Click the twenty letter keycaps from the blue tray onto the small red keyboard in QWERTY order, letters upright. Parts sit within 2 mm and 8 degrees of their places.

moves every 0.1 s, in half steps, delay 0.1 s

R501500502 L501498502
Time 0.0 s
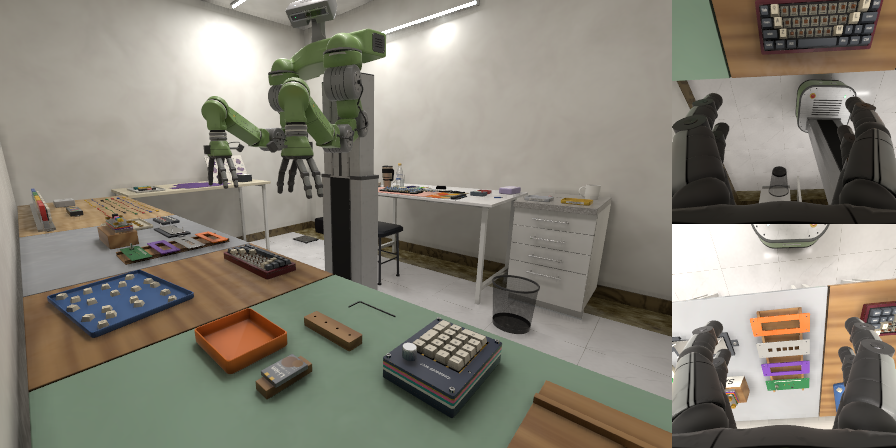C513 R396529548500600500564500423126t518426647i518574647m482574647r482426647e431490612 L473529480500600500436500577126t518574647i518426647m482426647r482574647e501492547

B502502504
B506507514
R501498502 B511515528
B516522543
B520529555
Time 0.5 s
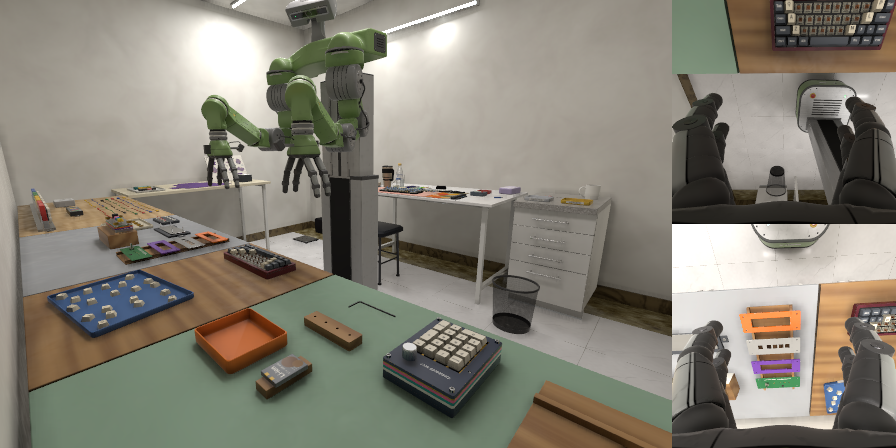C513 R400529536500600500569500428126t518426647i518574647m482574647r482426647e431490601 L482528474500600499431501572126t518574647i518426647m482426647r482574647e506492541

B524534564
B526538571
B528540576
B528541578
B527539575
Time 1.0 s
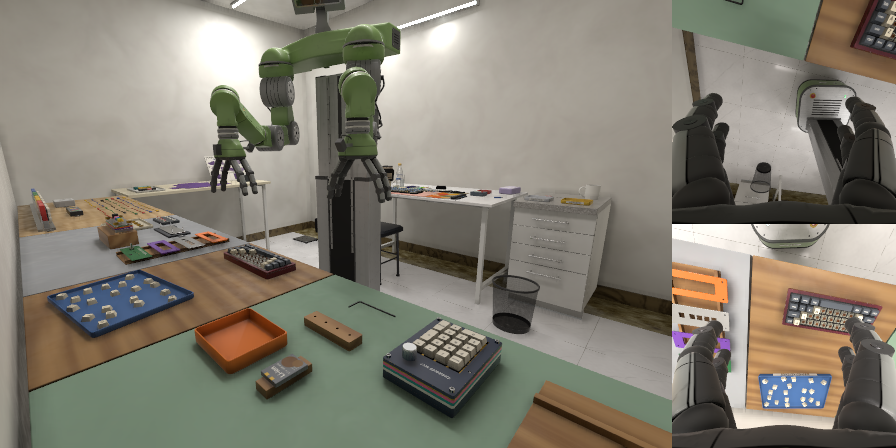C513 R431529486500600500587500451126t518426647i518574647m482574647r482426647e439490563 L527529450500600500413500549126t518574647i518426647m482426647r482574647e527492524

B525537570
B522533562
B519527552
B515520541
B510513527
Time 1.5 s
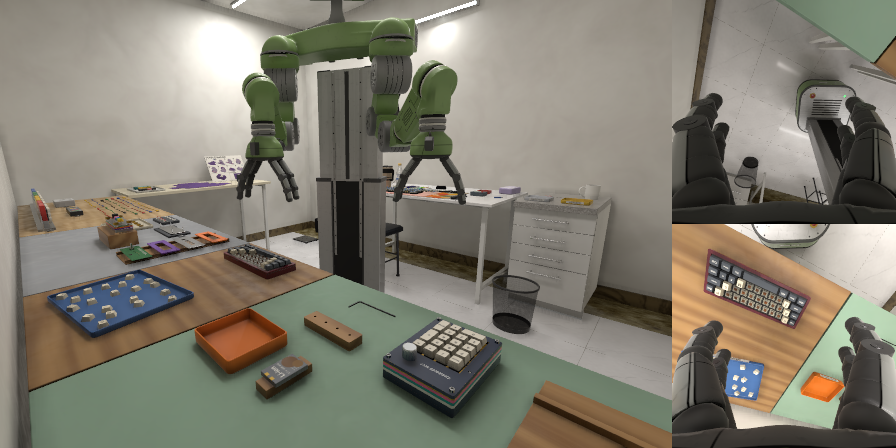C513 R458529460499600501595501467126t518426647i518574647m482574647r482426647e453490534 L559529442500600500405500533126t518574647i518426647m482426647r482574647e548492515

B505506512
B505502508
B511503517
B520507533
B528512547
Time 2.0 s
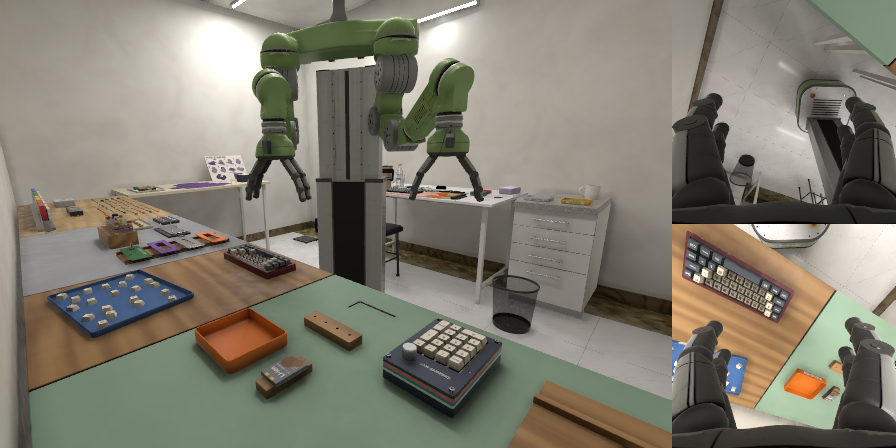C513 R466528451500600499597500476126t518426647i518574647m482574647r482426647e457490525 L569528442501600499403501524126t518574647i518426647m482426647r482574647e552492512

L506508489 B536515558
B541518567
B544519573
B545520576
B545519576
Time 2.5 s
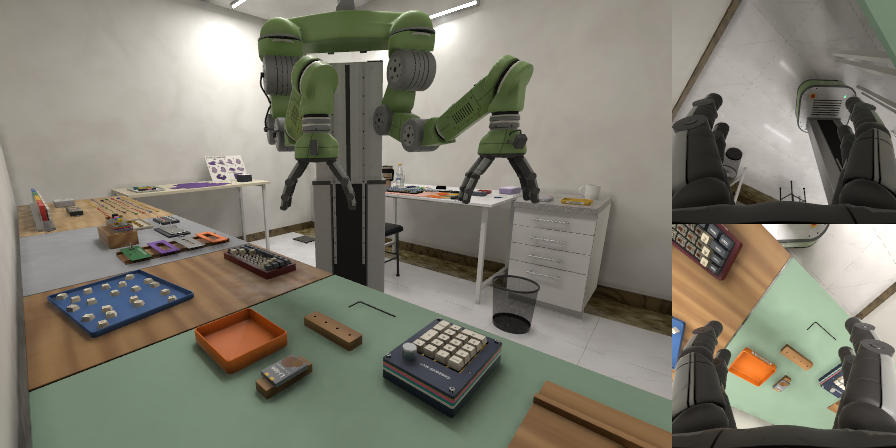C513 R497529422500600500600500498126t518426647i518574647m482574647r482426647e471490491 L599529436500600500400500502126t518574647i518426647m482426647r482574647e567492502

B544519574
B541518569
B536515560
B529512549
B522509536
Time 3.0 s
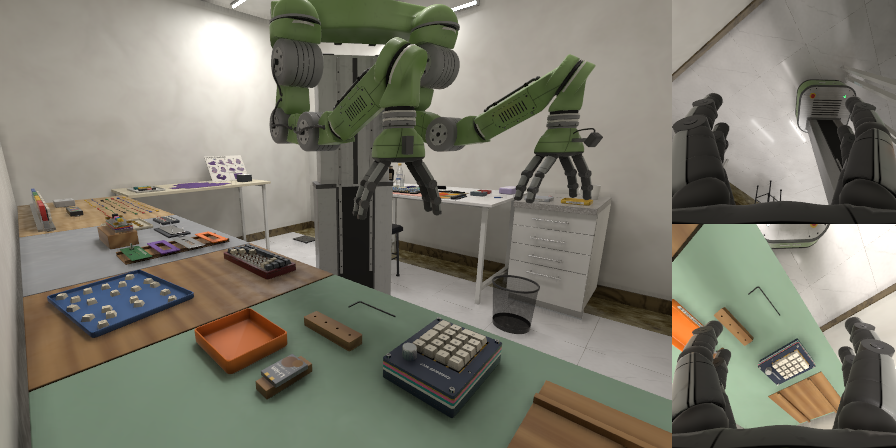C513 R534530402499600500598501521126t518426647i518574647m482574647r482426647e492490464 L629530439500600500402500479126t518574647i518426647m482426647r482574647e582492496

B513505522
hold
hold
hold
hold
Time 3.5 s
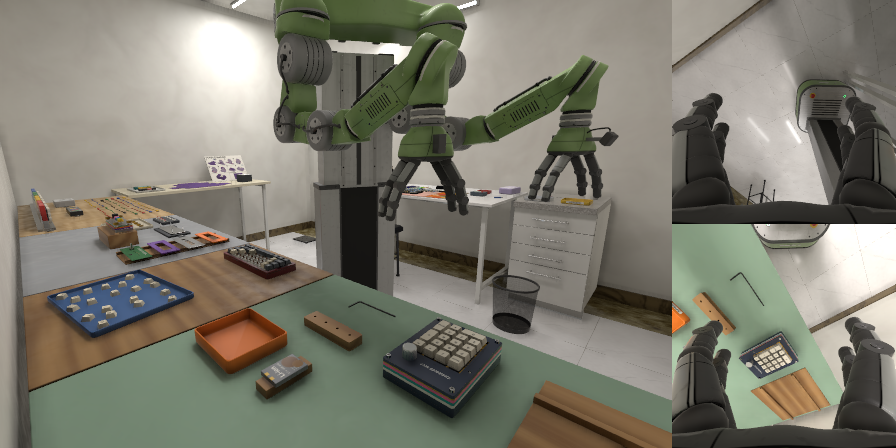C513 R539529401500600500597500525126t518426647i518574647m482574647r482426647e496490460 L633529442500600500403500475126t518574647i518426647m482426647r482574647e585492496

hold
hold
hold
hold
hold
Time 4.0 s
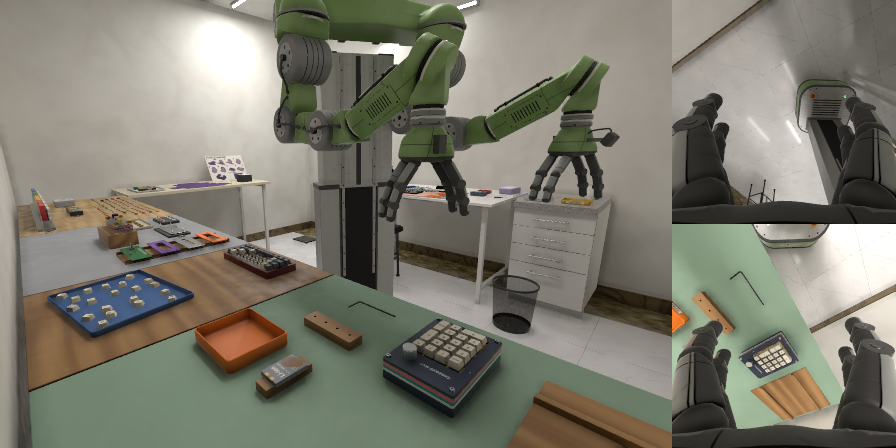C513 R540529400500600500597500525126t518426647i518574647m482574647r482426647e496490460 L634529441500600500403500475126t518574647i518426647m482426647r482574647e585492495

hold
R482500488500504500500 L501498498
R464504471500508500500 L506500492
R441506455500512500500 L509500489
R420508447500514500500 L509498489
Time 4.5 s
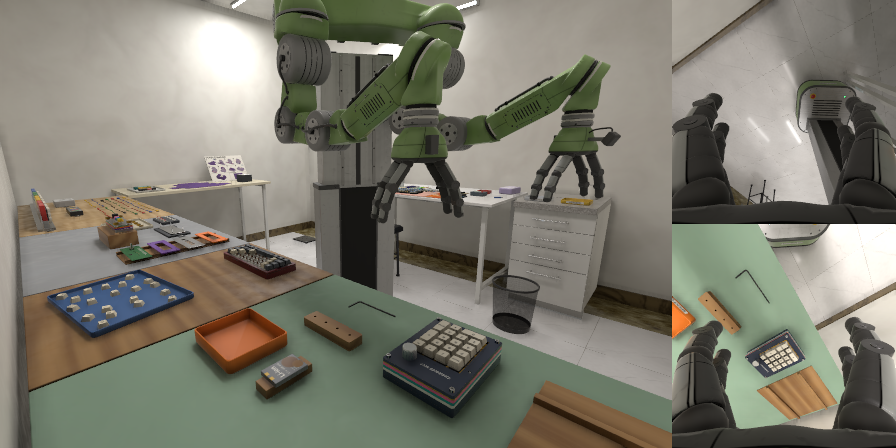C513 R531530394500600500598500519126t518426647i518574647m482574647r482426647e494490458 L635529439500600500403500475126t518574647i518426647m482426647r482574647e586492494

R391508441500518500500 L507496491
R365510441500522500500 L506498492
R352512451499526502500 L506498492
R347512465499526502500 L507498491
R344512484499524502500 L507498491
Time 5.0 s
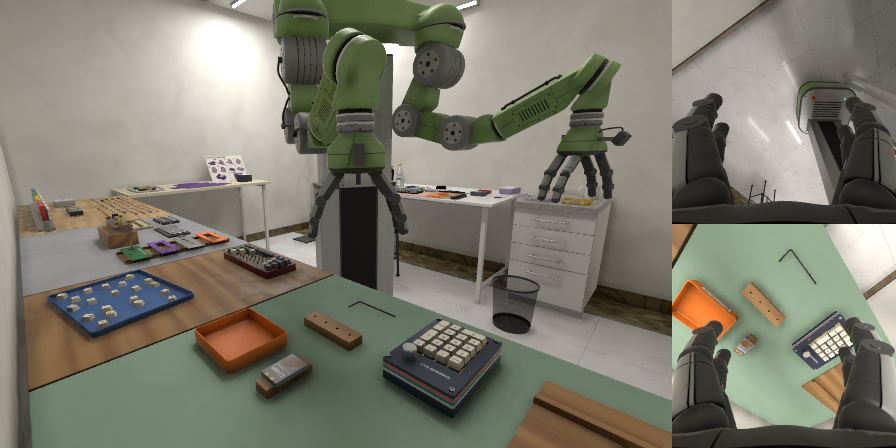C513 R499533382501600501600499501126t518426647i518574647m482574647r482426647e485492454 L637529437500600500403500475126t518574647i518426647m482426647r482574647e589492491

R342512499499524502500e456504514 L507498491
R347514519499526502500e460508522
R349512536499526502500e464512525
R356512552500524503500e468514534
R364512565500524503500 L500498503
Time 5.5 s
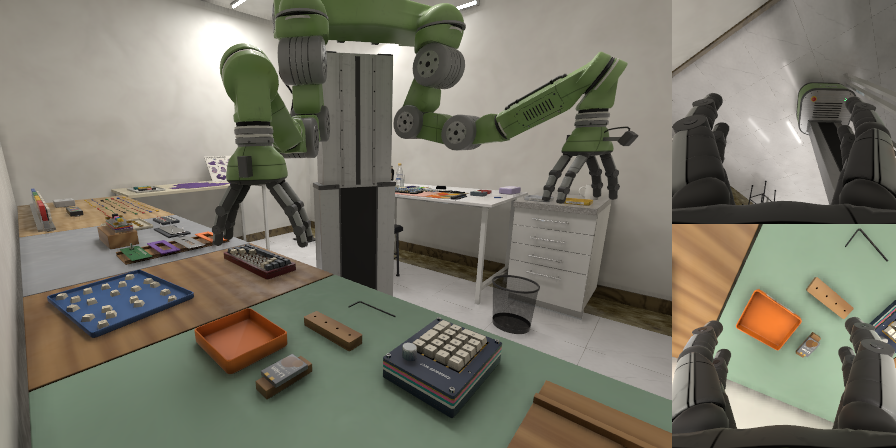C513 R457537389501600500597499476126t518426647i518574647m482574647r482426647e474494460 L638529436500600500403500475126t518574647i518426647m482426647r482574647e590492490

R374514581500524503500
R384512594500526503500
R400512607500526503500e499518553 Le500498500
R413512615502524501500
R430514623502524501500
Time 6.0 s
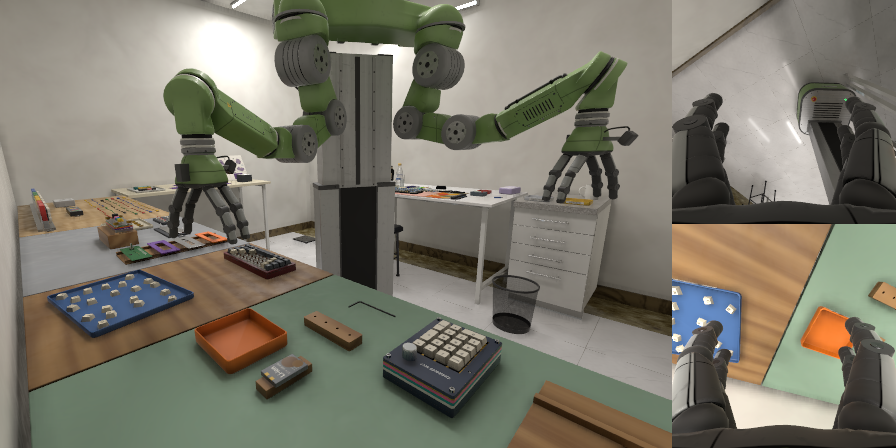C513 R432540412501600499590499457126t518426647i518574647m482574647r482426647e473498473 L638529436500600500403500475126t518574647i518426647m482426647r482574647e590491490

R444512629502526501500
R464514635502526501500
R481512636503524502500
R499512630503524502500
R514512621503522500500
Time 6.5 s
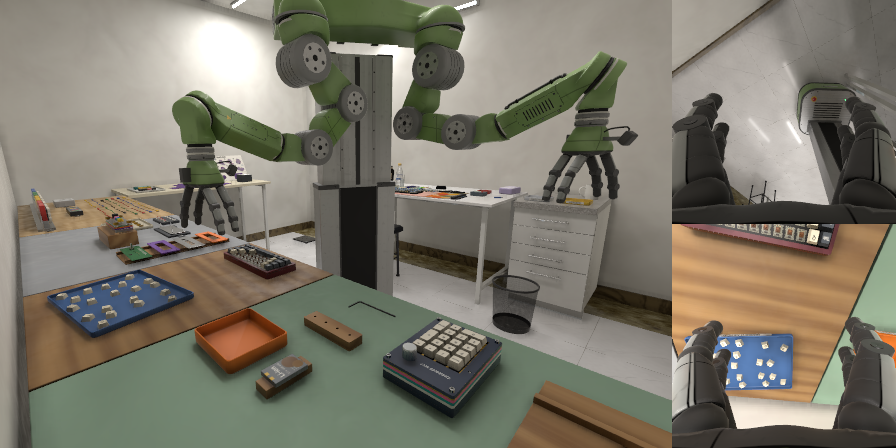C513 R423543445500600499579499438126t518426647i518574647m482574647r482426647e485500486 L638529436500600500403500475126t518574647i518426647m482426647r482574647e590491490

R524512601503520500500
R528510581503516500500
R524506560503512500500 Le501508498
R518504542503508500500
R510502523
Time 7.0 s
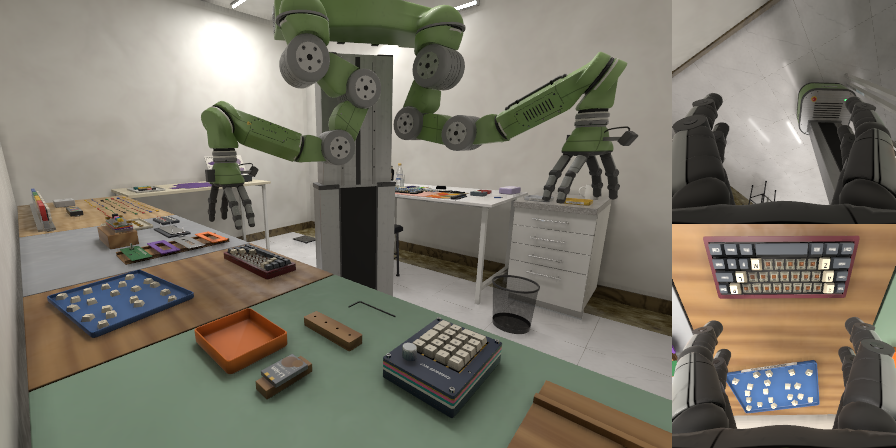C513 R429545464500600499570499428126t518426647i518574647m482574647r482426647e499501489 L639529436500600500403500475126t518574647i518426647m482426647r482574647e590492490

hold
hold
R499500502500502500500
hold
hold
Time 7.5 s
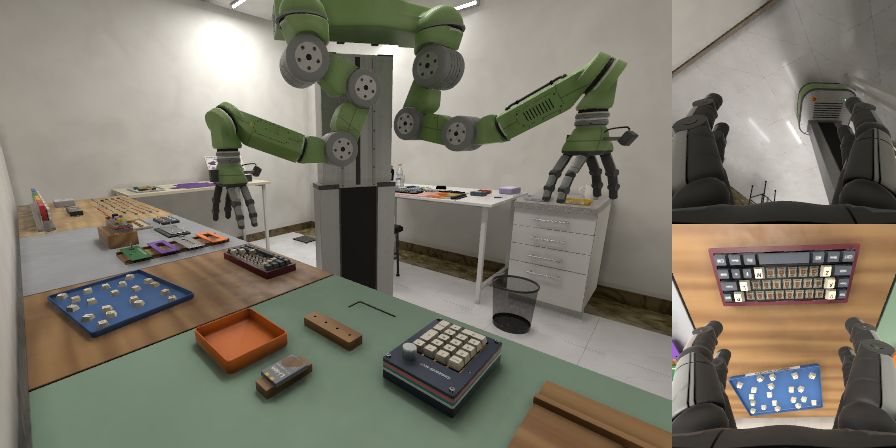C513 R430545465500600500569500428126t518426647i518574647m482574647r482426647e500501489 L639529436500600500403500475126t518574647i518426647m482426647r482574647e590492490

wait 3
L498498503
hold
R498500503
hold
hold
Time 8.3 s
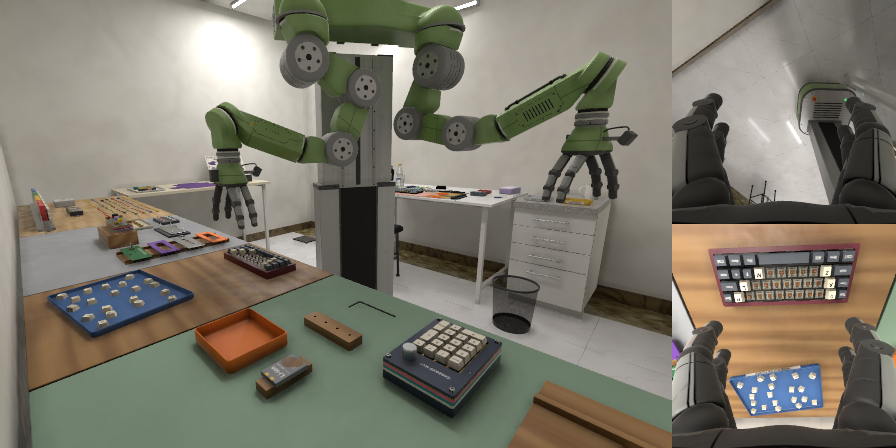C513 R430545466500600500569500428126t518426647i518574647m482574647r482426647e500501489 L638529436500600500403500475126t518574647i518426647m482426647r482574647e590492490

R500504500 L499504502
R500518500e494540498 L499516502
R499534502e492558497 L499532502
R497548500e496560499 L499546502e500548500
R499554502e498554499 L500552500e500554500
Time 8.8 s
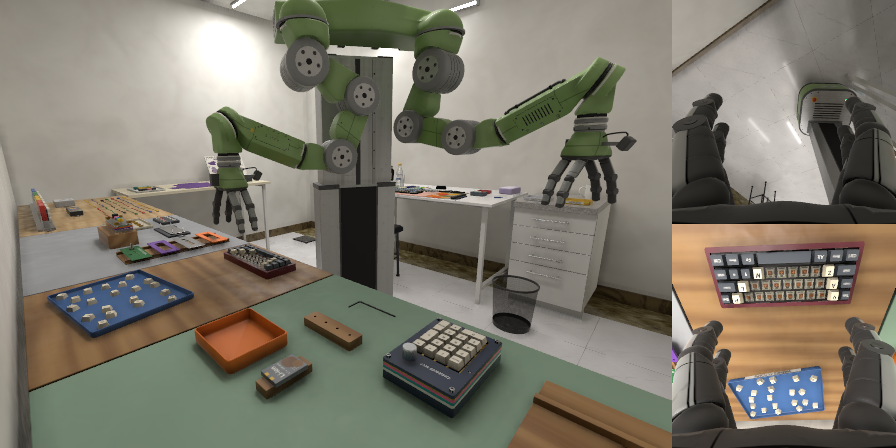C513 R430550465500600500569500428126t518426647i518574647m482574647r482426647e499510489 L638534436500600500403500475126t518574647i518426647m482426647r482574647e590499490

R499556502e500554500 L499554502e500556500
R499548502e500550500 L499548502e500550500
R500538500e500538500 L499536502e500540500
R499522502e500522500 L499520502
hold
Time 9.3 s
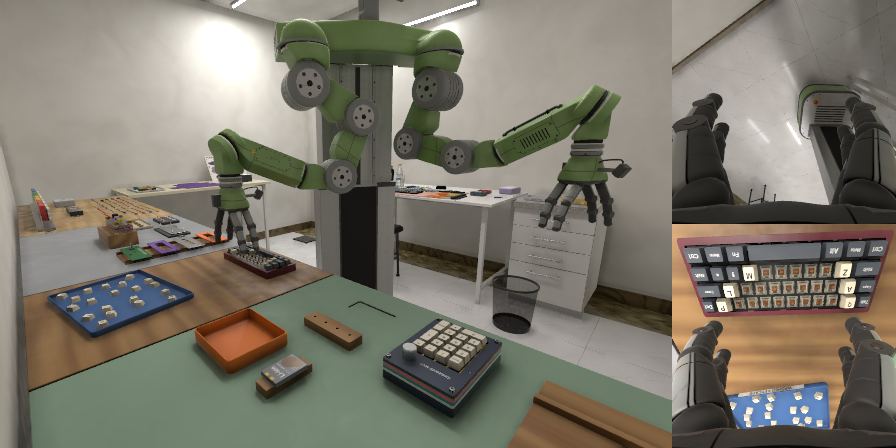C513 R430563465500600500569500428126t518426647i518574647m482574647r482426647e499521489 L638546436500600500403500475126t518574647i518426647m482426647r482574647e590510490

R499500502
hold
hold
R497500500
R485500490501498498500
R467502477501496498500
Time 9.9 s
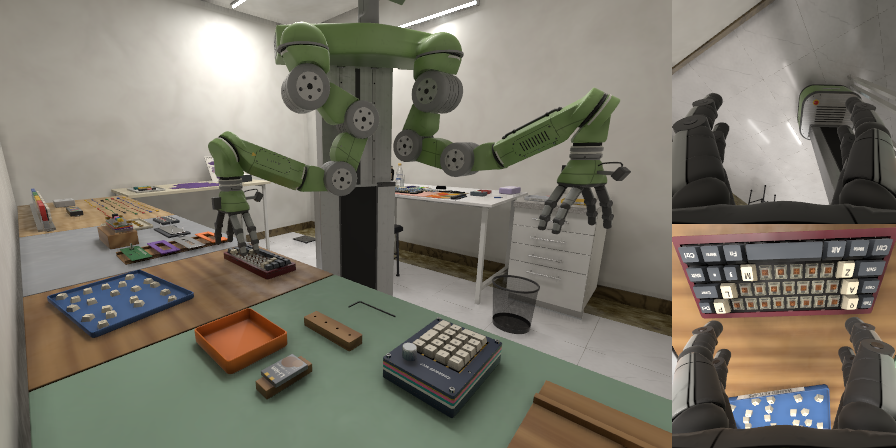C513 R429563465500600500569500428126t518426647i518574647m482574647r482426647e498521489 L638546436500600500403500475126t518574647i518426647m482426647r482574647e590510490

R448504459502496497500
R431504445502494497500
R411506429504492495500
R397506418504490495500e380488443
R389504412505490497500e374482433
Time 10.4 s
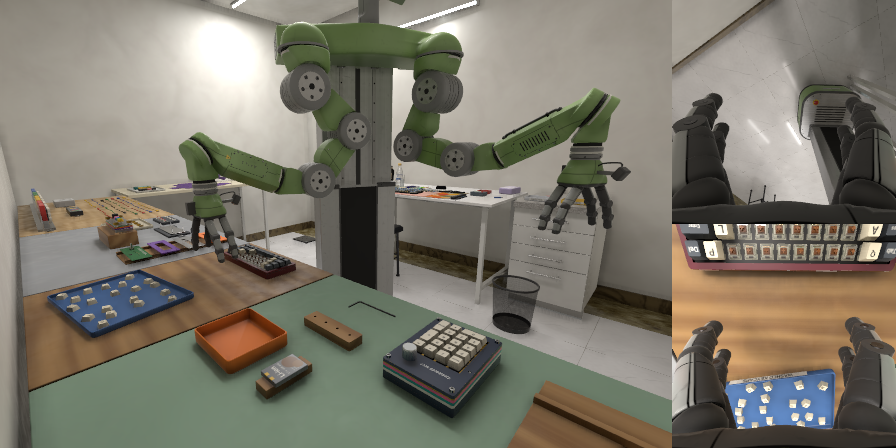C513 R412564451504600504573500432126t518426647i518574647m482574647r482426647e473521479 L638546436500600500403500475126t518574647i518426647m482426647r482574647e590510490

R390504413505490497500e378480428
R395506417505490497500
R401504419502492497500
R412502430501492498500
R428502443500494500500
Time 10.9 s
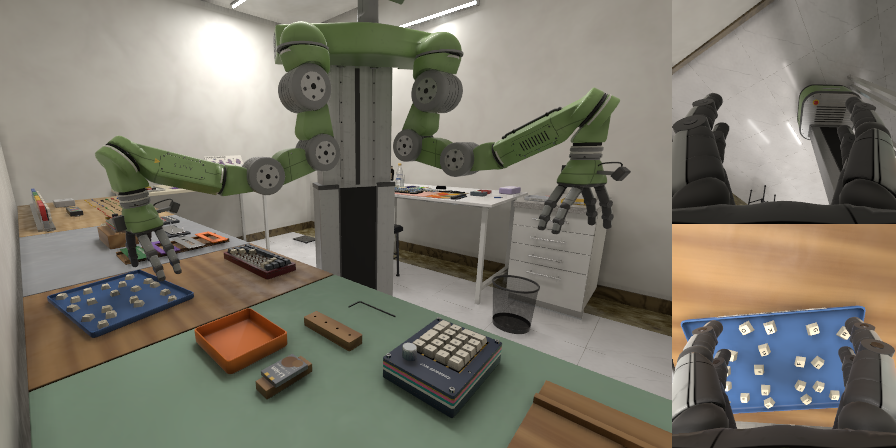C513 R386566430509599510578499438126t518426647i518574647m482574647r482426647e443515461 L638546436500600500403500475126t518574647i518426647m482426647r482574647e590510490

R446500459502496501500
R463500473502496501500
R481500485
R495500496
hold
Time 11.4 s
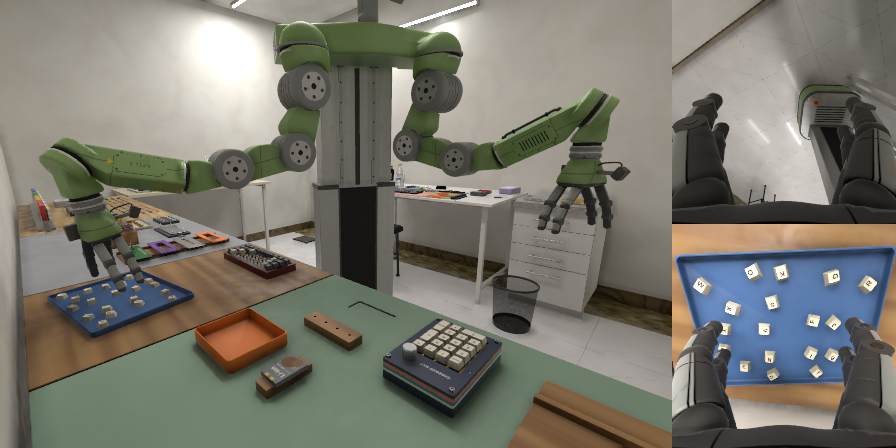C513 R375567421509599512581500441126t518426647i518574647m482574647r482426647e434511454 L638546436500600500403500475126t518574647i518426647m482426647r482574647e590510490

hold
hold
hold
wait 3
R503496502
hold
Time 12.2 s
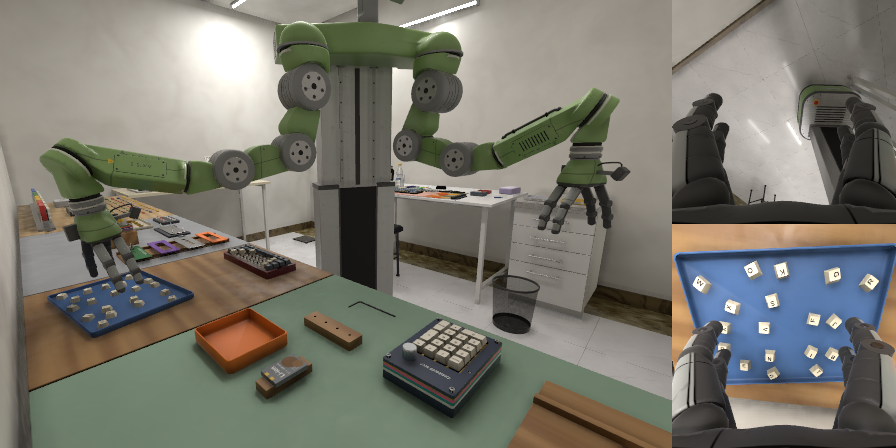C513 R375567421509599512581500441126t518426647i518574647m482574647r482426647e435511454 L638546436500600500403500475126t518574647i518426647m482426647r482574647e590510490

hold
hold
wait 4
R498500506499508502500t500505500i500495500m500495500r500505500
R495500509497516500500t500511500i500489500m500489500r500511500
R493502515497524500500t500511500i500489500m500489500r500511500
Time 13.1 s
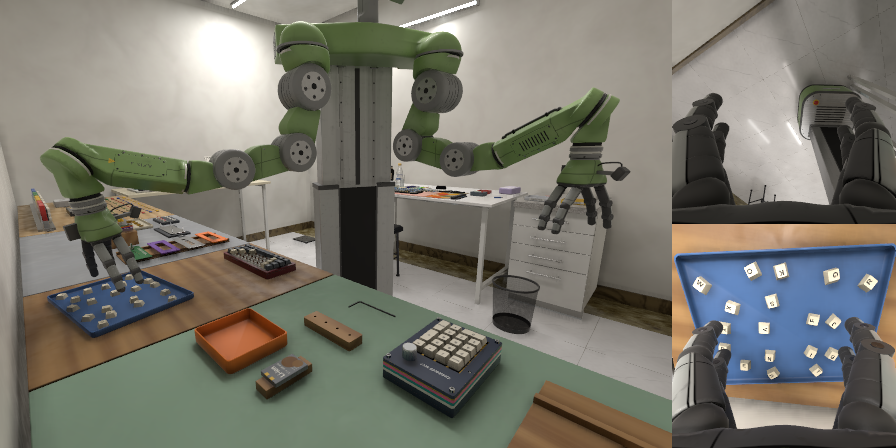C513 R374567422509599511577500436119t518432647i518568647m482568647r482432647e434512455 L638546436500600500403500475126t518574647i518426647m482426647r482574647e590510490

R489502520498532503500t500509499i500489499m500489499r500511499
R487504526496542505500t500506500i500489500m500489500r500511500
R485502529496550505500t500505500i500489500m500489500r500511500
R485500532496554505500t500506500i500488500m500488500r500512500
R485498529498554506500t500507500i500489497m500489497r500511497
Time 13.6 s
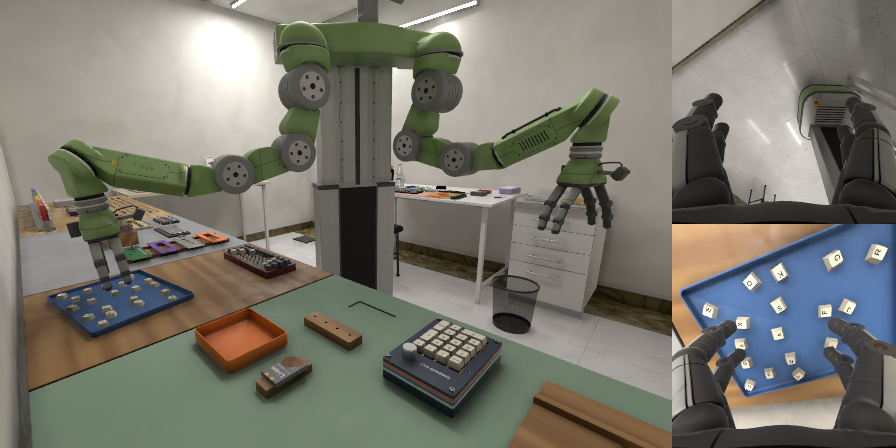C513 R371568427509599505552500414092t518443647i518552647m482552647r482448647e434516459 L638546436500600500403500475126t518574647i518426647m482426647r482574647e590510490

R486498530498554506500t500508500i500489492m500489492r500511492
R486496530498554506500t500508500i500487486m500487486r500513486
R488496531498554506500t500509497i500488487m500488487r500512487
R488496531499554507500t500509493i500489492m500489492r500511492
R489498533501554506500t500509490i500490497m500490497r500510497
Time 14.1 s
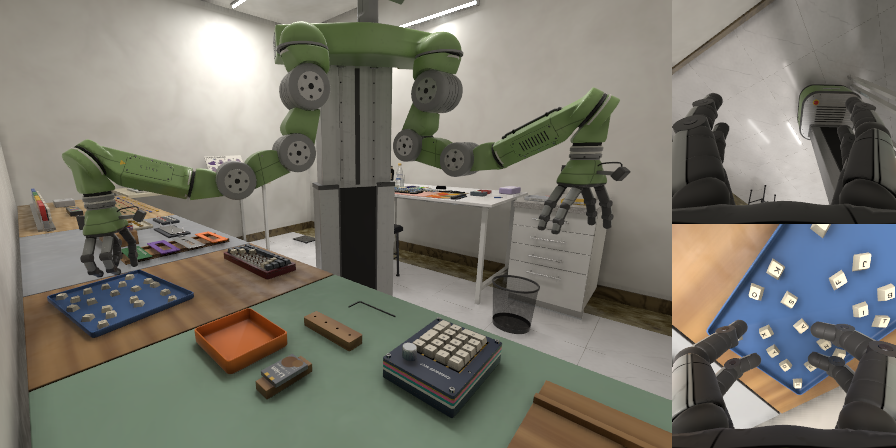C513 R367567434504600500505500400058t518457645i518531632m482531632r482469632e434520464 L638546436500600500403500475126t518574647i518426647m482426647r482574647e590510490

R491498534501554506500t500512487i500490499m500490499r500510499
R492498532502554507500t500511491i500489500m500489500r500511500
R492498529502554507500t500508495i500495500m500495500r500505500
R492498529503554505500t500506499i500495500m500495500r500505500
R494498531503554505500t500505500
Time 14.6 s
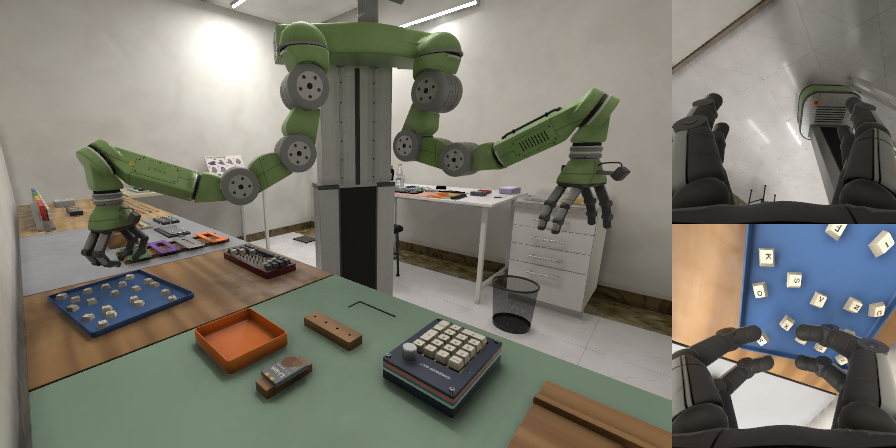C513 R364567442499600500457500410029t518473631i518518631m482518631r482482631e436523467 L638546436500600500403500475126t518574647i518426647m482426647r482574647e590510490

R494496531503554505500t500507500
R495498529503554505500t500507500
R494498526505554504500t500506500
R496502527505554504500t500501499i500498499m500498499r500502499
R496504527505552504500t500504497i500492496m500492496r500508496
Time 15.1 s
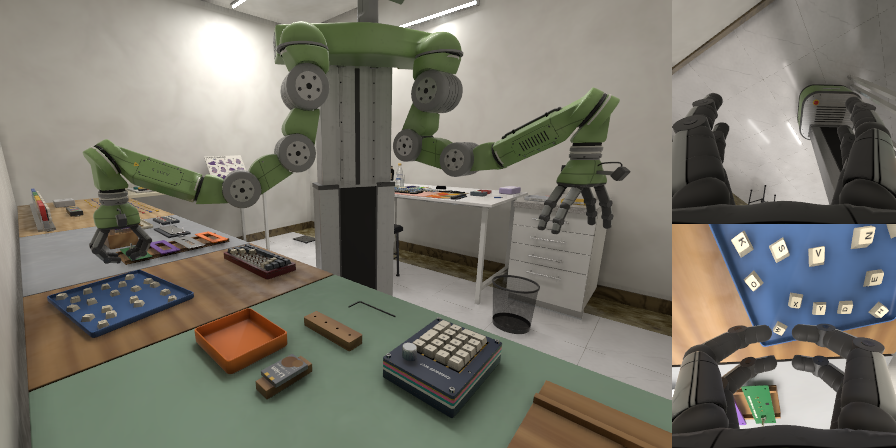C513 R363567449496600506419500441017t518483631i518516631m482516631r482484631e436525468 L638546436500600500403500475126t518574647i518426647m482426647r482574647e590510490

R499508524506548502500t500501499i500498499m500498499r500502499
R498510519506542502500t500502501i500502501m500502501r500498501
R498518516504534501500
R499530514502526501500
R501538511502518501500
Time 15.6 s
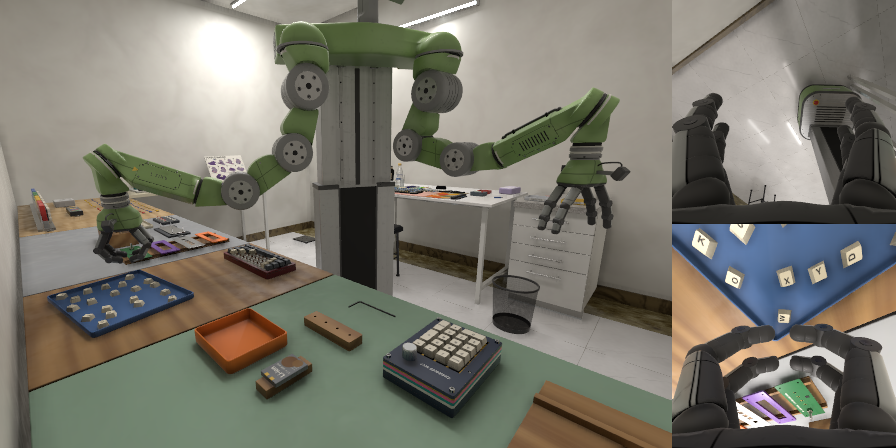C513 R362572454498599511403500478014t518485631i518515630m482515630r482485630e435527469 L638546436500600500403500475126t518574647i518426647m482426647r482574647e590510490

R501526506502510501500
hold
hold
hold
hold
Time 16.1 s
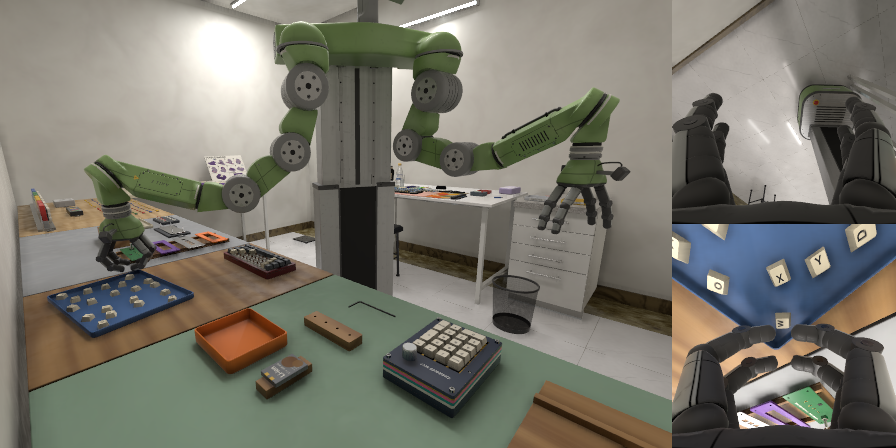C513 R362575455498599512402500482014t518485631i518515630m482515630r482485630e435528469 L638546436500600500403500475126t518574647i518426647m482426647r482574647e590510490

R502508504
R502516504
R502516504
R500510503
hold
hold
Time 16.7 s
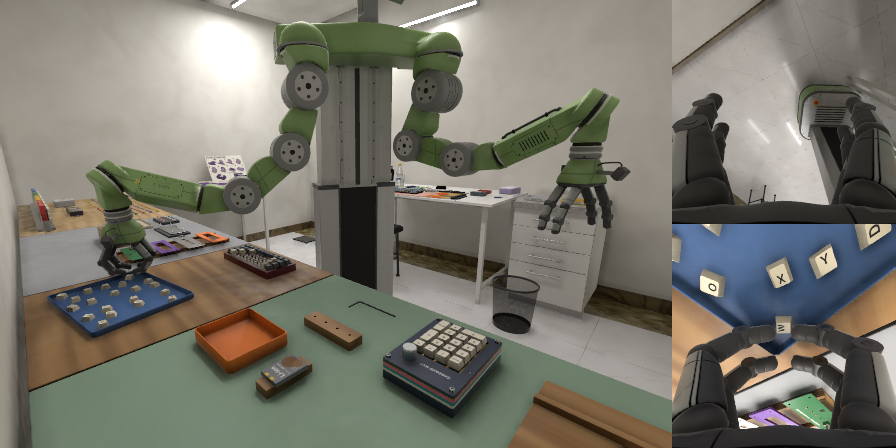C513 R362579455498599512402500482014t518485631i518515630m482515630r482485630e436529469 L638546436500600500403500475126t518574647i518426647m482426647r482574647e590510490

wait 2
Rt500503500i500498500m500498500r500502500
Rt500505500i500495500m500495500r500505500
Rt500505500
Rt500504500i500495500m500495500r500505500
Rt500499499i500500499m500495500r500505500
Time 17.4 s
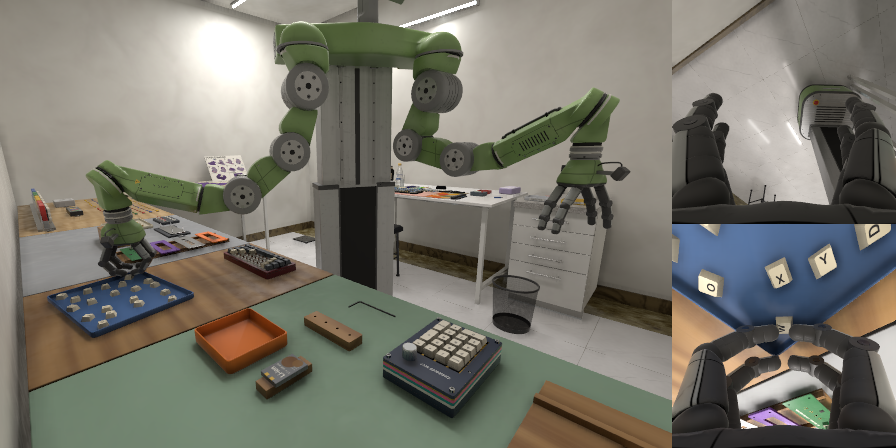C513 R362578455498599512402500482008t518488632i518513631m482509630r482491630e436529469 L638546436500600500403500475126t518574647i518426647m482426647r482574647e590510490

Ri500500499m500495500r500505500
Rt500501499i500499499m500498500r500502500
Rt500503499i500496499m500499499r500501499
hold
hold
hold
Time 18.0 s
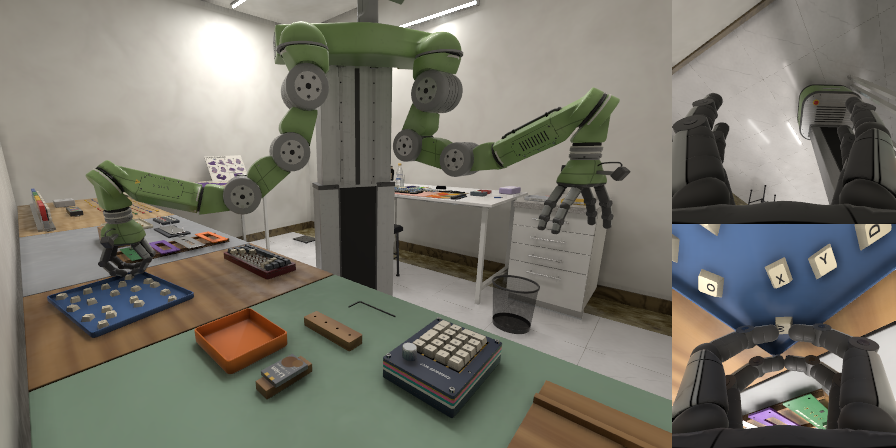C513 R362579455498599512402500482008t518488631i518512631m482507630r482493630e436529469 L638546436500600500403500475126t518574647i518426647m482426647r482574647e590510490

R502484501
R503468502500498500500
R509458502499486502500
R520458503500470500500
R533462503500452500500
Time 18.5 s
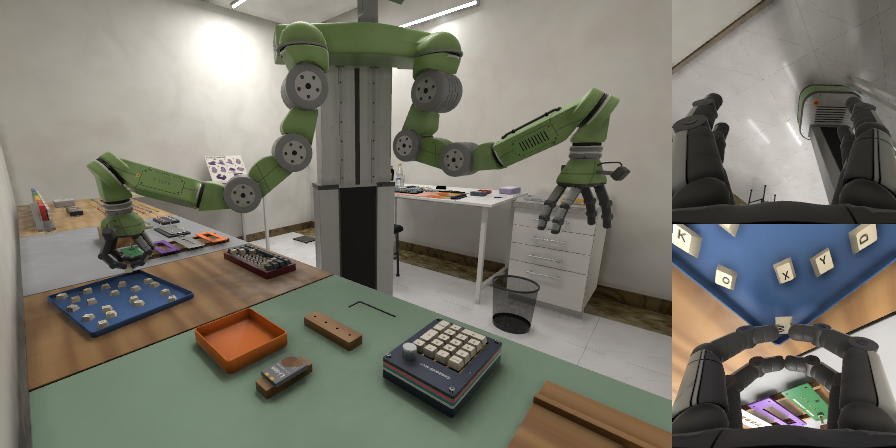C513 R363571455496599512404499472008t518488631i518512631m482507630r482493630e437528470 L638546436500600500403500475126t518574647i518426647m482426647r482574647e590510490

R544472502500436500500
R556484501501418498500
R567490500501402498500
R574494497500396497500
R576496494500394497500
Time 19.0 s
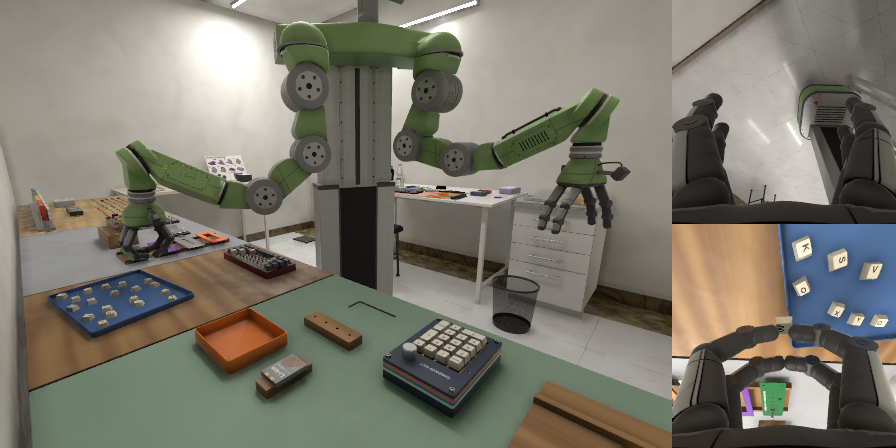C513 R378567455489599506450500414008t518488631i518512631m482507630r482493630e454531474 L638546436500600500403500475126t518574647i518426647m482426647r482574647e590510490

R577498493500394500500
R582498494500394500500
R585498493501394498500
R586500494501394498500
R589502494501396498500
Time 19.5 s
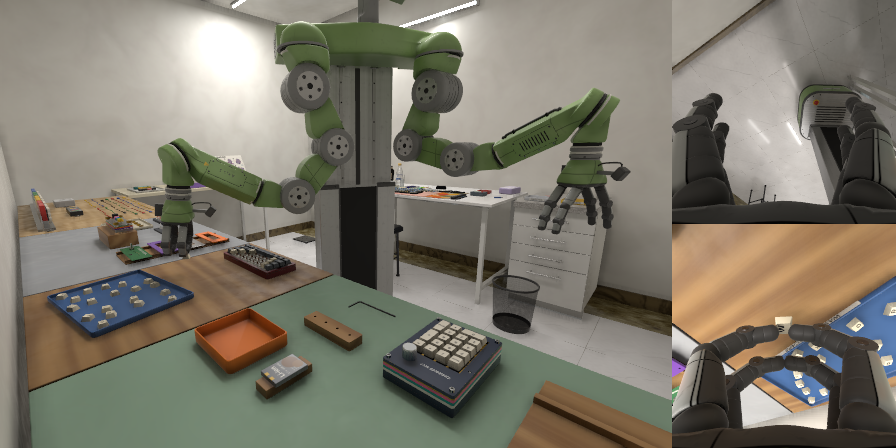C513 R402566452489599494550500413008t518488631i518512631m482507630r482493630e474531480 L638546436500600500403500475126t518574647i518426647m482426647r482574647e590510490

R592502497500396497500
R594500498500394497500
R596500502498394499500
R596502505500394500500
R596504508501396498500e565478537
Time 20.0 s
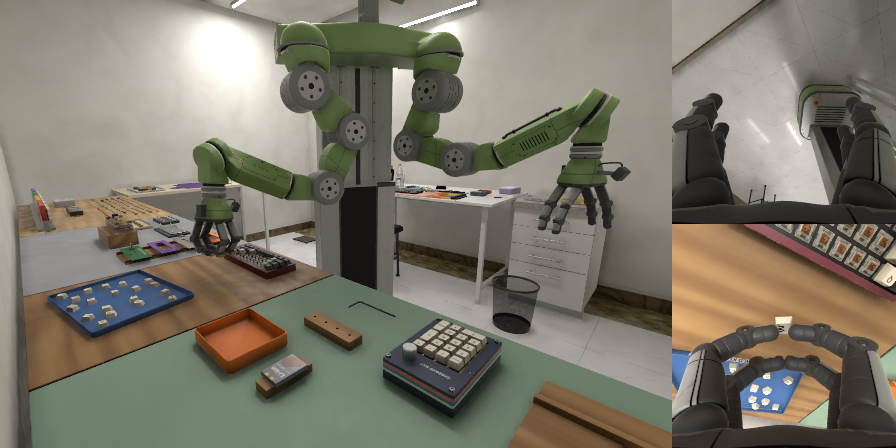C513 R425567452497599488598501481008t518488631i518512631m482507630r482493630e494526489 L638546436500600500403500475126t518574647i518426647m482426647r482574647e590510490

R593504508501400498500e555488536
R589506510500404497500
R575508511498416499500
R563510511498430499500
R547514509501448498500
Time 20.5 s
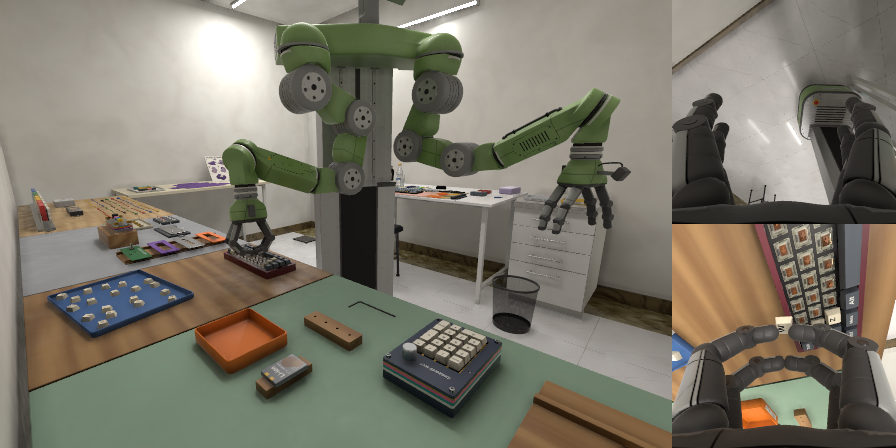C513 R447568454506599490582501557008t518488631i518512631m482507630r482493630e507521499 L638547436500600500403500475126t518574647i518426647m482426647r482574647e590510490

R531518506501464498500
R515514504500480500500
hold
hold
hold
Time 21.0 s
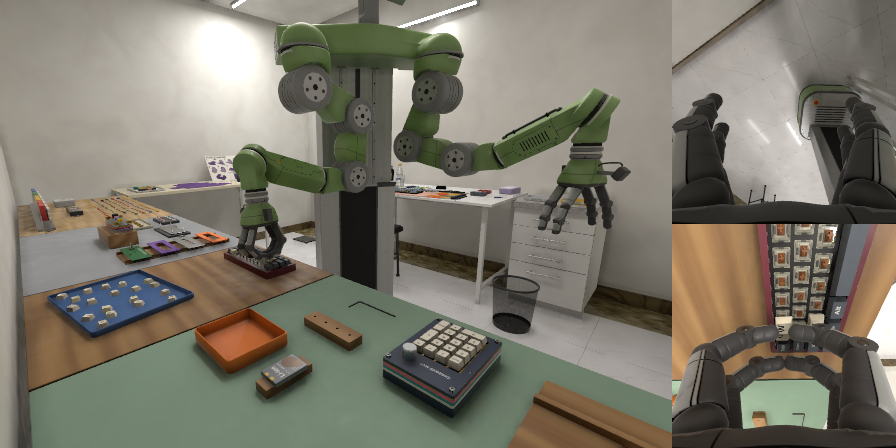C513 R451571455508599492571500570008t518488631i518512631m482507630r482493630e509521502 L638547436500600500403500475126t518574647i518426647m482426647r482574647e590510490

hold
Re492540491
R497500500
Re488540493
hold
Re489540494
Re489540494
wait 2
R499508502e497510498
R499514502
R499514502
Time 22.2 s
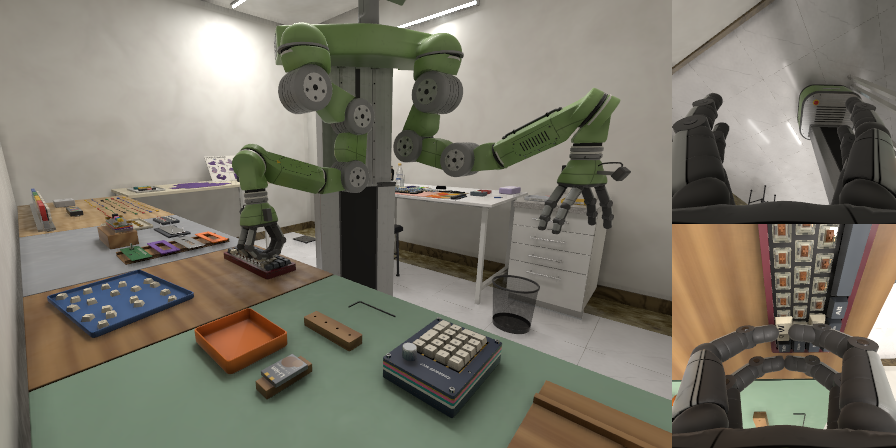C513 R451572455508599492571500570008t518488631i518512631m482507630r482493630e508523502 L638547436500600500403500475126t518574647i518426647m482426647r482574647e590510490

R499510502
hold
Rt500503499i500497499m500499499r500501499
hold
hold
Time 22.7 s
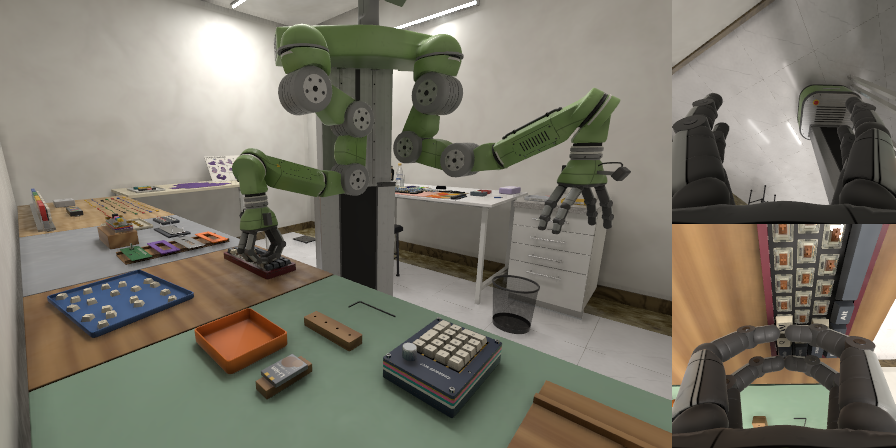C513 R451573454508599492571500570003t518489631i518508630m482507630r482493630e509523502 L638546436500600500403500475126t518574647i518426647m482426647r482574647e590510490

hold
R499500502
Re494518495
R500498500
hold
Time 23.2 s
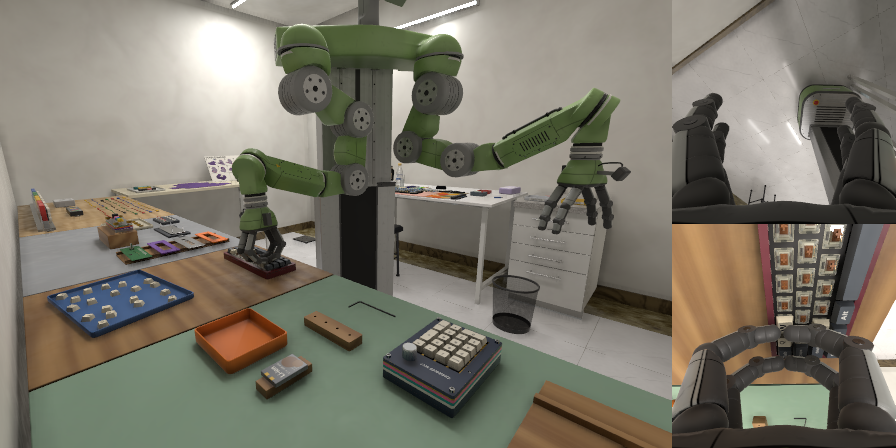C513 R450573454508599492571500570002t518490631i518508629m482507630r482493630e508525502 L638547436500600500403500475126t518574647i518426647m482426647r482574647e590510490

R499500502
hold
hold
Rm500498500r500502500
Rt500500499i500502500m500501500r500499500
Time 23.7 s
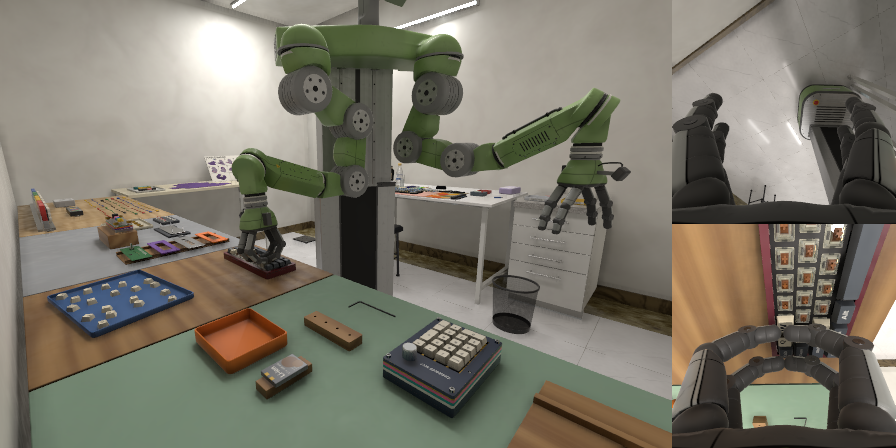C513 R450573454508599492571500570002t518490631i518508629m482507630r482493630e508525502 L638547436500600500403500475126t518574647i518426647m482426647r482574647e590510490

Rt500497500i500505501m500505501r500495501
Rt500495500i500507501m500508500r500492500
Ri500506501
hold
Rt500499500
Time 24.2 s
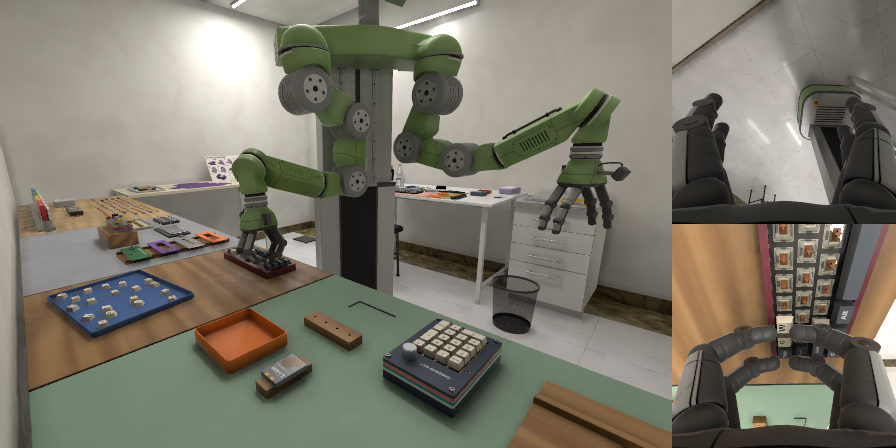C513 R451573454508599492571500570014t518485630i518515631m482515630r482485630e508525502 L638547436500600500403500475126t518574647i518426647m482426647r482574647e590510490

hold
R499498502 L500498500
R499490502 L502500497
R496480499 L506502492
R482476493 L507502491
R467478487 L509500489
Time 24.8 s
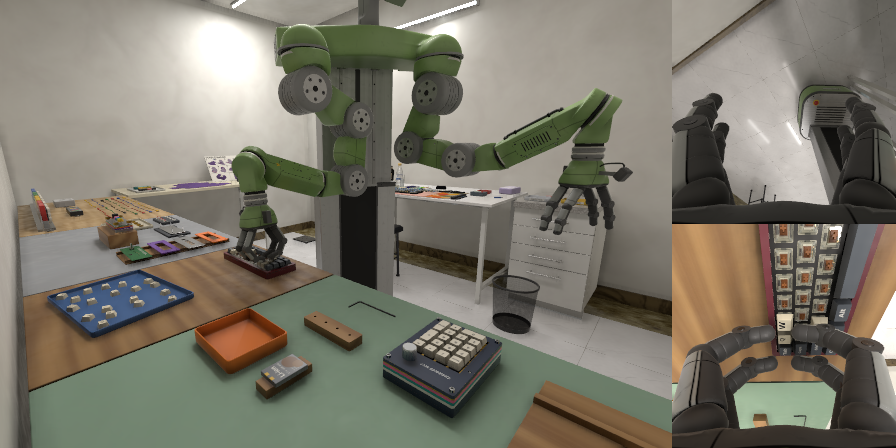C513 R450571454508599491571500570015t518485631i518515631m482515630r482485630e507524500 L639547435500600500403500475126t518574647i518426647m482426647r482574647e592510488

R445484479 L507500491
R426490471 L507502491
R405492462498498499500 L507500491
R390494456 L507500491
R384496453500498500500 L507500491
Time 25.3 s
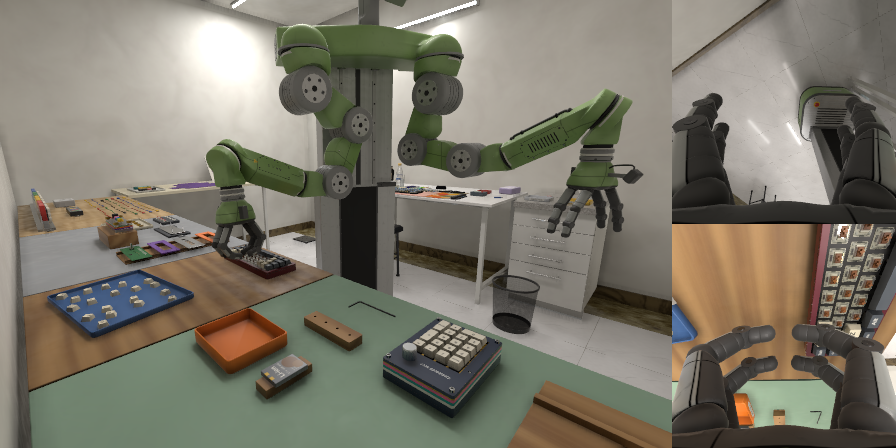C513 R432567447509599491571500571015t518485631i518515631m482515630r482485630e488525487 L642548432500600500403500475126t518574647i518426647m482426647r482574647e594511486

R382496452 L507502491
R382496452
R381498454
R381500454498498503500 L500498503
R384498453
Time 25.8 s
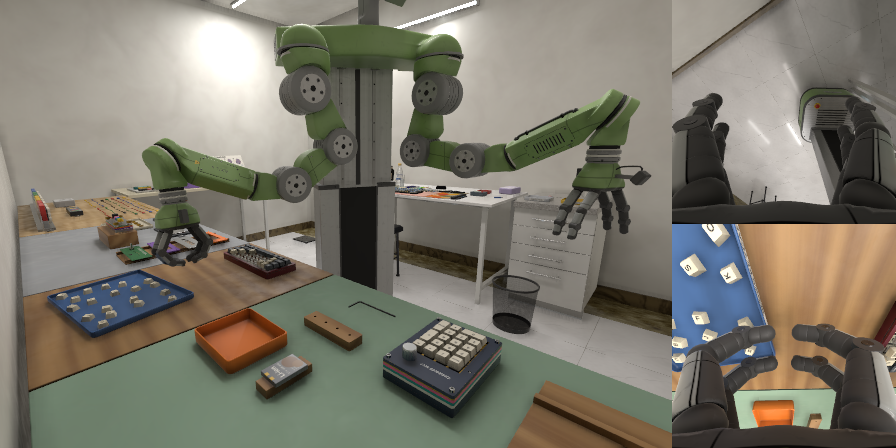C513 R402567434510599492570498571015t518485631i518515631m482515630r482485630e459523472 L643548430500600500403500475126t518574647i518426647m482426647r482574647e595511484

R382500452
R384502453500498503500
R387504456
R393506458
R407512462
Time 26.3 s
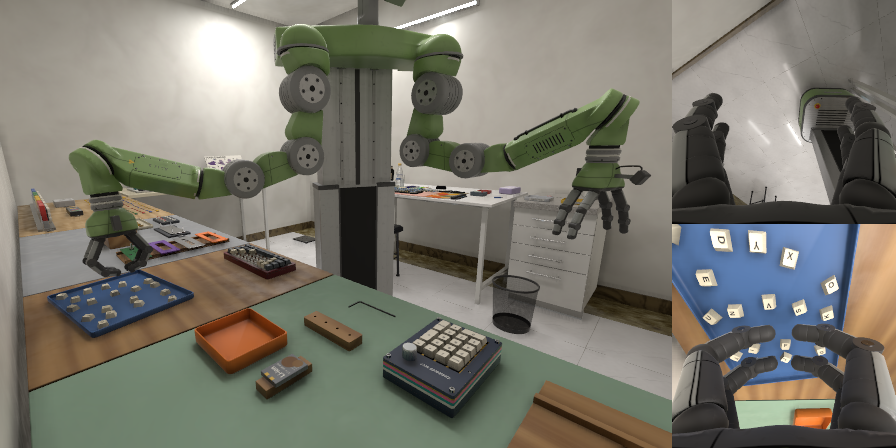C513 R372568422511599493569498573015t518485631i518515631m482515630r482485630e431515459 L643548430500600500403500475126t518574647i518426647m482426647r482574647e595511484

R422518469
R443532478
R461540484
R481530492498500503500
hold
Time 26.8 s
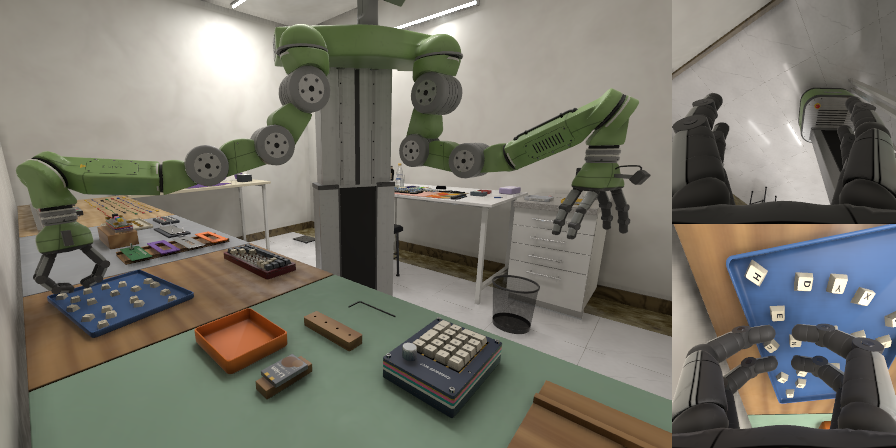C513 R356575415510599493569498573015t518485631i518516631m482515630r482485630e418508453 L643548430500600500403500475126t518574647i518426647m482426647r482574647e595511484

hold
hold
hold
hold
hold
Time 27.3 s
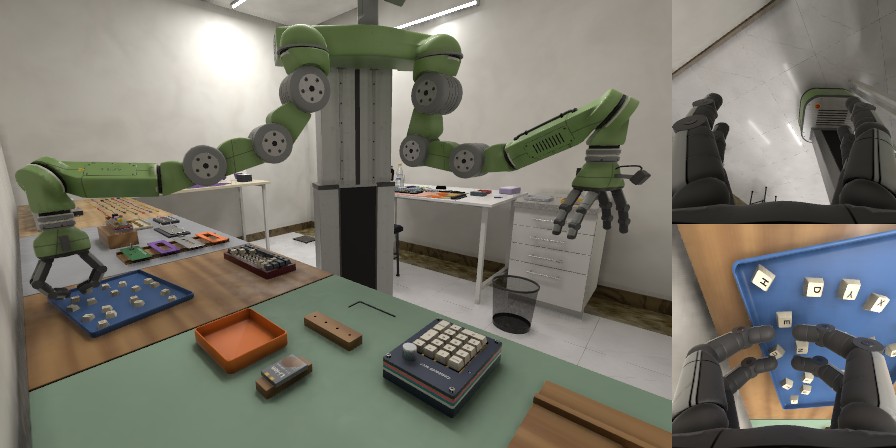C513 R355576415509599492569500573015t518485631i518516631m482515630r482485630e419509453 L643548430500600500403500475126t518574647i518426647m482426647r482574647e595511484

R503500502 L503500502
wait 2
R502496501
hold
R502502501
R502512504
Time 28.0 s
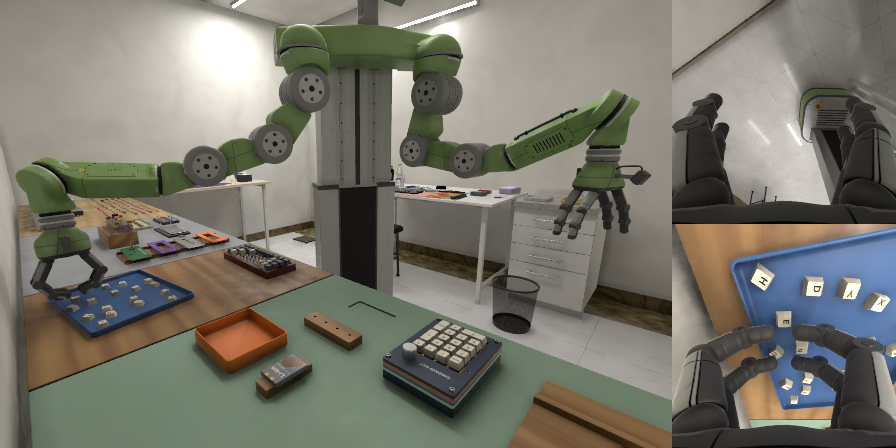C513 R355576415509599492569500573015t518485631i518516631m482515630r482485630e419509453 L643548430500600500403500475126t518574647i518426647m482426647r482574647e595511484

R503516505
R502512504
R500506503
hold
hold
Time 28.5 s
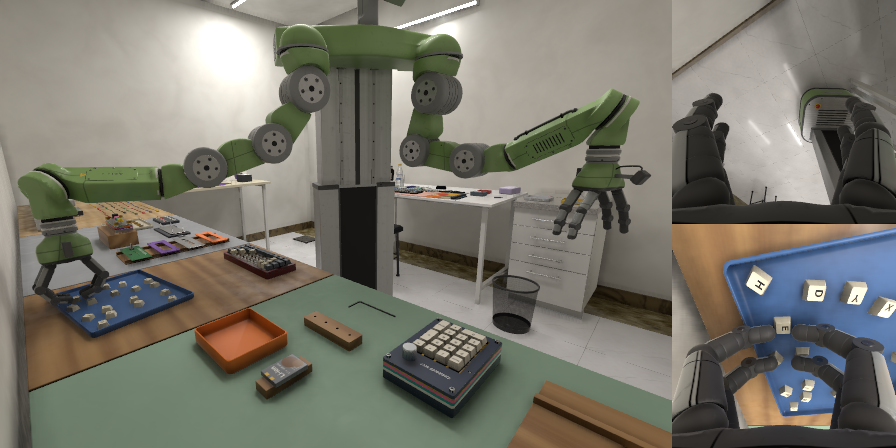C513 R355579415509599492569499573015t518485631i518516631m482515630r482485630e419510454 L643548430500600500403500475126t518574647i518426647m482426647r482574647e595511484

hold
hold
hold
R503496502
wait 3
Rt500506500i500495500m500496501r500504501
hold
Ri500495500m500495500r500505500
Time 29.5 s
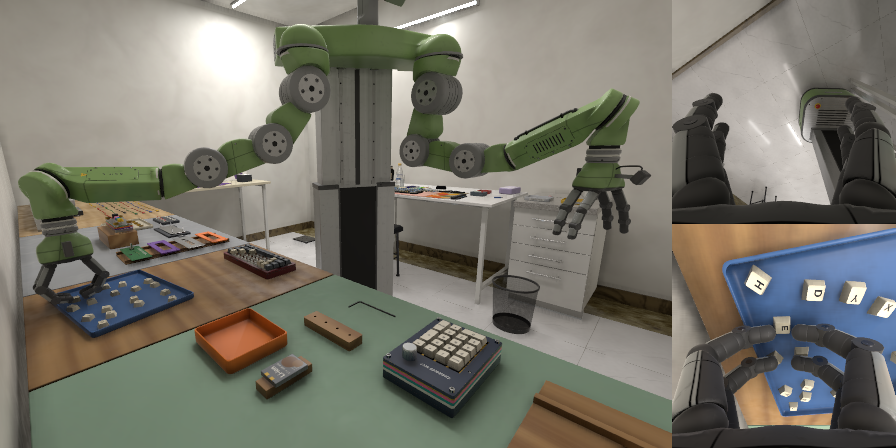C513 R356579415509599492569500573009t518488631i518513631m482513631r482487631e419510454 L643548430500600500403500475126t518574647i518426647m482426647r482574647e595511484

Rt500499500i500499500m500495500r500505500
Ri500499499m500495500r500505500
Rm500495500r500505500
Rt500502499i500497498m500498499r500502499
Rt500503499i500496498m500498498r500502498
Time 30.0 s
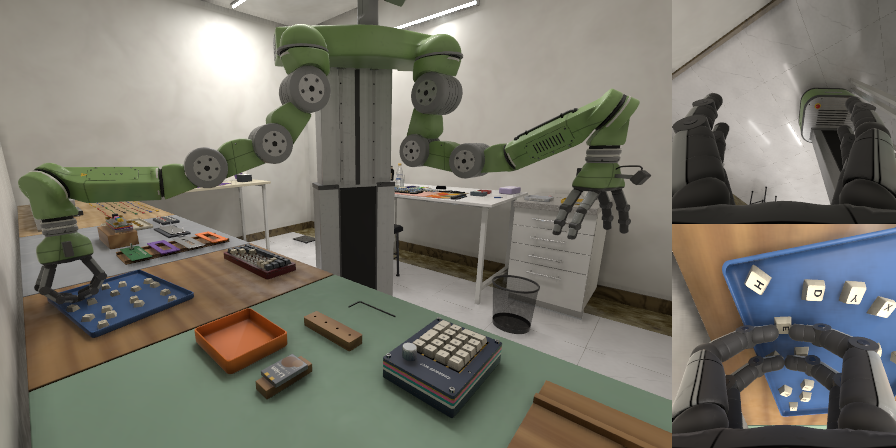C513 R356579415509599492569500573009t518488631i518512631m482507631r482493631e419510454 L643548430500600500403500475126t518574647i518426647m482426647r482574647e595511484

R500488503i500495498
R502474501
R508462503500508500500
R518456509500520500500
R535460517500536500500
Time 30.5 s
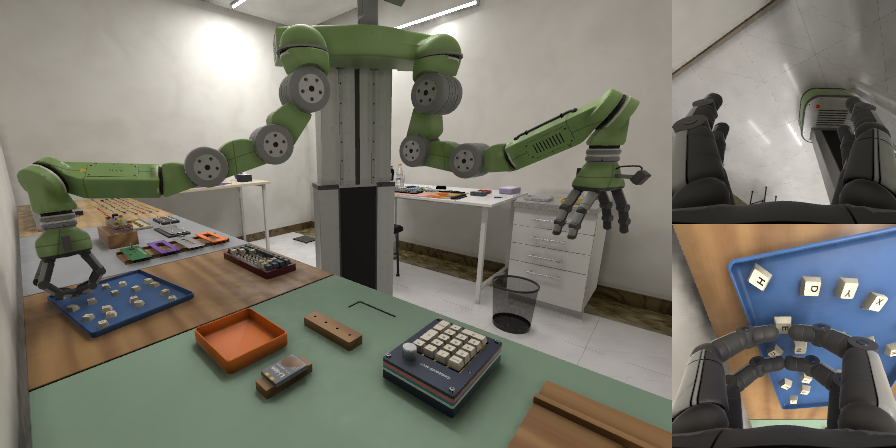C513 R356573416509599491572500570008t518488631i518512631m482507630r482493630e421510455 L643548430500600500403500475126t518574647i518426647m482426647r482574647e595511484

R548468523500552500500
R563478530500570500500
R577486538498588499500
R585492544500596497500
R587496548500600497500
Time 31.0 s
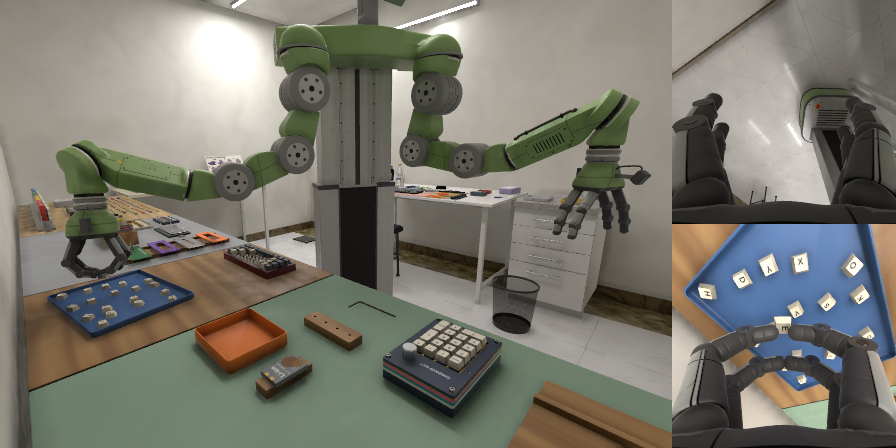C513 R371567423501599487598501518008t518488632i518512631m482507630r482493630e440524464 L643548430500600500403500475126t518574647i518426647m482426647r482574647e595511484

R587498551500600497500
R587500554501602498500
R586500556502600497500
R589502558501602496500
R591502559500600497500
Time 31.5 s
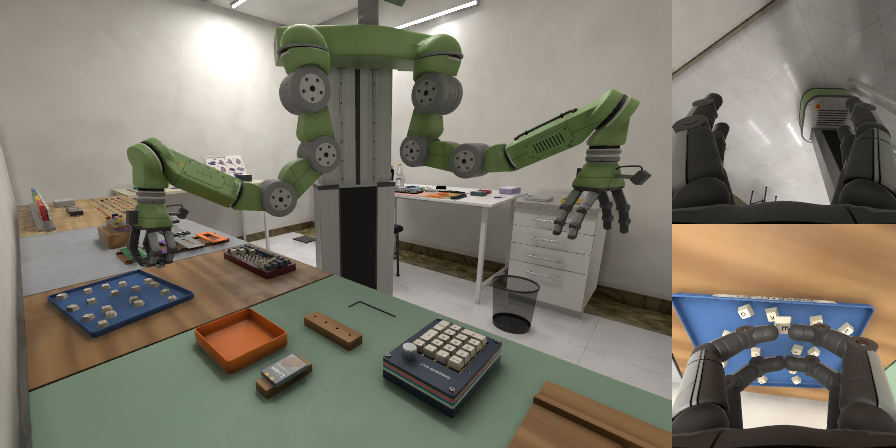C513 R393566436491599491575501434008t518488632i518512631m482507630r482493630e465534475 L644548430500600500403500475126t518574647i518426647m482426647r482574647e595511484

R594502562500600497500e595508548
R595504563501600498500e595498550
R597504564501602498500e594490552
R600506564500600497500e592488555
R597506562500596497500e584486554 L499498502
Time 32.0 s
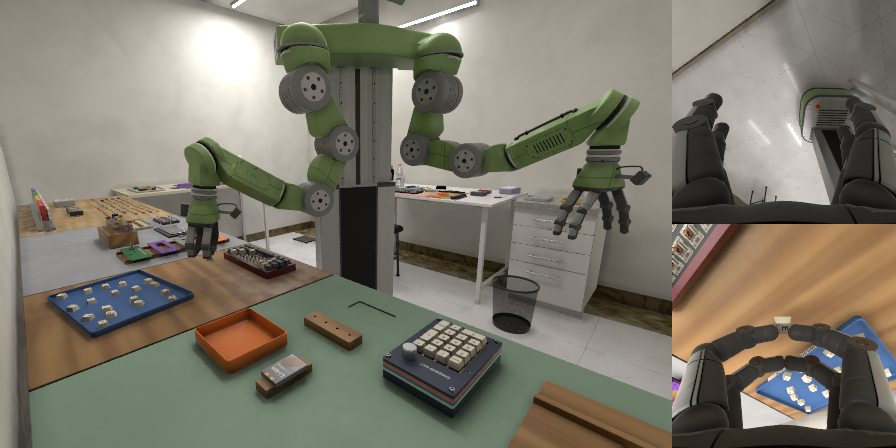C513 R418566452487599500495499400008t518488632i518512631m482507630r482493630e490534488 L644548430500600500403500475126t518574647i518426647m482426647r482574647e595511484

R589508555502586497500
R578510547502574497500
R561514536501558498500
R544520528501544498500
R528518520501528498500
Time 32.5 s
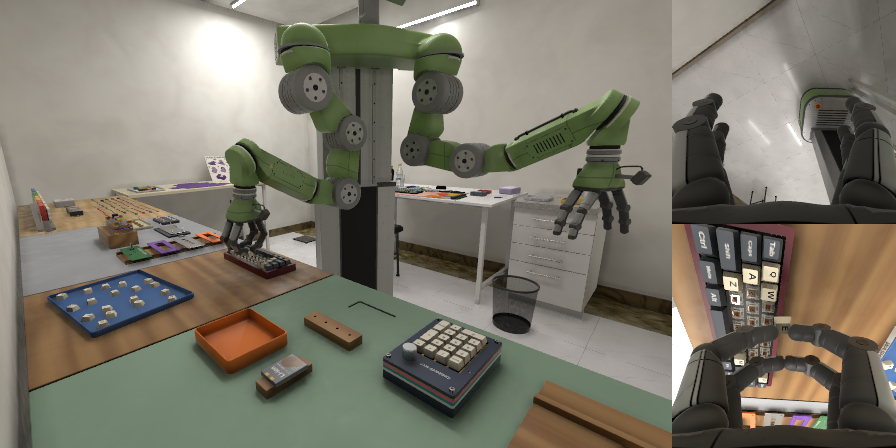C513 R438568463490599508435499424008t518488632i518512631m482507630r482493630e505533500 L644548430500600500403500475126t518574647i518426647m482426647r482574647e595511484

R511510509
R503504502t500503498i500496499
hold
hold
hold
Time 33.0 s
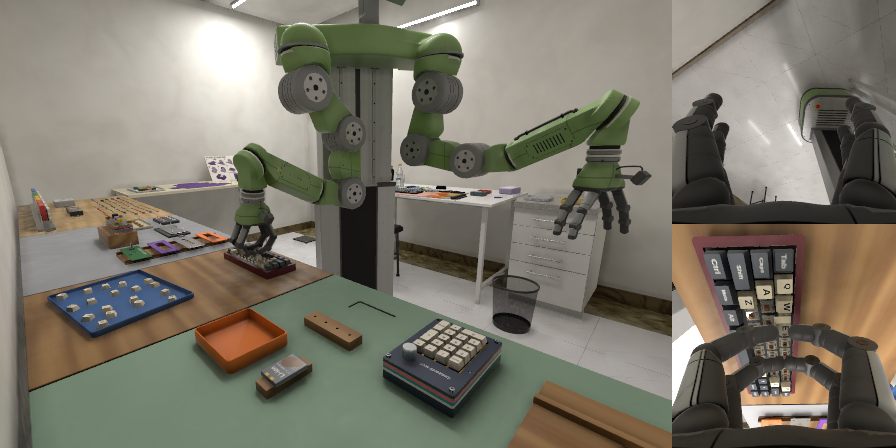C513 R441570465491599509429500430008t518488631i518512632m482507630r482493630e506533501 L644548430500600500403500475126t518574647i518426647m482426647r482574647e595511484

hold
R496502502
R496504502
R497502500
hold
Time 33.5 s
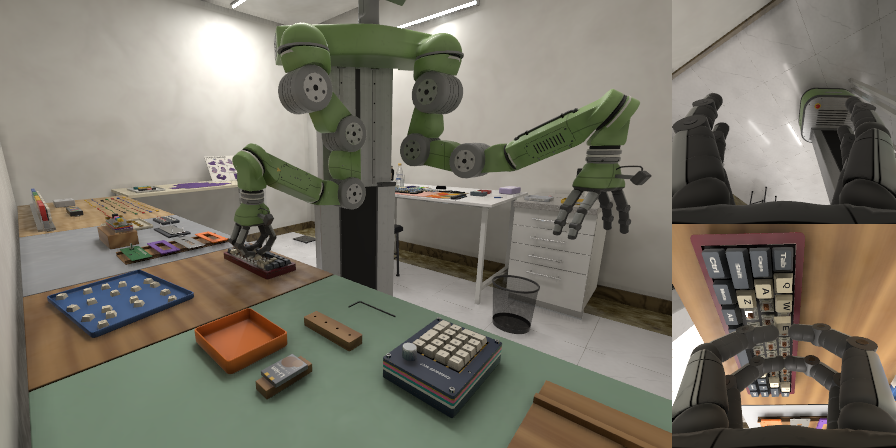C513 R441571465491599509429500430008t518488631i518512632m482507630r482493630e506534501 L644548430500600500403500475126t518574647i518426647m482426647r482574647e595511484

hold
R497506500498500499500
R496512499
R497512500
R499510502
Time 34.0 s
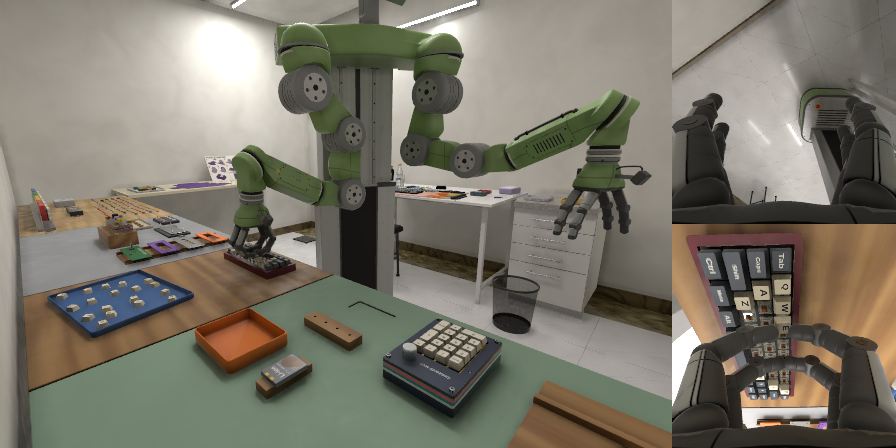C513 R440572465492599509429500430008t518488631i518512632m482507630r482493630e506535500 L644548430500600500403500475126t518574647i518426647m482426647r482574647e595511484

hold
hold
Ri500498499m500498499r500502499
Rt500502499
Ri500499499
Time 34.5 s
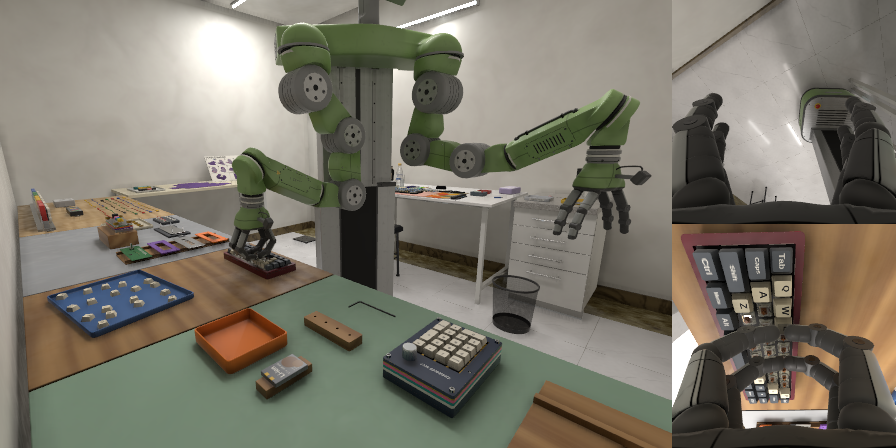C513 R441573465492599509429500430003t518489630i518508630m482507630r482493630e506535500 L644548430500600500403500475126t518574647i518426647m482426647r482574647e595511484

Rt500501500i500501500m500501500r500499500
Rt500498499i500505500m500505500r500495500
Rt500496500i500508501m500508500r500492500
Rt500496500
Rm500505501r500495501
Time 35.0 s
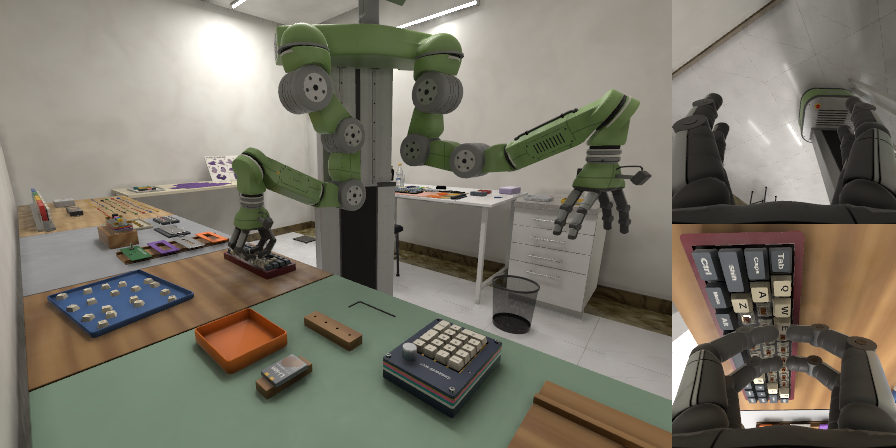C513 R440573465492599509429500430012t518486630i518514630m482513630r482487630e506535500 L644548430500600500403500475126t518574647i518426647m482426647r482574647e595511484

hold
hold
R499498502
R499490502
R496482499
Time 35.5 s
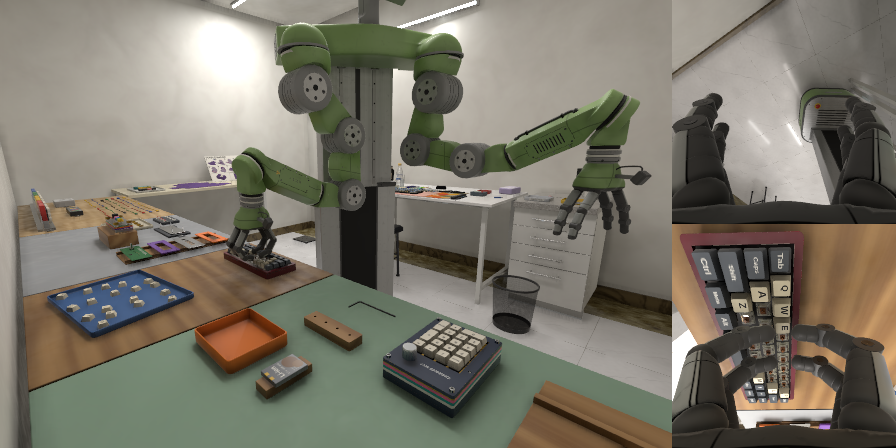C513 R440572465491599509429500430015t518484631i518515631m482515631r482485631e506535500 L644548430500600500403500475126t518574647i518426647m482426647r482574647e595511484

R490478490500504500500
R480480477500508500500
R467486461500510500500
R454490448500514500500
R442492431500518500500
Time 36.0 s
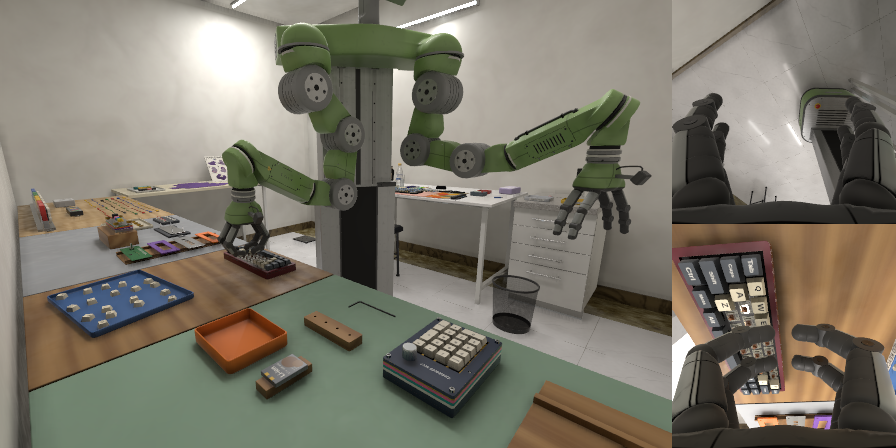C513 R434568457492599510424500435015t518484631i518515631m482515631r482484631e495534495 L644548430500600500403500475126t518574647i518426647m482426647r482574647e595511484

R432494418500522500500
R429498413497522500500
R430500414497522500500
R432502415499522502500
R435504421499522502500
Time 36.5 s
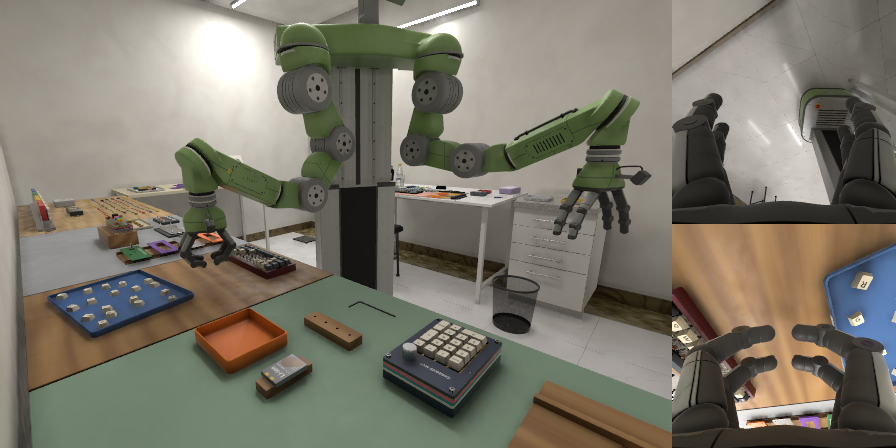C513 R417568435495599512412501452015t518484631i518515631m482516631r482484631e473531477 L643548430500600500403500475126t518574647i518426647m482426647r482574647e595511484

R444510432497518500500
R454518445497514500500
R466532460499510502500
R477538471498508503500
R488528486
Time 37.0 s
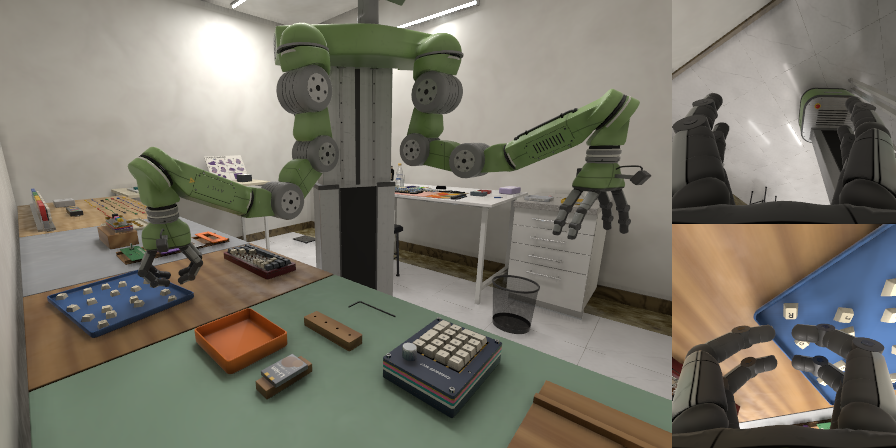C513 R406574421496599512407501463015t518484631i518515631m482516631r482484631e461535465 L643548430500600500403500475126t518574647i518426647m482426647r482574647e595511485

hold
Re507462508
Re508460506
Re505460507
Re505458507
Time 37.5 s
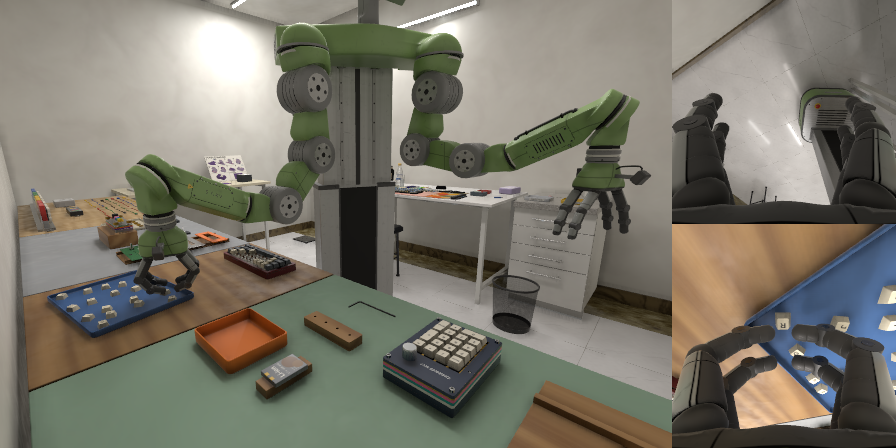C513 R405576421495599511407500463015t518484631i518515631m482516631r482484631e461536465 L643548430500600500403500475126t518574647i518426647m482426647r482574647e595511485

Re505458507
Re506458505
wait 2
R499498502500488500500
R497498500500474500500
R496498499500458500500e505492504 Le500502500
R492498497500446500500
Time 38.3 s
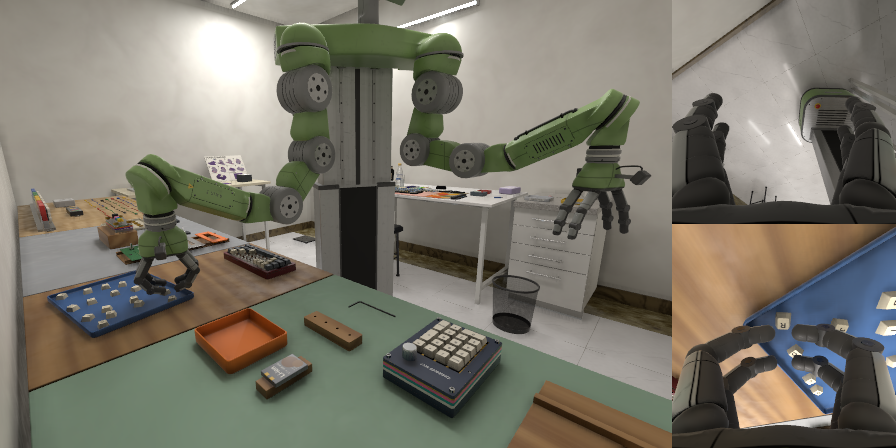C513 R405576420494599511412500452015t518484631i518515631m482516631r482484631e461536465 L643548430500600500403500475126t518574647i518426647m482426647r482574647e595511484

R492498494500430500500
R492500494500418500500
R493498492500412500500
R495498491500412500500
R496498489500414500500
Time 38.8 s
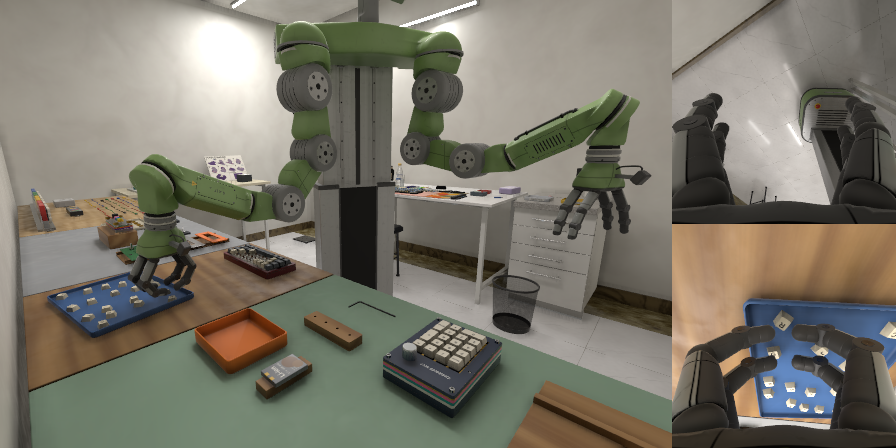C513 R403575418489599505462500407015t518484631i518515631m482516631r482484631e463535467 L643548430500600500403500475126t518574647i518426647m482426647r482574647e595511484

R497500490500420500500
R499500492500430500500
R501498493499442502500
R501498496498456499500
R501500498498468499500
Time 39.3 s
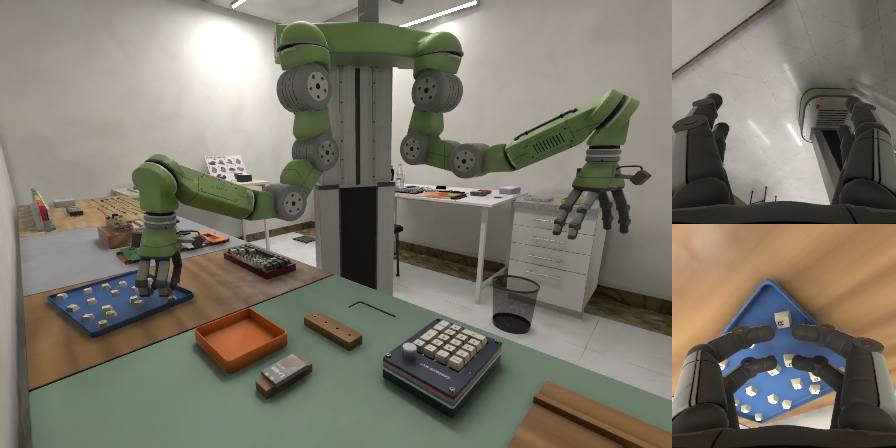C513 R402575415488599497525500403015t518484631i518515631m482516631r482484631e463534468 L643548430500600500403500475126t518574647i518426647m482426647r482574647e595511484

R501500498500484500500
hold
R500498503500500500500
R500498503
hold
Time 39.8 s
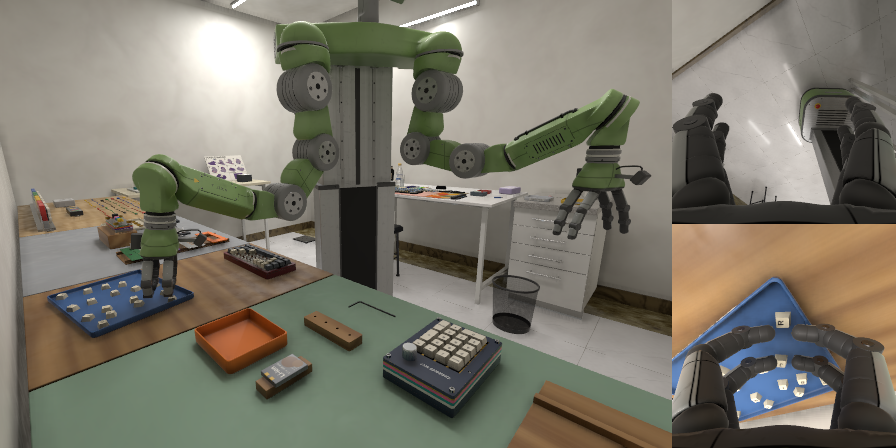C513 R403576415489599496535500406015t518484631i518515631m482516631r482484631e464534468 L643548430500600500403500475126t518574647i518426647m482426647r482574647e595511484

R499500502
R500508503
R502516501
R502516501500498500500
R502510501
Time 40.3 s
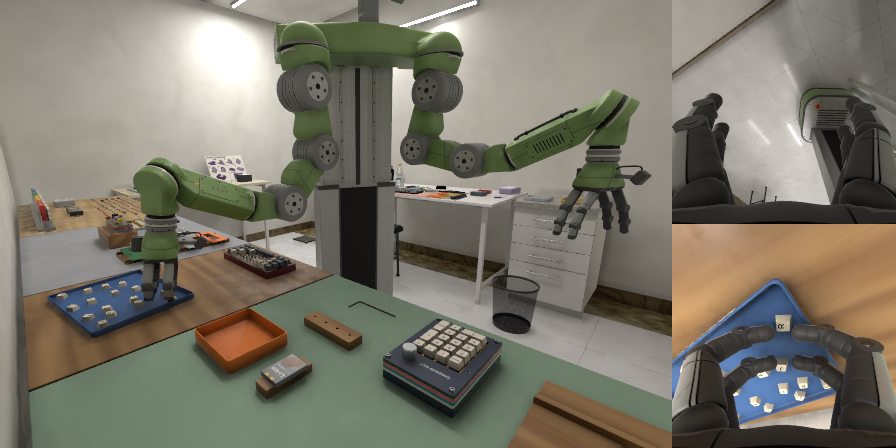C513 R403578415489599496535500406015t518484631i518515631m482516631r482484631e464535468 L643548430500600500403500475126t518574647i518426647m482426647r482574647e595511484

R500504503
hold
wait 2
Rt500506500i500495500m500495500r500505500
hold
Rt500505500i500495500m500495500r500505500
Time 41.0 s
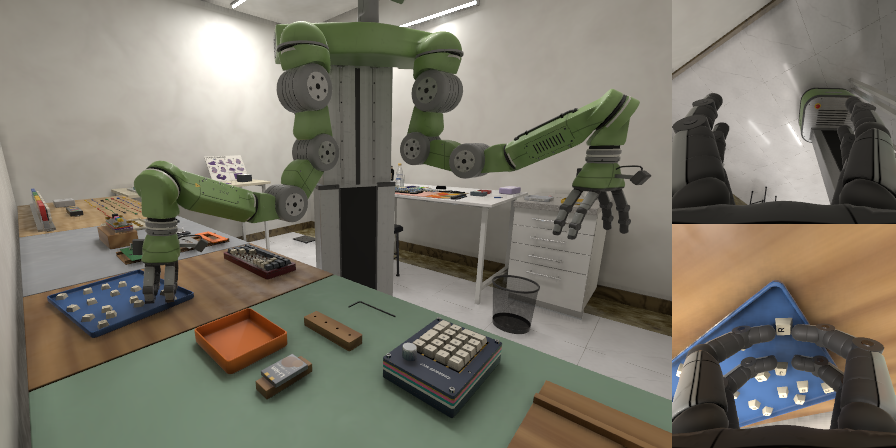C513 R403579415489599496536500407009t518488631i518513631m482513631r482487631e464535468 L643548430500600500403500475126t518574647i518426647m482426647r482574647e595511484

Rt500499500i500499500m500494500r500506500
hold
Ri500500499m500494499r500506499
Rt500502499i500496498m500498498r500502498
Rt500503499
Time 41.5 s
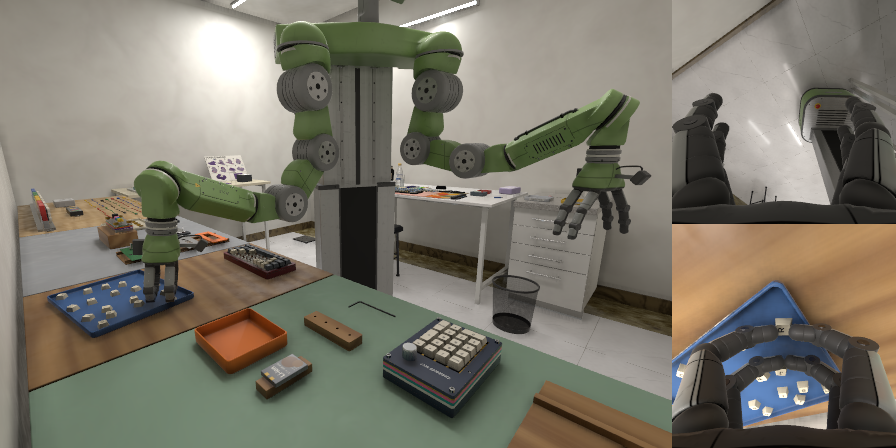C513 R403579415489599496536500407009t518487631i518512631m482507631r482493631e464535468 L643548430500600500403500475126t518574647i518426647m482426647r482574647e595511484

R499490502
R499476502
R505462507500494500500i500496498
R513456516500482500500
R523460526500466500500
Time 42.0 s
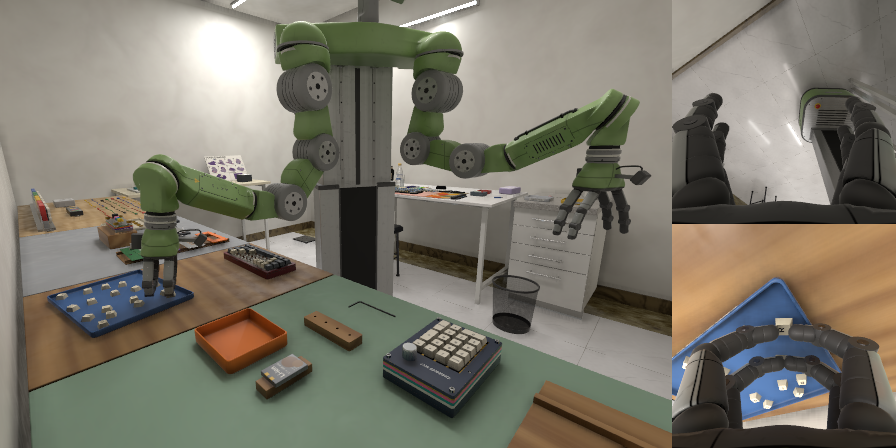C513 R403573415489599496538500408008t518488631i518512631m482507630r482493630e464534469 L643548430500600500403500475126t518574647i518426647m482426647r482574647e595511484

R534468537500450500500
R546480552500434500500
R555488562500418500500
R565492569501408498500
R567496574501406498500
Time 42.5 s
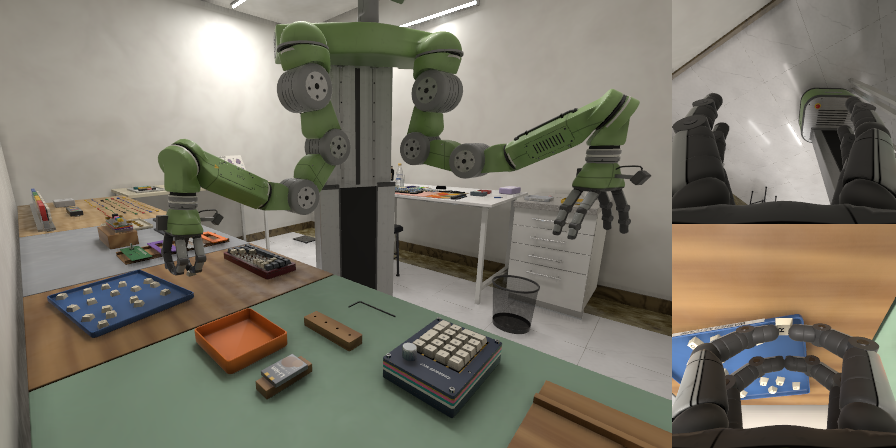C513 R416567429494599489586500450008t518488631i518512631m482507630r482493630e477531481 L643548430500600500403500475126t518574647i518426647m482426647r482574647e595511484

R569498578501406498500
R567500579500404500500
R567502579500406500500
R565504579501410498500e573480530
R557506573503420500500e563490517
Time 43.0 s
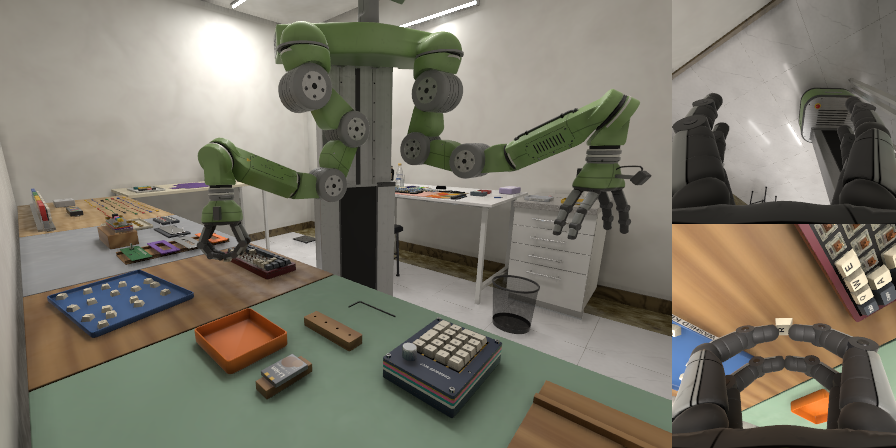C513 R433567447502599488597501523008t518488631i518512631m482507630r482493630e497524492 L644548430500600500403500475126t518574647i518426647m482426647r482574647e595511484

R547508563501430498500e555494511
R537514550501444498500e545494505
R526518538501460498500e533502501 Le500498500
R516516525501474498500
R506508512
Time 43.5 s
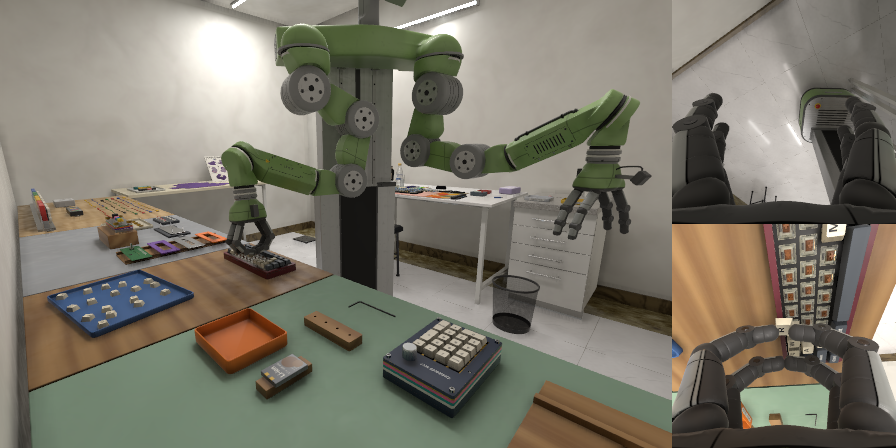C513 R443570461508599491574500568008t518488631i518512631m482507630r482493630e508524493 L644548430500600500403500475126t518574647i518426647m482426647r482574647e595511484

hold
hold
hold
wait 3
R497502500
hold
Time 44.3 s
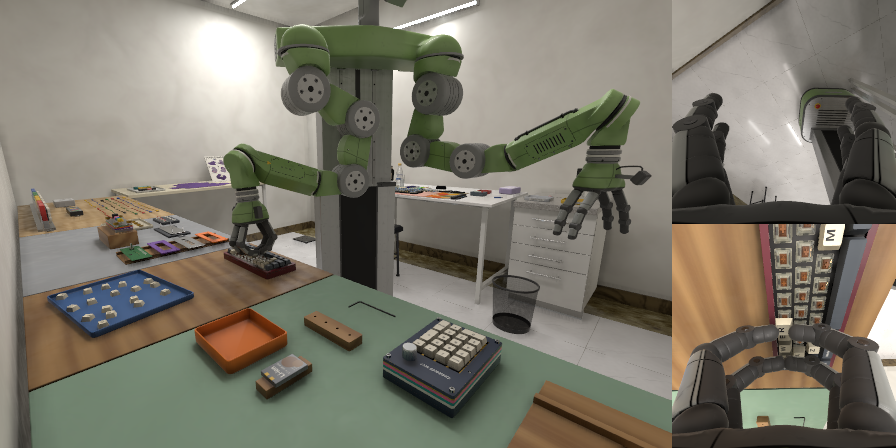C513 R444570461509599491572500570008t518488631i518512631m482507630r482493630e508524493 L644548430500600500403500475126t518574647i518426647m482426647r482574647e595511484

hold
hold
R499508504
R501514506
R499516504
R499510502
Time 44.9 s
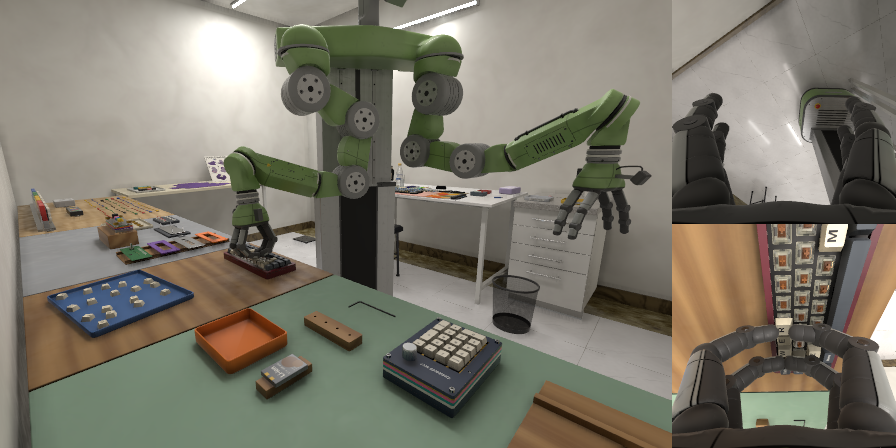C513 R444573462509599491572500570008t518488631i518512631m482507630r482493630e509525493 L644548430500600500403500475126t518574647i518426647m482426647r482574647e595511484

R497506500
R499502502
hold
hold
Rm500498499r500502499
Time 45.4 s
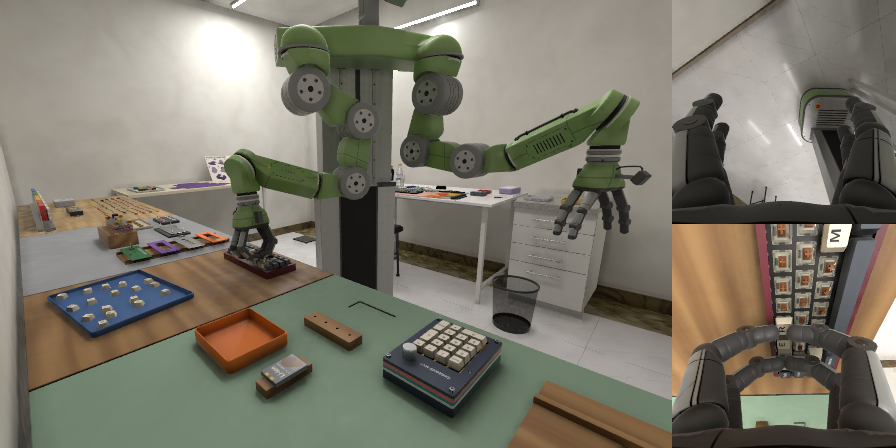C513 R444573462509599491572500570004t518489631i518509629m482507630r482493630e509525493 L644548430500600500403500475126t518574647i518426647m482426647r482574647e595511484

Ri500499500
Rt500502499
R502498501
hold
hold
R499500502
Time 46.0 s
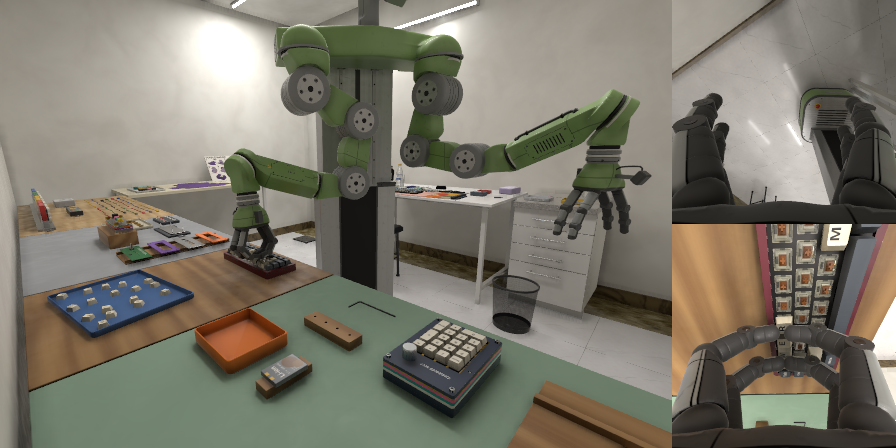C513 R444573461509599491572500570003t518489631i518508629m482507630r482493630e509525493 L644548430500600500403500475126t518574647i518426647m482426647r482574647e595511484

hold
hold
hold
Rt500500499i500502500m500501500r500499500
Rt500498500i500505501m500505501r500495501
Rt500496500i500507501m500508501r500492501
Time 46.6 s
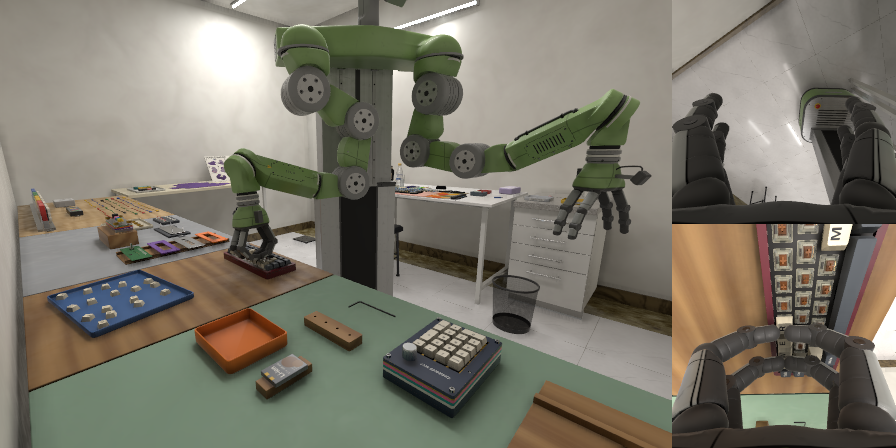C513 R444573461509599491572500570004t518489630i518509629m482507630r482493630e509525493 L644548430500600500403500475126t518574647i518426647m482426647r482574647e595511484

Rt500496500
Rm500505500r500495500
Rm500502500r500498500
hold
R499498502
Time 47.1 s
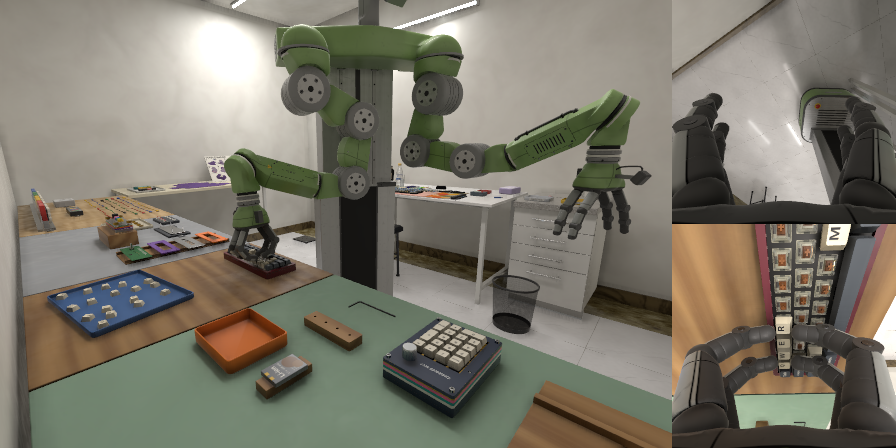C513 R444573461509599491572500570015t518484630i518515630m482515631r482485631e509525493 L644548430500600500403500475126t518574647i518426647m482426647r482574647e595511484

R499490502
R496482499
R484478488499504502500
R473478473500510500500
R454482455500516500500
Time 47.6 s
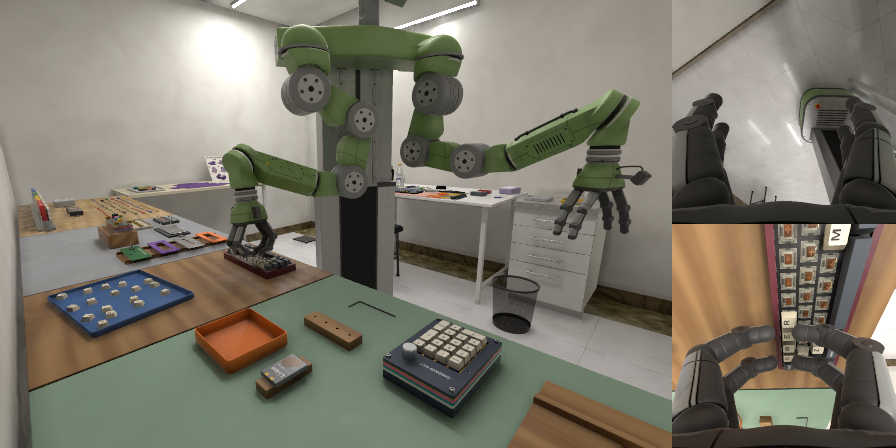C513 R441569459508599491574500567015t518484630i518515630m482515631r482485631e505525493 L644548430500600500403500475126t518574647i518426647m482426647r482574647e595511484

R438488440500520500500
R420492424500526500500
R407494411500530500500
R402494404499532502500e391502441
R401496403499532502500e396496438
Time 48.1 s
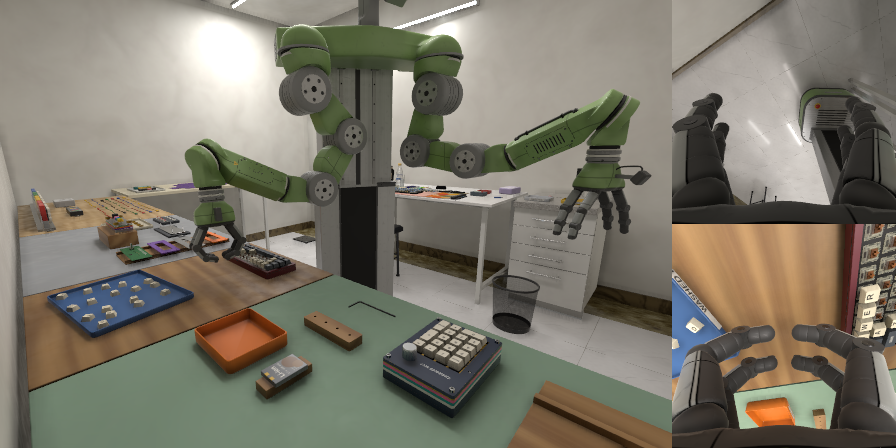C513 R421567438506599490588499548015t518484630i518515630m482515631r482485631e479528482 L643548430500600500403500475126t518574647i518426647m482426647r482574647e595511484

R401498406499534502500
R401500406499534502500
R399498405498534503500
R401500406496532502500
R403504410498532503500
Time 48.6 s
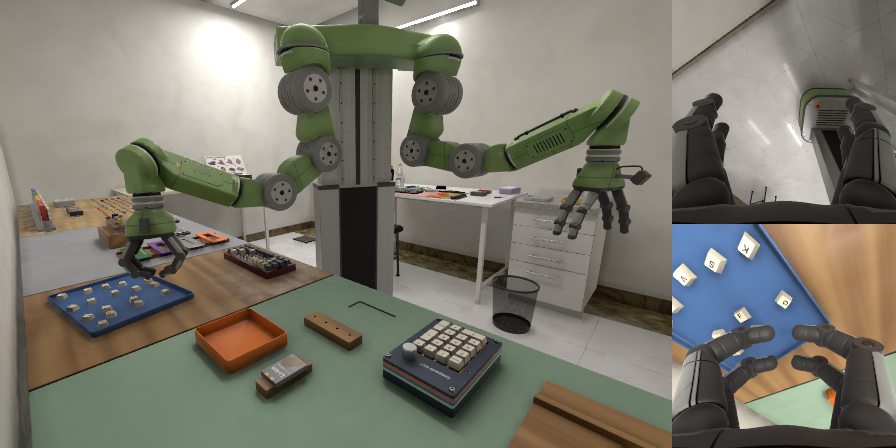C513 R395567413504599489598499521015t518484630i518515630m482515631r482485631e453527463 L643548430500600500403500475126t518574647i518426647m482426647r482574647e595511484

R409506415498532503500
R422512428498528503500
R436518442498522503500
R452530457498516503500
R465538470498512503500
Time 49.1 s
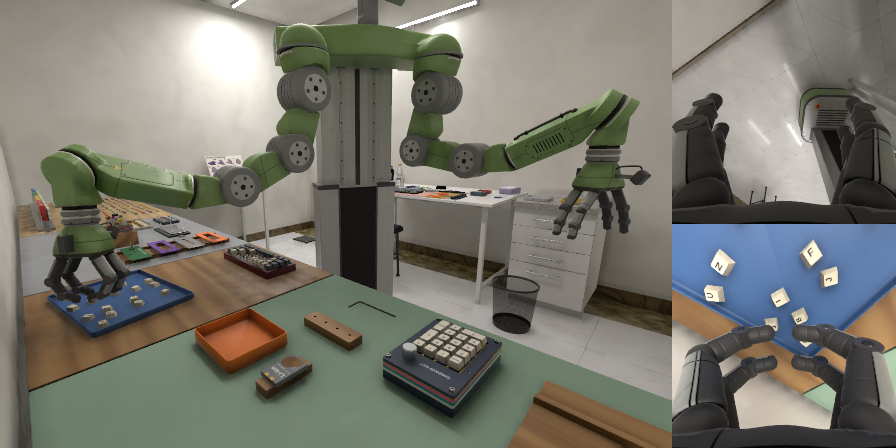C513 R375573394501599489600499498015t518484630i518515630m482515631r482485631e436520449 L643548430500600500403500475126t518574647i518426647m482426647r482574647e595511485

R483530486
hold
hold
hold
hold
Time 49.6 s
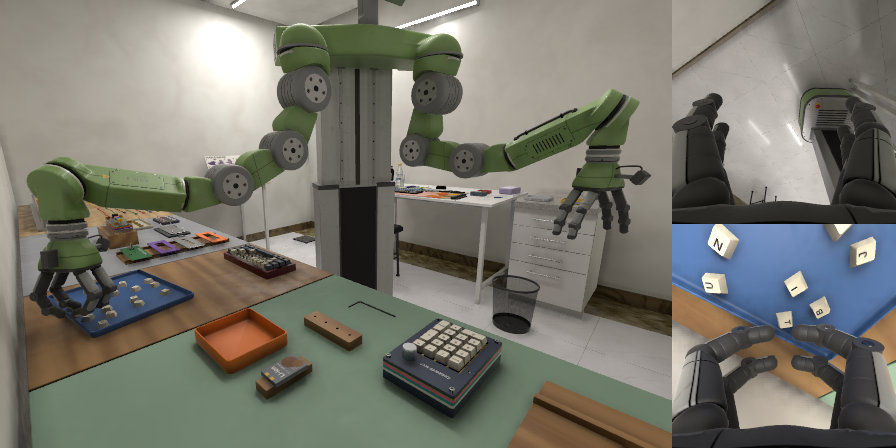C513 R374575393499599488600500496015t518484630i518515630m482515631r482485631e435520447 L643548430500600500403500475126t518574647i518426647m482426647r482574647e595511485

hold
hold
R503498502
hold
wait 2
R506506502500486500500
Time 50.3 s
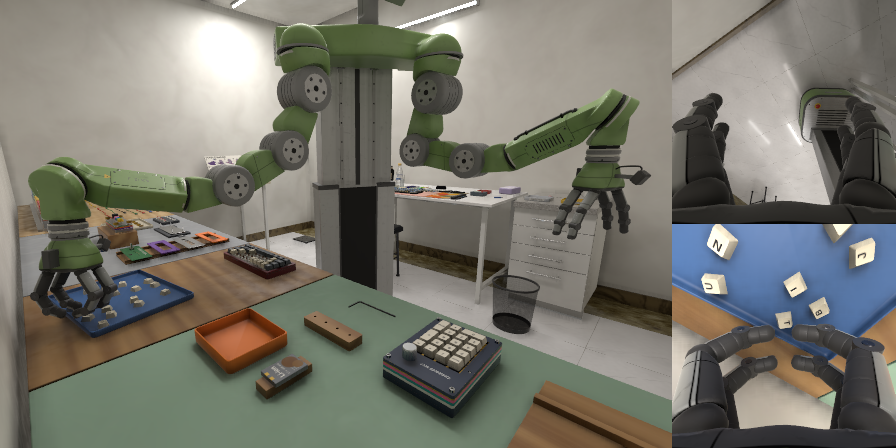C513 R374576393499599488600500496015t518484630i518515630m482515631r482485631e435520448 L643548430500600500403500475126t518574647i518426647m482426647r482574647e595511484

R509514502500472500500
R507516501498476499500
R503510502
hold
hold
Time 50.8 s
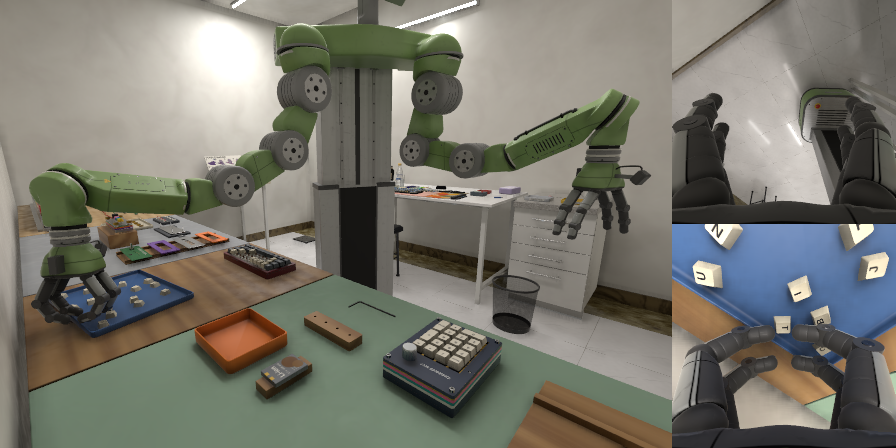C513 R375579393502599488599500510015t518484630i518515630m482515631r482485631e435521448 L643548430500600500403500475126t518574647i518426647m482426647r482574647e595511484

R502498501
hold
Rt500504500i500498500m500497500r500503500
Rt500506500i500495500m500495500r500505500
Rm500495500r500505500
Rt500504500i500495500m500495500r500505500
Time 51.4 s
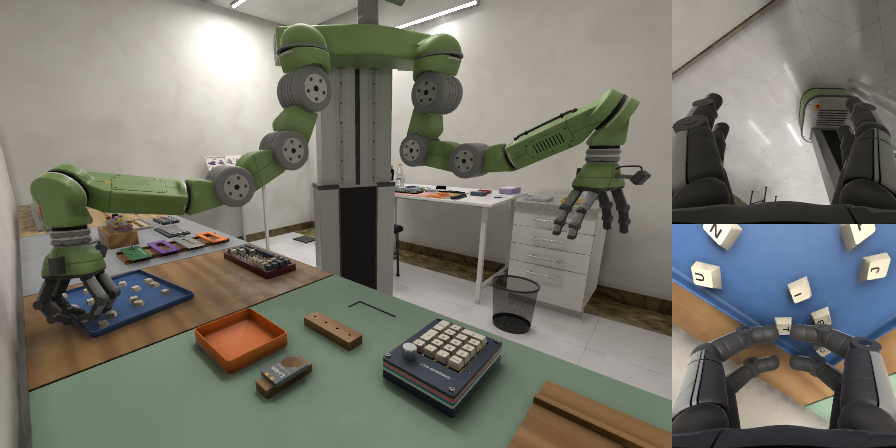C513 R375579393501599488600500510009t518489631i518513631m482511631r482489631e435521448 L643548430500600500403500475126t518574647i518426647m482426647r482574647e595511484

Rt500499500i500500499m500495500r500505500
Ri500500499m500495500r500505500
Rt500501499i500497498m500499499r500501499
Rt500503498i500496498m500499498r500501498
Rt500503499i500496499
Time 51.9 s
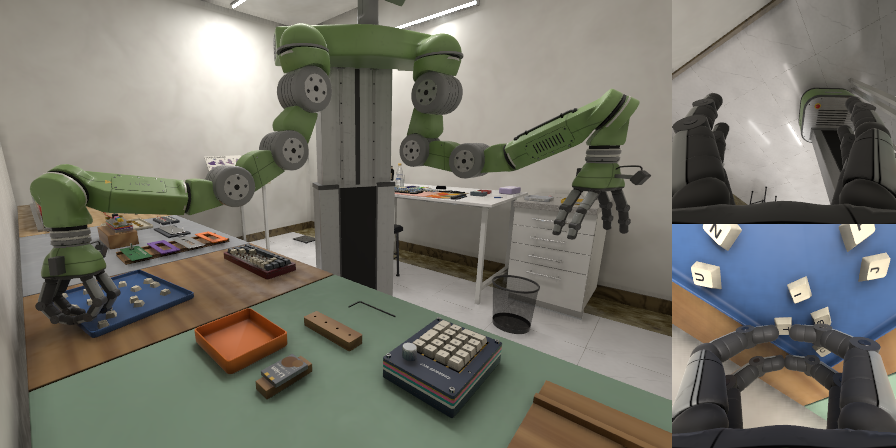C513 R375579393501599488600500510009t518488631i518513631m482507630r482493630e435521448 L643548430500600500403500475126t518574647i518426647m482426647r482574647e595511484

hold
R502494501
R502482501
R502468504500502500500
R510458516500514500500
R522456530500528500500
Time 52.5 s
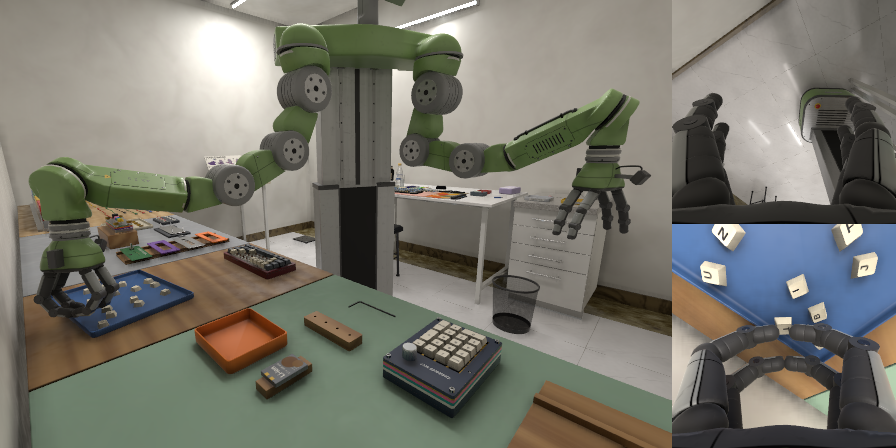C513 R376574394501599488600500506008t518488631i518513631m482507630r482493630e436520449 L643548430500600500403500475126t518574647i518426647m482426647r482574647e595511484

R535462549500546500500
R547472566500562500500
R560484586501578498500
R568490600501592498500
R575494611501600498500
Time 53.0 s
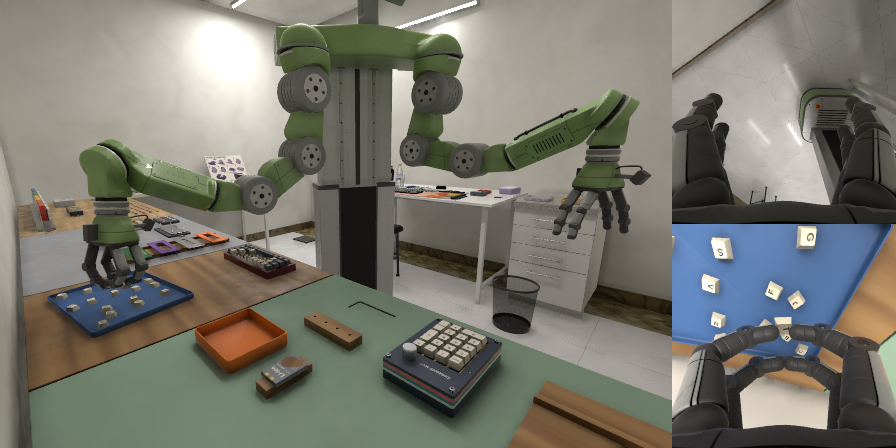C513 R388567412493599489586500450008t518488631i518513631m482507630r482493630e451530462 L643548430500600500403500475126t518574647i518426647m482426647r482574647e595511484

R578496613501602498500
R580498615501602498500
R582500616502602497500
R583504617502602497500e597500567
R586504617501600498500
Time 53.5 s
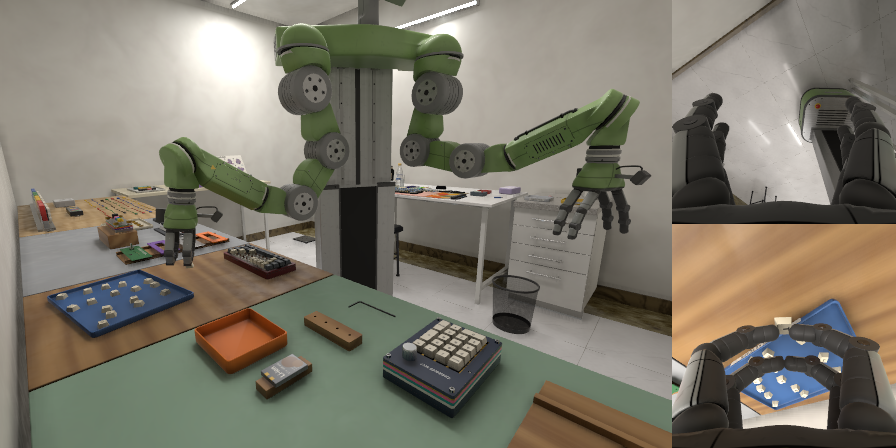C513 R409566441487599498513500401008t518488631i518513631m482507630r482493630e476536480 L643548430500600500403500475126t518574647i518426647m482426647r482574647e595511484

R588504614501598498500
R585506608502594497500
R573508594502582497500
R561512577501566498500
R548518559501550498500
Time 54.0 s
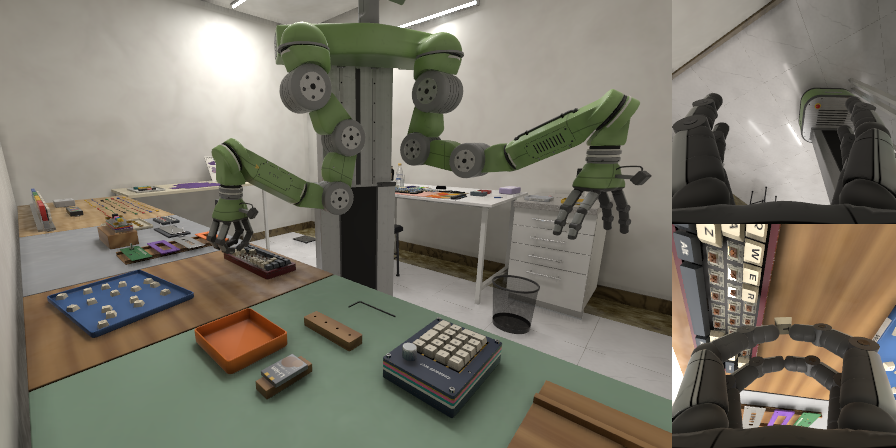C513 R429568466489599506442499419008t518488631i518513631m482507630r482493630e500536492 L644548430500600500403500475126t518574647i518426647m482426647r482574647e595511484

R533520542501536498500
R517514524501520498500
R505506509501508498500
R500502503
hold
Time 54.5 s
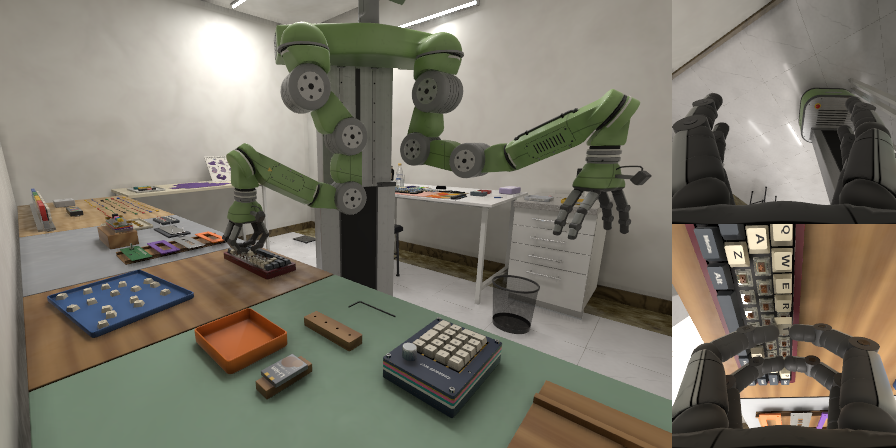C513 R434570472491599509428500430008t518488631i518513631m482507630r482493630e506536493 L644548430500600500403500475126t518574647i518426647m482426647r482574647e595511484

R499502502
R499508502
R499514502
R498514503
R498510503
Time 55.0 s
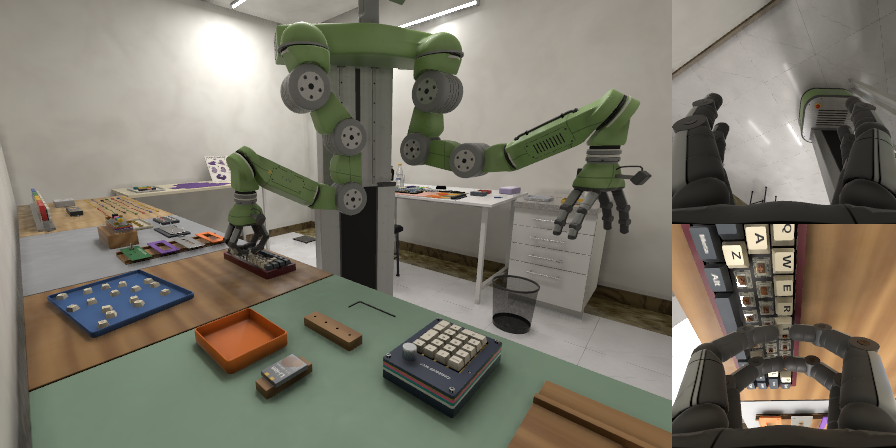C513 R434573472491599509428500430008t518488631i518513631m482507630r482493630e506537493 L644548430500600500403500475126t518574647i518426647m482426647r482574647e595511484

R499506502t500502499i500495498
hold
hold
hold
Ri500498499
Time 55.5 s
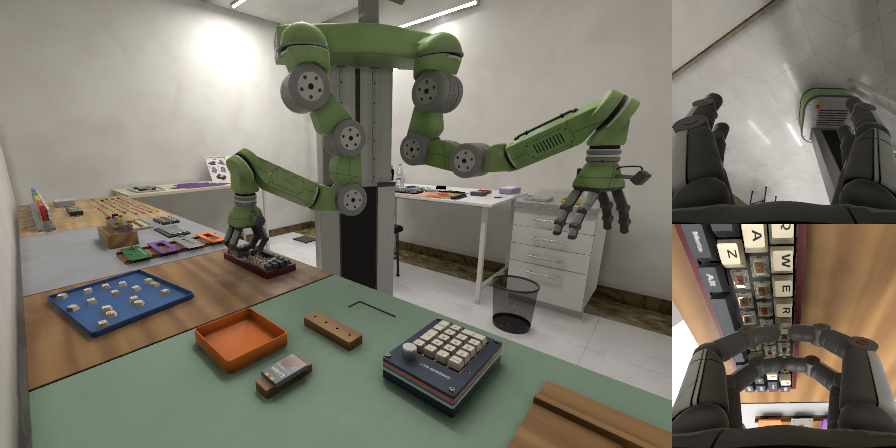C513 R434573472491599509428500430006t518490630i518512631m482507630r482493630e507537493 L644548430500600500403500475126t518574647i518426647m482426647r482574647e595511484

Rt500499501i500501500m500499500r500501500
Rt500497501i500502500m500501500r500499500
R500500503i500503500m500502500r500498500
Rt500496500i500503500m500503500r500497500
Rt500496500i500504500m500505500r500495500
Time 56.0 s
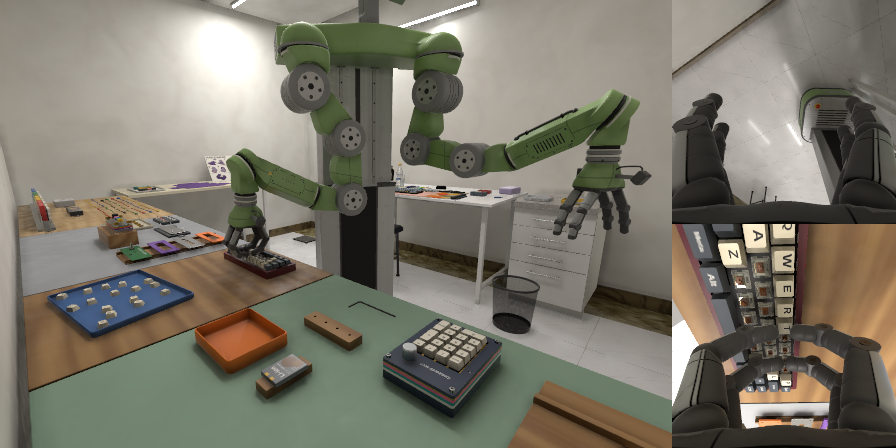C513 R434573472491599509428500430013t518486631i518515631m482509630r482491630e507537493 L644548430500600500403500475126t518574647i518426647m482426647r482574647e595511484

Ri500502500m500506501r500494501
Ri500500499
Rm500503501r500497501
hold
R499494502m500501500r500499500
R499486502t500501499
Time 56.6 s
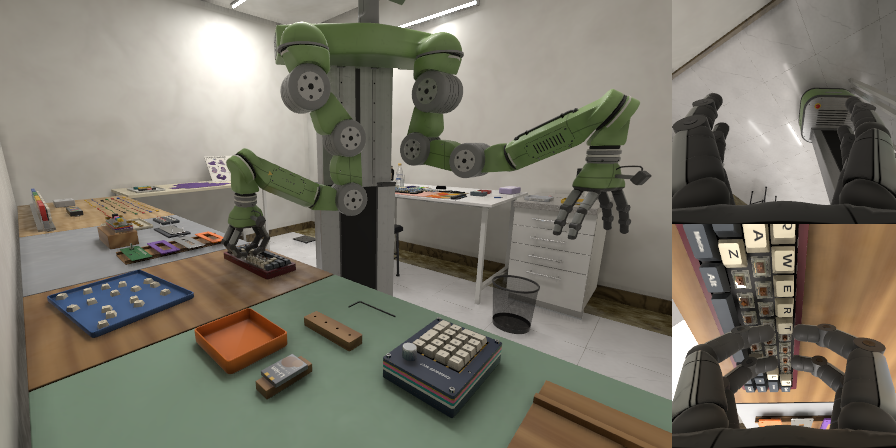C513 R434573472491599509428500430016t518484631i518516630m482515631r482485631e507537493 L644548430500600500403500475126t518574647i518426647m482426647r482574647e595511484

R490480497500496500500
R472478488500486500500
R446480478500474500500
R424486467500462500500
R400490456500448500500
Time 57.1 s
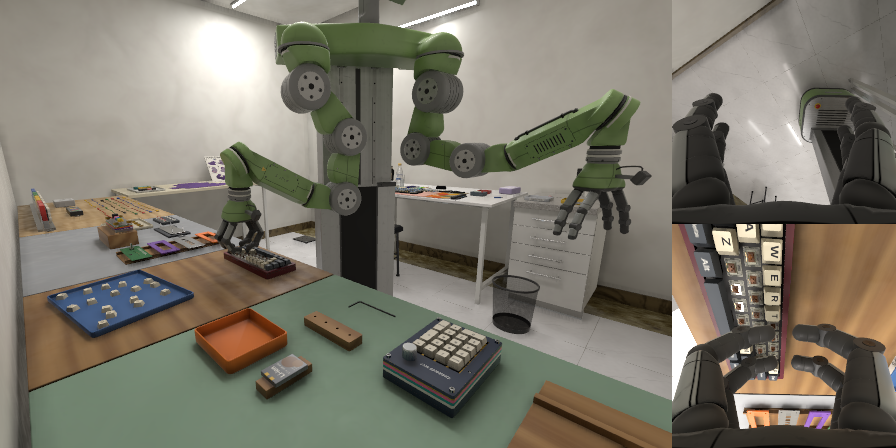C513 R427568469490599508438500421015t518485630i518516630m482515631r482485631e496536489 L644548430500600500403500475126t518574647i518426647m482426647r482574647e595511484

R380492445500438500500
R368494438500430500500
R365496436499428502500
R365498436497428500500
R367498435499428502500
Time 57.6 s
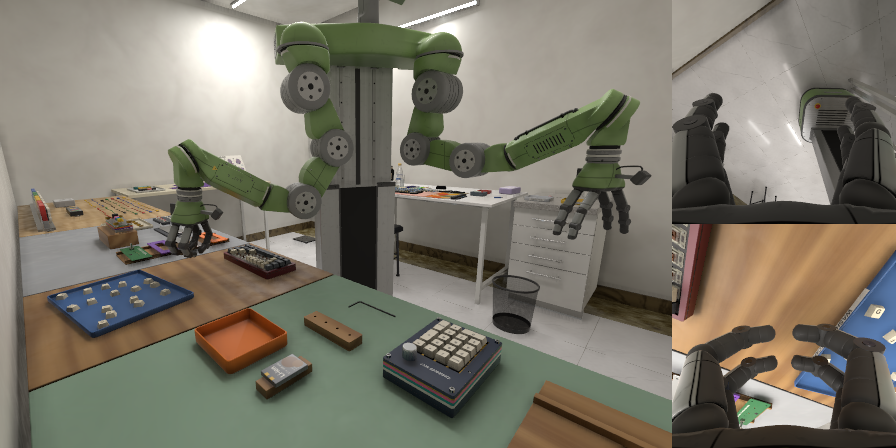C513 R395567453489599502492501400015t518485630i518516630m482515631r482485631e464535476 L643548430500600500403500475126t518574647i518426647m482426647r482574647e595511484

R371500438498428503500
R376504440498430503500
R390508446498438503500
R406514454498448503500
R429524467498460503500
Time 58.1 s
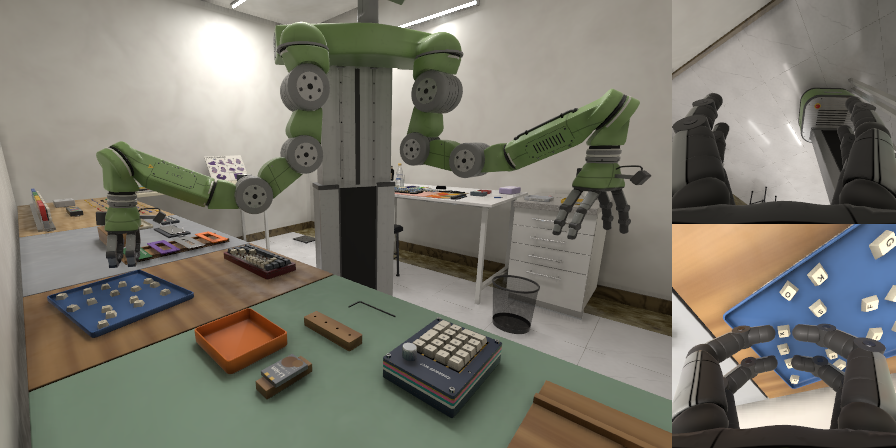C513 R364569437491599495550500413015t518485630i518516630m482515631r482485631e437526466 L643548430500600500403500475126t518574647i518426647m482426647r482574647e595511484

R447536476498470503500
R468534485498480503500
R487518494
hold
hold
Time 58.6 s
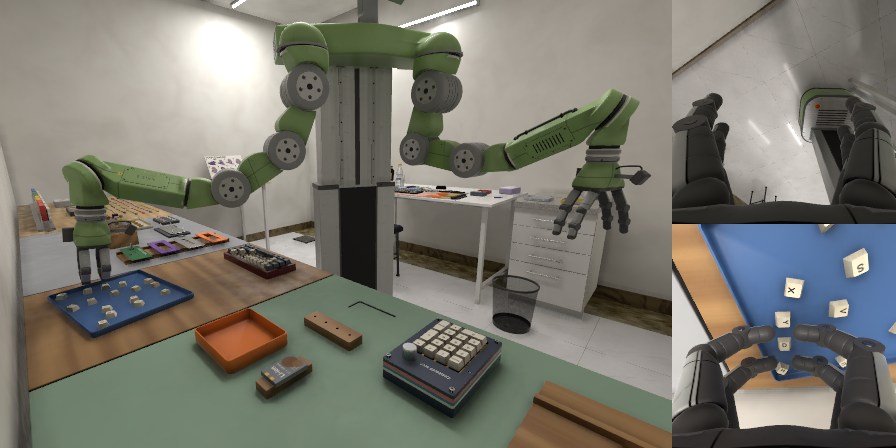C513 R353575432491599493566500425015t518485630i518516630m482515631r482485631e430524464 L643548430500600500403500475126t518574647i518426647m482426647r482574647e595511484

hold
R502508501
R502516501
R502518501
R500512503
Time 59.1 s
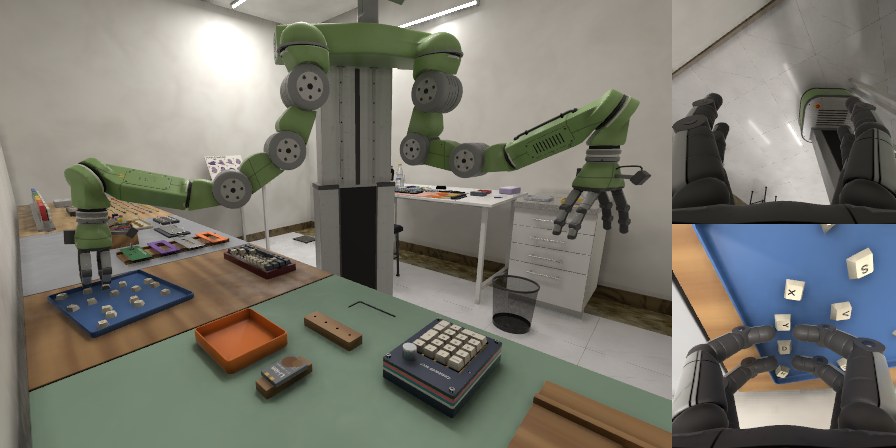C513 R354578432491599492566500425015t518485630i518516630m482515631r482485631e431525464 L643548430500600500403500475126t518574647i518426647m482426647r482574647e595511484

hold
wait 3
R502498501
R502496501
hold
hold
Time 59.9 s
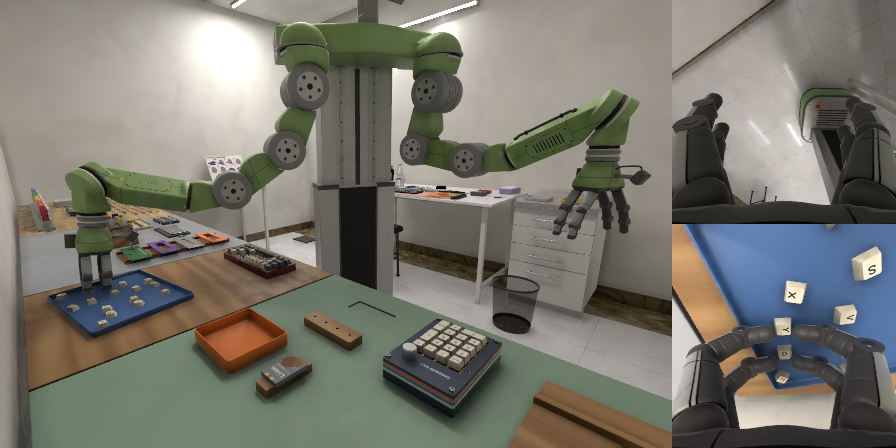C513 R354579432491599492566500425015t518485630i518516630m482515631r482485631e431525464 L643548430500600500403500475126t518574647i518426647m482426647r482574647e595511484

hold
Rt500505500i500495500m500495500r500505500
hold
Ri500495500m500495500r500505500
Rt500499500i500499500m500495500r500505500
Rm500495500r500505500
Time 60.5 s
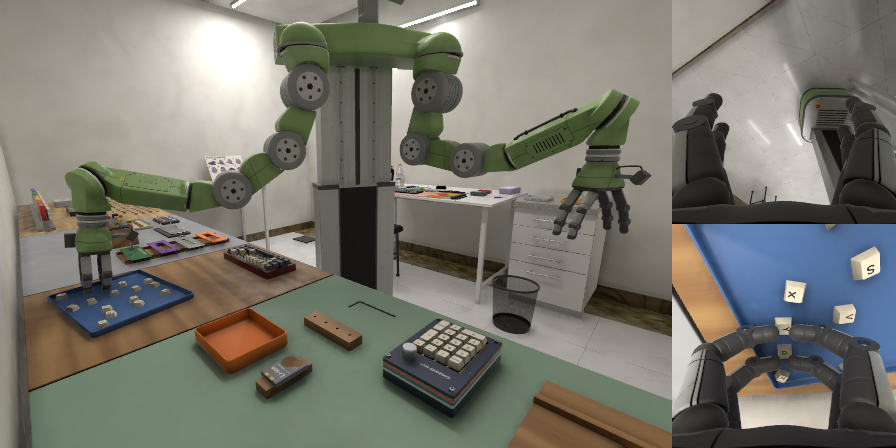C513 R354579432491599492566500425008t518488631i518513631m482509631r482491631e431525464 L643548430500600500403500475126t518574647i518426647m482426647r482574647e595511484

Rm500495500r500505500
Rt500502500i500497499m500498499r500502499
Rt500503499i500496498m500498498r500502498
Rt500501500i500499499m500498499r500502499
Rt500502499i500497499m500497499r500503499
R502490501
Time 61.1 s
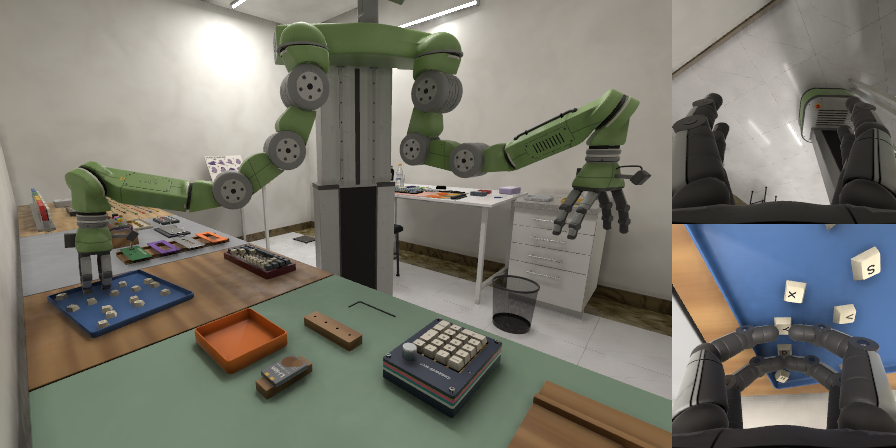C513 R354579432491599492566500425008t518488631i518512631m482507631r482493631e431525464 L643548430500600500403500475126t518574647i518426647m482426647r482574647e595511484

R502476501
R509462507500504500500i500497498r500503498
R525456517500514500500
R546458529500526500500
R567468541500538500500
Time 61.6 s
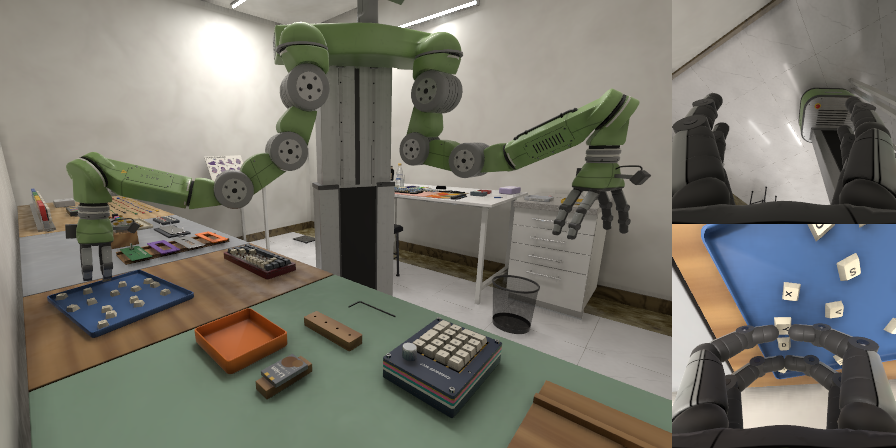C513 R358570435489599493558501419008t518488631i518512631m482506631r482494630e435526466 L643548430500600500403500475126t518574647i518426647m482426647r482574647e595511484

R589480553500552497500
R608488563500564497500
R620492570501570498500
R628496574501572498500
R628498574500574497500
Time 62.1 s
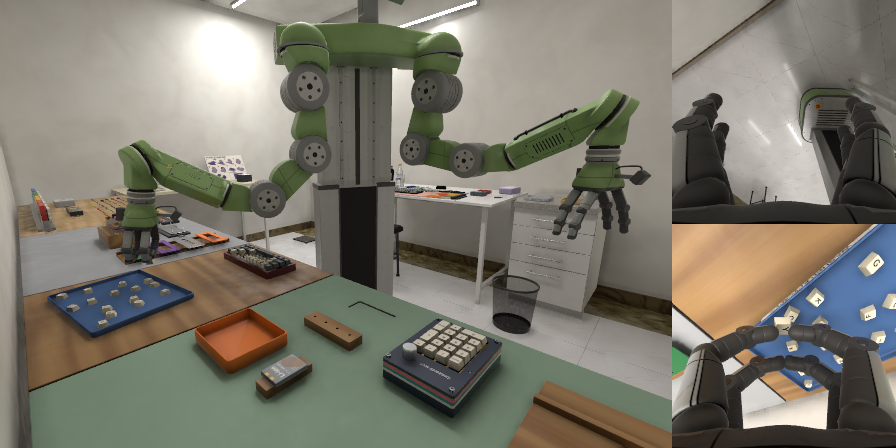C513 R382567449487599498514500401008t518488631i518512631m482506631r482494630e460535475 L643548430500600500403500475126t518574647i518426647m482426647r482574647e595511484

R630502575500574497500
R628504571500572497500
R626506570502570497500
R613508564502564497500
R597510554501554496500
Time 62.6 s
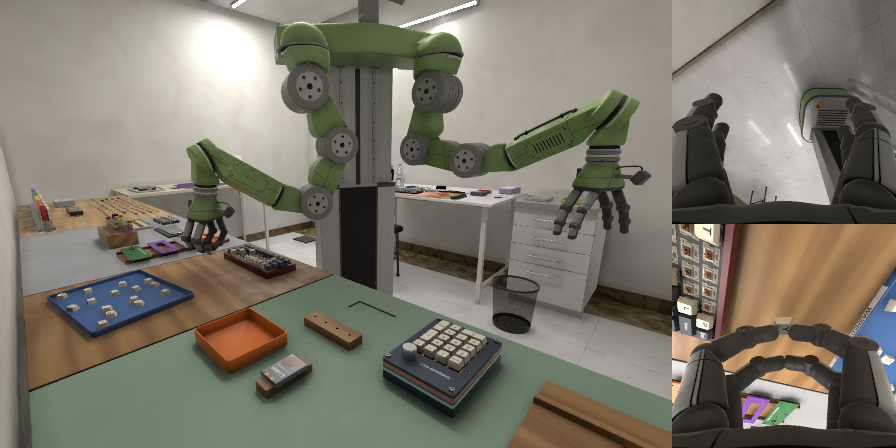C513 R415567467488599506452499412008t518488631i518512631m482506631r482494630e491537486 L644548430500600500403500475126t518574647i518426647m482426647r482574647e595511484

R576514543500542497500
R558520530501532498500
R537518521501520498500
R515510510
R502504504501502498500
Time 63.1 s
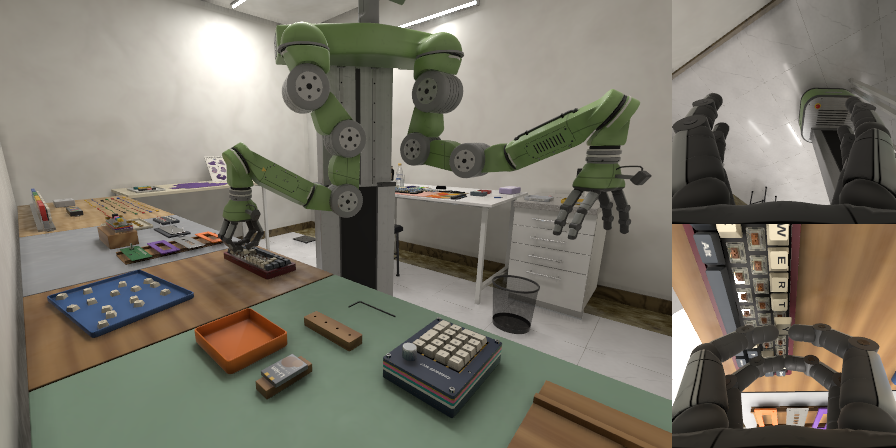C513 R431570475491599508429499430008t518488631i518512631m482506631r482494630e505537490 L644548430500600500403500475126t518574647i518426647m482426647r482574647e595511484

hold
hold
hold
hold
R497502500
hold
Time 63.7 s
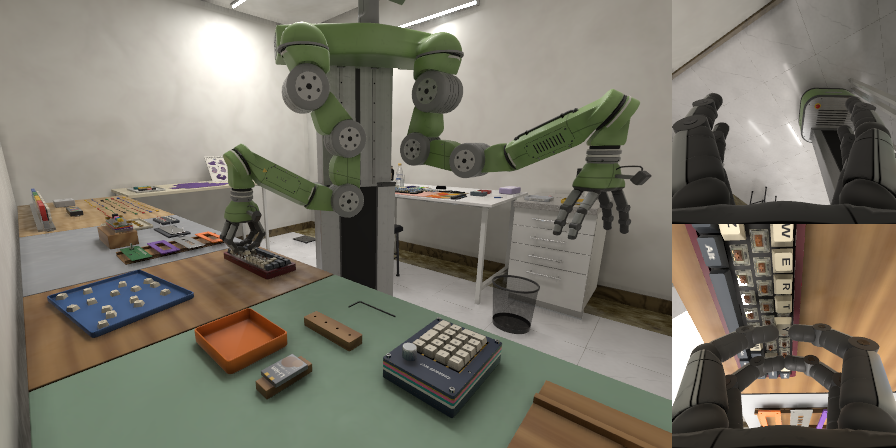C513 R431570475491599509429500430008t518488631i518512631m482506631r482494630e504537490 L644548430500600500403500475126t518574647i518426647m482426647r482574647e595511484

hold
hold
R499508502
R496514502
R497514500498500499500
R497510500
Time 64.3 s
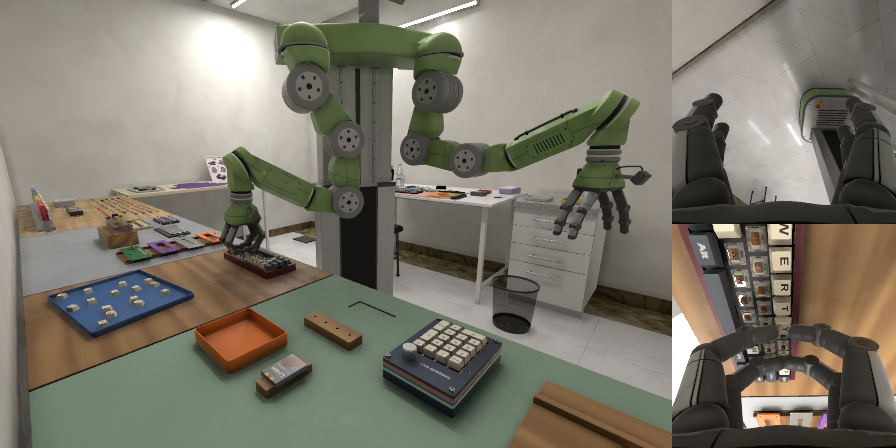C513 R430573475491599509429500430008t518488631i518512631m482506631r482494630e504538490 L644548430500600500403500475126t518574647i518426647m482426647r482574647e595511484

R499506502
Ri500498499m500496498r500504498
Rr500504499
Ri500499500
hold
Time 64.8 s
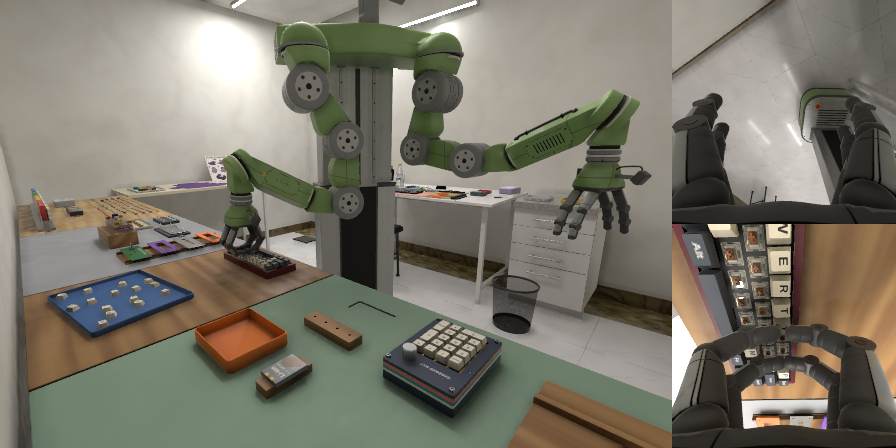C513 R430573475492599508429500430003t518490630i518509629m482506631r482494631e504538489 L644548430500600500403500475126t518574647i518426647m482426647r482574647e595511484

Rt500499500i500501501m500499499r500500499
Rt500497500i500504501m500505499r500495499
Rt500495501i500506501m500509500r500491500
Rr500492500
Rt500497501
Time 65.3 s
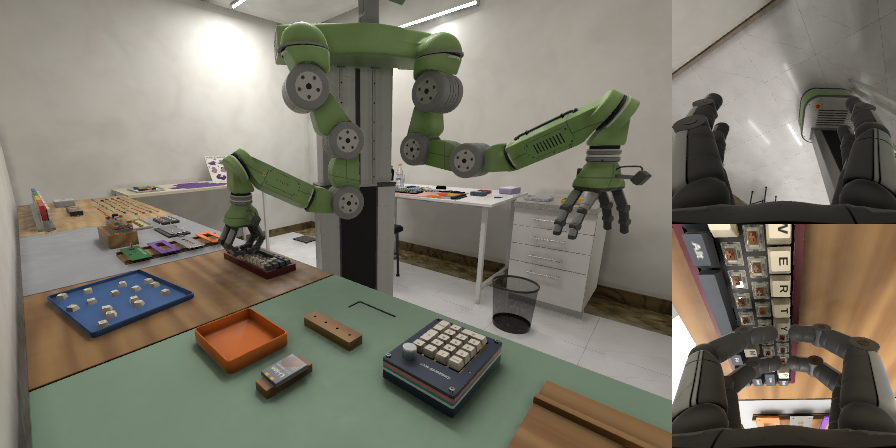C513 R430573475492599508429500430012t518486630i518514630m482513631r482487631e504538489 L644548430500600500403500475126t518574647i518426647m482426647r482574647e595511484

hold
Ri500501500
R499498502
R499490502
R496482499
R484478488500490500500
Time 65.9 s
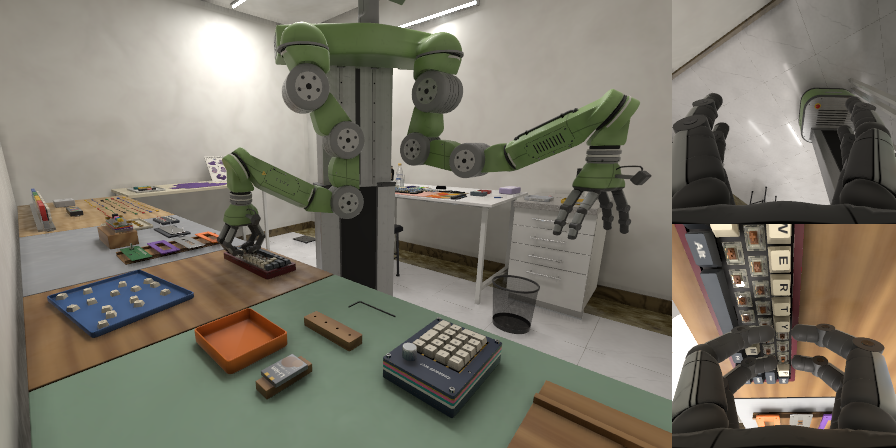C513 R430572475492599509429500430015t518484631i518515630m482515631r482485631e504538489 L644548430500600500403500475126t518574647i518426647m482426647r482574647e595511484

R468478472500476500500
R446482455500460500500
R428488440500448500500
R410492421500434500500
R398494406500422500500
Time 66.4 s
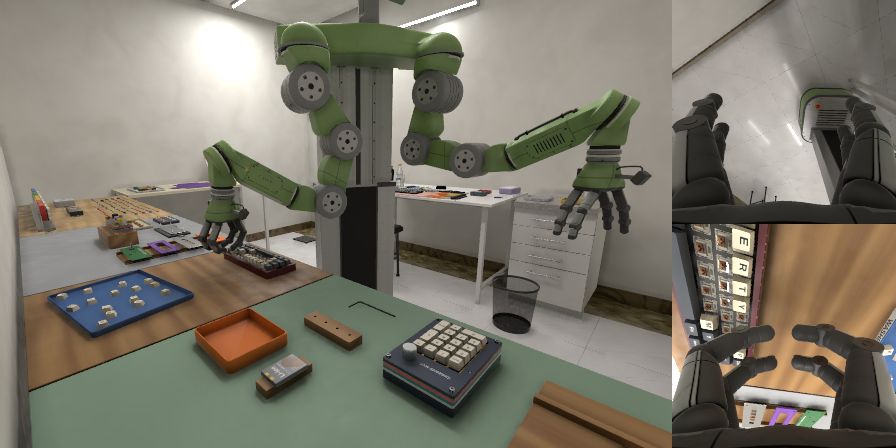C513 R415568462489599506460501408015t518484631i518515630m482515631r482485631e486537485 L644548430500600500403500475126t518574647i518426647m482426647r482574647e595511484

R392494398497416500500
R392496398497414500500
R393496400499414502500
R396496399498416503500
R399498399496416502500
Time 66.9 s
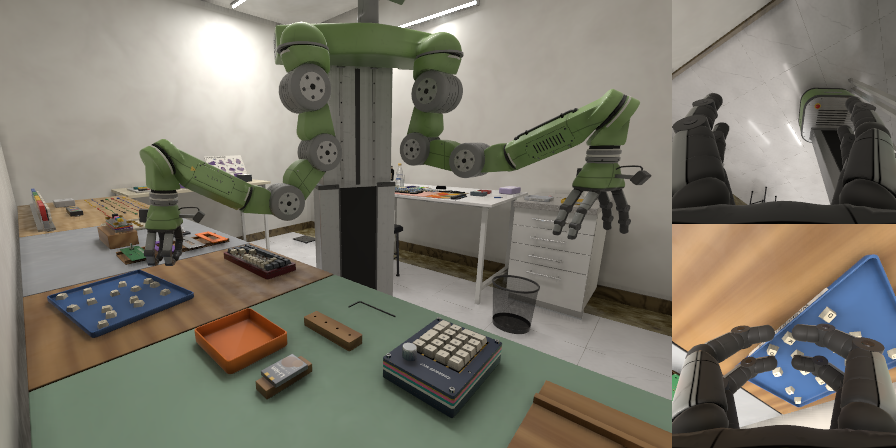C513 R388567435490599497534501406015t518484631i518515630m482515631r482485631e457534470 L643548430500600500403500475126t518574647i518426647m482426647r482574647e595511484

R402500402496416502500
R407504405496416502500
R412506412498422503500
R425510425498432503500
R439516439498444503500
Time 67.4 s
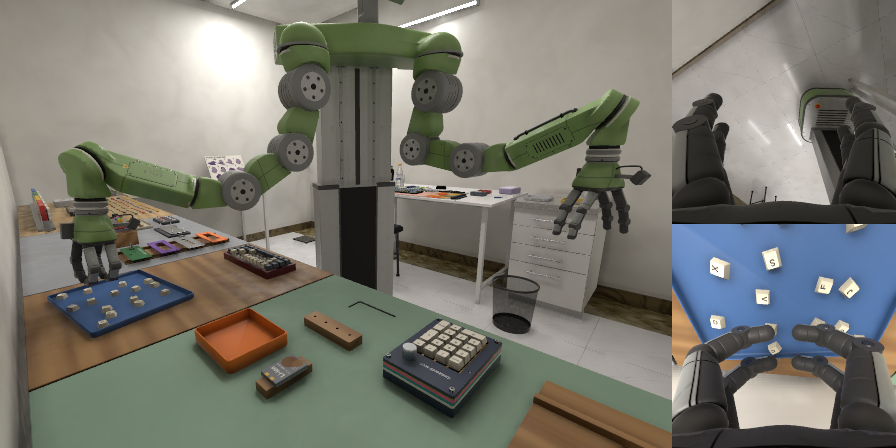C513 R363570409496599491589500455015t518484631i518515630m482515631r482485631e433522455 L643548430500600500403500475126t518574647i518426647m482426647r482574647e595511484

R454530455496458502500
R468538469496470502500
R483528486498484503500
hold
hold
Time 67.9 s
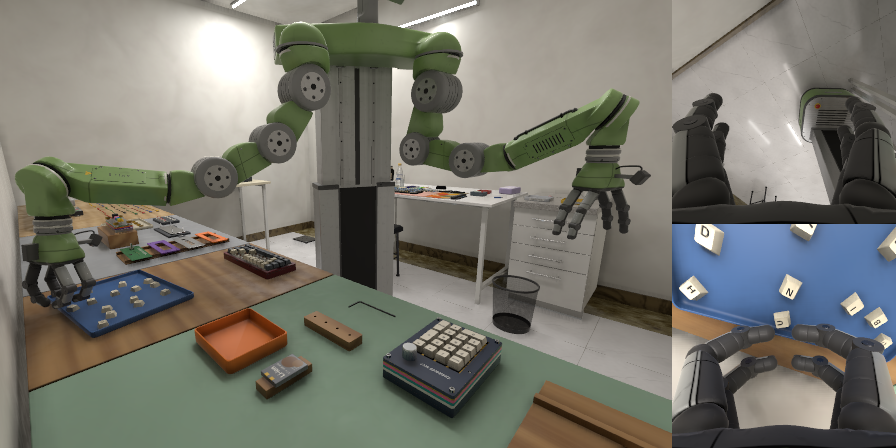C513 R357576403497599489596500472015t518484631i518515630m482515631r482485631e425516450 L643548430500600500403500475126t518574647i518426647m482426647r482574647e595511485

hold
hold
hold
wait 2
R503496502
Re497474500
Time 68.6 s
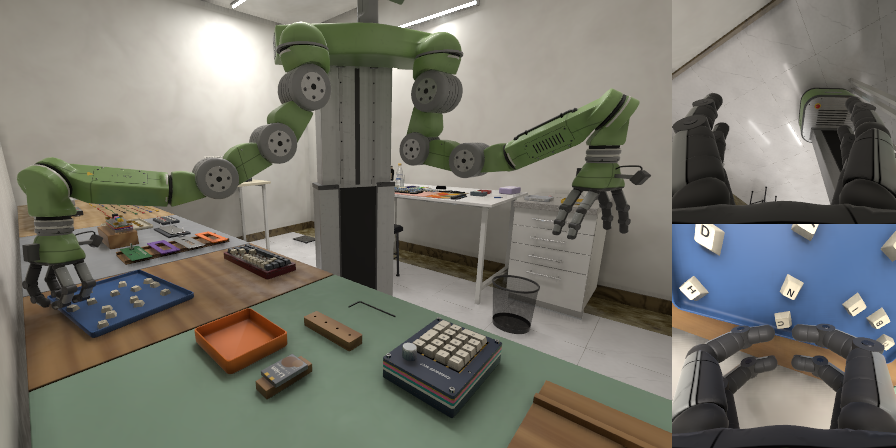C513 R357576403496599489596500472015t518484631i518515630m482515631r482485631e426516450 L643548430500600500403500475126t518574647i518426647m482426647r482574647e595511485

hold
R500500503500498500500
R503506502500484500500
R504514501500474500500
R504514501500478500500
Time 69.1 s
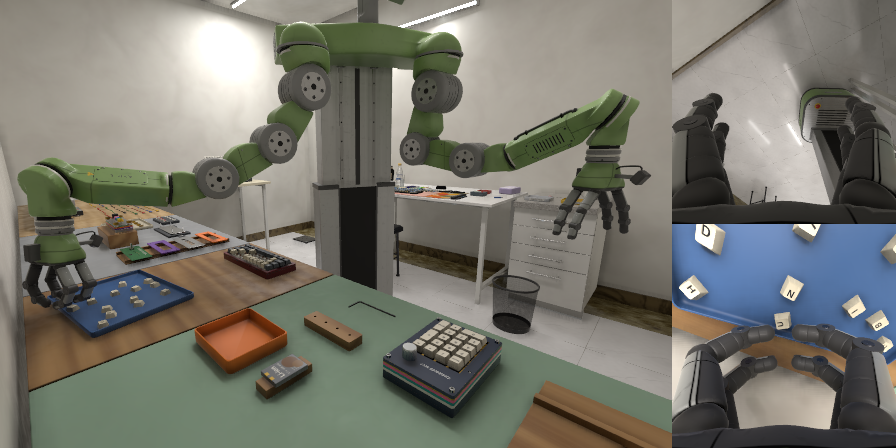C513 R358577403497599489598500479015t518484631i518515630m482515631r482485631e426516450 L643548430500600500403500475126t518574647i518426647m482426647r482574647e595511485

R502510501
hold
R503500502
hold
hold
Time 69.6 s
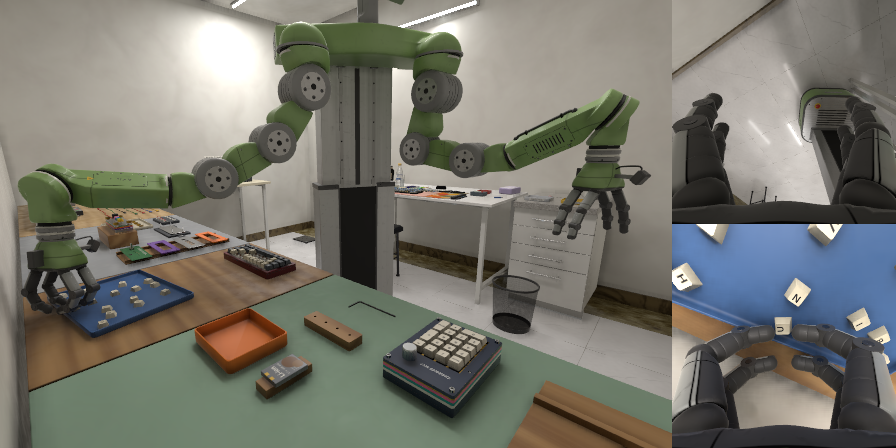C513 R358579403498599489599500486015t518484631i518515630m482515631r482485631e426516450 L643548430500600500403500475126t518574647i518426647m482426647r482574647e595511485

hold
hold
R502496501
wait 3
Rt500506500i500495500m500495500r500505500
hold
Rt500505500i500495500m500495500r500505500
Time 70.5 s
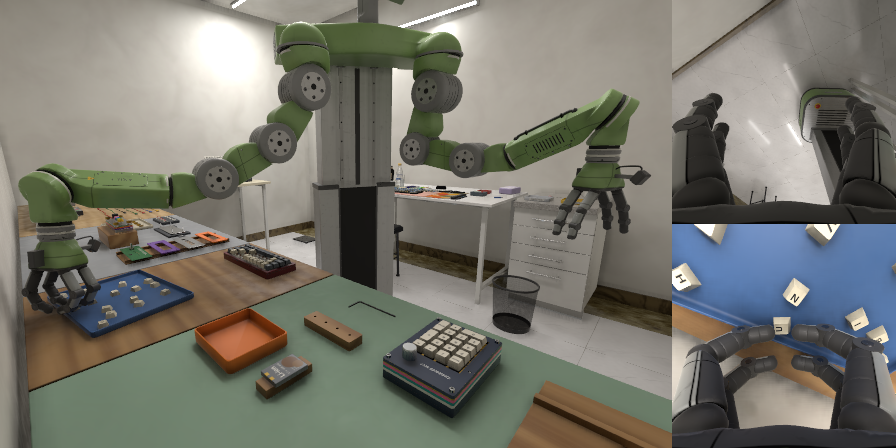C513 R358579403498599489599500485010t518487631i518513631m482513631r482487631e426516450 L643548430500600500403500475126t518574647i518426647m482426647r482574647e595511485

Rt500499500i500499500m500495500r500505500
Rt500499499i500500499m500495500r500505500
Rm500495500r500505500
Rt500502499i500497499m500498499r500501499
Rt500503499i500496499m500498498r500501498
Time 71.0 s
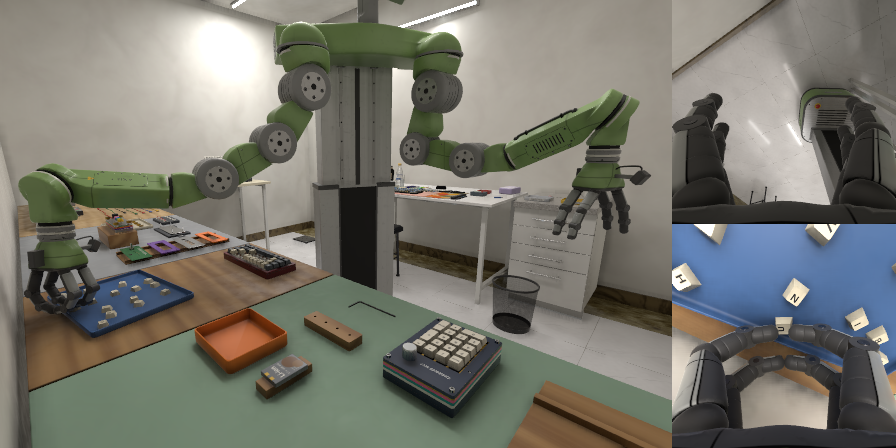C513 R358579403498599489599500485008t518488631i518512631m482507631r482493631e426516450 L643548430500600500403500475126t518574647i518426647m482426647r482574647e595511485

Rr500502498
Rr500502499
R502490501
R502474501
R508460509498498499500
R521456522498492499500
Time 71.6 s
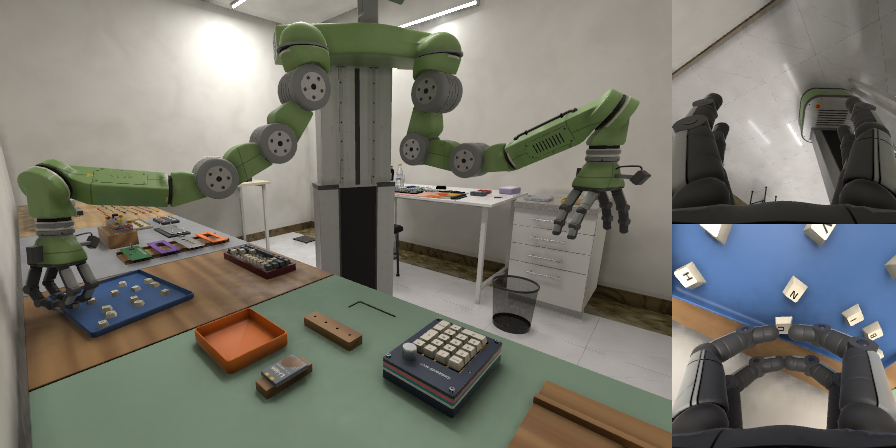C513 R359574403498599488599500486008t518488631i518512631m482506630r482493630e426516451 L643548430500600500403500475126t518574647i518426647m482426647r482574647e595511485

R541460538500486500500
R560468553500480500500
R578480569500474500500
R594488585501468498500
R603492595501464498500
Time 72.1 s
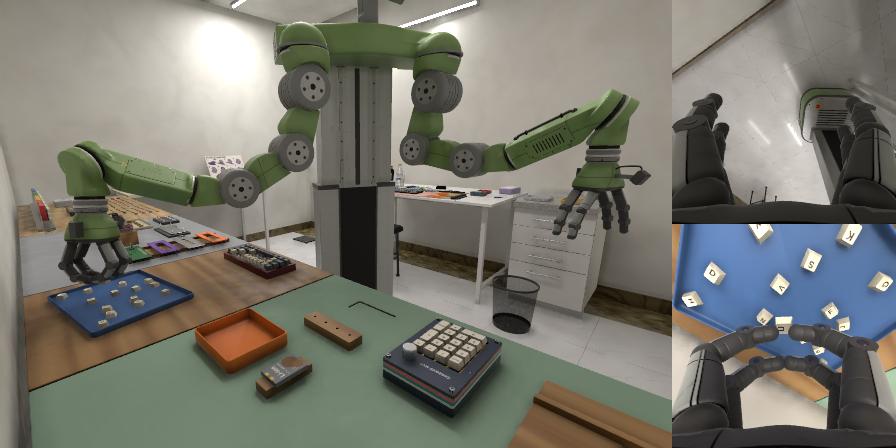C513 R375567418499599487600501505008t518488631i518512631m482506630r482493630e441525461 L643548430500600500403500475126t518574647i518426647m482426647r482574647e595511485

R608494599501462498500
R608498599502462497500
R608500599502460497500
R607502600502460497500
R607504600502462497500
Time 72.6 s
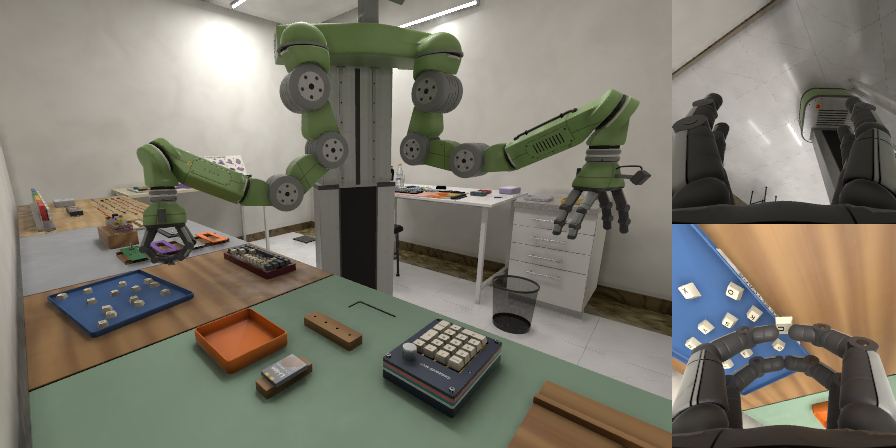C513 R403566443503599488592501538008t518488631i518512631m482506630r482493630e468529478 L643548430500600500403500475126t518574647i518426647m482426647r482574647e595511484

R605504599502464497500
R602506597501464498500
R591506588501466498500
R577510574502470497500
R561514559502478497500
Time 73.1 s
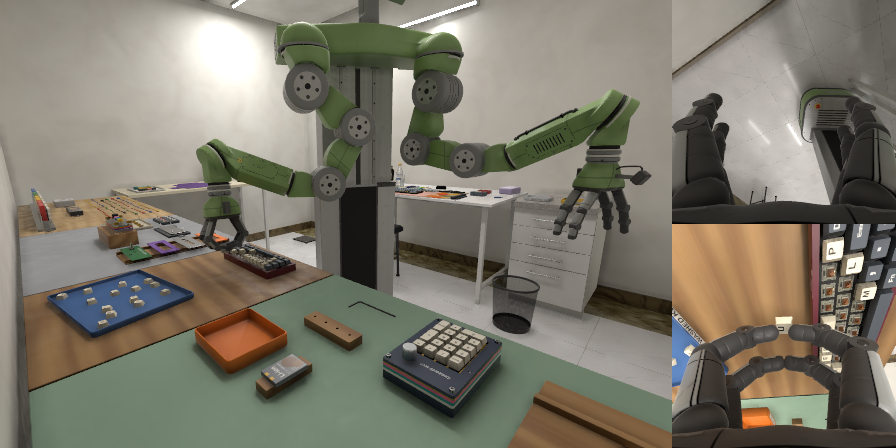C513 R427567466507599490577501564008t518488631i518512631m482506630r482493630e496523485 L644548430500600500403500475126t518574647i518426647m482426647r482574647e595511484

R545520543501484498500
R527518527501490498500
R512510514
R503502505501498498500
R499500502
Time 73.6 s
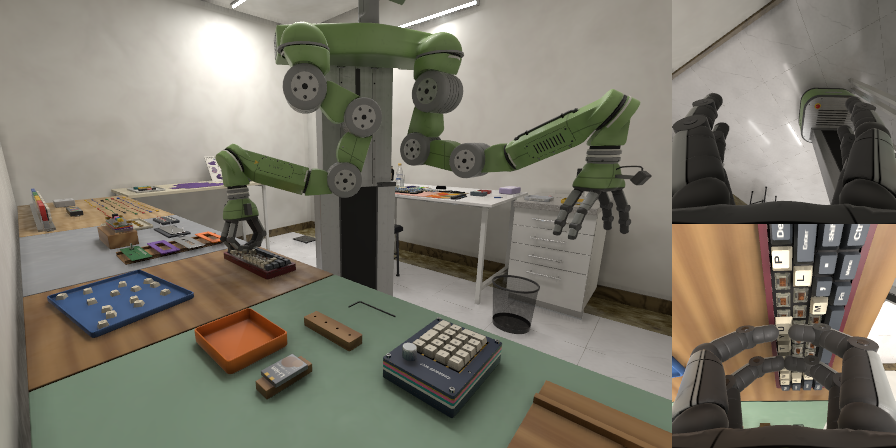C513 R434570472508599491572500570008t518488631i518512631m482506630r482493630e504522485 L644548430500600500403500475126t518574647i518426647m482426647r482574647e595511484

hold
R497506500
R498514503
R498516503
R499514502
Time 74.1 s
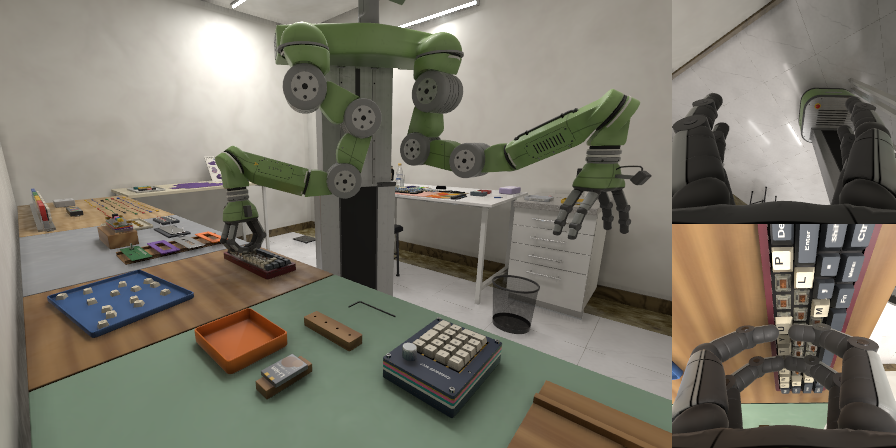C513 R434573472509599491572500570008t518488631i518512631m482506630r482493630e504523485 L644548430500600500403500475126t518574647i518426647m482426647r482574647e595511484

R499508502
hold
Rt500502499i500498499m500498499
hold
hold
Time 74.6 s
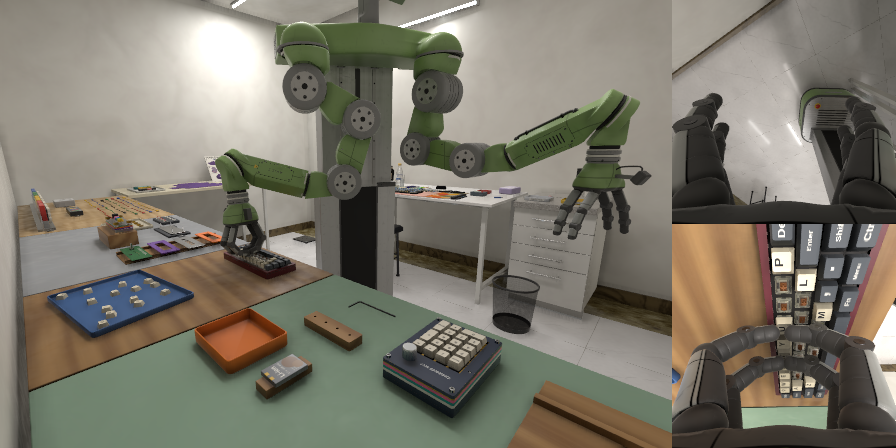C513 R434573472508599491571500570003t518489631i518508629m482506630r482493630e504523485 L644548430500600500403500475126t518574647i518426647m482426647r482574647e595511484

R499500502
R497500500
hold
Rt500502499r500502499
hold
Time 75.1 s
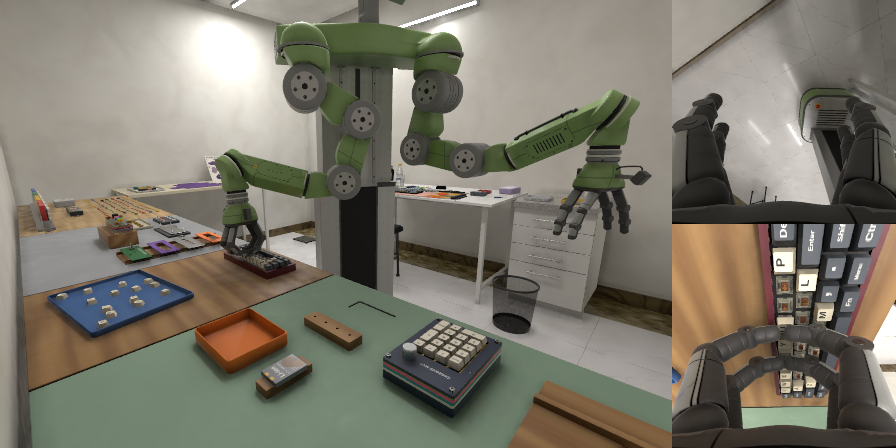C513 R434573472508599491571500570002t518490630i518508629m482506630r482493630e504524485 L644548430500600500403500475126t518574647i518426647m482426647r482574647e595511484

hold
Rm500499499
Rt500498500i500503501m500503500r500497500
Rt500496500i500507501m500507500r500493500
Rt500495500i500507501m500508500r500492500
Ri500505501r500494501
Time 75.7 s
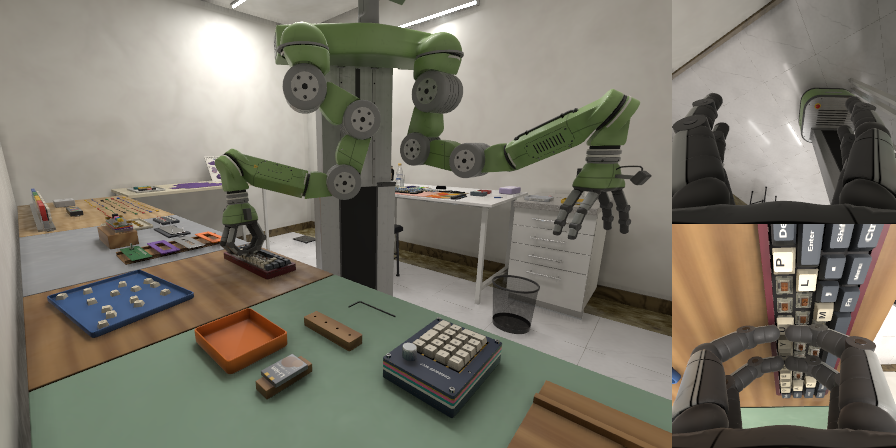C513 R434573472508599491572500570011t518486630i518513630m482512630r482488630e504524485 L644548430500600500403500475126t518574647i518426647m482426647r482574647e595511484

hold
hold
hold
R500496500
R500486500
R493478492500502500500
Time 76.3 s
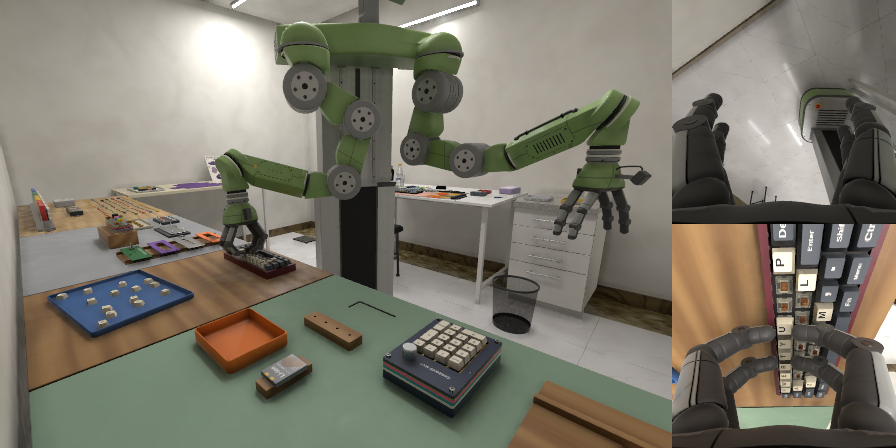C513 R434573472508599491572500570015t518484630i518515631m482515630r482485631e504523485 L644548430500600500403500475126t518574647i518426647m482426647r482574647e595511484

R481478479
R466480460500506500500
R450484440500508500500
R435490421500510500500
R420494401500512500500
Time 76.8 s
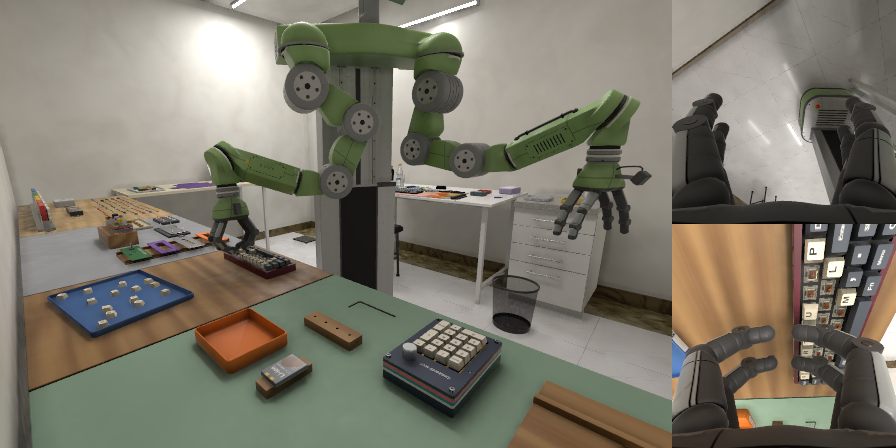C513 R426568461508599492575500567015t518484630i518515631m482515630r482485631e490524486 L644548430500600500403500475126t518574647i518426647m482426647r482574647e595511484

R413496390498514499500e391506464
R412498386497516500500e391498451
R410498385499516502500
R412500386499514502500
R412500389496514502500
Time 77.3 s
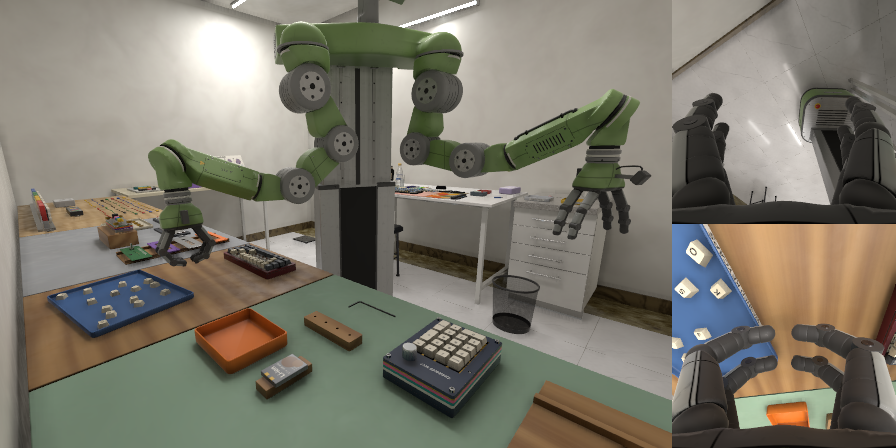C513 R404567433508599492582498557015t518484630i518515631m482515630r482485631e461524472 L643548430500600500403500475126t518574647i518426647m482426647r482574647e595511484

R414504393496514502500
R422508405498514503500
R435512421498512503500
R450524437498510503500
R462536455498506503500
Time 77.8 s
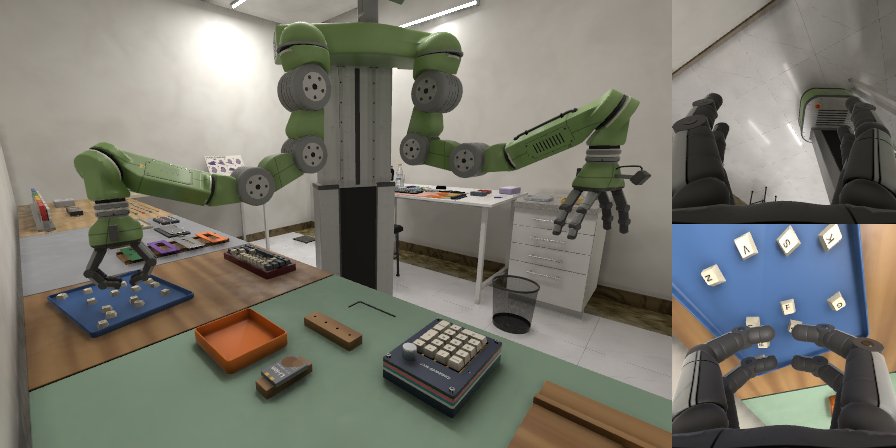C513 R383571406507599491588498547015t518484630i518515631m482515630r482485631e441521456 L643548430500600500403500475126t518574647i518426647m482426647r482574647e595511485

R476534473498504503500
R489518491
hold
R501500506
hold
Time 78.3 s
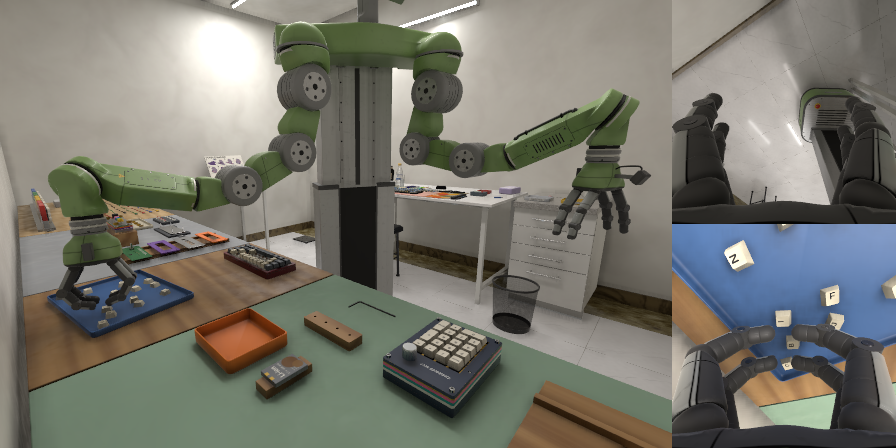C513 R380576402506599490589499545015t518484630i518515631m482515630r482485631e439521453 L643548430500600500403500475126t518574647i518426647m482426647r482574647e595511485

R500504503
R498512503
R498516506
R499514504
hold
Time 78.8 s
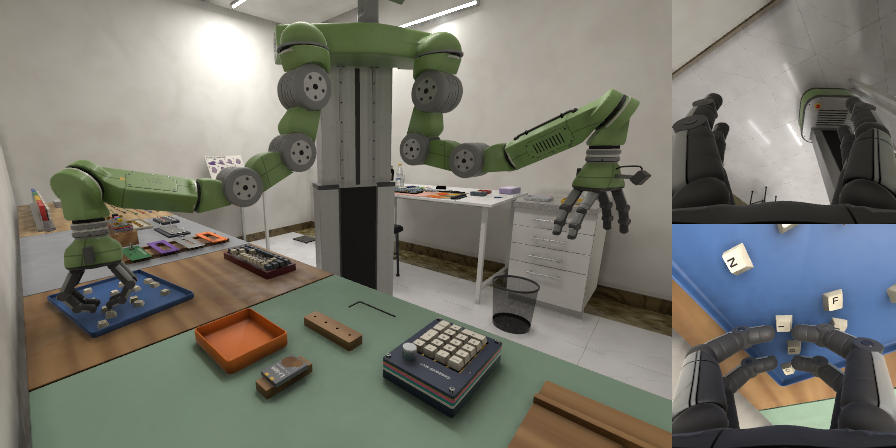C513 R380578403506599490589500545015t518484630i518515631m482515630r482485631e439522454 L643548430500600500403500475126t518574647i518426647m482426647r482574647e595511485

R500500503
hold
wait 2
Rt500506501i500495500m500496501r500505500
R502498501
Rt500505500i500495500m500495500r500505500
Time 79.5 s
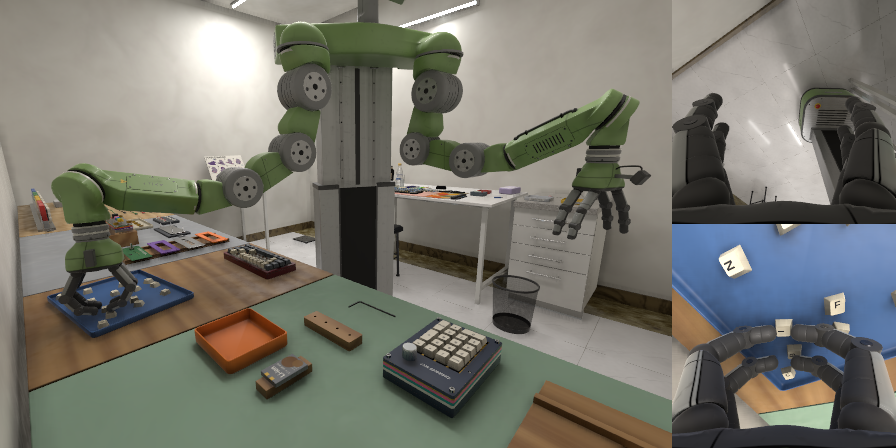C513 R380579403505599490589500545009t518488631i518513631m482513631r482488631e439522454 L643548430500600500403500475126t518574647i518426647m482426647r482574647e595511485

Rt500499499i500499499m500494499r500505499
Rm500495500r500505500
Rm500495500r500505500
Rt500501499i500498499m500499499r500501499
Rt500503499i500496499m500498498r500501498
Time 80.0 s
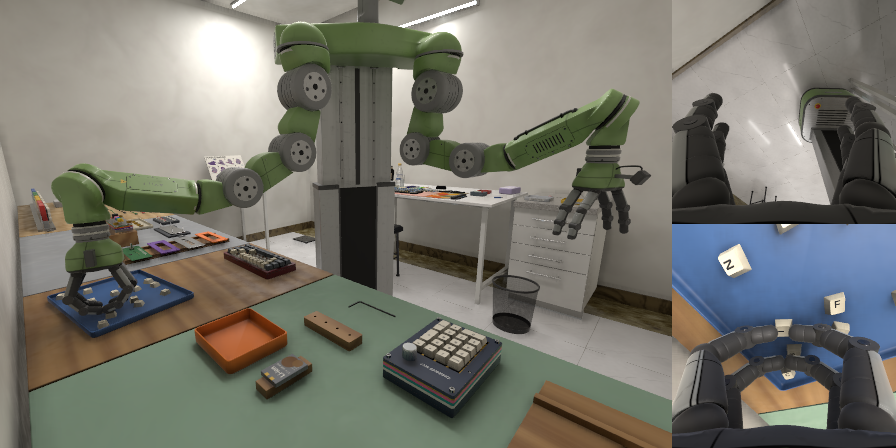C513 R380579402505599490589500545009t518487630i518512630m482507631r482493631e439522454 L643548430500600500403500475126t518574647i518426647m482426647r482574647e595511485

R500490503
R500474503
R505462509
R515456522498498499500i500496498
R529458541500496500500
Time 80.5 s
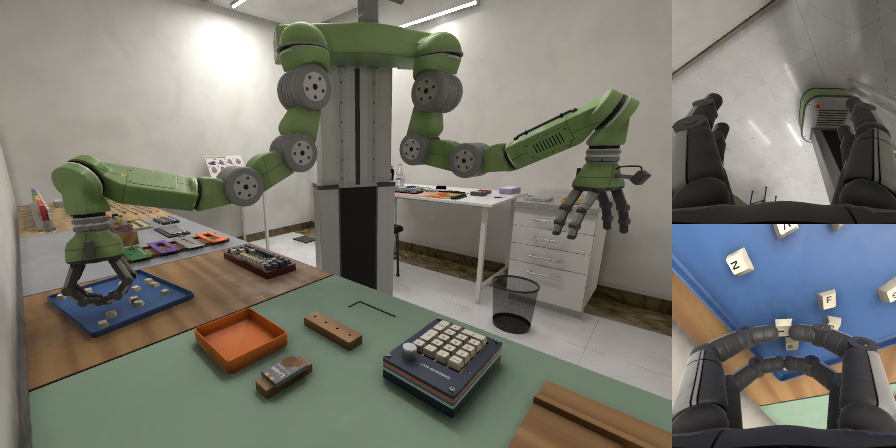C513 R381573404506599489589500546009t518488631i518512631m482507630r482493630e440521455 L643548430500600500403500475126t518574647i518426647m482426647r482574647e595511485

R539466557500494500500
R553478575500490500500
R563488591501488498500
R572492603501488498500
R573496604501488498500
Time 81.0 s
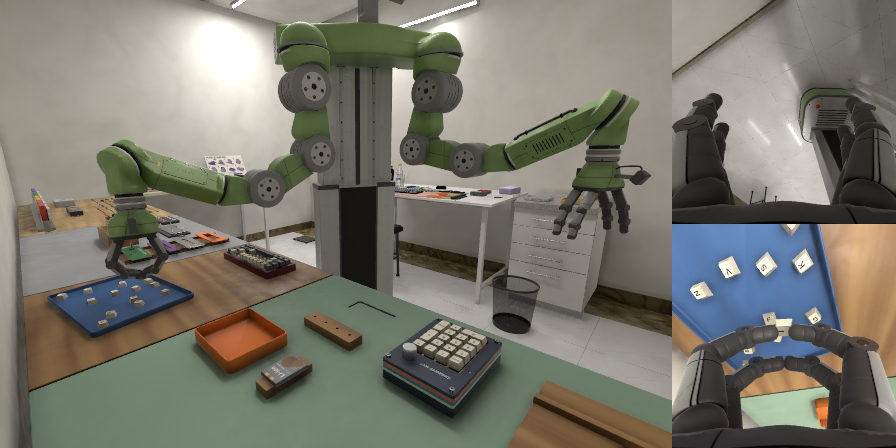C513 R394567424505599489585501553009t518488631i518512631m482507630r482493630e455525468 L643548430500600500403500475126t518574647i518426647m482426647r482574647e595511485

R573498604501486498500
R573500604502486497500
R573502607502486497500
R573502607501488498500
R571504603501488498500
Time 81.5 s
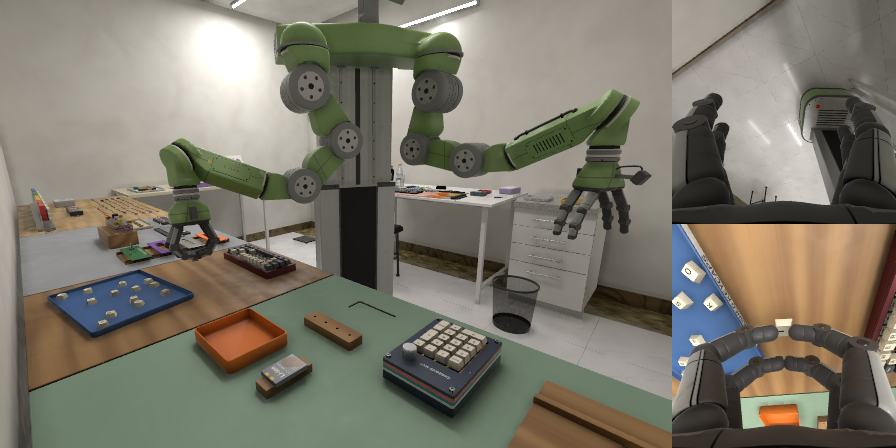C513 R413567451507599490579501562009t518488631i518512631m482507630r482493630e479524482 L643548430500600500403500475126t518574647i518426647m482426647r482574647e595511484

R567504599501488498500
R561506590502488497500
R553510578502490497500
R541514561501492498500e547500492 Le500498500
R528520545501494498500
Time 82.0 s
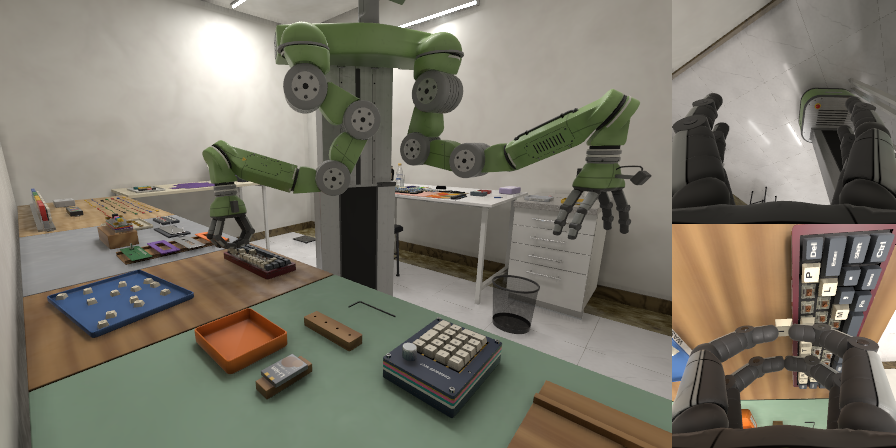C513 R429569473508599490572501569009t518488631i518512631m482507630r482493630e498521484 L644548430500600500403500475126t518574647i518426647m482426647r482574647e595510484

R518518529
hold
R502504504
hold
hold
hold
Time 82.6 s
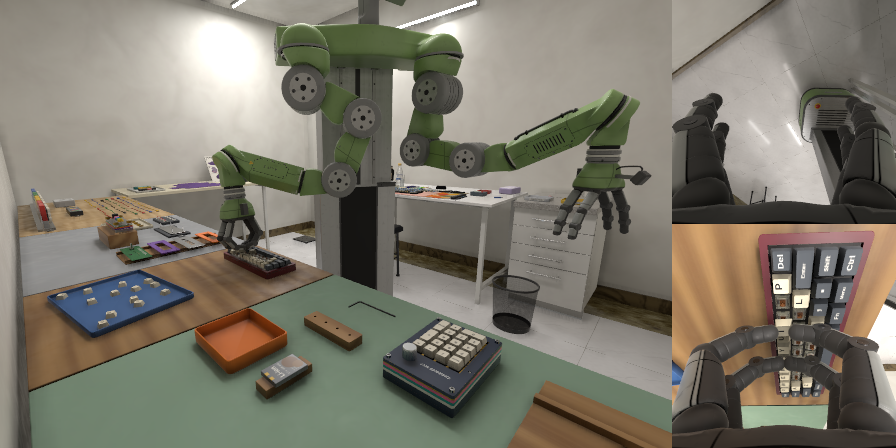C513 R431571475509599491572500570009t518488631i518512631m482507630r482493630e501522483 L644548430500600500403500475126t518574647i518426647m482426647r482574647e595510484

hold
R499502502
hold
R496502502
hold
R499500502
hold
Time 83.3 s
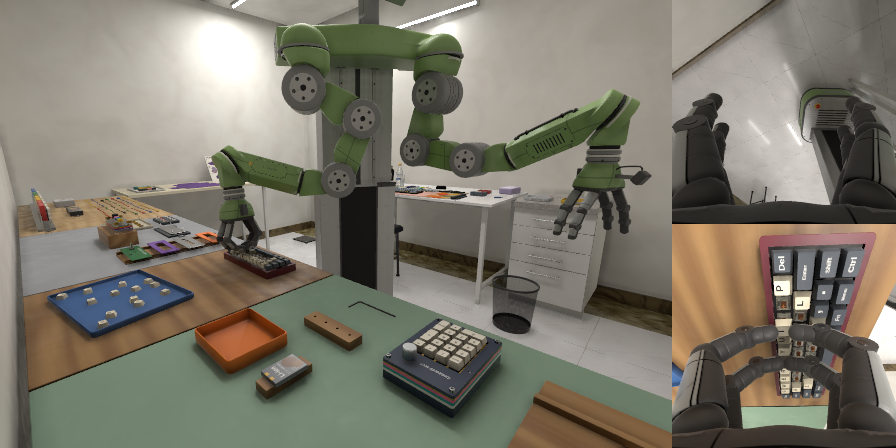C513 R431571476509599491572500570009t518488631i518512631m482507630r482493630e500522483 L644548430500600500403500475126t518574647i518426647m482426647r482574647e595510484

R497508500
R494516501
R496516502
R498510503
R499504502
Rr500502500
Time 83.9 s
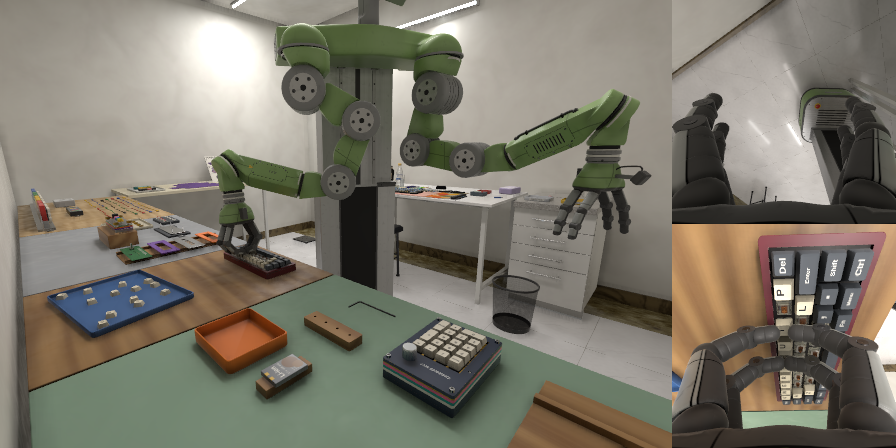C513 R430574476509599491572500569005t518490630i518511631m482507630r482493630e500523483 L644548430500600500403500475126t518574647i518426647m482426647r482574647e595510484

Rt500501500
R499502502i500499500
Rr500502499
Ri500499500m500498499
hold
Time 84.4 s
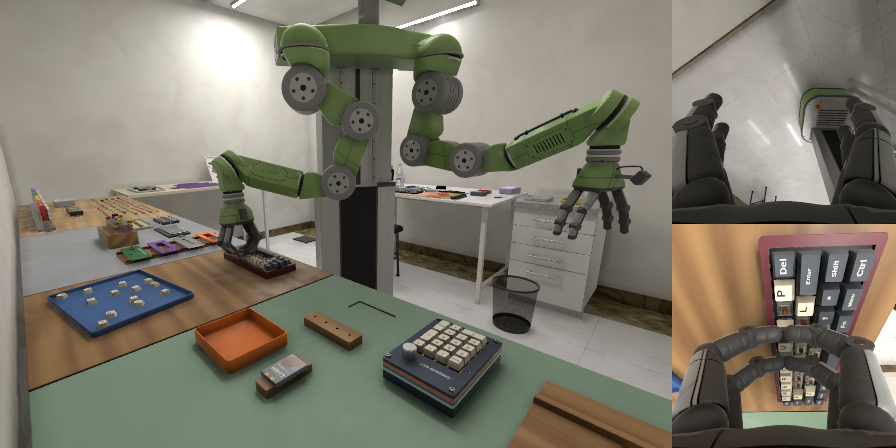C513 R430574476509599491572500570001t518491629i518508629m482507630r482493630e500524483 L644548430500600500403500475126t518574647i518426647m482426647r482574647e595510484

R500500500
Rt500501500r500503499
R500500500500498500500m500497499
hold
Rr500502499
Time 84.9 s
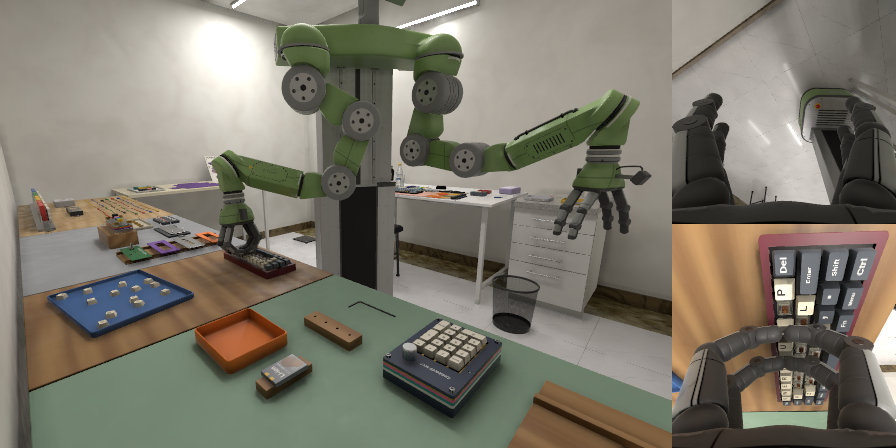C513 R430574475509599491571500570000t518492629i518508629m482507630r482494630e500523483 L644548430500600500403500475126t518574647i518426647m482426647r482574647e595510484

Rt500498501i500501501m500500499r500499500
Rt500495501i500505501m500505500r500495500
Rt500493501i500507501m500508500r500492500
Ri500507501m500508501r500492500
hold
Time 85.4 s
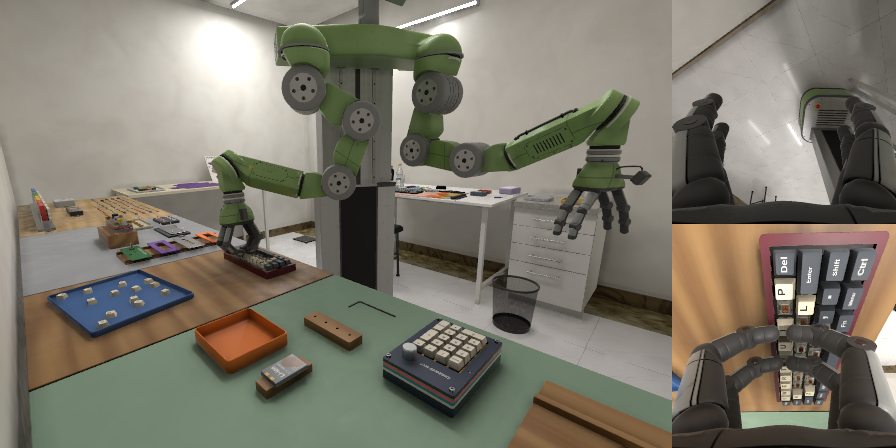C513 R430574475509599491571500570010t518486630i518512630m482512630r482488630e500523483 L644548430500600500403500475126t518574647i518426647m482426647r482574647e595510484

Ri500504500
Ri500502500
R499498502i500501500
R499490502i500499500
R499482502
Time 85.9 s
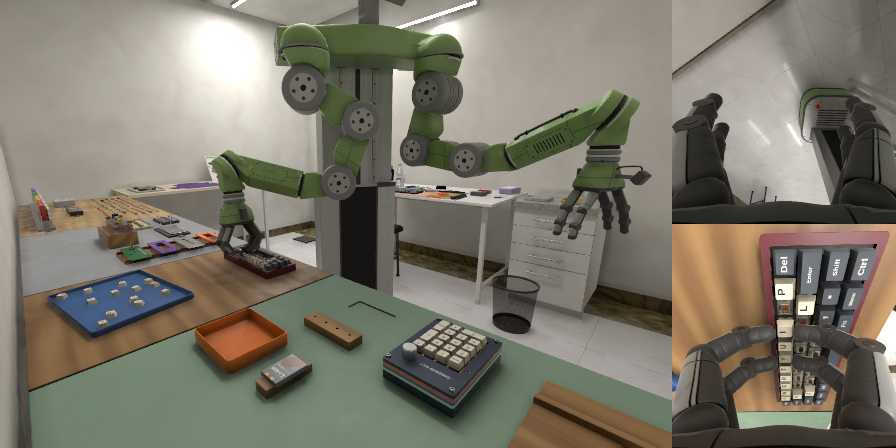C513 R430574475509599491571500570016t518484630i518516630m482516631r482484630e500523483 L644548430500600500403500475126t518574647i518426647m482426647r482574647e595510484

R499480502
R499484502
R499486502
R500488503
R499492502
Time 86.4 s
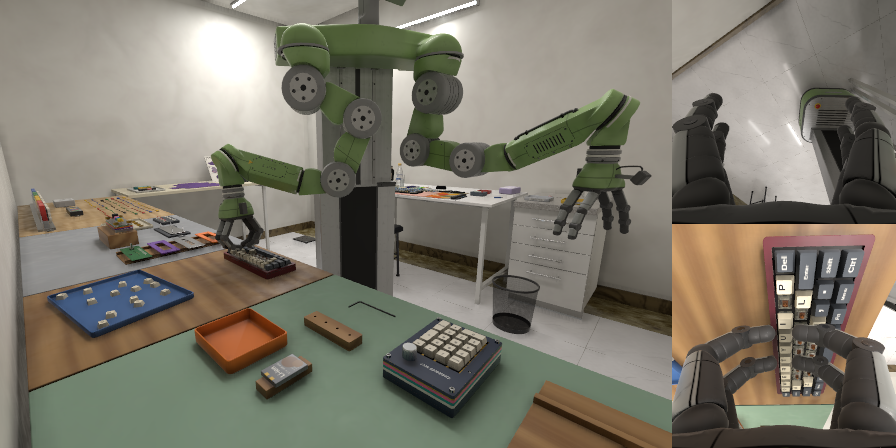C513 R430569475509599491571500570015t518484630i518516630m482516631r482484630e500521483 L644548430500600500403500475126t518574647i518426647m482426647r482574647e595510484

R499496502
hold
hold
R491496495500514500500
R483494489500530500500
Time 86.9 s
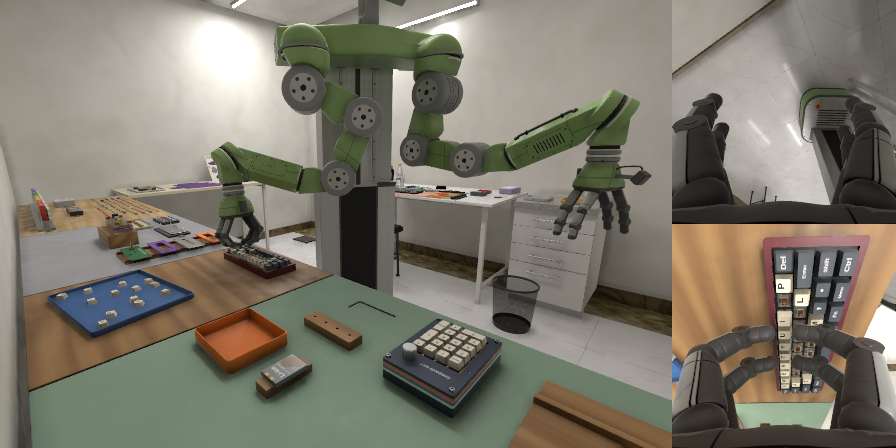C513 R430568475508599491574500568015t518484630i518516630m482516631r482484630e500521483 L644548430500600500403500475126t518574647i518426647m482426647r482574647e595510484

R472492483500548500500
R465494477500564500500
R454496471500582500500
R445498469500594500500
R441498468500600500500e456524501
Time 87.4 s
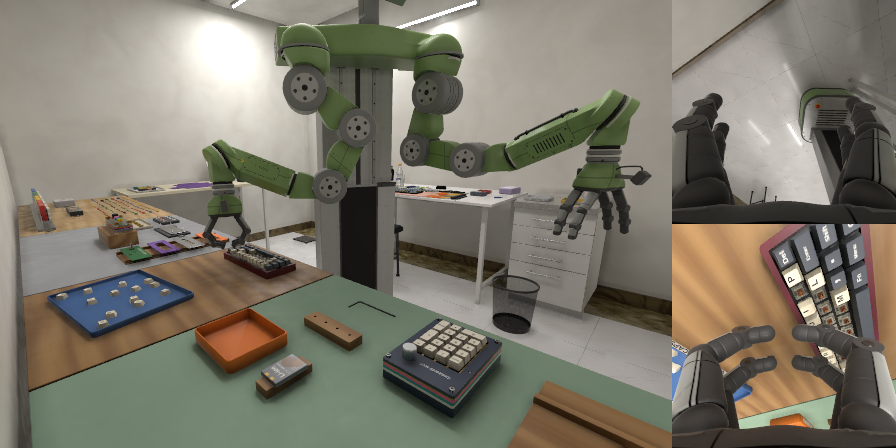C513 R420567468502599488599500512015t518484630i518516630m482516631r482484630e491528484 L644548430500600500403500475126t518574647i518426647m482426647r482574647e595510484

R441498471500602500500
R443498475499604502500
R443498478499604502500
R445498479499604502500
R447498480500602500500
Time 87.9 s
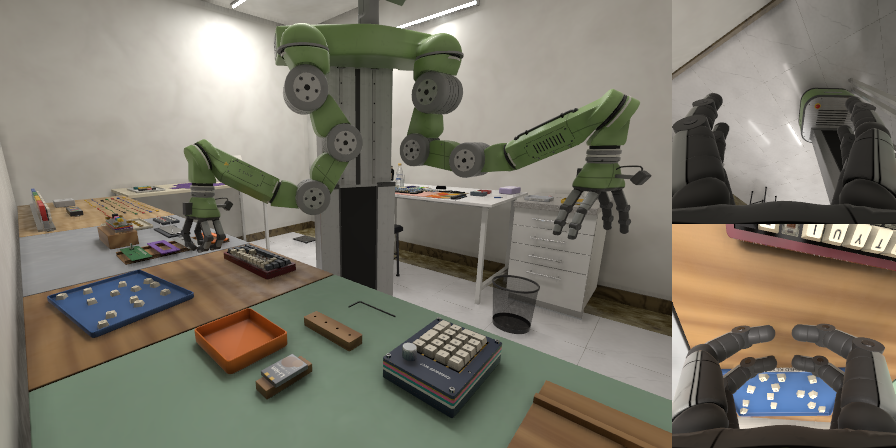C513 R405567462491599492569500428015t518484630i518516630m482516631r482484630e479535482 L644548430500600500403500475126t518574647i518426647m482426647r482574647e595510484

R450500483500602500500
R452500483499604502500e456504485
R456498485499604502500e458494485
R458498485499604502500e455490482
R463500486499602502500e455490480
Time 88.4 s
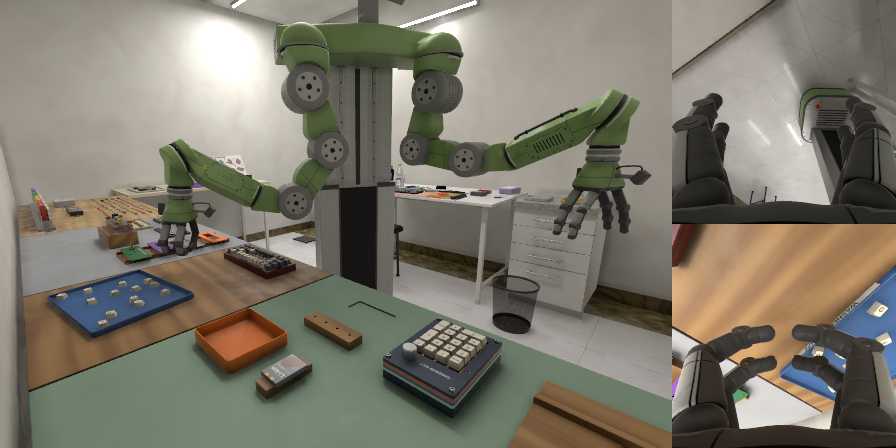C513 R392567457488599503484501401015t518484630i518516630m482516631r482484630e466535478 L643548430500600500403500475126t518574647i518426647m482426647r482574647e595510485

R464500484499602502500e455486480
R465500483499604502500
R468502482500602500500
R472506480500598500500
R475508480499594502500
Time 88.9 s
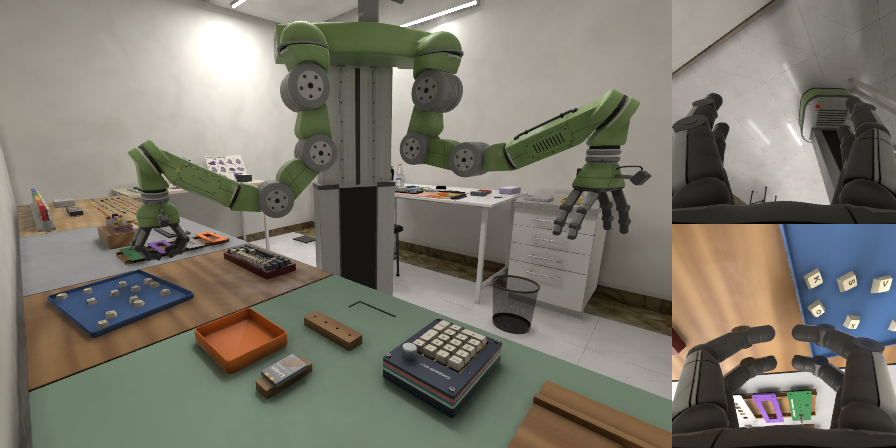C513 R384568452495599511412501453015t518484630i518516630m482516631r482484630e453533472 L643548430500600500403500475126t518574647i518426647m482426647r482574647e595510485

R479512481499582502500
R484518485499568502500
R489530488499550502500
R492536491499534502500
R497526495499518502500
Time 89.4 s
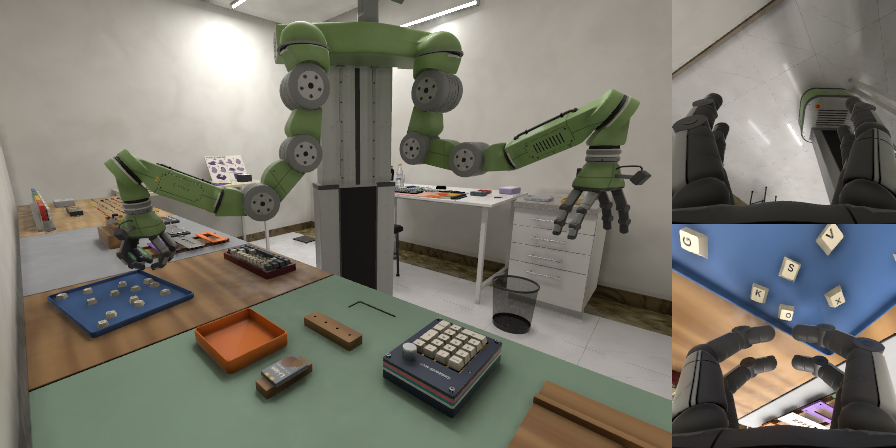C513 R380574448501599513400500506015t518484630i518515630m482516631r482484630e447535469 L643548430500600500403500475126t518574647i518426647m482426647r482574647e595510485

Re505478504
Re505474504
R502498504498500499500
hold
R500498503500500500500
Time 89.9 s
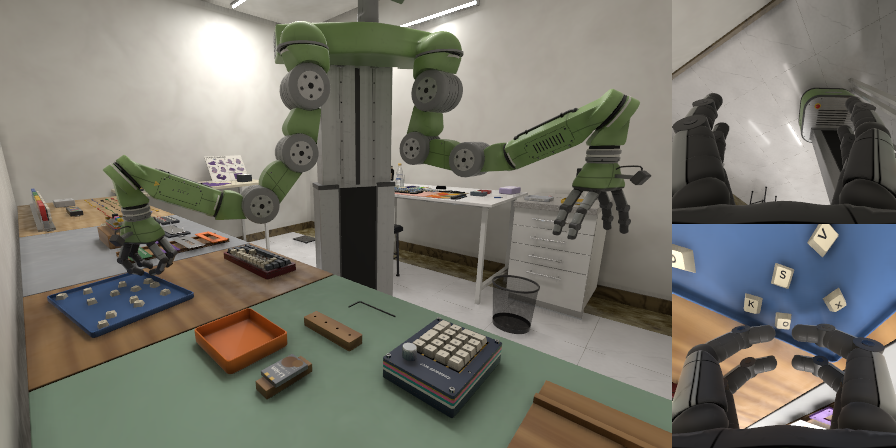C513 R379576448501599512400500509015t518484630i518515630m482516631r482484630e446536469 L643548430500600500403500475126t518574647i518426647m482426647r482574647e595510485

hold
R500500503
R500508503
R499516502
R499516502
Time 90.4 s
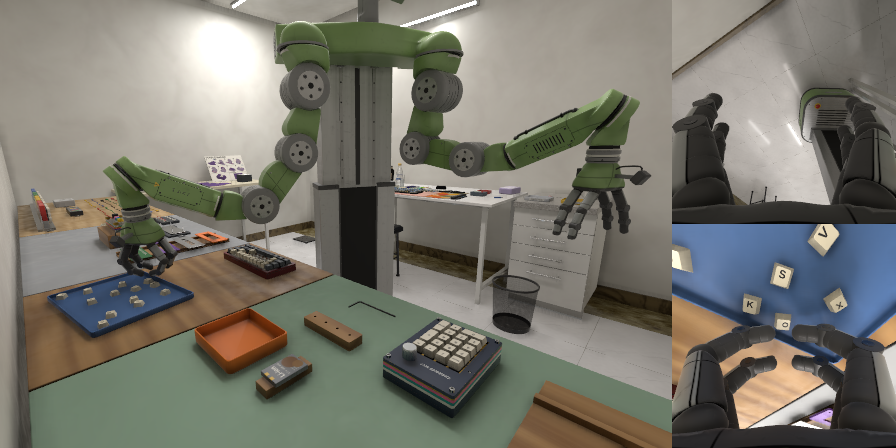C513 R379578448501599512400500509015t518484630i518515630m482516631r482484630e447536469 L643548430500600500403500475126t518574647i518426647m482426647r482574647e595510485

R498510503
R500504503
hold
hold
hold
hold
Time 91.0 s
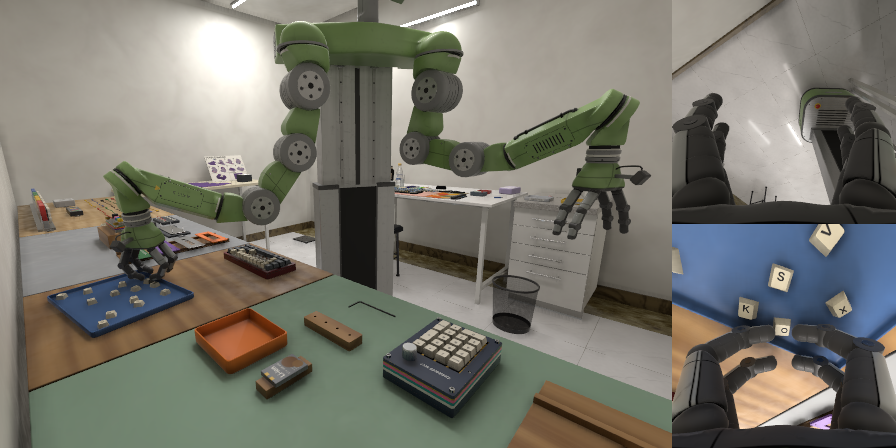C513 R379579448501599512400500509015t518484630i518515630m482516631r482484630e447537469 L643548430500600500403500475126t518574647i518426647m482426647r482574647e595510485

hold
R500498503
hold
R503498502
hold
hold
hold
R502498501
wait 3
Rt500505500i500495500m500495500r500505500
hold
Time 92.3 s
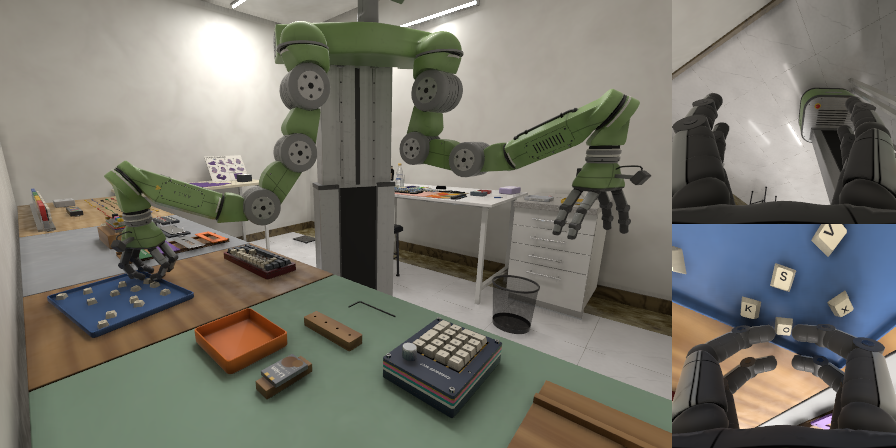C513 R380579448501599512400500509010t518487630i518513630m482513631r482486631e447537469 L643548430500600500403500475126t518574647i518426647m482426647r482574647e595510485

Rt500504500i500495500m500495500r500505500
Rt500499500i500499500m500495500r500505500
Ri500500499m500495500r500505500
Rm500495500r500505500
Rt500501499i500499499m500499499r500501499
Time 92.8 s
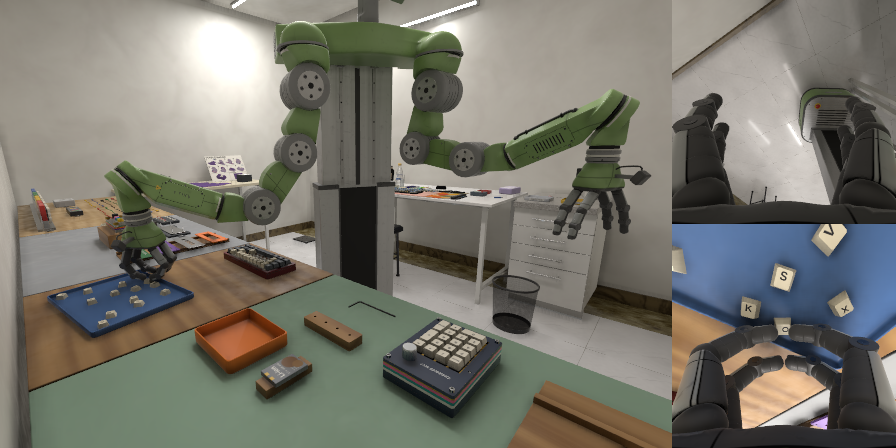C513 R380579448501599512400500509009t518487631i518512630m482507631r482493631e447537469 L643548430500600500403500475126t518574647i518426647m482426647r482574647e595510485

Rt500503499i500496499m500498498r500502498
Rt500503500i500498500m500497499r500503500
Rt500502499i500498499m500497499r500502499
R500490503r500502499
R500476503500502500500
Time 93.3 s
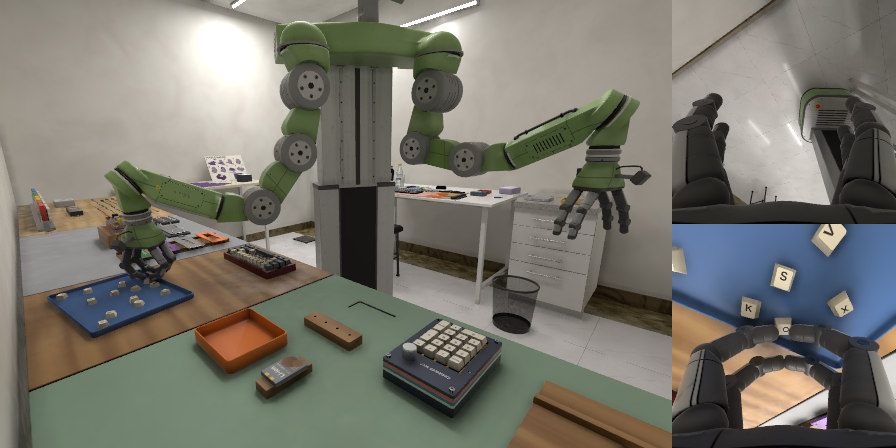C513 R380578448501599512400500509009t518488631i518513631m482506631r482493630e447537469 L643548430500600500403500475126t518574647i518426647m482426647r482574647e595510485

R507462508500498500500
R516456518500490500500
R531460532500480500500
R546468545500474500500
R561480559500466500500
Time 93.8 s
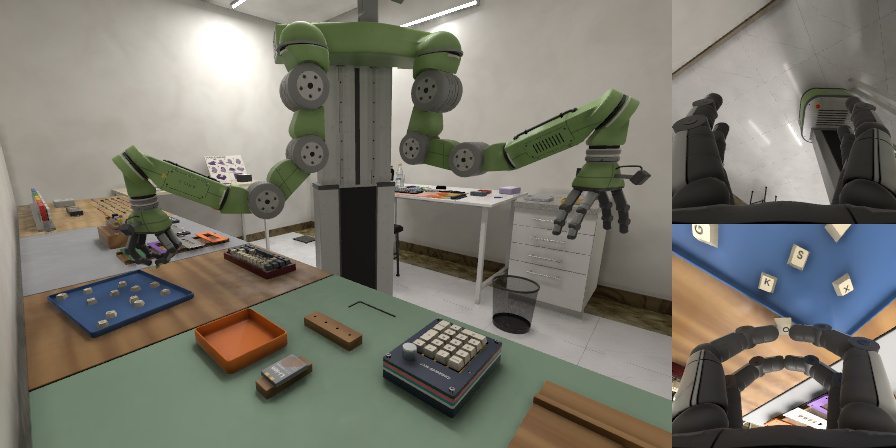C513 R385569453499599512400500498009t518488630i518513631m482506631r482493630e453532472 L643548430500600500403500475126t518574647i518426647m482426647r482574647e595510485

R570488569501456498500
R577494577501450498500
R581496578501450498500
R580500576501450498500
R577502574501452498500
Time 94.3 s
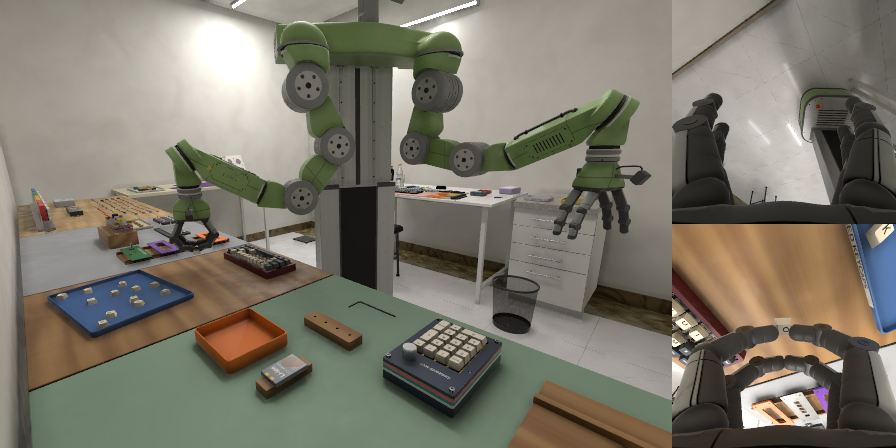C513 R405567472494599510410499457009t518488630i518513631m482506631r482493630e478533482 L643548430500600500403500475126t518574647i518426647m482426647r482574647e595510485

R570506566501456498500
R560510556501464498500
R548514543501472498500
R534518532501478498500
R521518519501486498500
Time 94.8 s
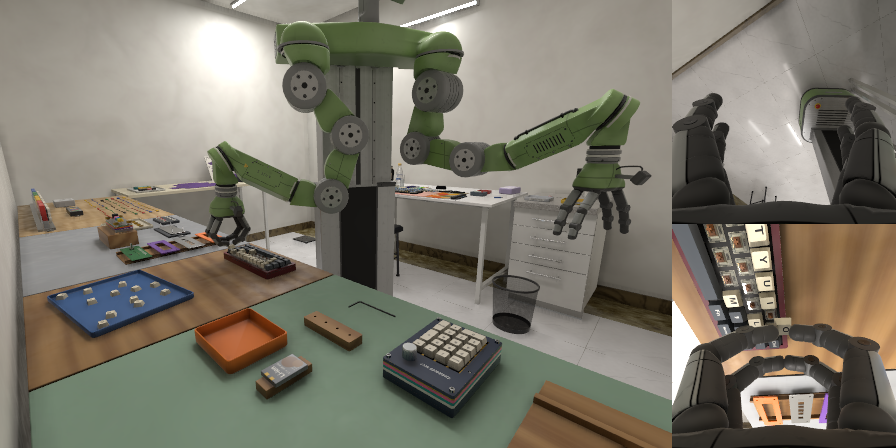C513 R420570485492599508428500430009t518488630i518513631m482506631r482493630e497533483 L644548430500600500403500475126t518574647i518426647m482426647r482574647e595510485

R508510509
hold
Re514462501
hold
R499500502
hold
R498502503
hold
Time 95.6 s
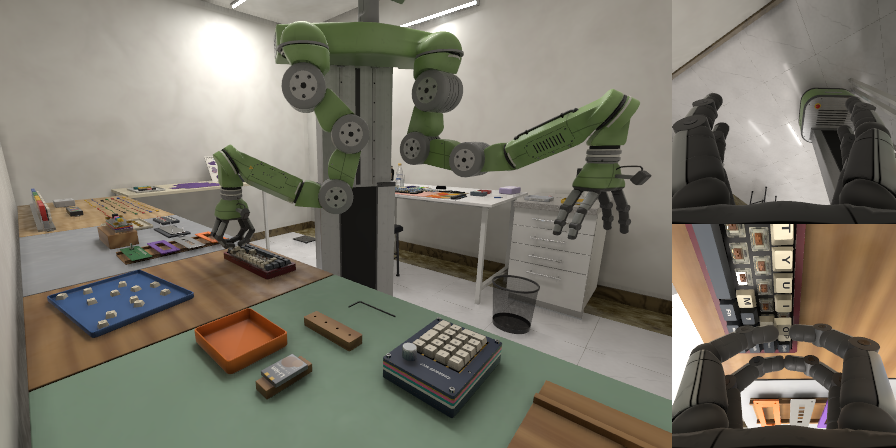C513 R421570486492599509429500430009t518488630i518513631m482506631r482493630e498533483 L644548430500600500403500475126t518574647i518426647m482426647r482574647e595510485

hold
hold
R498508499
R498514499
R497514500
R499510502
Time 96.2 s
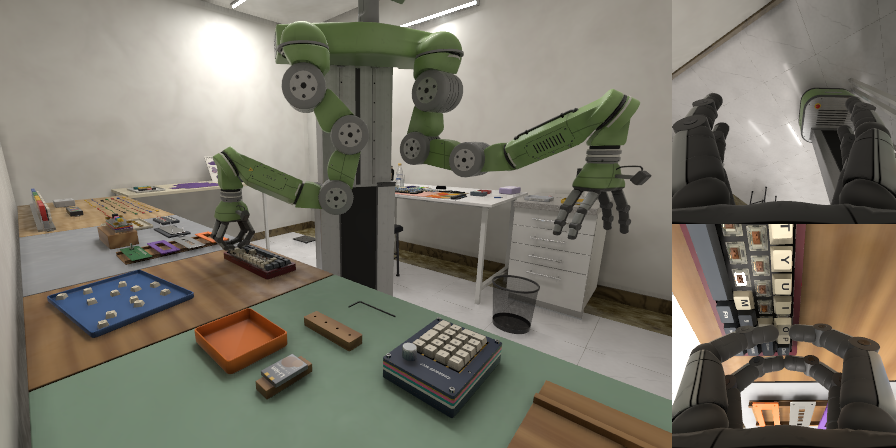C513 R420573485492599509429500430009t518488630i518513631m482506631r482493630e498534483 L644548430500600500403500475126t518574647i518426647m482426647r482574647e595510485

hold
Rm500497499r500503499
Ri500499500
R499502502t500501500i500499500
Rt500501500i500499500m500497498
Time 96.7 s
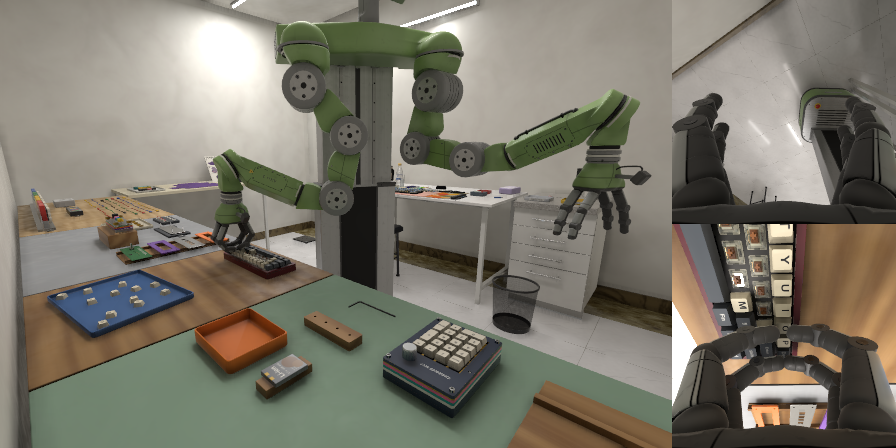C513 R421573486492599509429500430005t518489629i518510629m482506631r482493631e499534483 L644548430500600500403500475126t518574647i518426647m482426647r482574647e595510485

hold
Ri500499500
hold
Rm500496499
Ri500501500m500498499r500502499
Rt500497501i500503501m500503500r500497500
Rt500495501i500506501m500508500r500493500
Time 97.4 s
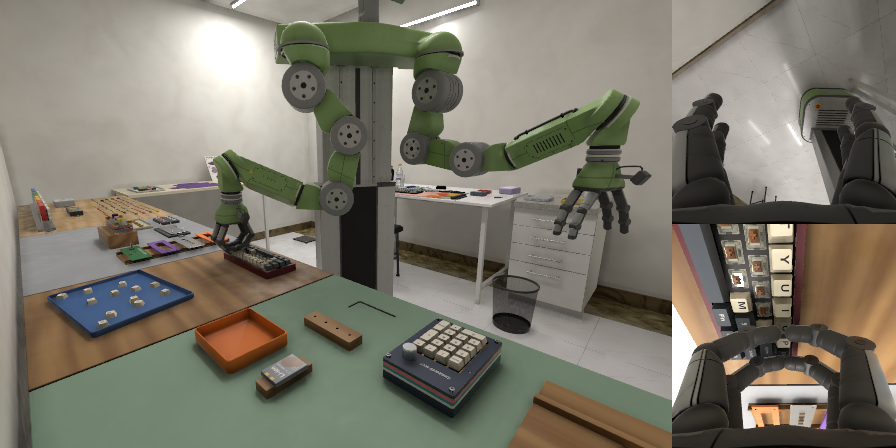C513 R420574486492599509429500430003t518490629i518510629m482506631r482493631e499534483 L644548430500600500403500475126t518574647i518426647m482426647r482574647e595510485

Rt500495501m500509500r500492500
Rt500496501
hold
hold
hold
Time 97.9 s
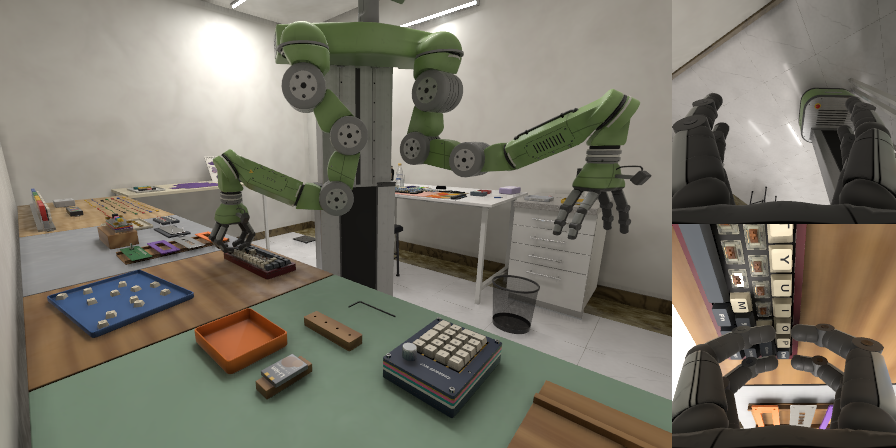C513 R420574486492599509429500430015t518484630i518515630m482516631r482485631e498534483 L644548430500600500403500475126t518574647i518426647m482426647r482574647e595510485

R499494502
R499484502
R491478493499498502500
R479476478500496500500t500501500
R461480462500492500500
R447486445500488500500
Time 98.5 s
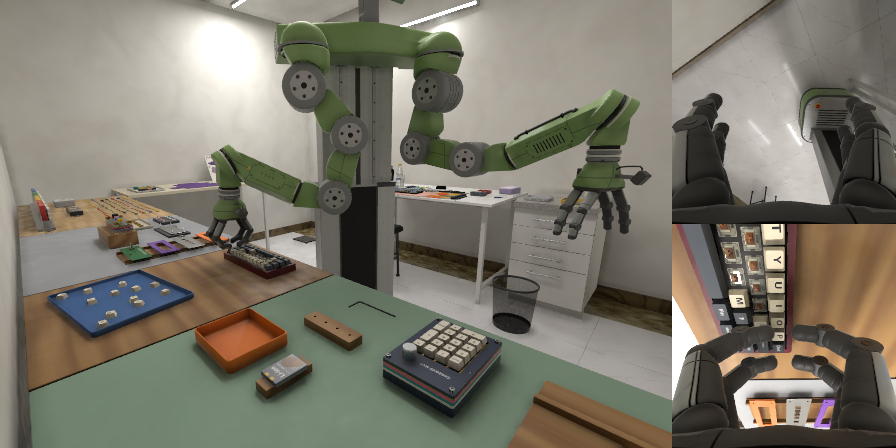C513 R418569483491599509430500428015t518484631i518515630m482516631r482485631e493533484 L644548430500600500403500475126t518574647i518426647m482426647r482574647e595510485

R430490427500484500500
R417494411500480500500
R408496401497478500500
R404498398497478500500
R406502400499478502500
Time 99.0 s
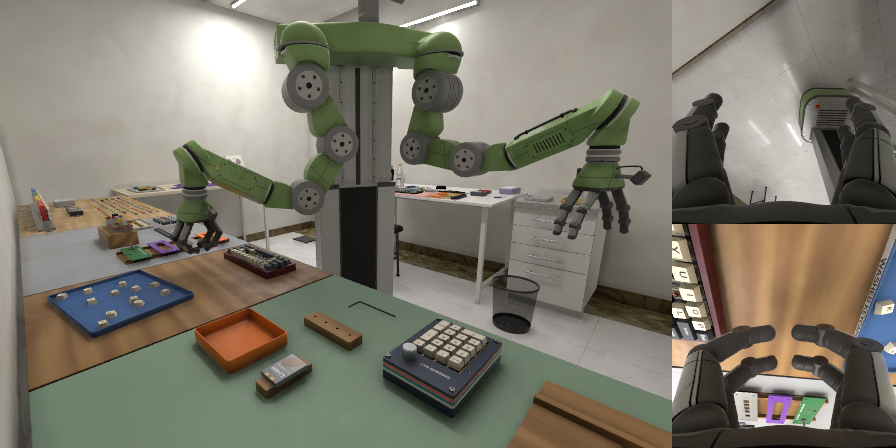C513 R398567461491599508443501418014t518485631i518515630m482516631r482485631e468533478 L643548430500600500403500475126t518574647i518426647m482426647r482574647e595510485

R412504405499478502500
R422508415496480502500
R435512428496484502500
R450524445498488503500
R461538462499490502500
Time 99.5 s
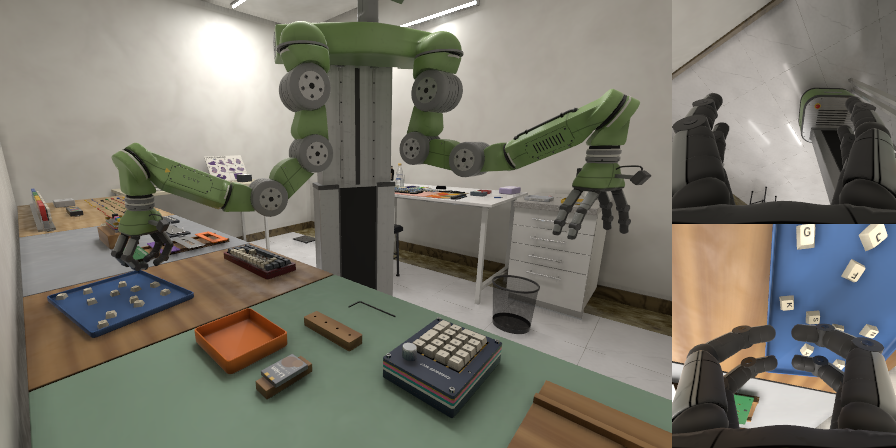C513 R377570438490599506457501410014t518485631i518515630m482516631r482485631e448531467 L643548430500600500403500475126t518574647i518426647m482426647r482574647e595510485

R476534479
R491516493
hold
hold
R500500503499500502500
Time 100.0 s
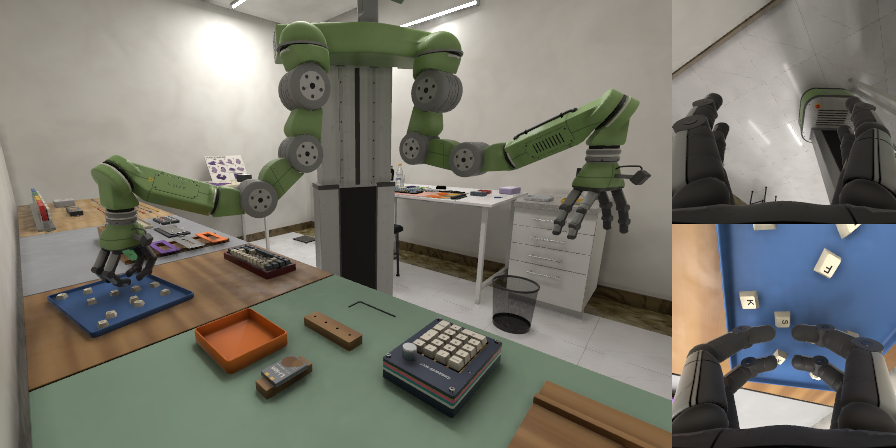C513 R373576434490599505460501408014t518485631i518515630m482516631r482485631e446531465 L643548430500600500403500475126t518574647i518426647m482426647r482574647e595510485

R500500503
R500504503
R502512501
R502516501
R502514501
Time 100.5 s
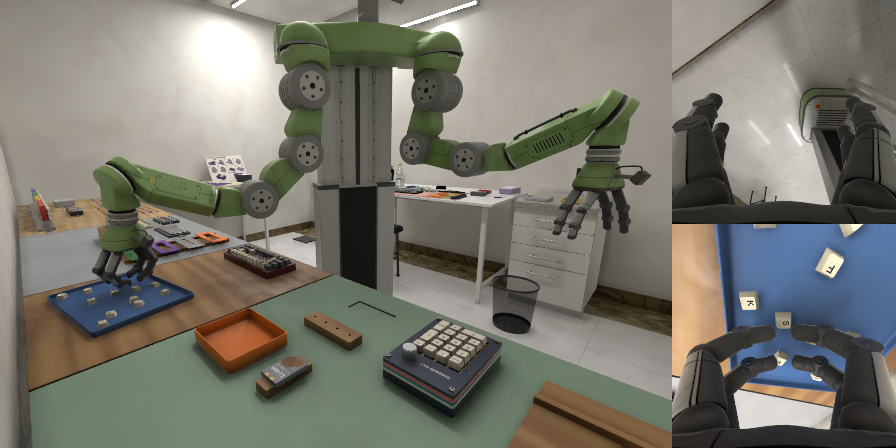C513 R373577434489599505460500408014t518485631i518515630m482516631r482485631e447532465 L643548430500600500403500475126t518574647i518426647m482426647r482574647e595510485

hold
R500502503
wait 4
R502498501
hold
R502496501
hold
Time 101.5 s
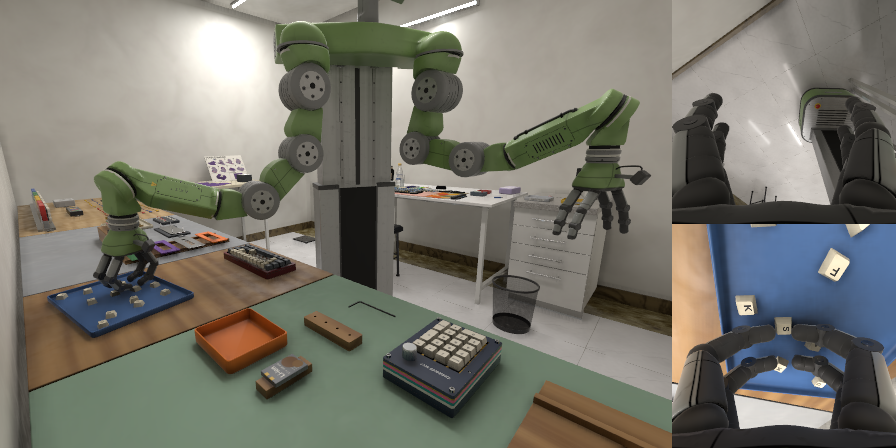C513 R373579434489599505460500408014t518485631i518515630m482516631r482485631e447532465 L643548430500600500403500475126t518574647i518426647m482426647r482574647e595510485

R502498501
hold
Rt500503500i500497500m500496500r500504500
Rt500505500i500495500m500495500r500505500
Ri500495500m500495500r500505500
Rt500504500i500495500m500494500r500505500
Rt500499500i500500499m500494500r500505500
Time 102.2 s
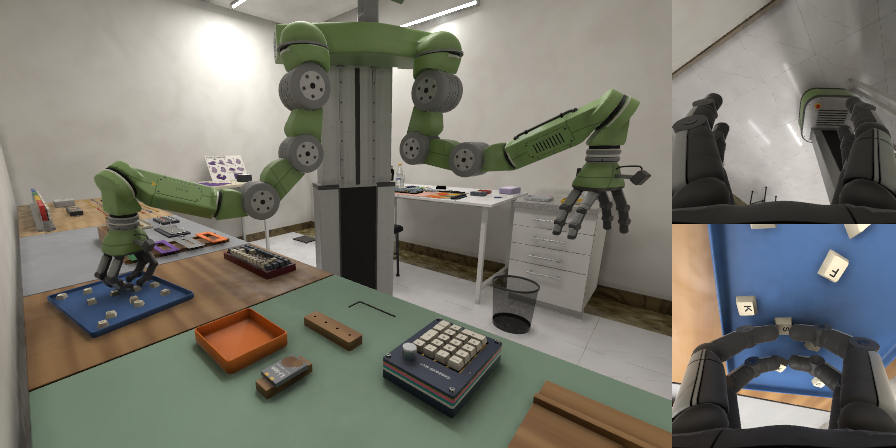C513 R373579434489599505460500408009t518488631i518513631m482511631r482490631e447532465 L643548430500600500403500475126t518574647i518426647m482426647r482574647e595510485

Rt500499499m500494500r500505500
Rt500502498i500496498m500498498r500502499
Ri500495499m500499498r500502498
R500494503t500503499
R500482503i500495498
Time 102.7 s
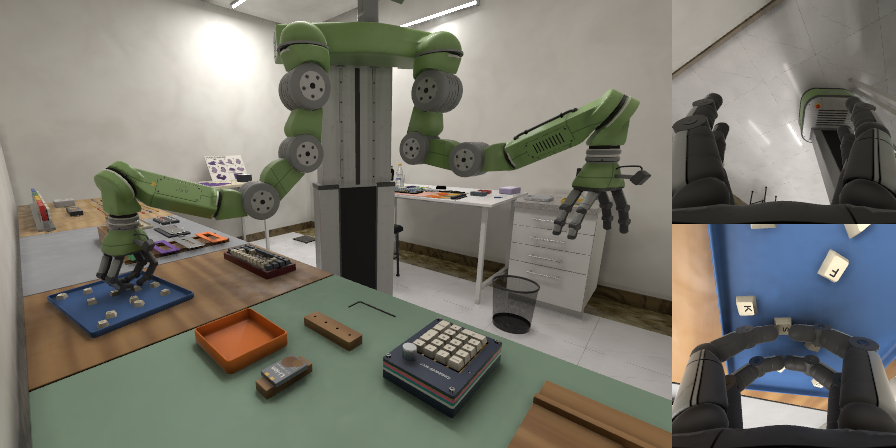C513 R373579434489599505460500408008t518488631i518512631m482507630r482493630e447532465 L643548430500600500403500475126t518574647i518426647m482426647r482574647e595510485

R505468504r500501499
R518458509500504500500
R538456517500506500500
R558464526500508500500
R577474535500512500500
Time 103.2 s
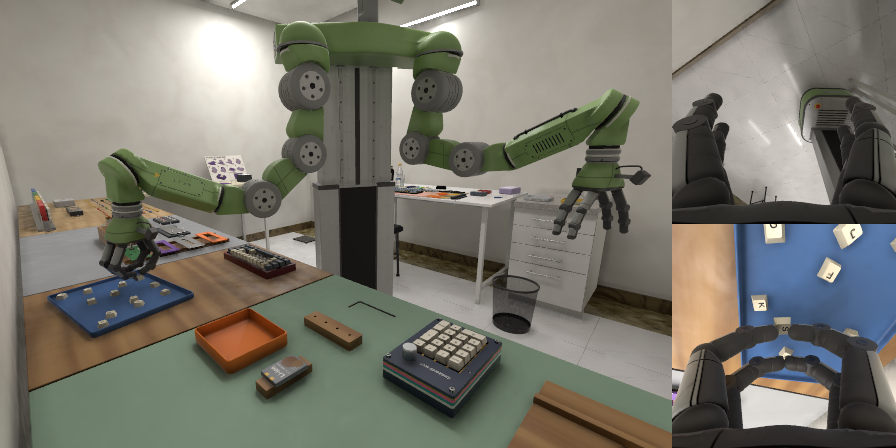C513 R378570436489599505458500409008t518488631i518512632m482507630r482493630e452532468 L643548430500600500403500475126t518574647i518426647m482426647r482574647e595510485

R599486546500516500500
R614492552501518498500
R622496556500518497500
R622498556500518497500
R622502556501518498500
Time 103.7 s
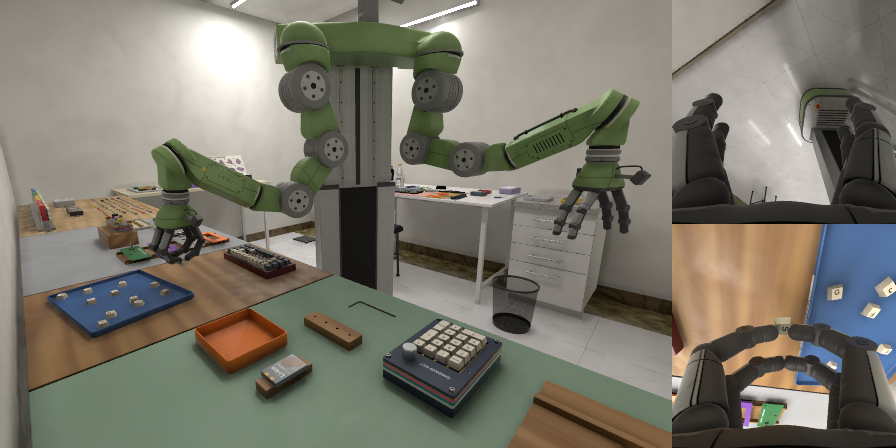C513 R406567448489599506445499416008t518488631i518512632m482507630r482493630e477535481 L643548430500600500403500475126t518574647i518426647m482426647r482574647e595510485

R620502555502518497500
R616504554502518497500
R608506550500518497500
R595510545500516497500
R578512537501512498500
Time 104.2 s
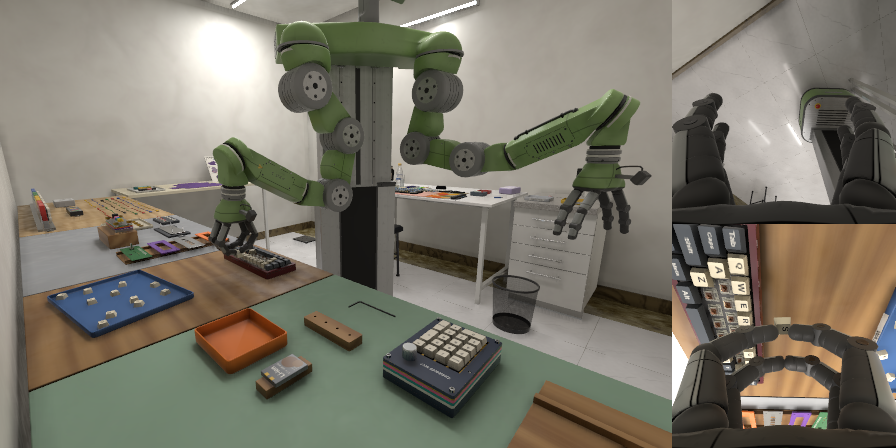C513 R435567461490599507433498426008t518488631i518512632m482507630r482493630e502533498 L644548430500600500403500475126t518574647i518426647m482426647r482574647e595510485

R559518529502508497500
R541520520501506498500
R520514511
R505504504500502497500
R499500502e508466503
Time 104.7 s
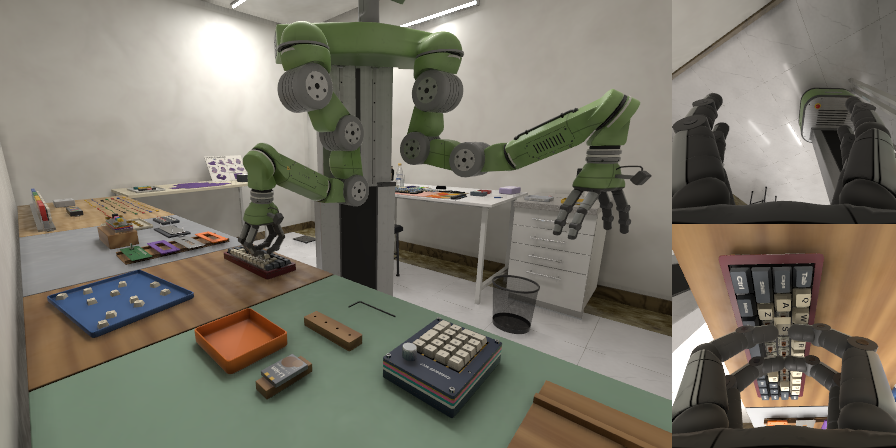C513 R447570466490599509429499430008t518488631i518512632m482507630r482493630e509532506 L644548430500600500403500475126t518574647i518426647m482426647r482574647e595510485

hold
R499502502
R499508502
R498514499
R498514499
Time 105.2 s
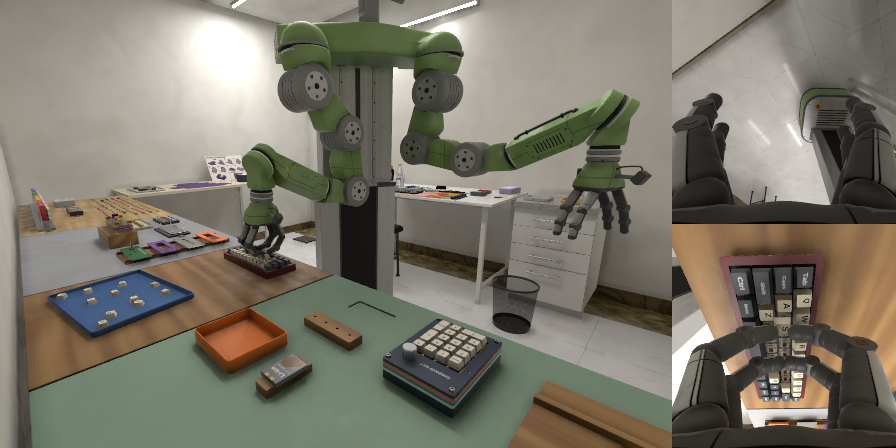C513 R447571466492599509428500430008t518488631i518512632m482507630r482493630e509533506 L644548430500600500403500475126t518574647i518426647m482426647r482574647e595510485

R497510500e503496505
hold
hold
hold
hold
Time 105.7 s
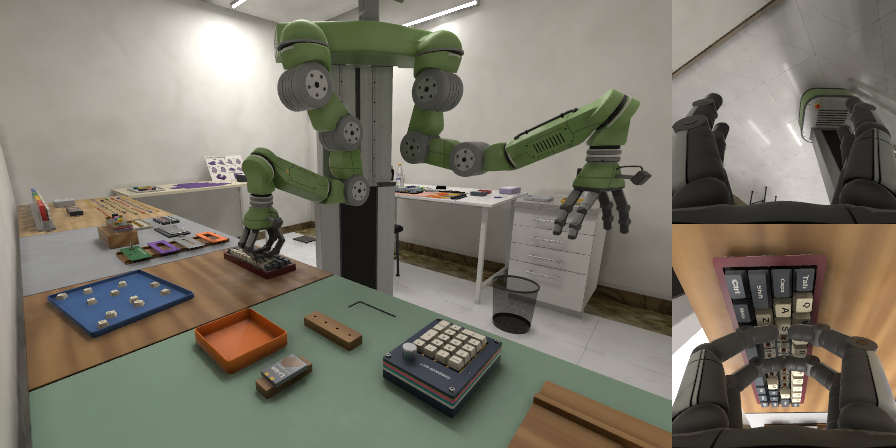C513 R447573466492599509428500430008t518488631i518512631m482507630r482493630e509532506 L644548430500600500403500475126t518574647i518426647m482426647r482574647e595510485

hold
hold
hold
R497502500
hold
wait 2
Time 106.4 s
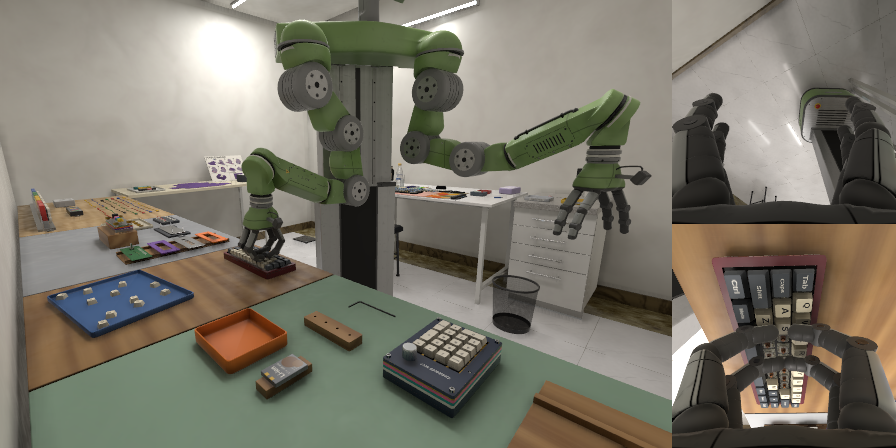C513 R446573466492599508428500430008t518488631i518512631m482507630r482493630e509532506 L644548430500600500403500475126t518574647i518426647m482426647r482574647e595510485

Rt500501500i500498499
Rt500499500i500501500m500501500r500499500
hold
Rt500498500i500502500m500502500r500498500
Rt500497500i500503500m500503500r500497500
Rt500496500i500505500m500504500r500496500
Ri500506500m500504500r500496500
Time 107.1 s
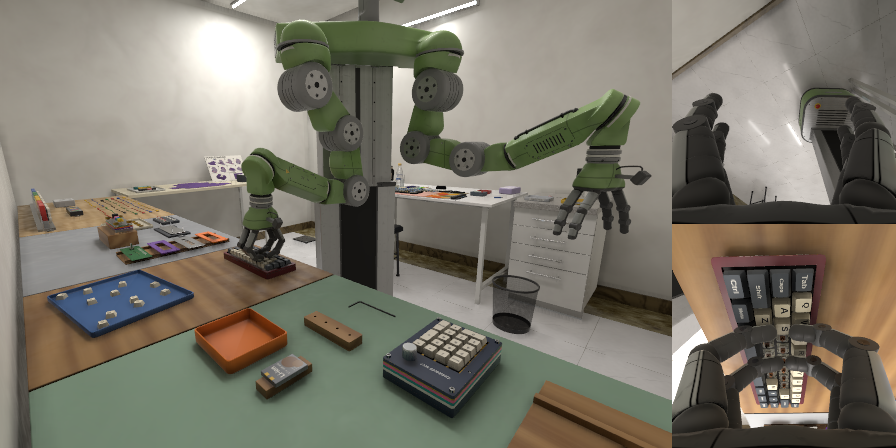C513 R446573465492599508428500430013t518485631i518514631m482510630r482491630e509532506 L644548430500600500403500475126t518574647i518426647m482426647r482574647e595510485

Rt500499500
Ri500504501
hold
R499494502
R499484502
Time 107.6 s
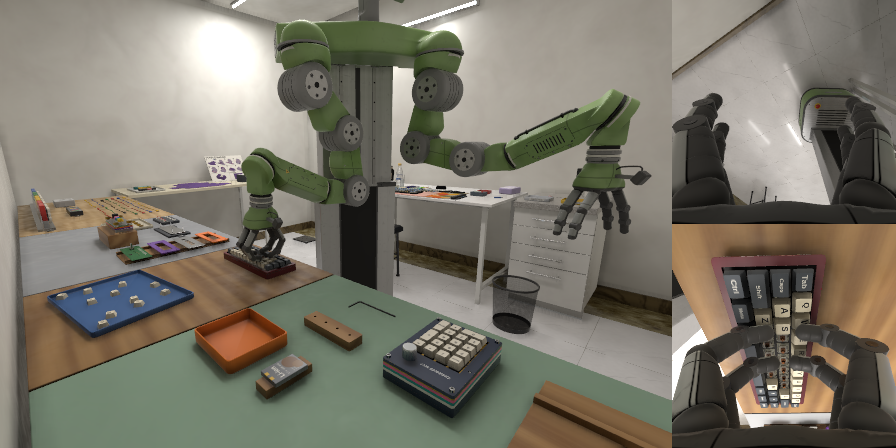C513 R446572465492599508428500430020t518483631i518520632m482513630r482487630e509532506 L644548430500600500403500475126t518574647i518426647m482426647r482574647e595510485

R488478498i500499500
R472478493i500497499m500502500r500498500
R450482486t500501499i500496499r500497500
R431486478m500502500
R410490472
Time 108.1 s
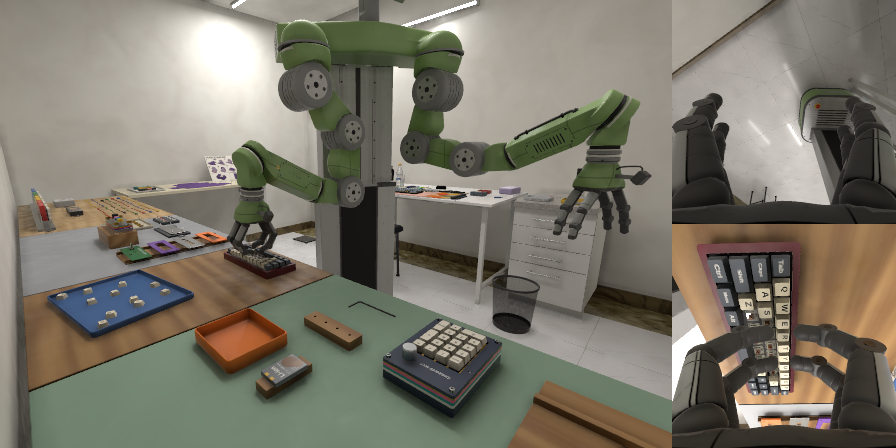C513 R435568462492599509428500430016t518484631i518516631m482515630r482485630e502533497 L644548430500600500403500475126t518574647i518426647m482426647r482574647e595510485

R391494464
R379496463
R377496461500502503500
R377496461
R377496461
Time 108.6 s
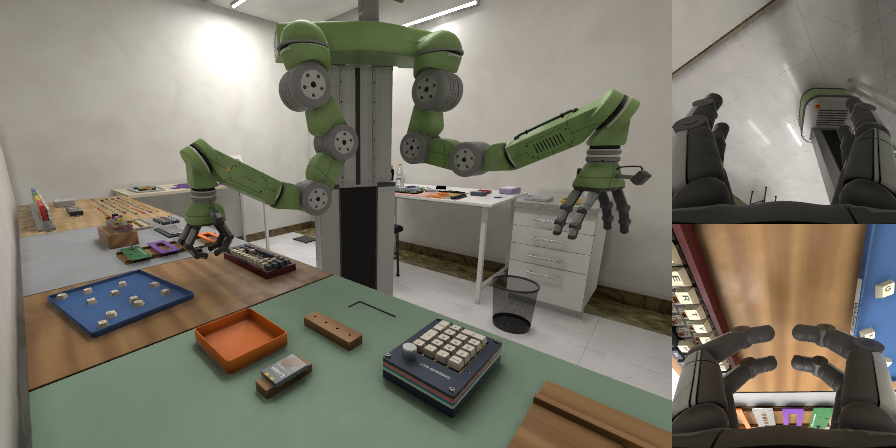C513 R408567453492599509428501431016t518484630i518516631m482515630r482484630e475534480 L643548430500600500403500475126t518574647i518426647m482426647r482574647e595510485

R377498461
R379498460
R377500461
R377500461
R380502461498502503500
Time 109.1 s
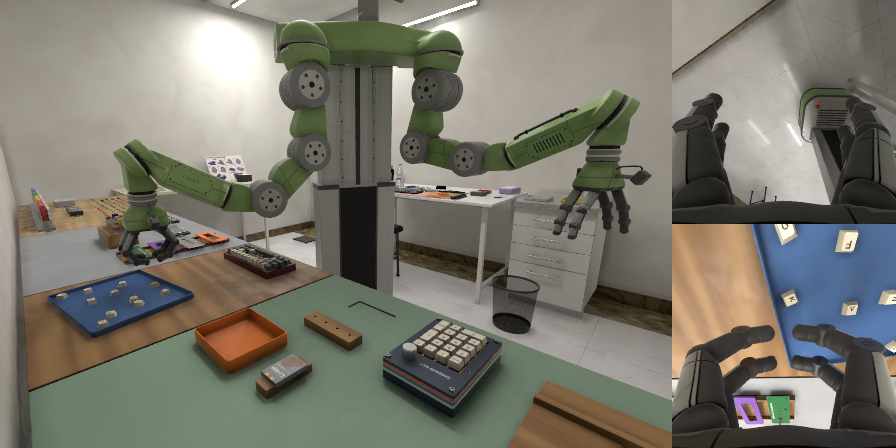C513 R372567441493599510428501431016t518484630i518516631m482515630r482484630e446531467 L643548430500600500403500475126t518574647i518426647m482426647r482574647e595510485

R386504463
R401510467
R416514471
R433526478
R451538484
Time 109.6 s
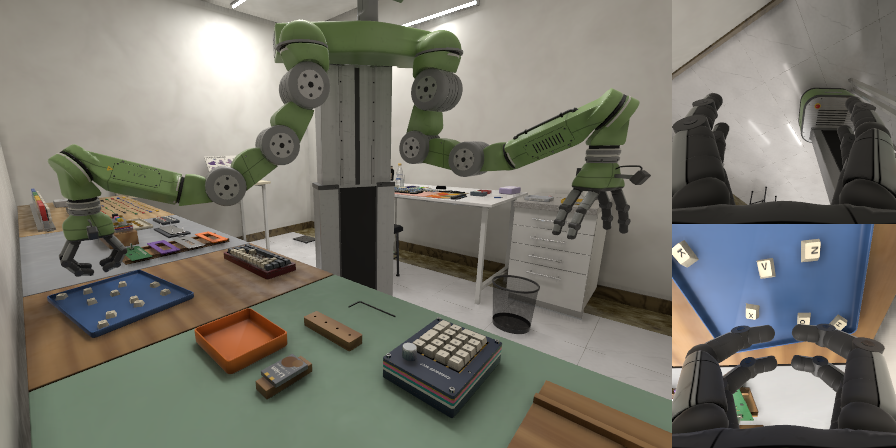C513 R350572434493599509427501432016t518484630i518516631m482515630r482484630e425520459 L643548430500600500403500475126t518574647i518426647m482426647r482574647e595510485

R472534490
R491516495
R501504498
Re502484501
hold
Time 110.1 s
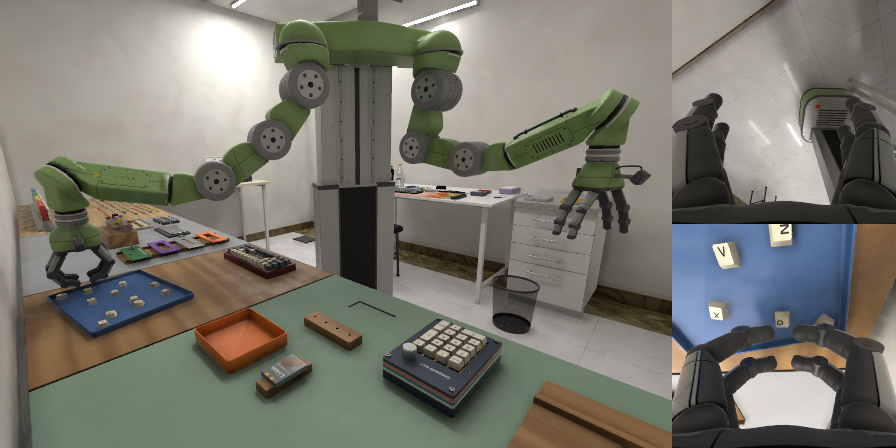C513 R347576433491599509427500432016t518484630i518516631m482515630r482484630e423518458 L643548430500600500403500475126t518574647i518426647m482426647r482574647e595510485

R502500501500500500500
R500502503
R500508503
R502514501500502500500
R502514501
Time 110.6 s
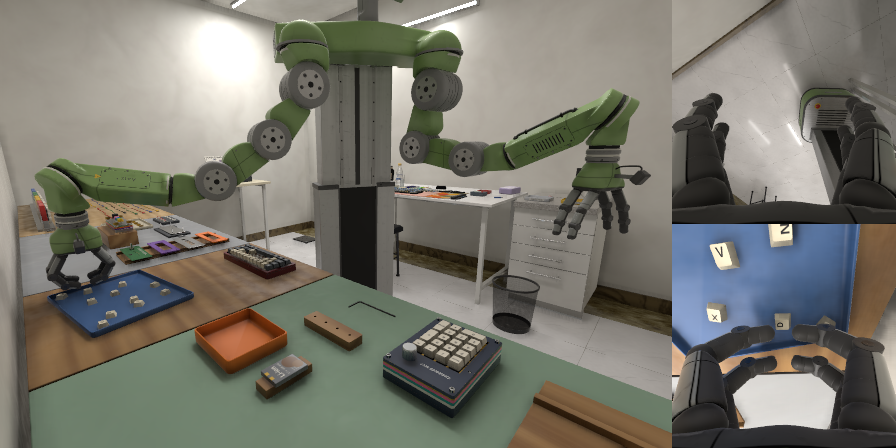C513 R347578433492599509427500432016t518484630i518516631m482515630r482484630e423518458 L643548430500600500403500475126t518574647i518426647m482426647r482574647e595510485

R502510501
hold
hold
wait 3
R503496502
hold
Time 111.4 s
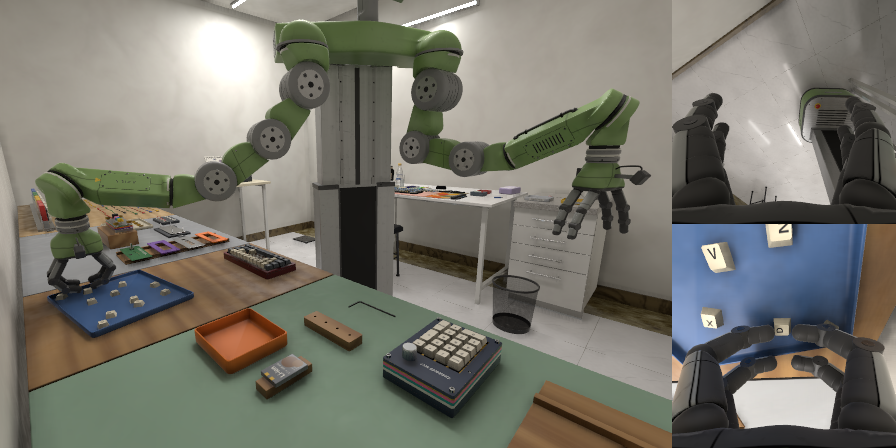C513 R347579433492599509426500432016t518484630i518516631m482515630r482484630e423519458 L643548430500600500403500475126t518574647i518426647m482426647r482574647e595510485

hold
Rt500501500i500499500
Rt500505500i500495500m500495500r500504500
Ri500495500
Rt500504500i500495500m500495500r500504500
Rt500499500i500499499m500495500r500504500
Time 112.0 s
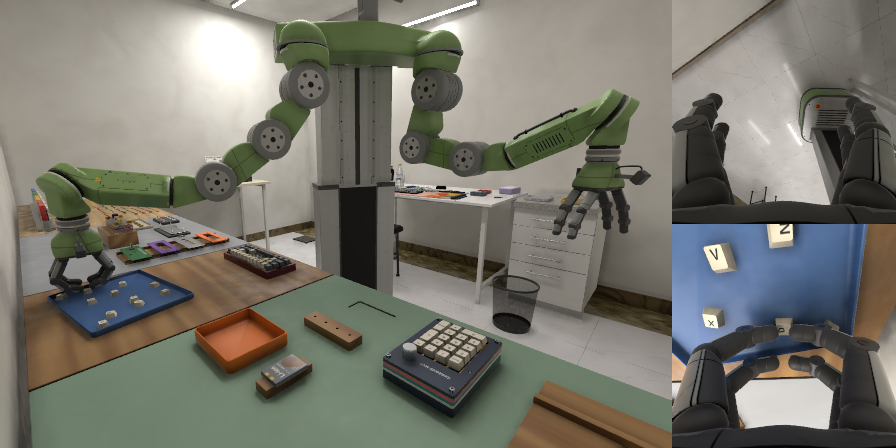C513 R347579433492599509426500432009t518488631i518513631m482511630r482488630e423519458 L643548430500600500403500475126t518574647i518426647m482426647r482574647e595510485

Rm500495500r500504500
Ri500500499m500495500r500504500
Rr500504500
Rr500505500
Rt500503499i500497499m500497498r500502499
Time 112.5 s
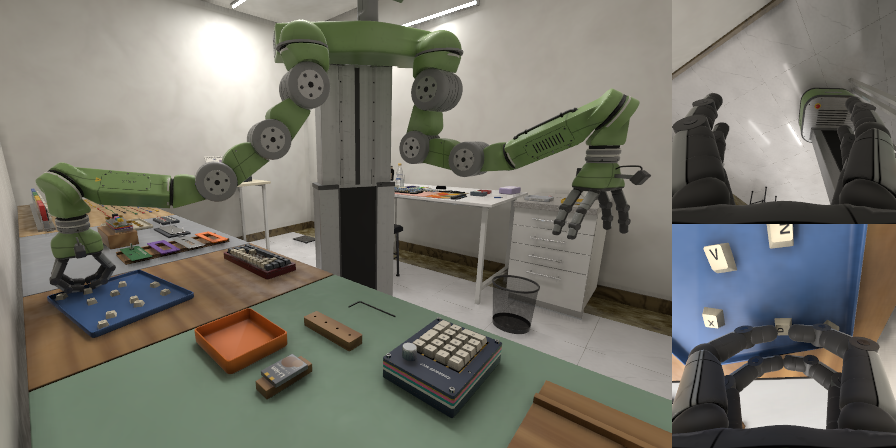C513 R347579433492599509426500432009t518487631i518512630m482506631r482493631e423519458 L643548430500600500403500475126t518574647i518426647m482426647r482574647e595510485

hold
Rt500501500i500500501m500499499r500501499
Rt500502499i500497499m500497499r500504499
R502488501
R502474501
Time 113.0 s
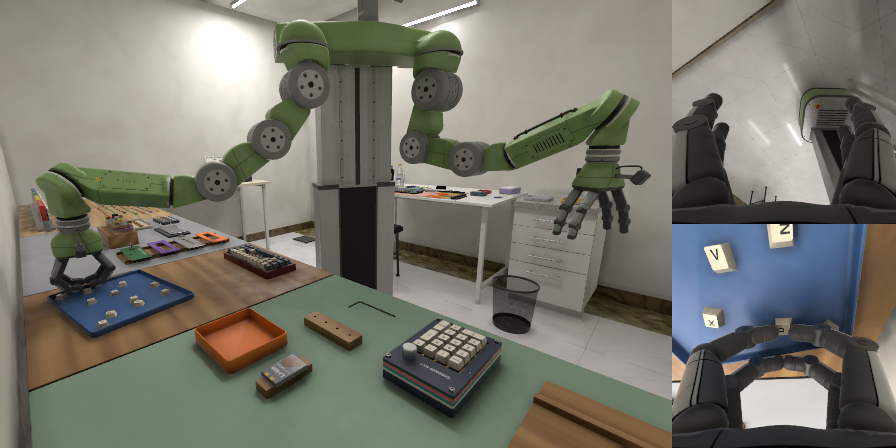C513 R348578433492599509426500432008t518488631i518512631m482506631r482493631e423519458 L643548430500600500403500475126t518574647i518426647m482426647r482574647e595510485

R509460505500492500500
R523454510500478500500r500503498
R537460514500460500500
R552470518500446500500
R572480522500428500500
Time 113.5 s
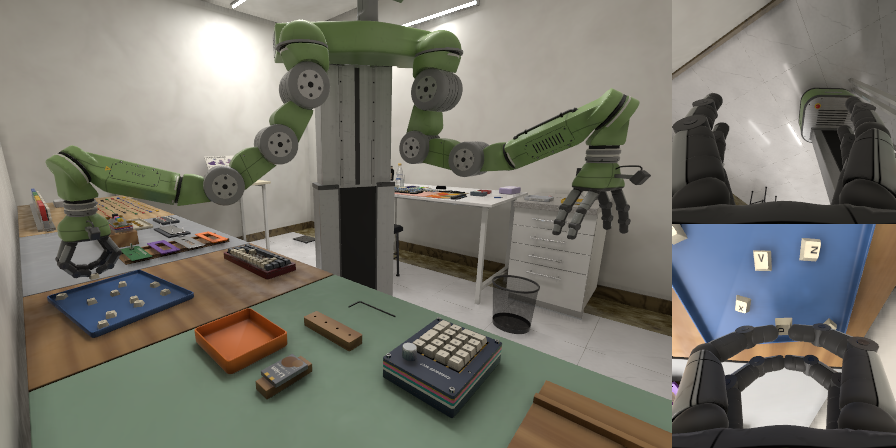C513 R354569435489599506446499416008t518488631i518512631m482506631r482493631e430524461 L643548430500600500403500475126t518574647i518426647m482426647r482574647e595510485

R590486525501412498500
R600492528501404498500
R604494527501400498500
R608498528501398498500
R610498526501398498500
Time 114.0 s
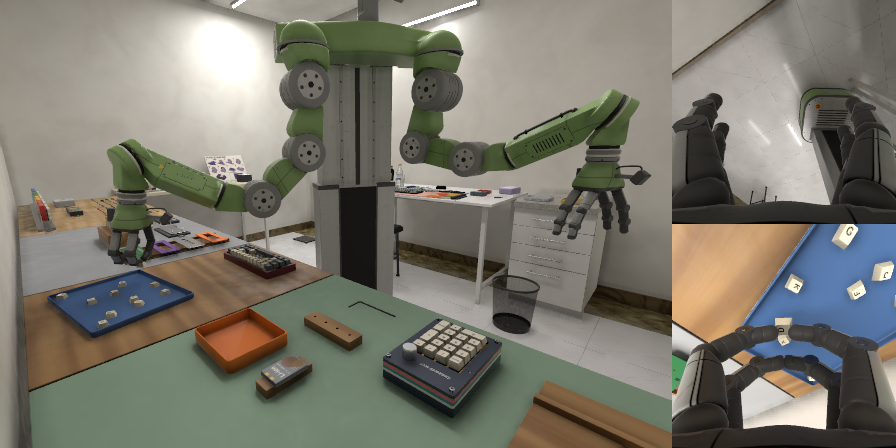C513 R379566441487599496527500404008t518488631i518512631m482506631r482493631e453533471 L643548430500600500403500475126t518574647i518426647m482426647r482574647e595510485

R613500528501400498500
R615500532501400498500
R616502534501400498500
R618502535501398498500
R619502536501398498500
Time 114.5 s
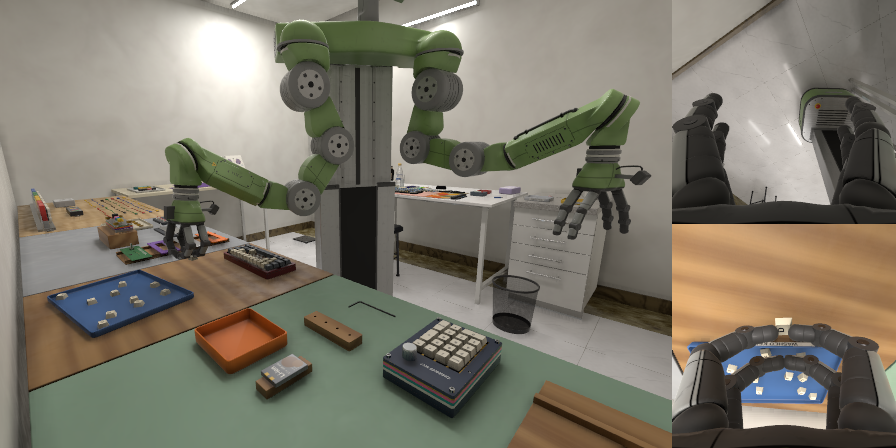C513 R409566448494599489592501460008t518488631i518512631m482506631r482493631e479533482 L643548430500600500403500475126t518574647i518426647m482426647r482574647e595510485

R620504539501398498500
R616504541501402498500
R612506543501406498500
R600508538500414497500e585468534
R583510533501428496500e567486528 Le500498500
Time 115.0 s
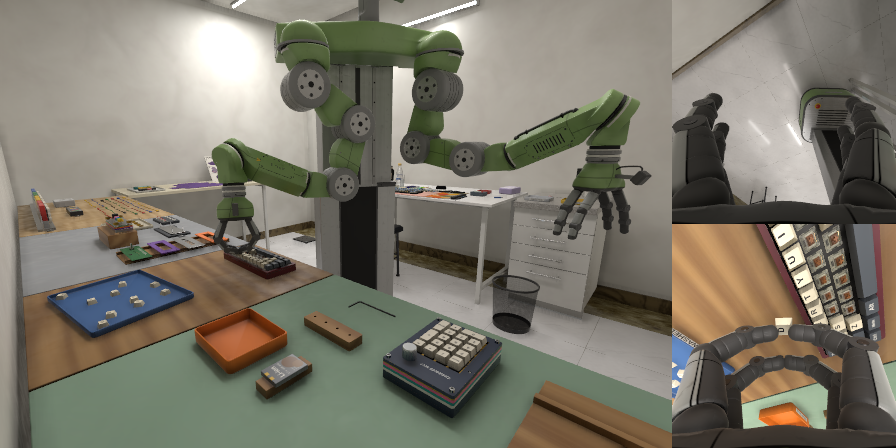C513 R439567458504599489590501543008t518488631i518512631m482506631r482493631e505524493 L644548430500600500403500475126t518574647i518426647m482426647r482574647e595510485

R563514527501444498500
R547518522501458498500
R527514514501474498500
R511508506
hold
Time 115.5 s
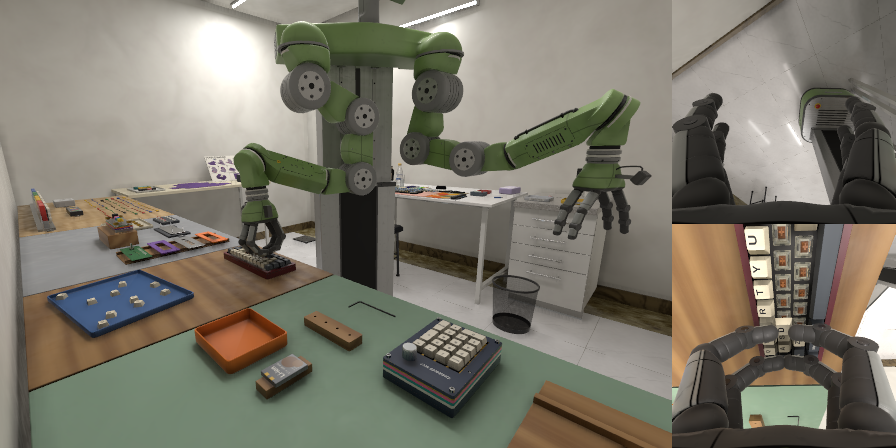C513 R450570462508599492571500570008t518488631i518512631m482506631r482493631e514522497 L644548430500600500403500475126t518574647i518426647m482426647r482574647e595510485

hold
R499500502
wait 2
R496502502
hold
R497502500
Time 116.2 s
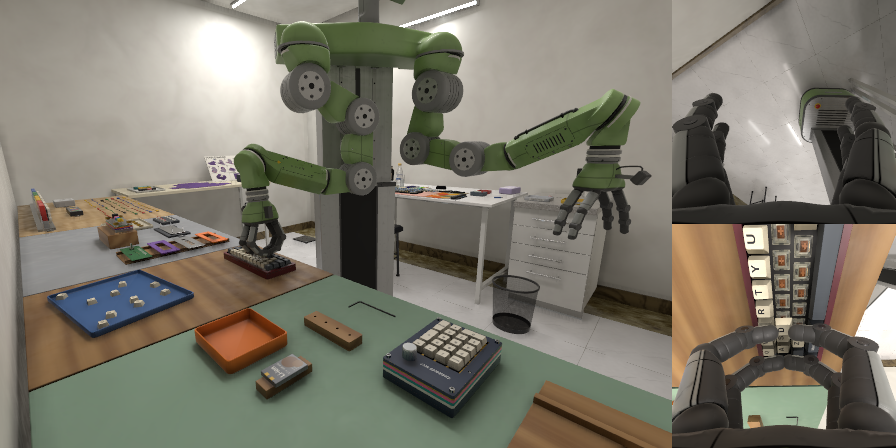C513 R450571463508599492571500570008t518488631i518512631m482506631r482493631e514522497 L644548430500600500403500475126t518574647i518426647m482426647r482574647e595510485

hold
hold
R499508502
R500514500
R500514500
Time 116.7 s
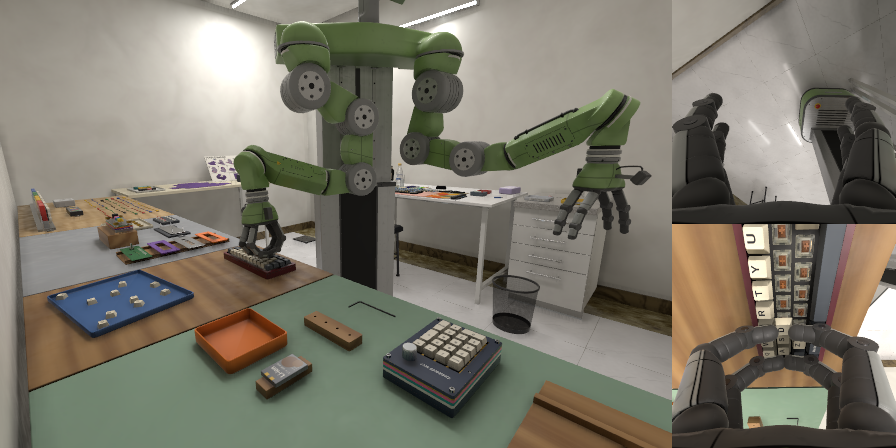C513 R450573462508599492572500570008t518488631i518512631m482506631r482493631e514523497 L644548430500600500403500475126t518574647i518426647m482426647r482574647e595510485

R499508502
R499504502
Rt500502499m500496498
hold
hold
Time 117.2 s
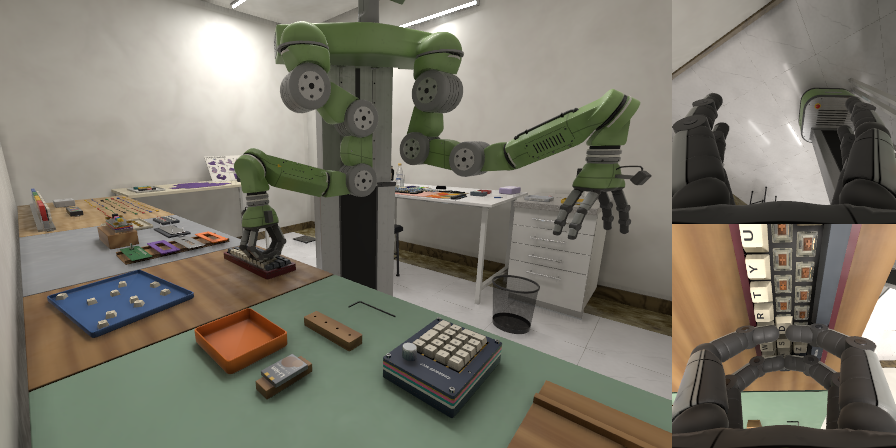C513 R450573462508599492571500570005t518488630i518509630m482506631r482493631e514524497 L644548430500600500403500475126t518574647i518426647m482426647r482574647e595510485

hold
Rm500497499
Rt500499500i500503500m500502499r500498499
Rt500497500i500505501m500508499r500493500
Rt500496500i500506501m500509499r500492500
hold
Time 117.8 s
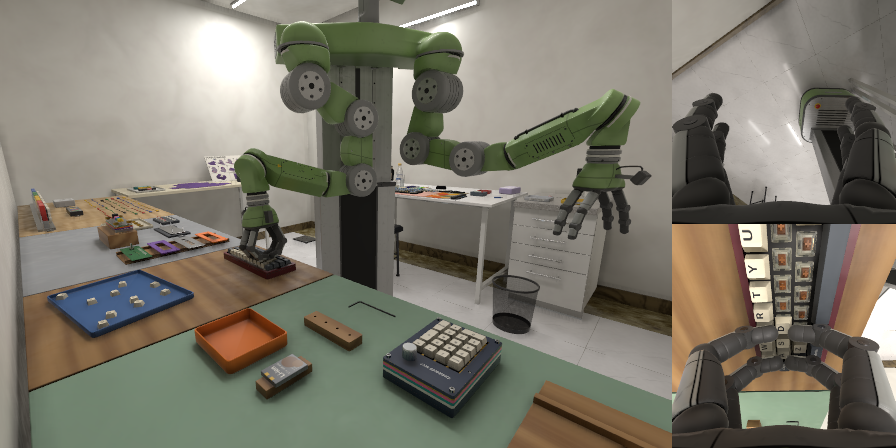C513 R450573462508599492571500570011t518486630i518513630m482512630r482488631e514524497 L644548430500600500403500475126t518574647i518426647m482426647r482574647e595510485

hold
hold
hold
R499496502
R499486502
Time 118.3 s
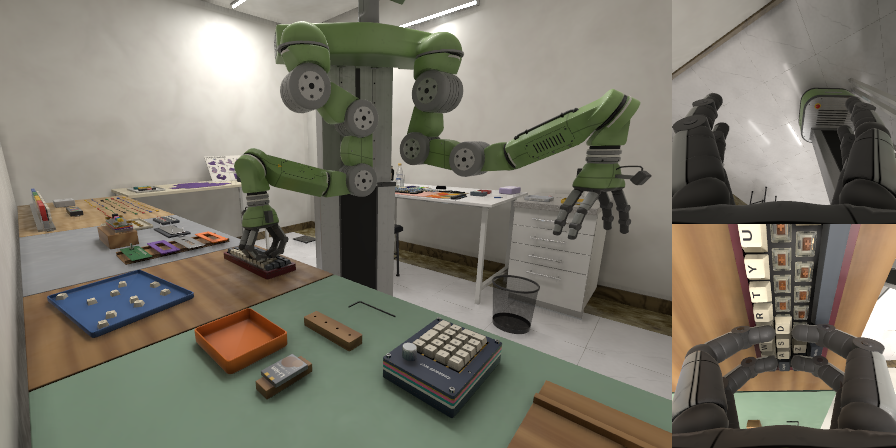C513 R450573462508599492572500570015t518484630i518516631m482515630r482485631e514523497 L644548430500600500403500475126t518574647i518426647m482426647r482574647e595510485

R491478495498506499500
R477476484498516499500
R456480468500528500500
R439486454500540500500
R419492441500554500500
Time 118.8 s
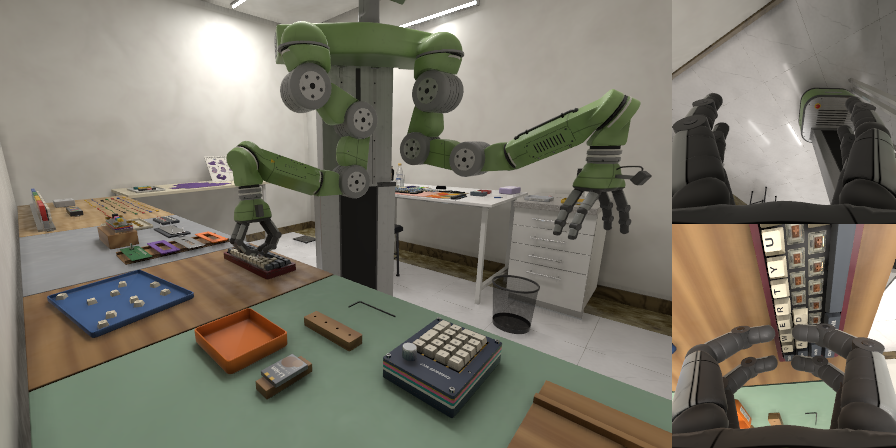C513 R442568456507599490583500555015t518484630i518516631m482515630r482485631e505526494 L644548430500600500403500475126t518574647i518426647m482426647r482574647e595510485

R402494427500568500500
R390496420500576500500e387524446
R385496419499578502500e391516441 Le500498500
R387498420499578502500
R389500422499576502500
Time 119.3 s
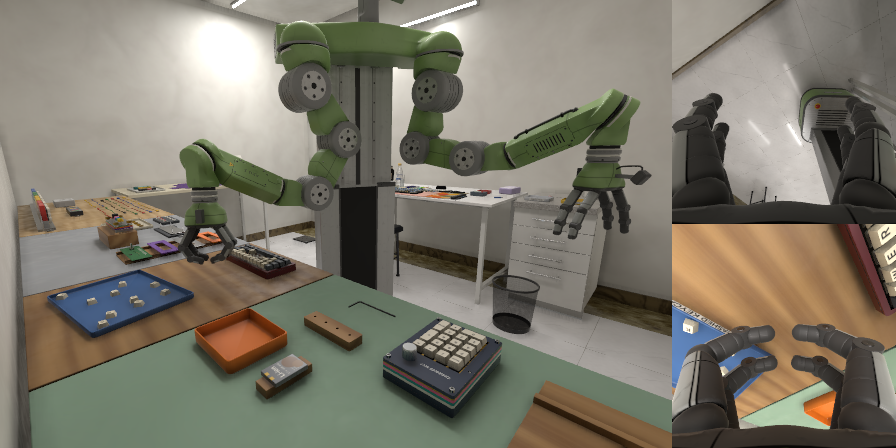C513 R415567436500599489600499493015t518484630i518516631m482515630r482485631e476532480 L643548430500600500403500475126t518574647i518426647m482426647r482574647e595509485

R389500427499576502500
R394504431498574503500
R405510440498566503500
R420514449499556502500
R436524462499544502500
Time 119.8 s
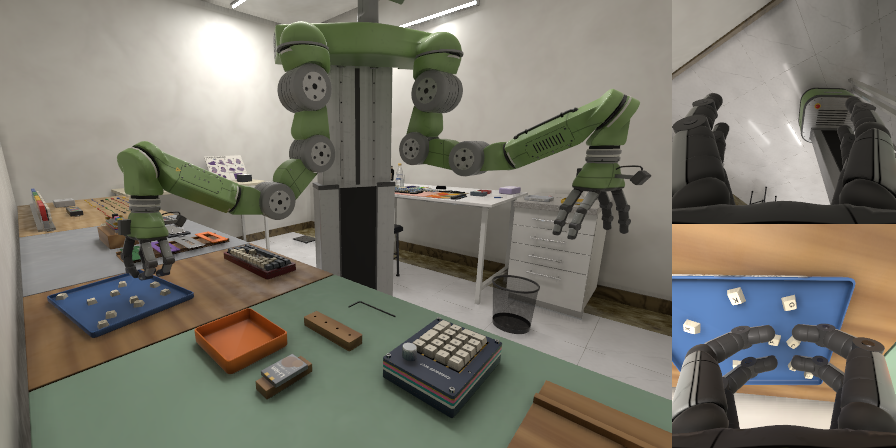C513 R389569418493599491577500437015t518484630i518516631m482515630r482485631e453533465 L643548430500600500403500475126t518574647i518426647m482426647r482574647e595509485

R456536472498534503500
R473536486498522503500
R488520496
hold
hold
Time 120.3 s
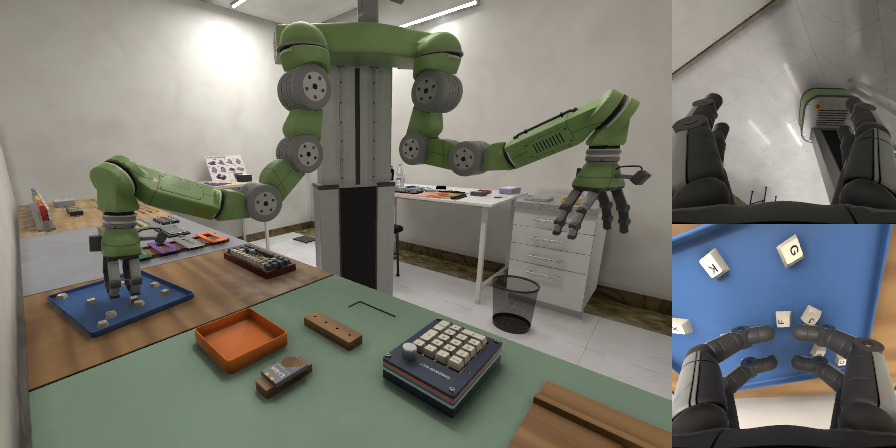C513 R382576414491599492566500424015t518484630i518516631m482515630r482485631e449533461 L643548430500600500403500475126t518574647i518426647m482426647r482574647e595509485

hold
hold
hold
R503498502
hold
hold
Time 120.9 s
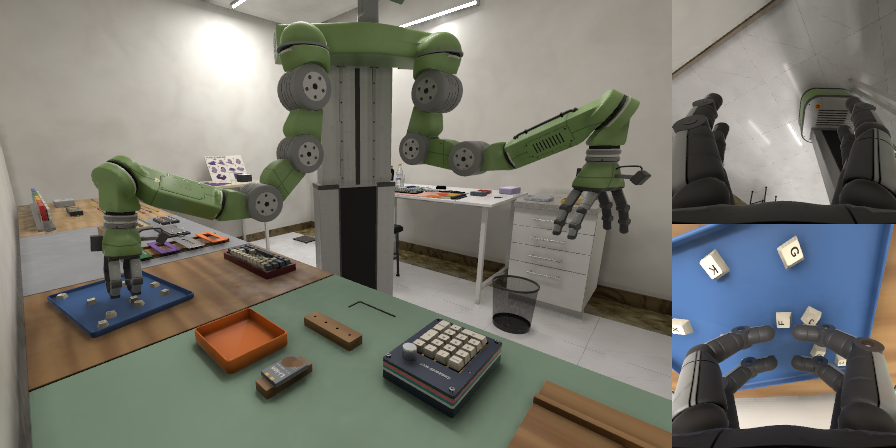C513 R382575414491599492566500425015t518484630i518516631m482515630r482485631e449533462 L643548430500600500403500475126t518574647i518426647m482426647r482574647e595509485

hold
R502508501
R502516501
R502516501
R502510501500500500500
hold
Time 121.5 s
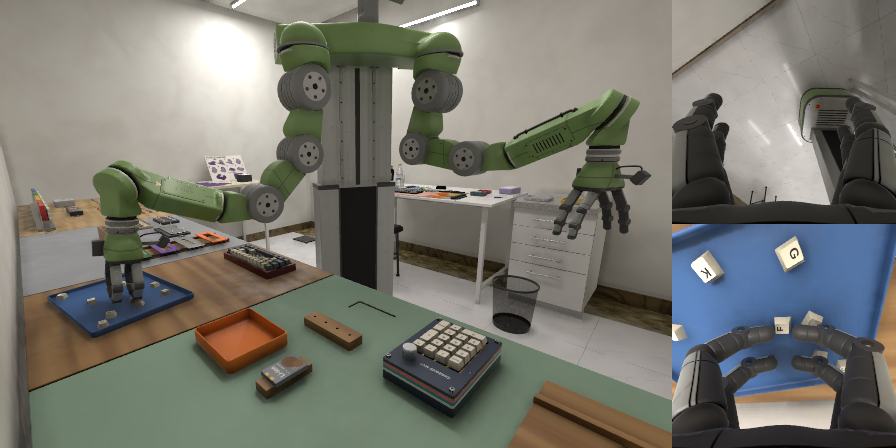C513 R382579414491599492566500425015t518484630i518516631m482515630r482485631e450534462 L643548430500600500403500475126t518574647i518426647m482426647r482574647e595509485

hold
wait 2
Rt500506500i500495500m500496500r500505500
hold
Rt500505500i500495500m500495500r500505500
Rt500499500i500499500m500495500r500505500
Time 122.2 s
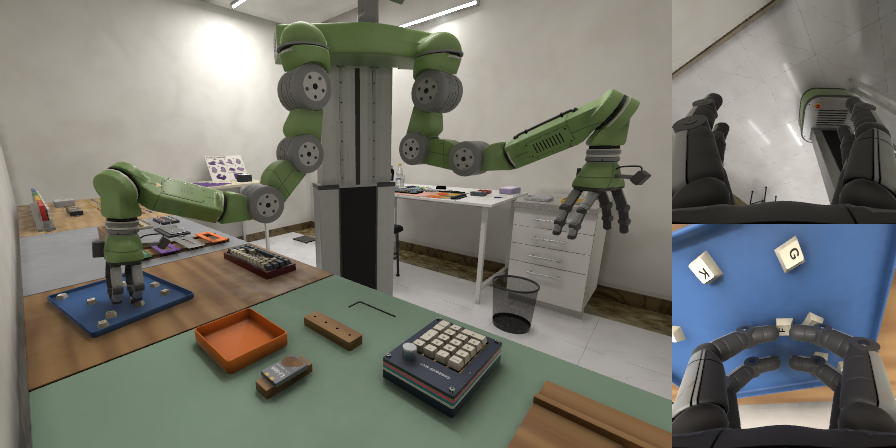C513 R382579414491599492566500425009t518488631i518513631m482511630r482489631e450534462 L643548430500600500403500475126t518574647i518426647m482426647r482574647e595509485

Rr500505500
Ri500500499m500495500r500505499
R499500502i500499499m500498500r500501500
Rt500502499i500496498m500498499r500502498
R500490503t500503500i500498500m500498500r500503500
R502474501t500502499i500498499m500498499r500502499
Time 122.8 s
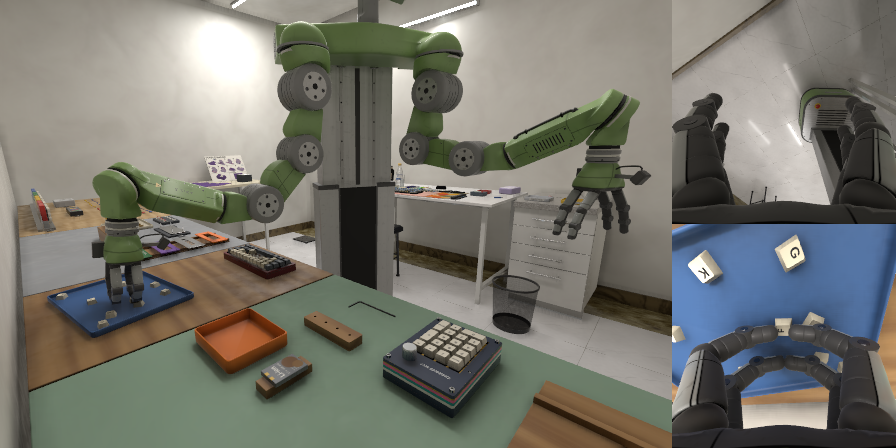C513 R382579414491599492566500425009t518487631i518512631m482507630r482493631e450534462 L643548430500600500403500475126t518574647i518426647m482426647r482574647e595509485

R508462506500494500500m500497499r500503499
R520456516500484500500i500497498
R539460531500472500500
R556468545500460500500
R575480560501446498500
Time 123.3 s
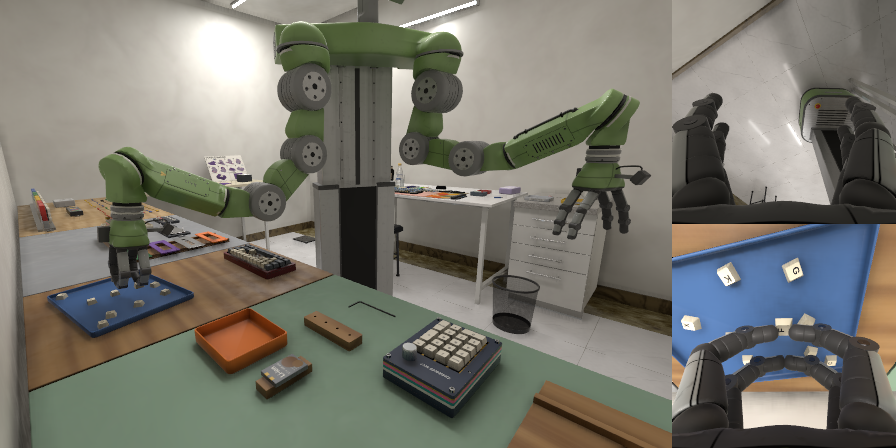C513 R388570418491599491576500435009t518488631i518512631m482507631r482494631e454534466 L643548430500600500403500475126t518574647i518426647m482426647r482574647e595509485

R592488573501432498500
R602492581501424498500
R608496586501420498500
R607498587501422498500
R608502589501422498500
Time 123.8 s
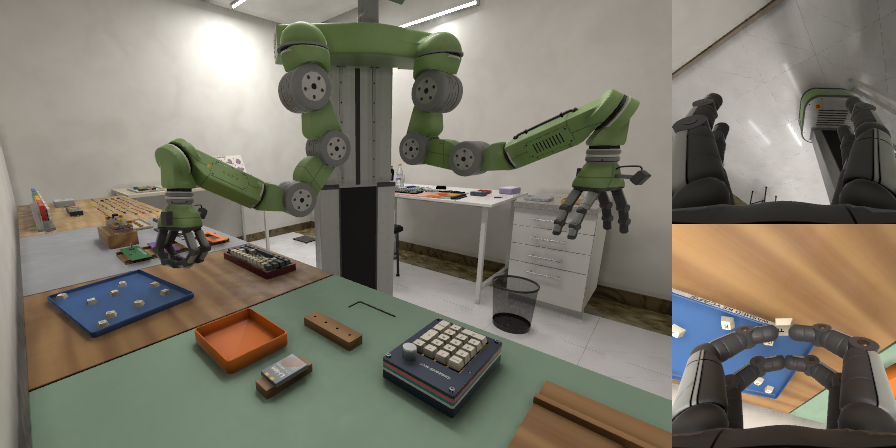C513 R413567437498599488600501491009t518488631i518512631m482507631r482494631e479532482 L643548430500600500403500475126t518574647i518426647m482426647r482574647e595509485

R604504588501422498500
R601506588501424498500
R590506579501432498500
R576508568501442498500
R560512556501454498500
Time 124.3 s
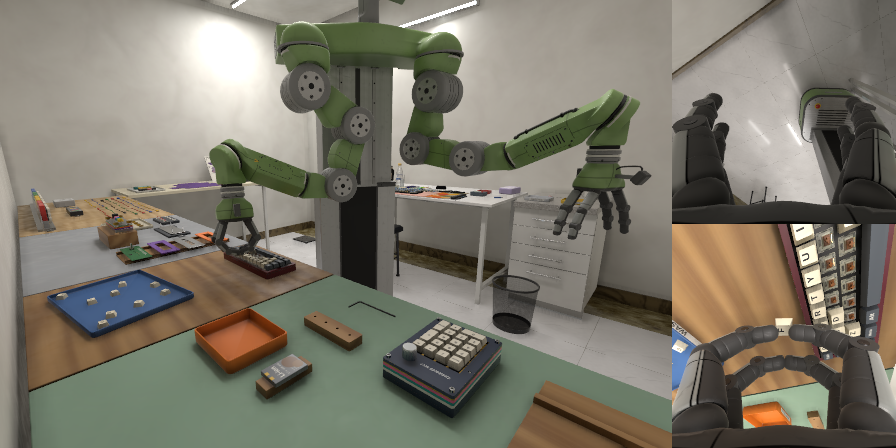C513 R438567458506599489585501553009t518488631i518512631m482507631r482494631e506523492 L644548430500600500403500475126t518574647i518426647m482426647r482574647e595509485

R544518540501468498500
R527518527501480498500
R511510512501490498500
hold
hold
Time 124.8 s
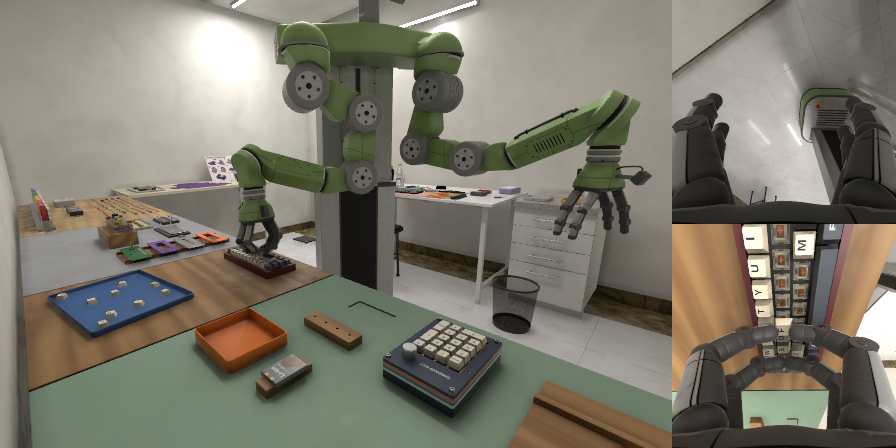C513 R447570466508599491571501570009t518488631i518512631m482507631r482494631e514521492 L644548430500600500403500475126t518574647i518426647m482426647r482574647e595509485

hold
hold
hold
R496502502
hold
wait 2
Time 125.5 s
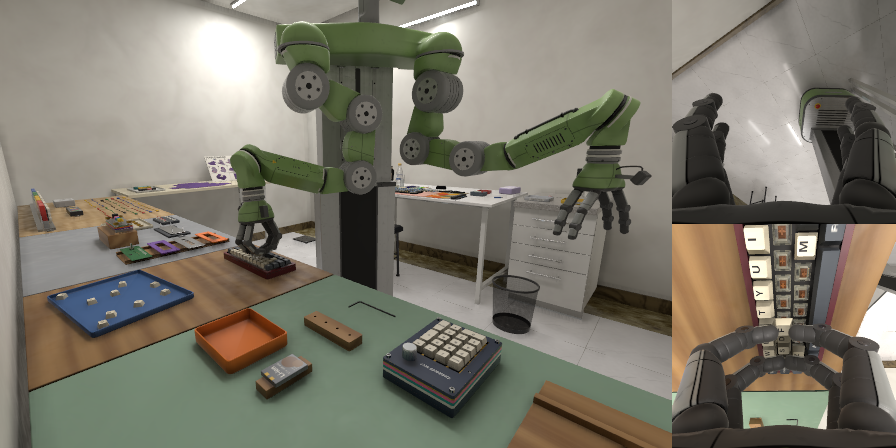C513 R446571466508599491571500570009t518488631i518512631m482507631r482494631e514521492 L644548430500600500403500475126t518574647i518426647m482426647r482574647e595509485

R499508502
R498514503
R498514503
R497510500
hold
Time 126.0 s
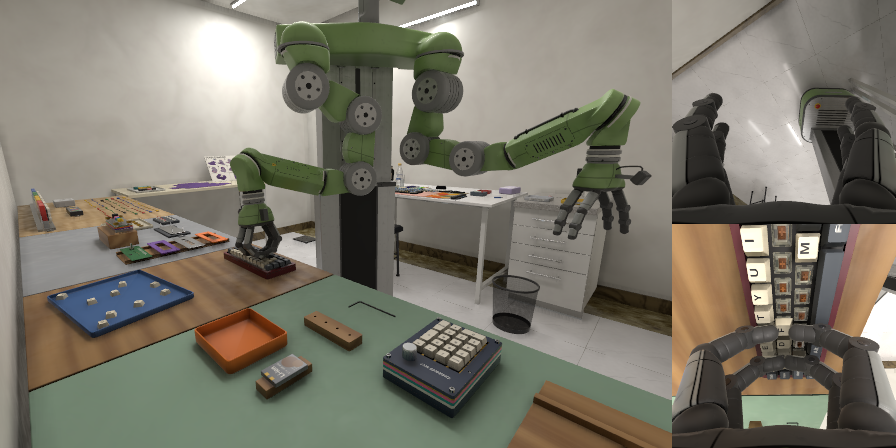C513 R446573466509599491571500570008t518488631i518512631m482507631r482494631e514522492 L644548430500600500403500475126t518574647i518426647m482426647r482574647e595509485

hold
R499500502
hold
hold
hold
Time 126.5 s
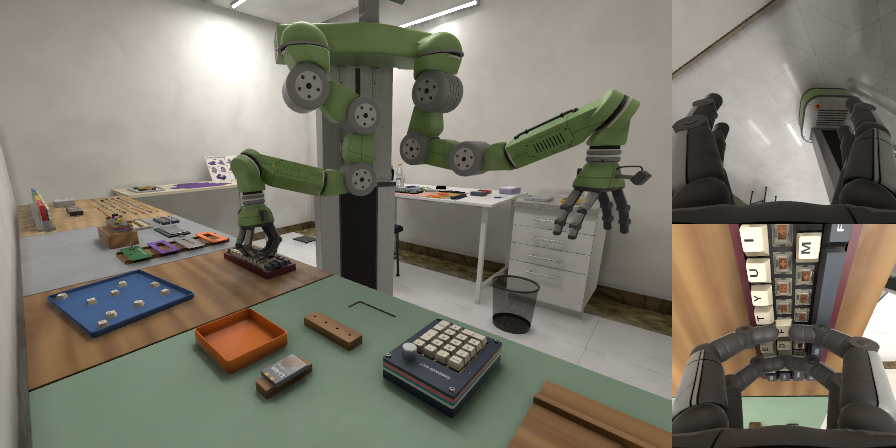C513 R446573466508599491571500570008t518488631i518512631m482507631r482494631e514522492 L644548430500600500403500475126t518574647i518426647m482426647r482574647e595509485

Rt500501500i500499500m500499500r500501500
Rt500499500i500501500m500501500r500499500
Rt500498500i500502500
Rt500497500i500503500m500502500r500498500
Rt500497500i500503500m500503500r500497500
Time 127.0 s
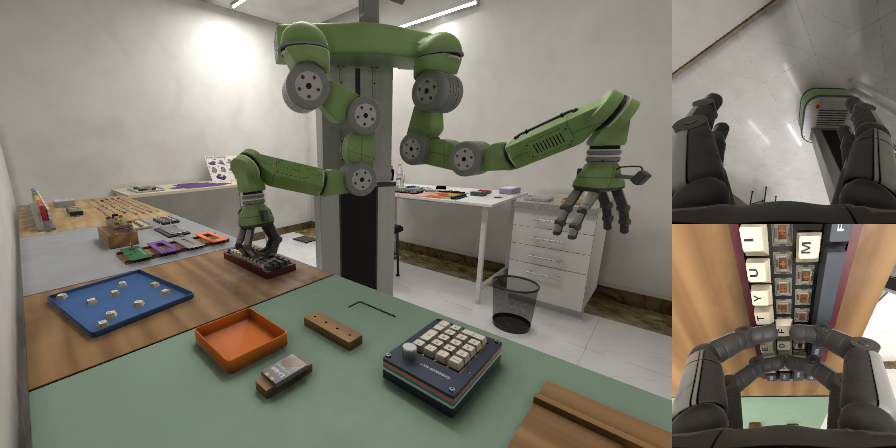C513 R446574466508599491571500570012t518486630i518514631m482508631r482492631e514522492 L644548430500600500403500475126t518574647i518426647m482426647r482574647e595509485

Rt500495500i500504500m500504500r500496500
Ri500501500
Rt500497500
Rt500498500i500499500
R499498502
R499490502
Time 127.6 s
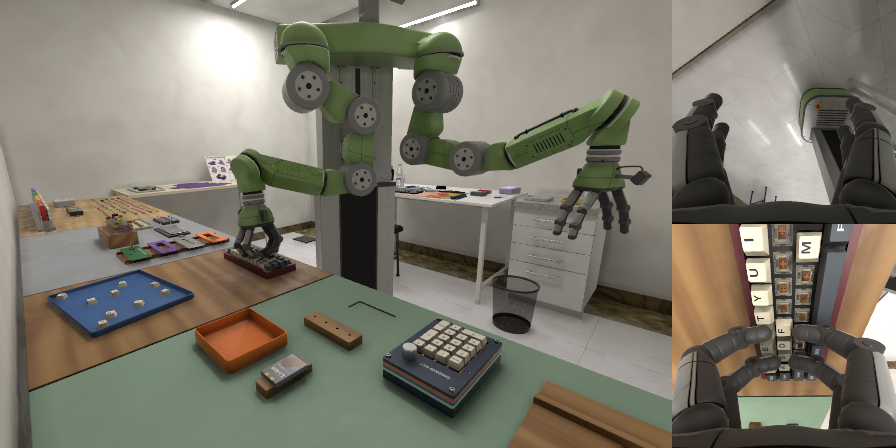C513 R446573466508599491571500570019t518481630i518516631m482512631r482489631e514522492 L644548430500600500403500475126t518574647i518426647m482426647r482574647e595509485

R496482499500502500500t500500501m500501500r500499500
R486478489500510500500t500503501m500504500r500496500e478510503
R472478475500518500500t500504500r500496499e460518502
R454482458500530500500e438524497
R440488444500542500500
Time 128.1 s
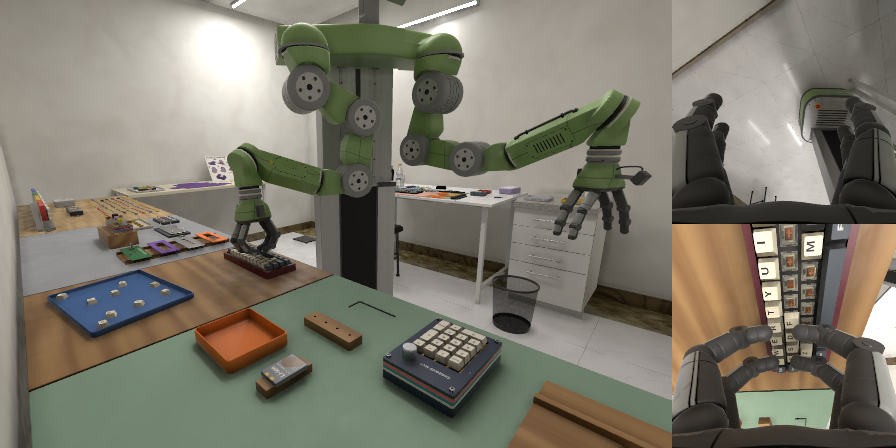C513 R441568461507599491580500560016t518484631i518516631m482515631r482485631e506525492 L644548430500600500403500475126t518574647i518426647m482426647r482574647e595510485

R421494429498554499500
R408496417498562499500e395522465
R400498410500566500500e392512455
R400498413499568502500
R404502418499566502500
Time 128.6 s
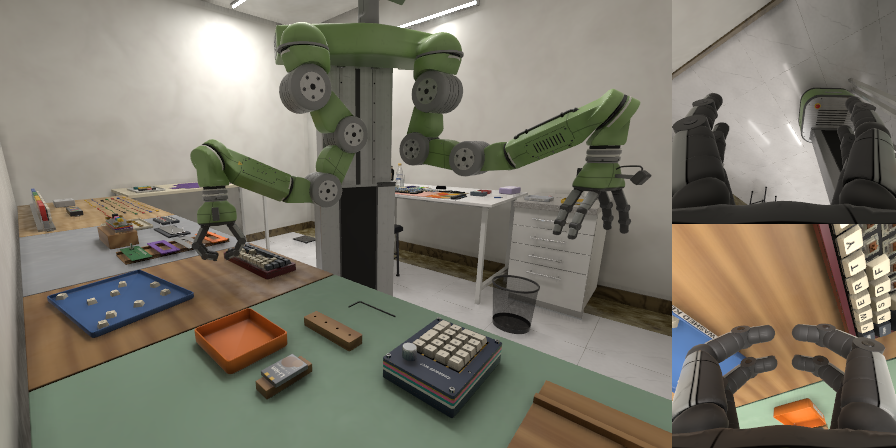C513 R420568442503599489599499516015t518484631i518516631m482516631r482485630e480530483 L643548430500600500403500475126t518574647i518426647m482426647r482574647e595509485

R409506425499562502500
R420512434499554502500
R434518448498546503500
R451530461498534503500
R466538475499524502500
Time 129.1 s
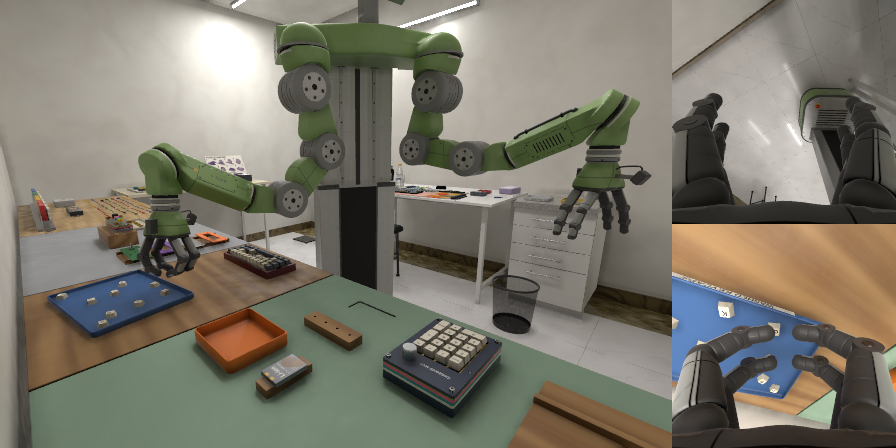C513 R399572423496599489594500465015t518484631i518516631m482516631r482484630e461534471 L643548430500600500403500475126t518574647i518426647m482426647r482574647e595509485

R483528489499512502500
hold
R500500503
hold
hold
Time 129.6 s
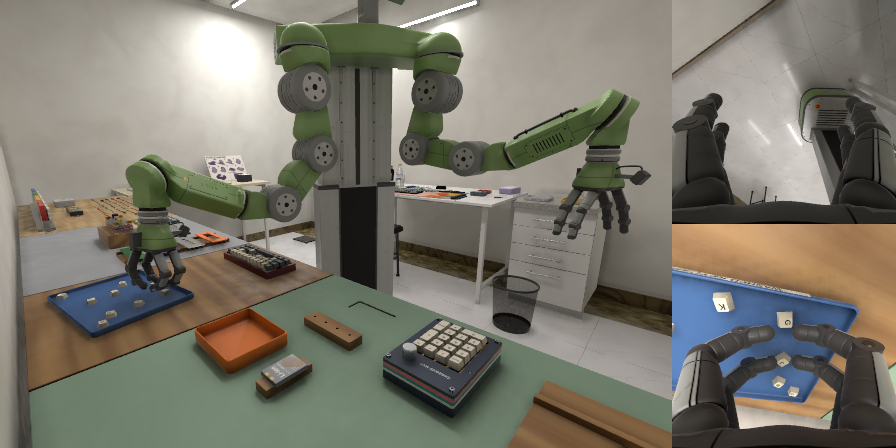C513 R396575421495599489592500460015t518484631i518516631m482516631r482484630e460535470 L643548430500600500403500475126t518574647i518426647m482426647r482574647e595509485

hold
hold
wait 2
R504508501
R506516499498498499500
R503516500
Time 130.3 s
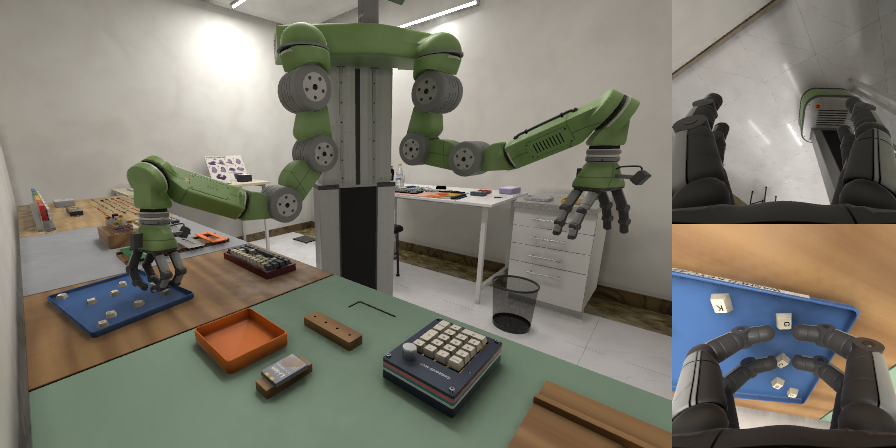C513 R397577421495599489592500461015t518484631i518516631m482516631r482484630e461536470 L643548430500600500403500475126t518574647i518426647m482426647r482574647e595509485

R499510502500498500500
R500506503
hold
hold
hold
hold
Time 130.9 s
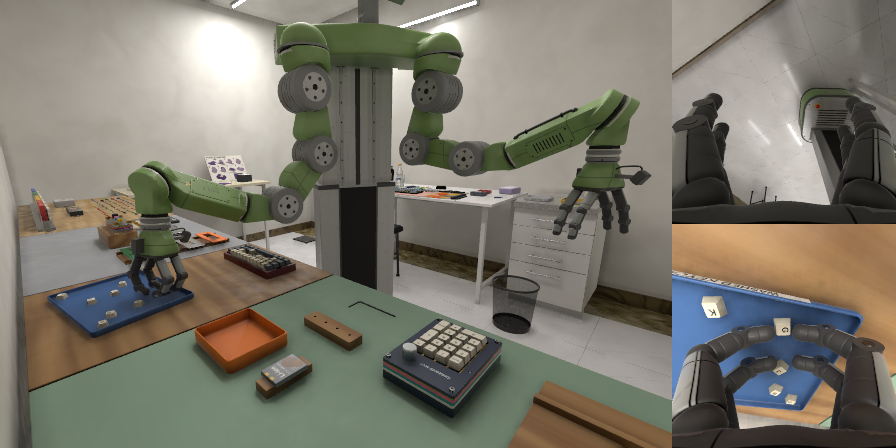C513 R397579421495599489592500462015t518484631i518516631m482516631r482484630e461537470 L643548430500600500403500475126t518574647i518426647m482426647r482574647e595509485

Rt500503500i500497500m500497499r500503500
Rt500505500i500495500m500494499r500505500
Rt500505500i500495500
Rt500504500i500495500m500495500r500505500
Rt500499499i500500499m500495500r500505500
Rt500498499i500500499m500495500r500505500
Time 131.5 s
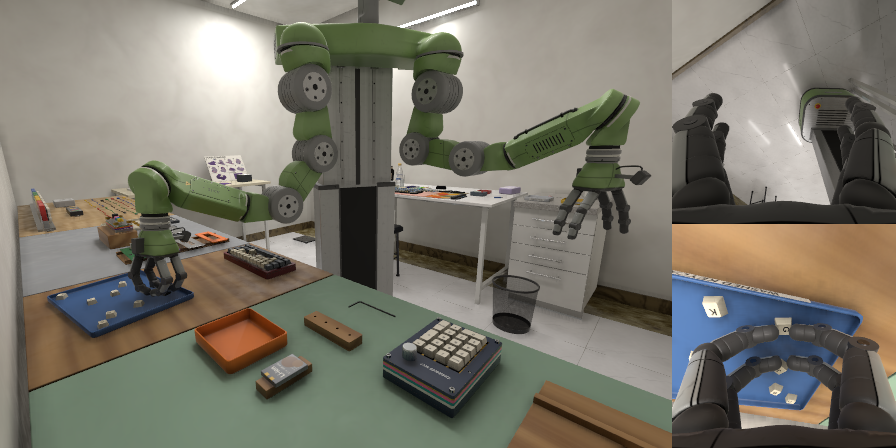C513 R397579421495599489592500462009t518488631i518513632m482509630r482491631e461537470 L643548430500600500403500475126t518574647i518426647m482426647r482574647e595509485

Rm500495500r500505500
Rt500503500i500496499m500499499r500501499
Rt500503499r500501498
Rt500501500i500499500m500499499r500501499
Rt500502499i500497498m500496499r500504499
hold
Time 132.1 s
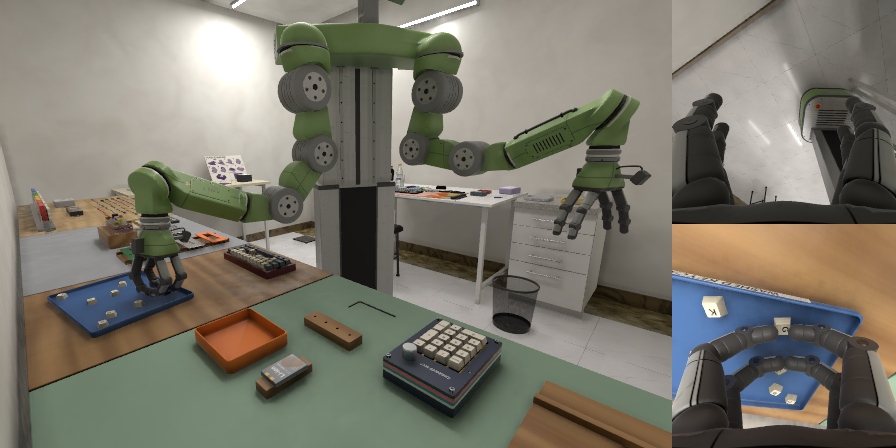C513 R397579421495599489592500462009t518487631i518512631m482507630r482493630e461537470 L643548430500600500403500475126t518574647i518426647m482426647r482574647e595509485

R499496502
R499484502
R500468503500502500500
R508458512500512500500
R516456525500526500500
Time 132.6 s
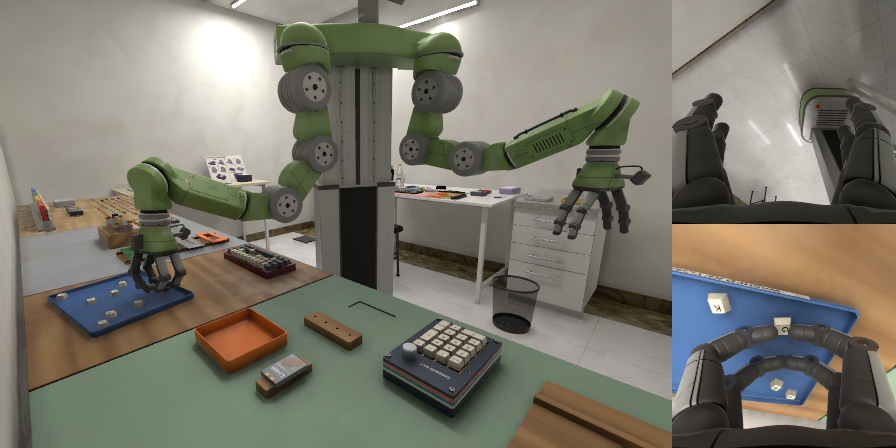C513 R397573422495599489591500459009t518487631i518512631m482506631r482494631e461535470 L643548430500600500403500475126t518574647i518426647m482426647r482574647e595509485

R526466541500542500500
R536476554500558500500
R546484570500574500500
R554490584501588498500
R560496591500594497500
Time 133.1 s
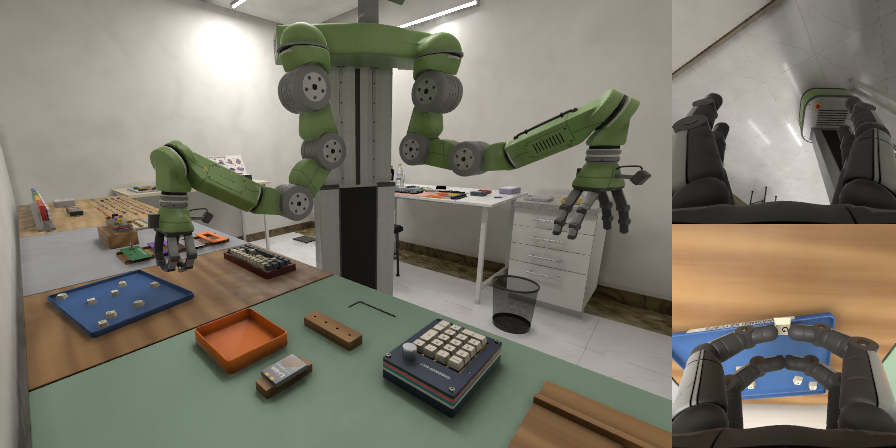C513 R406567435490599492562500422009t518487631i518512631m482506631r482494631e473537479 L643548430500600500403500475126t518574647i518426647m482426647r482574647e595509485

R563498594501594498500e581494549
R565500595501596498500e585486547
R566502594501594498500e586486543
R567506592501592498500e588486537
R564506587501586498500e583486528
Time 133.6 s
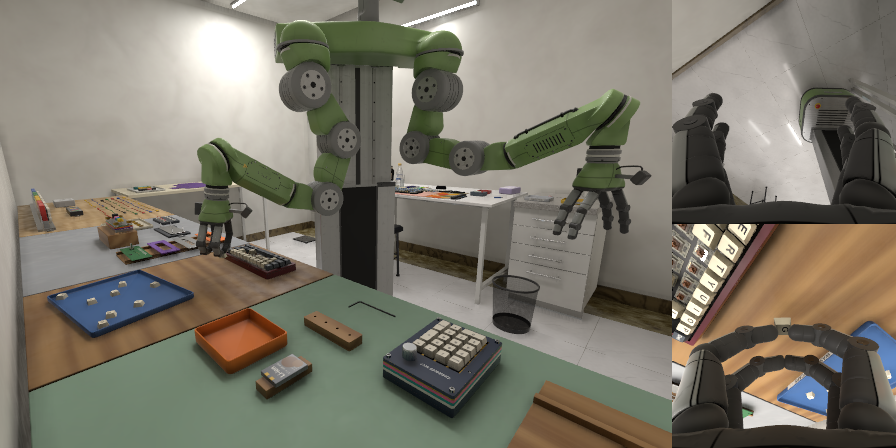C513 R422567459487599501483499402009t518487631i518512631m482506631r482494631e496535490 L644548430500600500403500475126t518574647i518426647m482426647r482574647e595509485

R558508574501576498500e573486517
R548512561501564498500
R537516547501548498500
R527520534501534498500
R513514518
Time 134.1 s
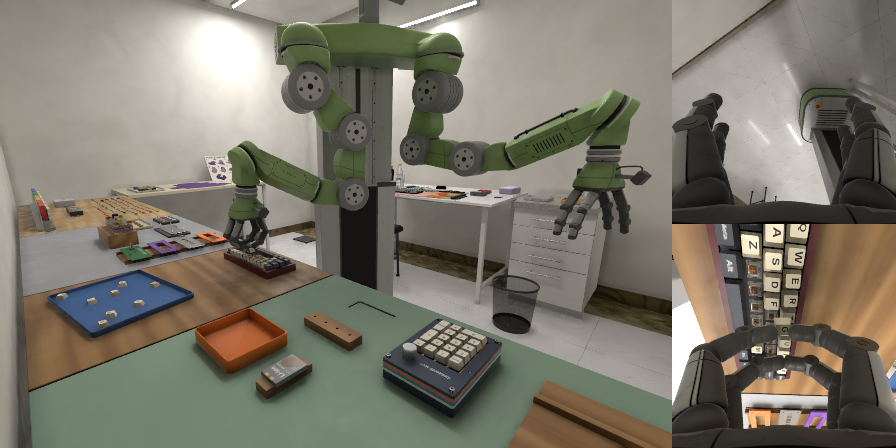C513 R436569475491599507432499427009t518487631i518512631m482506631r482494631e511533492 L644548430500600500403500475126t518574647i518426647m482426647r482574647e595509485

R502506507501506498500
R499502502
hold
hold
R497506500
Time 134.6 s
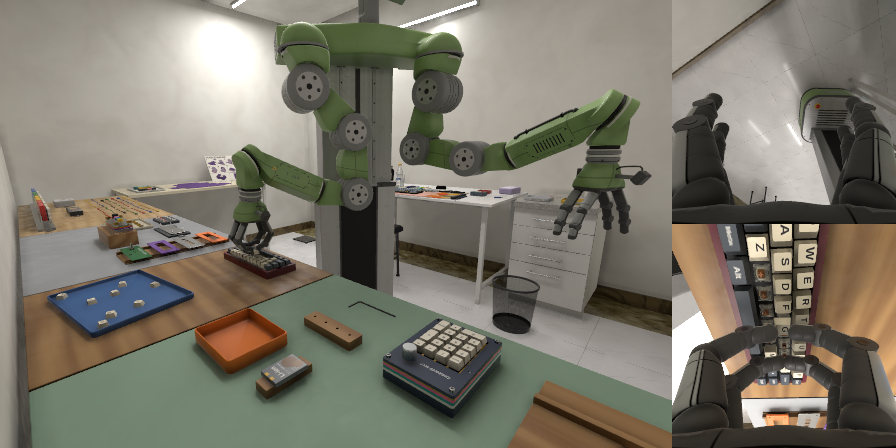C513 R437571476492599509428500430009t518487631i518512631m482506631r482494631e511533492 L644548430500600500403500475126t518574647i518426647m482426647r482574647e595509485

R497514500
R496514502
R497510500
hold
hold
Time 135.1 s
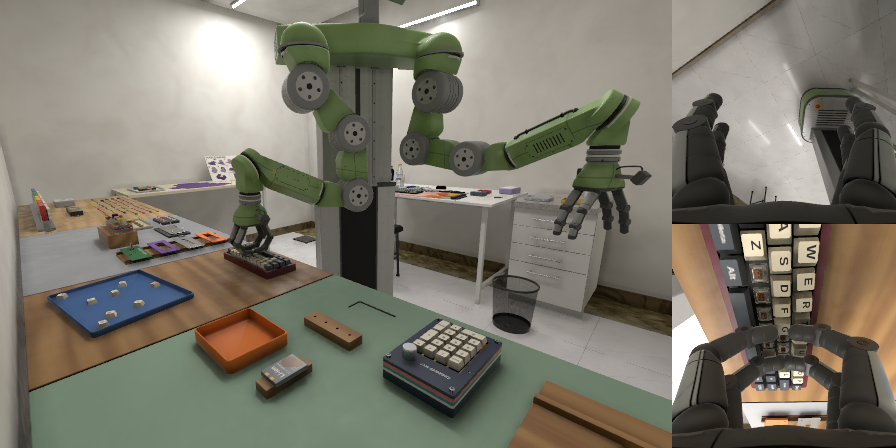C513 R436573476492599509428500430009t518487631i518512631m482506631r482494631e511534492 L644548430500600500403500475126t518574647i518426647m482426647r482574647e595509485

R499500502
hold
hold
hold
hold
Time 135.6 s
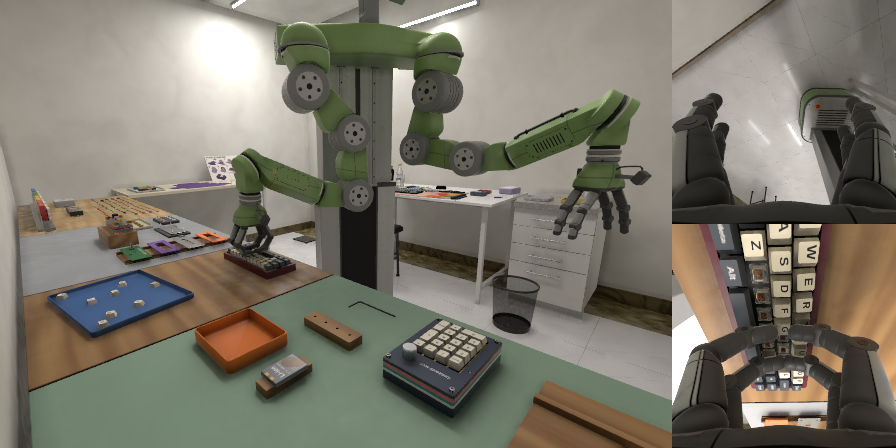C513 R436573476492599509428500430009t518487631i518512631m482506631r482494631e511534492 L644548430500600500403500475126t518574647i518426647m482426647r482574647e595509485

R497502500
hold
hold
Rt500503498i500498500
hold
Rt500502499i500499500m500498499r500502499
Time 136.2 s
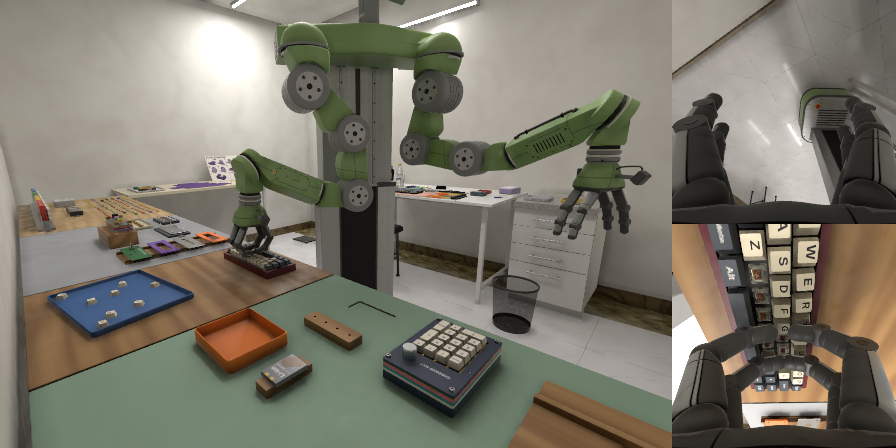C513 R436573476492599509428500430008t518487631i518512631m482506631r482494631e511534492 L644548430500600500403500475126t518574647i518426647m482426647r482574647e595509485

Rt500500501i500500499m500499500r500501500
Rt500499500i500501499m500501500r500499500
Rt500498500i500502500m500502500r500498500
Rt500497500i500503501m500503500r500497500
Rt500496500i500504501m500503500r500497500
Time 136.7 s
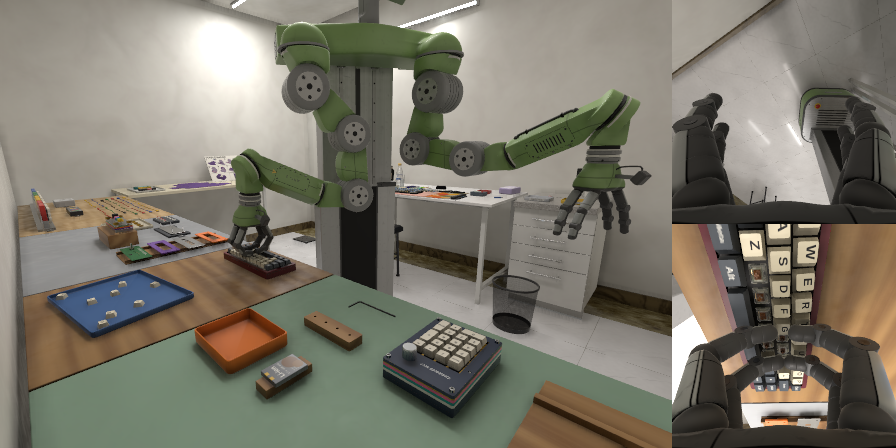C513 R436573476492599509428500430010t518486631i518513630m482508631r482492631e511534492 L644548430500600500403500475126t518574647i518426647m482426647r482574647e595509485

Ri500505500m500504500r500496500
Rt500499500i500505500
Ri500504500
Ri500503500
R499494502
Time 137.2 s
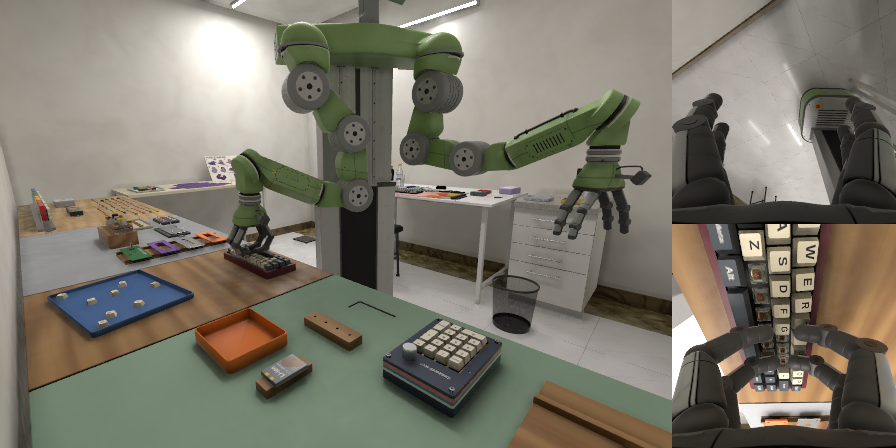C513 R436574476492599509428500430019t518483631i518518630m482512631r482488631e511534492 L644548430500600500403500475126t518574647i518426647m482426647r482574647e595509485

R499486502
R488478496500494500500i500499501m500501500r500499500
R472476488500482500500t500501499i500497500m500504499r500497499
R449480475500466500500i500496500
R429486461500452500500t500501500i500497500
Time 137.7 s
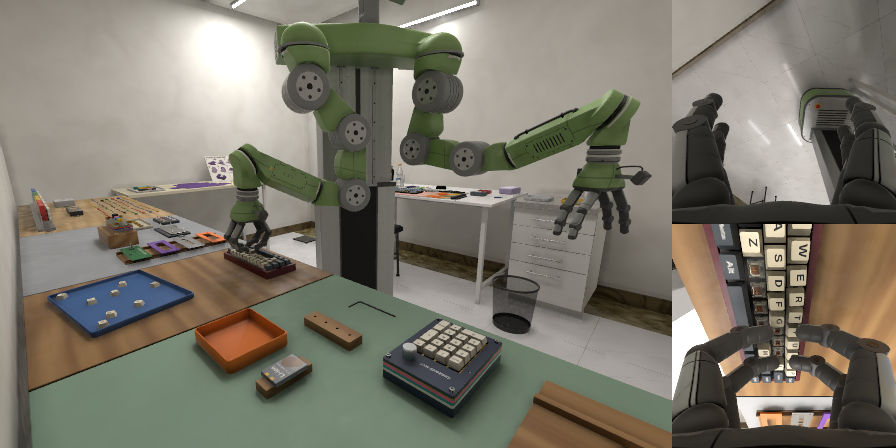C513 R433569474491599508435500424018t518483631i518518630m482514631r482486631e505534491 L644548430500600500403500475126t518574647i518426647m482426647r482574647e595509485

R407490449500436500500m500501500
R389492437499422502500
R378494429499414502500
R378496426499410502500
R379496427499410502500
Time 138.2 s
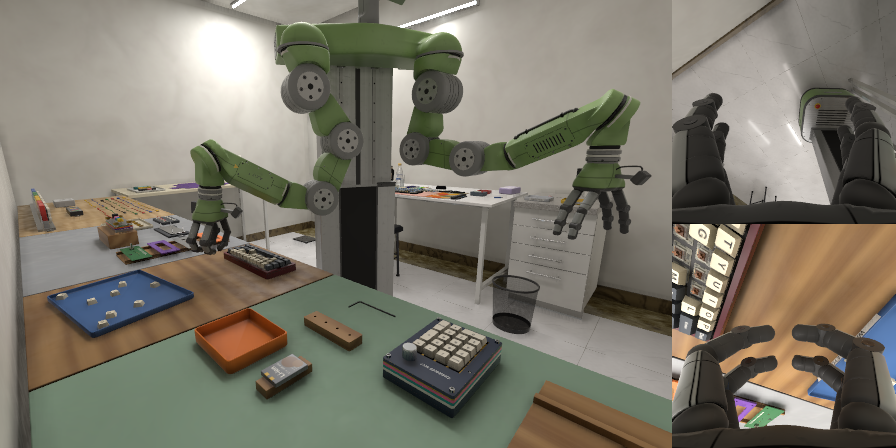C513 R406567458489599501494501400015t518484631i518516630m482516630r482485630e476534481 L644548430500600500403500475126t518574647i518426647m482426647r482574647e595509485

R381496428499410502500
R382498427499408502500
R384500428498408503500
R387500430496410502500
R390500433496410502500
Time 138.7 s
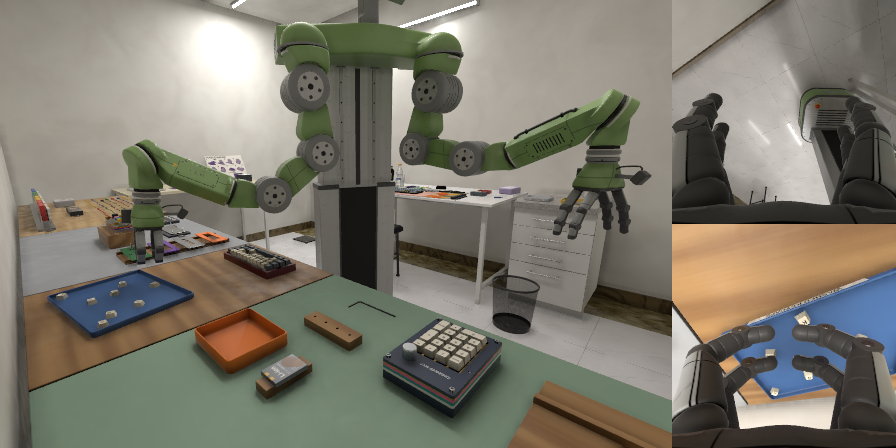C513 R376567439492599493569500427015t518484631i518516630m482516630r482485630e446527469 L643548430500600500403500475126t518574647i518426647m482426647r482574647e595509485

R393502435498412503500
R398504439498414503500
R407508447498422503500
R421514455498434503500
R439524467498448503500
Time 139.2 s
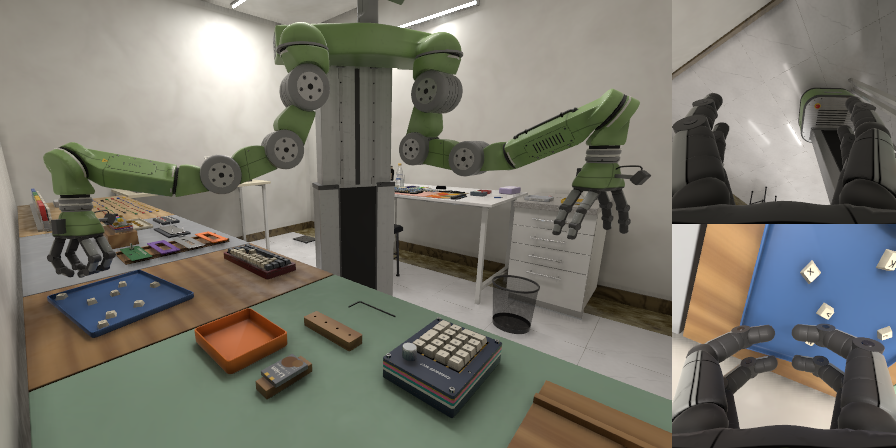C513 R348570421502599489600498499015t518484631i518516630m482516630r482485630e419508458 L643548430500600500403500475126t518574647i518426647m482426647r482574647e595509485

R455536477498462503500
R473534486498476503500
R488518496
hold
hold
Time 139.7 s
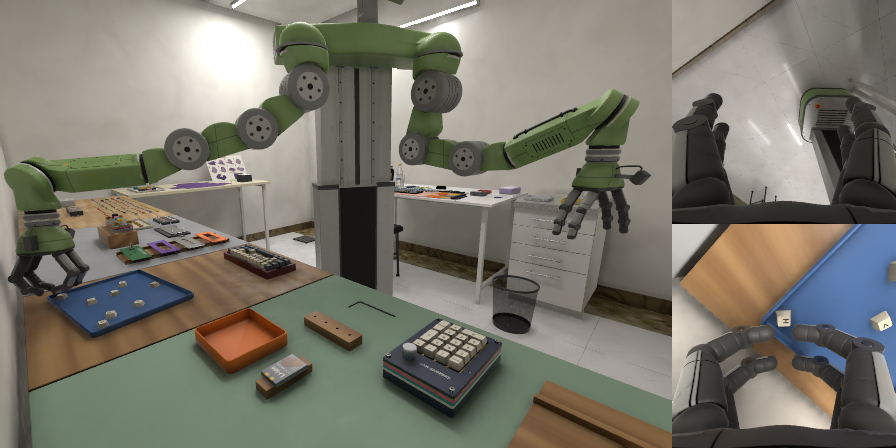C513 R342576418503599488598499518015t518484631i518516630m482516630r482485630e410499454 L643548430500600500403500475126t518574647i518426647m482426647r482574647e595509485

hold
hold
hold
R503498502
R505496504
hold
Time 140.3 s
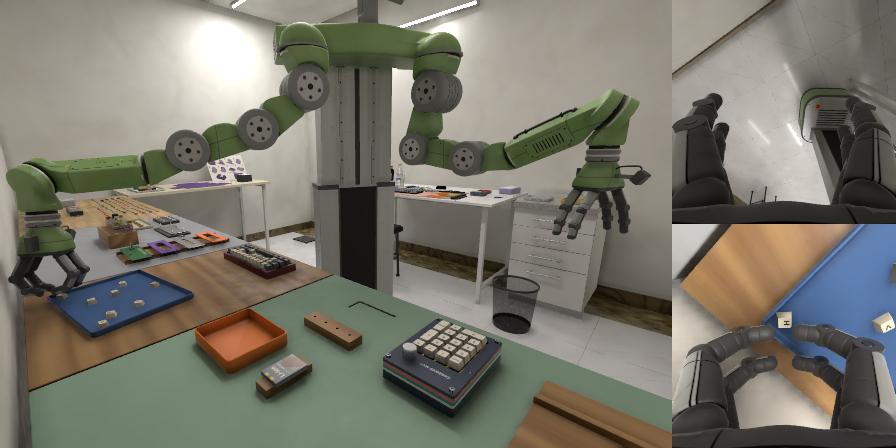C513 R342576418502599488598500518015t518484631i518516630m482516630r482485630e411500454 L643548430500600500403500475126t518574647i518426647m482426647r482574647e595509485

hold
hold
R503506502500484500500
R506514502500472500500
R505514504500478500500
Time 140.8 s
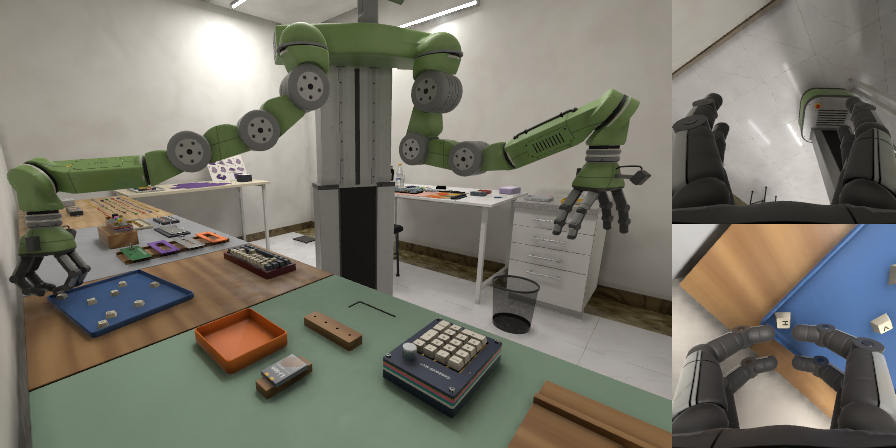C513 R342577418503599488597500525015t518484631i518516630m482516630r482485630e410499454 L643548430500600500403500475126t518574647i518426647m482426647r482574647e595509485

R503510502
hold
hold
hold
Rt500503500i500497500m500497500r500503500
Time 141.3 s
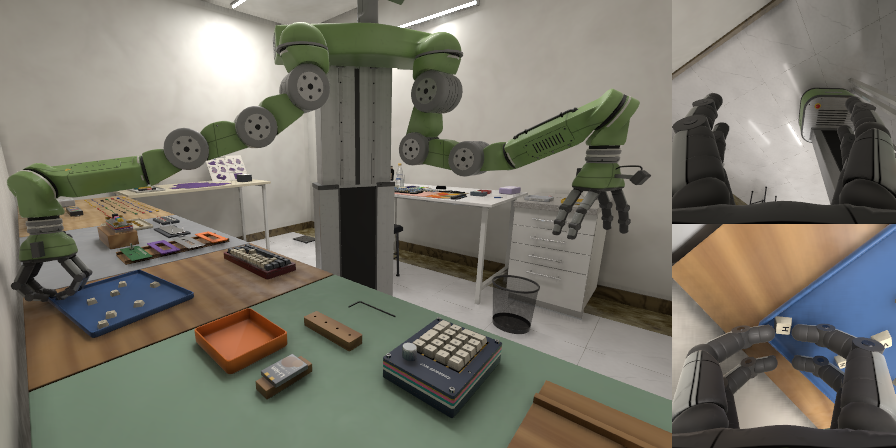C513 R342579418504599489595500531015t518484631i518515630m482516630r482485630e409499454 L643548430500600500403500475126t518574647i518426647m482426647r482574647e595509485

Rt500505500i500495500m500495500r500505500
Rt500505500i500495500
Rt500504500i500495500m500495500r500505500
Rt500499499i500500499m500495500r500505500
Ri500500499m500495500r500505500
Rt500499499m500495500r500505500
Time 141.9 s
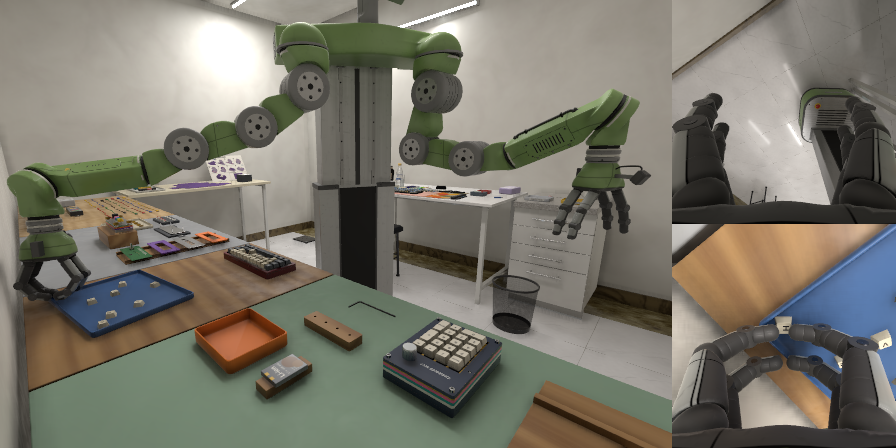C513 R343579418504599489595500531009t518488631i518512631m482508631r482492631e409499454 L643548430500600500403500475126t518574647i518426647m482426647r482574647e595509485

Rt500502499i500497499m500499499r500501499
Rt500503499i500496499m500499498r500501498
Rt500501500i500499500m500499499r500501499
Rt500502499i500497499m500496499r500504499
hold
R500496503
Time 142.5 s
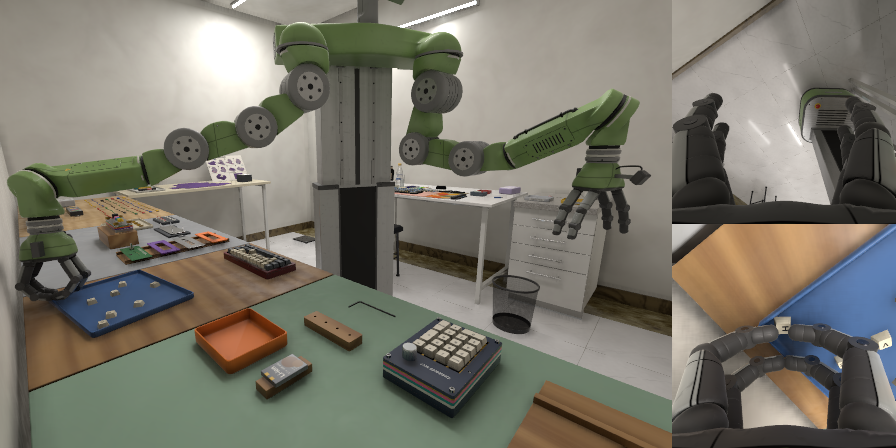C513 R342579418504599489595500531008t518488631i518512631m482507631r482494631e409499454 L643548430500600500403500475126t518574647i518426647m482426647r482574647e595509485

R500482503
R505468504500502500500
R515458510500512500500
R531456519500526500500
R551464533500542500500
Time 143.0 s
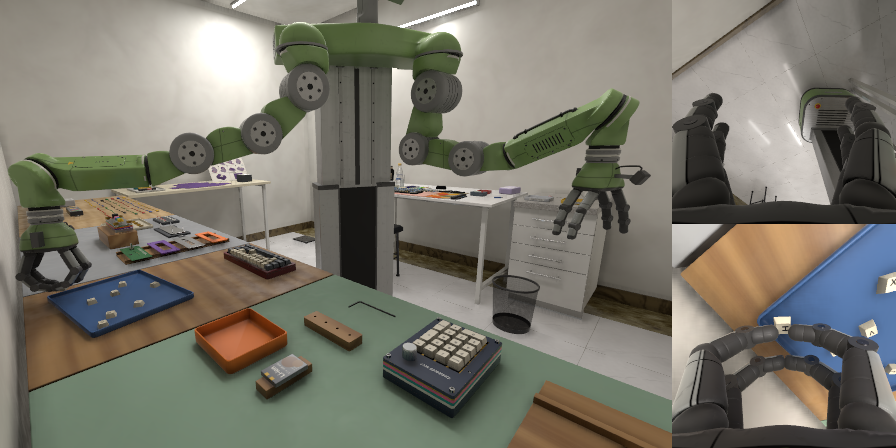C513 R345571419503599488597500523008t518488631i518512631m482507631r482494631e415504456 L643548430500600500403500475126t518574647i518426647m482426647r482574647e595509485

R566474542500558500500
R584484554498576499500
R596488566498588499500
R605494573500594497500
R607496575501596496500
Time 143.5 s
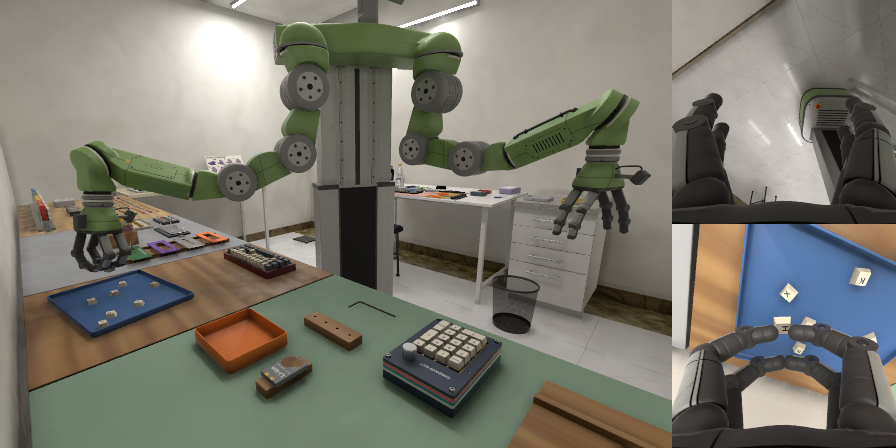C513 R366567434493599488590501457008t518488631i518512631m482507631r482494631e440523468 L643548430500600500403500475126t518574647i518426647m482426647r482574647e595509485

R608500576501596496500
R609500579501596498500
R612502581501596498500
R613502582501596496500
R615504584501598496500
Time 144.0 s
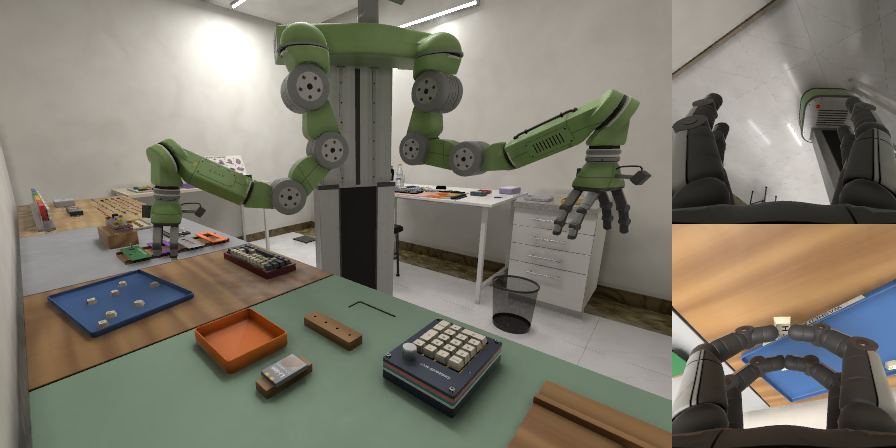C513 R398566456487599497518500402008t518488631i518512631m482507631r482494631e470533479 L643548430500600500403500475126t518574647i518426647m482426647r482574647e595509485

R615504584501596496500e617502539
R615506581501592498500
R610506574501588498500
R597510564501578496500
R582512555501564496500
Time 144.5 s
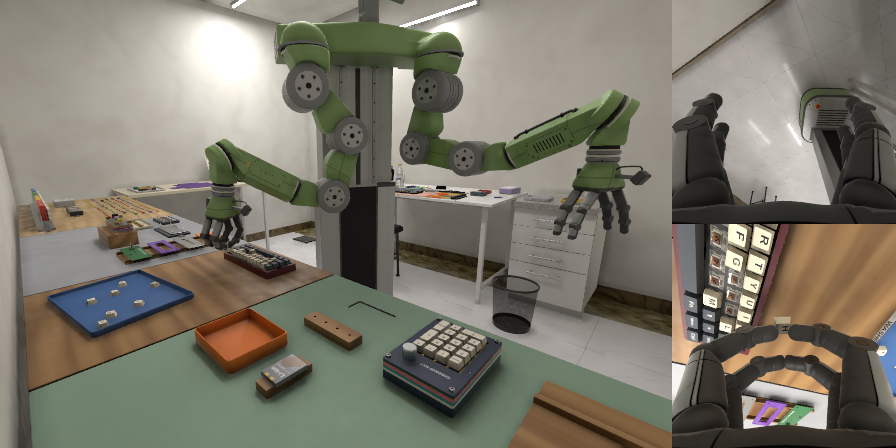C513 R423567473489599505450499414008t518488631i518512631m482507631r482494631e499533487 L644548430500600500403500475126t518574647i518426647m482426647r482574647e595509485

R562518541501548498500
R545520530501534498500
R523514516501518498500
hold
hold
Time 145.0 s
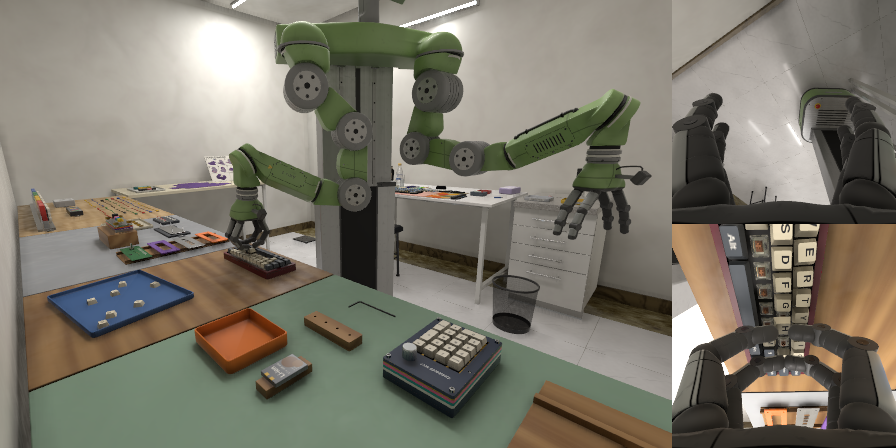C513 R433570479491599509429499430008t518488631i518512631m482507631r482494631e510533488 L644548430500600500403500475126t518574647i518426647m482426647r482574647e595509485

R499502502501500498500
hold
R499500502
R499500502
R499508502
R497514500
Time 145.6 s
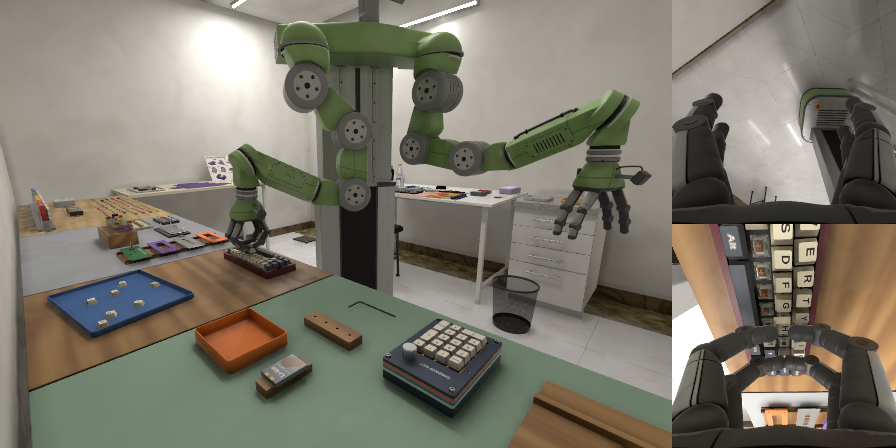C513 R433570480491599509429500430008t518488631i518512631m482507631r482494631e510533489 L644548430500600500403500475126t518574647i518426647m482426647r482574647e595509485

R497514500
R499510502
R499506502
hold
hold
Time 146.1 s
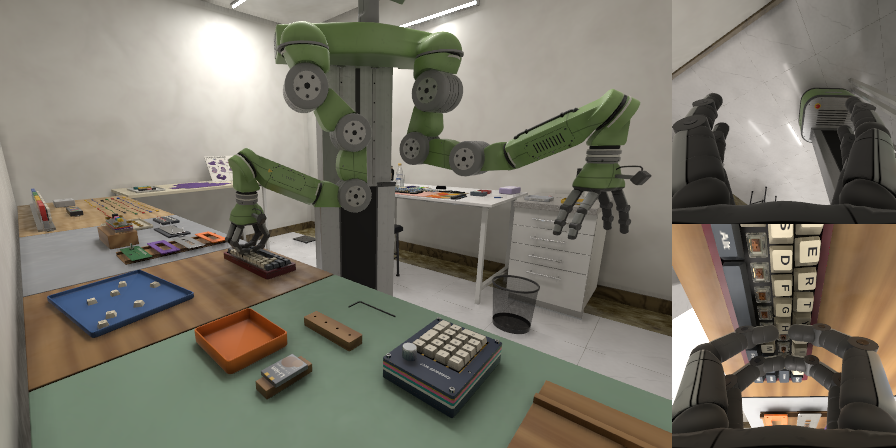C513 R433573479491599509429500430008t518488630i518512631m482507631r482494631e510533489 L644548430500600500403500475126t518574647i518426647m482426647r482574647e595509485

hold
hold
hold
R499502502
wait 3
Ri500499499m500498499r500502499
Rt500501500i500499500m500499500r500501500
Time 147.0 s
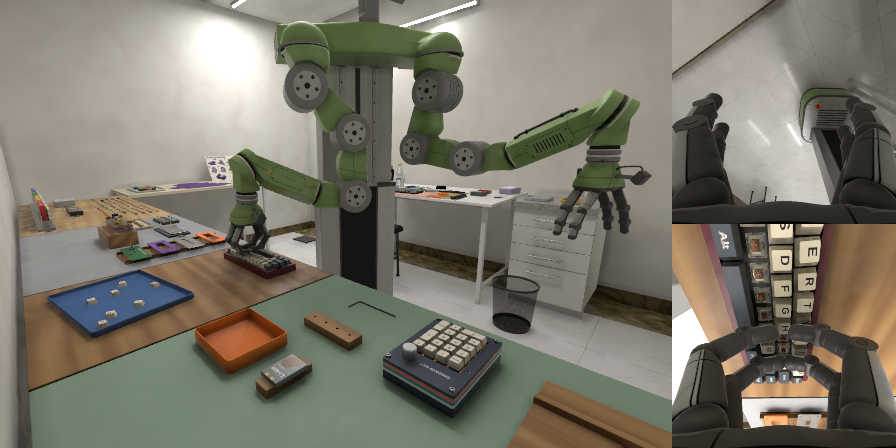C513 R433573479491599509429500430008t518488630i518512631m482507631r482494631e510534489 L644548430500600500403500475126t518574647i518426647m482426647r482574647e595509485

Rt500499500i500501500m500501500r500499500
R497500500t500498500i500502500m500502500r500498500
Rt500497500i500503500m500503500r500497500
Rt500496500i500504500m500503500r500497500
Ri500505500m500504500r500496500
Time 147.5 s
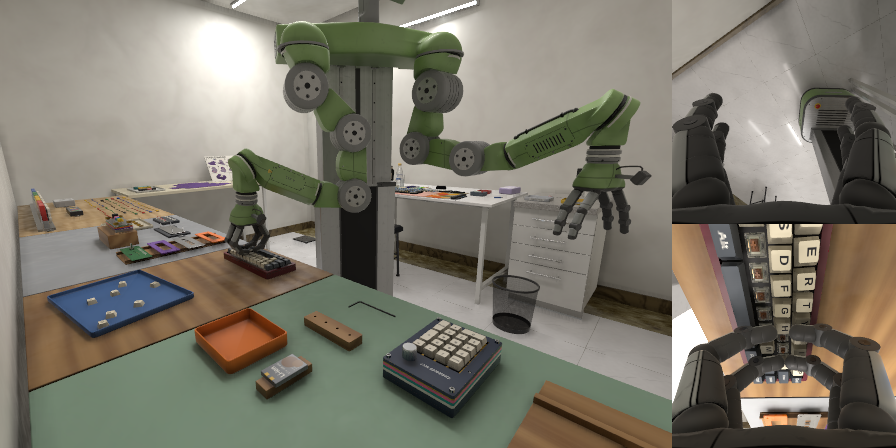C513 R433573479491599509429500430012t518485631i518514631m482509631r482491631e510534489 L644548430500600500403500475126t518574647i518426647m482426647r482574647e595509485

Rt500499500i500505501
Ri500504501
Ri500503501
R499496502i500502500
R499486502
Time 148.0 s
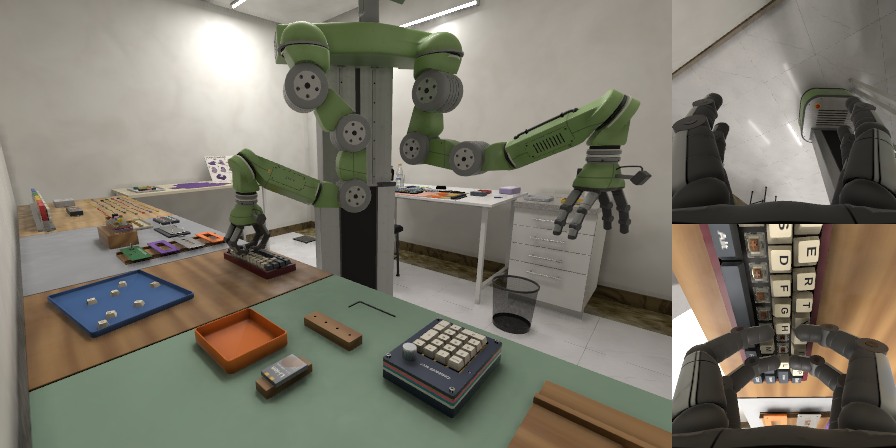C513 R433573479491599509429500430019t518484631i518519631m482512631r482488631e510534489 L644548430500600500403500475126t518574647i518426647m482426647r482574647e595509485

R494478495498502499500
R485478480498504499500i500497500m500503500r500496500
R471482462500508500500t500501500i500496500m500503499r500496499
R460486445500512500500
R448490428500518500500
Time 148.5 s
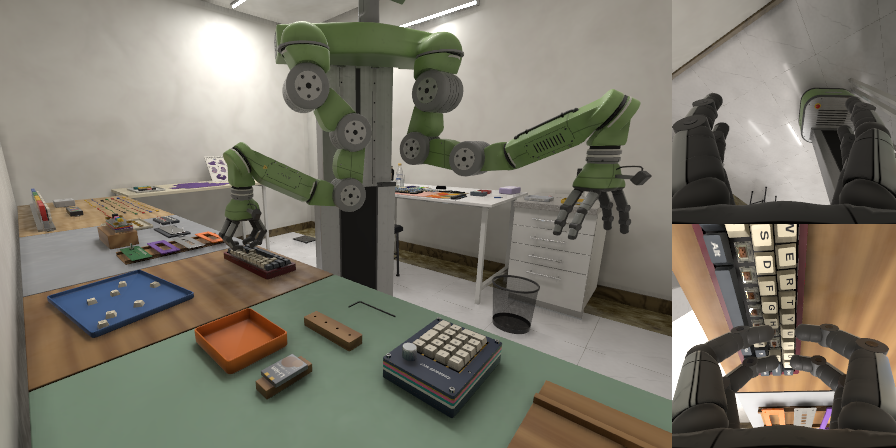C513 R429568474492599509426500433017t518484631i518517631m482515631r482485631e500534490 L644548430500600500403500475126t518574647i518426647m482426647r482574647e595509485

R437494412499522502500
R429496400499522502500i500499500
R427496396497524500500
R428496397497524500500
R430498398497524500500
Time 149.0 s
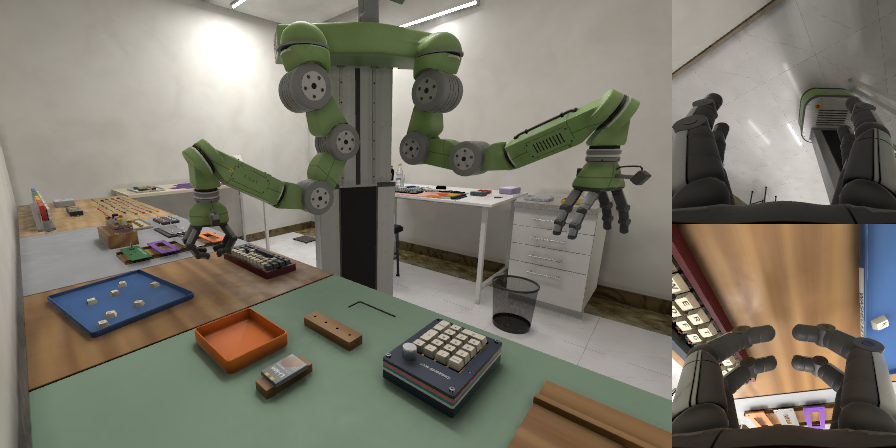C513 R413567450494599511414501449015t518485631i518516631m482515630r482484630e474533479 L643548430500600500403500475126t518574647i518426647m482426647r482574647e595509485

R430502398497522500500
R432504402499522502500
R439508413499520502500
R448514428497518500500
R460524445496514502500
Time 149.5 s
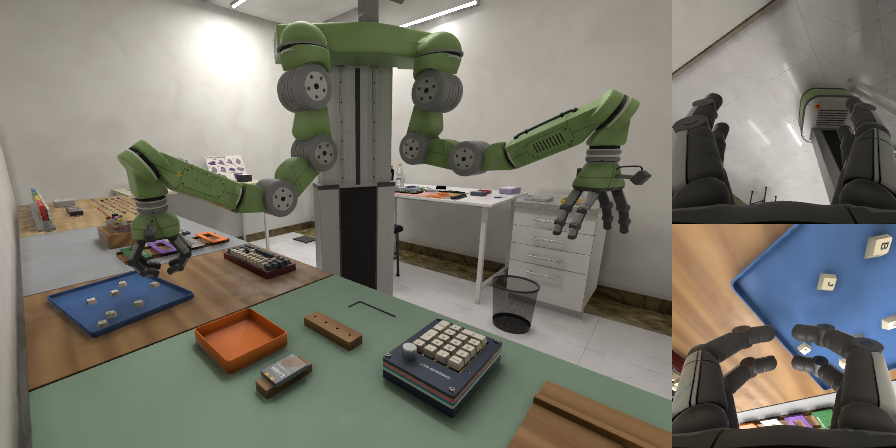C513 R395570423497599513405501468015t518485631i518515631m482515630r482484630e453531461 L643548430500600500403500475126t518574647i518426647m482426647r482574647e595509485

R470536461498510503500
R482534475
R492516491497502500500
hold
hold
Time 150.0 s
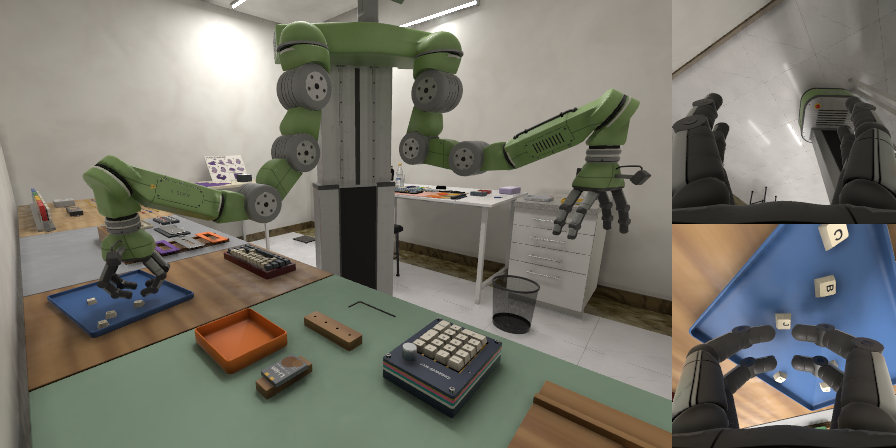C513 R390576416497599512404501473015t518485631i518515631m482515630r482484630e449533457 L643548430500600500403500475126t518574647i518426647m482426647r482574647e595509485

hold
R500500503
R500502503
R498508503
R498514503499502502500
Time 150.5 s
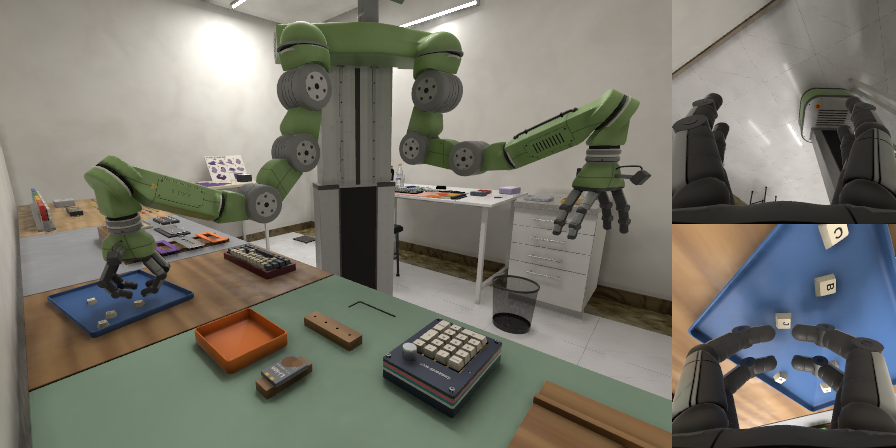C513 R390576416497599512404500473015t518485631i518515631m482515630r482484630e449533457 L643548430500600500403500475126t518574647i518426647m482426647r482574647e595509485

R499516504
R500510503
R502504501500500500500
hold
hold
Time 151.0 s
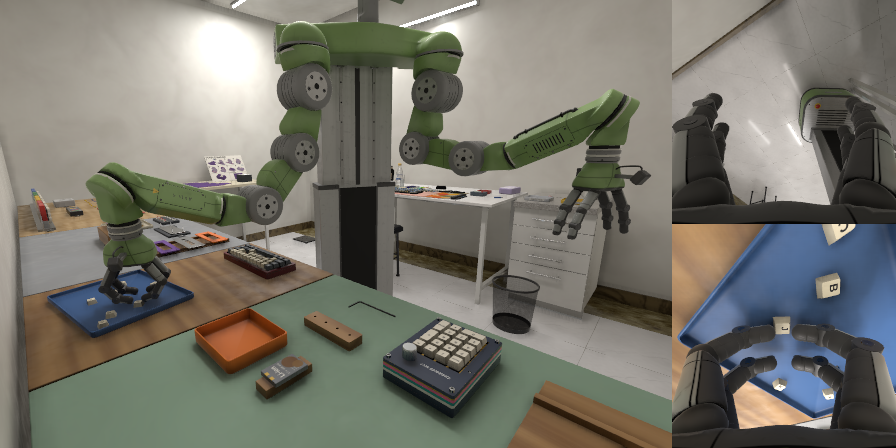C513 R390579416497599511403500474015t518485631i518515631m482515630r482484630e449534457 L643548430500600500403500475126t518574647i518426647m482426647r482574647e595509485

hold
hold
R500498503
R502496504
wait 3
Rt500505500i500495500m500495500r500505500
hold
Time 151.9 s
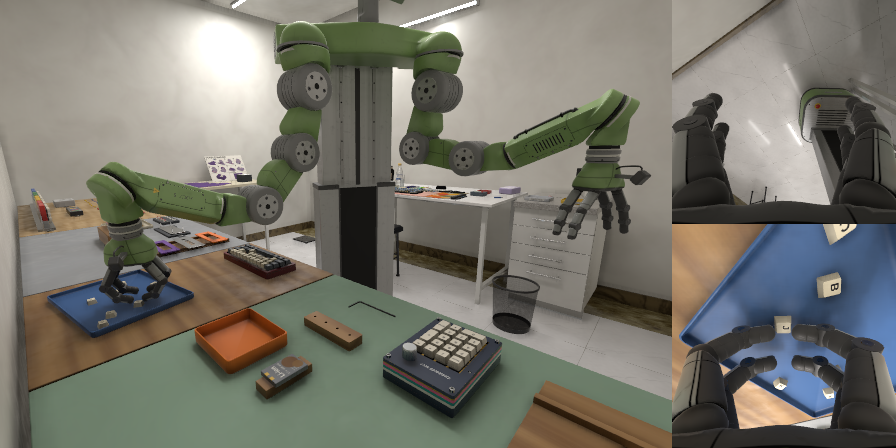C513 R390579417497599511403500474013t518486631i518514631m482514630r482485630e449534458 L643548430500600500403500475126t518574647i518426647m482426647r482574647e595509485

Rt500504500i500495500m500495500r500505500
Rt500499500i500499499m500495500r500505500
Rm500495500r500505500
Rm500495500r500505500
Rt500501499i500498499m500500499r500501499
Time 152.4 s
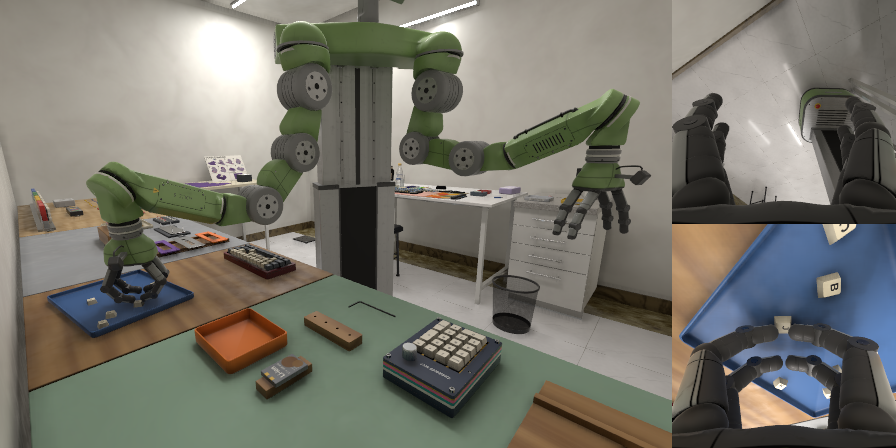C513 R390579417497599511403500474009t518487631i518512631m482507631r482493631e449534458 L643548430500600500403500475126t518574647i518426647m482426647r482574647e595509485

Rt500503499i500496499m500498499r500502499
R502490501
R502476501m500498499r500502499
R505462509500498500500
R513456523500494500500i500496498
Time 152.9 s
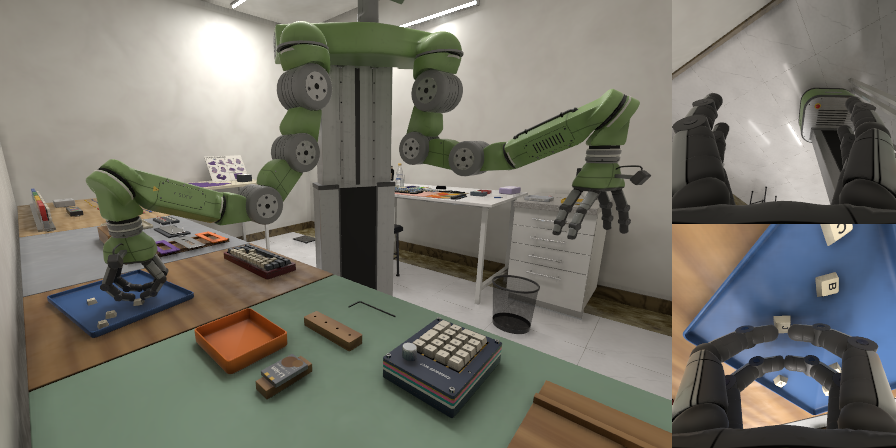C513 R390576417497599511404500474008t518488631i518512631m482507630r482493630e449533457 L643548430500600500403500475126t518574647i518426647m482426647r482574647e595509485

R525460543500490500500
R535470561500488500500
R548480581501484498500
R558488600501480498500
R564494609501476498500
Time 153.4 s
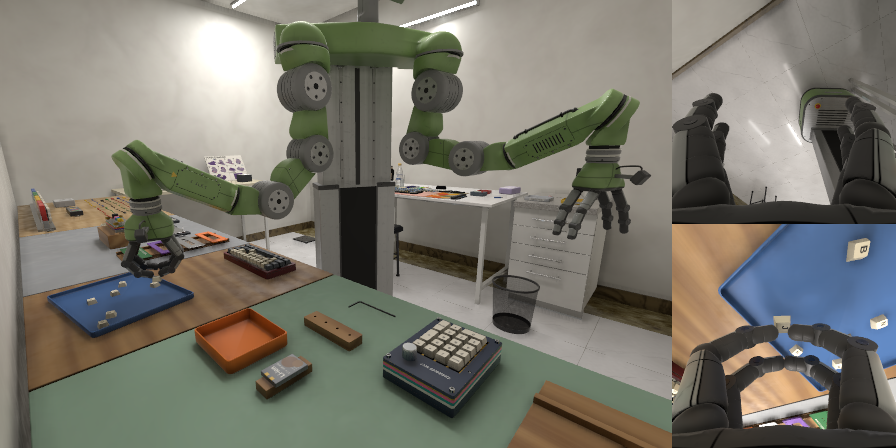C513 R399568431495599511407499463008t518488631i518512631m482507630r482493630e462532470 L643548430500600500403500475126t518574647i518426647m482426647r482574647e595509485

R566496614503476500500
R566498614503476500500
R567502612501476498500
R564504609501476498500
R562506605503478500500
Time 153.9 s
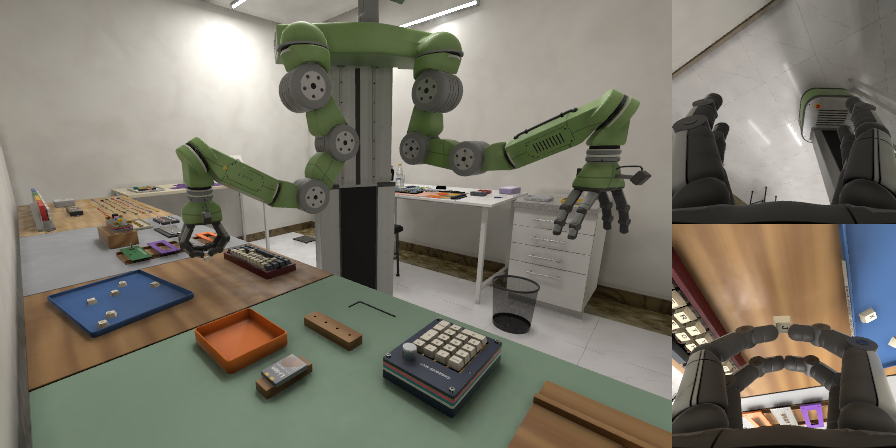C513 R416567460493599509417499444008t518488631i518512631m482507630r482493630e487533486 L644548430500600500403500475126t518574647i518426647m482426647r482574647e595509485

R556508596504480498500
R549510583502482497500
R537514565501486498500
R528518548503490500500
R516516531503494500500
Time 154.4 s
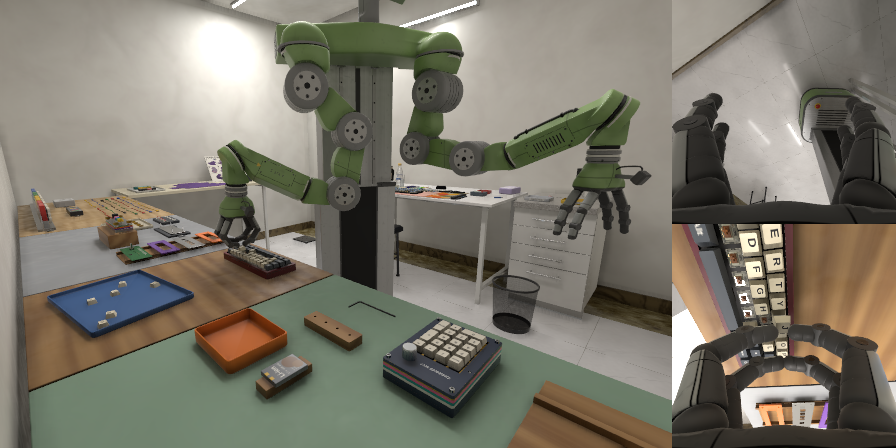C513 R428569480491599508427499431008t518488631i518512631m482507630r482493630e506532486 L644548430500600500403500475126t518574647i518426647m482426647r482574647e595509485

R506510515
hold
R499500502
hold
R499504502
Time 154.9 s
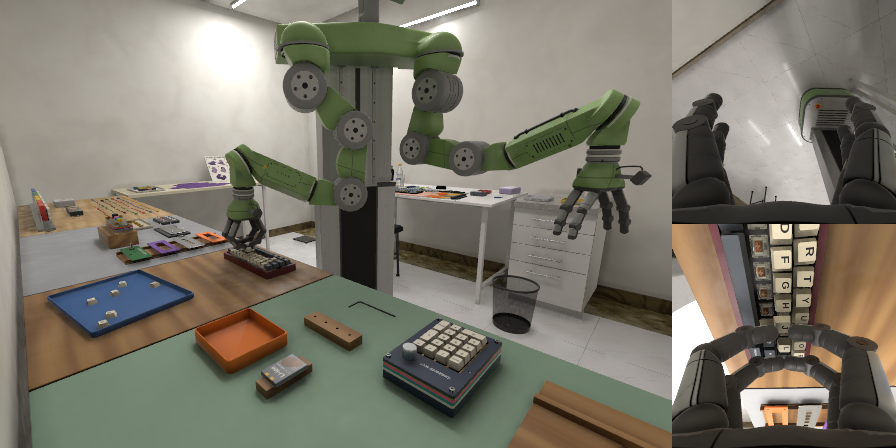C513 R430570483491599509428500430008t518488631i518512631m482507630r482493630e508532485 L644548430500600500403500475126t518574647i518426647m482426647r482574647e595509485

R496510502
R496514502
R499512502
R499506502
hold
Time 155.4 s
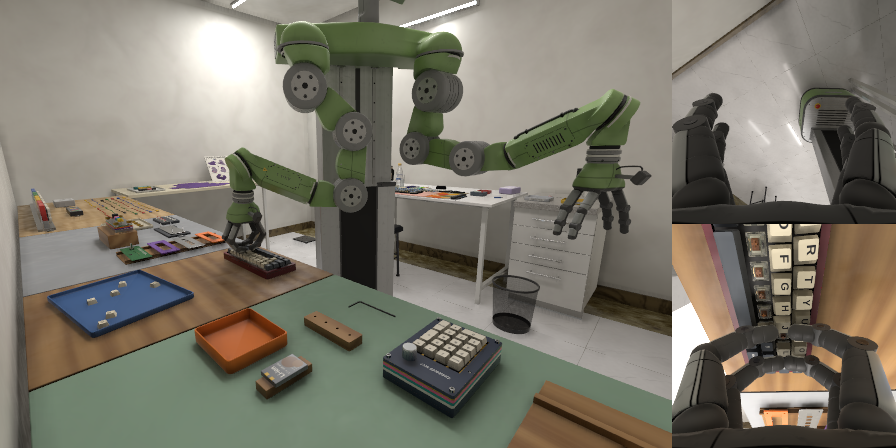C513 R430573483491599509428500430008t518488631i518512631m482507630r482493630e508533485 L644548430500600500403500475126t518574647i518426647m482426647r482574647e595509485

hold
Rm500498499
Rt500501499i500496498r500502499
Rt500501500
hold
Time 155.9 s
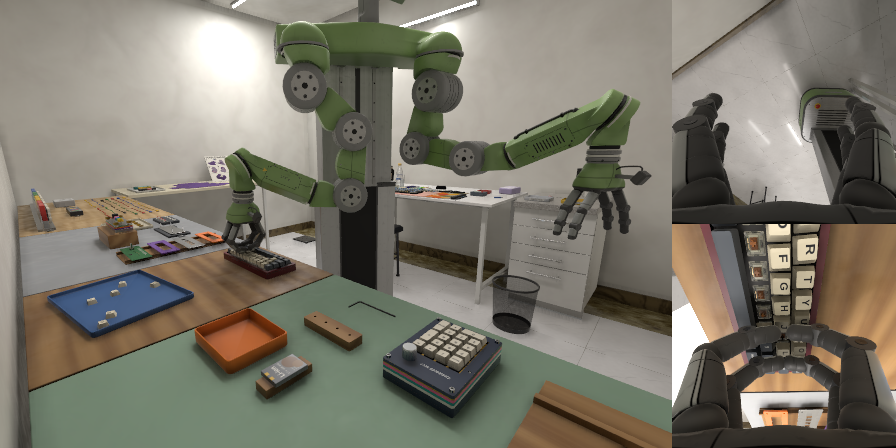C513 R429573483491599509428500430004t518490630i518510631m482507630r482493630e508533485 L644548430500600500403500475126t518574647i518426647m482426647r482574647e595509485

R499500502
hold
hold
hold
Ri500498499m500499499r500501499
Rt500497500i500501499m500503500r500497500
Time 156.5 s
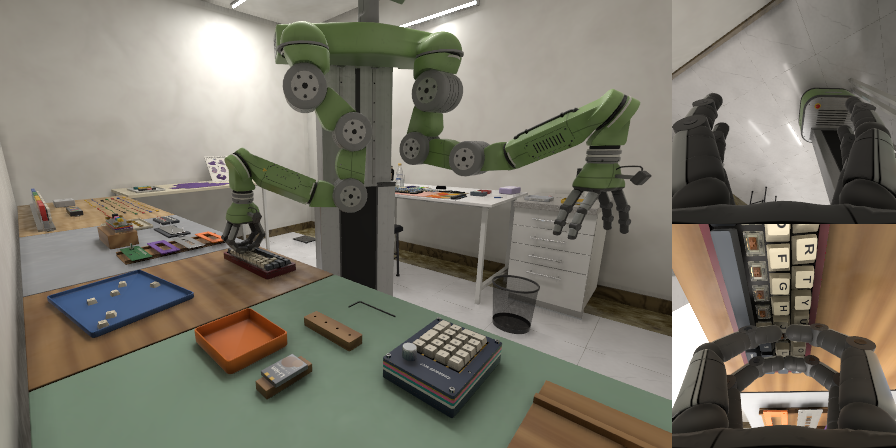C513 R429573483491599509428500430003t518491630i518510631m482507630r482493630e508533485 L644548430500600500403500475126t518574647i518426647m482426647r482574647e595509485

Rt500495501i500504500m500507501r500493501
Rt500494501i500505500m500508501r500492501
Rr500494500
hold
hold
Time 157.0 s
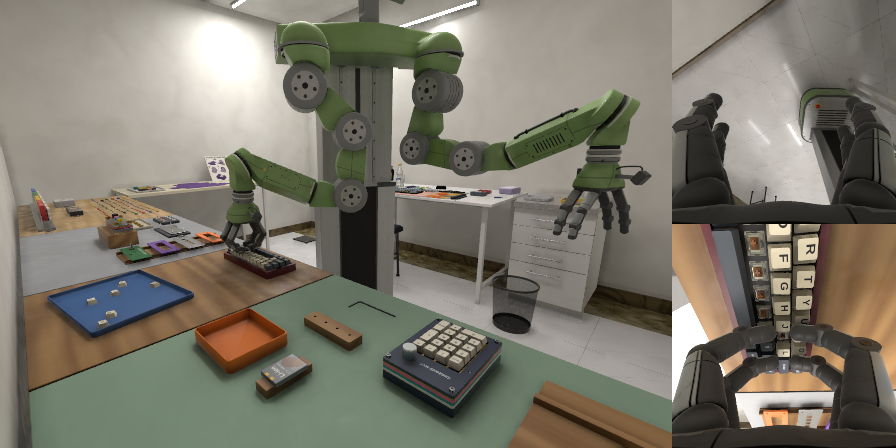C513 R430573483491599509428500430014t518484631i518515630m482515631r482485631e508533485 L644548430500600500403500475126t518574647i518426647m482426647r482574647e595509485

hold
R499494502
R499484502
R491480495500496500500
R478480483500490500500
R462484467500482500500
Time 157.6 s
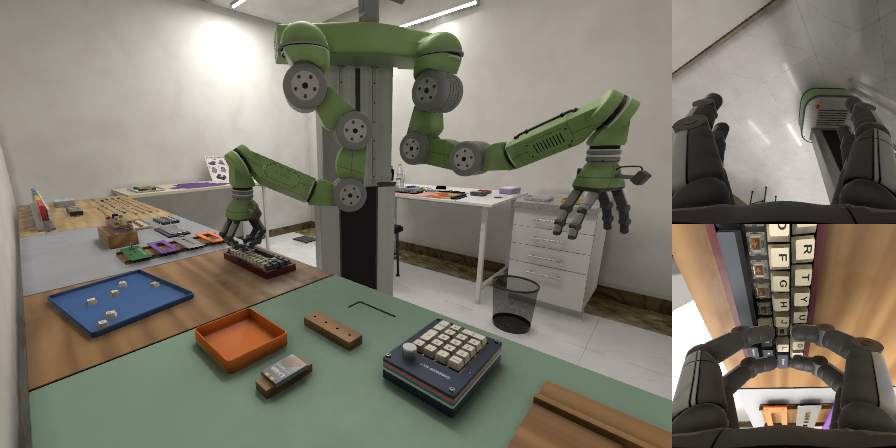C513 R428569481491599509431500428015t518484631i518515631m482515631r482484630e505532486 L644548430500600500403500475126t518574647i518426647m482426647r482574647e595509485

R448488453498476499500
R429492438498468499500
R415494424500460500500
R405496414500454500500
R403498410499452502500
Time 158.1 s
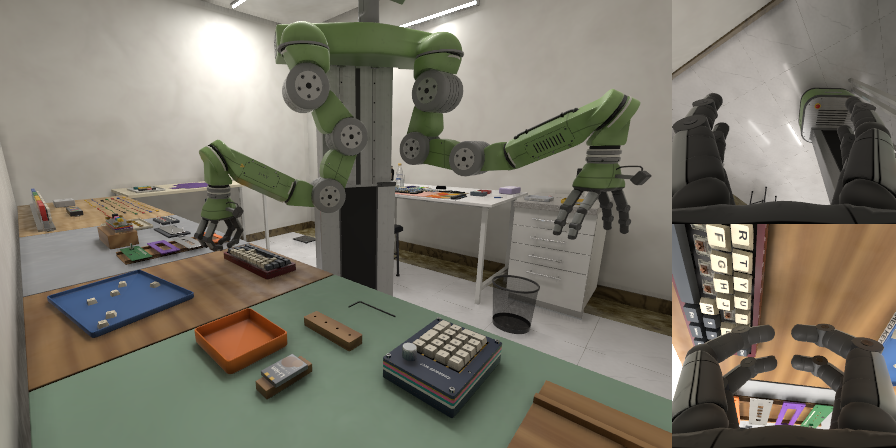C513 R409567464490599506456501410015t518484631i518515631m482515631r482484630e483533484 L644548430500600500403500475126t518574647i518426647m482426647r482574647e595509485

R404500411497454500500
R411504416497456500500
R420508424499460502500
R431514435498464503500
R447524450498472503500
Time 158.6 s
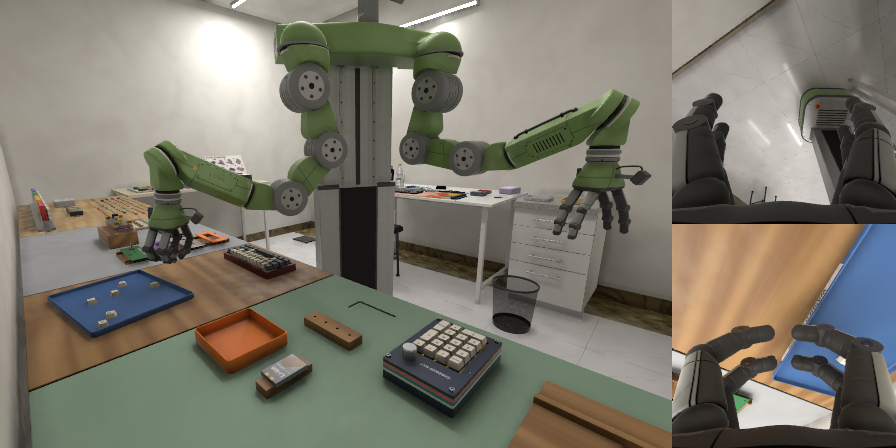C513 R389569445489599503489502401015t518484631i518515631m482515631r482484630e460532473 L643548430500600500403500475126t518574647i518426647m482426647r482574647e595509485

R462536464496480502500
R476534479497488500500
R488520493
hold
hold
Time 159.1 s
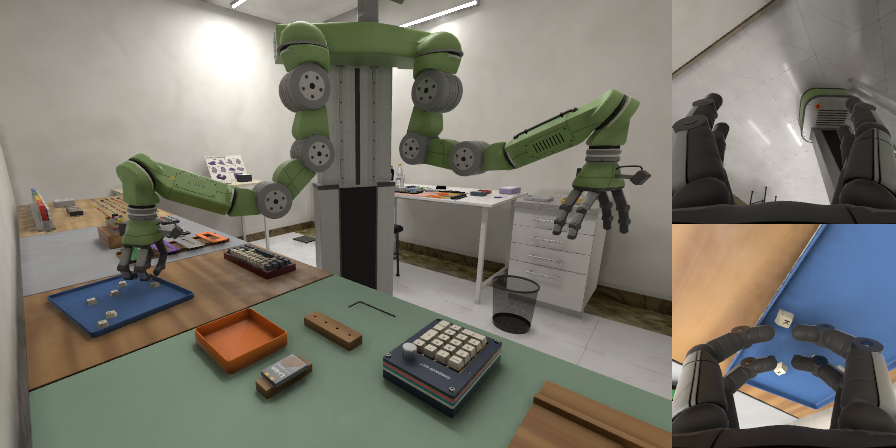C513 R381576437489599500502500400015t518484631i518515631m482515631r482484630e455533470 L643548430500600500403500475126t518574647i518426647m482426647r482574647e595509485

R502498504
hold
R500500503500502500500
R500508503500516500500
R502516504500528500500
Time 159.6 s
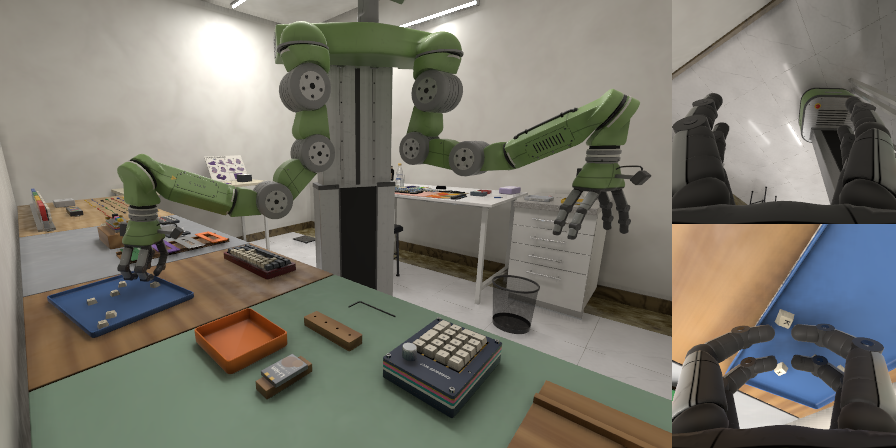C513 R381576437488599500500500400015t518484631i518515631m482515631r482484630e455534470 L643548430500600500403500475126t518574647i518426647m482426647r482574647e595509485

R502516504500522500500
R500510503
hold
hold
hold
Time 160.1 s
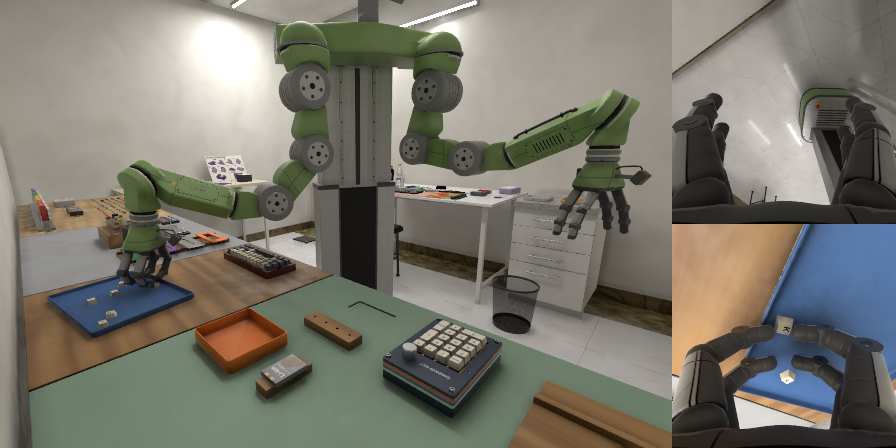C513 R382579438489599502488500401015t518484631i518515631m482515631r482484630e455535470 L643548430500600500403500475126t518574647i518426647m482426647r482574647e595509485

Rt500507500i500495500m500495500r500505500
hold
Ri500495500m500494500r500505500
Rt500499499i500499499m500494499r500505500
Rm500494500r500505500
Rr500505500
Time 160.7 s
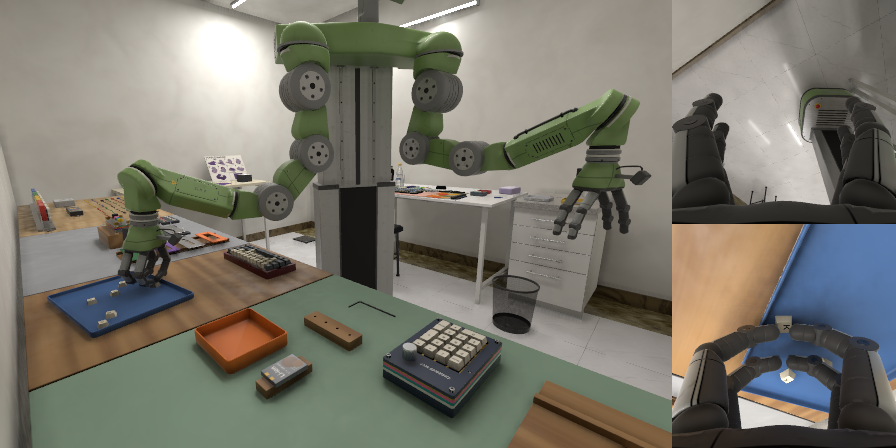C513 R382579438489599502488500401009t518488631i518512631m482507631r482492631e455535470 L643548430500600500403500475126t518574647i518426647m482426647r482574647e595509485

Rt500501499i500498499m500499499r500501499
Rt500503499i500497499m500498498r500502498
R502490501i500496499
R502476501
R507462508499504502500
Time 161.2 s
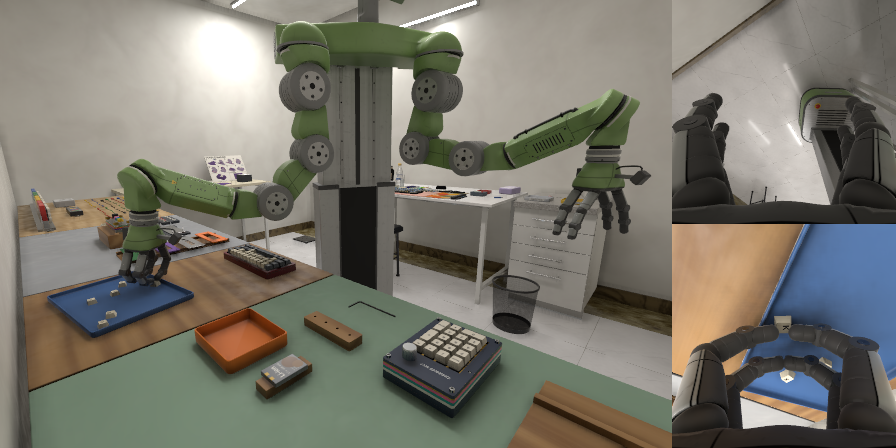C513 R382577438488599502488500401008t518488631i518512631m482506630r482493630e455534470 L643548430500600500403500475126t518574647i518426647m482426647r482574647e595509485

R518456522500508500500
R533460539500514500500
R546470555500520500500
R564482571500526500500
R577488587501532498500
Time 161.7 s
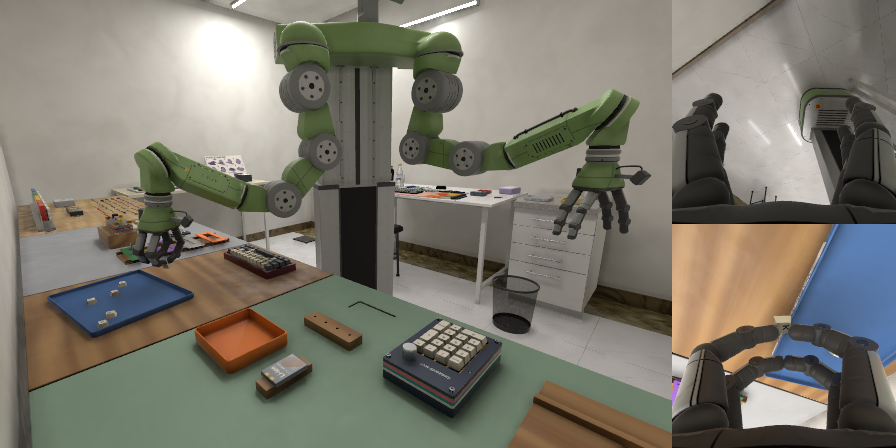C513 R391568448488599503474499404008t518488631i518512631m482506630r482493630e464534476 L643548430500600500403500475126t518574647i518426647m482426647r482574647e595509485

R585494596501538498500
R588498601501540498500
R588502598501538498500e602494533
R585502593501536498500e599490520
R576506584501532498500e589488510
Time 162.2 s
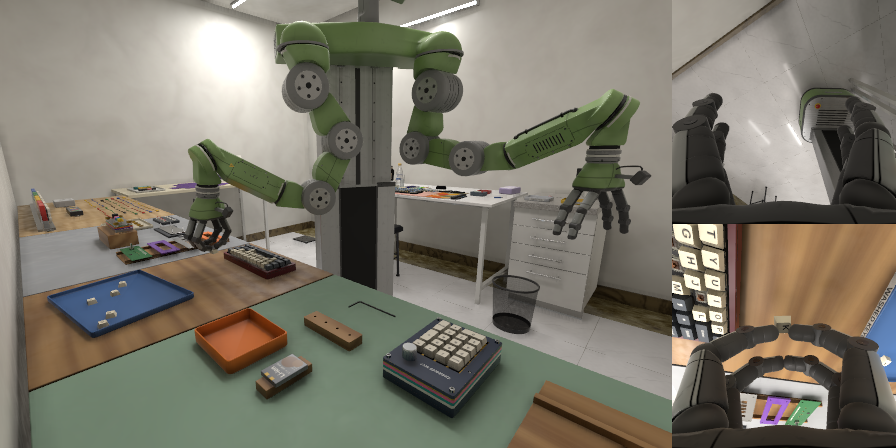C513 R413567473489599506444499417008t518488631i518512631m482506630r482493630e490533485 L644548430500600500403500475126t518574647i518426647m482426647r482574647e595509485

R567510574501528498500
R552514560502524497500
R538518543502518497500
R523516526501510498500
R509508515
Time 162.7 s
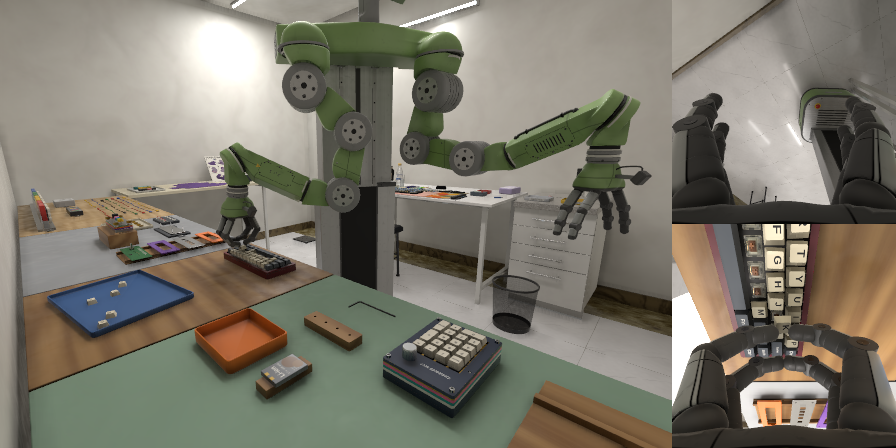C513 R426570486491599508430500429008t518488631i518512631m482506630r482493630e504532483 L644548430500600500403500475126t518574647i518426647m482426647r482574647e595509485

hold
hold
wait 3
R497502500
hold
hold
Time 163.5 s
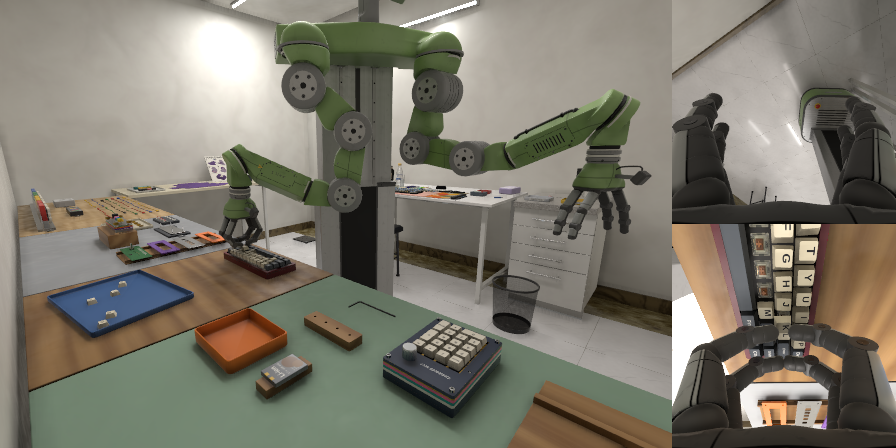C513 R426570486491599509430500429008t518488631i518512631m482506630r482493630e504532483 L644548430500600500403500475126t518574647i518426647m482426647r482574647e595509485

hold
R499508502
R499516502
R499516502
R499512502
hold
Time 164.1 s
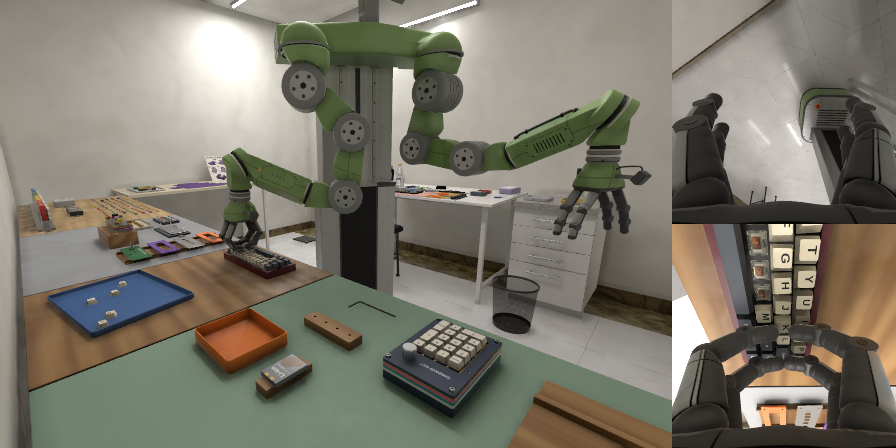C513 R426573486491599509430500429006t518489630i518511631m482506630r482493630e505533483 L644548430500600500403500475126t518574647i518426647m482426647r482574647e595509485

Rt500501500m500497499r500502499
hold
Rr500503499
Rt500501500i500499500
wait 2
Rr500503499
Rm500497499
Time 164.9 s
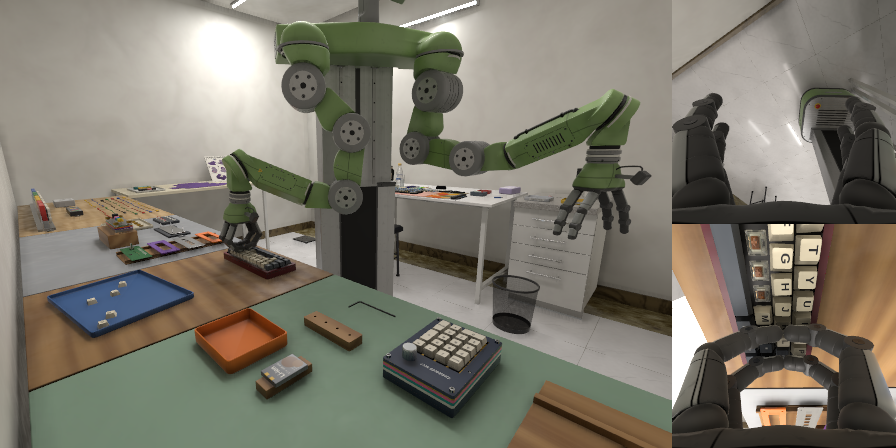C513 R426573486491599508430500429000t518492630i518507629m482506631r482493631e505533483 L644548430500600500403500475126t518574647i518426647m482426647r482574647e595509485

hold
Ri500499500
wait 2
Rt500501500
hold
Rm500496498r500504499
Rt500499500i500501500m500498498r500503499
Rt500496500i500504500m500503499r500497499
Rt500493501i500507501m500509500r500492500
Rt500493501i500507501m500509500r500492500
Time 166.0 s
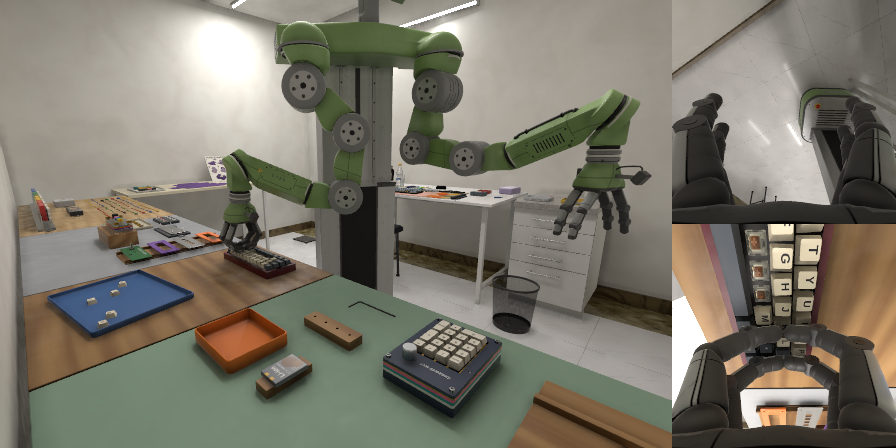C513 R426573486491599508430500429008t518487630i518511630m482511630r482489631e505533483 L644548430500600500403500475126t518574647i518426647m482426647r482574647e595509485

Rt500495501
Ri500504501
Ri500503501
Rt500501500
R499496502t500501500
R499486502
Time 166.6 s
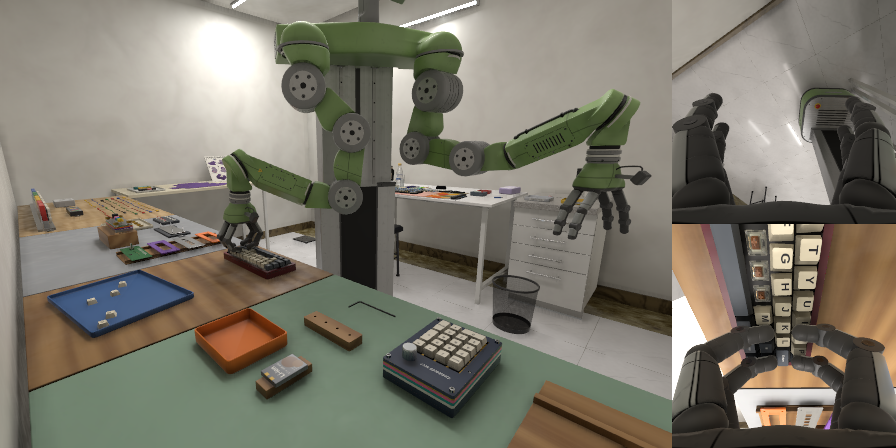C513 R426573486491599508430500429016t518484631i518516631m482515631r482485631e505533483 L644548430500600500403500475126t518574647i518426647m482426647r482574647e595509485

R491478495500496500500
R477476484500488500500i500499500
R457480471500478500500
R438486459500466500500
R420492444500454500500
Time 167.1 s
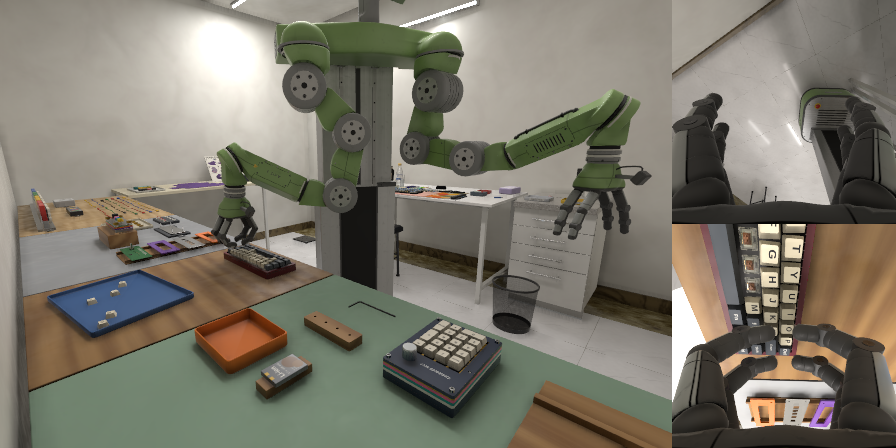C513 R418568481490599507441500419015t518485631i518516631m482515631r482485631e496533484 L644548430500600500403500475126t518574647i518426647m482426647r482574647e595509485

R402494430500444500500
R391496421498440499500
R390496417497436500500
R391498418497436500500
R392500417499436502500
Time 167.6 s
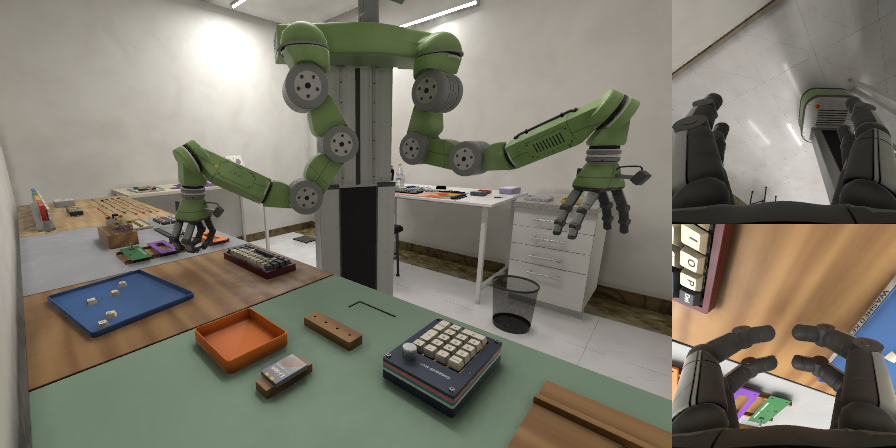C513 R394567463489599502485501401015t518485631i518516631m482515631r482485631e467532479 L643548430500600500403500475126t518574647i518426647m482426647r482574647e595509485

R395502419499436502500
R400504423498438503500
R411508432496444502500
R425514443498454503500
R441524455498464503500
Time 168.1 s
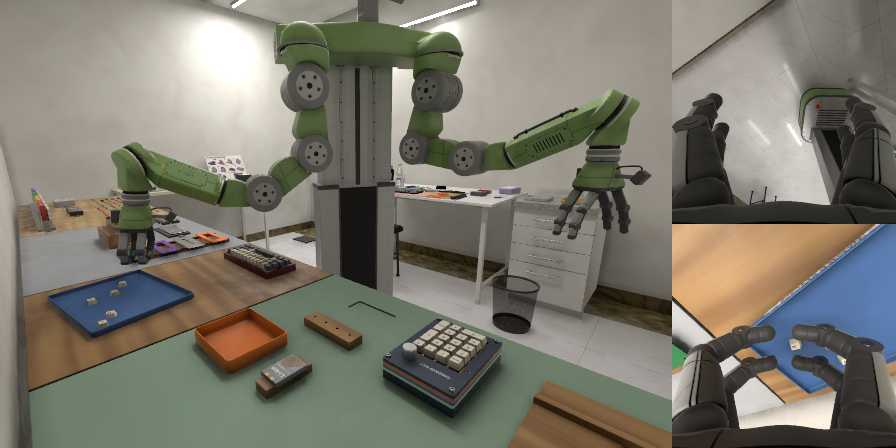C513 R369569442490599496537500407015t518485631i518516631m482515631r482485631e443527469 L643548430500600500403500475126t518574647i518426647m482426647r482574647e595509485

R458536469498474503500
R475534483499482502500
R489518494
hold
hold
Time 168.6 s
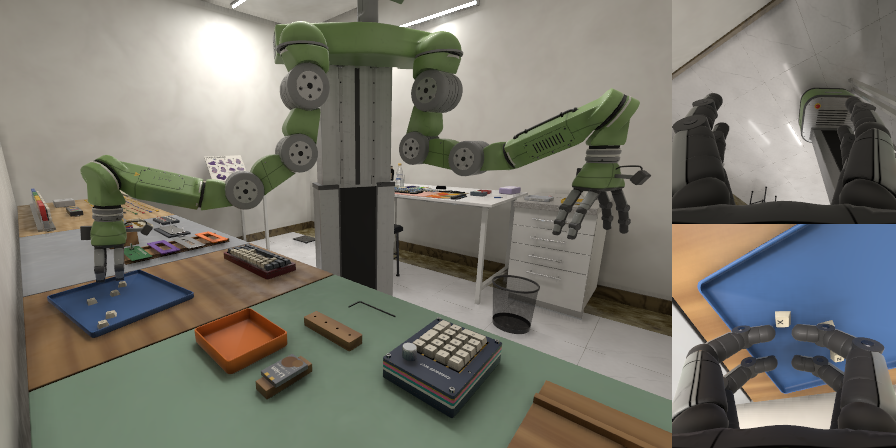C513 R361576436490599494553500415015t518485631i518516631m482515631r482485631e438526467 L643548430500600500403500475126t518574647i518426647m482426647r482574647e595509485

R502500504
R502504504
R500514503
R500516503
R500512503
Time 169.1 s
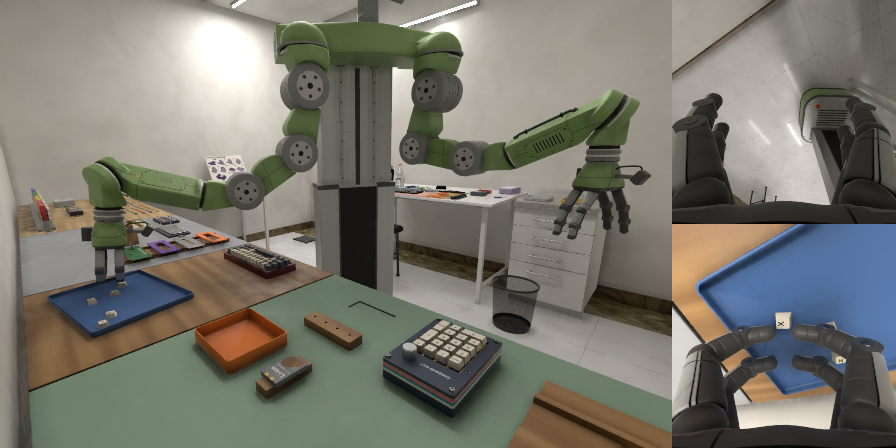C513 R361578436490599494553500415015t518485631i518516631m482515631r482485631e438526467 L643548430500600500403500475126t518574647i518426647m482426647r482574647e595509485

R500506503
hold
R500500503
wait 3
R503498502
R503496502
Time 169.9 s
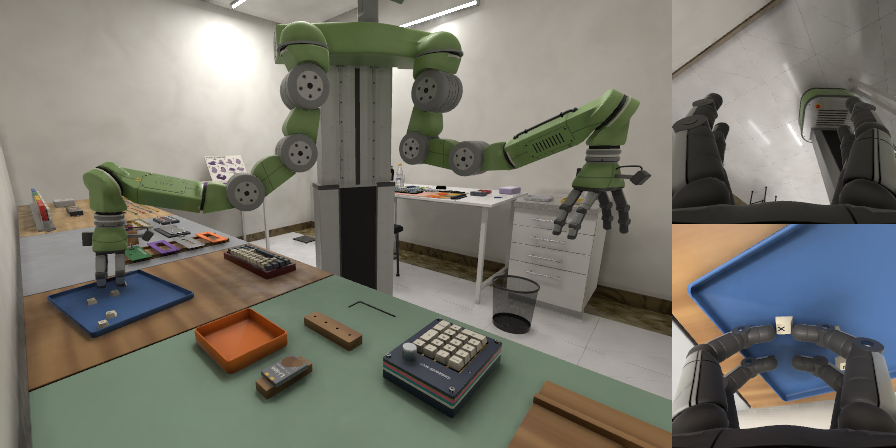C513 R361579436490599494553500415015t518485631i518516631m482515631r482485631e439527467 L643548430500600500403500475126t518574647i518426647m482426647r482574647e595509485

R503496502
hold
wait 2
Rt500505500i500495500m500495500r500505500
hold
Rt500504500i500495500m500495500r500505500
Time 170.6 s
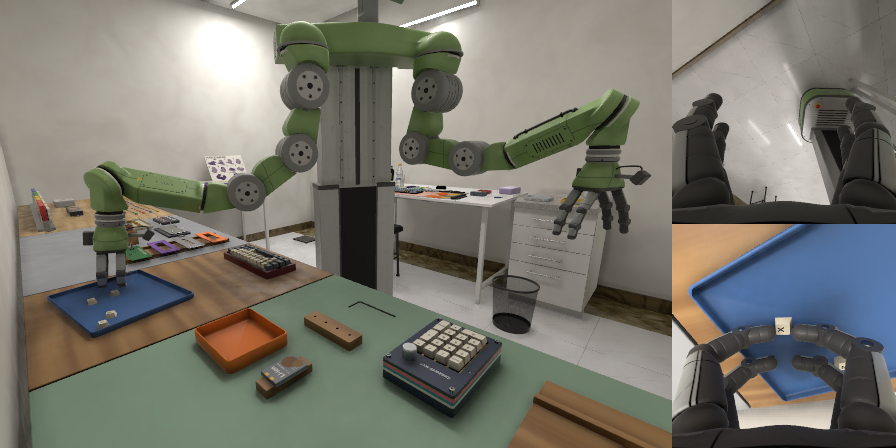C513 R361579436490599494553500415009t518488631i518513631m482512631r482488631e439527467 L643548430500600500403500475126t518574647i518426647m482426647r482574647e595509485

Rt500499500i500499500m500495500r500505500
Ri500499499m500495500r500505500
Rm500495500r500505500
Rt500502499i500496498m500498499r500502499
Rt500503499i500496498r500502498
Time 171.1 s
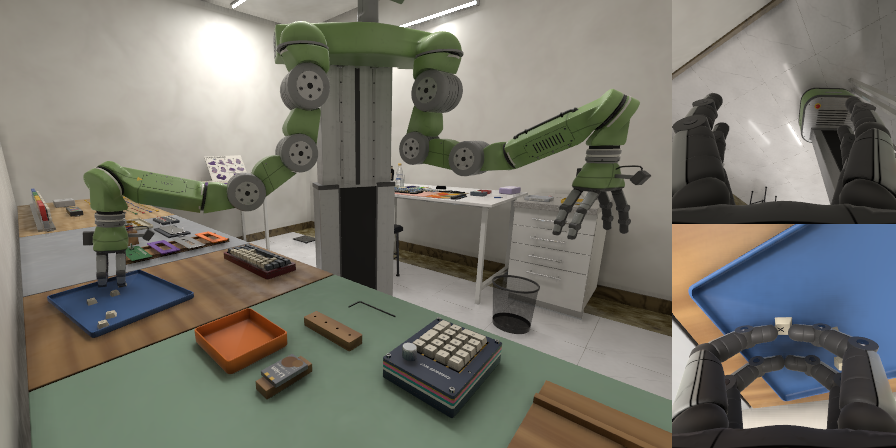C513 R361579436490599494553500415009t518487631i518512631m482507631r482493631e439527467 L643548430500600500403500475126t518574647i518426647m482426647r482574647e595509485

R502490501m500498498
R502474501
R510462503497494500500
R527454508497486500500
R549458516500474500500
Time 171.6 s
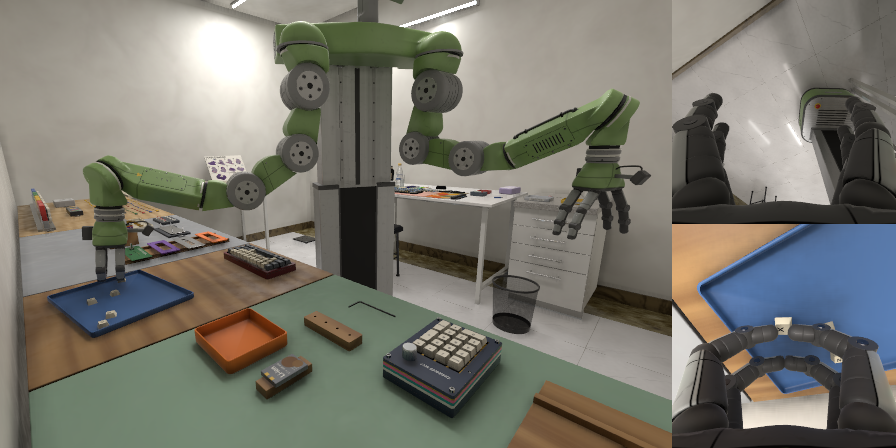C513 R363572437490599493557500418008t518487631i518512631m482507630r482494630e440526468 L643548430500600500403500475126t518574647i518426647m482426647r482574647e595509485

R569468519500462500500
R593480525500448500500
R613488531501436498500
R628492535501430498500
R634494537501428498500
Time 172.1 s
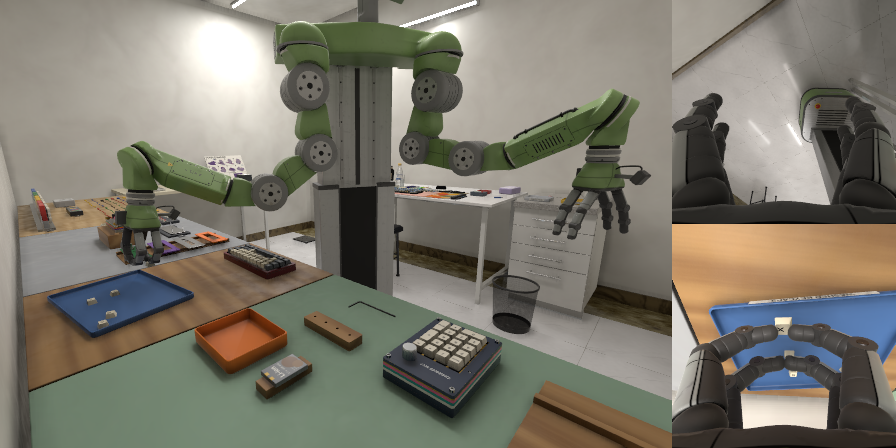C513 R385567442493599490585501447008t518487631i518512631m482507630r482494630e461529475 L643548430500600500403500475126t518574647i518426647m482426647r482574647e595509485

R635498539501426498500
R634500540500426497500
R633502542500426497500
R633502542502426497500
R632504543502426497500e613472544
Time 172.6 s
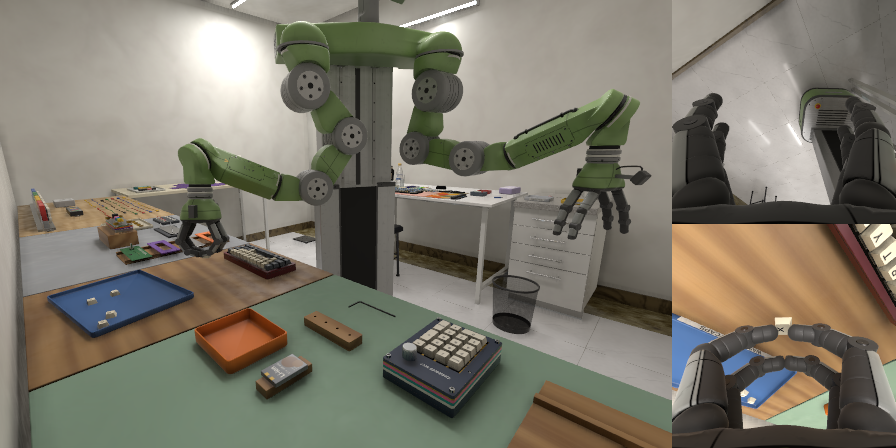C513 R420567452500599487600501509008t518487631i518512631m482507630r482494630e491525487 L644548430500600500403500475126t518574647i518426647m482426647r482574647e595509485

R627504542500428497500
R614506540500436497500
R597510536501446498500
R574514529501458498500
R555518521500468497500
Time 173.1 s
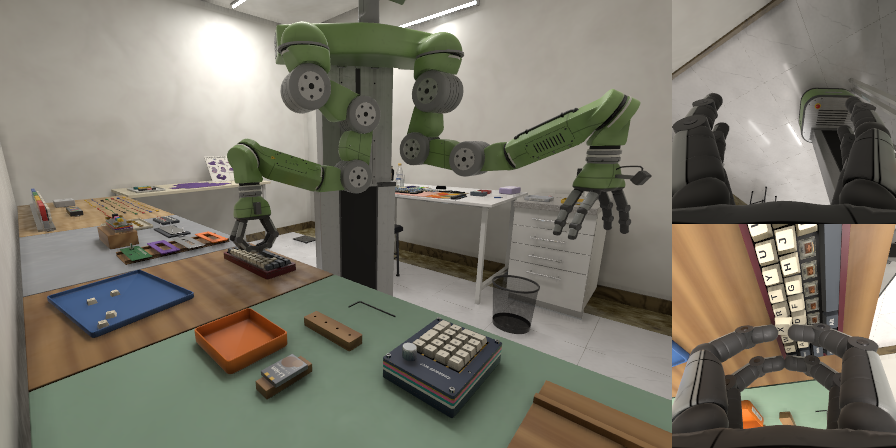C513 R449568462506599490580501560008t518487631i518512631m482507630r482494630e515521498 L644548430500600500403500475126t518574647i518426647m482426647r482574647e595509485

R534518515500480497500
R515510507501490498500
Re499516502
Re494518498 Le500498500
hold
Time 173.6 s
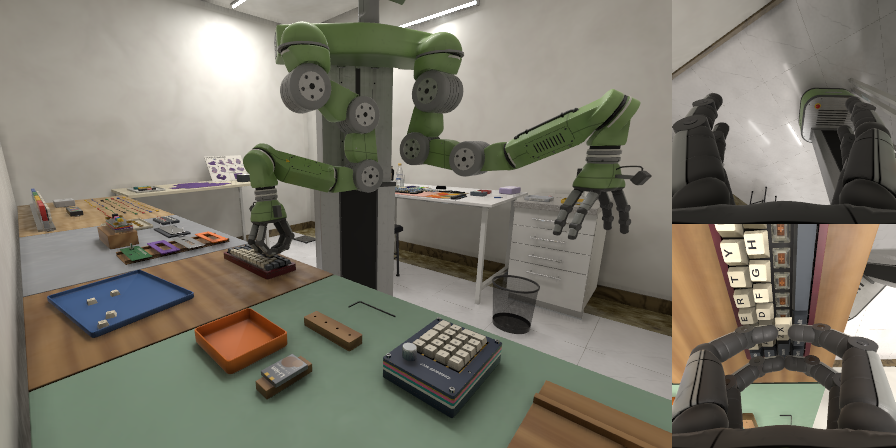C513 R455570464508599491571500570008t518487631i518512631m482507630r482494630e519522500 L644548430500600500403500475126t518574647i518426647m482426647r482574647e595509485

hold
hold
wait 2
R497502500
R497504500
hold
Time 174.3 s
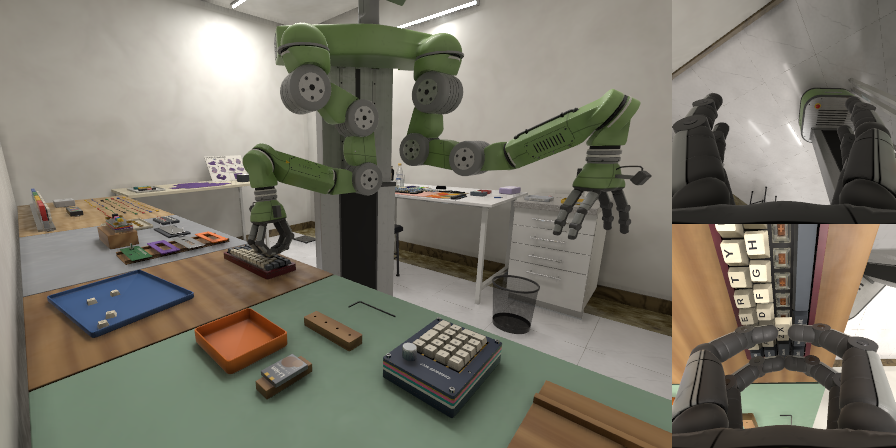C513 R455571464508599492572500570008t518487631i518512631m482507630r482494630e518523500 L644548430500600500403500475126t518574647i518426647m482426647r482574647e595509485

hold
hold
R499506502
R499514504t500504498i500496499
R499516504
R499510502
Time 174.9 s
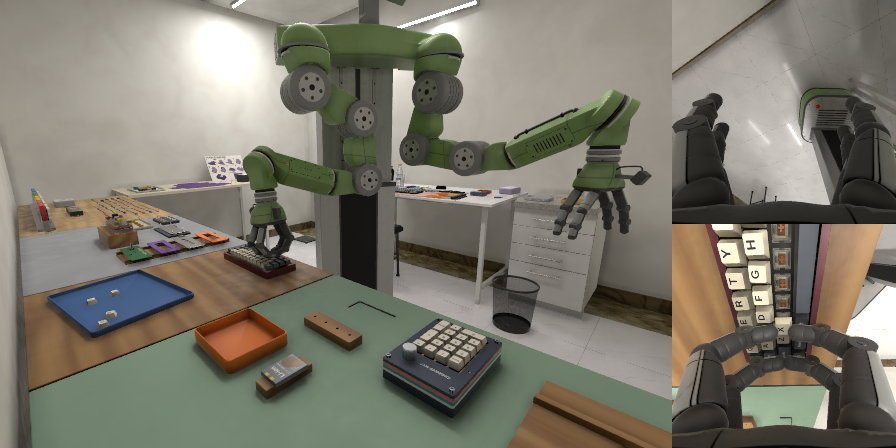C513 R455573464508599491572500570008t518488631i518512631m482507630r482494630e519524499 L644548430500600500403500475126t518574647i518426647m482426647r482574647e595509485

hold
R500502503t500502499
Ri500499499
hold
hold
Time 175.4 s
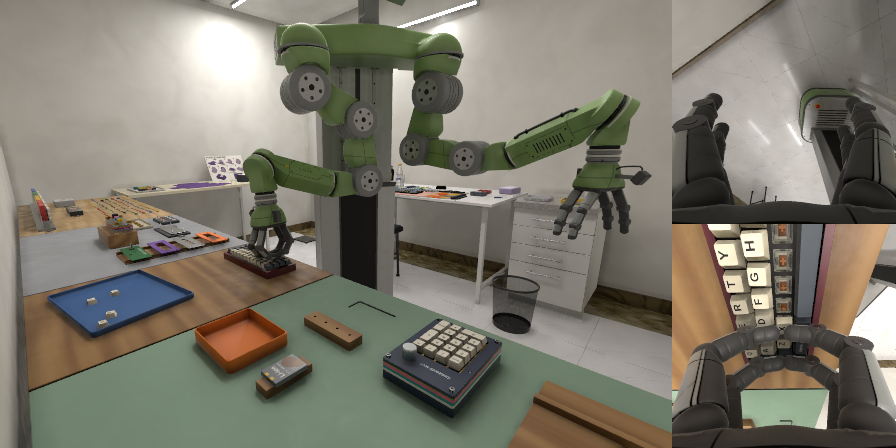C513 R455574464508599491571500570003t518489631i518508630m482507630r482494630e519524500 L644548430500600500403500475126t518574647i518426647m482426647r482574647e595509485

hold
R499500502
hold
hold
hold
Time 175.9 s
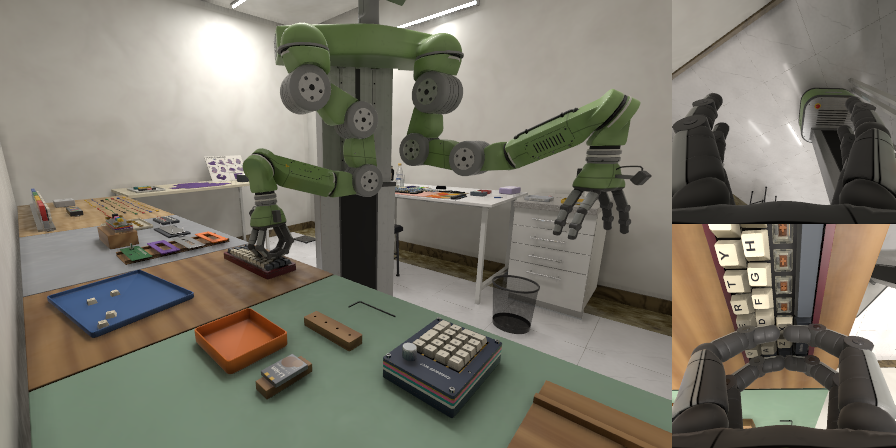C513 R455574464508599492571500570003t518489630i518508629m482507630r482494630e519524500 L644548430500600500403500475126t518574647i518426647m482426647r482574647e595509485

hold
hold
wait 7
Rt500500499i500502500m500501499r500499499
Rt500498500i500505501m500505500r500495500
Rt500496500i500507501m500508500r500492500
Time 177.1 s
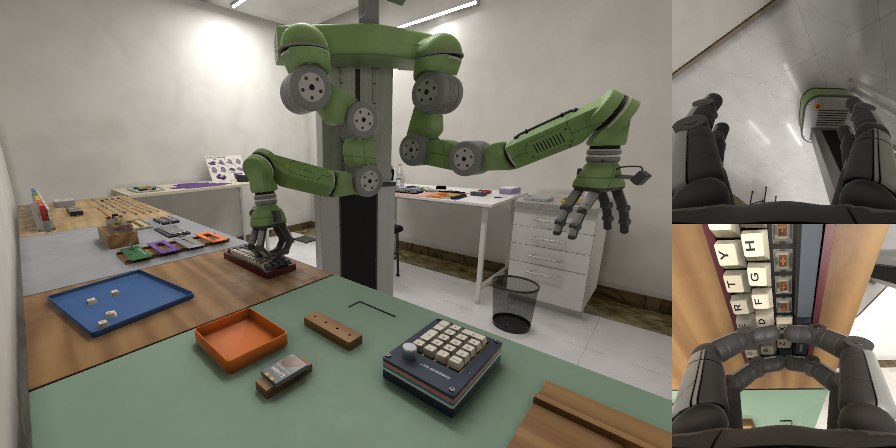C513 R455574464508599492571500570005t518488630i518509629m482508630r482492630e519524500 L644548430500600500403500475126t518574647i518426647m482426647r482574647e595509485

Ri500506501m500507501r500493501
Rt500497501i500505501r500495501
Ri500502501
Rt500498500i500501500
R498498499t500498500
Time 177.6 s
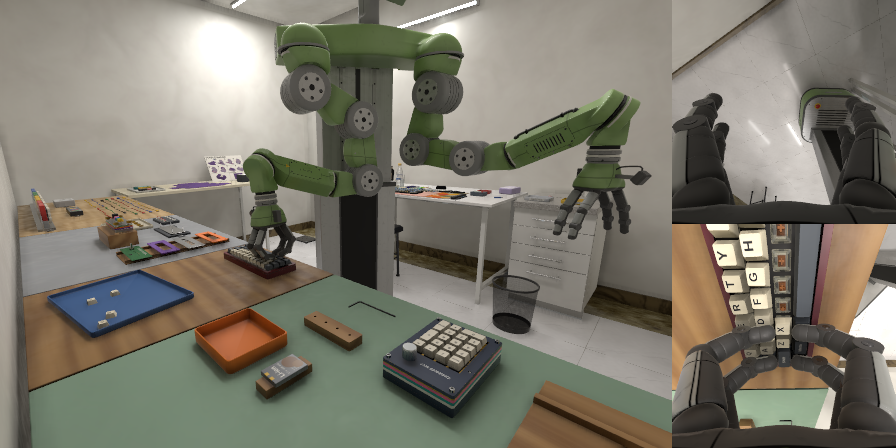C513 R455574464508599492572500570015t518484630i518516631m482515631r482485631e519524500 L644548430500600500403500475126t518574647i518426647m482426647r482574647e595509485

R498490499
R497482500498502499500
R486478489498508499500t500501500e478510495
R472478470500516500500e454522497
R453482450500526500500e427530493
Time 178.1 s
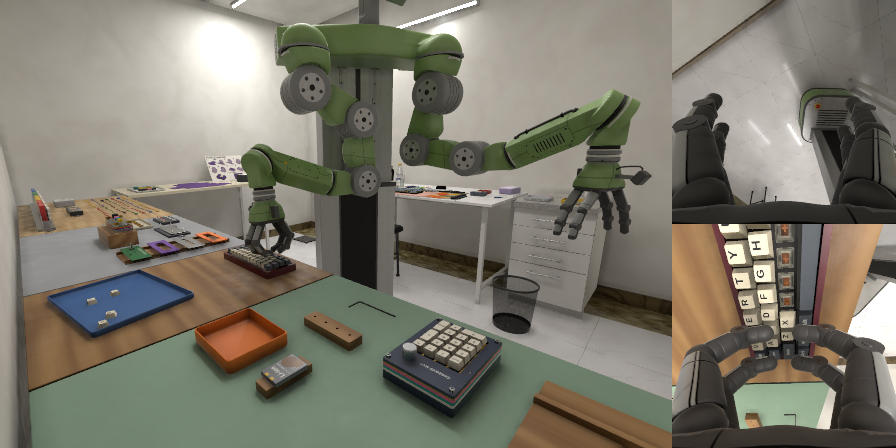C513 R453569461508599491575500566016t518484630i518516630m482515631r482485631e514526499 L644548430500600500403500475126t518574647i518426647m482426647r482574647e595509485

R438488433500536500500t500501500e411528480
R420492414500548500500e393532461
R407494398498556499500
R399496392498560499500
R398496391499562502500
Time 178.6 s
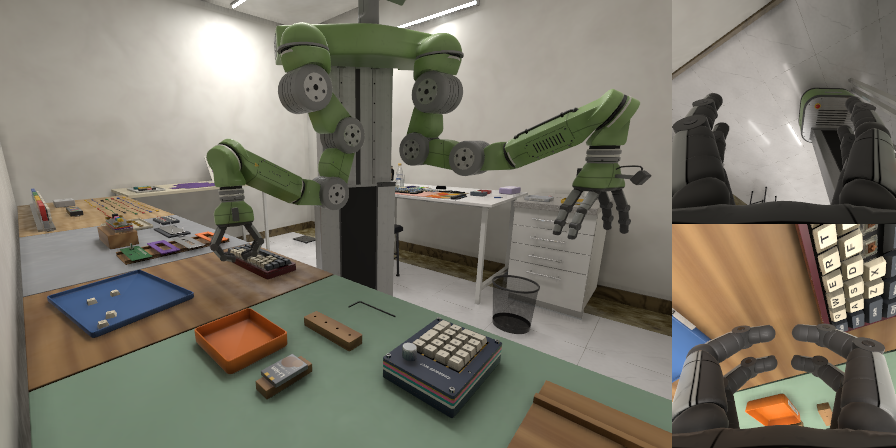C513 R432567438504599489596499528015t518485630i518516630m482515631r482485631e486534488 L644548430500600500403500475126t518574647i518426647m482426647r482574647e595509485

R398496391499562502500
R398498393499562502500
R399498396499562502500
R397500398499562502500
R402502402498562503500
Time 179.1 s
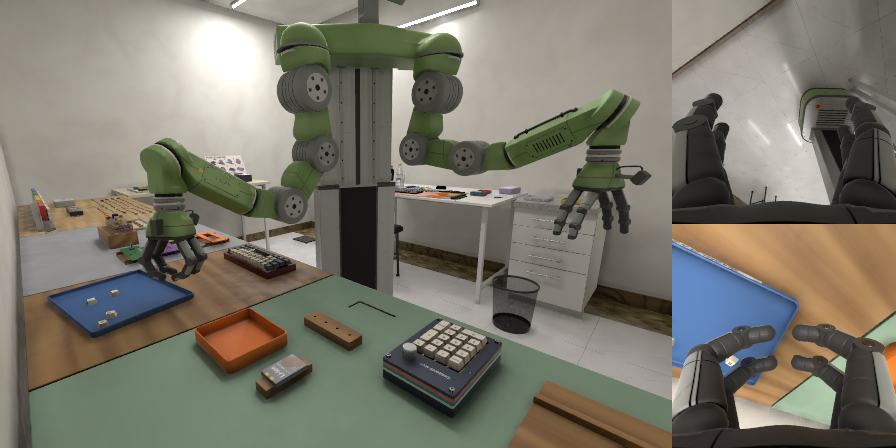C513 R406567410498599490596499473015t518485630i518516630m482515631r482485631e459536464 L643548430500600500403500475126t518574647i518426647m482426647r482574647e595509485

R407506408498558503500
R420510421496550502500
R433516434496542502500
R451530453498532503500
R465540467498522503500
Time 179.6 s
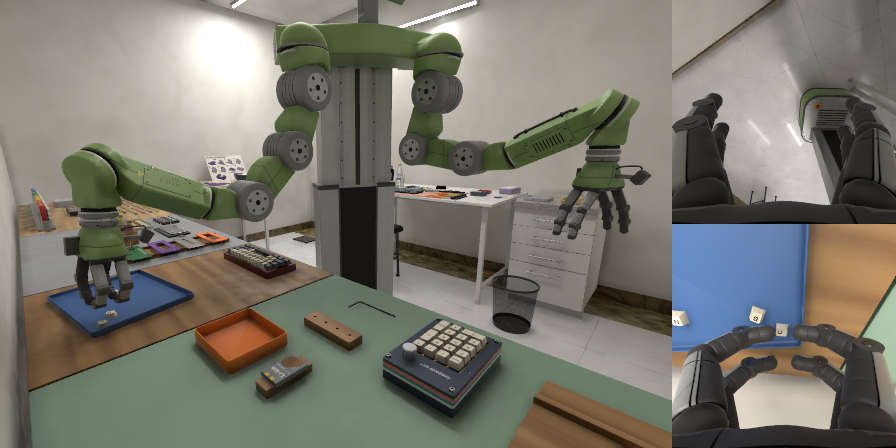C513 R386572389493599491577500436015t518485630i518516630m482515631r482485631e443529447 L643548430500600500403500475126t518574647i518426647m482426647r482574647e595509485

R481532485499512502500
R492512497
Re505490507
Re507488508
R502500504499500502500
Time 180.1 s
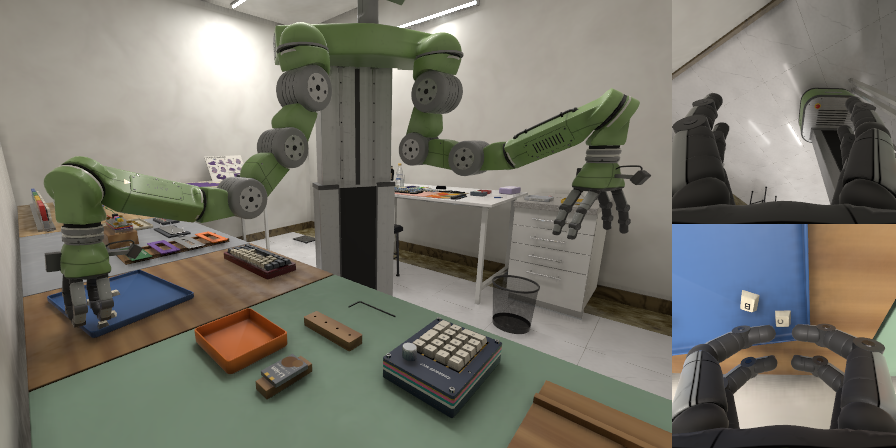C513 R383576387492599491573500432015t518485630i518516630m482515631r482485631e442528446 L643548430500600500403500475126t518574647i518426647m482426647r482574647e595509485

hold
R500500503
R500506503
R502514504
R502516504
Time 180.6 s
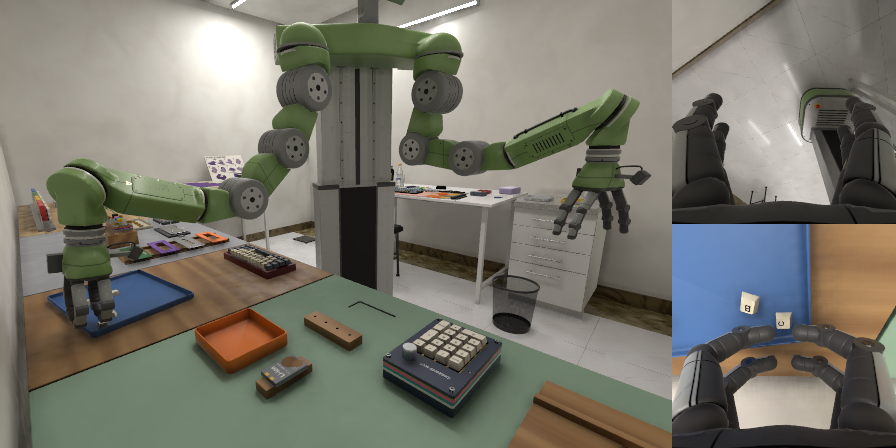C513 R383577387492599491573500432015t518485630i518516630m482515631r482485631e443528446 L643548430500600500403500475126t518574647i518426647m482426647r482574647e595509485

R502512504
hold
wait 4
R502496501
hold
R503496502
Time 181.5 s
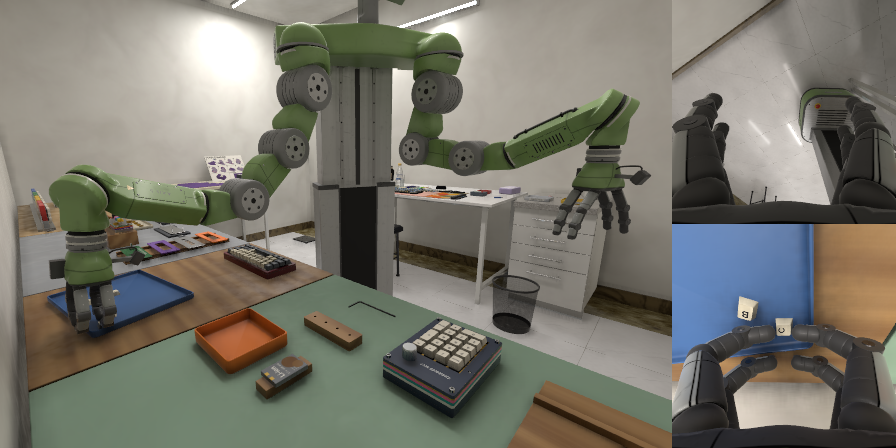C513 R383579387492599491573500432015t518485630i518516630m482515631r482485631e443529447 L643548430500600500403500475126t518574647i518426647m482426647r482574647e595509485

hold
hold
Rt500502500i500498500m500498500r500502500
Rt500505500i500495500m500495500r500505500
Rr500505500
Rt500504500i500495500m500495500r500505500
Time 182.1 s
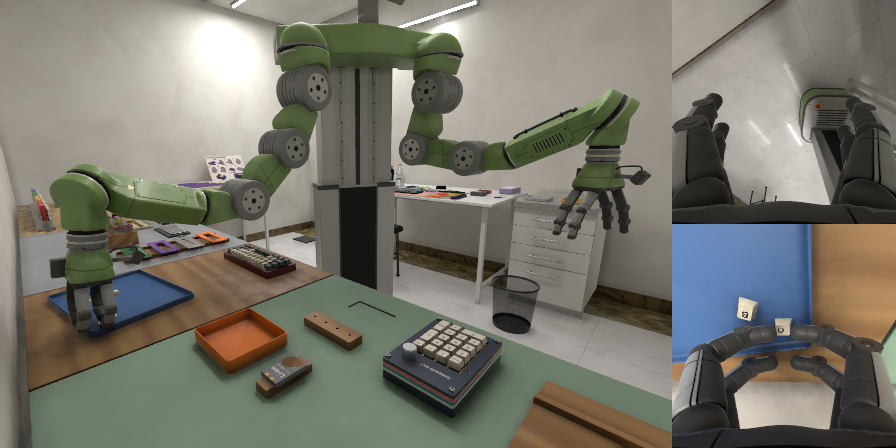C513 R384579387492599491573500432009t518488630i518513630m482512631r482487631e443529447 L643548430500600500403500475126t518574647i518426647m482426647r482574647e595509485

Rt500499500i500500499m500495500r500505500
Ri500500499m500495500r500505500
Rt500500499i500499500m500498500r500503500
Rt500502499i500496499m500499498r500502498
Rt500503499m500499498
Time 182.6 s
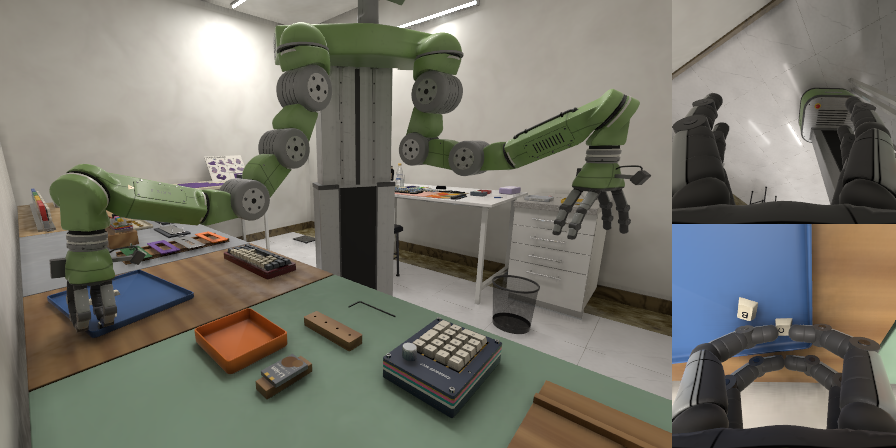C513 R384579387492599491573500432009t518488631i518512631m482507631r482493631e443529447 L643548430500600500403500475126t518574647i518426647m482426647r482574647e595509485

hold
R500496503
R502484501
R503470502
R512458514500494500500
R525454530500484500500
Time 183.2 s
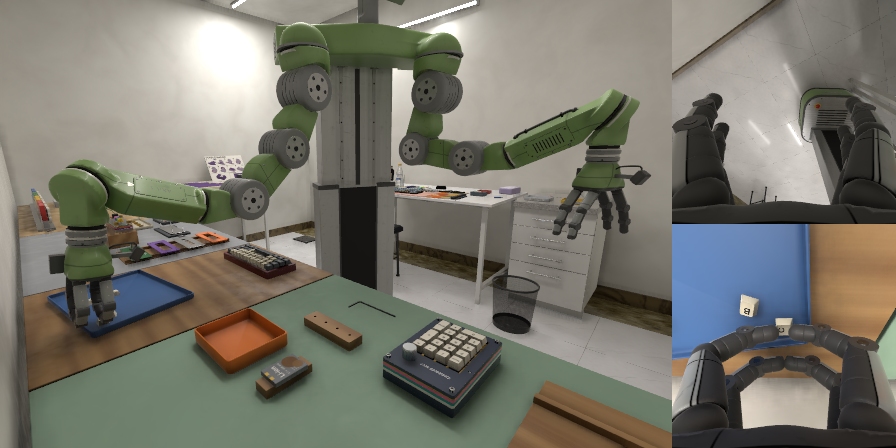C513 R385574388492599491574500433008t518488631i518512631m482507630r482493630e443529447 L643548430500600500403500475126t518574647i518426647m482426647r482574647e595509485

R543462549500472500500
R557472566500462500500
R574482587501452498500
R587488603501444498500
R595494612501438498500
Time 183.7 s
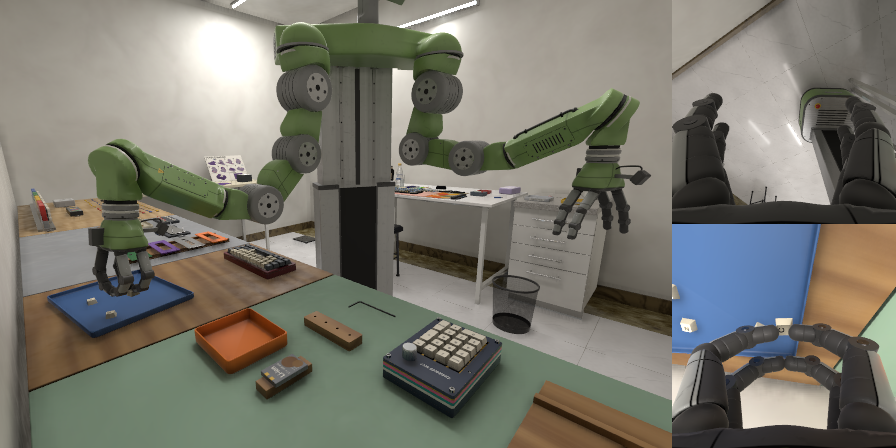C513 R401567406495599488593500463008t518488631i518512631m482507630r482493630e456536461 L643548430500600500403500475126t518574647i518426647m482426647r482574647e595509485

R597496616501436498500
R597500616501438498500
R597502616501438498500
R597502616501436498500
R596502617504436498500
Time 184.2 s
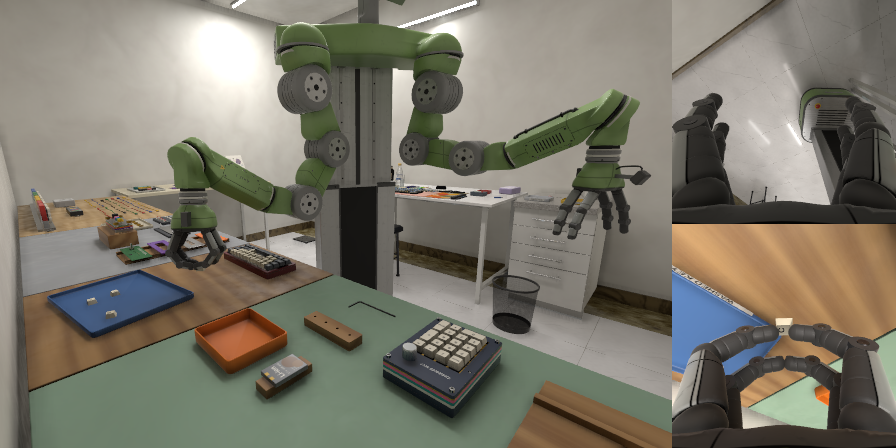C513 R423566433501599486599501513008t518488631i518512631m482507630r482493630e482535485 L643548430500600500403500475126t518574647i518426647m482426647r482574647e595509485

R593504615504440498500
R588506608501442498500
R576508597501448498500e613448528 Le500502500
R563510581501458498500e595460509
R548516561501468498500e572480496
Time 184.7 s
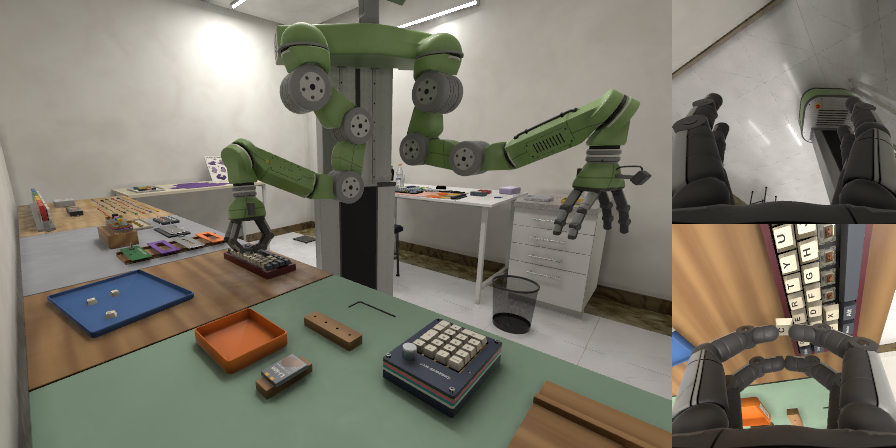C513 R446567460507599489581501559008t518488631i518512631m482507630r482493630e512524495 L644548430500600500403500475126t518574647i518426647m482426647r482574647e595509485

R534520545503476500500
R517514527503486500500
R506506512
hold
Re497508498
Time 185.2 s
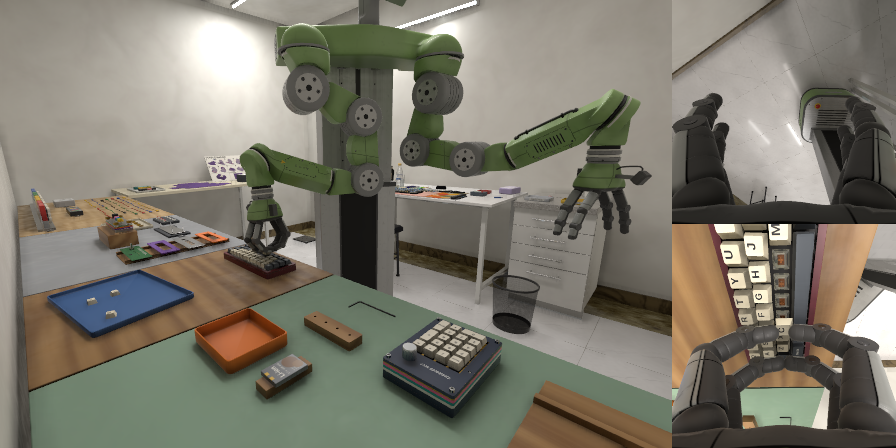C513 R452570468508599491571500570008t518488631i518512631m482507630r482493630e519523493 L644548430500600500403500475126t518574647i518426647m482426647r482574647e595510485

hold
hold
hold
hold
R497502500
R496502502
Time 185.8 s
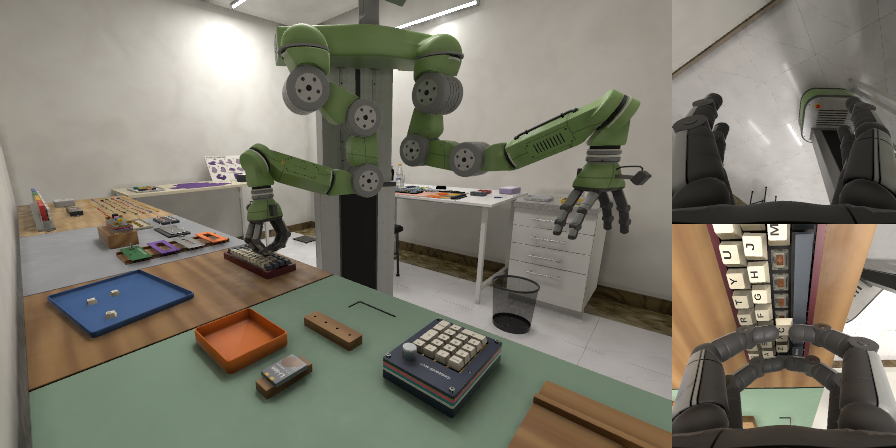C513 R452570468508599491571500570008t518488631i518512631m482507630r482493630e519524493 L644548430500600500403500475126t518574647i518426647m482426647r482574647e595510485

R496502502
hold
hold
R497508500
R496514499
R497514500
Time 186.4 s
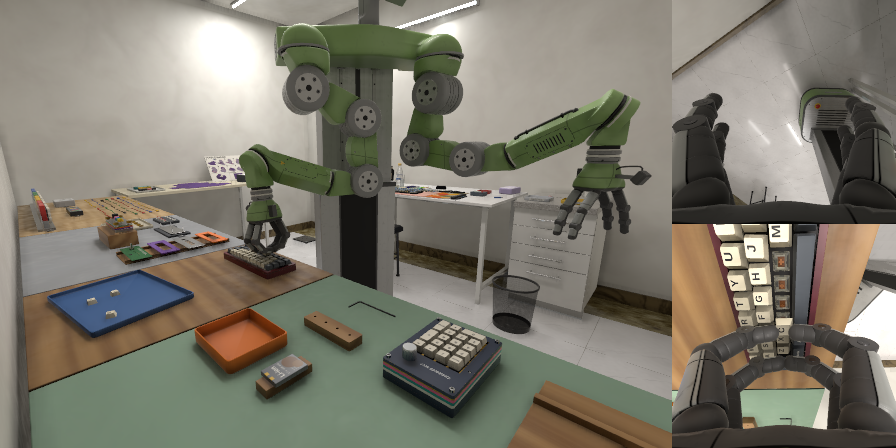C513 R452572468508599491572500570008t518488631i518512631m482507630r482493630e518525493 L644548430500600500403500475126t518574647i518426647m482426647r482574647e595510485

R497510500
R499506502
hold
Re494516498
Re495516496
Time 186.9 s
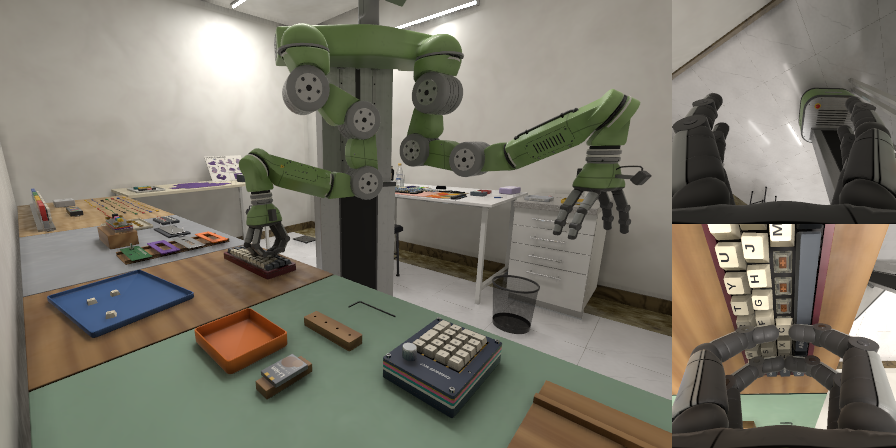C513 R451573468508599491571500570008t518488631i518512631m482507630r482493630e519526493 L644548430500600500403500475126t518574647i518426647m482426647r482574647e595510485

hold
hold
hold
Rt500502500
Rt500501500i500499500r500501500
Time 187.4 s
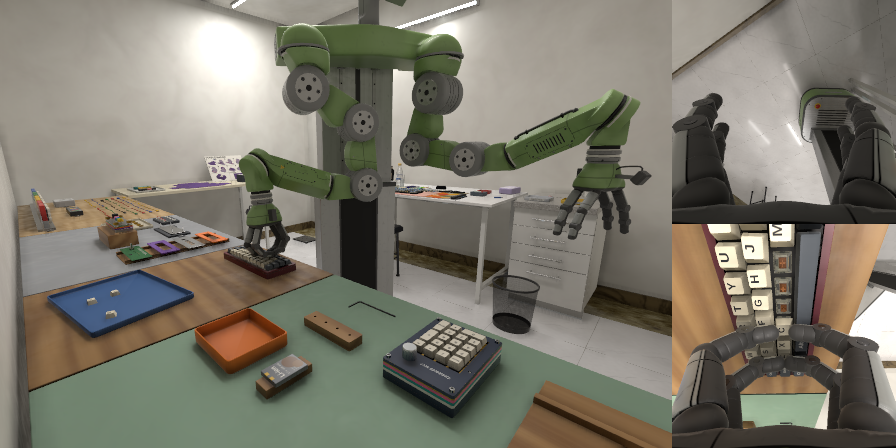C513 R451573468508599491571500570008t518488631i518512631m482507630r482493630e518527493 L644548430500600500403500475126t518574647i518426647m482426647r482574647e595510485

Rt500499500i500501500m500501500r500499500
Rt500498500i500502500m500502500r500498500
Rt500497500i500503500m500502500r500498500
Rt500497500i500503500m500503500r500497500
Rt500496500i500503500m500504500r500496500
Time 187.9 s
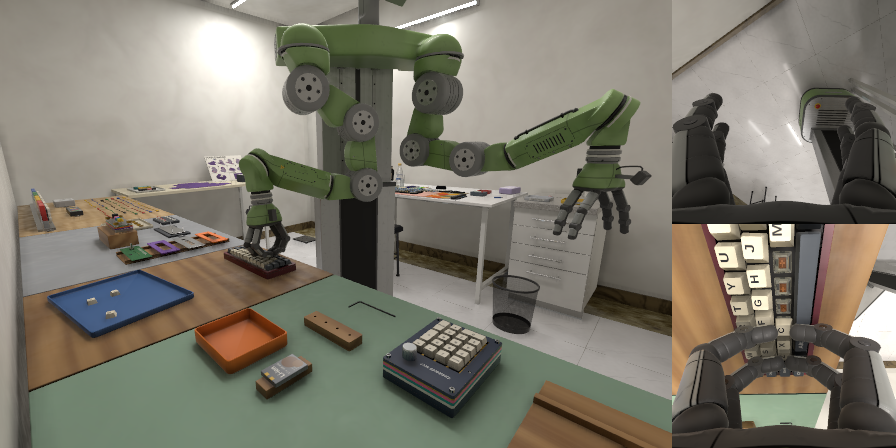C513 R451573468508599491571500570012t518486631i518514631m482509630r482491630e518527493 L644548430500600500403500475126t518574647i518426647m482426647r482574647e595510485

Rt500496500i500501500
Rt500496500
hold
R499498502
R497490500
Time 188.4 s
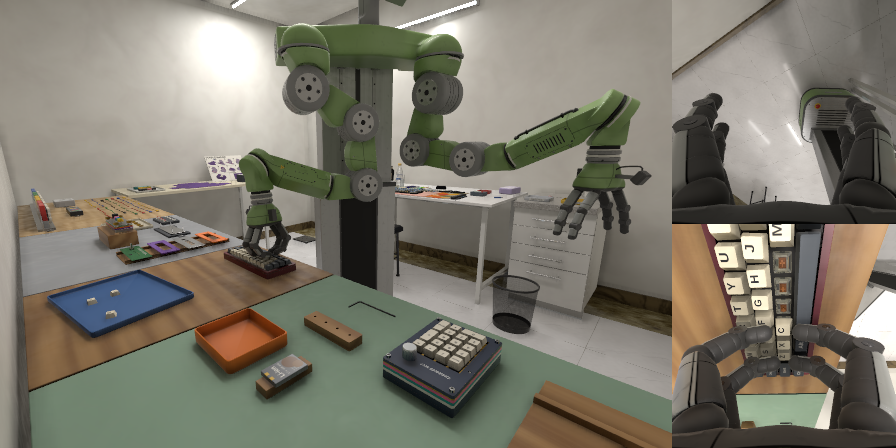C513 R451573468508599491571500570019t518481630i518516631m482512630r482488630e518527493 L644548430500600500403500475126t518574647i518426647m482426647r482574647e595510485

R496482499
R483478492498508499500t500502500m500502500r500497500
R467478481498518499500t500503500
R442482470500528500500t500503500m500502501
R426488459500536500500m500502501r500499501
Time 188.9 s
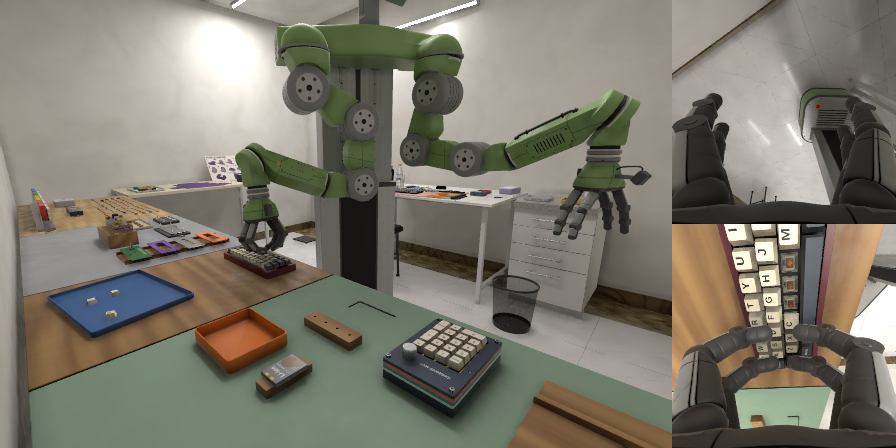C513 R447569465508599490577500564017t518483631i518516631m482514630r482486630e510527492 L644548430500600500403500475126t518574647i518426647m482426647r482574647e595510485

R401492447500548500500
R386494438500556500500e387516466
R380494435500560500500i500499499e387502462 Le500500500
R379496437499560502500
R378498438499560502500
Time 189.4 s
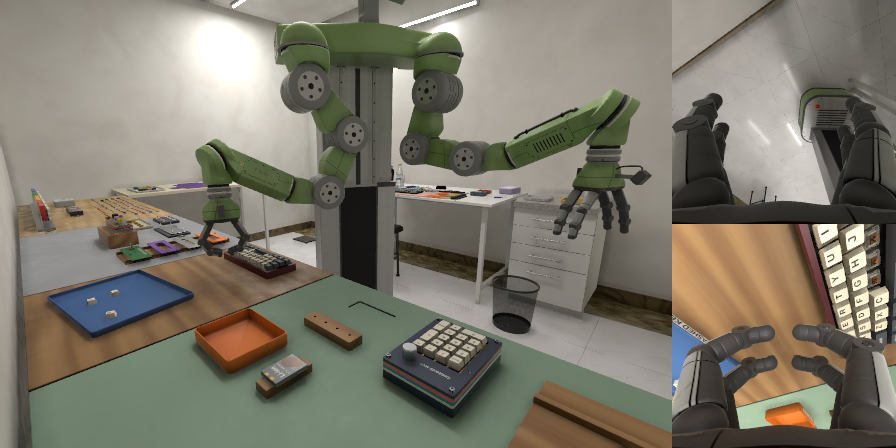C513 R417567448503599489599499517015t518484631i518516631m482515631r482485631e481531483 L643548430500600500403500475126t518574647i518426647m482426647r482574647e595510485

R379498437499562502500
R378500438499562502500
R379502440498560503500
R384504443499558504500
R390506448500556503500
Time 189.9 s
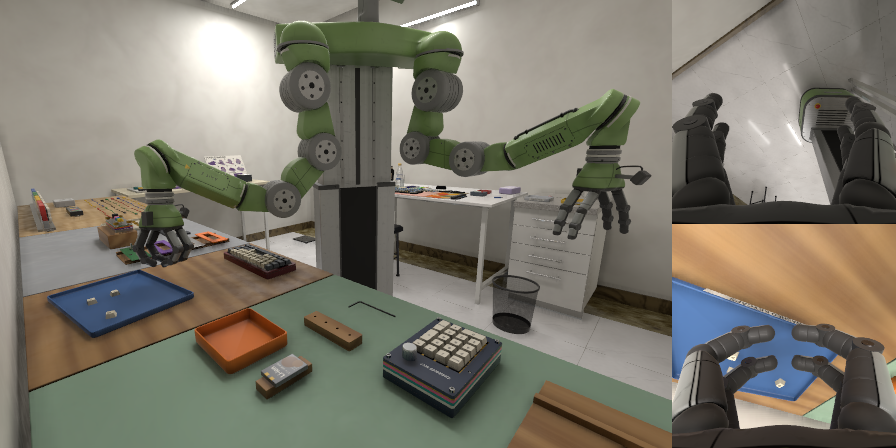C513 R389568433497599489595499469015t518484631i518515630m482515631r482485631e452533470 L643548430500600500403500475126t518574647i518426647m482426647r482574647e595510485

R407512457499548502500
R423518465498540503500
R443530475498530503500
R460538483498522503500
R479530494
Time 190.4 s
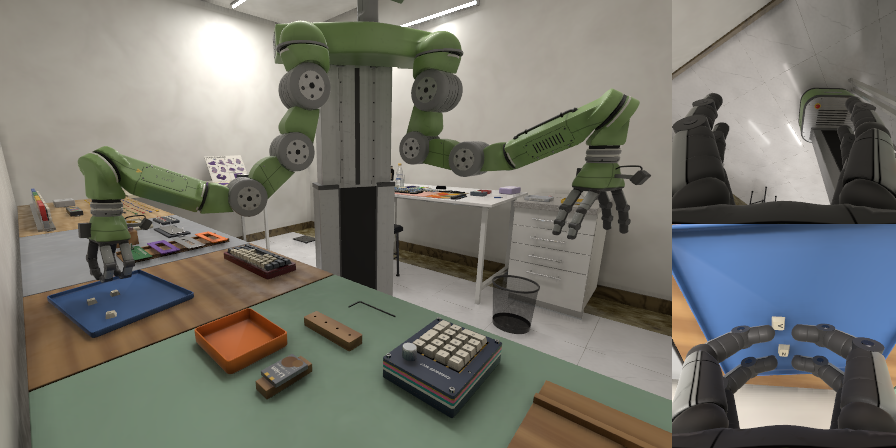C513 R368573423494599491577499437015t518484631i518515630m482515631r482485631e438529462 L643548430500600500403500475126t518574647i518426647m482426647r482574647e595510485

R494512501500504503500
hold
R503500502499500502500
hold
hold
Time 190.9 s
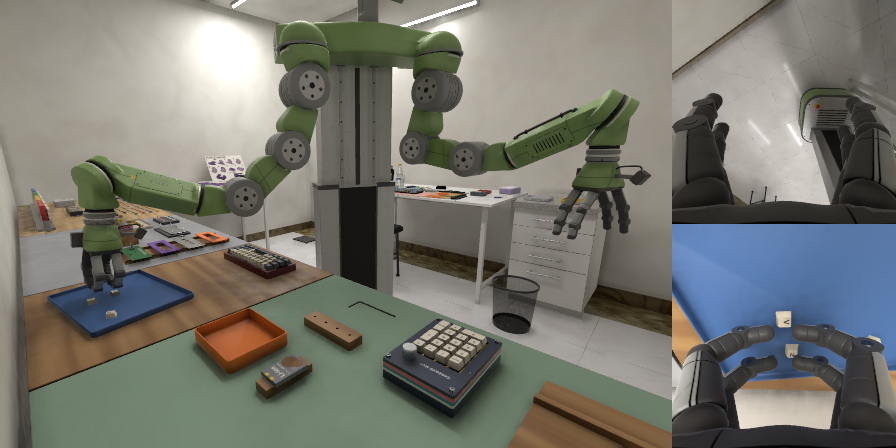C513 R366576422492599491575500434015t518484631i518515630m482515631r482485631e438530462 L643548430500600500403500475126t518574647i518426647m482426647r482574647e595510485

hold
hold
R503498502
R503496502
hold
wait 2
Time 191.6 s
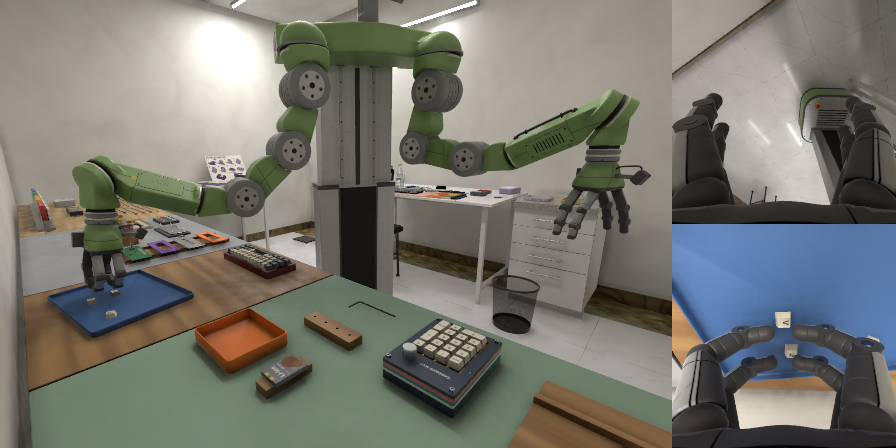C513 R366575422492599491575500434015t518484631i518515630m482515631r482485631e438530462 L643548430500600500403500475126t518574647i518426647m482426647r482574647e595510485

R502508501
R502516501
R502516501
R500508500
R502504501
hold
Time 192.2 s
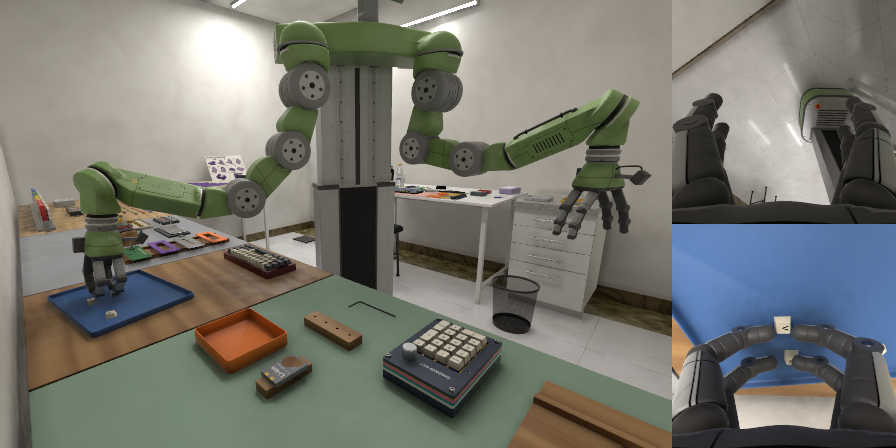C513 R366579422492599491575500434015t518484631i518515630m482515631r482485631e439530462 L643548430500600500403500475126t518574647i518426647m482426647r482574647e595510485

hold
hold
R500498503t500505500i500495500m500495500r500505500
hold
Rt500505500i500495500m500495500r500505500
Rt500499500i500499500m500495500r500505500
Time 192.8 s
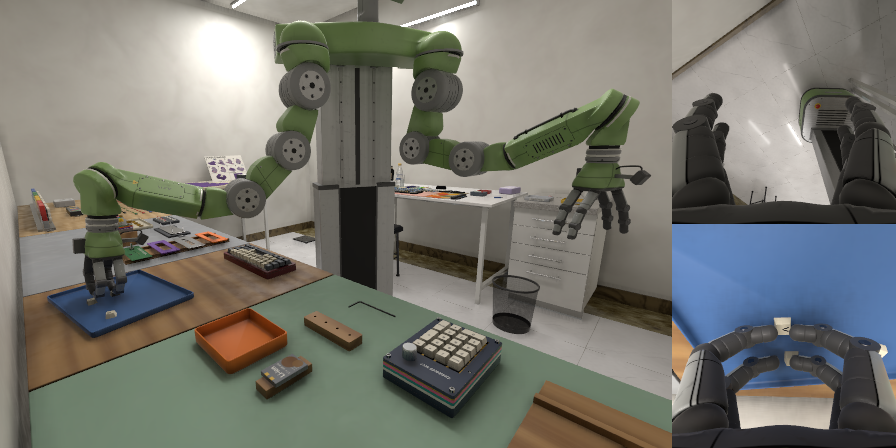C513 R366579422492599491575500434009t518488631i518513631m482512631r482489631e439530462 L643548430500600500403500475126t518574647i518426647m482426647r482574647e595510485

Rm500495500r500505500
Ri500500499m500495500r500505500
Rt500502499i500497499m500499499r500502499
Rt500503499i500496499m500498498r500502498
R502488501
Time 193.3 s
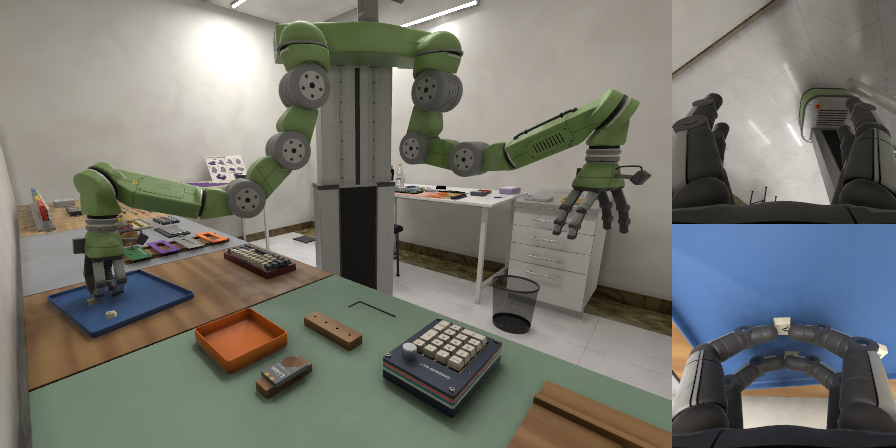C513 R366579422492599491575500434009t518487631i518512631m482507630r482494630e439530462 L643548430500600500403500475126t518574647i518426647m482426647r482574647e595510485

R502474501
R508462506500504500500i500496498
R519456518500514500500
R538460530500526500500
R555468544500536500500
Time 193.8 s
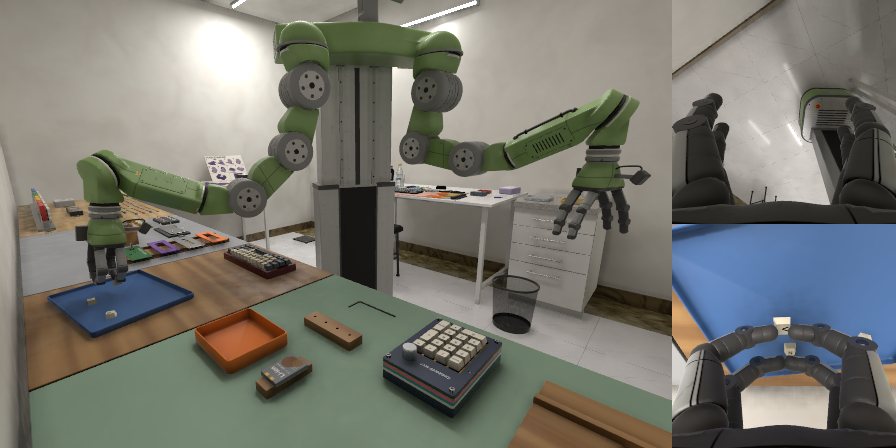C513 R370570425491599491569500427009t518487631i518512631m482507630r482494630e442531464 L643548430500600500403500475126t518574647i518426647m482426647r482574647e595510485

R572480557501546498500
R589486571501558498500
R600492580501566498500
R605496581500568497500
R605500581500566497500
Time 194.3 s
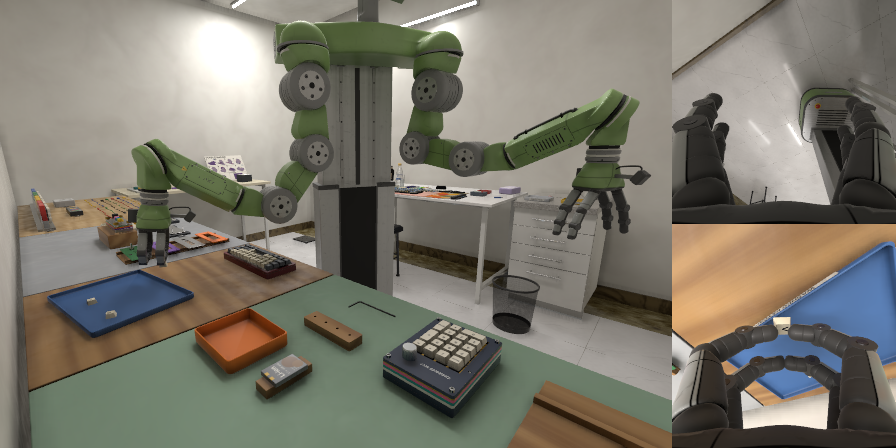C513 R395567444487599497519499402009t518487631i518512631m482507630r482494630e463538475 L643548430500600500403500475126t518574647i518426647m482426647r482574647e595510485

R606502582501568498500
R608502583501568498500
R609502582502568497500
R609504582501568496500
R606508579500564497500
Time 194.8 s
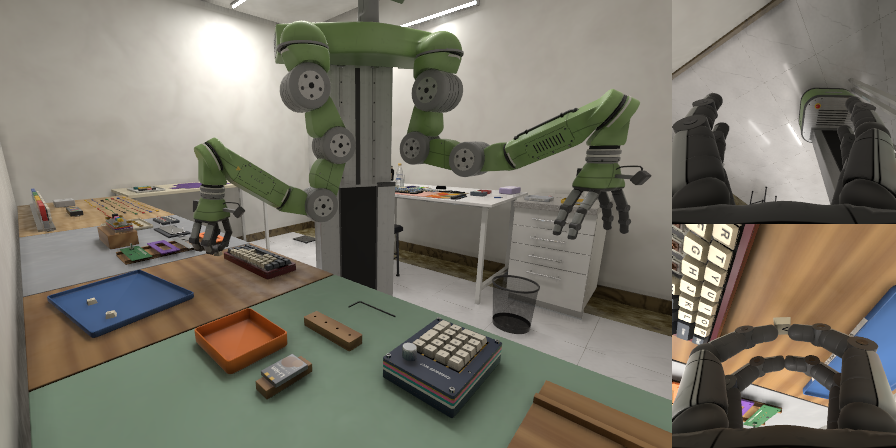C513 R420566463488599504466499406009t518487631i518512631m482507630r482494630e491539487 L644548430500600500403500475126t518574647i518426647m482426647r482574647e595510485

R595510570501558498500
R582510558502550497500
R565514547502540497500
R548520536501530498500
R530520524501518498500
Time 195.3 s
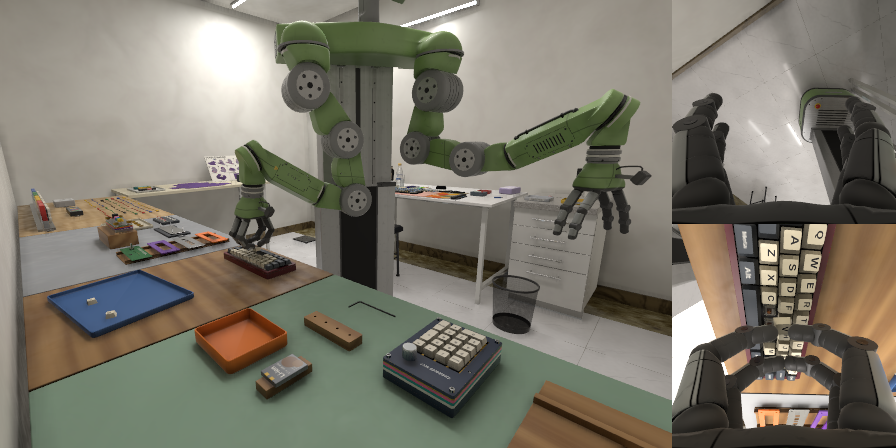C513 R440569477490599508431499427009t518487631i518512631m482507630r482494630e513537493 L644548430500600500403500475126t518574647i518426647m482426647r482574647e595510485

R514512511501508498500
Re516466502
hold
Re507468501
hold
Re507468501
R496502502
hold
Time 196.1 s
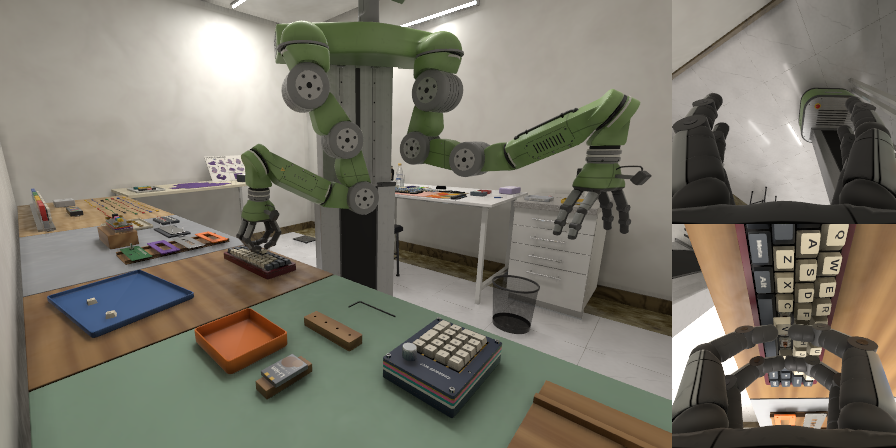C513 R442571478491599509429500430009t518487631i518512631m482507630r482494630e516536493 L644548430500600500403500475126t518574647i518426647m482426647r482574647e595510485

Re507468501
Re510468500
Re510468500
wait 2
R498508499
R497514498
R496514499
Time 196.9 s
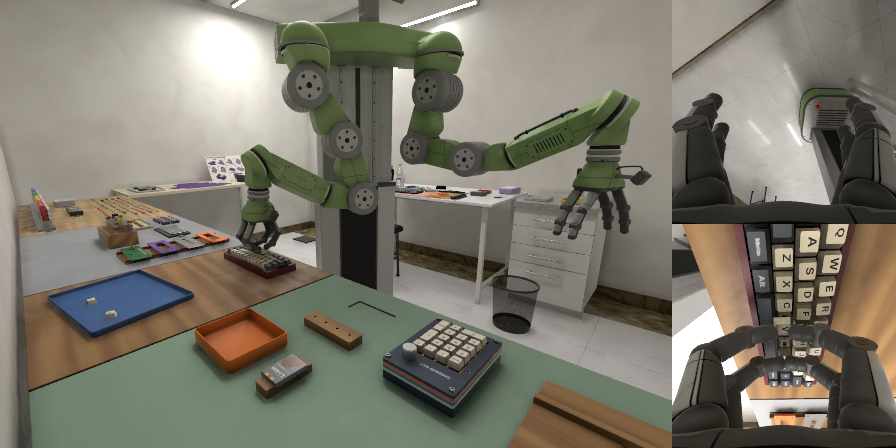C513 R442572478491599509429500430009t518487631i518512631m482507630r482494630e516536494 L644548430500600500403500475126t518574647i518426647m482426647r482574647e595510485

R497510500
hold
Ri500495497r500502499
hold
hold
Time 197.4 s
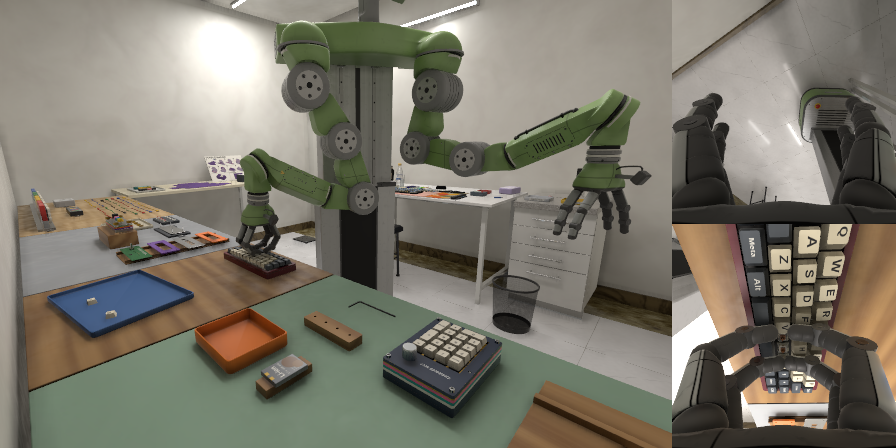C513 R441573478491599509429500430008t518487631i518511631m482507630r482494630e516536494 L644548430500600500403500475126t518574647i518426647m482426647r482574647e595510485

hold
Re501494498
R496500502
hold
hold
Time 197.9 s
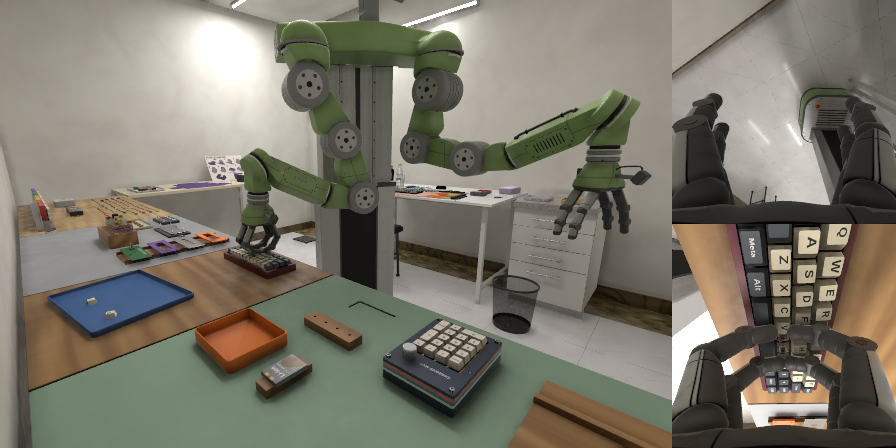C513 R441573478491599509429500430008t518487631i518511631m482507630r482494630e516536494 L644548430500600500403500475126t518574647i518426647m482426647r482574647e595510485

hold
Rt500502499i500498499m500499499r500501499
Rt500501500i500499500m500499500r500501500
Rt500499500i500501500m500501500r500499500
Rt500498500i500502500m500502500r500498500
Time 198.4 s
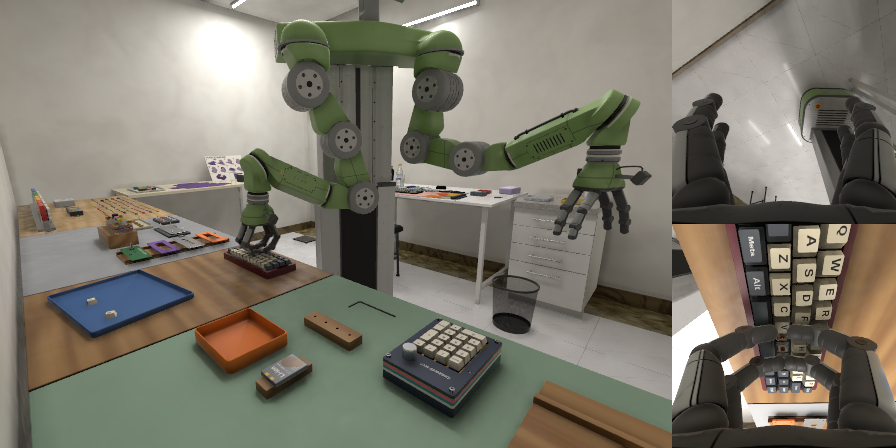C513 R441573478491599509429500430008t518487631i518511631m482507630r482493631e516536494 L644548430500600500403500475126t518574647i518426647m482426647r482574647e595510485

R499500502t500497500i500503500m500503500r500497500
Rt500496500i500504500m500503500r500497500
Ri500505500m500504500r500496500
Rt500499500i500503500m500504500r500496500
Rt500501499i500501500m500504500r500495500
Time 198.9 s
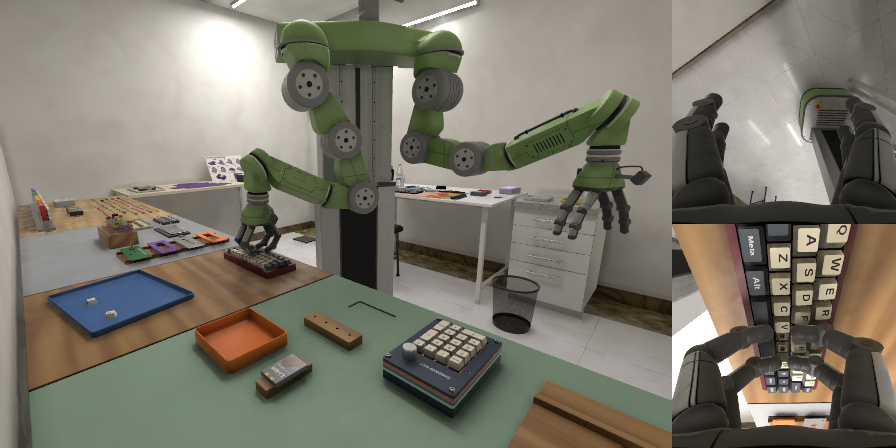C513 R441573478491599509429500430018t518482631i518516630m482512630r482488630e516536494 L644548430500600500403500475126t518574647i518426647m482426647r482574647e595510485

Rm500503500
R499494502
R499486502t500501500
R492480494
R482478481498502499500
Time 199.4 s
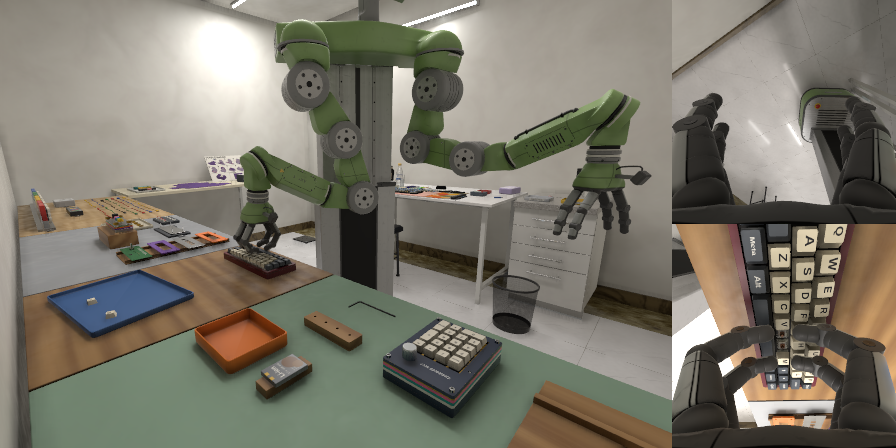C513 R441571477491599509429500430016t518484631i518516630m482515630r482485630e514536493 L644548430500600500403500475126t518574647i518426647m482426647r482574647e595510485

R467480464498504499500
R453486447500506500500
R438492427500508500500
R426492410500510500500
R419494400497512500500
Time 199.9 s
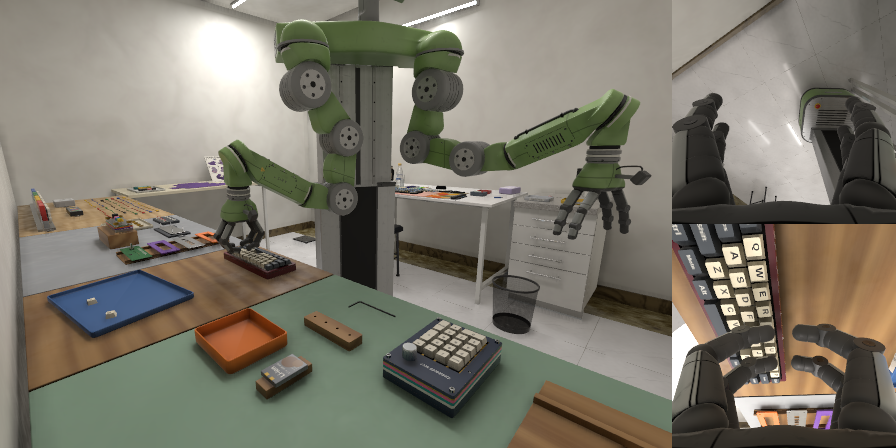C513 R426567459492599510424501435016t518484631i518516630m482515630r482485630e494535491 L644548430500600500403500475126t518574647i518426647m482426647r482574647e595510485

R416496397497512500500
R416496397499512502500
R416496397499512502500
R416498397497512500500
R414500399496510502500
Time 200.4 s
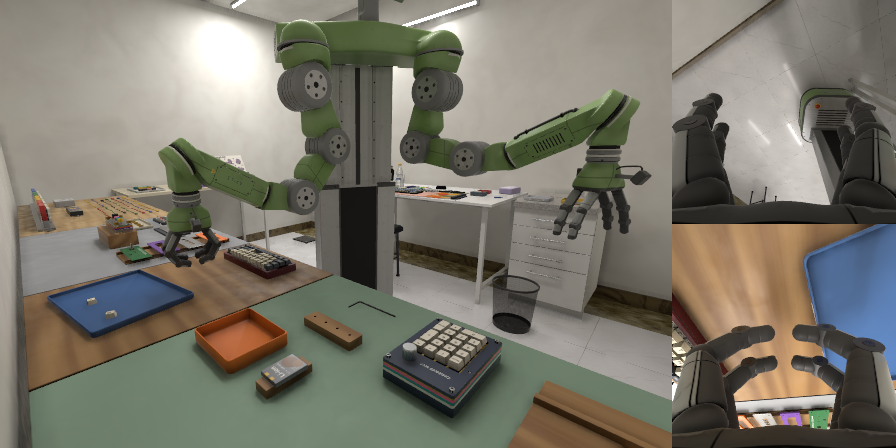C513 R406567435494599511418502443016t518484631i518516630m482515630r482485630e466532472 L643548430500600500403500475126t518574647i518426647m482426647r482574647e595510485

R416502400498510503500
R419504405498510503500
R428508414497510500500
R438514427496510502500
R451524443
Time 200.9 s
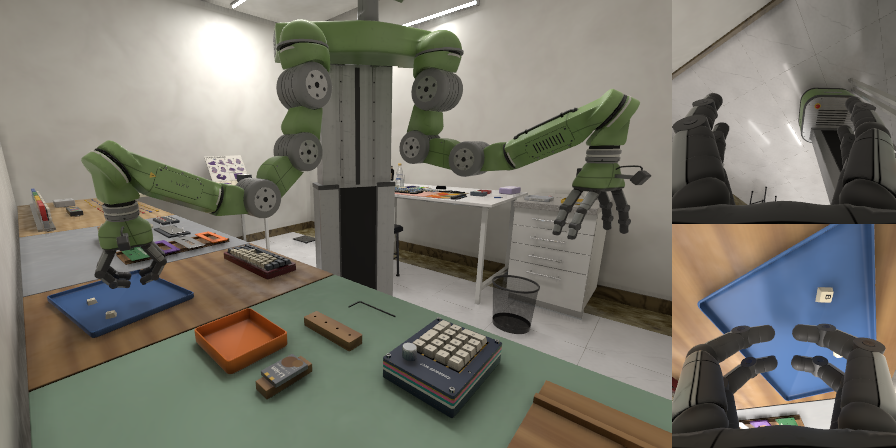C513 R386570409495599512412501452016t518484631i518516630m482515630r482485630e445529453 L643548430500600500403500475126t518574647i518426647m482426647r482574647e595510485

R466536460498504503500
R479532475
R490518490
hold
hold
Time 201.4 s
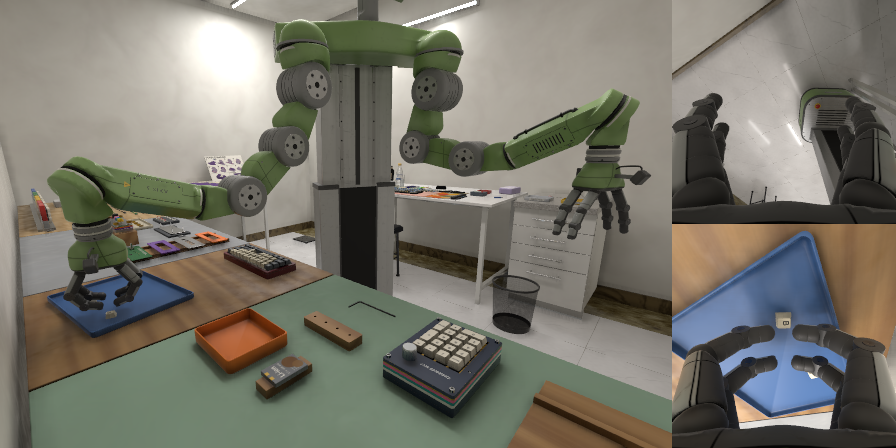C513 R382576405494599511412500453016t518484631i518516630m482515630r482485630e441527448 L643548430500600500403500475126t518574647i518426647m482426647r482574647e595510485

hold
hold
hold
R503498502
R503496502
hold
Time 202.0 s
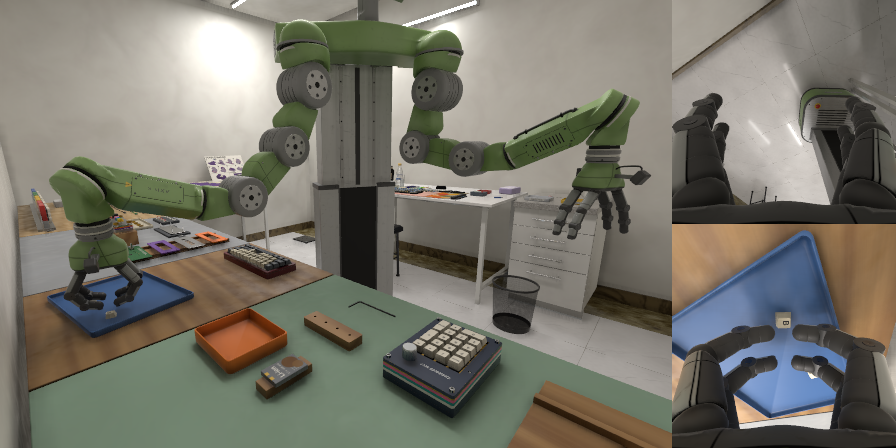C513 R382576405494599511412500453016t518484631i518516630m482515630r482485630e442527449 L643548430500600500403500475126t518574647i518426647m482426647r482574647e595510485

hold
hold
R500508503
R499516502500502500500
R499516502
R499508502
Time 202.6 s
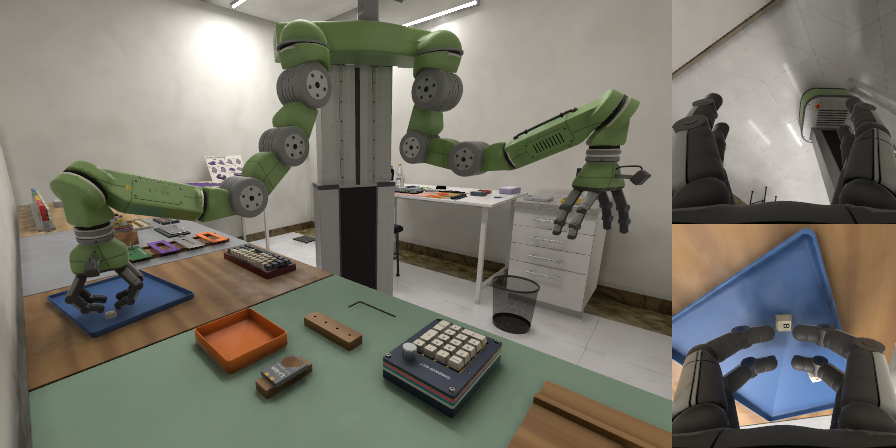C513 R382578405494599511411500454016t518484631i518516630m482515630r482485630e442528449 L643548430500600500403500475126t518574647i518426647m482426647r482574647e595510485

R500504503
hold
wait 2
Rt500505500i500495500m500495500r500505500
hold
Rt500505500i500495500r500505500
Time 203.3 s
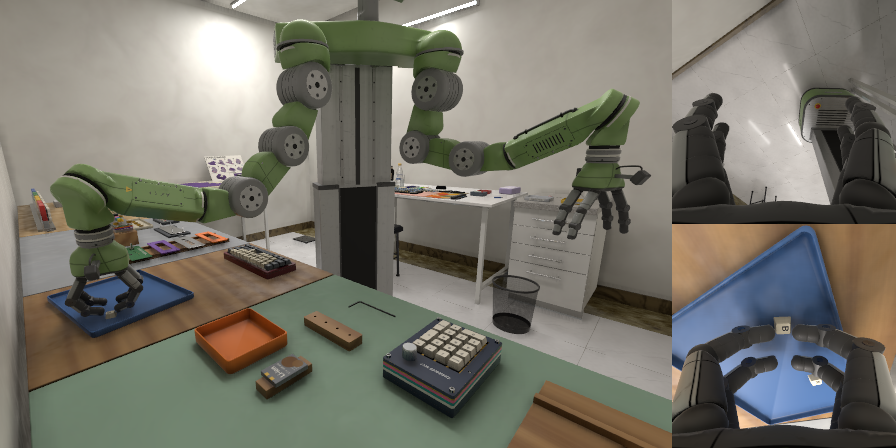C513 R381579405494599511411500454011t518487631i518514630m482513630r482487631e442528449 L643548430500600500403500475126t518574647i518426647m482426647r482574647e595510485

Rt500499500i500499500m500495500r500505500
Ri500500499m500495500r500505500
Rm500495500r500505500
Rt500501499i500498499m500500499r500501499
Rt500503499i500496499m500499499r500502498
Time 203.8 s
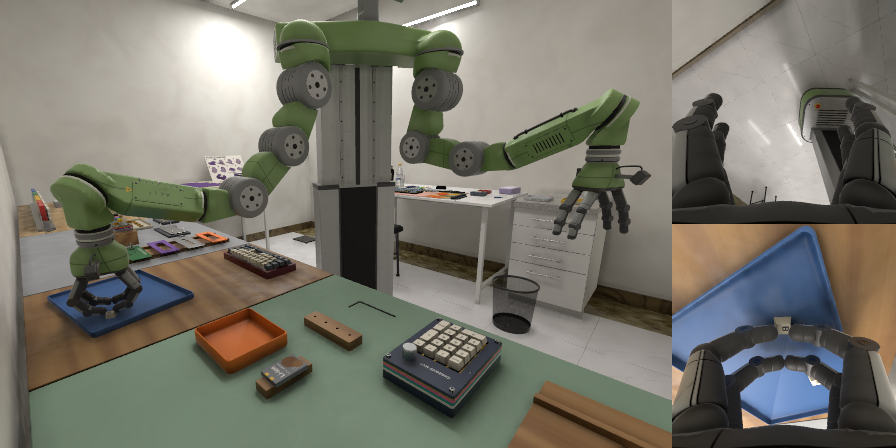C513 R381579405494599511411500454009t518487631i518512630m482507630r482493631e442528449 L643548430500600500403500475126t518574647i518426647m482426647r482574647e595510485

Rt500505500i500496501m500497500r500503500
Rt500502499i500498499m500497499r500503499
R502490501
R502478501
R505462509
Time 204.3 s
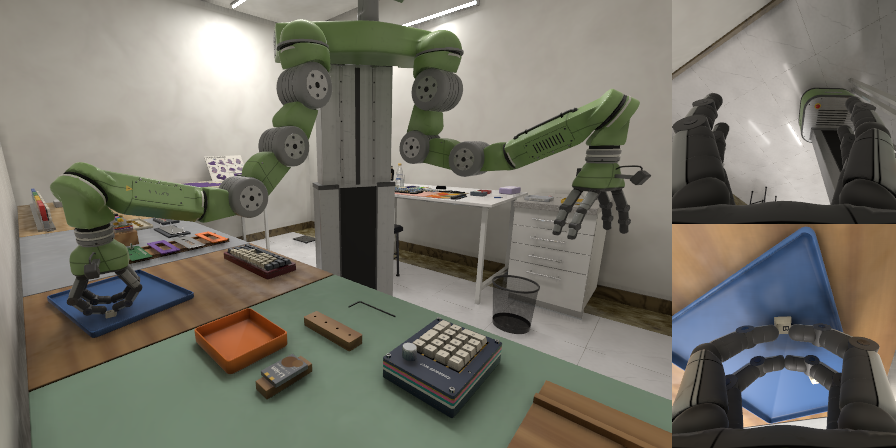C513 R382577405494599511411500453009t518488631i518512631m482507631r482494631e442527449 L643548430500600500403500475126t518574647i518426647m482426647r482574647e595510485

R517454524498498499500
R532458543500496500500
R544468560500494500500
R557480579501492498500
R569488596501490498500
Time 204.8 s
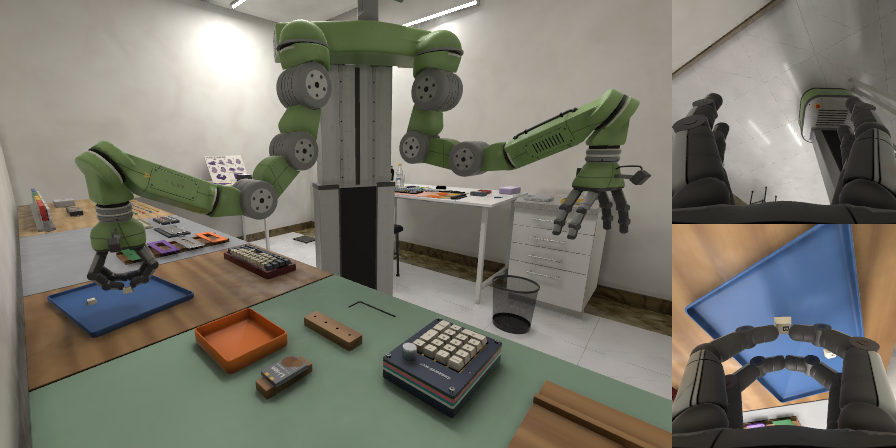C513 R390568417493599510414499450009t518488631i518513631m482507630r482494631e450531457 L643548430500600500403500475126t518574647i518426647m482426647r482574647e595510485

R578492608501488498500
R581496610501488498500
R582498612501488498500
R581500610504488498500
R580502612504488498500
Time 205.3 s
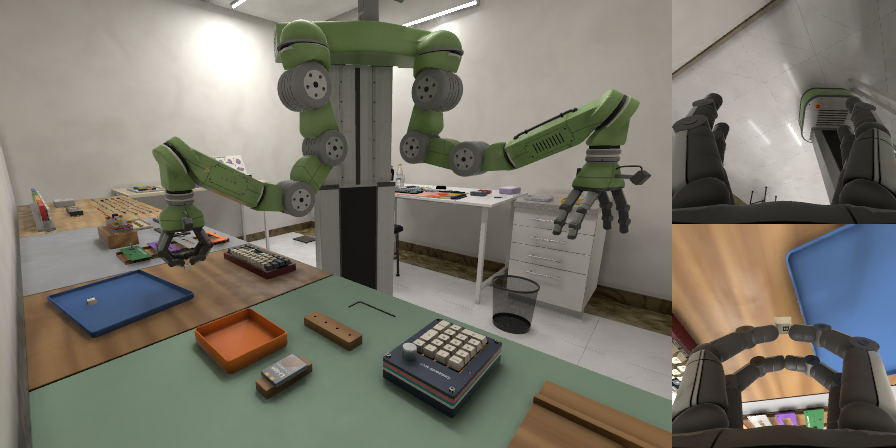C513 R411566444492599509420499441009t518488631i518513631m482507630r482494631e474533479 L644548430500600500403500475126t518574647i518426647m482426647r482574647e595510485

R578504611503488500500
R579504609501488498500
R576506607502490497500
R569508596502490497500
R558510582503492500500
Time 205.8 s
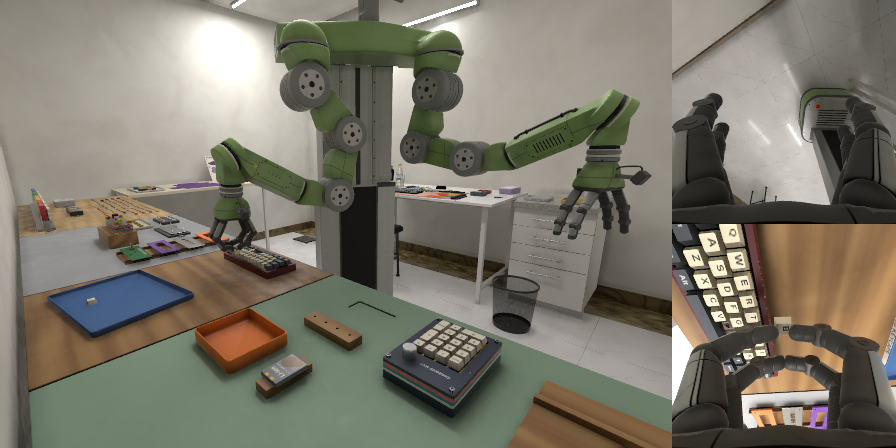C513 R430567471492599508426499433009t518488631i518513631m482507630r482494631e502533491 L644548430500600500403500475126t518574647i518426647m482426647r482574647e595510485

R546514565503494500500
R534520547501496498500
R520518529501496498500
R509510515
hold
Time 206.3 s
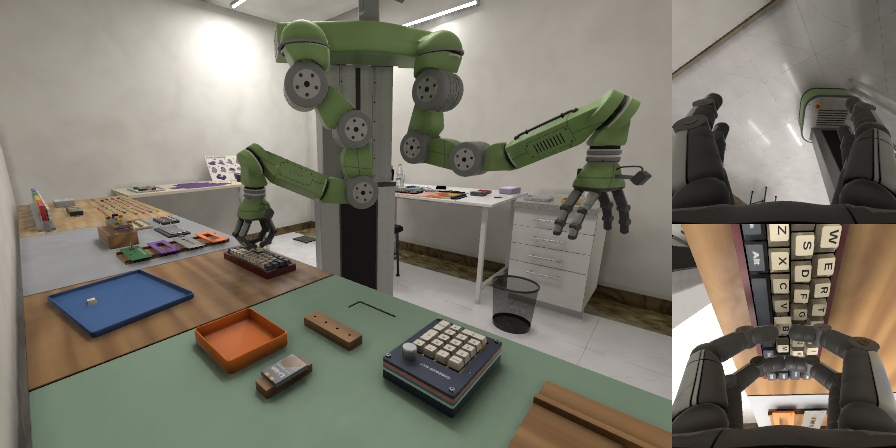C513 R439570481491599508429500430009t518488631i518513631m482507630r482494631e516531489 L644548430500600500403500475126t518574647i518426647m482426647r482574647e595510485

Re505468504
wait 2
Re504470501
R497500500
R496502502
hold
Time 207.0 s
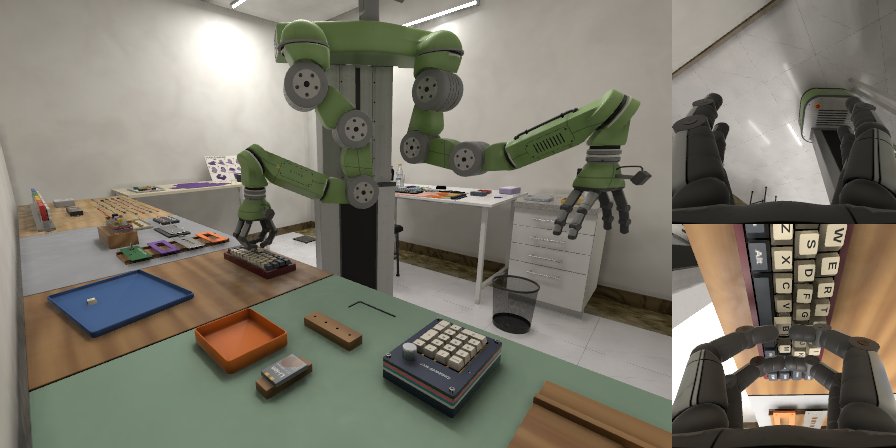C513 R438571481491599509429500430009t518488631i518513631m482507630r482494631e516531489 L644548430500600500403500475126t518574647i518426647m482426647r482574647e595510485

hold
hold
R497506500
R497514500
R499514502
R499510502
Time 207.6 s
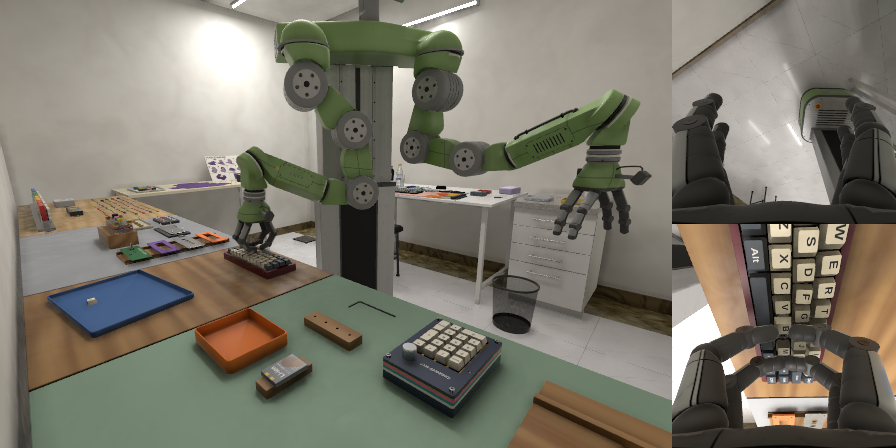C513 R438573481491599509429500430009t518488631i518513631m482507630r482494631e516532489 L644548430500600500403500475126t518574647i518426647m482426647r482574647e595510485

hold
R499502502i500497498m500497499
hold
hold
Rt500501500i500498499m500498499
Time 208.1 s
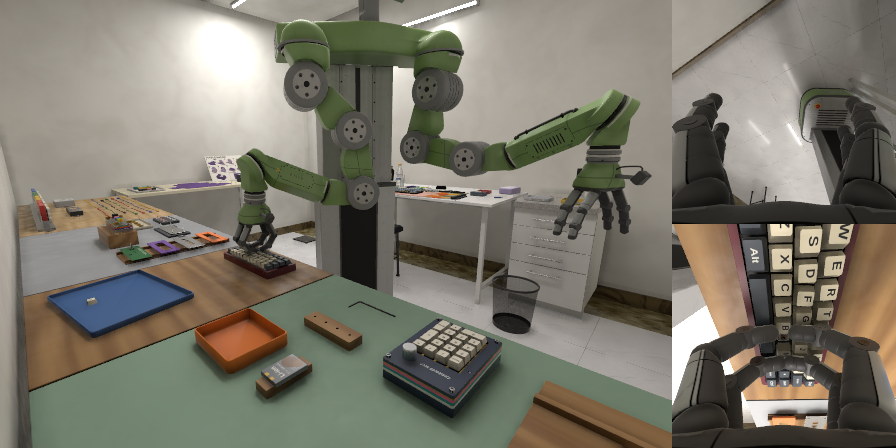C513 R438573481491599509429500430008t518488631i518512630m482507631r482494631e516532489 L644548430500600500403500475126t518574647i518426647m482426647r482574647e595510485

Ri500499500m500499500r500501500
Rt500499500i500501500m500501500r500499500
Rt500498500i500502500m500502500
Rt500497500i500503500m500502500r500498500
Rt500496500i500505500m500508500r500492500
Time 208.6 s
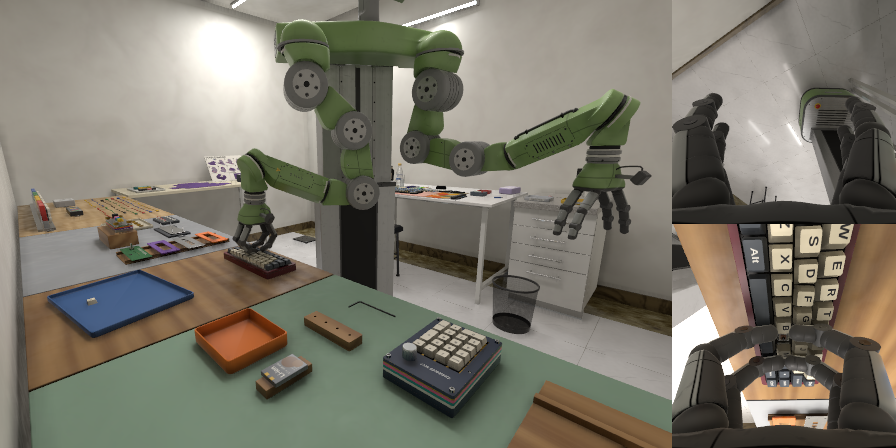C513 R438573481491599509429500430013t518485631i518514630m482509631r482492631e516532489 L644548430500600500403500475126t518574647i518426647m482426647r482574647e595510485

Rt500498500i500502501
hold
Ri500499500
hold
R499498502
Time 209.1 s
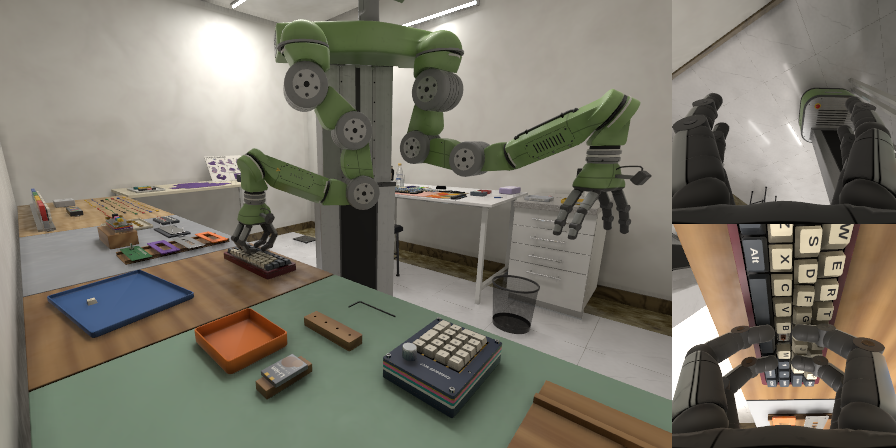C513 R438573481491599509429500430016t518484631i518516631m482516631r482485631e516532489 L644548430500600500403500475126t518574647i518426647m482426647r482574647e595510485

R499490502
R496482499
R483478489
R467478477t500501500
R447482460
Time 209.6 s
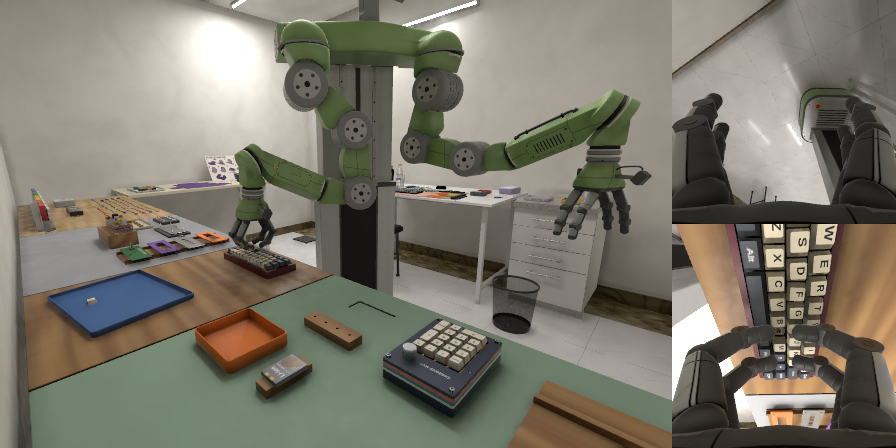C513 R434569478491599509429500430015t518484631i518516631m482516631r482485631e511532490 L644548430500600500403500475126t518574647i518426647m482426647r482574647e595510485

R430488447
R411494432
R397494421500498500500
R389494412
R389496412
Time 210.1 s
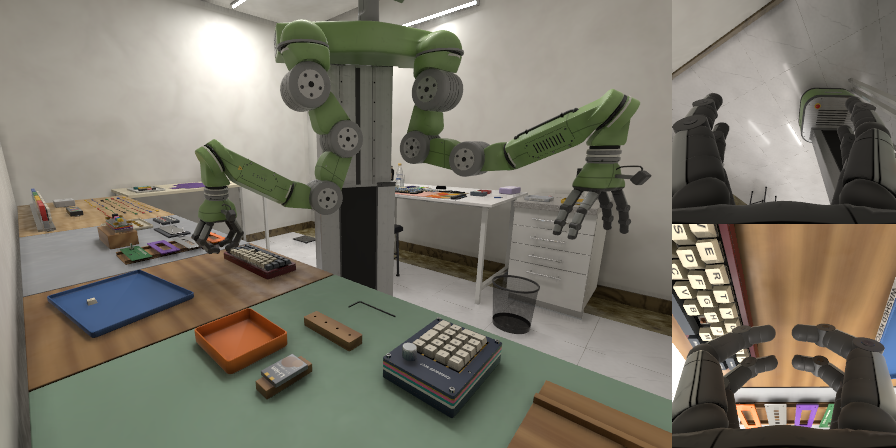C513 R412567460492599510429501429015t518485631i518516631m482516631r482485631e482534483 L644548430500600500403500475126t518574647i518426647m482426647r482574647e595510485

R389498414497498500500
R391498416
R389498414
R389500414
R392504417498498503500
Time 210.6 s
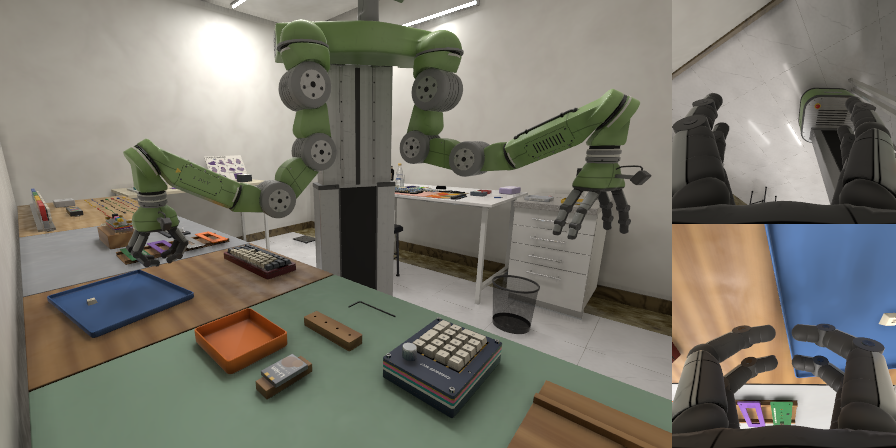C513 R384567438493599509430502429015t518485631i518516631m482516631r482485631e451532467 L643548430500600500403500475126t518574647i518426647m482426647r482574647e595510485

R399506422
R414512434498498503500
R428518446
R447530460
R463538473
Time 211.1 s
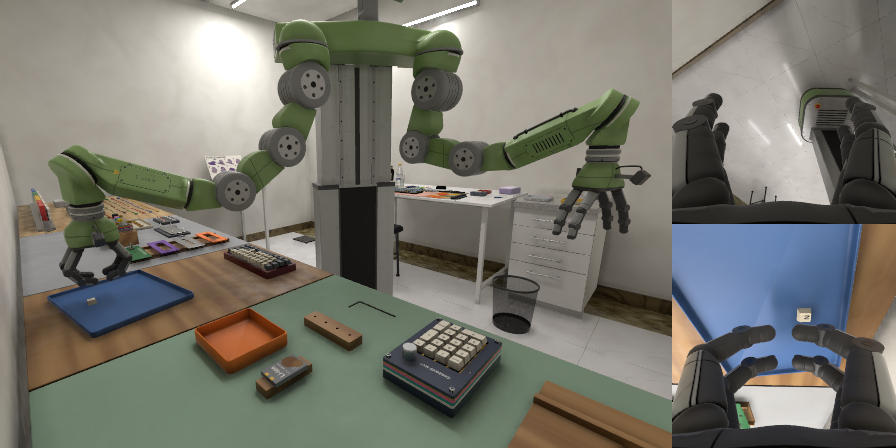C513 R362572421493599510430502428015t518485631i518516631m482516631r482485631e432523454 L643548430500600500403500475126t518574647i518426647m482426647r482574647e595510485

R482528488
R494512498
R499502504
hold
hold
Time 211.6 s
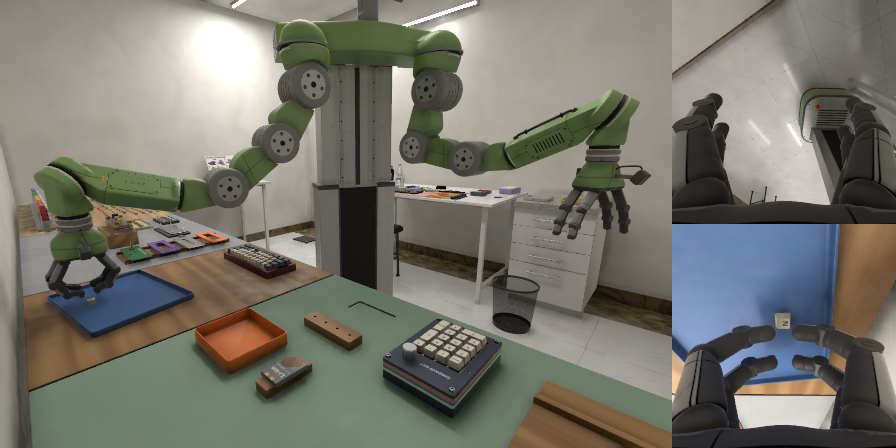C513 R360575419491599509431500428015t518485631i518516631m482516631r482485631e430522453 L643548430500600500403500475126t518574647i518426647m482426647r482574647e595510485

hold
R503498502
hold
R503498502
hold
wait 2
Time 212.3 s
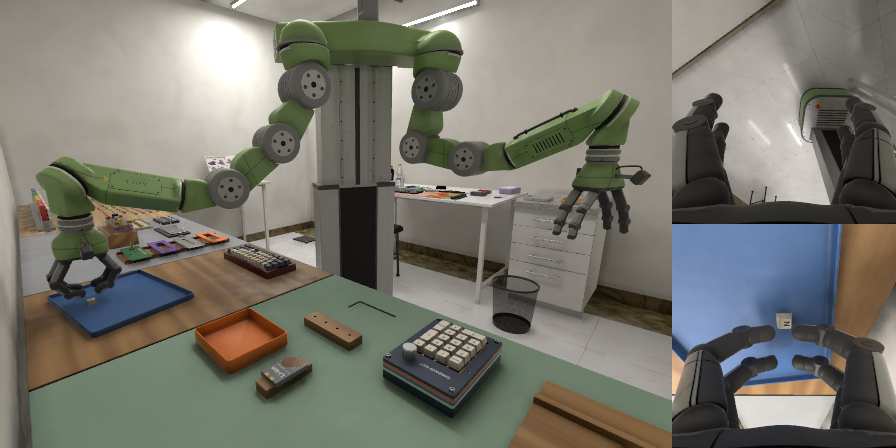C513 R360576419491599508431500428015t518485631i518516631m482516631r482485631e431523453 L643548430500600500403500475126t518574647i518426647m482426647r482574647e595510485

R499506502
R499514502
R500516503
R500510503
R502504501
hold
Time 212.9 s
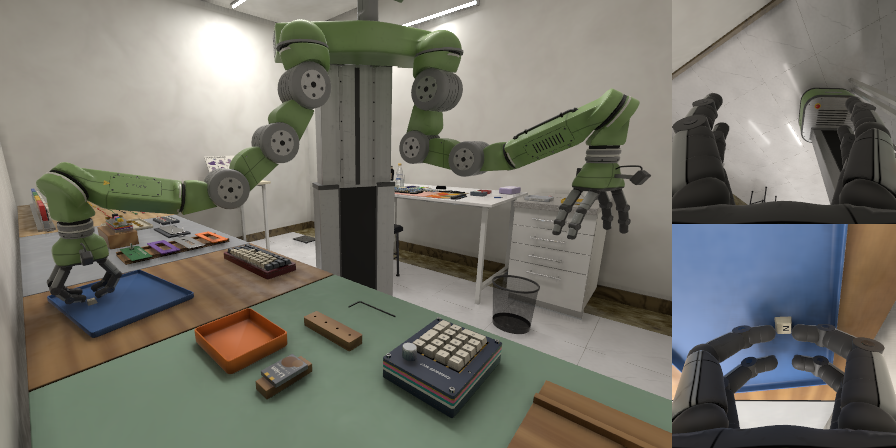C513 R360579419491599508431500428015t518485631i518516631m482516631r482485631e431523453 L643548430500600500403500475126t518574647i518426647m482426647r482574647e595510485

hold
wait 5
Rt500505500i500495500m500494500r500506500
hold
R500496503t500504500i500495500m500494500r500506500
Rt500499500i500500499m500494500r500506500
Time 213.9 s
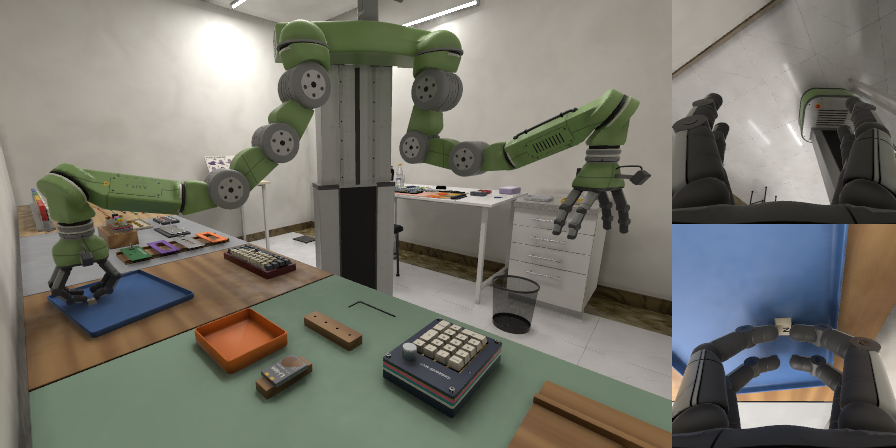C513 R360579419491599508431500428009t518488632i518513631m482510631r482490631e431523453 L643548430500600500403500475126t518574647i518426647m482426647r482574647e595510485

Rt500499499i500500499m500494499r500506499
R502498501t500501499i500498499m500499499r500501499
Rt500503499i500496499m500498498r500502498
Ri500496499
hold
hold
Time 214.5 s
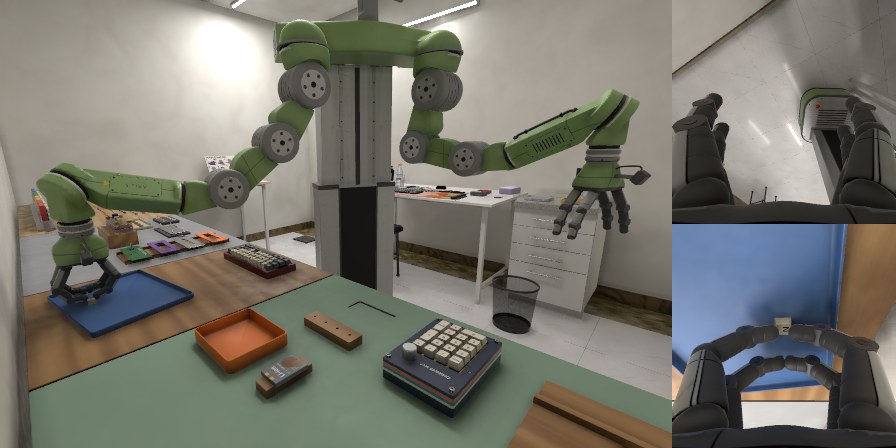C513 R360579419491599508431500428008t518488631i518512631m482507630r482494630e431523453 L643548430500600500403500475126t518574647i518426647m482426647r482574647e595510485

R502490501
R502476501
R508462509
R523456523
R541458538
R559468552
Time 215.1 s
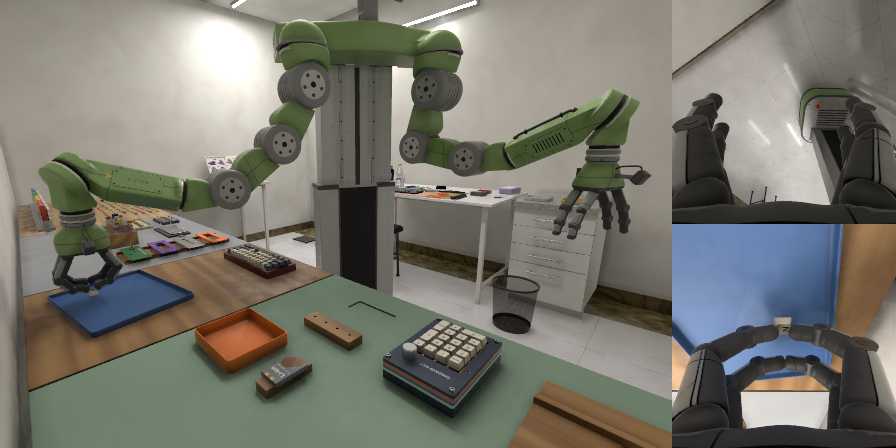C513 R363571421491599508431500428008t518488631i518512631m482507630r482494630e434525456 L643548430500600500403500475126t518574647i518426647m482426647r482574647e595510485

R575478567
R593486582501502498500
R603492592
R608496596
R608498596
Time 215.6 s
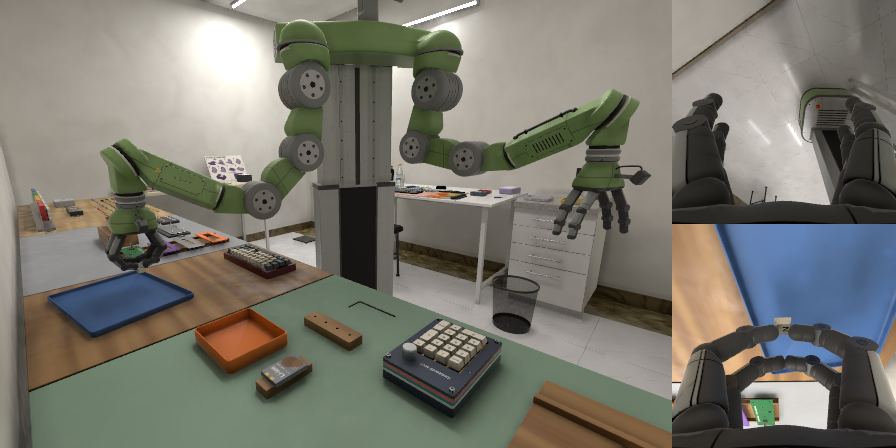C513 R385567440490599508430499428008t518488631i518512631m482507630r482494630e456534471 L643548430500600500403500475126t518574647i518426647m482426647r482574647e595510485

R608500596
R606502595502502497500
R608504596
R605504593501502498500
R600506590501502498500
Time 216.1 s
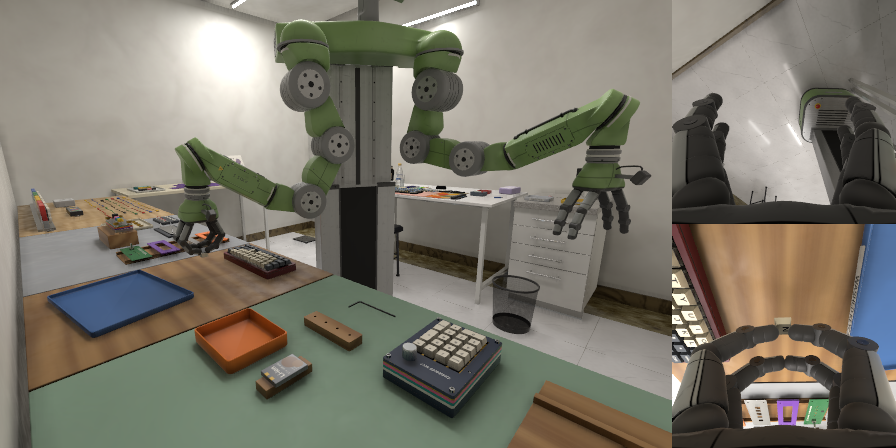C513 R413566464491599508430499429008t518488631i518512631m482507630r482494630e487536485 L643548430500600500403500475126t518574647i518426647m482426647r482574647e595510485

R591508582
R578510572
R560514556
R544520540
R528518525501502498500
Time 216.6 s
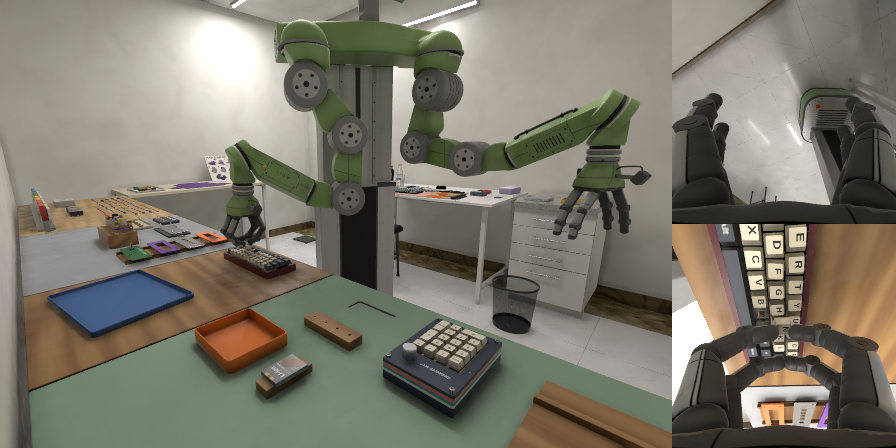C513 R433568482491599508429499429008t518488631i518512631m482507630r482494630e510535486 L644548430500600500403500475126t518574647i518426647m482426647r482574647e595510485

R513510513
Re514456501
hold
hold
Re510456503
Re512456504
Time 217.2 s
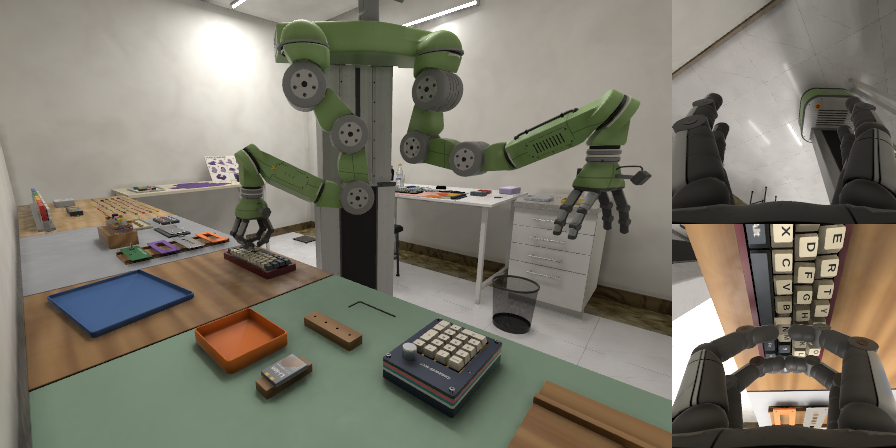C513 R436570484491599508429500430008t518488631i518512631m482507630r482494630e513534485 L644548430500600500403500475126t518574647i518426647m482426647r482574647e595510485

R496502502
hold
R496502502
Re512456504
hold
R499502502
R499508502
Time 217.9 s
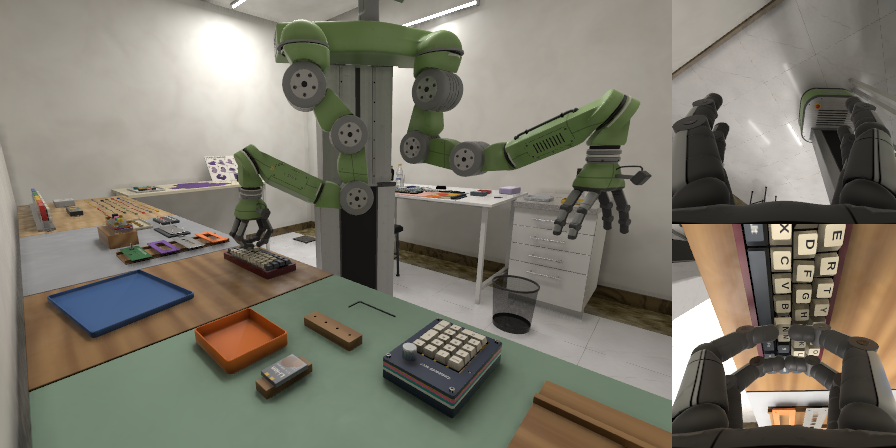C513 R435571484492599508429500430008t518488631i518512631m482507630r482494630e512535485 L644548430500600500403500475126t518574647i518426647m482426647r482574647e595510485

R497514500
R496512502
R499510502e504496501
Re504494501
Rt500502499i500498499m500498499r500502499
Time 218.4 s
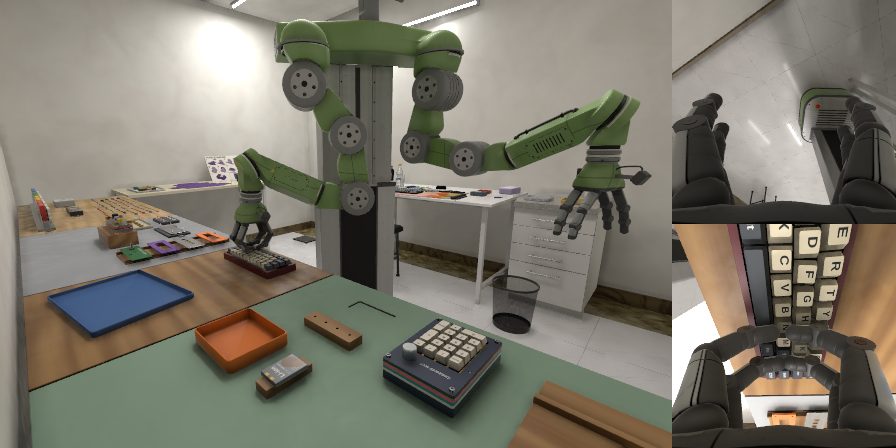C513 R435573485491599508429500430004t518489631i518509630m482507630r482494630e513534485 L644548430500600500403500475126t518574647i518426647m482426647r482574647e595509485

Rt500502499
hold
hold
Rt500500499i500501500m500500499r500500499
Rt500497500i500505501m500505500r500495500
Rt500495500i500507501m500508500r500491500
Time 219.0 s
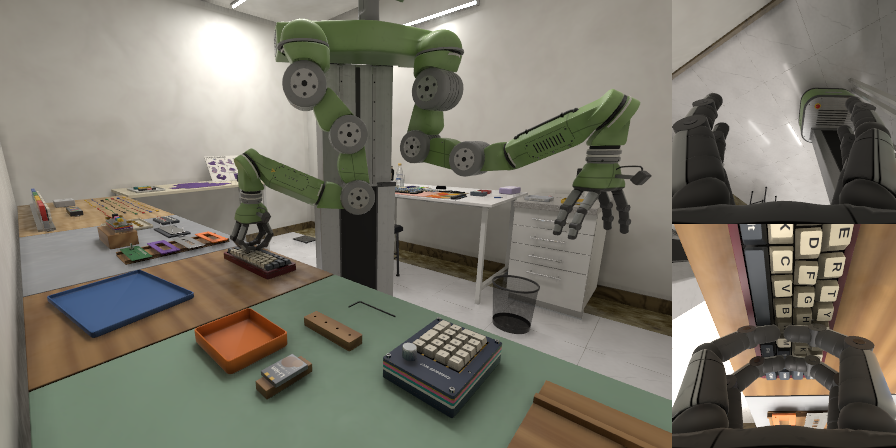C513 R435573485491599508429500430003t518489630i518508629m482508630r482493630e513534485 L644548430500600500403500475126t518574647i518426647m482426647r482574647e595509485

Ri500506501m500507501r500492501
hold
hold
hold
Ri500501501
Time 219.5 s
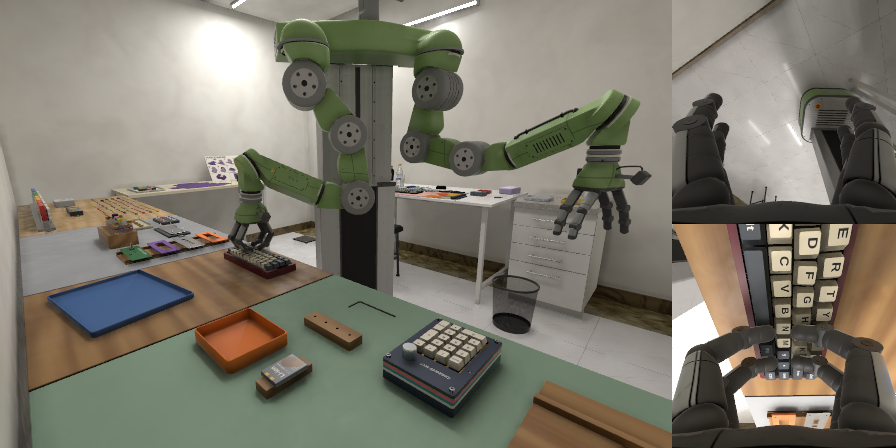C513 R435573484491599508429500430014t518484630i518515630m482515631r482485631e513534485 L644548430500600500403500475126t518574647i518426647m482426647r482574647e595509485

R499492502
R497482500500498500500
R495484496500488500500
R493492492500474497500
R490494484498458496500
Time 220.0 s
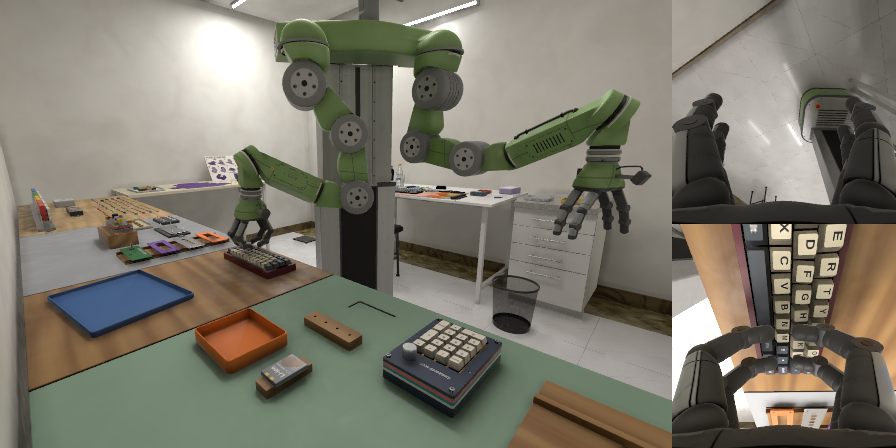C513 R435571484491599508433500426015t518484630i518515631m482515631r482485631e512534485 L644548430500600500403500475126t518574647i518426647m482426647r482574647e595509485

R487492477498446496500
R487490472497430495500
R486488466498418493500
R487488462498410493500
R488488460498410493500
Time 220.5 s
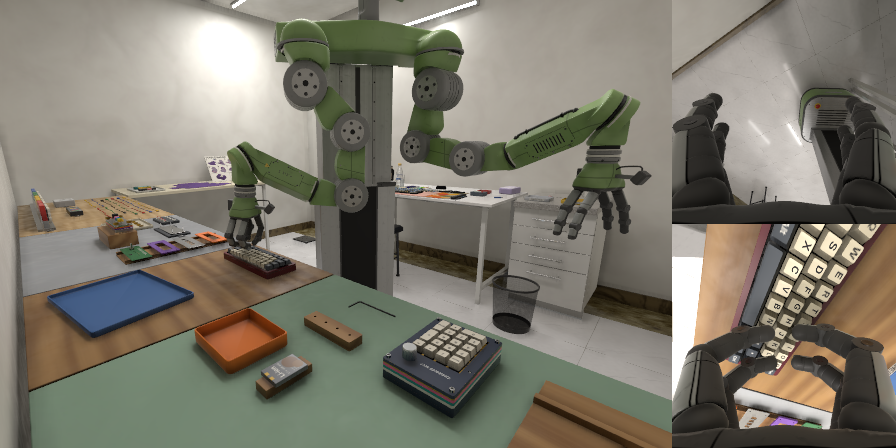C513 R432568476493600502486501401015t518484630i518515631m482515631r482485631e506532487 L644548430500600500403500475126t518574647i518426647m482426647r482574647e595509485

R490488464501414493500
R493488467502418494500
R495490471501428496500
R496492476501440496500
R498494483500456497500
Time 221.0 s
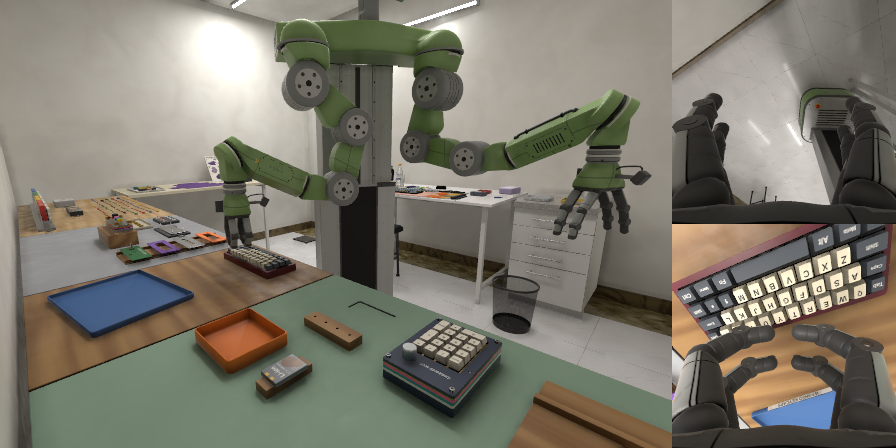C513 R430565466499600500559501419015t518484630i518515631m482515631r482485631e499527489 L644548430500600500403500475126t518574647i518426647m482426647r482574647e595509485

R499496489501470498500
R498498496500484500500
R498498499
hold
hold
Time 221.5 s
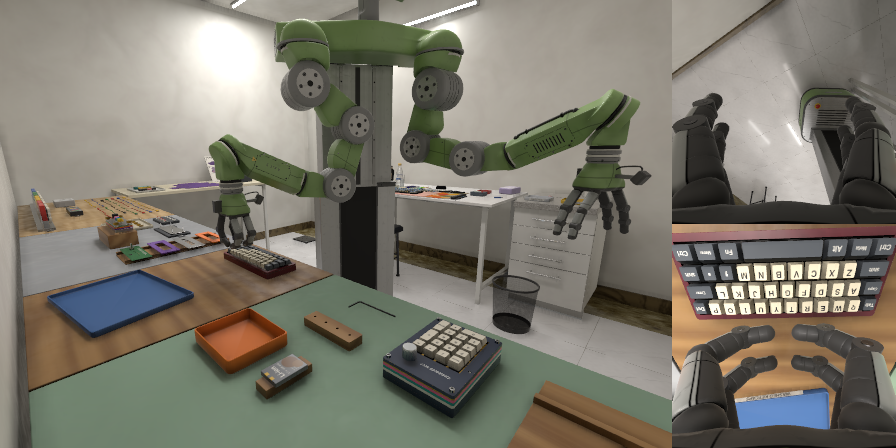C513 R430565465500600500570500428015t518484630i518515631m482515631r482485631e498526489 L644548430500600500403500475126t518574647i518426647m482426647r482574647e595509485

L499498502
R499492502e503482500 L499490502
R499478502e503468500 L499476502
R499460502e500458500 L499460502e503464500
R499450502e500450500 L499448502e500452500
R499440502e500442500 L499438502e500442500
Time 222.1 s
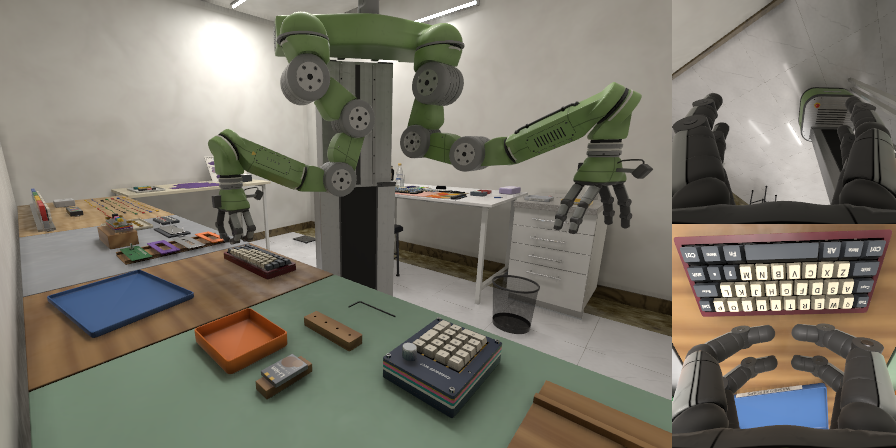C513 R430559465500600500570500428015t518484630i518515631m482515631r482485631e499518489 L644542430500600500403500475126t518574647i518426647m482426647r482574647e595502485

R500436503e498440499 L499436502e500440500
R500446503e498448499 L499444502e500446500
R499454502e498454499 L499452502e500452500
R499458502e498456499 L499456502e500456500
R499462502e500458500 L499460502e500462500
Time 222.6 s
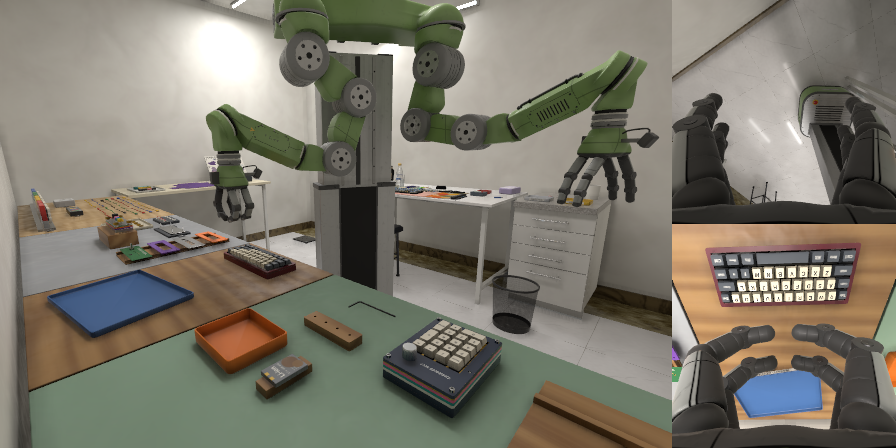C513 R430544465500600500570500428015t518484630i518515631m482515631r482485631e499504489 L644528430500600500403500475126t518574647i518426647m482426647r482574647e595488485

R499474502e503468500 L499472502e499472502
R499490502e500486500
hold
Re500500500 Le500500500
hold
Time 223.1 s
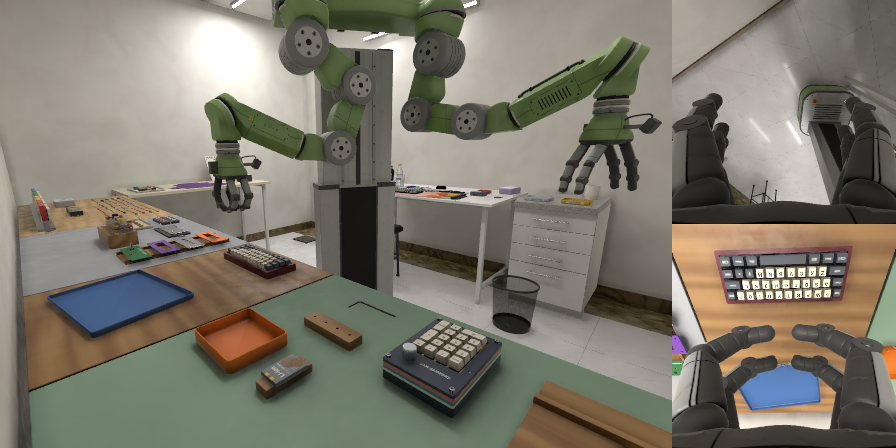C513 R430540465500600500570500428015t518484630i518515631m482515631r482485631e499500489 L644523430500600500403500475126t518574647i518426647m482426647r482574647e595485485

hold
Rt500502501i500500501m500500501r500500501
Rt500511506i500498508m500498509r500502509
Rt500529509i500498518m500498518r500502518
Rt500543504i500494521m500494521r500506521
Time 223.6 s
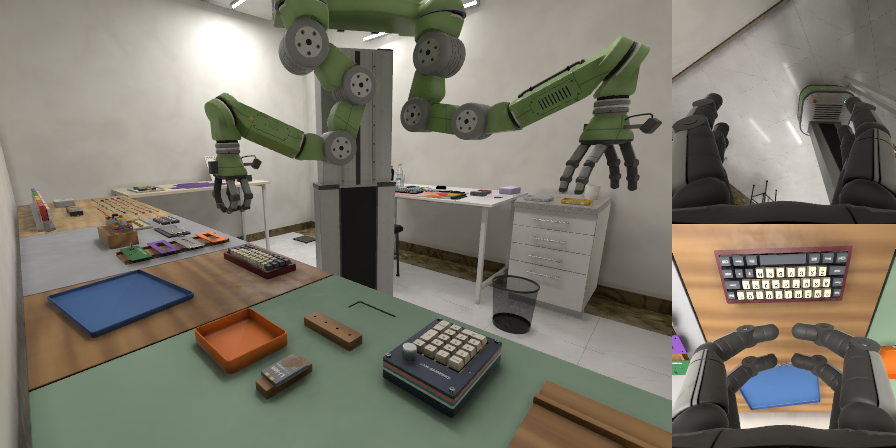C513 R430540465500600500570500428003t518497638i518516641m482515641r482484641e499500489 L644523430500600500403500475126t518574647i518426647m482426647r482574647e595485485

Rt500544493i500497515m500498515r500502515
Rt500529489i500491504m500494505r500507505
Rt500522485i500486499r500505500
Rt500511491i500481498r500504499
Rt496508493i500477493m500492494r500505494
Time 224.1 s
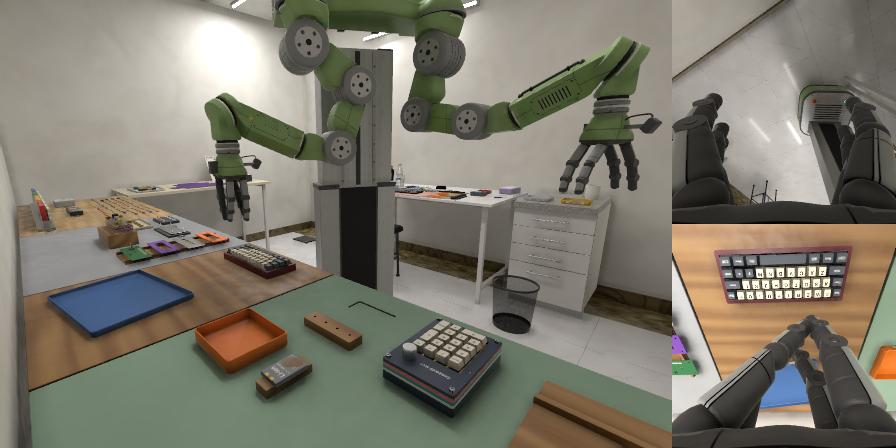C513 R430540465500600500570500428000t518523644i518532657m482511655r482490655e499500489 L644523430500600500403500475126t518574647i518426647m482426647r482574647e595485485

Rt491494500i500475479m500494480r500506481
Rt486483501i500481461m500499463r500500462
Rt486476503i500484458m500505461r500499461
Rt492484501m500504475
Rt496492500i500503486m500503490r500497487
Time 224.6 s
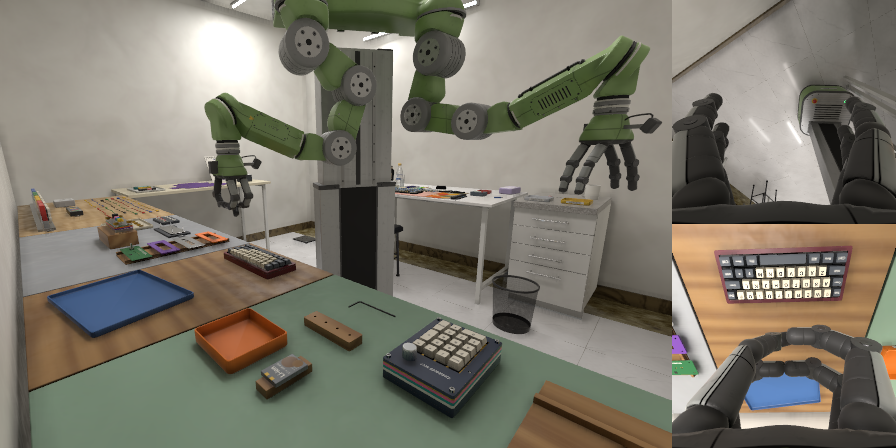C513 R430540465500600500570500428000t502500646i518510615m482509613r482493613e499500489 L644523430500600500403500475126t518574647i518426647m482426647r482574647e595485485

Rt498498500i500503495m500503497r500496495
Rt499501500i500502497m500502496
R496504505503504500500i500500499
R494516511504514501500
R491530518510526503500
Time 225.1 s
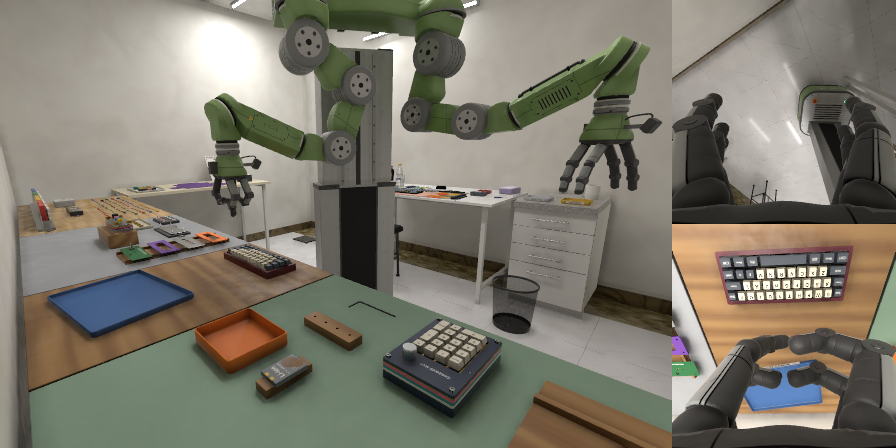C513 R430542466500600502566502425000t500500646i518512609m482511608r482489608e499501489 L644523430500600500403500475126t518574647i518426647m482426647r482574647e595485485

R484542526516542502500i500499499
R480556535522554502500t500501501
R478568544526566500500
R478572547527570498500
R482564542525564497500t500499500
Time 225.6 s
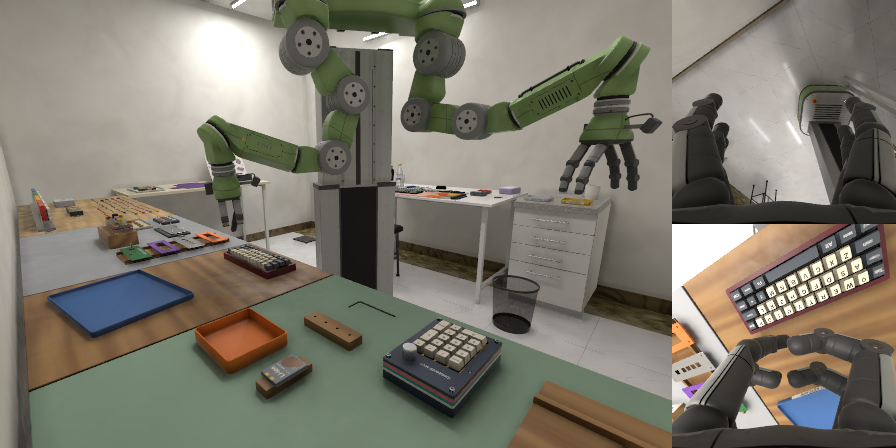C513 R425557475505598521523519404000t500501647i518511608m482511608r482489608e493508487 L644523430500600500403500475126t518574647i518426647m482426647r482574647e595485485

R485552534521550496500
R490538525514538496500
R493524518510526497500
R497510510
hold
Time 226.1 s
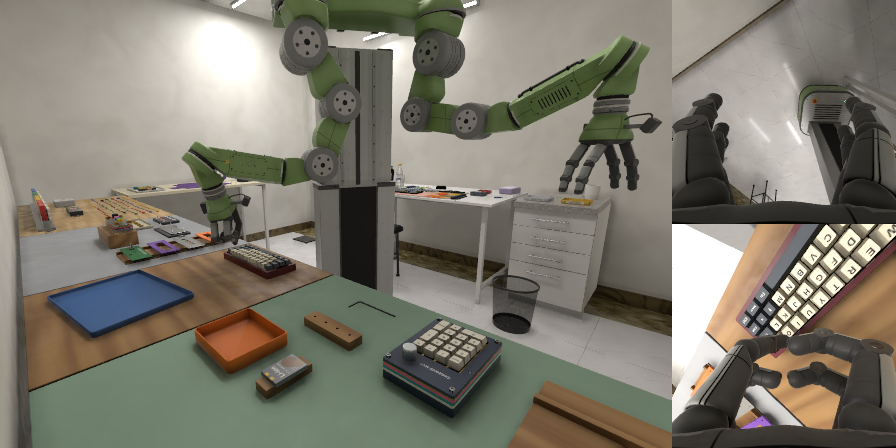C513 R423566481516594529493531405000t500500646i518511608m482511608r482489608e487511485 L643523430500600500403500475126t518574647i518426647m482426647r482574647e595485485

R500500500500500500500t500501500
hold
hold
R500516500
R502532501
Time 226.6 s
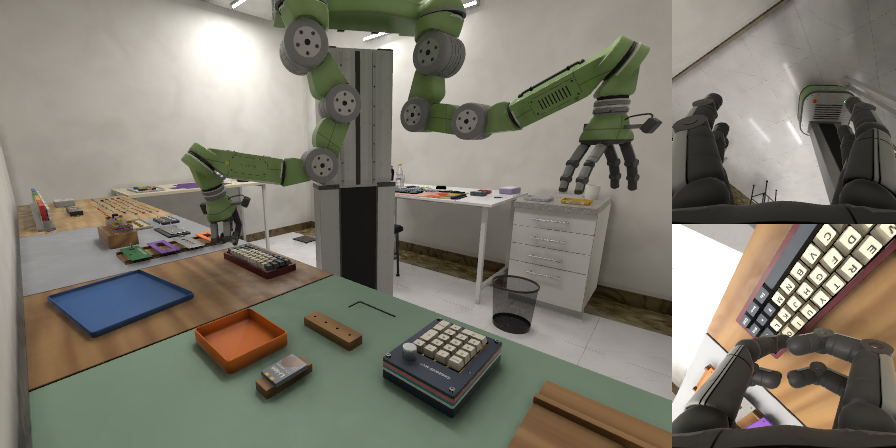C513 R424567481516594529493531405000t500500646i518511608m482511608r482489608e487512485 L644523430500600500403500475126t518574647i518426647m482426647r482574647e595485485

R500538503
R499532502
R500522500t500499501
R502516501
R500494503
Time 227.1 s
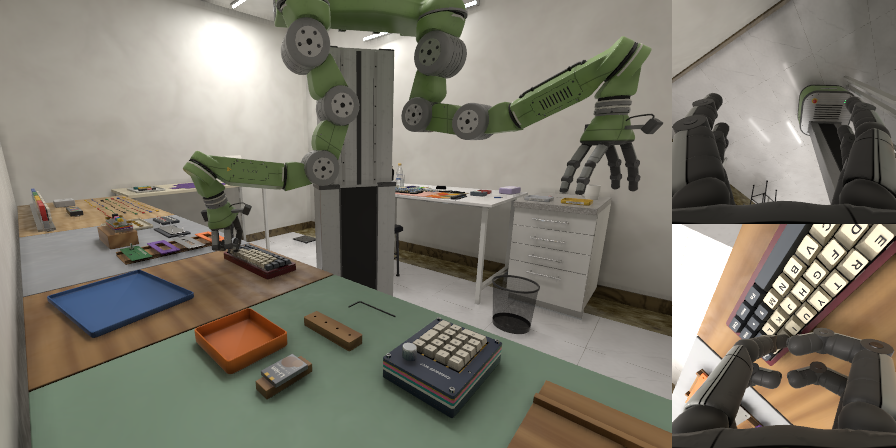C513 R424571481515594530493531405000t500500646i518511608m482511608r482489608e486514485 L645524430500600500403500475126t518574647i518426647m482426647r482574647e595485485

R502474501
R510474490498500499500
R522490479
R521508483
R509518495
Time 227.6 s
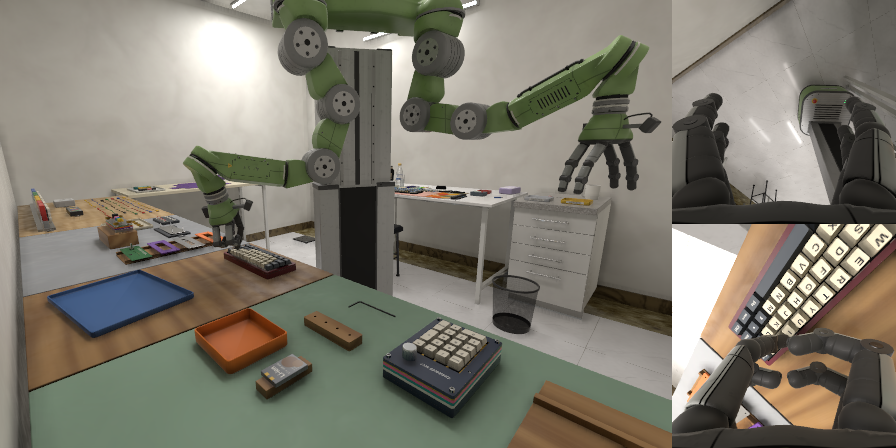C513 R427568478516594529494531405000t500500647i518511608m482511608r482489608e489513486 L643523430500600500403500475126t518574647i518426647m482426647r482574647e595485485

R500526500
R497530500
R499522502
R500516503t499502499
R498496503
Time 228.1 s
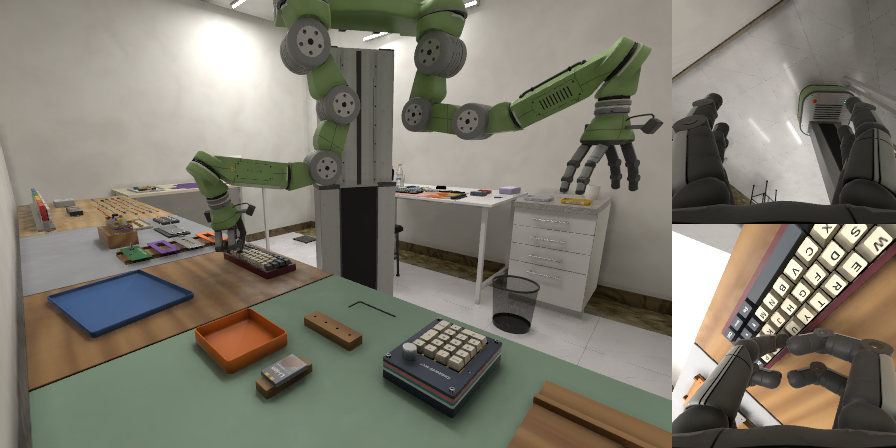C513 R427571478516594529493531405000t500499647i518511608m482511608r482489608e488514486 L644524430500600500403500475126t518574647i518426647m482426647r482574647e595485485

R500474500
R510474487
R522490479
R520508485
R509518495
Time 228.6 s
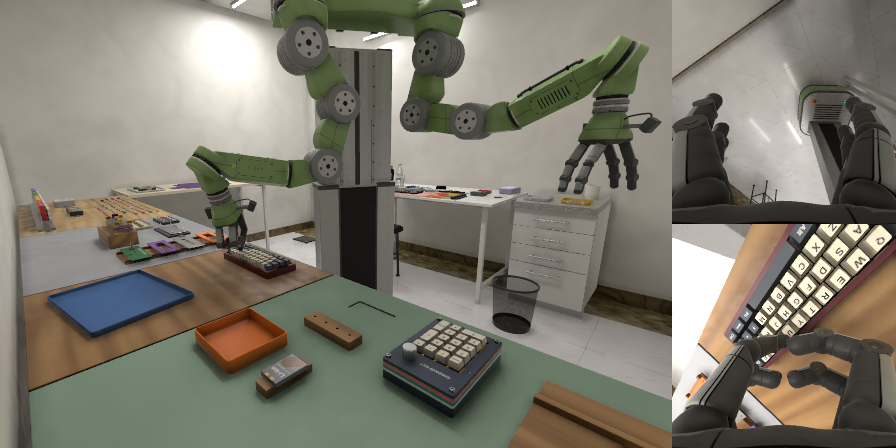C513 R430568474516594529494531405000t500501646i518511608m482511608r482489608e490512487 L643523430500600500403500475126t518574647i518426647m482426647r482574647e595485485

R500526500t500499500
R497530500
R499522502
R500516503
R499494504t499501501
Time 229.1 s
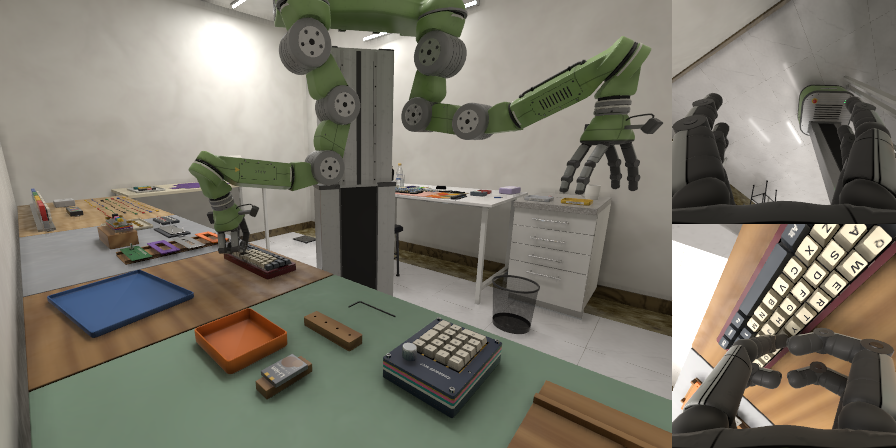C513 R430571474516594529493530405000t500499646i518511608m482511608r482489608e490514487 L644524430500600500403500475126t518574647i518426647m482426647r482574647e595485485

R500474500t500501501
R509474489
R522490479
R521508483
R509518495
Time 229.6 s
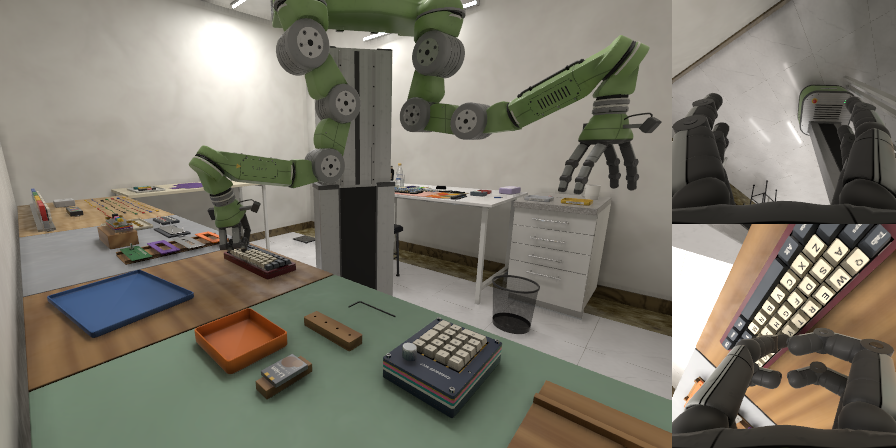C513 R433568471516594529494531405000t500500647i518511608m482511608r482489608e491512489 L643523430500600500403500475126t518574647i518426647m482426647r482574647e595485485

R500526500
R496528502
R499522502
R500516503
R500496503
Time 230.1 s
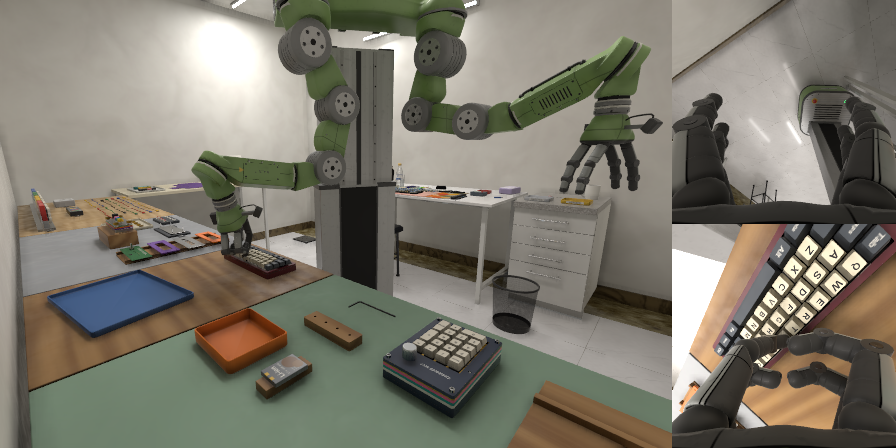C513 R434571471516594529493530405000t500500646i518511608m482511608r482489608e490514488 L644524430500600500403500475126t518574647i518426647m482426647r482574647e595485485

R502474501t500500501
R510474490e507478508
R522490479e504482511
R521508483e501492508
R508518493e500502503
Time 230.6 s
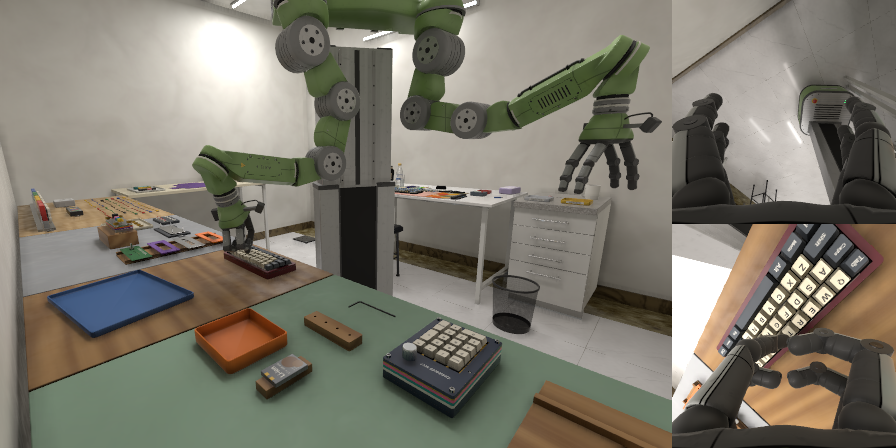C513 R437569467516594529494531405000t500500647i518511608m482511608r482489608e491511490 L644523430500600500403500475126t518574647i518426647m482426647r482574647e595484485

R500526500e500506500
R497530500
R499522502
R499516504
R499496504t500502499
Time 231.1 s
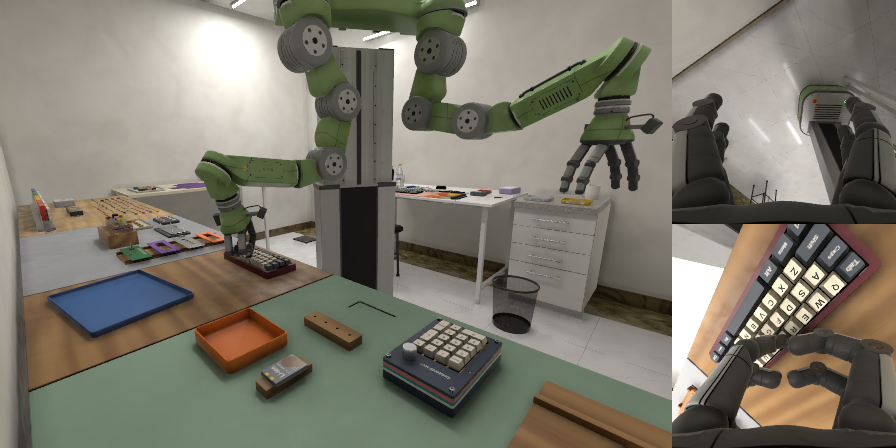C513 R437571467516594529493530405000t500499647i518511608m482511608r482489608e491511490 L644524431500600500403500475126t518574647i518426647m482426647r482574647e595485485

R500474503
R509474489
R522490479e501486511 Le500502500
R520508485
R509518495t500500501
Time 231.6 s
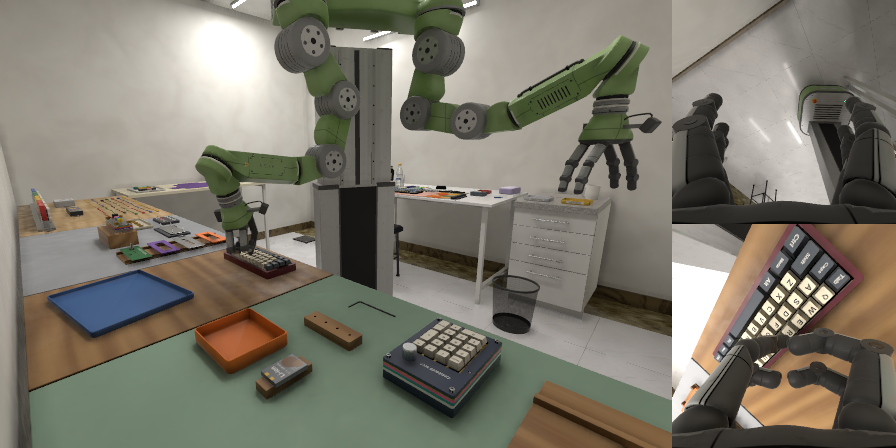C513 R440568464516594529494531405000t500501646i518511608m482511608r482489608e492509491 L643523430500600500403500475126t518574647i518426647m482426647r482574647e595485485

R500526500
R497528500
R499522502
R499518504
R498496506
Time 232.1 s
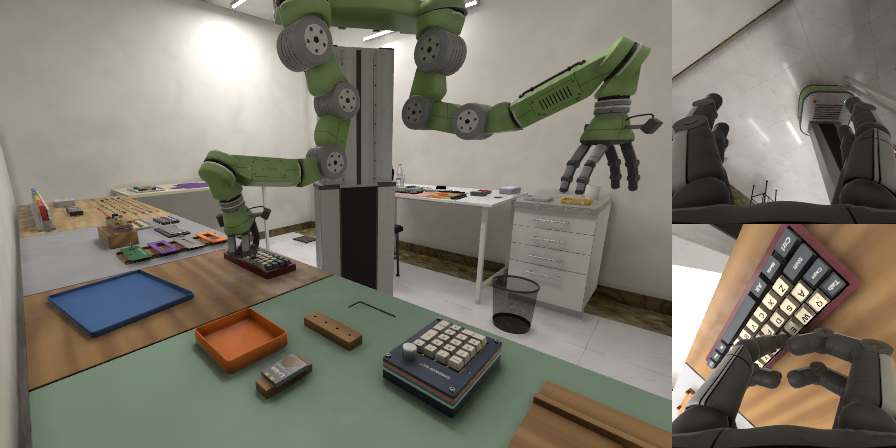C513 R440571464516594529493530405000t500499647i518511608m482511608r482489608e491510491 L644524431500600500403500475126t518574647i518426647m482426647r482574647e595485485

R499476502t500501499
R510474487
R522490479
R520508485
R508516493t500500501
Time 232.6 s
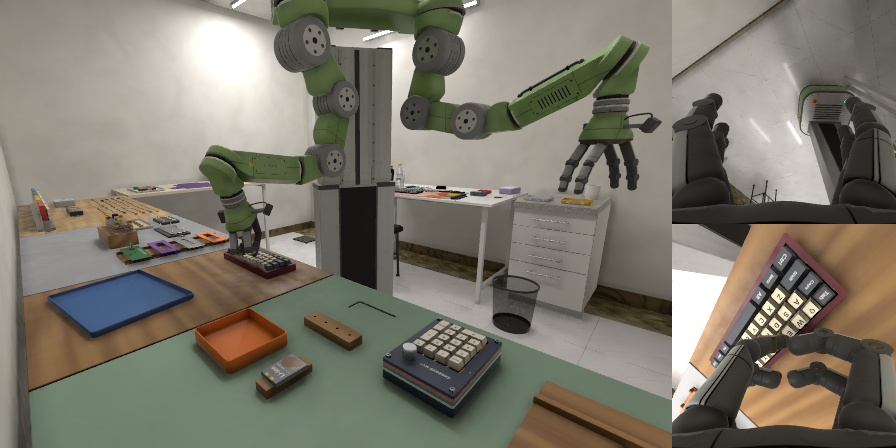C513 R444569461516594529494531405000t500500646i518511608m482511608r482489608e491509493 L644523430500600500403500475126t518574647i518426647m482426647r482574647e595485485

R500526500
R499530502
R498522503
R499516504
R499496504
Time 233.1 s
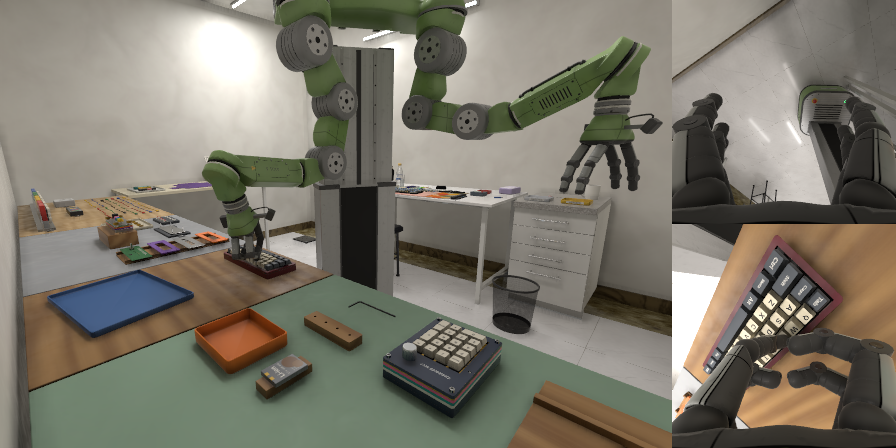C513 R444571460516594529493530405000t500499647i518511608m482511608r482489608e491511492 L644524431500600500403500475126t518574647i518426647m482426647r482574647e595485485

R498474503
R496472502t501500500
R499484502
hold
hold
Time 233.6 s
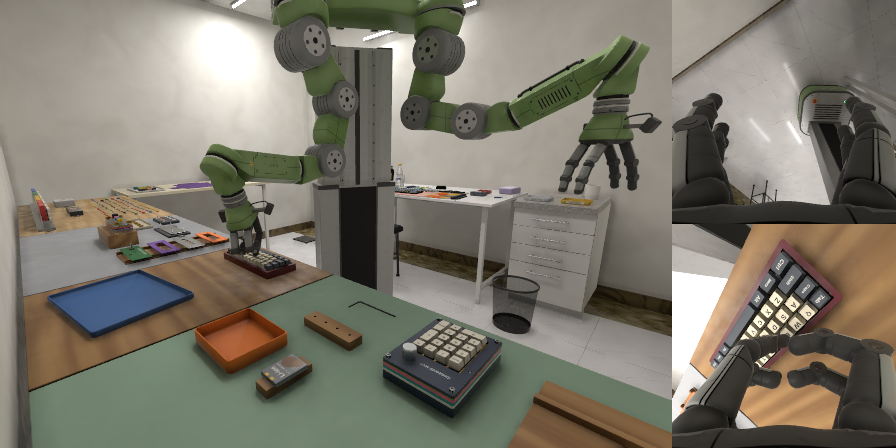C513 R444567460516594529494530405000t501500647i518511608m482511608r482489608e491509493 L644523430500600500403500475126t518574647i518426647m482426647r482574647e595485485

hold
R499500502
R505502494
R519504482
R521510481
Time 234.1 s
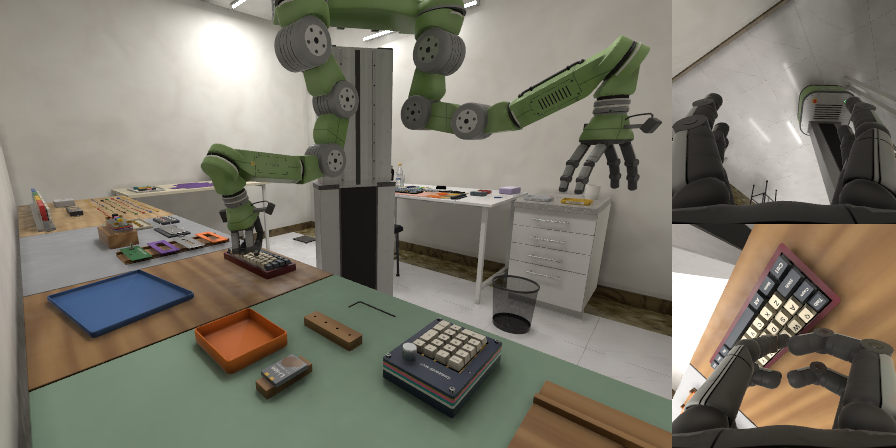C513 R446567458516594529494531405000t501500647i518511608m482511608r482489608e491509493 L643523430500600500403500475126t518574647i518426647m482426647r482574647e595485485

R513516490
R504522498
R499528502
R498524503
R498520503t499501500
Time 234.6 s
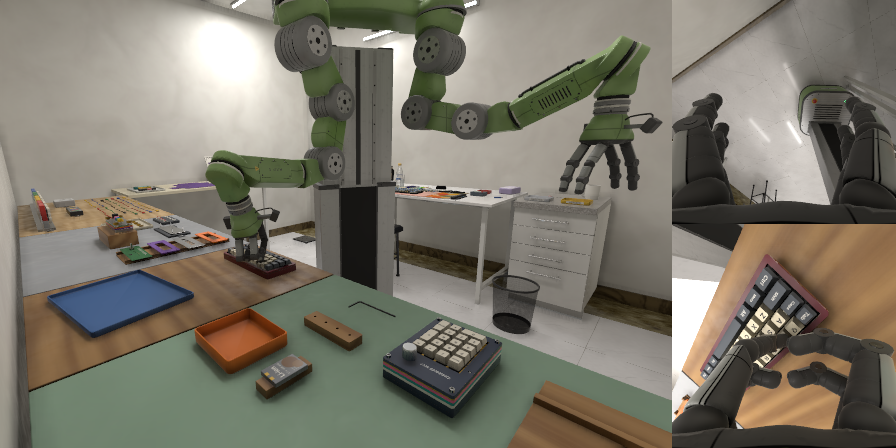C513 R447571457516594529493530405000t501499647i518511608m482511608r482489608e490511493 L644523430500600500403500475126t518574647i518426647m482426647r482574647e595485485

R499506504
R496482505
R501472511
R513480526
R519500531
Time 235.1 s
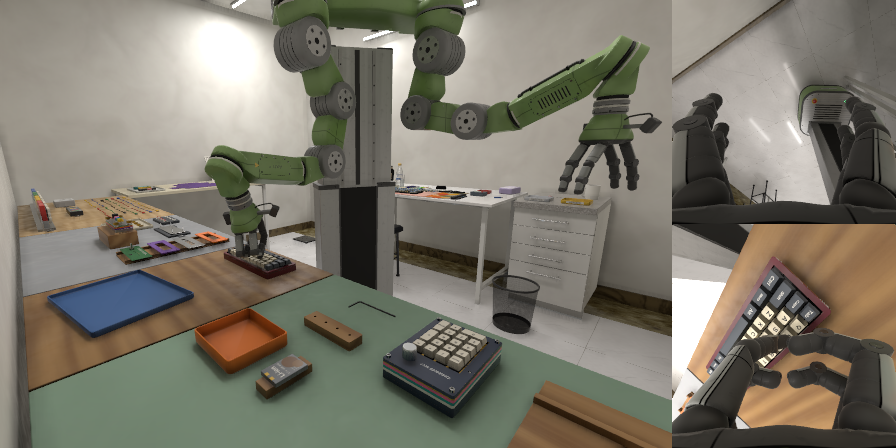C513 R448568459516594529494530405000t500500647i518511608m482511608r482489608e492509495 L643523430500600500403500475126t518574647i518426647m482426647r482574647e595485485

R512514520
R502522507
R497530500
R496526499
hold
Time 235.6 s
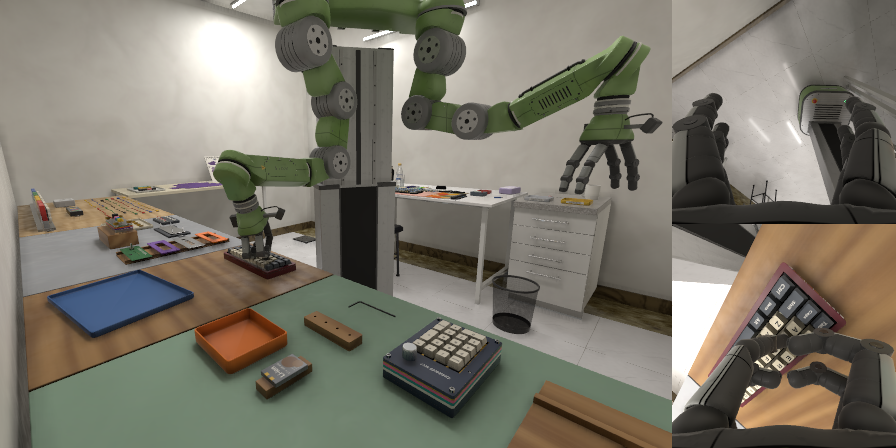C513 R450571461516594529493530405000t500498647i518511608m482511608r482489608e494511497 L644524430500600500403500475126t518574647i518426647m482426647r482574647e595485485

R499506504
R496482505
R490472510t501502500
R478482521
R480502525t500499500
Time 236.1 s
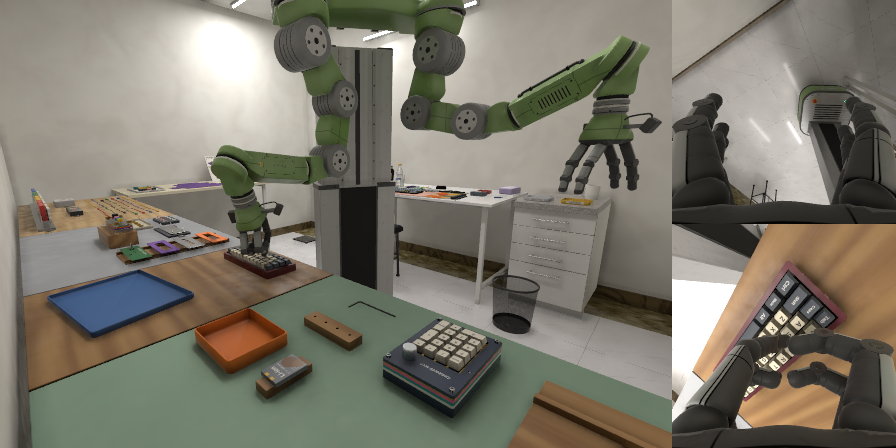C513 R447568463516594529494530405000t500501647i518511608m482511608r482489608e495509496 L643523430500600500403500475126t518574647i518426647m482426647r482574647e595485485

R489514514t500499500
R496520505
R497528500
R499526502
R500520503
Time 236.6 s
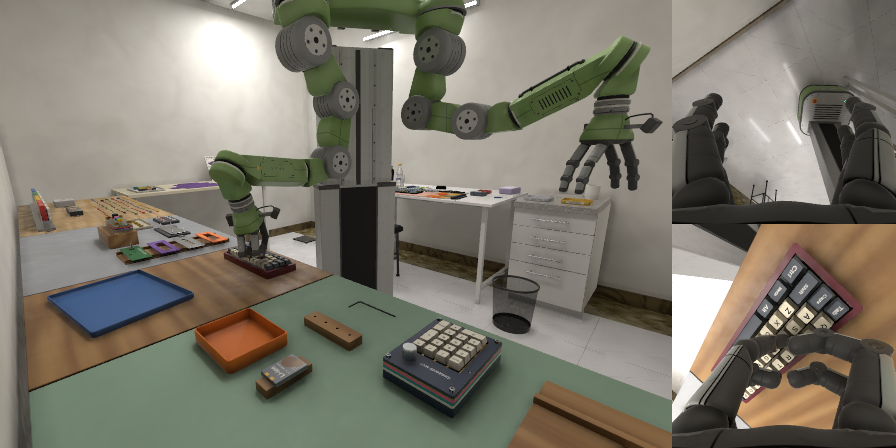C513 R446571464516594529493530405000t501499647i518511608m482511608r482489608e495511495 L644523430500600500403500475126t518574647i518426647m482426647r482574647e595485485

R499506504
R498482503t500502500
R491472508t500501501
R481480521
R480500525
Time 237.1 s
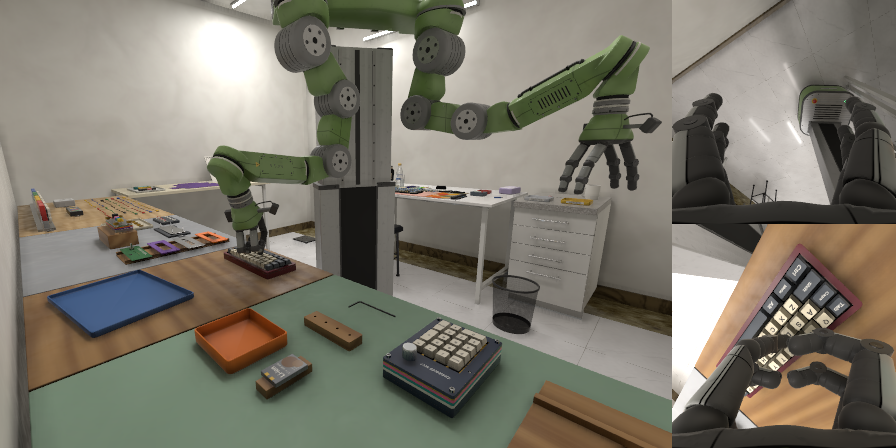C513 R444567466516594529494530405000t500501647i518511608m482511608r482489608e496509495 L643523430500600500403500475126t518574647i518426647m482426647r482574647e595485485

R488514516t500499500
R496522505
R497528500
R499526502
hold
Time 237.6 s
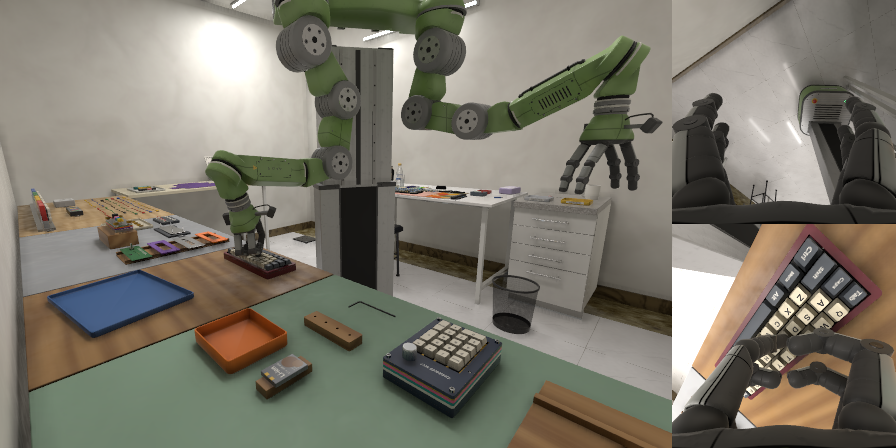C513 R443571468516594529493530405000t500499647i518511608m482511608r482489608e495511493 L644524430500600500403500475126t518574647i518426647m482426647r482574647e595485485

R499506504t499502500
R498482503t500502500
R491472508
R479480519
R479502524
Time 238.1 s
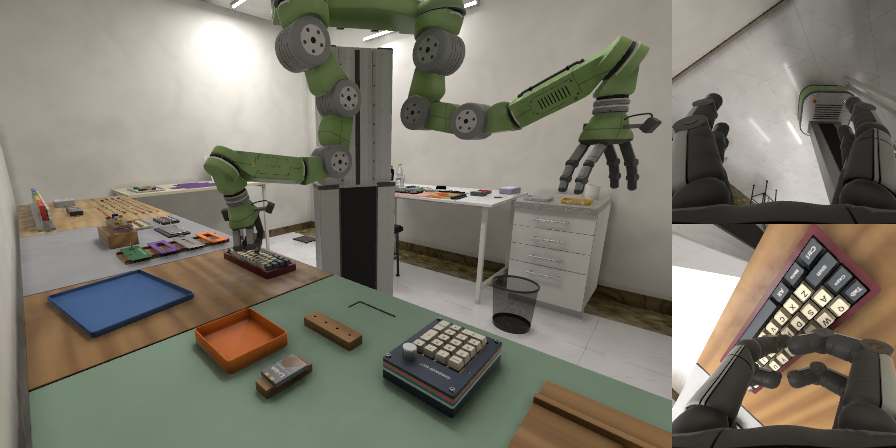C513 R441567470516594529494530405000t500501647i518511608m482511608r482489608e496509493 L643523430500600500403500475126t518574647i518426647m482426647r482574647e595485485

R488514516t500499500
R496522505 L500500503
R499528502
R497526500
hold
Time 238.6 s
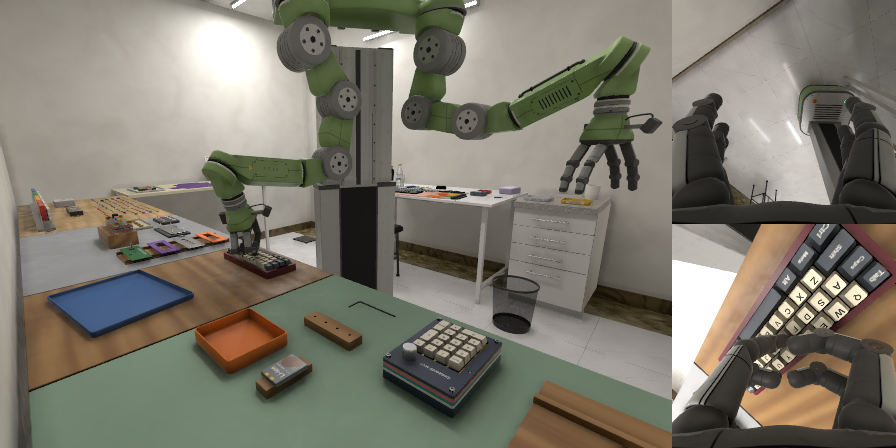C513 R440571471516594529493530405000t501499647i518511608m482511608r482489608e495511492 L644524430500600500403500475126t518574647i518426647m482426647r482574647e595485485

R500506503t499502500
R499482502
R491472508
R480480522
R480500525
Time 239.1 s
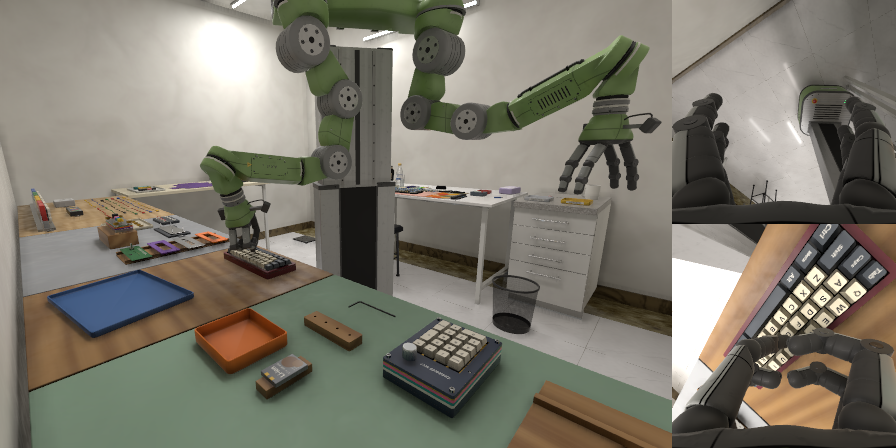C513 R438567473516594529494530405000t500501647i518511608m482511608r482489608e496510491 L643523430500600500403500475126t518574647i518426647m482426647r482574647e595485485

R488514516t500499500
R496522505
R499528502
R500526500
hold
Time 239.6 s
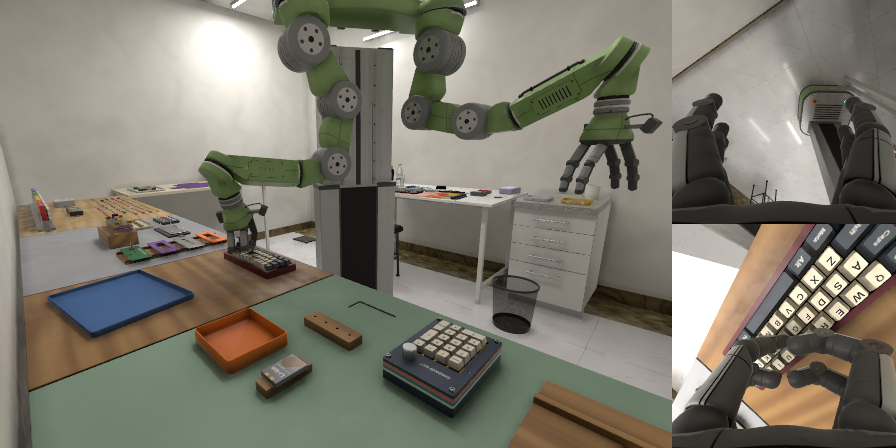C513 R436571475516594529493530405000t500499646i518511608m482511608r482489608e495511490 L644524430500600500403500475126t518574647i518426647m482426647r482574647e595485485

R500506503t500502500
R500482503
R493472509t501501501
R478480521
R479502524
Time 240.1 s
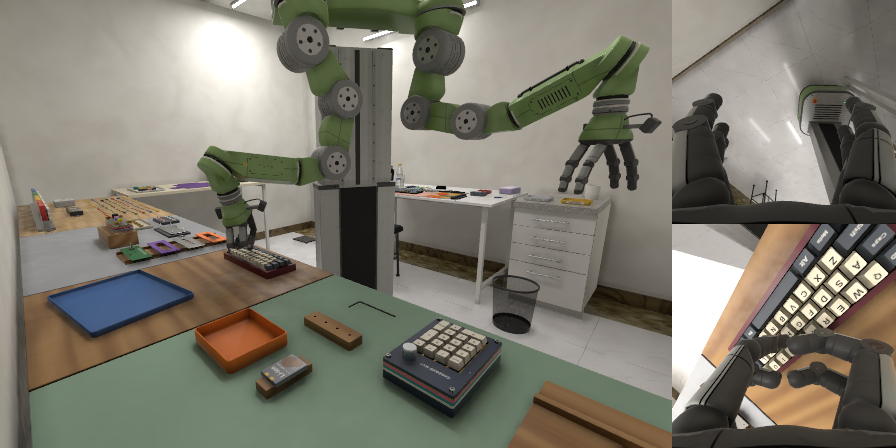C513 R434568477516594529494530405000t501500647i518511608m482511608r482489608e495510489 L643523430500600500403500475126t518574647i518426647m482426647r482574647e595485485

R488514516
R496522505t499500499
R499528502
R500526500
hold
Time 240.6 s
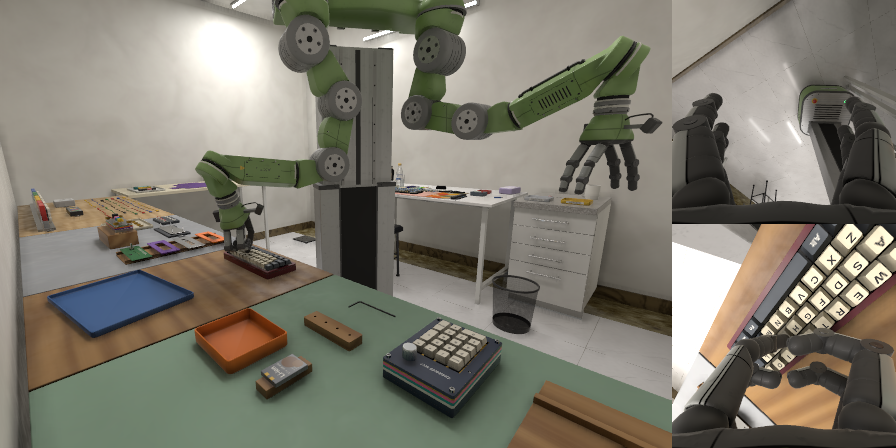C513 R433571478516594529493530405000t500499646i518511608m482511608r482489608e494512488 L644524430500600500403500475126t518574647i518426647m482426647r482574647e595485485

R499506502t500501500
R499482502t500502500
R499470502
R499476502t500500501
hold
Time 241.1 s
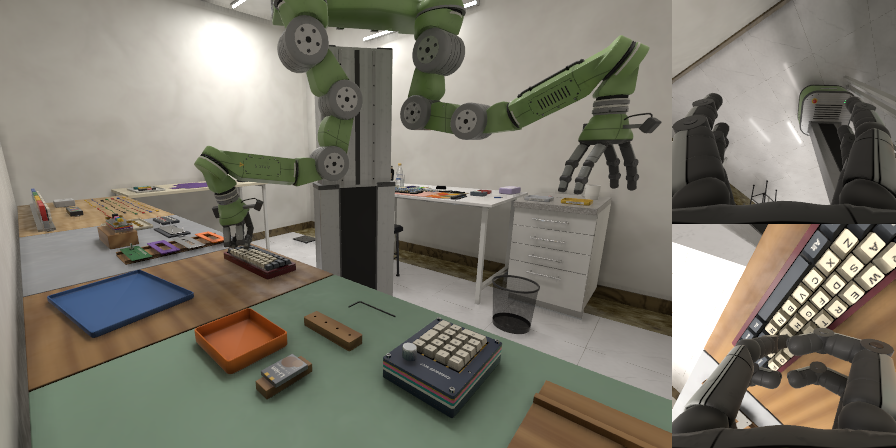C513 R433567478516594529494530405000t500501646i518511608m482511608r482489608e494510488 L643523430500600500403500475126t518574647i518426647m482426647r482574647e595485485

Rt500499500
hold
hold
R486504514
R474508526
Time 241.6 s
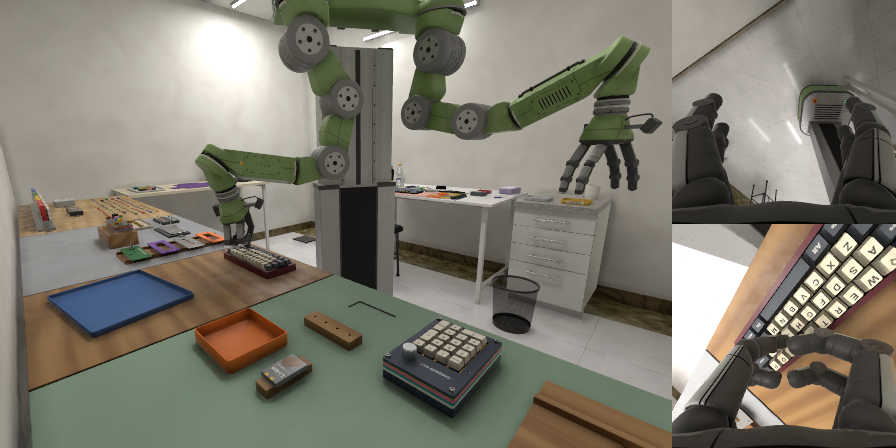C513 R432567479516594529494530405000t500500646i518511608m482511608r482489608e494510488 L644523430500600500403500475126t518574647i518426647m482426647r482574647e595485485

R481512521
R491518508
R499526502502500501500
R499528502
R502520501
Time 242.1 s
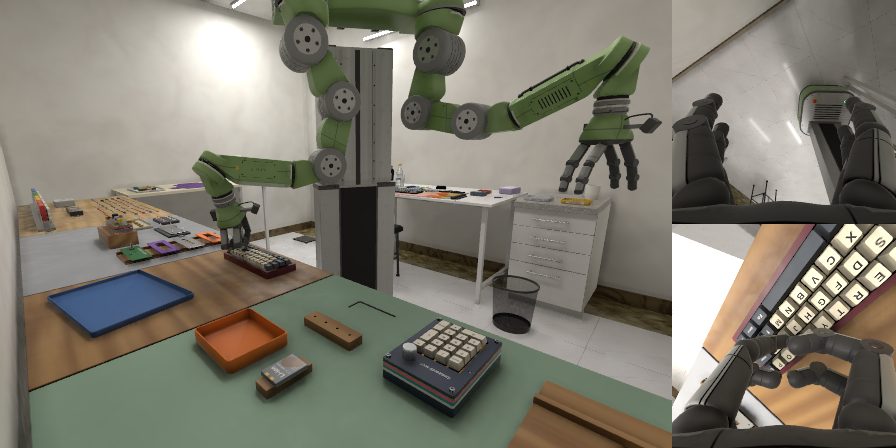C513 R429571482516594530493531405000t500500646i518511608m482511608r482489608e492512486 L644523430500600500403500475126t518574647i518426647m482426647r482574647e595485485

R502516501
R500494503t500501501
R503474502
R514472498
R532486495
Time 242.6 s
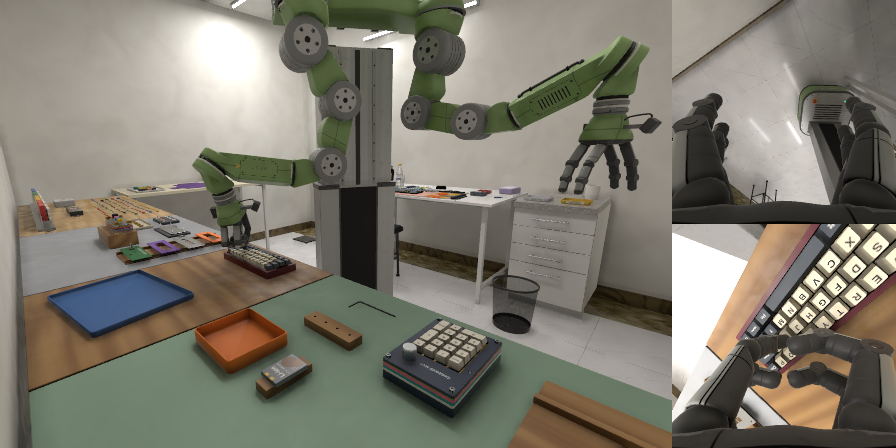C513 R431568482516594530493531405000t500500647i518511608m482511608r482489608e494511487 L643523430500600500403500475126t518574647i518426647m482426647r482574647e595485485

R541500494
R541504494
R524510496
R507518498
R497528500
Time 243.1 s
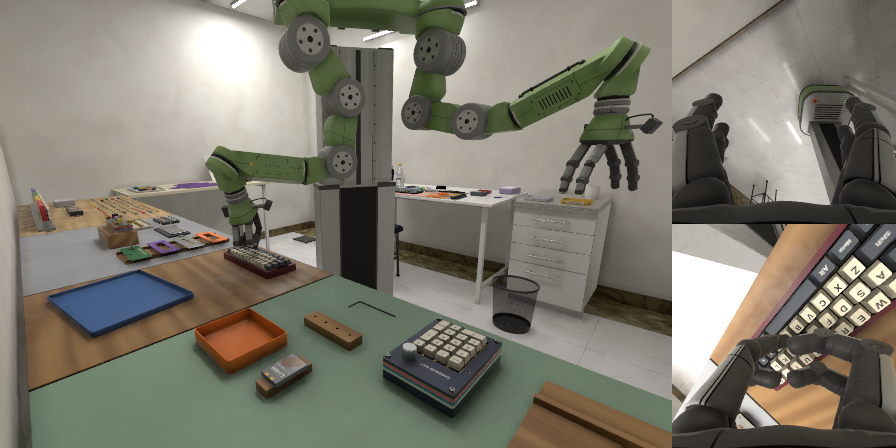C513 R438570480516594530493531405000t500500647i518511608m482511608r482489608e499510490 L644524430500600500403500475126t518574647i518426647m482426647r482574647e595485485

R496530502
R499522502
R500516503t499500500
R500496503
R500474500
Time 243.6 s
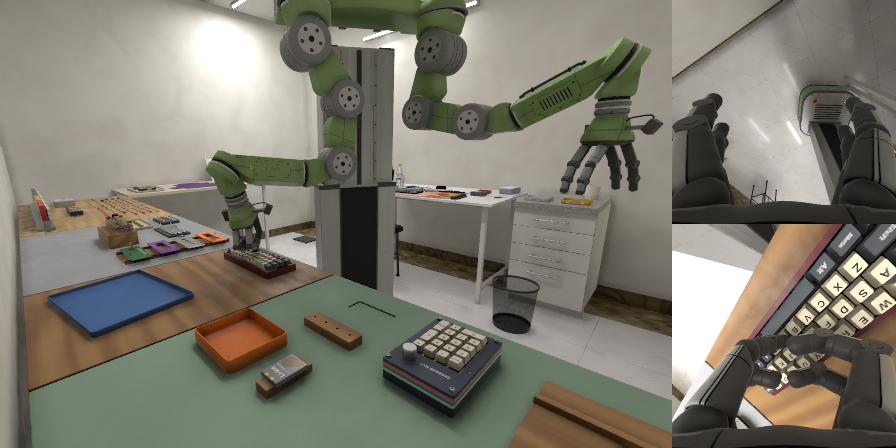C513 R439571480516594530493531405000t500500647i518511608m482511608r482489608e499511490 L644524430500600500403500475126t518574647i518426647m482426647r482574647e595485485

R509474489
R522490479
R520510485
R509518495
R500526500
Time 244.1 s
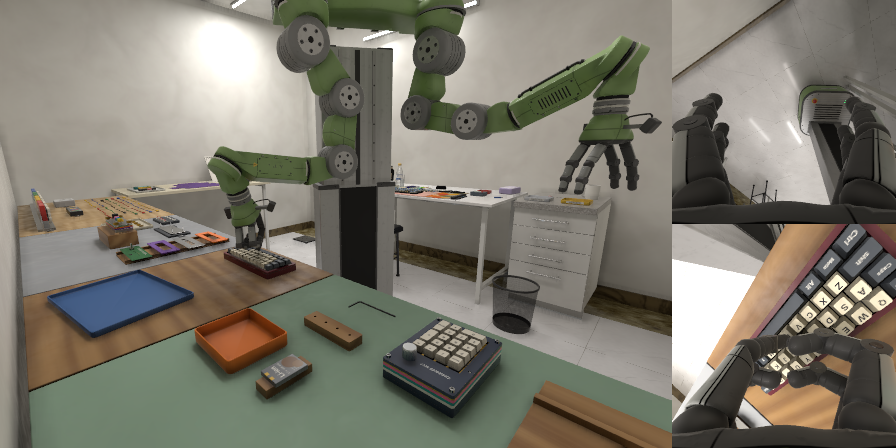C513 R442570477516594530493531405000t500500647i518511608m482511608r482489608e500510493 L644524430500600500403500475126t518574647i518426647m482426647r482574647e595485485

R497528500
R497522500
R499516502
R498494503
R499474502t500503500
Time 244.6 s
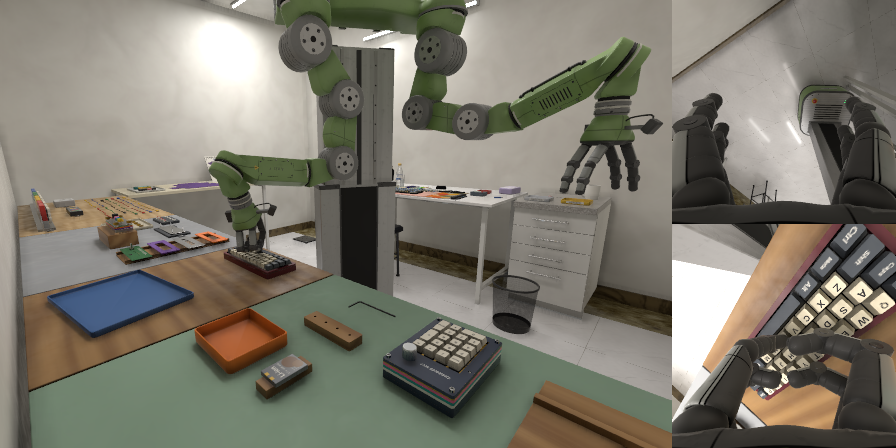C513 R442570477516594530493531405000t500500647i518511608m482511608r482489608e499511493 L644524430500600500403500475126t518574647i518426647m482426647r482574647e595485485

R509474489
R523492480t500501500
R520508485t500499500
R508518493
R500526500
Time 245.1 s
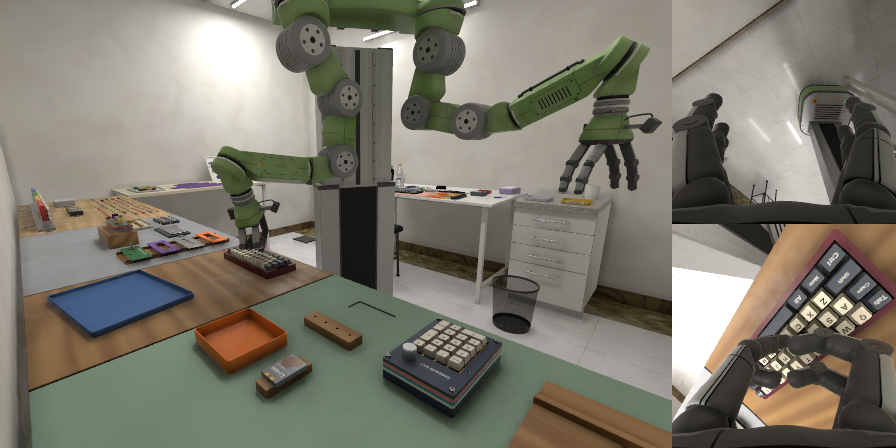C513 R445569473516594530493531405000t500500647i518511608m482511608r482489608e500510495 L644524430500600500403500475126t518574647i518426647m482426647r482574647e595485485

R497530500
R499522502
R499516504
R498494503t501502500
R500474500t501502500
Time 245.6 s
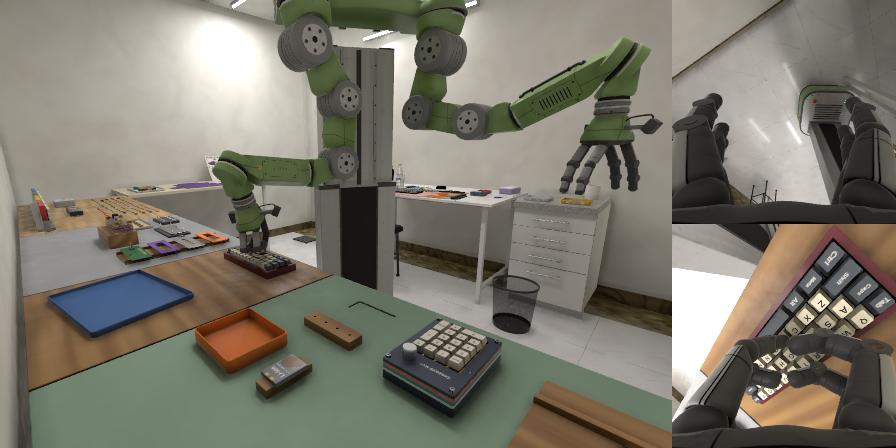C513 R445571473516594530493531405000t500500647i518511608m482511608r482489608e500511495 L644524430500600500403500475126t518574647i518426647m482426647r482574647e595485485

R510474487
R523492480
R520510485
R507518495
R500524500t499500500
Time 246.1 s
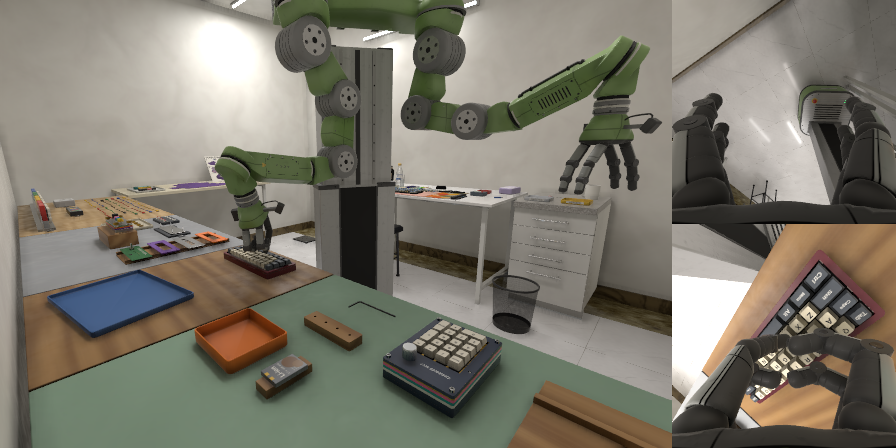C513 R448569470516594530494531405000t501501647i518511608m482511608r482489608e499510497 L644524430500600500403500475126t518574647i518426647m482426647r482574647e595485485

R497528500
R497522500t499499500
R498516503
R498494503t500501500
R499474502t500502500
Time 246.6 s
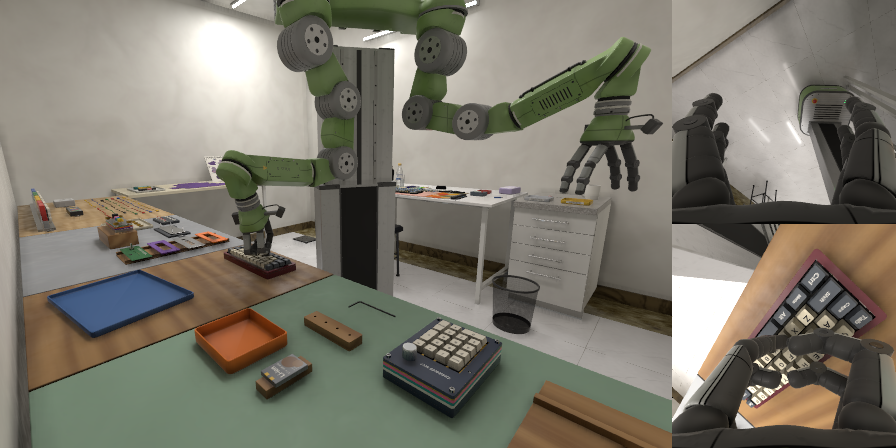C513 R449571470516594530493531405000t500500646i518511608m482511608r482489608e499511497 L644524430500600500403500475126t518574647i518426647m482426647r482574647e595485485

R509474489e500480510 Le500502500
R522492479
R520508485t500499500
R509518495
R500526500
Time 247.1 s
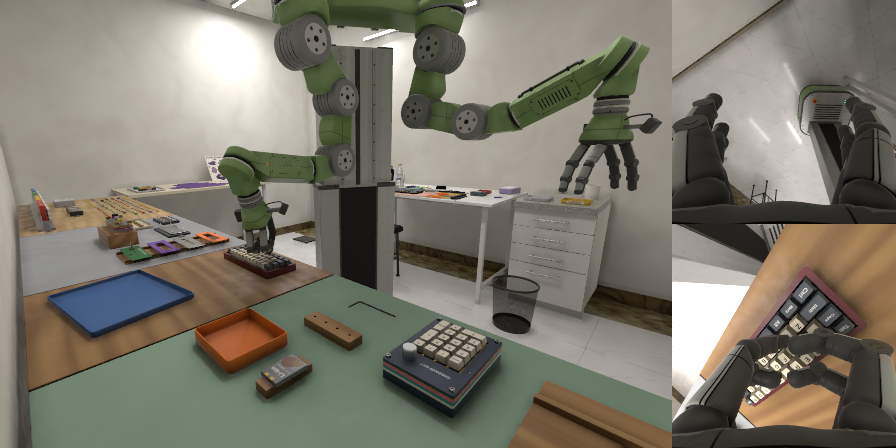C513 R452569467516594530493531405000t500500647i518511608m482511608r482489608e498509500 L644523430500600500403500475126t518574647i518426647m482426647r482574647e595485485

R497528500
R497520500
R498516503t500502500
R499494504
R499474504
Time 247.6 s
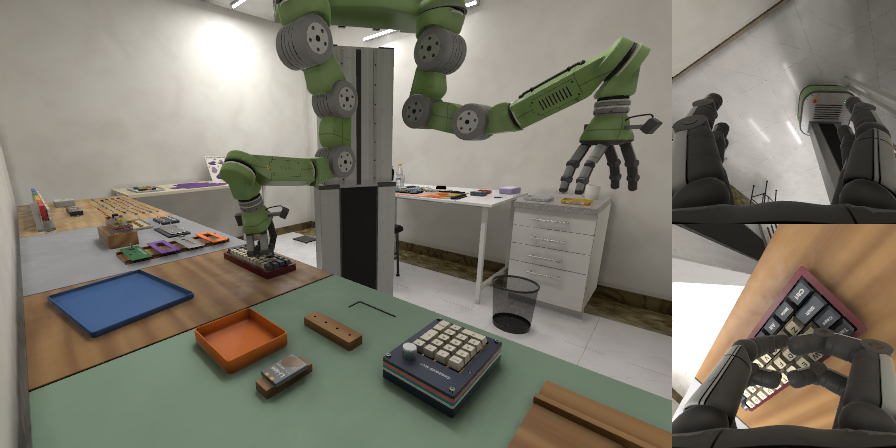C513 R452570467516594530493531405000t500500646i518511608m482511608r482489608e498510499 L644524430500600500403500475126t518574647i518426647m482426647r482574647e595485485

R497470500t500502501
Rt500501500
Rt501500500
Rt500499500
R499498502t500499500
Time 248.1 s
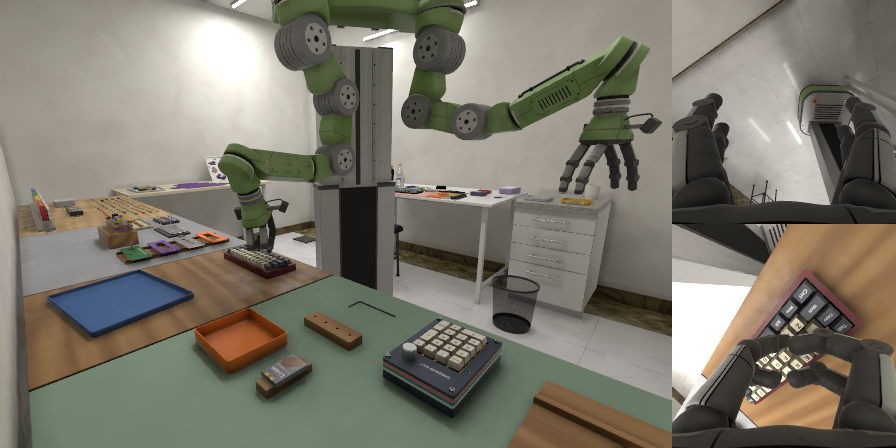C513 R451567466516594530493531405000t500501647i518511608m482511608r482489608e498509499 L644523430500600500403500475126t518574647i518426647m482426647r482574647e595485485

R499486502
R498476503498498499500
R495482509496488502500
R493494515492476504500
R491500524486462504500
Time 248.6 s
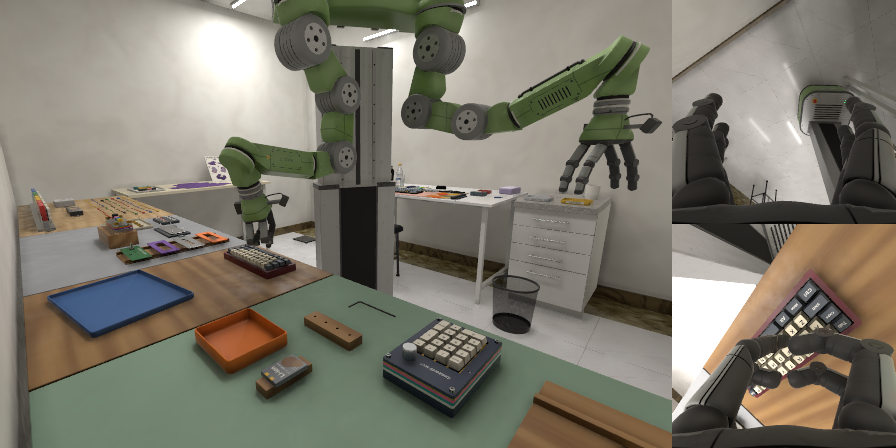C513 R451563468512595528501528404000t500500647i518511608m482511608r482489608e501507501 L644523430500600500403500475126t518574647i518426647m482426647r482574647e595485485

R488502531481448505500
R484502539473436504500
R485502542472430503500
R487502538474434500500
R488502534480444499500
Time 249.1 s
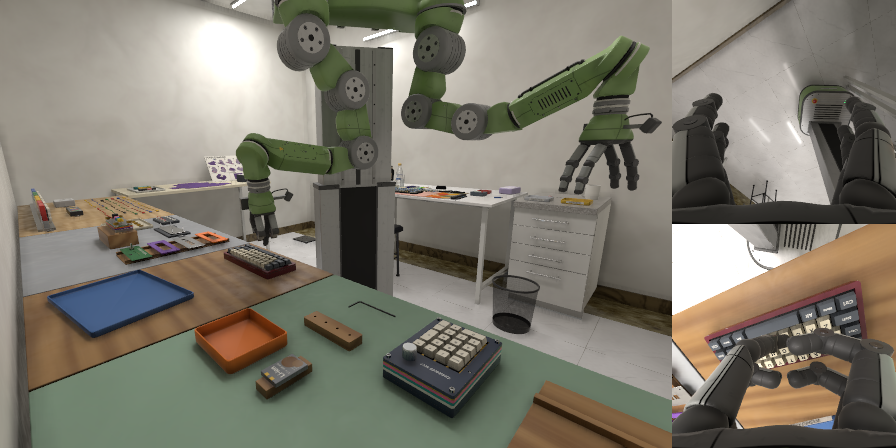C513 R447564476500600509552508415000t500500647i518511608m482511608r482489608e519503497 L644523430500600500403500475126t518574647i518426647m482426647r482574647e595485485

R490500525483458499500
R492500519488470498500
R494502511496484499500
hold
hold
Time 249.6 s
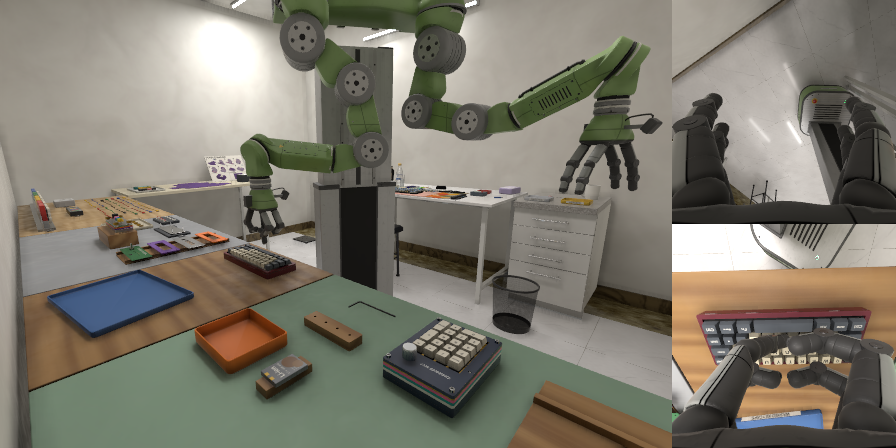C513 R446564480500600500570500428000t500500647i518511608m482511608r482489608e522502485 L644523430500600500403500475126t518574647i518426647m482426647r482574647e595485485

hold
Ri500500501m500500501r500500501
R499500502t503489504i500503511m500503511r500497511
Rt506467507i500520531m500520531r500480531
Rt511446504i500546537m500546537r500454537
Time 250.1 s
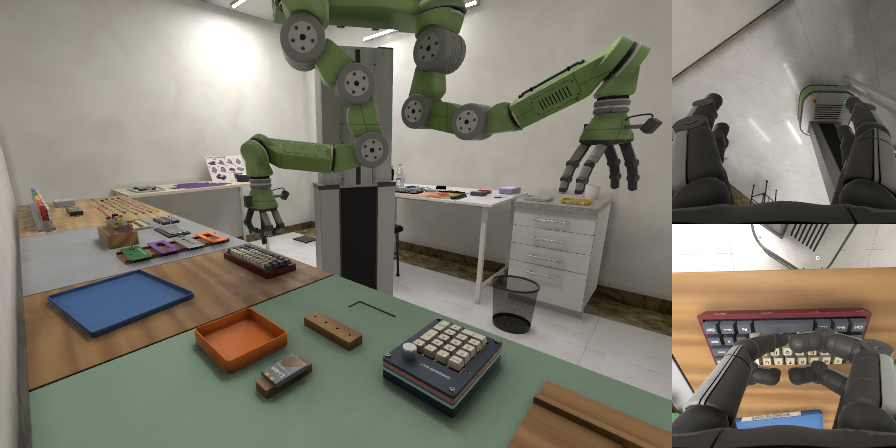C513 R446564480500600500570501428029t505477653i518523632m482523632r482478632e522502486 L644524430500600500403500475126t518574647i518426647m482426647r482574647e595485485

R499500502498500499500t515441496i500555524m500555524r500445524
Rt511459493i500538508m500538508r500462508
Rt506480494i500520498m500521498r500479498
Rt502494497
Rm500504499r500496499
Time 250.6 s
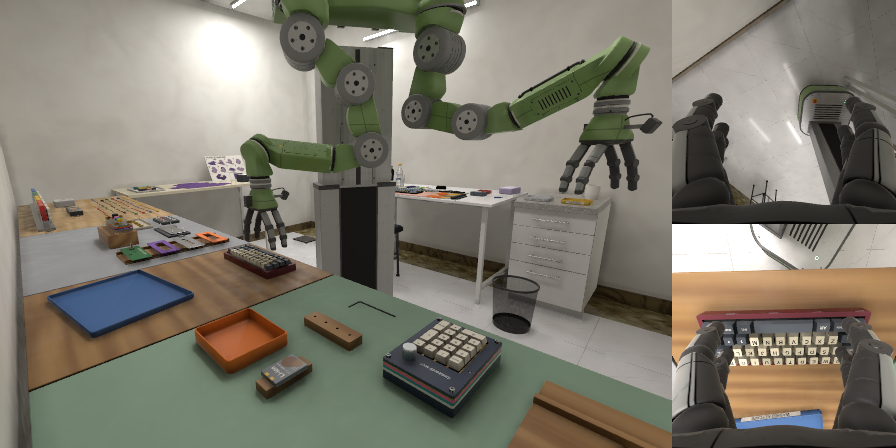C513 R446564480500600500570500428126t518427647i518572647m482573647r482427647e522502485 L644524430500600500403500475126t518574647i518426647m482426647r482574647e595485485

R499496502
R499482502
R499462502e497506500
R499442502
R499430502
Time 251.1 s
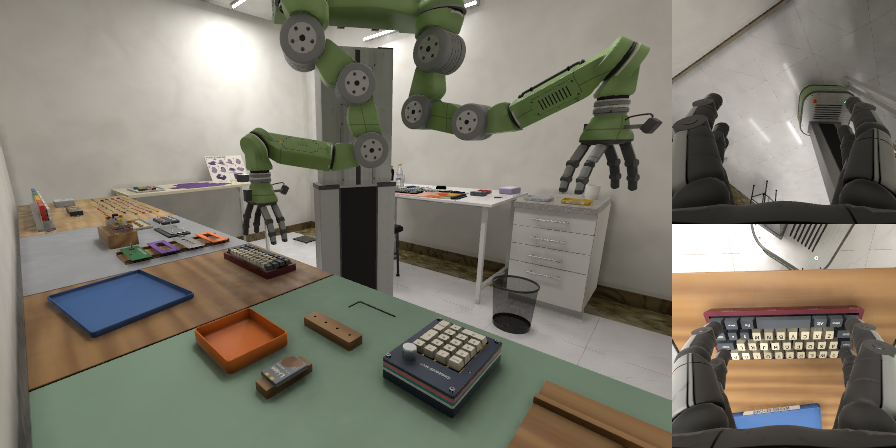C513 R446557480500600500570500428126t518426646i518574646m482574646r482426646e522503485 L644524430500600500403500475126t518574647i518426647m482426647r482574647e595485485

R497436500
R497454500
R499476502
R498492503
hold
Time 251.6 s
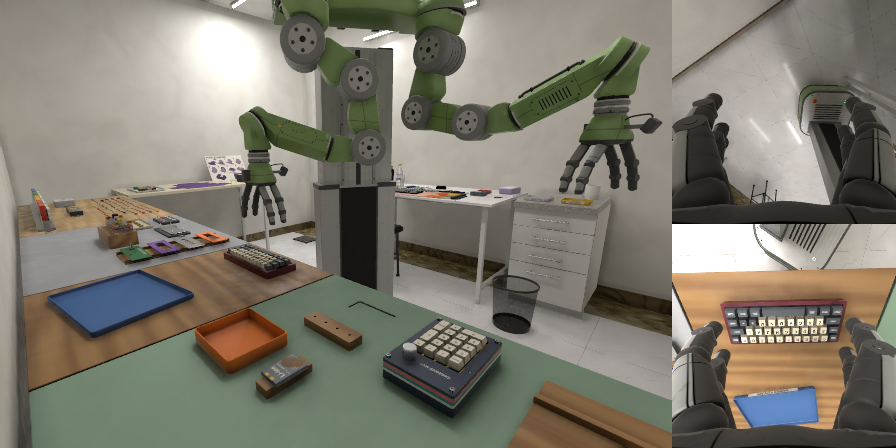C513 R446546480500600500570500428126t518426646i518574646m482574647r482426646e521500485 L644523430500600500403500475126t518574647i518426647m482426647r482574647e595485485

hold
hold
hold
hold
hold
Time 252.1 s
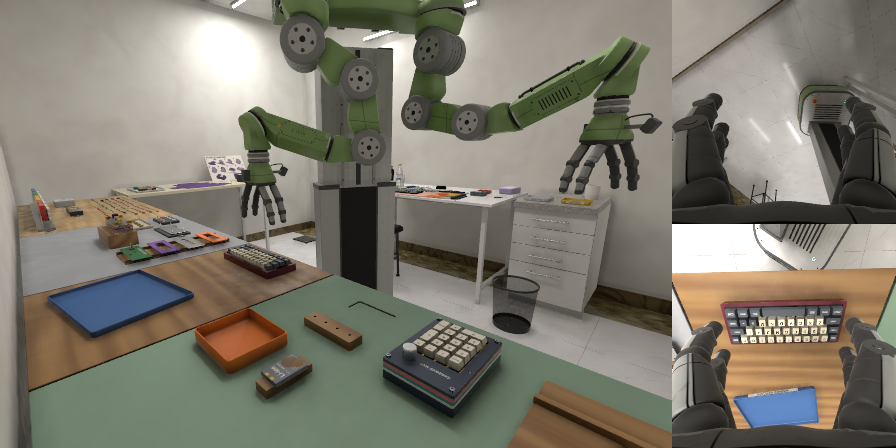C513 R446547480500600500570500428126t518426646i518574646m482574647r482426646e520501485 L644524430500600500403500475126t518574647i518426647m482426647r482574647e595485485

hold
hold
hold
hold
hold
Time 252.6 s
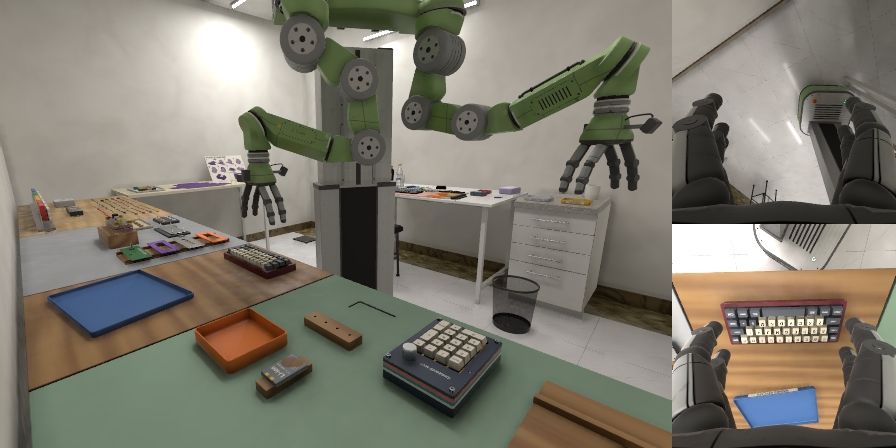C513 R446547480500600500570500428126t518426646i518574646m482574647r482426646e520501485 L644524430500600500403500475126t518574647i518426647m482426647r482574647e595485485

done
